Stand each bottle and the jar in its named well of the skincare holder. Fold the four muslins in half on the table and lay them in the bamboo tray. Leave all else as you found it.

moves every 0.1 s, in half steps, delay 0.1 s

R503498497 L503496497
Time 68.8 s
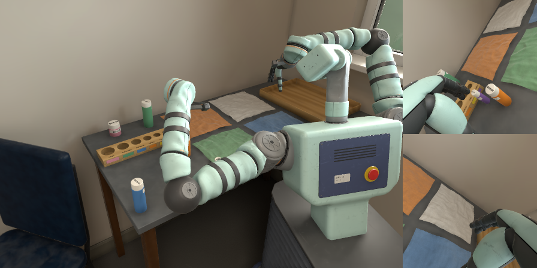C532 R576618528500600500479500598081t513490603i518589604m503590605e655571516 L484632466500600500521500402081t513510603i518411604m503410605e491627382

Le490514513
R503496500 Le476538530
Le471548541
Le471548547
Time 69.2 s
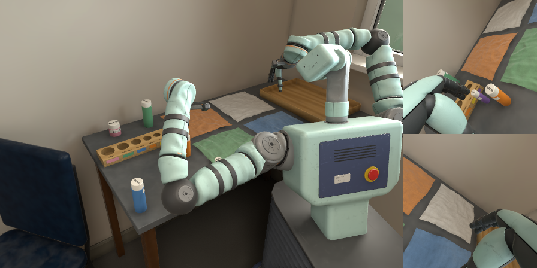C532 R576618529500600500479500598081t513490603i518589604m503590605e655571516 L484632466500600500521500402081t513510603i518411604m503410605e487634387

Le474544547
Le478542548
Lt500499500i500501500m500501500e479538547
L496496504t500495501i500505501m500505500
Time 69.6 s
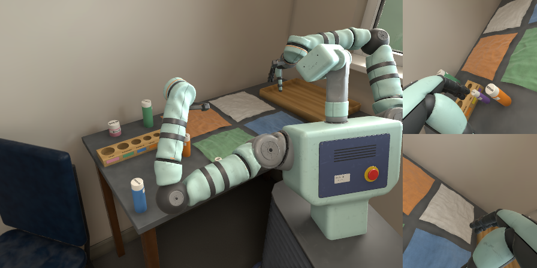C532 R576618528500600500479500598081t513490603i518589604m503590605e656571516 L484632466500600500521500402081t513510603i518411604m503410605e483642394

L486496511500496500500t500496501i500505501e489506526
L475498517500494500500t500495501m500501500
L463498526500492500500t500498500m500502500
L454498533500490503500t500499500
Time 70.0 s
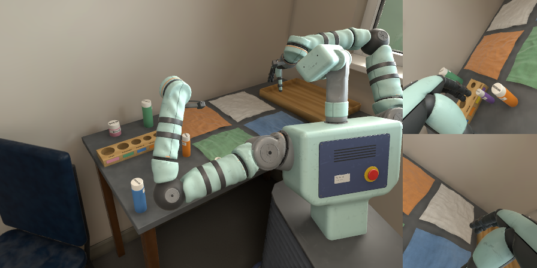C532 R576618528500600500479500598081t513490603i518589604m503590605e656571516 L479632470501600500524500403077t513505604i518416605m503414605e481645400

L447498537500488503500
L444498540501486501500
L442498541501486501500
L442500541501488501500e486498545
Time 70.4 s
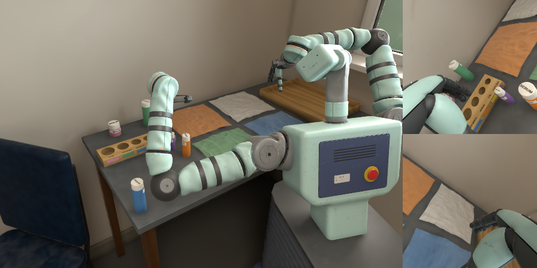C532 R576618529500600500479500598081t513490603i518589604m503590605e656571516 L465633480501600499535499406076t513505604i518416605m503416605e477643409

L444500543501486501500e488502544
L444500543501486501500
R503498497 L444502543501486501500
L444500543503486503500
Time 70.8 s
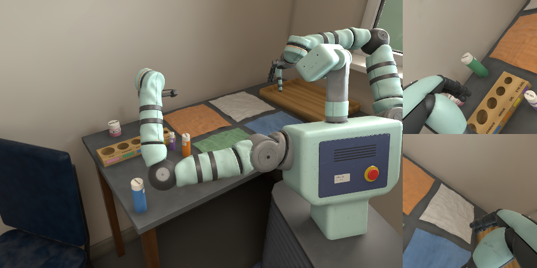C532 R576618528500600500479500598081t513490603i518589604m503590605e656571516 L452634490501600499544499410076t513505604i518416605m503416605e474640418

L444500543503486503500
L444502543500486503500
L445504544500488503500
L445506544503488503500e495476540
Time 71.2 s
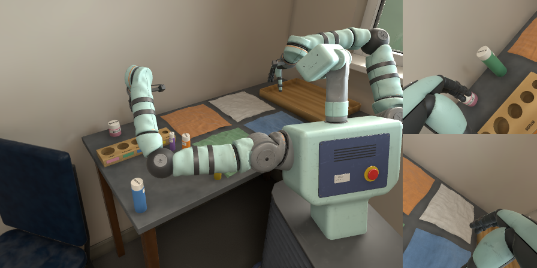C532 R576618528500600500479500598081t513490603i518589604m503590605e656571516 L441635498501600499552498414076t513505604i518416605m503416605e473636424

L445508544503486503500e498476540
L448512544501486501500e499470541
L448516544503486503500
L448522541503486503500
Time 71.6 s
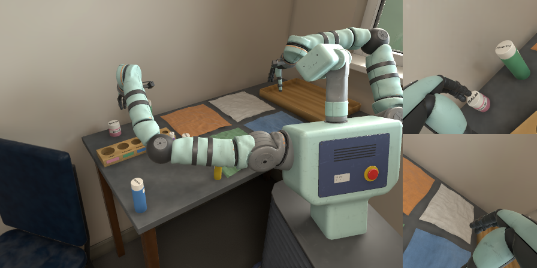C532 R576618528500600500479500598081t513490603i518589604m503590605e656571516 L428638509501600499560498420076t513505604i518416605m503416605e472630432

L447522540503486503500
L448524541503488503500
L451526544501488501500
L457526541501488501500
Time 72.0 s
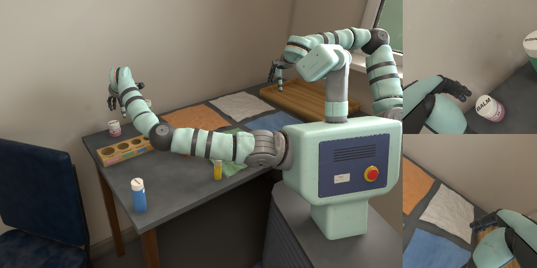C532 R576618528500600500479500598081t513490603i518589604m503590605e656571516 L416644518501600500568499427076t513505604i518416605m503416605e473627444

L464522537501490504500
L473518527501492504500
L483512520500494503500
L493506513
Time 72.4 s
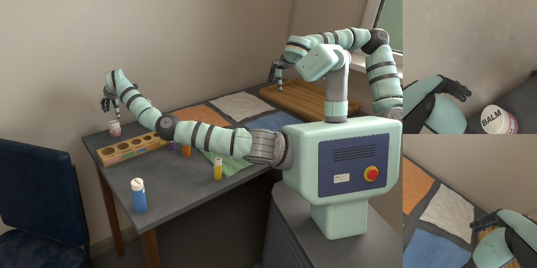C532 R576618528500600500479500598081t513490603i518589604m503590605e656571516 L407650525501600500573500432076t513505604i518416605m503416605e476628461

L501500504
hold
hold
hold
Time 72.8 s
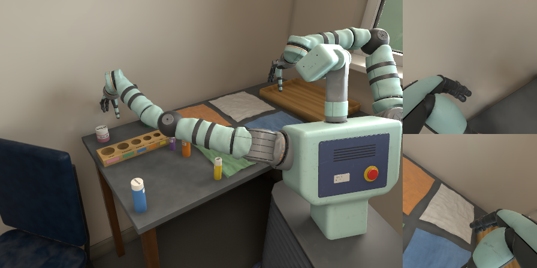C532 R576618528500600500479500598081t513490603i518589604m503590605e656571515 L406650526500600500574500432076t513505604i518416605m503416605e477627465

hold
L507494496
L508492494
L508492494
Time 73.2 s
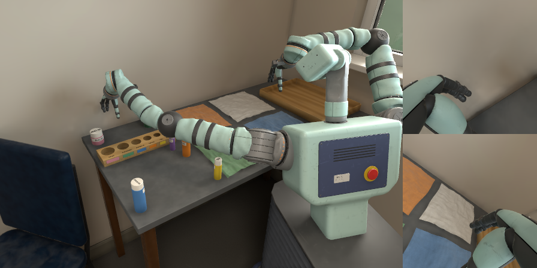C532 R576618528500600500479500598081t513490603i518589604m503590605e656571516 L407650526500600500574500432076t513505604i518416605m503416605e477627464

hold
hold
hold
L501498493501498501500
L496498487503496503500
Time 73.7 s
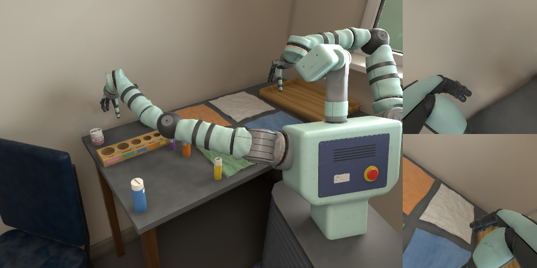C532 R576618528500600500479500598081t513490603i518589604m503590605e656571516 L407650526500600500574500433076t513505604i518416605m503416605e476628463

L491498480503494503500
L487500476504492504500
L483502472506490506500
L481504468504490507500
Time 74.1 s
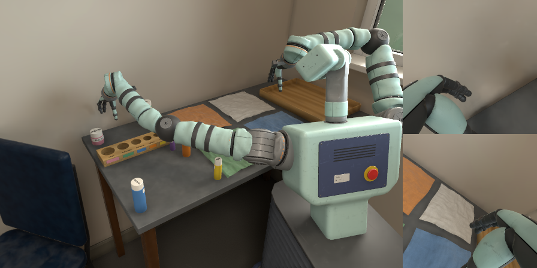C532 R576618528500600500479500598081t513490603i518589604m503590605e656571516 L403650522497600503577504437076t513505604i518416605m503416605e475629458

L480506466504490507500
L479506468506488508500
L480508469506488508500
L481510470506490506500
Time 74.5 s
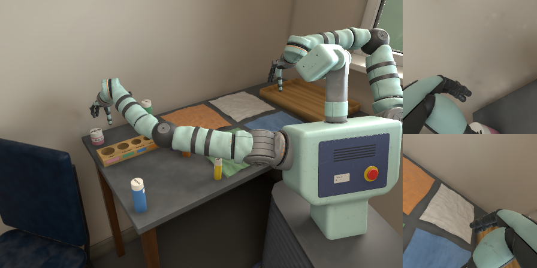C532 R576618528500600500479500598081t513490603i518589604m503590605e656571516 L398653516491599506582511444076t513505604i518416605m503416605e473630450

L483512472506490506500
L487510476503490506500
L491508483501494504500
L496504487503496503500
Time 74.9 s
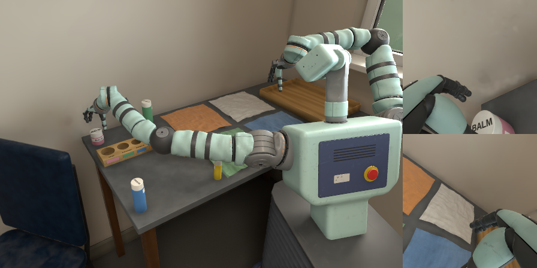C532 R576618528500600500479500598081t513490603i518589604m503590605e656571516 L394655511487599508585516450076t513505604i518416605m503416605e473631446

L500500492
hold
hold
L504500499t500496500i500503500m500503500
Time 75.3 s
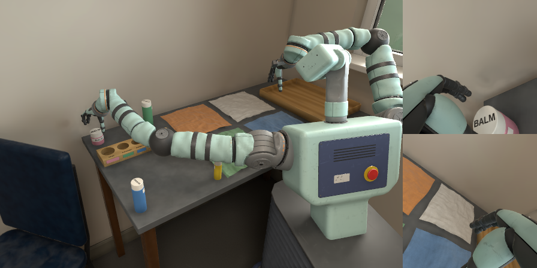C532 R576618528500600500479500598081t513490603i518589604m503590605e656571516 L393657510485599509586517451076t513505604i518416605m503416605e472632445

L504508499t500495500i500505500m500505500
L504514496t500496501i500502500m500501500
L504518496t500482501i500511501m500506500
L506520497499500501500t500494500i500503500m500502500
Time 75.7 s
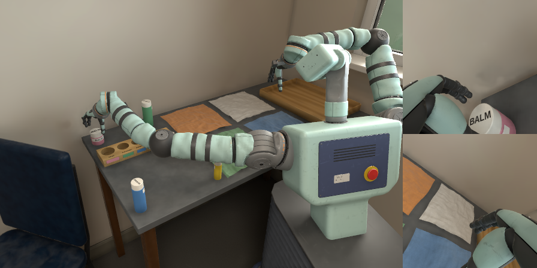C532 R576618528500600500479500598081t513490603i518589604m503590605e656571516 L393660510485599509586517451068t513500605i518420605m504419605e472633444

L504520499t500484499i500510500m500506500
L503516497t500509499i500496499m500499500
L504508496
L506502497t500512499
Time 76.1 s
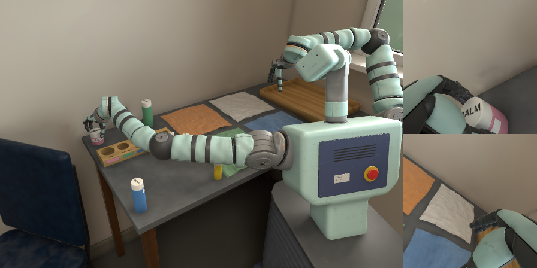C532 R576618528500600500479500598081t513490603i518589604m503590605e656571516 L393665510485598508586517451060t513496605i518424605m504422605e472635443

Lt500505500i500497500
Lt500501500
hold
Lt500498500i500503500m500503500
Lt500496500i500505500m500505500
Lt500496500m500505500
Lt500496500i500505500m500505500
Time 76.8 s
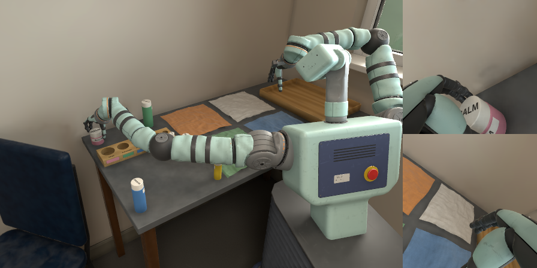C532 R576618528500600500479500598081t513490603i518589604m503590605e656571516 L393665510485598508586517451060t513498605i518425605m504425605e472635443

Lt500496500i500505500m500505500
Lt500496500i500505500m500505500
Lt500496500i500505500m500505500
Lt500496500i500505500m500505500
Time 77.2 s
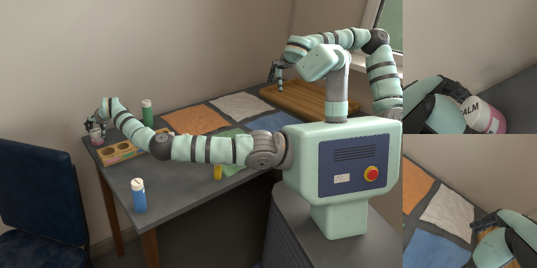C532 R576618528500600500479500598081t513490603i518589604m503590605e656571516 L393665510485598508586517451051t513493605i518430605m504430605e472635443

L503496497t500496500i500499500m500499500
Lt500496500i500499500m500498500
Lt500499500i500502500m500501500
Lt500494499i500507499m500505499
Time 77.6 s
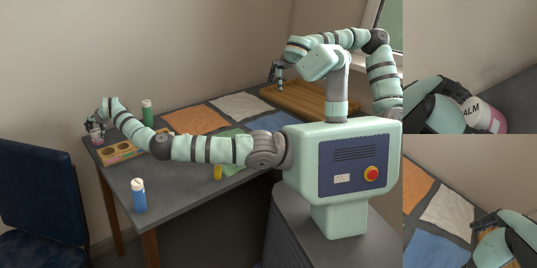C532 R576618528500600500479500598081t513490603i518589604m503590605e656571516 L393665510485598508586517451047t513490605i518431605m504431605e472635443

Lt500489499i500510499m500506499
Lt500487498i500509499m500505499
Lt501486498i500509499m500506499
Lt501486498i499509499
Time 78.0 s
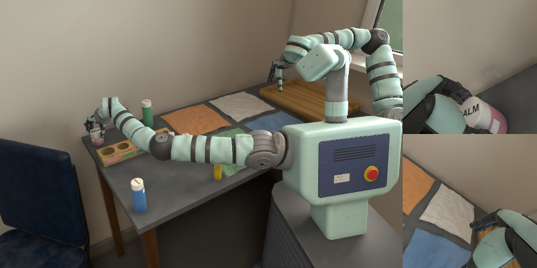C532 R576618528500600500479500598081t513490603i518589604m503590605e656571516 L393665510485598508586517451043t513489604i518434605m503433605e472635443

hold
hold
L504490496
L504480496
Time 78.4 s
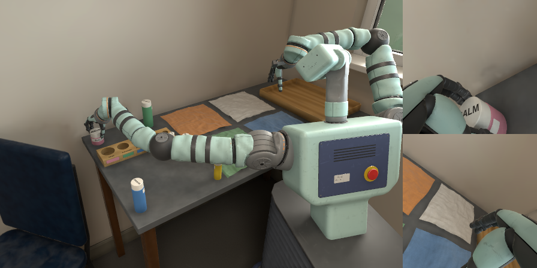C532 R576618528500600500479500598081t513490603i518589604m503590605e656571516 L393665510485599508586517451042t513489604i518434605m503434605e472635443

L507470496
L508464494
L513458487
L515456479
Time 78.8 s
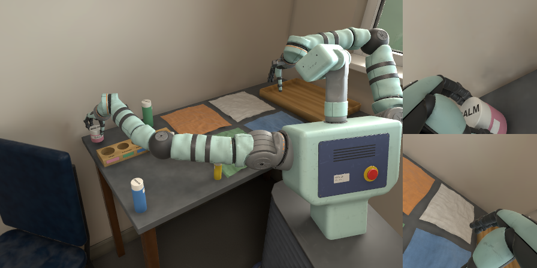C532 R576618528500600500479500598081t513490603i518589604m503590605e656571516 L393660509485598508586517451042t513489604i518434605m503434605e472633443

L520464472
L525474466
L528484463
L531492463
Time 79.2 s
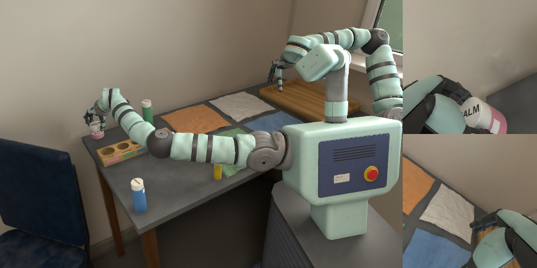C532 R576618528500600500479500598081t513490603i518589604m503590605e656571516 L397653503484598508586518451042t513489604i518434605m503434605e473625431

L532496462
L531498457
L528496457
L527496459
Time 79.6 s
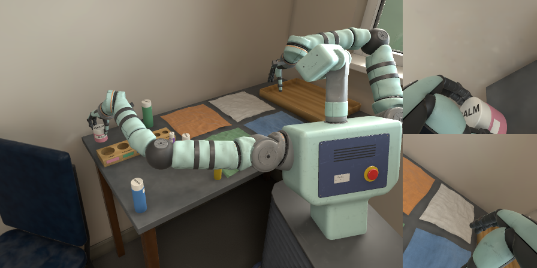C532 R576618528500600500479500598081t513490603i518589604m503590605e656571516 L404653495484598509585518451042t513489604i518434605m503434605e474631420

L528498460
L529500462
L525506466500498500500
L520512474
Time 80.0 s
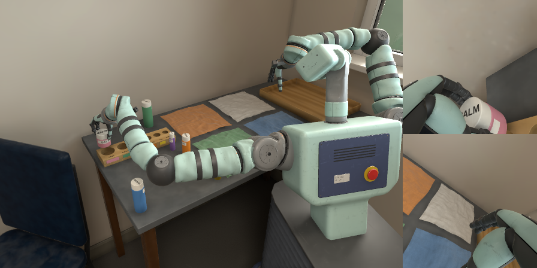C532 R576618528500600500479500598081t513490603i518589604m503590605e656571516 L409653487484598509586518452042t513489604i518434605m503434605e476637411

L514512483
L510508487
L507504493
hold
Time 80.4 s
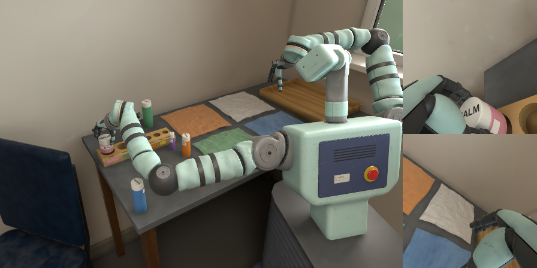C532 R576618528500600500479500598081t513490603i518589604m503590605e656571516 L411656484484598509586518452042t513489604i518434605m503434605e477640409

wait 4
L501494499
hold
hold
Le499490501
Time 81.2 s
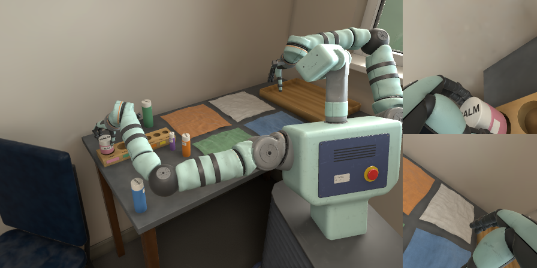C532 R576618528500600500479500598081t513490603i518589604m503590605e656571516 L411656484484598509586518452042t513489604i518434605m503434605e477640409

Le500470492
Le501450490
Le500446494
Le503448494
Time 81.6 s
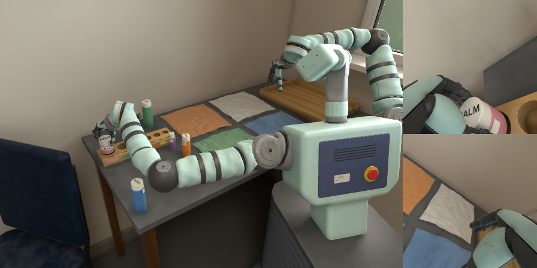C532 R576618528500600500479500598081t513490603i518589604m503590605e656571516 L411656484484598508586518452042t513489604i518434605m503434605e477634407

Le504450496
Le503450503
hold
hold
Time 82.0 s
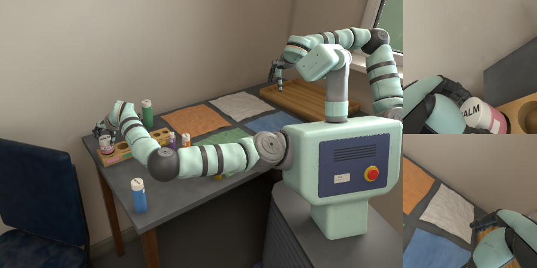C532 R576618528501600500479500598081t513490603i518589604m503590605e656571516 L411656483485598508586518452042t513489604i518434605m503434605e478623405

hold
hold
L503496500499500496500
L501496501499502493500
L500498500499500496500e496486516
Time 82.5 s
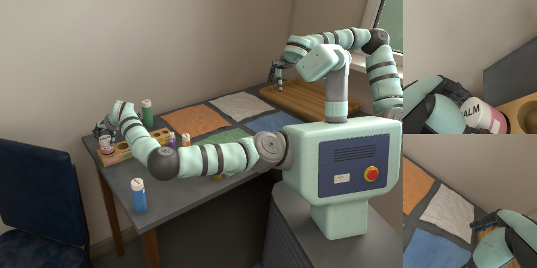C532 R576618528500600500479500598081t513490603i518589604m503590605e656571516 L411657484487599508586515452042t513489604i518434605m503434605e478622406

L501500499
L504500499500500500500
L503502497
L501504499
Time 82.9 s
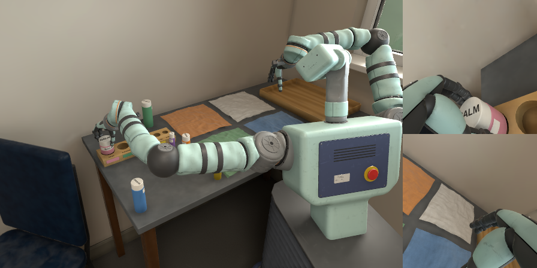C532 R576618528500600500479500598081t513490603i518589604m503590605e656571516 L411658484488599507586514452042t513489604i518434605m503434605e478621407

L503506497
L504506499
L503506500
L503508500
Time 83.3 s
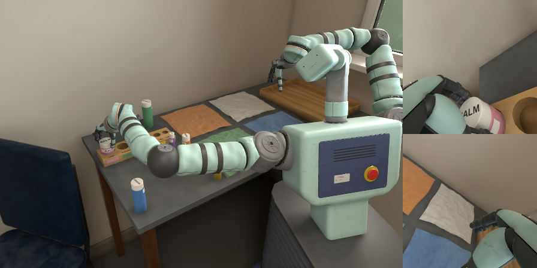C532 R576618528500600500479500598081t513490603i518589604m503590605e656571516 L411660484488599507586514452042t513489604i518434605m503434605e478621406

L503508497
L503506497
L503504497
hold
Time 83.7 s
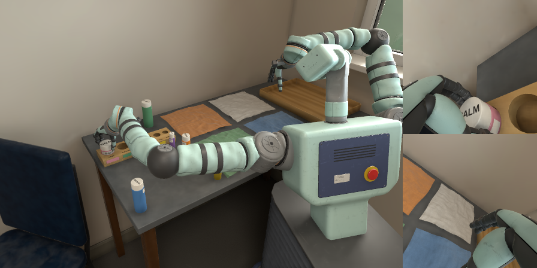C532 R576618528500600500479500598081t513490603i518589604m503590605e656571516 L411663484488599508586514452042t513489604i518434605m503434605e478622407

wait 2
Lt500493500i500505500m500502500
Lt500501500i500501500m500501500
Li500499500m500499500
Lt500501500i500498500m500498500
Lt500501500i500498500m500497500
Lt500502500i500497500m500497500
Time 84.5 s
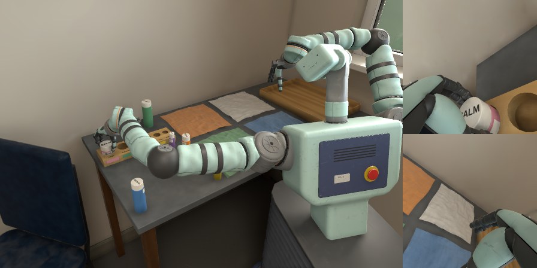C532 R576618528500600500479500598081t513490603i518589604m503590605e656571516 L411663484488599507586514452047t513491605i518432605m503432605e478622406

Lt500508500i500492500m500492500
L503496500t500508500i500491500m500492500
hold
hold
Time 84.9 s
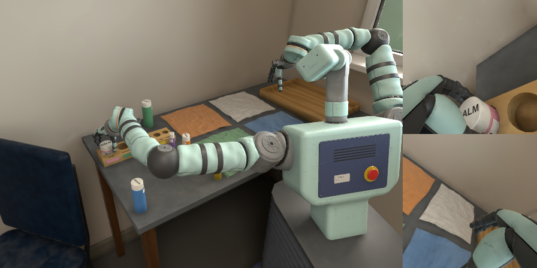C532 R576618528500600500479500598081t513490603i518589604m503590605e656571516 L411663484488599507586514452061t513498605i518424606m503424605e478622407

hold
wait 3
L503486497
L503474497
L504460499
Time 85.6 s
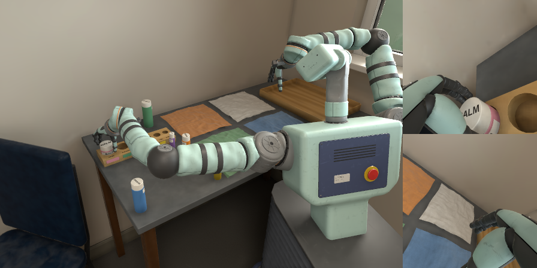C532 R576618528500600500479500598081t513490603i518589604m503590605e656571516 L411662484488599507586514452064t513499605i518422605m503423605e478622406

L504450501
L509444511499506499500
L514442523497510497500
L522448535499510499500
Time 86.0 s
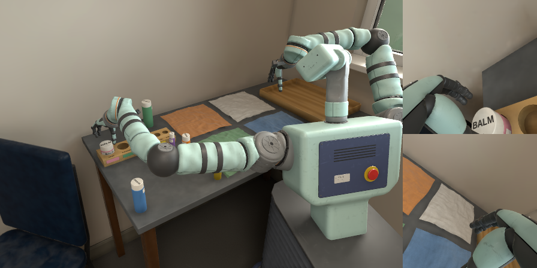C532 R576618528500600500479500598081t513490603i518589604m503590605e656571516 L412651486489599507585513449064t513499605i518422605m503423605e477620409

L527458544499510499500
L529464548497508497500
L529468551499508499500
L529472554499510499500
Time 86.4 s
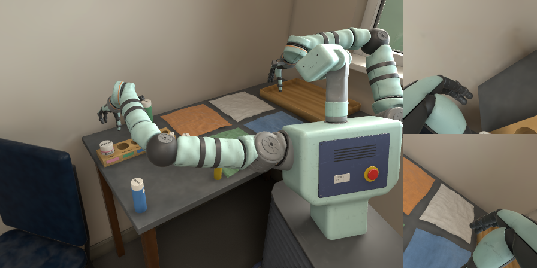C532 R576618528500600500479500598081t513490603i518589604m503590605e656571516 L417644494491599506582510444064t513499605i518422605m503423605e476617415

L530476555499510496500
L530480555499510496500
L530482555499510499500
L532484556499512499500
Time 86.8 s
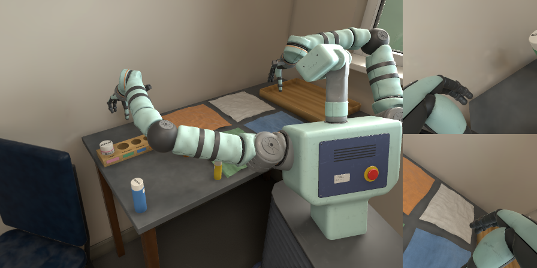C532 R576618528500600500479500598081t513490603i518589604m503590605e656571516 L424639509494600505577507437064t513499605i518422605m503423605e476611427

L532484556499512499500
L530486555499510499500
L530488558497510497500
L530490558497510497500
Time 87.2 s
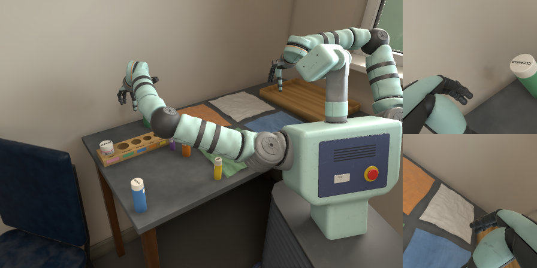C532 R576618528500600500479500598081t513490603i518589604m503590605e656571516 L430637522496600503571505430064t513499605i518422605m503423605e478605438

L532492556499510499500
L530496555499510499500
L529502554499510499500
L527506549499510499500
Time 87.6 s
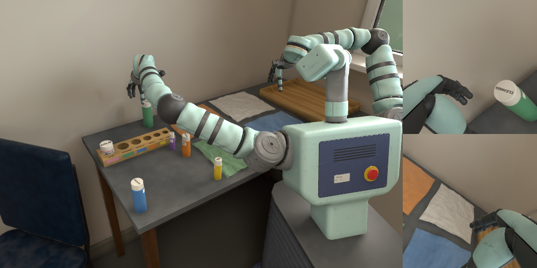C532 R576618528500600500479500598081t513490603i518589604m503590605e656571516 L435636533498600501566502425064t513499605i518422605m503423605e481602447

L524508541499508499500e515508548
L519508530500506497500
L513506518501504499500
L509498508
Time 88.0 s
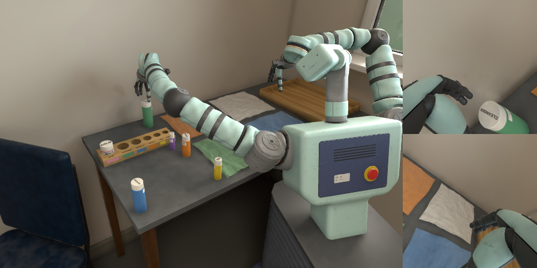C532 R576618528500600500479500598081t513490603i518589604m503590605e656571515 L440639544501600500561500421064t513499605i518422605m503423605e484603458

L506496500
hold
hold
hold
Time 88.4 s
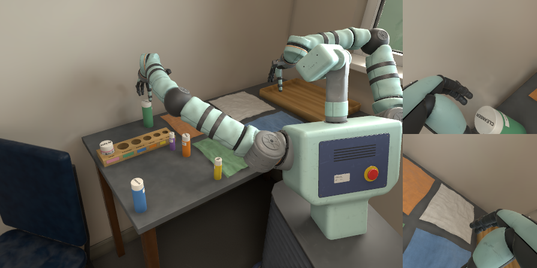C532 R576618528500600500479500598081t513490603i518589604m503590605e656571515 L441639545500600501561500421064t513499605i518422605m503423605e484603458

hold
hold
L504494496
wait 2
L503496497
hold
L503498497t500499500
L503504497t500494500i500503500m500502500
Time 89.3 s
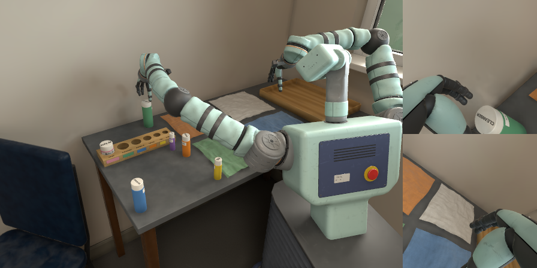C532 R576618528500600500479500598081t513490603i518589604m503590605e656571516 L441639545500600501561500421064t513499605i518422605m503423605e484603458

L503512497t500498500i500502500
L504518499t500497500i500502500
L504522499499502501500t500492500i500506500m500504500
L503524500t499500500i500501500m500501500
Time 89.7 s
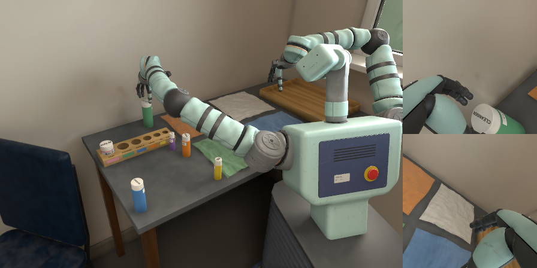C532 R576618528500600500479500598081t513490603i518589604m503590605e656571516 L441642545500600501561500421059t513496605i518424605m503424605e484604457

L503520500t500502500
L504512499
L504506496e504496510
hold
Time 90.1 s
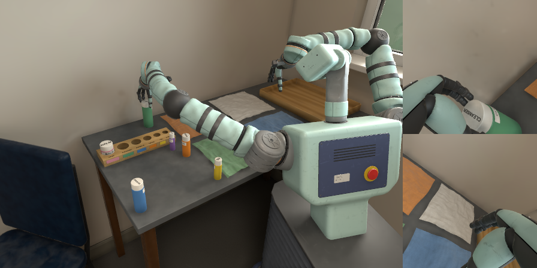C532 R576618528500600500479500598081t513490603i518589604m503590605e656571516 L441647545500600500560500420057t513495605i518426605m503426605e483605457

L504494499500500500500
hold
L503496497
Lt500496500i500505500m500505500
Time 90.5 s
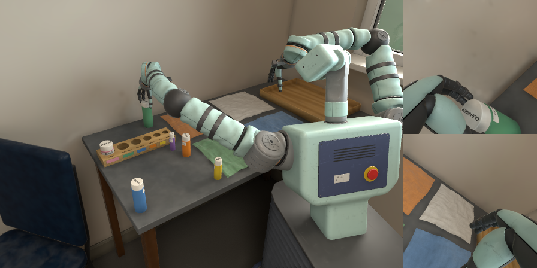C532 R576618528500600500479500598081t513490603i518589604m503590605e656571515 L441648545500600500560500420058t513496605i518426605m503426605e484604458

hold
Lt500496500m500505500
Lt500496500i500505500m500505500
Lt500496500i500505500m500505500
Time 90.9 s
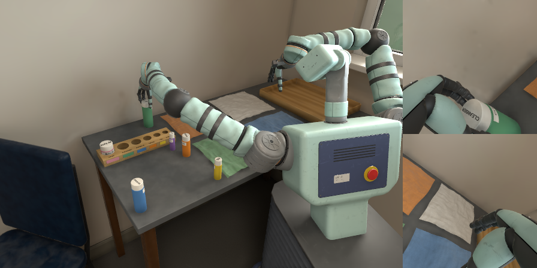C532 R576618528500600500479500598081t513490603i518589604m503590605e656571516 L441648545500600500560500420048t513492605i518431605m503432605e484604458

Lt500496500i500505500m500505500
Lt500496500i500505500m500505500
Lt500496500i500505500m500505500
Lt500496500i500505500m500505500
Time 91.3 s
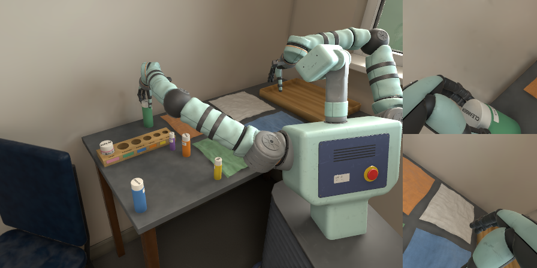C532 R576618528500600500479500598081t513490603i518589604m503590605e656571516 L441648545500600500560500420039t513488605i518436606m503437605e484604458

Lt500499500i500501500m500501500
Lt500493499i500504499m500501499
Lt500488498i500507498m500502499
Lt501485497i500509498m500504498
hold
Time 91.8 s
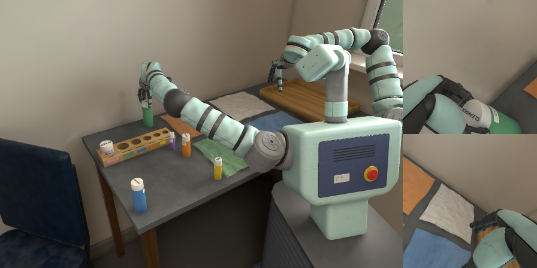C532 R576618528500600500479500598081t513490603i518589604m503590605e656571516 L441648545500600500560500420035t513486604i518438605m503438605e484604458

Lt501486498i499510498m501506499
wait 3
L506488497
L504478496
L504466493
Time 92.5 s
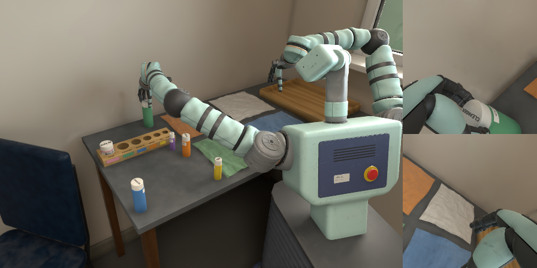C532 R576618528500600500479500598081t513490603i518589604m503590605e656571516 L441647545500600500560500420035t513486605i518439605m504439605e484603458

L507456487
L504452476
L498456462
L494468452
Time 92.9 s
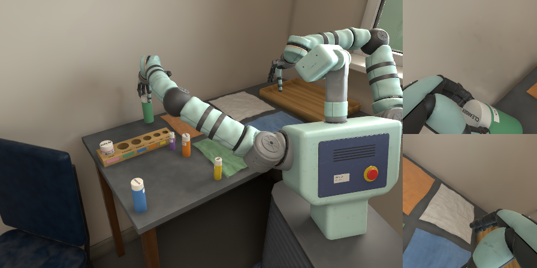C532 R576618528500600500479500598081t513490603i518589604m503590605e656571515 L441640542500600500560500420035t513486605i518439605m504439605e484602455

L492480448
L490488445
L487492445
L484494445
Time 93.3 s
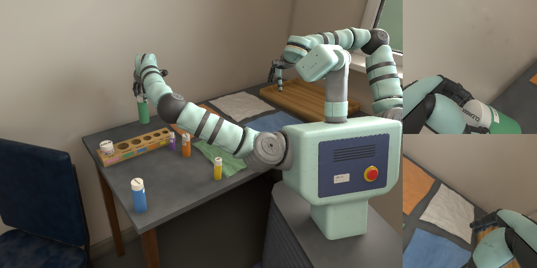C532 R576618528500600500479500598081t513490603i518589604m503590605e656571516 L438636532500600500560500420035t513486605i518439605m504439605e480603444

L484494445
L484494445
L481496445
L480496446
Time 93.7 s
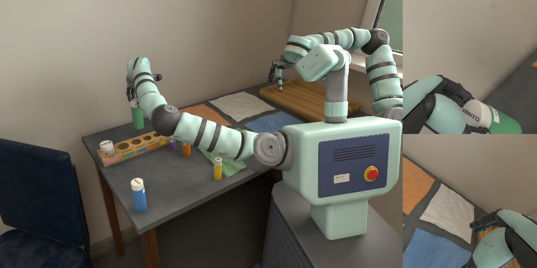C532 R576618528500600500479500598081t513490603i518589604m503590605e656571516 L434635520500600500560500420035t513486605i518439605m504439605e477607434

L483494446
L483494446500498500500e497510472
L483496446
L484496445
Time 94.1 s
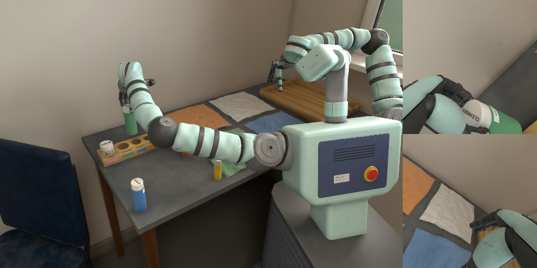C532 R576618528500600500479500598081t513490603i518589604m503590605e656571516 L428635506500600500561500421035t513486605i518439605m504439605e476613424

L485498446
L488506455
L491512463
L494510472
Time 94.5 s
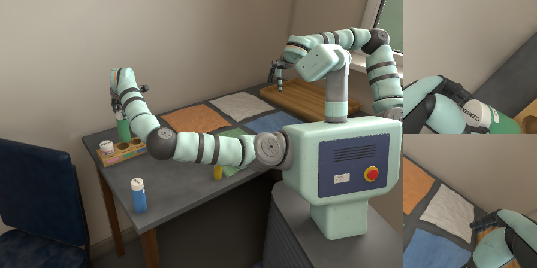C532 R576618528500600500479500598081t513490603i518589604m503590605e656571516 L425637497500600500561500421035t513486605i518439605m504439605e476616418

L498506479t502485497m500505498
hold
hold
hold
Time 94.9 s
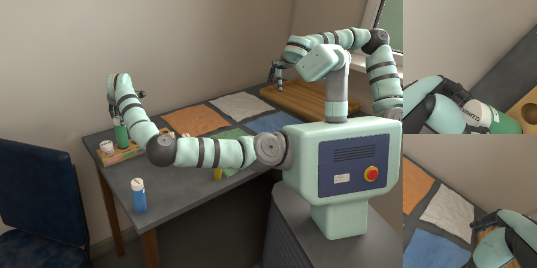C532 R576618528500600500479500598081t513490603i518589604m503590605e656571516 L424639492500600500561500421034t514486605i518439605m503439605e476619415

hold
L501496499
L500498497499500499500
L501498499
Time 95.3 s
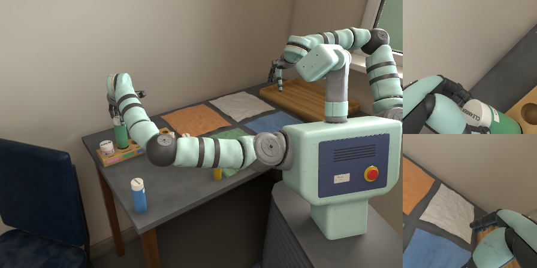C532 R576618528500600500479500598081t513490603i518589604m503590605e656571516 L424639493500600500561500421034t514486605i518439605m503439605e476619415

L504498499
L504500499
L503502497
L503504497
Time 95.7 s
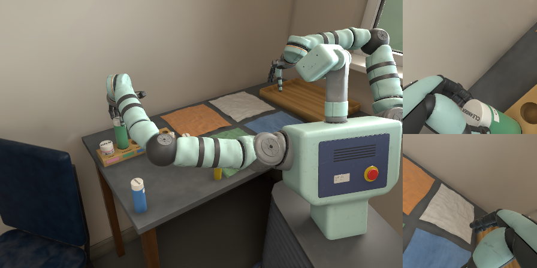C532 R576618528500600500479500598081t513490603i518589604m503590605e656571516 L424641493501600499561499421034t514486605i518439605m503439605e476619415

L503504497
L504506499
L504508499t500486497
L503508497
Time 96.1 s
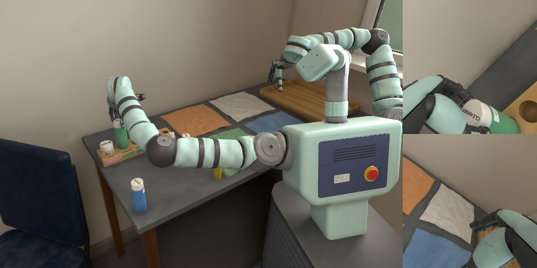C532 R576618528500600500479500598081t513490603i518589604m503590605e656571516 L424643493501600499561499421034t514486604i518439605m503439605e476619414

L503506497
L503504500
L503502500
hold
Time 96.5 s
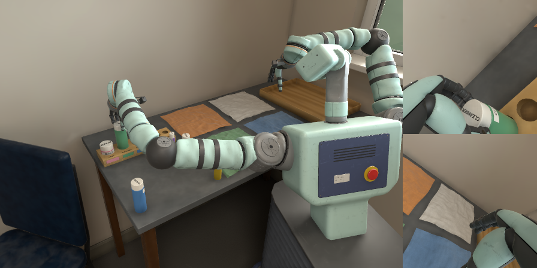C532 R576618528500600500479500598081t513490603i518589604m503590605e656571516 L423646493501600499561499421035t513486604i518439605m503439605e476620414

L503496497
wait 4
L504496499t500493499i500504499m500502499
Lt500500501i500501500m500501500
Lt500501500i500499500m500499500
Lt500501500i500498500m500498500
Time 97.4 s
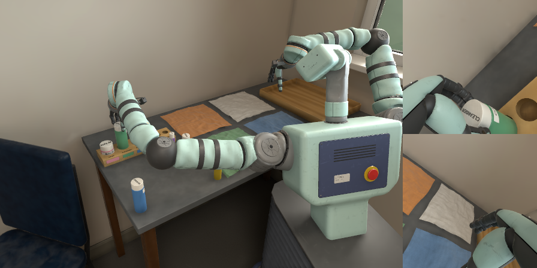C532 R576618528500600500479500598081t513490603i518589604m503590605e656571516 L424646492501600499561499421036t513487604i518438605m503439605e476620414

Lt500501499i500497500m500497500
Lt500502500i500497500m500497500
Lt500508500i500491500m500491500
Li500491500m500490500
Lt500504500
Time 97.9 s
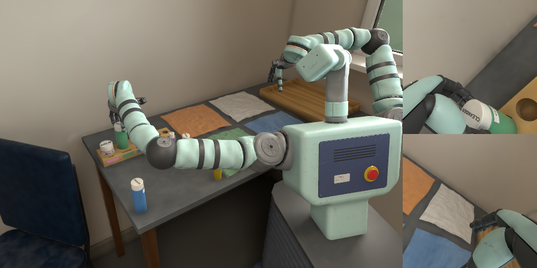C532 R576618528500600500479500598081t513490603i518589604m503590605e656571516 L424646493501600499561499421045t513491604i518433605m503434605e476620414

hold
hold
hold
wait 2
L503486497
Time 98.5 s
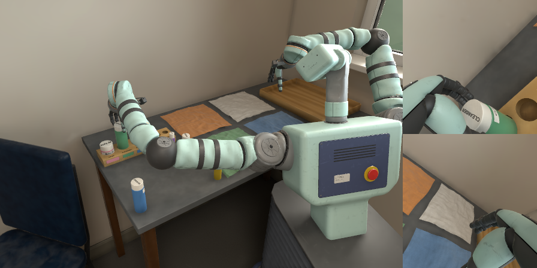C532 R576618528500600500479500598081t513490603i518589604m503590605e656571516 L424646493501600499561499421056t513495604i518427605m503426605e476620414

L503472497
L504460493
L506452486
L512458465
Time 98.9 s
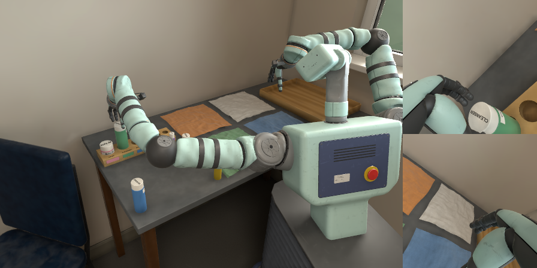C532 R576618528500600500479500598081t513490603i518589604m503590605e656571516 L424640491501600499561499421056t513495604i518427605m503426605e476619415

L519472440
L522484429e511522452
L523492428e515522448
L525496429500500500500e517524449
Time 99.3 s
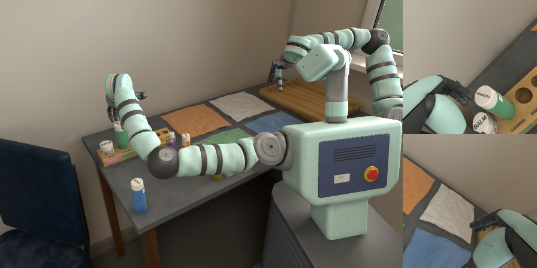C532 R576618528500600500479500598081t513490603i518589604m503590605e656571516 L427635479500600500561500421056t513495604i518427605m503426605e477623407

L528496429
L529498430
L529498430
L532498430
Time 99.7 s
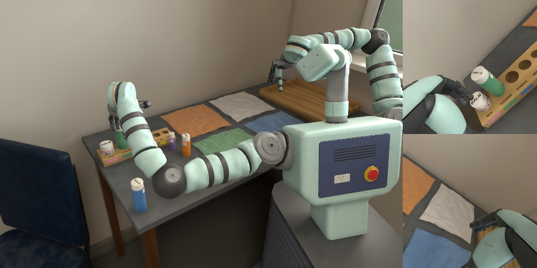C532 R576618528500600500479500598081t513490603i518589604m503590605e656571516 L433635464500600500561500421056t513495604i518427605m503426605e482629395

L532498430
L532498430
L533498432
L533500432
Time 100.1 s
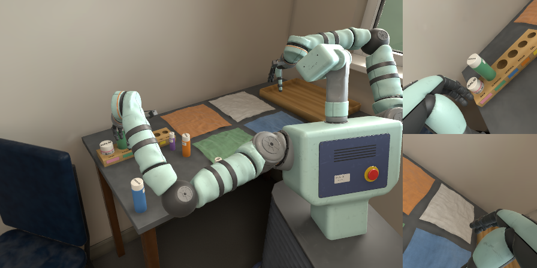C532 R576618528500600500479500598081t513490603i518589604m503590605e656571516 L441636447500600500561500421056t513495604i518427605m503426605e491634381

L532500433
L531500432e538520464
L532500430
L531506432501500499500
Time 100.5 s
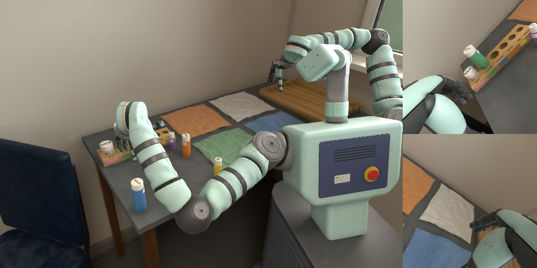C532 R576618528501600500479500598081t513490603i518589604m503590605e656571516 L447636432500600500561500421056t513495604i518427605m503426605e501638373

L528512435
L525516440
L522516449e530524484
L517512463
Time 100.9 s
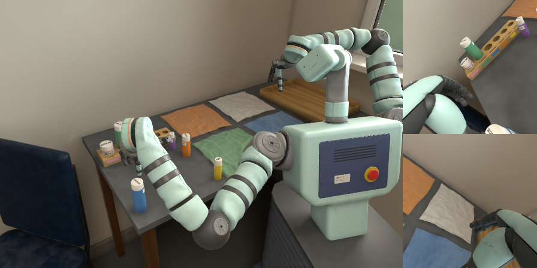C532 R576618528500600500479500598081t513490603i518589604m503590605e656571516 L452640420500600501561501421056t513495604i518427605m503426605e509642367

L513508476
L507502487
hold
hold
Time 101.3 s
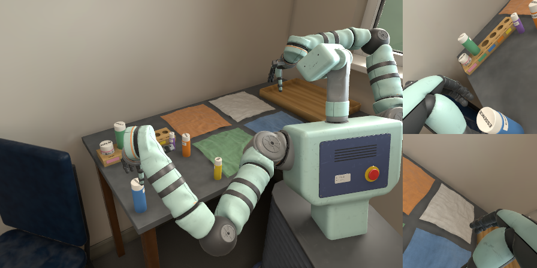C532 R576618528500600500479500598081t513490603i518589604m503590605e655571516 L454642416500600501561500421056t513495604i518427605m503426605e512645365

hold
hold
L501498499
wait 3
L503502500t500496500i500502500m500501500
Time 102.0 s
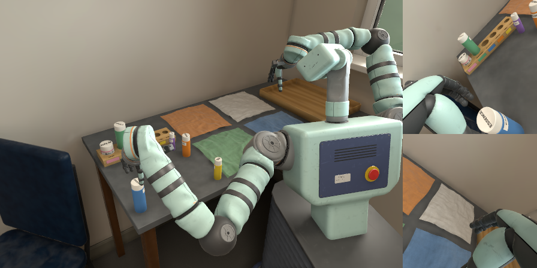C532 R576618528500600500479500598081t513490603i518589604m503590605e655571516 L454642416501600501561500421056t513495604i518427605m503426605e512645366

L503508500t500492500i500505500m500502500
L503514500t500497500i500502500m500501500
L503520500499502501500t499501500m500501500
L504522499
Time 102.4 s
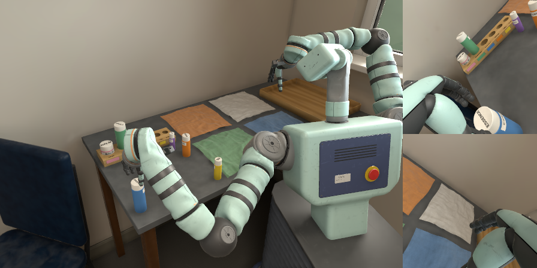C532 R576618528500600500479500598081t513490603i518589604m503590605e655571516 L454645416500600501561500421049t513491604i518430605m503428605e513648366

L506522500i500499500
L503516500t500501500
L501510499
hold
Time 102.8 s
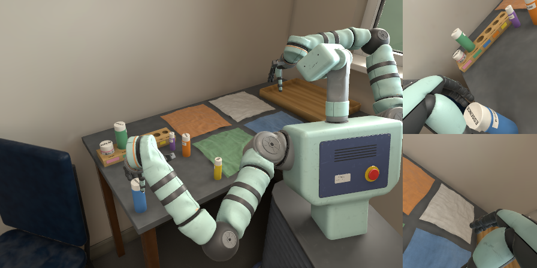C532 R576618528500600500479500598081t513490603i518589604m503590605e655571516 L454650417500600500560500420052t513493604i518429605m503428605e514652366

hold
hold
Lt500495500i500505500m500505500
hold
Lt500495500i500505500m500505500
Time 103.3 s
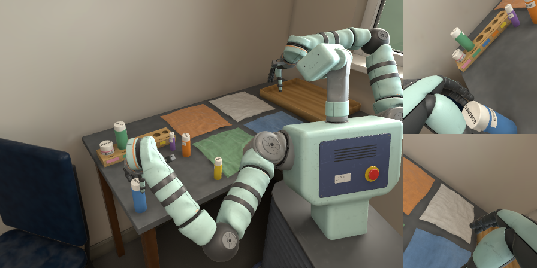C532 R576618528500600500479500598081t513490603i518589604m503590605e655571516 L454650417500600500560500420050t513492605i518430605m503429605e514652366

Lt500496500i500505500m500505500
Lt500496500i500505500m500505500
Lt500496500i500505500m500505500
Lt500496500i500505500m500505500
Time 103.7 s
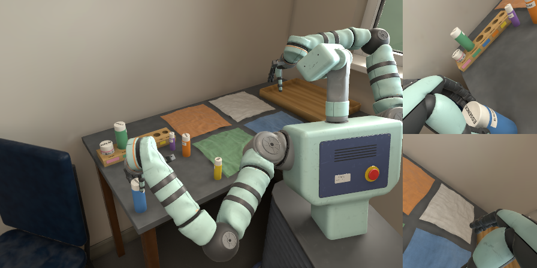C532 R576618528500600500479500598081t513490603i518589604m503590605e655571516 L454650417500600500560500420038t513486605i518436605m503436605e514652366

Lt500496500i500505500m500505500
Lt500501500i499500500m500505500
Lt500501500i500499500m500502500
Lt500494499i500504499m500500499
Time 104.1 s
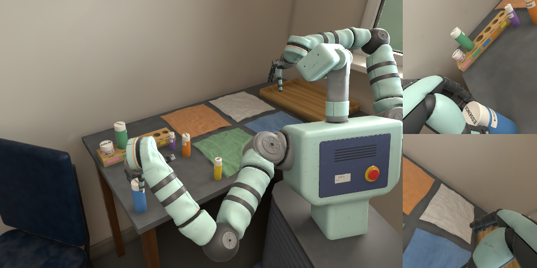C532 R576618528500600500479500598081t513490603i518589604m503590605e655571516 L454650417500600500560500420033t513485605i518440605m503441605e514652366

Lt501487498i500507499m500501499
Lt500490498i500505499
Li500506499
Lt501491499m500503500
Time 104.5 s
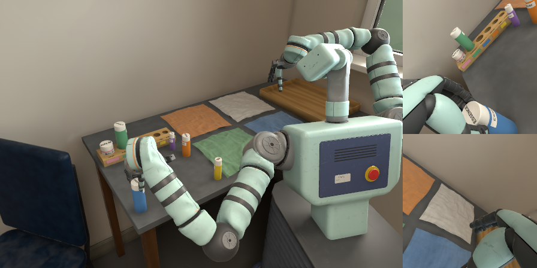C532 R576618528500600500479500598081t513490603i518589604m503590605e655571516 L454650417500600500560500420030t513483604i518440605m503440605e514652366

hold
Lt501490498i499507498m500503499
hold
hold
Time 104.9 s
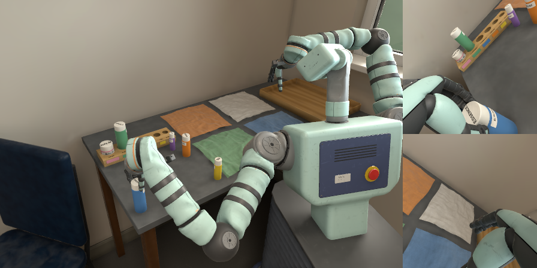C532 R576618528500600500479500598081t513490603i518589604m503590605e655571516 L454650417500600500560500420030t513483605i518441605m503441605e514652366

L503486500t501489498
L503474500i500507499e490488501
L501464504
L500454514
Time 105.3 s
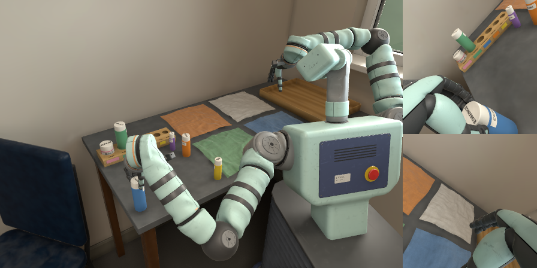C532 R576618528500600500479500598081t513490603i518589604m503590605e655571516 L454648417500600500560500420030t513483604i517441605m503441605e513650366

L497452528t501487498i500509498m501504499
L493460541
L492474554t501486497i499510498m500505499e462478522
L491488561m500505499e461490526
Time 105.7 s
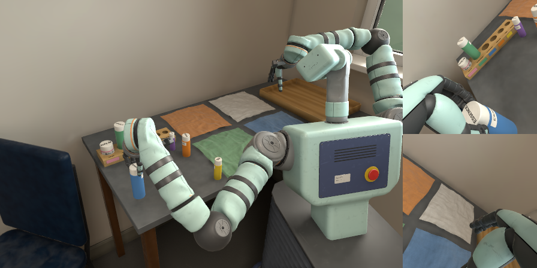C532 R576618528500600500479500598081t513490603i518589604m503590605e655571516 L453639424500600500560500420029t513482605i518441605m504441605e506640369

L493494564e463492526
L498494562e465490527
L501494562
L499494564
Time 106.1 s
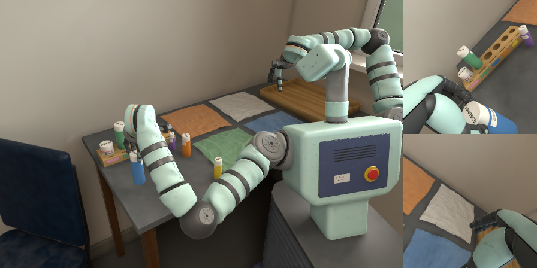C532 R576618528500600500479500598081t513490603i518589604m503590605e656571516 L451638439500600500560500420029t513482605i517441605m503441605e498637374

L499496564
L501496562
L501494562501498501500e466488537
L499494564
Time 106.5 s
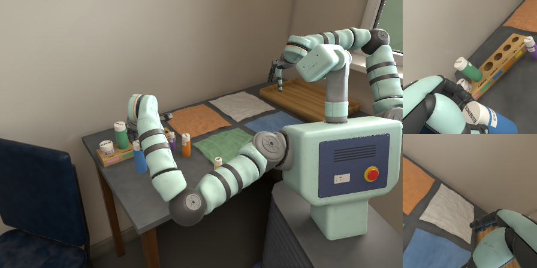C532 R576618528500600500479500598081t513490603i518589604m503590605e656571516 L450638452500600499560499420029t513482605i517441605m503441605e493634379

L498496562
L496496561
L495494562
L493494564
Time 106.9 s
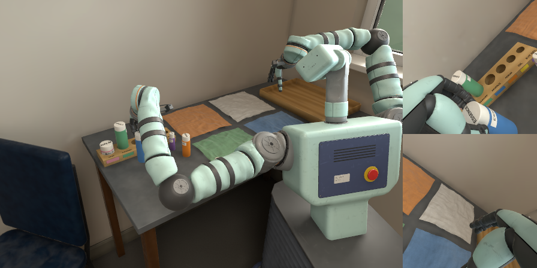C532 R576618528500600500479500598081t513490603i518589604m503590605e656571516 L449638468500600500561500421029t513482605i517441606m503441605e485629390

L488496561
L485496558
L482496558
L478496557
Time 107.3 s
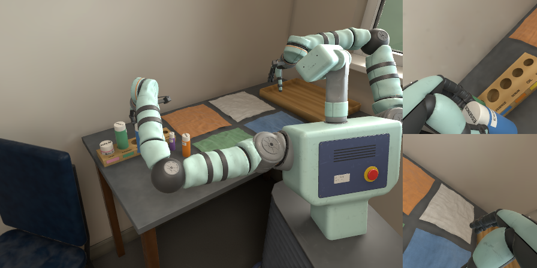C532 R576618528500600500479500598081t513490603i518589604m503590605e656571516 L446638481500600499561500421029t513482605i517441606m503441605e481625398

L474496555
L472498554
L475502545
L478508537
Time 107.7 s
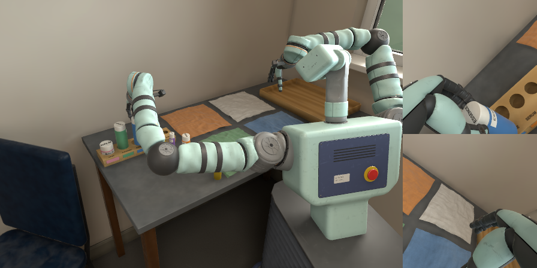C532 R576618528500600500479500598081t513490603i518589604m503590605e656571516 L439639495500600499561500421029t513482605i517441606m503441605e477619412

L483510526
L489508514
L496502504t500487497
hold
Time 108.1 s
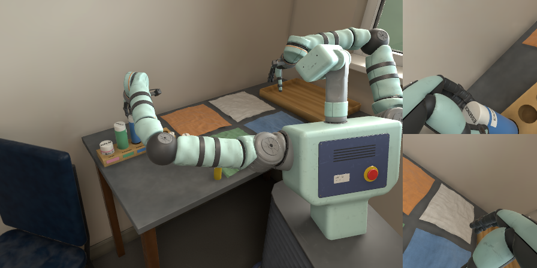C532 R576618528500600500479500598081t513490603i518589604m503590605e656571516 L435641500500600500561500421029t513482605i517441606m503441605e476617415

hold
hold
hold
hold
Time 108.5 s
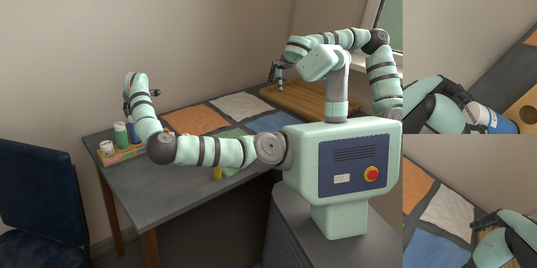C532 R576618528500600500479500598081t513490603i518589604m503590605e656571516 L435642501500600500561500421029t512483604i517441605m503441605e476617415

L504494499
hold
hold
hold
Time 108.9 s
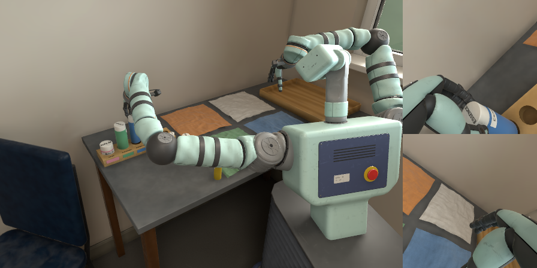C532 R576618528500600500479500598081t513490603i518589604m503590605e656571516 L435642501500600500561500421029t512483604i517441605m503441605e476617415

L504496499
L504498499503500500500
L503500497
L503500497
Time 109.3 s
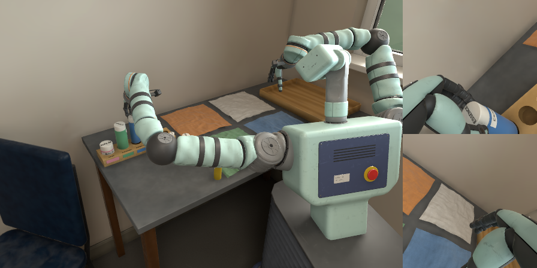C532 R576618528500600500479500598081t513490603i518589604m503590605e656571516 L435642501500600501561501421029t512483604i517441605m503441605e476618415

L501500499
L501500499
L503502497
L503506497
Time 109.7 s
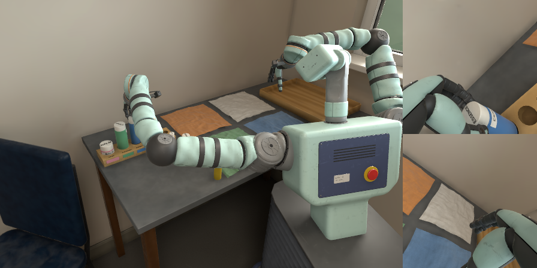C532 R576618528500600500479500598081t513490603i518589604m503590605e656571516 L435643501500600501561501421029t512483604i517441605m503441605e476618415

L503508497
L504508499
L504508499
L504506499
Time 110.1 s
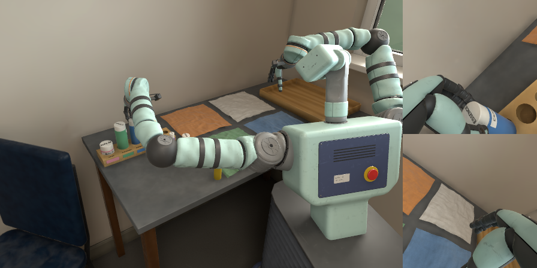C532 R576618528500600500479500598081t513490603i518589604m503590605e656571516 L435646501500600501561501421029t512483604i517441605m503441605e476619414

L503506500
L501504499
hold
hold
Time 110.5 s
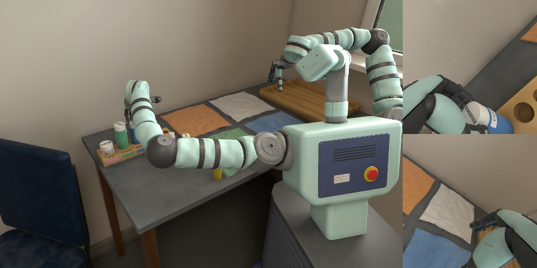C532 R576618528500600500479500598081t513490603i518589604m503590605e656571516 L435648501500600501561501421029t512483604i517441605m503441605e476619414

L503496497t501490498i500508498m500504499
Lt500497500i500503500m500501500
Lt500501500i500499500m500499500
Lt500501500i500498500m500498500
Lt500501500i500498500m500498500
Lt500502500i500498500m500497500
Lt500505500i500494500m500494500
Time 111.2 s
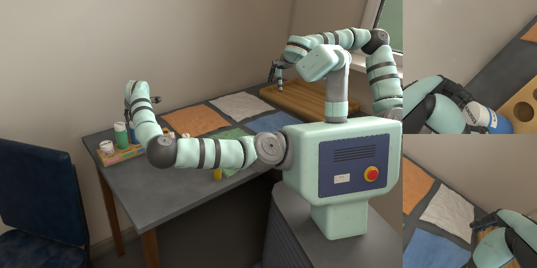C532 R576618528500600500479500598081t513490603i518589604m503590605e656571516 L435648501500600501561501421034t512485605i518439606m503439605e476619414

Lt500507500i500492500m500492500
Lt500505500
hold
hold
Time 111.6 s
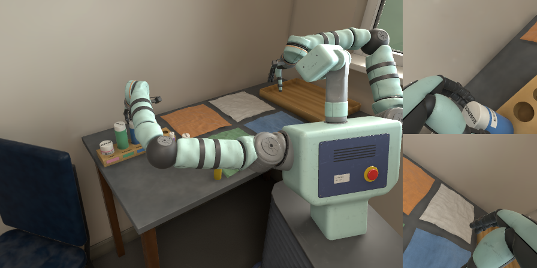C532 R576618528500600500479500598081t513490603i518589604m503590605e656571516 L435648501500600501561501421048t512491605i518431606m503431605e476619414

Lt501500500
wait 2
L503488500t500497500i500501500m500501500
L504476499t500492499i500504499m500503499
L507464499t500498500i500501500m500501500
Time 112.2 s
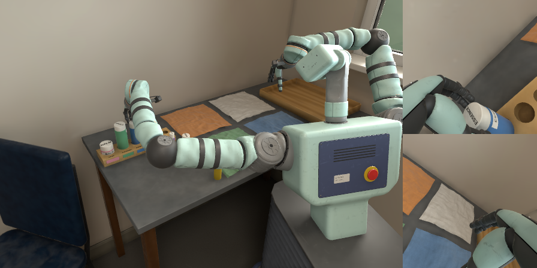C532 R576618528500600500479500598081t513490603i518589604m503590605e656571516 L435646501500600501561501421044t513489605i518432605m503432605e476619414

L514458500500502500500t500501500
L531464500500506500500
L548474500499510501500t500502500m500499500
L558484498499510501500
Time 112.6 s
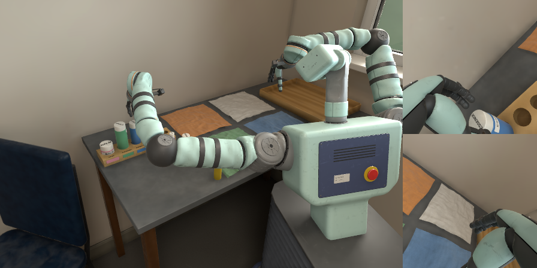C532 R576618528500600500479500598081t513490603i518589604m503590605e656571516 L442639501499600501558501418045t513489605i518432606m503432605e476618414

L562490497500510500500t500501500
L562498494499512499500
L561506492499512499500
L559510491500510497500
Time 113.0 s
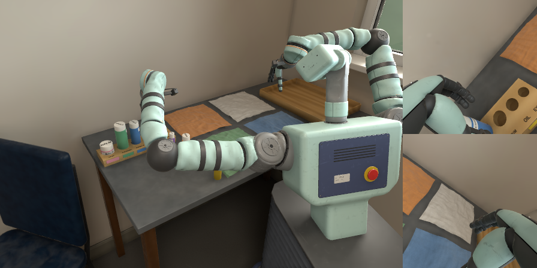C532 R576618528500600500479500598081t513490603i518589604m503590605e656571516 L453639500499600500551501414046t513490605i518432606m503431605e477620411

L558512490500510497500
L556516491500512500500
L554520491500512500500
L544526493499510499500
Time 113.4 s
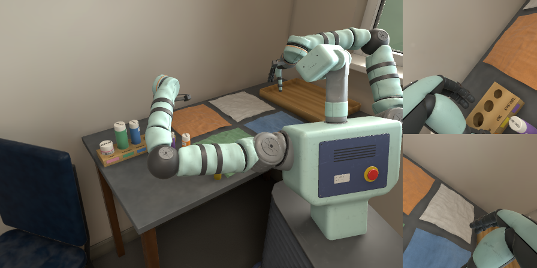C532 R576618528500600500479500598081t513490603i518589604m503590605e656571516 L467644499499600501543501410046t513490605i518432606m503431605e478623406

L532528493499508499500e503502489
L523522494499508499500
L516516496
L508508497500502500500
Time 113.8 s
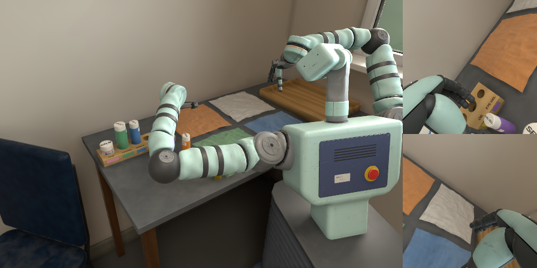C532 R576618528500600500479500598081t513490603i518589604m503590605e656571516 L472650498500600500539500408046t513490605i518432606m503431605e478624404

hold
hold
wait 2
L501500499t500497500i500503500m500503500
L503506500t500498500i500501500m500501500
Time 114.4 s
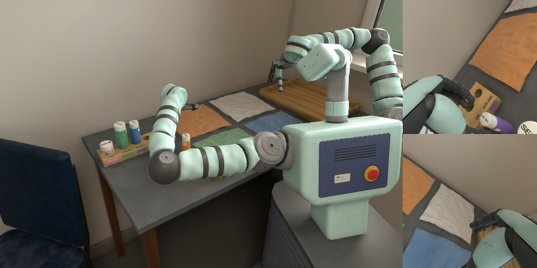C532 R576618528500600500479500598081t513490603i518589604m503590605e656571516 L472650497500600500538500408046t513490605i518432606m503431605e478625404

L503514500t500493499i500504499m500502499
L503518500t500497500i500503500m500504500
L503520500t500496500i500504500m500502500
L503520500501500499500t500500501i500501500
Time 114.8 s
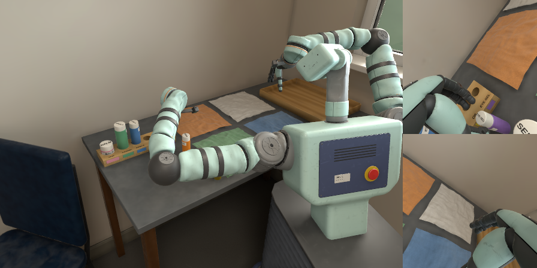C532 R576618528500600500479500598081t513490603i518589604m503590605e656571516 L472654498500600500538500408038t513485604i518435605m503434605e478625403

L501514499t500498500i500502500m500501500
L503508497t500501500i500499500
L503502497
Li500499500
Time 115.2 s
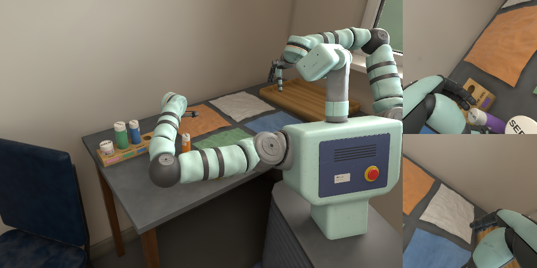C532 R576618528500600500479500598081t513490603i518589604m503590605e656571516 L472658498500600500538500408035t513484605i518437605m503436605e479627403

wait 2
Lt500495500i500505500m500505500
hold
Lt500495500i500505500m500505500
Lt500495500i500505500m500505500
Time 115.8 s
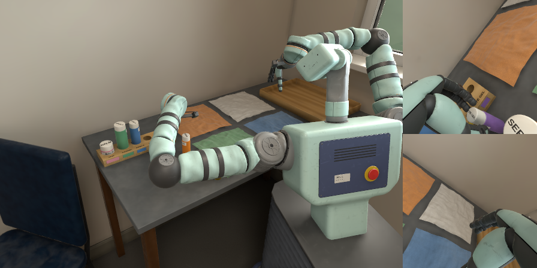C532 R576618528500600500479500598081t513490603i518589604m503590605e655571516 L472658498500600500538500408028t513481605i518440605m503440605e479627403

Lt500496500i500505500m500505500
Lt500496500i500506500m500505500
Lt500496500i500506500m500505500
Lt500496500i500506500m500505500
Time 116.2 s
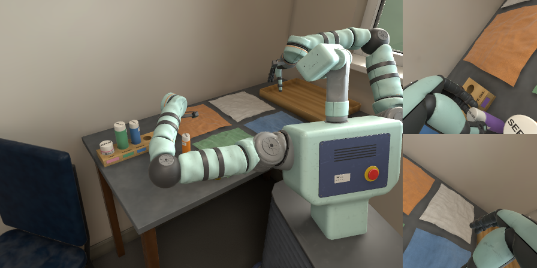C532 R576618528500600500479500598081t513490603i518589604m503590605e655571516 L472658498500600500538500408019t513477605i518446606m503445605e479627403

Lt499500500i500501500m500505500
Lm500505500
Lt500496499i500504499m500500499
Lt501490498i500507498m500500499
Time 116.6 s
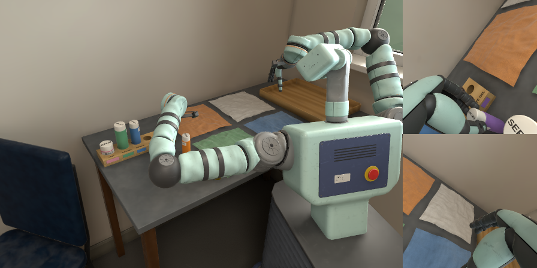C532 R576618528500600500479500598081t513490603i518589604m503590605e655571516 L472658498500600500538500408016t512478605i518448606m503451606e479627403

Lt501488497i500507498
Lm500502499
Lt501491498
Li499507498
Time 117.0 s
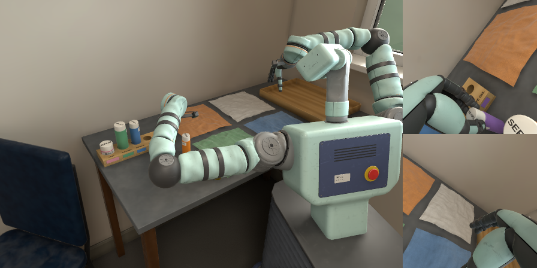C532 R576618528500600500479500598081t513490603i518589604m503590605e655571516 L472658498500600500538500408013t512475605i518449606m503449605e479627403

hold
hold
L503490500t502490497m501503499
L503482500i499508497
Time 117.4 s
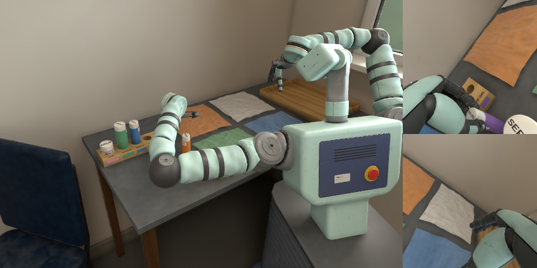C532 R576618528500600500479500598081t513490603i518589604m503590605e655571516 L472658498500600500538500408013t512475605i518449606m503449605e479626403

L501474499
L500468500
L500462506t501489497
L499460510
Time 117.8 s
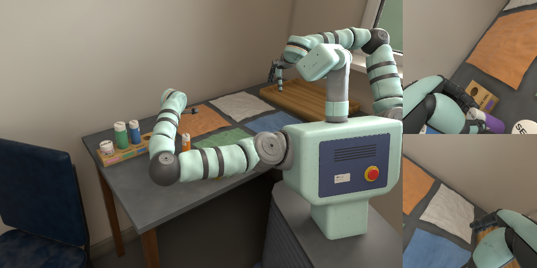C532 R576618528500600500479500598081t513490603i518589604m503590605e656571516 L472654498501600500538500408013t513475605i518449606m504450605e478625404

L495466520
L490472527
L489482531t502488497i500509497
L486492534
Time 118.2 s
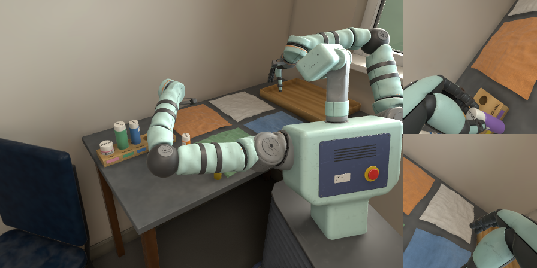C532 R576618528500600500479500598081t513490603i518589604m503590605e655571516 L470647504501600500538500408013t513475605i518449606m504450605e477620411

L485496535
L488496535m500503499
L488498535
L486500534
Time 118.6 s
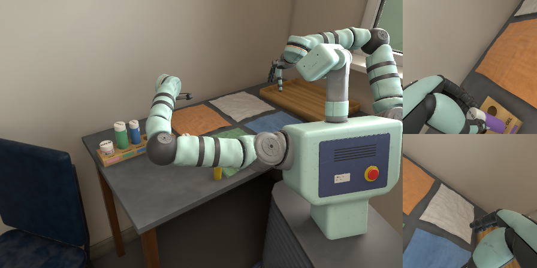C532 R576618528500600500479500598081t513490603i518589604m503590605e656571516 L466647512501600500538499408013t513475605i519449606m504450605e476616418

L489504528
L492508523
L494508517
L499504510
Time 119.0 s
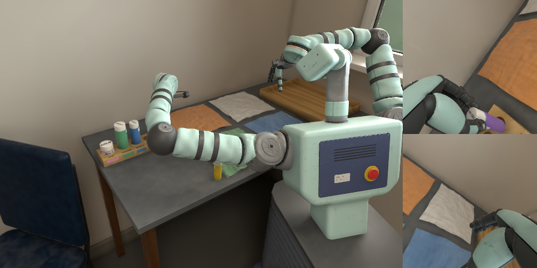C532 R576618528500600500479500598081t513490603i518589604m503590605e656571516 L464649518501600500538500408013t513475605i519449606m504450605e476614422

L500500503
L503498500501500501500
hold
hold
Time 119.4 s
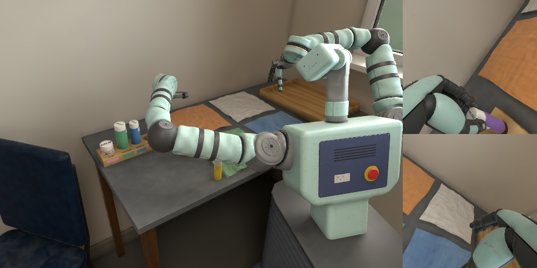C532 R576618528500600500479500598081t513490603i518589604m503590605e656571516 L463650520500600500538500408013t513475605i519449606m504450605e476613424

L501496496
L501498496
L503500497
L503500497
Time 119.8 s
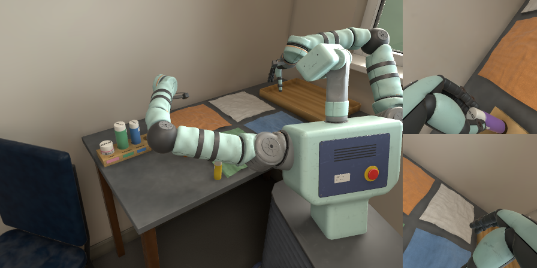C532 R576618528500600500479500598081t513490603i518589604m503590605e656571516 L463650519500600500538500408013t513475605i519449606m504450605e476613423

L503500497
L501502499
L501506499
L503506497
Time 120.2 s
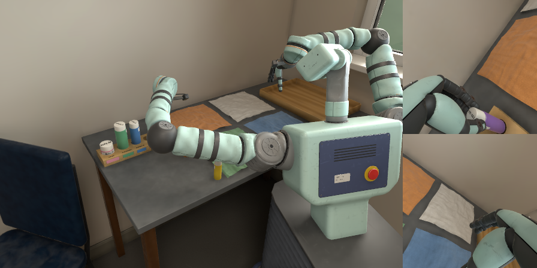C532 R576618528500600500479500598081t513490603i518589604m503590605e656571516 L463652519500600500538500408013t513475605i519449606m504450605e476613423

L503508497
L504508499
L504508499
L501508499
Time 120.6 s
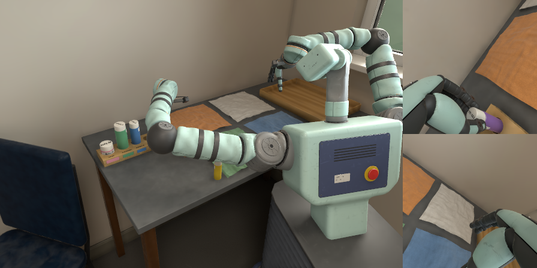C532 R576618528500600500479500598081t513490603i518589604m503590605e656571516 L463654519500600500538500408013t513475605i519449606m504450605e476614423

L501508499
L503504497
hold
L501496499
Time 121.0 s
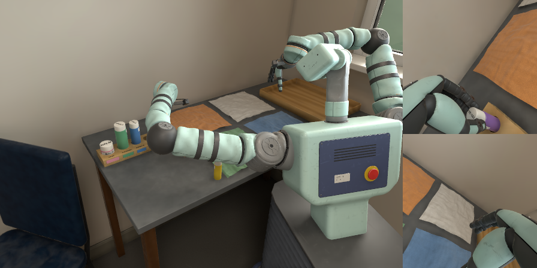C532 R576618528500600500479500598081t513490603i518589604m503590605e656571516 L463656519500600500538500408013t513475605i519449606m504450605e476614423

hold
hold
Lt502491498i499507498m500502499
Lt501497499i500502499m500501499
Lt500501500i500499500m500499500
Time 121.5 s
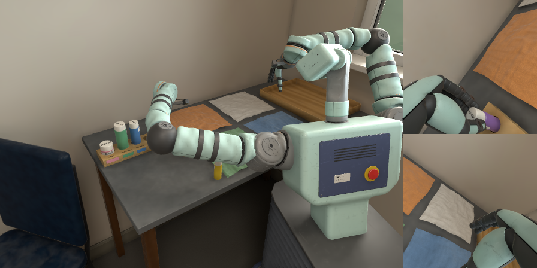C532 R576618528500600500479500598081t513490603i518589604m503590605e656571516 L463656519500600500538500408013t513475605i519449606m504450605e476614423

Lt500501500i500499500m500498500
Lt500502500i500498500m500498500
Lt500502500i500498500m500497500
Lt500505500i500493500m500494500
Lt500505500i500492500m500492501
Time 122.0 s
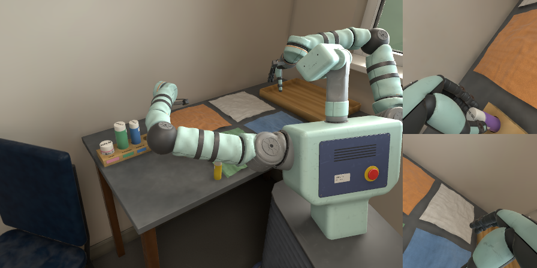C532 R576618528500600500479500598081t513490603i518589604m503590605e656571516 L463657519500600500538500408019t513478605i519446606m503447605e476614423

Li499494500
Lt500501500m500497500
hold
hold
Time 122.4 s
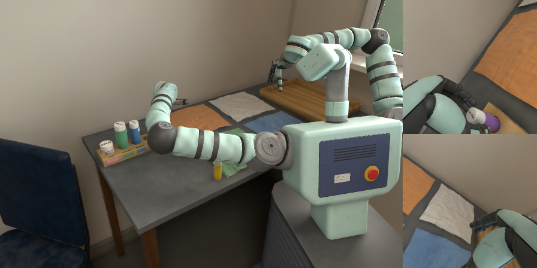C532 R576618528500600500479500598081t513490603i518589604m503590605e656571516 L463657519500600500538500408030t513482605i518439606m503440605e476614423

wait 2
L504488499t500504500i500496500m500495500
L503476497t500508500i500492500m500492500
L504464496
L507458493
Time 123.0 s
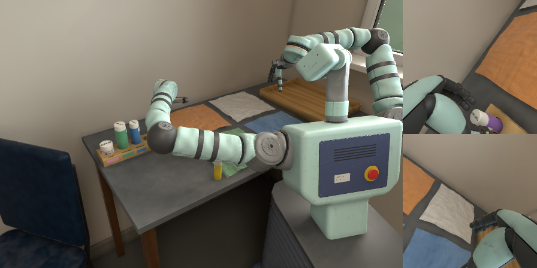C532 R576618528500600500479500598081t513490603i518589604m503590605e656571516 L463653519500600500538500408040t513487605i518434606m503434605e476614423

L518460479500502500500m500498500
L529466464499506501500
L536474457499506501500
L539482454500506500500e504512467
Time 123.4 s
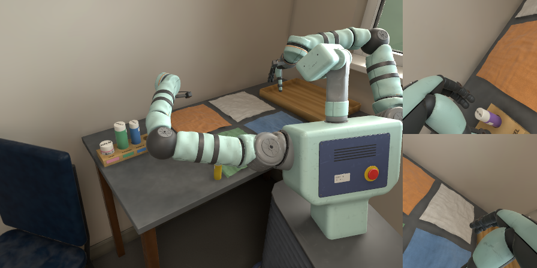C532 R576618528500600500479500598081t513490603i518589604m503590605e656571516 L467646514499600500536500407046t513490605i518432606m503431605e475616420

L538488453500506500500
L538490450499506499500
L538490450499506499500
L538494450499506499500
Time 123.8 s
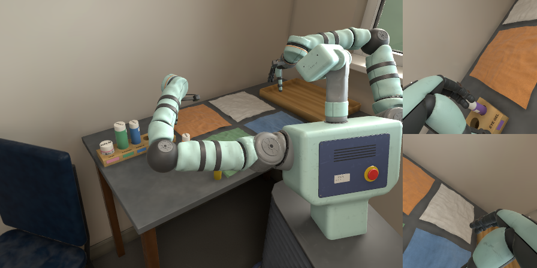C532 R576618528500600500479500598081t513490603i518589604m503590605e656571516 L475644504499600501532501405046t513490605i518432606m503431605e477620411

L539496452499506499500
L538498453499506499500
L534504457499506499500
L529510464
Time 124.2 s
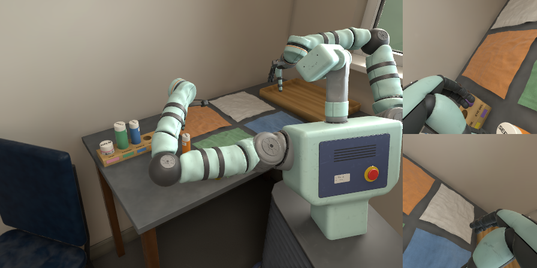C532 R576618528500600500479500598081t513490603i518589604m503590605e656571516 L483644493500600501528501404046t513490605i518432606m503431605e479625403

L524510473500504500500
L515506481
L510502490
L504498496
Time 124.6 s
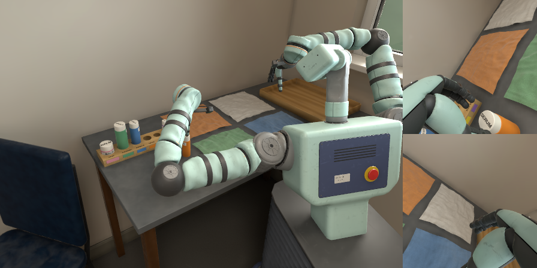C532 R576618528500600500479500598081t513490603i518589604m503590605e655571516 L487647488499600501525501403046t513490605i518432606m503431605e481629397

hold
hold
L501502499
L503508500
L503514500499500499500
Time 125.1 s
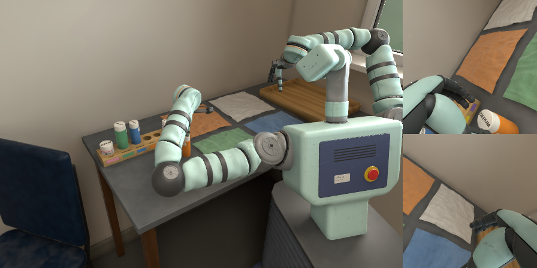C532 R576618528500600500479500598081t513490603i518589604m503590605e655571516 L487647488500600500525500403046t513490605i518432606m503431605e481629397

L503520500
L503522497
L504520499
L503516500
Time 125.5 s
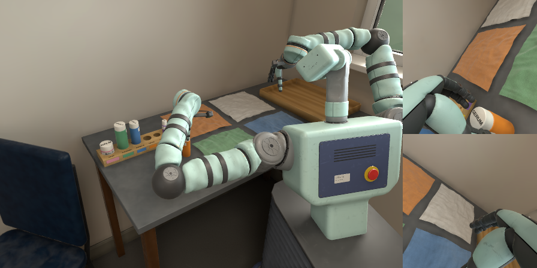C532 R576618528500600500479500598081t513490603i518589604m503590605e655571516 L487653488500600500525500403046t513490605i518432606m503431605e482631396

L501510499
hold
hold
hold
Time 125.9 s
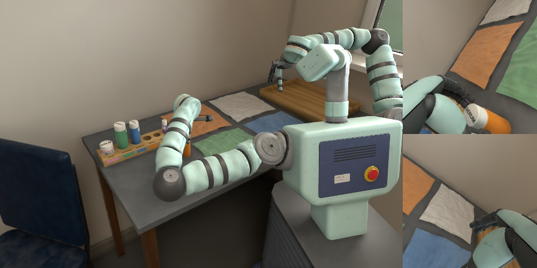C532 R576618528500600500479500598081t513490603i518589604m503590605e655571516 L487655488500600500525500403046t513490605i518432606m503431605e482632395

Lt500495500i500505500m500505500
hold
Lt500495500i500505500m500505500
Lt500495500i500506500m500505500
Lt500495500i500506500m500505500
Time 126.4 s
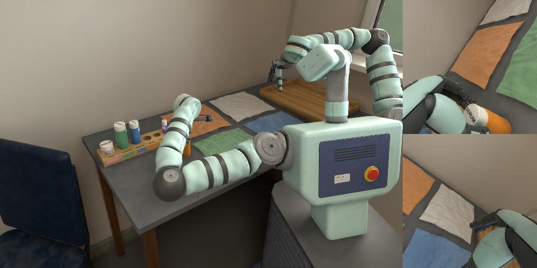C532 R576618528500600500479500598081t513490603i518589604m503590605e655571516 L487655488500600500525500403036t513485605i518437606m503437605e482632396

Lt500495500i500507500m500505500
Lt500495500i500507500m500505500
Lt500499500i500505500m500505500
Li500501499m500505500
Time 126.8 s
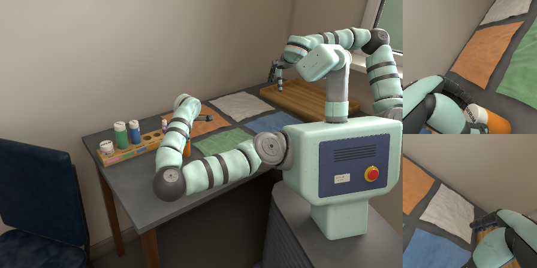C532 R576618528500600500479500598081t513490603i518589604m503590605e655571516 L487655488500600500525500403026t513482605i518444606m503443605e482632396

Lt500496499i500504499m500501500
Lt500490498i500507498
Lt501486497i499509498m500501499
Lt501484496i499510497m500504498
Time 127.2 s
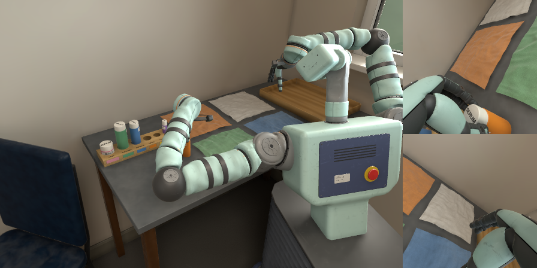C532 R576618528500600500479500598081t513490603i518589604m503590605e655571516 L487655488500600500525500403024t513481605i518445606m503444606e482632396

hold
Li500511497
Lt501486497
hold
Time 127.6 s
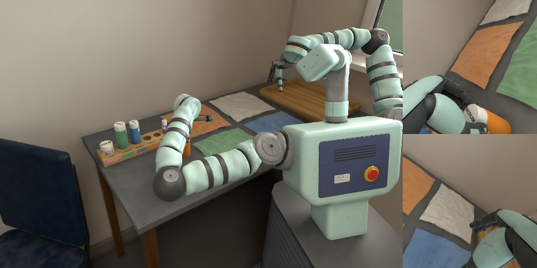C532 R576618528500600500479500598081t513490603i518589604m503590605e655571516 L487655488500600500525500403023t513480605i518445606m503444605e482632396

hold
L501488499
L500476500500498500500
L499464501500494500500
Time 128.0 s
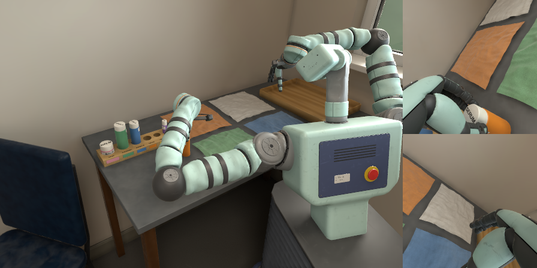C532 R576618528500600500479500598081t513490603i518589604m503590605e655571516 L487654488500600500526500403023t512480605i519445606m503444605e482632396

L493456504500492500500
L479454510500492500500
L465458516500490500500
L453472516501490501500
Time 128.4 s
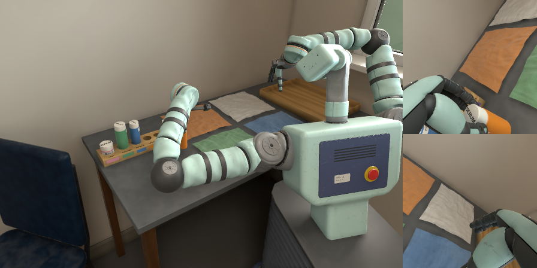C532 R576618528500600500479500598081t513490603i518589604m503590605e655571516 L482644491501600499532499405023t512480605i519445606m503444605e480626400

L445486510500490503500
L442492505500488503500t503486497
L442494505501488501500
L441494506501490501500
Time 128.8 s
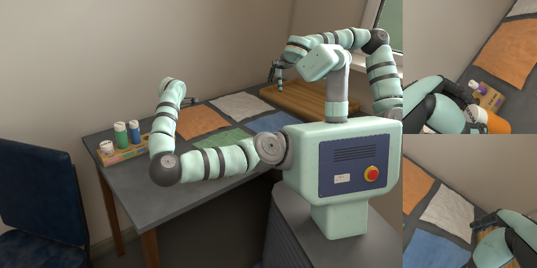C532 R576618528500600500479500598081t513490603i518589604m503590605e656571516 L469643493500600500540500408023t513480605i519445606m503444605e479625402

L444496509500490500500
L445496516500488500500
L448496524500488503500
L454498533500490503500
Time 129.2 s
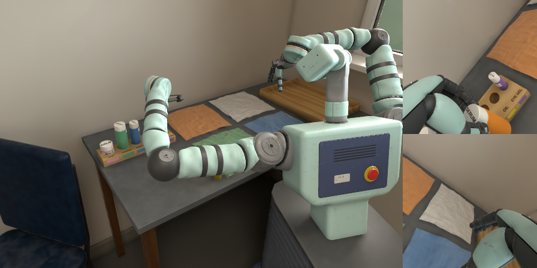C532 R576618528500600500479500598081t513490603i518589604m503590605e656571516 L457643496501600499547499412023t514480605i519445606m503444605e478623406

L459500539501490501500
L466504537501490501500
L476510533501492501500
L487510524501494501500
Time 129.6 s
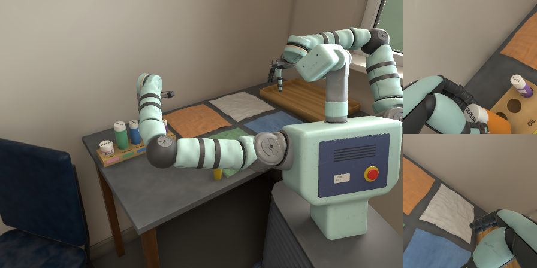C532 R576618528500600500479500598081t513490603i518589604m503590605e656571516 L447645505501600499554499416023t514480605i519445606m503444605e476618415

L493506516501496501500
L499502507
L501498501
hold
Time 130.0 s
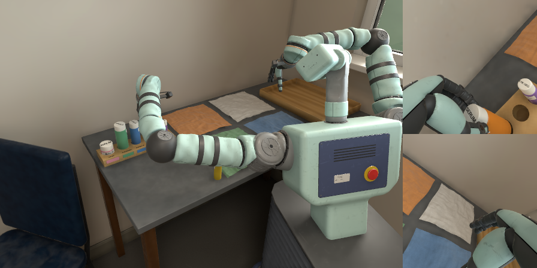C532 R576618528500600500479500598081t513490603i518589604m503590605e656571516 L446647508501600500555499417023t514480605i519445606m503444605e476617417

hold
L503496497501500501500
L501498496t501486496
hold
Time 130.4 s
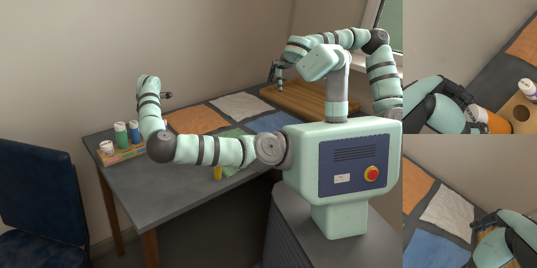C532 R576618528500600500479500598081t513490603i518589604m503590605e656571516 L446647508500600500555500417023t514480605i519445606m503444605e476617417

L503500497
L504502499
L503502500
L501504499
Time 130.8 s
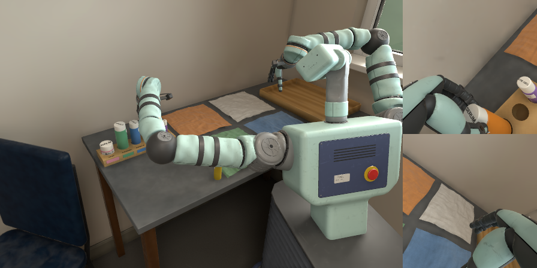C532 R576618528500600500479500598081t513490603i518589604m503590605e656571516 L446648508500600500555500417023t513480604i519445606m503444605e476618417

L503506497
L503506497
L503508497
L504508499
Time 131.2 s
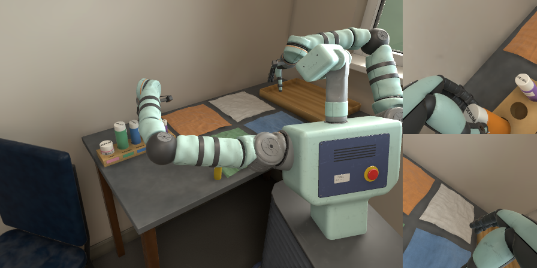C532 R576618528500600500479500598081t513490603i518589604m503590605e656571516 L446650508500600500555500417023t513480604i519445606m503444605e476618416

L503508500
L501506499
L503504497
hold
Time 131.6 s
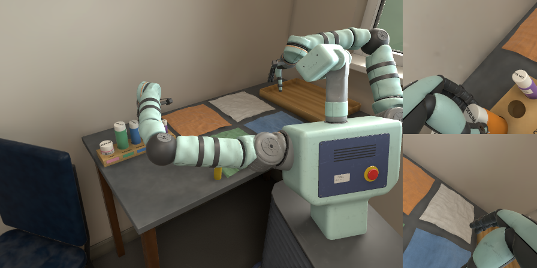C532 R576618528500600500479500598081t513490603i518589604m503590605e656571516 L445653508500600500555500417023t513480604i519445606m503444605e476618416

hold
hold
Lt500489498i499508498m501503499
Lt500496500i499503500m500501500
Lt500501500i500499500m500499500
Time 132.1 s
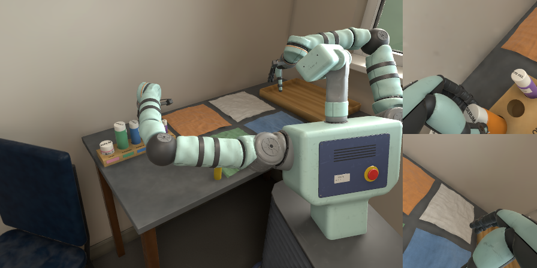C532 R576618528500600500479500598081t513490603i518589604m503590605e656571516 L446653508500600500555500417024t513481605i518445606m504444605e476619416

Li500499500
Lt501501500i500498500m500498500
Lt500502500i500498500m500497500
Lt500505500i500493500m500494500
Lt500507499i500491499m500493500
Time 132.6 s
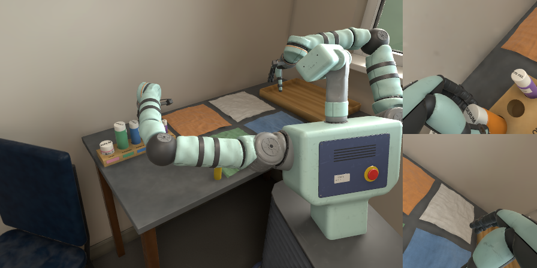C532 R576618528500600500479500598081t513490603i518589604m503590605e656571516 L446653508500600500555500417028t513483605i518442606m503442605e476619416

Lt500504499i500493499m500494500
Lt500501500
hold
Li499500500
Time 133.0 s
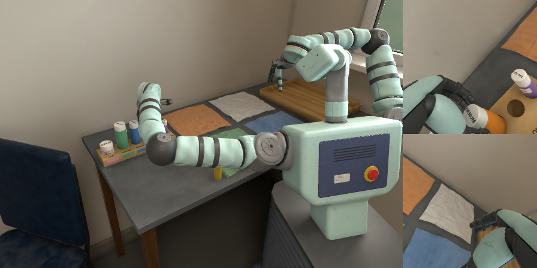C532 R576618528500600500479500598081t513490603i518589604m503590605e656571516 L446653508500600500555500417041t513488604i518434605m503434605e476619416

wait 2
L503488500
L501478499
L503468497
L503458497
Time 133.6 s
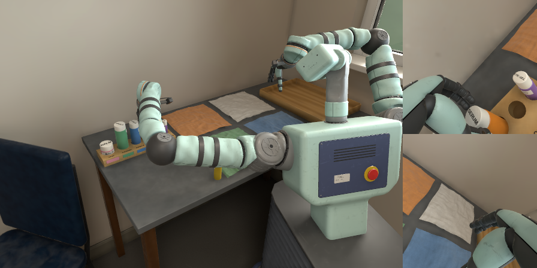C532 R576618528500600500479500598081t513490603i518589604m503590605e656571516 L445651508500600500555500417041t513487605i517434605m503434605e476618416

L506450497
L507446496
L514446491
L521450487
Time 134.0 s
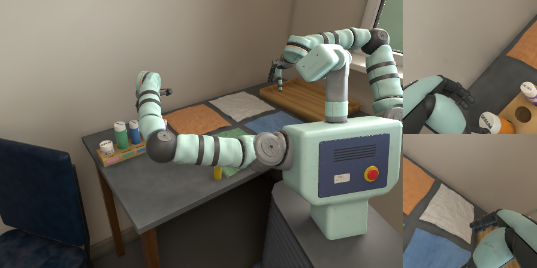C532 R576618528500600500479500598081t513490603i518589604m503590605e656571516 L446640507500600500555500417041t513487605i517434605m503434605e476617418

L523456486
L524462487
L518472490
L514480491
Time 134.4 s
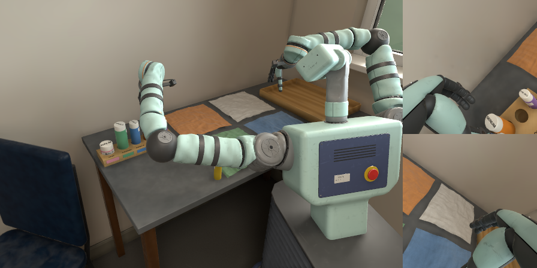C532 R576618528500600500479500598081t513490603i518589604m503590605e656571516 L450632505500600501555501417041t513487605i517434605m503434605e476617417

hold
hold
hold
B496500502
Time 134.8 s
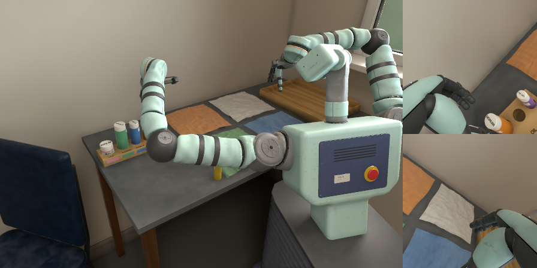C532 R576618528500600500479500598081t513490603i518589604m503590605e656571516 L452630504500600500555500417041t513487605i517434605m503434605e476617417

B485498509
B471495518
B458493525
L508488486 B449492530
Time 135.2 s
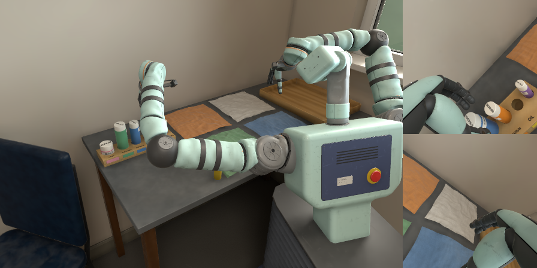C532 R574619523501600499476501597081t513490603i518589604m503590605e655571510 L451631495500600500558500418041t513487605i517434605m503434605e478617407

B446492533
B448492532
B454493528
B465495521
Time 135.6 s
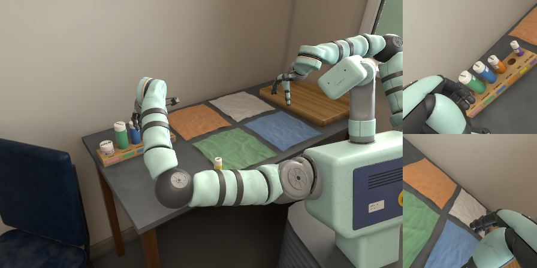C532 R574617494500600500467500594081t513490603i518589604m503590605e655571492 L455630454500600501565501424041t513487605i517434605m503434605e489617372

B480497513
hold
hold
hold
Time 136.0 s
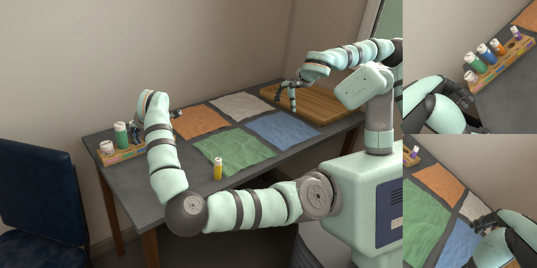C532 R575618483500600500462500593081t513490603i518589604m503590605e655571485 L457630438500600501569501427041t513487605i517434605m503434605e495616358

hold
hold
hold
hold
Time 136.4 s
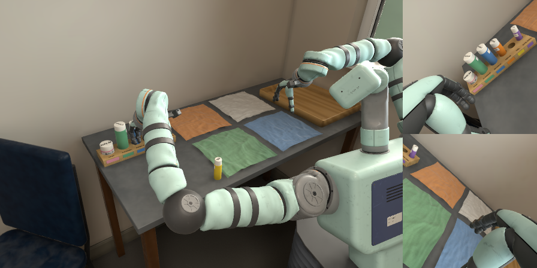C532 R574618484500600500462500593081t513490603i518589604m503590605e655571485 L457630439500600501568501427041t513487605i517434605m503434605e495617358

hold
hold
hold
hold
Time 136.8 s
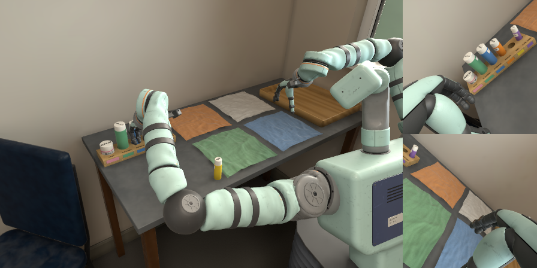C532 R574618484501600500462500593081t513490603i518589604m503590605e655571485 L456630439500600500568500427041t513487605i517434605m503434605e494617358

L507498501500502500500
L513500510500506500500
L520502520500508500500e494500514
L527506529500512500500e493504518
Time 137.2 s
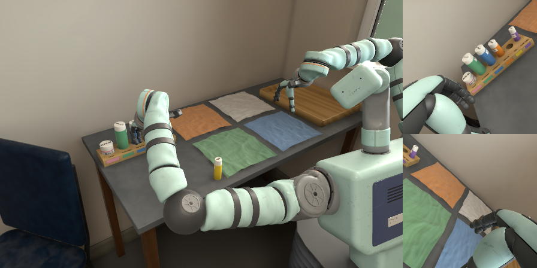C532 R574618484500600500462500593081t513490603i518589604m503590605e655571485 L458631441500600500566500425041t513487605i517434605m503434605e494617359

L536508535500516500500e492502523
L544508541499520499500e492500526
L551506545499524501500e492496528
L558508546499526501500e493494530
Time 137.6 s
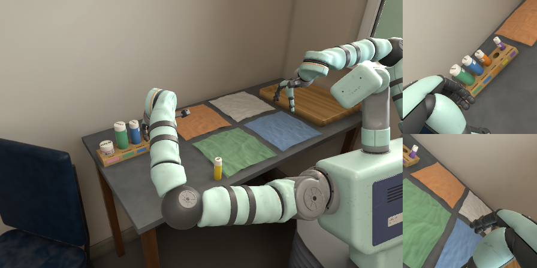C532 R574618484500600500462500593081t513490603i518589604m503590605e655571485 L466633450500600499556499417041t513487605i517434605m503434605e492617364

L563506548499528501500e495488531
L568504545497530503500e495490531
L570502540497530503500e496486530
L570500535497528506500e499480527
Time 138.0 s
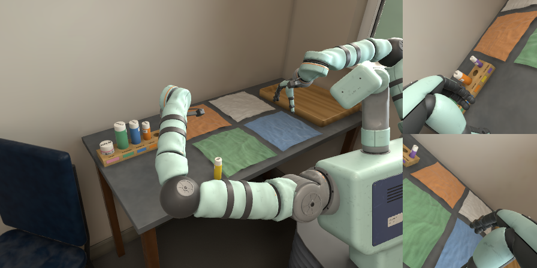C532 R574618484501600500462500593081t513490603i518589604m503590605e655571485 L478635459498600497539498408041t513487605i517434605m503434605e491616369

L570498526497528506500e502474524
L567498518497528506500e504470518
L561498509497526506500e506470511
L554498500496522504500e509470506
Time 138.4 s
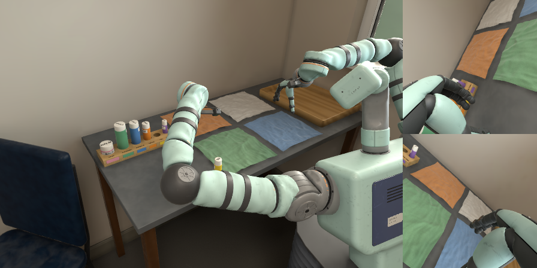C532 R574618484501600500462500593081t513490603i518589604m503590605e655571485 L494636466491600495516497401041t513487605i517434605m503434605e492609375

L547498493496520504500e510470499
L541500487497518503500e511476494
L535500481499514501500e522456480
L529500476500512500500e511484480
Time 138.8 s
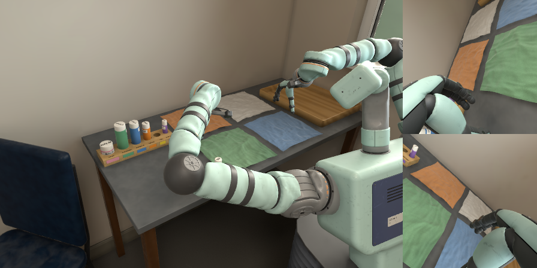C532 R574618484500600500463500593081t513490603i518589604m503590605e655571485 L503637466487599494501494400041t513487605i517434605m503434605e496600372

L524500473500510497500e498512482
L524502476500510494500e500508483
L524502476500508494500e504504482
L524502479501506493500e503508483
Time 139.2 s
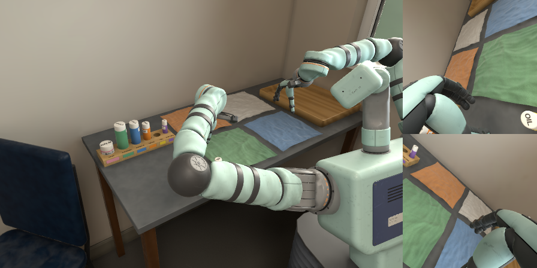C532 R574618484501600500462500593081t513490603i518589604m503590605e655571485 L509638460489599496494495400041t513487605i517434605m503434605e497601367

L522502480503506491500e501510484
L521502481503506491500e501510484
L520502483501504493500e500512489
L518502487503504494500e499512493
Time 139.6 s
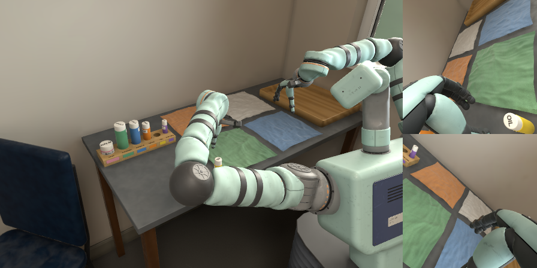C532 R574618484500600500462500593081t513490603i518589604m503590605e655571485 L513639456494600498489497401041t513487605i517434605m503434605e498602363

L517502491503504494500e499510493
L514500491503502494500e499508496
L511498494501502496500
hold
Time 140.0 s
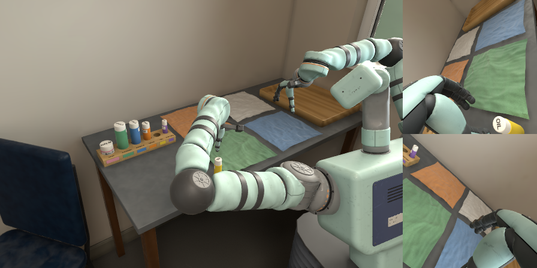C532 R574618484500600500462500593081t513490603i518589604m503590605e655571485 L516640454499600500487500401041t513487605i517434605m503434605e498605360

hold
hold
hold
L503502497
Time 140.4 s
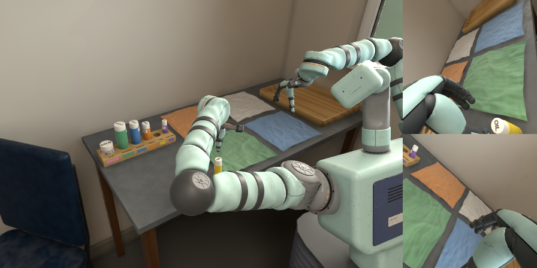C532 R574618484501600500462500593081t513490603i518589604m503590605e655571485 L517640454500600500486500401041t513487605i517434605m503434605e498605360

L503506497
L503512500
L503518500
L504522499
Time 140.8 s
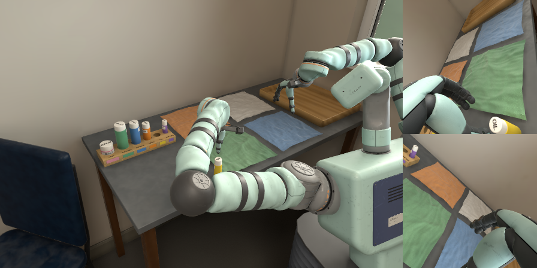C532 R574618484500600500462500593081t513490603i518589604m503590605e655571485 L517643454500600500486500401041t513487605i517434605m503434605e498605360

L504524499
L504526499
L503526497
L501526499
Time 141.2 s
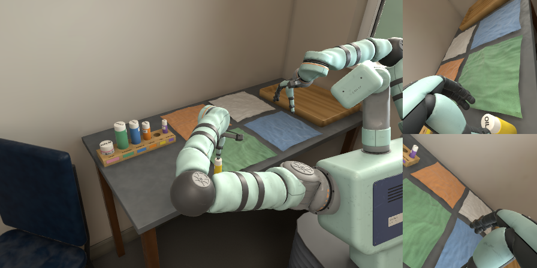C532 R574618484500600500462500593081t513490603i518589604m503590605e655571485 L517648454500600500486500401041t513487605i517434605m503434605e498605359

L503524500
L503522500
L503520497
L503514497
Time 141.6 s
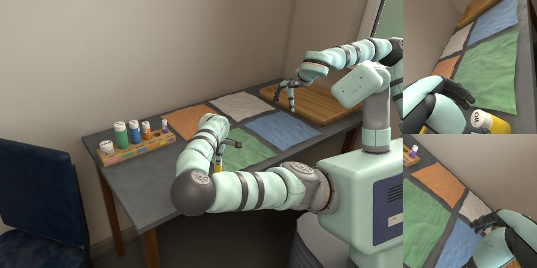C532 R574618484500600500462500593081t513490603i518589604m503590605e655571485 L517655454500600500486500401041t513487605i517434605m503434605e498605360

L501508499
hold
hold
hold
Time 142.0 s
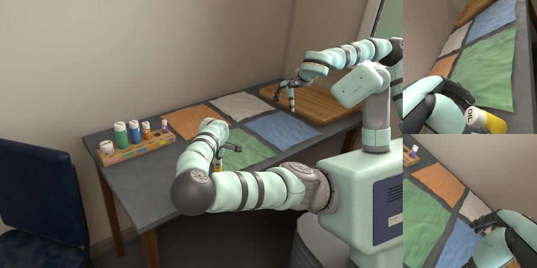C532 R574618484500600500462500593081t513490603i518589604m503590605e655571485 L517657454500600500486500401041t513487605i517434605m503434605e498605360

Lt500495500i500505500m500505500
hold
Lt500495500i500505500m500505500
Lt500495500i500505500m500505500
Lt500495500i500505500m500505500
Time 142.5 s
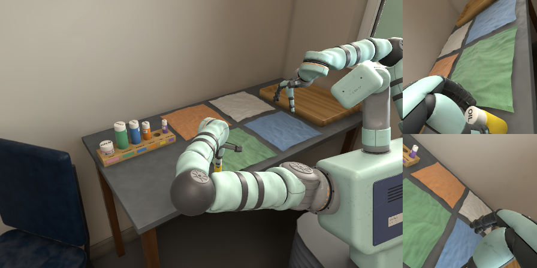C532 R574618484500600500462500593081t513490603i518589604m503590605e655571485 L517657454500600500486500401029t513482605i517440605m503440605e498605360

Lt500495500i500505500m500505500
Lt500495500i500505500m500505500
Lt500495500i500505500m500505500
Lt500499500i500501500m500501500
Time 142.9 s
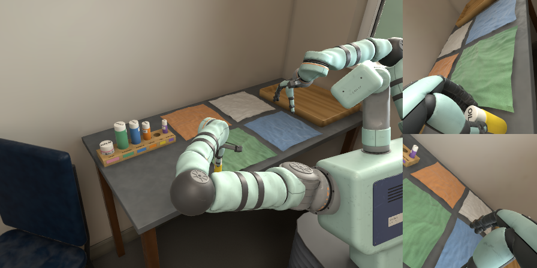C532 R574618484500600500462500593081t513490603i518589604m503590605e655571485 L517657454500600500486500401020t513478605i517445606m503446606e498605360

Lt500495498i500502499
Lt500490497i500504498m500502499
Lt501488496i500506498m500503498
Lt501489497i500507498m500504498
hold
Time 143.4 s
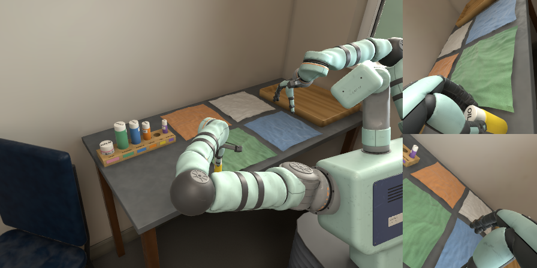C532 R574618484501600500462500593081t513490603i518589604m503590605e655571485 L517657454500600500486500401019t513477604i518445605m503445605e498605360

Lt500494499i500505499
hold
Lm501503499
Lt501492498
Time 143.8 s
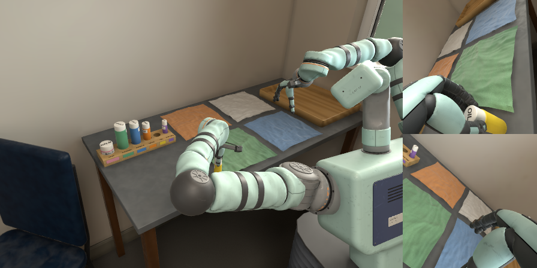C532 R574618484500600500462500593081t513490603i518589604m503590605e655571485 L517657454500600500486500401019t513477604i518446605m503445605e498605360

hold
L503492500
L503482500500496500500
L499470501500490500500
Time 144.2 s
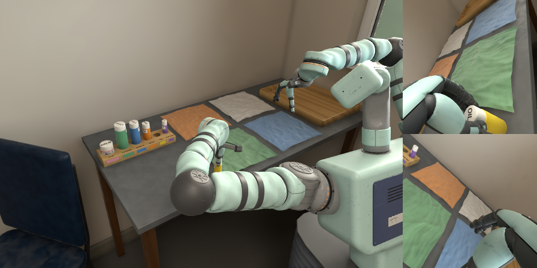C532 R574618484500600500462500593081t513490603i518589604m503590605e655571485 L517657454500600500486500401019t513477604i518446605m504445605e498605360

L494458506500486500500
L485456516500484500500
L472460526500482500500
L462468533500482500500t501491498i499505499m500504499
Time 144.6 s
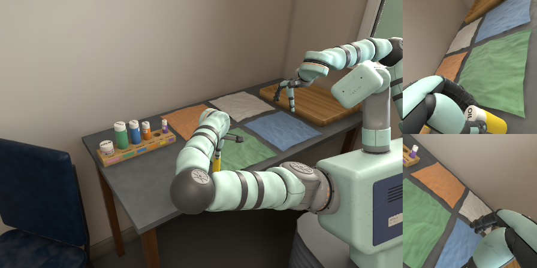C532 R574618484500600500462500593081t513490603i518589604m503590605e655571485 L515650456500600500496500400019t513477604i518446605m504445605e498604361

L458480537500480500500t501489497i499506498
L456488539501478501500i499507498
L454492539501480501500
L454494539501480501500
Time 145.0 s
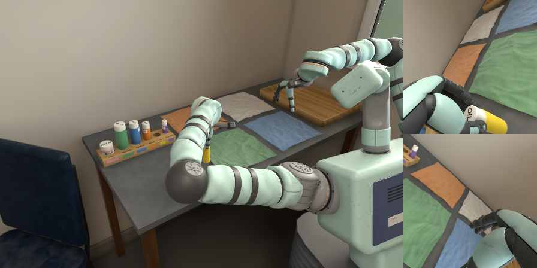C532 R574618484501600500462500593081t513490603i518589604m503590605e655571485 L505645465501600500511500401019t513477604i518446605m504445605e495605368

L452496537500478503500
L452496537500478503500
L452496537501480501500
L452494537501480501500
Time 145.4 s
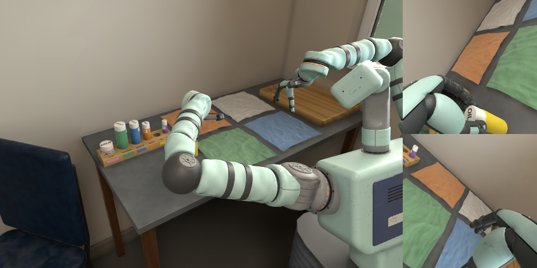C532 R574618484500600500462500593081t513490603i518589604m503590605e655571485 L494645473501600499527499404019t513477604i518446605m504445605e492606377

L452494537501480501500
L454496539501480501500
L455496540500480503500
L455496540500480503500e498506554
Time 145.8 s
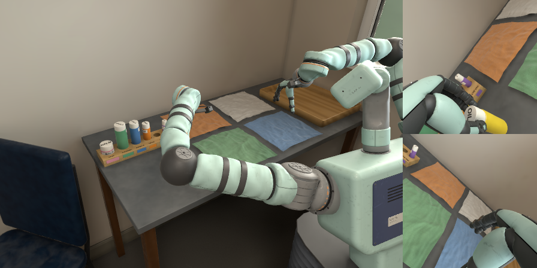C532 R574618484500600500462500593081t513490603i518589604m503590605e655571485 L483645482501600500542499409018t513477604i518446605m504445605e490609387

L457496541501480501500e500502557
L458494546501484501500
L461496546500490503500
L461498546
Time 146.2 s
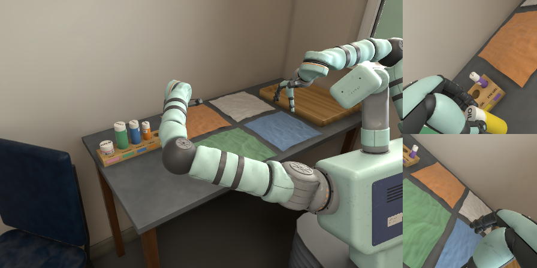C532 R574618484500600500462500593081t513490603i518589604m503590605e655571485 L471645493501600499555499416018t513477604i518446605m504445605e490610401

L462498547
L465500550503500503500
L465502550
L468504547
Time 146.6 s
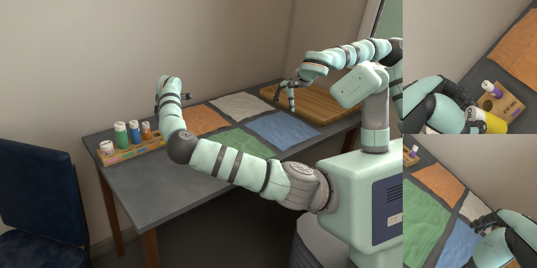C532 R574618484500600500462500593081t513490603i518589604m503590605e655571485 L463645503501600499556499417018t513477604i518446605m504445605e491612411

L473508541
L479510533
L486508523
L494502511
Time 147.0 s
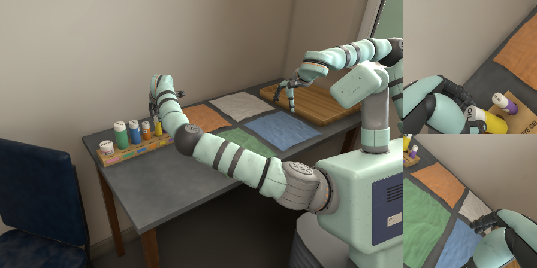C532 R574618484500600500462500593081t513490603i518589604m503590605e655571485 L456648512501600500556499417018t513477604i518446605m504445605e495616424

L500498503t501491498i500505498
Lt501493499i500504499
hold
Lm500503499
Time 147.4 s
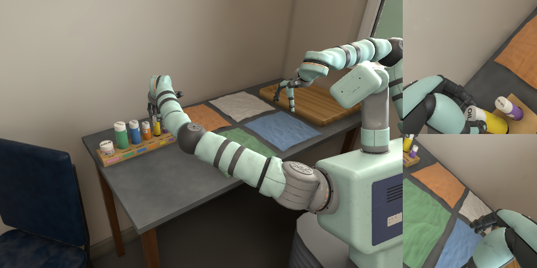C532 R574618484500600500462500593081t513490603i518589604m503590605e655571485 L455649514500600500556500417019t513477605i518446605m504446605e496616427

Lt501492498
hold
L504494496
hold
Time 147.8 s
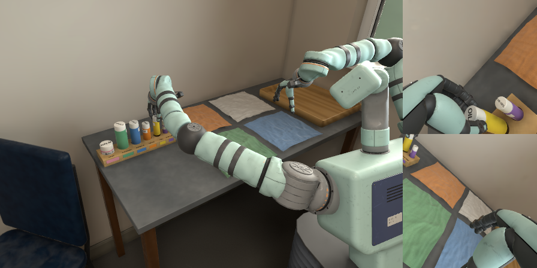C532 R574618484501600500462500593081t513490603i518589604m503590605e655571485 L455649514500600500556500417019t514477605i518446605m503446605e496616426

hold
hold
L503498497
L501500496
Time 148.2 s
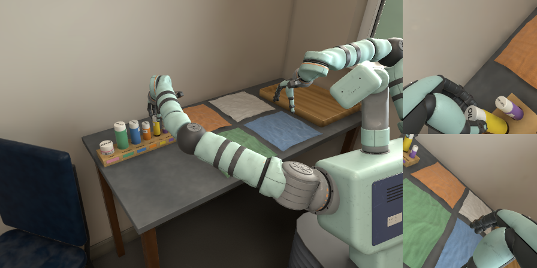C532 R574618484500600500462500593081t513490603i518589604m503590605e655571485 L455649514500600500556500417019t514477605i518446605m503446605e496616426

L503500497
L504500499
L506500497
L504502496
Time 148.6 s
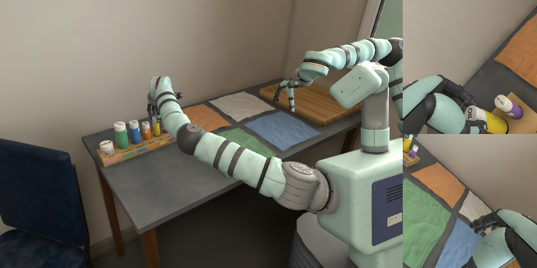C532 R574618484500600500462500593081t513490603i518589604m503590605e655571485 L455650514500600500556500417019t514477605i518446605m503446605e496617426

L503504497
L503506497
L504508499
L504508499
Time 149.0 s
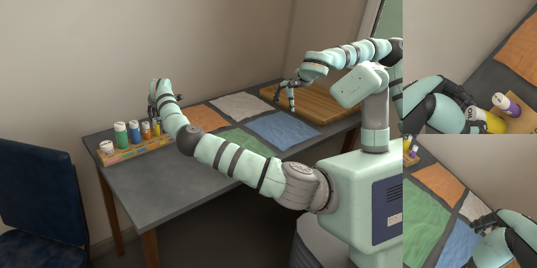C532 R574618484500600500462500593081t513490603i518589604m503590605e655571485 L455652514500600500556500417019t514477605i518446605m503446605e496618426

L503508497
L503508497
L504508499
L504504499
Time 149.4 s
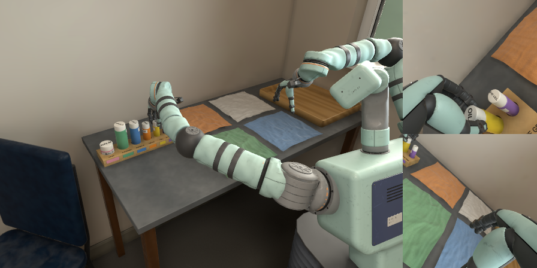C532 R574618484500600500462500593081t513490603i518589604m503590605e655571485 L455655514500600500556500417019t514477605i518446605m503446605e495619425

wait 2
L503498497t500495499i500504499
Lt500498500i500501500m500501500
Lt500501500i500499500m500499500
Lt500501500i500498500m500498500
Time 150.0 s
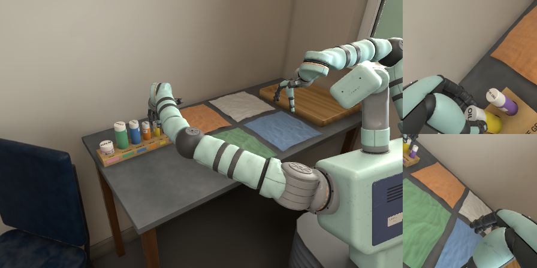C532 R574618484500600500462500593081t513490603i518589604m503590605e655571485 L455655514500600500556500417020t514478605i518445605m503445605e495619425

Lt500502500i500498500m500498500
Lt500502500i500497500m500497500
Lt500505500i500495500m500494500
L506494497t500506500i500494500m500493500
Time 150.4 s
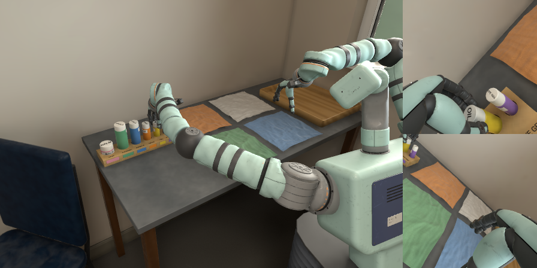C532 R574618484501600500462500593081t513490603i518589604m503590605e655571485 L455656514500600500556500417024t514480605i518443605m503443605e495619425

Lt499505500
hold
Lt499501500
hold
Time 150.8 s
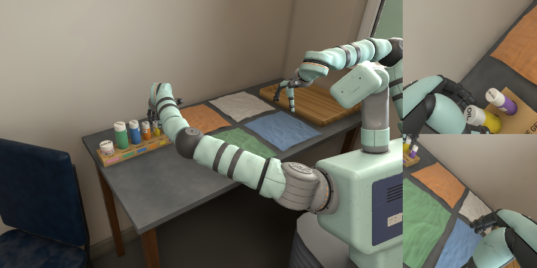C532 R574618484500600500462500593081t513490603i518589604m503590605e655571485 L455656513500600500556500417036t513485605i518437605m503436605e495619425

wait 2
L503486497t500502500i500497500m500498500
L503476497
L504466499
L506456497
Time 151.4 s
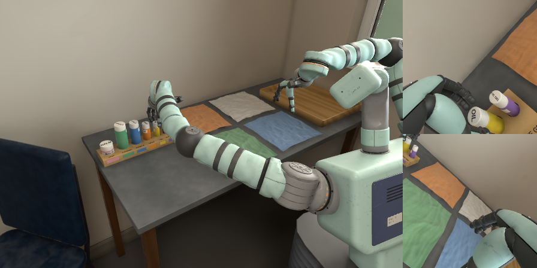C532 R574618484501600500462500593081t513490603i518589604m503590605e655571485 L455652513500600500556500417040t512487605i518434605m503434605e496618426

L514452494
L524454490500502500500
L538464484500504500500
L551478480500506500500e490482468
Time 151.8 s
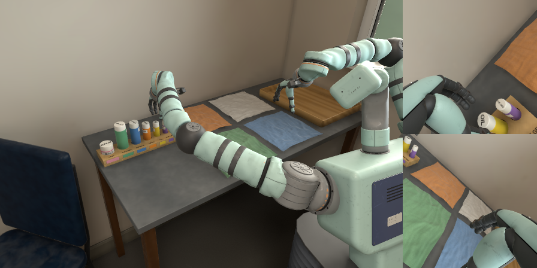C532 R574618484500600500462500593081t513490603i518589604m503590605e655571485 L460643512500600500554500416040t512487605i518434605m503434605e495614423

L558488481500506500500e490486473
L561494484500504500500
L561498487500506500500
L559500488499506499500
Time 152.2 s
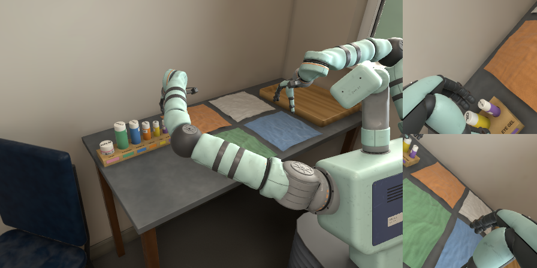C532 R574618484501600500462500593081t513490603i518589604m503590605e655571485 L471642509499600501551501414040t513487605i518434605m503434605e493611416

L559502491499506499500
L561506492499506499500
L559508494499506499500
L557510497500506500500
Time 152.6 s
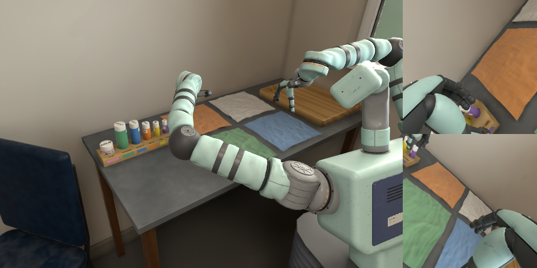C532 R574618484501600500462500593081t513490603i518589604m503590605e655571485 L483643507499600500547500412040t512487605i518434605m503434605e492611413

L552512498
L545512500499504499500
L533508501
L524504501501502499500
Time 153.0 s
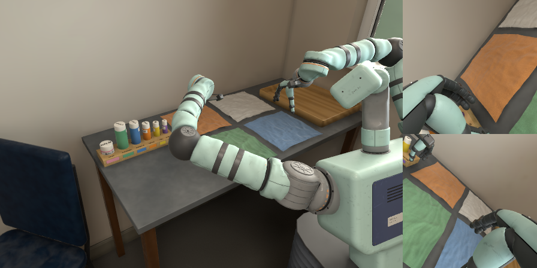C532 R574618484501600500462500593081t513490603i518589604m503590605e655571485 L494647507499600499545500410040t513487605i518434605m503434605e492611413

L514502500
hold
hold
hold
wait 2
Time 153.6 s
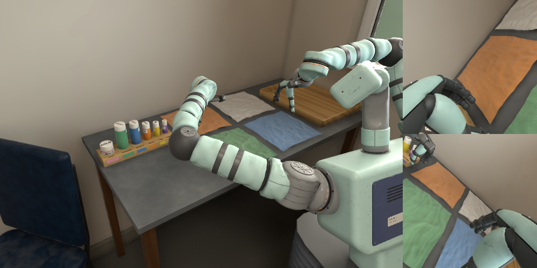C532 R574618484500600500462500593081t513490603i518589604m503590605e655571485 L496648508500600500544500410040t512487605i518434605m503434605e492611413

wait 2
B500504500
L503496500 B501515500
B503526500
L490500496 B503528499
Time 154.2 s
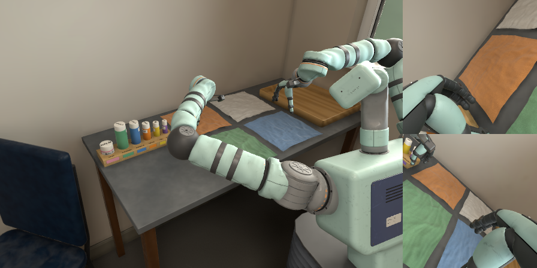C532 R572618483500600500462500593081t513490603i518589604m503590605e652571484 L493647507499600500544500410040t513487605i518434605m503434605e489611412

B502519500
hold
hold
hold
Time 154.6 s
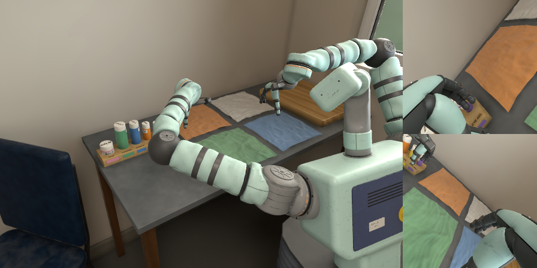C532 R562618481501600500463500593081t513490603i518589604m503590605e645571482 L484648504501600500544500410040t512487605i518434605m503434605e481611410

hold
hold
hold
hold
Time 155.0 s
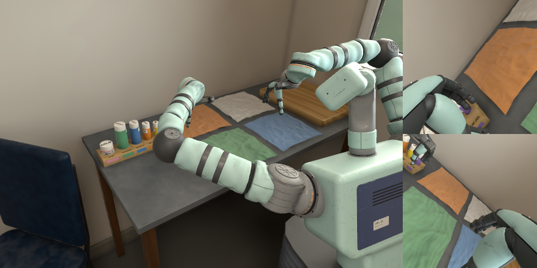C532 R563618481501600500462500593081t513490603i518589604m503590605e644571482 L484648505500600500544500410040t512487605i518434605m503434605e481611410

hold
hold
hold
Re494512511
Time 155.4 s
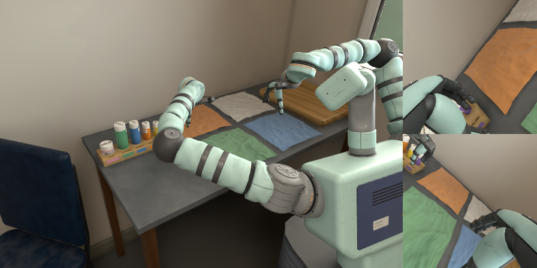C532 R564618481500600500462500593081t513490603i518589604m503590605e645571482 L485648505500600500544500410040t512487605i518434605m503434605e481611410

Re490528524
Re488538533
R501498499t500504501i500497501m500496500e485536530
R493502493500498500500t500509501i500491501m500491500e480522514 L508496497
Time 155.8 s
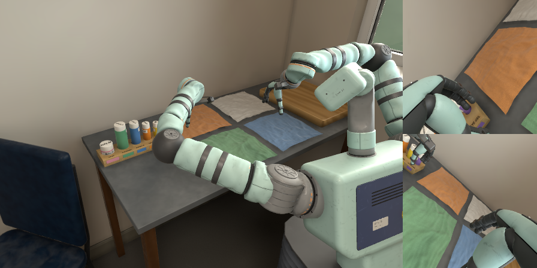C532 R564618481500600500462500593081t513490603i518589604m503589605e643576486 L485648505500600500544500410040t513487605i518434605m503434605e481612410

R482508487t500511501i500489501m500488500e475514503 L511502494
R469512483500496500500t500513500i500488500m500488500 L514504494
R460518481501492501500t500511500i500490500m500488500 L518506496
R455524478501492501500t500511500i500489500m500488500 L523508494
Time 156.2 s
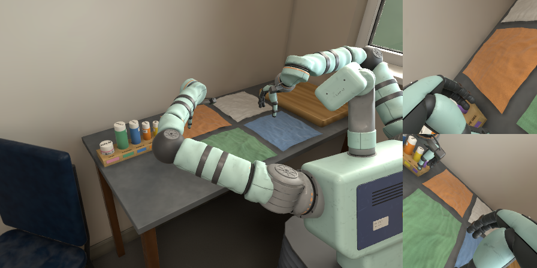C532 R557621478501600500459500591056t513505605i518574606m503574605e635579486 L488649504500600500544500410040t513487605i518434605m503434605e481612410

R452530475499492501500t500507500i500496500m500497500 L525510494
R449534475499490501500t500501500i500500499m500499500 L524512493
R450538476501490501500t500503500i500497500m500497500 L524514493
R455540478501490501500t501514498i500489499m500493499 L523516494
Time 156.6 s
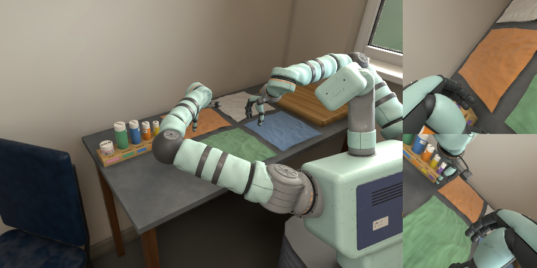C532 R545629473501600500453500588046t513511605i518569605m503569605e624584484 L493653503500600500544500410040t512487605i518434605m503434605e481612410

R457542478499490501500t500499500i500499500m500499500 L520516494
R459544479499490501500t500499500i500501500m500499500 L520516494
R462548479501490501500i500503500m500501500e459542496 L518518496
R466552480501488501500e463548500 L516520496
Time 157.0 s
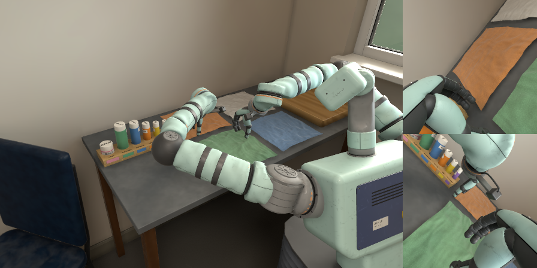C532 R536639469501600500447501585040t513514604i518566605m503566605e617589482 L496657502500600500544500410040t512487605i518434605m503434605e481613410

R469554483500488503500 L514520497
R472556486500490503500 L513520496
R476558487499490501500 L513522496
R479560487500490500500e475558503 L508522497
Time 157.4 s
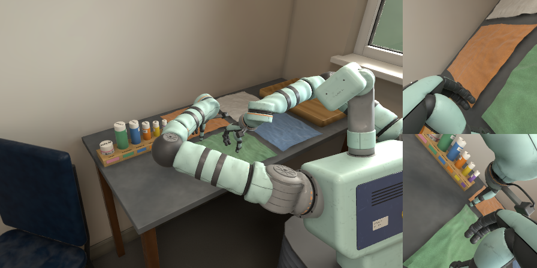C532 R529652465500600500440500580040t513513604i518566605m503566605e610598481 L498662501500600500544500410040t512487605i518434605m503434605e481615410

R483558489501490501500e479566507 L508522497
R487554490500492503500e487554507 L507520499
R493544493499494501500e490542504 L506516497
R496532496500494500500 L503510497
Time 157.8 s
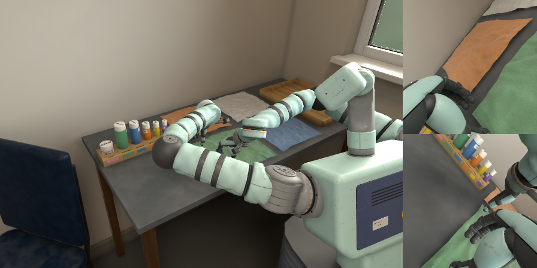C532 R525665463500600500435500576040t513513604i518566605m503566605e605610482 L500668501500600500544500410040t513487605i518434605m503434605e481617411

R497520497 L501504499
R501508499 L504500499
L504498499
hold
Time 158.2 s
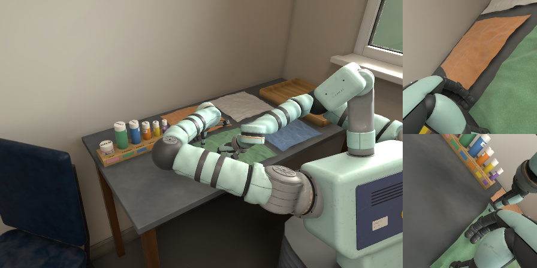C532 R524670463500600500433500575040t513513604i518566605m503566605e604614482 L500670501500600500544500410040t512487605i518434605m503434605e480618411

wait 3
R503494497
hold
R504494499
hold
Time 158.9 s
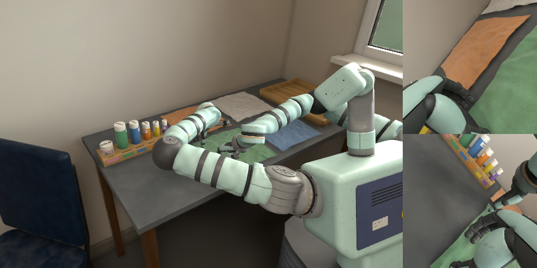C532 R524669463500600500433500575040t513513604i518566605m503566605e604614482 L500670501500600500544500410040t512487605i518434605m503434605e480618411

hold
R501498499
R501500499 L501498499
R501502499 L501502499
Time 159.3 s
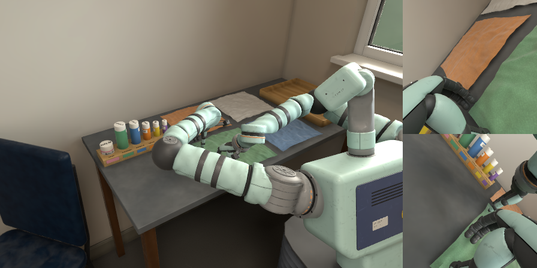C532 R524669463500600500433500575040t513513604i518566605m503566605e604614482 L500670501500600500544500410040t512487605i518434605m503434605e480618411

R501506499 L503506500
R501510499e500504500 L504508499
R503512500 L503508497
R503510500501498501500 L501508499
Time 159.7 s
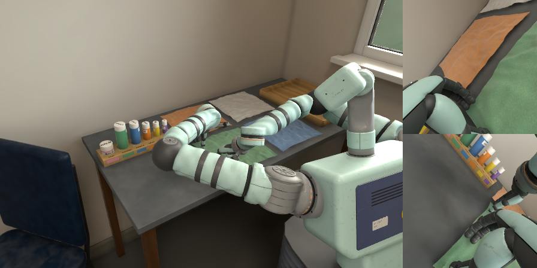C532 R524672463500600500433500575040t513513604i518566605m503566605e604614482 L500672501500600500544500410040t513487605i518434605m503434605e480619411

R501506499 L501506499
R501504499 L504502499
hold
L501498499
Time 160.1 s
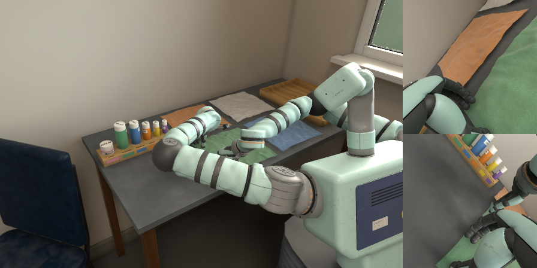C532 R523674463500600501433499574040t513513604i518566605m503566605e604615482 L500674501500600500544500410040t512487605i518434605m503434605e480620411

hold
hold
R503500500
R504502499 L504498499
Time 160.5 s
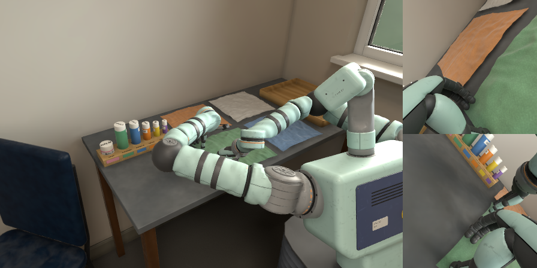C532 R524674463500600500433499574040t513513604i518566605m503566605e604615482 L500674501500600500544500410040t513487605i518434605m503434605e480620411

hold
L501498499
hold
Rt499498500
Rt499503500i500498500m500498500 Lt500496500i500503500m500503500
R500500503t500505500i500495500m500495500 L504498496t500494500i500505500m500505500
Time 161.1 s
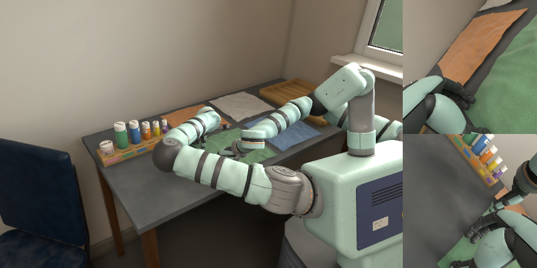C532 R524674463500600500433500574039t513514604i518565605m503566605e604615482 L500674501500600500544500410040t513487605i518435605m503434605e480620411

R499500504 L506498494m500505500
R499500504t500501500i500496500m500496500 L506498494t500494500i500505500m500505500
R499500507i500496500m500496500 L504498496t500494500i500505500m500505500
R497500509i500496500m500496500 L504498496t501494500i500505500m500505500
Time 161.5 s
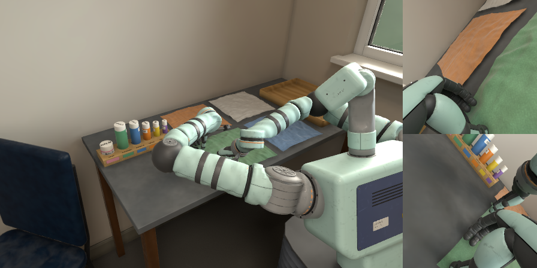C532 R523674463500600500433500574035t513513605i518560605m504561605e604616482 L500674500500600500544500410030t512482605i518440605m503440605e480620411

R499500507t499501500i500496500m500496500 L506498494t501493500i500505500m500505500
R497500506i500496500m500496500 L506498494t501493499i500505500m500506500
R497500506i500496500m500496500 L506498494t501493499i500505500m500506500
R499500507t500503499i500496500m500496500 L506500494t501493500i500506500m500506500
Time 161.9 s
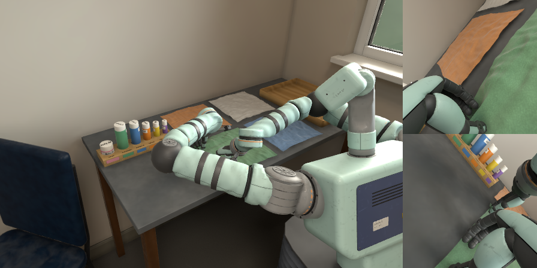C532 R522674464500600500433500574034t513509605i518555605m504555605e604616482 L501674499500600500544500410018t512476605i518446605m503446606e480620410

R499498507i500496500m500496500 L506498494t500495500i500506500m500506500
R499498507t500503500i500496500m500496500 L506498494t500495500i500506500m500501500
R497498506i500497500m500496500 L506500494t500494499i500506499m500500499
R500498503i500497500m500496500 L506500494i500506499
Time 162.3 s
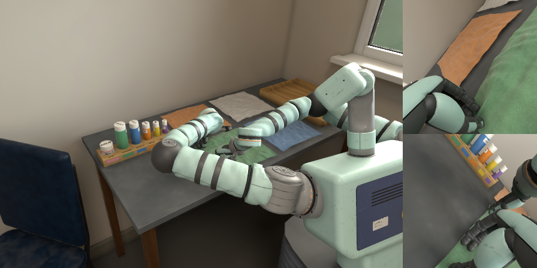C532 R521674466500600500433500574027t513510604i518549605m504550605e603616482 L502674498500600500544500410006t512469605i518453606m503449606e480620410

Ri500497500m500496500 Lt500495500i500506500
Ri500496501m500496501 Lt500495500
Rm500496501 Lt500494500i499501499
R503500500500500500500i500495500m500495500 Lt500492499
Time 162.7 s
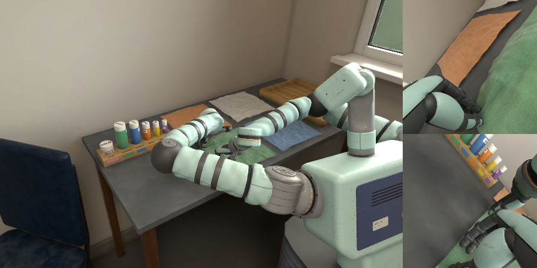C532 R521674466500600500433499574022t513511605i518546606m504546606e604616482 L502674498500600500544500410003t512467606i518455606m503449605e480619409

Ri500493499m500494500 Lt501492497i499506498m500502499
Ri500493498m500499499 Lt502485494i499512497m500504499
Rt500510499i499496498m500497498 Lt503478490i498516494m501506498
Rt501518497i499493497m500493496 Lt503477489i498516493m501506498
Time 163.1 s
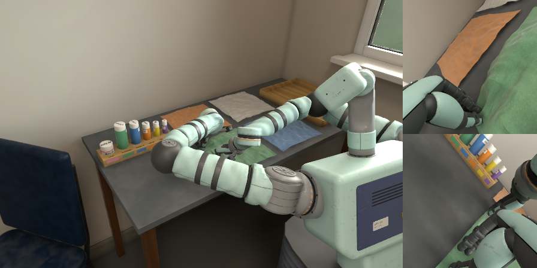C532 R521674466500600500433499574017t513512605i518539604m504545606e604616482 L502674497500600500544500410000t512466605i519456606m503451604e480619409

Rt500508500i500501500m500499500
Rt499506500i501503501 Lt503479491m500504498
Rt500506499i500501500m500499500 Li497515493
Rt500514497i499495498m500495498
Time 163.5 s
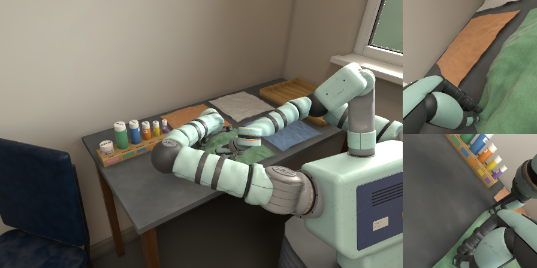C532 R522674466500600500433500574003t514523604i517534602m504542605e604616482 L502674498500600500544500410000t510462604i518457606m504453604e480620409

Rt501520493i499491495m501493496 Li498516493
Ri499493496m501494497 L500498500
hold
Rt503515495
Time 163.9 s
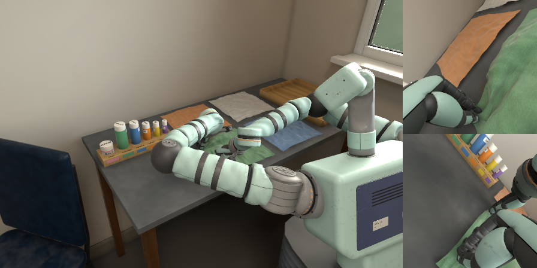C532 R521674466500600500433500574000t511529603i517534603m505536602e604616482 L502674498500600500544500410000t510461604i518457606m504452604e480620409

Ri499491495
R501496499m499497499
R501494499
Rt503515495 L501496499
R503496500t503515494m501497499
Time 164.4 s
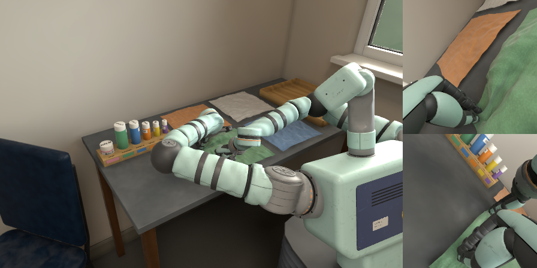C532 R521674466500600500433500574000t511530603i517535603m503536603e603616482 L502674498500600500544500410000t510461604i518457606m504452604e480619409

hold
Rt504515494m501496499
Rt503512496i499495498m500501499
Rt502504499i500501500m500503500
R503494497t501501499i501504501m499506501
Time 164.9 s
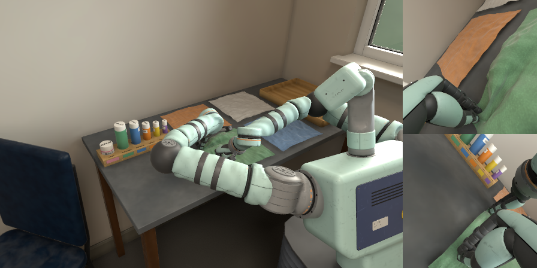C532 R521674466500600500433500574000t511530603i516537603m503536603e604616482 L502674498500600500544500410000t510461604i518457606m504452604e480619409

R503490497t501493501i502511503m500514503
R503488494500502500500t501484501i502522502m500520502
R504488493t500482501i501522501m501520500e500508500
R504492493i501519500m500516500
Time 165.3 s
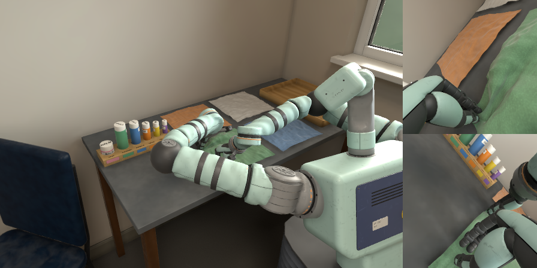C532 R521672465500600500433500575019t512521604i518552606m503553605e603615482 L502674498500600500544500410000t510461604i518457606m504452604e480619409

R504496493t500494500i500511499m500510500
R504498493
Rt501500500
R504498496
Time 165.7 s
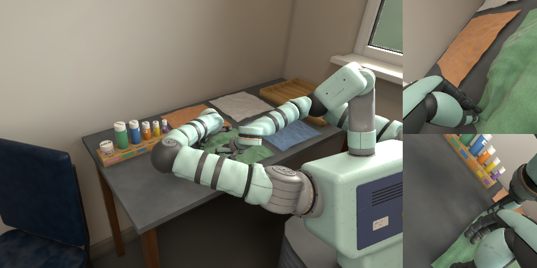C532 R522672464500600500433500575042t512512604i518566605m503566605e603616482 L502674498500600500544500410000t510461604i518457606m504452604e480619409

hold
hold
R503498500
R503500500i500499500
R501502499
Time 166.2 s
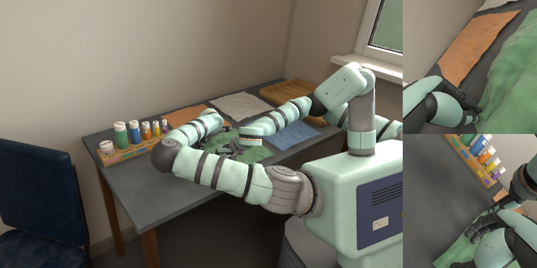C532 R522672464500600500433500574042t513512604i518567605m503566605e603616482 L502674498500600500544500410000t510461604i518457606m504452604e480619409

R501502499
R501502499
R503502500
R503502500
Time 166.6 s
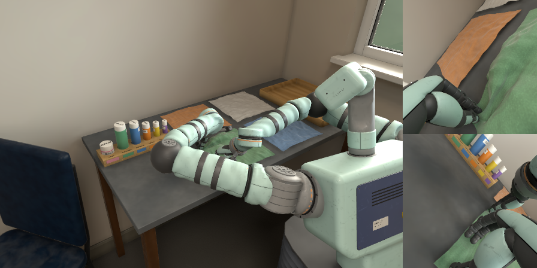C532 R522673464500600500433500574041t513512604i518566605m503566605e603617482 L502674498500600500544500410000t510461604i518457606m504452604e480619409

hold
R503498497
hold
hold
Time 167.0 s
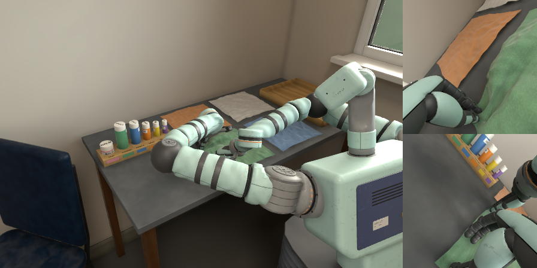C532 R522674464500600500433500575041t513512604i518566605m503566605e603617482 L502674498500600500544500410000t510461604i518457606m504452604e480619409

R501500499497500497500
R501500499494500497500
hold
hold
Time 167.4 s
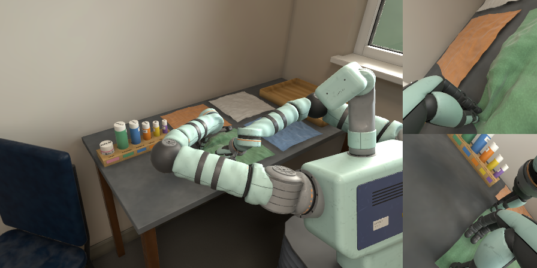C532 R522674464501600498433502575041t513512604i518566605m503566605e603617482 L502674498500600500544500410000t510461604i518457606m504452604e480619409

R504500496t500505500i500495500m501495500 L506496494
R506500494 L508496491
R507500493 L508494489
R508500494t500504500i500496500m500495500 L508494489
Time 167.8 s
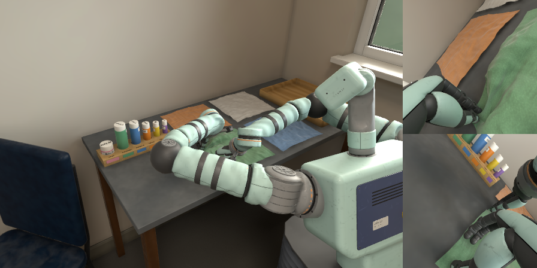C532 R522674463501600498433502575034t513516604i518562605m504564605e603617482 L503674496500600500544500410000t510461604i518457606m504452604e480619408

R508500494i500496500 L510494490
R508500494t500503500i500495500m500495500 L510494490
R507502493t500503500i500495500m500495500 L508494489
R507502493t500503500i500495500m500495500 L508496489
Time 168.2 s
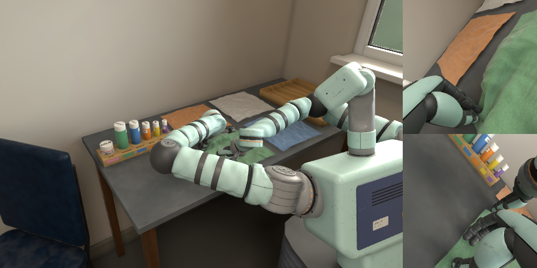C532 R523674463501600498433502574029t513519604i518560606m504560605e603617482 L504673494500600500544500410000t510461604i518457606m504452604e479618408

R508502491i500499499m500495500 L508496489
R508502491t500503500i500498499m500495500 L508494489
R508502491m500495500 L508494489
R510502493t500503500i500499500m500495500 L508494491
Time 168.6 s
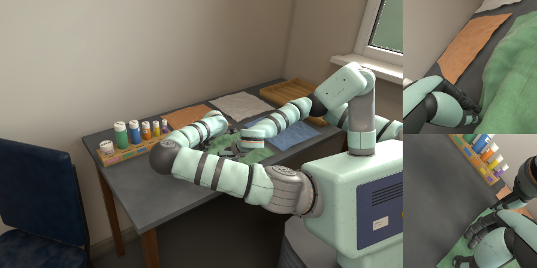C532 R524674461501600498433502575024t513523604i518563605m504554605e604616482 L506673492500600500544500410000t510461604i518457606m504452604e479618406

R510502493t500503500m500495500 L510496490
R508502494m500499500 L508496489
Rt499503501
hold
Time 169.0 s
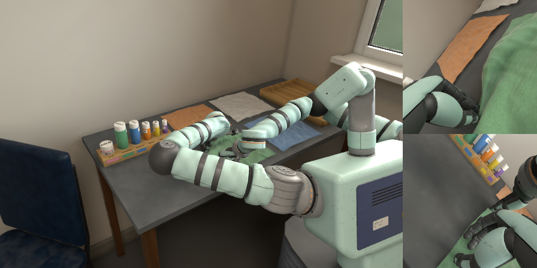C532 R525674461501600498433502574021t513526604i518563605m504555606e604616482 L507673490500600500544500410000t510461604i518457606m504452604e479617405

R506502497t500503500
Rt500505500m500499500
Rt500506500
hold
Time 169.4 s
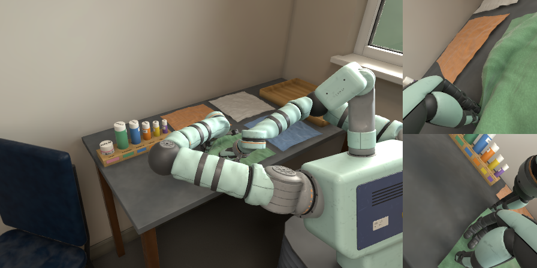C532 R525674461501600498433502574018t513529605i518563606m504556606e604616482 L507673490500600500544500410000t510461604i518457606m504452604e479617405

Rt500495500i500492500m500501500
R504496499501500499500t500483499i499497500m500507499
R506492500t500474498i499504500m500515499
R506490503t500481499i499510499
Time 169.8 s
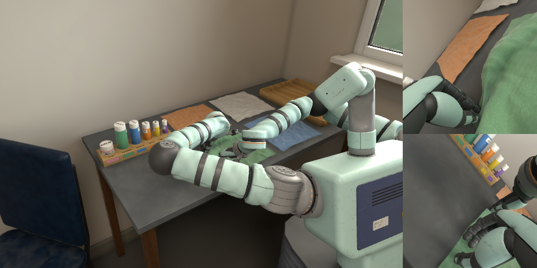C532 R525673461501600499433502574032t513518605i518561606m504562605e604615482 L507673490500600500544500410000t510461604i518457606m504452604e479617405

R503488506t500490500m500508500
R503492506t500498500
R504496504i501501500
R504498504
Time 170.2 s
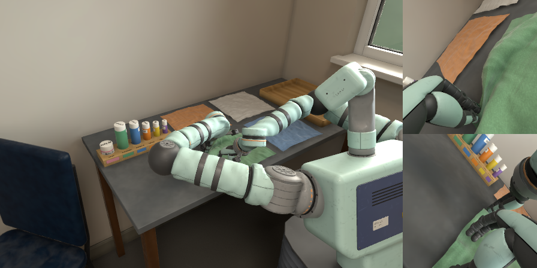C532 R525672462501600499433502574049t513508604i517570605m504570605e604614483 L507673490500600500544500410000t510461604i518457606m504452604e479617405

R504500501
hold
hold
R501500499
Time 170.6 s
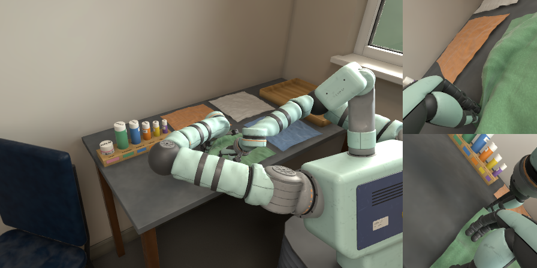C532 R526673462502600499433502574049t513509604i518570605m504570605e605615483 L507673490500600500544500410000t510461604i518457606m504452604e479617405

R501502499
R503502500
R503502500
hold
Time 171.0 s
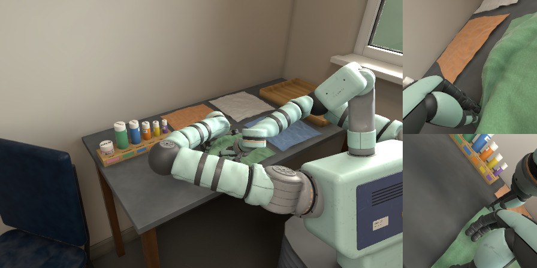C532 R526674462502600499433502574049t513509604i518570605m504570605e605615483 L507673490500600500544500410000t510461604i518457606m504452604e479617405

R503500497
hold
hold
Ri499500500
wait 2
R503500500t500506500i500495500m500495500
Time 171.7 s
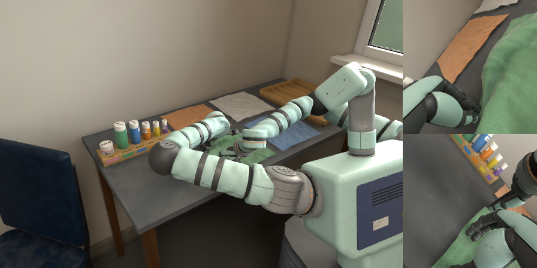C532 R526674462501600499433501574049t513509604i518570605m503571605e605615483 L507673490500600500544500410000t510461604i518457606m504452604e479617405

hold
Ri500495500
Rt500504500i500495500m500495500
Rt500504500i500495500m500495500
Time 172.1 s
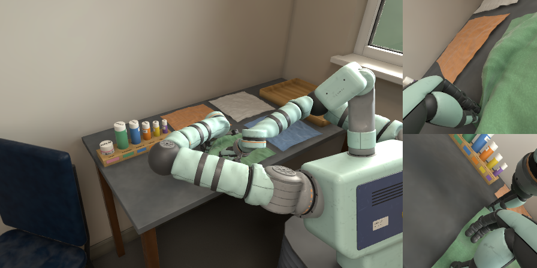C532 R526674463501600499433501574041t513514604i518568605m503567605e605615483 L507673490500600500544500410000t510461604i518457606m504452604e479617405

Rm500495500
Rt500503500i500499500m500495500
Rt500503500m500495500
Ri500499500m500495500
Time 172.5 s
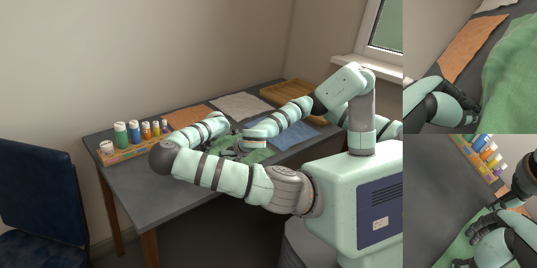C532 R526674463501600499433501574035t513518604i518569605m503561605e605615483 L507673490500600500544500410000t510461604i518457606m504452604e479617405

Rt500503500i500499500m500495500
Rt500503500i500499500m500495500
Rm500495500
Rt500503500m500495500
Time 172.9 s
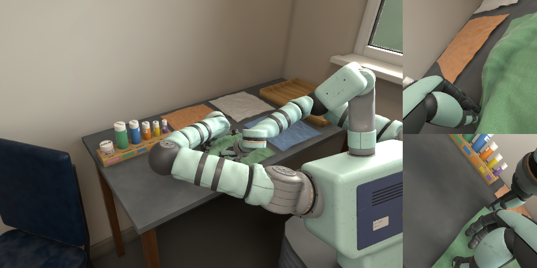C532 R526674462501600499433501574028t513521604i518569605m503554605e605615483 L507673490500600500544500410000t510461604i518457606m504452604e479617405

Rt500503500i500499500m500495500
Rm500495500
Rt500503500m500495500
Rm500495500
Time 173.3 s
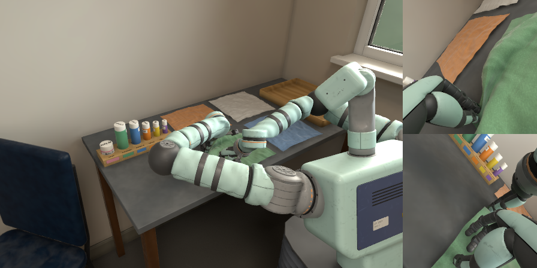C532 R526674462501600499433501574022t513524604i518569605m503548605e605615483 L507673490500600500544500410000t510461604i518457606m504452604e479617405

Rt499503500m500495500
Rt499503500m500495500
Rt500503500m500495500
Rt500503500m500494500
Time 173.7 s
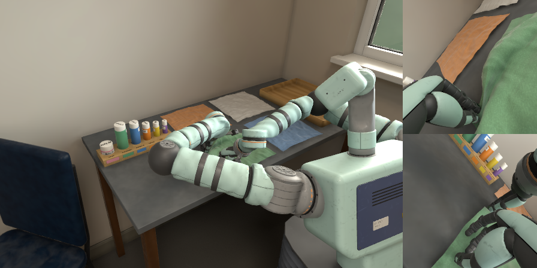C532 R526674462501600499433501574017t513527604i518569605m503544606e605615483 L507673490500600500544500410000t510461604i518457606m504452604e479617405

Rt500503500m500499499
Rt500503500m500500499
Rt500503500
Rt500503500
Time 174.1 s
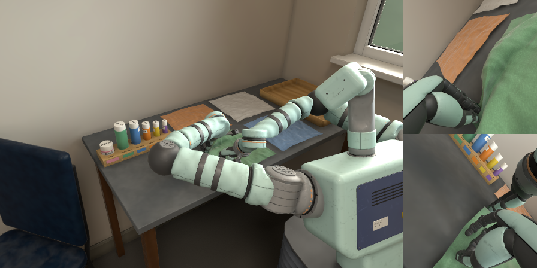C532 R526674462501600499433501574013t513531604i518569605m503542605e605615483 L507673490500600500544500410000t510461604i518457606m504452604e479617405

Rt500503500
Rt500503500
Rt500504500
hold
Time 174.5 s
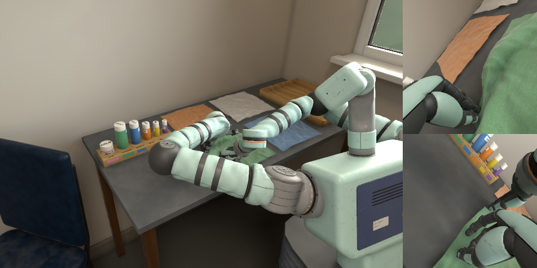C532 R526674462501600499433501574010t513534604i518569605m503543605e605615483 L507673490500600500544500410000t510461604i518457606m504452604e479617405

Rt500504500
Rt500505500
Rt500506500i500499500
Rt500509497i500495500m500498499
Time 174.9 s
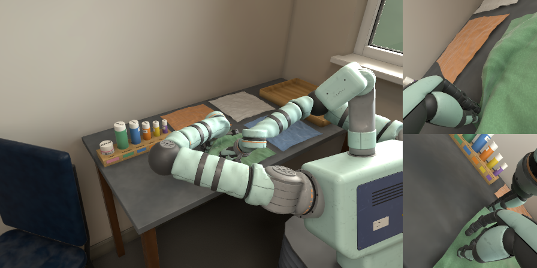C532 R526674462501600499433502574007t513536605i518569605m503543605e605615483 L507673490500600500544500410000t510461604i518457606m504452604e479617405

Rt502525489i499483498m501491496
Rt505536478i499473494m501486493
Rt505533477i499472492m501486492
Rt503521484m501491495
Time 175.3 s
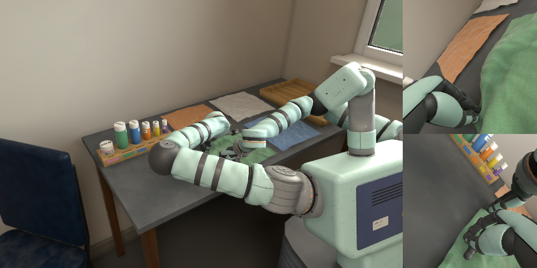C532 R526674463501600499433502574000t514557597i518560605m504532600e605615483 L507673490500600500544500410000t510461604i518457606m504452604e479617405

Rt503518486
Rt504518486
Ri499478492m500497499
Rt505519485
Ri499479493
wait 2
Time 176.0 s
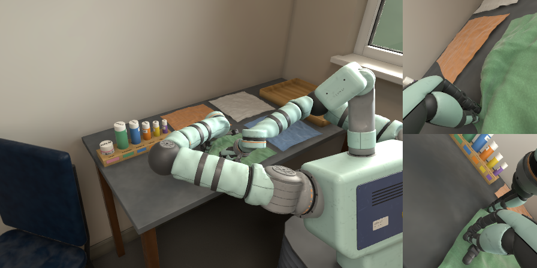C532 R526674462501600499433502574000t513558597i518559604m505528599e605615483 L507673490500600500544500410000t510461604i518457606m504452604e479617405

R501496499
hold
Rt506517486
Rm500497498
hold
Rt506515488m500497499
R503490500503494503500t503502498i499493498m499507504e506490503
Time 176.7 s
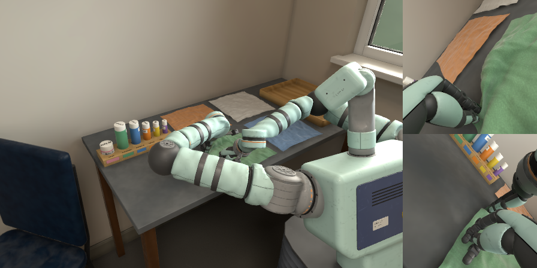C532 R526674462502600499433502574000t512560595i518552603m504529599e605615483 L507673490500600500544500410000t510461604i518457606m504452604e479617405

R503484500504486504500t501476509i500509502m498529509e507484504
R503482500503488503500t498448510i501521503m498539507e509486506
R503484500t498446508i501522502m498536504
R500488500t499460503i500515500m500524499 L500496503
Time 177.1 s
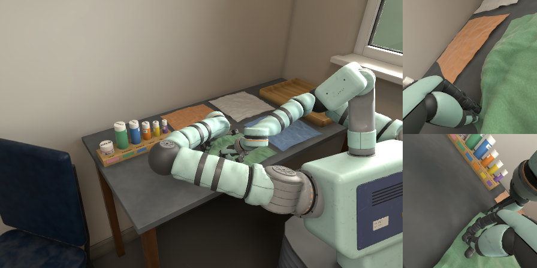C532 R526671463500600501428499569017t512532605i519566606m502557607e606611484 L507673490500600500544500410000t510461604i518457606m504452604e479618405

R500490500t501482498m501512498 L499496504
R500494500i499501500 L496498504
Ri499500500 L494498506
R501498501t501499500i499499500 L494498509
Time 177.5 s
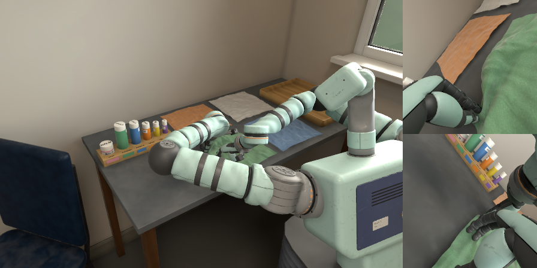C532 R525670463500600501428499569058t512505604i519576605m503574605e606611483 L506673491500600500544500410000t510461604i518457606m504452604e479618406

L494498509
R501496501 L494498509
L496496507
R500498500 L497496506
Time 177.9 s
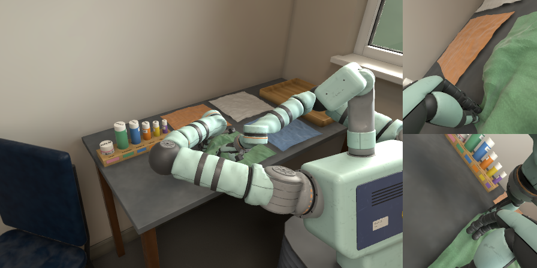C532 R525670463500600501428499569058t512504604i518575605m503575605e606611484 L504673493500600500544500410000t510461604i518457606m504452604e479618406

L497498506
R503500500 L497498506
R503502500 L499496504
R503502500
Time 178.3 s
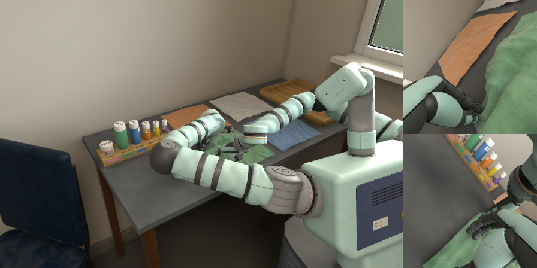C532 R525671464500600501428499569058t512504604i518575605m503575605e606612484 L503673495500600500544500410000t510461604i518457606m504452604e479619407

R501500499
R503500497 L501498499
R503502497
L501496499
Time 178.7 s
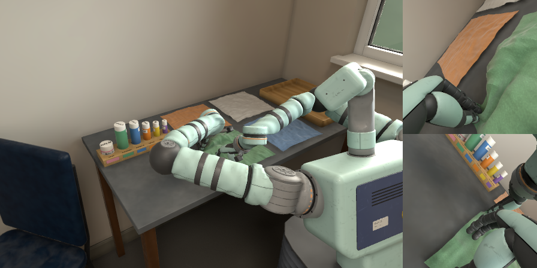C532 R525672464500600501428499569058t512504604i518575605m503575605e606612483 L503673495500600500544500410000t510461604i518457606m504452604e479619407

hold
R503496500
hold
hold
Re499520504
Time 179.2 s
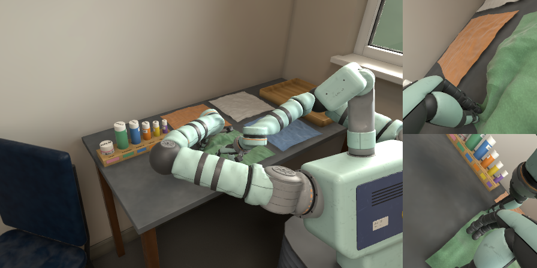C532 R525672464500600501428499569058t512504604i518575605m503575605e606612484 L503673495500600500544500410000t510461604i518457606m504452604e479619407

Re500532508
R500498500499504501500
R493500501497510500500
R489500500499514499500
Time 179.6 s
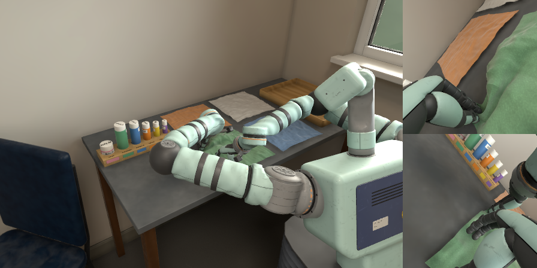C532 R524672464500600500430500572058t512504604i518575605m503575605e605616484 L503673495500600500544500410000t510461604i518457606m504452604e479619407

R490502499
R494502500
R499502501
R501504501
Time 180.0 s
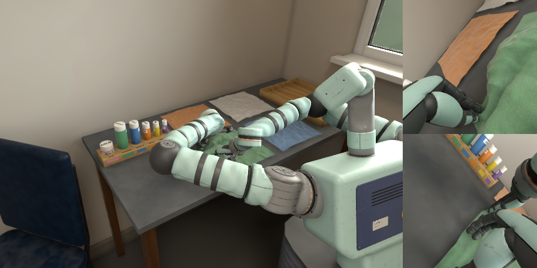C532 R522673464500600500433500574058t512504604i518575605m503575605e603616482 L503673495500600500544500410000t510461604i518457606m504452604e479619407

R503504500
hold
R503500497
hold
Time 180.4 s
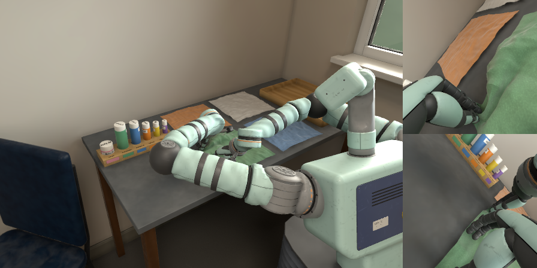C532 R522674464500600500433500574058t512504604i518575605m503575605e603617482 L503673495500600500544500410000t510461604i518457606m504452604e479619407

hold
Rt500505500i500495500m500495500 L504498496
L506496494
Rt500505500i500495500 L506496494
Rt500505500i500495500m501495500 L507496493
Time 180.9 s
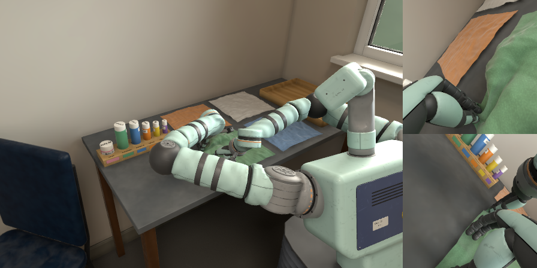C532 R522674464500600500433500574052t512507604i518570605m503574605e603617482 L503673494500600500544500410000t510461604i518457606m504452604e479619407

Rt500505500i500495500 L507496493
Rm500495500 L506496494
Rt500504500m500495500 L504496496
Rm500495500
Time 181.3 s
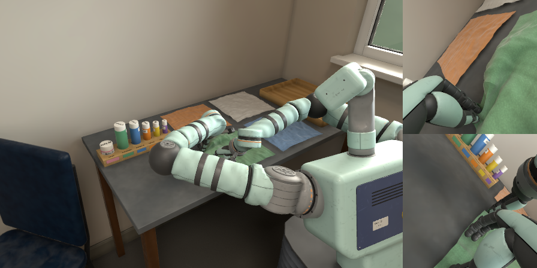C532 R522674464500600500433500574046t512510604i518567605m503571605e603617482 L504673493500600500544500410000t510461604i518457606m504452604e479619406

Rm500495500
Rt501507500i500495500m500498500
Rt502520497i499487498m500494499
Rt503532491i499479495m500489498
Ri499481495m500488498
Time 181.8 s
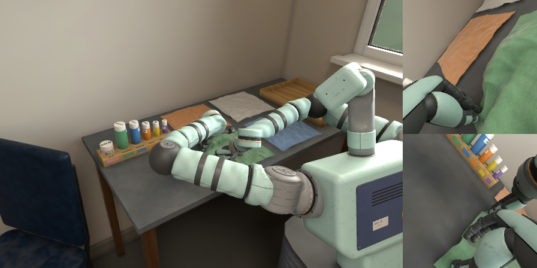C532 R522674464500600500433500574029t513521604i517558605m503567605e603617482 L504673493500600500544500410000t510461604i518457606m504452604e479619406

Rt499488502i500509502m500499501
Rt498474506i501519504m500506502
Rt498474505i501518503m500508502
Rt499488501i501512500m500507501
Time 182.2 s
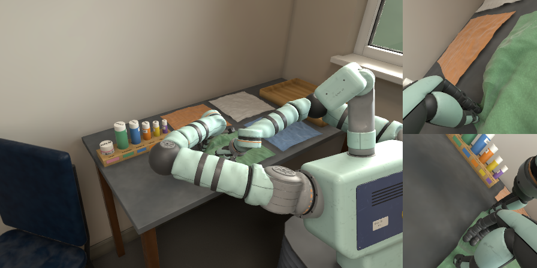C532 R522674464500600500433500574030t513519604i517560605m503563605e603617482 L504673493500600500544500410000t510461604i518457606m504452604e479618406

Rt500495500i500508500m500505501
Rt500498500i500506500
hold
Rt500505500i500498500m500499501
Ri500496500m500496500
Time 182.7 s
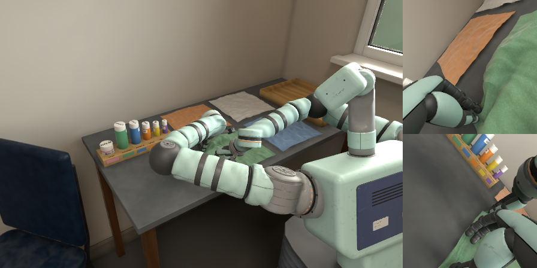C532 R522674464500600500433500574043t512512605i518569605m503565605e603617482 L504673493500600500544500410000t510461604i518457606m504452604e479619406

Ri500495500m500495500
Rt500505500i500495500m500495500
Ri500495500m500495500
Rt500505500i500495500m500495500
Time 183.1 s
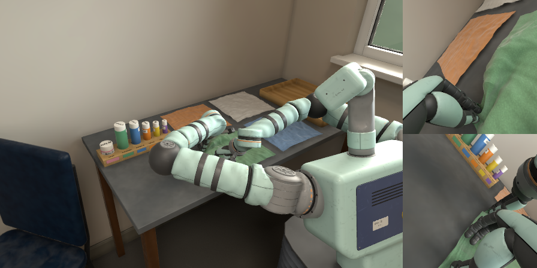C532 R522674464500600500433500574037t512515605i518565605m503563605e603617482 L504673493500600500544500410000t510461604i518457606m504452604e479619406

Rt500505500i500495500m500494500
Rt500505500i500495500m500499500
Rt500505500i500495500
Rt500506500i500495500
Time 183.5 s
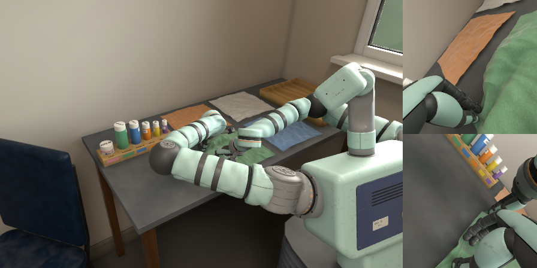C532 R521674464500600500433500574028t512520605i518558605m503562606e603617482 L504673493500600500544500410000t510461604i518457606m504452604e479619406

Ri500495500
Rt500507500i500495500
Rt500508499i500495500
Rt500503499i500494500
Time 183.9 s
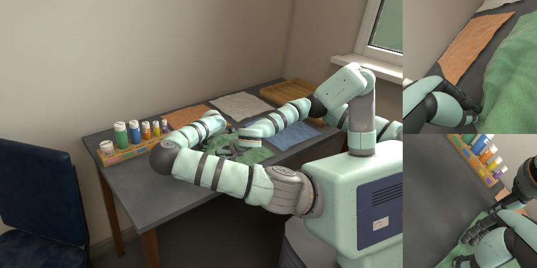C532 R522674464500600500433500574023t512522605i518553605m503562606e603617482 L504673493500600500544500410000t510461604i518457606m504452604e479619406

Ri500494500
Ri500494500
Ri500493499
Ri500493499
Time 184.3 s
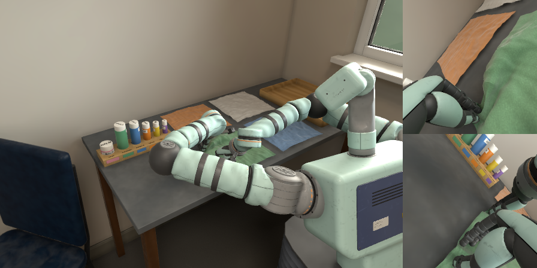C532 R522674464500600500433500574019t512522605i518547606m503561606e603617482 L504673493500600500544500410000t510461604i518457606m504452604e479619406

Ri500496499m500499500
Rt501511497i499491496m500496499
Rt502522492i498484492m500491497
Rt504531486i498482490m500487496
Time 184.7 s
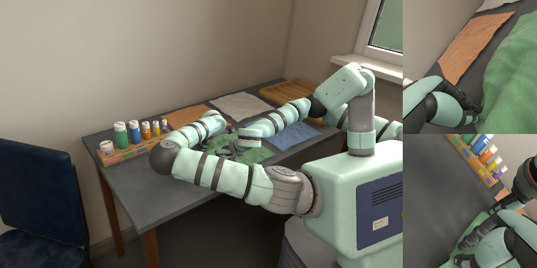C532 R522674464500600500433500574007t513529603i517537604m503560605e603617482 L504673493500600500544500410000t510461604i518457606m504452604e479619406

Rt504527486i498484490m500489496
Rt506523488i498483490m500494498
Rt506515492m500496499
Rt503488507i501507504m500502504
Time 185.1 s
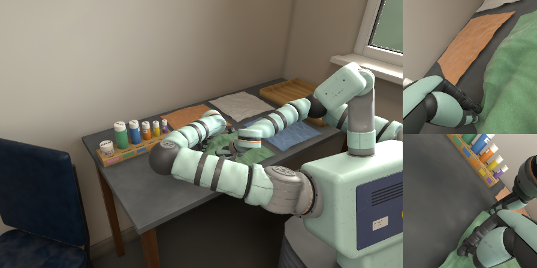C532 R522674464500600500433500574000t510543598i517532601m503550602e603617482 L504673493500600500544500410000t510461604i518457606m504452604e479618406

Rt503491506i501506503m500501503
Rt504494505m500499502
Rt504499503m500497501
Rt504500502m500496501
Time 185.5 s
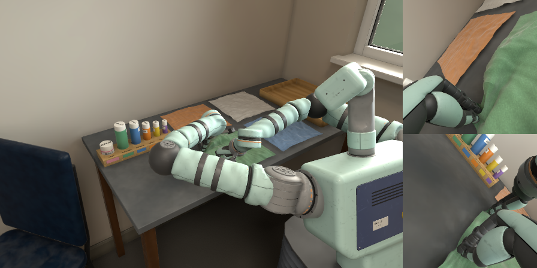C532 R522674464500600500433500574000t509539603i517537604m503549605e603617482 L504673493500600500544500410000t510461604i518457606m504452604e479618406

Rt504502501m500496500
Ri500501500m500495500
Rt504506498i499495498m501497498
Rt506517492i498488494m501493496
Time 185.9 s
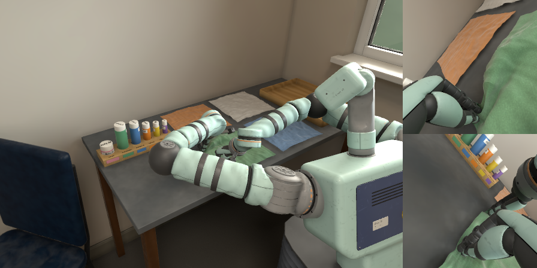C532 R521674464500600500433500574000t509540604i518538604m503548606e603617482 L504673493500600500544500410000t510461604i518457606m504452604e479618406

Rt507527484i497481489m501489494
Rt508527483i497481488m501488494
hold
hold
Rt507523485
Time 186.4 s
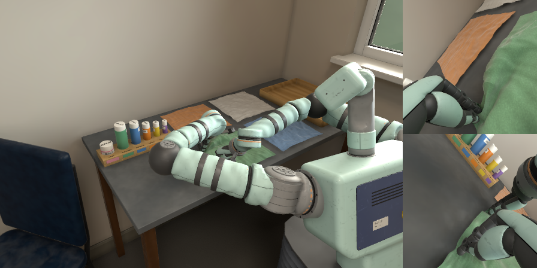C532 R522674464500600500433500574000t510546601i517533602m505549605e603617482 L504673493500600500544500410000t510461604i518457606m504452604e479618406

Ri497486491m499487494
hold
hold
hold
hold
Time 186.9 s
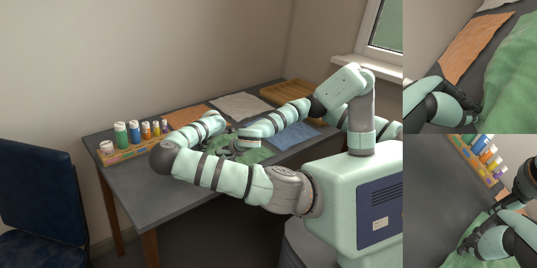C532 R521674464500600500433500574000t510546601i517533602m503548605e603617482 L504673493500600500544500410000t510461604i518457606m504452604e479619406

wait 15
R504492499t507521487i497487492m501489495
R506486497t505504498i500501500m501500499
R503484497t503475504i502523505m500514501
R503484497501500501500t503463504i501540503m500525500
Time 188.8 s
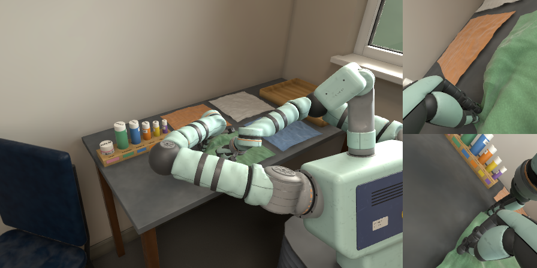C532 R522672464500600500433500574000t510544602i518536603m503550605e603616482 L504673493500600500544500410000t510461604i518457606m504452604e479619406

R503488494i501537503e500506500
R503492494t502474500i499523499m500514499e499514501
hold
R503498497t500493499i499503499
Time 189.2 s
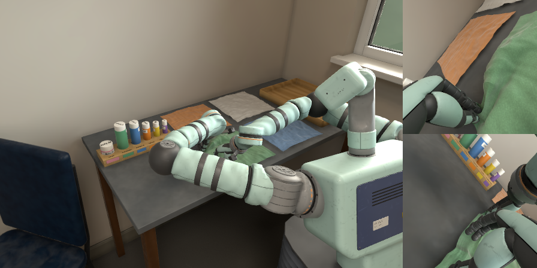C532 R522671463500600500433499574053t513508605i518573606m503573605e603616482 L504673493500600500544500410000t510461604i518457606m504452604e479618406

R503496497m500501500
R504496496
R506498497
R503500500
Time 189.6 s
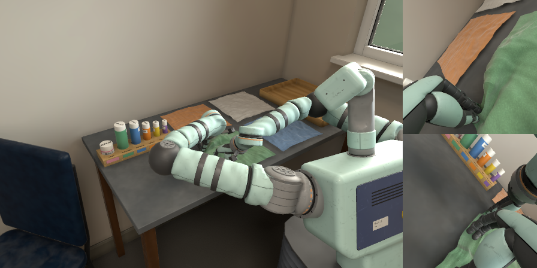C532 R522671463500600500433499574059t513504605i518575605m503575605e603616482 L504673493500600500544500410000t510461604i518457606m504452604e479618406

hold
hold
R503500497
hold
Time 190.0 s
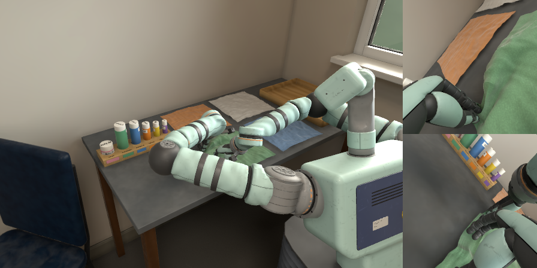C532 R522671463500600500433499574059t513504605i518575605m503575605e603617482 L504673493500600500544500410000t510461604i518457606m504452604e479618406

hold
R503498500
R503500500
hold
hold
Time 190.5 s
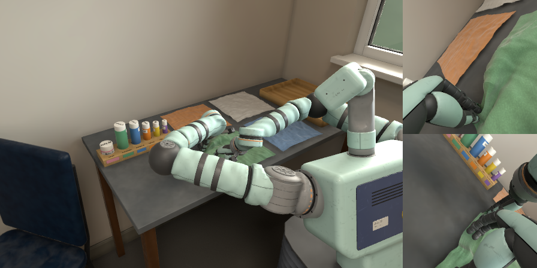C532 R522672463500600500433499574059t513504605i518575605m503575605e603617482 L504673493500600500544500410000t510461604i518457606m504452604e479618406

hold
R503500500
R503504503e500502500
R503506503e501502501
R504504501e501504501
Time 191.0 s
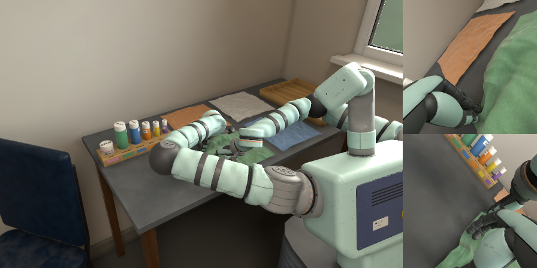C532 R522673463500600500433499574059t513504605i518575605m503575605e603617482 L504673493500600500544500410000t510461604i518457606m504452604e479618406

R503504500e500504500
R503502500e499500499
hold
hold
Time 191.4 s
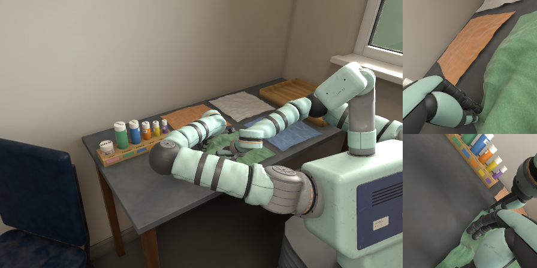C532 R522674463499600500433499574059t513504604i518575605m503575605e603616482 L504673493500600500544500410000t510461604i518457606m504452604e479618406

hold
Rt500505500i500495500m500495500 L503498497
L504498496
Ri500495500 L504496496
Rt500505500i500495500m500495500 L506496494
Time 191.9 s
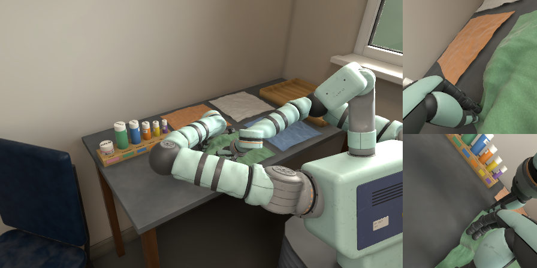C532 R522674463499600500433499574055t513505604i518571605m503573605e603616482 L504673493500600500544500410000t510461604i518457606m504452604e479618406

Rt500505500i500495500 L506496494
Rt500505500i500495500m500495500 L504496496
Rt500506500i500495500m500495500 L504496496
Ri500495500m500495500 L504496496
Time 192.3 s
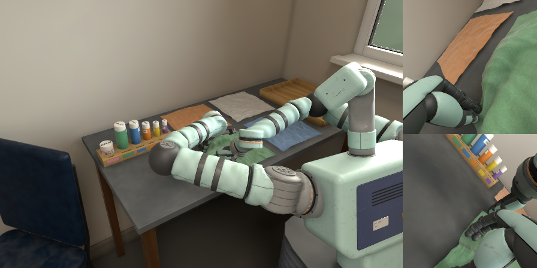C532 R522674464499600500433499574050t512506604i518566605m503571605e603616482 L505673492500600500544500410000t510461604i518457606m504452604e479618406

R503502497i500495500m500495500 L504496496
Rt500505500i500495500m500495500 L506498494
Rt500505500i500494500 L506498494
Rt500505500m500495500 L504496496
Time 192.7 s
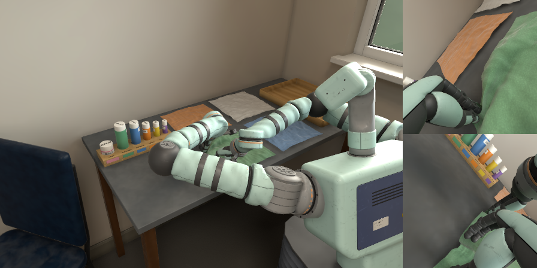C532 R522674463499600501433499574046t512508604i518563606m503569605e603616482 L505673491500600500544500410000t510461604i518457606m504452604e479618405

Rt500505500i500499500m500495500 L504496496
Rt501505500m500495500 L504496496
Rt501505500m500495500
Rt501505500m500495500
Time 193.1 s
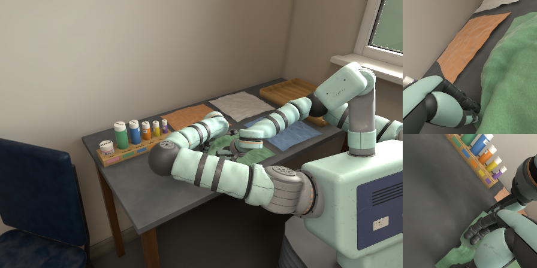C532 R522674463499600501433499574041t512510604i517564606m503563605e603616482 L506673490500600500544500410000t510461604i518457606m504452604e479618405

Rt501506500m500495500 L501498499
Rm500495500
Rm500494500
Rt500506500m500499500
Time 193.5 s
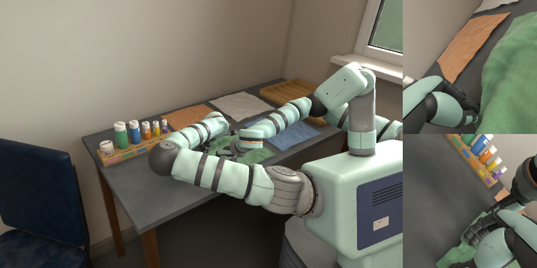C532 R522674463499600501433499574037t512513605i517563606m503560606e603616482 L506673490500600500544500410000t510461604i518457606m504452604e479618405

Rt500506500
hold
Rt500506500
Rt500506500
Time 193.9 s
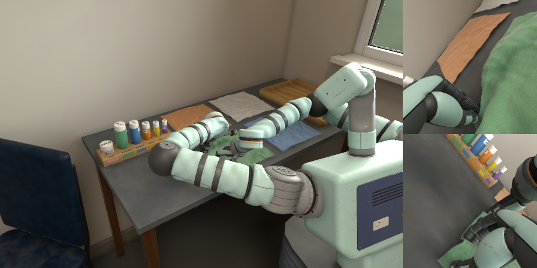C532 R522674463499600500433499574034t513515605i517563606m503561606e603616482 L506673490500600500544500410000t510461604i518457606m504452604e479618405

Rt500502499i500498499
Rt501515497i500490498m501494498
Rt502527492i500482496m501490497
R503502500t504535487i499479493m501487496 L503498500
Rt503528488i499484494m500489497
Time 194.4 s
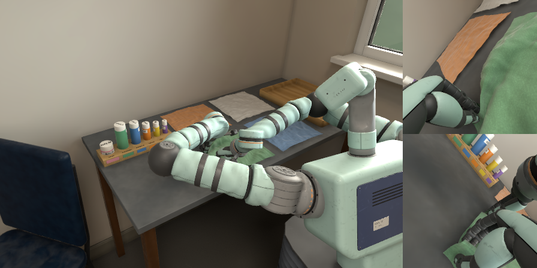C532 R522674463500600500433500574001t514537600i517547602m504552603e603616482 L506673490500600500544500410000t510461604i518457606m504452604e479618405

Rt502516492i500489495m500491497 L501498499
Ri500487495m500494498
Rt503517492i500486495m500494498
Rm500493498
Rt503518491i500484494
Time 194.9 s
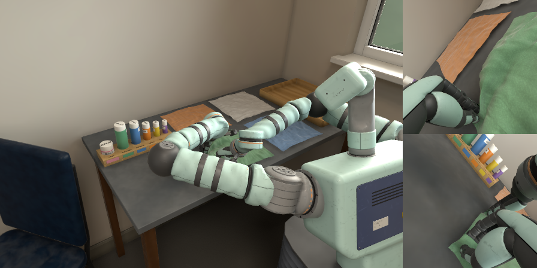C532 R522674463500600500433499574000t514538600i517548603m504548603e603616482 L506673490500600500544500410000t510461604i518457606m504452604e479618405

Rt503519490i499483493m500491497
Rt502520490
Rt502521489i495484492m501491496
Rt503521489i497482492
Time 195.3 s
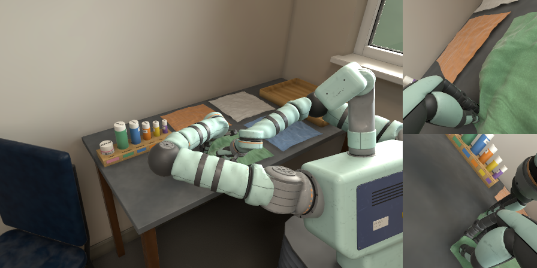C532 R522674463499600500433499574000t513538601i518547604m503546604e603616482 L506673490500600500544500410000t510461604i518457606m504452604e479618405

Ri498481491m501491496 L503496500
hold
Rt503522488m500490496
hold
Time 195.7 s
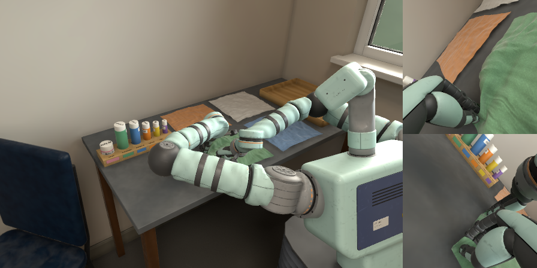C532 R522674463499600500433499574000t514538601i519547604m503546604e603616482 L506673490500600500544500410000t510461604i518457606m504452604e479618405

Ri497481491
R503496500499500501500 L503494500
R504490501t503523487i497480490 L503488503499500501500
R504480504497500503500m501490495e507486504 L504478504499500504500
R506468506497500506500e511474506 L507470504497500506500
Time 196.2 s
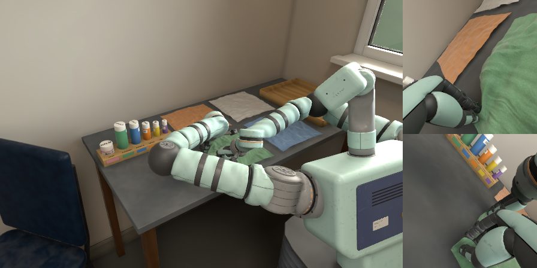C532 R522674464499600500433500574000t513538601i519547605m503545604e604616482 L506672491500600500544500410000t510461604i518457606m504452604e479618405

R510462507496500507500e517476511 L509464506496500507500
R513460510496500507500t504523487i498479490 L510462510494500509500
R514458514494500506500 L511460514494500509500
R514460517494500506500 L513462515496500507500
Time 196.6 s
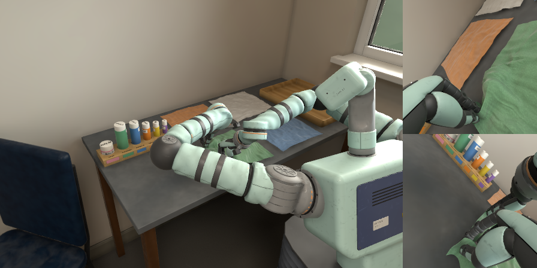C532 R524666465494600497433498574000t513538601i518547605m501544604e608610485 L507665492495600497544500410000t510461604i518457606m504452604e480615409

R517462520496500507500 L517464517496500507500
R521462518496500507500t504524486i499478489 L519464518496500507500
R523464520496500507500 L520466520496500507500
R523468522493500507500 L523470520494500509500
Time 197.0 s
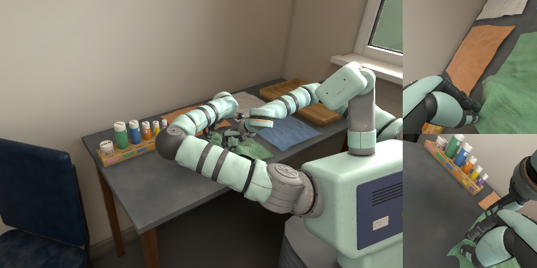C532 R527658470489599493433498574000t512538601i517547605m501543604e614607489 L510658496489599493544498410000t510461604i518457606m504452604e483612415

R526474525493500507500 L524472521494500509500
R530478527496500507500 L527476524496500507500
R533478527496500507500 L528480525496500507500
R533482527494500509500 L530482524494500509500
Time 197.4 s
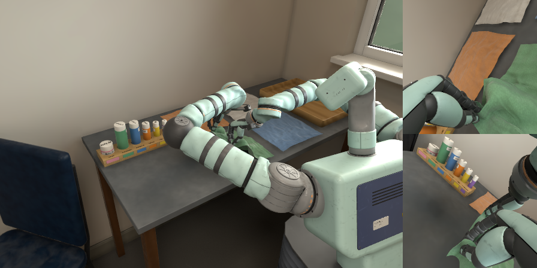C532 R533652476483598488433497574000t513538602i518547605m501543604e625606497 L515652502483598488544497410000t510461604i518457606m504452604e489608426

R533484527494500509500 L531482525494500509500
R536486527494500506500e545520525 L531484525496500507500
R533490524496500504500 L530490521496500507500
R528492522497500506500m503491495 L527492518497500506500
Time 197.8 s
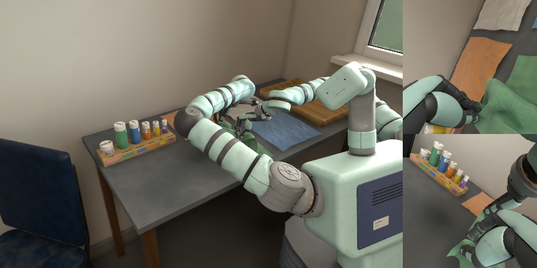C532 R539649481478596485433497574000t513538602i518547605m501544604e633608501 L520649507478596485544496411000t510461604i518457606m504452604e495606433

R523494517497500506500 L521494515499500504500
R517498508 L516494510499500504500
R510498504 L510496504
hold
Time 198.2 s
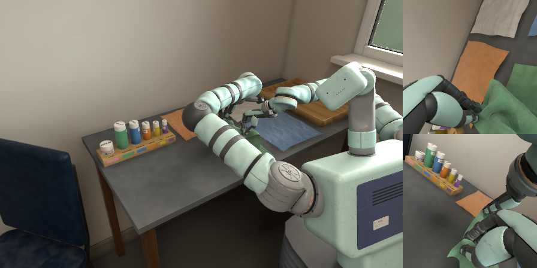C532 R544649485474595483433496574000t513538602i518547605m503544604e640610503 L525648511475595482545495411000t510461604i518457606m504452604e500605438

hold
hold
hold
R507498501499500501500 L507498501500500503500
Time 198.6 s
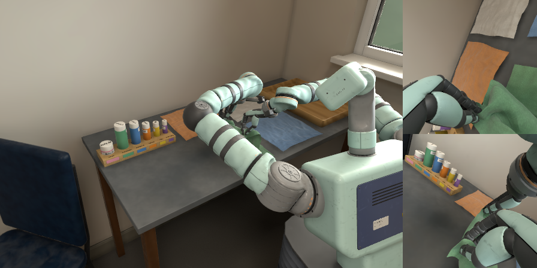C532 R544649486475595483433496574000t513538602i518547605m503544604e641610504 L525648511474595482545495411000t510461604i518457606m504452604e500605439

R514500506496500504500 L513500507499500504500
R523502511496500507500 L521502513496500507500
R528506514494500509500 L528504514494500509500
R533510515493500510500 L531508517493500510500
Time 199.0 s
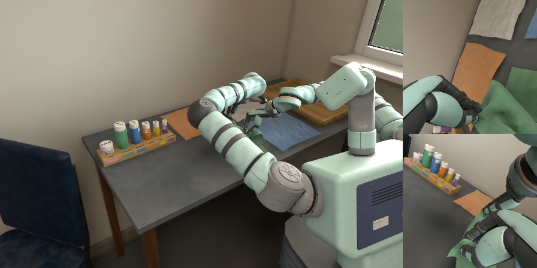C532 R547649488471594480433495574000t513538602i518547605m503544604e645612505 L528649513471594480545495411000t510461604i518457606m504452604e503605442

R536512518492502511500 L534512520493500513500
R537516519490502513500 L534516520493500513500
R536518518492500514500 L534518520493500513500
R531520517493500513500 L531520517492500514500
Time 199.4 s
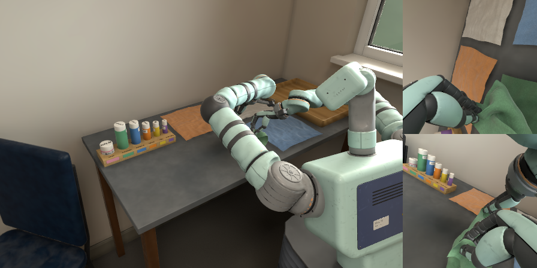C532 R554653492462589474435494575000t513538602i518547605m503544605e656619508 L535653518463589475545494411000t509461604i518457606m504452604e513605449

R530524515492500511500 L530524515493502513500
R528528514492500511500 L528526514493502513500
R527530513492500511500 L527528513492500511500
R523532511490500513500 L521532510492500511500
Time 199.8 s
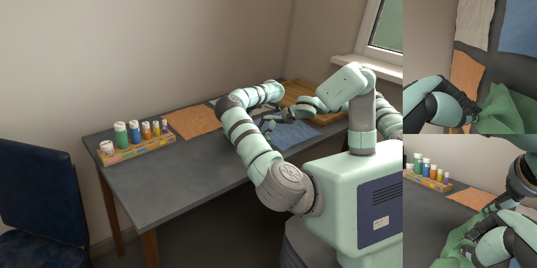C532 R561660496453582468435492576000t513538602i518547605m503544605e670630508 L542660522453582468546492412000t509461604i518457606m504452604e526610458

R518534507492500514500 L517534508493500513500
R514532506494500511500 L513532507494500511500
R509528503494500509500 L509528503494500509500
R506522500494500506500 L506520500496502507500
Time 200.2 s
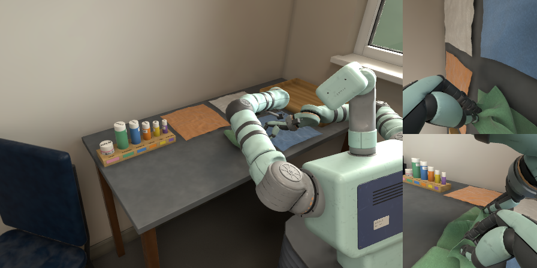C532 R564666498447576464436491576000t513538602i518547605m503544605e676638506 L545667524447577464547491412000t509461604i518457606m504452604e533614461

R503514500496500504500 L501514499497502506500
R501506499
hold
L500496497
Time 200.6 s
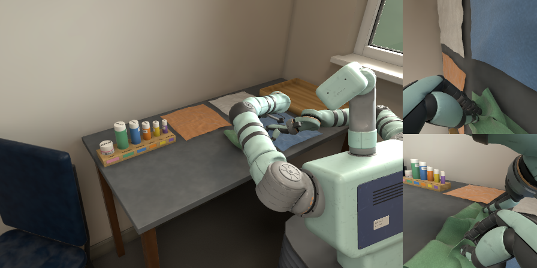C532 R565670498444574462436491576000t513538602i518547605m503544605e678642505 L545669524444574463547491412000t509461604i518457606m504452604e536617462

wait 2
Re496528496
Re496552490
Re493558487
R499492496501500499500e490538493 L499492496501500499500
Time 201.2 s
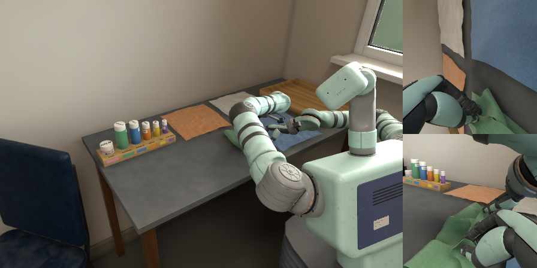C532 R565670498445574462436491576000t513538602i518547605m503544605e678650503 L545669525444574463546491412000t509461604i518457606m504452604e536617462

R494484494503502497500e487500504 L496484493503500497500
R489472492506502494500 L491472492504500493500
R486462489508500489500 L486462489508500489500
R480454483510500484500 L480454483511498486500
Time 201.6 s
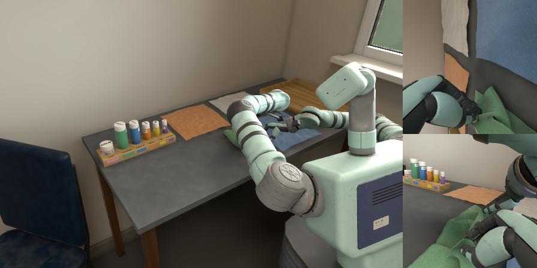C532 R564667498446576464436491577000t513538602i518547605m503544605e675649505 L545667524446576464546491412000t509461604i518457606m504452604e533615461

R472448480511500483500 L474448480511498483500
R467448479513500482500 L470448479510500482500
R463452475513500482500 L466452475513500482500
R460454472513500482500 L463456472513500482500
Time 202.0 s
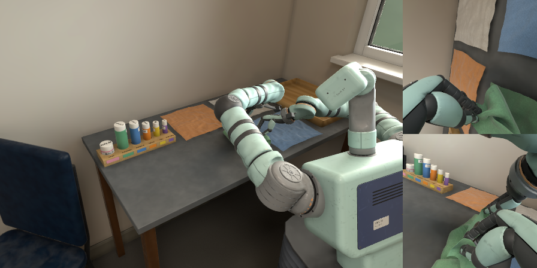C532 R558657494457585471435493576000t513538602i518547605m503544605e664635508 L540657521457585471545493411000t509461604i518457606m504452604e522607455

R460458469511500483500 L460458472511500483500
R457462466511500483500 L459462471511500483500
R454468466511500483500 L456468468511498483500
R452476466513500484500 L453476468510498484500
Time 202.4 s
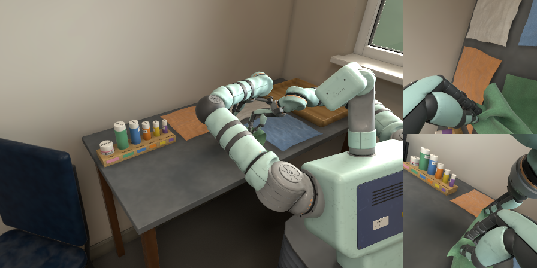C532 R550648488469593479434495575000t513538602i518547605m503544605e648621507 L532648515469593480544495410000t509461604i518458606m504452604e507604445

R452486466513500484500 L452486466510500484500
R452498466511500486500 L452498466508500486500
R452508466508500489500 L453510468507500487500
R456518468506500491500 L456520471507500490500
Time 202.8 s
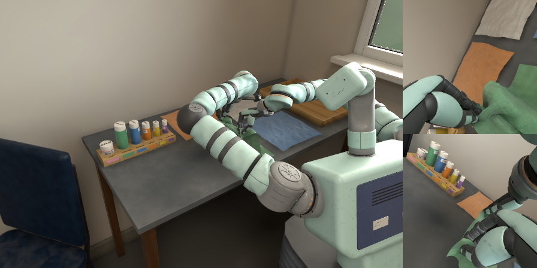C532 R537646481482598488434497575000t513539602i518547605m503544604e627610499 L520647507482598488544497410000t509461604i518458605m504452604e492606429

R459524471506500491500 L459524471506500491500
R460528472506500491500e442514468 L462528471506500491500
R462532471508500491500e446518467 L464532473507500490500m500505498
R463536472508500491500 L466536475507500490500
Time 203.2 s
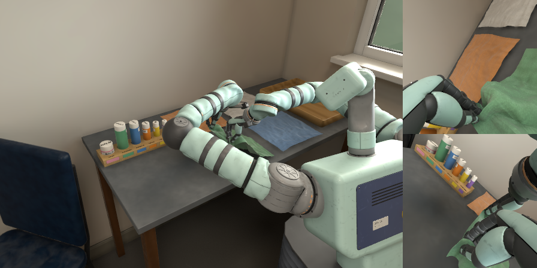C532 R529652475489599492433499575000t513539602i518547605m503544604e618610493 L511652502488599492544498410000t509461604i518458605m504452604e486610421

R467538473507500490500e450528465 L467538476507498490500
R472542478506500491500e457532469 L472542480507500490500
R476548482507500493500 L476544482506500491500
R482546487506500494500 L481544485504500493500
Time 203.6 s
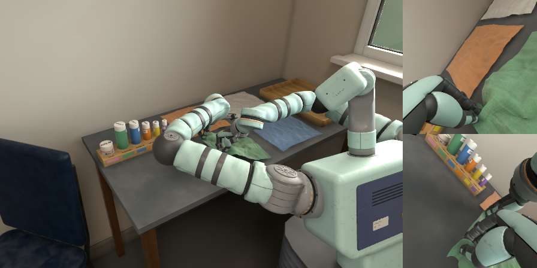C532 R521661469497600497433500575000t513539602i518547605m503544604e607615485 L504662497496600498544500410000t509461604i518458605m503452604e481615410

R489542489503500497500e479544485 L489540489503500494500
R494536492501500499500e490548493 L493534493
R499526496 L497524497
R501514499 L501512499
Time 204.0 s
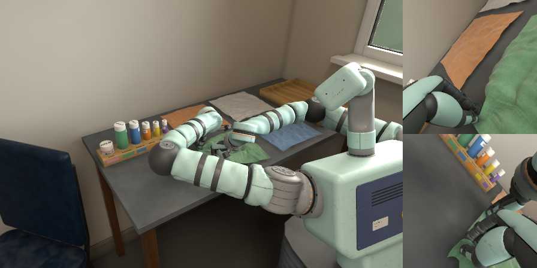C532 R517672467500600500433500575000t513539602i518547605m503544604e602622481 L500672494500600500544500410000t509461604i518459605m503452604e479619406

L503504497
hold
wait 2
R503498497t504523487i498479489 L501498501t506481491
R506500494t502511495i499489495m501500499 L500500503t505491496i499505498m500499500
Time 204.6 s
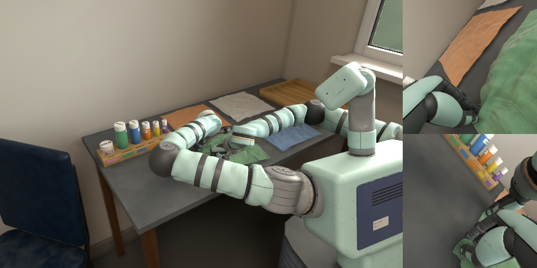C532 R517674467500600500433500575000t513539601i518547605m503544604e601624481 L500674494500600500544500410000t509461604i518459605m503452604e479619406

R506500494t500486503i500511501m501516502e499494499 L497500503t504512501i500487501m500488501
R506498494t499467503i499525500m501525501e497488497 L497498503t504526501i500478501m500481501
R506498494t500463502i500525500m500528500e500494500 L497498503t505529501i500473500m500483501
R506498497t500475500i499526498m500525499 L496498504t503524499i500475498
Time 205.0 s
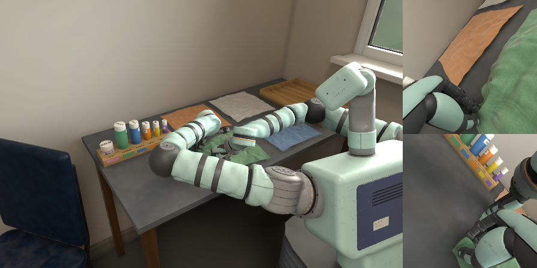C532 R518674466500600500433500575027t513521605i518561606m504560605e601621481 L499674495500600500544500410020t512476605i518447606m503439605e479620406

R504500496t500484499i500513498m500518498 L497498506t502517498i499481497
R504498496t500490499i500503500m500513498 L499498504t501511498
R506498494i500497501m500508499 L499498501t500501500i500501501m501497500
R506498494m500498501 L499496501t499492501i500508502m500501500
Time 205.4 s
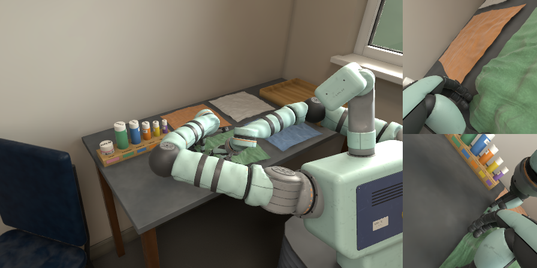C532 R519674465500600500433500575066t513502604i518578605m503582603e602621481 L498674496500600500544500410053t514496603i517425603m503435605e479620407

R506496494t500510501i500493501m500495502 L497496503t500482500i500513501m500504500
R506496494t501525499i500485499m500490501 L497496503t501477497i500515499m500507499
R507498493t502537495i500478498m500487500 L499498501t501481497i500512499m500507499
R507498493t502530493i499481497m500486499 L500498503t500491498m500506499
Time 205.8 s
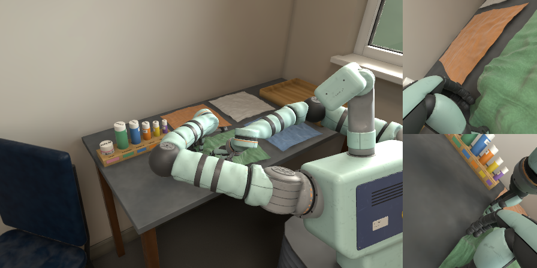C532 R519674464500600500433500575045t513514604i518566605m503577605e602621481 L497674497500600500544500410025t514477603i517440604m503440604e479620407

R506498494t501517495i500487497m500486499 L500496503t499499500m500505500
R506498494t500502500i500495499m500489499 L500496503t499503501
R506496494t498476505i501515502m500500501 Lt499504502i500500501m500502501
R506496494t498470505i500525502m500510501 L501496499t499504502i501499501
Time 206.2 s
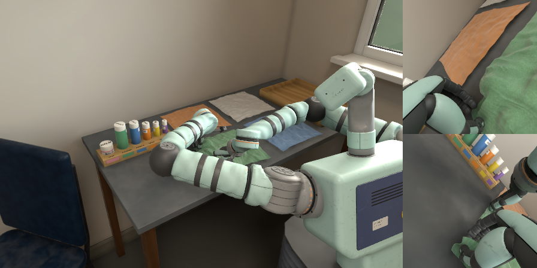C532 R520674463500600500433500575010t514535600i517552603m504562604e602620481 L497674498500600500544500410016t513474602i517445604m504445604e479621407

R506498494t499473503i500523501m500513501 L501496499m500501501
R506498494m500511501 Lm500502500
R506498494i500503500m500508501
R504498496i500499501m500507501 Li500501500
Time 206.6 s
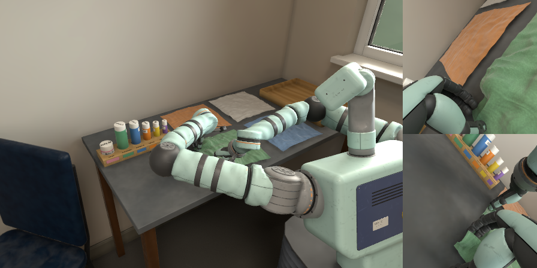C532 R521674462500600500433500575056t513505604i518576605m503572605e602620481 L497674498500600500544500410019t513477604i518444605m504447605e479621407

Lm500501500
Rm500505500
Ri500499500
hold
hold
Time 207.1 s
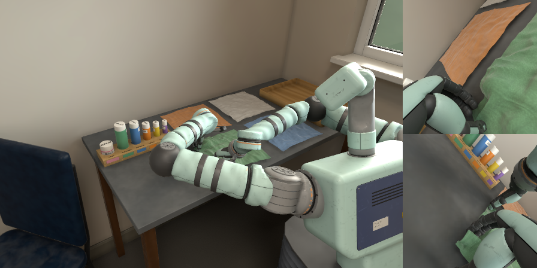C532 R521674462500600500433500575059t513504604i518575606m503576605e602620481 L497674498500600500544500410018t513477604i518445605m504448605e479621407

R501490499 L501494499
R501482499m500502500 L501488499
R503470500m500499500e503498503 L503482500
R506460500m500497500e504500504 L504476499t500502500i500497500m500494500
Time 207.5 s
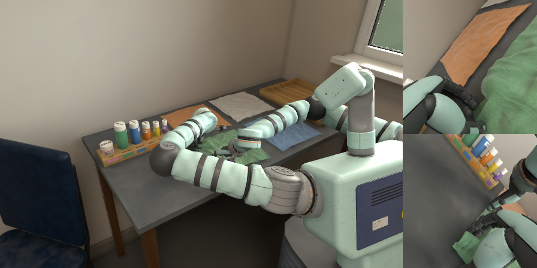C532 R521671462500600500433500575060t513504604i518574606m503578605e602619481 L497672498500600500544500410018t513477604i518445605m504448605e479620407

R511458508m500497500e511484508 L503472497t500508500i500492500m500489500
R519458518500498500500e520466514 L503470497t500512500i500488500m500486500
R526464525e526466520 L503470497
R531472531e533468524 L504472493
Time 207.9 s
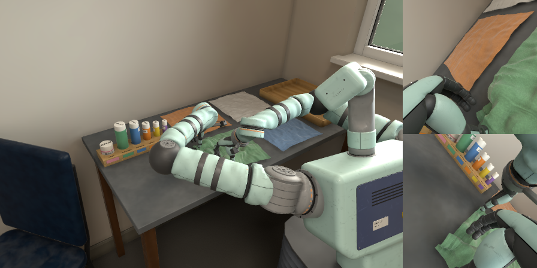C532 R524662465500600500433500574059t513504604i518574606m503575605e606612484 L497667497500600500544500410040t513487604i518434605m503434605e479617407

R534480536 L506474489t500502500
R534484536 L506474486
R533490532 L506478483
R529492528 L506482486
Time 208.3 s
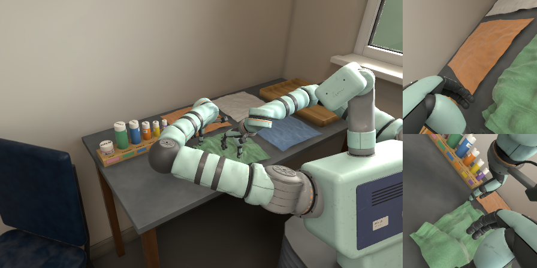C532 R530660472500600500433500574058t513504604i518574606m503575605e612609489 L497662495500600500544500410044t513489604i518433605m503433605e479616405

R521494521 L506486489
R514496514 L504490490
R509498506
R504498501
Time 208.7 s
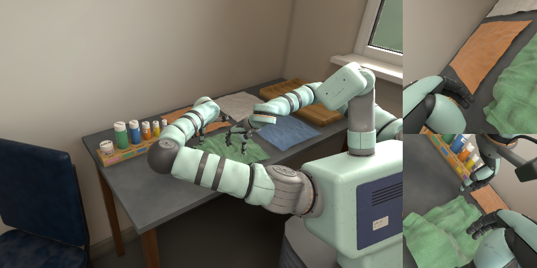C532 R534659477500600500433500574058t513504604i518574606m503575605e617608492 L498660493500600500544500410044t513489604i518433605m503433605e479614402

hold
hold
R507496504t500497500i500503500m500502500 L506496497t500502500i500497500m500497500
R510496510 L510496496t500508500i500492500m500492500
R516498515m500502500 L514496491501498501500t500510500i500490500m500490500
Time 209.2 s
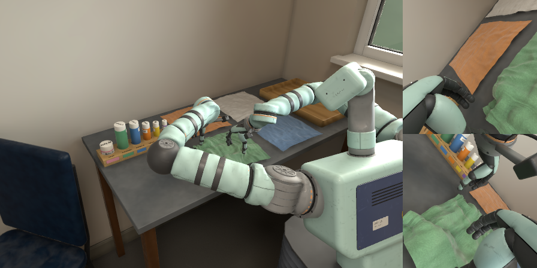C532 R535659478500600500433500574061t513503604i518576606m503576605e618608493 L498660493500600500544500410046t513490604i518431605m503431605e479614402

R520498522500502500500 L517498489
R524498529 L520500489
R526498531 L521502487
R527500532500502500500 L523504486500498500500
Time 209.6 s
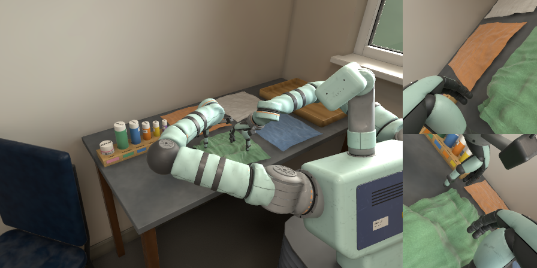C532 R540659484500600500433500575064t513501604i518577606m503577605e624608497 L502661490500600501545501411064t513499604i518422605m503422605e479614402

R526500534 L523504486
R523500534500502500500 L521504487500498500500
R523502534 L521506487
R523504534501502501500 L521506487500498500500
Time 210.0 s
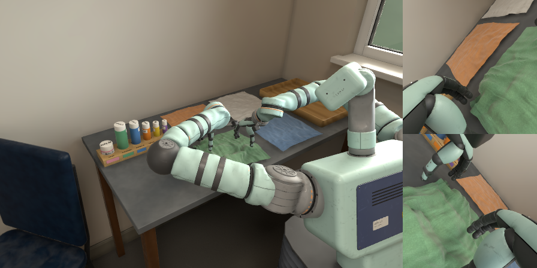C532 R544660491500600500434500576064t513501604i518577606m503577605e629609499 L506663488500600501546501411064t513499604i518422605m503422605e479614402

R522504535 L520508486
R520508537500502500500e521522513 L520510486
R517512534500504500500 L518510487500498500500
R516518530 L518512490
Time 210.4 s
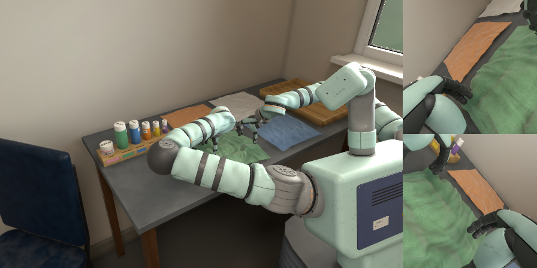C532 R548663500500600500436500577064t513501604i518577606m503577605e636612503 L510666485500600501547501412064t513499604i518422605m503422605e479615402

R513524527 L517514489
R510524524 L514512491499498499500
R507522518500502500500 L513510493
R507516513 L510508493
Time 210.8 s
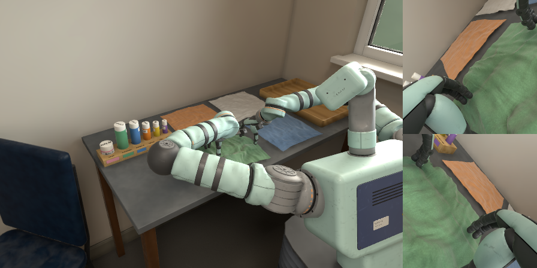C532 R550668506500600500436500577064t513501604i518577606m503577605e638616504 L513669483500600501548501413064t513499604i518422605m503422605e479616403

R506510508 L506504494
hold
hold
hold
R503502497501500501500 L503504497500500503500
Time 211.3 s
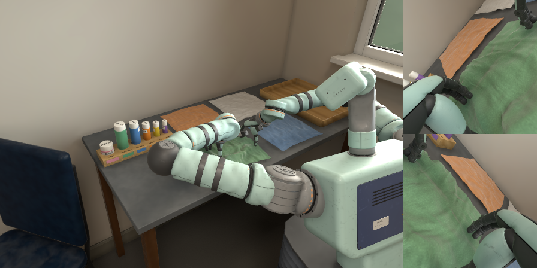C532 R551670507500600500437500578064t513501604i518577606m503577605e639617505 L514670482500600501548500413064t513499604i518422605m503422605e479616403

R503508497 L504510496
R503510497 L504510496
R503508497 L504508499
R503506497 L503506500
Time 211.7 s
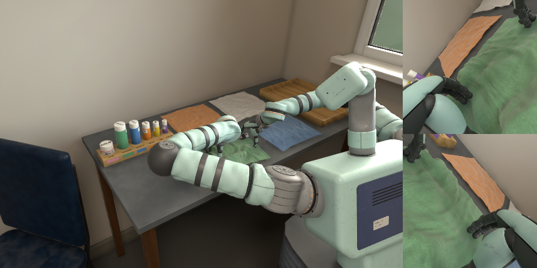C532 R551672507499600501437499578064t513501604i518577606m503577605e639619505 L514673482499600501548501413064t513499604i518422605m503422605e479617403

R503504500 L501504499
R503504500
L503500500
R503500497
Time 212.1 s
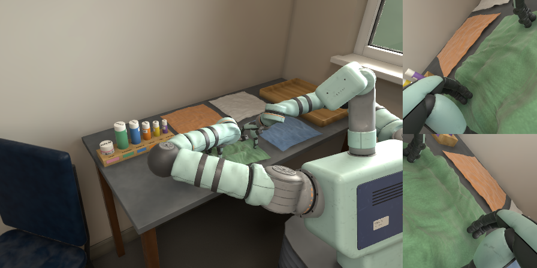C532 R551674507499600501437499578064t513501604i518577606m503577605e639619505 L514674482499600501548501413064t513499604i518422605m503422605e479618404

hold
hold
Rt500505500i500496500m500495500 Lt500494500i500507500m500505500
hold
Rt500506500m500495500 Lt500493500i500507500
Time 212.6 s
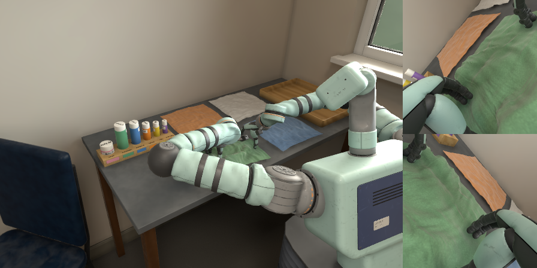C532 R551674507499600501437499578060t512503604i518574606m503576605e639620505 L514674482499600501548501413060t512498604i518427605m503424605e479618404

Ri500496500m500495500 Lt500493500i500506500m500505500
Rt500506500i500496500m500495500 Li500506500m500505500
Ri500496500m500495500 Lt501493500i500505500m500505500
Rt500506500i500496500m500495500 L501500499i500505500m500505500
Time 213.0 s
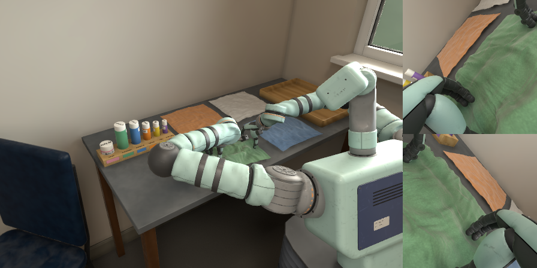C532 R551674507499600501437499578055t512505604i518571606m503573605e639620505 L514674482499600501548501413053t512496604i518432605m503428605e479618404

Rt500506500i500496500m500495500 Lt501493500i500505500m500505500
Ri500496500m500495500 Li500505500m500505500
Rt500506500i500495500m500495500 Lt500493500i500505500m500505500
Ri500495500m500495500 Lm500505500
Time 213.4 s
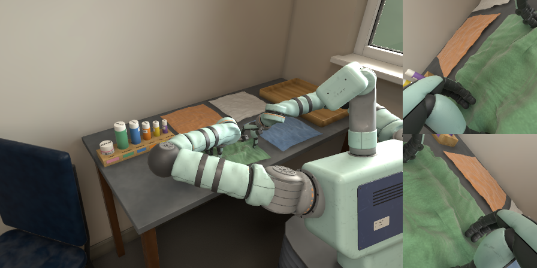C532 R551674507499600501437499578049t512507604i518567606m503569605e639620505 L514674482499600501548501413046t513493604i518436605m503433605e479618404

Rt500506500i500495500m500495500 Lt500494500i500505500m500505500
Ri500494500m500495500 Lt500494500m500504500
Rt501505500i500494500m500495500 Li500505500m500504500
Rt501505500i500493499m500495500 Lt500495500i500506499m500504500
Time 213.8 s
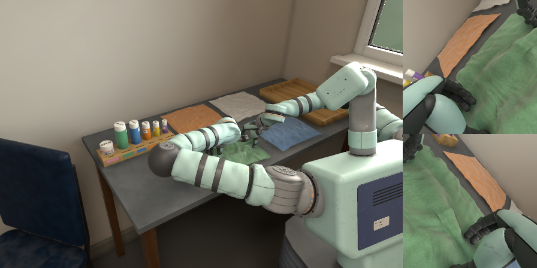C532 R551674507499600501437499578041t512510604i518564606m503564605e639620505 L514674482499600501549501413039t512489604i518437606m503438605e479618404

Rt500505500i500492499m500495500 Lt500495500i500501499m500504500
Rt500505500m500495500 Lt500495500m500504500
Rt500505500i500495500m500495500 Lt500495500m500504500
Rt500505500i500496500m500495500 Lt500495500m500504500
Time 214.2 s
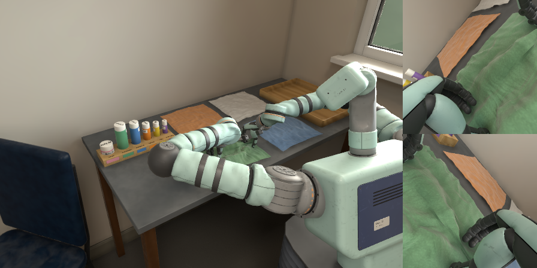C532 R551674507499600501437499578032t512513604i518556605m503558605e639620505 L514674482499600501548501413033t512487604i518439605m503443605e479618404

Rt500506500i500496500m500494500 Lt500495500i500498500m500504500
Ri500495500m500494500 Lt500494500m500504500
Rt500507500i500495500m500494500 Lt501499500m500504500
Rt500506500i500495500m500499499 Lm500504500
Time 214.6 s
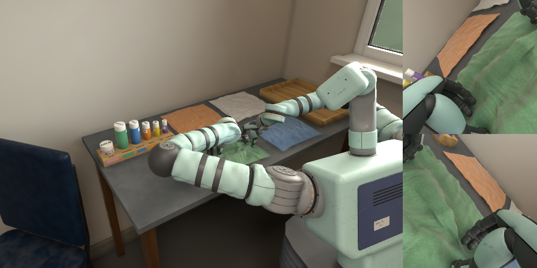C532 R551674507499600501437499578023t512517605i518551605m503554606e639620505 L514674482499600500548501413031t512486605i518437605m503448605e479618404

Rt500506500i500495500 Li499499501m500505500
Rt500506500i500495500 Lm500505500
Rt500507500i500495500 Lm500505500
Rt500507499i500494499 Lm500505500
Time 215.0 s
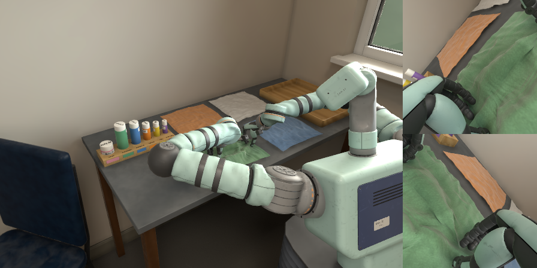C532 R551674507499600501437499578015t512522605i518545606m503553605e639619505 L514674482499600500548501413029t512487604i518436606m503454605e479618404

Rt500503499i500494498 Lm500505500
Rt501505499i500496499 Lm500505500
Rt502517496i499494498m500496499 Lt500497500i500502500m500501500
Rt503529490i498487493m500492497 Lt501485497i500510498m500504497
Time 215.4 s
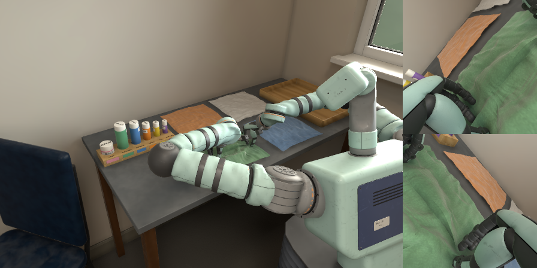C532 R551674507499600500437499578013t512522605i518540605m503553605e639619505 L514674482499600501548501413027t513486605i517436606m503457606e479618404

Rt504536483i498481489m501489496 Lt502473493i500518496m501508495
Rt504532484i498480488 Lt504465488i500522493m501511494
Lt503474489i500517494m501510495
Ri497479488m500495498 Lt501483492i499510496m501510496
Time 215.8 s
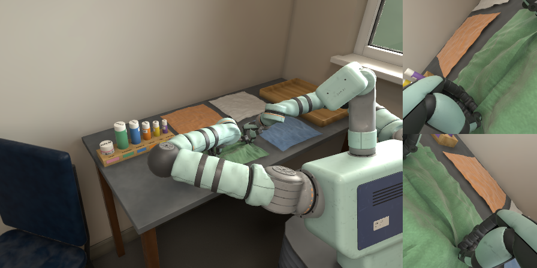C532 R551674507499600501437499578000t510534602i518540605m504546603e639619505 L514675482499600501548501413000t515464600i518453602m504463603e479618404

Rm500494497 Li499510496
Rt507526486i497479488 Lt501483492i499512496
Rm500493497 Lt501482492i500513495
Lt501482491i500514494
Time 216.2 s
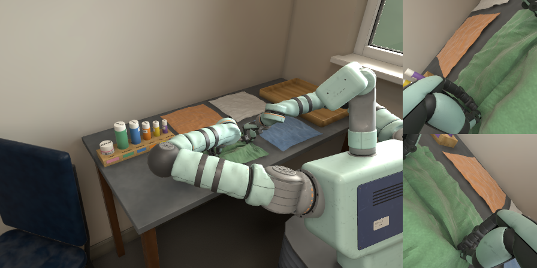C532 R551674507499600501437499578000t509536602i518537604m504547603e639619505 L514674482499600501548501413000t516463600i517453603m504467602e479618404

Rt508526486i497481488m500491497 Lt501481490i499515493
hold
hold
Rm500490496 Li499516493
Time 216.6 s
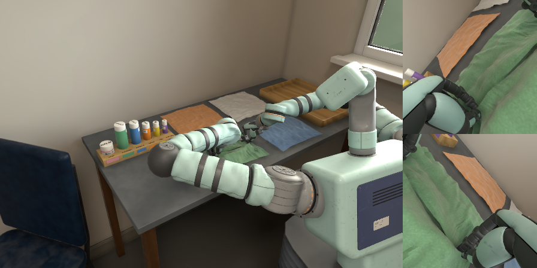C532 R551674507499600501437499578000t508537602i517536603m504548604e639619505 L514674482499600501548501413000t516462600i517452603m504468602e479618404

hold
hold
Rt508526486 Lt501482490
hold
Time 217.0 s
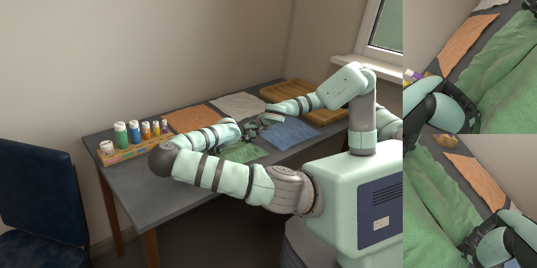C532 R551674507499600501437499578000t508537602i517536603m504548604e639619505 L514674482499600501548501412000t515461600i514453603m504468601e479618404

hold
R503500500 L501494499
R503496500 L500488500
R503488503 L500482500
R503482503m500489495 L500478500
R503476503 L500474500
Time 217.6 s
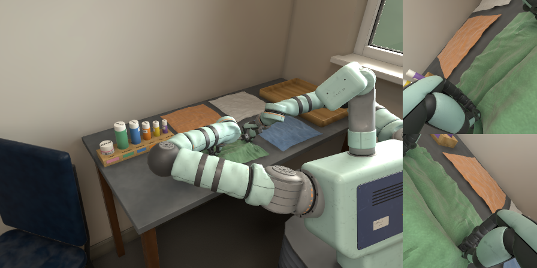C532 R551673507499600500437499578000t508537602i517536603m504548605e639619505 L514673482499600501548501413000t515461600i514453603m504469601e479617404

R501474501 L500472500500498500500
R501476501 L500474503
R503480503501502499500 L500478503
R503484503 L500484500
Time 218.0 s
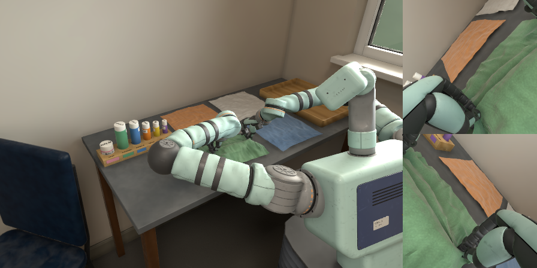C532 R550668508499600501437499578000t508537602i517536603m504547605e639615504 L514667483499600501549501413000t515461600i514453603m504469601e479615403

R503488500500500500500 L500488500
L501492499
hold
L501496499
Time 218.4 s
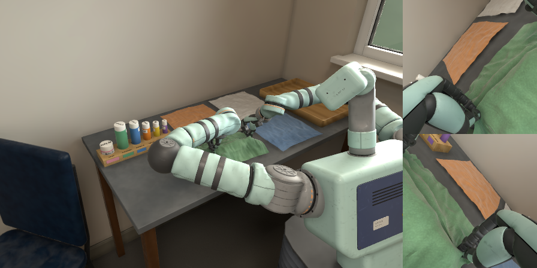C532 R550666508500600501437499578000t508537602i517536603m504547605e639614504 L513665483499600501549501413000t515461600i514453603m504469601e479614403

hold
R503496500 L501496499
R503490500 L501490499
R503484500 L500484500
R501478501 L499478501
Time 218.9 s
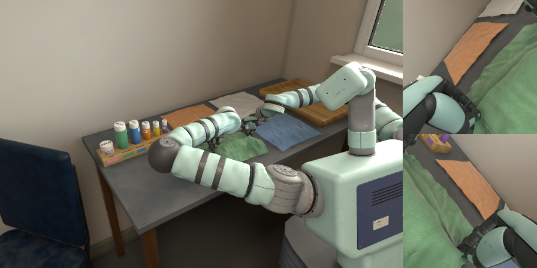C532 R550664508500600501437499578000t508537602i517536603m504547605e639613504 L513664483499600501549501413000t515461600i514453603m504469601e479614403

R499470504 L497470503
R499464507501498501500 L494464506503502500500e501486499
R499462510e499494499 L493462507
R496460513 L492462509
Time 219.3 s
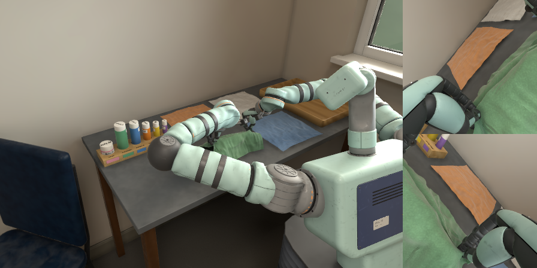C532 R549657510499600501437498577000t508537602i517536603m504548605e639610503 L512657485500600502548502412000t515461600i514453603m504469601e480611402

R493462516501500501500 L490464513501500501500
R492462517503500503500 L487462516503500503500
R493466518503500503500 L487466516503500503500
R493470518503500503500 L489470517
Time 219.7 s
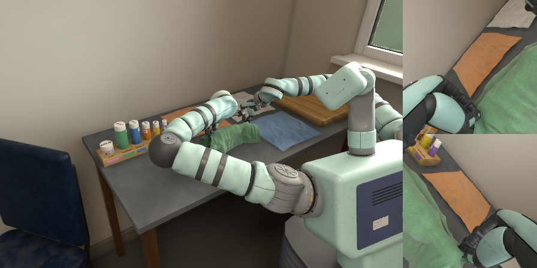C532 R546650514498600502437497577000t508537602i517536603m504548605e637607502 L509650488499600503548503412000t516461600i514453603m504469601e480610403

R493476516503500503500 L490476516503500503500
R494482514 L492482511
R499486510 L496486507
R501492504 L497492503
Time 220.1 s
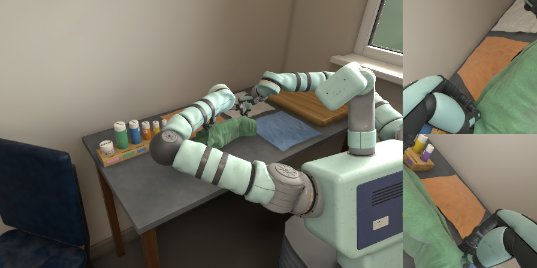C532 R545646516497600503437495578000t508537602i517536603m504548605e636606501 L507646491498600504548505412000t516461600i514453603m504469601e481609404

hold
hold
hold
hold
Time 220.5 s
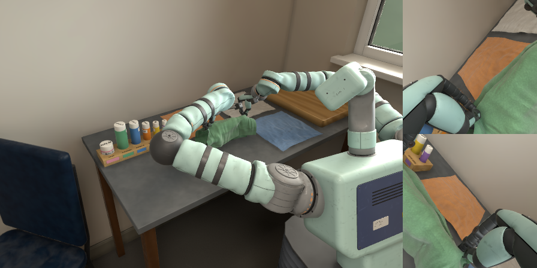C532 R544646517497600503437495578000t508537602i517536603m504548605e636606501 L507646492498600504548505412000t516461600i514453603m504469601e481609405

hold
hold
hold
hold
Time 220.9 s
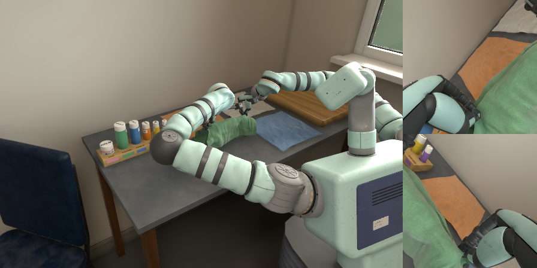C532 R544646517497600503437495578000t508537602i517536603m504548605e636606501 L507646492498600504548505412000t516461600i514453603m504469601e481609405

hold
hold
hold
hold
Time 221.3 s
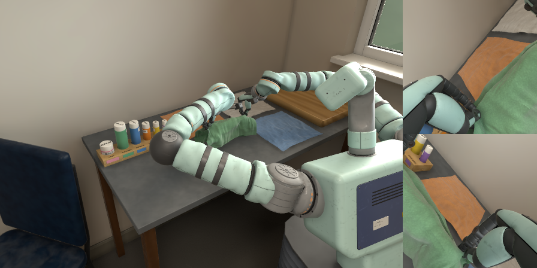C532 R544646517497600503437495578000t508537602i517536603m504548605e636606501 L507646492498600504548505412000t516461600i514453603m504469601e481609405

hold
hold
hold
hold
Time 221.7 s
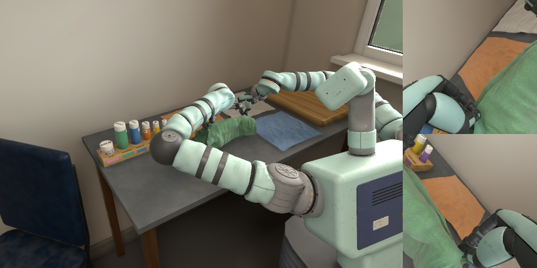C532 R544646517497600503437495578000t508537602i517536603m504548605e636606501 L507646492498600504548505412000t516461600i514453603m504469601e481609405

hold
R507496496 L504496493
R510498490 L508496489
R514498483 L514498483500498500500
R518498476 L517498477
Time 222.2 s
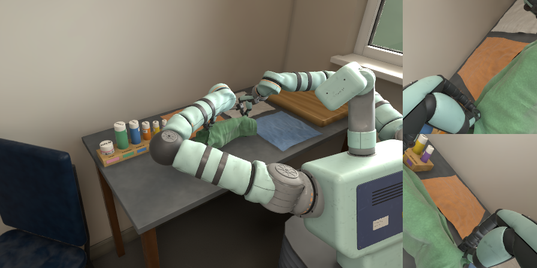C532 R546646515497600504437495577000t508537602i517536603m504548605e637606501 L509646490498600504548505413000t515461600i514453603m504469601e481609404

R522500472 L520500472
R524504470499500499500 L524502467499500499500
R522508469497500497500 L522506469
R522512472497500497500 L521510470496500499500
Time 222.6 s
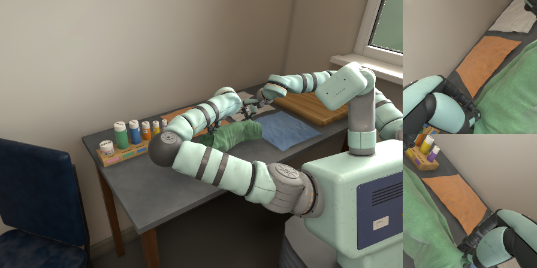C532 R550647508498600503437496578000t508537602i517536603m504548605e640604502 L513647484498600504549504413000t515461600i514453603m504469601e480608401

R520518474497500497500 L520518474
R517524480496500496500 L515524481496500499500
R507526496 L504526496
R494524511 L496526510499500499500
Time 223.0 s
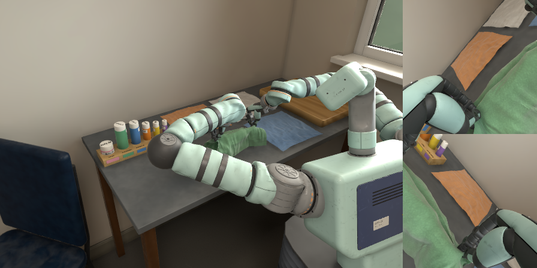C532 R553652505500600501437499578000t508537602i517536603m504548605e641605502 L516652480499600501549502413000t515461600i514453603m504469601e480608400

R487522521 L487522518
R486518526e484530504 L485518524e500508517
R485514527 L483514526
R483514528 L482512527
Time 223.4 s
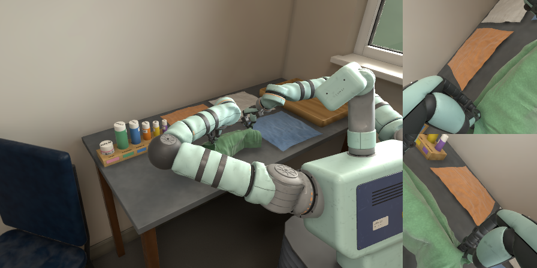C532 R549657509500600500437500578000t508537602i517536603m504548605e639609503 L513657485500600501549501413000t515461600i514453603m504469601e480610402

R483512528 L482512527
R483510528 L482510527
R483510528 L482510530
R485510530 L482510530
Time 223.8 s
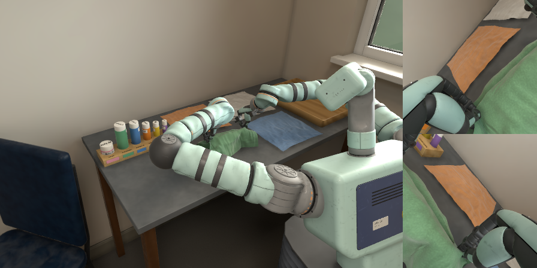C532 R544660517500600500437500578000t508537602i517536603m504548605e635614503 L507661492500600501549500413000t515461600i514453603m504469601e480613407

R482512530 L482510527
R483512528 L482512527
R485512527 L482514527
R483514528 L483514526
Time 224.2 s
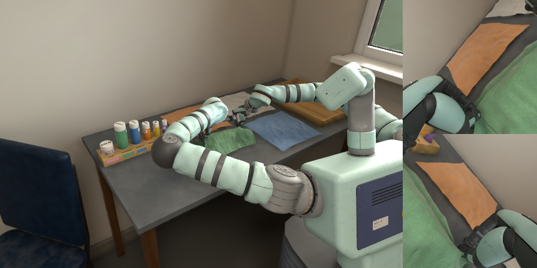C532 R540663522500600500437500578000t508537602i517536603m504548605e631616502 L504663498500600500549500413000t515461600i514453603m504469601e480615409

R483516528 L483514526
R485516527 L485516527
R486514528 L483514526
R485512527 L483512526
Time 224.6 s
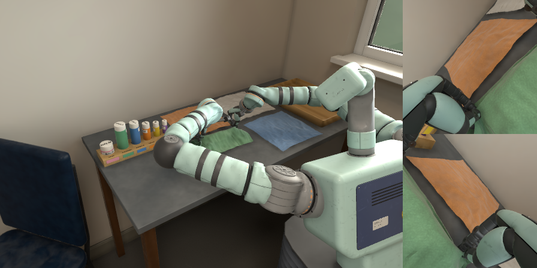C532 R536667529500600500437500578000t508537602i517536603m504548605e626620500 L499667504500600501549500413000t515461600i514453603m504469601e481619413

R487512524 L485512524
R489510523 L487510521
R492506517 L490504516
R496502510 L493502510
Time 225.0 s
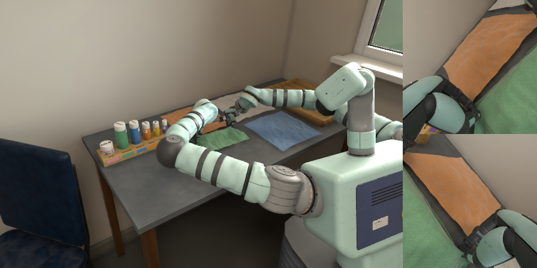C532 R532671534500600500437500578000t508537602i517536603m504548605e620624497 L496670510500600500549500413000t515461600i514453603m504469601e482622418

hold
R503498500
hold
L501496499
R504496499
R506490497 L503490497
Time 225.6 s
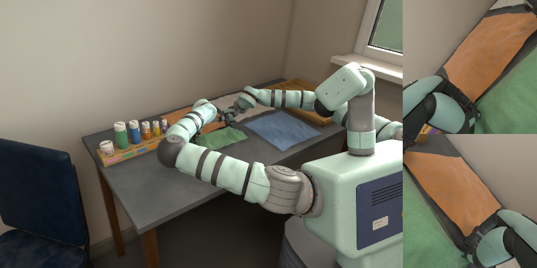C532 R532671535500600500437500578000t508537602i517536603m504548605e619624497 L495671510500600501549501413000t515461600i514453603m504469601e482622418

R506484494 L504484493
R508476491 L507476490
R511470489 L510468487
R514464486 L513464484497500500500
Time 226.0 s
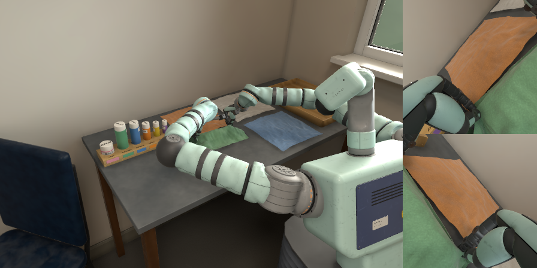C532 R532668534500600501437499578000t508537602i517536603m504548605e620622497 L496668509500600501549501413000t515461600i514453603m504469601e482621417

R515462481 L513462482
R518462479 L515462479
R520464474499500499500 L518464476
R520466474 L517466474
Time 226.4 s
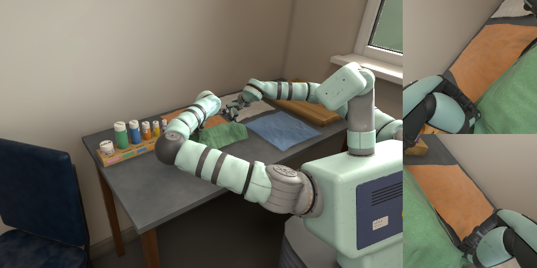C532 R536659529500600501437500578000t508537602i517536603m504548605e625616499 L499659504500600500549500413000t515461600i514453603m504469601e482616414

R520468474e517492506 L518468473
R521468473e517492506 L520470472
R522472472 L521472470
R522474469 L521474470
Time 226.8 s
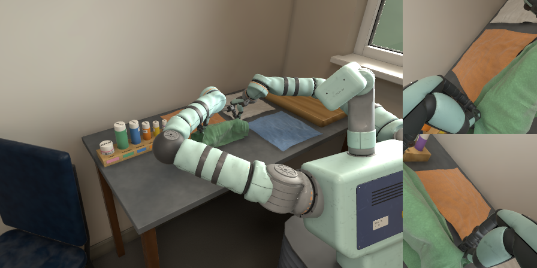C532 R539654524500600500437500578000t508537602i517536603m504548605e629613500 L502654499500600500549500413000t515461600i514453603m504469601e481613411

R524478467 L522478469
R525484466 L524484467
R527490464 L524488464
R527494464 L525492463
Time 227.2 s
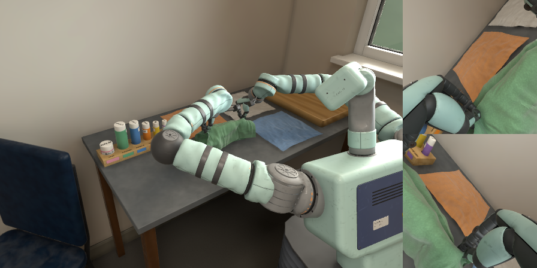C532 R544650517500600501437500578000t508537602i517536603m504548605e634609501 L507650492500600500549500413000t515461600i514453603m504469601e481610407

R527496464 L525496463
R527496464 L527498464
R527498464 L527498464
R527498464 L525496463
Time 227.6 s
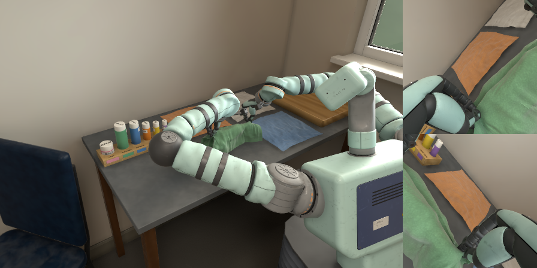C532 R549650509500600501437500578000t508537602i517536603m504548605e638606502 L513650485500600500549500413000t515461600i514453603m504469601e480609403

R527498464 L524498464
R524506467 L522506469
R518516473 L518516473
R510526487 L510526487499500499500
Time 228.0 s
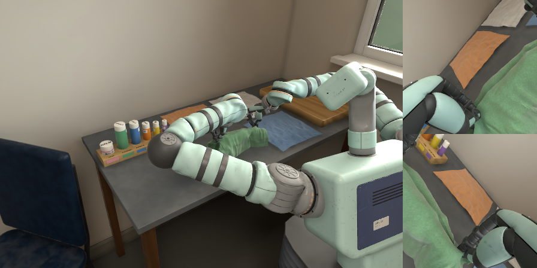C532 R554652502500600500437500578000t508537602i517536603m504548605e642605503 L518652477500600500549500413000t515461600i514453603m504469601e480608399

R501530501497500497500 L501530501497500497500
R493528516494500497500 L492528514496500499500
R486524526 L485524524496500499500e500508517
R483520528497498497500 L482520527496500499500
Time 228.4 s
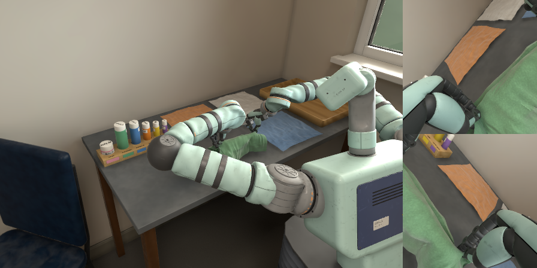C532 R553659505502600498437503578000t508537602i517536603m504548605e640609503 L516659480502600497549497413000t515461600i514453603m504469601e480610401

R483518528497500497500 L480518528496500499500
R483518528496500496500 L480520528494500497500
R482520530494500494500 L483522528494500497500
R483522528493500496500 L483520528494500497500t501482490
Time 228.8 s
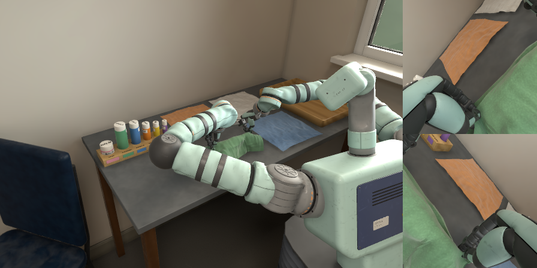C532 R549663510505600494437508577000t508537602i517536603m504548605e637612503 L512663485504600493549492413000t515461600i514453603m504469601e480612405

R483522528494500497500 L482520527493500496500
R483520528496500496500 L482520527493500496500
R483520528496500496500 L482520527494500497500
R485518527496500496500 L483518526494500497500
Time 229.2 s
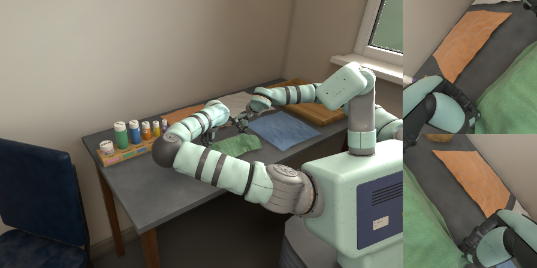C532 R544669517509599490438514577000t508537602i517536603m504547605e631616502 L508669492507599488548486413000t515461600i514453603m504469601e481615410

R489514523497500497500 L486514523
R492508517499500499500 L489508517499500499500
R494504511 L493504510
R500500506500498500500 L499502504
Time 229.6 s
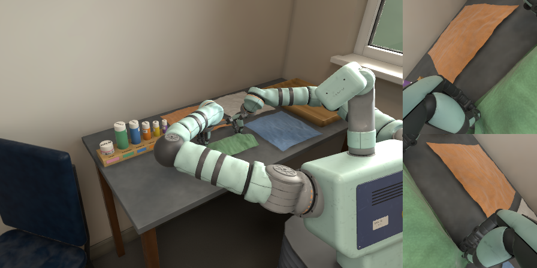C532 R541672521511598487438517577000t508537602i517536603m504547605e626619500 L504672496509598485548483414000t515461600i514453604m504469601e481618414

hold
hold
R500498500501502504500m500490495 L500496500m500503498
R497500503503502506500t507515493i499493496m500496498 L497498503503498503500t500491495i503510496m499494501
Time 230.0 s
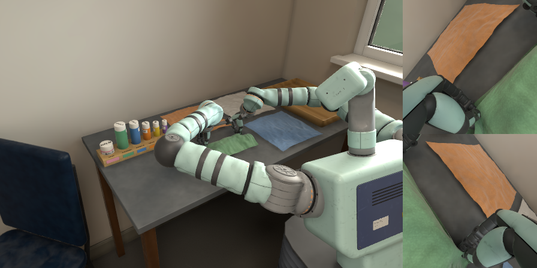C532 R541672522510599487438516577000t508537602i517536603m504547605e626620500 L504672497508599485548483414000t515461600i514453604m504469601e482618414

R499500504504500504500t505493501i501513502m499509500 L496498504504498504500t498510502i503494501m499482504
R499498504504500504500t505478503i501528503m499515501e497516500 L496498504506500503500t497524504i502483502m499470505
R499498507504500504500t506473503i501527502m499517500 L499498504506500503500t496527504i501482501m500474503
R499498504506500503500t504477502i500523500 L500496506506500503500t498519502m501483500
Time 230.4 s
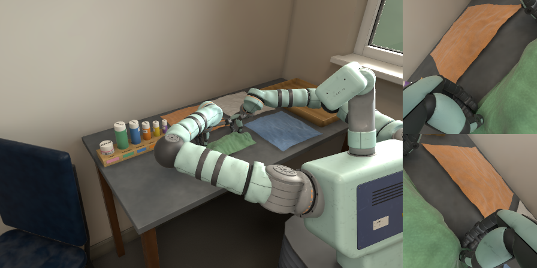C532 R540673523507599490438512577025t512521604i518557606m503561606e626622500 L503673498506599489549487414026t513479604i517439605m503443606e481619414

R499498504506500503500t501491500i500509499m500505500 L499496504t499508501i501495500m500491500
R499496504504500504500i500503500 L499496504504500504500t500502500
R499496504504500504500t500501500 L499498504504500504500
R499496504504500504500 L499498504506500503500
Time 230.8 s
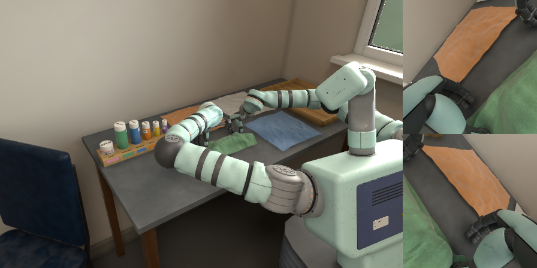C532 R539673525505600493438509578042t513512604i518566605m503566605e626622500 L502673500504600492549491413040t513487605i518434605m503435605e481619414

R499496504504500504500 L499496504506500503500
R499496504504500504500 L499496504506500503500
R499498504504500504500 L499496504506500503500
R499498504504500504500 L497496506506500503500
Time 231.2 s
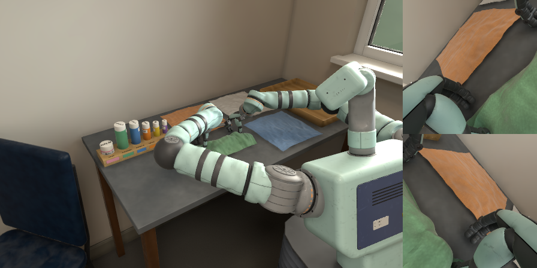C532 R538673526502600497437504578041t513512605i518566605m503566605e626623500 L501673501502600496549496413040t513487604i518434605m503434606e481620414

R499496504504500504500 L497496506
R500496503504500501500 L499496504503500503500
R501496501 L501496501503500503500
R503496500501500501500 L503496500
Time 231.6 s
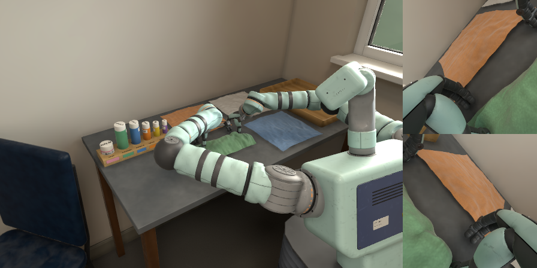C532 R537673527501600499437501578041t513512605i518566605m503566605e626623500 L500673503500600499549499413040t513487604i518434605m503434606e481620414

hold
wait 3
R501494499t500501500i500499500m500499500 L503494497t500498500i500501500m500501500
R501490499t500510498i500494499m500496499 L503490497t500490499i500506499m500504499
R503484497t500502500i500498500m500497500 L501488499501500501500t500497500i500502500m500503500
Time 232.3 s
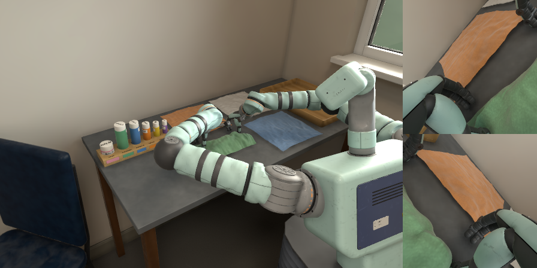C532 R537673528500600500437500578040t513513605i518565605m503565605e626623500 L500673502500600499549499413039t513486604i518435605m503435606e481620414

R506482497t500508499i500495499m500497499 L501486499t500492499i500505499m500504499
R508480494t501518496i499488498m500493498 L503482497503500500500t500502500i500500501m500501500
R510480490t500498500i500500501m500500501 L506482497
R510482487i500504501m500502501 L506482494500502500500m500499501
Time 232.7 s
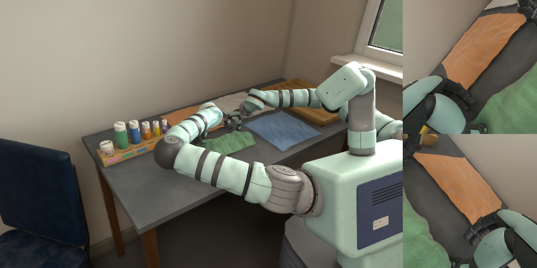C532 R537670527500600500437500578024t513523603i518558604m503561604e627621500 L500670502500600500549500413029t513480604i518439605m503438605e481619413

R511486486499500499500t499489502 L508484491
R514490483 L510490490496500499500m500499500
R514494483497500497500 L507498490
R511500483 L506504491497500497500
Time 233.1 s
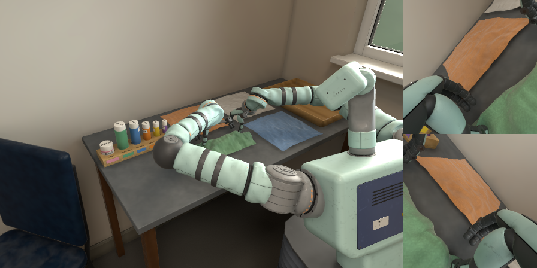C532 R539667524501600499437501578033t513517604i518562605m503563605e629619501 L501668501501600499548499412033t513483604i518438606m503437606e481618412

R510506484496498499500 L506508494497500497500
R510512490 L504510496
R506516494499500499500 L503512497
R503516497 L503510500
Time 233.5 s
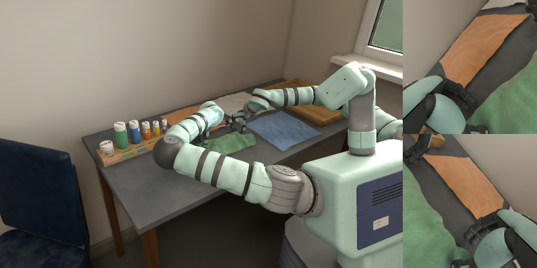C532 R541670521502600497437504577034t513516604i518562605m503563605e630620502 L502671500502600497548496413033t513483604i518438606m503437605e481619412

R503514500 L503508500
R503508500 L501504499
R501504499 L503502497
hold
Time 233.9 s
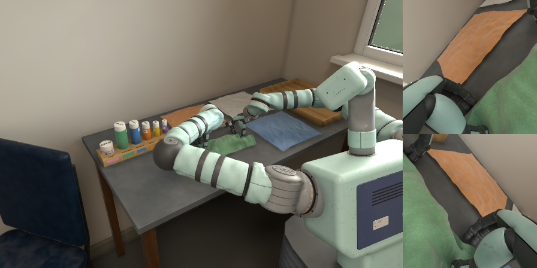C532 R541673521503600497437504577034t513516604i518562605m503563605e630621502 L502673500502600497548496413033t513483604i518438606m503437605e481620412

R503498497
hold
L503496500
Rt500504500i500498500m500497500 Lt500498500i500505499m500503500
R501498501t500506500i500495500m500495500 L501496501t500496500i500507499m500505500
R500498503m500495500 L500496503m500505500
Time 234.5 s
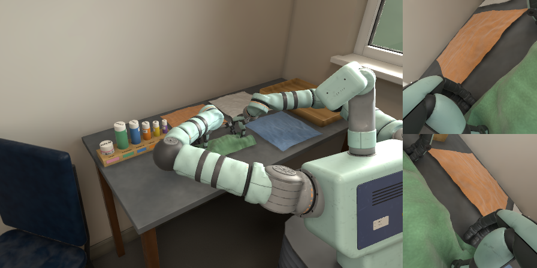C532 R541673521503600497437504577033t513516604i518562605m503562605e630621502 L502673500502600497548496413032t513483604i518439606m503438605e481620413

R500496503t500505500i500495500m500495500 L500496503t500496500i500504500m500505500
R500496503t500504500i500495500m500495500 L499496501i500504500m500505500
R500496503t500504500i500495500m500495500 L499496501t500497500i500504500m500505500
R500496503t500504500i500495500m500494500 L500496503t500497500i500504500m500505500
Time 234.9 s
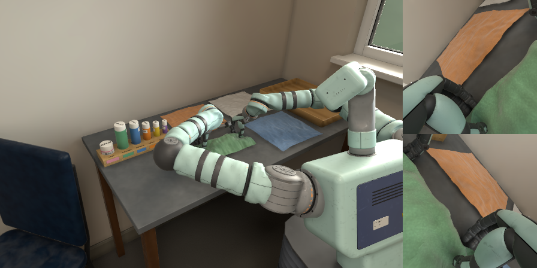C532 R540673522503600497437504577019t513523605i518555605m503555605e629622502 L501673501502600497548496413021t513479604i518446605m503445605e481620413

R500496503t500504500i500495500m500494500 L500496503t500497500i500504500m500505500
R500498503t500505500i500495500m500494500 L499496504t500496500i500504500m500505500
R500498503t500505500i500495500m500494500 Lt500496500i500504500m500505500
R500496503t500505500i500495500m500494500 L500496503t500496500i500505500m500505500
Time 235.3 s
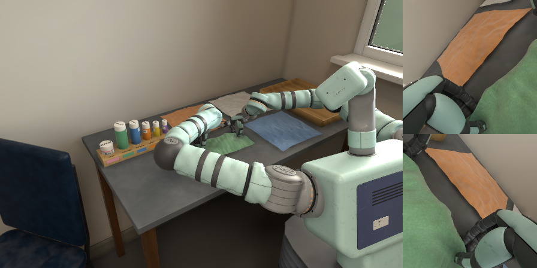C532 R540673523503600496437504577008t513528605i518549605m503549606e629622501 L501673502502600497548496413012t513475604i518451605m503451605e481621414

R500496503t500505500i500495500m500494499 L499496504t500496500i500505500m500505500
Rt500505500i500494500m500493500 Lt500496500i500505500m500506500
Rt500506500i500494499m500494500 Lt500496500i500505499m500506499
R503496500t500508499i500493498m500494499 Lt499496500i500505499m500506499
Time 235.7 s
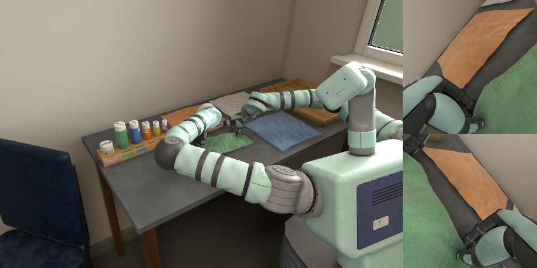C532 R539673524503600496437504577001t513531606i518545606m503543607e628622501 L500673503502600497548496413002t513471604i518456606m503457606e481621414

Rt500509497m501495497 Lt499495500i500505499m500504500
Rt501518494i498489496m501491496
Rt502525489i497484493m502489494
Rt503527489i498484493 Lt500489496i498506497m501505497
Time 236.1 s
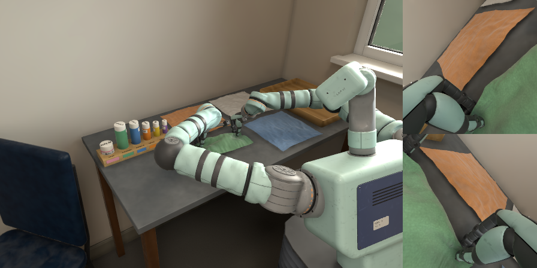C532 R539673524503600497437504577000t512531606i518543606m503542607e628622501 L500673503502600497548496413000t513470605i519458606m503460607e481621414

Lt501481493i498511495m501508496
Lt502475490i497515493m501510495
hold
hold
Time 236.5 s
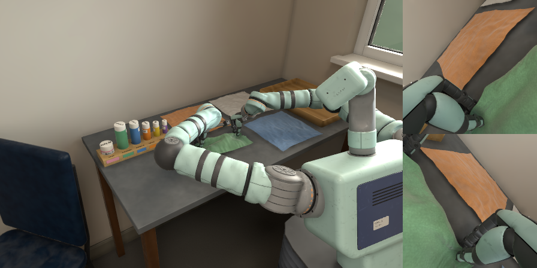C532 R539673524503600497437504577000t511530606i517541605m501541607e628622501 L500673503502600497548496413000t513469605i520459605m504460607e481621414

Lm499510494
hold
hold
R503492500 L503490500
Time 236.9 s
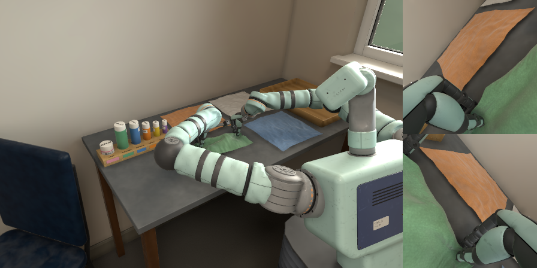C532 R539673524503600497437504577000t511530606i517541605m501541607e628622501 L500673503502600497548496413000t513469605i520459605m503460607e481621414

R504484499 L503482500
R503474497501500501500 L503472497501500501500
R503464497503500503500 L504462496m502509495
R504458496503502503500 L506456494500500503500
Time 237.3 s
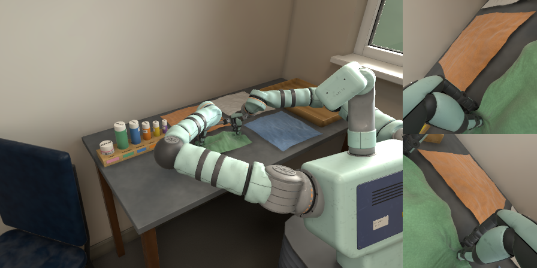C532 R539670524502600497437504577000t512532606i517541605m502539606e628620501 L500670503502600497548497413000t512468605i520460605m502460606e481619414

R504456499 L508454494500500503500
R503454500501500501500 L507452496501500501500
R503454497e497488497 L507452496
R503452497 L507452496501500501500
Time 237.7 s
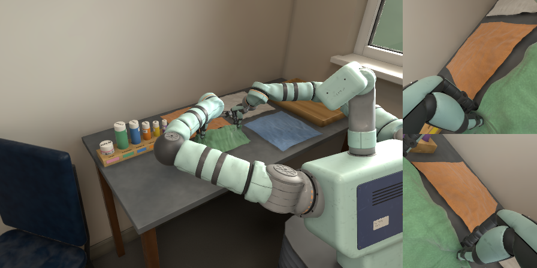C532 R540661524501600498437502578000t512532606i517541605m502539606e629615501 L501661502501600498548498413000t513468605i520459605m506460607e482616413

R503452500501500501500 L506454494
R503452500 L507454493
R504456499 L508454494
R504458499 L508458494
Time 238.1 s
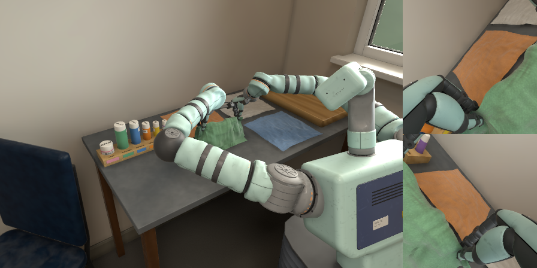C532 R540650524500600499437501578000t512532606i517541605m502539606e629609499 L502650501500600499548499413000t513468605i520459605m506460607e482611412

R503464500501500501500 L506464494501500501500
R503472500 L504472496
R501482499 L504480496
R501490499
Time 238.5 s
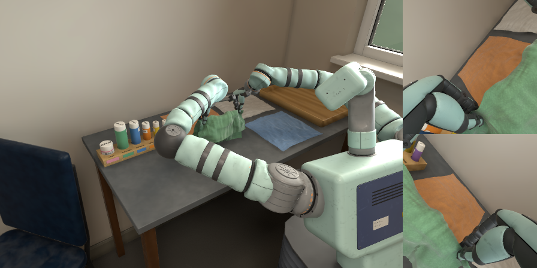C532 R540644524500600500437500578000t512532606i517541605m502539606e629606499 L503644500500600499548500413000t513468605i520459605m506460607e483609412

hold
L504496499
hold
hold
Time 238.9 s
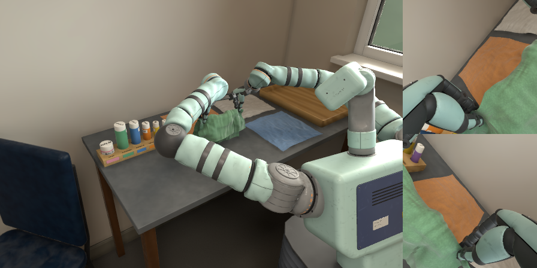C532 R539643524500600500437500578000t512532606i517541605m502539606e629606498 L503643500500600499548500413000t513468605i520459605m506460607e483609412

hold
R504498499
hold
hold
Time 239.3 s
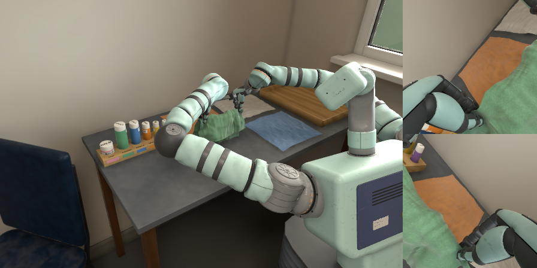C532 R539643524500600500437500578000t512532606i517541605m502539606e629606498 L503643500500600499548500413000t513468605i520459605m506460607e483609412

hold
hold
hold
R504494493500504500500 L501494499501504499500
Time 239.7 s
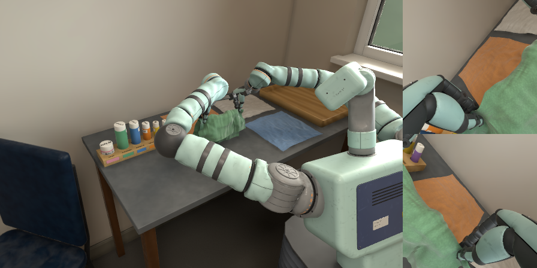C532 R540643524500600500437500578000t512532606i517541605m502539606e629606498 L503643500500600499548500413000t513468605i520459605m506460607e483609412

R506492489500508500500 L499494499501508499500
R506490483500512500500 L494492497501512499500e496502496
R505490477500518500500 L491490497500516500500e497502494
R505488472500520500500 L492488500500520500500e497504494
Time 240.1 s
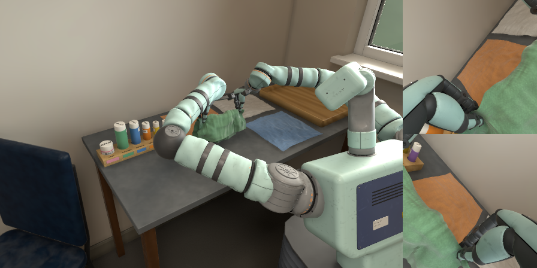C532 R540642522500600500443500582000t512532606i517541605m502539606e629603497 L502642500501600500542500409000t513468605i520460605m506460607e482609410

R504488467500522500500 L490488501501524501500
R504488467500524500500 L490488501501524501500
R504488467500524500500 L490488501500524500500
R503488466500524500500 L490486501500524500500
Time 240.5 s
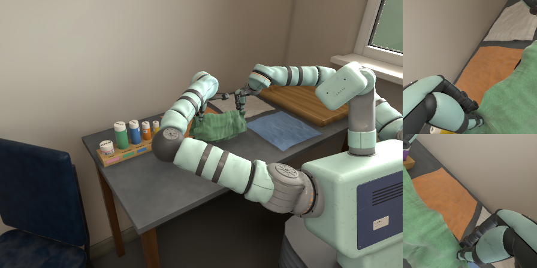C532 R540640516500600500457500590000t512533606i517541605m502539606e627600495 L500640500500600500527500404000t513468605i520460605m506460607e481609408

R503486466500524500500 L493486501500522500500
R503486466500524500500 L496488501500524500500
R500488466500524500500 L496488501500524500500
R498488467500524500500 L494486503501524501500
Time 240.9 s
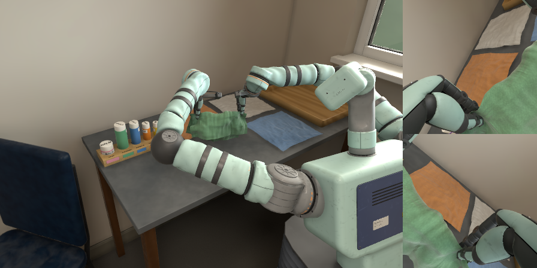C532 R540638508500600500476500597000t512533605i517541605m502539606e621594489 L497638501500600500506500400000t513468605i520460605m506459607e481611408

R498488467499524499500 L494488503501524501500
R498488465499522499500e467500476 L497488503500522500500
R497488466500522500500e472498475 L499488501500522500500
R498490470500522500500e471494472 L499488501500522500500
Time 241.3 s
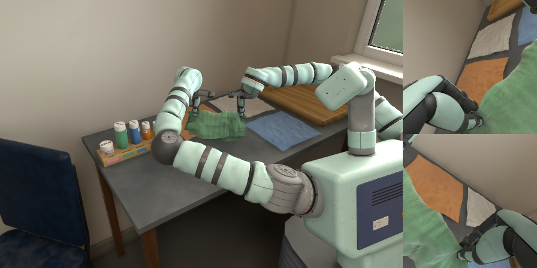C532 R539636501500600500492500600000t512533605i517541605m502539606e617593485 L495636502500600500491500400000t512468605i520460605m506459607e481612409

R498488473500520500500e473496473 L500488500500518500500
R498492479500514500500 L503490500500514500500
R500492486500508500500 L503492500500510500500
R501494493500504500500
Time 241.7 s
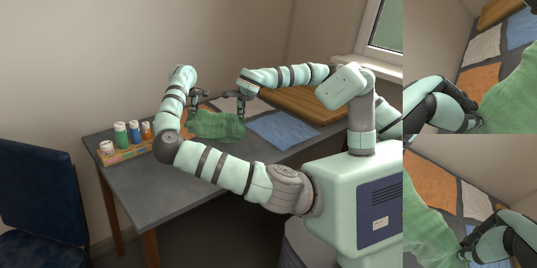C532 R538635495500600500507500600000t512533605i517541605m502538606e612590478 L495634502500600500476500403000t512468605i520460605m506459607e481613411

R503496497
hold
hold
hold
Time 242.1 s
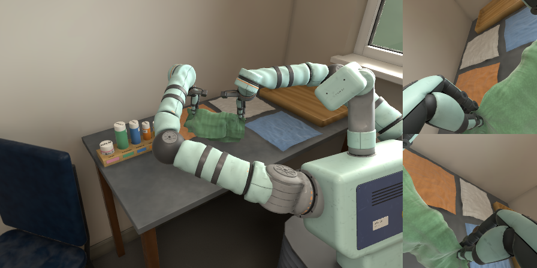C532 R538634495500600500509500600000t512533605i517541605m502538606e611590478 L495634502500600500475500403000t512468605i519460605m506459607e481613411

hold
B502500495
B507499485
B512497474
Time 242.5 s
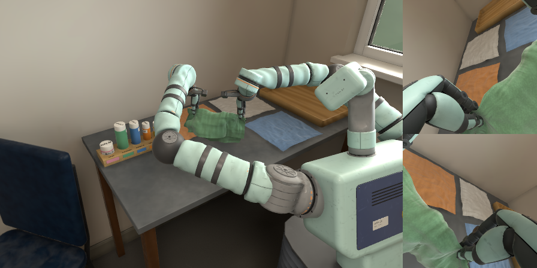C532 R539634496500600500510500600000t512533605i517541605m502538606e613590480 L496634504500600500474500404000t512468605i519460605m506459607e482613415

B516496463
B520495453
B524495444
B527494437
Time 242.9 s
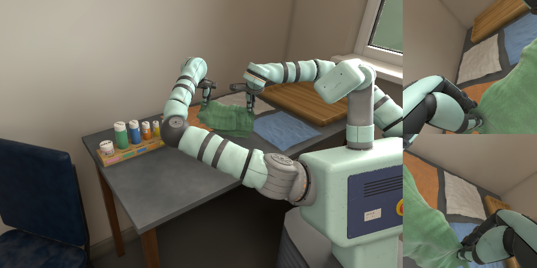C532 R554634514500600500522500598000t512533605i517541605m502538606e627590488 L512635527500600500462500408000t512468605i519460605m506459607e487613443

B530493432
B532492428
B533491425
B532491424
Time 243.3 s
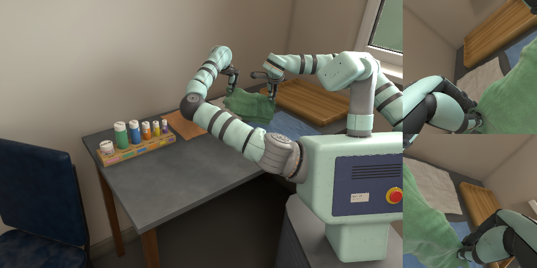C532 R578634535500600500540500592000t512533605i517541605m502538606e643590496 L540634556500600500445500416000t512468605i519460605m506459607e498613474

B532492425
B531492428
B529492433
B526493439
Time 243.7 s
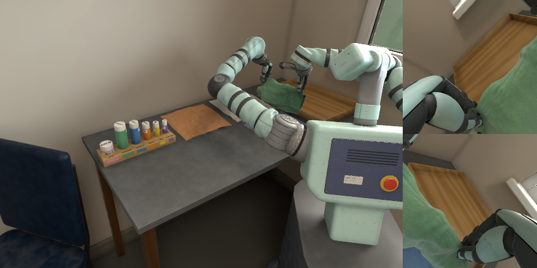C532 R615634555500600500560500580000t513533605i517541605m502538605e668590502 L582634584500600500427500431000t512468605i519461605m506459607e522613514

B523495446
B519496456
B515497466
R499496496501500499500 B510498476
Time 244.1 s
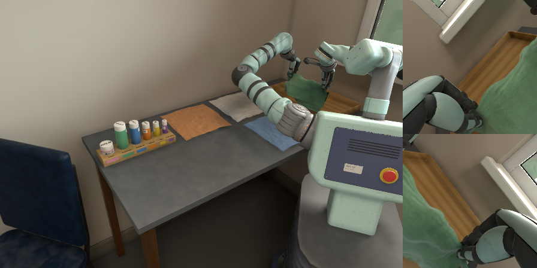C532 R646634565500600499574501568000t513533605i517541605m502538605e690590503 L619635599500600500416500446000t512468605i519461605m506459607e548613542

B505499487
R500496494
hold
hold
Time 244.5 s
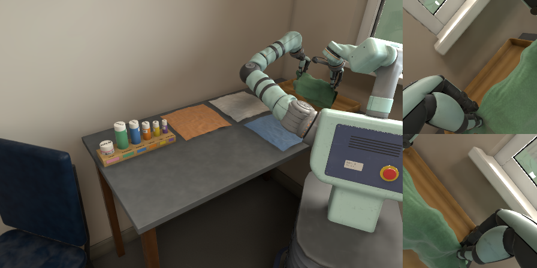C532 R651634565500600500576500565000t513533605i517541605m502538605e692590502 L626634601500600500414500449000t512468605i519461605m506459607e552613545

hold
hold
hold
hold
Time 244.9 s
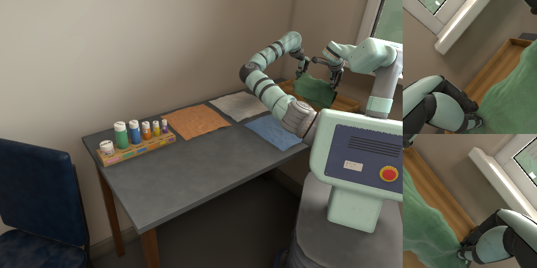C532 R651635566500600500576500565000t513533605i517541605m502538605e692590502 L626634601500600500414500449000t512468605i519461605m506459607e552613545

hold
hold
hold
hold
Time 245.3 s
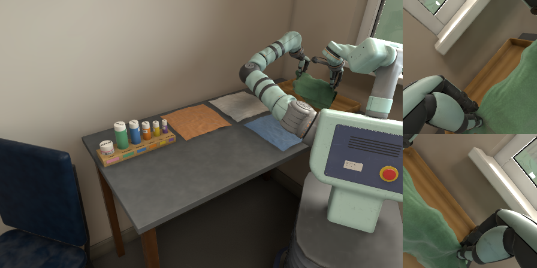C532 R651634565500600500576500565000t513533605i517541605m502538605e692590502 L626634601500600500414500449000t512468605i519461605m506459607e552613545

hold
hold
R500502497 L500502500
R499510501 L499510501501502501500
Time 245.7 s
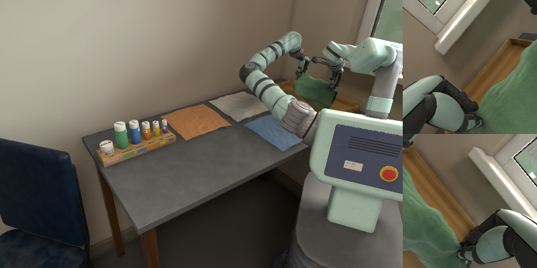C532 R651635565500600500576500565000t513533605i517541605m502538605e692591502 L626635601500600500414500449000t512468605i519461605m506459607e552613545

R497518506501502501500 L499518504
R497524506 L499524507500502500500
R497530506500502500500 L500528508
R499534507 L501532510500502500500
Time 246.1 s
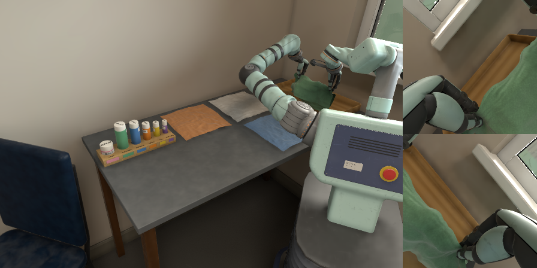C532 R651639567500600500576500565000t513533605i517541605m502538605e691593504 L625639603500600500414500450000t512468605i519461605m506459607e552615546

R506534508 L507534510
R514532508 L513534510
R523530511 L520528511
R527524515 L527524513
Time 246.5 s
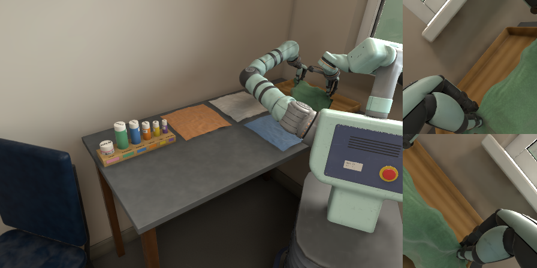C532 R652647569500600500577500564000t513533605i517541605m502538605e692598506 L627647606500600500413500450000t512468605i519461605m506459607e553619547

R528522517 L530520515
R530520515 L528520517
R530520515 L528520517
R530520515499502501500 L530518515501500501500
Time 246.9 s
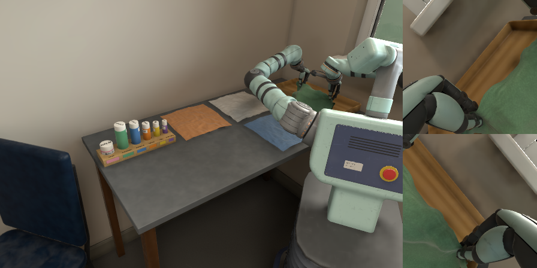C532 R658653574500600500577500564000t513533605i517541605m502538605e695602507 L633653610500600500413500451000t512468605i519461605m506459607e559622550

R531520517 L531518517
R531518517500500503500 L531518517500500503500
R531518517 L531518517
R533516518499500501500 L531516517499500501500
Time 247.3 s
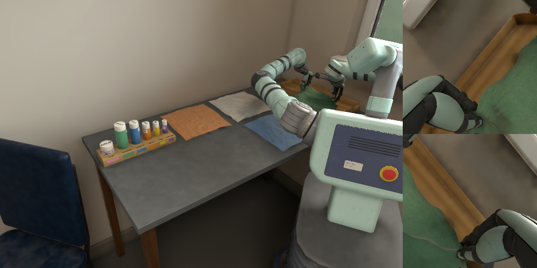C532 R664658578499600499577502564000t513533605i517542605m502538605e699606509 L639658614498600499413498451000t512468605i519461605m506459607e568625553

R533518518499500501500 L531516517500500503500
R530518518500500503500 L531518517500500503500
R531518517500500503500 L531518517500500503500
R531516517499500501500e504534507 L531516517500500503500
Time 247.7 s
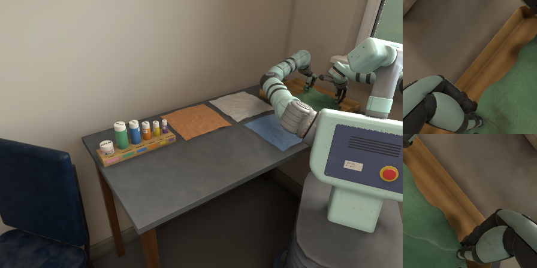C532 R671663583497600498577504564000t513533605i517542605m502538605e701610509 L646663619497600498413496451000t512468605i519461605m506459607e578627555

R531516517499500501500 L531516517
R531518517 L531516517500500503500
R527514515500500503500 L527514515
R523512511 L524510510
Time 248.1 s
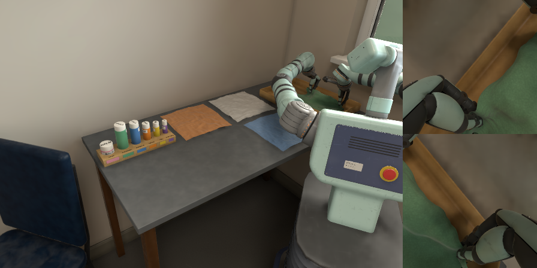C532 R678668588496600496577505564000t513533605i517542605m502538605e703616510 L653668624495600497413494451000t512468605i519461605m506459607e592629556

R518508507 L517506506
R513504504500500500500 L510506501
R507500501 L506500497
R503498497
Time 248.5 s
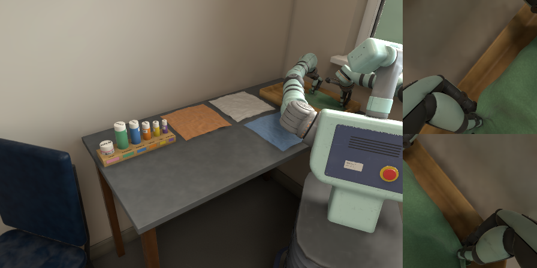C532 R682670591495600496577507564000t513533605i517542605m502538605e703618511 L657670627494600497413494451000t512468605i519461605m506459607e605628554

L499496490
hold
L497496492499500501500
hold
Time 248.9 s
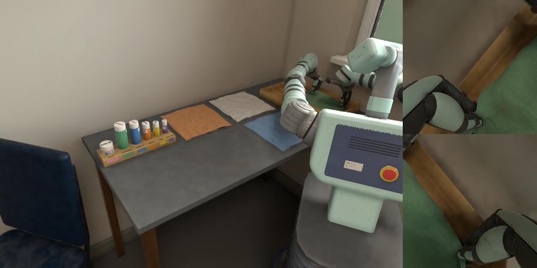C532 R682670591495600496577507564000t513533605i517542605m502538605e703618511 L657670627494600497413494451000t512468605i519461605m506459607e604628554

hold
hold
R501498496501502499500 L497496492501500499500
R501498496501504499500t502516494i499492497m501499498 L499498490503502497500t503485494i498505497m497504496
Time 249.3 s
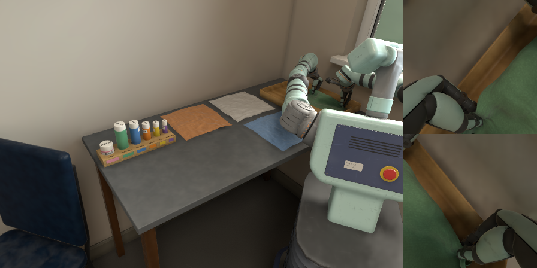C532 R682670591495600496577507564000t513533605i517542605m502538605e703618511 L657670627494600496413493451000t512468605i519461605m506459607e606628553

R501498496501502499500t500499498i500508501m501511500 L499498490503502497500t502500498i499493500m497493498
R503498497503500497500t500488499i500515500m500517500 L500498492503500497500t501511499i499482501m498488498
R503498497503500497500t500486499i501516500m500516500 L500498492503500497500t502514500i499481501m500484499
R503498497503500497500t500487500i501516499m501514500 L500498492501500496500i499486500
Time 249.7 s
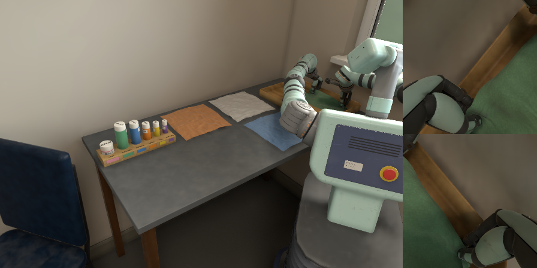C532 R682671591497600497578504563009t513529604i517550607m503550605e702618511 L658671627496600498413496452009t512472604i519450605m503451605e602629554

R501498496503500497500t500494500i500507499m501507500 L500496494501500496500t500505501i499495500
R501498496503500497500i500501499m501503500 L499496493503500497500m500498500
R503498497503500497500 L500498492503500497500
Ri500499500 L500498494503500497500
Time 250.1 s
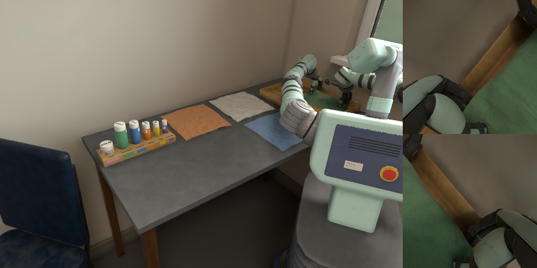C532 R682671591499600499578501563027t513520604i518559605m504559605e703618511 L658671627499600500413499452027t513480605i517441605m504441605e599630555

R501496496501500499500
hold
hold
hold
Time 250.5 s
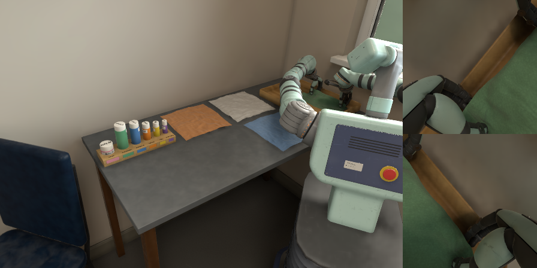C532 R683671591500600500578500563027t513520604i518559605m504559605e703618511 L658671628500600501412500452026t513480605i517441605m504441605e599631555

hold
L499496490
L497496489
hold
hold
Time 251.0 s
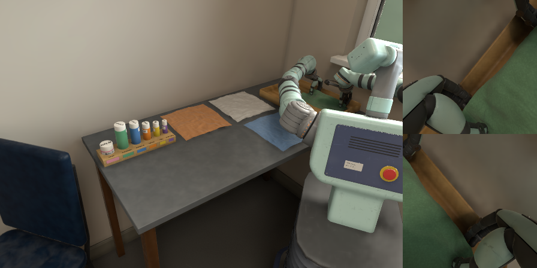C532 R683671591500600500578500563027t513520604i518559605m504559605e703618511 L658671627499600501412500452026t513480605i517441605m504441605e598631555

hold
R501490496501500499500 L500488492500498497500
R501480496501498496500 L499478493499498496500
R501468496501498496500 L499468493501500496500
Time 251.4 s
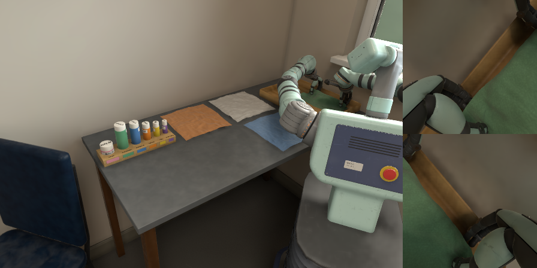C532 R683669591501600500577499563027t513520604i518559605m504559605e703617511 L658669627501600500413501451026t513480605i517441605m504441605e597630555

R500458494504500496500 L499458493503500494500
R497452492504500496500 L494450492503500494500e490480499
R493448490504500496500 L491448486504500496500e480478500
R483452483504500496500 L481450482503500494500
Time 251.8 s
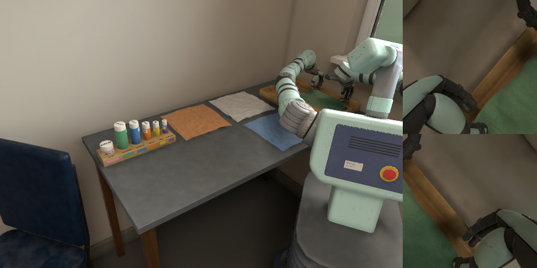C532 R682661590504600503577495563027t513520604i518559605m504559605e702613510 L657661626505600502413505451026t513480605i517441605m504441605e593627556

R473458476503500497500 L470458476501500496500
R466464475503500497500 L464464473503500497500
R464466473 L463466472
R464468471 L464466471
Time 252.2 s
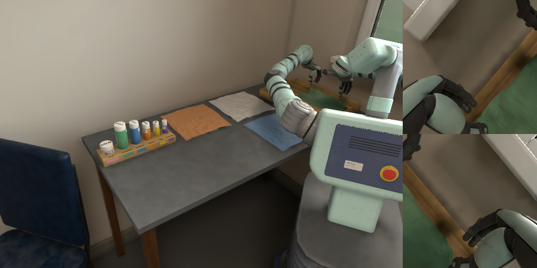C532 R675652586507600506577491563027t513520604i518559605m504559605e700604508 L649652621508600505413509451026t513480605i517441605m504441605e578624555

R464468471 L464466471499500499500
R466468472500498500500 L464468471
R466468472 L463470469499498501500
R466470472499498501500 L463470469
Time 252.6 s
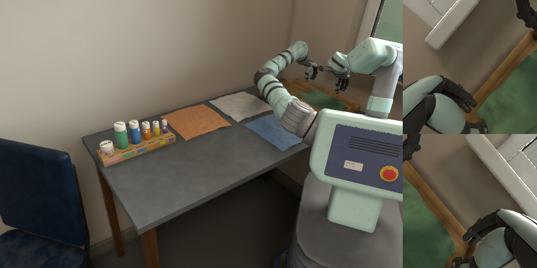C532 R667645580507600506577491564027t513520604i518559605m504559605e697599506 L641645615508600504414509450026t513480605i517441605m504441605e567621553

R467470471499498501500 L463470469500498500500
R467472471499496501500e487494499 L463470469499498501500
R467474471499496501500 L462472468499496501500
R467476471499496501500 L463476466499496501500
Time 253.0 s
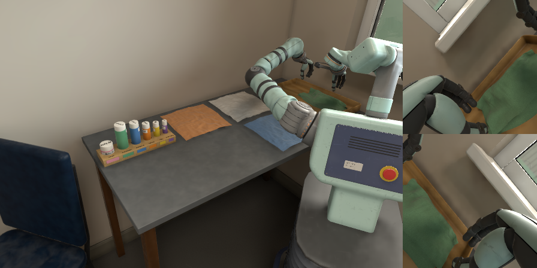C532 R659640574506600505575492566027t513520604i518559605m504559605e694595505 L632640609507600505415509448026t513480605i517441605m504441605e557618548

R467476471499496501500 L463478466497496503500e464484479
R470480473499496501500 L464480471497496503500e472480480
R474484478497496503500 L470482473e474490483
R480488480 L477486478499498501500
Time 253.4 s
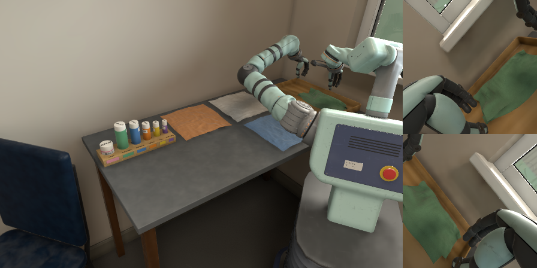C532 R652636569505600504573493568027t513520604i518559605m504559605e692592503 L625636603506600504416507446026t513480605i517441605m504441605e550614545

R489494486 L486494486497498503500
R496492493 L494492494
hold
hold
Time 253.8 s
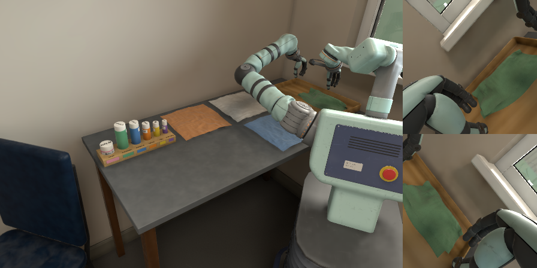C532 R650635567504600503573494568027t513520604i518559605m504559605e690591503 L622635601505600502417505445026t513480605i517441605m504441605e547613542

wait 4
L503496500
hold
hold
hold
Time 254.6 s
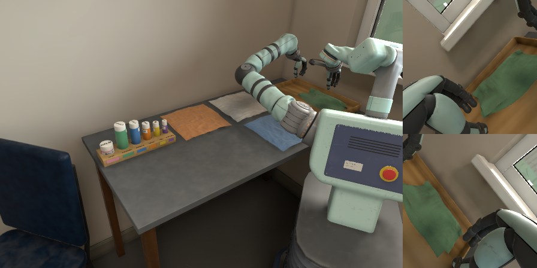C532 R650635567504600503573494568027t513520604i518559605m504559605e690591503 L623635601505600502417505445026t513480605i517441605m504441605e547613543

hold
Re506520508
R501498499t500497500i500503500m500503500
R504504501t500495500i500505500m500505500
R507508504500502500500 L500496497
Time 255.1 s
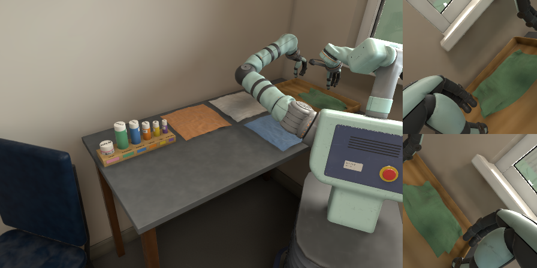C532 R650636567504600503573495568031t513517604i518561605m504561605e691593504 L623635601505600502417505445026t513480605i517441605m504441605e547613543

R514516508500506500500i500503500
R517522514501508501500
R520528517500510503500e502534516
R521532518499512501500e496540516
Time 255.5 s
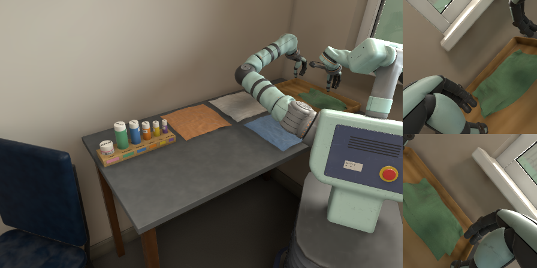C532 R653640570504600503576495565037t513515604i518564605m504564605e691596505 L622635601505600502417505445026t513480605i517441605m504441605e547613543

R520536517500512500500
R520538514500510500500
R520536514500510500500
R520538514501512501500e493540513
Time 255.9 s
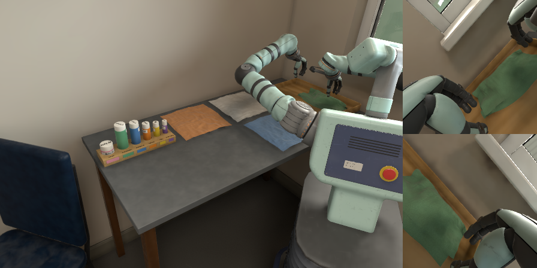C532 R657649575504600502581496558037t513515604i518564605m504564605e691603507 L622635601505600502417505445026t513480605i517441605m504441605e547613542

R517540511501512501500e494544511
R518540510500512500500
R517540508500512500500
R516540507501512501500
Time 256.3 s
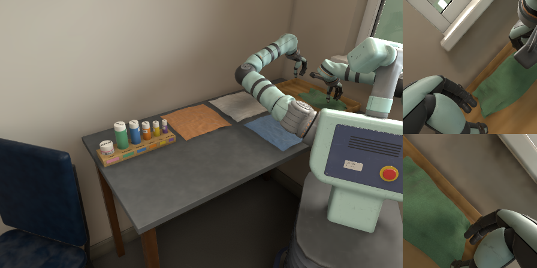C532 R661659578503600501587497550037t513515604i518564605m504564605e690610510 L623635601505600502417505445026t513480605i517441605m504441605e547613542

R514536506501510501500
R511530503501508499500
R508522500501506499500
R506514500500504500500
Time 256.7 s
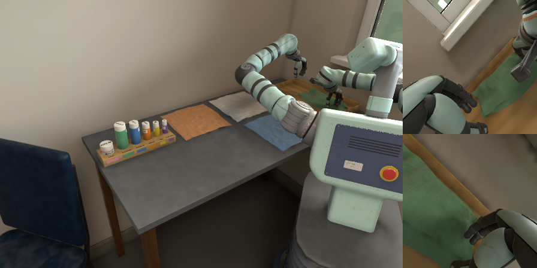C532 R664667580503600502590496543037t513515604i518564605m504564605e689617511 L623635601505600502417505445026t513480605i517441605m504441605e547613542

R503506497
R501500496
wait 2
R501498496
R503502497
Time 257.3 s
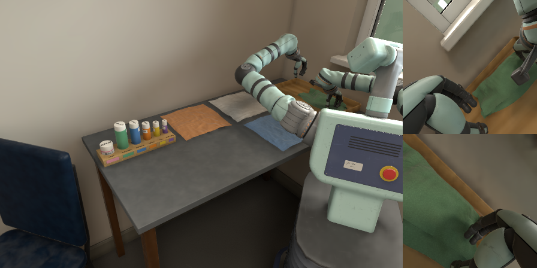C532 R664669580503600501591496542037t513515604i518564605m504564605e688618511 L622635601505600502417505445026t513480605i517441605m504441605e547613542

R503504497
R503506497
R504506499501500501500
R504506499
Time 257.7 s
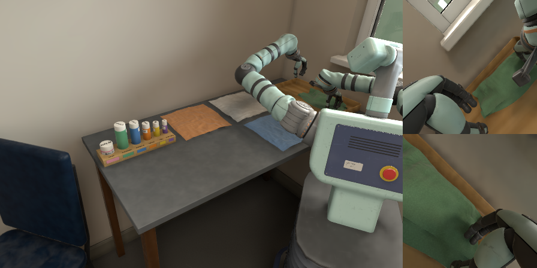C532 R664670580503600501591496542037t513515604i518564605m504564605e688619511 L622635601505600502417505445026t513480605i517441605m504441605e547613542

R503504497
R501502496
R501500496
hold
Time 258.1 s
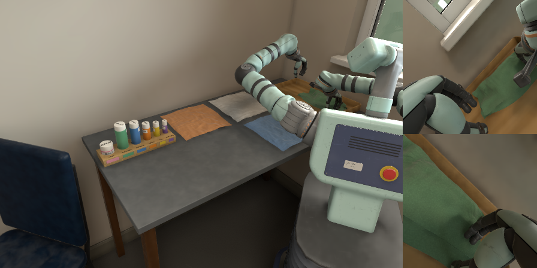C532 R664672581503600502591497542037t513515604i518564605m504564605e689620511 L623635601505600502417505445026t513480605i517441605m504441605e547613542

R503498497500502500500
hold
R501496496
hold
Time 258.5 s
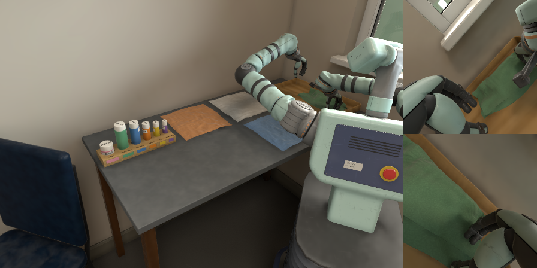C532 R665672581503600502591497541037t512515604i518564605m504564605e688620511 L622635601505600502417505445026t513480605i517441605m504441605e547613542

R501498496
R501500496
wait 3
R499500496t500506500i500494500m500495500
R497500494t500511500i500489500m500489500
R497500494t501507499i500496499m500498499
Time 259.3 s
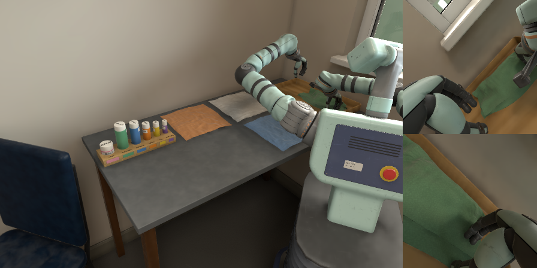C532 R664672581503600502591497541035t513516604i518563605m504563605e688620511 L622635601505600502417505445026t513480605i517441605m504441605e547613542

R497500494t501515497i500492498m500496499
R497500494t502520494i499488496m500494498
R496498493
R496496493
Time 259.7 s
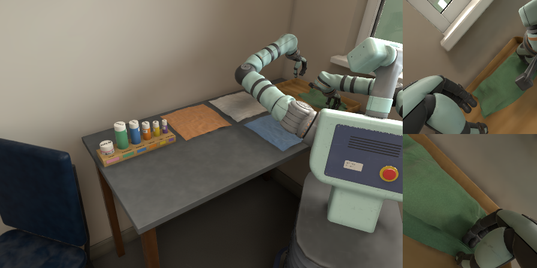C532 R663673580503600502591497541004t514535601i517549603m504554604e688620511 L623635601505600502417505445026t513480605i517441605m504441605e547613542

R496496493t500506498i500496499m500496499
R497496494t499487505i501506503m500502502
Rt499492503i501504502
Rt499489504i501505502m500502502
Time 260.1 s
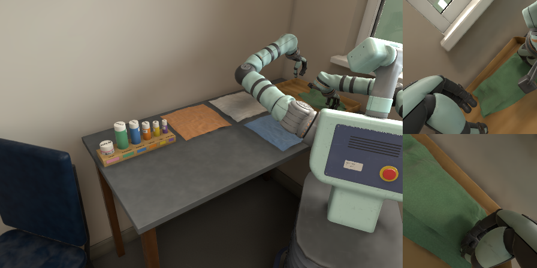C532 R662673579503600502591497541000t514537601i517548603m504551603e687620511 L622635601505600502417505445026t513480605i517441605m504441605e547613542

Rm500501501
Ri500502501
Rt500496501
R501498496m500501501
R501496496t500496501
R501492496t500495501m499501501
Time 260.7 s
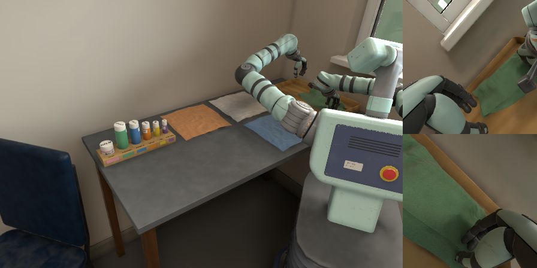C532 R662672579503600502591497541012t513528604i518553605m504552605e687620511 L623635601505600502417505445026t513480605i517441605m504441605e547613542

R501490496500502500500
R501488496t500499500m500501500
R501490496501502499500t500501499m500500499
hold
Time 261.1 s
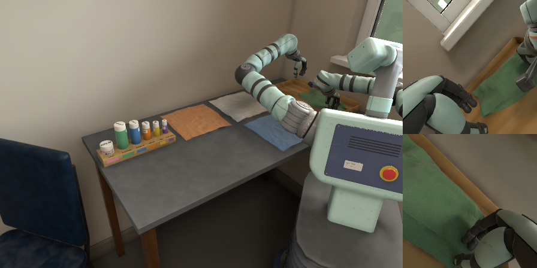C532 R662671579503600502591496540017t513524605i518553605m503553606e687619511 L622635601505600502417505445026t513480605i517441605m504441605e547613542

Rt500501500
Rt500501500
R503496494501502501500t500496500i500505500m500505500
R504494490506506503500t500490500i500510500m500510500
R504492487510512504500i500510500
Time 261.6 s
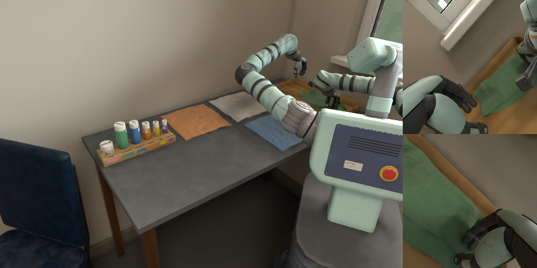C532 R662671579503600502592496539017t513525604i518554605m503554605e687618511 L622635601505600502417505445026t513480605i517441605m504441605e547613542

R506492486510514504500i500506500
R506494483510512504500e513490498
R506494483510510504500e513486498
R506494486509508503500e508492500
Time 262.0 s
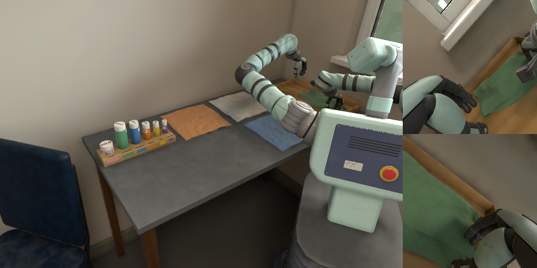C532 R663670577501599511595496529035t513516604i518563605m503563605e692615510 L622635601505600502417505445026t513480605i517441605m504441605e547613542

R506496489504506501500e503496500
R504498493503504500500e497498500
R503498494
hold
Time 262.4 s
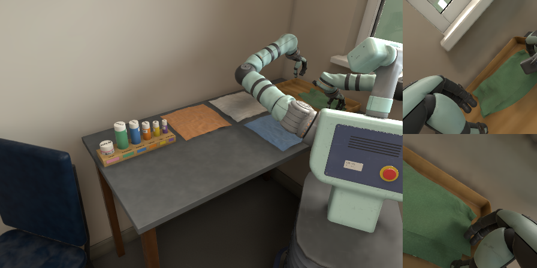C532 R664670575500599514597496526035t513515604i518563605m503563605e693613510 L623635601505600502417505445026t513480605i517441605m504441605e547613542

hold
R501496499499500501500
R500498500
R499500501e487500499
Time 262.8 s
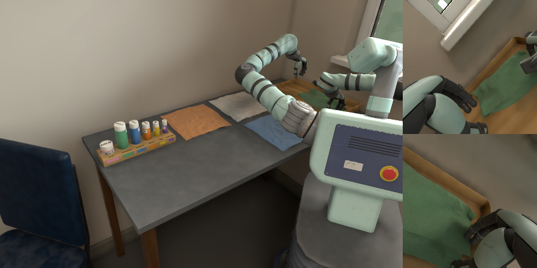C532 R664670575500599514597497525035t513515604i518563605m503563605e693613510 L623635601505600502417505445026t513480605i517441605m504441605e547613542

R499502501
R499502501500500503500
R500504500
R501504499
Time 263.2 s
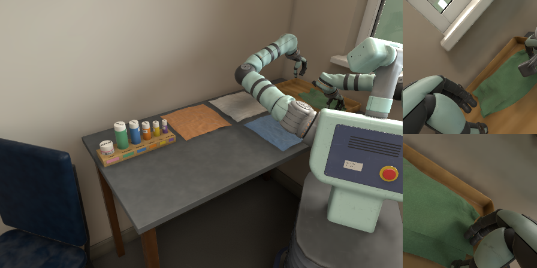C532 R663671576499599513597498525035t513515604i518563605m503563605e691614510 L622635601505600502417505445026t513480605i517441605m504441605e547613542

R501502496
R501502496
hold
Rm500501500
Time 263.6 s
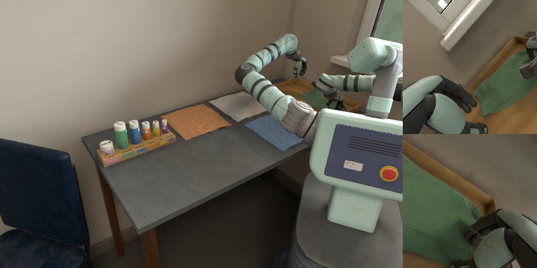C532 R663672576499599514597498525035t513515604i518563605m503563605e692614510 L622635601505600502417505445026t513480605i517441605m504441605e547613542

hold
Rm501501500
Rm501501501
Rt500503500i500497500m500498501
R499500496t500509500i500491500m500492501
R496500496t500504500i500495500m500496500
R493502496t501509498i500494498m500497499
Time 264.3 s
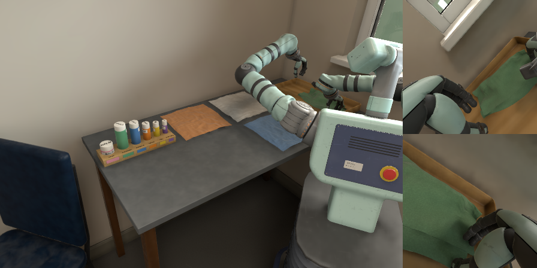C532 R663672576499599514597498525026t513520605i518558606m504559605e691614510 L623635601505600502417505445026t513480605i517441605m504441605e547613542

R493502496t500501500i500497500m500498500
R494500494t500503500i500496500m500496500
R494500494m500497501
R493500496t500503500m500497501
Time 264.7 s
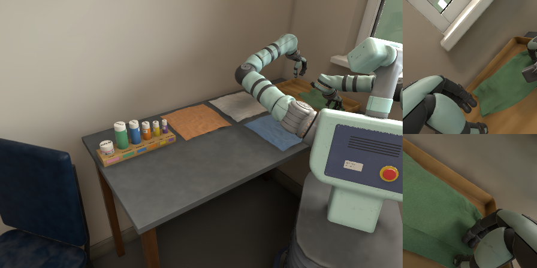C532 R661672576499599514597498525017t513524604i518553605m504555604e690614510 L623635601505600502417505445026t513480605i517441605m504441605e547613542

R493500496i500498500m500501501
Rt501514496i499490497m500496499
Rt503526489i499483493m500492497
Rt503528486i499481491m500490496
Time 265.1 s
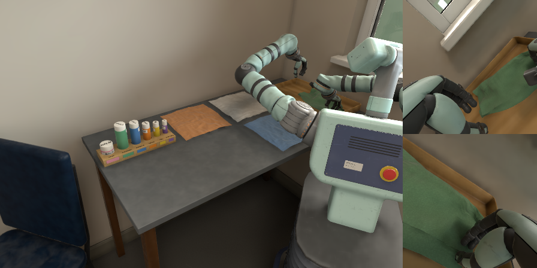C532 R661672576499599514597498525005t514532603i517547604m504553604e689614510 L622635601505600502417505445026t513480605i517441605m504441605e547613542

Rt502517491i500489495m500493498
Rt502510496i499491497m500497500
Rt501485506i500508503m500506504
hold
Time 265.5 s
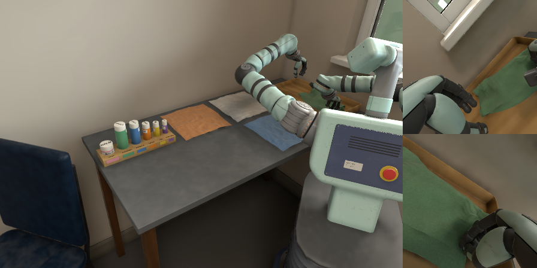C532 R660673576499599514597498525000t512542599i518544603m504546602e689615510 L622635601505600502417505445026t513480605i517441605m504441605e547613542

Rm500507503
Ri500503501m499507503
hold
Rm499506503
Rm500506502 L503498497500502500500
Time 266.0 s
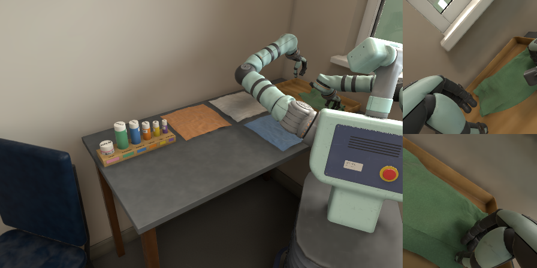C532 R660672576499599514597498525011t513527604i518552606m503550604e689614510 L622635601505600502417505445026t513480605i517441605m504441605e547613542

Rm500507502 L504502499500504500500
L504502499501504501500
Rm500506503
hold
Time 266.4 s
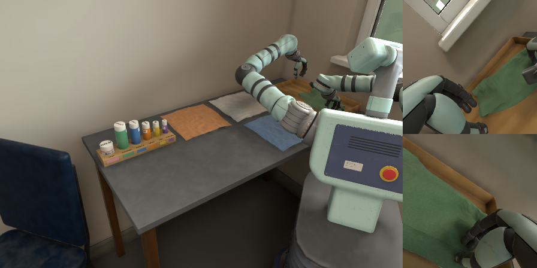C532 R660672576499599514597498525012t513527604i518552606m503552605e689614510 L623636601504600503415505447026t513480605i517441605m504441605e548614543

R503498497
hold
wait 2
Rm499504502
R500500497 L501500499500502500500
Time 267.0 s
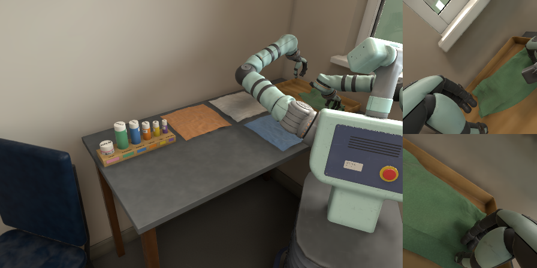C532 R660672576499599514597498525013t513527605i518552606m503553606e689614510 L623636601504600503415505447026t513480605i517441605m504441605e548614543

Rm500503502 L504504499500506500500
Rm500503501 L508508500500510503500
R503500497m500502501 L514512503499516504500
L517518503499520504500
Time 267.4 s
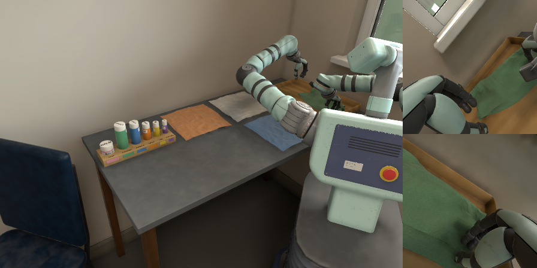C532 R660672576499599514597498525013t513527605i518552606m503554606e689614510 L624639602503600502411503454026t513480605i517441605m504441605e550615545

L517524503500524503500
Rm500502501 L518526501499526504500
L518526501500526506500
L517528503500526506500
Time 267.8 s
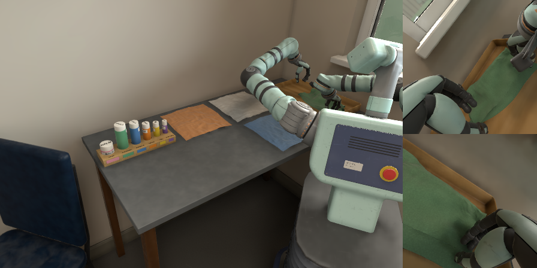C532 R660672576499599514597498525013t513527605i518552606m503553606e689614510 L628644603500600501405501470026t513480605i517441605m504441605e554618547

Rm500501500 L516528501500526506500
L517526500499526504500
L516526501499528504500
L514528500500528506500
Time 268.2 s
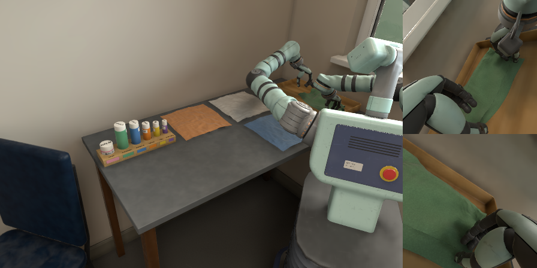C532 R660672576499599514597498525013t513527605i518552606m503553605e689614510 L631651604497600500401497490026t513480605i517441605m504441605e561622551

L513528498500526506500
Rm500500501 L513530498499522504500
L513534498500512503500
L514538497501504501500
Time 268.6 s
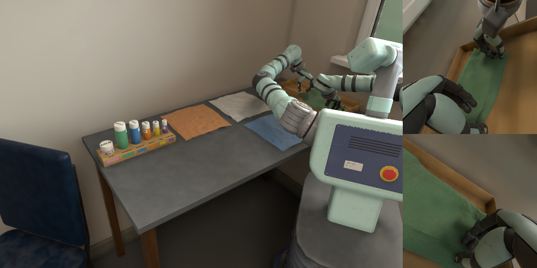C532 R660672576499599514597498525013t513527605i518552606m503553606e689614510 L634659604493600500401493509026t513480605i517441605m504441605e569627553

L514540494
L508538494
L504536496
L504528496
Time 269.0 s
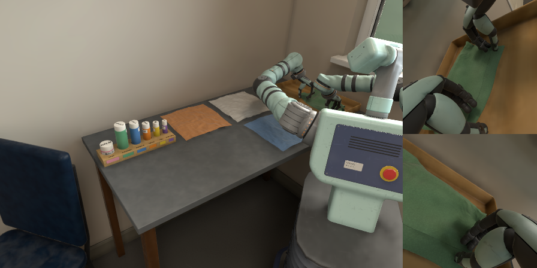C532 R660672576499599514597498525013t513527605i518552606m503553606e689614510 L636668604493600500401493509026t513480605i517441605m504441605e569631554

L501520496
Rm500500499 L500512497
hold
hold
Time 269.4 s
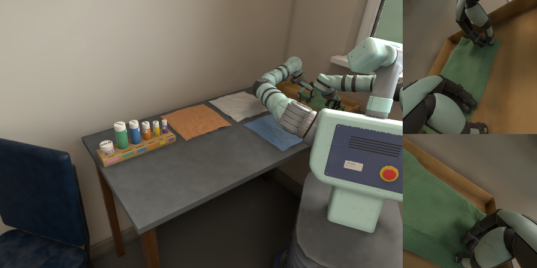C532 R660672576499599514597498525013t513527605i518552606m503552605e689614510 L636672604493600501401493509026t513480605i517442605m504441605e569633553

hold
R503498497503498506500m500500501
R503496497504498510500 Li501500500
R503496497506498511500
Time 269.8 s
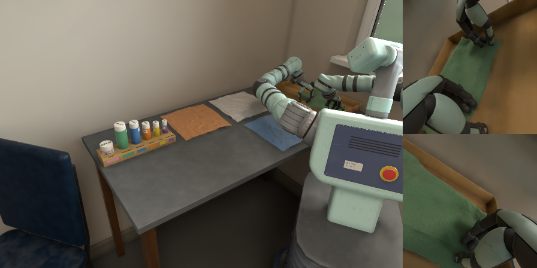C532 R660672575495599515596501526013t513527605i518552606m503552605e692614510 L636672604494600500401494509026t513480605i518442605m504441605e569634553

R503498497506498511500
R501498496504498513500
R501498496503498511500 Li500499500
R501500496503498506500
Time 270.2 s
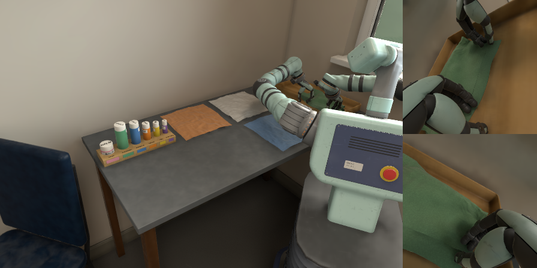C532 R661672575486597519596508528012t513527605i518552606m504552605e698614510 L636672604494600500401494509026t513480605i518442605m504441605e569634553

R499502496
R494500494
R490500493
R489500492
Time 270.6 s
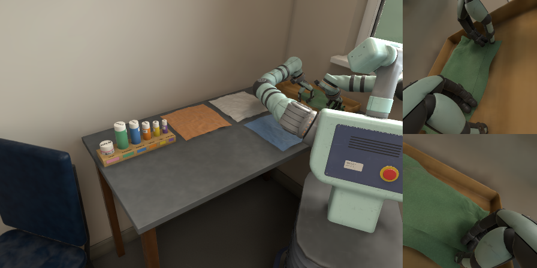C532 R660672575486597519596508528012t513527605i518552606m504551605e698614510 L636672604494600501401494509026t513480605i518442605m504441605e569634553

R489500492m499502501
R489500492 Lm499500501
R489500492
R489500492
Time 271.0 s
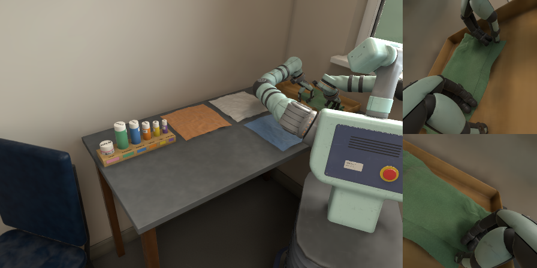C532 R657672573486597519596508528012t513527605i518552606m503552605e697614510 L636672604494600501401494509026t513480605i518442605m503441605e569634553

R490502493
R491502494m500502502
R493500496 Li499499501m500499500
R494500494m501502502
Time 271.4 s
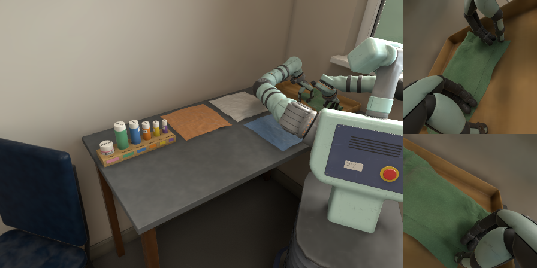C532 R655671572486597519596508528013t513527605i518552606m503552605e695614510 L636672604494600501401494509026t513480605i518441605m503442605e569634553

hold
hold
Li500499500
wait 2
R499498499 L500492497m501500500
R499492499m499502501 L500484497
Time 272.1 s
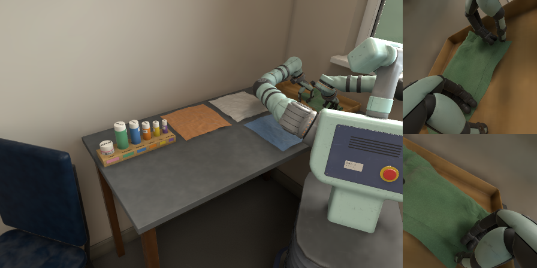C532 R654671572486597519596508528013t513527605i518552606m504552606e695614510 L636672604493600500401493509026t513480605i517441606m503441605e569633553

R500482497 L501472499
R501474496m499500500 L500462497i500501500
R501468496500498500500m500499499 L500460497501490499500e500478500
R503468497499496499500 L503464500501482496500
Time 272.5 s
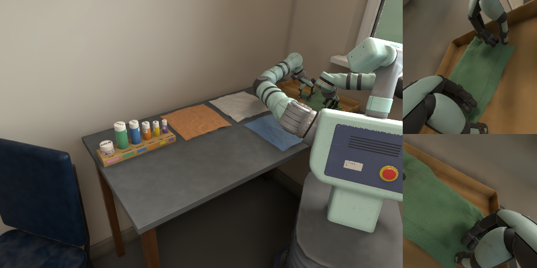C532 R654668572486597519595508529013t513527605i518552606m503554606e695612510 L636666604493600501401493508026t513480605i517441606m504441605e569631554

R501480499 L501476499501488496500
hold
hold
L501498499
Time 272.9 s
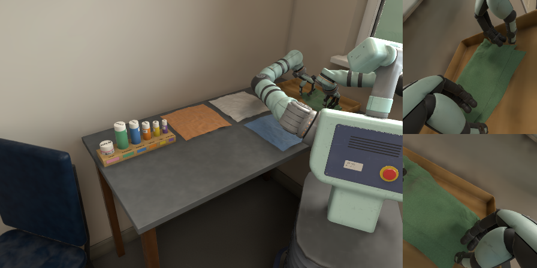C532 R654665572486597518595508530013t513527605i518552606m503553606e695609509 L636663604496600501400496501026t513480605i517442606m504441605e567628553

hold
R501494496499498499500t500498500i500502500m500502500 L500494497500498500500t500501500i500498500m500499500
R506482497497492494500t500492500i500508500m500507500 L504480501500488497500t500507500i500493500m500493500
R511470500496488493500t500487500i500513500m500512500 L507468507500480494500
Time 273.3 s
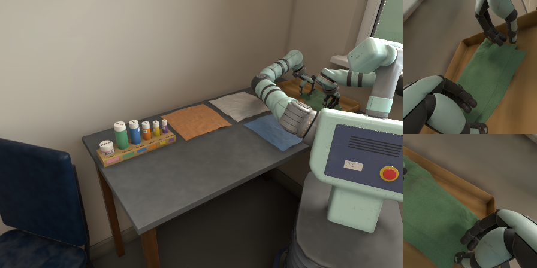C532 R655663572488598517594507533018t513525605i518554606m503555606e694608509 L637661605497600500400497497030t512482605i517439606m504439605e567627553

R514468503494486492500t500488500m500511500 L509466514500476494500
R517472506494486492500 L511468520500474494500
R518476507493486493500 L513470524503474494500
R520476508493488493500t500499500 L514472525503476494500
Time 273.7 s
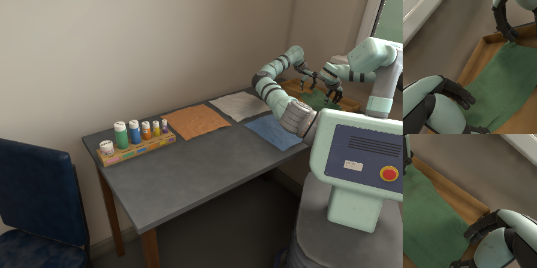C532 R658658574492599511591503541039t513514605i518565606m503565606e695605508 L639655609500600500402500480040t512487605i517435606m504434605e567625553

R520478508496490493500 L514474525501478496500
R518482507497490494500 L513478524501480496500
R516486504497492494500 L513484518501486496500
R511490503497496497500 L509490511503492497500
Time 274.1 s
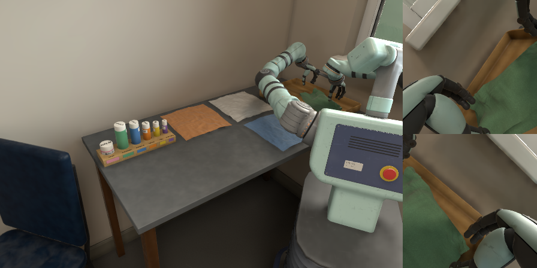C532 R662654576496600506587500549040t513513605i518565606m503566606e695602507 L642651616504600501407504464040t512487605i517435606m504434605e572623554

R506494500499498499500 L504492504501494499500
L501494499500498500500
hold
hold
R504500499 L507498499
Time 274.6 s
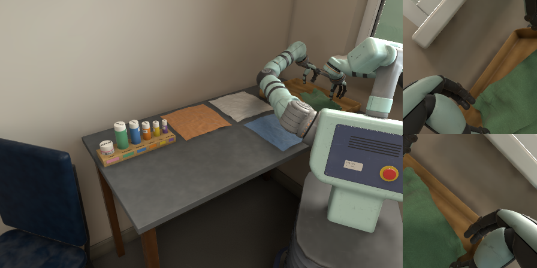C532 R663654576497600506587500550040t513513605i518565606m503566606e695602507 L643650617505600501408505461040t512487605i517435606m504434605e573622554

R509502503 L513500501
R516504507501502501500 L520502505501500499500
R520508511501504501500 L526504508
R521512513500504500500 L531506511501500499500
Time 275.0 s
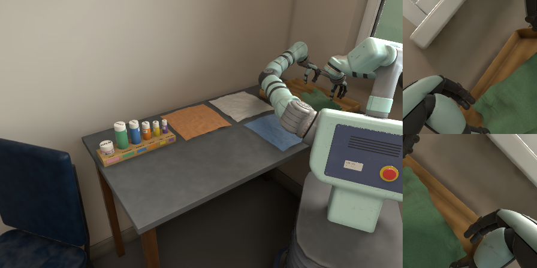C532 R665655578496600506587500549040t513513605i518565606m503566606e696603508 L646651618505600502408506462040t512487605i517435606m504434605e577623555

R521516513500504500500 L535510512503500497500
R521518513501504501500 L535516512
R521520513501504501500 L533518512
R520520511 L528520511503500497500
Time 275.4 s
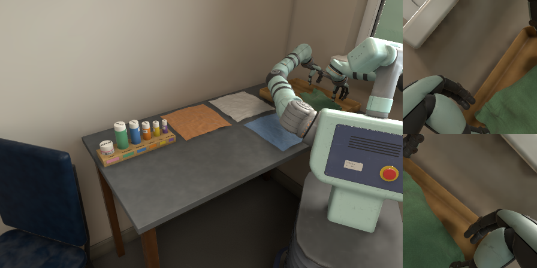C532 R670659582496600506589501546040t513513605i518565606m503566606e697607509 L653655622507600502408507462040t512487605i517435606m504434605e587625556

R518522510501502499500e500534508 L527524510
R513526507 L524528510
R510526504 L520530508
R506524500 L511528503
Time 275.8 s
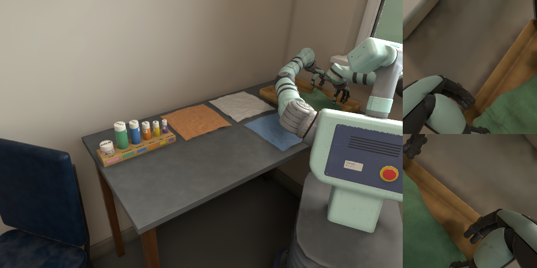C532 R673666585497600506589500545040t513513605i518565606m503566606e697612510 L659661626508600503408509462040t512487605i517435606m504434605e597628555

R503522497 L504526496
R501516496 L500520494
R500510497 L499512493
L499504493
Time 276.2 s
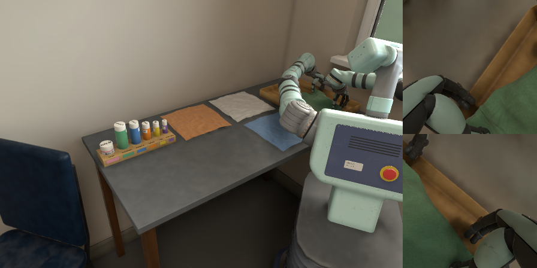C532 R673670585497600507589500545040t513513605i518565606m503566606e698615511 L660667627508600503408509462040t512487605i517435606m504434605e598630555

R501498496
hold
hold
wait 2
L500496492
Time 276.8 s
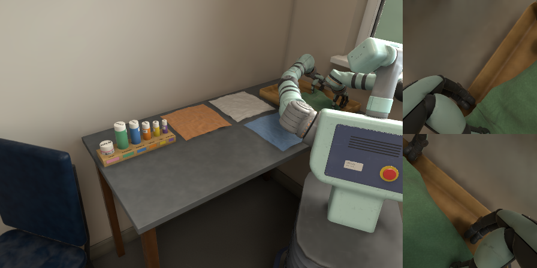C532 R673671585497600507589500545040t513513605i518565606m503566606e698615511 L660668627508600504408509462040t512487605i517435606m504434605e597631555

L499496490m499500500
hold
hold
L499496493
hold
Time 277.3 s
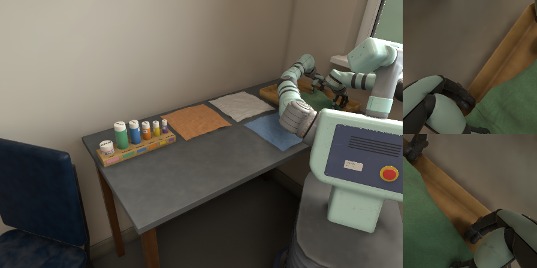C532 R673671585497600507589500545040t513513605i518565606m503566606e698615511 L660668626508600504408509462040t512487605i517435606m503434605e596631555

Rt500505500i500494500m500495500 Lt500494500i500506500m501505500
Rt500506500i500493500m500494500
Ri500493500 Lt500494500i500507500m500505500
Rt500505500i500493500m500494500 Lt500494500i500507500m500505500
Rt500505500i500493500m500494500 Lt500494500i500507500m500505500
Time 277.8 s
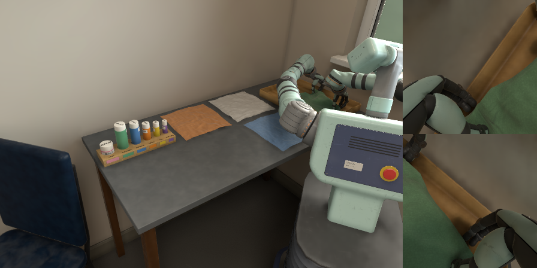C532 R673671585497600507589500545030t513518605i518559606m503561606e698615511 L660668626508600504408509462030t513482605i517441606m504439605e596631555

Ri500493500m500494500 Lt500494500i500507500m500505500
Rt500505500i500493500m500494500 Lt500494500i500507500m500505500
Rt500505500i500493500m500494500 Lt500494500i500507500m500505500
Rt500505500i500492500m500494500 Lt500494500i500507500m500505500
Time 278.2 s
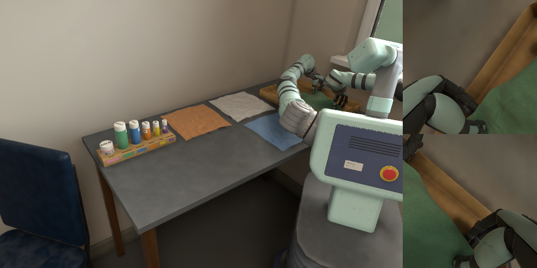C532 R673671585497600507589500545015t513523605i518550606m503553606e698615511 L660668626508600504408509462014t513474605i517450606m504446605e596631555

Rt500505500i500492499m500494500 Lt500493499i500508499m500505500
Rt500506500i500492498m500494500 Lt500493499i500508498m500505500
Rt500506499m500494499 Lt500494500i500507498m500506500
Rt500506500m500494500 Lt500495500m500506500
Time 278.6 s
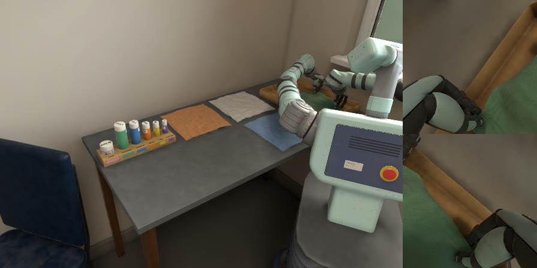C532 R673671585497600507589500545003t513528605i518542605m503546606e698615511 L660668626508600504408509462002t513468605i517457606m504451606e596631555

Rt500506500m500494500 Lt500493499m500506499
Rt500507500i499497499m500495500 Lt500491499m500506500
Rt500509497i498494497m501496498 Lt501496499i500502499m500505500
Rt501518493i498489495m501493496 Lt501492498i500505498m500501499
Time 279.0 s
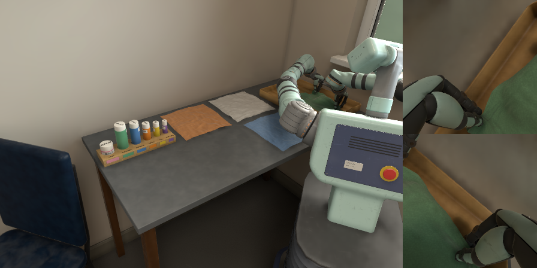C532 R673671585497600507589500545000t513530606i518541605m503541607e698615511 L660668626508600504408509462000t512467606i518457606m503458606e596631555

Rt502525489i497484492m501491495 Lt502482494i499511495m500505496
Rt502525489m501491495 Lt503474490i498515493m501508495
Lt504472489i497515493
hold
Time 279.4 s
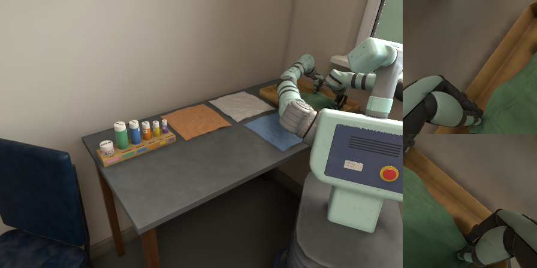C532 R673671585497600507589500545000t513533605i519540605m502538605e698615511 L660668626508600504408509462000t511464605i518461604m504458605e596631555

hold
Lt506477490
hold
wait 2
R501494496 L499490493
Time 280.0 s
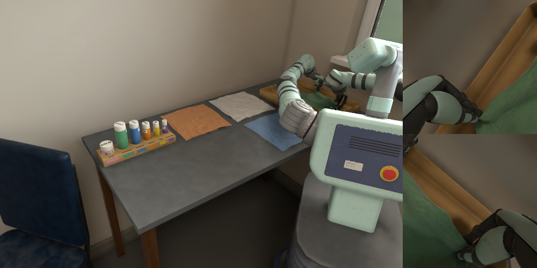C532 R673671585497600507589500545000t512533605i519540605m502538605e698615511 L660668626508600504408509462000t509462605i518462604m505457607e596631555

R501488496500498500500 L499484493500498500500
R501482496 L496478493
R501478496500496500500 L493472490501496499500
R499474496497496500500 L490468490
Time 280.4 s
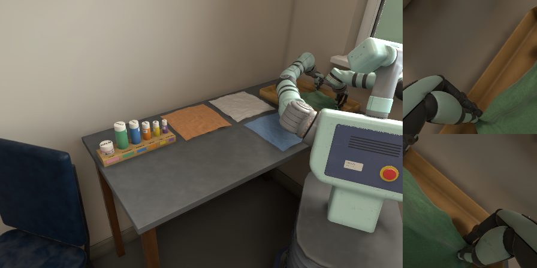C532 R673668585497600506589500546000t512533605i519540605m502538605e698613510 L659664626508600504409509460000t509462605i518462604m505457607e593630556

R499472496497496500500 L484468490500496500500e486482500
R499472496499494499500 L480470486500494500500
R499470496499492499500 L477474483500492500500
R499470496499490499500 L474478483500492500500
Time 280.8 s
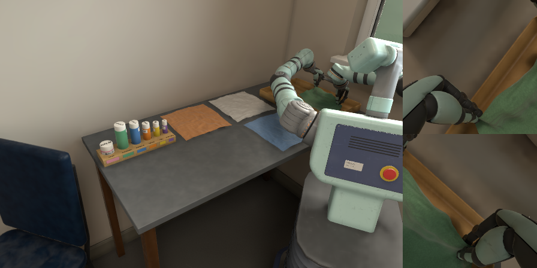C532 R673663585497600504587500550000t512533605i519540605m502538605e698611510 L656659624508600504410509457000t509462605i518462604m505457607e588626556

R499472496500488500500 L473482482500492500500
R496474496500488500500 L474486483499494501500
R494478494499490499500 L477490486499496501500
R496482496499492499500 L483492489500496500500
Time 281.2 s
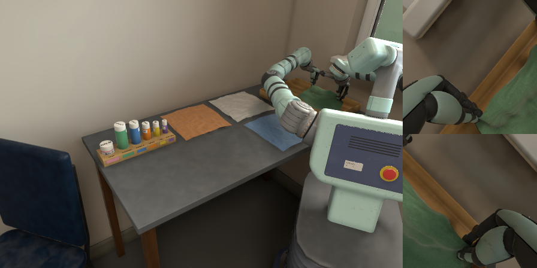C532 R672657584498600503582500558000t512533605i519540605m502538605e699607509 L649656621507600505413509452000t509462605i518462604m505457607e577624555

R497486497 L489494489
R500492497500498500500
hold
hold
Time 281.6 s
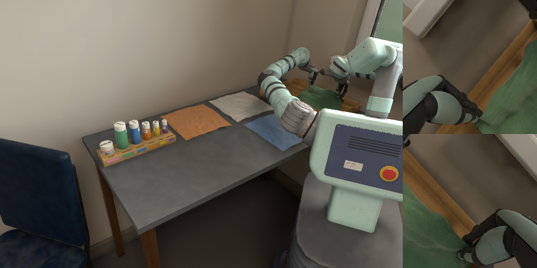C532 R671656584498600503580500560000t512533605i519540605m502538605e699606508 L647655620508600505413509451000t509462605i518462604m505457607e574624554

L500496497
hold
R503498497 L501500499
R504504499 L503504500
R510510501 L507510501
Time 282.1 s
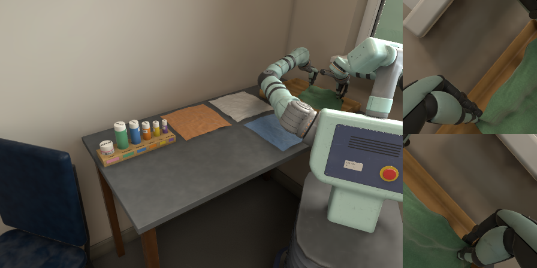C532 R671656584498600503580500560000t512533605i519540605m502538605e699606508 L647656620508600505413509451000t509462605i518462604m505457607e574624555

R511512503500498500500 L510514504
R513516504 L510518507
R516518504 L510520507500498500500
R516518504499498499500 L513520507
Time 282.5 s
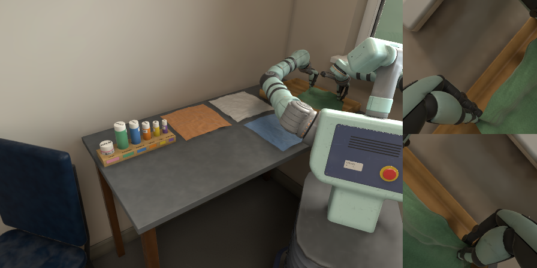C532 R673660586498600502580500560000t512533605i519540605m502538605e700608509 L649659622508600505413509451000t509462605i518462604m505457607e577626555

R513520504t503523490 L513520507
R513520504 L513520507
R516518504500500500500 L516518507
R516518504 L516518507
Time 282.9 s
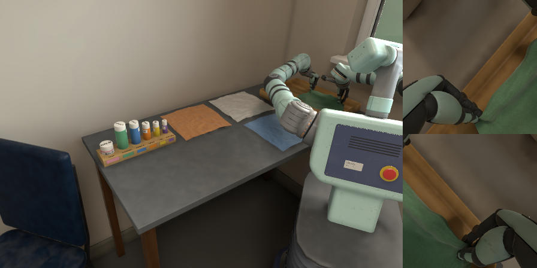C532 R676665588499600501579500561000t512533605i519540605m502538605e700612510 L652665624508600504414509450000t510462605i518462604m505457607e582629556

R514518506499500499500 L516518507
R513516504 L514516506
R511514503 L513512504
R510508501 L510508501
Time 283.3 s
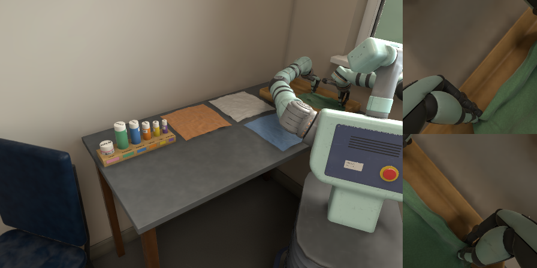C532 R679669590499600500579500561000t512533605i519540605m502538605e700615510 L655670627508600504414509450000t510462605i518462604m505457607e588632556

R506504500 L506504500m499510495
R504502499500500500500
R503500497 L500500497
hold
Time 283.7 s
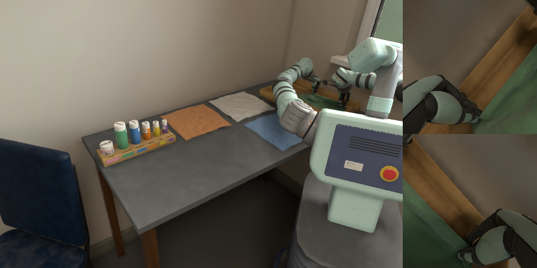C532 R680671591499600500579500561000t512533605i519540605m502538605e700617511 L657671628508600504414509450000t509462605i518462604m504457606e591632556

hold
R503498497m502494496 L501496496t506478490
R504498499t502516494i498492496m501498498 L503496497501500499500t505486495i499506497m500504497
R508498500t501502498i499505500m501508500 L506496500t504502499i500492502m500494499
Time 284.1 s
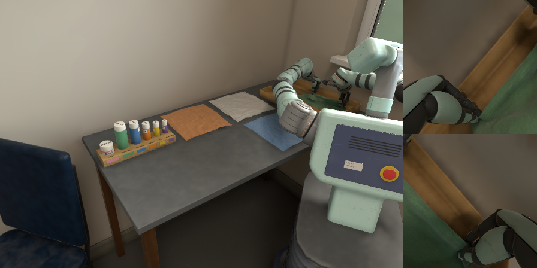C532 R681671591499600500579500561000t512533605i519540605m503539605e699617511 L657671628508600505414509450000t509462605i518461604m503458606e591633556

R513498501t500492499i499515501m500514500 L506496500501502496500t503514500i500485501m500489500
R514498503t500489500i499515500m500514500 L507496499503502494500t504517500i500482501m501489500
R513496504t500489500i498511499m501511500 L508496500504500496500t505518500i499484500m501490500
R511496503500498497500t500495500i499504499m501505500 L508494500503500497500t502508500i499489499m501493499
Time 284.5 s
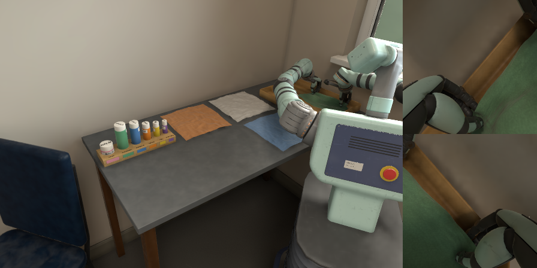C532 R683672592499600500579501561014t513526604i518554605m503552605e700618511 L659672629511599506414512451013t512473604i518447605m503447606e592633555

R511498503i499500500 L507494499501500496500t500502500i498494499
R510498501500500500500i500499501m500502501 L506496497i499499500m500498500
R508498500m500503501 L506498497501500499500t500493499i500503500m500501500
Lt501485496i501509499m500505499
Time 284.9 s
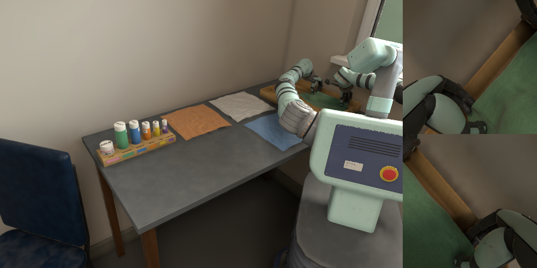C532 R684671593500600500579500561019t513523604i517555605m504553605e699618511 L660671630513599507414515451023t513478604i517440605m504443605e594634555

Rm500503501 Lt502480493i500513497m500507498
R503498497m500503501
Lt499511504i500497502m500497502
Lt498517505i501494503
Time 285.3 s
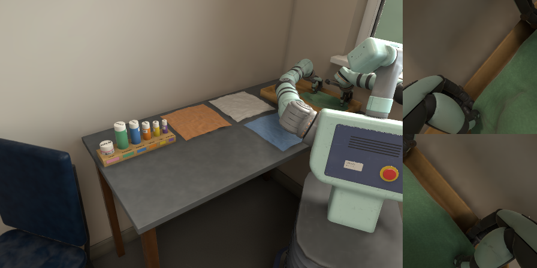C532 R685671594501600500579500561020t513523604i517555606m504556606e699619511 L661671630513599507414515451001t514463600i517449603m504449603e595634555

Lt498517505
Lt499507501
Lt500501500i500500499
hold
hold
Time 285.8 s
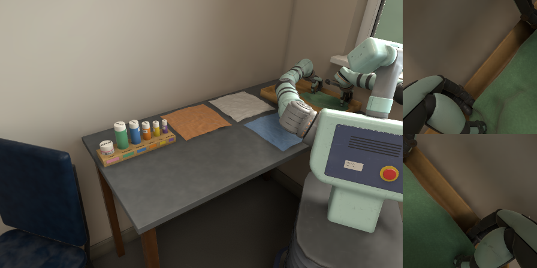C532 R685672594500600500579500561020t513523604i517555606m504557606e699619511 L661671630513599507414515451019t513477604i518445605m504445606e595634555

Rm500499500
hold
Li500500501
Rt500498501i500503500m500502500 Lt500502500i500498501m500497500
R501494493t500493501i500508500m500507500 L497494492t500508500i500492500m500491500
R500492492t500493500m500507499 L496492490501500499500
R499490493 L499490490
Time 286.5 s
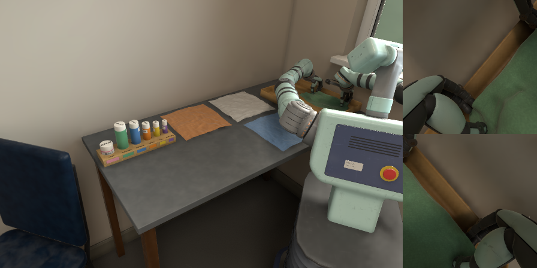C532 R685671593500600500579500561030t512518605i517561606m504561606e699618511 L660671630514599508414516451031t513482604i518439605m504438606e593634555

R500490494 L499488493
R501488496 L500484494
R501484496 L500482494
R501482496 L500480494
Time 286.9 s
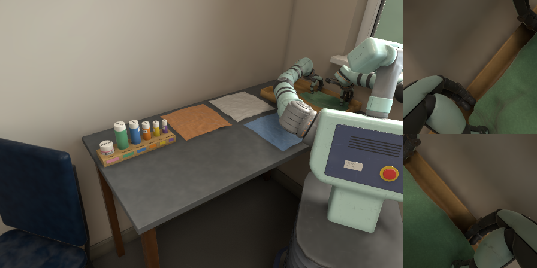C532 R685669593500600500579500561035t512516604i517563606m504563605e699617511 L660669630514599508414516451035t513484604i518437605m504436606e592633555

R501480496 L500478494
R501480496 L500474494
R503482494 L500474494
R503484494 L500476494
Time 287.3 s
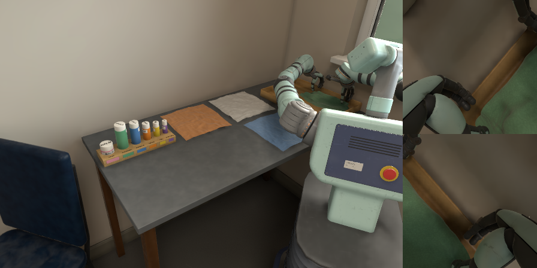C532 R685665593500600500579500561035t512516604i517563606m504563605e699615510 L660664630514599508414516451036t513485604i518437605m504436606e593630556

R501488496 L500480494
R501492496 L500486494
hold
hold
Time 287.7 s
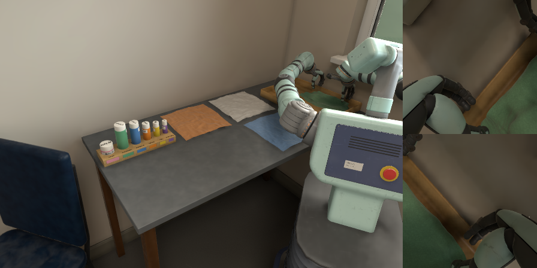C532 R685664593500600500579500561035t512516604i517563606m504563605e699614510 L660662630514599508414516451036t513485604i518437605m504436606e593629556

hold
R494490492t500495500i500505499m500505500 L494490489500500503500t500505500i500495500m500495500
R487482485501500501500t500489500i500510499m500510500 L490480485t500511500i500490500m500490500
R479472479t500487500i500513500m500513500 L483468480499500504500t500513500i500488500m500488500
R472466475 L476462476496500507500e482476499
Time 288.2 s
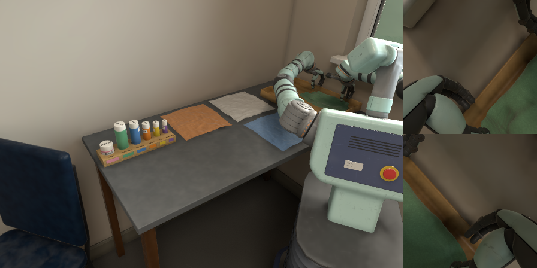C532 R683663592500600500579500561043t512512604i517567605m504568605e699612510 L659660629513599508414515451044t512489605i518432605m504432606e591628556

R464462471e490486499 L469458472496500507500
R459458468 L463454469497500509500
R456458465 L460456466496500507500
R454460464 L457458464494498506500
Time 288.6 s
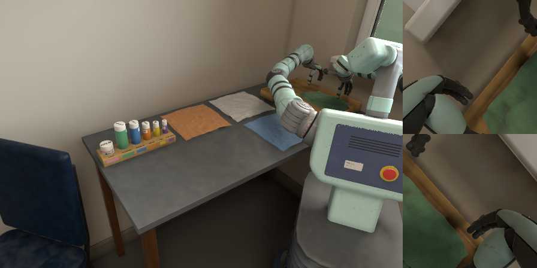C532 R675655587500600501579500561062t512502604i517577605m504577605e699607509 L652652623507600505413509451062t512498604i518424605m504424606e582622555

R456460465499498501500 L456460465497498506500
R457460464499496501500 L456464465499500504500
R456462462 L456466462497500503500
R456462462500498500500 L453466462497500503500
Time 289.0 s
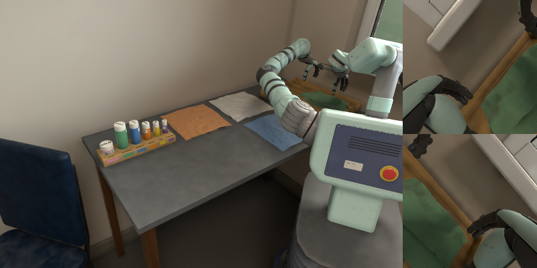C532 R664646579499600500578500563062t512502604i517577605m504577605e695598506 L641643615503600503414504450062t512498604i518424605m504423606e567617552

R454464464500496500500 L452468464497500503500
R454466464 L454472464497500503500
R459470465500498500500 L457478466497500503500
R466474469 L462482471497500503500
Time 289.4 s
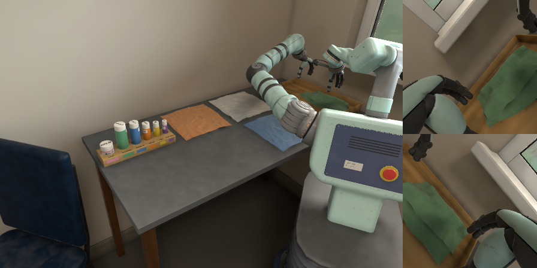C532 R655639572500600500577500564062t512502604i517577605m504577605e691593504 L631638608502600502414502449062t512498604i518424605m504423606e559615549

R476480476499498501500 L473486476
R483486483 L483490483499500501500
R493492490 L491494492
L499496496
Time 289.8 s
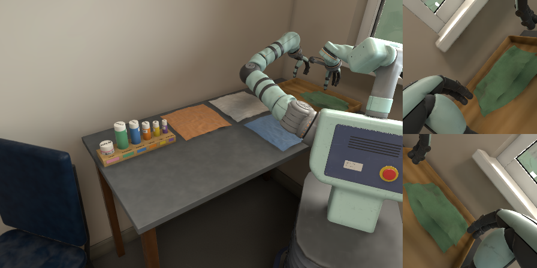C532 R648635567499600500576500565062t512502604i517577605m504577605e688590502 L624635603500600501414500449062t512498604i518424605m504423606e552613545

hold
hold
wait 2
L503496500
hold
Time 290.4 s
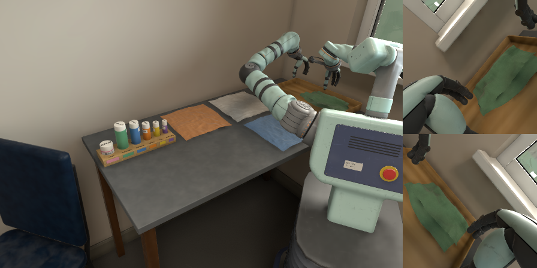C532 R648635567499600500576501565062t512502604i517577605m504577605e688590502 L624635603500600500414500449062t512498604i518424605m504423606e552613545

L501496499
hold
hold
R507502501t500504500i500498500m500497500 L507500501t500497500i500504500m500503500
R516508507t500510500i500492500m500491500 L518504507501500499500t500491500i500509500m500508500
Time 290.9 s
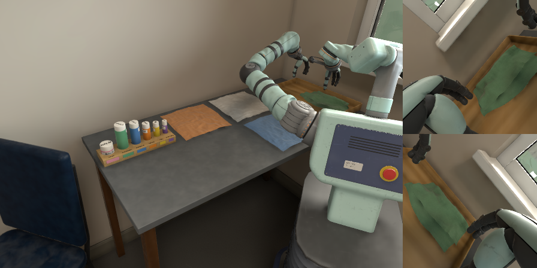C532 R648635567499600500576501565062t512502604i517577605m504577605e688590502 L624635604500600500414500449062t512498604i518424605m504423606e553613545

R526516514t500513500i500488500m500488500 L528510514503500497500t500488500i500513500m500512500
R531522520t500512500i500488500m500488500 L536516518503500497500t500488500i500513500m500512500e528510514
R538526524503500500500t500511500i500488500m500488500 L543520522503500494500t500489500i500512500m500513499
R544530527t500510500i500489500m500490500e528536517 L550522524504500493500t500490500i500505500m500506499
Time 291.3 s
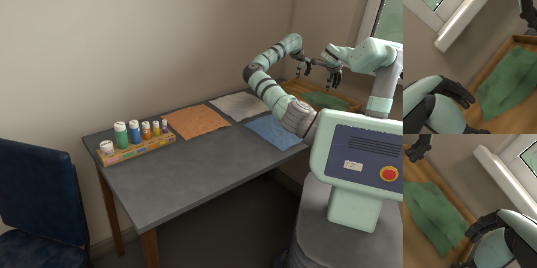C532 R654640571499600500576500565036t512515604i517564605m504564605e692593504 L631639608502600502414503450036t513486605i518438605m504436606e559615549

R545532528t500503500i500497500m500499500 L550526524506500494500t500495500i500505500m500506500
R547530526t500499500i500498500m500499500 L548528525506500494500t500497500
R545530525t500502500i500498500m500498500 L548530525504500493500i500501500m499500500
R544530527t501507499i500494499 L548528522504502493500t501492498i500505499m500502499
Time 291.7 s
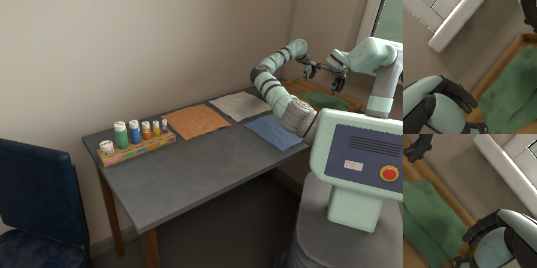C532 R664647578499600501576500565026t512520604i517558606m504559605e698600507 L642646615507600504414508450023t513479605i518444605m504443605e568620553

R547530526t500502500i500498500m500498500 L547530521504502493500t500498500i500501500m500501500
R548530525503498500500t500504499i500497499 L545532522504500493500t501492498i500505499m500504499
R548530525t500499500i500501500m500499500 L545534522506498494500t500502501i500498501m500500501
R547530524 L544534521504500496500
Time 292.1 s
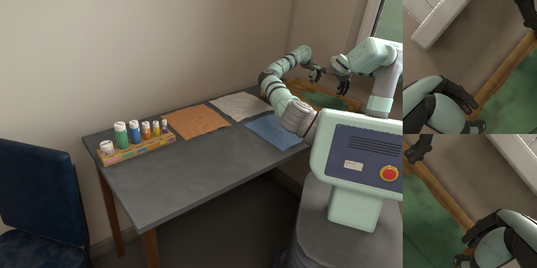C532 R674655585499600501575500566017t513525604i517553605m504556605e703606508 L653653621512599507414514451015t513474604i518447605m503445605e578625555

R543526522 L538532518504500496500
R537520517500498500500 L533528512504500496500i500499500
R528514511 L523520508504500496500
R518510507 L516512504
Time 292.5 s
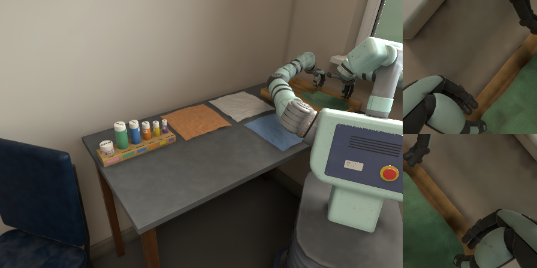C532 R683661590499600501575500566019t513524604i517554605m504555605e705611509 L661661625515598509414518452020t513477605i518445606m504444606e587630556

R510502501 L508504500
hold
hold
hold
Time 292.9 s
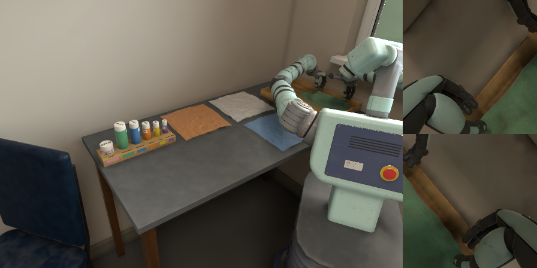C532 R685662591499600501575500566019t513524604i517554605m504555605e706611509 L662663626516598510415519452020t513477605i518445605m504444606e588630556

R503500497501500501500 L503498497501500501500
R506502500 L506502497503500503500
R507506501503500503500 L510508499504500507500
R508510500504500504500 L511510500507502510500
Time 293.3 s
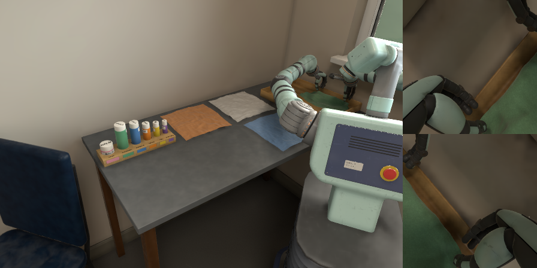C532 R685663592498600502575500566019t513524604i517554605m504555605e706612509 L663664627513598511414517452020t513477605i518445605m504444606e590631556

R510514499504498504500 L510514499509504511500
R507518499504498504500 L507518496507504513500
R506518500504498504500 L504520493504504513500
R504514499 L501516496504502510500
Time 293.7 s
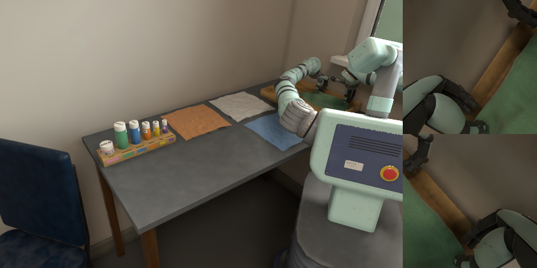C532 R687667592495600505574500567019t513524604i517554605m504555605e709614509 L665668627506599516412512455019t513477605i518445605m504445606e593631555

R503510497503498503500 L501514496503502508500m500498500
R501508499 L501512496501502507500
L503508497
Lm500494501
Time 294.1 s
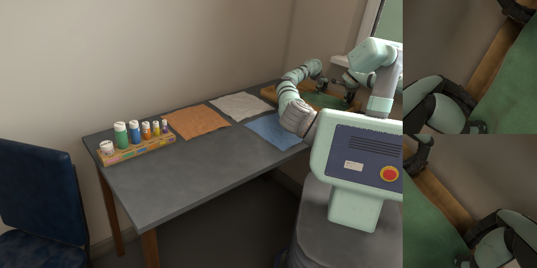C532 R687670592494600506573500568019t513524604i517554605m504555605e711616509 L664670627501598518410509456018t513477605i518445605m504449604e595632555

Lm500493502
Lm499492502
Lm499491503
Lm499490503
R503498500 L503504497m499489503
Lm500490502
hold
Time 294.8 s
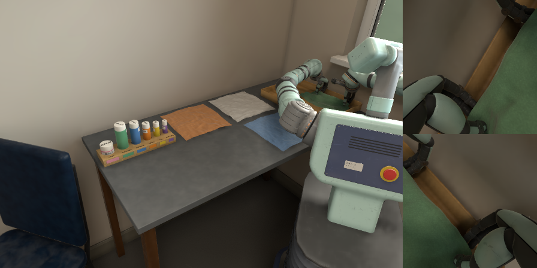C532 R687670593494600506573500568019t513524604i517554605m504555605e711617509 L665670627501598518410509457019t513477605i518445605m503446605e595632555

Lm500492501
hold
Lm500495501
Lm500497501
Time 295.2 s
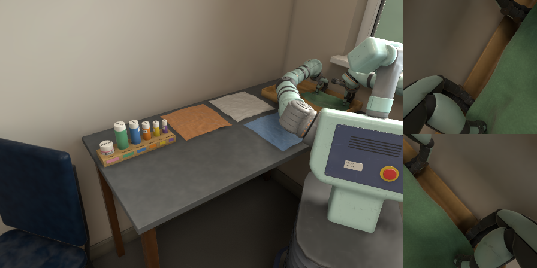C532 R687670593494600506573500568019t513524604i517554605m504555605e711617509 L665671627501598518410509457022t513477605i518445605m503440606e595632555

Lm500499501
Lm500501500
Lm501502500
Lm501503499
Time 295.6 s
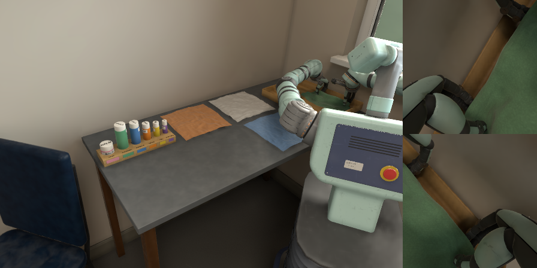C532 R687670593494600506573500568019t513524604i517554605m504555605e711617509 L665671627501598518410509457023t513477605i518445605m503439607e595632555

Lm500504499
Rt500501500i500499500m500498500 Lt500497500i500503500m500505499
R499498496t500504500i500496500m500495500 L496496493t500494500i500506500m500506499
R496498493 L494496492m500506500
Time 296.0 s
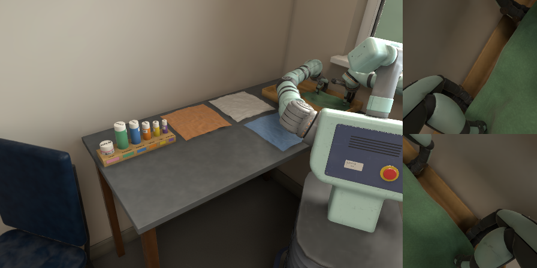C532 R687670593494600506573500568018t513524604i517554605m504555605e711616509 L665671627501598517410508456020t513477605i518445606m504443606e596632555

R494498492i500496500m500495500 L494496492t500495500i500506500m500505500
R496496493t500503500i500496500m500495500 L494496492t500495500i500506500m500505500
R496496493t500503500i500496500m500495500 L494498492t500495500i500506500m500506500
R496498493t500503500i500495500m500495500 L494498492t500495500i500507500m500505500
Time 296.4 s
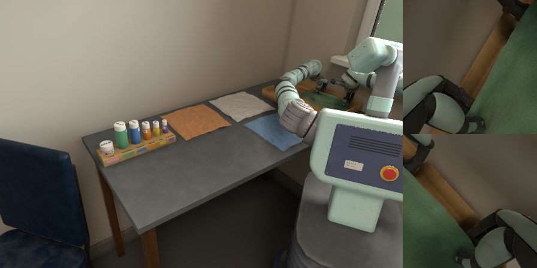C532 R686670592494600506573500568008t513528604i517549605m504548605e711616509 L664671626501598517410508456005t513469605i518453606m504451605e592632555

Rt500503500i500495500m500495500 Lt500494500i500507499m500506500
Rt500503500i500495500m500495500 Lt500494500i500507498m500506500
R501496496t500503501i500495500m500495500 Lt500492499m500506499
Rt500504500i500494499m500495500 Lt500493498i499504499m500502499
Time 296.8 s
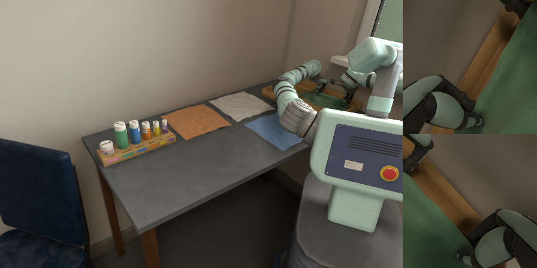C532 R685670592494600506573500568000t513531604i517544606m504543606e711616509 L663671626501598517410508456000t513467606i519457606m504457606e592632555

Rt500506499i500494498 Lt501483495i498511496m500506497
Rt500506499i500497499m500498499 Lt502475491i497516493m500508496
Rt501512497i499493498m500495497 Lt503472489i497517492m501509496
Rt501519493i498488495m501493495
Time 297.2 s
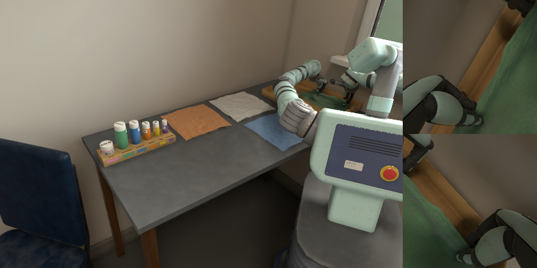C532 R685670592494600506573500568000t513530606i518543606m503542607e711616509 L663671626501598517410508456000t512466606i519458605m503459606e592632555

Rt502524489i498483492m501490494 Lt503473489i497517492
Rt502525490 Lm500509495
hold
Rt503525490
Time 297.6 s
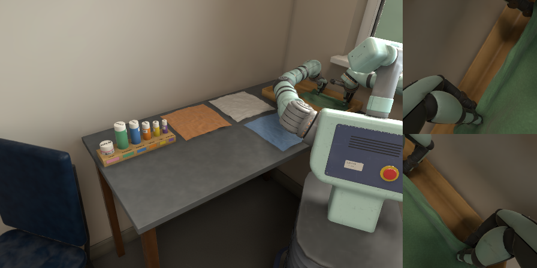C532 R685670592494600506573500568000t512531605i517541605m505542606e711616509 L663671626501598517410508456000t513466606i519458606m506458607e592632555

hold
R500496494
L499496496
hold
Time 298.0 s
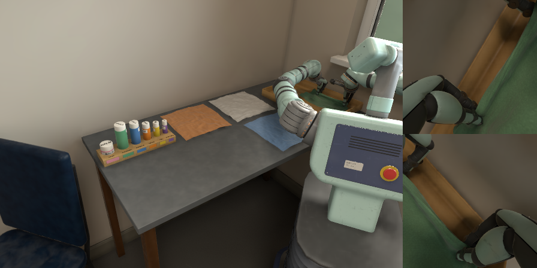C532 R685670591494600506573500568000t512531605i517541605m505542607e711616509 L663671626501598517410508456000t512466606i519458605m507457607e592632555

hold
hold
hold
L500496494
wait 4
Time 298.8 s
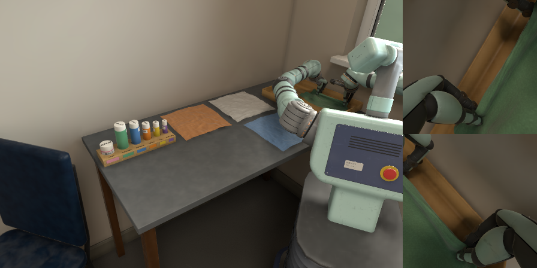C532 R685670591494600506573500568000t512531605i517541605m505542607e711616509 L663671626501598517410508456000t511466606i519459605m507457607e591632555

hold
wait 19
R497492494501500499500 L497490494
R491484492503502497500 L491482492499500499500
R487474487501502496500 L487472487497500497500
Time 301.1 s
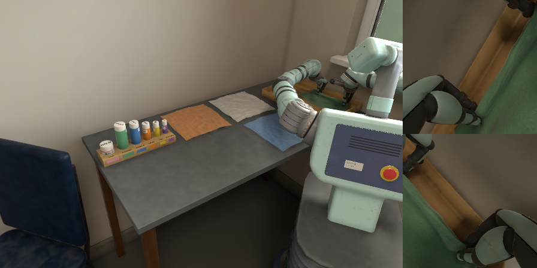C532 R684669591494600507574499568000t512531605i517541605m505542607e711615509 L663670626501599517410508456000t510466606i519460605m507457607e591632555

R484468485501502496500e487492502 L483464486497500497500e484484502
R481462485503502494500 L481458485497500494500
R479458485503502494500 L480456483496498493500
R477456483503502494500 L476454482496498496500
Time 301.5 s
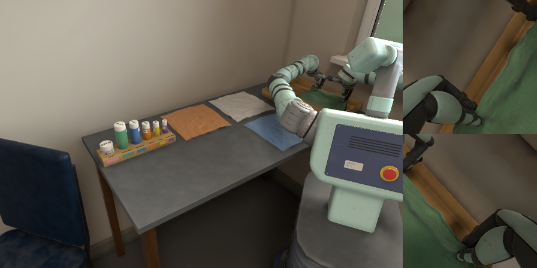C532 R681662589498600509575495566000t512531605i517541605m505542607e709611508 L659663623504599515411510456000t510466606i519460605m507457607e585628556

R477454483503502494500 L476452482496498496500
R480454486501502493500 L476452485497498494500
R482454487501502493500 L477452486497498494500
R484452490501502496500 L482450487494496494500
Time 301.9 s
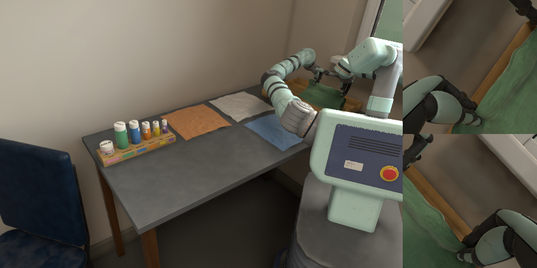C532 R675651586504599511575490565000t512531605i517541605m505542607e703603507 L653652620508599512412513454000t510466606i519460605m507457607e576623555

R489452492501502496500 L484450490494498494500
R493454493501502496500 L490454493494500497500
R496460493501504496500 L493458493496498499500
R497470494 L496468496496498499500
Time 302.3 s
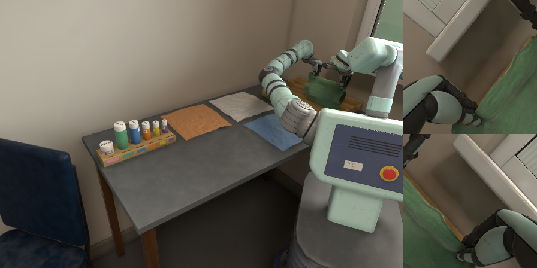C532 R673642585508599511576487563000t512531605i517541605m505542607e699597505 L650642618511599508413514452000t510466606i519460605m507457607e575619554

R499478496501500499500 L497476497
R500488497 L499486496
hold
hold
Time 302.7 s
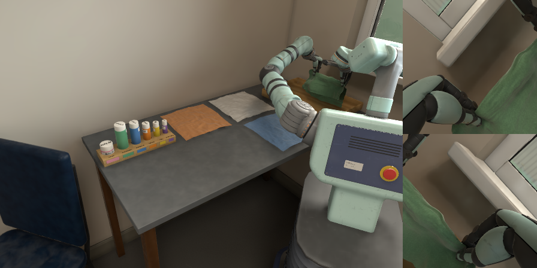C532 R673640585508599512576486563000t512531605i517541605m505542607e698596505 L650640618511599507414513451000t510466606i519460605m507457607e575618554

hold
hold
hold
hold
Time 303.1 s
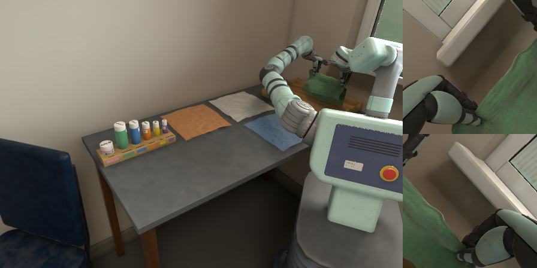C532 R673640585508599512576486563000t512531605i517541605m505542607e698596505 L649640618511599507414513451000t510466606i519460605m507457607e575618554

hold
hold
hold
hold
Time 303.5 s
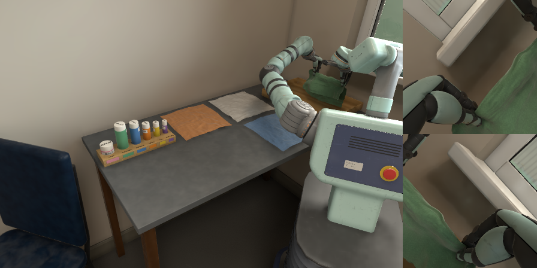C532 R673640585508599512576486563000t512531605i517541605m505542607e698596505 L649640618511599507414513451000t510466606i519460605m507457607e575618554

hold
hold
R497500494 L497500494
R493504490 L493504490
R486510486 L486508486500500497500
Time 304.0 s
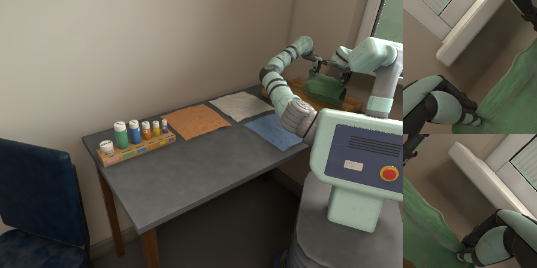C532 R672640585508599512576486563000t512531605i517541605m505542607e698596505 L649640618511599507414513451000t510466606i519460605m507457607e574619554

R481514482 L480512483
R477516480 L476518482e472506495
R476518479499502501500 L474520480499500501500
R474520478497500503500e492520509 L474520478499500504500
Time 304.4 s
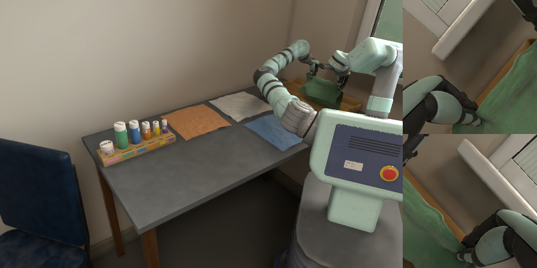C532 R668643582509599512576486563000t512531605i517541605m505542607e697597505 L645644615513599507414514451000t510466606i519460605m507457607e567620553

R474522478496500504500 L473520476497500506500
R474522478496500504500 L473518479496500504500
R473518479496500504500 L473518479496500504500
R473520479496500504500 L474520478497500506500
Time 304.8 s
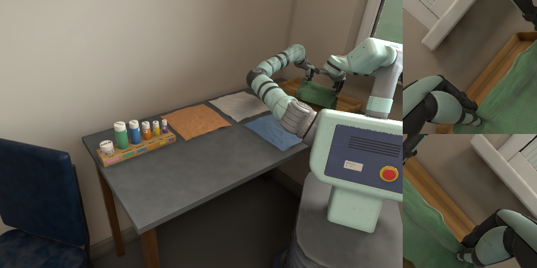C532 R662649577506599509577489563000t512531605i517541605m505542607e696599506 L639649611510599505414511451000t510466606i519460605m507457607e560621550

R474520478497500506500 L474520478497500506500
R477518480497500506500 L477518480497500506500
R481516485496500504500 L481516485497500506500
R487512487496500504500 L487512487
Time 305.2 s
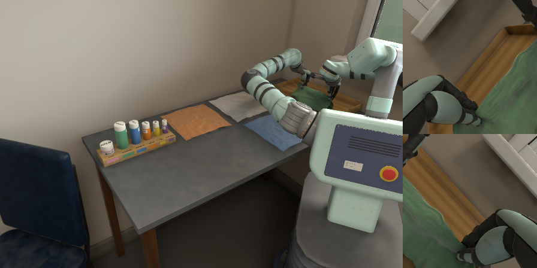C532 R656654573503600507577494563000t512531605i517541605m505542607e694601507 L633654607506600504413507451000t510466606i519460605m507457607e554621548

R491508489 L490506490497500503500
hold
hold
hold
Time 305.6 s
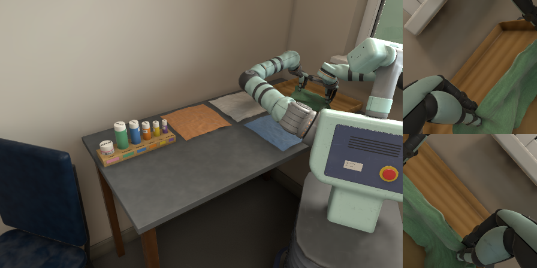C532 R653656572501600505577496564000t512531605i517541605m505542607e693602507 L630656605503600502413504451000t510466606i519460605m507457607e552622547

hold
hold
L503496497
hold
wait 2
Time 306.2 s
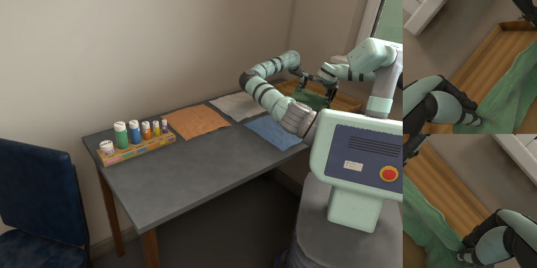C532 R654656572501600505577496564000t512531605i517541605m505542607e693602507 L631656605503600502413504451000t510466606i519460605m507457607e553622547

R501494499 L501492499
R504490499 L503490500
R506486500500500503500 L506486500500500503500
R510484501499500504500 L509482503499500504500
R516486504496500504500 L513484507499500504500
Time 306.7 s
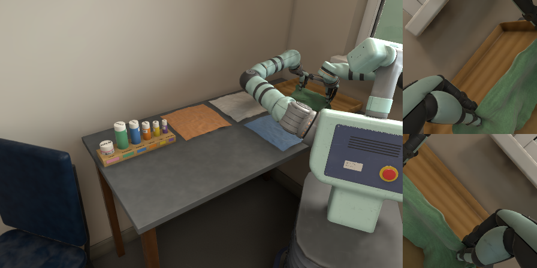C532 R654655572500600505577497563000t512531605i517541605m505542607e694601507 L631655606502600501413502451000t510466606i519460605m507457607e555621548

R518490507496500504500 L517490508499500504500
R518498510499500504500 L518496510499500504500
R520502511499500504500 L518502510499500504500
R520506508 L518506510499500504500
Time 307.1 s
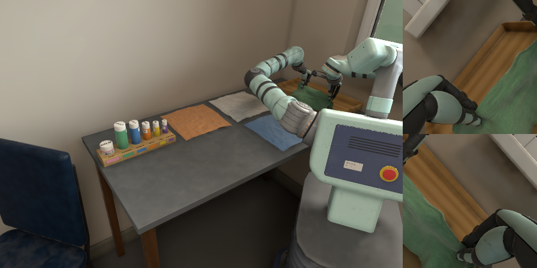C532 R658654575496600502577501563000t512531605i517541605m505542606e697602507 L635654608499600500413499451000t510466606i519460605m507457607e561621551

R517510506499500501500 L516510507
R513514504 L513514504
R509516503 L509516503
R506516500 L504514501
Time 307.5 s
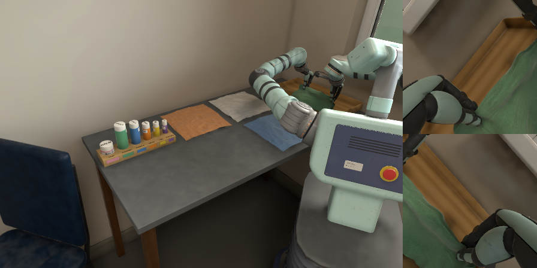C532 R661657577495600501577503563000t512531605i518541605m505542606e698604508 L638657610497600499413497451000t510466606i519460605m507457607e564622552

R504514499 L503512500
R504510499 L503510497
R503506497 L503506497
hold
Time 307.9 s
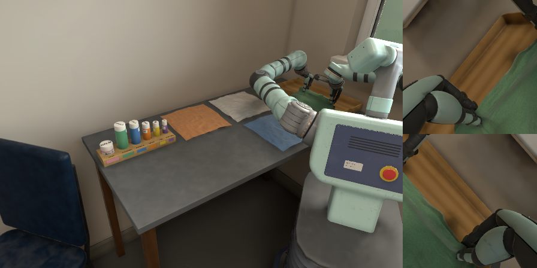C532 R662660577495600501577503563000t512531605i517541605m505542606e699606509 L638660611497600499413497451000t510466606i519460605m507457607e565624552

hold
hold
R500490497501498501500 L499490496
R500482494501496501500 L497482494
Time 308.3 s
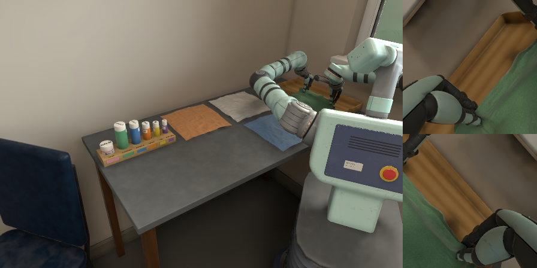C532 R661661577495600501577503564000t512531605i517541605m505542606e699606509 L639661611497600499413497451000t510466606i519460605m507457607e565624552

R499472493503494500500 L496472493
R494466492504492501500 L494464492500500497500
R491460489506492503500 L491458489e496482496
R490456487507492501500e511488494 L487456487501500499500e490480493
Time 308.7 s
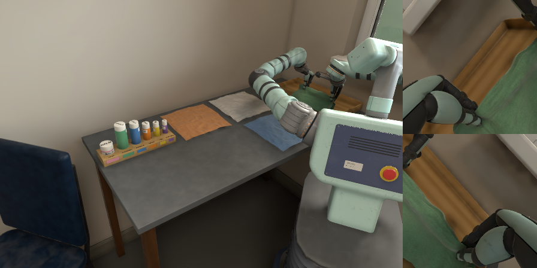C532 R660655576494600503574502567000t512531605i517541605m505542607e700603508 L637655610499600499413498451000t510466606i519460605m507457607e563622552

R487454485504494501500 L484456485e491484494
R483458483501496501500 L483458483e491486494
R480460483 L480458483
R477464480 L476464482499500499500
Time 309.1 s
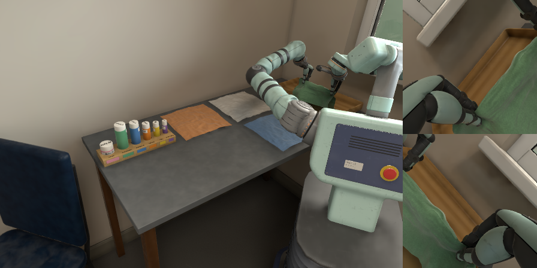C532 R656645573493600506571500571000t512531605i517541605m505542607e700597505 L633645607499600500413499451000t510466606i519460605m507457607e559616549

R474466478 L473466479
R472470478 L472468478
R474476478 L474474478
R476480479 L477480480
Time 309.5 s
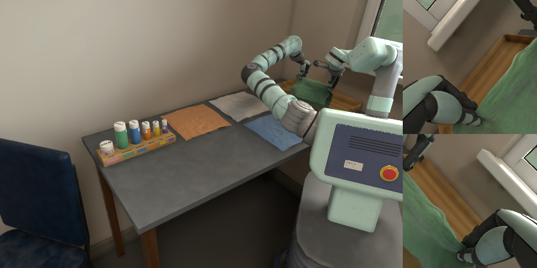C532 R651639570493600506571501570000t512531605i517541605m505542607e697594504 L627639603500600500413500451000t510466606i519460605m507457607e554614547

R481486485 L481486485
R489492489 L486490489
R494496492 L493494493
hold
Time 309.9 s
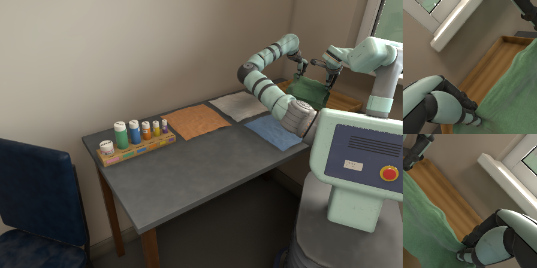C532 R647637567493600506571501570000t512531605i518541605m505542607e694591503 L623637600500600499413500451000t510466606i519460605m507457607e550613544

hold
R503496497
hold
hold
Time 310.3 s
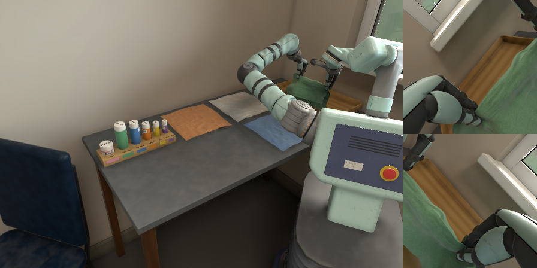C532 R647637567493600506571501570000t512531605i517541605m505542607e694591503 L623637600500600499413499451000t510466606i519460605m507457607e550613544

hold
hold
hold
hold
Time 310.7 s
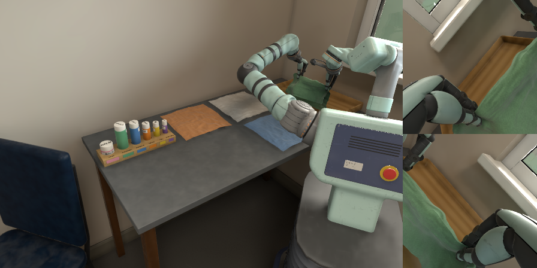C532 R647637567493600506571501570000t512531605i517541605m505542607e694591503 L623637600500600499413499451000t510466606i519460605m507457607e550613544

hold
R497496494 L497496494
R493496490 L493496490
R489496486 L487496487
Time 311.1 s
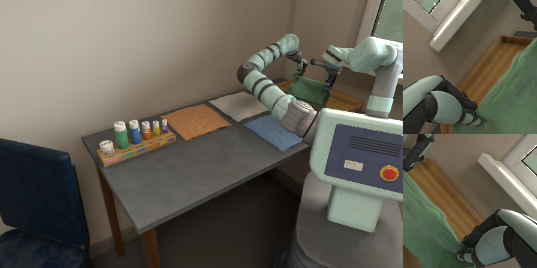C532 R646637566493600506571501570000t512531605i517541605m505542607e694591503 L623637600500600499413499451000t510466606i519460605m507457607e549613544

R486498483 L484496485
R480498480501500499500 L481498482503500500500
R479498479 L479498482
R479502479 L477502480
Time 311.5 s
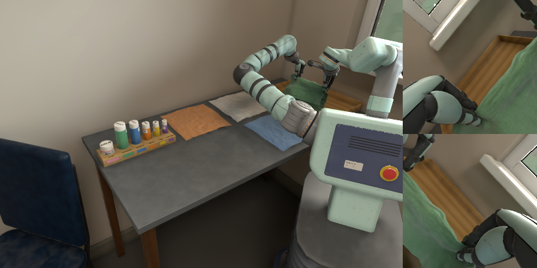C532 R642638563494600507571500570000t512531605i518541605m505542607e691590502 L618638596500600501413500451000t510466606i519460605m507457607e544612540

R480508483 L481508482
R489514489 L490514490
R500518494e501520510 L499518499
R511520503e507524513 L510518504
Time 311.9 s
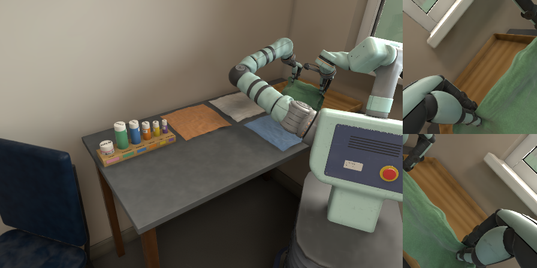C532 R639641561494600507571500570000t512531605i518541605m505542607e690592503 L616641594500600501413500451000t510466606i519460605m507457607e541613538

R518518510 L517516508
R518514510 L518514510
R520516508 L520516508
R520518508 L518516510
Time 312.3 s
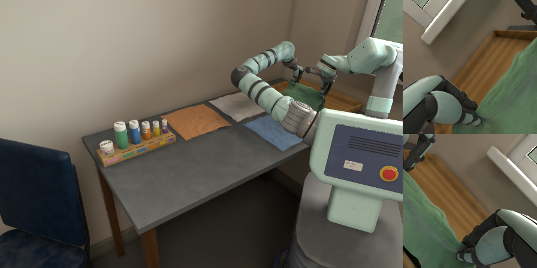C532 R642645563494600506571500570000t512531605i517541605m505542607e692594504 L619645597500600500413500451000t510466606i519460605m507457607e543615540

R517518508 L517518508e517508514
R513522504 L511522506e511504508
R508524500 L507522501e506510506
R503522497 L501520499
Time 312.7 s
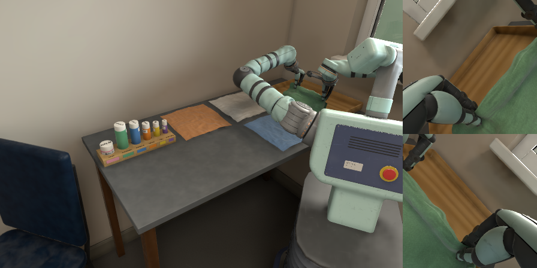C532 R645651565494600506571500570000t512531605i517541605m505542607e695598506 L622651599500600500413500451000t510466606i519460605m507457607e545616542

R500520497 L500520497
R501512499 L500514497
R503508497 L503508497
R501504496
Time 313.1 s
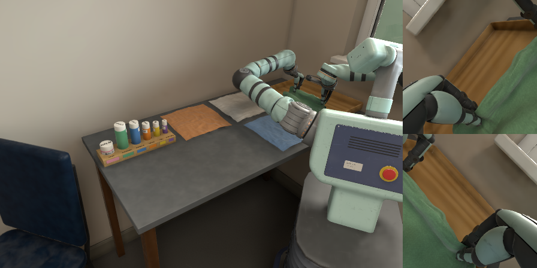C532 R645655565494600507571500570000t512531605i517541605m505542607e695601507 L622655599500600500413500451000t510466606i519460605m507457607e545618542

hold
L500496497
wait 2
R504496499 L503496500
R507496501 L507496501
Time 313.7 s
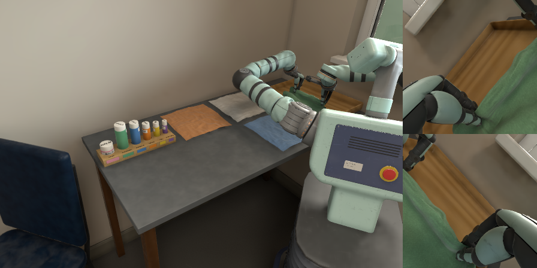C532 R645655565494600507571500570000t512531605i517541605m505542607e695601507 L622655599500600500413500451000t510466606i519460605m507457607e545618542

R511496503 L510496504
R514498506 L511496506500498500500
R514500506 L513500504
R513502504 L511504503500500500500
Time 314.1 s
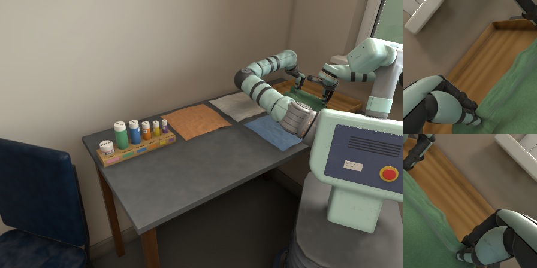C532 R648656567494600506571500570000t512531605i517541605m505542607e697601507 L625656601500600500413500450000t510466606i519460605m507457607e548619544

R507510501 L504510501
R501516496 L500514497
R499518496 L500516497
R500518497 L500518497
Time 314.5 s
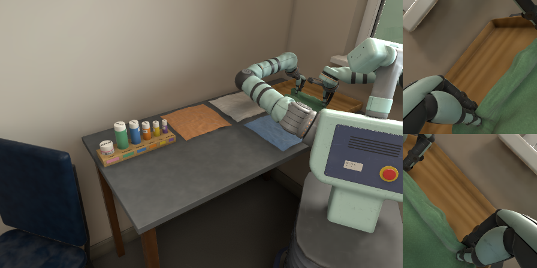C532 R648659567494600506571500570000t512531605i517541605m505542607e697603508 L625659601500600500413500450000t510466606i519460605m507457607e548620544

R503518497 L501518499
R503518497500500500500 L504518499
R504518499 L504518499
R506518500 L503516500
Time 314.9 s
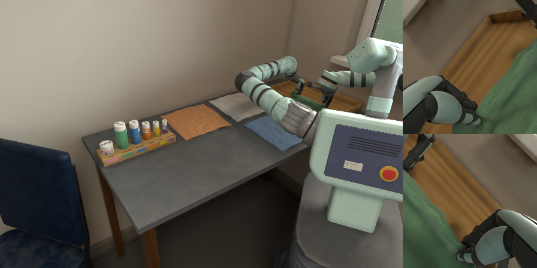C532 R649664568494600506571500570000t512531605i517541605m505542607e697605508 L626664601500600500413500450000t510466606i519460605m507457607e548622544

R506516500 L504516501
R507516501 L507516501
R507514501 L507514501
R507512501 L507512501
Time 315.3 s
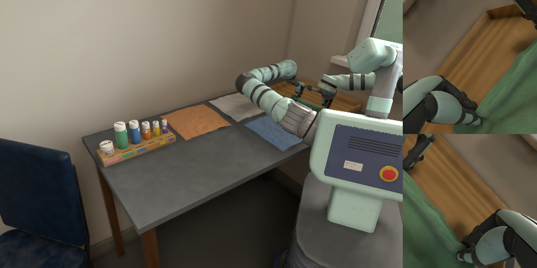C532 R650668568494600506571500570000t512531605i517541605m505542607e698608509 L627668602500600500413500450000t510466606i519460605m507457607e549624545

R506508500 L506506500
R504504499 L503502500
L501500499
R503498497
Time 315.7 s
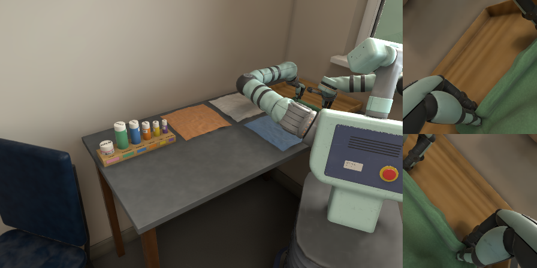C532 R651670569494600506571500570000t512531605i518541605m505542606e698610509 L627670603500600500413500450000t510466606i519460605m507457607e550625546

hold
hold
R504490499501500499500e501508501 L504488501501500496500
R509480503504498496500 L509478503504500493500
R513470504510498493500 L511468506506500491500
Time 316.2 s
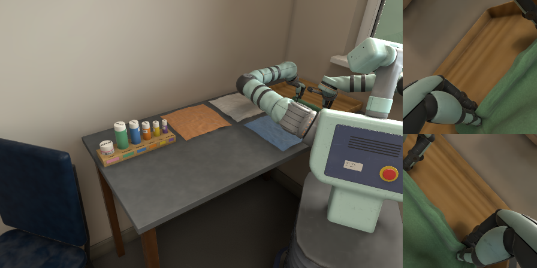C532 R651669569495600507571499570000t512531605i518541605m505542607e699610510 L628669603502600501413502450000t510466606i519460605m507457607e550625546

R517462506513496490500 L516460507507500487500
R521454510514496489500 L520454511510500484500
R526452514515496487500e497462489 L523452514511500483500
R527452515517496486500 L527450515511500480500
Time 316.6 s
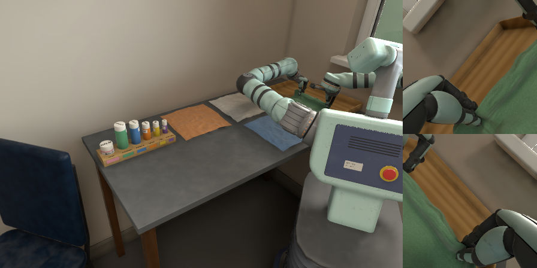C532 R655661572502599517568486572000t512531605i517541605m505542607e700605508 L632661606512599507414514451000t510466606i519460605m507457607e550625546

R528452517518496484500 L528452517513500479500
R531454517518498484500e494470489 L530456518513500479500
R531458517518500484500e489466486 L528458520513500479500
R533460518517500483500e489474489 L530460521513500479500
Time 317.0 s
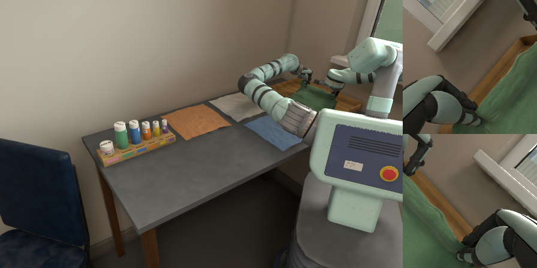C532 R662651577513594530564469570000t512531605i517541605m505542607e699596505 L639651611527595516418531453000t510466606i519460605m507457607e552625547

R533462518517500483500e487478490 L534462520511500480500
R538466521517500486500e497484492 L537466522511500480500
R540470522515500487500 L538468524511500480500
R538478521513500487500 L537476522510500484500
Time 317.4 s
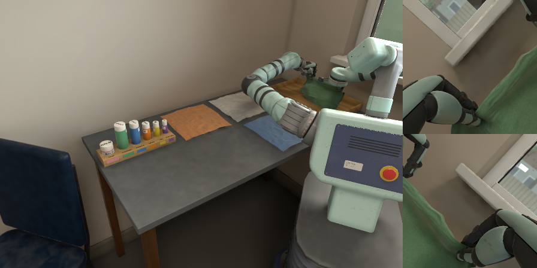C532 R671643584525587543559451564000t512531605i517541605m505542607e698589501 L648643617543587524424549457000t510466606i519460605m507457607e558629550

R533482518511500489500e494496497 L533480518507500487500
R526486514510500493500e490496499 L524486513507498490500
R518488507507500496500e500504503 L517488508504498493500
R510492501 L509492503501500496500
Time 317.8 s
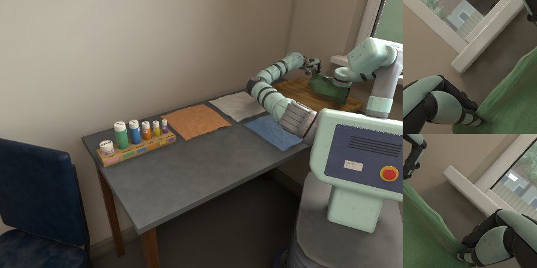C532 R677640588530582548556443561000t512531605i517541605m505542607e698587501 L654640622549582528429557459000t510467606i519460605m507457607e563631552

R504498499501500499500
hold
L501496496
L501496496
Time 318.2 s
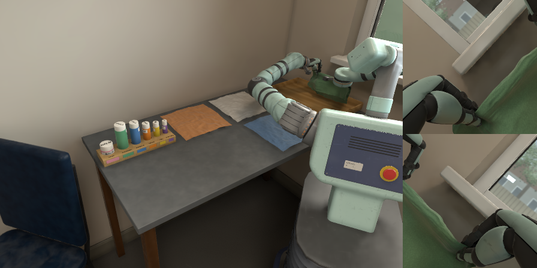C532 R678640588531582549555443560000t512531605i517541605m505542607e698587501 L654640622550582528429557459000t510467606i519460605m507457607e563631552

hold
R501496496
hold
hold
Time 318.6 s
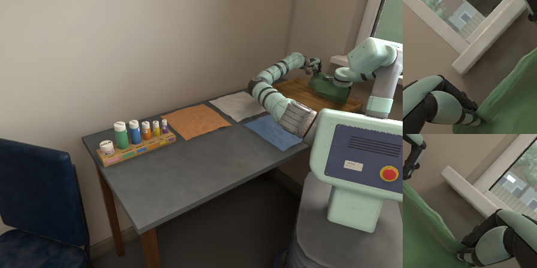C532 R678640588531582549555443560000t512531605i517541605m505542607e698587501 L654640622550582528429557459000t510467606i519460605m507457607e563631552

hold
hold
hold
hold
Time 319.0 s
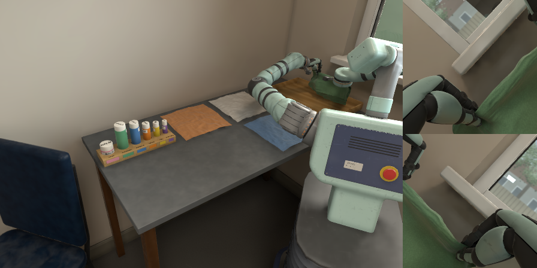C532 R678640588531582549555443560000t512531605i517541605m505542607e698587501 L654640622550582528429557459000t510467606i519460605m507457607e563631552

hold
hold
hold
hold
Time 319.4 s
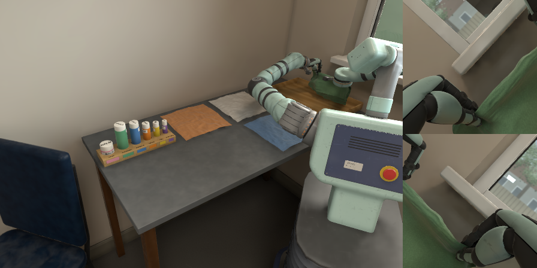C532 R678640588531582549555443560000t512531605i517541605m505542607e698587501 L654640622550582528429557459000t510467606i519460605m507457607e563631552

R500502494 L500502494
R499508493 L499508493
R496516493 L496514493503500500500
R493520490 L491518492
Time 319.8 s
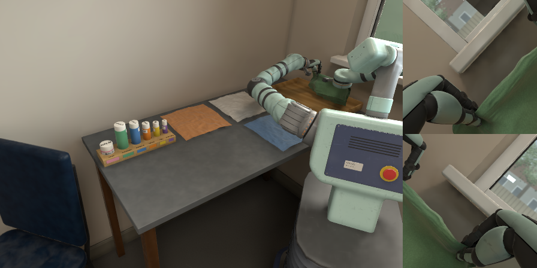C532 R677642587531582549555443560000t512531605i517541605m505542607e697588501 L654642621550582528429557459000t510467606i519460605m507457607e563632552

R487522487 L487522487
R481524485 L483524483e482508493
R479522482 L479522482
R477518480 L477518480
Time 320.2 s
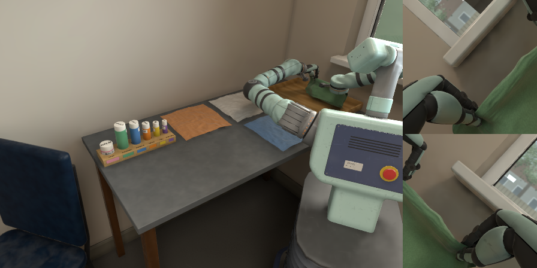C532 R673648585531582549555443560000t512531605i517541605m505542607e694590502 L650648619550582529429558460000t510467606i519460605m507457607e557634549

R476518479499500501500 L476518479499500501500
R476516479497500503500 L476516479499500504500
R474514478496500504500 L474514478497500506500
R474512478496500504500 L474512478497502506500
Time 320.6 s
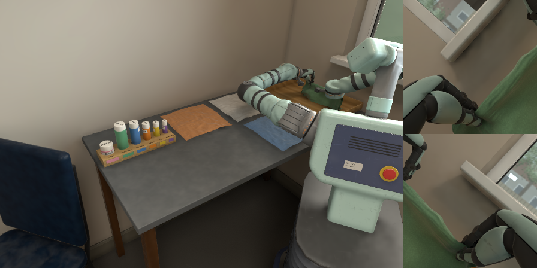C532 R668652581530583548556444561000t512531605i517541605m505542607e691591503 L645652615548583528428556459000t510467606i519460605m507457607e552634547

R474512478494500506500 L473510479496502507500
R473510479493500507500e503518508 L473508479494500509500
R473508479492500509500e509522511 L473508476493500510500
R474506478490500510500e510520510 L473506476493500513500
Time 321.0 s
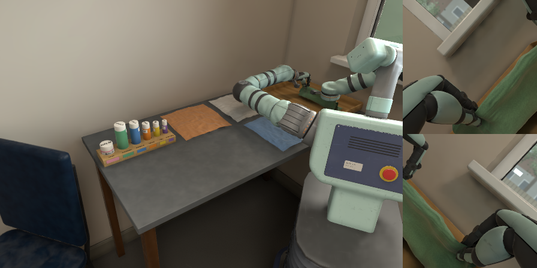C532 R661656577526586544559450564000t512531605i517541605m505542607e689593503 L638656611544586525425551458000t510466606i519460605m507457607e546632544

R472504478490500510500e509524511 L472504478493500513500
R473506479492500509500e503520508 L473504479493500513500
R477502480492500509500e503518508 L477502480494500511500
R479500482493498507500e507522510 L479500482494500509500
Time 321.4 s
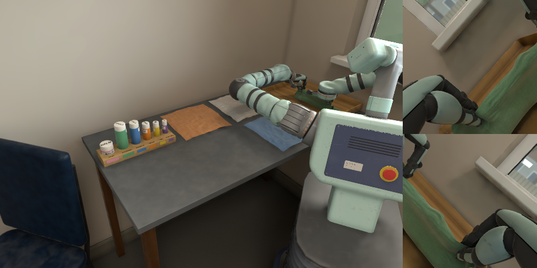C532 R655658572520591537562459567000t512531605i518541605m505542607e690596505 L632658606535591521421541455000t510466606i519460605m507457607e542629541

R486500486494500506500e506520508 L483498486496500507500
R490500490496500504500e506516506 L490498490497500506500
R496498493e504512504 L496496493
hold
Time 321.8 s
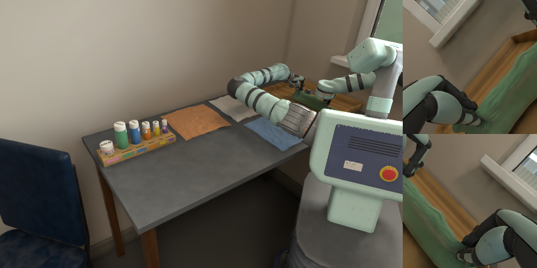C532 R652658570516593533563464569000t512531605i518541605m505542607e692599506 L629658604531593518419536454000t510466606i519460605m507457607e539626539

hold
hold
R499500496499500501500 L497498497499500501500
R494502494496500504500e493502501 L494502494497500506500
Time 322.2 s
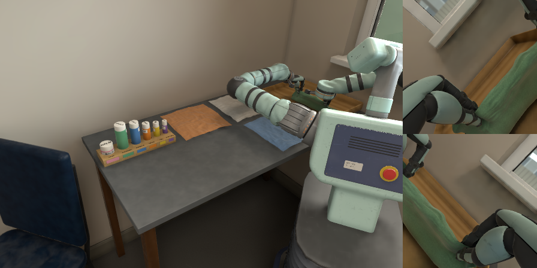C532 R651659570516593533563464569000t512531605i518541605m505542607e692599506 L628659604531593518419536454000t510466606i519460605m507457607e539626539

R490504490493500507500e494506503 L490504490494500509500
R487506487492500509500 L486506486494502511500
R486512486489500509500 L484510485493502513500
R483514486487500510500 L483514486492500514500
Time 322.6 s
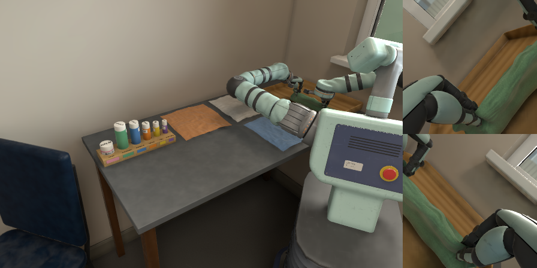C532 R648661568511596526565473571000t512531605i518541605m505542607e691600507 L625661601523596513416527453000t510466606i519460605m507457607e539625538

R483516486489500511500 L483516486492500514500
R483516486489500511500 L483516486492500514500
R484518485489500511500 L483516486493500513500
R484516485490498510500 L483516486493500513500
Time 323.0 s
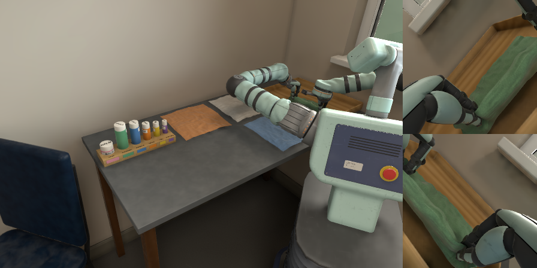C532 R644666565502598518567485573000t512531605i518541605m505542607e691604508 L620666598513599507414515451000t510466606i519460605m507457607e538624538

R487516487492498509500 L486516486493500513500
R490514490493500507500 L489512489494500511500
R491510492494500506500 L493508493496500507500
R496506493496500504500 L494506494499500504500
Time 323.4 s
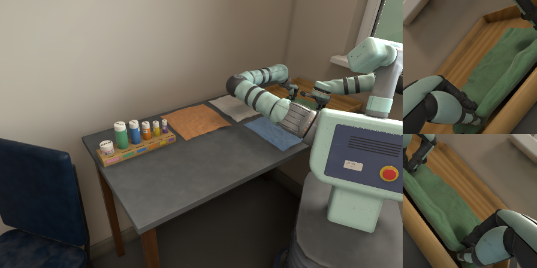C532 R641669563497599512567493574000t512531605i518541605m505542606e692606509 L618669596506600503413507451000t510466606i519460605m507457607e538623538

R499502496
L500498497499500501500
hold
hold
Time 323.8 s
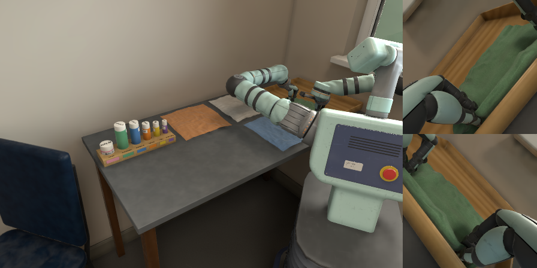C532 R640670562496599511567495574000t512531605i518541605m505542606e692608509 L617670596504600502413505451000t510466606i519460605m507456607e538623538

R504498499497502500500 L504498499
R507500501496504501500 L509500503500500503500
R513502504496506501500 L513500504499500504500
R518502507494508500500 L518500507499500504500
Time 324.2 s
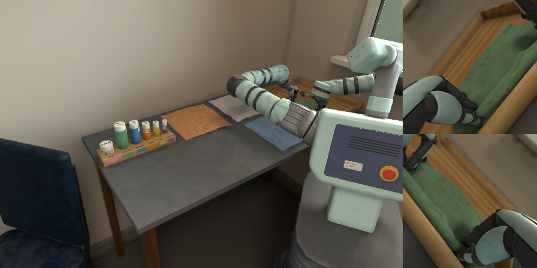C532 R642671563496600508569497572000t512531605i518541605m505542606e692608509 L618671597503600501413503451000t510466606i519460605m507457607e540624539

R521500510494506500500 L521500510
R524498513497504500500 L523498511
R524498513 L523498511
R524498513500502500500 L524498513500500503500
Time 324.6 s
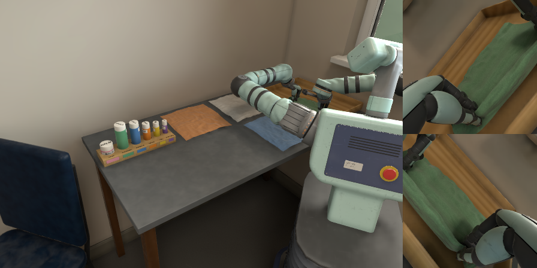C532 R646671566496600506572499569000t512531605i518541605m505542606e693609509 L623671599502600501413502451000t510466606i519460605m507457607e544626542

R524498513499502499500 L523496514
R524498513497502500500 L524496513
R523498511499502501500 L523498511
R524496513500502500500 L521498513
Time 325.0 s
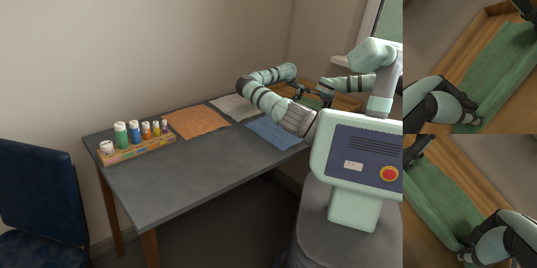C532 R651671569496600504573500568000t512531605i518541605m505542606e695609509 L628671603500600501413501451000t510466606i519460605m507457607e549627546

R523498514500502500500 L523496514
R521498513500502500500 L524498513
R521498510500502500500 L520498511
R518498510500502500500 L516496510499500501500
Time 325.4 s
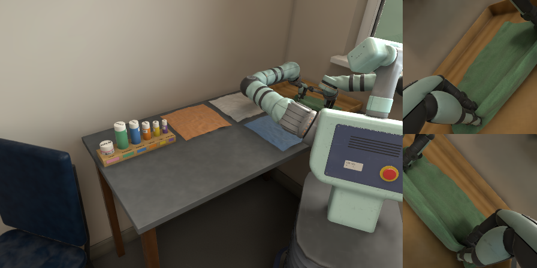C532 R655671573496600504574500567000t512531605i518541605m505542606e697610509 L632671606500600501413501451000t510466606i519460605m507457607e555629548

R513498507500502500500 L514496506
R510498504 L510498504
hold
L501496499
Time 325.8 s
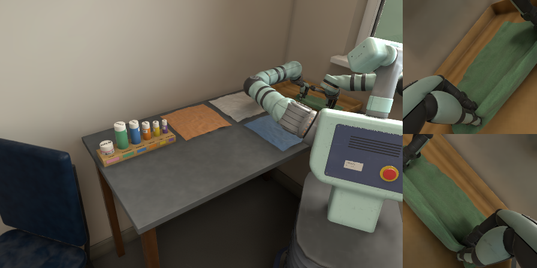C532 R658671575496600504575500566000t512531605i518541605m505542606e698610510 L635671608500600500413500451000t510466606i519460605m507456607e558629550

hold
hold
R504498499 L504498499
R507498501 L507496501
R513498504 L511496506
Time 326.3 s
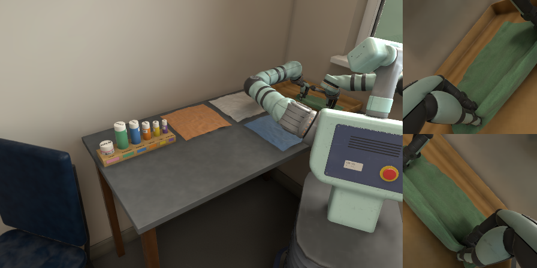C532 R659671575496600504575500566000t512531605i518541605m505542606e699610510 L635671608500600500413500451000t510466606i519460605m507456607e559629550

R517498508 L516498507
R518498510500502500500 L518498510
R521498510 L520496511
R523498511e509516503 L521498510
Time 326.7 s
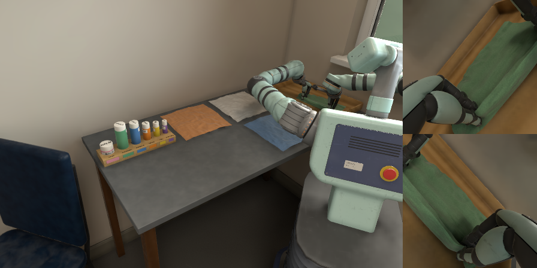C532 R662671577496600504575500566000t512531605i518541605m505542606e700611510 L639671611500600500413500451000t510466606i519460605m507456607e563630552

R523498511e509516503 L523498511501498499500
R521498510e506512503 L521496513
R521498510 L520496511
R523498511 L520498511
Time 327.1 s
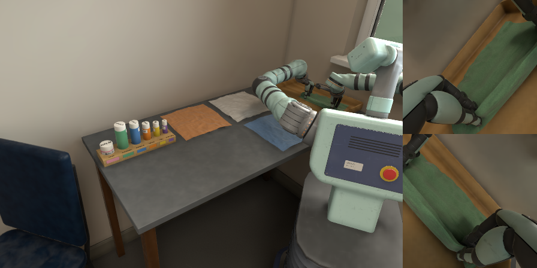C532 R666671580496600504575500566000t512531605i518541605m505542606e702612510 L643671614500600500413500450000t510466606i519460605m507456607e568631553

R520498511500502500500 L520498511
R518498510 L518498510
R517498508 L516498507
R513498504 L513496504
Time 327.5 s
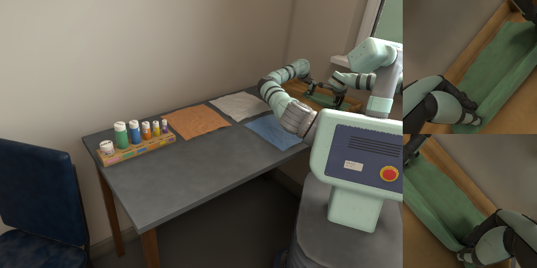C532 R671671584496600504576500565000t512531605i518541605m505542606e703613510 L648671617500600500413500450000t510466606i519460605m507457607e575631555

R510498501 L509496503
hold
L501498499
hold
hold
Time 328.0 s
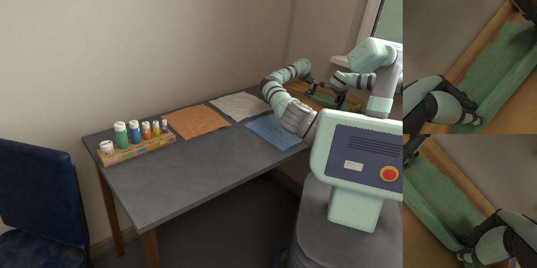C532 R672671584496600504576500565000t512531605i518541605m505542606e704613510 L649671618500600500413500450000t510466606i519460605m507456607e577632555

R504498499 L503496497
R506498500 L504496499
R506498500 L506498500
R507498501 L507498501
R510498504 L509496503
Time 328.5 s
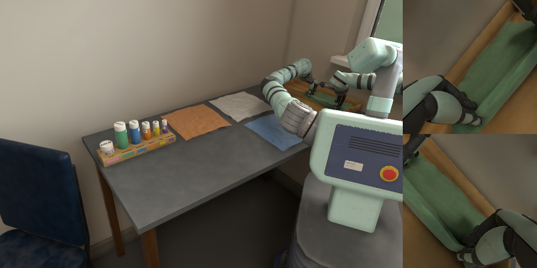C532 R673671585496600504576500565000t512531605i518541605m505542606e704614510 L650671618500600500413500450000t510466606i519460605m507457607e578632555

R510498504 L510498504
R509498503501500499500 L509498503
R509498503 L507496501
R507498501 L506498500
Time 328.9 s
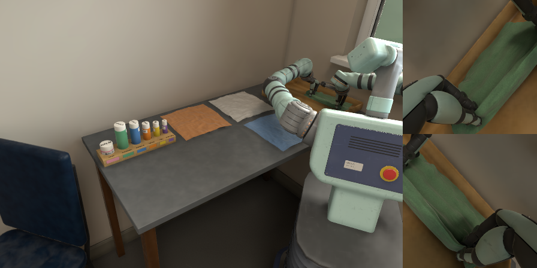C532 R674671586497600504576500565000t512531605i518541605m505542606e704614510 L651671620500600500413500450000t510466606i519460605m507456607e581632555

L504498499499500501500
R503498497
R503498497
hold
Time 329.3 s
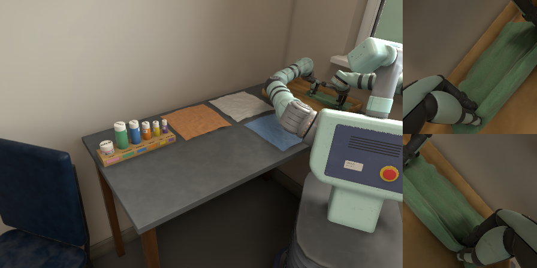C532 R675671587497600504576500565000t512531605i518541605m505542606e704614510 L652671620500600499413500450000t510466606i519460605m507456607e582632556

hold
R499496496 L499496496
R496494493 L496492493
R493492490 L491490492
R489488489 L489488489503500500500
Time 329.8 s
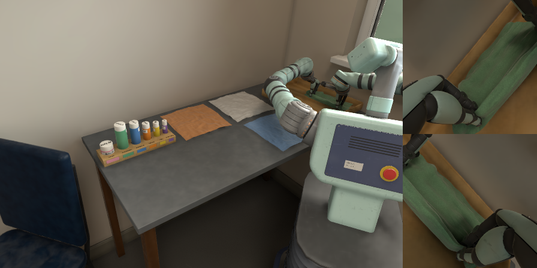C532 R675671586497600504576500565000t512531605i518541605m505542606e704614510 L651671620500600500413500450000t510466606i519460605m507456607e582631556

R486486486 L484486485
R484488485 L481488485
R484490485499500501500 L481490485e483492497
R483492486 L481490485
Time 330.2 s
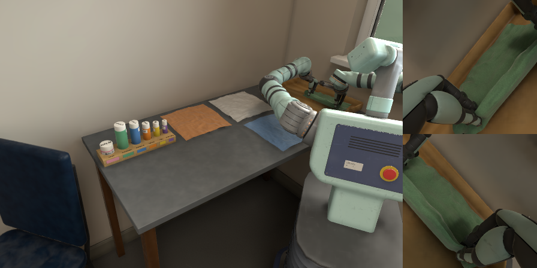C532 R671669584497600504576500565000t512531605i518541605m505542606e703612510 L648669617500600501413500451000t510466606i519460605m507456607e576630555

R481492485 L483492483
R481492482 L483494483
R483494483 L481492485
R481494485 L481494485
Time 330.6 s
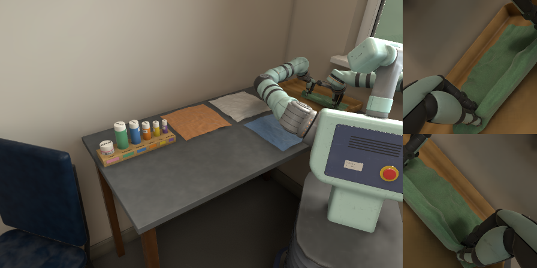C532 R666668580497600504576500565000t512531605i518541605m505542606e702610509 L643668614500600501413500450000t510466606i519460605m507456607e569628553

R483496486 L483496486
R487496487 L486496486
R491496489 L490496490
R494496492 L493496493
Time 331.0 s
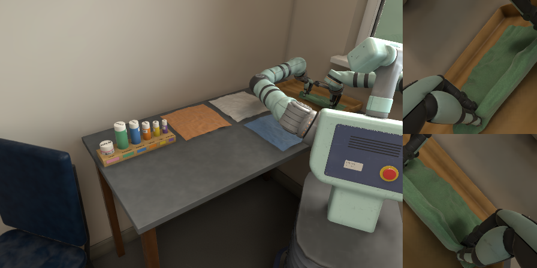C532 R663668578497600504576500565000t512531605i518541605m505542606e700609509 L640668612500600501413500450000t510466606i519460605m507456607e564628552

R497498494
hold
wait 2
Rt502520492i499489495m499492496 L500494497t504476491i497512494m497509495
R503494497501500499500t501504497i500504500m498506499 L500494497501500499500t503494498i499497500m497498498
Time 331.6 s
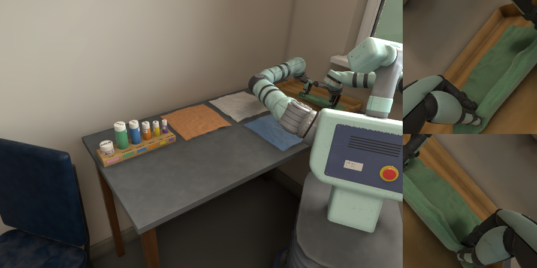C532 R662668578496600503576500565000t512531605i518541605m505542606e700609509 L639668611500600501413500450000t510466606i519460605m507456607e564628552

R503492497t501485500i501520502m498523501 L500492497t502516500i500481502m497484499
R501492496503500497500t501478499i502524501m499525499 L501492496500500497500t503521499i499478501m498480499
R500490497t500478500i501522500m500519499 L503490497t502524498i499477499m499482499
R500490497503500497500t500488500i500513499m500510499 L501490499503500497500t501513499i499487499m499489499
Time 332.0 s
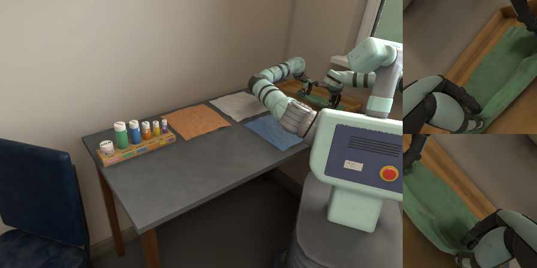C532 R663667578498600505576498565031t513517605i518560606m503562606e699608509 L639667611501600501413502450025t512479606i519442606m504440606e563628552

R501490496t500496500i500506499 L501490496503500497500i499494499m500496499
R501490496504500499500m500502500 L501490496501500496500
R503490497 L500490497
R503490497503500497500 L500490497501500499500
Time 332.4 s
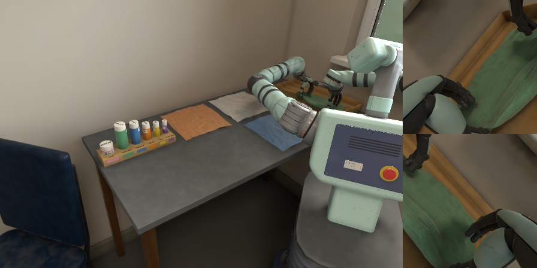C532 R663665578500600507576496565046t513510605i518568605m503569606e699607509 L640665611504600502413505450042t513488605i518433605m504434605e562628552

L501490499503500497500
R500492497501500499500 L501492496
R500492497501500499500 L501494496
R503494497501500499500 L500494497500500497500
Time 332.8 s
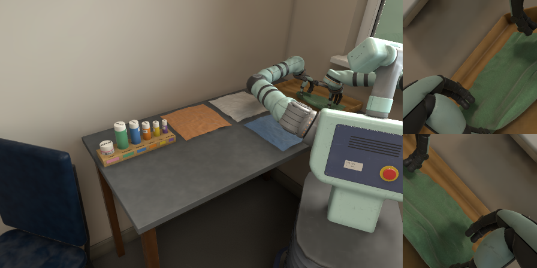C532 R663664578501600508576494565046t513510605i518569605m503569605e699606509 L640664611505600503413506451042t513488605i518433605m504434605e562628551

R503496497
hold
hold
R500498497499500501500t500495500i500505500m500505500 L501496496500500503500
R499498496497502503500t500489500i500511500m500511500 L500498494499502504500
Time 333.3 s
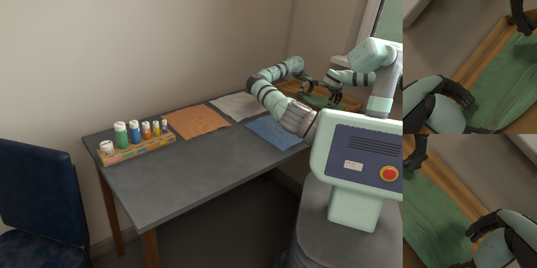C532 R663664578502600509576493565046t513510605i518569605m503569605e699606508 L640664611507600503413507451042t513488605i518433605m504434605e561628551

R499500496496502504500 L500500494497502506500
R499502496492502506500 L499502493496500510500
R499504496490502507500 L499502493494500511500
R500506494492502509500 L499502496496500510500
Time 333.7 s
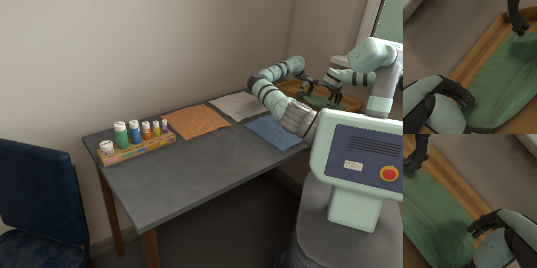C532 R662665578498600503577499564067t512500605i518579605m503579605e698607509 L639665611500600500413501451042t513488605i518433605m504434605e564627552

R501508496493500507500 L500506497496500510500
R501510499494500506500 L503508497496500510500
R501510499494502506500 L503508497496500507500
R503510497496502504500 L501508496497500506500
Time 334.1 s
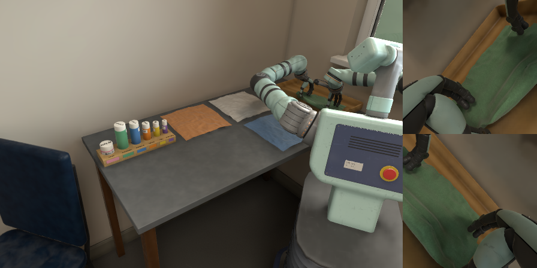C532 R662667577493600499577506563068t512499605i518579605m503579605e699609509 L639667611494600497413493451042t513488605i518433605m504434605e566627553

R503508497496502504500 L500508497497500506500
R500506497496502504500e497522506 L501506499497500506500
R500504497 L503504497
R503504497499500501500 L501502496500500503500
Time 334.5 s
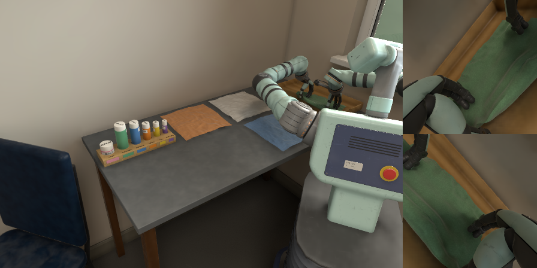C532 R662670577490599495578511562068t512499605i518579605m503579605e699612510 L639669611490599494413488452042t513488605i518433605m504434605e569627553

hold
hold
hold
hold
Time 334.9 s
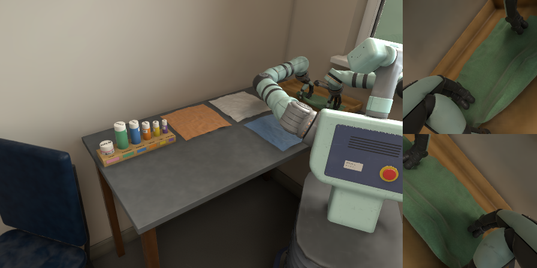C532 R662670577489599494578512562068t512499605i518579605m503579605e699613510 L639670610489599494413487452042t513488605i518433605m504434605e569627554

R499498496t500502500i500497500m500498500 L499498496t500495499i500503500m500502500
R496498493t500504500i500495500m500495500 L497498494t500493499i500505500m500505500
R496496493i500495500 L496498493t500494500
R496496493t500504500i500495500m500495500 L496496493t500496500i500505500m500504500
R496498493t500504500i500495500m500495500 L496496496t500497500i500504500m500504500
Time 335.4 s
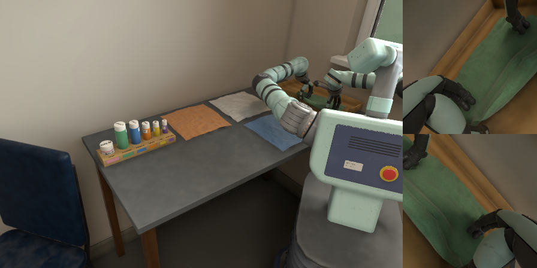C532 R661671577489599494578512562060t513502605i518574605m503575605e699612510 L638670610489599494413487452032t513482604i518438605m504438605e567627553

R497498494t500504500i500495500m500495500 L496496496t500497500i500504500m500504500
R497498494t500504500i500495500m500495500 L496496493t500497500i500504500m500504500
R496496493t500504500i500495500m500495500 L496496493t500497500i500504500m500504500
R496496493i500495500m500495500 L496496493t499497500i500504500m500504500
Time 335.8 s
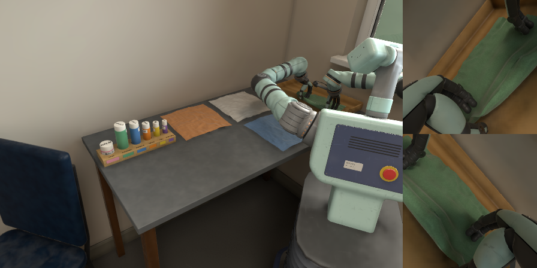C532 R660671576490599494578512562049t513507605i518568605m503569606e698612510 L637670609489599494413487452024t513479604i518443605m504443605e566627553

R496498493t500504500i500495500m500495500 L496496493t499496500i500504500m500504500
R496498493t500504500i500495500m500495500 L497496494i500504500m500504500
R497496494t500504500i500495500m500494500 L497496494t500496500i500504500m500504500
R497496494t500504500i500495500m500494500 L496496493t500496500i500505500m500504500
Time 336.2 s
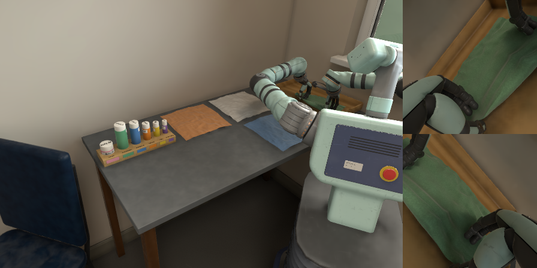C532 R659671575490599494578512562040t513511605i517563605m504564606e698612510 L636670609489599494413487452016t512476604i518447605m504447605e565627553

R496496493t500505500i500495500m500494500 L496496493t500496500i500505500m500504500
R496496493t500505500i500495500m500494500 Lt500496500i500505500m500505500
R496498493t500505500i500495500m500494500 L500496497t500496500i500505500m500505500
R496498493t500505500i500495500m500494500 Lt500496500i500505500m500505500
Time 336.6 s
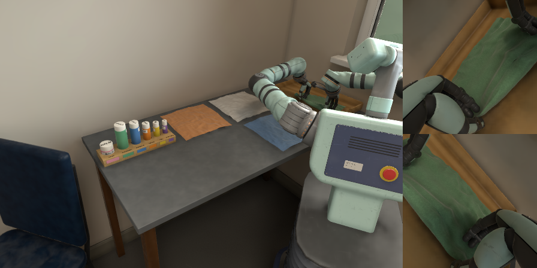C532 R658671574489599494578512562027t513516605i517556605m504556606e698612510 L635670608489599494413487452005t513471604i518453605m504453605e564627552

R497498494t500506500i500495500m500494500 Lt500496500i500506500m500505500
R497496494t500506500i500495500m500494500 Lt500496500i500506499m500505500
R496496493t500506500i500495500m500494500 Lt500495500i500506498m500505500
R496498493t500506500i500495500m500494500 Lt500494500m500505500
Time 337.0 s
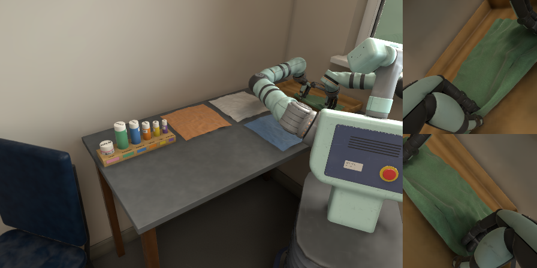C532 R657671574490599494578512562014t513523605i517550605m504548606e697612510 L635670608489599494413487452000t513469605i518458606m504458606e564627552

R496498493t500506500i500494500m500494500 Lt501493498i499505498m500502499
R496496493t500506500i500494500m500494500 Lt501484495i498511496m500505497
R497496494t500506499i500494499m500494499 Lt502477490i498516493m500508495
R499496496t500506499i500493498 Lt503475489i498517492m501509495
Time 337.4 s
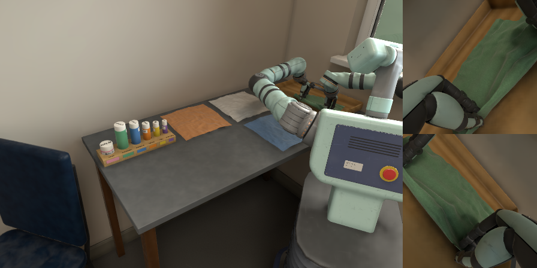C532 R656671573490599494578512562001t513529605i518544606m504541606e697612510 L635670608489599494413487452000t512468606i517458605m503459606e564627552

Rt500506499
Rt500506500
Rt500505498i499497499m500497499
Rt501514495i499491496m501494497
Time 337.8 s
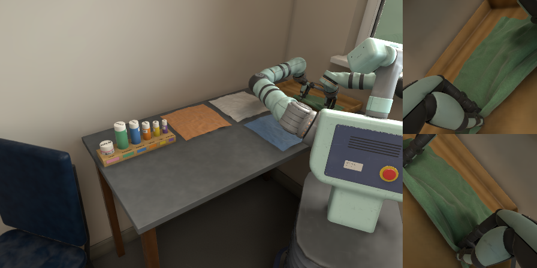C532 R655671573489599494578512562000t513531605i518542605m503540606e697612510 L635670608489599494413487452000t514469606i519459605m506459606e564627552

Rt502521491i498485494m501492496
Rt502523490i498485493m501492495
hold
hold
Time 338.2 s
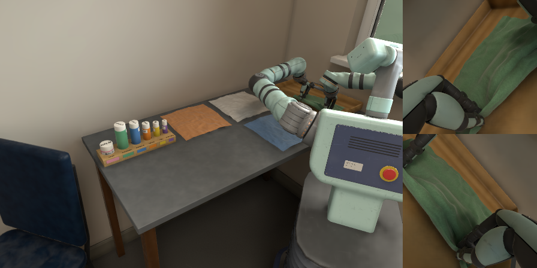C532 R655671573489599494578512562000t514532605i518541605m504539606e697612510 L635670608489599494413487452000t514469606i519459605m506459606e564627552

hold
Rm502494497
Rt502520491i498486493m502495497
R500496497t501511495i499496497m501503499
R500494497501500499500t500494500i500513502m499517502
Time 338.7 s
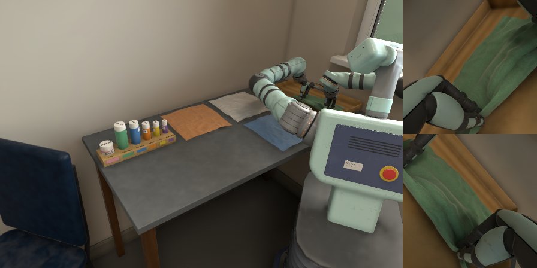C532 R655671573489599494578512562000t513533604i518542605m504538605e696612510 L635670608489599494413487452000t514469606i519459605m506459606e564627552

R501490496503500497500t500483500i500520500m500522501
R503488497503500497500t499479500i500521499m500519500
R503486497501500496500t500486500i500513499m501514499
R503486497501500496500t500494500i500505500m500507500
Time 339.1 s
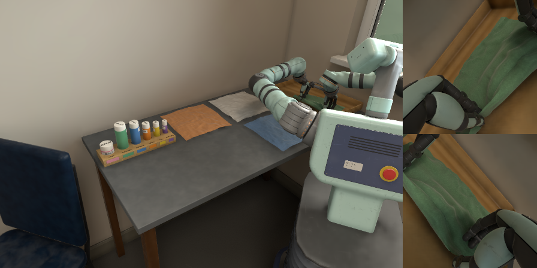C532 R655669573492600496578509562030t513518604i518561605m503559605e696611510 L635670608489599494413487452000t514469606i519459605m506459606e564627552

R501486499503500497500
R501488499503500497500
R501490496503498497500
R501492496
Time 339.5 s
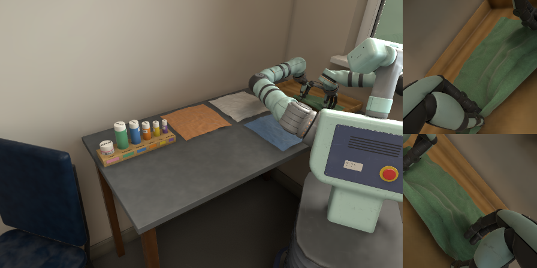C532 R656667573494600497578506562037t513515604i518564606m503564605e695609509 L635670608489599494413487452000t514469606i519459605m506459606e564627552

hold
hold
R503494497501500499500
R504488499
R507482501503502497500
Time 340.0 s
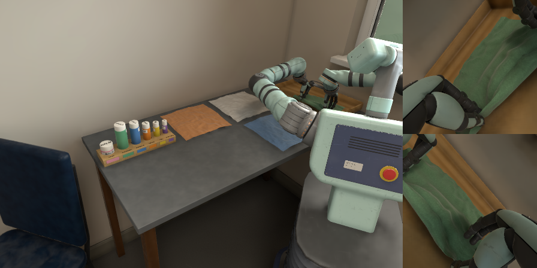C532 R656667573495600498578505563037t513515604i518564606m503564605e695608509 L635670608489599494413487452000t514469606i519459605m506459606e564627552

R511480503504502496500
R516482504504500496500
R520484505504500496500
R524488507
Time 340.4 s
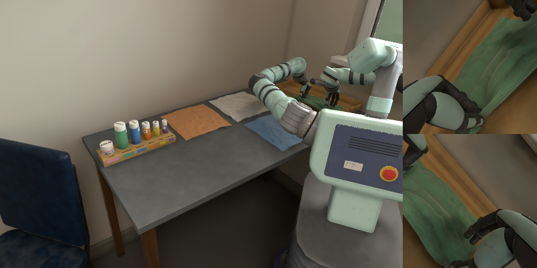C532 R659663575498600501578501562037t513515604i518564606m503564605e696606509 L635670608489599494413487452000t514469606i519459605m506459606e564627552

R527494510501500499500
R527498510
R527498510
R528496511
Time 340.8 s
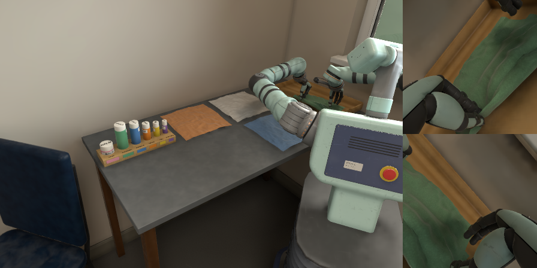C532 R664663577499600502578500562037t513515604i518564606m503564605e699606508 L635670608489599494413487452000t514469606i519459605m506459606e564627552

R526496511
R523496508501500499500
R521496507
R516496504
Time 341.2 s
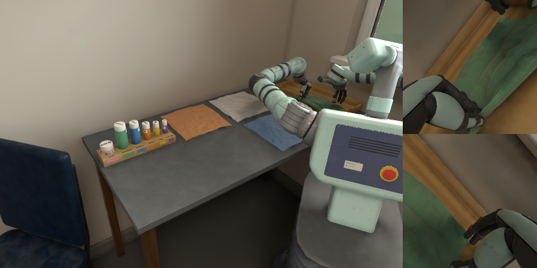C532 R670662580500600502578499562037t513515604i518564606m503564605e701606508 L635670608489599494413487452000t514469606i519459605m506459606e564627552

R511496503
hold
R503498497
hold
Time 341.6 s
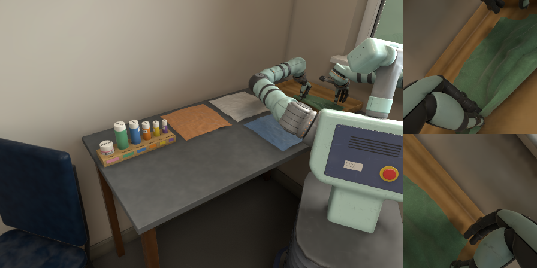C532 R671662581500600502578499562037t513515604i518564606m503564605e702607508 L635670608489599494413487452000t514469606i519459605m506459606e564627552

hold
R503498497
R506500500
R509504503
R510506504500502500500
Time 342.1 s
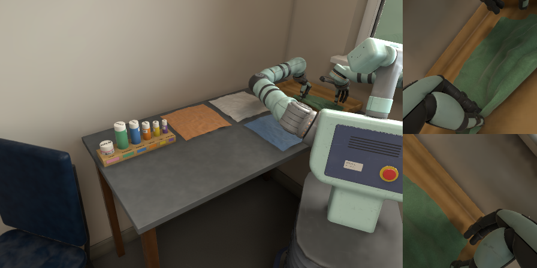C532 R672663582500600502578499562037t513515604i518564606m503564605e702607509 L635670608489599494413487452000t514469606i519459605m506459606e564627552

R511508506499502499500
R511512506
R510514504
R509514503
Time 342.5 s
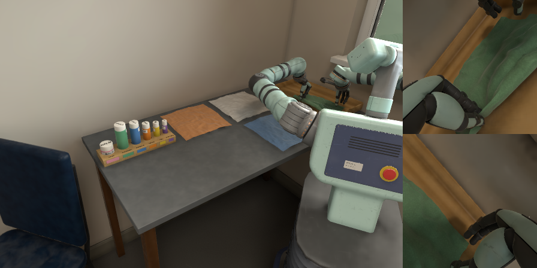C532 R674666584501600501579499561037t513515604i518564606m503564605e701609509 L635670608489599494413487452000t514469606i519459605m506459606e564627552

R507516501501502499500
R506516500
R504514499500500500500
R504512499
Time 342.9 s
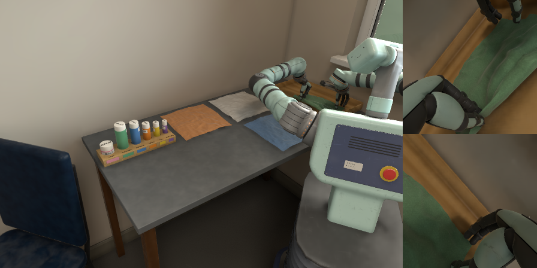C532 R676670585501600501579498561037t513515604i518564606m503564605e701612510 L635670608489599494413487452000t514469606i519459605m506459606e564627552

R503510497
R503506497
hold
hold
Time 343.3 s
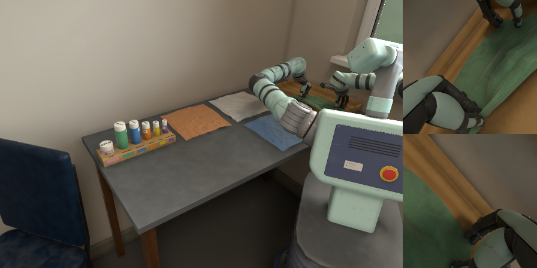C532 R676672585501600501579499561037t513515604i518564606m503564605e701613510 L635670608489599494413487452000t514469606i519459605m506459606e564627552

hold
Rt500505500i500494500m500495500
hold
Ri500494500m500495500
Rt500505500i500494500m500494500
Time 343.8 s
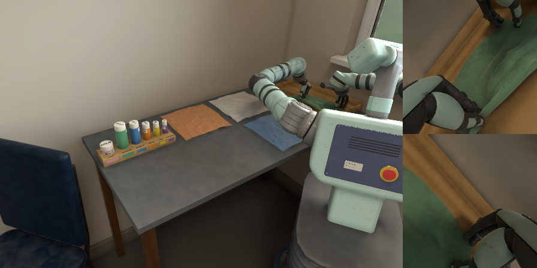C532 R676672585501600501579499561030t513517604i518559606m503560605e701614510 L635670608489599494413487452000t514469606i519459605m506459606e564627552

Ri500494500m500495500
Rt500505500i500493500m500494500
Rt500505500i500493500m500494500
Rt500505500i500493500m500494500
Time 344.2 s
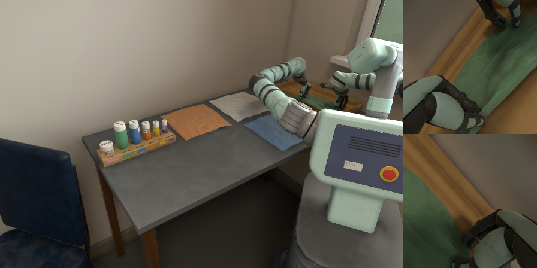C532 R676672585501600501579499561021t513519605i518552606m503553606e701614510 L635670608489599494413487452000t514469606i519459605m506459606e564627552

Rt500506500i500493500m500494500
Rt500506500i500493499m500494500
Rt500506500i500492498m500494500
Rt500507500i500493498m500494500
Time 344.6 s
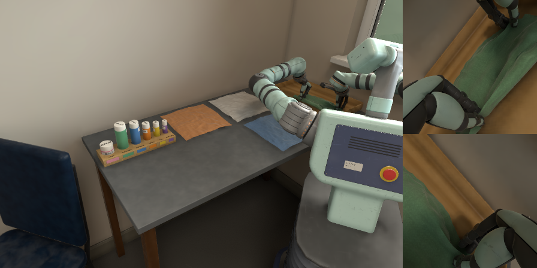C532 R676672585501600501579499561010t513523605i518545606m503547606e701614510 L635670608489599494413487452000t514469606i519459605m506460606e564627552

Rt500507500m500494500
Rt500508499m500494499
Rt501510497i499496498m500496498
Rt502523492i498488494m501492496
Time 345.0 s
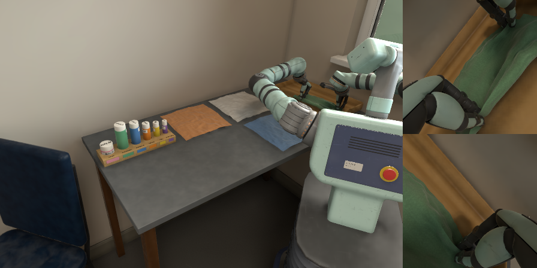C532 R676672585501600501579499561000t513528605i518539605m503540606e701614510 L635670608489599494413487452000t514469606i519459605m506460606e564627552

Rt504533484i496481489m502489493
Rt505535481i496479487m502488493
Rt505534482
hold
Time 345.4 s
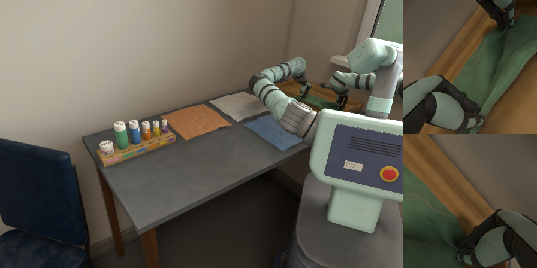C532 R676672585501600501579499561000t512531605i518539604m503538605e701614510 L635670608489599494413487452000t514469606i519459605m506460606e564627552

hold
hold
hold
Rt505533482
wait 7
R501500496
hold
R501498496
R501494496
R500490494
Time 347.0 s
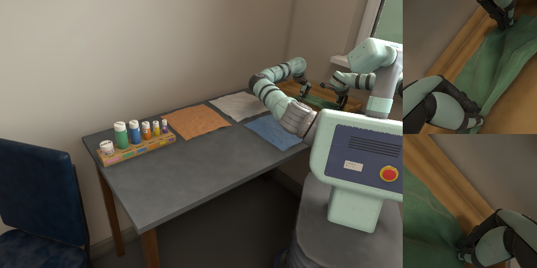C532 R676672585501600501579499561000t512532604i518539604m503538605e701613510 L635670608489599494413487452000t514469606i519459605m506460606e564627552

R499484493499500501500
R499478493
R496478493e493500501
R494478492e496504501
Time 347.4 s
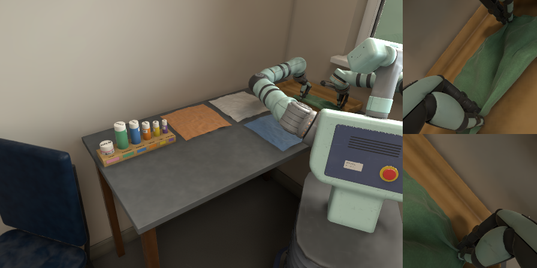C532 R675668584500600500579499561000t512532604i518539604m503538605e702611510 L635670608489599494413487452000t514469606i519459605m506459606e564627552

R494478492
R494478492
R493478490
R493480490
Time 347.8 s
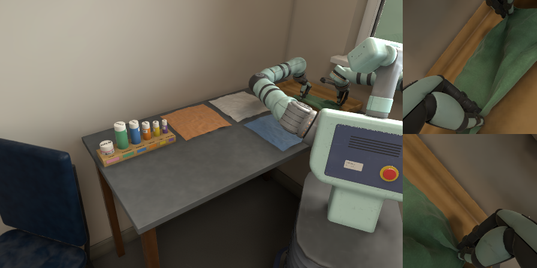C532 R674665583500600501579499561000t512532604i518539604m503538605e701610509 L635670608489599494413487452000t514469606i519459605m506459606e564627552

R493482490
R494486492
R496490493
hold
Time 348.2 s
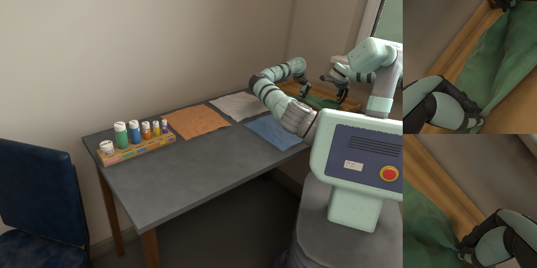C532 R672662582500600500579499561000t512532604i518539604m503538605e701607509 L635670608489599494413487452000t514469606i519459605m506459606e564627552

R501494496
hold
hold
R499494496
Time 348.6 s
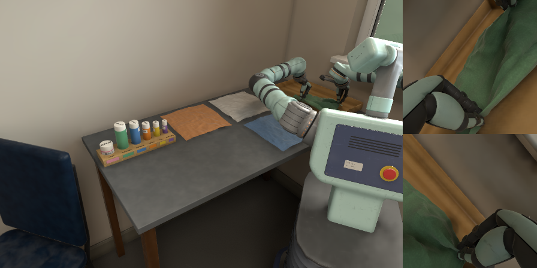C532 R672661581500600500579499561000t512532604i518539604m503538605e701607509 L635670608489599494413487452000t514469606i519459605m506459606e564627552

R494490494500498500500
R489484492
R486478489500498503500
R482476487500496503500
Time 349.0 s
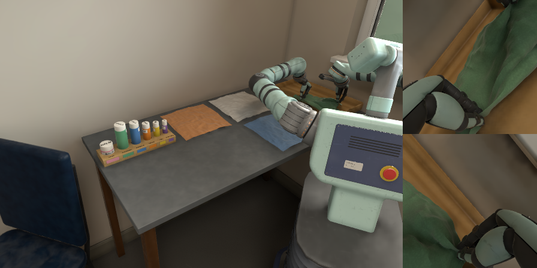C532 R670659581500600500579500562000t512532604i518539604m503538605e700606508 L635670608489599494413487452000t514469606i519459605m506459606e564627552

R479474487501496501500
R476476485501496501500
R474478483501496501500
R473480485501496501500
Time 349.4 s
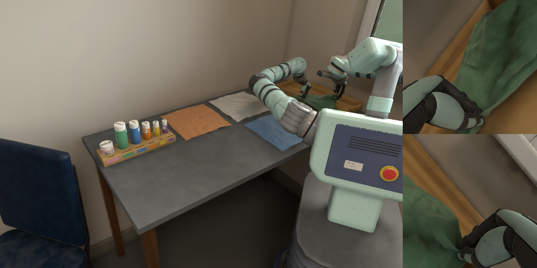C532 R665654578499600501577500564000t512532604i518539604m503538605e699602507 L635670608489599494413487452000t514469606i519459605m506459606e564627552

R473482485503494503500
R472484483503494503500
R472486483503496503500
R472494480501496501500
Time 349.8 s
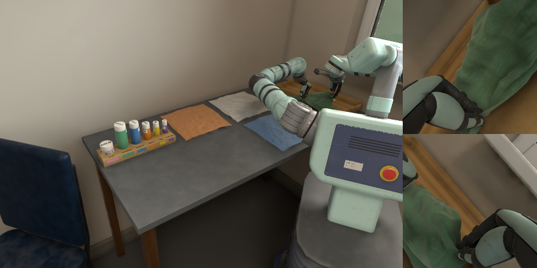C532 R658651575497600503574500567000t512532604i518539604m503538605e697600506 L635670608489599494413487452000t514469606i519459605m506459606e564627552

R472498480501496501500
R472502480501496501500
R473504479501496501500
R480510478500496503500
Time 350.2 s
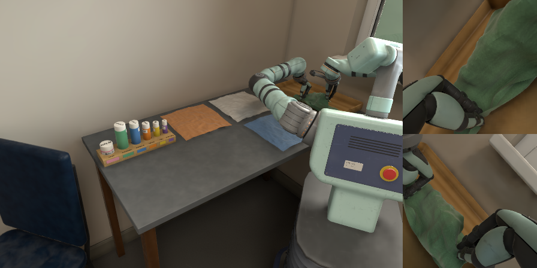C532 R651652571496600504572500570000t512532604i518539604m503538605e695599506 L635670608489599494413487452000t514469606i519459605m506459606e564627552

R486518477
R491524480
R497528483
R504528490499502499500
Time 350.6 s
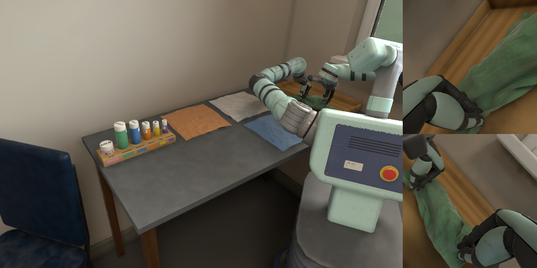C532 R648658567495600504571501570000t512532604i518539604m503538605e695601507 L635670608489599494413487452000t514469606i519459605m506460606e564627552

R513526496499506499500
R520524500497506497500
R525522500497506497500
R528518503497506497500
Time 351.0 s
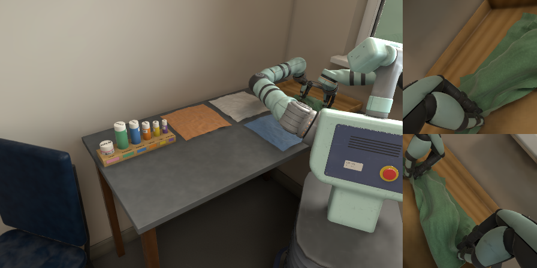C532 R652664567497600502574501567000t512532604i518539604m503538605e696604508 L635670608489599494413487452000t514469606i519459605m506459606e564627552

R528514505499506499500e510522507
R526512508499506499500
R523510508499506499500
R517504506
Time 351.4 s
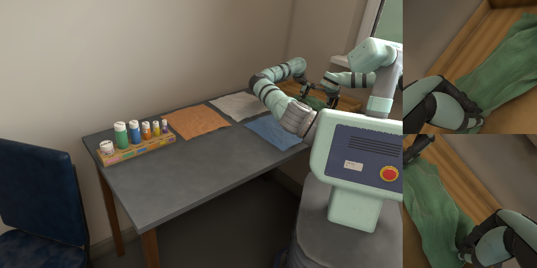C532 R658667569498600501577501563000t512532604i518539604m503538605e698606509 L635670608489599494413487452000t514469606i519459605m506459606e564627552

R513500501501502499500
R508498500
hold
hold
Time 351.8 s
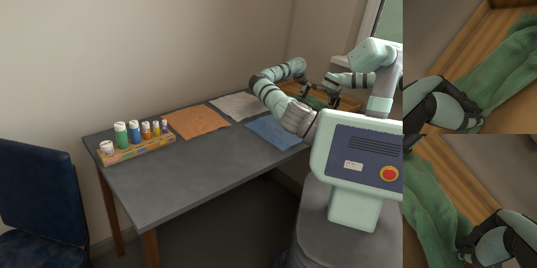C532 R659668570499600501578500563000t512532604i518539604m503538605e699607509 L635670608489599494413487452000t514469606i519459605m506459606e564627552

hold
R501498499500502500500
R506498500
R510500501
R511500503499502499500
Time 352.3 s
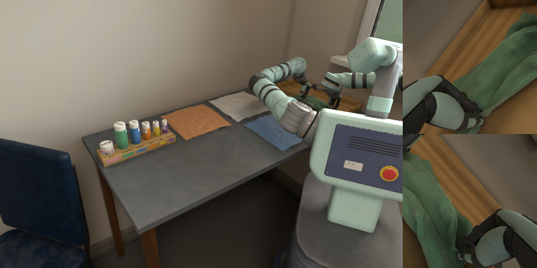C532 R660668571499600501578500562000t512532604i518539604m503538605e699607509 L635670608489599494413487452000t514469606i519459605m506459606e564627552

R511502506499504499500
R513504507500504500500
R514506506500504500500
R513506504500504500500
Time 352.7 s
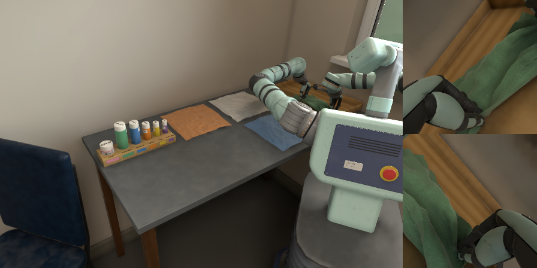C532 R663670573500600500580500560000t512532604i518539604m503538605e699609509 L635670608489599494413487452000t514469606i519459605m506459606e564627552

R511506503
R509506503500502500500
R506506500
R504504499
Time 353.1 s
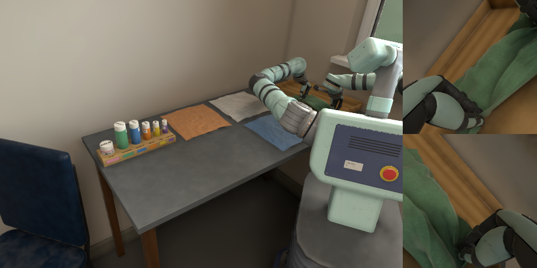C532 R665672574500600500581500558000t512532604i518539604m503538605e699610509 L635670608489599494413487452000t514469606i519459605m506459606e564627552

hold
hold
R504500499i496479488
R506500500t503521489i498490494m501499497
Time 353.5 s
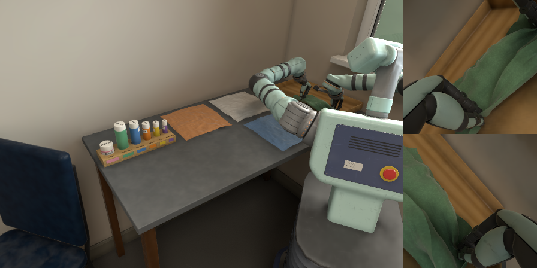C532 R665672574500600500581500558000t512532604i518539604m503538605e699610510 L635670608489599494413487452000t514469606i519459605m506459606e564627552

R506500500t501499498i500511501m500515501
R507500501t501481500i500525501m500524501
R507498501t501477501i500525501m500527501
R506498500t501478501i500525499m500518499
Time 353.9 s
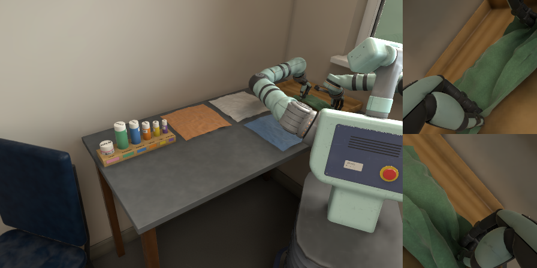C532 R666672575500600500581500558025t513520604i518557605m503559606e700610510 L635670608489599494413487452000t514469606i519459605m506460606e564627552

R506498500t500491500i499519498m500513499
R507498501i499513498m500506499
R506496500i500501500m500500501
R507496499t500501500i501494501
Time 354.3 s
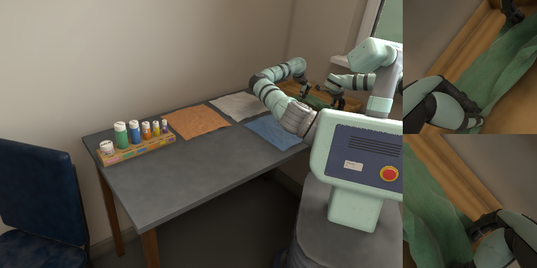C532 R667672576500600500581500558049t513511604i517575604m503570605e700611510 L635670608489599494413487452000t514469606i519459605m506460606e564627552

R506496500t500510499m500499500
R506498500t501520497i500489500m500496499
R507498501t502529493i499484498m500493498
R507496501t502518496i499488499
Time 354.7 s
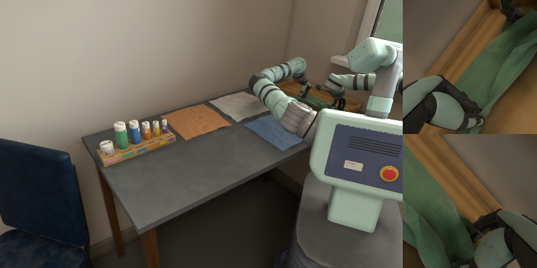C532 R669672576500600500581500558022t513528602i517561604m503565604e701611510 L635670608489599494413487452000t514469606i519459605m506460606e564627552

R506496500t500506499i500495500m500495500
R506496500t499496503m500497501
Rt499494503i500502501
hold
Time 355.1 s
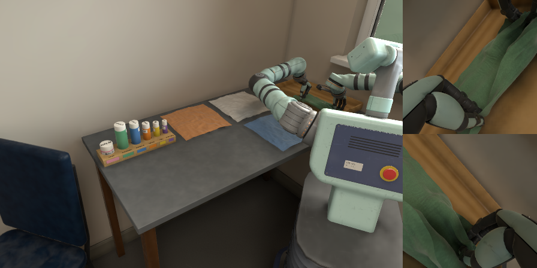C532 R669672577500600500581500558012t514534601i517556604m503560604e701611510 L635670608489599494413487452000t514469606i519459605m506460606e564627552

R501498496t500497501m500499500
Rt500497501
Rt500497501i501501500
Rt500497501
Ri500502501
Rt500498501 Li497515493
R501494499m500501501 L500496497499498499500t501485494i498506497m497501498
R504490499500502500500m500500501 Lt499504498i500487502m497487500
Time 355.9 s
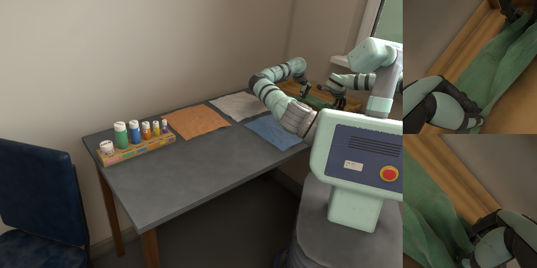C532 R670672577500600500581500558019t513527604i517559605m503559605e701611510 L635670608489599494413487451000t514469606i518459605m506460606e564627552

R506488500 L500494497501500499500t499517499i500478501m499479500
R509488503i500499500 L501494496503500497500t500519499i500474500m499476500
R511486503 L500494494503500494500m500485500
R511486503m500499500 L499492496t500507500i500492499
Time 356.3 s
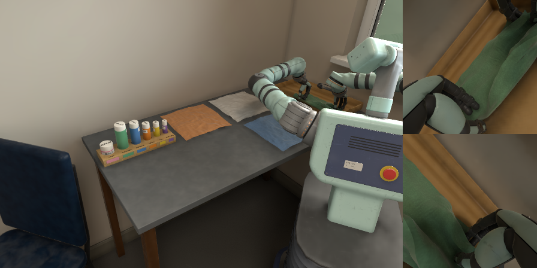C532 R671670578500600500582500558020t513526604i517559606m503559606e702610509 L635670608491599495414490451032t512483605i518439606m504438605e563627552

R513484504 L500488497503500497500
R513482504t500501500 L501484499504500496500
R511478503 L500482497
R510474504 L500480497501500496500
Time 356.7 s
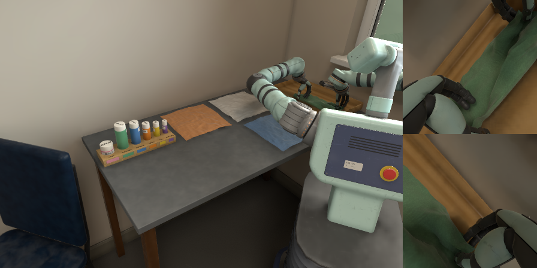C532 R673667579500600500582500558019t513527604i517559606m503558605e702608509 L635668608494600497413493451041t512488605i518434606m504435605e561627551

R509472503 L500476497503500494500
R506472500 L500474497
R501470496 L501472496503500497500
R499472493 L501474496501500496500
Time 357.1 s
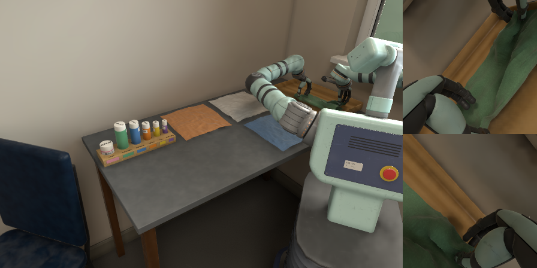C532 R675662580500600500582500558019t513527604i517558606m503558605e702606508 L635664608497600498413496451041t512488605i518434606m504434605e560626551

R499482496 L500482497
R500492497t500494500i500499500m500499500 L500492497
Rt500488500i500504500m500505500
Rt500486500i500508500m500509500
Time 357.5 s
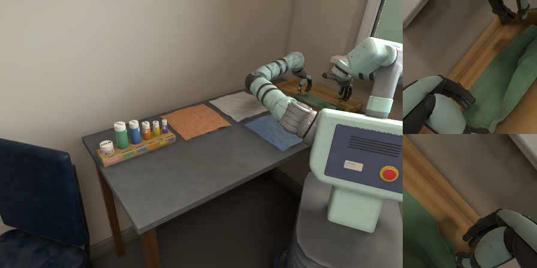C532 R674659580500600500582500558019t513526604i517558606m503558605e702604508 L635661608499600498413498451041t512488605i518434606m504434605e560625550

hold
hold
R497488494500498500500t499500500i500499500m500499500 L499488496i500499500m500499500
R490478493t500496500i500504500m500503500 L496480496503500500500t500506500i500494500m500493500
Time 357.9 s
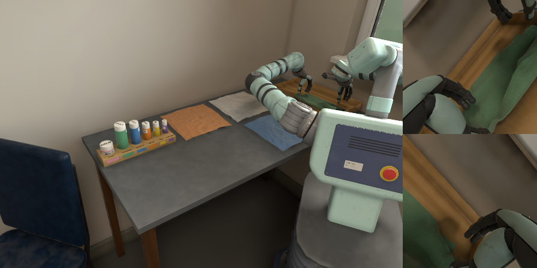C532 R674659580500600500582500558041t513513604i517566606m503567606e702604508 L635661608499600498413498451041t512488605i518434606m504434605e560625550

R482468487500496500500t500490500i500510500m500509500 L494472494t500511500i500489500m500489500
R474460483t500489500i500511500m500511500 L490464493501500499500
R469454480501494501500e489488497 L487456493
R463450478501492501500e484484496 L486452492501498499500e496478496
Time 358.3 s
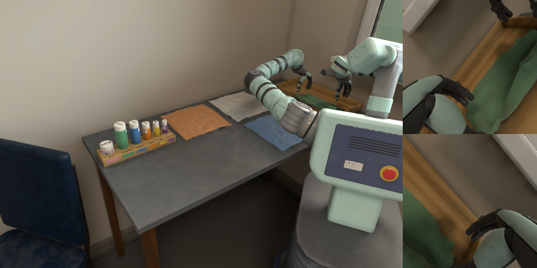C532 R669652578500600500580500560058t513504605i517575606m503575606e700599506 L633654607499600500413499451060t512497605i518424606m504424606e558621549

R460454478500494500500 L484450490
R456456473500496500500 L480450489
R455460472501496501500 L477454489
R452462472501494501500 L477456489
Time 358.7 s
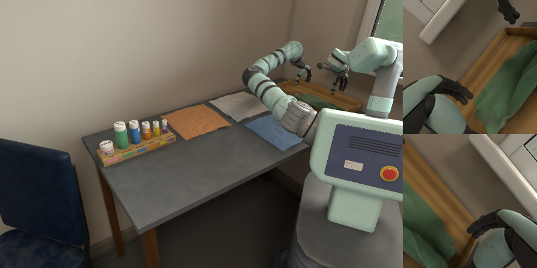C532 R661643573500600500577500563062t513502605i517576606m503577606e696594504 L630645606500600500413500450062t512498605i518423606m504424605e555617548

R456468473 L479458487500498500500
R462474476501498501500 L482464487
R470482482501498501500 L486474489
R480488486500498500500 L490482490
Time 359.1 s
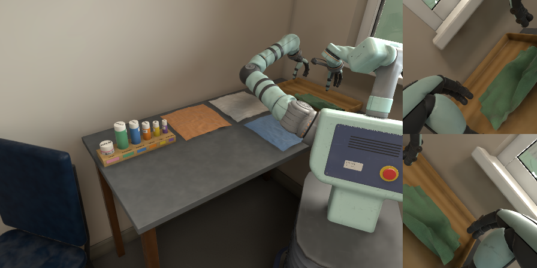C532 R650636568499600501575500566062t513502605i517576606m503577606e689590502 L624637604500600500414500449062t512498605i518423606m504424605e552613545

R491492492500498500500
L500494497
hold
hold
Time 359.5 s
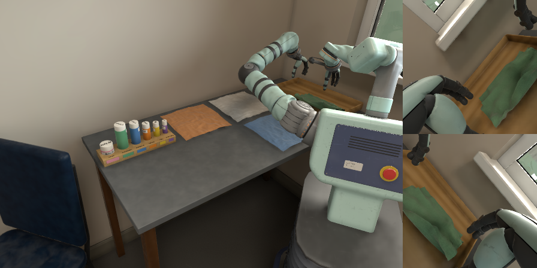C532 R648635567499600501575500567062t513502605i517577606m503577606e689589501 L623635603500600500414500449062t512498605i518423606m504424605e551613545

R507502499t500503500i500499500m500497500 L504504499t500498500i500501500m500503500
R513508504t500508500i500493500m500492500 L510510501t500493500i500506500m500508500
R518518510t500511500i500490500m500489500 L517520506t500489500i500510500m500512500
R524526513500502500500t500505500i500491500m500495500 L521528507t500489500i500510500m500512500
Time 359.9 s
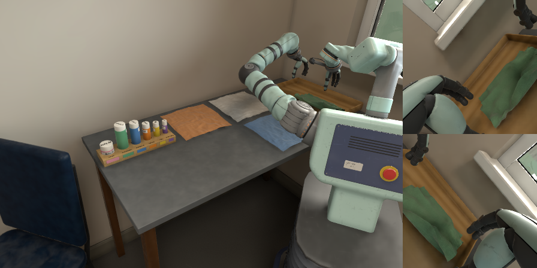C532 R649636568499600501575500567057t513505605i517575606m503574606e690590502 L624637603500600500414500449058t512496605i518425606m504427606e552614545

R527532513t500504500i500497500m500496500 L524536507t500490500i500510500m500505500
R527536513501502501500 L524540507500502500500t500497500i500505500m500504500
R526540514t500509499i500496499m500496499 L523542505t500497500i500504500
R524544513500502500500t500499500i500499500m500499500 L520546503i500503499m500503499
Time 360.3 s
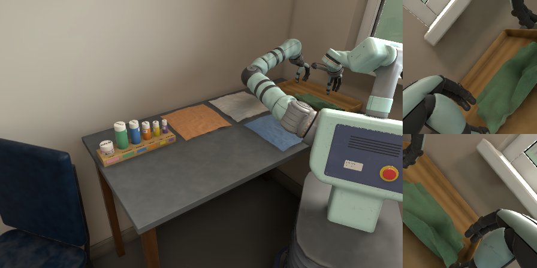C532 R655645572499600502576500566042t513512605i517567606m503566606e694596505 L629646606500600500413500450035t512485605i518437606m504437606e556619548

R521544510500502500500t500507499i500494499m500497499 L516546501t501491498i499507498m500504499
R520544508500502500500t500498500i500501500m500501500e510540515 L513546501t500499500i500500499m499500500
R516540507500502500500 L510544501i500498500m500499500
R511536503 L507538499
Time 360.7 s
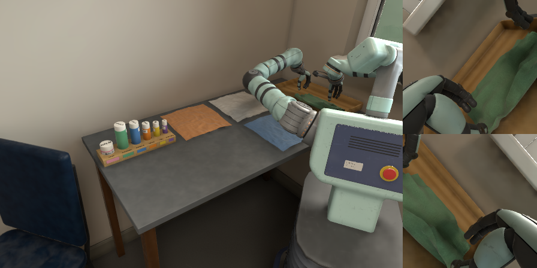C532 R659655574499600501576500565035t513516604i517563605m503564605e696601507 L632656607500600500413500450026t513480604i518442604m504440605e557623549

R507526501501502501500 L506526497m500499500
R506516500 L503516497e506506503
R504508499
L501498496
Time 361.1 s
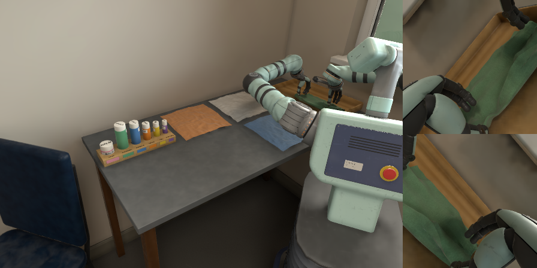C532 R661662576498600501577501564040t513514604i517566605m503566605e698605508 L633664607500600500413500450032t512483605i518439605m503439605e557625549

hold
hold
R501500496 L501500499
R501504496 L501504499
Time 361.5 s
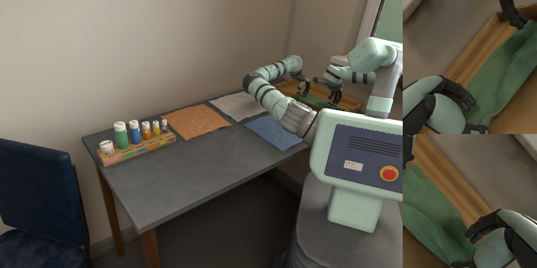C532 R661662576498600502577500564040t513514604i517566605m503566605e698605508 L634664607500600500413500450032t512483605i518439605m503439605e557625549

R501510499 L503508497500502500500
R501514499 L504510499
R503518497500500497500 L503514500
R503520497 L503516500501500499500
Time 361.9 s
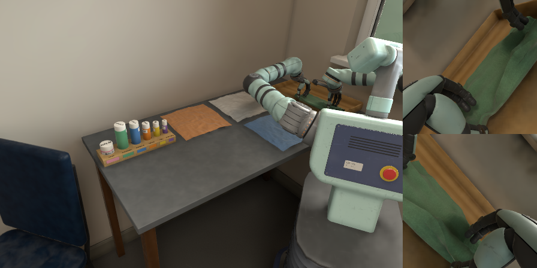C532 R661665576499600501577500564040t513514604i517566605m503566605e698607509 L634667608500600500413500451032t512483605i518439605m503439605e558626550

R501518499 L504514499
R503516497 L503512497
R503510497 L501508499
R503506497 L501504499
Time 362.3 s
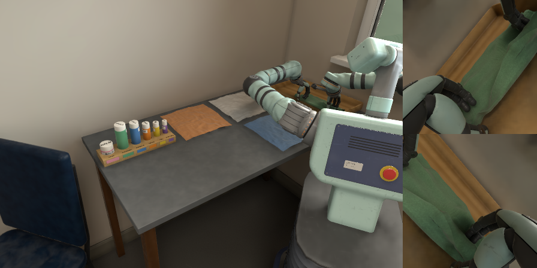C532 R661670576500600501577500564040t513514604i517566605m503566605e697609509 L635671608500600500413501451032t512483605i518439605m503439605e558628550

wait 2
L501496496
hold
Rt500502500i500497500m500497500 Lt500496499i500502500m500502500
Rt500505500i500495500m500495500 Lt500494499i500504500m500505500
Lt500494500
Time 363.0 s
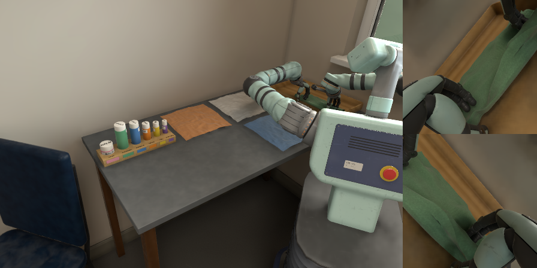C532 R662671576500600501577500564037t513514604i517564605m503564605e698610510 L635672608500600500413501451029t512481604i518440605m503440605e558629550

Rt500504500i500495500m500495500 Li500504500m500505500
Rt500504500i500495500m500495500 Lt500497500i500503500m500505500
Ri500495500m500495500 Lt500496500i500504500m500505500
Rt500503500i500495500m500495500 Lt500496500m500505500
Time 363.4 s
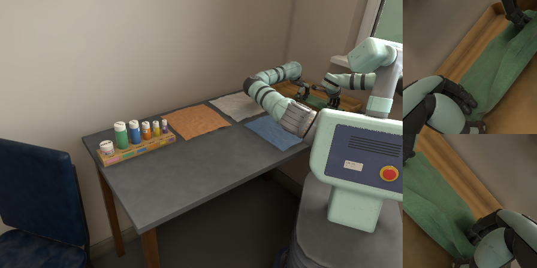C532 R662671576500600501577500564026t513520604i517558605m503558605e698610510 L635672608500600500413501451018t513476604i518444605m503446605e558629550

Rt500504500i500495500m500495500 Lt500496500i500504500m500505500
Ri500495500m500495500 Lt500496500i500504500m500505500
Rt500504500i500495500m500495500 Lt500496500i500504500m500505500
Rt500504500i500495500m500495500 Lt500496500i500504500m500505500
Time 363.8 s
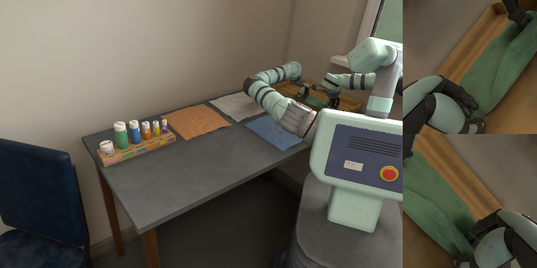C532 R662671576500600501577500564017t513523604i517553605m503553605e698610510 L635672608500600500413501451010t513472604i518448605m503451605e558629550

Rt500504500i500495500m500495500 Lt500496500i500504500m500505500
Rt500504500i500495500m500495500 Lt500495500i500504500m500505500
Rt500504500i500494500m500495500 Lt500495500i500504500m500505500
Rt500504500i500494500m500495500 Lt500495500i500505500m500506500
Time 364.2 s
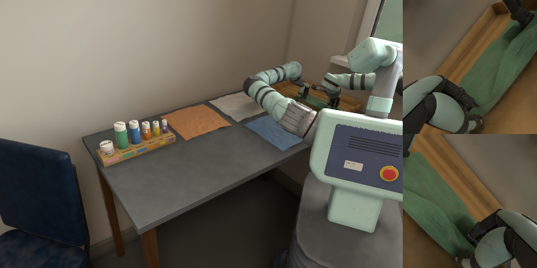C532 R662671576500600501577500564006t513528604i517546606m503546605e698610510 L635672608500600500413501451000t513467605i518453605m503457606e558629550

Rt500504500i500494499m500495500 Lt500494500i500505500
Rt500505500i500494498m500495500 Lt500493499i500506499
Rt500505500m500495500 Lt500496498i500507498
Rt500507499 Lt500486496i499508497m501505497
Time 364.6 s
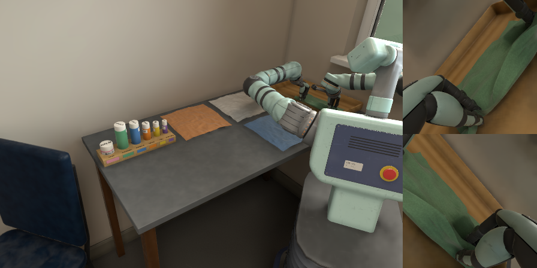C532 R662671576500600501577500564000t513530605i518542605m503541606e698610510 L635671608500600500413501451000t513467606i518456606m503460607e558629550

Rt501510497i499494498m500496498 Lt501478493i498513495m501507496
Rt502518493i499488495m501493496 Lt502471489i497516493m501509495
Rt502524489i498483492m501491494
Rm501491495
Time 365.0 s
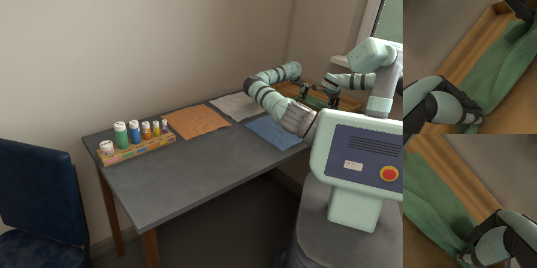C532 R662671576500600501577500564000t513530605i520540605m504540606e698610510 L635671608501600500413501451000t514466606i519456606m504460607e558629550

Rt503524490i496486493
Lm499509494
hold
hold
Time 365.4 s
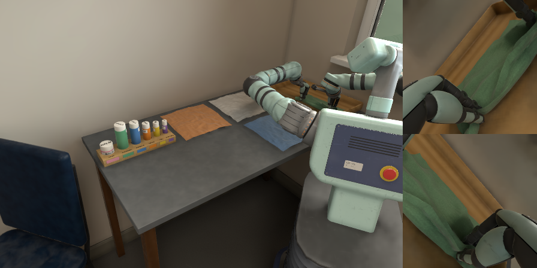C532 R662671576499600501577500564000t512531605i518540605m505540606e698610510 L635671608501600500413501451000t515466606i520456606m504461606e558629550

hold
hold
R500490497 L503490500
R500482497501498501500 L507482501
R499472496503496503500 L510472504
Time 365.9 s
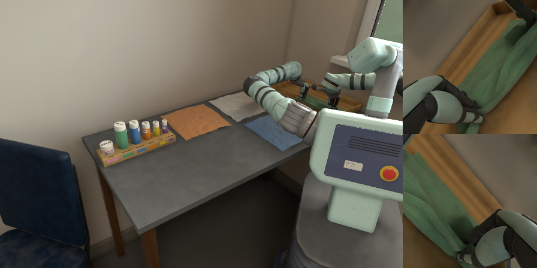C532 R661670576499600501577500564000t512531605i518540605m505540606e698609509 L635671608500600500413501451000t515466606i520456606m504462605e559629550

R500464494503496503500 L510464504
R499458496503496503500 L509458503
R499452496504496501500 L507452501
R499450496506494500500 L503448500501500499500
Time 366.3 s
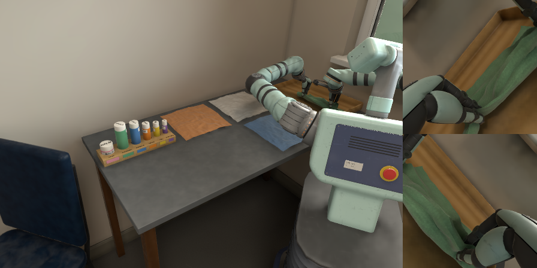C532 R661662576497600504575500566000t512531605i518540605m505540606e700604508 L637663610501600500413501451000t515466606i520456606m504462605e561625551

R500450494506494497500 L500448497503500494500
R500450494507494496500e503484494 L499448496504500493500
R497452494507494496500 L497450494504500493500
R494452492506496497500 L494450492503500494500
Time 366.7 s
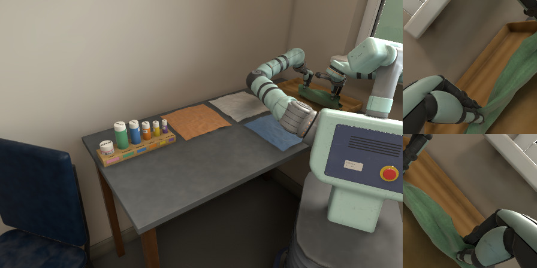C532 R660652575499600508572495570000t512531605i518540605m505540606e701598506 L637652610504600502413505451000t515466606i520456606m504462605e560621550

R490454487507496499500 L489452489503500494500
R483458483508496497500 L481456485506500494500
R477464480506496497500 L477460480504500496500
R473470479504498499500 L474468480501500496500
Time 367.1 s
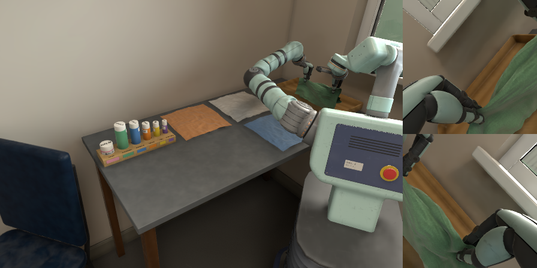C532 R658643574501599513570490571000t512531605i518540605m505540606e700594504 L634644608508600505413510451000t515466606i520456606m504462605e557619548

R477476480504498499500 L477474480501500496500
R484482485504498499500 L481480485
R490486487 L489486489501500499500
L496492493
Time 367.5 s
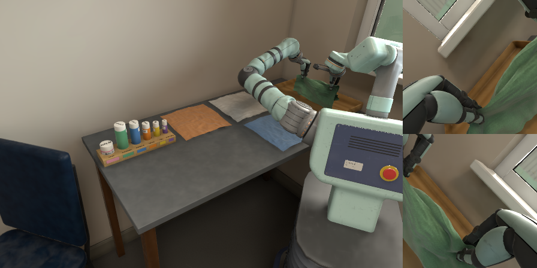C532 R653638570502599517568487572000t512531605i518540605m505540606e697590502 L629638605511599506414513451000t515466606i520456606m504462605e551617545

R499496496
hold
L500496497
L499496496
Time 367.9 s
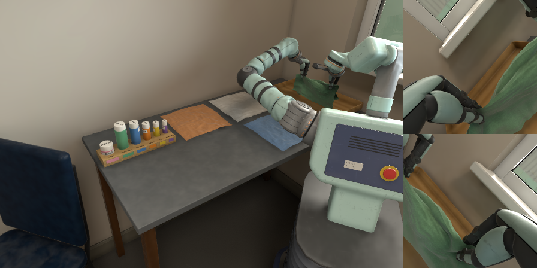C532 R652638570502599517568486572000t512531605i518540605m505540606e697589502 L629638604512599507414514451000t515466606i520456606m504462605e550617545

R497494494499498504500 L496494493497502503500
R490494490496498507500 L490494490496500507500
R484494485490498510500 L483492483493500513500
R477492480487496513500 L476492479492500517500
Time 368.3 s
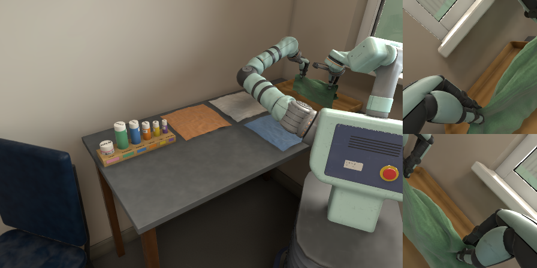C532 R651637569499599515568489573000t512531605i518540605m505540606e697589502 L627637603509599505413511451000t515466606i520456606m504462605e550616544

R472492478485494516500 L470492476489500520500
R469492475482494519500 L467492473486500523500
R469494475480494520500 L467494473486500526500
R466496475482494519500 L464496473487500524500
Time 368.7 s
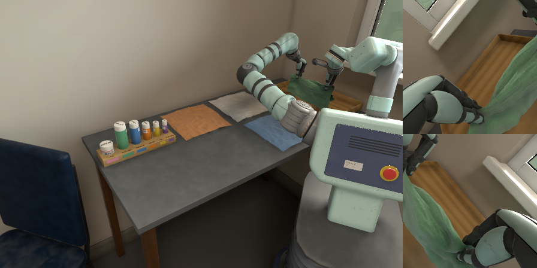C532 R643636563485599501565509576000t512531605i518540605m505540606e697591503 L619637598492600495413491451000t515466606i520456606m504462605e550612543

R463498472483496517500 L462498471487500521500
R459500468482498516500 L460500469489502520500t501473489
R457504469483500514500 L459502468489502520500
R459506471483500514500 L460504469489500520500
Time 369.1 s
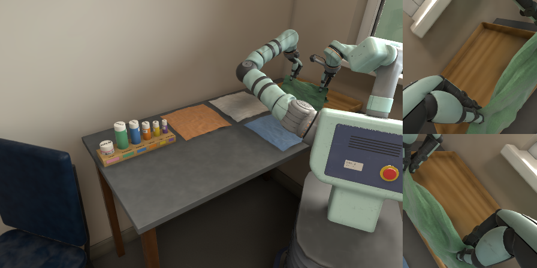C532 R635637558475596488561525575000t512531605i518540605m505540606e695592503 L611637592478597487415475453000t515465606i520456606m504462605e548610542

R464512473483500514500e489530511 L467510473490500518500
R473520476485500513500 L472520478490500518500
R481528485492500509500 L481528485
R490532490 L493530490e494504497
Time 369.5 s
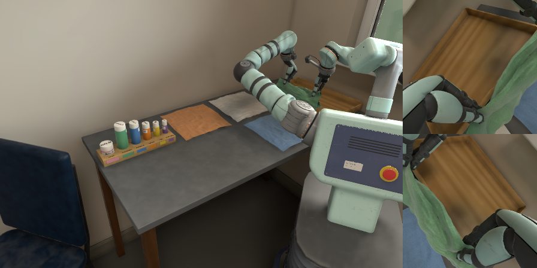C532 R626641552464590476558541570000t512531605i518541605m505540606e692599506 L602641586464591480420458456000t515465606i520456606m504462605e545609540

R496526493 L496526493
R500518494 L499516496
R501508496 L501508496
hold
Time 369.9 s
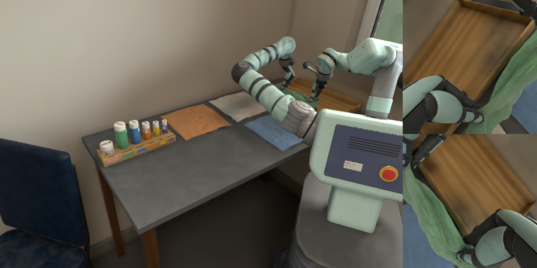C532 R625646551464590476557542570000t512531605i518541605m505540606e693601507 L601646585464591479421458456000t515465606i520456606m504462605e543610539

L501496499
hold
hold
R503504500 L504502499
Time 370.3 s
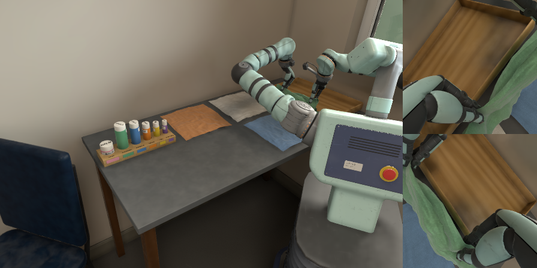C532 R625647551464590476557542570000t512531605i518541605m505540606e693601507 L601647585464591479421458456000t515465606i520456606m504462605e543610539

R507512501 L507510501
R513520504 L511518506500498503500
R516526507 L517524508501498501500
R523528511503502497500 L523528511503500497500
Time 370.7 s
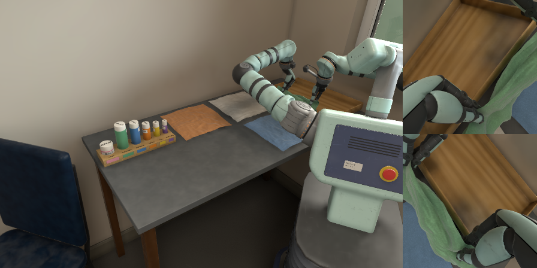C532 R627651552464590476557542570000t512531605i518541605m505540606e694603508 L603651587463590479421457455000t515465606i520456606m504462605e544611540

R530526515506504494500 L527526515504500493500
R533522518508504491500 L531522520507500490500
R534520520510504490500 L534518520508500489500
R538514521511504491500 L537514519507500487500
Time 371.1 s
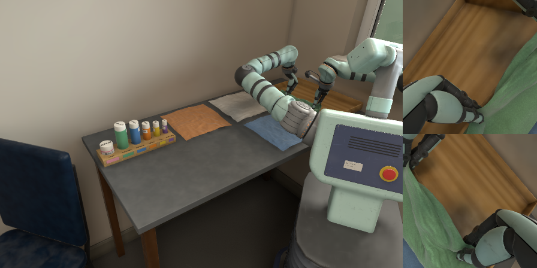C532 R634658557469593482562535571000t512532605i518541605m505540606e697606509 L610658592469594483419465454000t515465606i520456606m504462605e548615543

R538510521511504491500 L538510521507500487500
R540506522511504489500 L538506524507500487500
R540504522510504487500 L538504524508500486500
R538502521508504486500 L537502522508500486500
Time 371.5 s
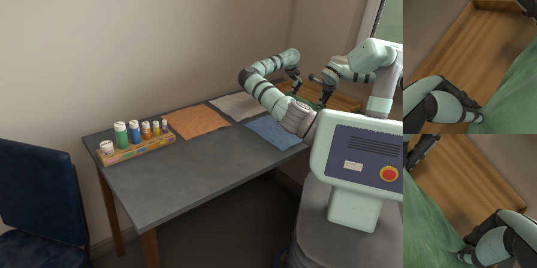C532 R642660563475596489565525571000t512531605i518540605m505540606e700606508 L618660597478597487416474452000t515465606i520456606m504462605e551618546

R537500522510506487500 L537502522510500487500
R538502524510506487500 L538502524510500487500
R541502524510504487500e503510503 L538502524508500486500
R541502524508504489500 L540502522507500487500
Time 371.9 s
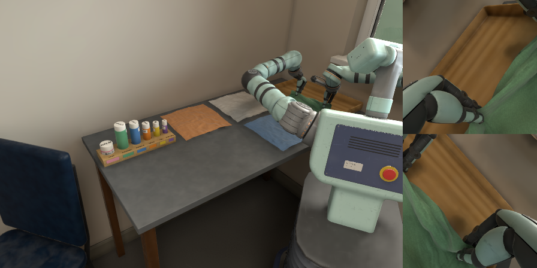C532 R650661569484599497570514570000t512531605i518540605m505540606e701605508 L627661603488599493414486451000t515465606i520456606m504462605e555622548

R538506524506506491500 L540504522506500491500
R538508524504506493500 L538506524504500493500
R538506524504504493500 L537506525504500493500
R538506524503504491500 L538506524507500493500
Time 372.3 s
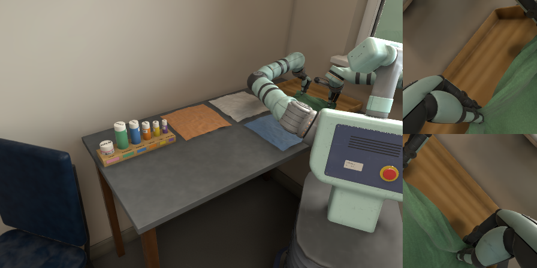C532 R659663575491600501573506568000t512531605i518540605m505540606e702607508 L635663609494600496413493451000t515465606i520456606m504462605e562625551

R538506524503506491500 L538506524507498493500
R538508524504504493500 L538508524504498493500
R538510524504504496500 L538510524
R538512524501504496500 L538512524
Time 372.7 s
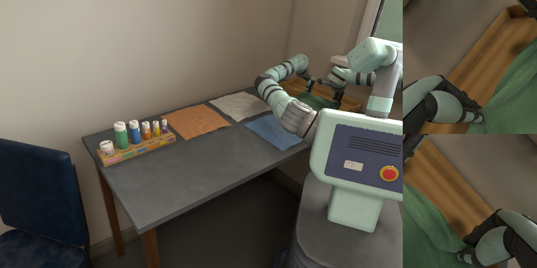C532 R668666581496600503576501565000t512531605i518540605m505540606e702608509 L644666616499600499413499450000t515465606i520456606m504462605e571628554

R537512522 L537512522503500500500
R534512520 L531510520
R528510517500502500500 L527510515
R521506513 L521508510
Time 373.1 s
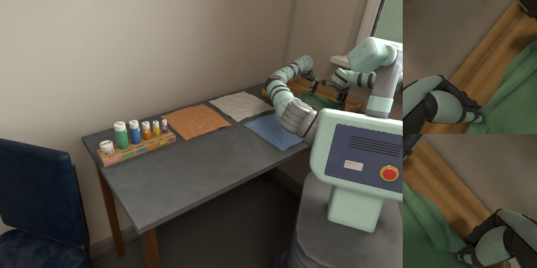C532 R676670587498600503577500564000t512531605i518540605m505540606e703613510 L652670622499600500413499450000t515465606i520457606m504462605e585631556

R514504506 L514504506
R508502500 L507500501
hold
hold
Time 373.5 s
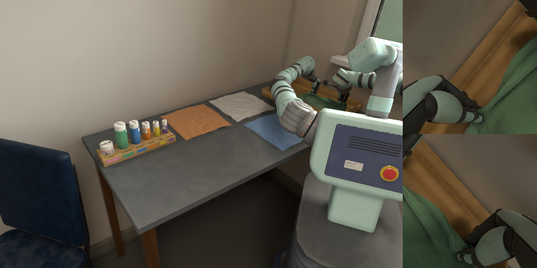C532 R678671589498600503577500564000t512531605i518540605m505539606e703614510 L654671623499600500413499450000t515465606i520457606m504462605e588631556

hold
hold
hold
R503498497 L503496497500500497500
R504498499499500499500t502514494i499494497m498499497 L504496499501502496500t500484494i497508497m500499499
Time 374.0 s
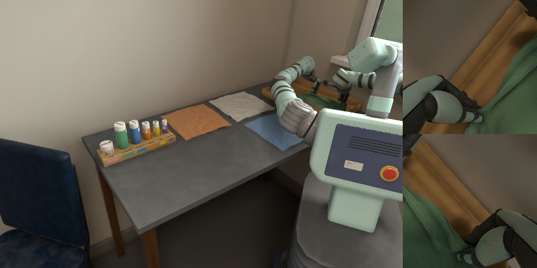C532 R678671589498600503577500563000t512531605i518540605m505539606e703614510 L655671623500600500413500450000t515465606i520457606m504462605e588631556

R506498500t501496499i500512501m499514500 L504496499501502496500t498505499i498492500m499484501
R507496501t500483500i500521501m499523500 L504496499503500497500t498519499i498479500m500475501
R507496501t501480500i500524500m500520500 L507496499503500497500t499523498i499479498m500478500
R506496500t500484500m500515499 L507496499503500497500i499484499m500485499
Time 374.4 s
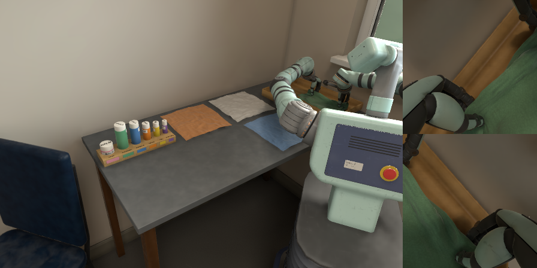C532 R680671590498600502577500563026t513520605i518558606m504559606e703615510 L656671624503600502413503451025t513478605i518440606m503441606e589632556

R507496499t500493500i500508500 L504496499t500509499i500494499
R507496499i500502500m500504500 L504496499501500496500
R506496500 L507496499m500499500
R506496500 L504496499503500497500
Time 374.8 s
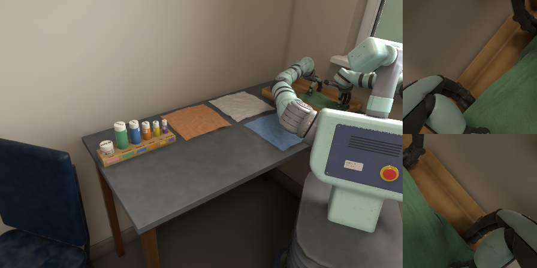C532 R681671590498600502577500563041t513513605i518566606m504566605e703615510 L657671625505600502413506451040t513487604i518434605m503434605e590633556

R506498500 L504496499
R506496500
R504496499 L503496497501500499500
hold
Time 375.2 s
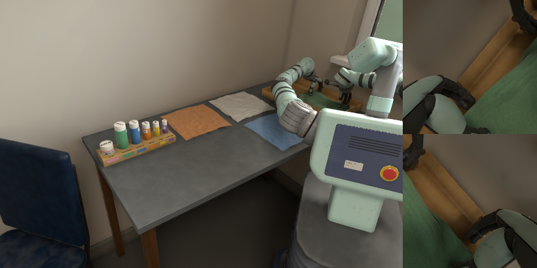C532 R682671591498600502577500563041t513513605i518566606m504566605e703615510 L658671626506600503413507451040t513487604i518434605m503434605e590633555

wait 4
L500494494
hold
L500496494
hold
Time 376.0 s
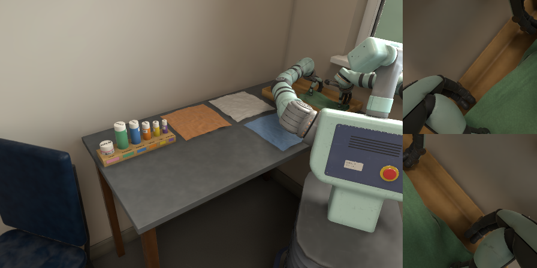C532 R682671591498600502577500563041t513513605i518566606m504566605e703615510 L658671626507600504413508451040t513487604i518434605m503434605e590633555

L500496494
R503496497 L500494494
R503488497 L500486494
R501478496501498501500 L500478494
R503466494 L500466494500498500500
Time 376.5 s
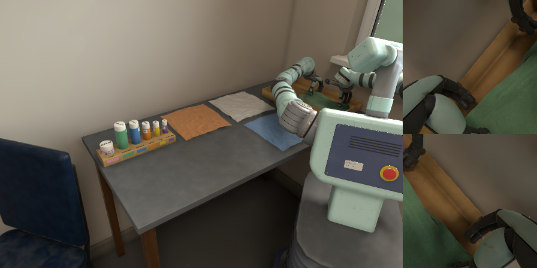C532 R682669591498600502577500564041t513513605i518566606m504566605e703615510 L658669625507600504413508451040t513487604i518434605m503434605e590633556

R501458493 L500456494
R491452489 L493450490499500501500
R481452482 L484448485
R472458475499500499500 L473448479e472474500
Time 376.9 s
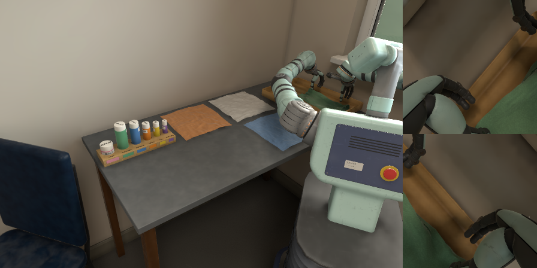C532 R681661590498600503577500564041t513513605i518566606m504566605e703610509 L657660625506600503413507451040t513487604i518434605m503434605e589629556

R469464472 L469456478
R479478482e492498500 L480474483499500501500
hold
R503500497
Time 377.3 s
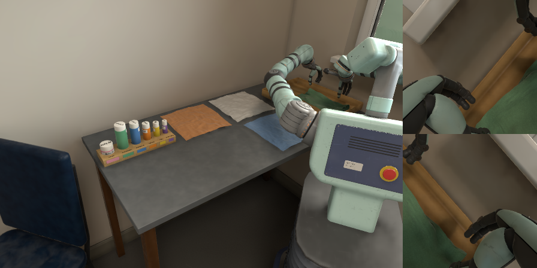C532 R675655586498600502577500564041t513513605i518566606m504566605e702605508 L652653621506600503413506450040t513487604i518434605m503434605e582624555

hold
hold
hold
R500494494 L499496496
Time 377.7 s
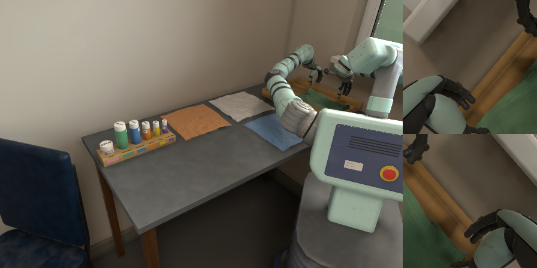C532 R675655586498600502577500564041t513513605i518566606m504566605e702605508 L652653621506600502413506451040t513487604i518434605m503434605e582624555

hold
L500496497
hold
R500496497
hold
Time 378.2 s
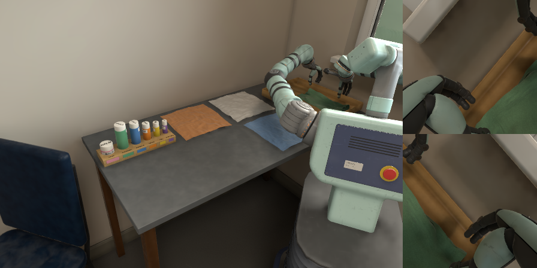C532 R675655586498600502577500564041t513513605i518566606m504566605e702605508 L652653622506600502413506450040t513487604i518434605m503434605e582624555

R493490490t500495500i500505500m500505500 L493488490501500501500t500506500i500494500m500494500
R476478479499500499500t500490500i500510500m500510500 L477474480t500511500i500489500m500489500
R463468472t500490500i500510500m500510500 L464464473500500503500
R460464469 L460462472
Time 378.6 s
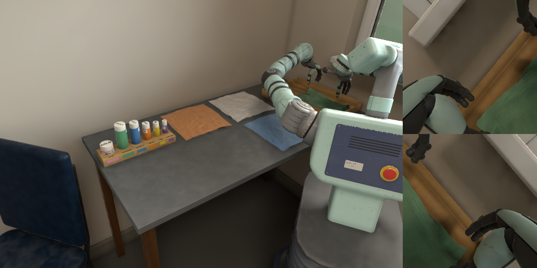C532 R671652583499600502577500564054t513506605i518573606m504573605e701603507 L648650619505600503413505450055t513494604i518427605m503427605e578623555

R464466471 L462464471499500501500
R466466472499498501500 L462466471497500503500
R463466469 L460468472497498503500
R462468468 L459470471
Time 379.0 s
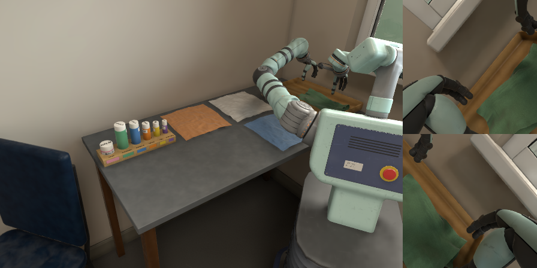C532 R663645577499600501576500565062t513502605i518577606m504577605e697597505 L639643613503600502413504450062t513498604i518424605m503423605e568619553

R460468469500498500500 L457472469500500503500
R460468469 L457472469499500504500
R464472471 L460476469497500503500
R467476473500498500500 L464480471
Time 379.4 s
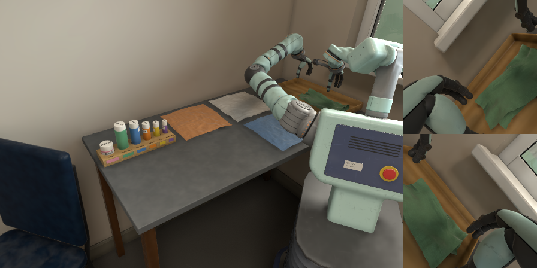C532 R653638570499600501576500565062t513502605i518577606m504577605e691591503 L628637606501600502414502449062t513498604i518424605m503423605e556615548

R473480479 L472486478499500501500
R481486485 L479490485
R491490489 L487492490
R499494493 L496494493499500501500
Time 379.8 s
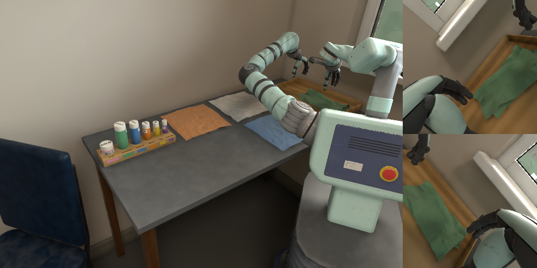C532 R648635567499600501575500566062t513502605i518577606m504577605e688589501 L623635603500600501414501449062t513498604i518424605m503423605e552614545

hold
hold
R500498497
hold
L501498499
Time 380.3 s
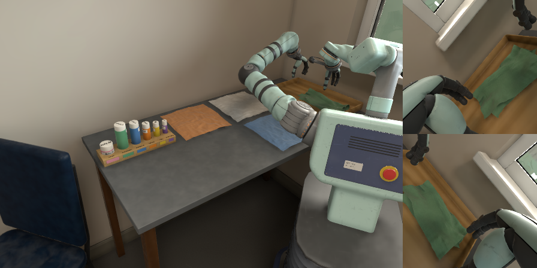C532 R648635567499600501575500566062t513502605i518577606m504577605e688589501 L623635603500600500414500449062t513498604i518424605m503423605e551614545

L503498500
hold
hold
hold
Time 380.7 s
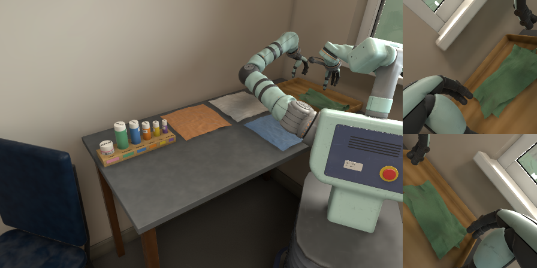C532 R648635567499600501575500566062t513502605i518577606m504577605e688589501 L623635603500600500414500449062t513498604i518424605m503423605e552614545

R506502500t500504500i500496500m500494500 L507502501t500492500i500507500m500506500
R511510503t500510500i500490500m500489500 L511510508499502499500t500487500i500512500m500511500
R517520506t500511500i500489500m500488500 L519518515499506499500t500486500i500513500m500512500
R521526507501502501500t500510500i500490500m500489500e517528517 L521524521499506499500t500494500i500504500
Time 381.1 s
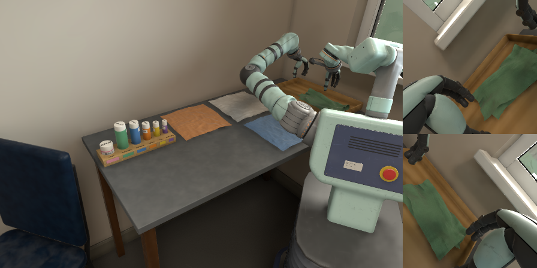C532 R649637568499600501575500566050t513508605i518570606m504569605e689589502 L625637605500600500413500450046t513490604i518432605m503431605e553615546

R524532510t500509500i500495500m500495500 L526530525499506499500t500495500i500503500m500501500e538516521
R526538511500502500500t500503500i500495500m500496500 L529534528496508499500t500501500m500501500e547518521
R524540510500502500500t500503500 L529536528497510497500t500497500i500504500m500504500
R523542508500504500500t500502499i500496499 L529540528499510499500t500494499i499504499m500504499
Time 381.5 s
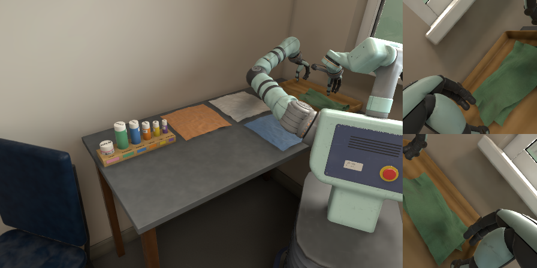C532 R654646571499600501576500565033t513516605i518562606m504561605e693595504 L631645611502600496410500456036t513485604i518437605m503435605e561619550

R521544507500506500500t501510498i500493498m500496499 L526542528499508499500t500499500i500501500m500501500
R518544507501506499500t500501500i500499500m500499500 L524542527497508497500t500497500i500502500m500501500
R516546507501506499500 L523542525497508497500t501490498i500507499m500503499
R516546504500508497500i500503501 L521542524497508497500t500498500i500501500m500501500
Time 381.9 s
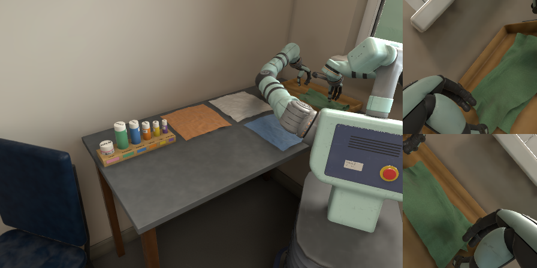C532 R659656573499600501579500562025t513521604i518558605m504559605e695600507 L636655618503600494407501462029t513481604i518440605m503438605e571624554

R514540503500508497500m500501500 L521540521497506497500t500503501i500498501
R511534503 L517534517499506499500t499506501i500496501m500499501
R507524501500504500500 L510524510
R504516499 L507514504501502499500
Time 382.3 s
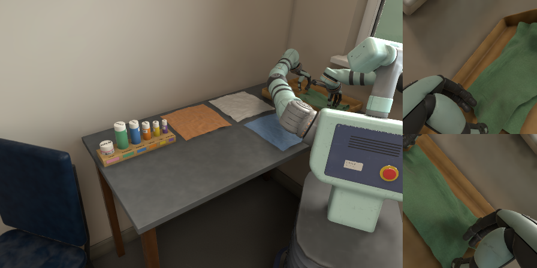C532 R661666575501600501581499558029t513518605i518560605m504560605e695606509 L640665624505599491406501467029t513481604i518440605m503439605e585628556

R501506496 L503506500
hold
L500496492
hold
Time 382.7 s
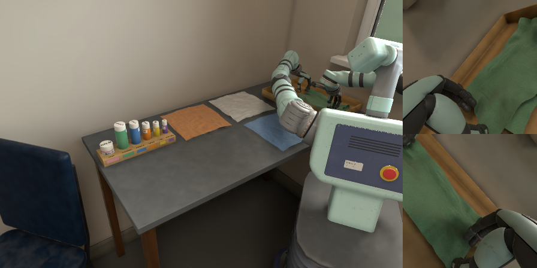C532 R662667575501600501582499557029t513518605i518560605m504560605e695608509 L641666625505599491405502468030t513482604i518439605m503439605e589629556

hold
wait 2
R501498499 L500496492
R503498500 L500496489
hold
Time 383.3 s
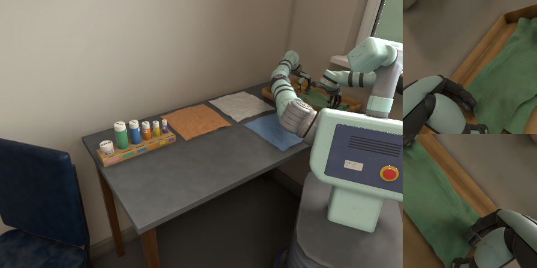C532 R662668575501600501582499557029t513518605i518560605m504560605e695608509 L641667624505599491405502468030t513482604i518439605m503439605e588630556

hold
hold
R501500496 L499496493497500500500
R503502497 L496500493
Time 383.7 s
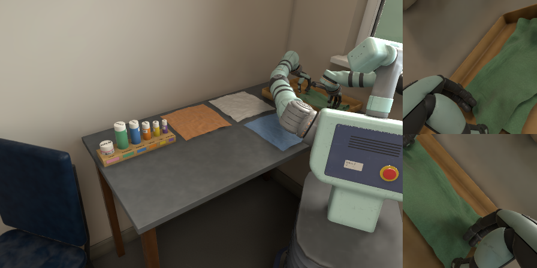C532 R662668575501600501582499557029t513518605i518560605m504560605e695608509 L641667624505599491405502468030t513482604i518439605m503439605e587630556

R503504497501502499500 L494504494496502499500
R503506497 L491506494494502497500
R503508497 L494510492493500499500
R500510497 L496514490493500499500
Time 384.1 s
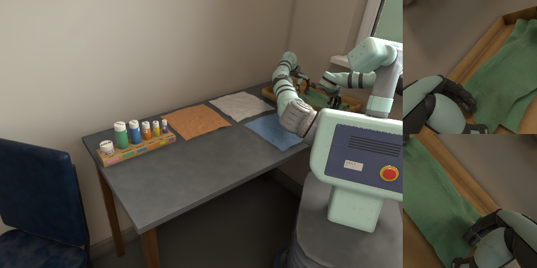C532 R662670575501600501583498556029t513518605i518560605m504560605e695609509 L639669624507599486405502468030t513482604i518439605m503439605e593629555

R500510497 L500512489496500499500
R503508497 L500510489
R501504496 L499506490
R500502497 L497502489e500506503
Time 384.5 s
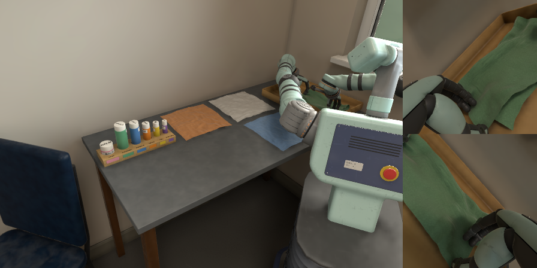C532 R662672575501600501583498556029t513518605i518560605m504560605e695610510 L639672624507598484405502468030t513482604i518439605m503439605e598629555

R500502497499500499500 Le496506501
L499500490
R503500497500500500500 Le506504500
R503500497
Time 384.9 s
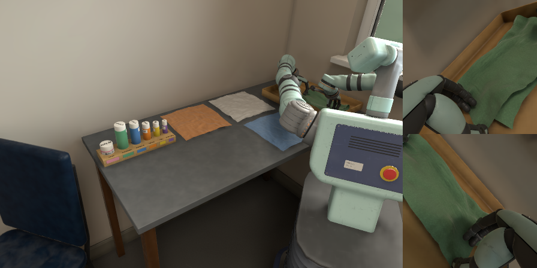C532 R662672575502600501583498556029t513519604i518560606m504560605e694611510 L639672624507598484405502468030t513482604i518439605m503439605e598629555

hold
Rt500503500i500497500m500497500 Lt500497500i500503500m500502501
Rt500505500i500494500m500495500 Lt500495500i500505500m500504501
Lt500495500i500505500
Rt500505500i500494500m500495500 Lt500496500i500505500m500505500
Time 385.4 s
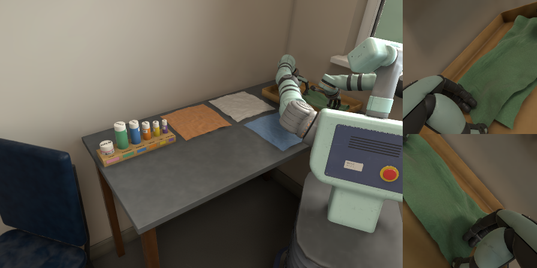C532 R662672575502600501583498556025t513520605i518558606m504558605e694611510 L639672624508598484405502468026t513480604i518442605m503441605e598629555

Rt500505500i500494500m500495500 Lt500496500i500505500m500505500
Ri500494500m500495500 Li500505500m500505500
R500502497t500505500i500493500m500495500 Lt500496500i500506500m500505500
Rt500505500i500493500m500495500 Lt500496500i500506500m500504500
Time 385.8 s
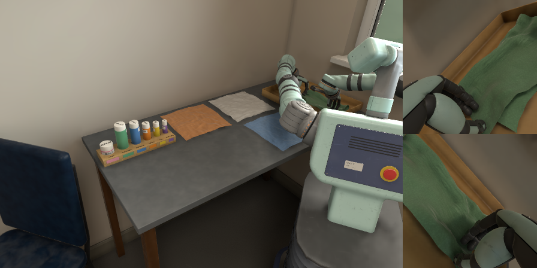C532 R662672575502600501583498556014t513525605i518551606m504551605e694611510 L639672624507598484405502468015t513475604i518448605m504447605e598629555

Rt500505500i500493499m500495500 Lt500496500i500506500m500504500
Rt500505500i500492499m500495500 Lt500496500i500506500m500504501
Rt500505500i500493498m500495500 Lt500496500i500506499m500504501
Rt500506500m500495500 Lt500495500i500507498m500504500
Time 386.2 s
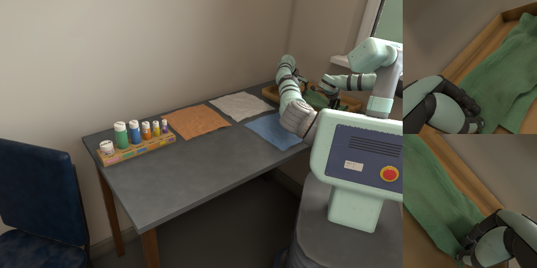C532 R662672575502600501583498556001t513531605i518543606m504545605e694611510 L639672624507598484405502468004t513471605i518455606m504452605e598629555

Rt500507500i499495499m500495500 Lt499495500i500506498m500505500
Rt500504499i499498500m500499500 Lt499494500m500505500
Rt501517494i498489496m500494497 Lt500493499m500505500
Rt503529486i497480490m501489494 Lt500492499m500505500
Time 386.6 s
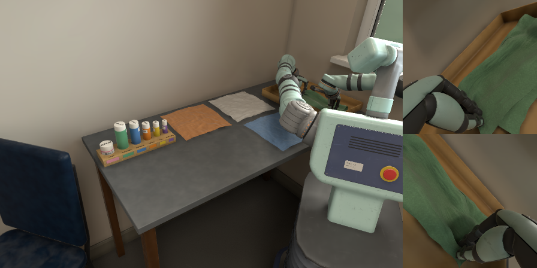C532 R662672575502600501582498556000t513532606i518543606m504542606e694611510 L639672624507598484405502468000t513468606i518460605m504457605e598629555

Rt504537479i496475486m501487492 Lt501489497i499502499m500502499
Rm502489493 Lt502478491i498510495m500506496
Lt504468483i497519490m501510494
Rt505534480 Lt505466480i498522488m501510494
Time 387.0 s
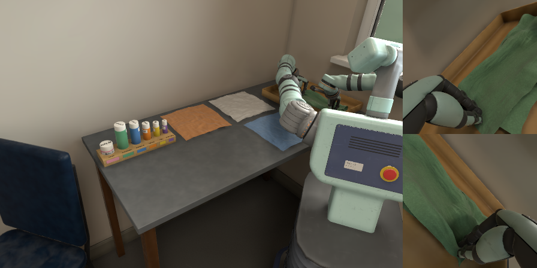C532 R662672575502600501582498557000t512535605i518541605m503539605e694611510 L639672624507598484405502468000t512463605i517458605m503460604e598629555

Lt506469481
Lm502508495
Lt506472483
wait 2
L500496492
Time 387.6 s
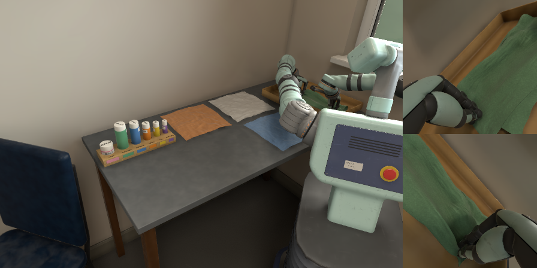C532 R662672575502600501582498557000t512535605i518541605m503539605e694611510 L639672624507598484405502468000t511459603i518461604m503460604e598629555

L500494492e496504499
L500490492503500500500e475508503
L499490490
L499492490503500500500
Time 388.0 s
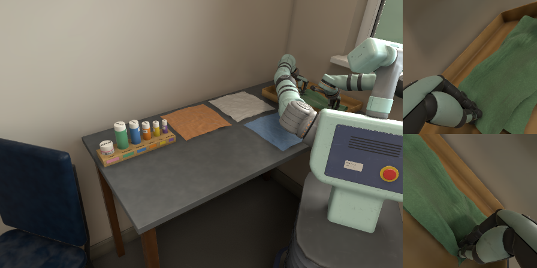C532 R662672575502600501582498556000t512535605i518541605m503539605e694611510 L639671624507599485405502468000t511459603i518461604m503460604e595630555

hold
hold
L500498492t504488495i499508497m501503499
hold
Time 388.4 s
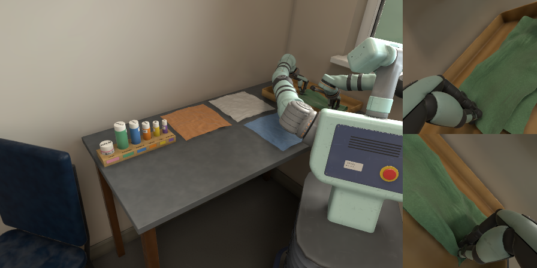C532 R662672575502600501582498556000t512535605i518541605m503539605e694611510 L639671624507599486405502468000t511459603i518461604m503460604e591630556

Lt503494498i499505498m501501500
Lt502503501i499498501m500498501
Lt505475487i497516491m501508495
Lt506468482i497522488m501511494
L500498492
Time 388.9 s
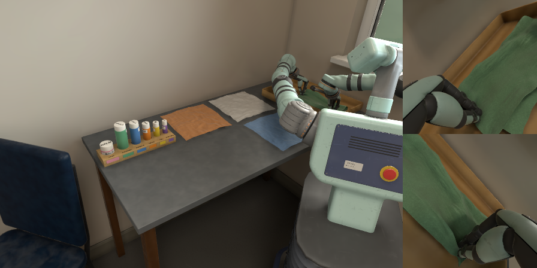C532 R662672575502600501582498556000t512535605i518541605m503539605e694611510 L639671624507599486405502468000t511459603i518461604m503460605e591631556

hold
hold
L500496492t501505501i501496502m500498501
hold
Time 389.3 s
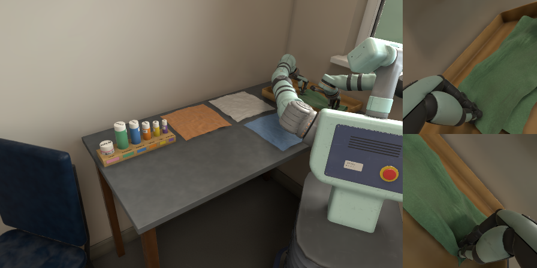C532 R662672575502600501582498556000t512535605i518541605m503539605e694611510 L639671624507599486405502468000t511458603i518462604m503460605e590631556

Lt500505500i501497501m499498501
L500494494t500505501i501498501m499498501
L499490493504500499500t500512502i500491502m499491501
L499488490506498497500t501520502i501484502m500483501
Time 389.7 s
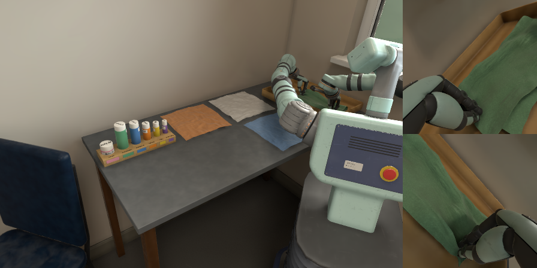C532 R662672575502600501582498556000t512535605i518541605m503539605e694611510 L639671624507599486405502468000t511462603i519458606m503458606e591631556

L496488490504498499500t501521500i500482500m500479500
L496488490504498501500i499483499m501486499
L496488490506498500500t501507499i498488498
L494490489504496499500i499495498
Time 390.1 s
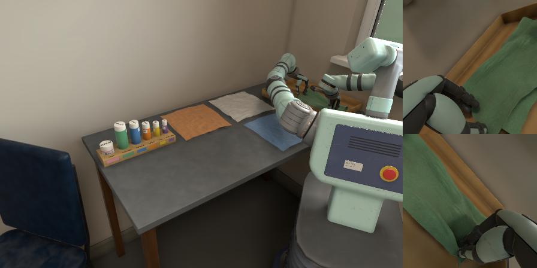C532 R662672575502600501582498556000t512535605i518541605m503539605e694611510 L638669623508599490406504467030t512482605i519441607m502438606e583631556

L493492490
L494494492503498500500
L494494492
L494494492501500499500
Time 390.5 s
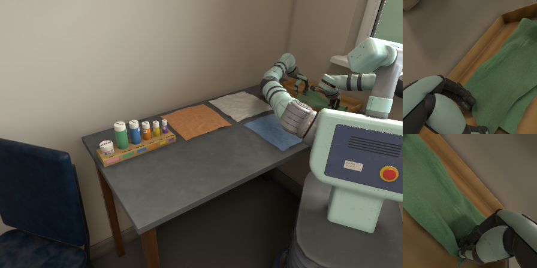C532 R662672575502600501582498556000t512535605i518541605m503539605e694611510 L637668622508599493406505465036t513485604i518436605m503436605e576631555

L496494493501498499500
hold
hold
hold
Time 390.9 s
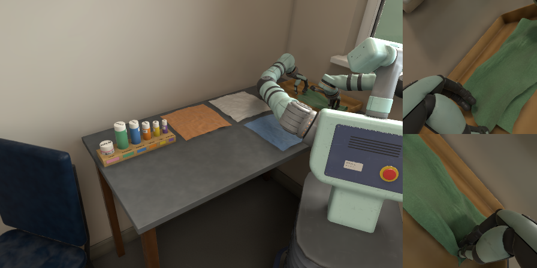C532 R662672575502600501582498556000t512535605i518541605m503539605e694611510 L636667621509599494407506464036t513485604i518436605m503436605e574631555

hold
hold
L501496499
L501496501
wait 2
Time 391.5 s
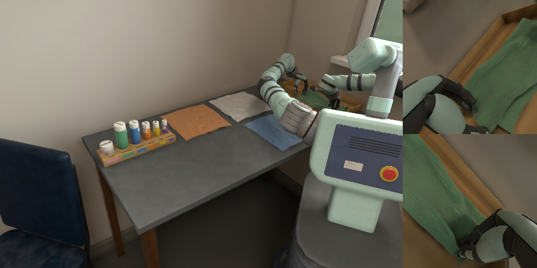C532 R662672575502600501582498556000t512535605i518541605m503539605e694611510 L636667622509599494407506464036t513485604i518436605m503436605e575631555

L500498494501500501500
L500502494503498500500
L499504496503496500500
L497506494503496503500
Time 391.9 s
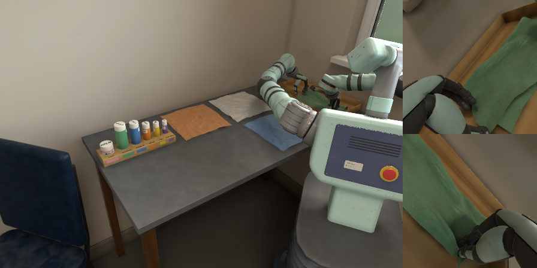C532 R662672575502600501582498557000t512535605i518541605m503539605e694611510 L636668622509599495407506464036t513485604i518436605m503436605e573632554

L499508493504494504500
L500508494
L501508496501498501500
L500508497
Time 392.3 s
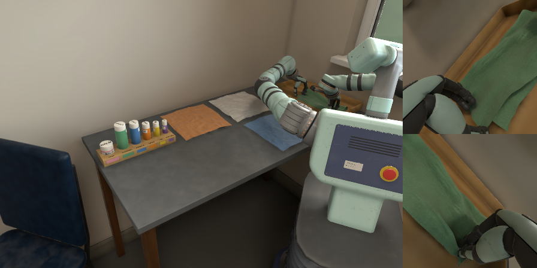C532 R662672575502600501582498556000t512535605i518541605m503539605e694611510 L635670621507600497408505461036t513485604i518436605m503436605e571632554

L500504497
L501502496
hold
hold
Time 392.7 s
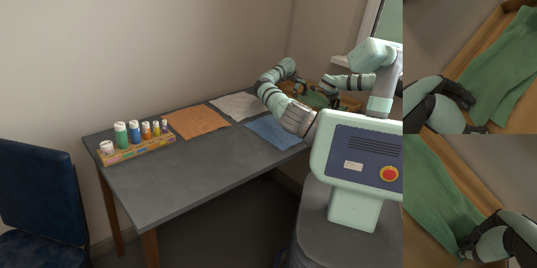C532 R662672575502600501582498556000t512535605i518541605m503539605e694611510 L635672621507600497408505461036t513485604i518436605m503436605e570633554

Lt500497500i500503500m500503500
Lt500495500i500505500m500505500
Lm500505500
L501496499t500496500i500505500m500506500
Lt500496500i500505500m500506500
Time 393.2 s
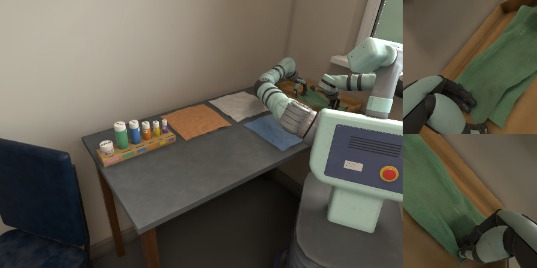C532 R662672575502600501582498556000t512535605i518541605m503539605e694611510 L635672621507600497408505461027t513481604i518441605m503441605e570633554

Li500505500m500506500
Lt500496500i500505500m500506500
Lt500496500i500505500m500506500
Lt500496500i500505500m500506500
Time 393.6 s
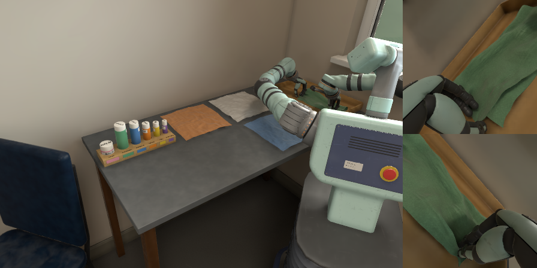C532 R662672575502600501582498556000t512535605i518541605m503539605e694611510 L635672621507600497408505461017t513477604i518447605m503448606e571633554

Lt500496500i500505500m500506500
Lt500496500i500505500m500506500
Lt500496500i500505500m500506499
Lt500495500i500506500m500506499
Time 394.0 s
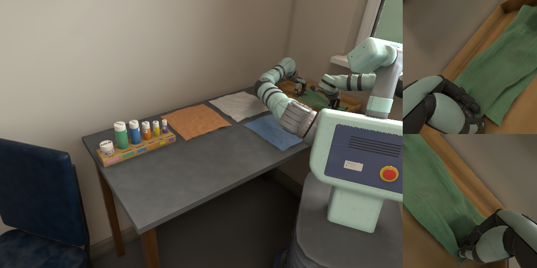C532 R662672575502600501582498556000t512535605i518541605m503539605e694611510 L635672621507600497408505461004t513472604i518453606m503456606e571633554

Lt500495500i500506500m500506500
Lt500495500i500506499
Lt500494500i499506498
Lt500494500
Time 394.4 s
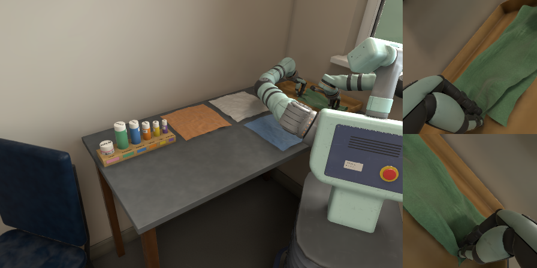C532 R662672575502600501582498556000t512535605i518541605m503539605e694611510 L635672621507600497408505461000t513468605i518458605m503462606e571633554

Lt500493499
Ri496477487 Lt500492499i500502499
Lt501490496i500504498m501503498
Lt502483493i499510496m501505497
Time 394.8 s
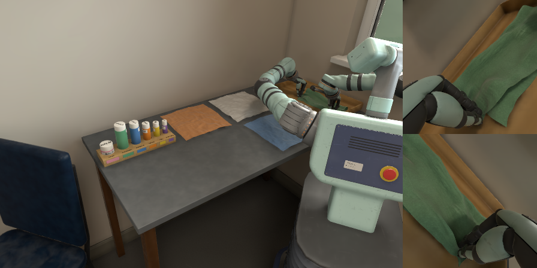C532 R662672575502600501582498556000t512535605i518541605m503539605e694611510 L635672621507600497408505461000t512465606i518459605m503462606e571633554

Lt503476489i498515493m501507495
Rm502489494 Lt503478491
hold
Rt505534480
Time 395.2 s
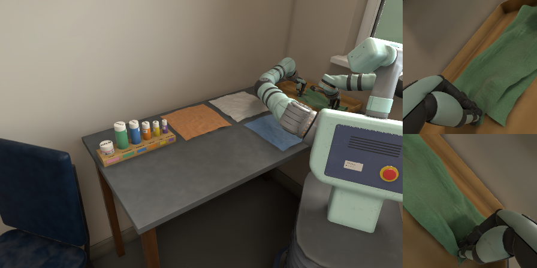C532 R662672575502600501582498556000t512535605i518541605m503539605e694611510 L635672621507600497408505461000t511461604i518459605m504462605e571633554

Li498515493
hold
hold
R499498496 L500496497
R496492493501498501500 L499492496501498501500
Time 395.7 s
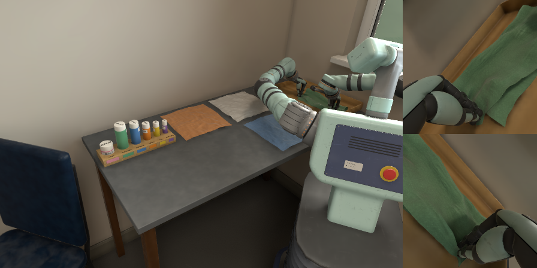C532 R662672575502600501583498556000t512535605i518541605m503539605e694611510 L635672621507600497408505461000t512461604i518460605m504462605e571633554

R493486490501498504500 L500488494
R491482489501498504500 L499484493501498501500
R486486486501494504500 L494484492503496503500
R479490482501492504500 L493488490501496504500
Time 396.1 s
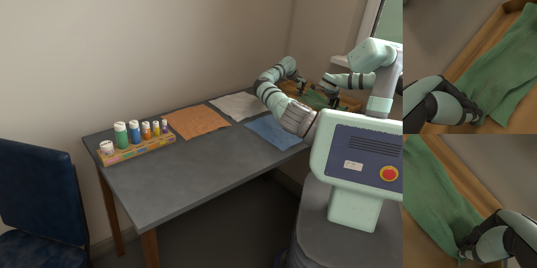C532 R660670574499600502581499558000t512535605i518541605m503540605e695609509 L635670621506600499409505459000t512461604i518461605m504462605e569632554

R477494480501492501500 L491490489501496504500
R477496480501490501500 L490492487
R477494480503490503500 L490494487500498503500
R477494480503492503500e500508503 L490494487500498503500t501502500i499498501m499496500
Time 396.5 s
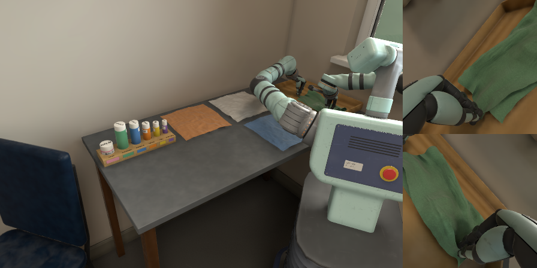C532 R654669569497600504576500565000t512535605i518541605m503540605e696607509 L632669619503600500410502456000t512461604i518461605m504462605e565630552

R477496480501492501500 L490496485500498503500
R480498480501494501500 L489496486t500503500i500498501m499496501
R481496482500494503500 L490496487501498501500t500501500i500502500m499498501
R483496483500494503500 L491496489t500500499
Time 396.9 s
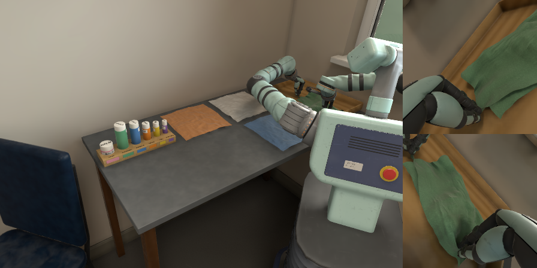C532 R649669566496600504573500569000t512535605i518540605m503540605e696607509 L630669616501600500411501455000t512462604i519456606m503459605e561629551

R487496487501496501500 L494496492
R491498492 L497496494500500503500t500499499i500502499
Lt500498499i500503499m500499500
L500498497500500500500m500499500
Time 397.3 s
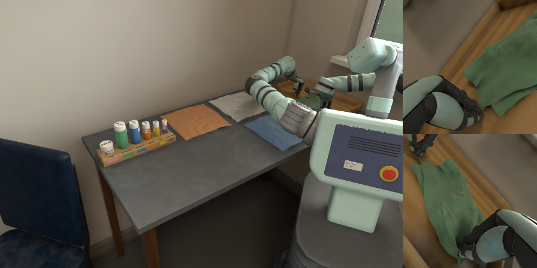C532 R647669564495600505571500570000t512535605i518540605m503540605e695607509 L629668616500600500411500455000t512462603i519457606m503459605e560629551

Lm500499500
Lm500500501
Lm500500501
R503492497 L501494496t500505501i500497501m499494501
R503486500 L499492496t500517502i501485502m499483502
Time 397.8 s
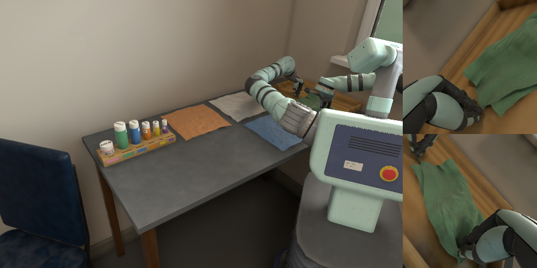C532 R647669564495600505572500570000t512535605i518540605m503540605e695607509 L629669616500600500411500455000t512462603i519457606m503459605e560629551

R504482501 L499490496t500525501i501478501m499476502
R507478501 L499488496t500521500i500480499m501485499
R510474504500498500500 L497486494i499487498m501489498
R510470507 L497484494i498494498
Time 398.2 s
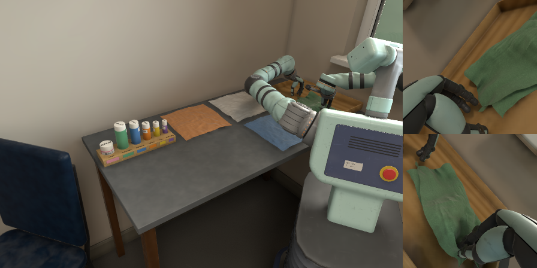C532 R648664566495600505571500570000t512535605i518540605m503540605e696604508 L628667615500600500411500455037t511486604i520435607m502437606e559628550

R511470508 L499484493t501502500m501497500
R513472507 L499484493t501500500i499500499
R514472508 L497484494i499501500m501500500
R516472510 L497484494
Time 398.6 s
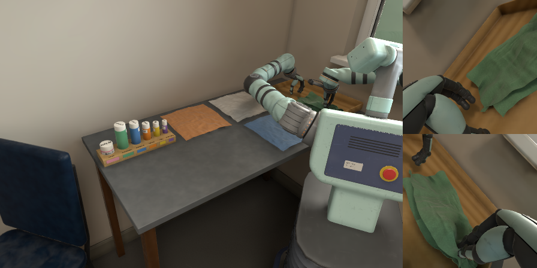C532 R651659568495600505571500570000t512535605i518540605m503540605e697601507 L627664615500600500411500455041t512488604i518434605m503434606e558627550

R516474510501502499500 L499486493e504490501
R514474511 L499486493
R517476511499502499500 L497484492
R518478513 L499486490
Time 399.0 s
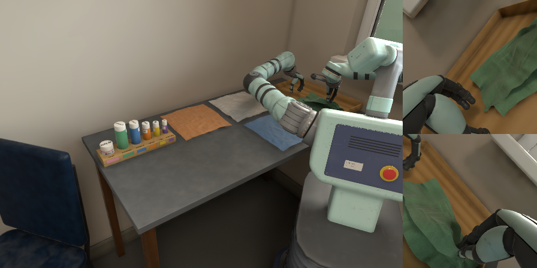C532 R654654571496600504572500569000t512535605i518540605m503540605e698599506 L627662614500600500411500455040t512487604i517435606m504434605e557624549

R518478513500502500500 L500486492
R518480513 L499486493
R518482513501502499500 L499486493
R516484510 L499488493
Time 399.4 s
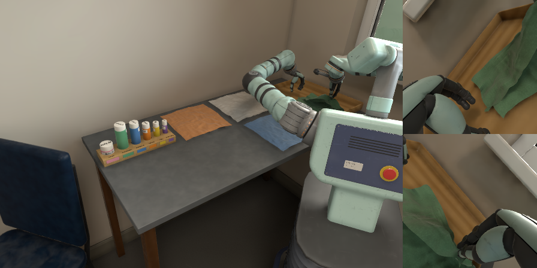C532 R657650574496600504573500569000t512535605i518540605m503540605e698598506 L626660613500600500411500455040t512487604i517435606m504434605e557623549

R513486507500502500500 L499490493
R510490504 L501492493
hold
hold
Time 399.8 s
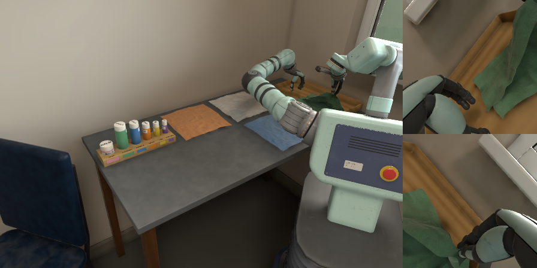C532 R660648576496600504573500568000t512535605i518540605m503540605e698597506 L626658612500600500411500455040t512487604i517435606m504434605e556623549

hold
L503496494
L508496491
L511498489
L515500484501500499500
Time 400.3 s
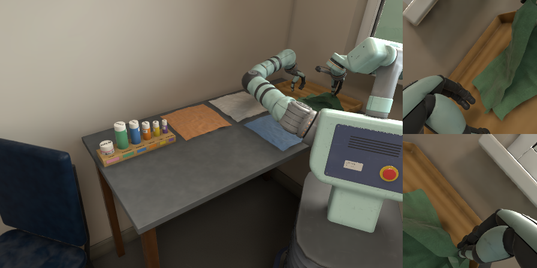C532 R660648576497600504573500568000t512535605i518540605m503540605e698597506 L627658611500600500411500455040t512487604i517435606m504434605e556623549

L518502481500500497500
L520504483500498497500
L520508483501498496500
L518512484
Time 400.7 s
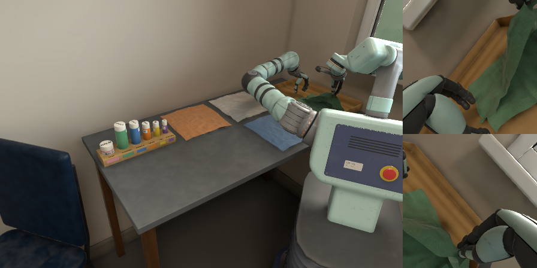C532 R660648576497600504573500568000t512535605i518540605m503540605e698597506 L631660608502600501411502454040t512487604i517435606m504434605e556623549

L515516487501500499500
L514518489501500499500
L510520493501500499500
L504522496501500499500
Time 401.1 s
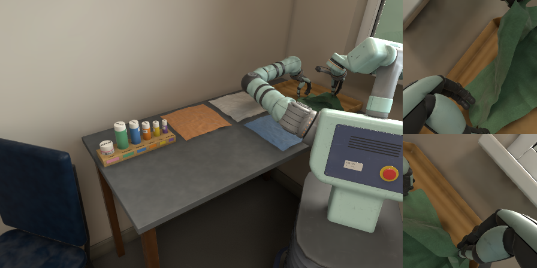C532 R660648576497600504573500568000t512535605i518540605m503540605e698598506 L635665606504600502411504454040t512487604i517435606m504434605e555626549

L503520497
L501518499
L501512499
L501506496
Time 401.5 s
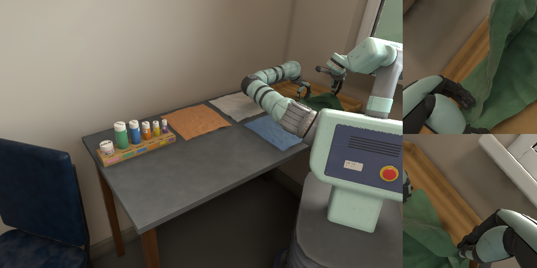C532 R660648576497600504573500568000t512535605i518540605m503540605e698598506 L635670606504600502411505454040t512487604i517435606m504434605e555628549

L501502496
L500498497
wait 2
L501494496
L501492496501502499500
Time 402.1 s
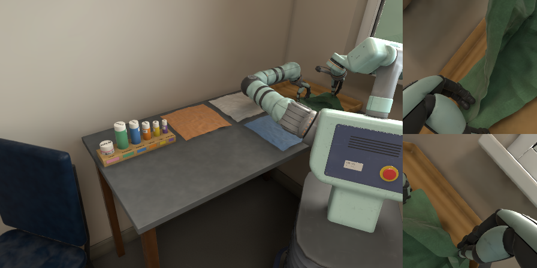C532 R660648576497600504573500568000t512535605i518540605m503540605e698598506 L635671606504600502411505454040t512487604i517435606m504434605e555628549

L504490496
L506488494501502496500
L507486493503504494500
L506488491503506494500
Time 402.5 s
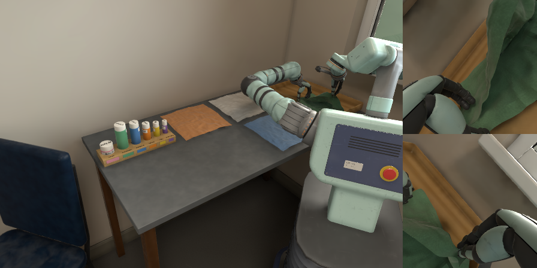C532 R660648576497600504573500568000t512535605i518540605m503540605e698598506 L636669605507600503411507456040t512487604i517435606m504434605e555628548

L507490490503506494500
L510494490504504496500
L511498489503504497500
L511502489501504496500
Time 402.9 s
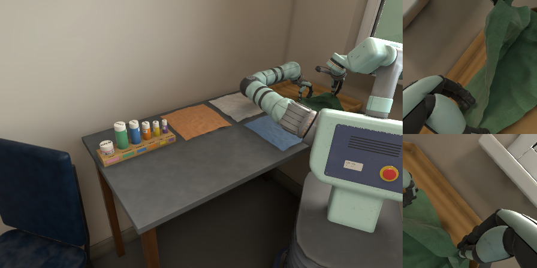C532 R660648576497600504573500568000t512535605i518540605m503540605e698598506 L637668604510599505409511459040t512487604i517435606m504434605e554629548

L508504491
L507502493500502497500
L506500491
L503500494500502500500
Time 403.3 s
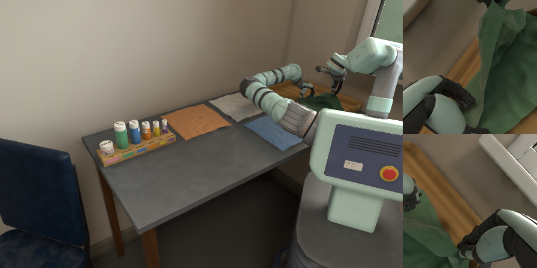C532 R660648576497600504573500568000t512535605i518540605m503540605e698598506 L639669603513599505409514461040t512487604i517435606m504434605e554630548

L501500496
hold
hold
hold
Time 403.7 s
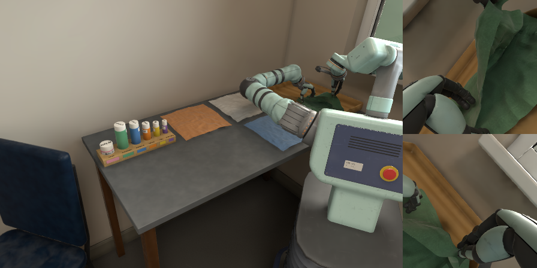C532 R660648576497600504573500568000t512535605i518540605m503540605e698598506 L640670602513599505409514462040t512487604i517435606m504434605e554631548

Lt500495500i500506500m500505500
hold
Li500506500m500505500
Lt500496500i500507500m500505500
Lt500496500i500507500m500505500
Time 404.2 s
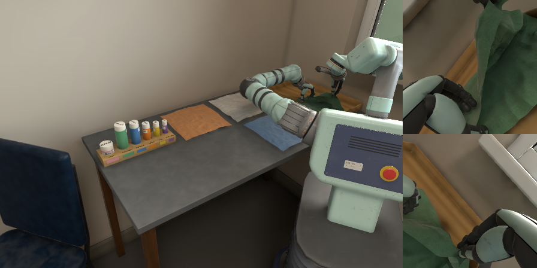C532 R660648576497600504573500568000t512535605i518540605m503540605e698598506 L640670602513599505409514462029t512482604i517442606m504440605e554630548

Lt500496500i500507500m500505500
Lt500496500i500507500m500505500
Lt500496500i500507500m500505500
Lt500496500i500507499m500505500
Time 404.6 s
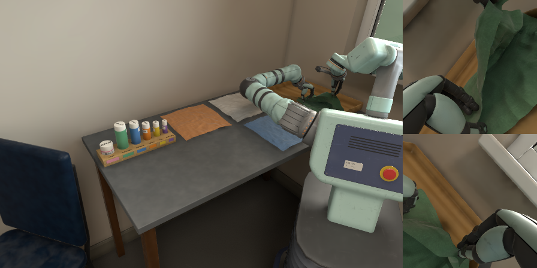C532 R660648576497600504573500568000t512535605i518540605m503540605e698598506 L640670602513599505409514462018t513478604i517450606m504446606e554630548

Lt500496500i500507499m500506500
Lt500495500i500507499m500506500
Lt500495500m500506500
Lt500495500i500505499m500506500
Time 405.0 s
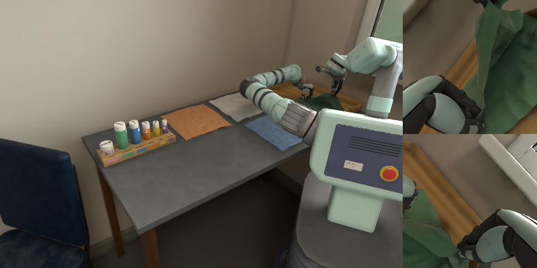C532 R660648576497600504573500568000t512535605i518540605m503540605e698598506 L640670602513599505409514462004t513473605i517458605m504453606e554630548

Lt500495500m500506500
Lt500495500m500506499
Lt500494500m500505499
Lt500493499
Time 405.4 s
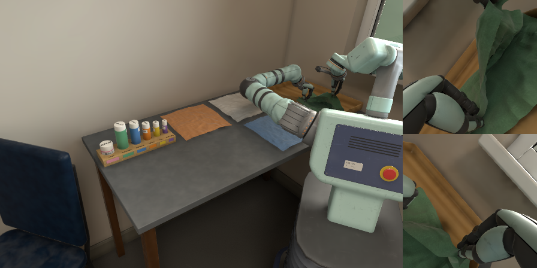C532 R660648576497600504573500568000t512535605i518540605m503540605e698598506 L640670602513599505409514462000t513470605i518459605m504459606e554630548

Lt500492499
Lt500492498i500504499
Lt501485494i499510496m500505497
Lt502478490i498515493m500508496
Lt502478490i497515493m501508496
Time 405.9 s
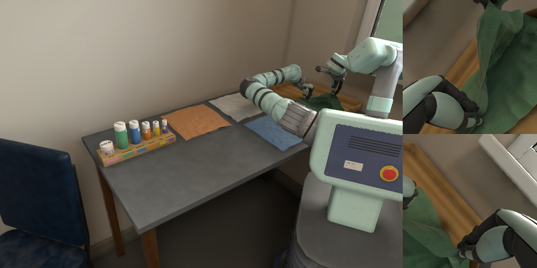C532 R660648576497600504573500568000t512535605i518540605m503540605e698598506 L640670602513599505409514462000t513466605i518460605m503461605e554630548

hold
hold
Lt503479491
hold
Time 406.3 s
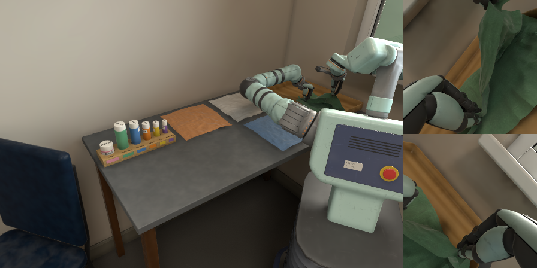C532 R660648576497600504573500568000t512535605i518540605m503540605e698598506 L640670602513599505409514462000t511465604i519461605m503461606e554630548

hold
hold
hold
Li497514493
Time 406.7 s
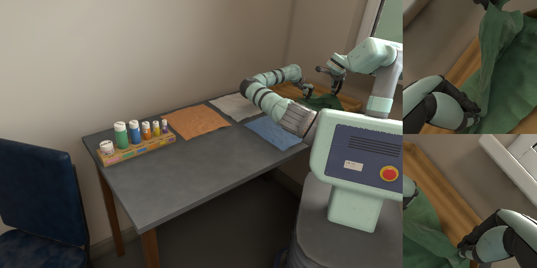C532 R660648576497600504573500568000t512535605i518540605m503540605e698598506 L640670602513599505409514462000t511464604i519461605m502459607e554630548

hold
Lm502510494
hold
hold
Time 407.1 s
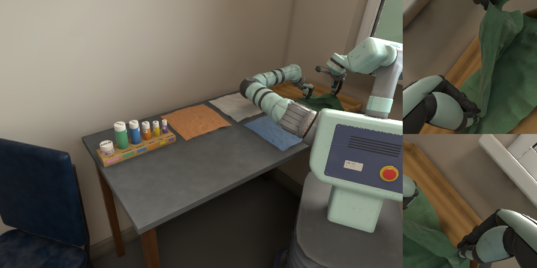C532 R660648576497600504573500568000t512535605i518540605m503540605e698598506 L640670602513599505409514462000t510464604i518461604m502459607e554630548

hold
hold
hold
hold
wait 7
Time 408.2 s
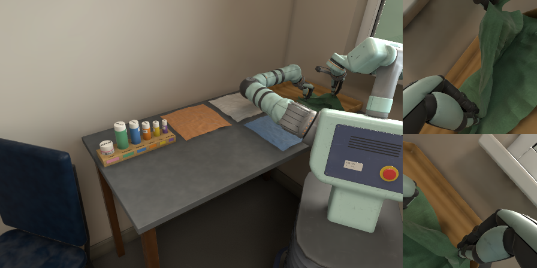C532 R660648576497600504573500568000t512535605i518540605m503540605e698598506 L640670602513599505409514462000t510464604i517461604m502458607e554630548

hold
hold
hold
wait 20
R501492496 L500488500
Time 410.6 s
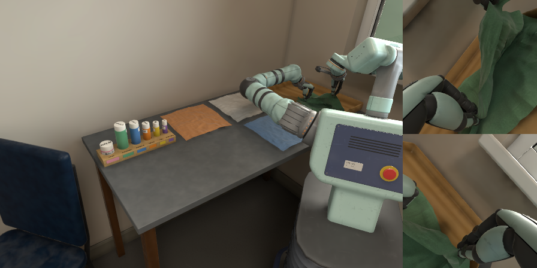C532 R660648576497600504573500568000t512535605i518540605m503540605e698598506 L640670602513599505409514462000t509464604i517462604m502457608e554630548

R501486496500498500500 L500478503500498503500
R500482494 L500470506500496503500
R499478493499498501500 L499462507499496504500
R497474492 L497452509499496507500
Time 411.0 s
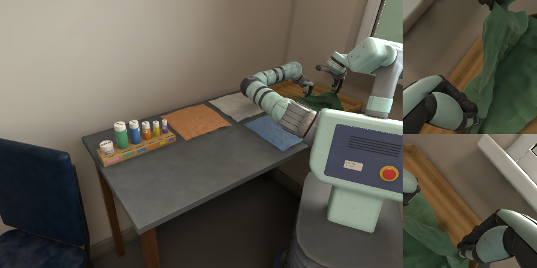C532 R659646576496600504573500569000t512535605i518540605m503540605e698596505 L639665604511599505409512460000t509464604i517462604m502457608e555628549

R496472490500498500500e499498499 L496446507499494507500
R494472489501496501500 L494444506499494507500
R493474487501496501500 L494442503497496506500
R491474486 L494444500497496506500
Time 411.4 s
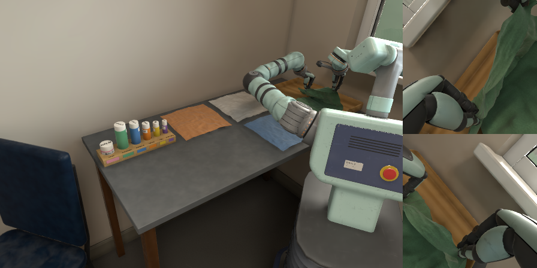C532 R658641574495600504571500570000t512535605i518540605m503540605e698594504 L638654606506600503410507456000t509464604i517462604m502457607e558621550

R490474487501498501500 L490444499499496504500
R490474487 L489444497499496504500
R489474486500498500500 L487444496499496504500
R489474486500498500500 L486444494499496504500
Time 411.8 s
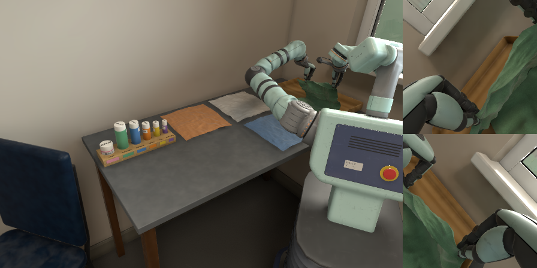C532 R655636572495600505570500571000t512535605i518540605m503540605e697590502 L636642606502600502411503454000t509464604i517462604m502457608e559616549

R490476487501498501500 L486446494499498504500
R490476487 L483446494e504474496
R490476485 L480448492500498500500
R489476486 L479448487
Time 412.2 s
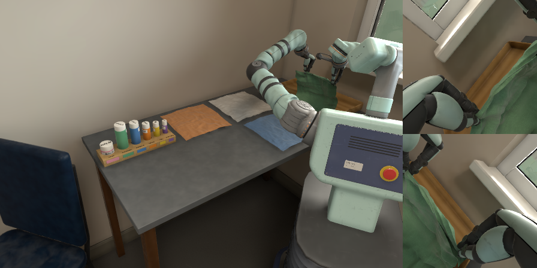C532 R653631570494600505569500572000t512535605i518540605m503540605e696589501 L632632605500600501412501452000t509464604i517462604m502457607e560611548

R487476485500498500500 L474446486501498501500
R489480483 L476454485
R493482485 L479462487
R496488490501500501500 L483472492
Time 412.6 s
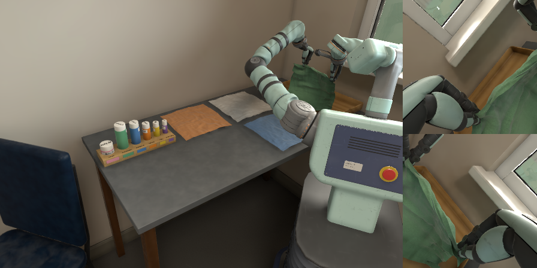C532 R650627568494600506569500572000t512536605i519540605m503540605e694586500 L628622602500600501413501451000t510464604i517461604m502458607e557607546

R497492492 L489478494
L493486499
hold
hold
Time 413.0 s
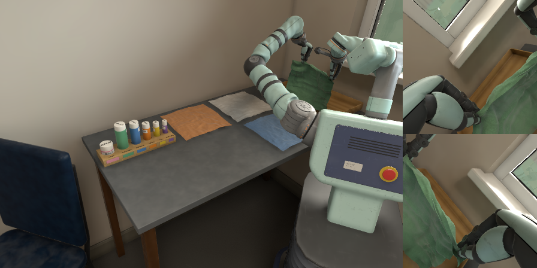C532 R648625567494600507569500572000t512536605i519540605m503540605e693585499 L625618601500600501413500451000t511464604i518460605m503461606e556605545

hold
Rt505534480
L499496499500500500500
hold
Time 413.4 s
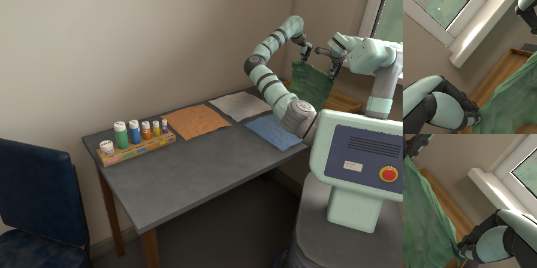C532 R649625567494600506569500572000t512536605i519540605m503540605e694585499 L625618601500600501413500451000t512464604i518458605m503462605e556605545

Lm501507496
hold
hold
hold
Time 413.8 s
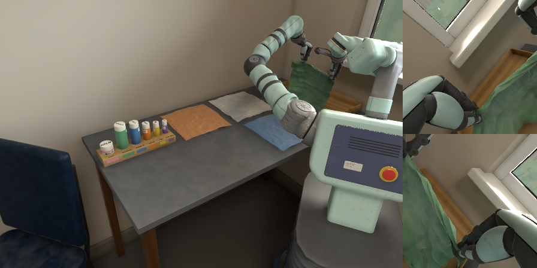C532 R649625567494600506569500572000t512536605i519540605m503540605e694585499 L625618601500600501413500451000t513464604i518459605m506461606e556605545

hold
hold
hold
hold
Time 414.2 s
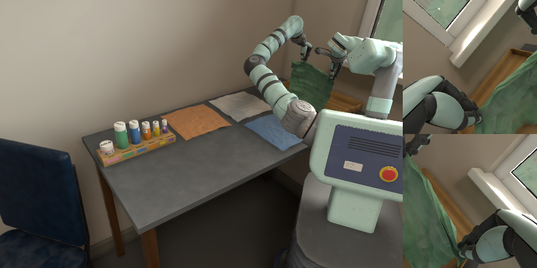C532 R649625567494600506569500572000t512536605i519540605m503540605e694585499 L625618601500600501413500451000t514465605i518459605m506462605e556605545

hold
hold
hold
hold
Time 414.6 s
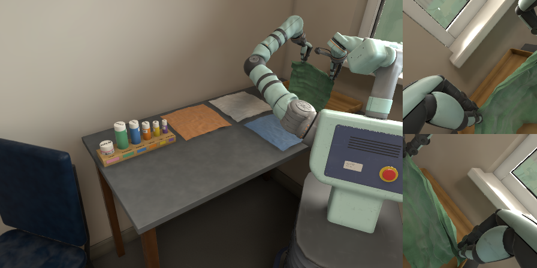C532 R649625567494600506569500572000t512536605i519540605m503540605e694585499 L625618601500600501413500451000t514465605i518459605m506462605e556605545

hold
hold
R507500499 L507500501
R513504504500500497500 L513504507501500499500
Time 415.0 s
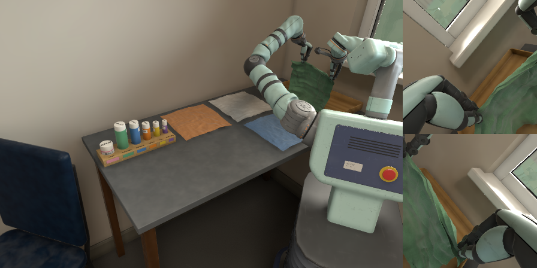C532 R649625567494600506569500572000t512536605i519540605m503540605e694585499 L625618601500600501413500451000t514465605i518459605m506462605e557605545

R521510510 L520508511501498496500
R527514513501502496500 L524512515501498496500
R533516515503504494500 L530516518503500494500
R534520517503504494500 L531520520503500494500
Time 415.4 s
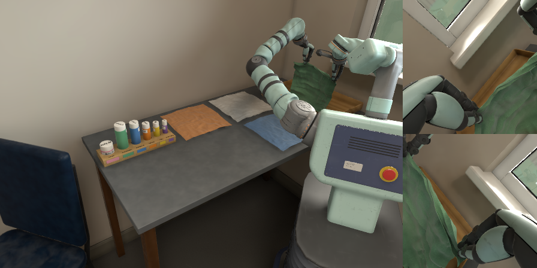C532 R653627570497600507570497572000t512536605i519540605m503540605e695586500 L630620604503600501413503450000t514465605i518459605m506462605e559606547

R533524518504504493500 L531522520504500493500
R533526518506502491500 L531526520506500491500
R530528515506502491500 L528528520506500491500
R531532514506504491500 L528530517507500490500
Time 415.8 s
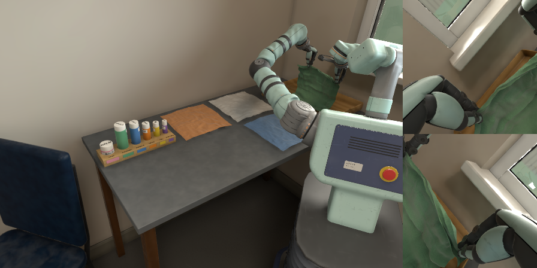C532 R660633575502599510571491570000t512535605i518540605m503540605e697589501 L636626609508600504414509451000t514465605i518459605m506462605e563610549

R528534514506504491500 L526532514507500490500
R527534513507504493500 L524532515507500490500
R526534511507504493500 L524534515507500490500
R527536513507504490500 L524534515506500489500
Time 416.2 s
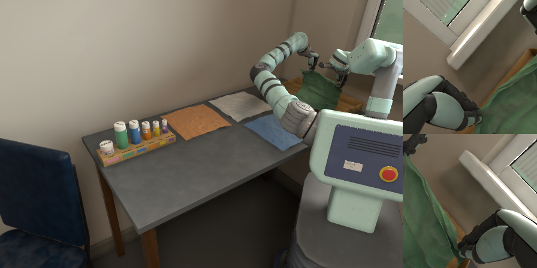C532 R667641579509598515573483567000t512535605i518540605m503540605e699593504 L643635614516598509415518451000t514465605i518459605m506462605e565617551

R527536513506502491500 L524534515506500489500
R527534513506502491500 L524534515507498490500
R527534513506502491500 L524534515507498490500
R526536511507500493500 L524534515507500490500e517526506
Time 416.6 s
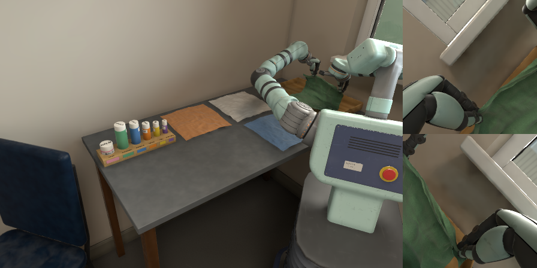C532 R672649583515597519572476565000t512535605i519540605m503540605e700598506 L649643617523596513417527452000t514465605i518459605m506462605e566623553

R526536511506500494500 L524534515506500491500
R528536511506500494500 L523532514506500491500
R530536512506500494500 L524534515506500491500
R528534514504500493500e499524507 L524532515506500491500
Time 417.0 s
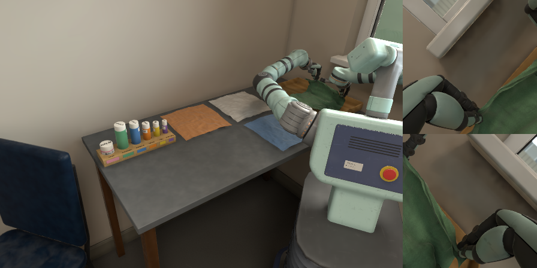C532 R677656587519595523571470564000t512535605i519540605m503540605e701601507 L654650621529594516418533453000t514465605i518459605m506462605e569626553

R526530511504500493500e496518504 L521530515504500493500
R523524508504500496500e494516506 L518524513506500494500
R520518505503500497500 L516518507
R516510504503500497500 L510510504503498497500
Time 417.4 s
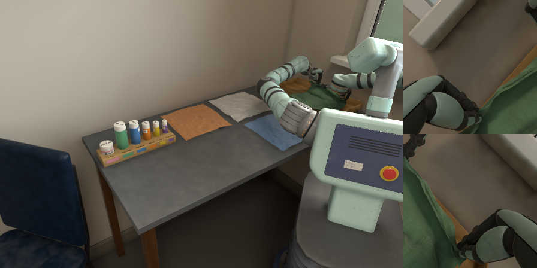C532 R682662590522594526570466563000t512535605i518540605m503540605e701604508 L658656624533593518420538454000t514465605i518459605m506462605e573632554

L504504501
R504502496
hold
hold
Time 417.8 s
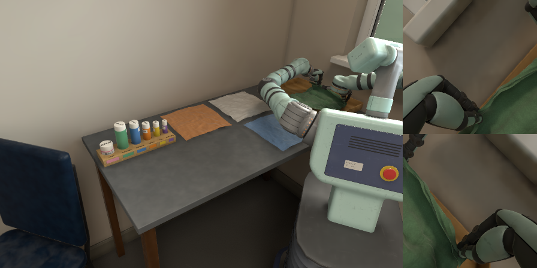C532 R683664591523593527570465562000t512535605i518540605m503540605e701605508 L660657625534592519420539454000t514465605i518459605m506462605e575633555

hold
hold
R500496494499500501500 L494494494500500503500
R496492490497500503500 L489492492497500506500
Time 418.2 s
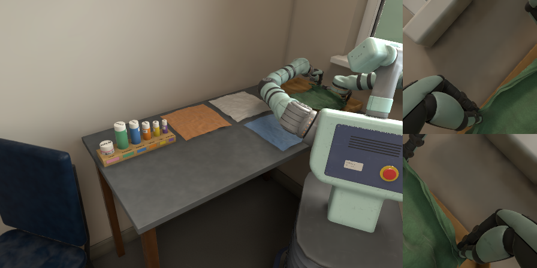C532 R683664591523594527570465563000t512535605i518540605m503540605e701605508 L659657625533592519420538454000t514465605i518459605m506462605e574633555

R490488487494500506500 L483488486496500507500
R486484483492500509500 L479486482496500510500
R483482480490500510500 L473486479494500514500
R479484479490500510500 L470488476492502517500
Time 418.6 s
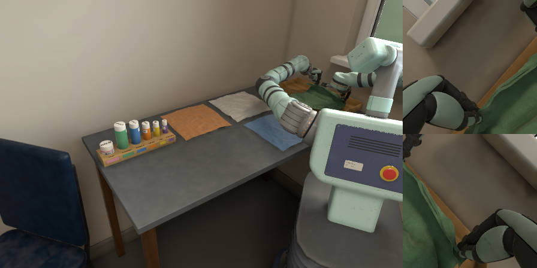C532 R680661588518596523571471564000t512535605i518540605m503540605e701603508 L655656622527595516418531453000t514465605i518459605m506462605e572630554

R476490479489500511500 L466492475492502517500
R476494479487500513500 L467494476492500517500
R479496479486500514500 L467496476489500517500
R479498479487500516500 L467500476489500520500
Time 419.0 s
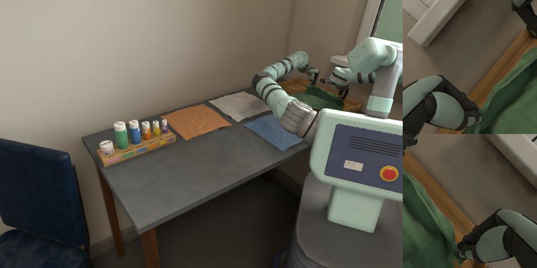C532 R674660584509599514573484566000t512535605i519540605m503540605e701601507 L648655617515598509414518451000t514465605i518459605m506462605e568626553

R479500479487500516500 L469502475490500518500
R479500479486500514500 L467504476490500518500
R477502478486498514500 L469506478490500518500
R477506478486498514500 L470508479490500518500
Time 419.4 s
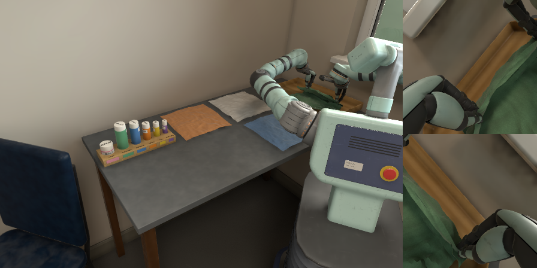C532 R668660580498600505574498567000t512536605i519541605m503540605e701601507 L640656612501600501413502451000t514465605i518459605m506462605e565623552

R480506480487500513500 L472510480490500516500
R483506483489500511500 L476510482492500514500
R489506486492500509500 L483508486494500511500
R493504487494500506500 L489506492496500507500
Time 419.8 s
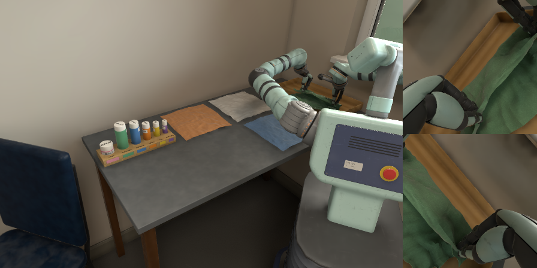C532 R663661577489599496573511567000t512536605i519541605m503540605e701603507 L634659608490599495414489451000t514465605i518458605m506462605e563621551

L491502494
R501500496499500501500
hold
R503500494
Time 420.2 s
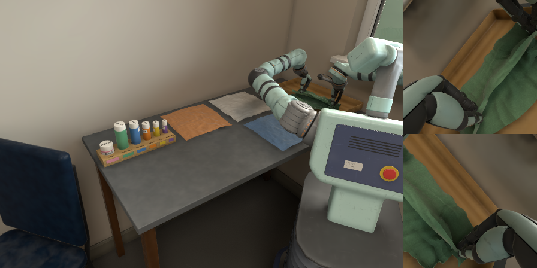C532 R662662576487599495573513567000t512536605i519541605m503540605e701603507 L633660607488599493414487451000t514465605i518458605m506462605e563621551

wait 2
R501502496 L499500499
R499504496501498499500 L497504500501500499500
R496508496503498497500 L494510503503500497500
R494512497504500496500 L492514503504502496500
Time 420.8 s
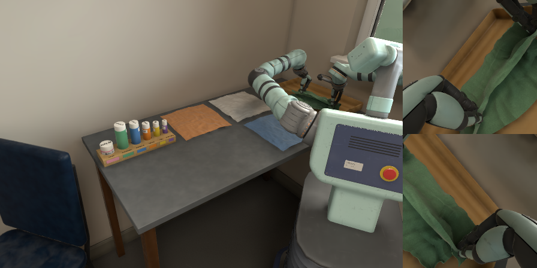C532 R661663576487599495573512568000t512536605i519541605m503540605e701604508 L633661607489599494414488451000t514465605i518458605m506462605e562622551

R496516499506500494500 L493518501504502493500
R497518497506500494500 L494520503504500493500
R497518497506500494500 L494520503504500493500
R499520499504500493500 L494522503504500493500
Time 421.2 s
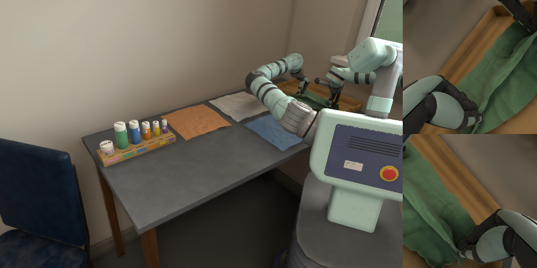C532 R660666577491600499573507568000t512536605i519541605m503540605e699605508 L632665608494600497413493451000t514465605i518459605m506462605e559625550

R500518497504500493500 L496520501504500493500
R501514496504500496500 L496518501506500494500t501479490
R501510496503500497500 L497512500
R504508496503500497500 L499506499503500497500
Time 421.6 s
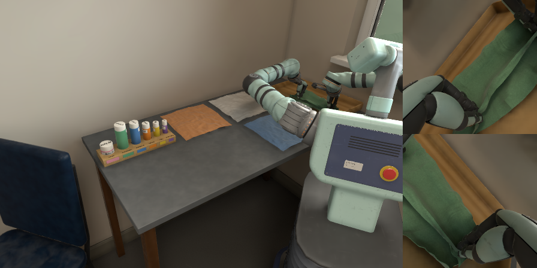C532 R660670577495600503573502568000t512536605i519541605m503540605e697607509 L631670609498600499413498451000t514465605i518459605m506462605e557627549

R504504496 L499504499
hold
hold
hold
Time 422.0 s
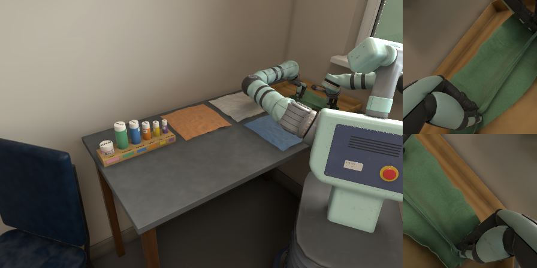C532 R660671577496600504573500568000t512536605i519541605m503540605e697607509 L631671609500600500413500451000t514465605i518459605m506462605e556628549

Rt505530484i497481490m501491495 Lt501482492i498513494m498505497
R503498494t502512494i499497497m501503498 L497496497t500496497i500500499m498494500
R499498493t501489499i500515501m500516500 L494496497t498513500i500484501m498480501
R499498493t500480500i500520501m499518500 L493498496t497519500i499480500m500474502
R499498493t501476500i499521499m499518500 L494498494t497521500i499480498m500480500
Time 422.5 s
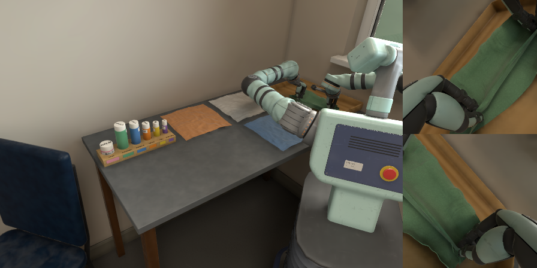C532 R659671577496600504573500568003t512533604i519548606m504549605e697607509 L630671609500600500413500451006t514470604i519451606m503451605e555628549

R496498493t500485500i499512499 L497496494t499511500i499490499m500491499
R496496493t500495500i499504499 L496496493t500504500
R496496493 L496498493
R496496493 L496498493i500501500
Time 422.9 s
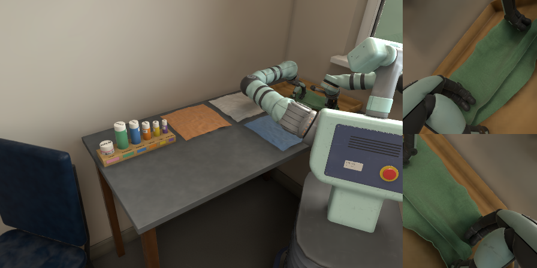C532 R658671576496600504573500568036t513515604i518564605m503563605e696607509 L629671608500600500413500451035t512485604i518437605m503437605e554628548

R497496494t500501500 L496496493
R497498494 L497496494
R496498493 L497496494
L497496494e501496501
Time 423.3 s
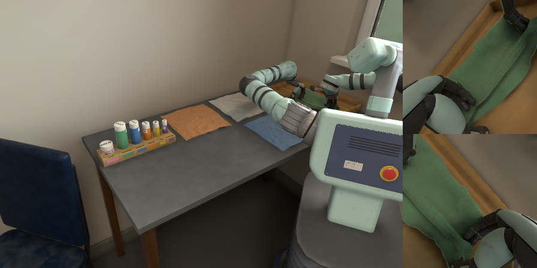C532 R657672575496600504573500568035t513516604i518563605m503563605e696607509 L628671607500600500413500451035t512484604i518437605m503437605e553627548

R499496496 L497496494
Rt500505500i500498500m500499500
R500496497t501511498i500494499m500497499
Rt501516496i500490498m500495499
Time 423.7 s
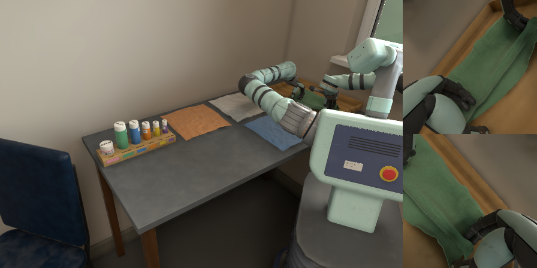C532 R657671575496600504573500568034t513517604i518563605m503563605e696607509 L627671607500600500413500451035t512484604i518437605m503437605e552626547

Rt501510498i500493499
Rt500502500i500498500
Rt499487503i500508502m500504501
hold
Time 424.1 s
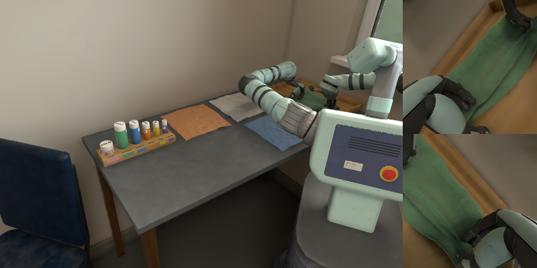C532 R657671575496600504573500568015t514529602i518555604m503558604e696607509 L627671607500600500413500451035t512484604i518437605m503437605e552626547

hold
hold
Rt500498500
R501494496 L501494499
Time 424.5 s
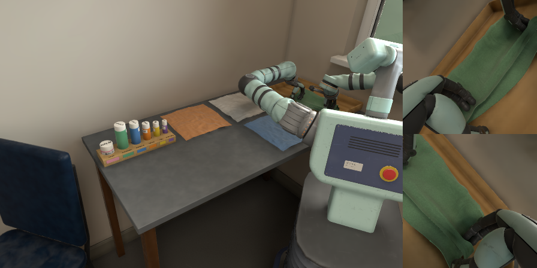C532 R657671575496600504573500568033t513517605i518562605m503563605e696607509 L627671607500600500413500451035t512484604i518437605m503437605e552626547

R501488496 L503488497
R501478499 L501478496
R503466497 L501466496
R501456496 L501458496497500500500
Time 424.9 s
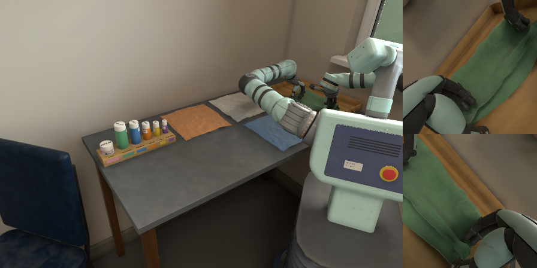C532 R657668575496600504573500568034t513516604i518562605m503563605e696606509 L628668607500600500413500451035t512484604i518437605m503437605e552626547

R500450494 L500450494
R499444493499500501500 L500446494499500504500
R496442490496498504500 L500444494
R494442489497498506500 L499444493499500504500
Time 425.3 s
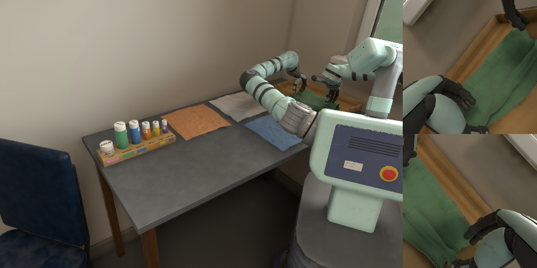C532 R656657574495600503573502568034t513516604i518562605m503563605e696599506 L628658606498600499413498451035t512484604i518437605m503437605e553622547

R490444487499498504500 L494444492
R487446485499498504500 L491444492497500503500
R486446483497498503500 L491444492497500506500
R486448483497498503500 L493446490
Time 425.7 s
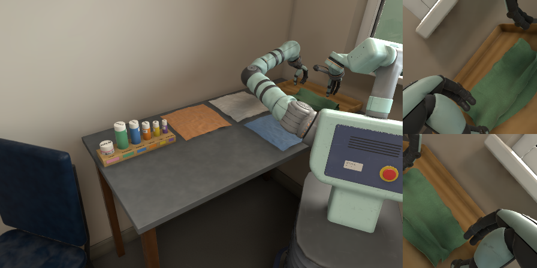C532 R653644571492600500572506569034t513516604i518562605m503563605e695591503 L626645605495600497413494451035t512484604i518437605m503437605e555615547

R484454482499500504500 L491452489499500504500
R486462483499500504500 L491460492
R490472487e494500500 L493470493499500501500
R493480490 L497478494499500501500
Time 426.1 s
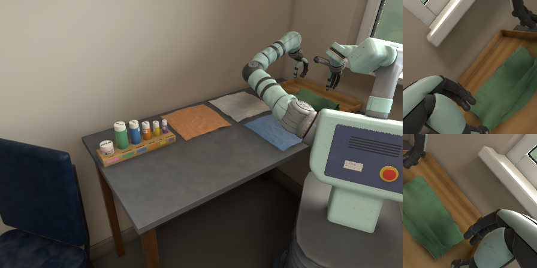C532 R650636568489599499571508570034t513516604i518562605m503563605e694588501 L623636603493600496413492451035t512484604i518437605m503437605e555612547

R497488494 L499488496
hold
hold
hold
R503504500 L506502500
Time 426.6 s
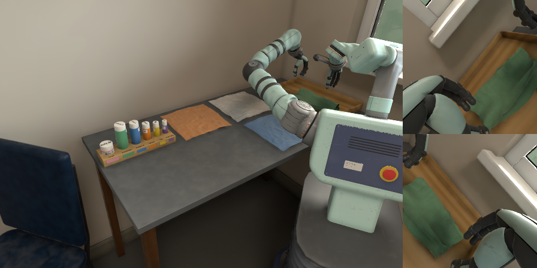C532 R649635568489599499571508570034t513516604i518562605m503563605e693588501 L623635603493600495413491451035t512484604i518437605m503437605e556611547

R504510504 L510508504501500499500
R507518510501500499500 L513518510503500497500
R510526515501502496500 L516524513504500496500
R511534520501502496500 L519530515503500494500e514514508
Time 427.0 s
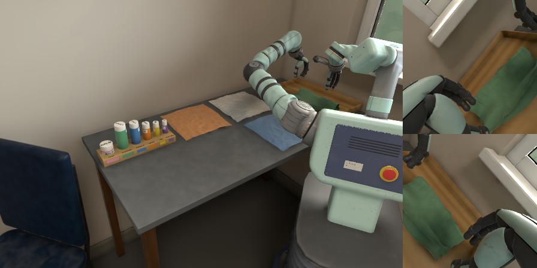C532 R650639570490600500572507569034t513516604i518562605m503563605e693590502 L625639605494600497413493451035t512484604i518437605m503437605e557614548

R513536521504502496500 L523536517504500493500
R514538520504504496500 L523536517504500493500
R514538520504504496500 L523538517504500493500
R517538520504502496500 L524538518506500494500
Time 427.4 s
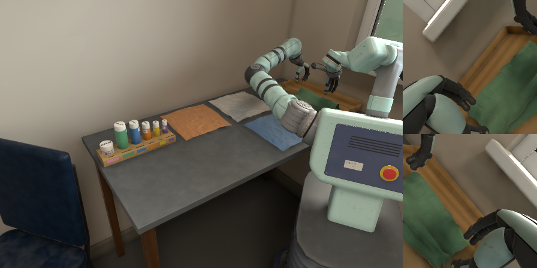C532 R653648575494600502574504568034t513516604i518562605m503563605e691596505 L630647610499600499413499451035t512484604i518437605m503437605e560618550

R517538517504502496500e502544516 L524538518506500494500
R520538517501502496500 L523536517
R520538517500500497500 L523536514
R517532514 L520532514
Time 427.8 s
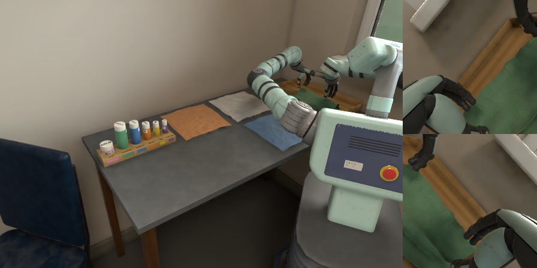C532 R657657580497600503574500567034t513516604i518562605m503563605e692604508 L635657615502600501413503451035t512484604i518437605m503437605e564623552

R516528510501500499500 L518528513
R513520507 L514520508
R510514504500500497500 L510514504
R510510504 L509510503
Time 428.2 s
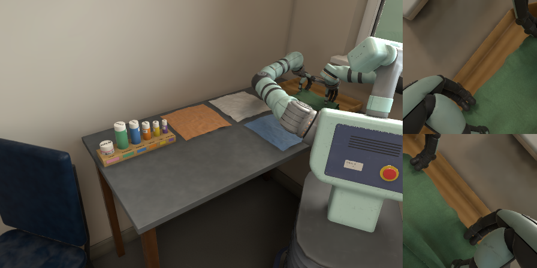C532 R659663583498600503574499567034t513516604i518562605m503563605e692607509 L639663618502600501413503451035t512484604i518437605m503437605e568626553

R511510503 L510510501
R511510503 L511510503
R511510503 L510510504
R511512503 L509510503
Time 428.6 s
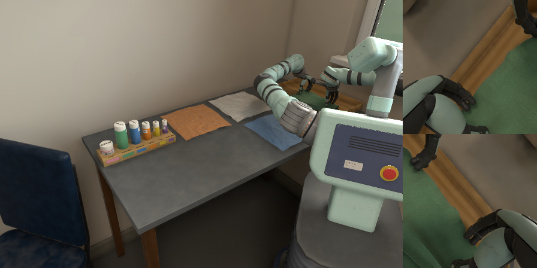C532 R662666585499600503574499567034t513516604i518562605m503563605e692609509 L641666619502600502413503451035t512484604i518437605m503437605e570628554

R510512501 L509510503
R509512503 L510510501
R509512503 L510512501
R508514500 L507512501
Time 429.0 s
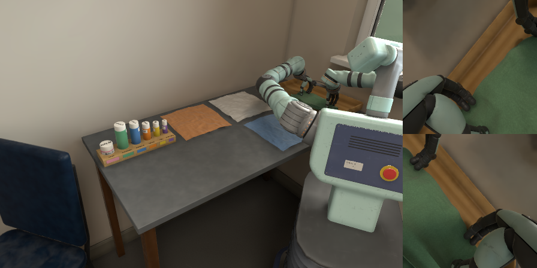C532 R664670586499600503574499567034t513516604i518562605m503563605e693612510 L643670621502600502413503451035t512484604i518437605m503437605e574630554

R507514499 L506510500
R504506499 L504506499
hold
Rm500500501
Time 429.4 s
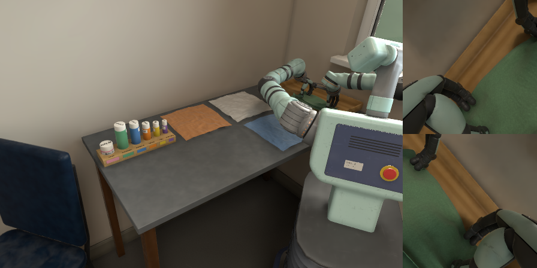C532 R665672587499600503574499567034t513516604i518562605m503562605e693613510 L644672621502600502413503451035t512484604i518437605m503437605e575631555

hold
hold
R500490497 L500486497
R500478497m500501501 L500474494
R499462493501502501500 L497458492500498497500
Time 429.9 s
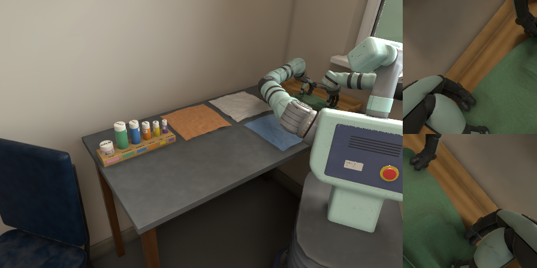C532 R665671587499600503574499567034t513516604i518562605m503562606e693613510 L644671621502600502413503451035t512484604i518437605m503437605e575631555

R496450487 L494446489
R490442482500500503500m500500499 L487440482499500501500
R486438477499498504500 L480438478497500506500
R483440472499498504500 L474438475497500506500e484462496
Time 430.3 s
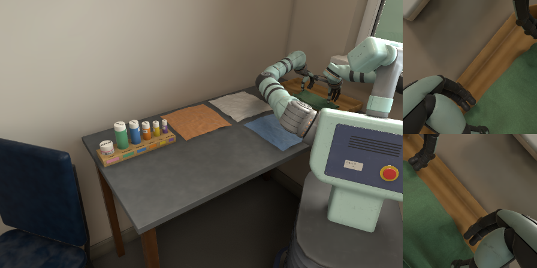C532 R662659584497600503574500567034t513516604i518562605m503563605e694604508 L641658618501600501413502450035t512484604i518437605m503437605e571624554

R480442469499498504500 L470442471497500506500
R477444466497498506500 L467444468496500507500
R476444465497498506500 L466444466496500507500
R474448463497498506500 L464448465496500504500
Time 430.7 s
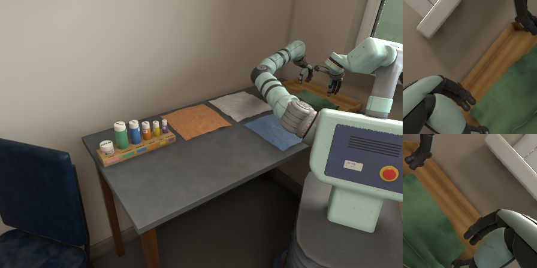C532 R657647577493600502573504568034t513516604i518562605m503563605e695596505 L633646612497600498413496450035t512484604i518437605m503437605e564616551

R474450463497496506500 L463450466496500504500
R474456463 L464458468497500506500
R477464469497498503500 L470466471
R484474476499498504500 L477474478497500503500
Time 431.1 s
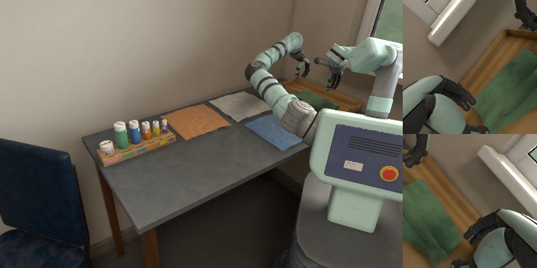C532 R652638570491600500572507569034t513516604i518562605m503563605e694590502 L626638606494600497414493450035t512484604i518437605m503437605e558613548

R490482482499498504500 L484482485
R496490490 L493490490
hold
hold
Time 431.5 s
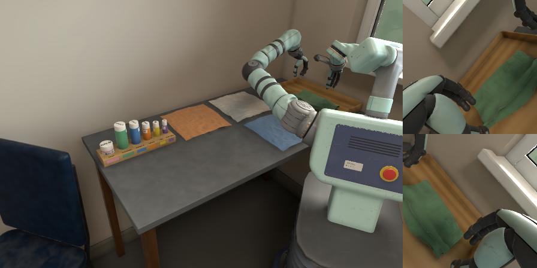C532 R649636568488599499571509570034t513516604i518562605m503563605e694588501 L623635603493600496414492450035t512484604i518437605m503437605e555611546

hold
hold
B495503500
B485507500
B475511500
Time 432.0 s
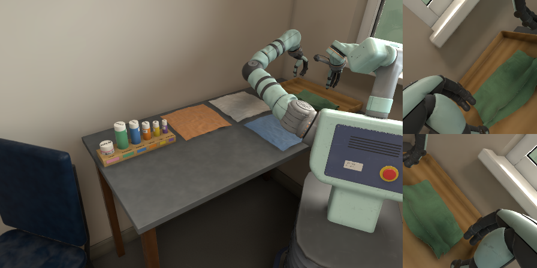C532 R649636568488599499571509570034t513516604i518562605m503563605e693588500 L623636603493600495414492450035t512484604i518437605m503437605e554611546

R494490489501500499500 B466516501
R497492492 B458520501
B452523501
B447525502
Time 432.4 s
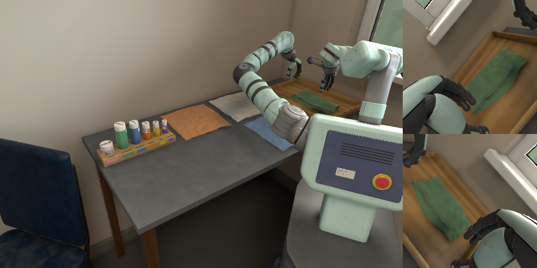C532 R637635556489599499571509570034t513516604i518562605m503563605e681587489 L610635592493600496414492450035t512484604i518437605m503437605e542611534

B443526502
B442527501
B442527501
B444526501
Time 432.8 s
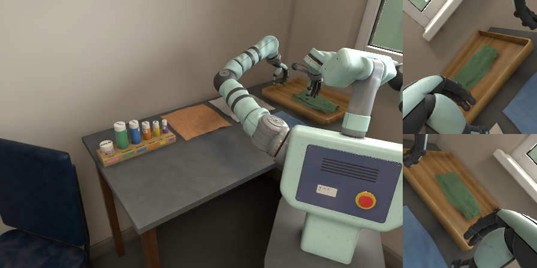C532 R613635535489599499570509570034t513516604i518562605m503563605e656588466 L586635570493600496414492450035t512484604i518437605m503437605e516611511

B449524501
B455521501
B462518501
B470514501
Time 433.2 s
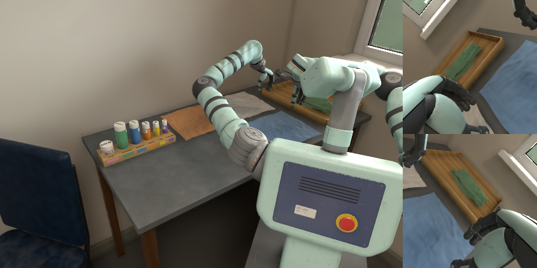C532 R596635520489599499570509571034t513516604i518562605m503563605e642588454 L570635555493600496414492449035t512484604i518437605m503437605e503611498

B480509501
B490504501
hold
hold
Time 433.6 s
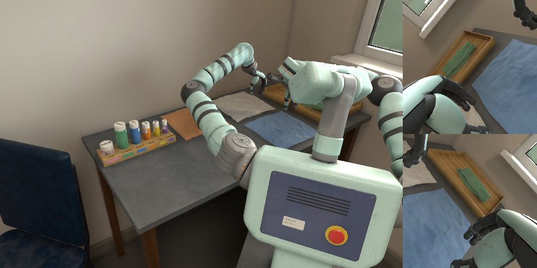C532 R588635513489599499570508571034t513516604i518562605m503563605e635588447 L561635548493600496414492449035t512484604i518437605m503437605e495611491

hold
hold
hold
hold
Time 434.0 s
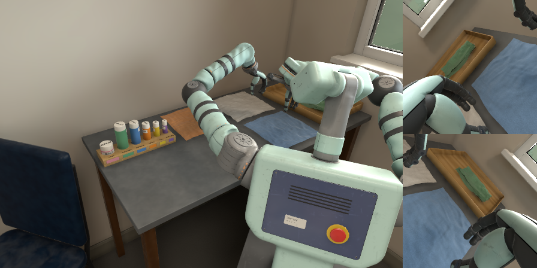C532 R589636514489599499570509571034t513516604i518562605m503563605e634588447 L562635549493600495414492449035t512484604i518437605m503437605e495611491

hold
Lt500501500i500499500m500499500
R506502500t500494500i500506500m500506500 L507502499t500506500i500493500m500493500
R510508499501502499500t500488500i500512500m500512500 L511506500501500499500t500512500i500488500m500488500
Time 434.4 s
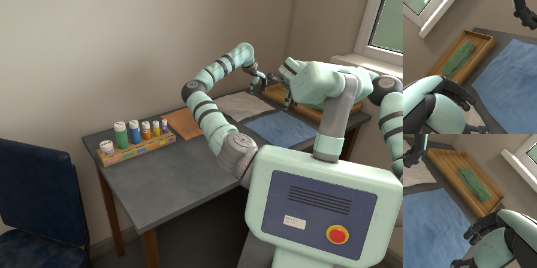C532 R589636513489599499570509571035t513516604i518563605m503563605e635588447 L562636549493600496414492449035t512485604i518437605m503437605e495611491

R516518501500502497500t500487500i500513500m500513500 L518514504t500512500i500488500m500488500
R520524505500504497500 L526522505501502499500
R524530507501504496500 L528530508503502497500
R524536507501504496500 L531534508503502497500
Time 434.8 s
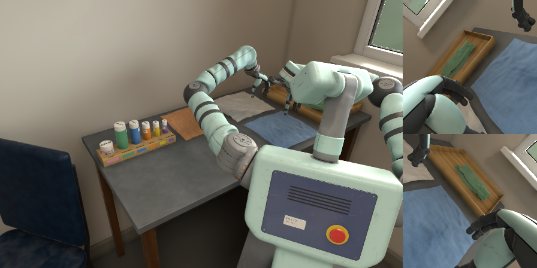C532 R592641515491600499572507569060t512503605i518576606m503576605e636590448 L567640550494600496414493450060t512497605i518424605m503424605e498614493

R523538505501504496500 L530536507503502497500
R521538504501506496500 L527538507501502496500
R521540504500506494500 L526538505501502496500
R518542504500504494500 L524540504503502497500
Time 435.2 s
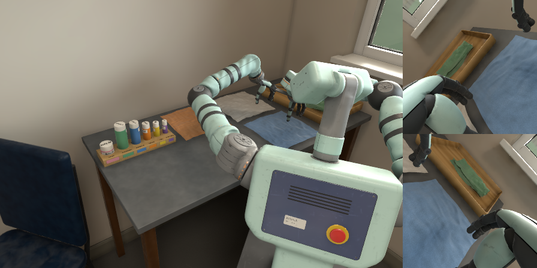C532 R597649517494600500574505567062t513502605i518576606m503577605e638594450 L572648552496600497413496451061t512498604i518424605m503424605e500617494

R516542504503504494500 L521542504504502496500
R514542503503506494500 L520544503504502496500
R513542501501506496500 L517544503503502497500
R511544500500504497500 L514544503
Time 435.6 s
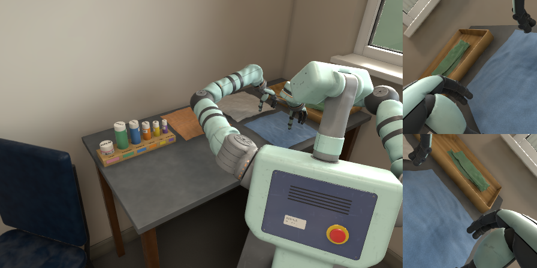C532 R600659518498600501577501564062t513502605i518576605m503577605e638598452 L577658554499600500412499452061t512498604i518424605m503424605e502623496

R508538500499502499500 L510540501
R506532500499502499500 L507536499501500499500
R504524499 L506526497
R501516496 L503516497
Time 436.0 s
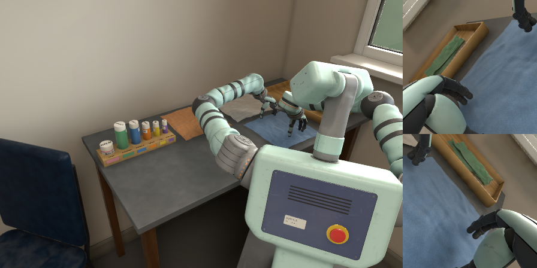C532 R602669519500600500579500562062t513502605i518576605m503577605e637604454 L580669555500600500412500453061t512498604i518424605m503424605e504629497

R500506497501500499500 L503506497
hold
R501496496500500500500
hold
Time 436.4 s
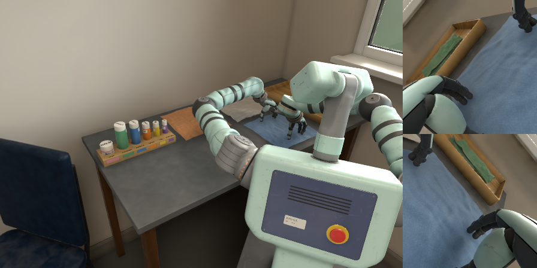C532 R602671519501600501579499562062t513502605i518576605m503577605e636605454 L580671555501600500412501453061t512498604i518424605m503424605e504630497

R501498499 L500496497
R501502499 L499500499
R501506496 L497506497
R501508496 L499506496
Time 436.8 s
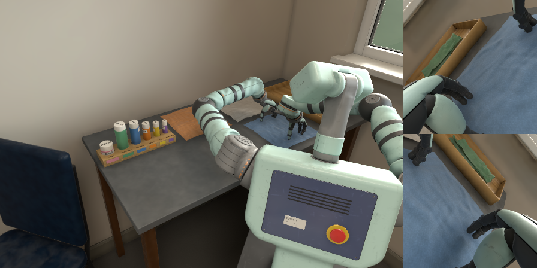C532 R602672519501600501579499562062t513502605i518576605m503577605e637606455 L580672555501600500412501453061t512498604i518424605m503424605e504630497

R501506496 L501504496
R501504496 L501504496
R500504497 L500504497
hold
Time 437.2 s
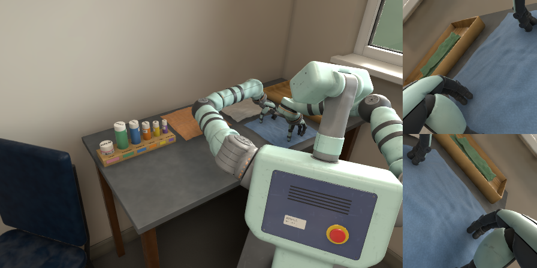C532 R602674519501600501579499562062t513502605i518576605m503577605e636607455 L580674555501600500412501453061t512498604i518424605m503424605e503631496

R503500497 L501500496
hold
hold
R500500497 L501498499t501501500
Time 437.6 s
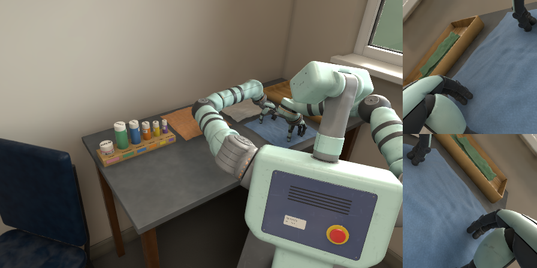C532 R602674519501600501579499562062t513502604i518576605m503577605e637607455 L580674555500600500412501453061t512497604i518424605m503424605e504631497

Lt502501500
Rt500503500i500498500m500497501 Lt501497500i500504500m500503500
Rt500505500i500496500m500495501 Lt501495500i500507500m500505500
Ri500496500m500495500
Rt500505500i500496500 Lt501494500i500506500m500505500
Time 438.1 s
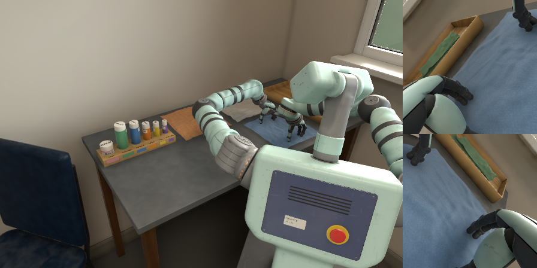C532 R602674519501600501579499562059t512504604i518574605m503576605e636607455 L580674555500600500412501453057t512497604i518429605m503426605e504631497

Rt500505500i500496500 Li500506500m500505500
Rt500505500i500496500m500495500 Lt500494500
Rt500505500i500496500m500495500 Lt500494500i500505500m500505500
Rt500505500i500495500 Lt500494500i500505500m500505500
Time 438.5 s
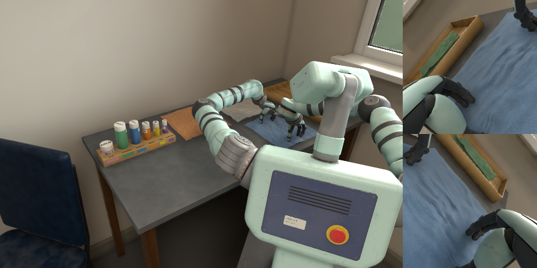C532 R602674519501600501579499562053t512506604i518570605m503573605e636607455 L580674555500600500412501453048t512494604i518435605m503431605e504631497

Rt500505500m500495500
Rt500505500i500495500m500495500 Lt501494500i500504500m500505500
Rt500505500i500495500m500495500 Li500504500m500505500
Rt500505500i500495500m500495500 Li500504500
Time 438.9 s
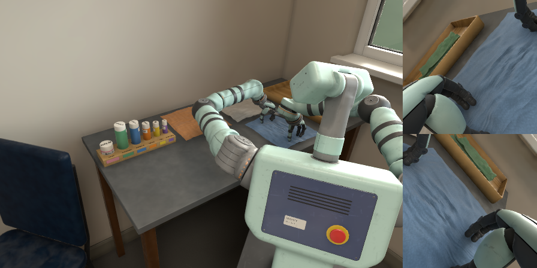C532 R602674519501600501579499562048t512508604i518567606m503569605e636607455 L580674555500600500412501453042t512491604i518439605m504435605e504631497

Rt501505500i500494500m500495500 Lt500494500i500504500m500505500
Rt501505500m500495500 Li500504500m500505500
Rt500505500i500493499m500495500 Lt500494500i500504500m500505500
Rt500505500i500498499m500495500 Lt500494500i500504500m500505500
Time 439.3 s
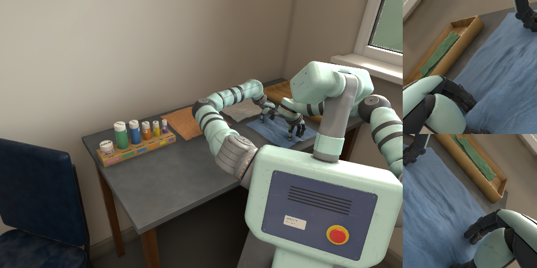C532 R602674519501600501579499562041t512511604i518565606m503564605e636607455 L580674555500600500412501453034t512489604i518444605m504440605e504631497

Rt500505500m500495500 Li500504500m500505500
Rt500505500m500495500 Lt500494500i500504500m500505500
Rt500505500m500495500 L501500499t500494500i500504500m500505500
Rt500506500m500495500 Lt500493500i500504500m500505500
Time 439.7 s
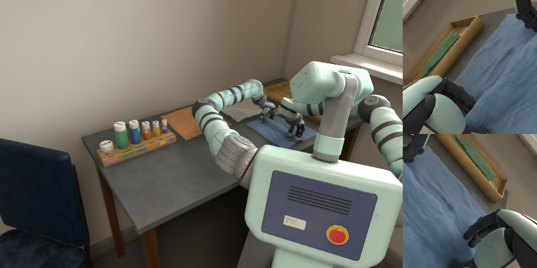C532 R602674519500600501579499562034t512513605i518562605m503557605e636607455 L580674555500600500412501453026t512486605i518449605m504445606e504631497

Ri500501500m500495500 Lt500492500i500504500m500506500
Rt500506500m500494500 Lt500492499i500505500m500506499
Rt500507500m500494500 Lt500491499i500505500m500506499
Rt500507499m500499499 Lt501496500i500505500m500506500
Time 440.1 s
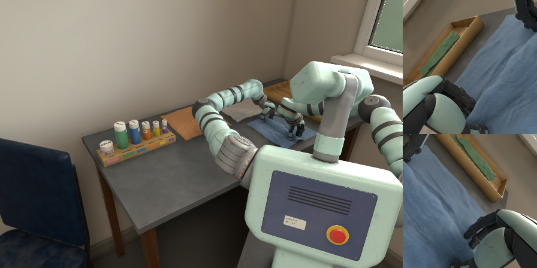C532 R602674519501600501579499562030t512516605i518563605m503554606e636607455 L580674555500600500412501453016t512482605i518454605m504451605e504631497

Rt500506499 Li500505499m500505500
Rt500506499 Li500505499m500505500
Rt500504500 Li500504499m500506500
Rt500504500 Lt500497499m500505500
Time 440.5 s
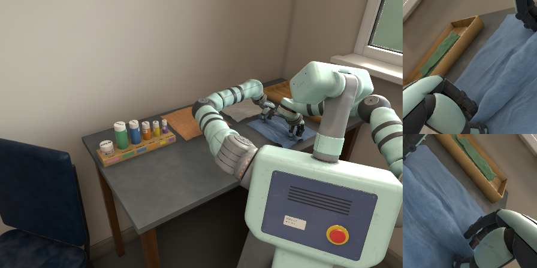C532 R602674519501600501579499562025t512521604i518563605m503553605e636607455 L580674555500600500412500453010t512481605i518459605m504457605e504631497

Rt500505500 Lt501482496i499506498m500504498
Lt503469490i498514493m501507495
Rt501508498i500496500m500498500 Lt504464484i497519489m501510493
Rt502521493i500487498m500494498
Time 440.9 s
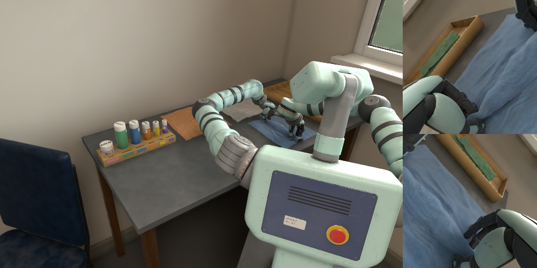C532 R602674519500600501579499562024t512522605i518563605m503553605e636607455 L580674555500600500412501453000t513473604i517463604m505462604e504631497

Rt504531487i499480495m501490496
Rt504528487i499482494m501490496 Lt505467484i497519488m501509495
Rt502517491i499487495m500491497 Lm501510495
Rt502515492 Lt505467483
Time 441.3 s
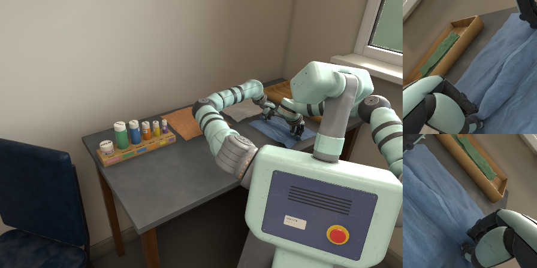C532 R602674519501600501579499562000t514541599i517551603m504547603e636607455 L580674555500600500412500453000t512471604i518463604m503463604e504631497

Rt502516492i500486495m500492497 Lt505467483
Rm501492497
Rt502517491i500485494m501491497
Rt502517490i499484493m501491496
Rt502518490i499483493m501490496
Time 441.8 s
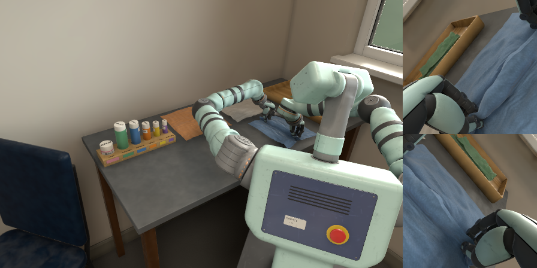C532 R602674519501600501579499562000t514542600i517552604m503544604e636607455 L580674555501600500412501453000t512471604i518463604m504463604e504631497

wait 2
R501496499t502519489i499482493m501490495 L500496497
R500492497 L500492497e504494501
R500488497 L500488497
R500486497i498482492m502491495 L500484497
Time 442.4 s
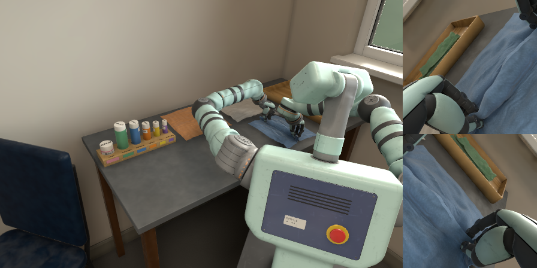C532 R602673519501600501579499562000t515542600i519552605m502543604e636606455 L580673555500600500412501453000t512471604i518463604m504464604e503630497

R500486497t502519488 L500486497
R500486497i498481492m501490495 L500486497
R500484497 L500486497
R500482497 L500482494
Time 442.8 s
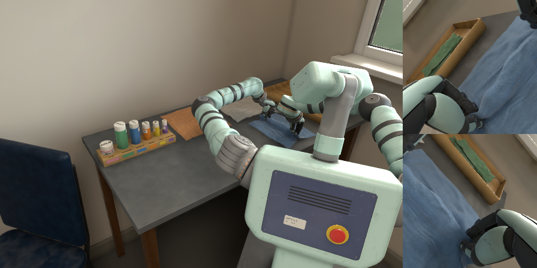C532 R602670519501600501579499562000t517542600i519552605m507543605e636605454 L579671555500600500412501453000t512471604i518463604m504464604e503629496

R500476494 L499476493
R499470493499500501500 L497468494
R496464493 L494462494
R494460494e496494499 L494460494
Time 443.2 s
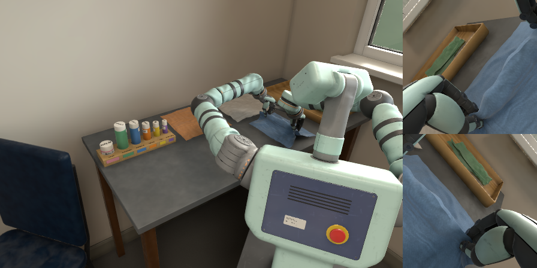C532 R601666518500600500579500562000t516542600i518552605m506543605e636602454 L579666554501600501412501453000t512471604i518463604m504464604e503627496

R493458493 L494458492
R493458490 L493458490
R491458489501498501500 L490458490
R490460490 L490458490
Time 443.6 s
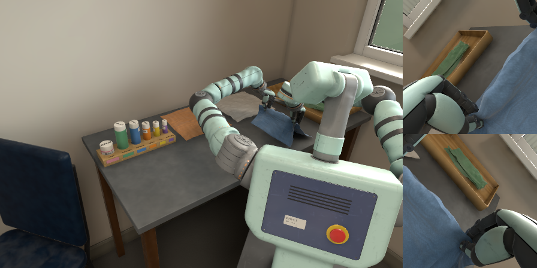C532 R599657517500600500578500562000t516542600i518552605m506543605e636598452 L577657553501600500412501453000t512471604i518463604m504464604e501623495

R490464490 L490464490
R493470490 L490468490
R494476492501498501500 L491476492499500501500
R496482493 L496484493
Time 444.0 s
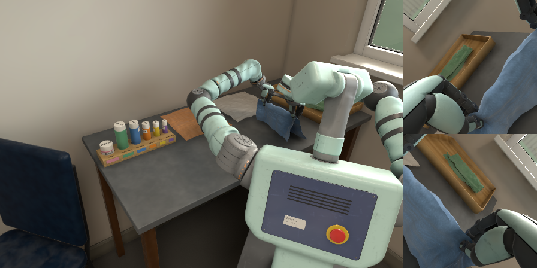C532 R597650515499600501578500563000t516542600i518552605m506543605e634594450 L574650552500600500412501453000t512471604i518463604m504464604e499620494

L499490496
R500496497 L500494497
hold
hold
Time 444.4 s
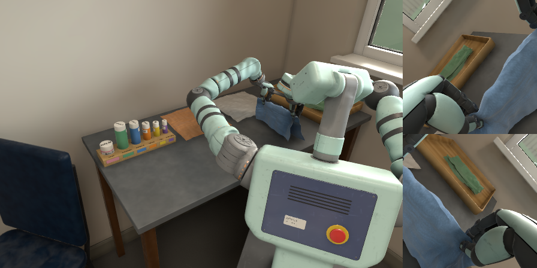C532 R597649515499600501577500563000t516542600i518552605m506543605e635593450 L574649551500600500412500453000t512471604i518463604m504464604e499619494

hold
hold
hold
hold
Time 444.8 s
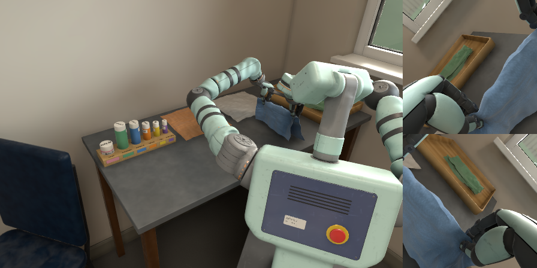C532 R597649515499600501577500563000t516542600i518552605m506543605e634593450 L574649551500600500412500453000t512471604i518463604m504464604e499619494

hold
hold
hold
hold
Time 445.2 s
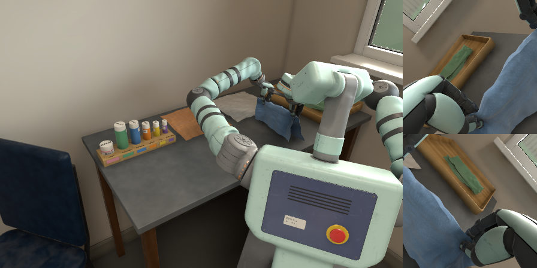C532 R597649515499600501577500563000t516542600i518552605m506543605e634593450 L574649551500600500412500453000t512471604i518463604m504464604e499619494

hold
hold
R504500499 L504498499501500499500
R508502500 L508500500
R513506504501500499500 L513504504501500499500
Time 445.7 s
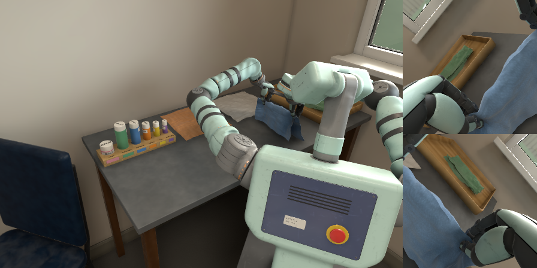C532 R597649515499600501577500563000t516542600i518552605m506543605e635593450 L574649551501600500412501453000t512471604i518463604m504464604e499619494

R516508507503500497500 L518506507
R520506508 L521506510503500497500
R524504510501502499500 L523504511
R527502513 L524502513501500499500
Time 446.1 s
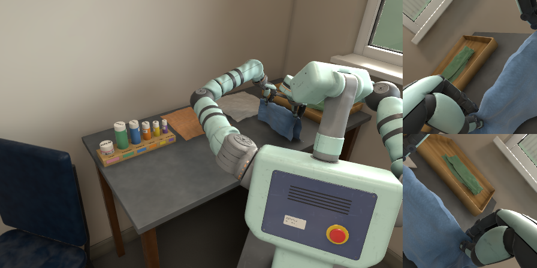C532 R601651518500600502578498563000t516542600i518552605m506543605e636594450 L578651554502600501412502453000t512471604i518463604m504464604e502620496

R526502514500502497500 L527500513501500499500
R526502514501502496500 L527500513503500497500
R524500513 L524500513
R526500514503500497500 L524500513503500497500
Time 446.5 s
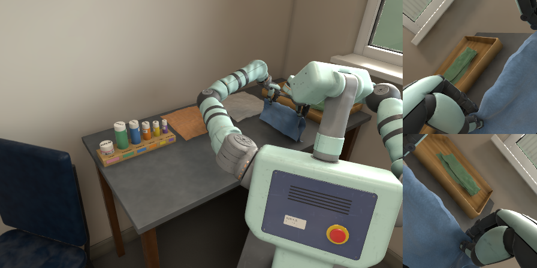C532 R607652522503600502578496562000t516542600i518552605m506543605e638596451 L585652558504600502412504453000t512471604i518463604m504464604e510622498

R527502513503500497500 L524500513503500497500
R523500511503500497500 L523500511503500497500
R518500510 L520500508
R514500506501500499500 L514498506501500499500
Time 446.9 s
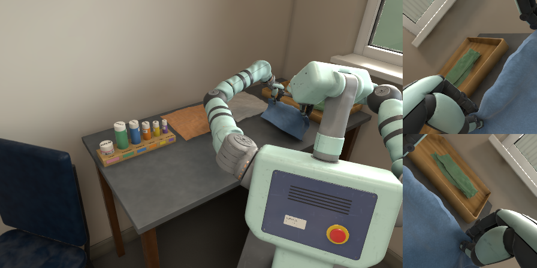C532 R612653525505600504578494562000t516542600i518552605m506543605e639597451 L590653561505600503412506453000t512471604i518463604m504464604e515623499

R510498501 L509498503501500499500
R506496500 L504496499
L503496497
hold
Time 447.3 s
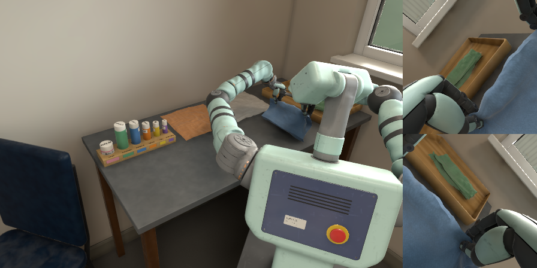C532 R613653526505600504578493562000t516542600i518552605m506543605e640597452 L591653562506600504412507453000t512471604i518463604m504464604e517624500

hold
R504502499501500499500 L504500499501500499500
R508506500 L507504501
R511510503501500499500 L510510504500500497500
R514514506503500497500 L513514504
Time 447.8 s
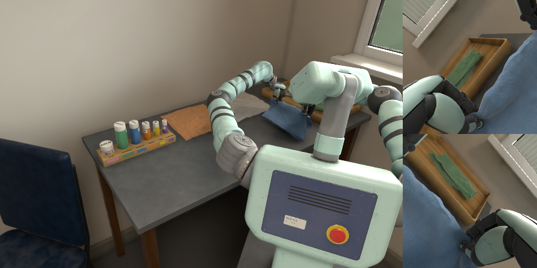C532 R614654527506600505578492562000t516542600i518552605m506543605e640598452 L592654563507600504412508453000t512471604i518463604m504464604e518624500

R517518508503500497500 L516518507503500497500
R520520508503500497500t501520488 L518522510
R518524507503500497500 L517522508501498496500
R518524507504500496500 L518522507503498494500
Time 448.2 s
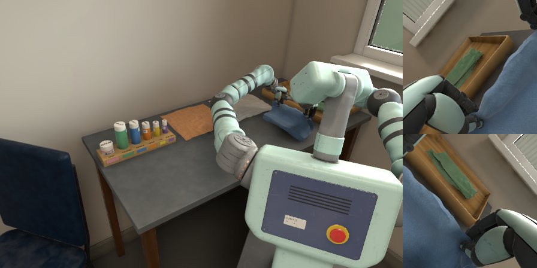C532 R618659529508599506578490561000t516542600i518552605m506543605e641601453 L595659565509599505412510453000t512471604i518463604m504464604e521627500

R517522508504500496500 L517524508504500496500
R517524508504500496500 L517524506503500494500
R517526508504500496500 L514524506503500494500e523516500
R516526507503500497500 L514526506504500496500
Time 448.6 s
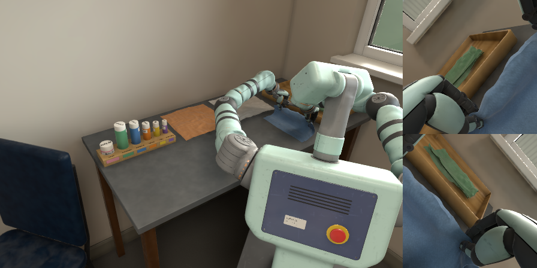C532 R622666532512599509578485561000t516542600i518552605m506543605e642606454 L600666568514599506413515453000t512471604i518463604m504464604e525632500

R513524504503500497500 L513522504
R510520501 L510520501501500499500
R508514500501500499500 L506514500501500499500
R506508500 L504508499
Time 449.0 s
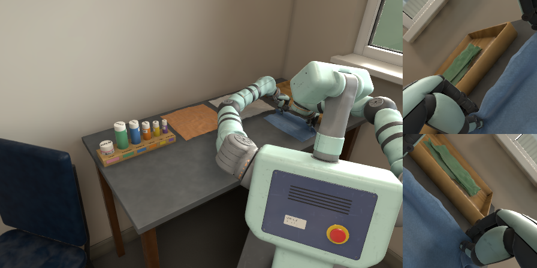C532 R624671534513599510578483561000t516542600i518552605m506543605e642609455 L602671570515599508413517453000t512471604i518463604m504464604e528634500

L503502497
R500500497
hold
hold
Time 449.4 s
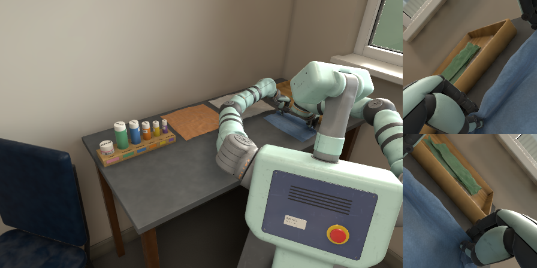C532 R625673534514598511578482561000t517542600i518552605m506543605e642610455 L603673570515598508413517453000t512471604i518463604m504464604e529635500

hold
R501498496
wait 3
R499490496 L497488494
R496480493 L494480492
R493470493499500501500 L491468489500500503500
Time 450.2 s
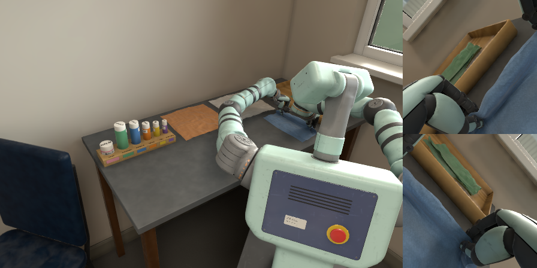C532 R624672534514598511578483561000t517542600i518552605m506543605e642610455 L602672570515598508413517453000t512471604i518463604m504464604e529635500

R490460490 L487458487
R487452485497500503500e503486494 L484452485499500501500
R483448483e500484494 L481448482497500503500
R483450483497500503500e494482494 L480448480499500504500
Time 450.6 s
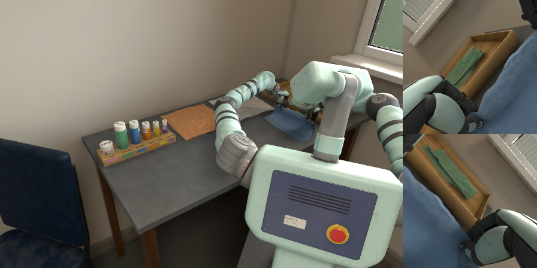C532 R621663532512599509578485561000t517542600i518552605m506543605e642605454 L599663568514599507413515453000t512471604i518463604m504464604e524631500

R480450483497498503500e491480494 L479446482499502504500
R479450482499498504500e490476493 L477448480
R476450482499500504500 L476450482497500503500
R477450483499500504500 L474448483499500504500
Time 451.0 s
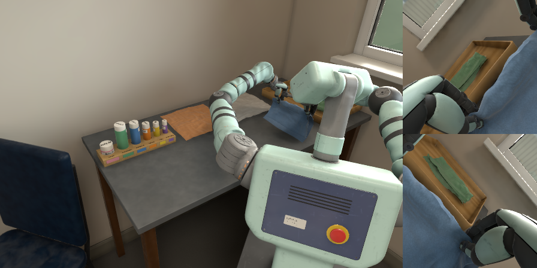C532 R616651528509599508578488562000t517542600i518552605m506543605e640597451 L593651564511599506412512453000t512471604i518463604m504464604e518623500

R476452485499498504500 L473452482499500504500
R474454483499498504500 L472454480497500503500
R472456480499498504500 L467456479497500503500
R466460478500498503500 L464460476
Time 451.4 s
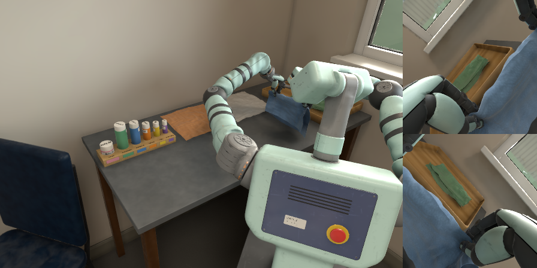C532 R609641525506600506577491563000t517542600i518552605m506543605e637591449 L586641560508600504412509453000t512471604i518462604m504464604e512618498

R463464478500498503500 L462466476500498503500
R464472479500498503500 L463472478
R470480479500498503500 L467478479499498501500
R477486483 L474486483e482486493
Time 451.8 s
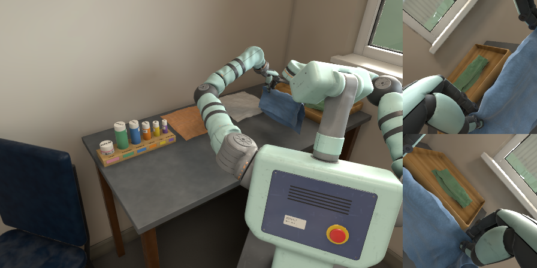C532 R602636521504600507577492564000t517542600i518552605m506543605e634588447 L579636556507600505413508452000t512471604i518462604m504464604e506616496

R484490487 L484490487499500501500e489494494
R493494493 L493494493e501500501
R499496496 L499496496
hold
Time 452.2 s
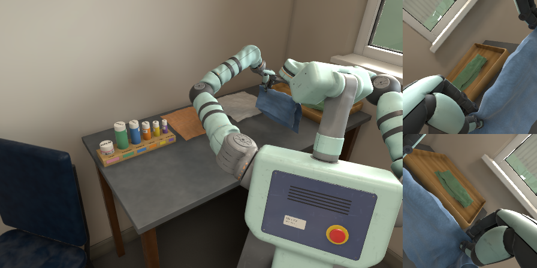C532 R599635519504600507576493564000t517542600i518552605m506543605e632587446 L575635555506600504413507452000t512471604i518462604m504464604e502614494

hold
R501496496501500501500
hold
R503498497
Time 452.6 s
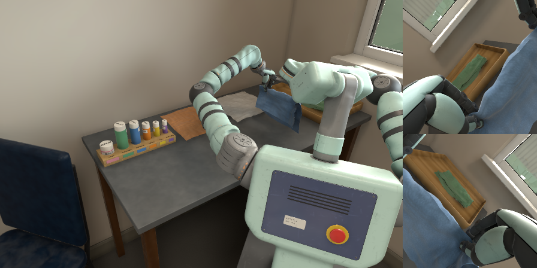C532 R599635519503600507576493564000t517542600i518552605m506543605e632587446 L575635555506600504413507452000t512471604i518462604m504464604e501614494

hold
hold
hold
hold
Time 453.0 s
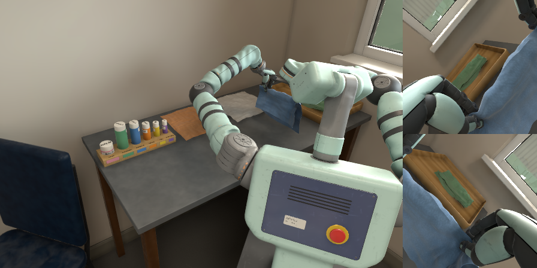C532 R599635519503600507576493564000t517542600i518552605m506543605e632587446 L575635555506600504413507452000t512471604i518462604m504464604e501614494

hold
hold
hold
hold
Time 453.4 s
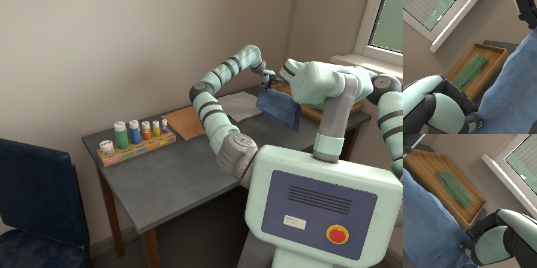C532 R599635519503600507576493564000t517542600i518552605m506543605e632587446 L575635555506600504413507452000t512471604i518462604m504464604e501614494

hold
hold
hold
hold
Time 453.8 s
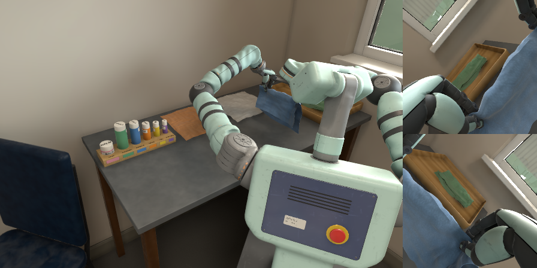C532 R599635519503600507576493564000t517542600i518552605m506543605e632587446 L575635555506600504413507452000t512471604i518462604m504464604e501614494

hold
hold
hold
hold
hold
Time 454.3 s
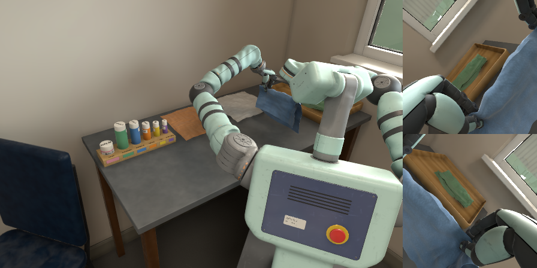C532 R599635519503600507576493564000t517542600i518552605m506543605e632587446 L575635555506600504413507452000t512471604i518462604m504464604e501614494

B505498500
B513494500
B521489500
L509502503499500501500 B530485500
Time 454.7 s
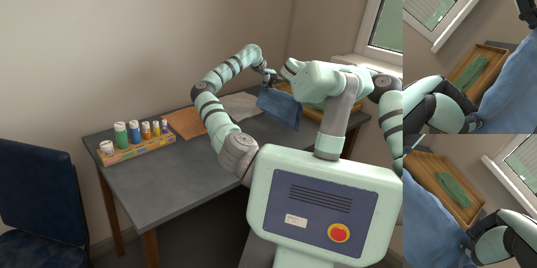C532 R603634523504600507576493564000t517542600i518552605m506543605e637587450 L579634558507600504413508451000t512471604i518462604m504464604e506614498

B538482499
B544480499
B548477499
B552474499
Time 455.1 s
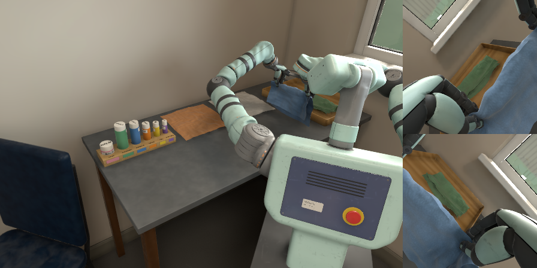C532 R617635535503600507577493564000t517542600i518552605m506543605e648587461 L593635571506600503413507452000t512471604i518462604m504464604e518614509

B555473499
B557473499
B556474499
B553475499
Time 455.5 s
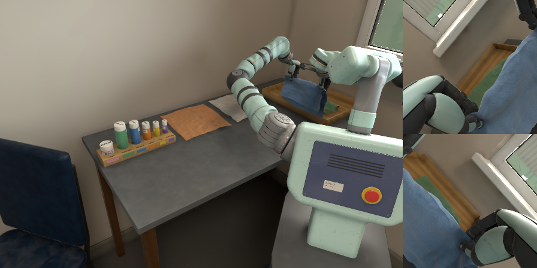C532 R640635556503600507577493564000t517542600i518552605m506543605e673587483 L617635592506600503413507452000t512471604i518462604m504464604e543614532

B550476499
B546478500
B540481500
B532484499
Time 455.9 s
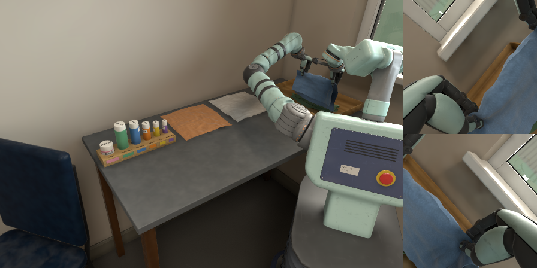C532 R656635570503600507577493564000t517542600i518552605m506543605e686587495 L632635606506600503413507452000t512471604i518462604m504464604e556614544

B524488499
B516492500
B507497500
hold
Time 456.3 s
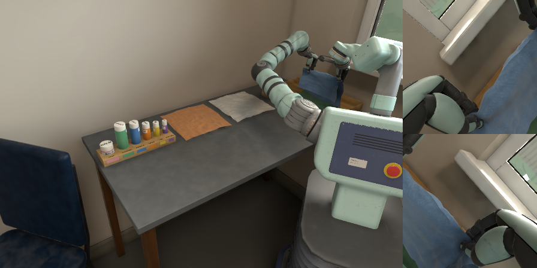C532 R664635577503600507577493564000t517542600i518552605m506543605e696586504 L641635613506600503412507452000t512471604i518462604m504464604e565614553

hold
hold
hold
hold
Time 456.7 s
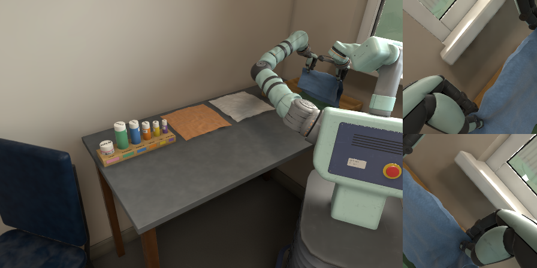C532 R663634577503600507577493564000t517542600i518552605m506543605e696587504 L640634612506600503412507452000t512471604i518462604m504464604e566614553

hold
hold
hold
hold
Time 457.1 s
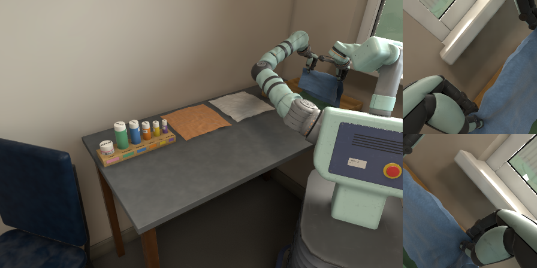C532 R663635577503600507577493563000t517542600i518552605m506543605e696587504 L640634612506600503412507452000t512471604i518462604m504464604e566614553

R503498497
hold
hold
hold
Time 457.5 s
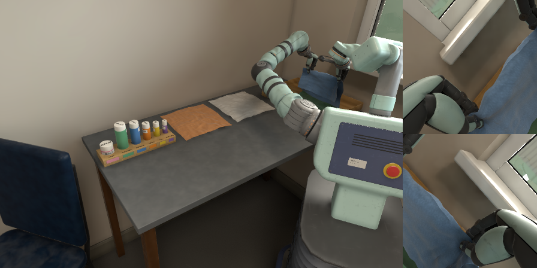C532 R664635577503600507577493564000t517542600i518552605m506543605e696587504 L640635613506600503412507452000t512471604i518462604m504464604e566614553

hold
hold
hold
hold
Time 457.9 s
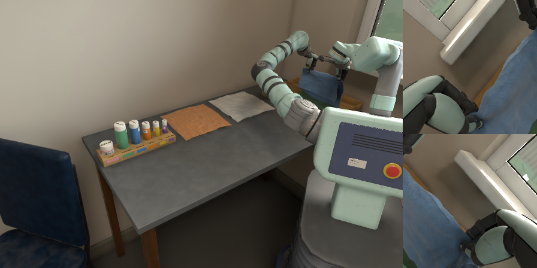C532 R663635577503600507577493564000t517542600i518552605m506543605e696587504 L640635613506600503412507452000t512471604i518462604m504464604e566614553

hold
hold
R501502499 L500502497
R500508500501500499500 L499508499501500499500
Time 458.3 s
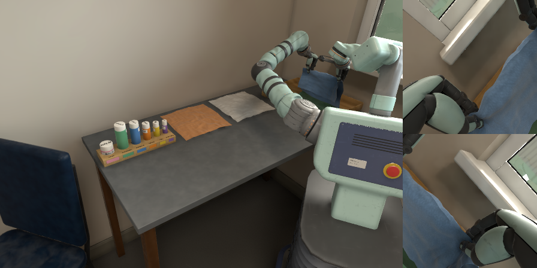C532 R663635577503600507577493564000t517542600i518552605m506543605e696587504 L640635613506600503412507452000t512471604i518462604m504464604e566614553

R500516500504498496500 L499516501503500494500
R499522501506498494500 L499522501503498494500
R499526504506500494500 L499526501504498493500
R500530506506500494500 L499528504506500491500
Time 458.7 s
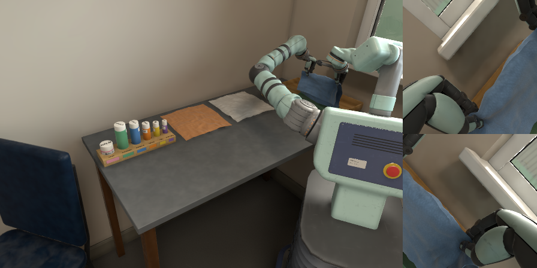C532 R663640578507599510576488564000t517542600i518552605m506543605e695589505 L640640614511599506413512452000t512471604i518462604m504464604e563618552

R504530507508498491500 L503528508506500491500
R509526508510498490500 L509528511507500490500
R517522511508500491500 L516524513508500489500
R521520513508500491500 L520520514506500489500
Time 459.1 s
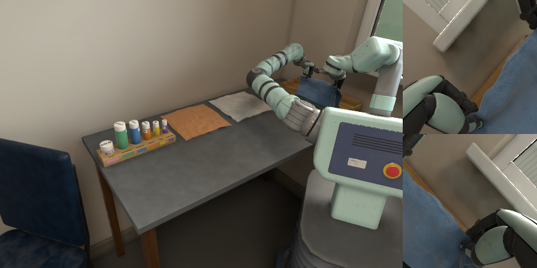C532 R664647581513598516575480563000t517542600i518552605m506543605e694592507 L641647616517598510414520452000t512471604i518462604m504464604e561621552

R523518514508500491500 L523518514506500489500
R524518515507500490500 L523516514506500489500
R523516514507500490500 L523516514507500490500
R524516513508500491500e509526511 L524518513507500490500
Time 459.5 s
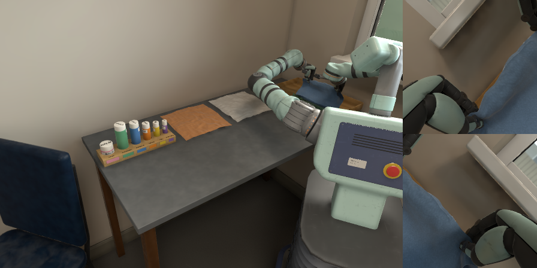C532 R670651585520596521573471562000t517542601i518552605m506543605e694595508 L646651620525596514416529454000t512471604i518463604m504464604e563627553

R524518510507500493500e509528514 L524518513506500491500
R524520510507500493500e506528511 L523520511504498493500e517518506
R523522511 L521520510503498494500e524520507
R521522510503500497500 L521518510503500497500e530524507
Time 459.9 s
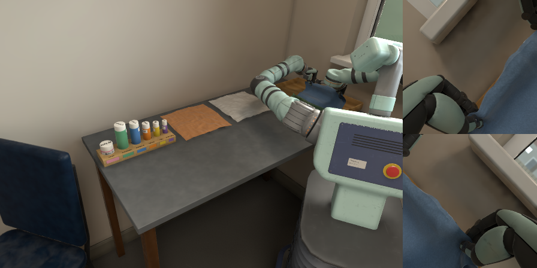C532 R676657589525593526571464560000t517542601i518552605m506543605e696600510 L652657624531593517419536454000t512470604i518463603m504464604e568632555

R520524508 L520522508503500497500e530522507
R518526510501500499500 L517526508
R518524510 L517526508
R517528506 L517528506
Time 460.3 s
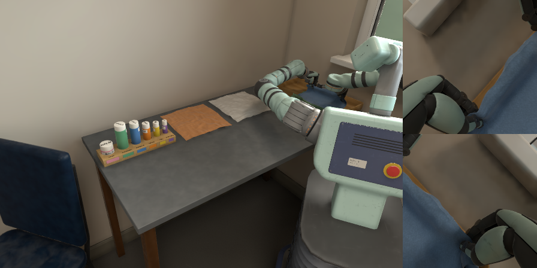C532 R679662591527593527571463560000t517542601i518552605m506542605e697604511 L655662627533593518419537455000t512470604i518463603m504464604e571635556

R513524504 L513524504
R511520503 L511520503
R507514501 L507514501
R504510499 L504508499
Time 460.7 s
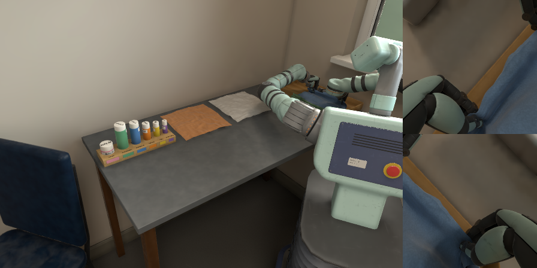C532 R682668593527593527571463560000t517542601i518552605m506542605e698608513 L658668629533593518419537455000t512470604i518463603m504464604e575639557

R503504497 L503502497
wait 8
L500496497
hold
hold
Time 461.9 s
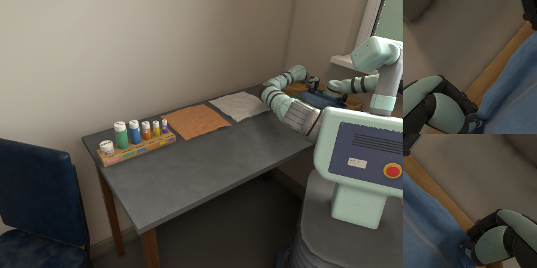C532 R682670593527593527571462560000t517542601i518552605m506542605e698609513 L658670629533593518419537455000t512470604i518463603m504464604e576640557

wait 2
R501496499t500516491i499484493m498493495 Lt504473487i498514492m501505496
Rt498498500i499496498m497505499 Lt502490496i500497499m500491500
Rt496479503i499508500m497518501 Lt501509500i500480502m500480501
Rt496473504i499511500m499519501 Lt501516501i500477502m500476502
Rt497473503i500512501m499517501 Lt501519501i500475500m501482500
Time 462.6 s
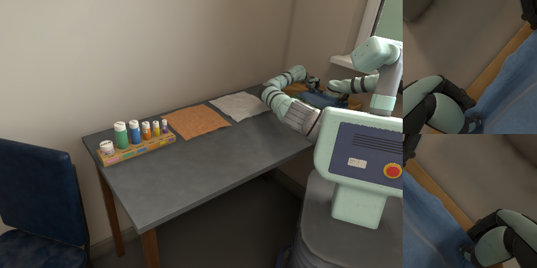C532 R682670593527593527571462560008t514533602i517555605m504552605e698609513 L658670629533593518419537455007t512471603i518453605m503451605e576640557

Rt499487501i500506500m500508500 Lt500511501i500487500m501489500
Ri500502500 Lt500504500i500495500
Li500501500m500498500
hold
Li500501500
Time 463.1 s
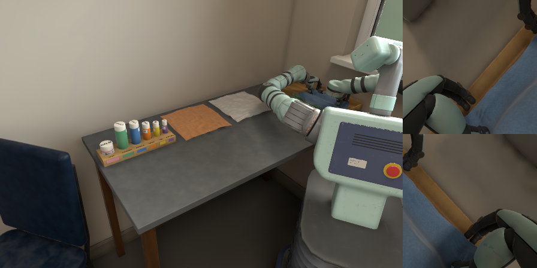C532 R682670593527593527571462560037t513514604i517564605m504564605e698609513 L658670629533593518419537455036t513485604i518436605m504436605e576640557

R503496497 L503496497
R504496499 L504494499
R504496499 L506494497
R504494499 L506494497
R506494500 L506494500
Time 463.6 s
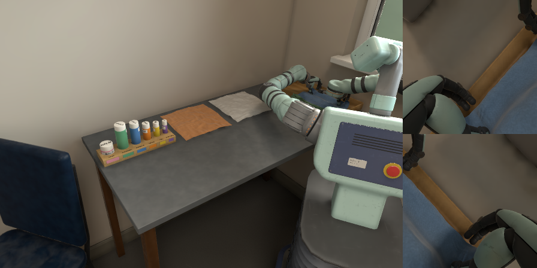C532 R682670594527593527571462560037t513514604i517564605m504564605e698609513 L659669629533593518419537455037t513485604i518436605m504436605e577640557

L506494500
R506496500 L504494499
L504494499
R503496500 L507494499
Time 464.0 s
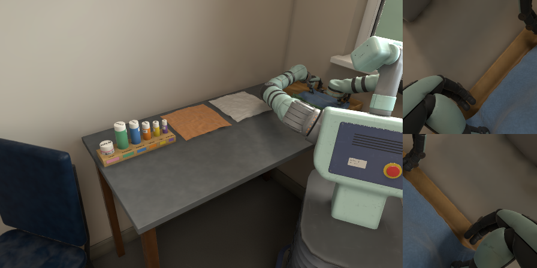C532 R683669594527593527571462560037t513514604i517564605m504564605e699609513 L660669630533593518419537455037t513485604i518436605m504436605e579640557

R504494501
L504494499
R503496497
R503496497
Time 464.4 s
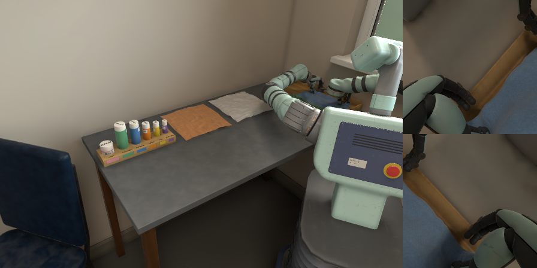C532 R684669595526593527571463560037t513514604i517564605m504564605e699610513 L661669631533593518419537455037t513485604i518436605m504436605e580639557

L501496496
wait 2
L501494496
R501488496 L499486496
R500478494 L497476494
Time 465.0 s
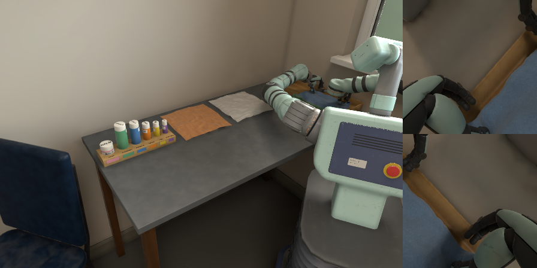C532 R684668595527593527571462560037t513514604i517564605m504564605e699609513 L661668631533593518419537454037t513485604i518436605m504436605e580639557

R497464492 L494466492
R494456489 L487458487
R483454483499500504500 L477454483500500503500
R470456476497500506500 L470454476497500506500
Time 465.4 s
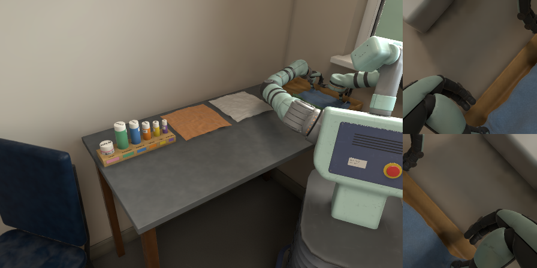C532 R683661594526593527571463560037t513514604i517564605m504564605e699605512 L659661629532593518419537454037t513485604i518436605m504436605e578636557

R464458473496500504500 L466456472496500507500
R463460472494500506500 L463460469496502507500
R464462471492500509500 L464460468494502509500
R466460469490500513500 L466460469493500513500
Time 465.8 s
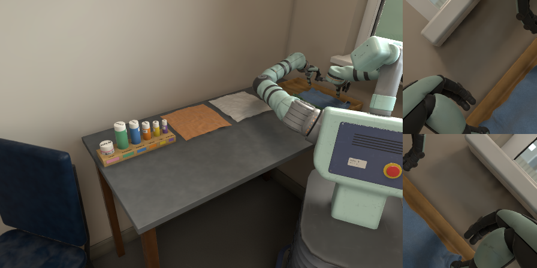C532 R673652587521595522573470562037t513514604i517564605m504564605e696597509 L650652623526595515417530454037t513485604i518436605m504436605e567628555

R467460468489500514500 L466460469492500517500
R467464468489500514500 L467462468492500517500e489462494
R464464468489500514500 L466464466490500516500
R464464468486500514500 L464464468489500517500
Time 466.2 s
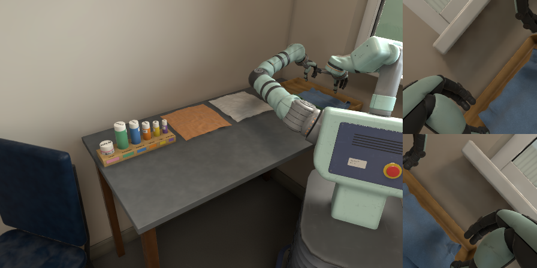C532 R665644580510598514575483564037t513514604i517564605m504564605e696591506 L641644616515599509414517452037t513485604i518436605m504436605e563620553

R464464468486500514500 L463466466490500518500
R463468469487500516500 L462466468490500518500
R464472471487500516500e493504501 L467470471490502516500
R472476475490500513500e492504503 L473476476492500514500
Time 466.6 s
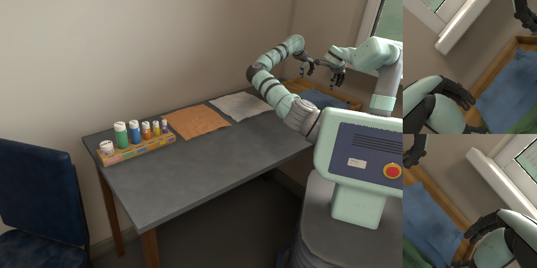C532 R657638574500600505576496565037t513514604i517564605m504564605e694588505 L634638610503600502413504451037t513485604i518436605m504436605e560615551

R480484480493500510500 L479482482493500513500
R486486486496500507500 L484486487494500509500
R493490493497500503500 L493490490
R499496496499500501500
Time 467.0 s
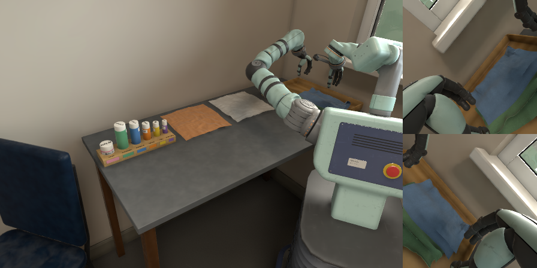C532 R652635571494600500576505565037t513514604i517564605m504564605e693588504 L629635606496600498413495451037t513485604i518436605m504436605e559612550

hold
hold
hold
hold
L500496497 B500500502
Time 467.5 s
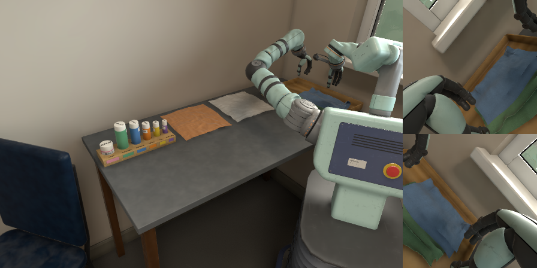C532 R652635571493600499576505565037t513514604i517564605m504564605e693588504 L629635606495600497413495451037t513485604i518436605m504436605e559612550

B501500510
B502500521
B502500532
B503501542
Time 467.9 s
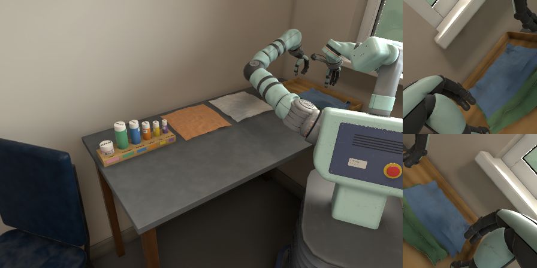C532 R646635572493600499573505568037t513514604i517564605m504564605e688588508 L621635607495600497415495447037t513485604i518436605m504436605e552612545

B503501551
B504501559
B505501565
B505501570
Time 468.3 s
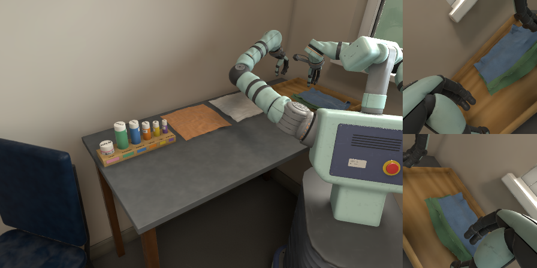C532 R626635574494600498563505578037t513514604i517564605m504564605e678588516 L596635605496600497423495436037t513485604i518436605m504436605e538612536

B505501574
B505501576
B505502577
B505502575
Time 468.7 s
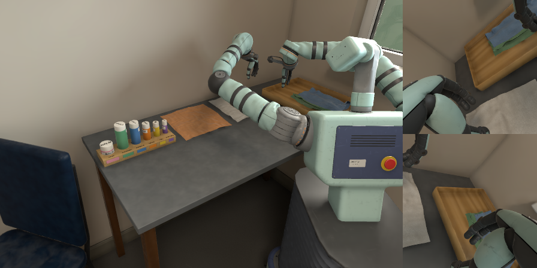C532 R594635571494600497544505590037t513514604i517564605m504564605e657588526 L558635594497600496440495420037t513485604i518436605m504436605e517612514

B505501572
B504501567
B504501561
B504501554
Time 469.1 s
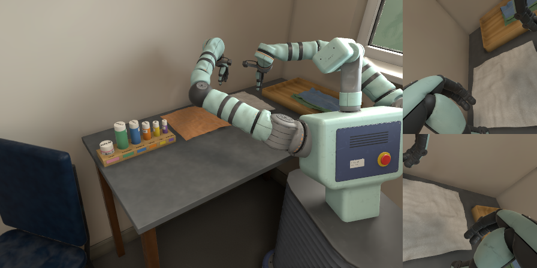C532 R563635561495600496523505597037t513514604i517564605m504564605e635588532 L523635576498600495459495409037t513485604i518436605m504436605e501612488

B503500545
B502500535
B502500525
B501500515
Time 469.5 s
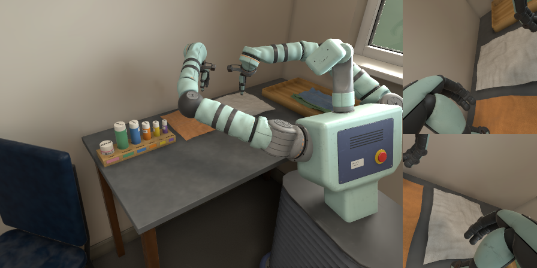C532 R544635551496600495507505600037t513514604i517564605m504564605e619588533 L502635559499600495474495404037t513485604i518436605m504436605e493612468

hold
hold
hold
hold
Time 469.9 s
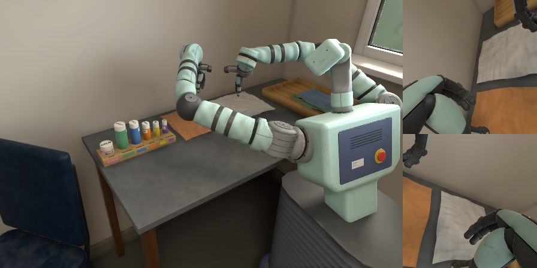C532 R542635549496600495506505600037t513514604i517564605m504564605e618588533 L500635556499600495475495403037t513485604i518436605m504436605e493612467

hold
R509498506500498500500t500498500i500502500m500502500 L509496503500498500500t500502500i500498500m500498500
R517498517500494500500t500493500i500508500m500507500 L518496510500494500500t500507500i500492500m500492500
R526498528501492501500t500488500i500513500m500512500 L530498515501490501500t500512500i500487500m500488500
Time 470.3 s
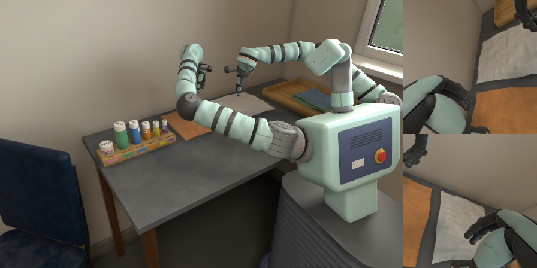C532 R543635550496600495504505600039t512514604i517565605m504565605e620588535 L501635557499600495477495403038t512486604i518435605m504435605e494611468

R531498537503490500500 L536498521501486501500
R537500545501486499500 L543500525503484500500
R540502551501484499500 L547504529503482500500
R540504553501484499500 L548508531503480500500
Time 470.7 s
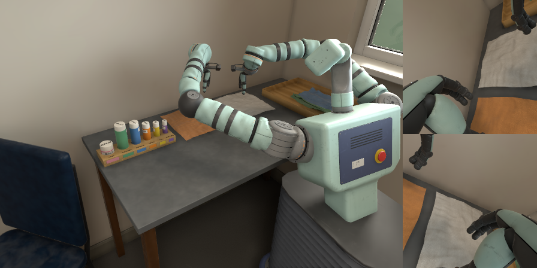C532 R548636558497600496497504600060t512503604i518576605m504576605e626587541 L507636562499600496486496401060t512497604i518424605m503424605e495611471

R540506553501484499500 L547510529503478500500
R539508552503482500500 L544512527501480501500
R537510553503482500500 L544514527503480500500
R536512555501482499500 L541516527503478500500
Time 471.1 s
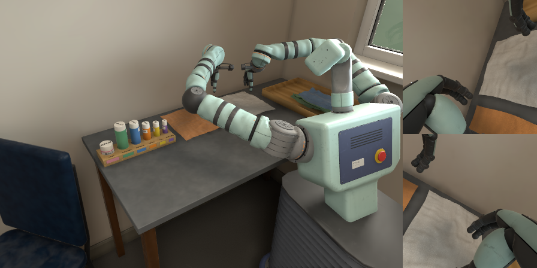C532 R557638572498600497482502598062t512502604i518577605m504576605e640589551 L518639570499600497504497400061t512497604i518423605m503424605e499610479

R536514555501482499500 L537518525503478500500
R534518553503480500500 L536518524503480500500
R532520553503480500500 L533520521501480501500
R529522554503478500500 L531522520501480501500
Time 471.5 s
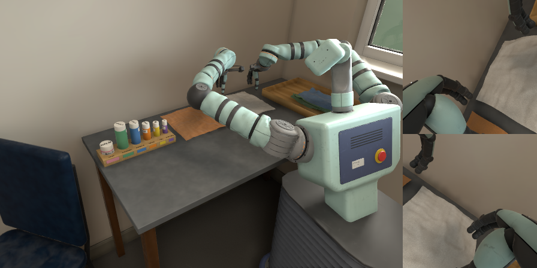C532 R565642585499600498467501594062t512502604i518577605m504576605e649594557 L526644576500600499520499402061t512497604i518423605m503424605e503610486

R526524554503478500500 L528524520503480500500
R520528554503478500500 L526526520503480500500
R517532554501478499500 L524530518501480499500
R515536548500480500500 L523538517500482500500
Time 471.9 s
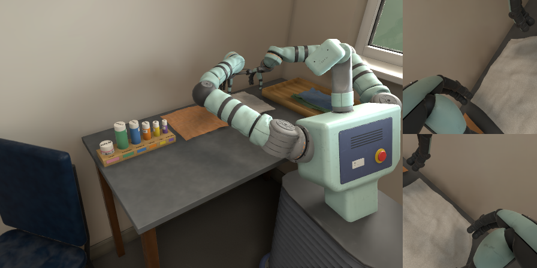C532 R569649597500600500451500587062t512502604i518577605m504576605e655601562 L532650581500600500535500406061t512497604i518423605m503424605e507611492

R512542545501482501500 L521544515500484500500
R507548538501484501500 L517546514500486500500e521516527
R504552530500486500500 L511548511501488501500
R503550517501490501500 L506544506501492501500
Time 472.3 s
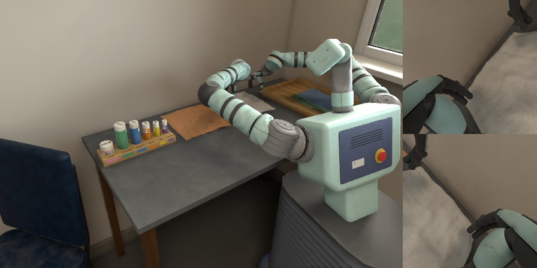C532 R571658606500600500441500581062t512502604i518577605m504576605e657608564 L536660584500600500545500411061t512497604i518423605m503424605e510614497

R501546507 L500538503
R500534503 L499528501
R499522499501500501500 L499518499503500500500
R500510497 L500508497
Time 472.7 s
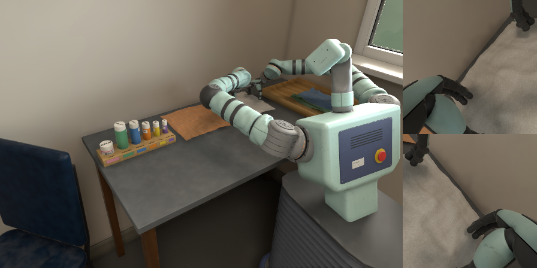C532 R571669609499600500437500578062t512502604i518577605m504576605e656614566 L536669586500600500549500413061t512497604i518423605m503424605e512618499

L500500497500500500500
hold
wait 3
R501496496 L500496497
R500496494
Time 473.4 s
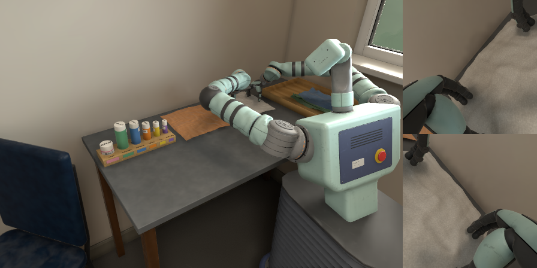C532 R571671609499600500437499578062t512502604i518577605m504576605e656615566 L536670586500600501549501413061t512497604i518423605m503424605e511619499

L500496497
hold
hold
R500502500501500499500 L500502500501500501500
R499508501503498500500 L500508500
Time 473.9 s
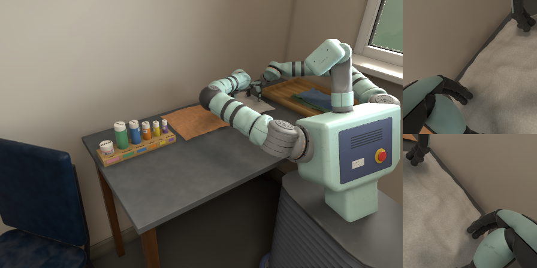C532 R571671609499600501437499578062t512502604i518577605m504576605e656615566 L535670586500600501549501413061t512497604i518423605m503424605e511619499

R500510500 L499510499
R501508499 L500510497
R501506499 L503506497
R501504499 L503504497
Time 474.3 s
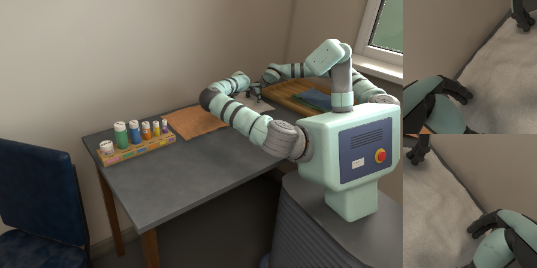C532 R570673610499600502436498577062t512502604i518577605m504576605e656617566 L535673586499600501549501413061t512497604i518423605m503424605e511621499

R503502497 L501502499
R503502497 L501500499
hold
Lt500501500
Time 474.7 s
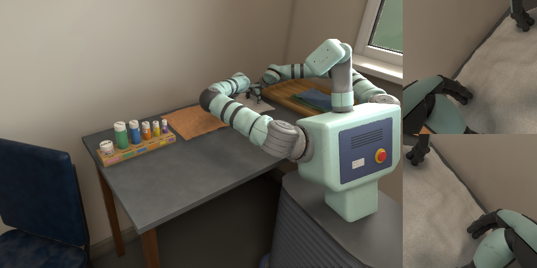C532 R571674610499600502436498577061t513503604i518577605m504576605e656617566 L535674586499600501549502413061t512497604i518423605m503424605e511621499

Rt500498500
hold
Rt500504500i500496500m500497500 Lt500496500i500503500m500503500
Rt500506500i500494500m500495500 Lt500494500i500505500m500505500
Ri500494500 Li500505500
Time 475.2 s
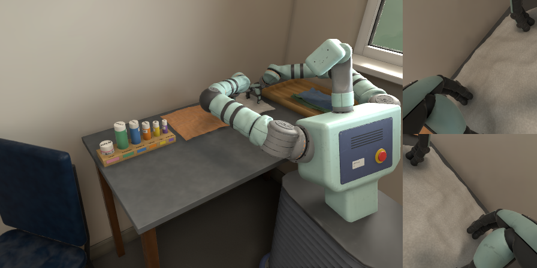C532 R571674610499600501436499577058t512504604i517574605m504575605e656617566 L535674586499600501549501413058t512497604i518426605m503426605e511621499

Rt500506500i500494500m500495500 Lt501494500i500505500m500505500
Rt500506500i500495500m500495500 Lt501494500i500505500m500505500
Ri500495500m500495500 Li500505500m500505500
Rt500501500i500495500m500495500 Lt500494500i500505500m500505500
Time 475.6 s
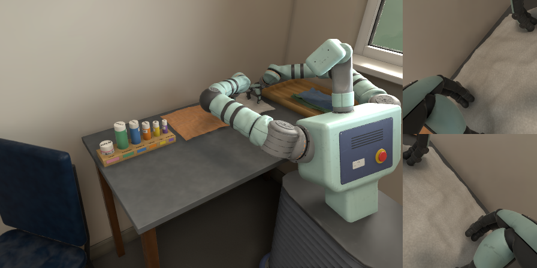C532 R571674609499600501436498577051t512505604i517567605m504571605e656618566 L535674586499600501549501413050t512495604i518432605m504432605e511621499

Ri500495500m500495500 Lt500494500i500505500m500505500
Ri500495500m500495500 Lt500494500i500505500m500505500
Ri500495500m500495499 Li500505500m500505500
Ri500496500 Lt501494500i500505500m500504500
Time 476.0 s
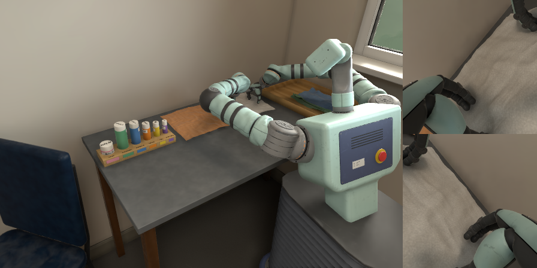C532 R570674610499600502436498577048t512504604i517561605m504568605e656618566 L535674586499600501549501413043t512493604i518436605m504438605e511621499

Ri500496500m500495500 Lt501494500i500505500m500504500
Ri500496500m500496500 Lt501494500i500505500m500504500
Ri500495500m500496500 Lt500494500i500506500m500504500
Ri500495500m500495500 Lt500494500m500504500
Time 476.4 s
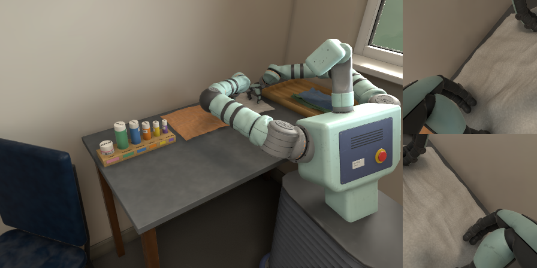C532 R570674610499600502436498577044t512504604i517559605m504562605e656618566 L535674586499600501549502413037t513490604i518439606m504442605e511621499

Ri500494500 Lt500494500i500507499m500504500
Ri500499499m500496500 Lt500494500i500502499m500504500
Ri500499499m500496500 Lm500504500
Rm500496500 Lt500494500m500504500
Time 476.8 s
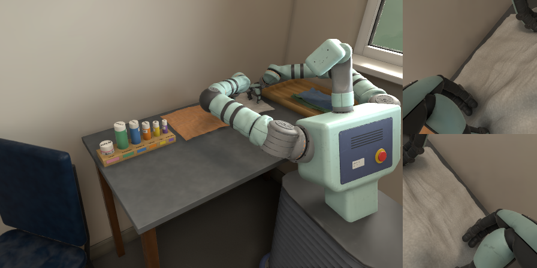C532 R570674610499600502436498577040t512505604i517558606m504557605e656618566 L535674586499600501549502413028t512486604i518443605m504447605e511621499

Rm500496500 Lm500505500
Rm500496500 Lt500494500m500505500
Rm500496500 Lt500498500i500499500m500505500
Rm500495500 Lm500505500
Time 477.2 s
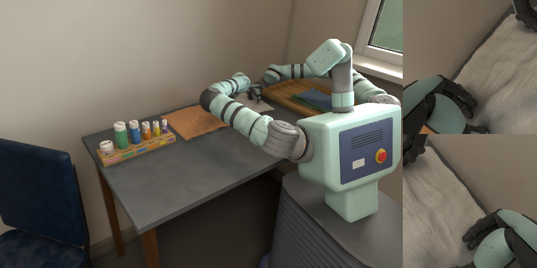C532 R571674610499600501436498577037t512506604i517557605m504553605e656618566 L535674586499600501549501413025t512485605i518442605m504452605e511621499

Rm500495500 Lm500505500
Rm500495500 Lm500505500
Ri500501500m500495500 Lm500505500
Rt501511500i500496499m500498499 Lt500496500
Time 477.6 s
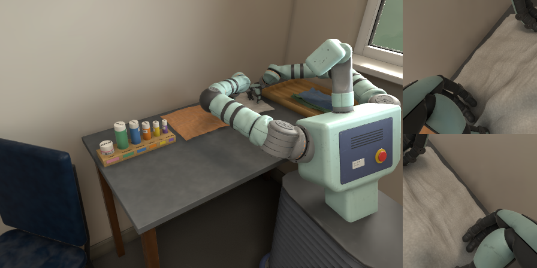C532 R570674610499600502436498577035t512505604i517557605m504549606e656618566 L535674586499600501549501413023t512486605i518441605m504458605e511621499

Rt502524498i500488497m500494497 Lt501483497i500508499m500503498
Rt503535492i499480493m500489494 Lt503471492i499516496m501507495
Rt503536490i499481493m500489495 Lt504463485i499521492m501510493
Rt502526490i500486494m501489496 Lt503474488i499517493m500509495
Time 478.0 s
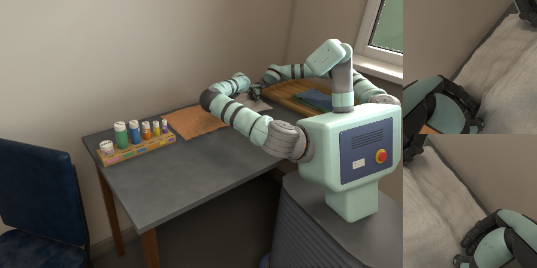C532 R571674610499600501436498577000t514533600i516540600m503540601e656618566 L535674586499600501549501413000t515467601i517455602m505462603e511621499

Ri500490496m501492498 Li500510496m500510495
Rt502515493i501487495m501493499 Lt502479490i500511496
Rt503516493i501486495m501494499 Lt502478489i500512495m501509495
Rt503518492i499485493m501493498 Li499513494
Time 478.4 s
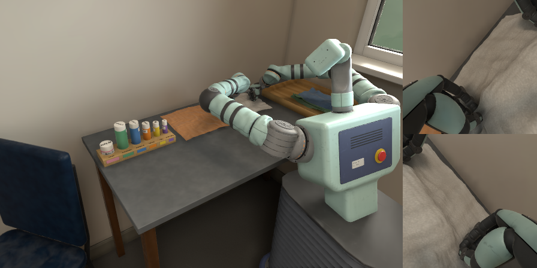C532 R571674610499600502436498577000t514534601i517540602m504534602e656618566 L535674586499600501549502413000t516466602i519454603m504465603e511621499

Rt503520490i498483492 Lt501477488i498515494
Rt499495504i500505503m499505504
Rt499498504i500501502 Lt500476487m501505497
Rt499500503i500500501 Lt501477488i501517492
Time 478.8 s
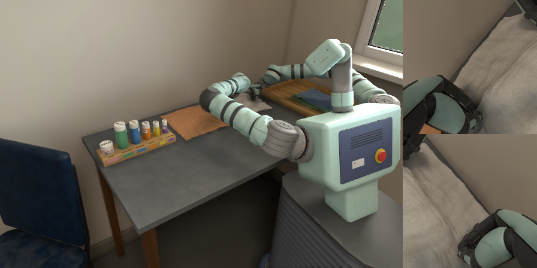C532 R571674610499600502436498577000t513533603i518541604m504534603e656617566 L535674586499600501549502413000t516464601i514454604m504468601e511621499

Rt499503501i500497500
Rt499505500
R501498499t500506500i500496499 Li501519491
Rt500507499 Lm500501499
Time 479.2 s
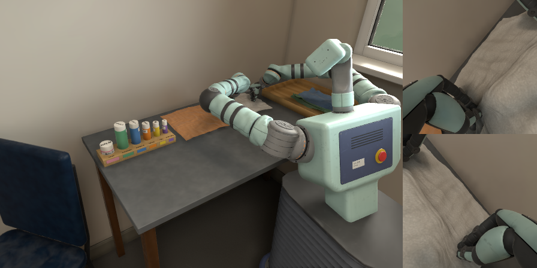C532 R571674609499600502436498577000t513534606i518541605m503537605e656617566 L535674586499600501549502413000t517462601i516453604m505471600e511621499

Rt501512496i499492497m501498498
Rt502525489i497483492m501494496 L501498499
Rt504535481i495476486m501490493
Rt505534481i495476486
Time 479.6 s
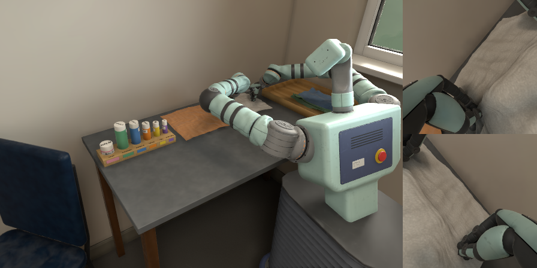C532 R571674610499600502436498577000t513537605i519541605m504536605e656617566 L535674586499600501549502413000t517462601i516453604m505472599e511621499

hold
hold
R501494499 L501496499
R501488499t504522488i497485492m500497497 L501492499
R501484499t501496500i500506501m499519504 L501488499
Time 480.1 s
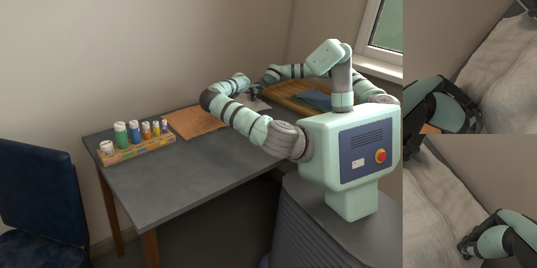C532 R571673610499600502436498577000t512541604i519540605m504537604e656617566 L535674586499600501549501413000t517462601i516453605m505472599e511621499

R501482496500502500500t501471502i501530502m498535502 L501486499
R500482497t502465502i500532501m500534502 L501486499
R499484501t501467500i499526499m501523498 L501488496
R497488503i498514498m501511498 L500492497
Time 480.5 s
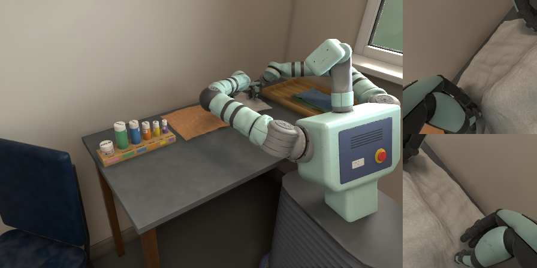C532 R570671610499600502437498578031t513521606i519563607m502565607e656615566 L535672586499600501549502413000t517461601i516453605m505472599e511620499

R497492503
R499494504 L501496499
R500496503497500500500
R499496501
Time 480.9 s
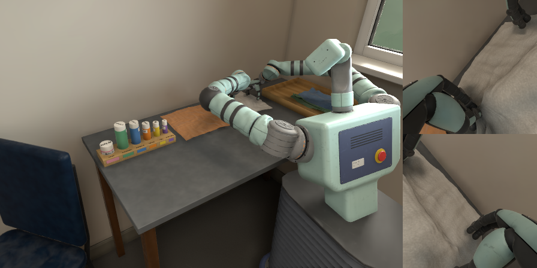C532 R570669611499600501437499578061t513503605i517576605m503576605e654615566 L535671586499600501549502413000t517461601i516453605m505472599e511619499

R497498503
R497498503
R499498501
R500498500
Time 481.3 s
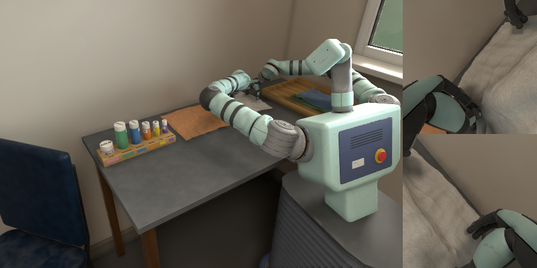C532 R569669612499600500437500578062t513502605i517576605m503576605e653616565 L535671586499600501549502413000t517461601i516453605m505472599e511619499

R500498500
R500498500
R500500500
hold
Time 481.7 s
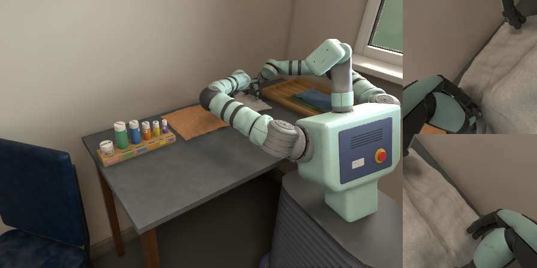C532 R568669613499600500437499578062t513502605i517576605m503576605e652616565 L535671586499600501549502413000t517461601i516453605m505472599e511619499

R501500499
hold
hold
hold
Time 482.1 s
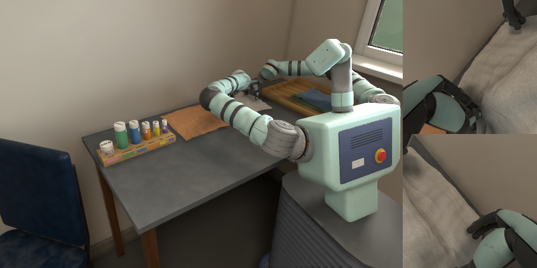C532 R568670613499600500437499578062t513502605i517576605m503576605e652617565 L535671586499600501549502413000t517461601i516453605m505472599e511619499

L501498496t499484491i500516493m500497502
Lt497501499i501501498m498481506
Lt496523503i502483501m498464507
Lt496531504i503477501m499462505
Lt497528503i502479501m501479501
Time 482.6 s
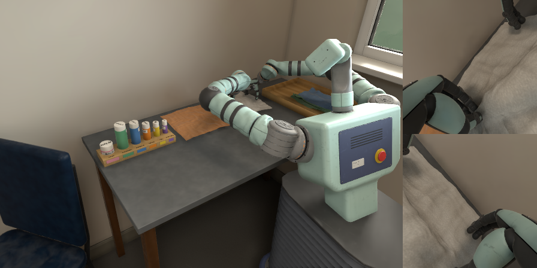C532 R568670613499600500437499578062t513502605i517576605m503576605e652617565 L535671586499600501549502413025t514478604i517439605m502441606e511620499

Lt499515501i501490500m501488499
Lt500505500
L501494499
L501492499
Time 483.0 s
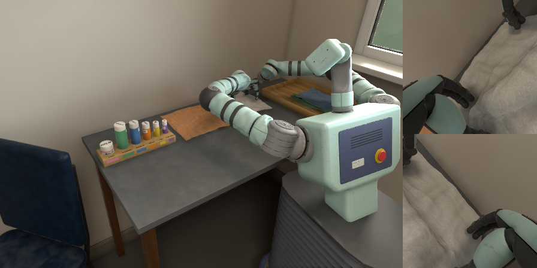C532 R568670613499600500437499578062t513502605i517576605m503576605e652617565 L535671586499600501549502413050t512492605i518429605m503429605e511619499

L500492500
L499492501
L499490501
L499490501
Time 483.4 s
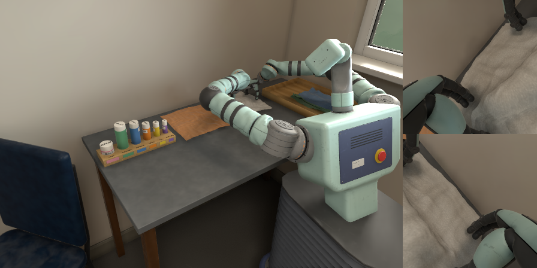C532 R568670613499600500437499578062t513502605i517576605m503576605e652617565 L535670587499600501549501413050t512492605i518429605m503429605e511619499

L499490501
L499490501
hold
L500496500
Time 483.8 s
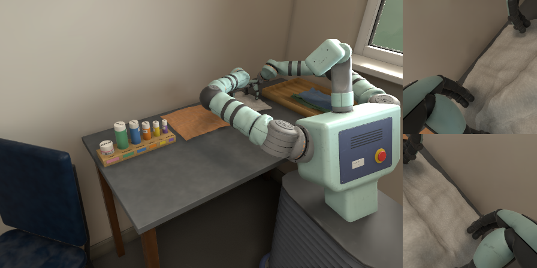C532 R568670613499600500437499578062t513502605i517576605m503576605e652617565 L534669587499600501549502413050t512492605i518429605m503429605e512619499

L499496501
hold
hold
hold
R501500496501500499500 L503502500497498497500
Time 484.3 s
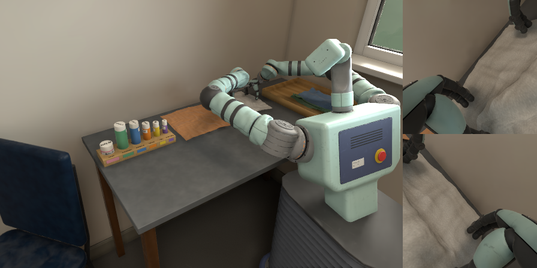C532 R568670613499600500437499578062t513502605i517576605m503576605e652617565 L534669588499600501549502413050t512492605i518429605m503429605e512619499

R500504494 L504510504
R500506494 L506512503499500499500
R500506497 L504512501
R500506497 L504510499
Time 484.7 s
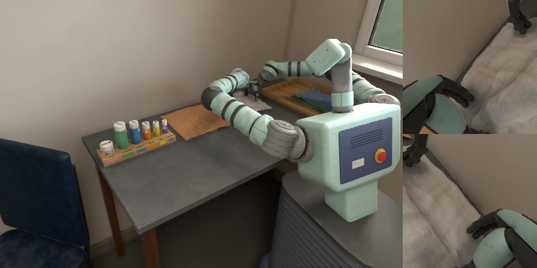C532 R568671613500600501437500578062t513502605i517576605m503576605e652617565 L535671589501600500549499413050t512492605i518429605m503429605e513620500

R501508496 L503508497
R503506497 L501506499
R503504497 L501504499
R501502499 L501502499
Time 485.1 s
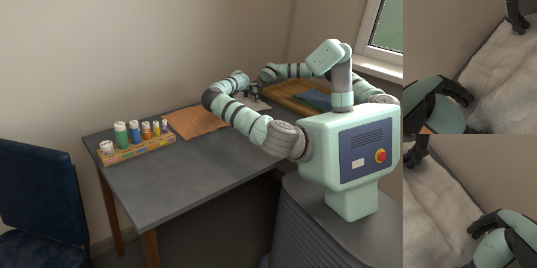C532 R568674613500600501437499578062t513502605i517576605m503576605e651618565 L535674589501600500549499413050t512492605i518429605m503429605e513622501

R501502499 L501502496
hold
Rm501501500 L501502499m500501500
Rt499499500 Lm500502500
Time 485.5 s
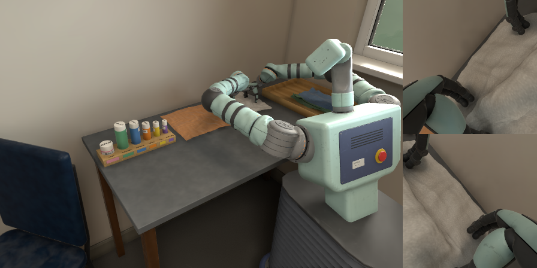C532 R568674613500600501437499578062t513502605i517576605m503576605e651619565 L535674589500600500549500413051t512492605i518429605m503428605e513622501

hold
Rt499503500i500498500m500497500 Lt500497500i500503500m500503500
R501502499500498500500t500505500i500495500m500495500 Lt500496500i500505500m500505500
hold
Rt500505500i500495500m500495500 Lt500496500
Rt500505500i500495500m500495500 Lt500496500i500505500m500505500
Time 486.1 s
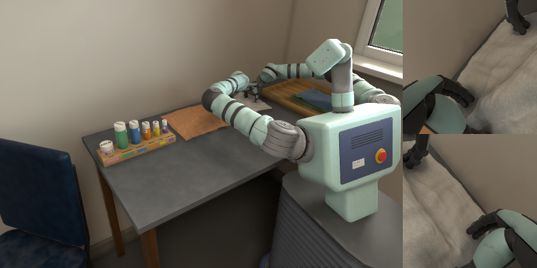C532 R568674613500600501437500577058t513503604i517573605m503574605e651619565 L535674589500600500549500413047t512490605i518431606m503431605e513622501

Rt500506500i500495500m500495500
Ri500495500m500495500 Lt500496500i500505500m500505500
R503502497t500506500i500495500m500495500 Lt500496500i500505500m500505500
Rt500506500m500495500 Li500505500m500505500
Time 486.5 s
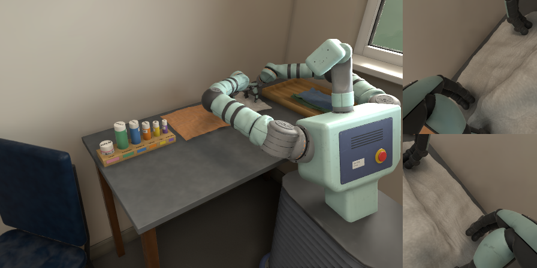C532 R568674613500600501437499577052t513505604i517570605m503570605e651619565 L535674589500600500549500413041t512488605i518433606m503434605e513622501

Rt500506500i500495500m500495500 Lt500495500i500505500m500505500
Rt500506500m500495500 Li500506500m500505500
Ri500495500m500495500 Lt500495500m500505500
R501502499t500506500m500495500 Lt500495499i500502499m500505500
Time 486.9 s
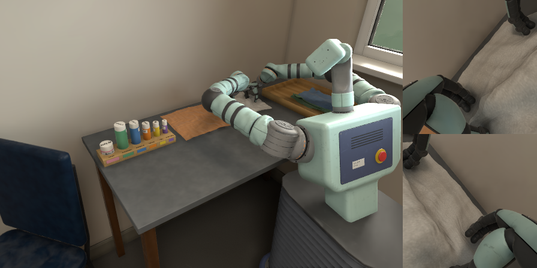C532 R568674613500600501436499577047t513508604i517567605m503566605e651619565 L535674589500600500549500413035t512485605i518434606m503440605e513622501

Ri500495500m500495500 Lt500494499m500505500
Rt500505500i500495500m500495500 Lm500505500
Rt500505500i500494500m500495500 Li500501500m500501500
Rt500505500m500495500 Lt500496500i500499500
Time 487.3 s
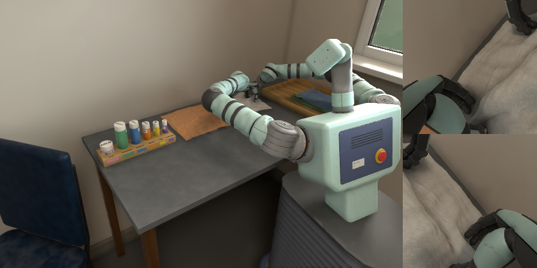C532 R568674613500600501436499577040t513511604i517564606m503563605e651619565 L535674589500600500549500413028t512480604i518436605m503443605e513622501

Rt500505500i500494500m500495500
Rt500505500i501494500m500494500 Lt500497500
Rt500505500i500493500 Lt500496500
Rt500505500i500492499m500494499
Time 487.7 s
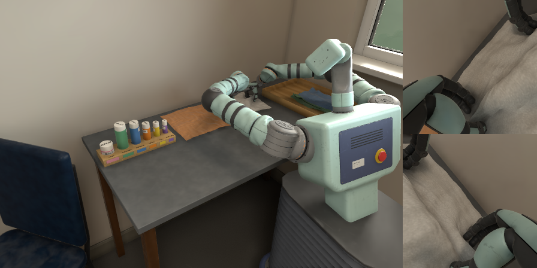C532 R568674613500600501436499577033t513514605i518560606m503560606e651619565 L535674589500600500549500413026t512477604i518435605m503442605e513622501

Rt500505500i500492499m500499499
Rt500505500i500496499 Lt500496500
Rt500505500 Lt500496500m500501500
Rt500506499 Lt500495500
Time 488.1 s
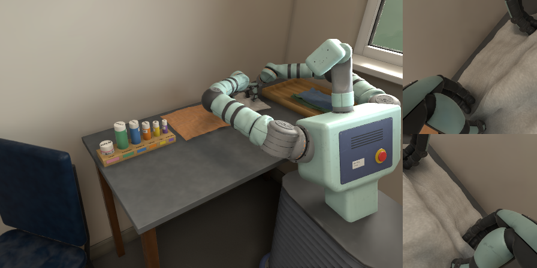C532 R568674613500600501437499577026t513518605i518557606m503558605e651619565 L535674589501600500549500413024t512475605i518435605m503442605e513622501

Rt500506500 Lt500495500
Rt500506500 Lt501494500
Rt501513497i500492498m500497499 Lt501493499
Rt502525491i499484494m501492497 Lt501492498i500504500m500502500
Rt504534484i499479491m501488496 Lt502480492i500512498m500507498
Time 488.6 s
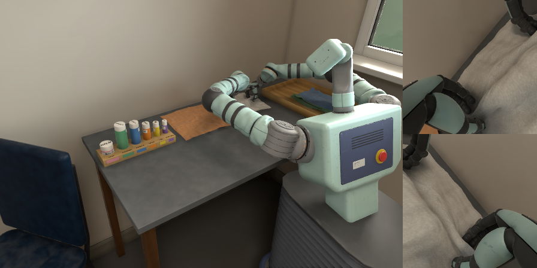C532 R568674612500600500436500577017t513524604i517552604m503557604e651619565 L535674588501600500549499413022t512473606i518435605m503443605e513622501

Rt503525488i500485493 Lt504469485i499520495m501511496
Rt503519490 Lt505469483i499519494m501511495
Rt502519491i500485494 Lt503482489i500513496m500508497
Rt501518491i497485494m500496499 Li500513496
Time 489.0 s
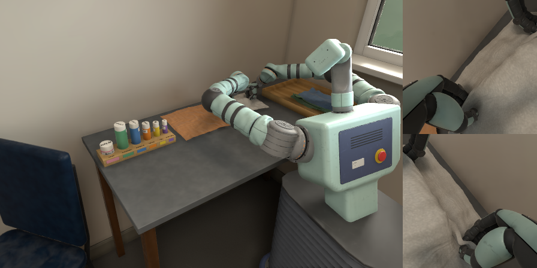C532 R568674613500600500437500577000t515537600i520547603m504547602e651619566 L535674589501600500549499413000t514457600i517445603m504449603e513622501

Rt501518491i497484494 Lt503482489
Rt502519490i498482492m500495499 Lt503482489i499514495m501508497
Rt503520490i499482492m500495499 Lt503481489i499515495
Rt503521489i500481492m500495499
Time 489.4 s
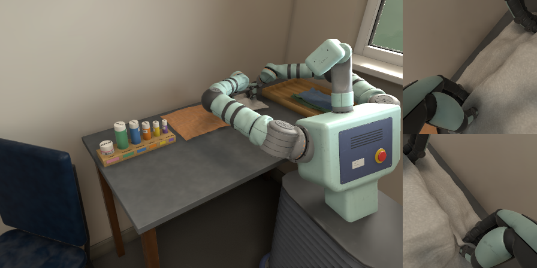C532 R568674613500600501436499577000t513537601i517547604m504546602e651619565 L535674589501600500549499413000t514456600i517445604m503450603e513622501

Ri499481491m500495498 Lm500508497
Rt503522488i500480491m500494498 Li500516495
Ri500480490 Lt503481488i500517494m500509496
Rt504523487
R504496499i499479490m500494497 L499496499
R503492497t503524487 L501490499
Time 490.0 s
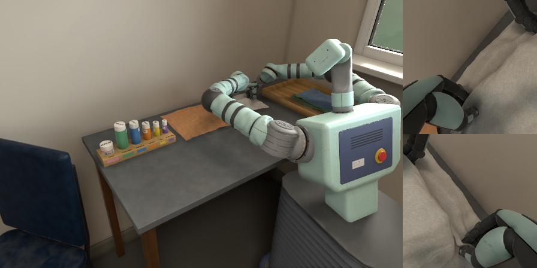C532 R568674613500600501436499577000t513537602i517546605m504545603e651619565 L535674589501600500549500413000t515456600i518444604m503450604e513622501

R503488497499502499500m500494497 L501486499
R503484497 L500484497
R503484497t503524487i497479489m501494497 L500484497t502481488m501507497
R503486497i497478489 L500486497
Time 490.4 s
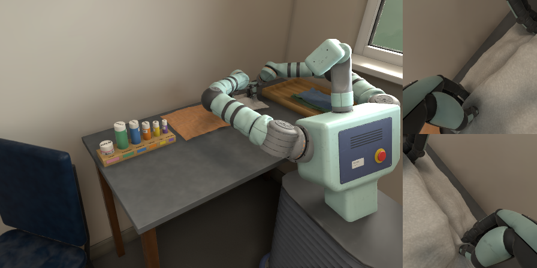C532 R568672613501600500437500578000t514538602i519546605m503544603e651618565 L535672589501600500549499413000t515455600i518444604m503452603e513621501

R504486496 L501486496
R506484494t503524486m500493497 L503484494
R506476491i497477488 L504476493500500503500
R507468487 L506468489
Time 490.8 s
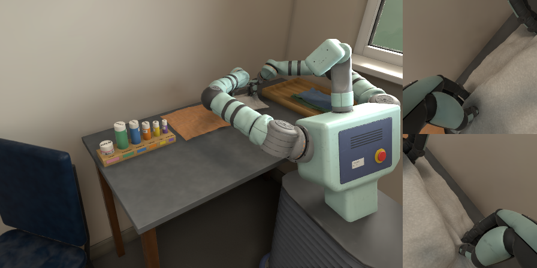C532 R569669612501600500437500578000t514538602i518546606m504544603e652615565 L535669588501600500549499413000t515455600i518444604m504452603e513619500

R511462483 L510462484500500500500
R514460480m500493496 L513460482
R517462477 L515462479
R518466473 L517464474
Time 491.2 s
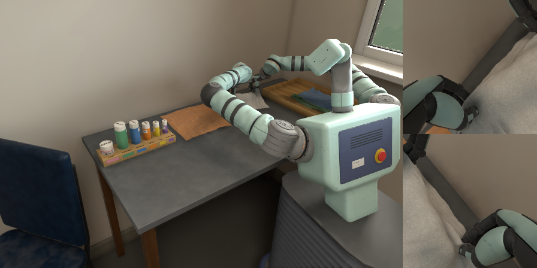C532 R570662609500600500437500578000t514538602i519546606m503543603e655611565 L537662586500600500549500413000t515455600i518444604m504452603e512615499

R520466472t503525486 L517466472
R521468470m502494497 L520470469
R522472466 L521472467
R522476466 L521474467
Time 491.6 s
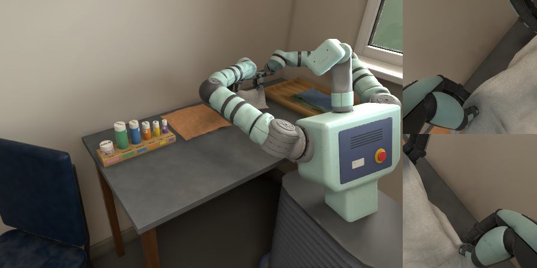C532 R574655603500600500437500578000t514538602i519546606m503543603e661605564 L541655580500600500549500413000t515455600i518444604m504452603e511610496

R522480469t503525485i497476488m500493496 L521480470e499480490
R520486472 L518486473
R514490477 L514490477
R510492484 L510492484
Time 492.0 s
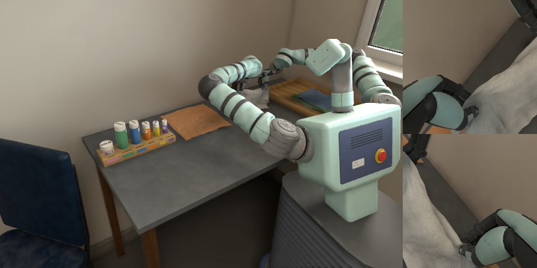C532 R579651597500600500437500578000t513538602i518546606m503543603e667601563 L545651574500600500549500413000t515455600i518444604m504452603e510606494

R507494490 L506494491
L503496494
R501498499i497476487
Rt504526485
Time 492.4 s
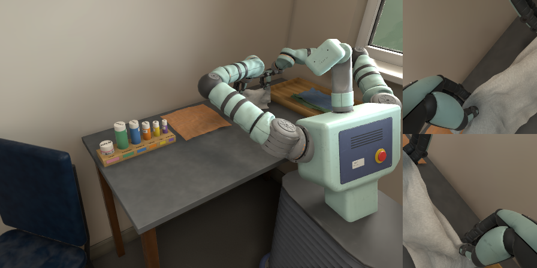C532 R580650595501600500437500578000t513538602i518546606m502543603e669601563 L546650572500600500549500413000t515455600i518444604m504452603e510605493

hold
Rm502493497
hold
R501500499 L500498500
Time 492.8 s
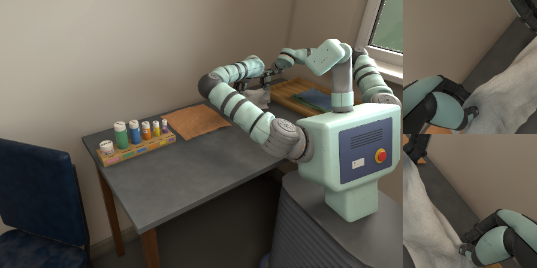C532 R580651595501600500437501578000t514538602i519546606m503543603e669601563 L546650572500600500549500413000t515455600i518444604m504452603e510605493

R499502501m500492496 L499502501
R496508504 L497508503
R493512507 L494514509
R490512513501498501500 L490514513503502500500
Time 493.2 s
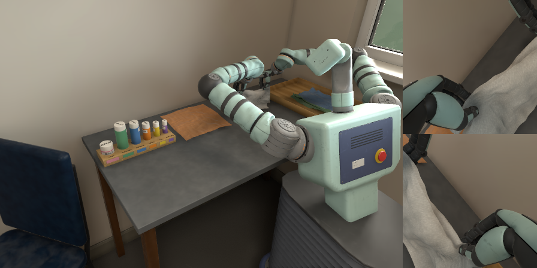C532 R579652596501600500437501578000t514538603i519546606m503542604e667602564 L546652573500600500549500413000t515455600i518444604m504452603e510606494

R487512518503498503500 L487512518
R487510521503500503500 L485508521503500503500
R486506523503500503500 L483506523503500503500
R485504524504500504500 L483504523504500501500
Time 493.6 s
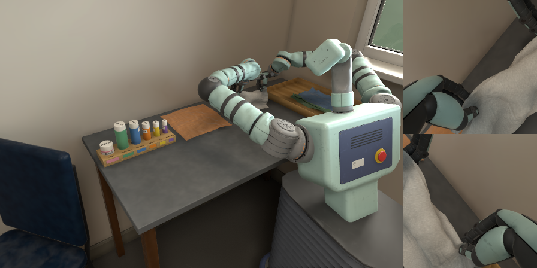C532 R576655600499600501437499577000t514538602i519546606m502542604e664605564 L543655578499600501548501412000t515455600i518444604m504452603e510609495

R483504523 L483504523504500501500
R483502523503500503500 L483504523504500501500
R485502524503500503500 L485502524504500501500
R485502524504500501500 L485500524504500501500
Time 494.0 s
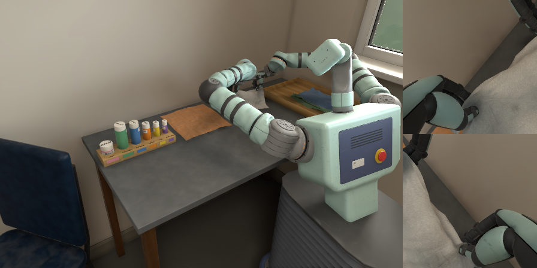C532 R572657606497600503436496577000t514538603i519546606m502542604e660608565 L538657583498600504548504413000t515455600i518444604m504452603e511612497

R486500520504500501500 L486500520503500503500
R490500516503502503500 L489500514503500503500
R493500510 L493500510
R496498504501500501500 L494498506
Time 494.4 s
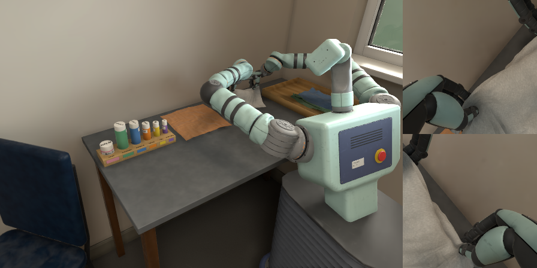C532 R569658611496600505437494577000t514538603i519546606m502542604e656609565 L536658588497600505548506413000t515455600i518444604m504452603e512613498

R499496501 L499496501
hold
hold
hold
hold
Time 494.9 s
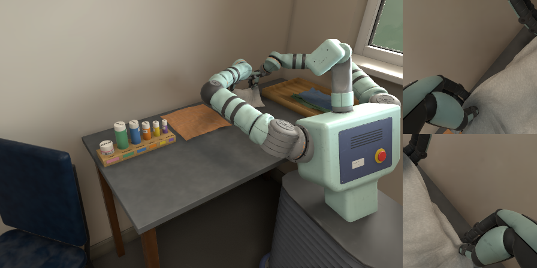C532 R568658612496600505437493577000t514538603i519546606m502542604e655610565 L535658589497600506548507413000t515455600i518444604m504452603e513614499

hold
R500500500501500501500 L500500500501500501500
R499504504 L497504503
R496508507503500500500 L493508507503498500500
R493514510504500501500 L492512511504498501500
R492518514503500503500 L490518513504500501500
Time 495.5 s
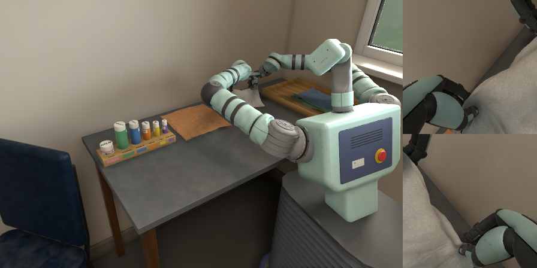C532 R568659613495600506437492577000t514538603i519546606m502542604e654611565 L534659590496600507549508413000t515455600i518444604m504452603e513615499

R490520516504500504500 L489520514506500503500
R490520516507500504500 L490520516506500503500
R492522514506500503500 L490522513506500503500
R490522513504500504500 L490522513507500504500
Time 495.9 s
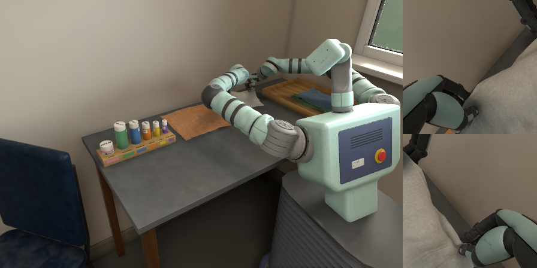C532 R565664617493599509437488577000t514538603i519546606m502542604e652615565 L531664594495599510549512413000t515455600i518444604m504452603e513619501

R490522513506500506500 L492522511507500504500
R494520511 L492520511
R496518507503500503500 L493516510503500503500
R497512506 L496512504
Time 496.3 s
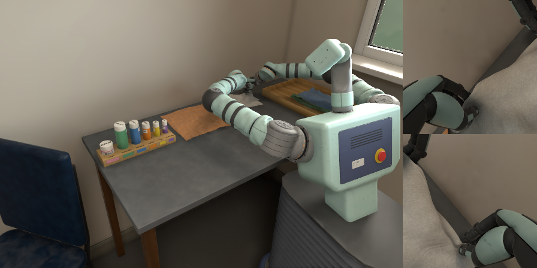C532 R563670621490599512437484576000t514538603i519546606m502542604e649620565 L529670598492599514548516414000t515455600i518444604m504452603e514623502

R497506503503500503500 L499508501503500500500
L500502500
hold
R503498497
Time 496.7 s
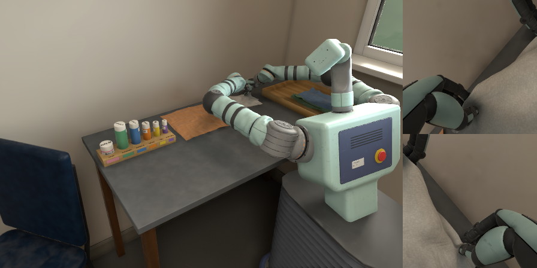C532 R562672622488598514438482576000t514538603i519546606m502542604e648622565 L528672599492598516548518414000t515455600i518444604m504452603e514625502

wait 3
R503498497
hold
hold
R503500497497502497500
R503502497496502496500
R501502499496500496500
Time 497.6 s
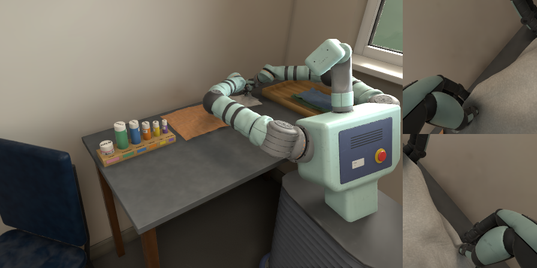C532 R562673622490599512438484577000t514538602i519546606m502542604e647622565 L528672599492598516548518414000t515455600i518444604m504452603e514625502

R501502499494500494500
R500504497
hold
hold
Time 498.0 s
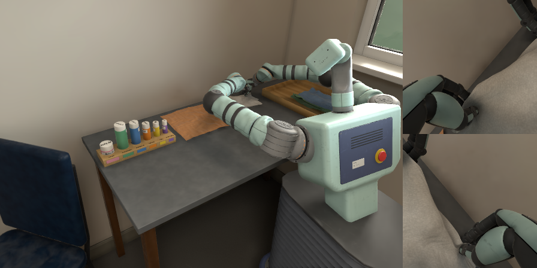C532 R562673622492599510437488577000t514539602i519546606m502542604e645623564 L528672599492598516548518414000t515455600i518444604m504452603e514625502

hold
hold
R503504500497500497500t503521488i497480490m501496497
R503506500494500494500t500501498i498497498m501508501
R504508496493500493500t499480502i499515500m500520502
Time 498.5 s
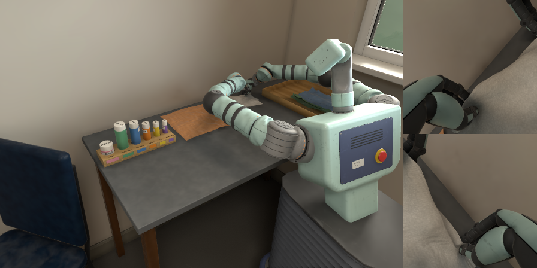C532 R562673622494599508437490577000t513539602i519546606m502543604e644623564 L528672599492598516548518414000t515455600i518444604m504452603e514625502

R506504494491500494500t499473502i499520499m500523501
R506498494491500494500t500472502i500521499m501518500
R504498493491500492500t500477501i500511499m501508500
R506500491491500492500t500482500i500503500e466502486
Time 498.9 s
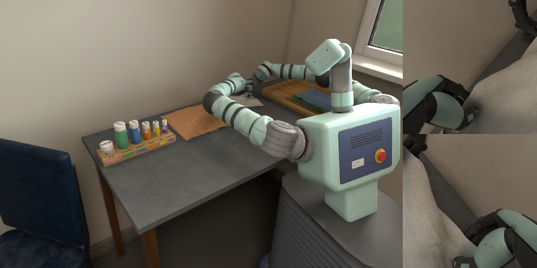C532 R562674622500600501437499578040t513514604i518567605m503567605e640623562 L528672599492598516548518414000t515455600i518444604m504452603e514625502

R504498493494500494500t500487499e470492485
R504498493497500497500t500496499e477490489
R506498494499500499500t500505500i500498500e482492493
R506498494499500499500t500508501m500498500e484498493
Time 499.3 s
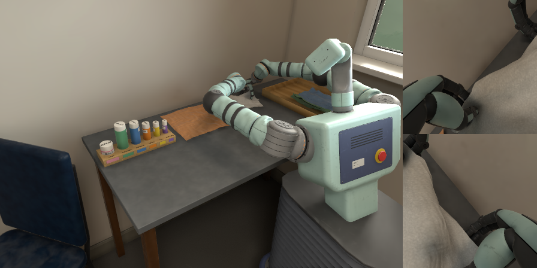C532 R563674621502600498437503578052t513504603i518568605m503568605e637620560 L528672599492598516548518414000t515455600i518444604m504452603e514625502

Rt500507501e490506496
R506498491499500499500i500497500
R506498491m500498500
R506498491497502497500
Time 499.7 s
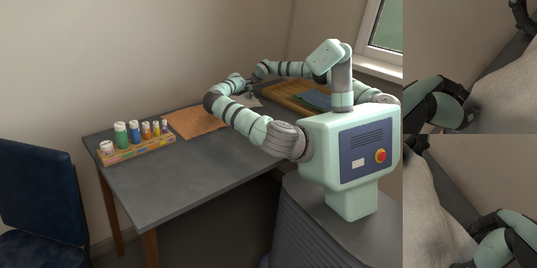C532 R563674621503600497437504578043t513511604i518567605m503567605e636619560 L528672599492598516548518414000t515455600i518444604m504452603e514625502

R508496491m500498500
R507498490499500499500
Rm500501500
Rm500501500
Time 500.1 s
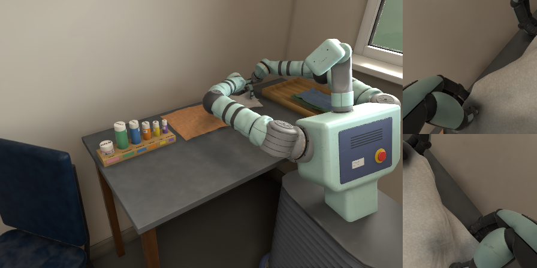C532 R564673620504600496438506578042t513512604i518566605m503566605e637618560 L528672599492598516548518414000t515455600i518444604m504452603e514625502

R506498494
hold
hold
hold
R503496497499498501500t500505500i500495500m500495500
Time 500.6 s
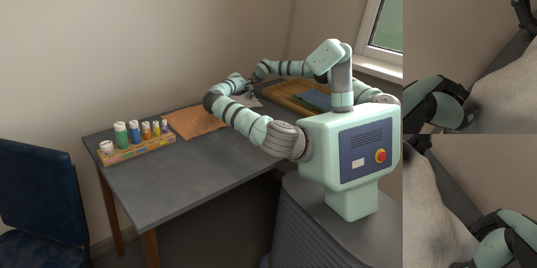C532 R564673620504600495438506578042t513512604i518566605m503567605e637618560 L528672599492598516548518414000t515455600i518444604m504452603e514625502

R503494497500498503500
R501496499503498503500t500505500i500495500m500495500
R500496500504500501500t500504500i500495500m500495500
R500498500503500503500t500504500i500495500m500495500
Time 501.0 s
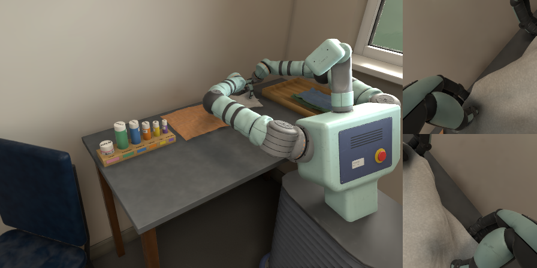C532 R564673620503600496436505577032t513517604i518561605m503561605e638618560 L528672599492598516548518414000t515455600i518444604m504452603e514625502

R500496500503500503500t500504500i500495500m500495500
R500498500t500504500i500495500m500495500
R499498499503500503500t500504500i500495500m500495500
R499498499t500505500i500495500m500495500
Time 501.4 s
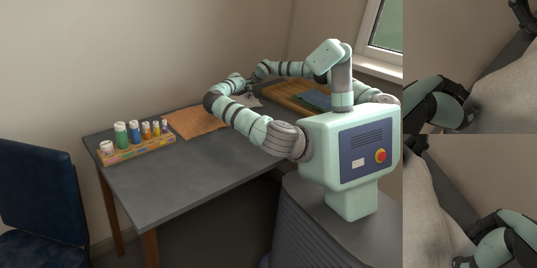C532 R563674621501600498437502577020t513521605i518554605m504554605e637619560 L528672599492598516548518414000t515455600i518444604m504452603e514625502

R500496500501500501500t500505500i500495500m500495500
R500496500501500501500t500505500i500495500m500495500
R500498500503500503500t500505500i500495500m500495500
R500498500t500505500i500494500m500495500
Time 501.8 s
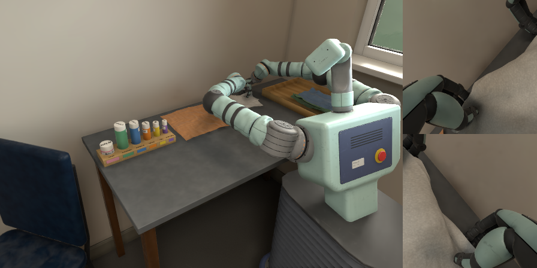C532 R562673622500600499437501577010t513526605i518549606m504549605e636619560 L528672599492598516548518414000t515455600i518444604m504452603e514625502

R500496500503500500500t500505500i500494500m500495500
R499498499503500500500t500505500i500494499m500495500
R501498499503500503500t500505500i500493498m500494500
R501498499t500506500m500494500
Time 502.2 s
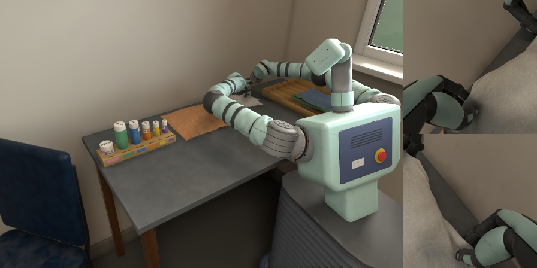C532 R561674623499600501436499577000t513531605i518543606m504543606e635620560 L528672599492598516548518414000t515455600i518444604m504452603e514625502

R501498499501500501500t500508499
Rt501516495i498492497m500495497
Rt503529487i497484492m501490494
Rt505538479i497477487m502487492
R503498497i497477487m502487492
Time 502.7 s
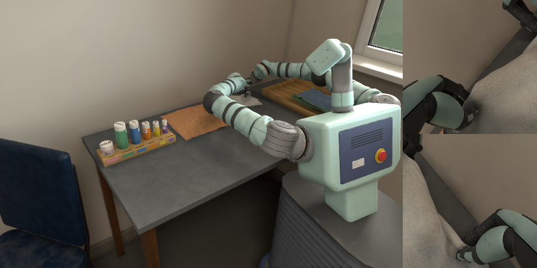C532 R561673624498600502436498577000t512532606i518541605m503540606e635621560 L528672599492598516548518414000t515455600i518444604m504452603e515625502

hold
hold
R506498494501502501500t505535481i497478488m502489493
R507498493501506501500t502519492i499493497m500502499
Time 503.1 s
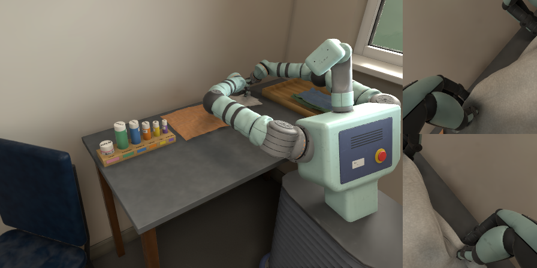C532 R561673624498600502437497577000t513533605i518541605m503539606e635620560 L528672599492598516548518414000t515455600i518444604m504452603e514625502

R507496493t500484502i500524504m500530504
R507496493501502499500t500459499i501541501m499545501
R506494491501502499500t501453497i500546497m499543498
R506496491500504500500t501461494i499530495m501531495
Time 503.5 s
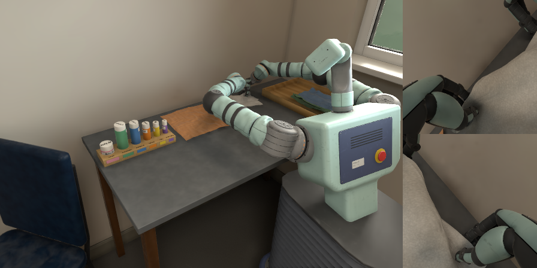C532 R561673623498600503439497579045t512513607i519568609m502572609e636619560 L528672599492598516548518414000t515455600i518444604m504452603e514625502

R506496491500504500500t501475492i499514496m502512497
R507492490500504500500t500494498i499503499
R507492490t499502501m501499500
R507492490499500499500t499506502
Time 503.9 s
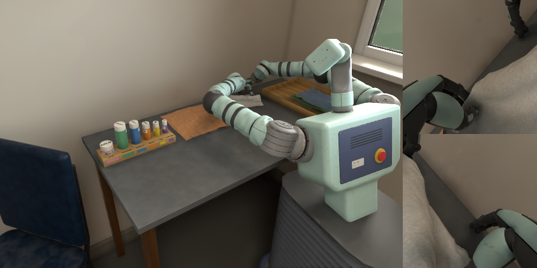C532 R562673622499600503441497581081t513484601i518589604m504591605e638617560 L528672599492598516548518414000t515455600i518444604m504452603e514625502

R507494490
R506494491497500500500
R506494491497500500500
R507496490499500499500
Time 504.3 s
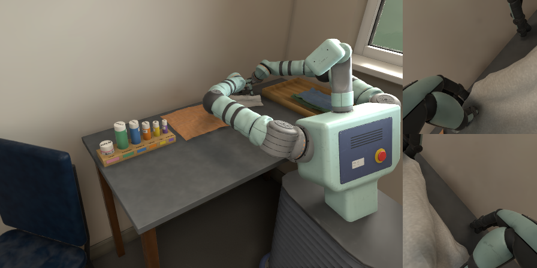C532 R563672621499600501441499581081t513489603i518589604m504590605e639616561 L528672599492598516548518414000t515455600i518444604m504452603e514625502

R507496490497500497500
R507494493
R506496491499500499500
R506496491497500497500
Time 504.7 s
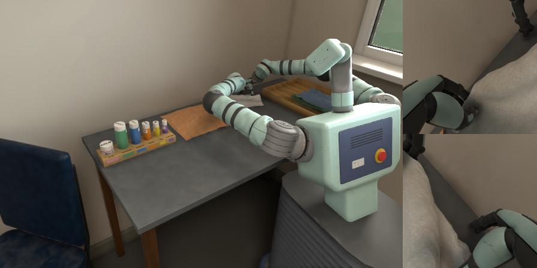C532 R564672620501600499441501581081t513489603i518589604m504590605e639615561 L528672599492598516548518414000t515455600i518444604m504452603e514625502

R506496491
R506496491497500497500
R507496493
R507496493497500500500
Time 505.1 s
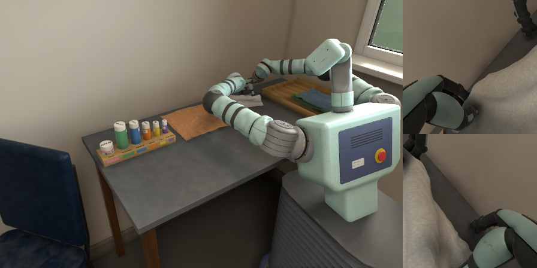C532 R564672619503600497441504581081t513489603i518589604m504590605e639614561 L528672599492598516548518414000t515455600i518444604m504452603e514625502

R508496491496500499500
R507496490
R506496491499500499500
R506496491499500499500
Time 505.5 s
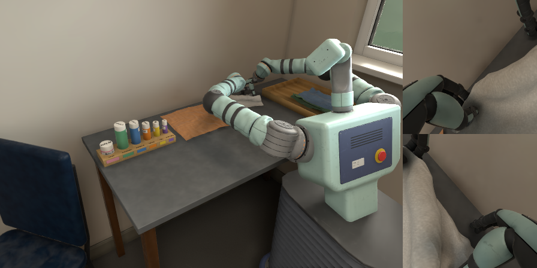C532 R565671618503600495441506581081t513489603i518589604m504590605e640614561 L528672599492598516548518414000t515455600i518444604m504452603e514625502

R506494491499500499500
R506494491499500499500
R506496491499500499500
R506496491499500499500
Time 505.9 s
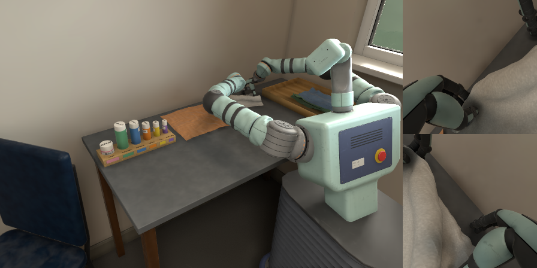C532 R566671616505600494441508581081t513489603i518589604m504590605e641613561 L528672599492598516548518414000t515455600i518444604m504452603e514625502

R506496491499500499500
R506496491499500499500
R507496493499500499500
R507496493
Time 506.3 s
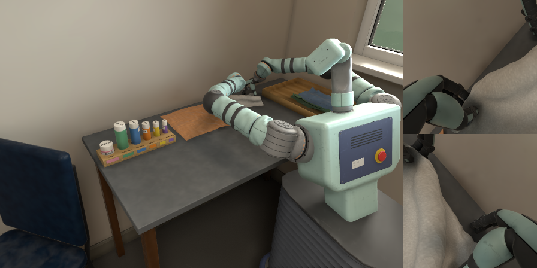C532 R567671615506600492441510580081t513489603i518589604m504590605e641612561 L528672599492598516548518414000t515455600i518444604m504452603e514625502

R507496490
R506498491
R506498494
hold
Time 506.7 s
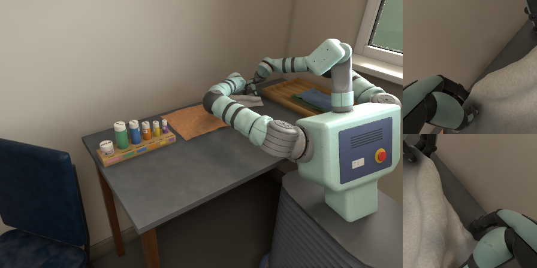C532 R568671614506600492441510580081t513489603i518589604m504590605e642611561 L528672599492598516548518414000t515455600i518444604m504452603e514625502

hold
hold
hold
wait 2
R500492497
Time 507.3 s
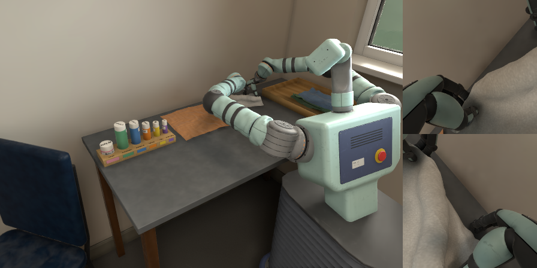C532 R568671614506599492441510580081t513489603i518589604m504590605e643611561 L528672599492598516548518414000t515455600i518444604m504452603e514625502

R501486499
R501482499499500501500
R501478499
R503472494
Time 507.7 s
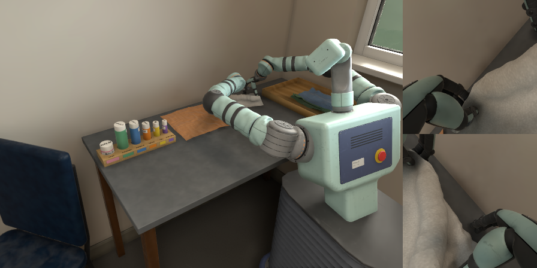C532 R568668615506599491441510580081t513489603i518589604m504590605e642610561 L528672599492598516548518414000t515455600i518444604m504452603e514625502

R504470490
R507474484
R510480479
R511486477
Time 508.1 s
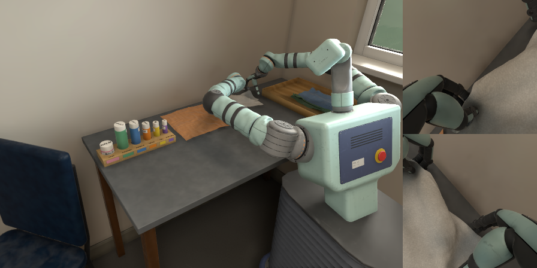C532 R568664612506599492441510580081t513489603i518589604m504590605e644607561 L528672599492598516548518414000t515455600i518444604m504452603e514625502

R513492479
R511494483
R507496487
R504498490
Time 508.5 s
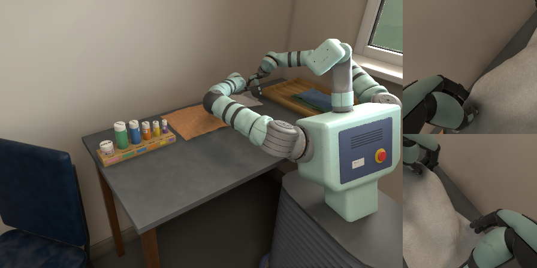C532 R570662609506599492441510580081t513489603i518589604m504590605e648603561 L528672599492598516548518414000t515455600i518444604m504452603e514625502

hold
hold
hold
R503498497503500503500
R503498497509500506500
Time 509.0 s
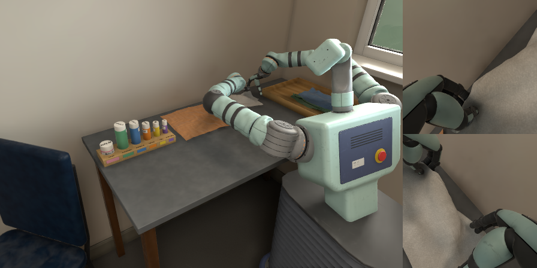C532 R570662608505600492441510580081t513489603i518589604m504590605e649603561 L528672599492598516548518414000t515455600i518444604m504452603e514625502

R504498496514500508500
R506500494517500511500
R507500493520500514500
R507502493523500517500
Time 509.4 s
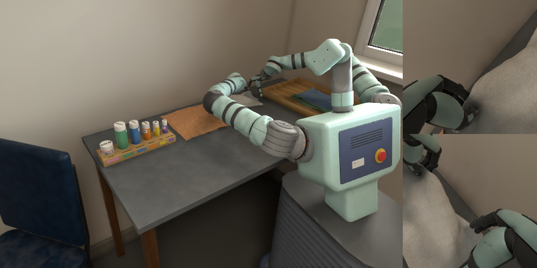C532 R571663608497600505441494581081t513489603i518589604m504590605e655600561 L528672599492598516548518414000t515455600i518444604m504452603e514625502

R507506493523500517500
R506510491523500517500
R506514491521500515500
R506514491517498514500
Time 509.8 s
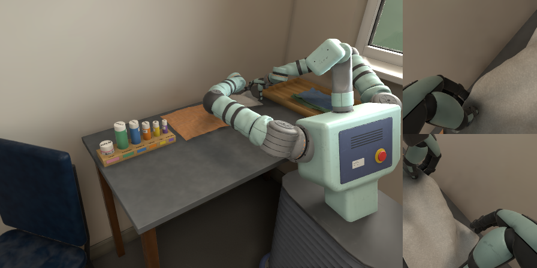C532 R572665607485597521443475578081t513489603i518589604m504590605e659600562 L528672599492598516548518414000t515455600i518444604m504452603e514625502

R504510493514500511500
R504508496510500507500
R501506499504500504500
R501506499501500501500
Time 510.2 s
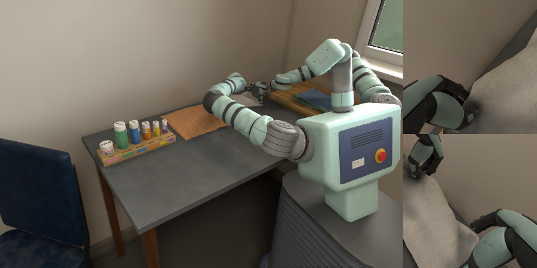C532 R572668607478593529445464575081t513489603i518589604m504590605e662604564 L528672599492598516548518414000t515455600i518444604m504452603e514625502

R500504497
R500504497
R501502499
R501500499
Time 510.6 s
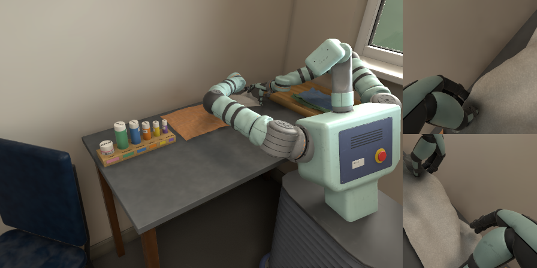C532 R572670607478593530445463575081t513489603i518589604m504590605e662605564 L528672599492598516548518414000t515455600i518444604m504452603e514625502

hold
hold
R500498500
R500498503
R500498508t500501500
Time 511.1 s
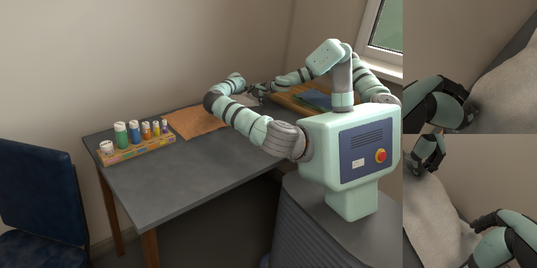C532 R572670607478593529445463575081t513489603i518589604m504590605e662606564 L528672599492598516548518414000t515455600i518444604m504452603e514625502

R499498513
R499498516t500502501
R497498517t500503501
R499496518
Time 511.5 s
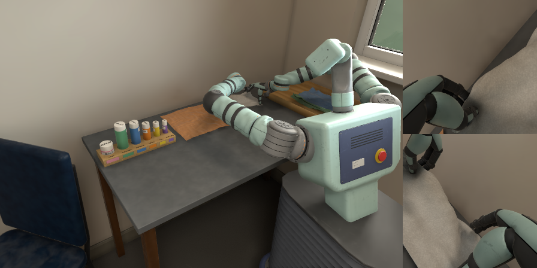C532 R571670610478593529445464575081t513488602i518589604m504590605e661606565 L528672599492598516548518414000t515455600i518444604m504452603e515625502

R499498518t499503500
R497498517t499501500
R497498517t498500499
R497498517t499497498
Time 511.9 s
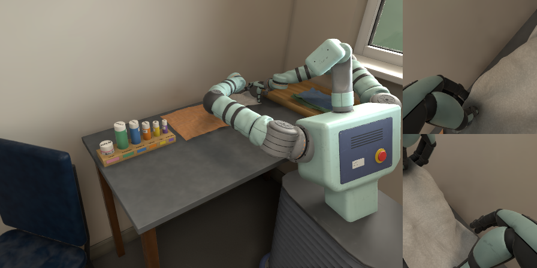C532 R570670615478593529445464575081t513488602i518589604m504590605e659608565 L528672599492598516548518414000t515455600i518444604m504452603e514625502

R499496518t499498499
R499496516
R499496513t500501502
R499496507t500502502
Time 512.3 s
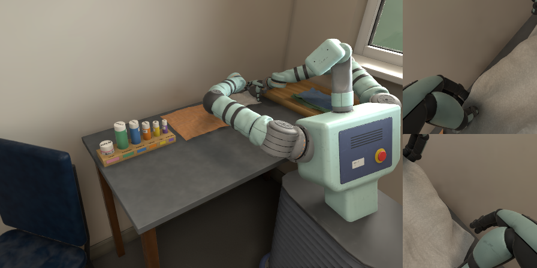C532 R570670619478593529445464575081t512486601i518589604m504590605e658609565 L528672599492598516548518414000t515455600i518444604m504452603e514625502

R500498503t500503502
R501498501t500504501
hold
Rt501504501
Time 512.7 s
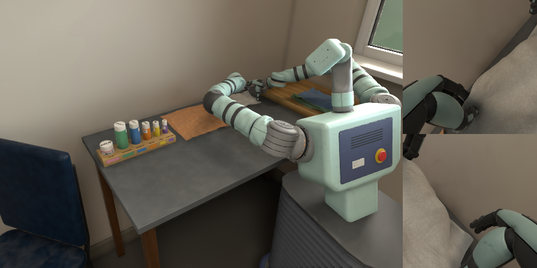C532 R570670620478593529445464575081t512488602i518589604m504590605e657609565 L528672599492598516548518414000t515455600i518444604m504452603e514625502

hold
Rt501503501
R500494497
R500490497499500499500t500501499
R501486496496500496500t500498500
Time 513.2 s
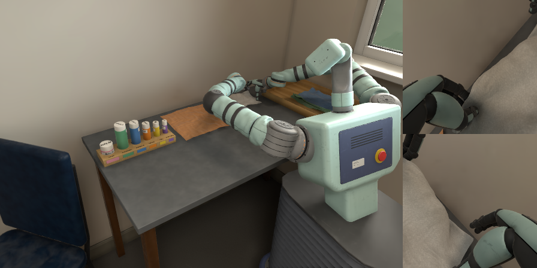C532 R570669620479593529445464575081t513491603i518589604m504590605e657609565 L528672599492598516548518414000t515455600i518444604m504452603e514625502

R503486491493500493500
R504488484489500492500t500499501
R504494479486500492500
R504500479489500492500e482488493
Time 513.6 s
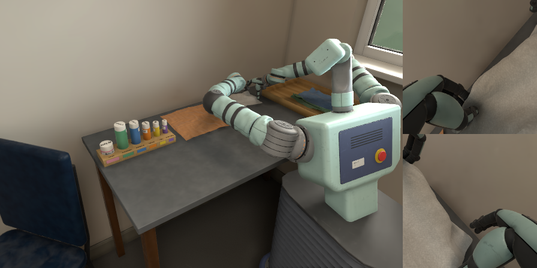C532 R570668618483596522443472577081t513490603i518589604m504590605e656605564 L528672599492598516548518414000t515455600i518444604m504452603e514625502

R506506483491500492500
R504506487494500494500
R504504493496500499500
hold
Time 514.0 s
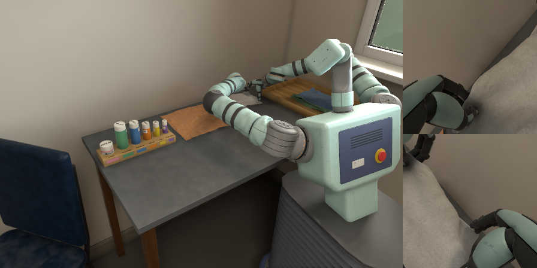C532 R571669615488598517442480579081t513490603i518589604m504590605e654603562 L528672599492598516548518414000t515455600i518444604m504452603e514625502

R503498497
hold
hold
R501502496500502497500
R501508496
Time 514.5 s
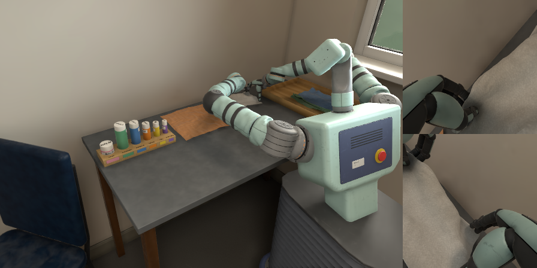C532 R571670615489598516442481579081t513490603i518589604m504590605e654603562 L528672599492598516548518414000t515455600i518444604m504452603e514625502

R501508496
R503506497
R503502497
R503500497
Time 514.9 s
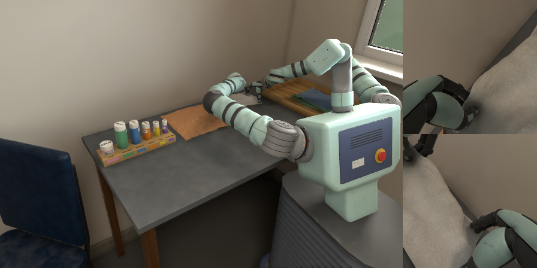C532 R571672614489598516442481579081t513490603i518589604m504590605e654604563 L528672599492598516548518414000t515455600i518444604m504452603e514625502

hold
Rt499499500
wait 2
R501502499
R501504499
Rt499499500
hold
R501504499
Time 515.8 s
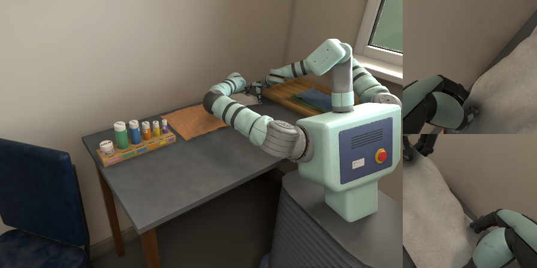C532 R571672614490598515442481580081t513490603i518589604m504590605e653604563 L528672599492598516548518414000t515455600i518444604m504452603e515625502

Rt499498499
hold
R501504501
R501504504t500497499
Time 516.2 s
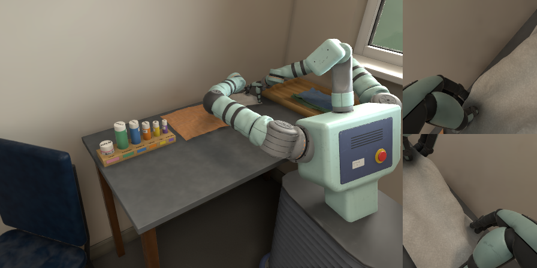C532 R571672614490598515442482580081t513490603i518589604m504590605e653604563 L528672599492598516548518414000t515455600i518444604m504452603e515625502

R501504507
R500504508
R500504511t498500500
R499502513t497502501
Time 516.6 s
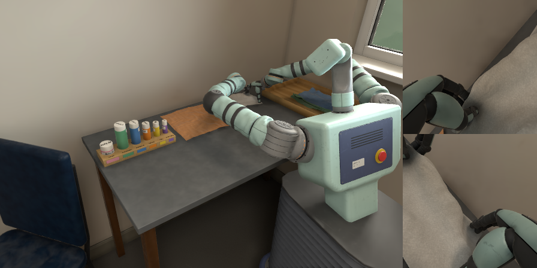C532 R571672616490598515442482580081t515484601i518589604m504590605e652605563 L528672599492598516548518414000t515455600i518444604m504452603e515625502

R499502516t496505502
R499502516t496507502
R500502514t496509503
R499502513t496511504
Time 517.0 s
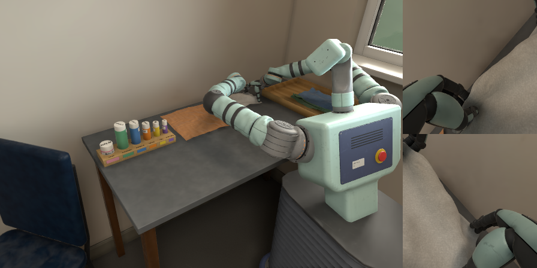C532 R570672619490598515442482580081t514483600i518589604m504590605e651607563 L528672599492598516548518414000t515455600i518444604m504452603e515625502

R499500510t496512504
R500502508t497513504
Rt498512503
Rt499511503
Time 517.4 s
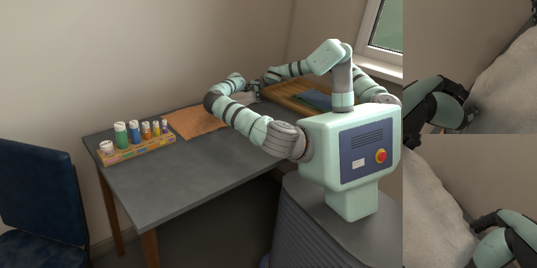C532 R570672621490598515442482580081t511488602i518589604m504590605e650608563 L528672599492598516548518414000t515455600i518444604m504452603e515625502

Rt500511503
hold
hold
R500496503504498504500t501509502
R497490506507498507500
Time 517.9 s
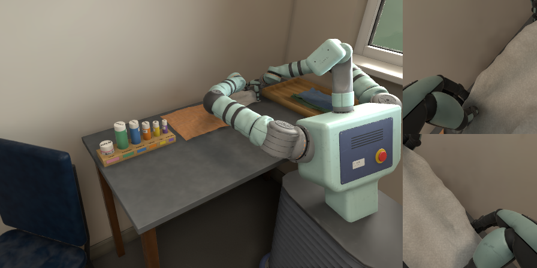C532 R570672621489598516442481579081t511492604i518589604m504590605e651608563 L528672599492598516548518414000t515455600i518444604m504452603e515625502

R494488509511500508500t502506502
R493484507513502510500t501502501
R490486504513502510500t501497500
R490492504511502508500t501493498
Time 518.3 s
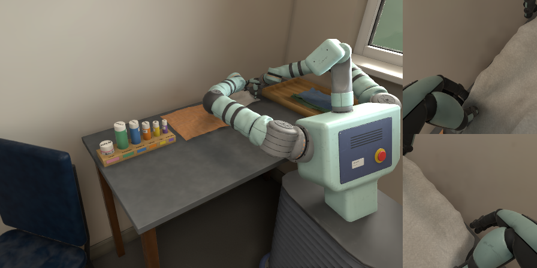C532 R568670623483596523444472578080t512497605i518589604m504590605e651608563 L528672599492598516548518414000t515455600i518444604m504452603e514625502

R487496507t500493498
R486496509503502503500
R489496509501502501500
R489498509499502499500
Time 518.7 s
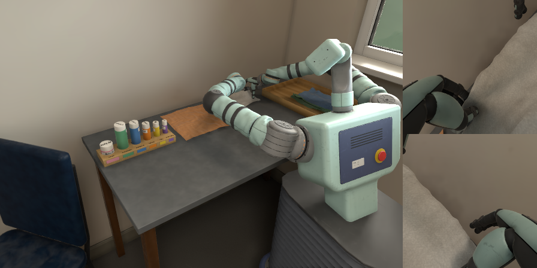C532 R564669626481594527446467577081t513490603i518589604m504590605e648610563 L528672599492598516548518414000t515455600i518444604m504452603e514625502

R493500507494502494500t500499500
R497502503489502492500
R499504504487502490500
R497504503487500490500
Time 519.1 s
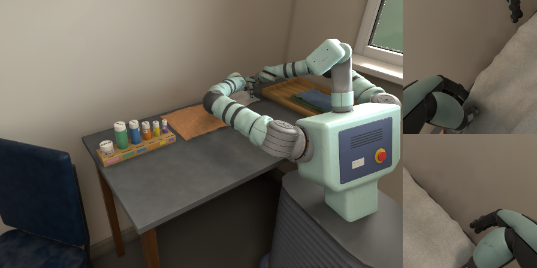C532 R563670628487597520446476580081t512489603i518589604m504590605e642613562 L528672599492598516548518414000t515455600i518444604m504452603e514625502

R499504501486500492500
R499502499486500492500
R501502496491498494500
hold
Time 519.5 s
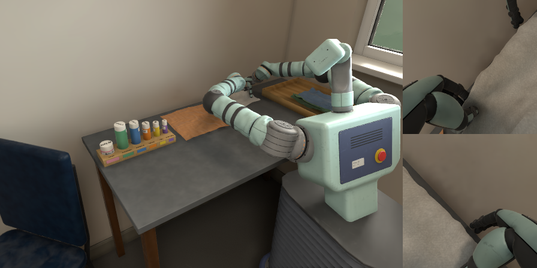C532 R562672628492599511444487582081t512489603i518589604m504590605e638617561 L528672599492598516548518414000t515455600i518444604m504452603e514625502

hold
hold
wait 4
R503498494499502499500t500506501i500495501m500494500
R501498493496504496500
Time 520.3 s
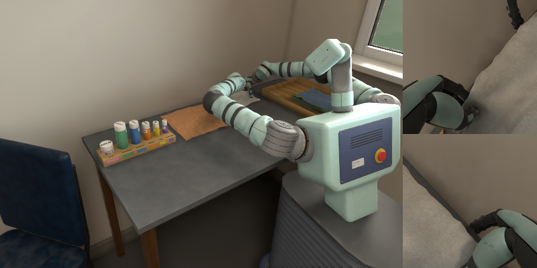C532 R562672628493599510444487582081t512489603i518589604m504589605e637618560 L528672599492598516548518414000t515455600i518444604m504452603e514625502

R503500491494504494500t500506501i500495500m500494500
R506500491493504496500i500495500m500494500
R506500491493506496500i500495500m500494500
R506500491494506497500t500502500i500494500m500494500
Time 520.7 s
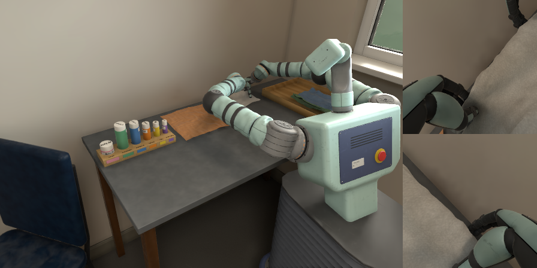C532 R562672628496600506446493584074t513495604i518582605m504582605e635619559 L528672599492598516548518414000t515455600i518444604m504452603e514625502

R507498490494504497500i500495500m500495500
R507498490t500501499i500495500m500495500
R506498491499500499500t500501499i500494500m500495500
R506498494499500499500t500504500i500494500m500495500
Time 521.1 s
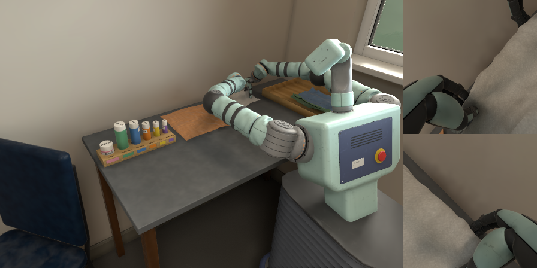C532 R563673627499600502448498586064t513498605i517574605m504575605e633620558 L528672599492598516548518414000t515455600i518444604m504452603e514625502

R504498496499500499500t500505500i500495500m500495500
Rt500505500i500495500m500495500
R504496493t500505500i500495500m500495500
Rt500505500i500495500m500495500
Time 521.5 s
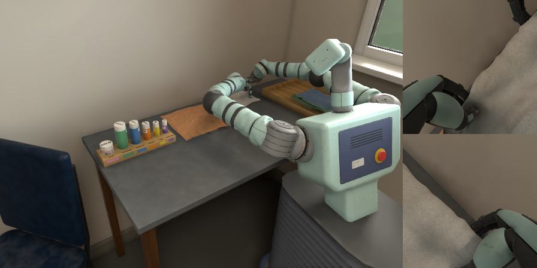C532 R563673627500600501448499586054t513503605i517569605m504569605e632621558 L528672599492598516548518414000t515455600i518444604m504452603e514625502

Rt500505500i500495500m500495500
Rt500505500i500495500m500496500
Rt500505500i500495500m500496500
Rt500505500i500495500m500496500
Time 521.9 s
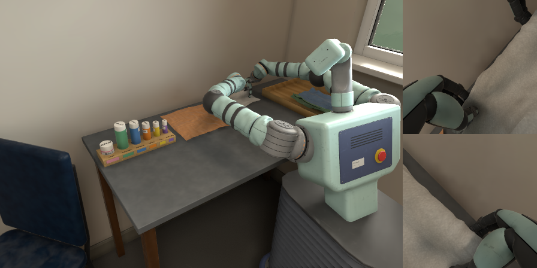C532 R563673627499600501448499586041t513509605i517562605m504563605e632620558 L528672599492598516548518414000t515455600i518444604m504452603e514625502

Rt500505500i500495500m500496500
Rt500505500i500495500m499496500
Rt500505500i500495500m499496500
Rt500505500i500495500m500496500
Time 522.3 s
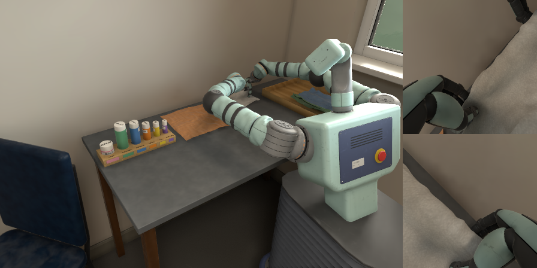C532 R563673627499600501448499586031t513514605i517556605m504559605e632620558 L528672599492598516548518414000t515455600i518444604m504452603e514625502

Rt500505500i500495500m500496500
Rt500505500i500495500m500496500
Rt500505500i500495500m500496500
Rt500505500i500495500m500496500
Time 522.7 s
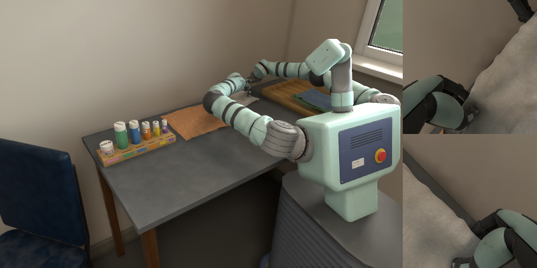C532 R563673627499600501448499586020t513519605i517550605m503554605e632620558 L528672599492598516548518414000t515455600i518444604m504452603e514625502

Rt500506500i500495500m500495500
Rt500506500i500494500m500495500
Rt500506500i500494499m500495500
Rt500506500i500494498m500495500
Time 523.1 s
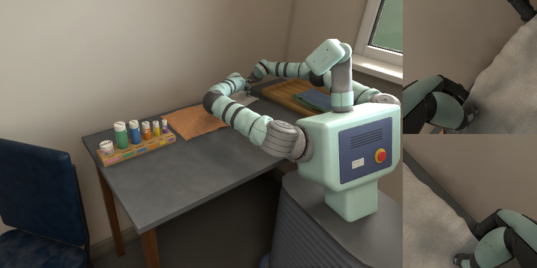C532 R563673627499600501448499586007t513526605i517544606m503548605e632620558 L528672599492598516548518414000t515455600i518444604m504452603e514625502

R506498494t500506500i500495499m500495500
Rt500506500m500495500
Rt500508499m500495500
Rt499505499i500498499
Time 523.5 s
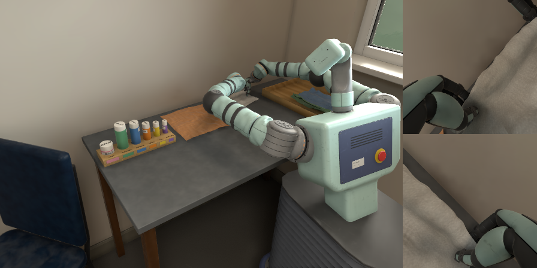C532 R563673627499600501448499586000t513529606i518542605m503543606e632620558 L528672599492598516548518414000t515455600i518444604m504452603e514625502

Rt501517494i499491496m501495497
Rt503529487i498483492m501491494
Rt504537480i497477488m501488493
Rt504536480m501489493
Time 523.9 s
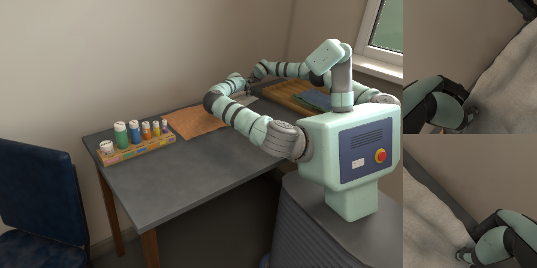C532 R563673627500600501448499586000t513531605i518542606m503541605e632620558 L528672599492598516548518414000t515455600i518444604m504452603e514625502

Ri497477487
Ri497477487
R504496496
R504488493501500501500 L501488499
R506480491504500501500 L503478497499500501500
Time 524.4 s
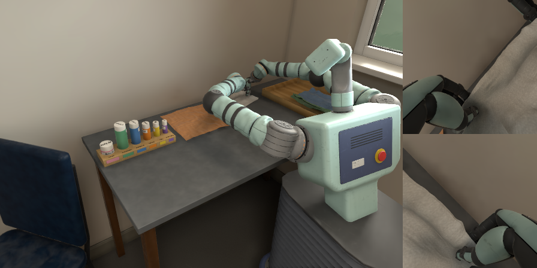C532 R563673627499600501448499586000t513532605i518542605m504540605e632620558 L528672599492598516548518414000t515455600i518444604m504452603e514625502

R507468490507498504500 L504466496497500500500
R508458486509496506500 L506460494496500499500
R511450480507498504500e524456501 L507452490496502499500
R515448476e520452497 L507448484496504499500
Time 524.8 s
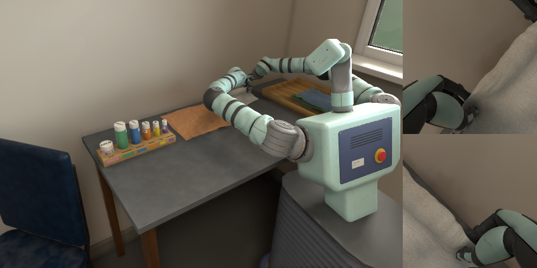C532 R564665625496600507447492584000t513532605i518542605m504540605e639610560 L529664598492599513548515413000t515455600i518444604m504452603e515620502

R517448472501502501500e523456497 L508448477494506497500e497472492
R515450467501502501500 L510450473494506497500
R514450463501504501500 L508452474496508499500
R512460465501506501500m501489494 L505460477496510499500
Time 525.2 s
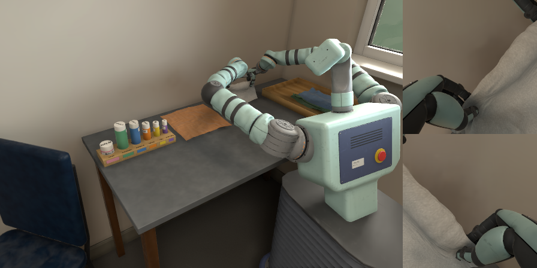C532 R566655619495600508448490585000t513532605i518542605m504540605e644601559 L530654594494599510544512411000t515455600i518444604m504452603e513615500

R508476477 L503474486499508499500
hold
R501498499
hold
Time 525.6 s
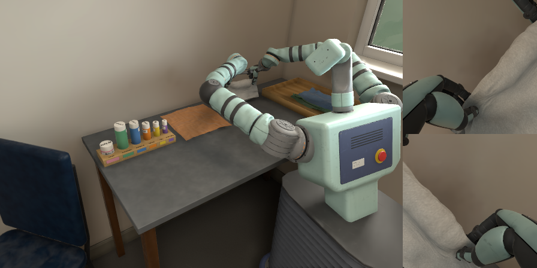C532 R568652616495599509450490586000t513532605i518542605m503540605e647595557 L531650592496599509540510409000t515455600i518444604m504452603e511612497

hold
hold
R501494496 L501494496
hold
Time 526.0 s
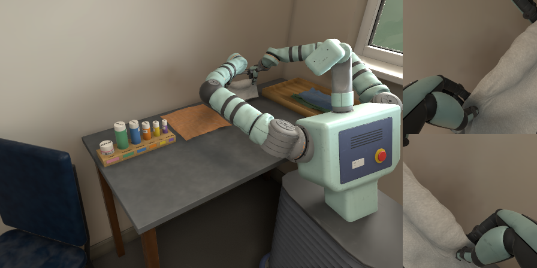C532 R568651615495599509450490586000t513532605i518542605m503540605e647595557 L531650592496599509540510409000t515455600i518444604m504452603e511612497

R501496499
L503498497
hold
hold
hold
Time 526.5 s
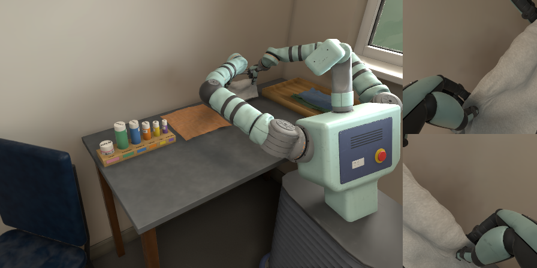C532 R568651616495599509450490586000t513532605i518542605m503540605e647595557 L531650591496599509540510409000t515455600i518444604m504452603e511612497

R503482480500506500500 L497482489497508500500
R504468462499512499500 L491468480496518499500
R504464450499514499500 L486462475499522499500
R502466449497514500500 L483466475499520499500
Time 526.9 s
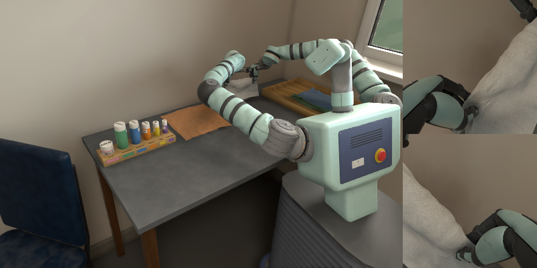C532 R568646609496600509457490590000t513532605i518542605m503540605e647588554 L529645588497600508530509405000t515455600i518444604m504452603e508611493

R501472450496514499500 L483476478497520500500
R500480449496516499500 L484482482497522500500
R498484448497518500500 L484486485499520499500
R497486446500520500500 L484490485499520499500
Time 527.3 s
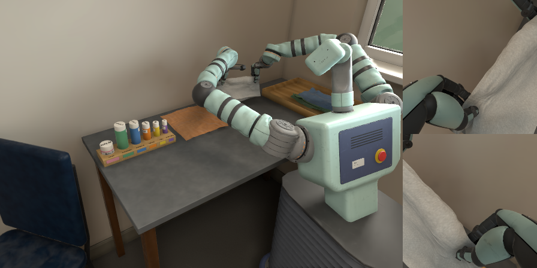C532 R568642599497600507466493594000t513532605i518542605m503540605e647583550 L526642584498600507516507402000t515455600i518444604m504452603e505611490

R491490446500520500500 L486492483500522500500
R488492446497520500500 L484492485500520500500
R485492446497522500500 L483492486497520500500
R481492448499522501500 L480492486499522501500
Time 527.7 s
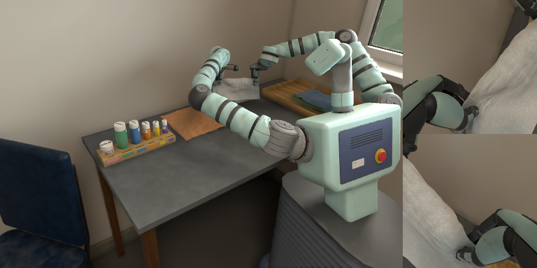C532 R565640586498600506484493598000t513532605i518542605m503540605e640577542 L521640581500600506498506400000t516455600i518444604m504453603e501613485

R478492448499520501500 L479494485500520500500
R477494449499518501500 L479494485500520500500
R476494451499518501500e463512483 L477494486500520500500
R476496454499518501500e462516485 L477494486499520499500t501481488
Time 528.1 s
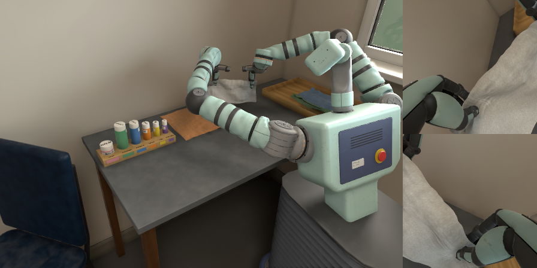C532 R559639575498600506499494600000t513532605i518542605m503540605e633576536 L516640578501600506482506402000t516455600i518444604m504453603e499615482

R477498458499516501500 L477494489497518500500
R480496463499514501500 L482496490499516501500i499518494
R486496472499510501500 L487496490500512500500
R491496480500506500500 L493496493500508500500
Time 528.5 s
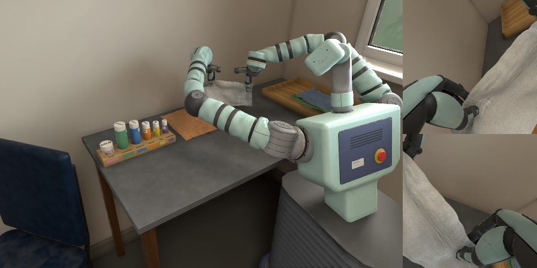C532 R554640567497600505509495599000t513532605i518542605m503540605e627578532 L511639576502600505471505404000t516455600i518444605m504453603e499616482

R497496489501504501500 L497496497t501481488
L501496499
hold
hold
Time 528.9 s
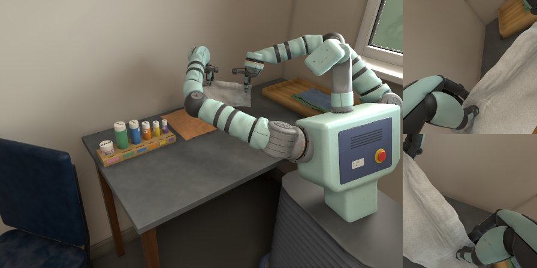C532 R553639566497600506512494599000t513532605i518542605m503540605e625578530 L510639576502600505469505405000t516455600i519444605m504453603e499617482

Lm500507497
hold
R504498501
L503498500t501480488i498519493
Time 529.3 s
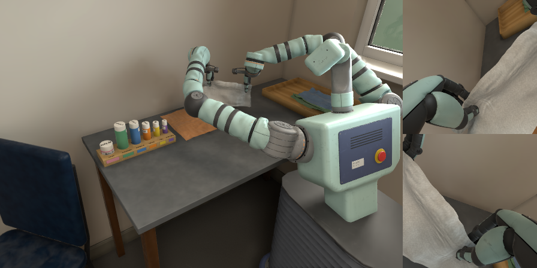C532 R553640566497600506512494599000t513532605i518542605m503540605e625578530 L510639576502600505469505405000t516455600i519443605m504455603e499617482

R504498501
L504496499
Lt501480487
hold
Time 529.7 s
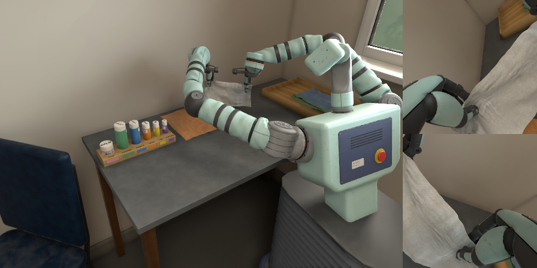C532 R553640566497600506512494599000t513532605i518542605m503540605e625578530 L510639576502600505469505405000t515454601i517443605m503455603e499617482

Li500520493
B500500499
B499501492
B497504481
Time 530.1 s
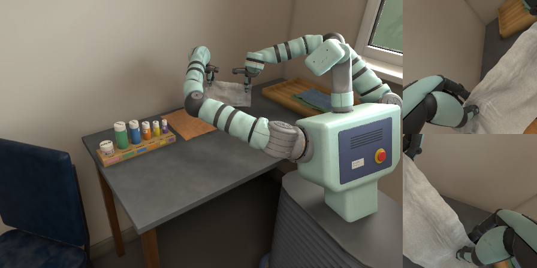C532 R554640566497600506512494599000t513532605i518542605m503540605e625578530 L511639576502600505469505405000t516454600i519443605m503456602e499617482

L504496499 B496506470
R503494497500500500500 Lm500504498 B495508460
B493510450
B492512441
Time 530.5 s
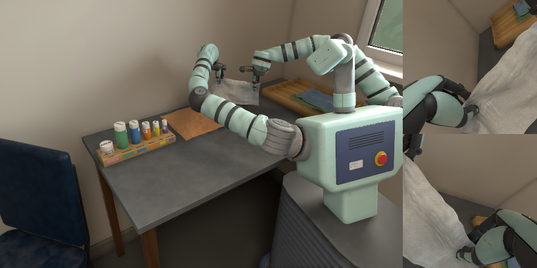C532 R566639571498600506522495597000t513532605i518542605m503540605e632578528 L524639585502600504459505409000t517454600i519443605m503457602e502617491

B491513434
Lt501480487i497521492 B491514429
B491515426
Lm501502499 B490516424
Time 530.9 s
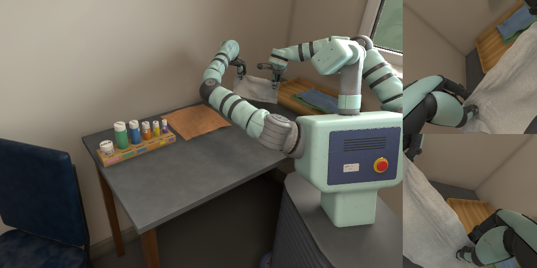C532 R591639575499600506542495591000t513532605i518542605m503540605e646578520 L553639598503600504441505420000t515453600i518443605m503458601e511617510

B490516425
B491515427
B491514431
B491512436
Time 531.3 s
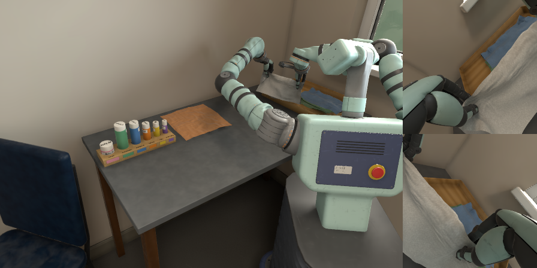C532 R619639574501600506562495579000t513532605i518542605m503540605e660578508 L587639605504600503424505435000t516453600i516442605m504458601e527617529

B493511443
B494510452
B495508462
R500498497 B496505473
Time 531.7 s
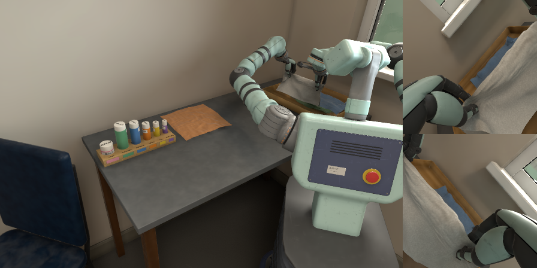C532 R639640570502600506574495567000t513532605i518542605m503540605e669578497 L613639605504600502414505449000t516453600i516442605m504458601e541617542

B498503484
hold
hold
hold
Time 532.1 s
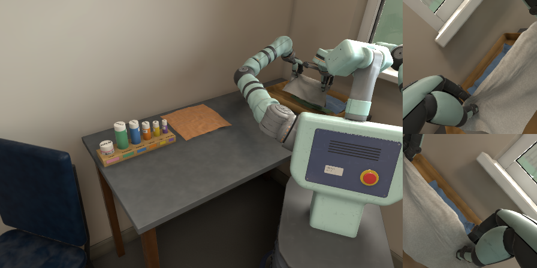C532 R644640568502600506577495564000t513532605i518542605m503540605e671578493 L619639605504600502412505453000t516453600i516442605m504458601e547617545

hold
hold
hold
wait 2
Re509514511
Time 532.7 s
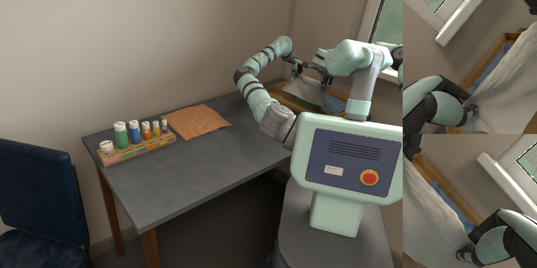C532 R644640568502600506577495564000t513532605i518542605m503540605e671578493 L619639605504600502412505452000t516453600i516442605m504458601e546617545

Re523524520
Re527530524
R501498496e521528521 L501498496
R497502494 L496500493
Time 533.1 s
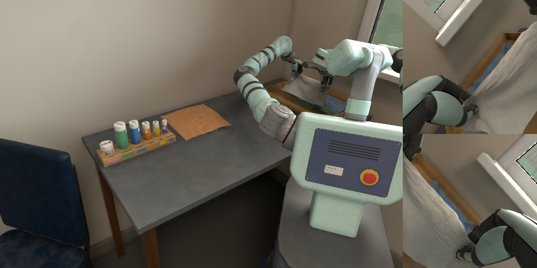C532 R644640568502600506577495564000t513532605i518542605m503540605e675581495 L619640605504600502412505453000t516453600i516442605m504458601e546617545

R490506493 L490502490
R486510492 L487508487
R486514489 L486514486
R486520489 L487518487500502500500
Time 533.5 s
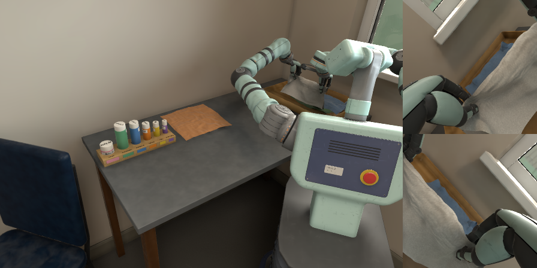C532 R641642567502600506577494564000t513532605i518542605m503540605e675583497 L617642603504600502412505452000t516453600i516442605m504458601e543618544

R487524490 L489524489
R491526492 L493526490501500499500
R494528492501500499500 L496528493503500497500
R496528493 L499528496501500496500
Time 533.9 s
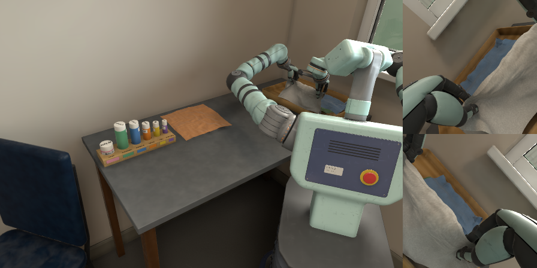C532 R639648566502600506577494564000t513532605i518542605m503540605e674585498 L615648601505600503412506453000t516453600i516442605m504458601e539621542

R500528497503500497500 L506524500503500494500
R510524504504500496500 L516516507504500493500
R518518510506500494500 L523512511504500493500
R523514511506500494500 L526512514504500493500
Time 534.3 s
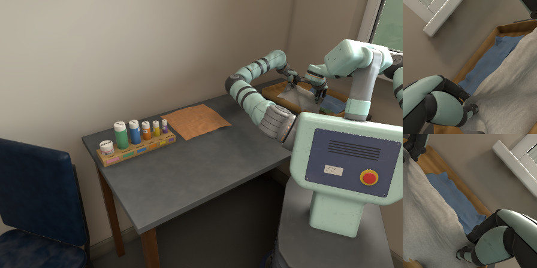C532 R640654567505599509576490564000t513532605i518542605m503540605e673588500 L616653603510599505412511453000t516453600i516442605m504458601e537624542

R524510513506500494500 L524512513504500493500
R524510513507500493500 L523514511504500493500
R524512513507500493500 L521516513506500491500
R524514513507500493500 L521516513506500491500
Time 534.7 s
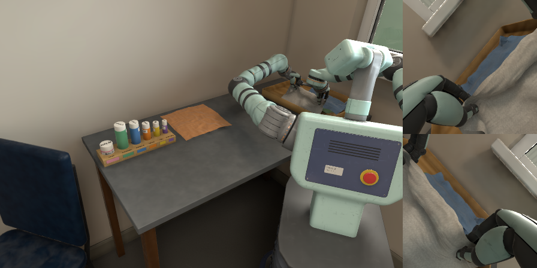C532 R645658571511598514575483563000t513532605i518542605m503540605e674591501 L622658607516598509413518454000t516453600i516442605m504458601e542629544

R523516511507500493500 L520516511506500491500
R523516511506500491500 L520516511504500493500
R523516511506500494500 L520520508504500493500
R520518511506500494500 L517522508504500493500
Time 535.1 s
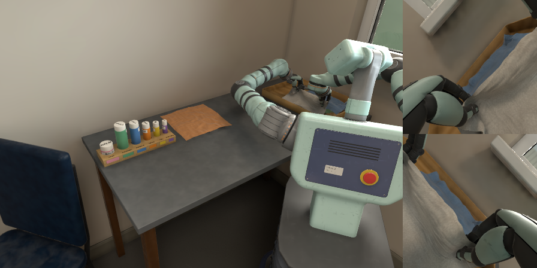C532 R650662574516597518574477563000t513532605i518542605m503540605e674593502 L627662610521597511414524455000t516453600i516442605m504458601e544633545

R517520508506500494500 L514522506504500493500
R511520503506500494500 L509522503
R507518501506500494500 L504518499504500496500
R504514499504500496500 L503512497
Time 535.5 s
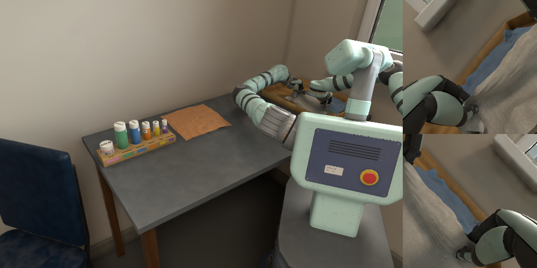C532 R653668576520595522573470561000t513532605i518542605m503540605e673596504 L629668612526596514416530455000t517453600i516442605m504458601e546638545

R501508496 L500506497
L500502497501500499500
R501498499 L501498496
hold
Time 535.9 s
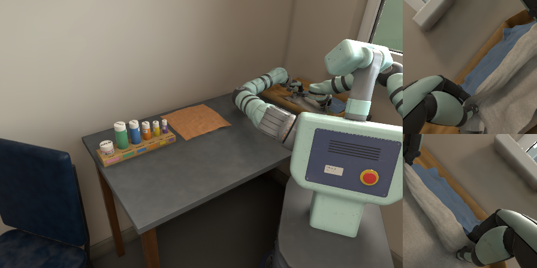C532 R653669576521595523573469561000t513532605i518542605m503540605e673597504 L629669612527595515416531456000t517453600i516442605m504458601e545640545

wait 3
Rt504533482i497479488m501492494 L501496499t500484489i501520493m500502500
R503496497t502518492i498493496m500503498 L504496499t498499498i501511497m500493502
R504496499t500494498i500513500m500518501 L504496499t496522504i501499500m500483504
R506496500t500481500i500520501m500521501 L507496499t496533504i501492500m500482503
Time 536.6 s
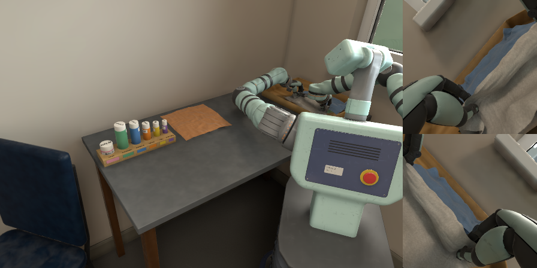C532 R653669576521595522573469561000t513533605i518543606m503541604e673597504 L630669612527595515416531456000t517453600i517443605m504457602e546640545

R506496500t500478500i501522499m501517500 L508494500t496535503i501489500m500480502
R506496500t500484501i500514500m500511500 L508494500t499520501i500492500m500489500
R504496501t500494500i500505499 L508494500t500507500
R504494501 L508494500m500499500
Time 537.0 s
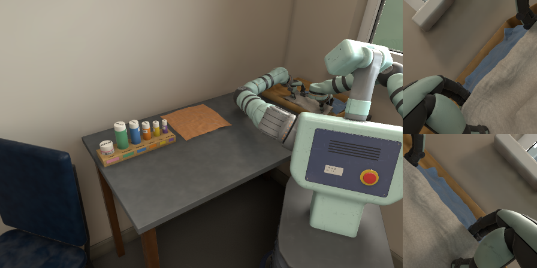C532 R654669577521595522573469561038t513514605i518565605m503563605e673598504 L631669613527595515416531456041t513487604i518434605m504434605e548640545

Rm500501500 L508494500
R506496500 L507494501
R506496500 L507496501
R504496501 L507496499
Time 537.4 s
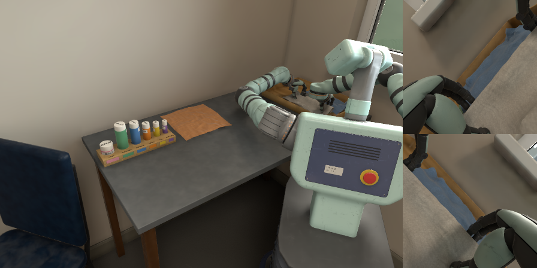C532 R655669577521595522573469561039t513513605i518565605m503565605e674598504 L632669614527595515416531456041t513487604i517434605m504434605e549640546

L506496497
R503496497 L504496499
R503496497
hold
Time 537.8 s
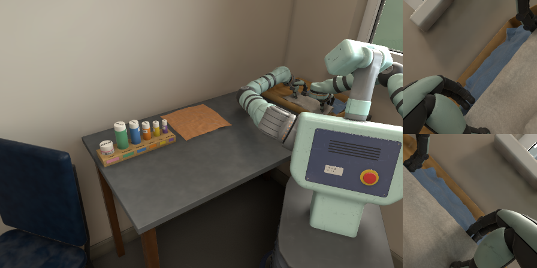C532 R656669578521595522573469561039t513513605i518565605m503565605e674598505 L634669614527595515416531456041t513487604i517434605m504434605e551640546

hold
R506490500 L504490499
R510484504500502500500 L506480500
R511474506 L507470499499500501500
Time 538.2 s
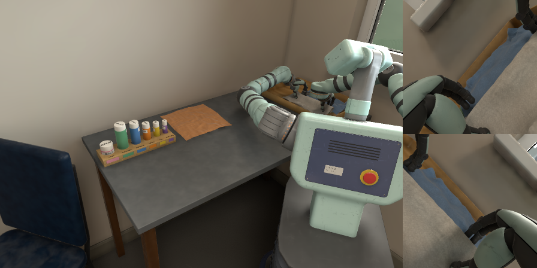C532 R656668579521595522573469561039t513513605i518565605m503565605e674597504 L634668614527595515416531456041t513487604i517434605m504434605e551639546

R513466504499500501500 L507462499496500504500
R510458501496500504500 L504454499496498507500
R504452499494500509500 L500452494496498510500e520462505
R494450492492498511500 L491452489494500511500
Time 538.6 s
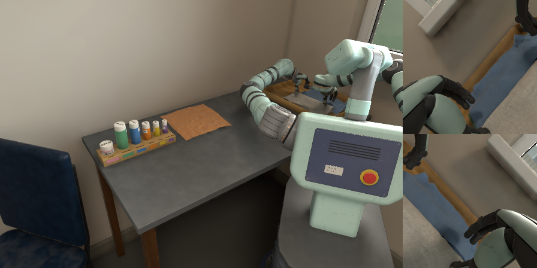C532 R658659580518596519574474562039t513513605i518565605m503565605e677593502 L635659615522597512415525454041t513487604i517434605m504434605e555632547

R484454482492498511500 L480454483493498513500
R479460479492500511500 L474460480493498513500
R474464478490498510500 L472464478493500513500
R473466476490498510500 L473464476493500513500
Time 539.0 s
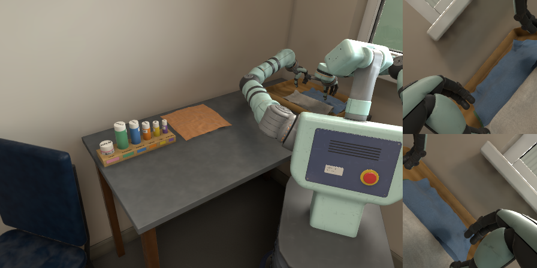C532 R654651576510599514575483564039t513514605i518565605m503565605e678589500 L630651611514599507413516453041t513487604i517434605m504434605e553626547

R474464475492500511500 L473466476493498513500i500501500
R474466475492500511500 L472466475493498513500
R472468475492498511500 L472466475494498511500
R470470476492498511500 L469470475494498511500
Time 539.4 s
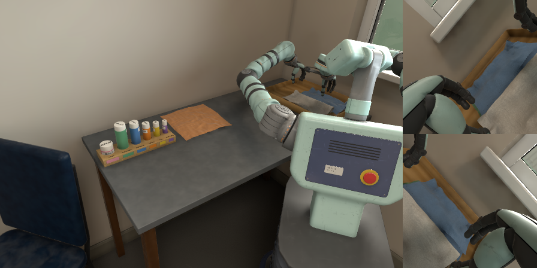C532 R647644571502600507576494565039t513514605i518565605m503565605e678585498 L623644607505600502413505451040t513487604i517435605m504434605e550620546

R472472475492498511500 L470472473494500511500
R473476476493498510500 L473476476493500510500
R476480479494500509500 L476478479494498509500
R483484483496500507500 L481484482496500507500
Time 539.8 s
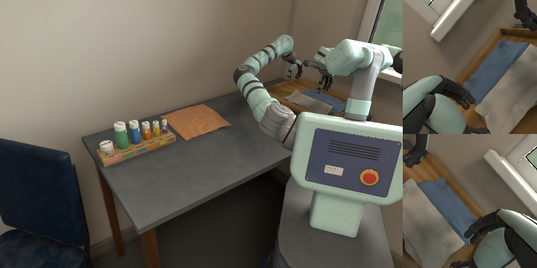C532 R641639566494600501575504566039t513514605i518565605m503565605e678582496 L616639602497600498413496450040t513487604i517435605m504434605e546616544

R487488487 L487488487497500506500
L496492493
hold
hold
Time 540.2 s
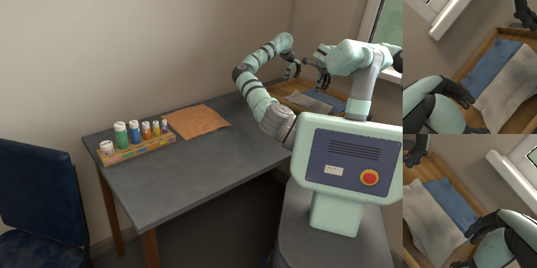C532 R638638564492600500575506566039t513514605i518565605m503565605e677581495 L614638600494600496414493450040t513487604i517435605m504434605e544614543

R501496496
R501496496
B500500502
B499501510
B498503521
R497496497500500500500 B497505532
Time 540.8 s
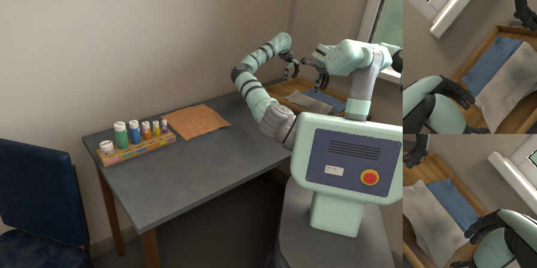C532 R633638565492600499572507569039t513514605i518565605m503565605e674581497 L608638600494600496415493447040t513487604i517435605m504434605e540614541

B496506542
B496507551
B495508560
R503498497 B494509566
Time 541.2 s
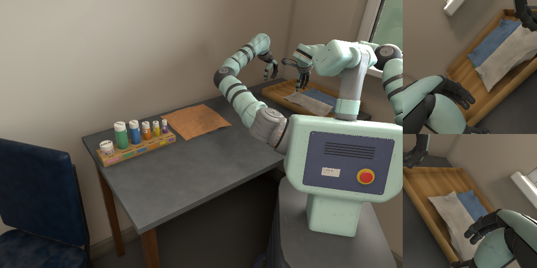C532 R611637566492600498563506578039t513514605i518565605m503565605e663581503 L581638597494600495423493437040t513487604i517435605m504434605e525614532

B493509571
B493510574
B493510576
B493510576
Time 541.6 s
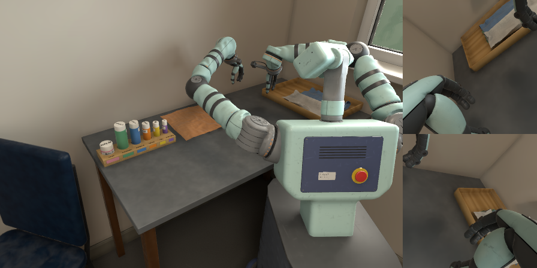C532 R569638559493600496541506591039t513514605i518565605m503565605e632581512 L532638582496600494441493419040t513487604i517435605m504434605e492614502

B493510574
B494509570
B494508566
B494508560
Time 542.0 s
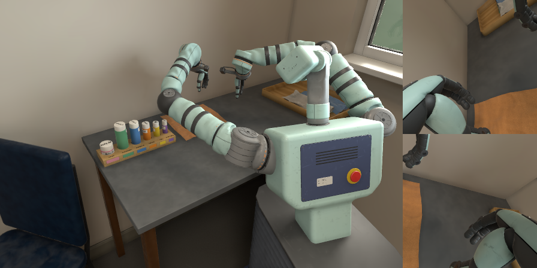C532 R538638547494600495523506597039t513514605i518565605m503565605e613581513 L498638562497600494458493409040t513487604i517435605m504434605e476614479

B495507552
L503496497 B496506542
B497505533
B499503522
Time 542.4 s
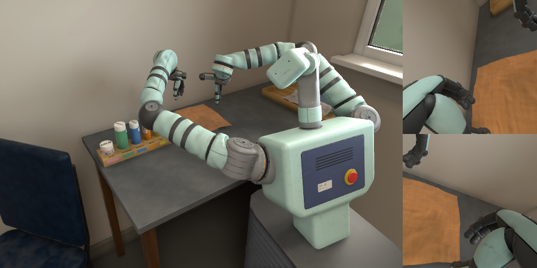C532 R515638532495600494507506600039t513514605i518565605m503565605e591581510 L473638540498600493473493404040t513487604i517435605m504434605e463614452

B500501511
hold
hold
hold
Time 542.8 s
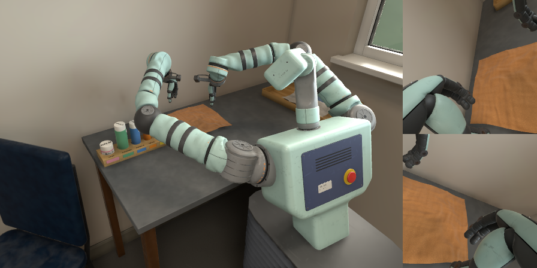C532 R513638531495600494505507600039t513514605i518565605m503565605e589581510 L470638538498600493475493403040t513487604i517435605m504434605e462614449

hold
hold
hold
hold
R504498507500496500500t500497500i500504500m500504500 L504500499500496500500t500504500i500496500m500497500
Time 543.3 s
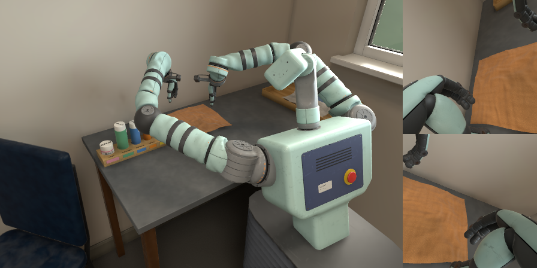C532 R512638530495600494505506600039t513514605i518565605m503565605e589581510 L470638538498600493475493403040t513487604i517435605m504434605e462614449

R504500516501492499500t500491500i500509500m500509500 L506502500501492501500t500509500i500491500m500491500
R503504525503488500500t500489500i500511500m500511500 L504506501503488500500t500510500i500489500m500490500
R503506534503484500500 L506510503503484500500
R503510540503478500500 L509512503503480500500t500504500
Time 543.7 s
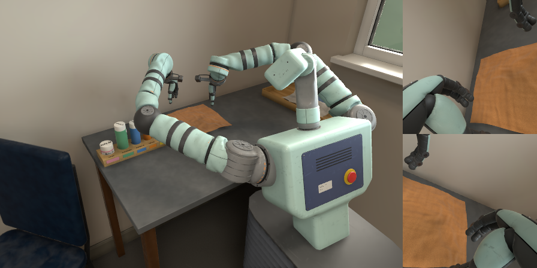C532 R513638534496600494499505600053t512507605i518572605m503573605e590582512 L471639538499600494481494402055t513494604i517427605m504427605e462614448

R505514544504476499500 L509514503503476500500
R505516544504476499500 L509516503503476500500
R503516542504476499500 L506516503503476500500
R503518540504476499500 L507514504503476500500
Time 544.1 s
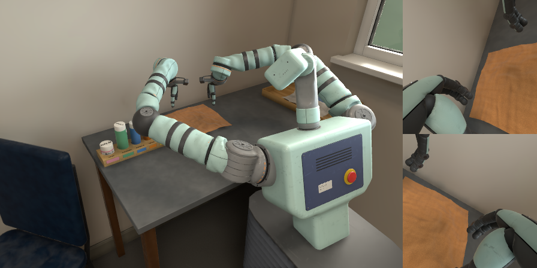C532 R513642544498600496481503598062t512502605i518576605m503576605e593586518 L472643539500600496498496400062t513498604i517423605m504424605e461614447

R505520538503476500500 L509514503503476500500
R505522538503476500500 L509516503504476501500
R505524538504476499500 L509516503504476501500
R505526538503478500500 L510520504503476500500
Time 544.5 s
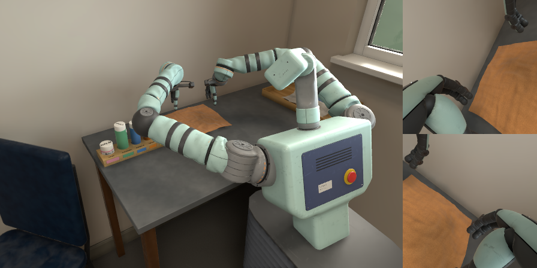C532 R513648554500600499461501592062t512502605i518576605m503576605e597592525 L473648540500600499519499402062t513498604i517423605m504424605e461615446

R503530537501480501500 L511524506503478500500
R503534540501480501500 L514534511501480501500
R503538537501482501500 L518544513500480500500
R503542531501484501500 L518548513500480500500
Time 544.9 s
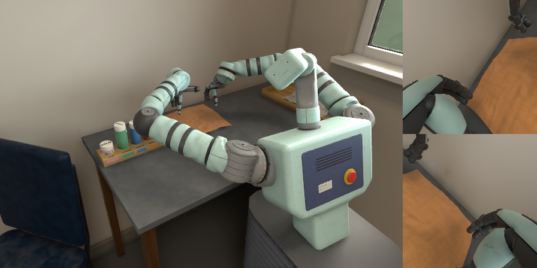C532 R513655562500600500448500586062t512502605i518576605m503576605e599598529 L475654542500600500534500406062t513498604i517423605m504424605e461616448

R502544527500484500500 L514548511500480500500
R502544516500488500500 L507544507500488500500
R500540506501496501500 L501538504501496501500
R501528501 L499530501
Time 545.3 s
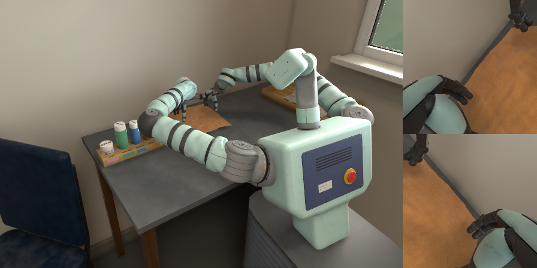C532 R513665568500600500439500579062t512502605i518576605m503576605e599606532 L477665545500600500546500411062t513498604i517423605m504424605e463620453

R501518499501500501500 L500518500
R501508499 L501506499
hold
hold
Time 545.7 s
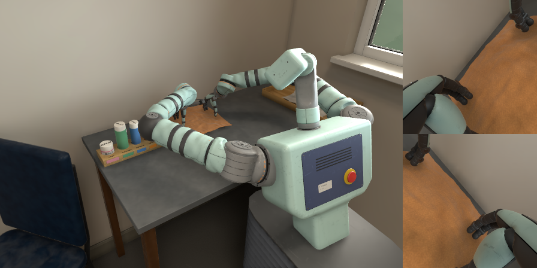C532 R512670569500600501438499579062t512502605i518576605m503576605e599609533 L477670546500600501546501411062t513498604i517423605m504424605e463623453

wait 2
R501502499 L501502499500498500500
R501508499 L500508500
R503512500 L501510501
R503510500 L503510500
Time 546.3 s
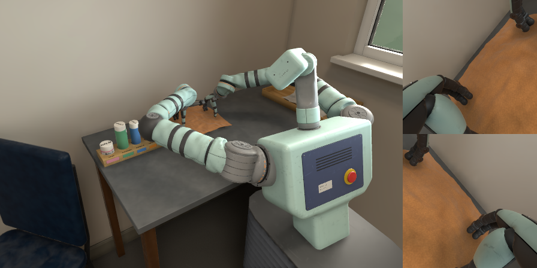C532 R512672569499600501439499579062t512502605i518576605m503576605e598610533 L476672546500600501547501412062t513498604i517423605m504424605e463624454

R503506497 L503508497
R503504497 L503504497
R503504497 L501502499
L503502500
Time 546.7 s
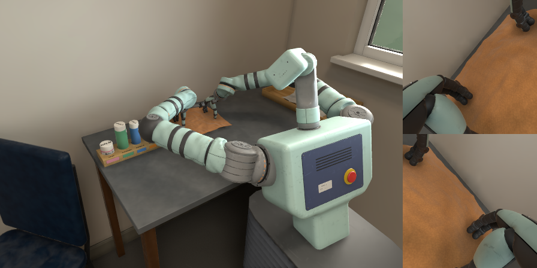C532 R512674569499600501439499579062t513502605i518576605m503576605e598611533 L476674546500600501547501412062t513498604i517423605m504424605e463625454

hold
hold
Rt500502500i500496500m500497500 Lt500496500i500504500m500503500
Rt500505500i500494500m500495500 Lt500493500i500506500m500505500
Ri500494500 Li500506500
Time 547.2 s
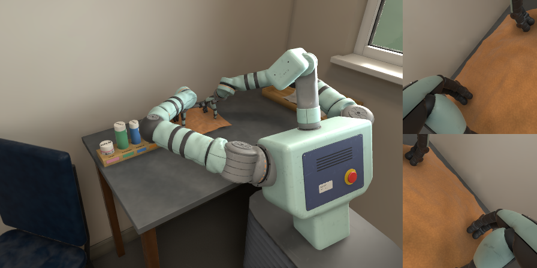C532 R512674569499600501439499579061t512503605i518575605m503577605e598611533 L476674546500600501547501412062t512498604i517424605m503424605e463625454

Ri500494500m500495500 Li500506500
Rt500505500i500494500m500495500 Lt500493500i500506500m500505500
Ri500495500m500495500 Li500506500
Rt500501500i500495500m500495500 Li500505500m500505500
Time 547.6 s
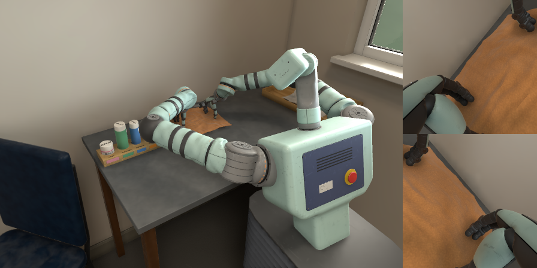C532 R512674569499600501439499579054t512504604i518567605m503574605e598611533 L477674546500600501547501412054t512495604i517432605m503426605e463625454

Ri500495500m500495500 L501502499t501493500i500505500m500505500
hold
Ri500496500m500495500 Li500505500m500505500
Ri500496500 Lt500494500
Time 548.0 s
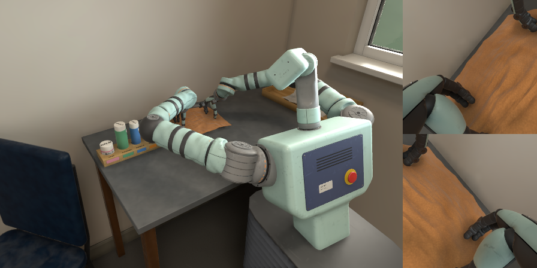C532 R512674569499600501439499579052t512503604i518562605m503573605e598611533 L477674546500600501547501412049t512493604i517434605m503429605e463625454

Ri500496500m500495500 Lt500494500i500505500m500505500
Ri500496500 Lm500505500
Ri500495500m500495500 Lt500494500i500505500m500505500
Ri500495500m500495500 Li500501500m500505500
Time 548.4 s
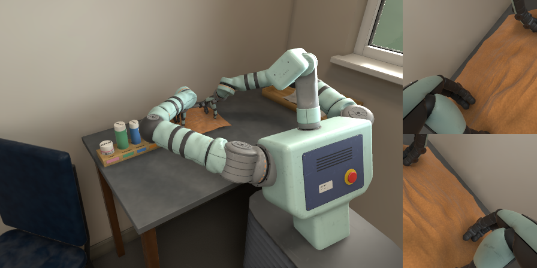C532 R512674569499600501439499579050t512503604i518559605m503571605e598611533 L477674546500600501547501412044t512491604i517435606m503434605e463625454

Ri500499500m500495500 Lt500494500m500504500
Rm500495500 Lm500504500
R503504497m500495500 Lm500504500
Rm500495500 Li500501500m500504500
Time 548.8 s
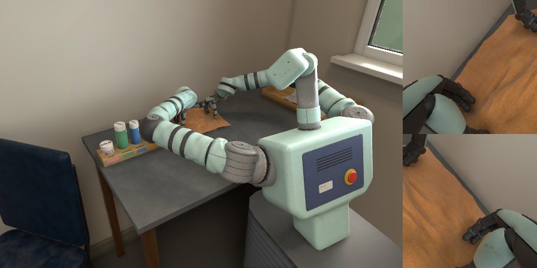C532 R512674569499600501439499579045t512504604i518560606m503564605e598611533 L477674546500600501547501412039t512489604i517434606m504440605e463625454

Rm500495500 Lt501494500m500504500
Rm500495500 Lm500504500
Rm500495500 Lt500499500m500504500
Rm500495500 Lm500504500
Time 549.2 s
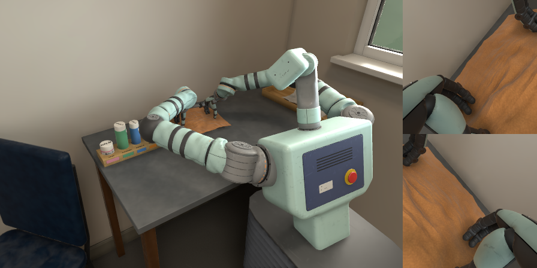C532 R512674569499600501439499579042t512504604i518560606m503558605e598611533 L477674546500600501547501412037t512488604i517434606m504445605e463625454

Rm500495500 Lm500504500
Rt500502500m500499500 Lm500504500
Rt501515499i500491497m500495498 Lm500505500
Rt502528496i499483494m501491496 Lm500505500
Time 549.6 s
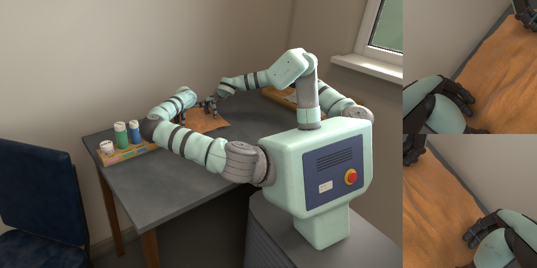C532 R512674569499600501439498579040t512505604i518559606m503557606e598611533 L477674546500600501547501412034t512489604i517434606m504450605e463625454

Rt503537491i499478492m501487495 Lm500505500
Rt503534491i499483494m500489497 Lm500505500
Rt502521492i499488496m500490498 Lt501486498i500508498m500504498
Rt502514495i499489497m500492499 Lt502473494i500516496m500507496
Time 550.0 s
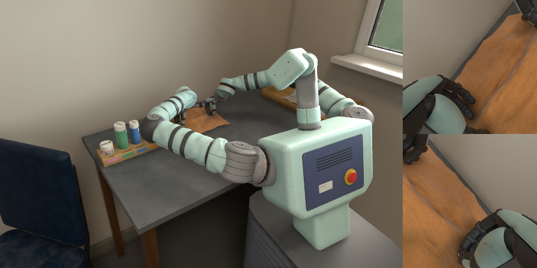C532 R512675569500600500439499579000t514533600i517540600m504545601e598612533 L476674546500600501547501412033t512489604i517435606m503453605e463625454

Rt502514494i498487495m500493499 Lt504464488i500522493m501511494
Rt503516493i496487495m500493499 Lt504469489i500517495m501510496
Rt503518491i497485493m501492498 Li499511496m500509497
Rt501496504i500504503m501502504 Li499509498m499510497
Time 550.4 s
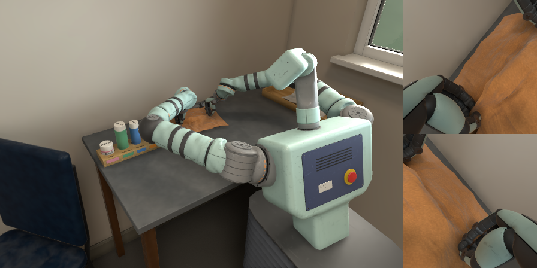C532 R512675569499600501439499579000t512534601i518538602m503537602e598611533 L476675546500600501547501412000t515465600i518453601m505459602e463625454

Rt501498504i500502502m500501503 Lt501483493i499510497m499510496
Rt501501503i500501501m500501502 Lt501482492i500511496m499511496
Rt501503501i500498500 Lt501480491i500513495m500512495
Rt500505500i500497499 Lt501479490i499514494
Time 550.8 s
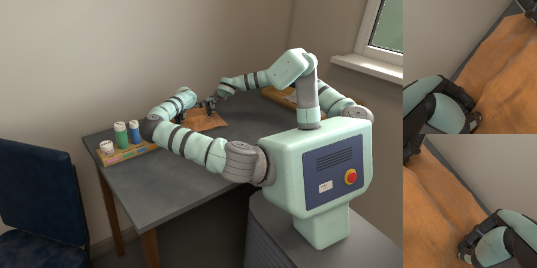C532 R512674569499600501439499579000t512533604i518541605m503538605e598611533 L477674546500600501547501412000t516465601i518453603m504464603e463625454

R501498499t500506500 L501498499t501478489i498515493m501508495
Li498516493
Rt501509498i499498499m500498499
R503500500t502519492i498489496m501494497 Lt501477488
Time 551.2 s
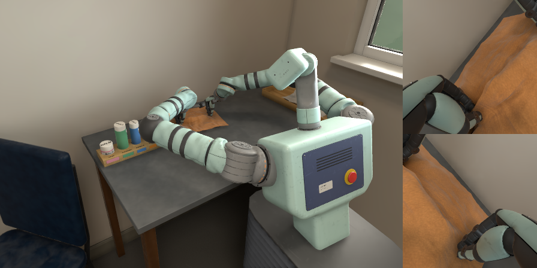C532 R512674569499600500439499579000t512534606i518541605m503539606e598611533 L477674546500600501547501412000t516465602i517453603m504466603e463625454

Rt504532484i497481490m502490494
Rt505535480i497477487m502488493
Rt506532481
Rt506530482m502489493 Lt499478488
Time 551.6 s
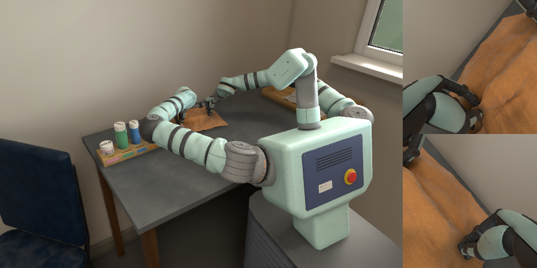C532 R512674569499600501439499579000t511541604i518540605m503537605e598611533 L477674546500600501547501412000t518463601i523454604m504470600e463625454

hold
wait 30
R503494497500502500500t505528483i497480488m501490493
R501490499t503512495i499494498m500504500
R501488499t501476504i502524504m499531504 Li493516492
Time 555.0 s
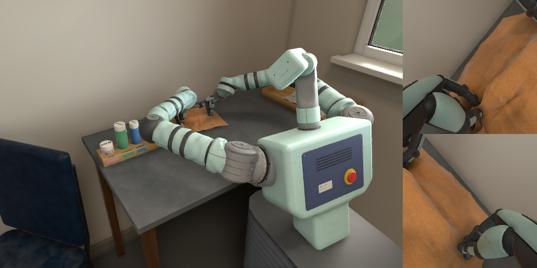C532 R512673569500600501439499579000t512542604i518540605m504539605e598610533 L477674546500600501547501412000t518462601i524454604m504470600e463625454

R501486499t501456502i501541502m498545502
R501488499t500451500i500542499m499544500 Li494517492m500502499
R501490499t501465496i498529496m501526497 Lt501479488i497518491
Rm502512497
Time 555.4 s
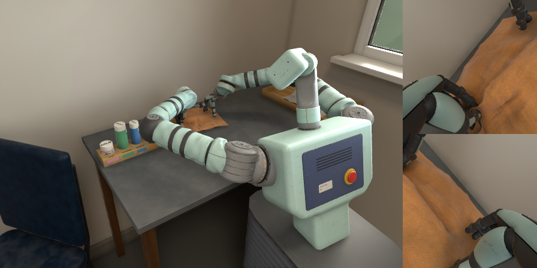C532 R512671569500600501439499579075t512497605i519584606m502585607e598610533 L477674546500600501547501412000t516462601i519453604m504470600e463625454

R501494499
Rt500497499
hold
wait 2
R501498499
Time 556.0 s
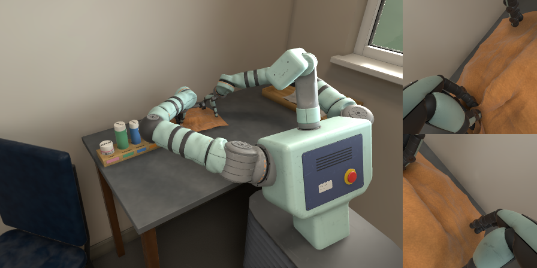C532 R512671569500600501439499579081t513489603i518589604m504590605e598609532 L477674546500600501547501412000t516462601i519453604m504470601e463625454

hold
hold
R501496499
hold
R500498497
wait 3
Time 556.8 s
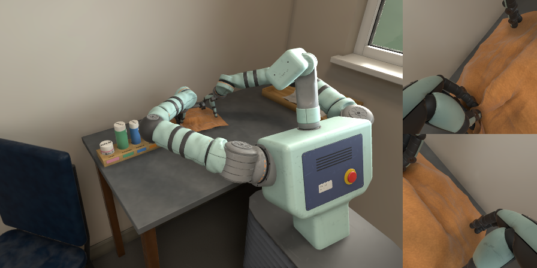C532 R511671569500600501439499579081t513489603i518589604m504590605e597610532 L477674546500600501547501412000t516462601i519453604m504470601e463625454

R501496499
hold
hold
R501498499
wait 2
R501496499
R501498499
R501500499
R501500499
R501500499
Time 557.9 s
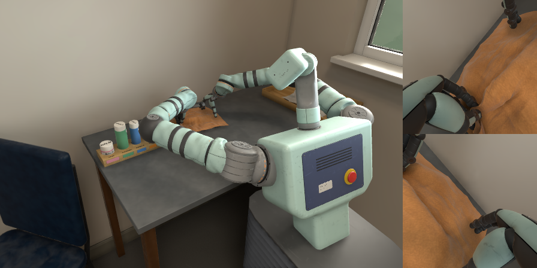C532 R511671569499600501439499579081t513489603i518589604m504590605e597610532 L477674546500600501547501412000t516462601i519453604m504470601e463625454

R501500499
hold
hold
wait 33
R503502497501502501500
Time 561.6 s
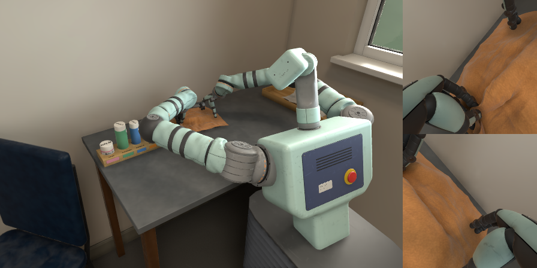C532 R511671569500600501439499579081t513489603i518589604m504590605e596610532 L477674546500600501547501412000t516462601i519453604m504470601e463625454

R503508497503502503500
R503508497
R503506497
R503504497
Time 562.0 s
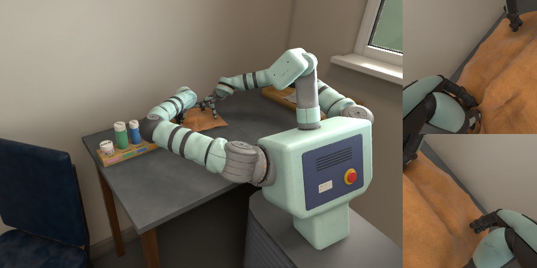C532 R511673569498600502440498580081t513489603i518589604m504590605e597611532 L477674546500600501547501412000t516462601i519453604m504470601e463625454

R501502499
R501500499
R501500499
hold
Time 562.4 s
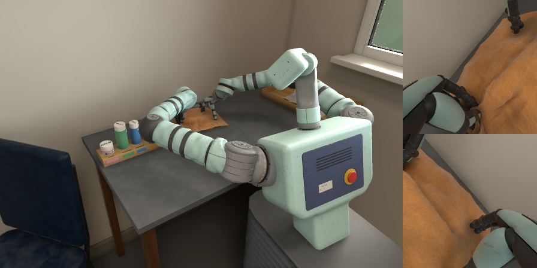C532 R511674569498600502440498580081t513489603i518589604m504589605e596611532 L477674546500600501547501412000t516462601i519453604m504470601e463625454

Rt500501500
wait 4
Rt500509502i500495501m500497500
Rt500515502i500490501m500491500
Rt500518502i500486501m500488500
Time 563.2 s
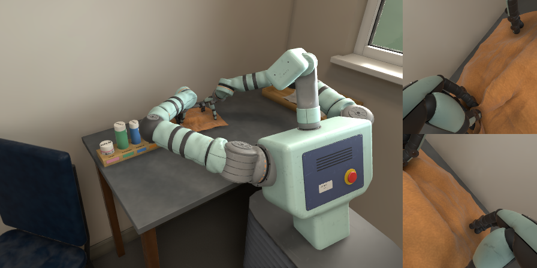C532 R511674569498600502440498580081t513492603i518583605m504587605e596612532 L477674546500600501547501412000t516462601i519453604m504470601e463625454

Rt500511501i500488500m500487500
R503502500t500500501i500491499m500488500
Rt500510501i500498500m500498500
Rt501525499i500491500m500496500
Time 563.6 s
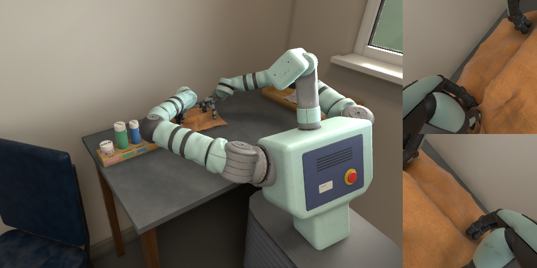C532 R511674569499600501440498580062t513498605i518571605m504573605e596611532 L477674546500600501547501412000t516462601i519453604m504470601e463625454

Rt502538495i499483498m500493499
Rt503540493i499481497m500491499
Rt503536490i500482496m500487498
Rt501518493i500488497m500487498
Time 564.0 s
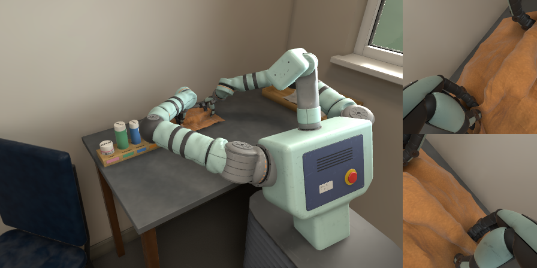C532 R511674569499600502440498580011t515535600i517552603m504566604e596612532 L477674546500600501547501412000t516462601i519453604m504470601e463625454

R501500499500500500500t499500501i500496500m500489500
Rt499493504i500500501m500494501
Rt499492504m500497501
R503500497499500499500i500501501m500497500
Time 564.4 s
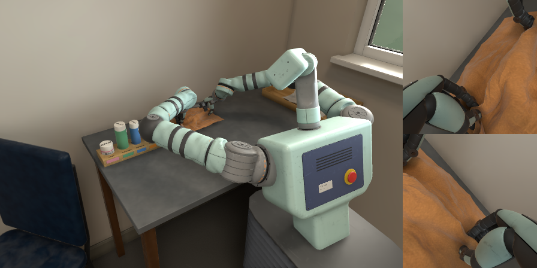C532 R510674569499600502440498580007t514534601i517549603m504558604e596612532 L477674546500600501547501412000t516462601i519453604m504470601e463625454

Rt499495502i500502501
Rt499496501m500497500
Rt500496501
Ri500502501
Rt500496501
Rm500498500
hold
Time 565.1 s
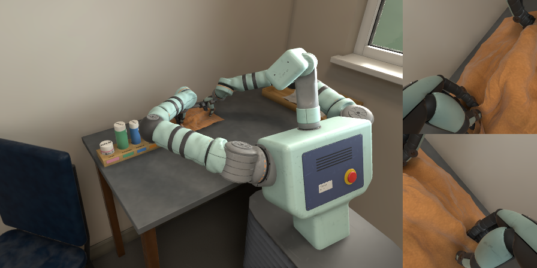C532 R510674569499600501440498580013t513528603i517551605m504557605e596612532 L477674546500600501547501412000t516462601i519453604m504470601e463625454

R503502497499500499500
Ri501502500
hold
Rt500497501
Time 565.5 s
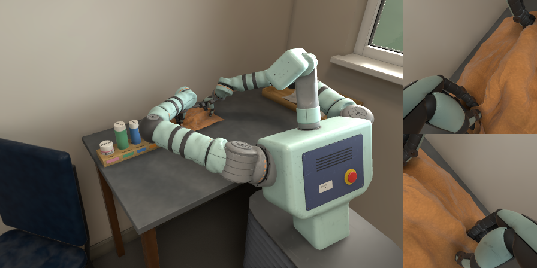C532 R511674569499600501440499580014t513528603i518552604m504556605e596612532 L477674546500600501547501412000t516462601i519453604m504470601e463625454

Ri500501501
R503500497499500499500
R501498499491500494500
R501496501487500490500
R501498501490500493500
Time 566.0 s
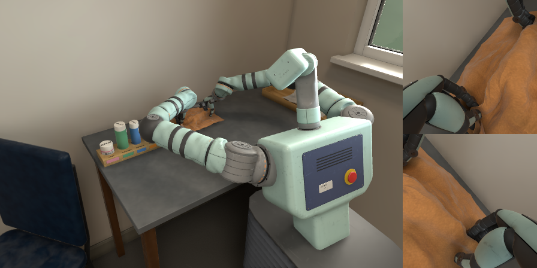C532 R511674569501600498440502580016t513526604i518553605m504556605e595612532 L477674546500600501547501412000t516462601i519453604m504470601e463625454

R500498500t500494500i500508500m500504500
R500498503t500488501i500516500m500510501
R499498507t500485500i500523499m500513500
R496500507i500521499m500511500
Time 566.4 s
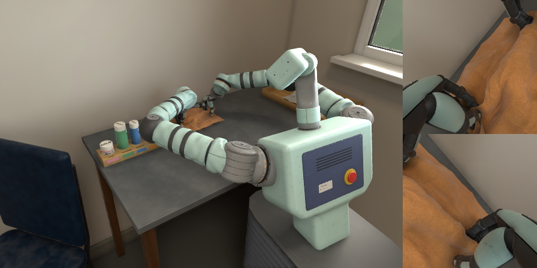C532 R510673570504600494440508580031t513518605i518561605m504561605e592614530 L477674546500600501547501412000t516462601i519453604m504470601e463625454

R496500507i500516498m500509500
R496500507
R497500506i500503500m500505501
R499500504i500493502m500506501
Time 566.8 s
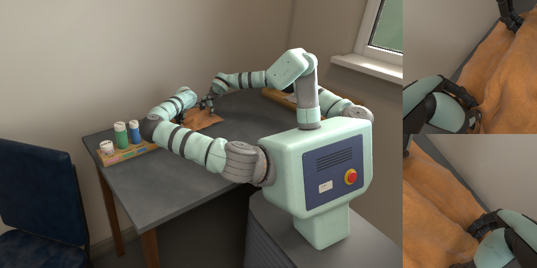C532 R509674572504600494440508580052t513509604i518579603m504568604e590616529 L477674546500600501547501412000t516462601i519453604m504470601e463625454

R500500503i500491502
R501500501i500491501m499506501
Ri500492500
Ri500492500
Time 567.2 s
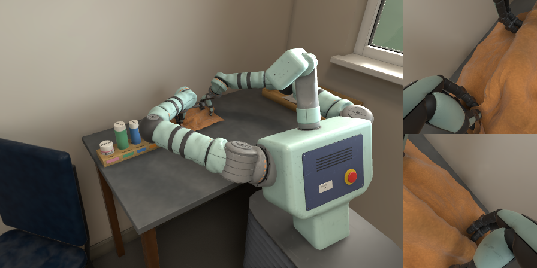C532 R508673573504600494440507580051t513509604i518574605m504571605e589616529 L477674546500600501547501412000t516462601i519453604m504470601e463625454

R504500499499500499500i500493500
Rm500503501
Ri500501500
Ri500503500m500502501
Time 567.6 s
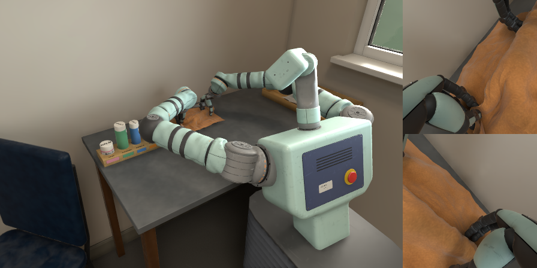C532 R508673573505600494440508580047t513509604i518566605m503571605e589617529 L477674546500600501547501412000t516462601i519453604m504470601e463625454

R503500500503500503500
R501500501506500506500m500502501
R500500503507500504500
R501500504507500504500
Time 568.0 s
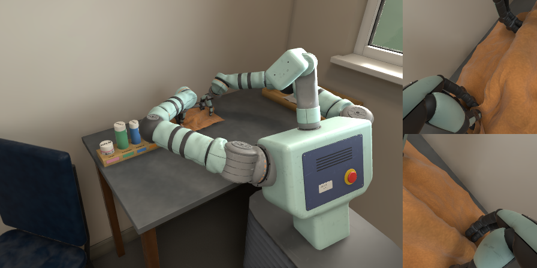C532 R508673573502600497440504580048t513509604i518569605m503570605e590616529 L477674546500600501547501412000t516462601i519453604m504470601e463625454

R501500501504500504500m500502501
hold
hold
R501496499501500501500t500503500i500497500m500498500
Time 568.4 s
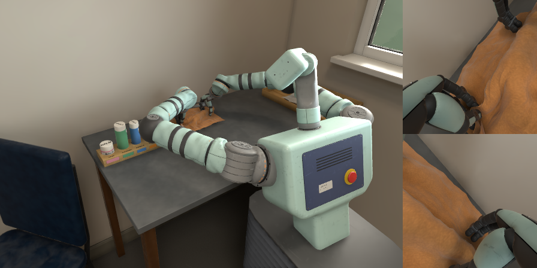C532 R507674574500600500440500580048t513509604i518569605m503570606e591616530 L477674546500600501547501412000t516462601i519453604m504470601e463625454

Rt500505500i500495500m500495499
Rt500505500i500495500m500494499
Rt500505500i500495500m500495499
Rt500504500i500496500m500495500
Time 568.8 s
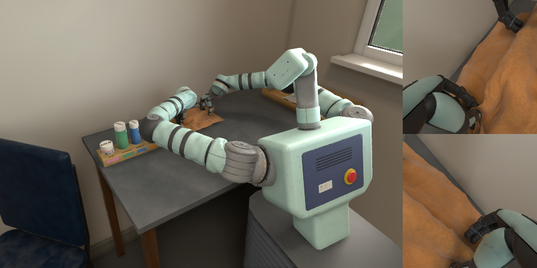C532 R507674574500600500440500580038t513514604i518564605m504565605e591616530 L477674546500600501547501412000t516462601i519453604m504470601e463625454

Rt500504500i500496500m500496500
Rt500504500i500496500m500496500
Rt500504500i500496500m500496500
Rt499504500i500496500m500496500
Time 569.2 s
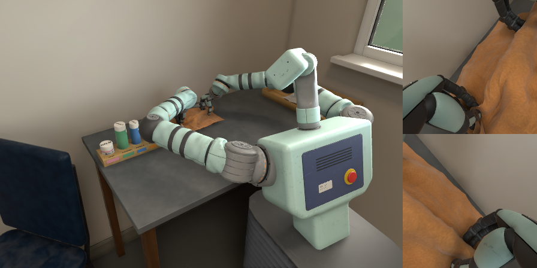C532 R507673574500600500440500580030t513518604i518559605m504560605e591616530 L477674546500600501547501412000t516462601i519453604m504470601e463625454

R503498497t499504500i500496500m500496500
Rt500504500i500496500m500496500
Rt500504500i500496500m500496500
Rt500504500i500496500m500496500
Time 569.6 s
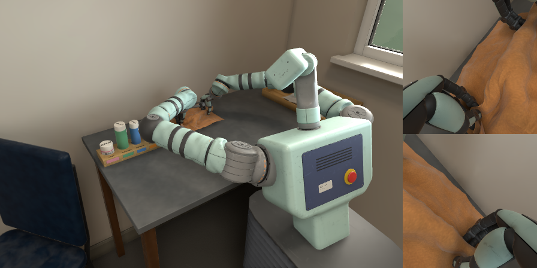C532 R507674574500600500440500580020t513522604i518554605m504555605e591616530 L477674546500600501547501412000t516462601i519453604m504470601e463625454

Rt500504500i500496500m500496500
Rt500504500i500496500m500496500
Rt500505500i500495500m500496500
Rt500505500i500495500m500495500
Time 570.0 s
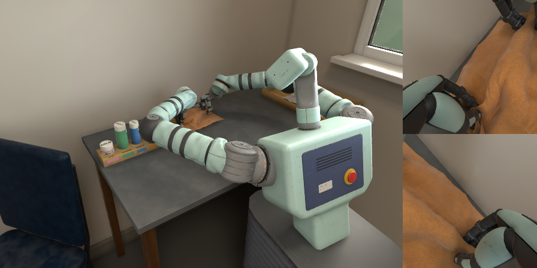C532 R507674574500600500440500580011t513526605i518550605m504551605e591616530 L477674546500600501547501412000t516462601i519453604m504470601e463625454

Rt500505500i500495500m500495500
Rt500505500i500495500m500495500
Rt500505500i500495500m500495500
Rt500505500i500495499m500495500
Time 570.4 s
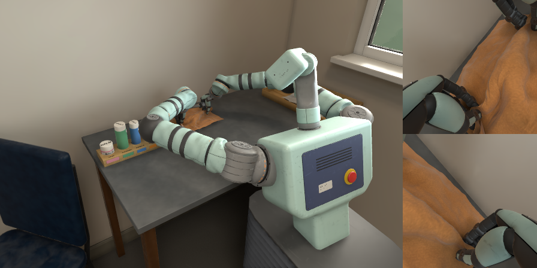C532 R507674574500600500440500580001t513531605i518544606m504545605e591616530 L477674546500600501547501412000t516462601i519453604m504470601e463625454

Rt500506500i500494499m500494500
Rt500504499i500496499
Rt501517494i499489496m500494497
Rt503531486i497481491m501489493
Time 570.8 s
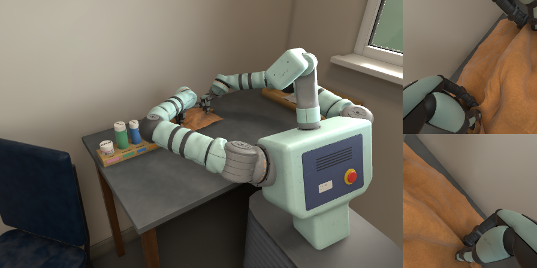C532 R507673574500600500440499580000t513531606i518542606m503543607e591616530 L477674546500600501547501412000t516462601i519453604m504470601e463625454

Rt505539479i496476487m501486492
Rm502487492
hold
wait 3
R503494497 L500494500
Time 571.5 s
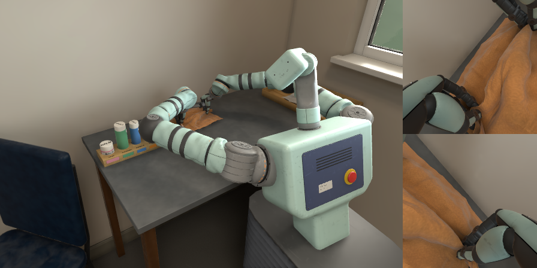C532 R507674574500600500440500580000t513533605i518541605m503539605e591616530 L477674546500600501547501412000t516462601i519453604m504470601e463625454

R503490497500498500500 L500488500500498500500
R503486497 L503486500
R504486499500498500500 L503484500
R504486499 L503484500500498500500
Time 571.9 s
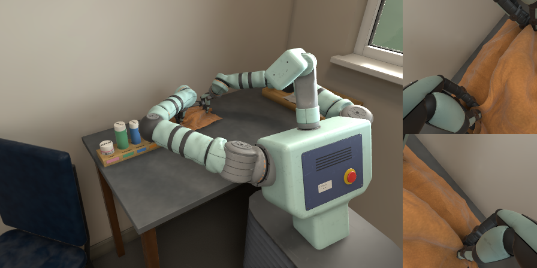C532 R507672574500600500439500579000t513533605i518541605m503539605e591615530 L476672546500600501548501412000t516462601i519453604m504470601e463624454

R504486496 L504484499
R506486494500498500500 L503484497
R507482493 L504482496499500501500
R508476489 L507476493
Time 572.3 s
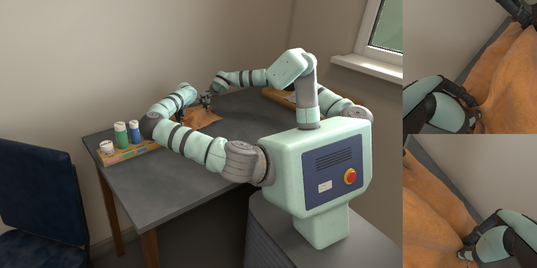C532 R507669574500600500438500578000t513533605i518541605m503539605e592613530 L476670546500600500549500413000t516462601i519453604m504470601e463623454

R513470484 L508470491
R517464480 L510466487
R517464477500498500500 L511462483
R518464476 L514464480
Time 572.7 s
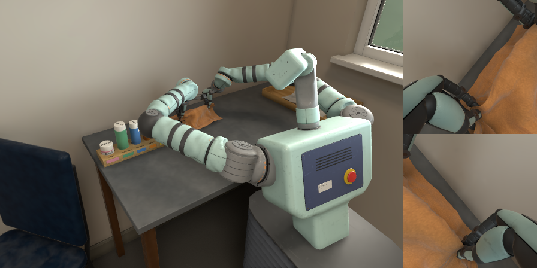C532 R510663570500600500438500578000t513533605i518541605m503539605e595608531 L478663544499600500549500413000t516462601i519453604m504470601e463620453

R521466473 L515466479
R524470470 L517468477
R522470469 L518470476
R524472467 L521472473
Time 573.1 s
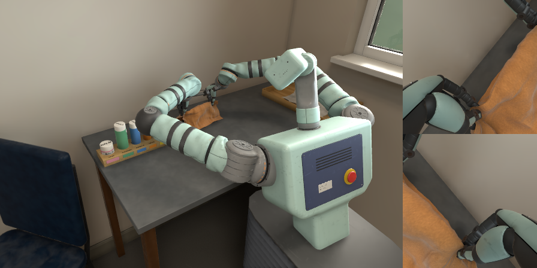C532 R514656564500600501437499578000t513534605i518541605m503539605e602599531 L482656538499600500549500413000t516462601i519453604m504470601e462615449

R524476467 L521474470
R525478466 L521478470
R525480466 L521480470
R522484469 L520482472
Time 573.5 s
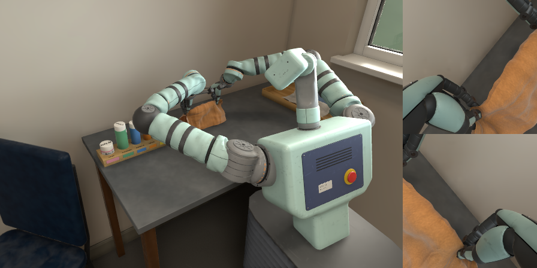C532 R519651556500600501437499578000t513534605i518541605m503539605e608593531 L486652532499600500549501413000t516462601i519453604m504470601e461612445

R521488473 L518486476
R517490480 L514490483
R513494484 L510494487
L506496491
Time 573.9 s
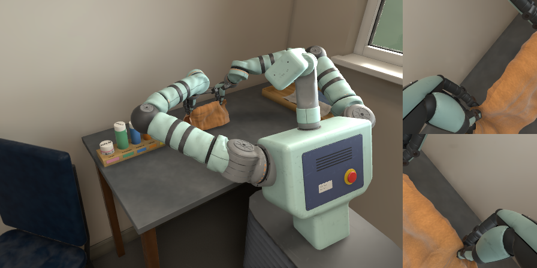C532 R522650552500600501437500578000t513534605i518541605m503539605e611591530 L488650528499600500549500413000t516462601i519453604m504470601e461610444

hold
hold
L503496500
R503496497
hold
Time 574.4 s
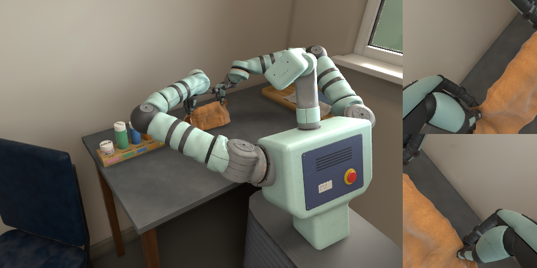C532 R523650552500600500437500578000t513534605i518541605m503539605e611590530 L489650528500600500549500413000t516462601i519453604m504470601e460610443

hold
hold
R501502501 L501500501
R499506504500498500500 L499506504
R494510509 L497510509
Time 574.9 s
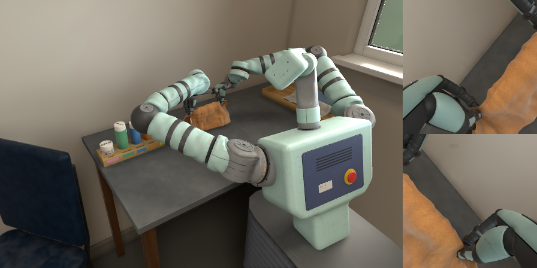C532 R522650552500600500437500578000t513534605i518542605m503539605e611590530 L489650528500600500549500413000t516462601i519453604m504470601e461610444

R492512511 L493512513
R489512517 L489512517501500499500
R486510520501500501500 L487510521503500500500
R486508523503500503500 L486506523504500501500
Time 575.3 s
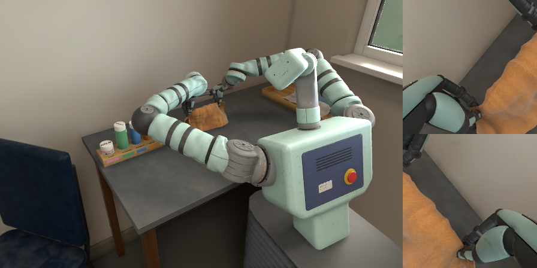C532 R519654556500600500436500577000t513534605i518542605m503539605e608594531 L486654532500600500549500413000t516462601i519453604m504470601e461613446

R487506524503500503500 L486504523
R487504524504500504500 L486502523503500503500
R485504524 L485502524504500504500
R485502524503500503500 L486502526
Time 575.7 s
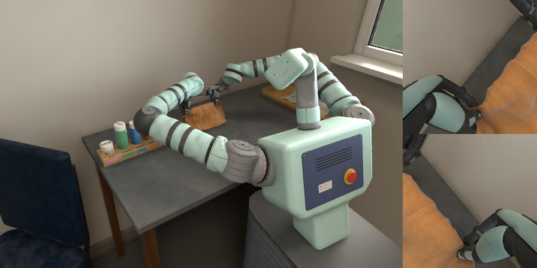C532 R516655561498600502436497577000t513534605i518542605m503539605e606597532 L482655537499600502549503413000t516462601i519453604m504470601e461615448

R485500524503500503500 L485502524504500501500
R485502524503500503500 L485500524
R486500526 L485500524503500503500
R487498521503500503500 L487500521
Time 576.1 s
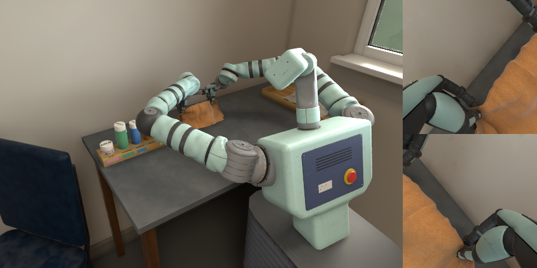C532 R512656567497600504436495577000t513534605i518542605m503539605e601601531 L478656543498600505549505413000t516462601i519453604m504470601e462617451

R490500518 L490498518
R493498513 L492496514501500501500
R496496507 L494496509
R500496503 L500496503503500500500
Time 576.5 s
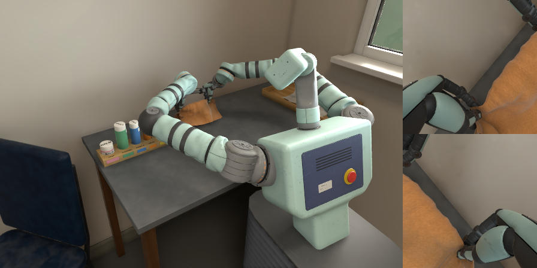C532 R509657571496600505436494577000t513534605i518542605m503539605e598604531 L475657548497600505548506413000t516462601i519453604m504470601e464618453

R503496500501500501500
L503496497501500501500
hold
R503498497
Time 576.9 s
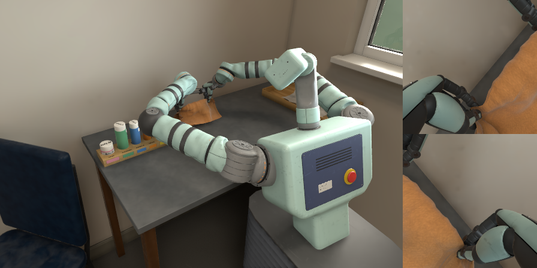C532 R509657572496600505436493577000t513534605i518542605m503539605e598604531 L475657548497600506548507413000t516462601i519453604m504470601e463619453

L503496500
R501500501 L501500501
R499504504501502501500 L499504504
R496510507503502503500 L496510507501500501500e506504511
R496516510 L493514510503500503500
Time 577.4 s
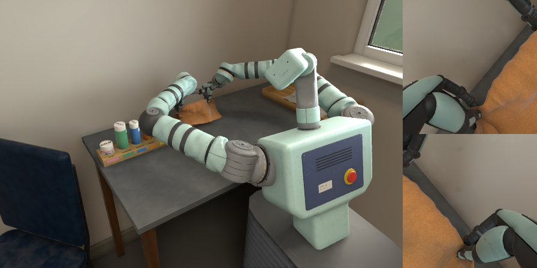C532 R508658573495600506437492577000t513534605i518542605m503539605e596606531 L475658549497600506548507413000t516462601i519453604m504470601e464619454

R496520513504500501500 L493516513503500503500
R494522514506500503500 L492520514504500504500
R493522513504500504500 L492524514506500503500
R492522514506500506500 L493524513506500503500
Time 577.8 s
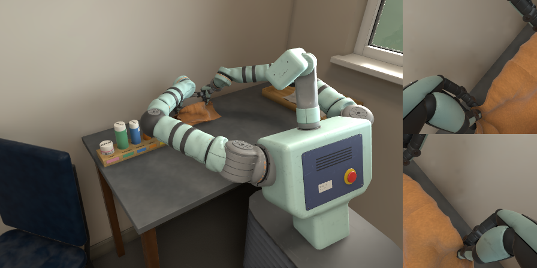C532 R506663576494599509437489577000t513534605i518542605m503539605e594610531 L472663552494599509548511413000t516462601i519453604m504470601e464622456

R493524513506500506500 L493522513507500504500
R494524511506500506500 L493524513507500504500
R496522510 L496522510506500503500
R499520507503500503500 L496518507
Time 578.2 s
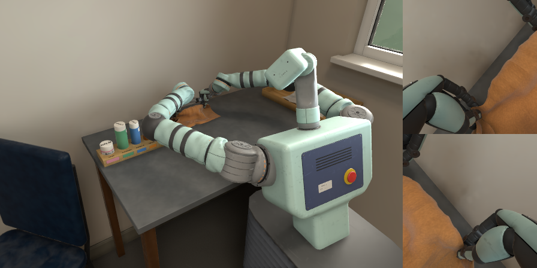C532 R504668579490599512438484577000t512534605i518541605m503539605e592615531 L470668555492599513548515414000t516462602i519453604m504470601e465625456

R499514504 L496512504501500501500
R501508501 L500508503501500501500
R503500500501500501500
hold
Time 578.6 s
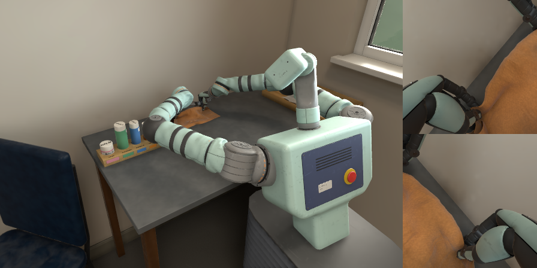C532 R503672581489599513438483576000t512534605i518541605m503539605e591618530 L469672557491599515548517414000t516462602i519453604m504470601e465628457

R504500499
hold
hold
R504492496 L503490497
R507482493 L506480494
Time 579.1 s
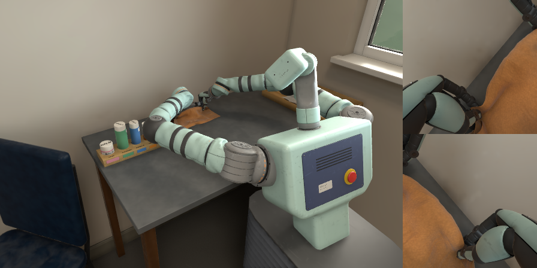C532 R503672581489598513438483576000t512534605i518541605m503539605e591618530 L469672557491599515548517414000t516462602i519453604m504470601e465628457

R510468490499502499500 L508468491
R513458484 L510456487499500499500
R514452480497500497500 L513450482497500497500
R518450479496502496500 L517448477497502497500
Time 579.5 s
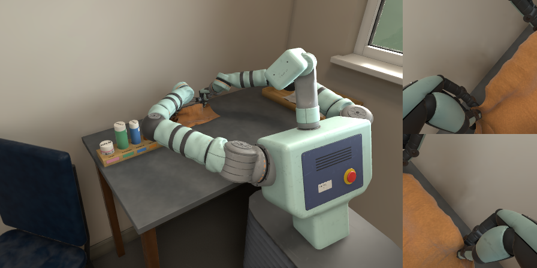C532 R504664578490599512438484577000t512534605i518541605m503539605e594611531 L471664554493599514548516414000t516462602i519453604m504470601e464624455

R518450476496504496500 L518448476494504497500
R518452473497504497500 L518450476494504497500
R521454470497504497500 L515452479496506499500
R522456472494506497500 L514456483496510499500
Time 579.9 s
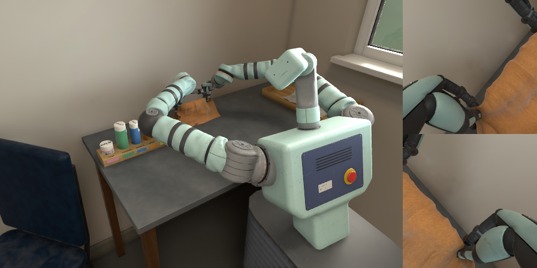C532 R508654573493599510440488579000t512534605i518541605m503539605e598602530 L474654549495599511545512412000t516462601i519453604m504470601e463618452

R521460470496512499500 L511462489496516499500
R521464470499518499500 L508468491497520500500
R522466469499520499500 L507470490499520499500
R522468466496522499500 L506470491499520499500
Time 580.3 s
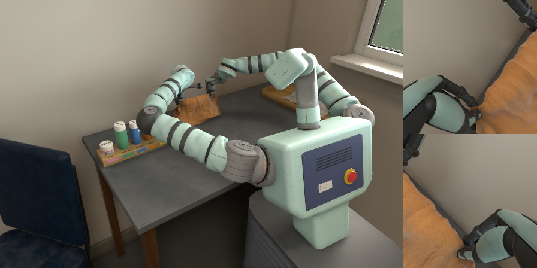C532 R512647567495599509448490585000t512534605i518541605m503539605e600596528 L476647547496600509534510407000t516462601i519453604m504470601e463616451

R522470466496522499500 L508468494497522500500e503488500
R520472466499520499500 L507470496497522500500e504488504
R517478466499520499500 L507476499499522499500e503500506
R512484465499522499500 L507482499499522499500e503508511
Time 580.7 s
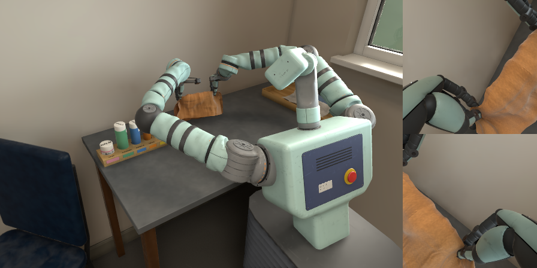C532 R516642560497600508463492592000t513534605i518542605m503539605e601588525 L477641546498600508518508402000t516462601i519453604m504470601e462613449

R508486466497522500500 L504488499499522501500
R508488469497520500500 L501492499499520501500
R508490469499520501500 L504490499500520500500
R507490467499522501500 L506490500500522500500
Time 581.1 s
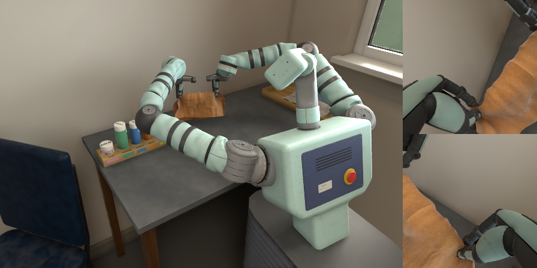C532 R518639552498600507478493597000t513534605i518542605m503539605e599584520 L477639546500600507502507400000t516462601i519453604m504470601e462615450

R505490466499522501500 L506490500500522500500
R505490466499520501500 L503492500500522500500
R505492466499520501500 L503492500500522500500
R503494466499522501500 L506492500499520501500
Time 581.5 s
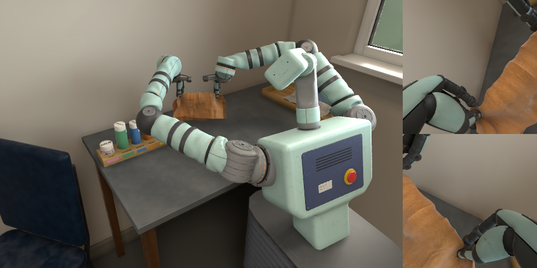C532 R518638545497600506495494600000t513534605i518542605m503539605e596581516 L478638547501600507485507401000t516462601i519453604m504469601e463616451

R503494469499520501500 L504492499499518501500
R503494472500516500500 L504492499500516500500
R503496477500512500500 L504494499500514500500
R501498484499508501500 L503494500500508500500
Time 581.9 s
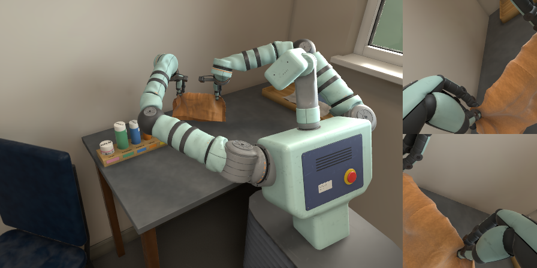C532 R518637539498600506509494599000t513534605i518542605m503539605e592579511 L478637547502600506472506404000t516462601i519453604m504469601e463617453

R501498493 L503496500500504500500
hold
hold
hold
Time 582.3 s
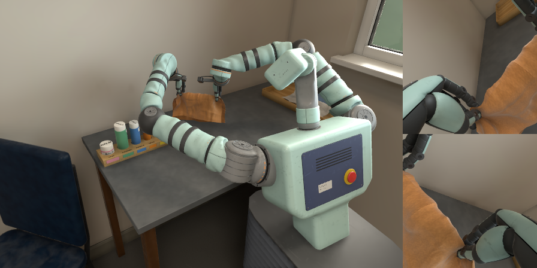C532 R518637537497600506511495599000t513534605i518542605m503539605e591579510 L478637547502600506469506405000t516462601i519453604m504469601e464617454

R503496497
hold
L504496499
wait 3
B501499495
B502497485
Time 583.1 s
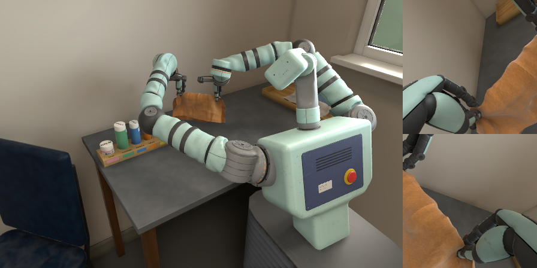C532 R519637538497600506512494599000t513534605i518542605m503539605e592579510 L479637547502600506468506405000t516462601i519453604m504469601e464617455

B503494473
B505492462
B506490453
B507488444
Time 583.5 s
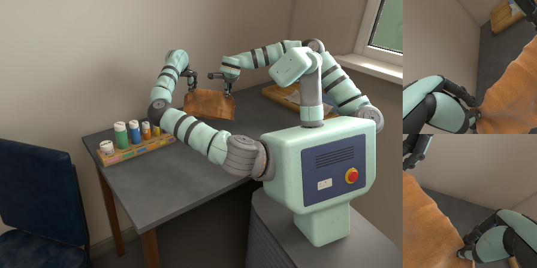C532 R532637547498600506521495598000t513534605i518542605m503539605e600579512 L494637560503600505460506409000t516462601i519453604m504469601e469617466

B508486437
B508485431
B508484427
B509483425
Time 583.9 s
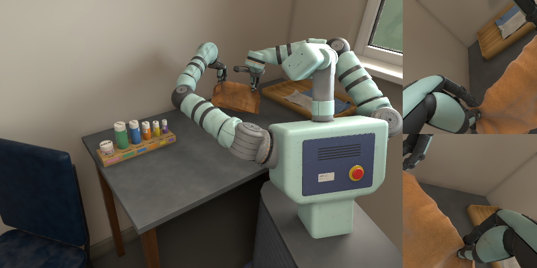C532 R565638563499600506540495592000t513534605i518542605m503539605e624579515 L530637584504600505442506419000t515462601i519453604m504469601e486617495

B510483424
B509484426
B508484429
B508485434
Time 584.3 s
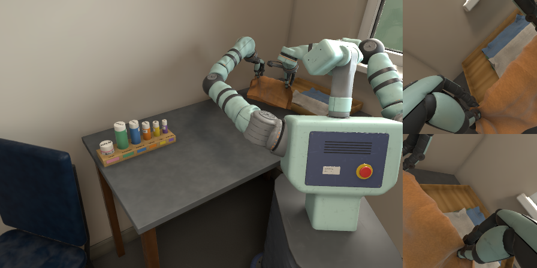C532 R612638573501600506562495578000t513534605i518542606m503539605e659579511 L583637603505600503423506436000t515461601i519453604m504469601e521617531

B507487441
B506489449
B505491458
B504493468
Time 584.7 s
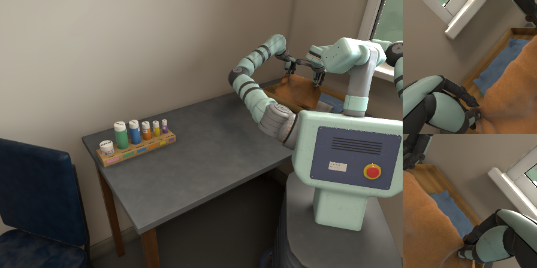C532 R639637573501600506573495568000t513534605i518542606m503539605e674579506 L615637606505600503415506448000t515461601i519453604m504469601e540617543

B503496479
B501498491
hold
hold
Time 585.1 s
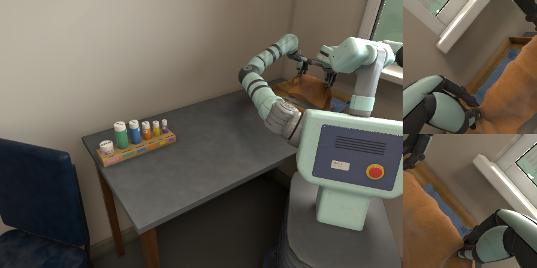C532 R649637572502600506577495564000t513534605i518542606m503539605e682579502 L626637607505600503412506453000t515461601i519453604m504469601e551617549

hold
R504498499
hold
hold
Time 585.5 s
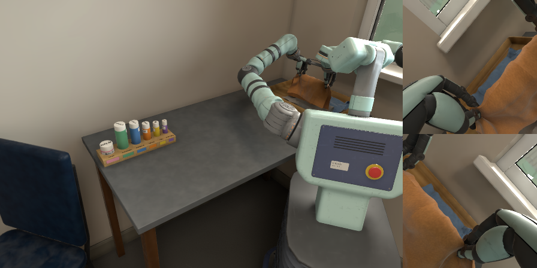C532 R648637572502600506576495564000t513534605i518542606m503539605e682579502 L626637607505600503412506453000t515461601i519453604m504469601e551617549

hold
hold
hold
hold
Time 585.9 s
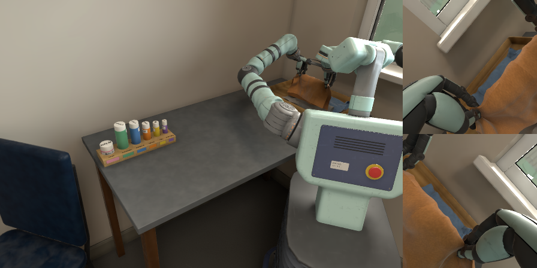C532 R648637572502600506576495564000t513534605i518542606m503539605e682579502 L626637607505600503412506453000t515461601i519453604m504469601e551617549

hold
hold
hold
hold
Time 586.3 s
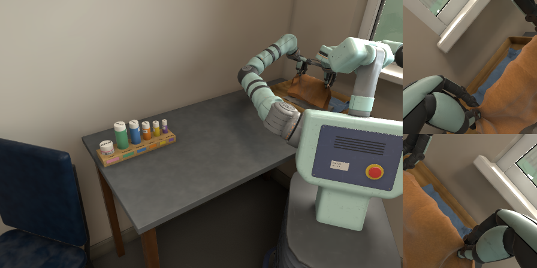C532 R648637572502600506576495564000t513534605i518542606m503539605e682579502 L626637607505600503412506453000t515461601i519453604m504469601e551617549

R500500497 L499500496
R500506497 L499504496
R499510496 L496510496
R497514494500498500500 L494514494
R496518496 L493516493500498500500
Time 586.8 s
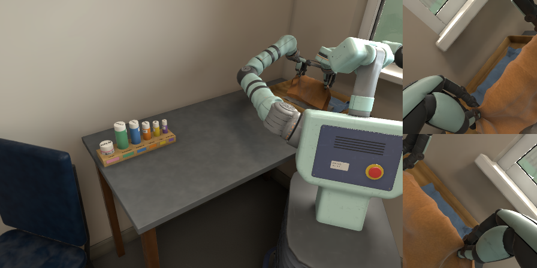C532 R648639572502600506576495564000t513534605i518542606m503539605e682580503 L625639607505600503412506453000t515461601i519453604m504469601e550618549

R496520496 L493520493
R496520496 L494522494
R496520496500498500500 L496520493
R497518494501498499500 L497518494
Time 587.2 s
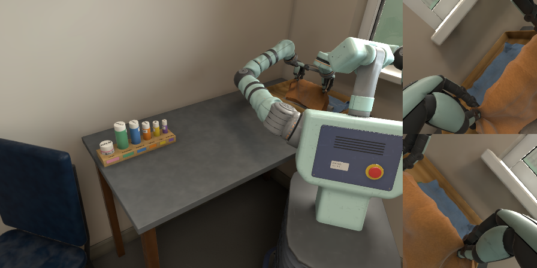C532 R646644572502600506576495565000t513534605i518542606m503539605e681582504 L623644606505600503413506452000t515461601i519453604m504469601e547621548

R500516494 L499516496501500499500
R500512494 L500512494
R499506496 L500506494
R500500497
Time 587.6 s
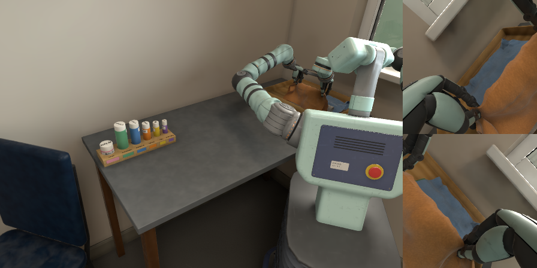C532 R646648571503600507575494566000t513534605i518542606m503539605e681583505 L623648605506600503413507452000t515461601i519453604m504469601e545623548

hold
hold
hold
R504500499501500499500 L503500500501500499500
R508504500503500497500 L507502501
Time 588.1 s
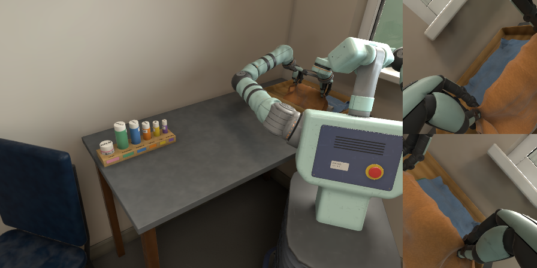C532 R646649571503600507575493566000t513534605i518542606m503539605e681583505 L623649605506600503413507452000t515461601i519453604m504469601e545623548

R511506503504502496500 L510506504503500497500
R514508506504502496500 L514508506503500494500
R516510507504500496500 L516510507504500493500
R518512510506500494500 L518512510504500493500
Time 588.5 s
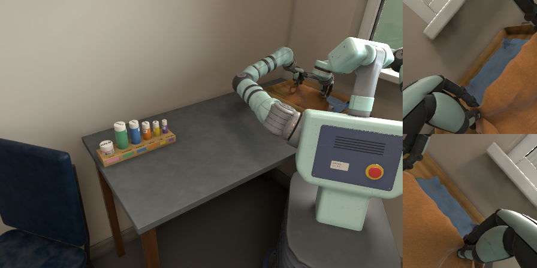C532 R649652573506599510575489565000t513534605i518542606m503539605e681585506 L625652607510599506413511452000t515461601i519453604m504469601e546626548

R521514510506500494500 L518512510503500494500
R520514508506500494500 L518512510504500496500
R520512508507500496500 L518512510506498494500
R518510510504502496500 L520512508504500493500
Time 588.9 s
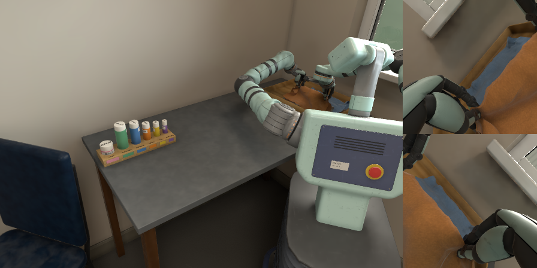C532 R652655576510599514574483565000t513534605i518542606m503539605e682586507 L629655610514599508414516452000t515461601i519453604m504469601e548628549

R520510511504500496500m501490494 L520512508503500494500
R520512511504500496500 L518512510503500494500
R520514508506500494500 L518512510504500493500
R520514508506500494500 L518512510504500493500
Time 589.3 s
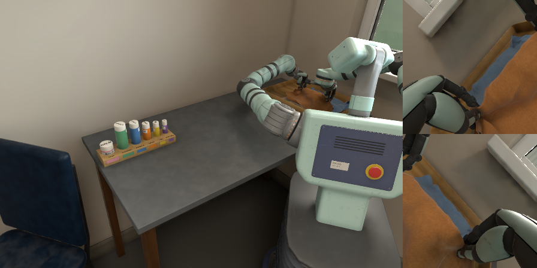C532 R657659579514597517574478564000t513534605i518542605m504539605e682589508 L634659613519598510415522452000t515461601i519453604m504469601e552633550

R518514510506500494500 L517514508506500494500
R517514508506500494500 L517514508504500496500
R516516507504500496500 L517516508503500494500
R516518507506500494500 L516516507504500493500
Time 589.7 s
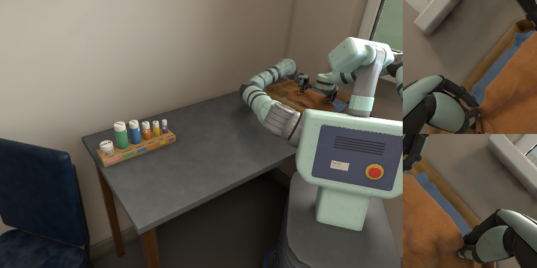C532 R661662582518596520573473563000t513534605i518542605m504539605e682590509 L637662616523597513416526453000t515461601i519453604m504469601e554635550

R514516506 L513516504504500493500
R511514503504500496500 L510514504
R510510501 L507510501503500497500
R506506500 L506506497
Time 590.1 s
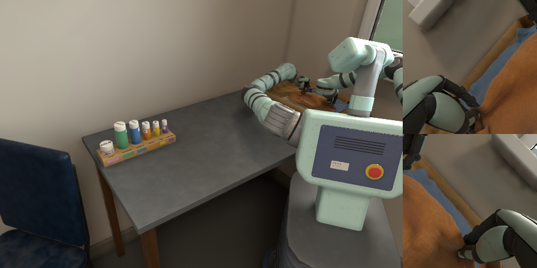C532 R663666583521595523572469562000t513534605i518542605m504539605e682593511 L640666618527595515417530454000t515461601i519453604m504469601e556639551

L503500497
R501498499
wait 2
Lt501480488
Rt502523488i498486493m500498497 Lt500489494i497510495m500494501
Rt500499498i500507500m499513501 L503496497t498509501i499494500m499481504
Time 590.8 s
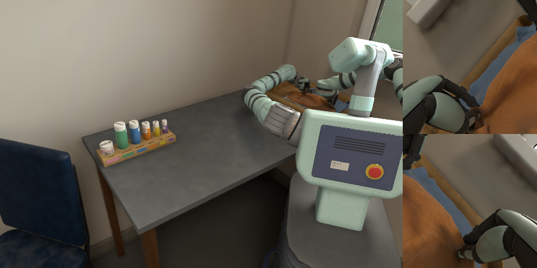C532 R664667584521595523572469562000t513534605i518542605m504539605e682594511 L640667618527595515417531454000t515461601i519453604m504469601e557640550

Rt500481499i500522500m500523501 Lt498524503i499483501m499465506
Rt500476500i500521500m500521501 Lt497529504i499483501m499467505
Rt500479500i499518499m500517499 Lt497524502m500479500
Rt500491500i500507499m500508499 Lt499509501i500495500m500493499
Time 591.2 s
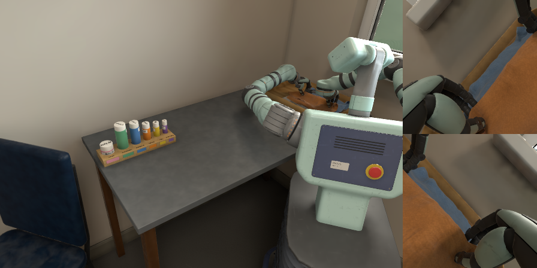C532 R664667584521595523572469562031t513518605i518562606m503560606e682594511 L641667618527595515417531454033t513483604i518437606m503438606e557640551

Lt500502500m500498500
Lt500499500
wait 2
R503496497
R504494499 L503496497
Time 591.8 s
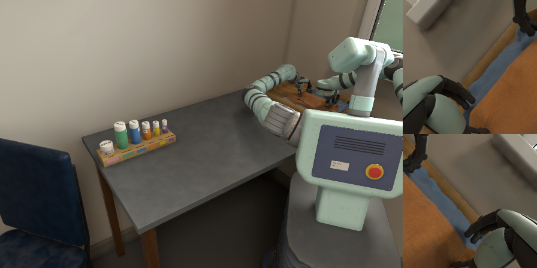C532 R664667584521595523572469562040t513513605i518566605m503566605e682594511 L640667618527595515417531454041t513487604i518434605m503434605e557640551

R504494501 L504494499
R504496501 L504494499
R504496499 L504496499
R504496499 L504496499
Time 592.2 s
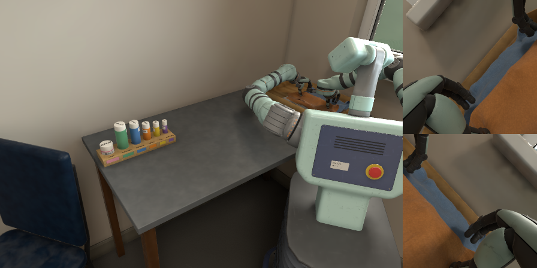C532 R664667584521595523572469562041t513513605i518566605m503566605e682594511 L641667618527595515417531454041t513487604i518434605m503434605e558640551

R506496500 L504494499
R506494500 L504494499
R503494500 L506494497
R503496500 L506494497
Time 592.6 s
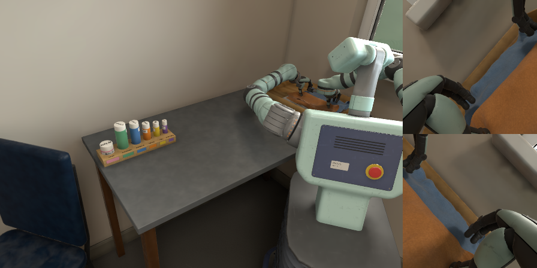C532 R665666585521595523572469562041t513513605i518566605m503566605e683594511 L642667619527595515417531454041t513487604i518434605m503434605e559640551

hold
R504496499 L501496499
hold
hold
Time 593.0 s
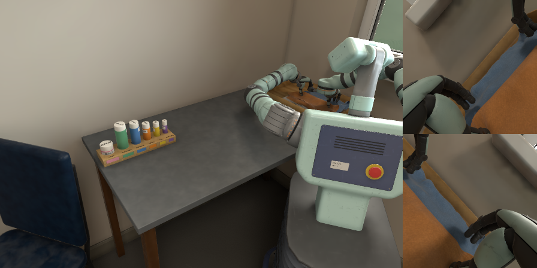C532 R666666585521595523572469562041t513513605i518566605m503566605e683594511 L642666619527595515417531454041t513487604i518434605m503434605e559640551

hold
R500488497 L503488497
R501478499 L503478497499500501500
R503468497499500501500 L503466497499500504500
R503460497496500504500 L503460497499500504500
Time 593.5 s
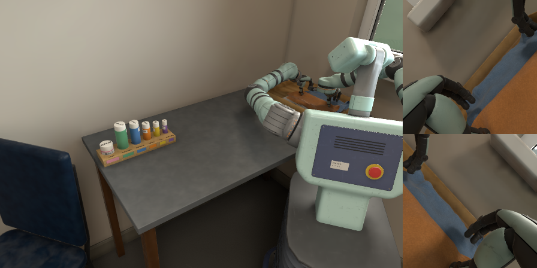C532 R666664586521595523572469562041t513513605i518566605m503566605e683593511 L643664619527595515417531454041t513487604i518434605m503434605e560639551

R500452494496500507500 L500452494497500506500
R496448493494500509500 L496446493494498509500
R489448489492500509500 L489446486494498511500
R480452483492500509500 L481452482494500511500e501460501
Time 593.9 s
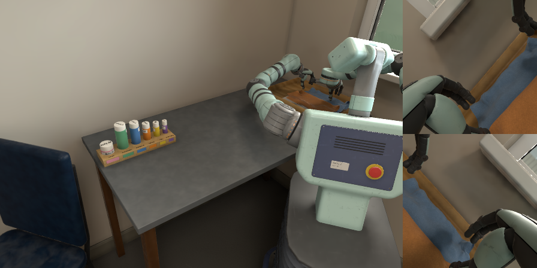C532 R665655585517597520573475563041t513513605i518566605m503566605e685588508 L642655619522597512416525453041t513487604i518434605m503434605e562632552

R473458479492500511500 L474456478494502511500
R472460478492500511500 L470458476493500513500
R469464475490500510500 L469462475493500513500
R467468473490500510500 L469468472493500513500
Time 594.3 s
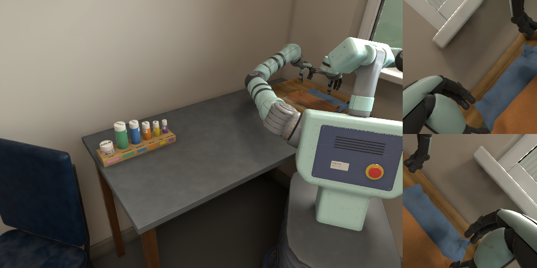C532 R658645580508599512575486565041t513513605i518566605m503566605e685582504 L635645614512599507414514452041t513487604i518434605m503434605e558622551

R466472472492500511500 L464472471493500513500
R464476471492500511500 L463474469493500513500
R462478471490500510500 L463478469493500513500
R462482471490500510500 L463480469493500513500
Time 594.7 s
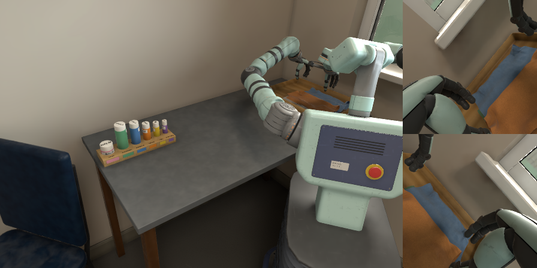C532 R650640574500600505575497566041t513513605i518566605m503566605e683580503 L627640608502600502413503451041t513487604i518434605m503434605e553617549

R467486473493500510500 L466484472493500510500
R472490475496500507500 L470490476494500509500
R477494480496500504500 L477494480496502507500
R484494487496500504500 L484494485
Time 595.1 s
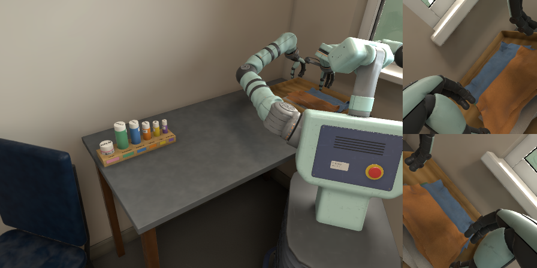C532 R643638569495600500575504566041t513513605i518566605m503566605e681579502 L620637603496600498413496451041t513487604i518434605m503434605e549615548

R493496493 L494496492499500501500
hold
hold
L500496497
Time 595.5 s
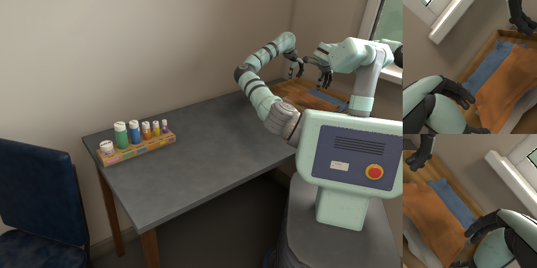C532 R640637568493600498575507565041t513513605i518566605m503566605e680579502 L618637601494600497413493451041t513487604i518434605m503434605e547615547

hold
R508500500501500499500
R517504503501500496500
R526510505504502493500
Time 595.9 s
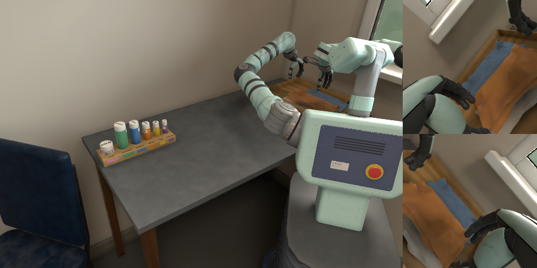C532 R641638568493600499575506565041t513513605i518566605m503566605e681579502 L617637601494600497413493451041t513487604i518434605m503434605e547615547

R533514510506502491500
R541518512507502490500
R545522514507502487500
R548524514507502487500
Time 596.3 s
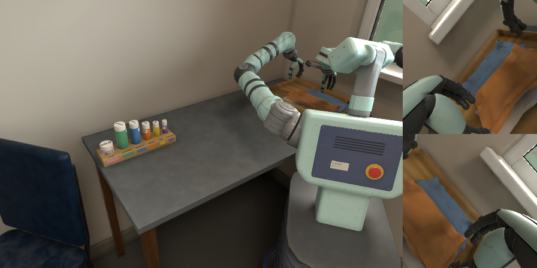C532 R648641571500600502576499565041t513513605i518566605m503566605e683580502 L617637601494600497413493451041t513487604i518434605m503434605e547615547

R547524512507502487500
R547524510507502487500
R547524510507502487500
R547524510507502487500
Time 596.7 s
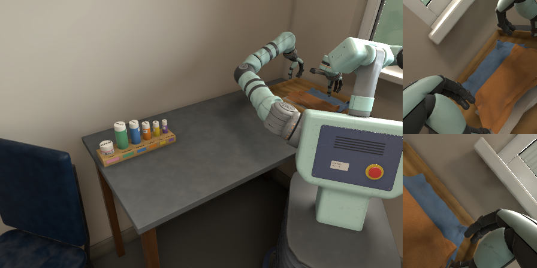C532 R660648575511599508577487563041t513513605i518566605m503566605e686582504 L617637601494600497413493451041t513487604i518434605m503434605e547615547

R547526507507502487500
R548524505507502487500
R548522505508502486500e514520511
R547526504508500486500
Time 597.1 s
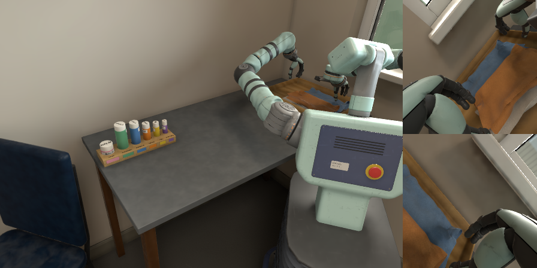C532 R671654577521597513576476561041t513513605i518566605m503566605e689584505 L617637601494600497413493451041t513487604i518434605m503434605e547615547

R541534504508500486500
R527536501506502489500
R514536497503500494500
R506528497
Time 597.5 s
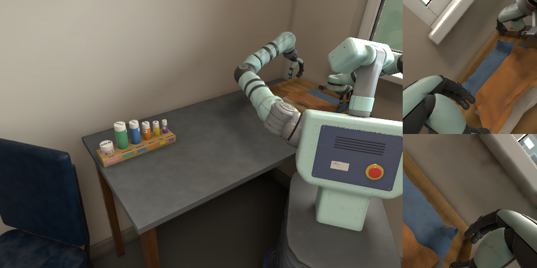C532 R678661578529594517573467559041t513513605i518566605m503566605e689588507 L618637601494600497413493451041t513487604i518434605m503434605e547615547

R503518497
R503508497
hold
hold
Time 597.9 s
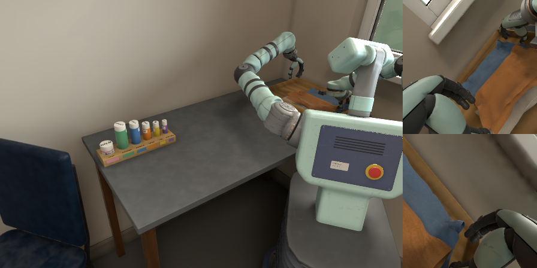C532 R679666578530594518573466559041t513513605i518566605m503566605e689590509 L617637601494600497413493451041t513487604i518434605m503434605e547615547

R501504499
R500512500
R500512500
R501508499
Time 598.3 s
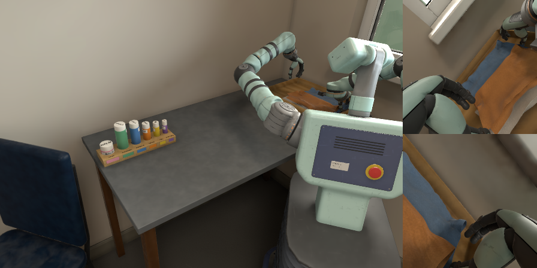C532 R679668579530594518573466559041t513513605i518566605m503566605e689591510 L617637601494600497413493451041t513487604i518434605m503434605e547615547

R501504496
R501502496
hold
hold
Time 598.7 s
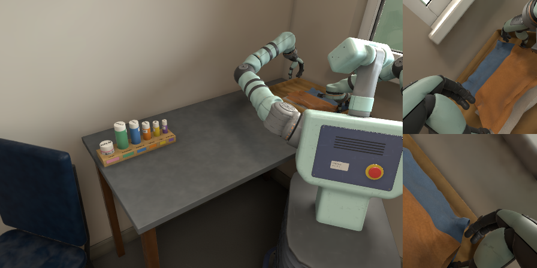C532 R679670579530594518573466559041t513513605i518566605m503566605e688592510 L617637601494600497413493451041t513487604i518434605m503434605e547615547

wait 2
R500498497
R499500496
R497498494
R496498493t500499500
R493498493
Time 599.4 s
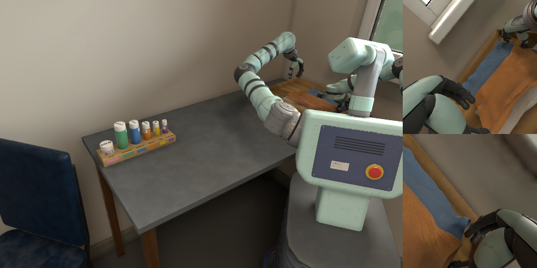C532 R678670578530594518573466559039t513514604i518566605m503566605e688593510 L617637601494600497413493451041t513487604i518434605m503434605e547615547

R494498494
R497498494
Rt500498500
hold
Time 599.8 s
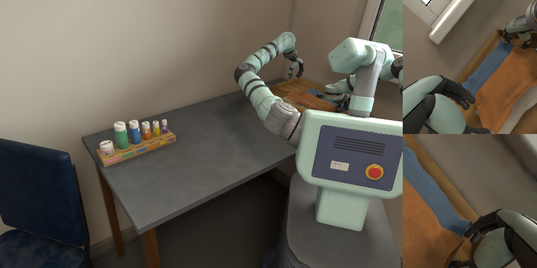C532 R677670578530594518573466559039t513514604i518566605m503566605e687592510 L617637601494600497413493451041t513487604i518434605m503434605e547615547

R500498497t499497500
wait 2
R500496494
R499496493t500497500
R497496492
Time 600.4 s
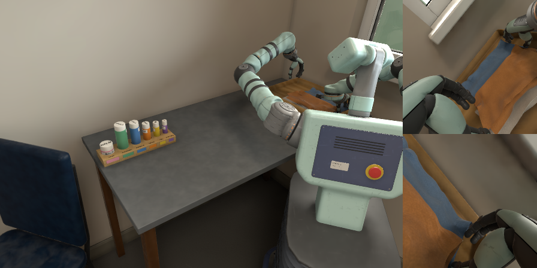C532 R677670577530594518573466559040t512513604i518566605m503566605e687592510 L617637601494600497413493451041t513487604i518434605m503434605e547615547

R494496492
R497494494t501498501
R501492496t501499501
R503486494t500501500
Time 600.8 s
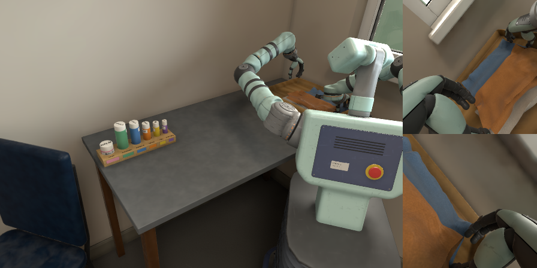C532 R676669576530594518573466559043t513511605i518566605m503566605e687591510 L617637601494600497413493451041t513487604i518434605m503434605e547615547

R501480496t500502500
R500474497
R501474496t500501500
R501482496
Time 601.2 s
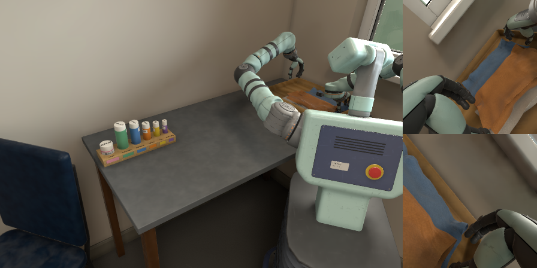C532 R676666576530594518573466559041t513512605i518566605m503566605e687589508 L617637601494600497413493451041t513487604i518434605m503434605e547615547

hold
R501496499
hold
Rt500497500i500503501m500503501 Lt500503500i500497500m500497500
R500490497t500491500i500509501m500509501 L499494493t500508500i500492500m500492500
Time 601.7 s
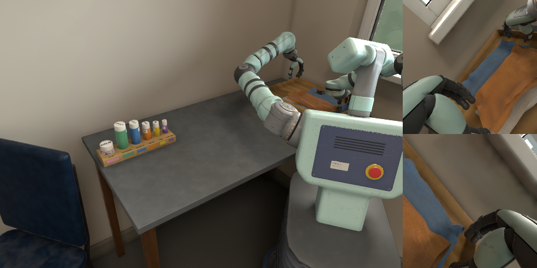C532 R676664576530594518573466559041t513512605i518566605m503566605e687588508 L617637601494600497413493451041t513487604i518434605m503434605e547615547

R499482496499500501500t500486500i500514500m500514500 L496490490t500514500i500487500m500487500
R499474493497500506500t500483500i500516500m500516500 L491488486500498500500t500517500i500484500m500483500
R496468490496500507500t500484498i500513499m500515499 L487486482500496500500t500516498i500487499m500484500
R493462485496500507500t500490498i500509498 L484482479501496499500t500510498i500490498
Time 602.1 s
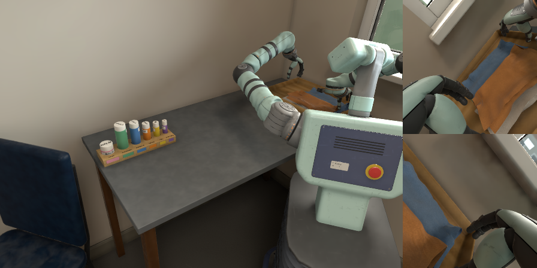C532 R675660575527595516574469560074t513496605i518583606m503582606e689585506 L616636600494600497413493450073t512503605i518418606m503418605e544614546

R491458483496500510500 L484480476
R490460479496500510500m500502500 L483480475501496499500
R488462475496498510500 L483482475t500501500
R487466470497498511500 L483482475500496500500
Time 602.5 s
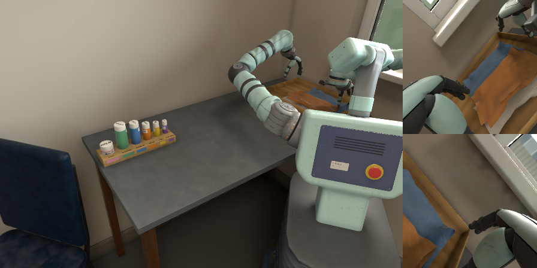C532 R672652571521597513575476561081t513490603i518586605m503589605e692579501 L612632595496600498415495448081t512510603i518411604m503411605e538612543

R487468468497498511500 L483482475501494499500
R486470466497498511500 L484482473501494499500
R486472466499498510500 L484484473501494499500
R484474465499498510500 L484486473500494497500
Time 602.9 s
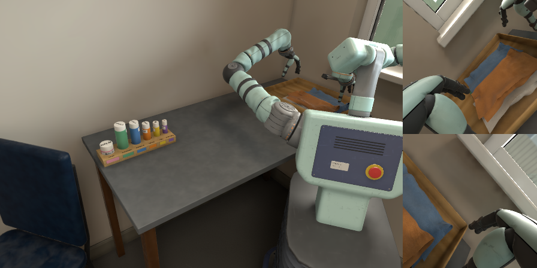C532 R669646565513598512576482563081t513489603i518586605m503590605e695576498 L608629590496600499417496445081t512511603i518411604m503411605e534611540

R484476465499498510500 L483486472500494497500
R486480466497498509500 L483488475501496499500
R488482472499498507500 L487490479501496499500
R490486479500498506500 L491492483
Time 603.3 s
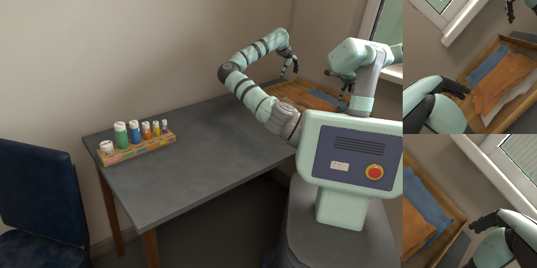C532 R665641557505599511576489564081t513489603i518586605m503590605e699571492 L604627584499600500419499441081t512511603i518411604m503411605e527609535

R494490483499498504500 L494492489501498499500
L499494493
hold
hold
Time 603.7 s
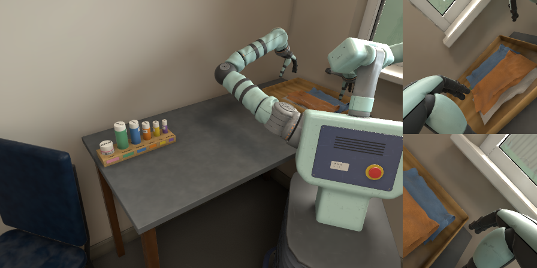C532 R664640555503599511575491565081t513489603i518586605m503590605e700571491 L603626583500600501420500440081t512511603i518411604m503411605e526609533

hold
hold
hold
hold
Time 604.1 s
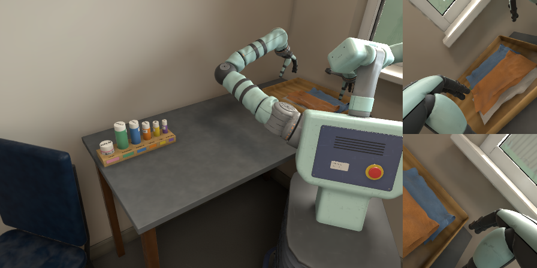C532 R664640555503599510575491565081t513489603i518586605m503590605e700571491 L603626583500600500420500440081t512511603i518411604m503411605e526609533

hold
hold
hold
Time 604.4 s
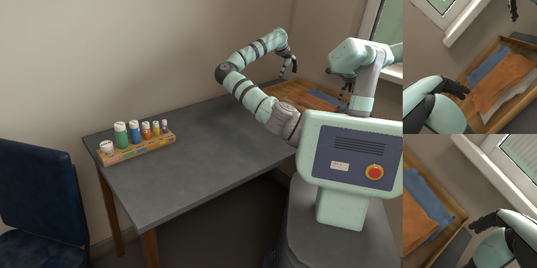C532 R664640555503599510575491565081t513489603i518586605m503590605e700571491 L603626583500600500420500440081t512511603i518411604m503411605e526609533

hold
hold
hold
hold
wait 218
done
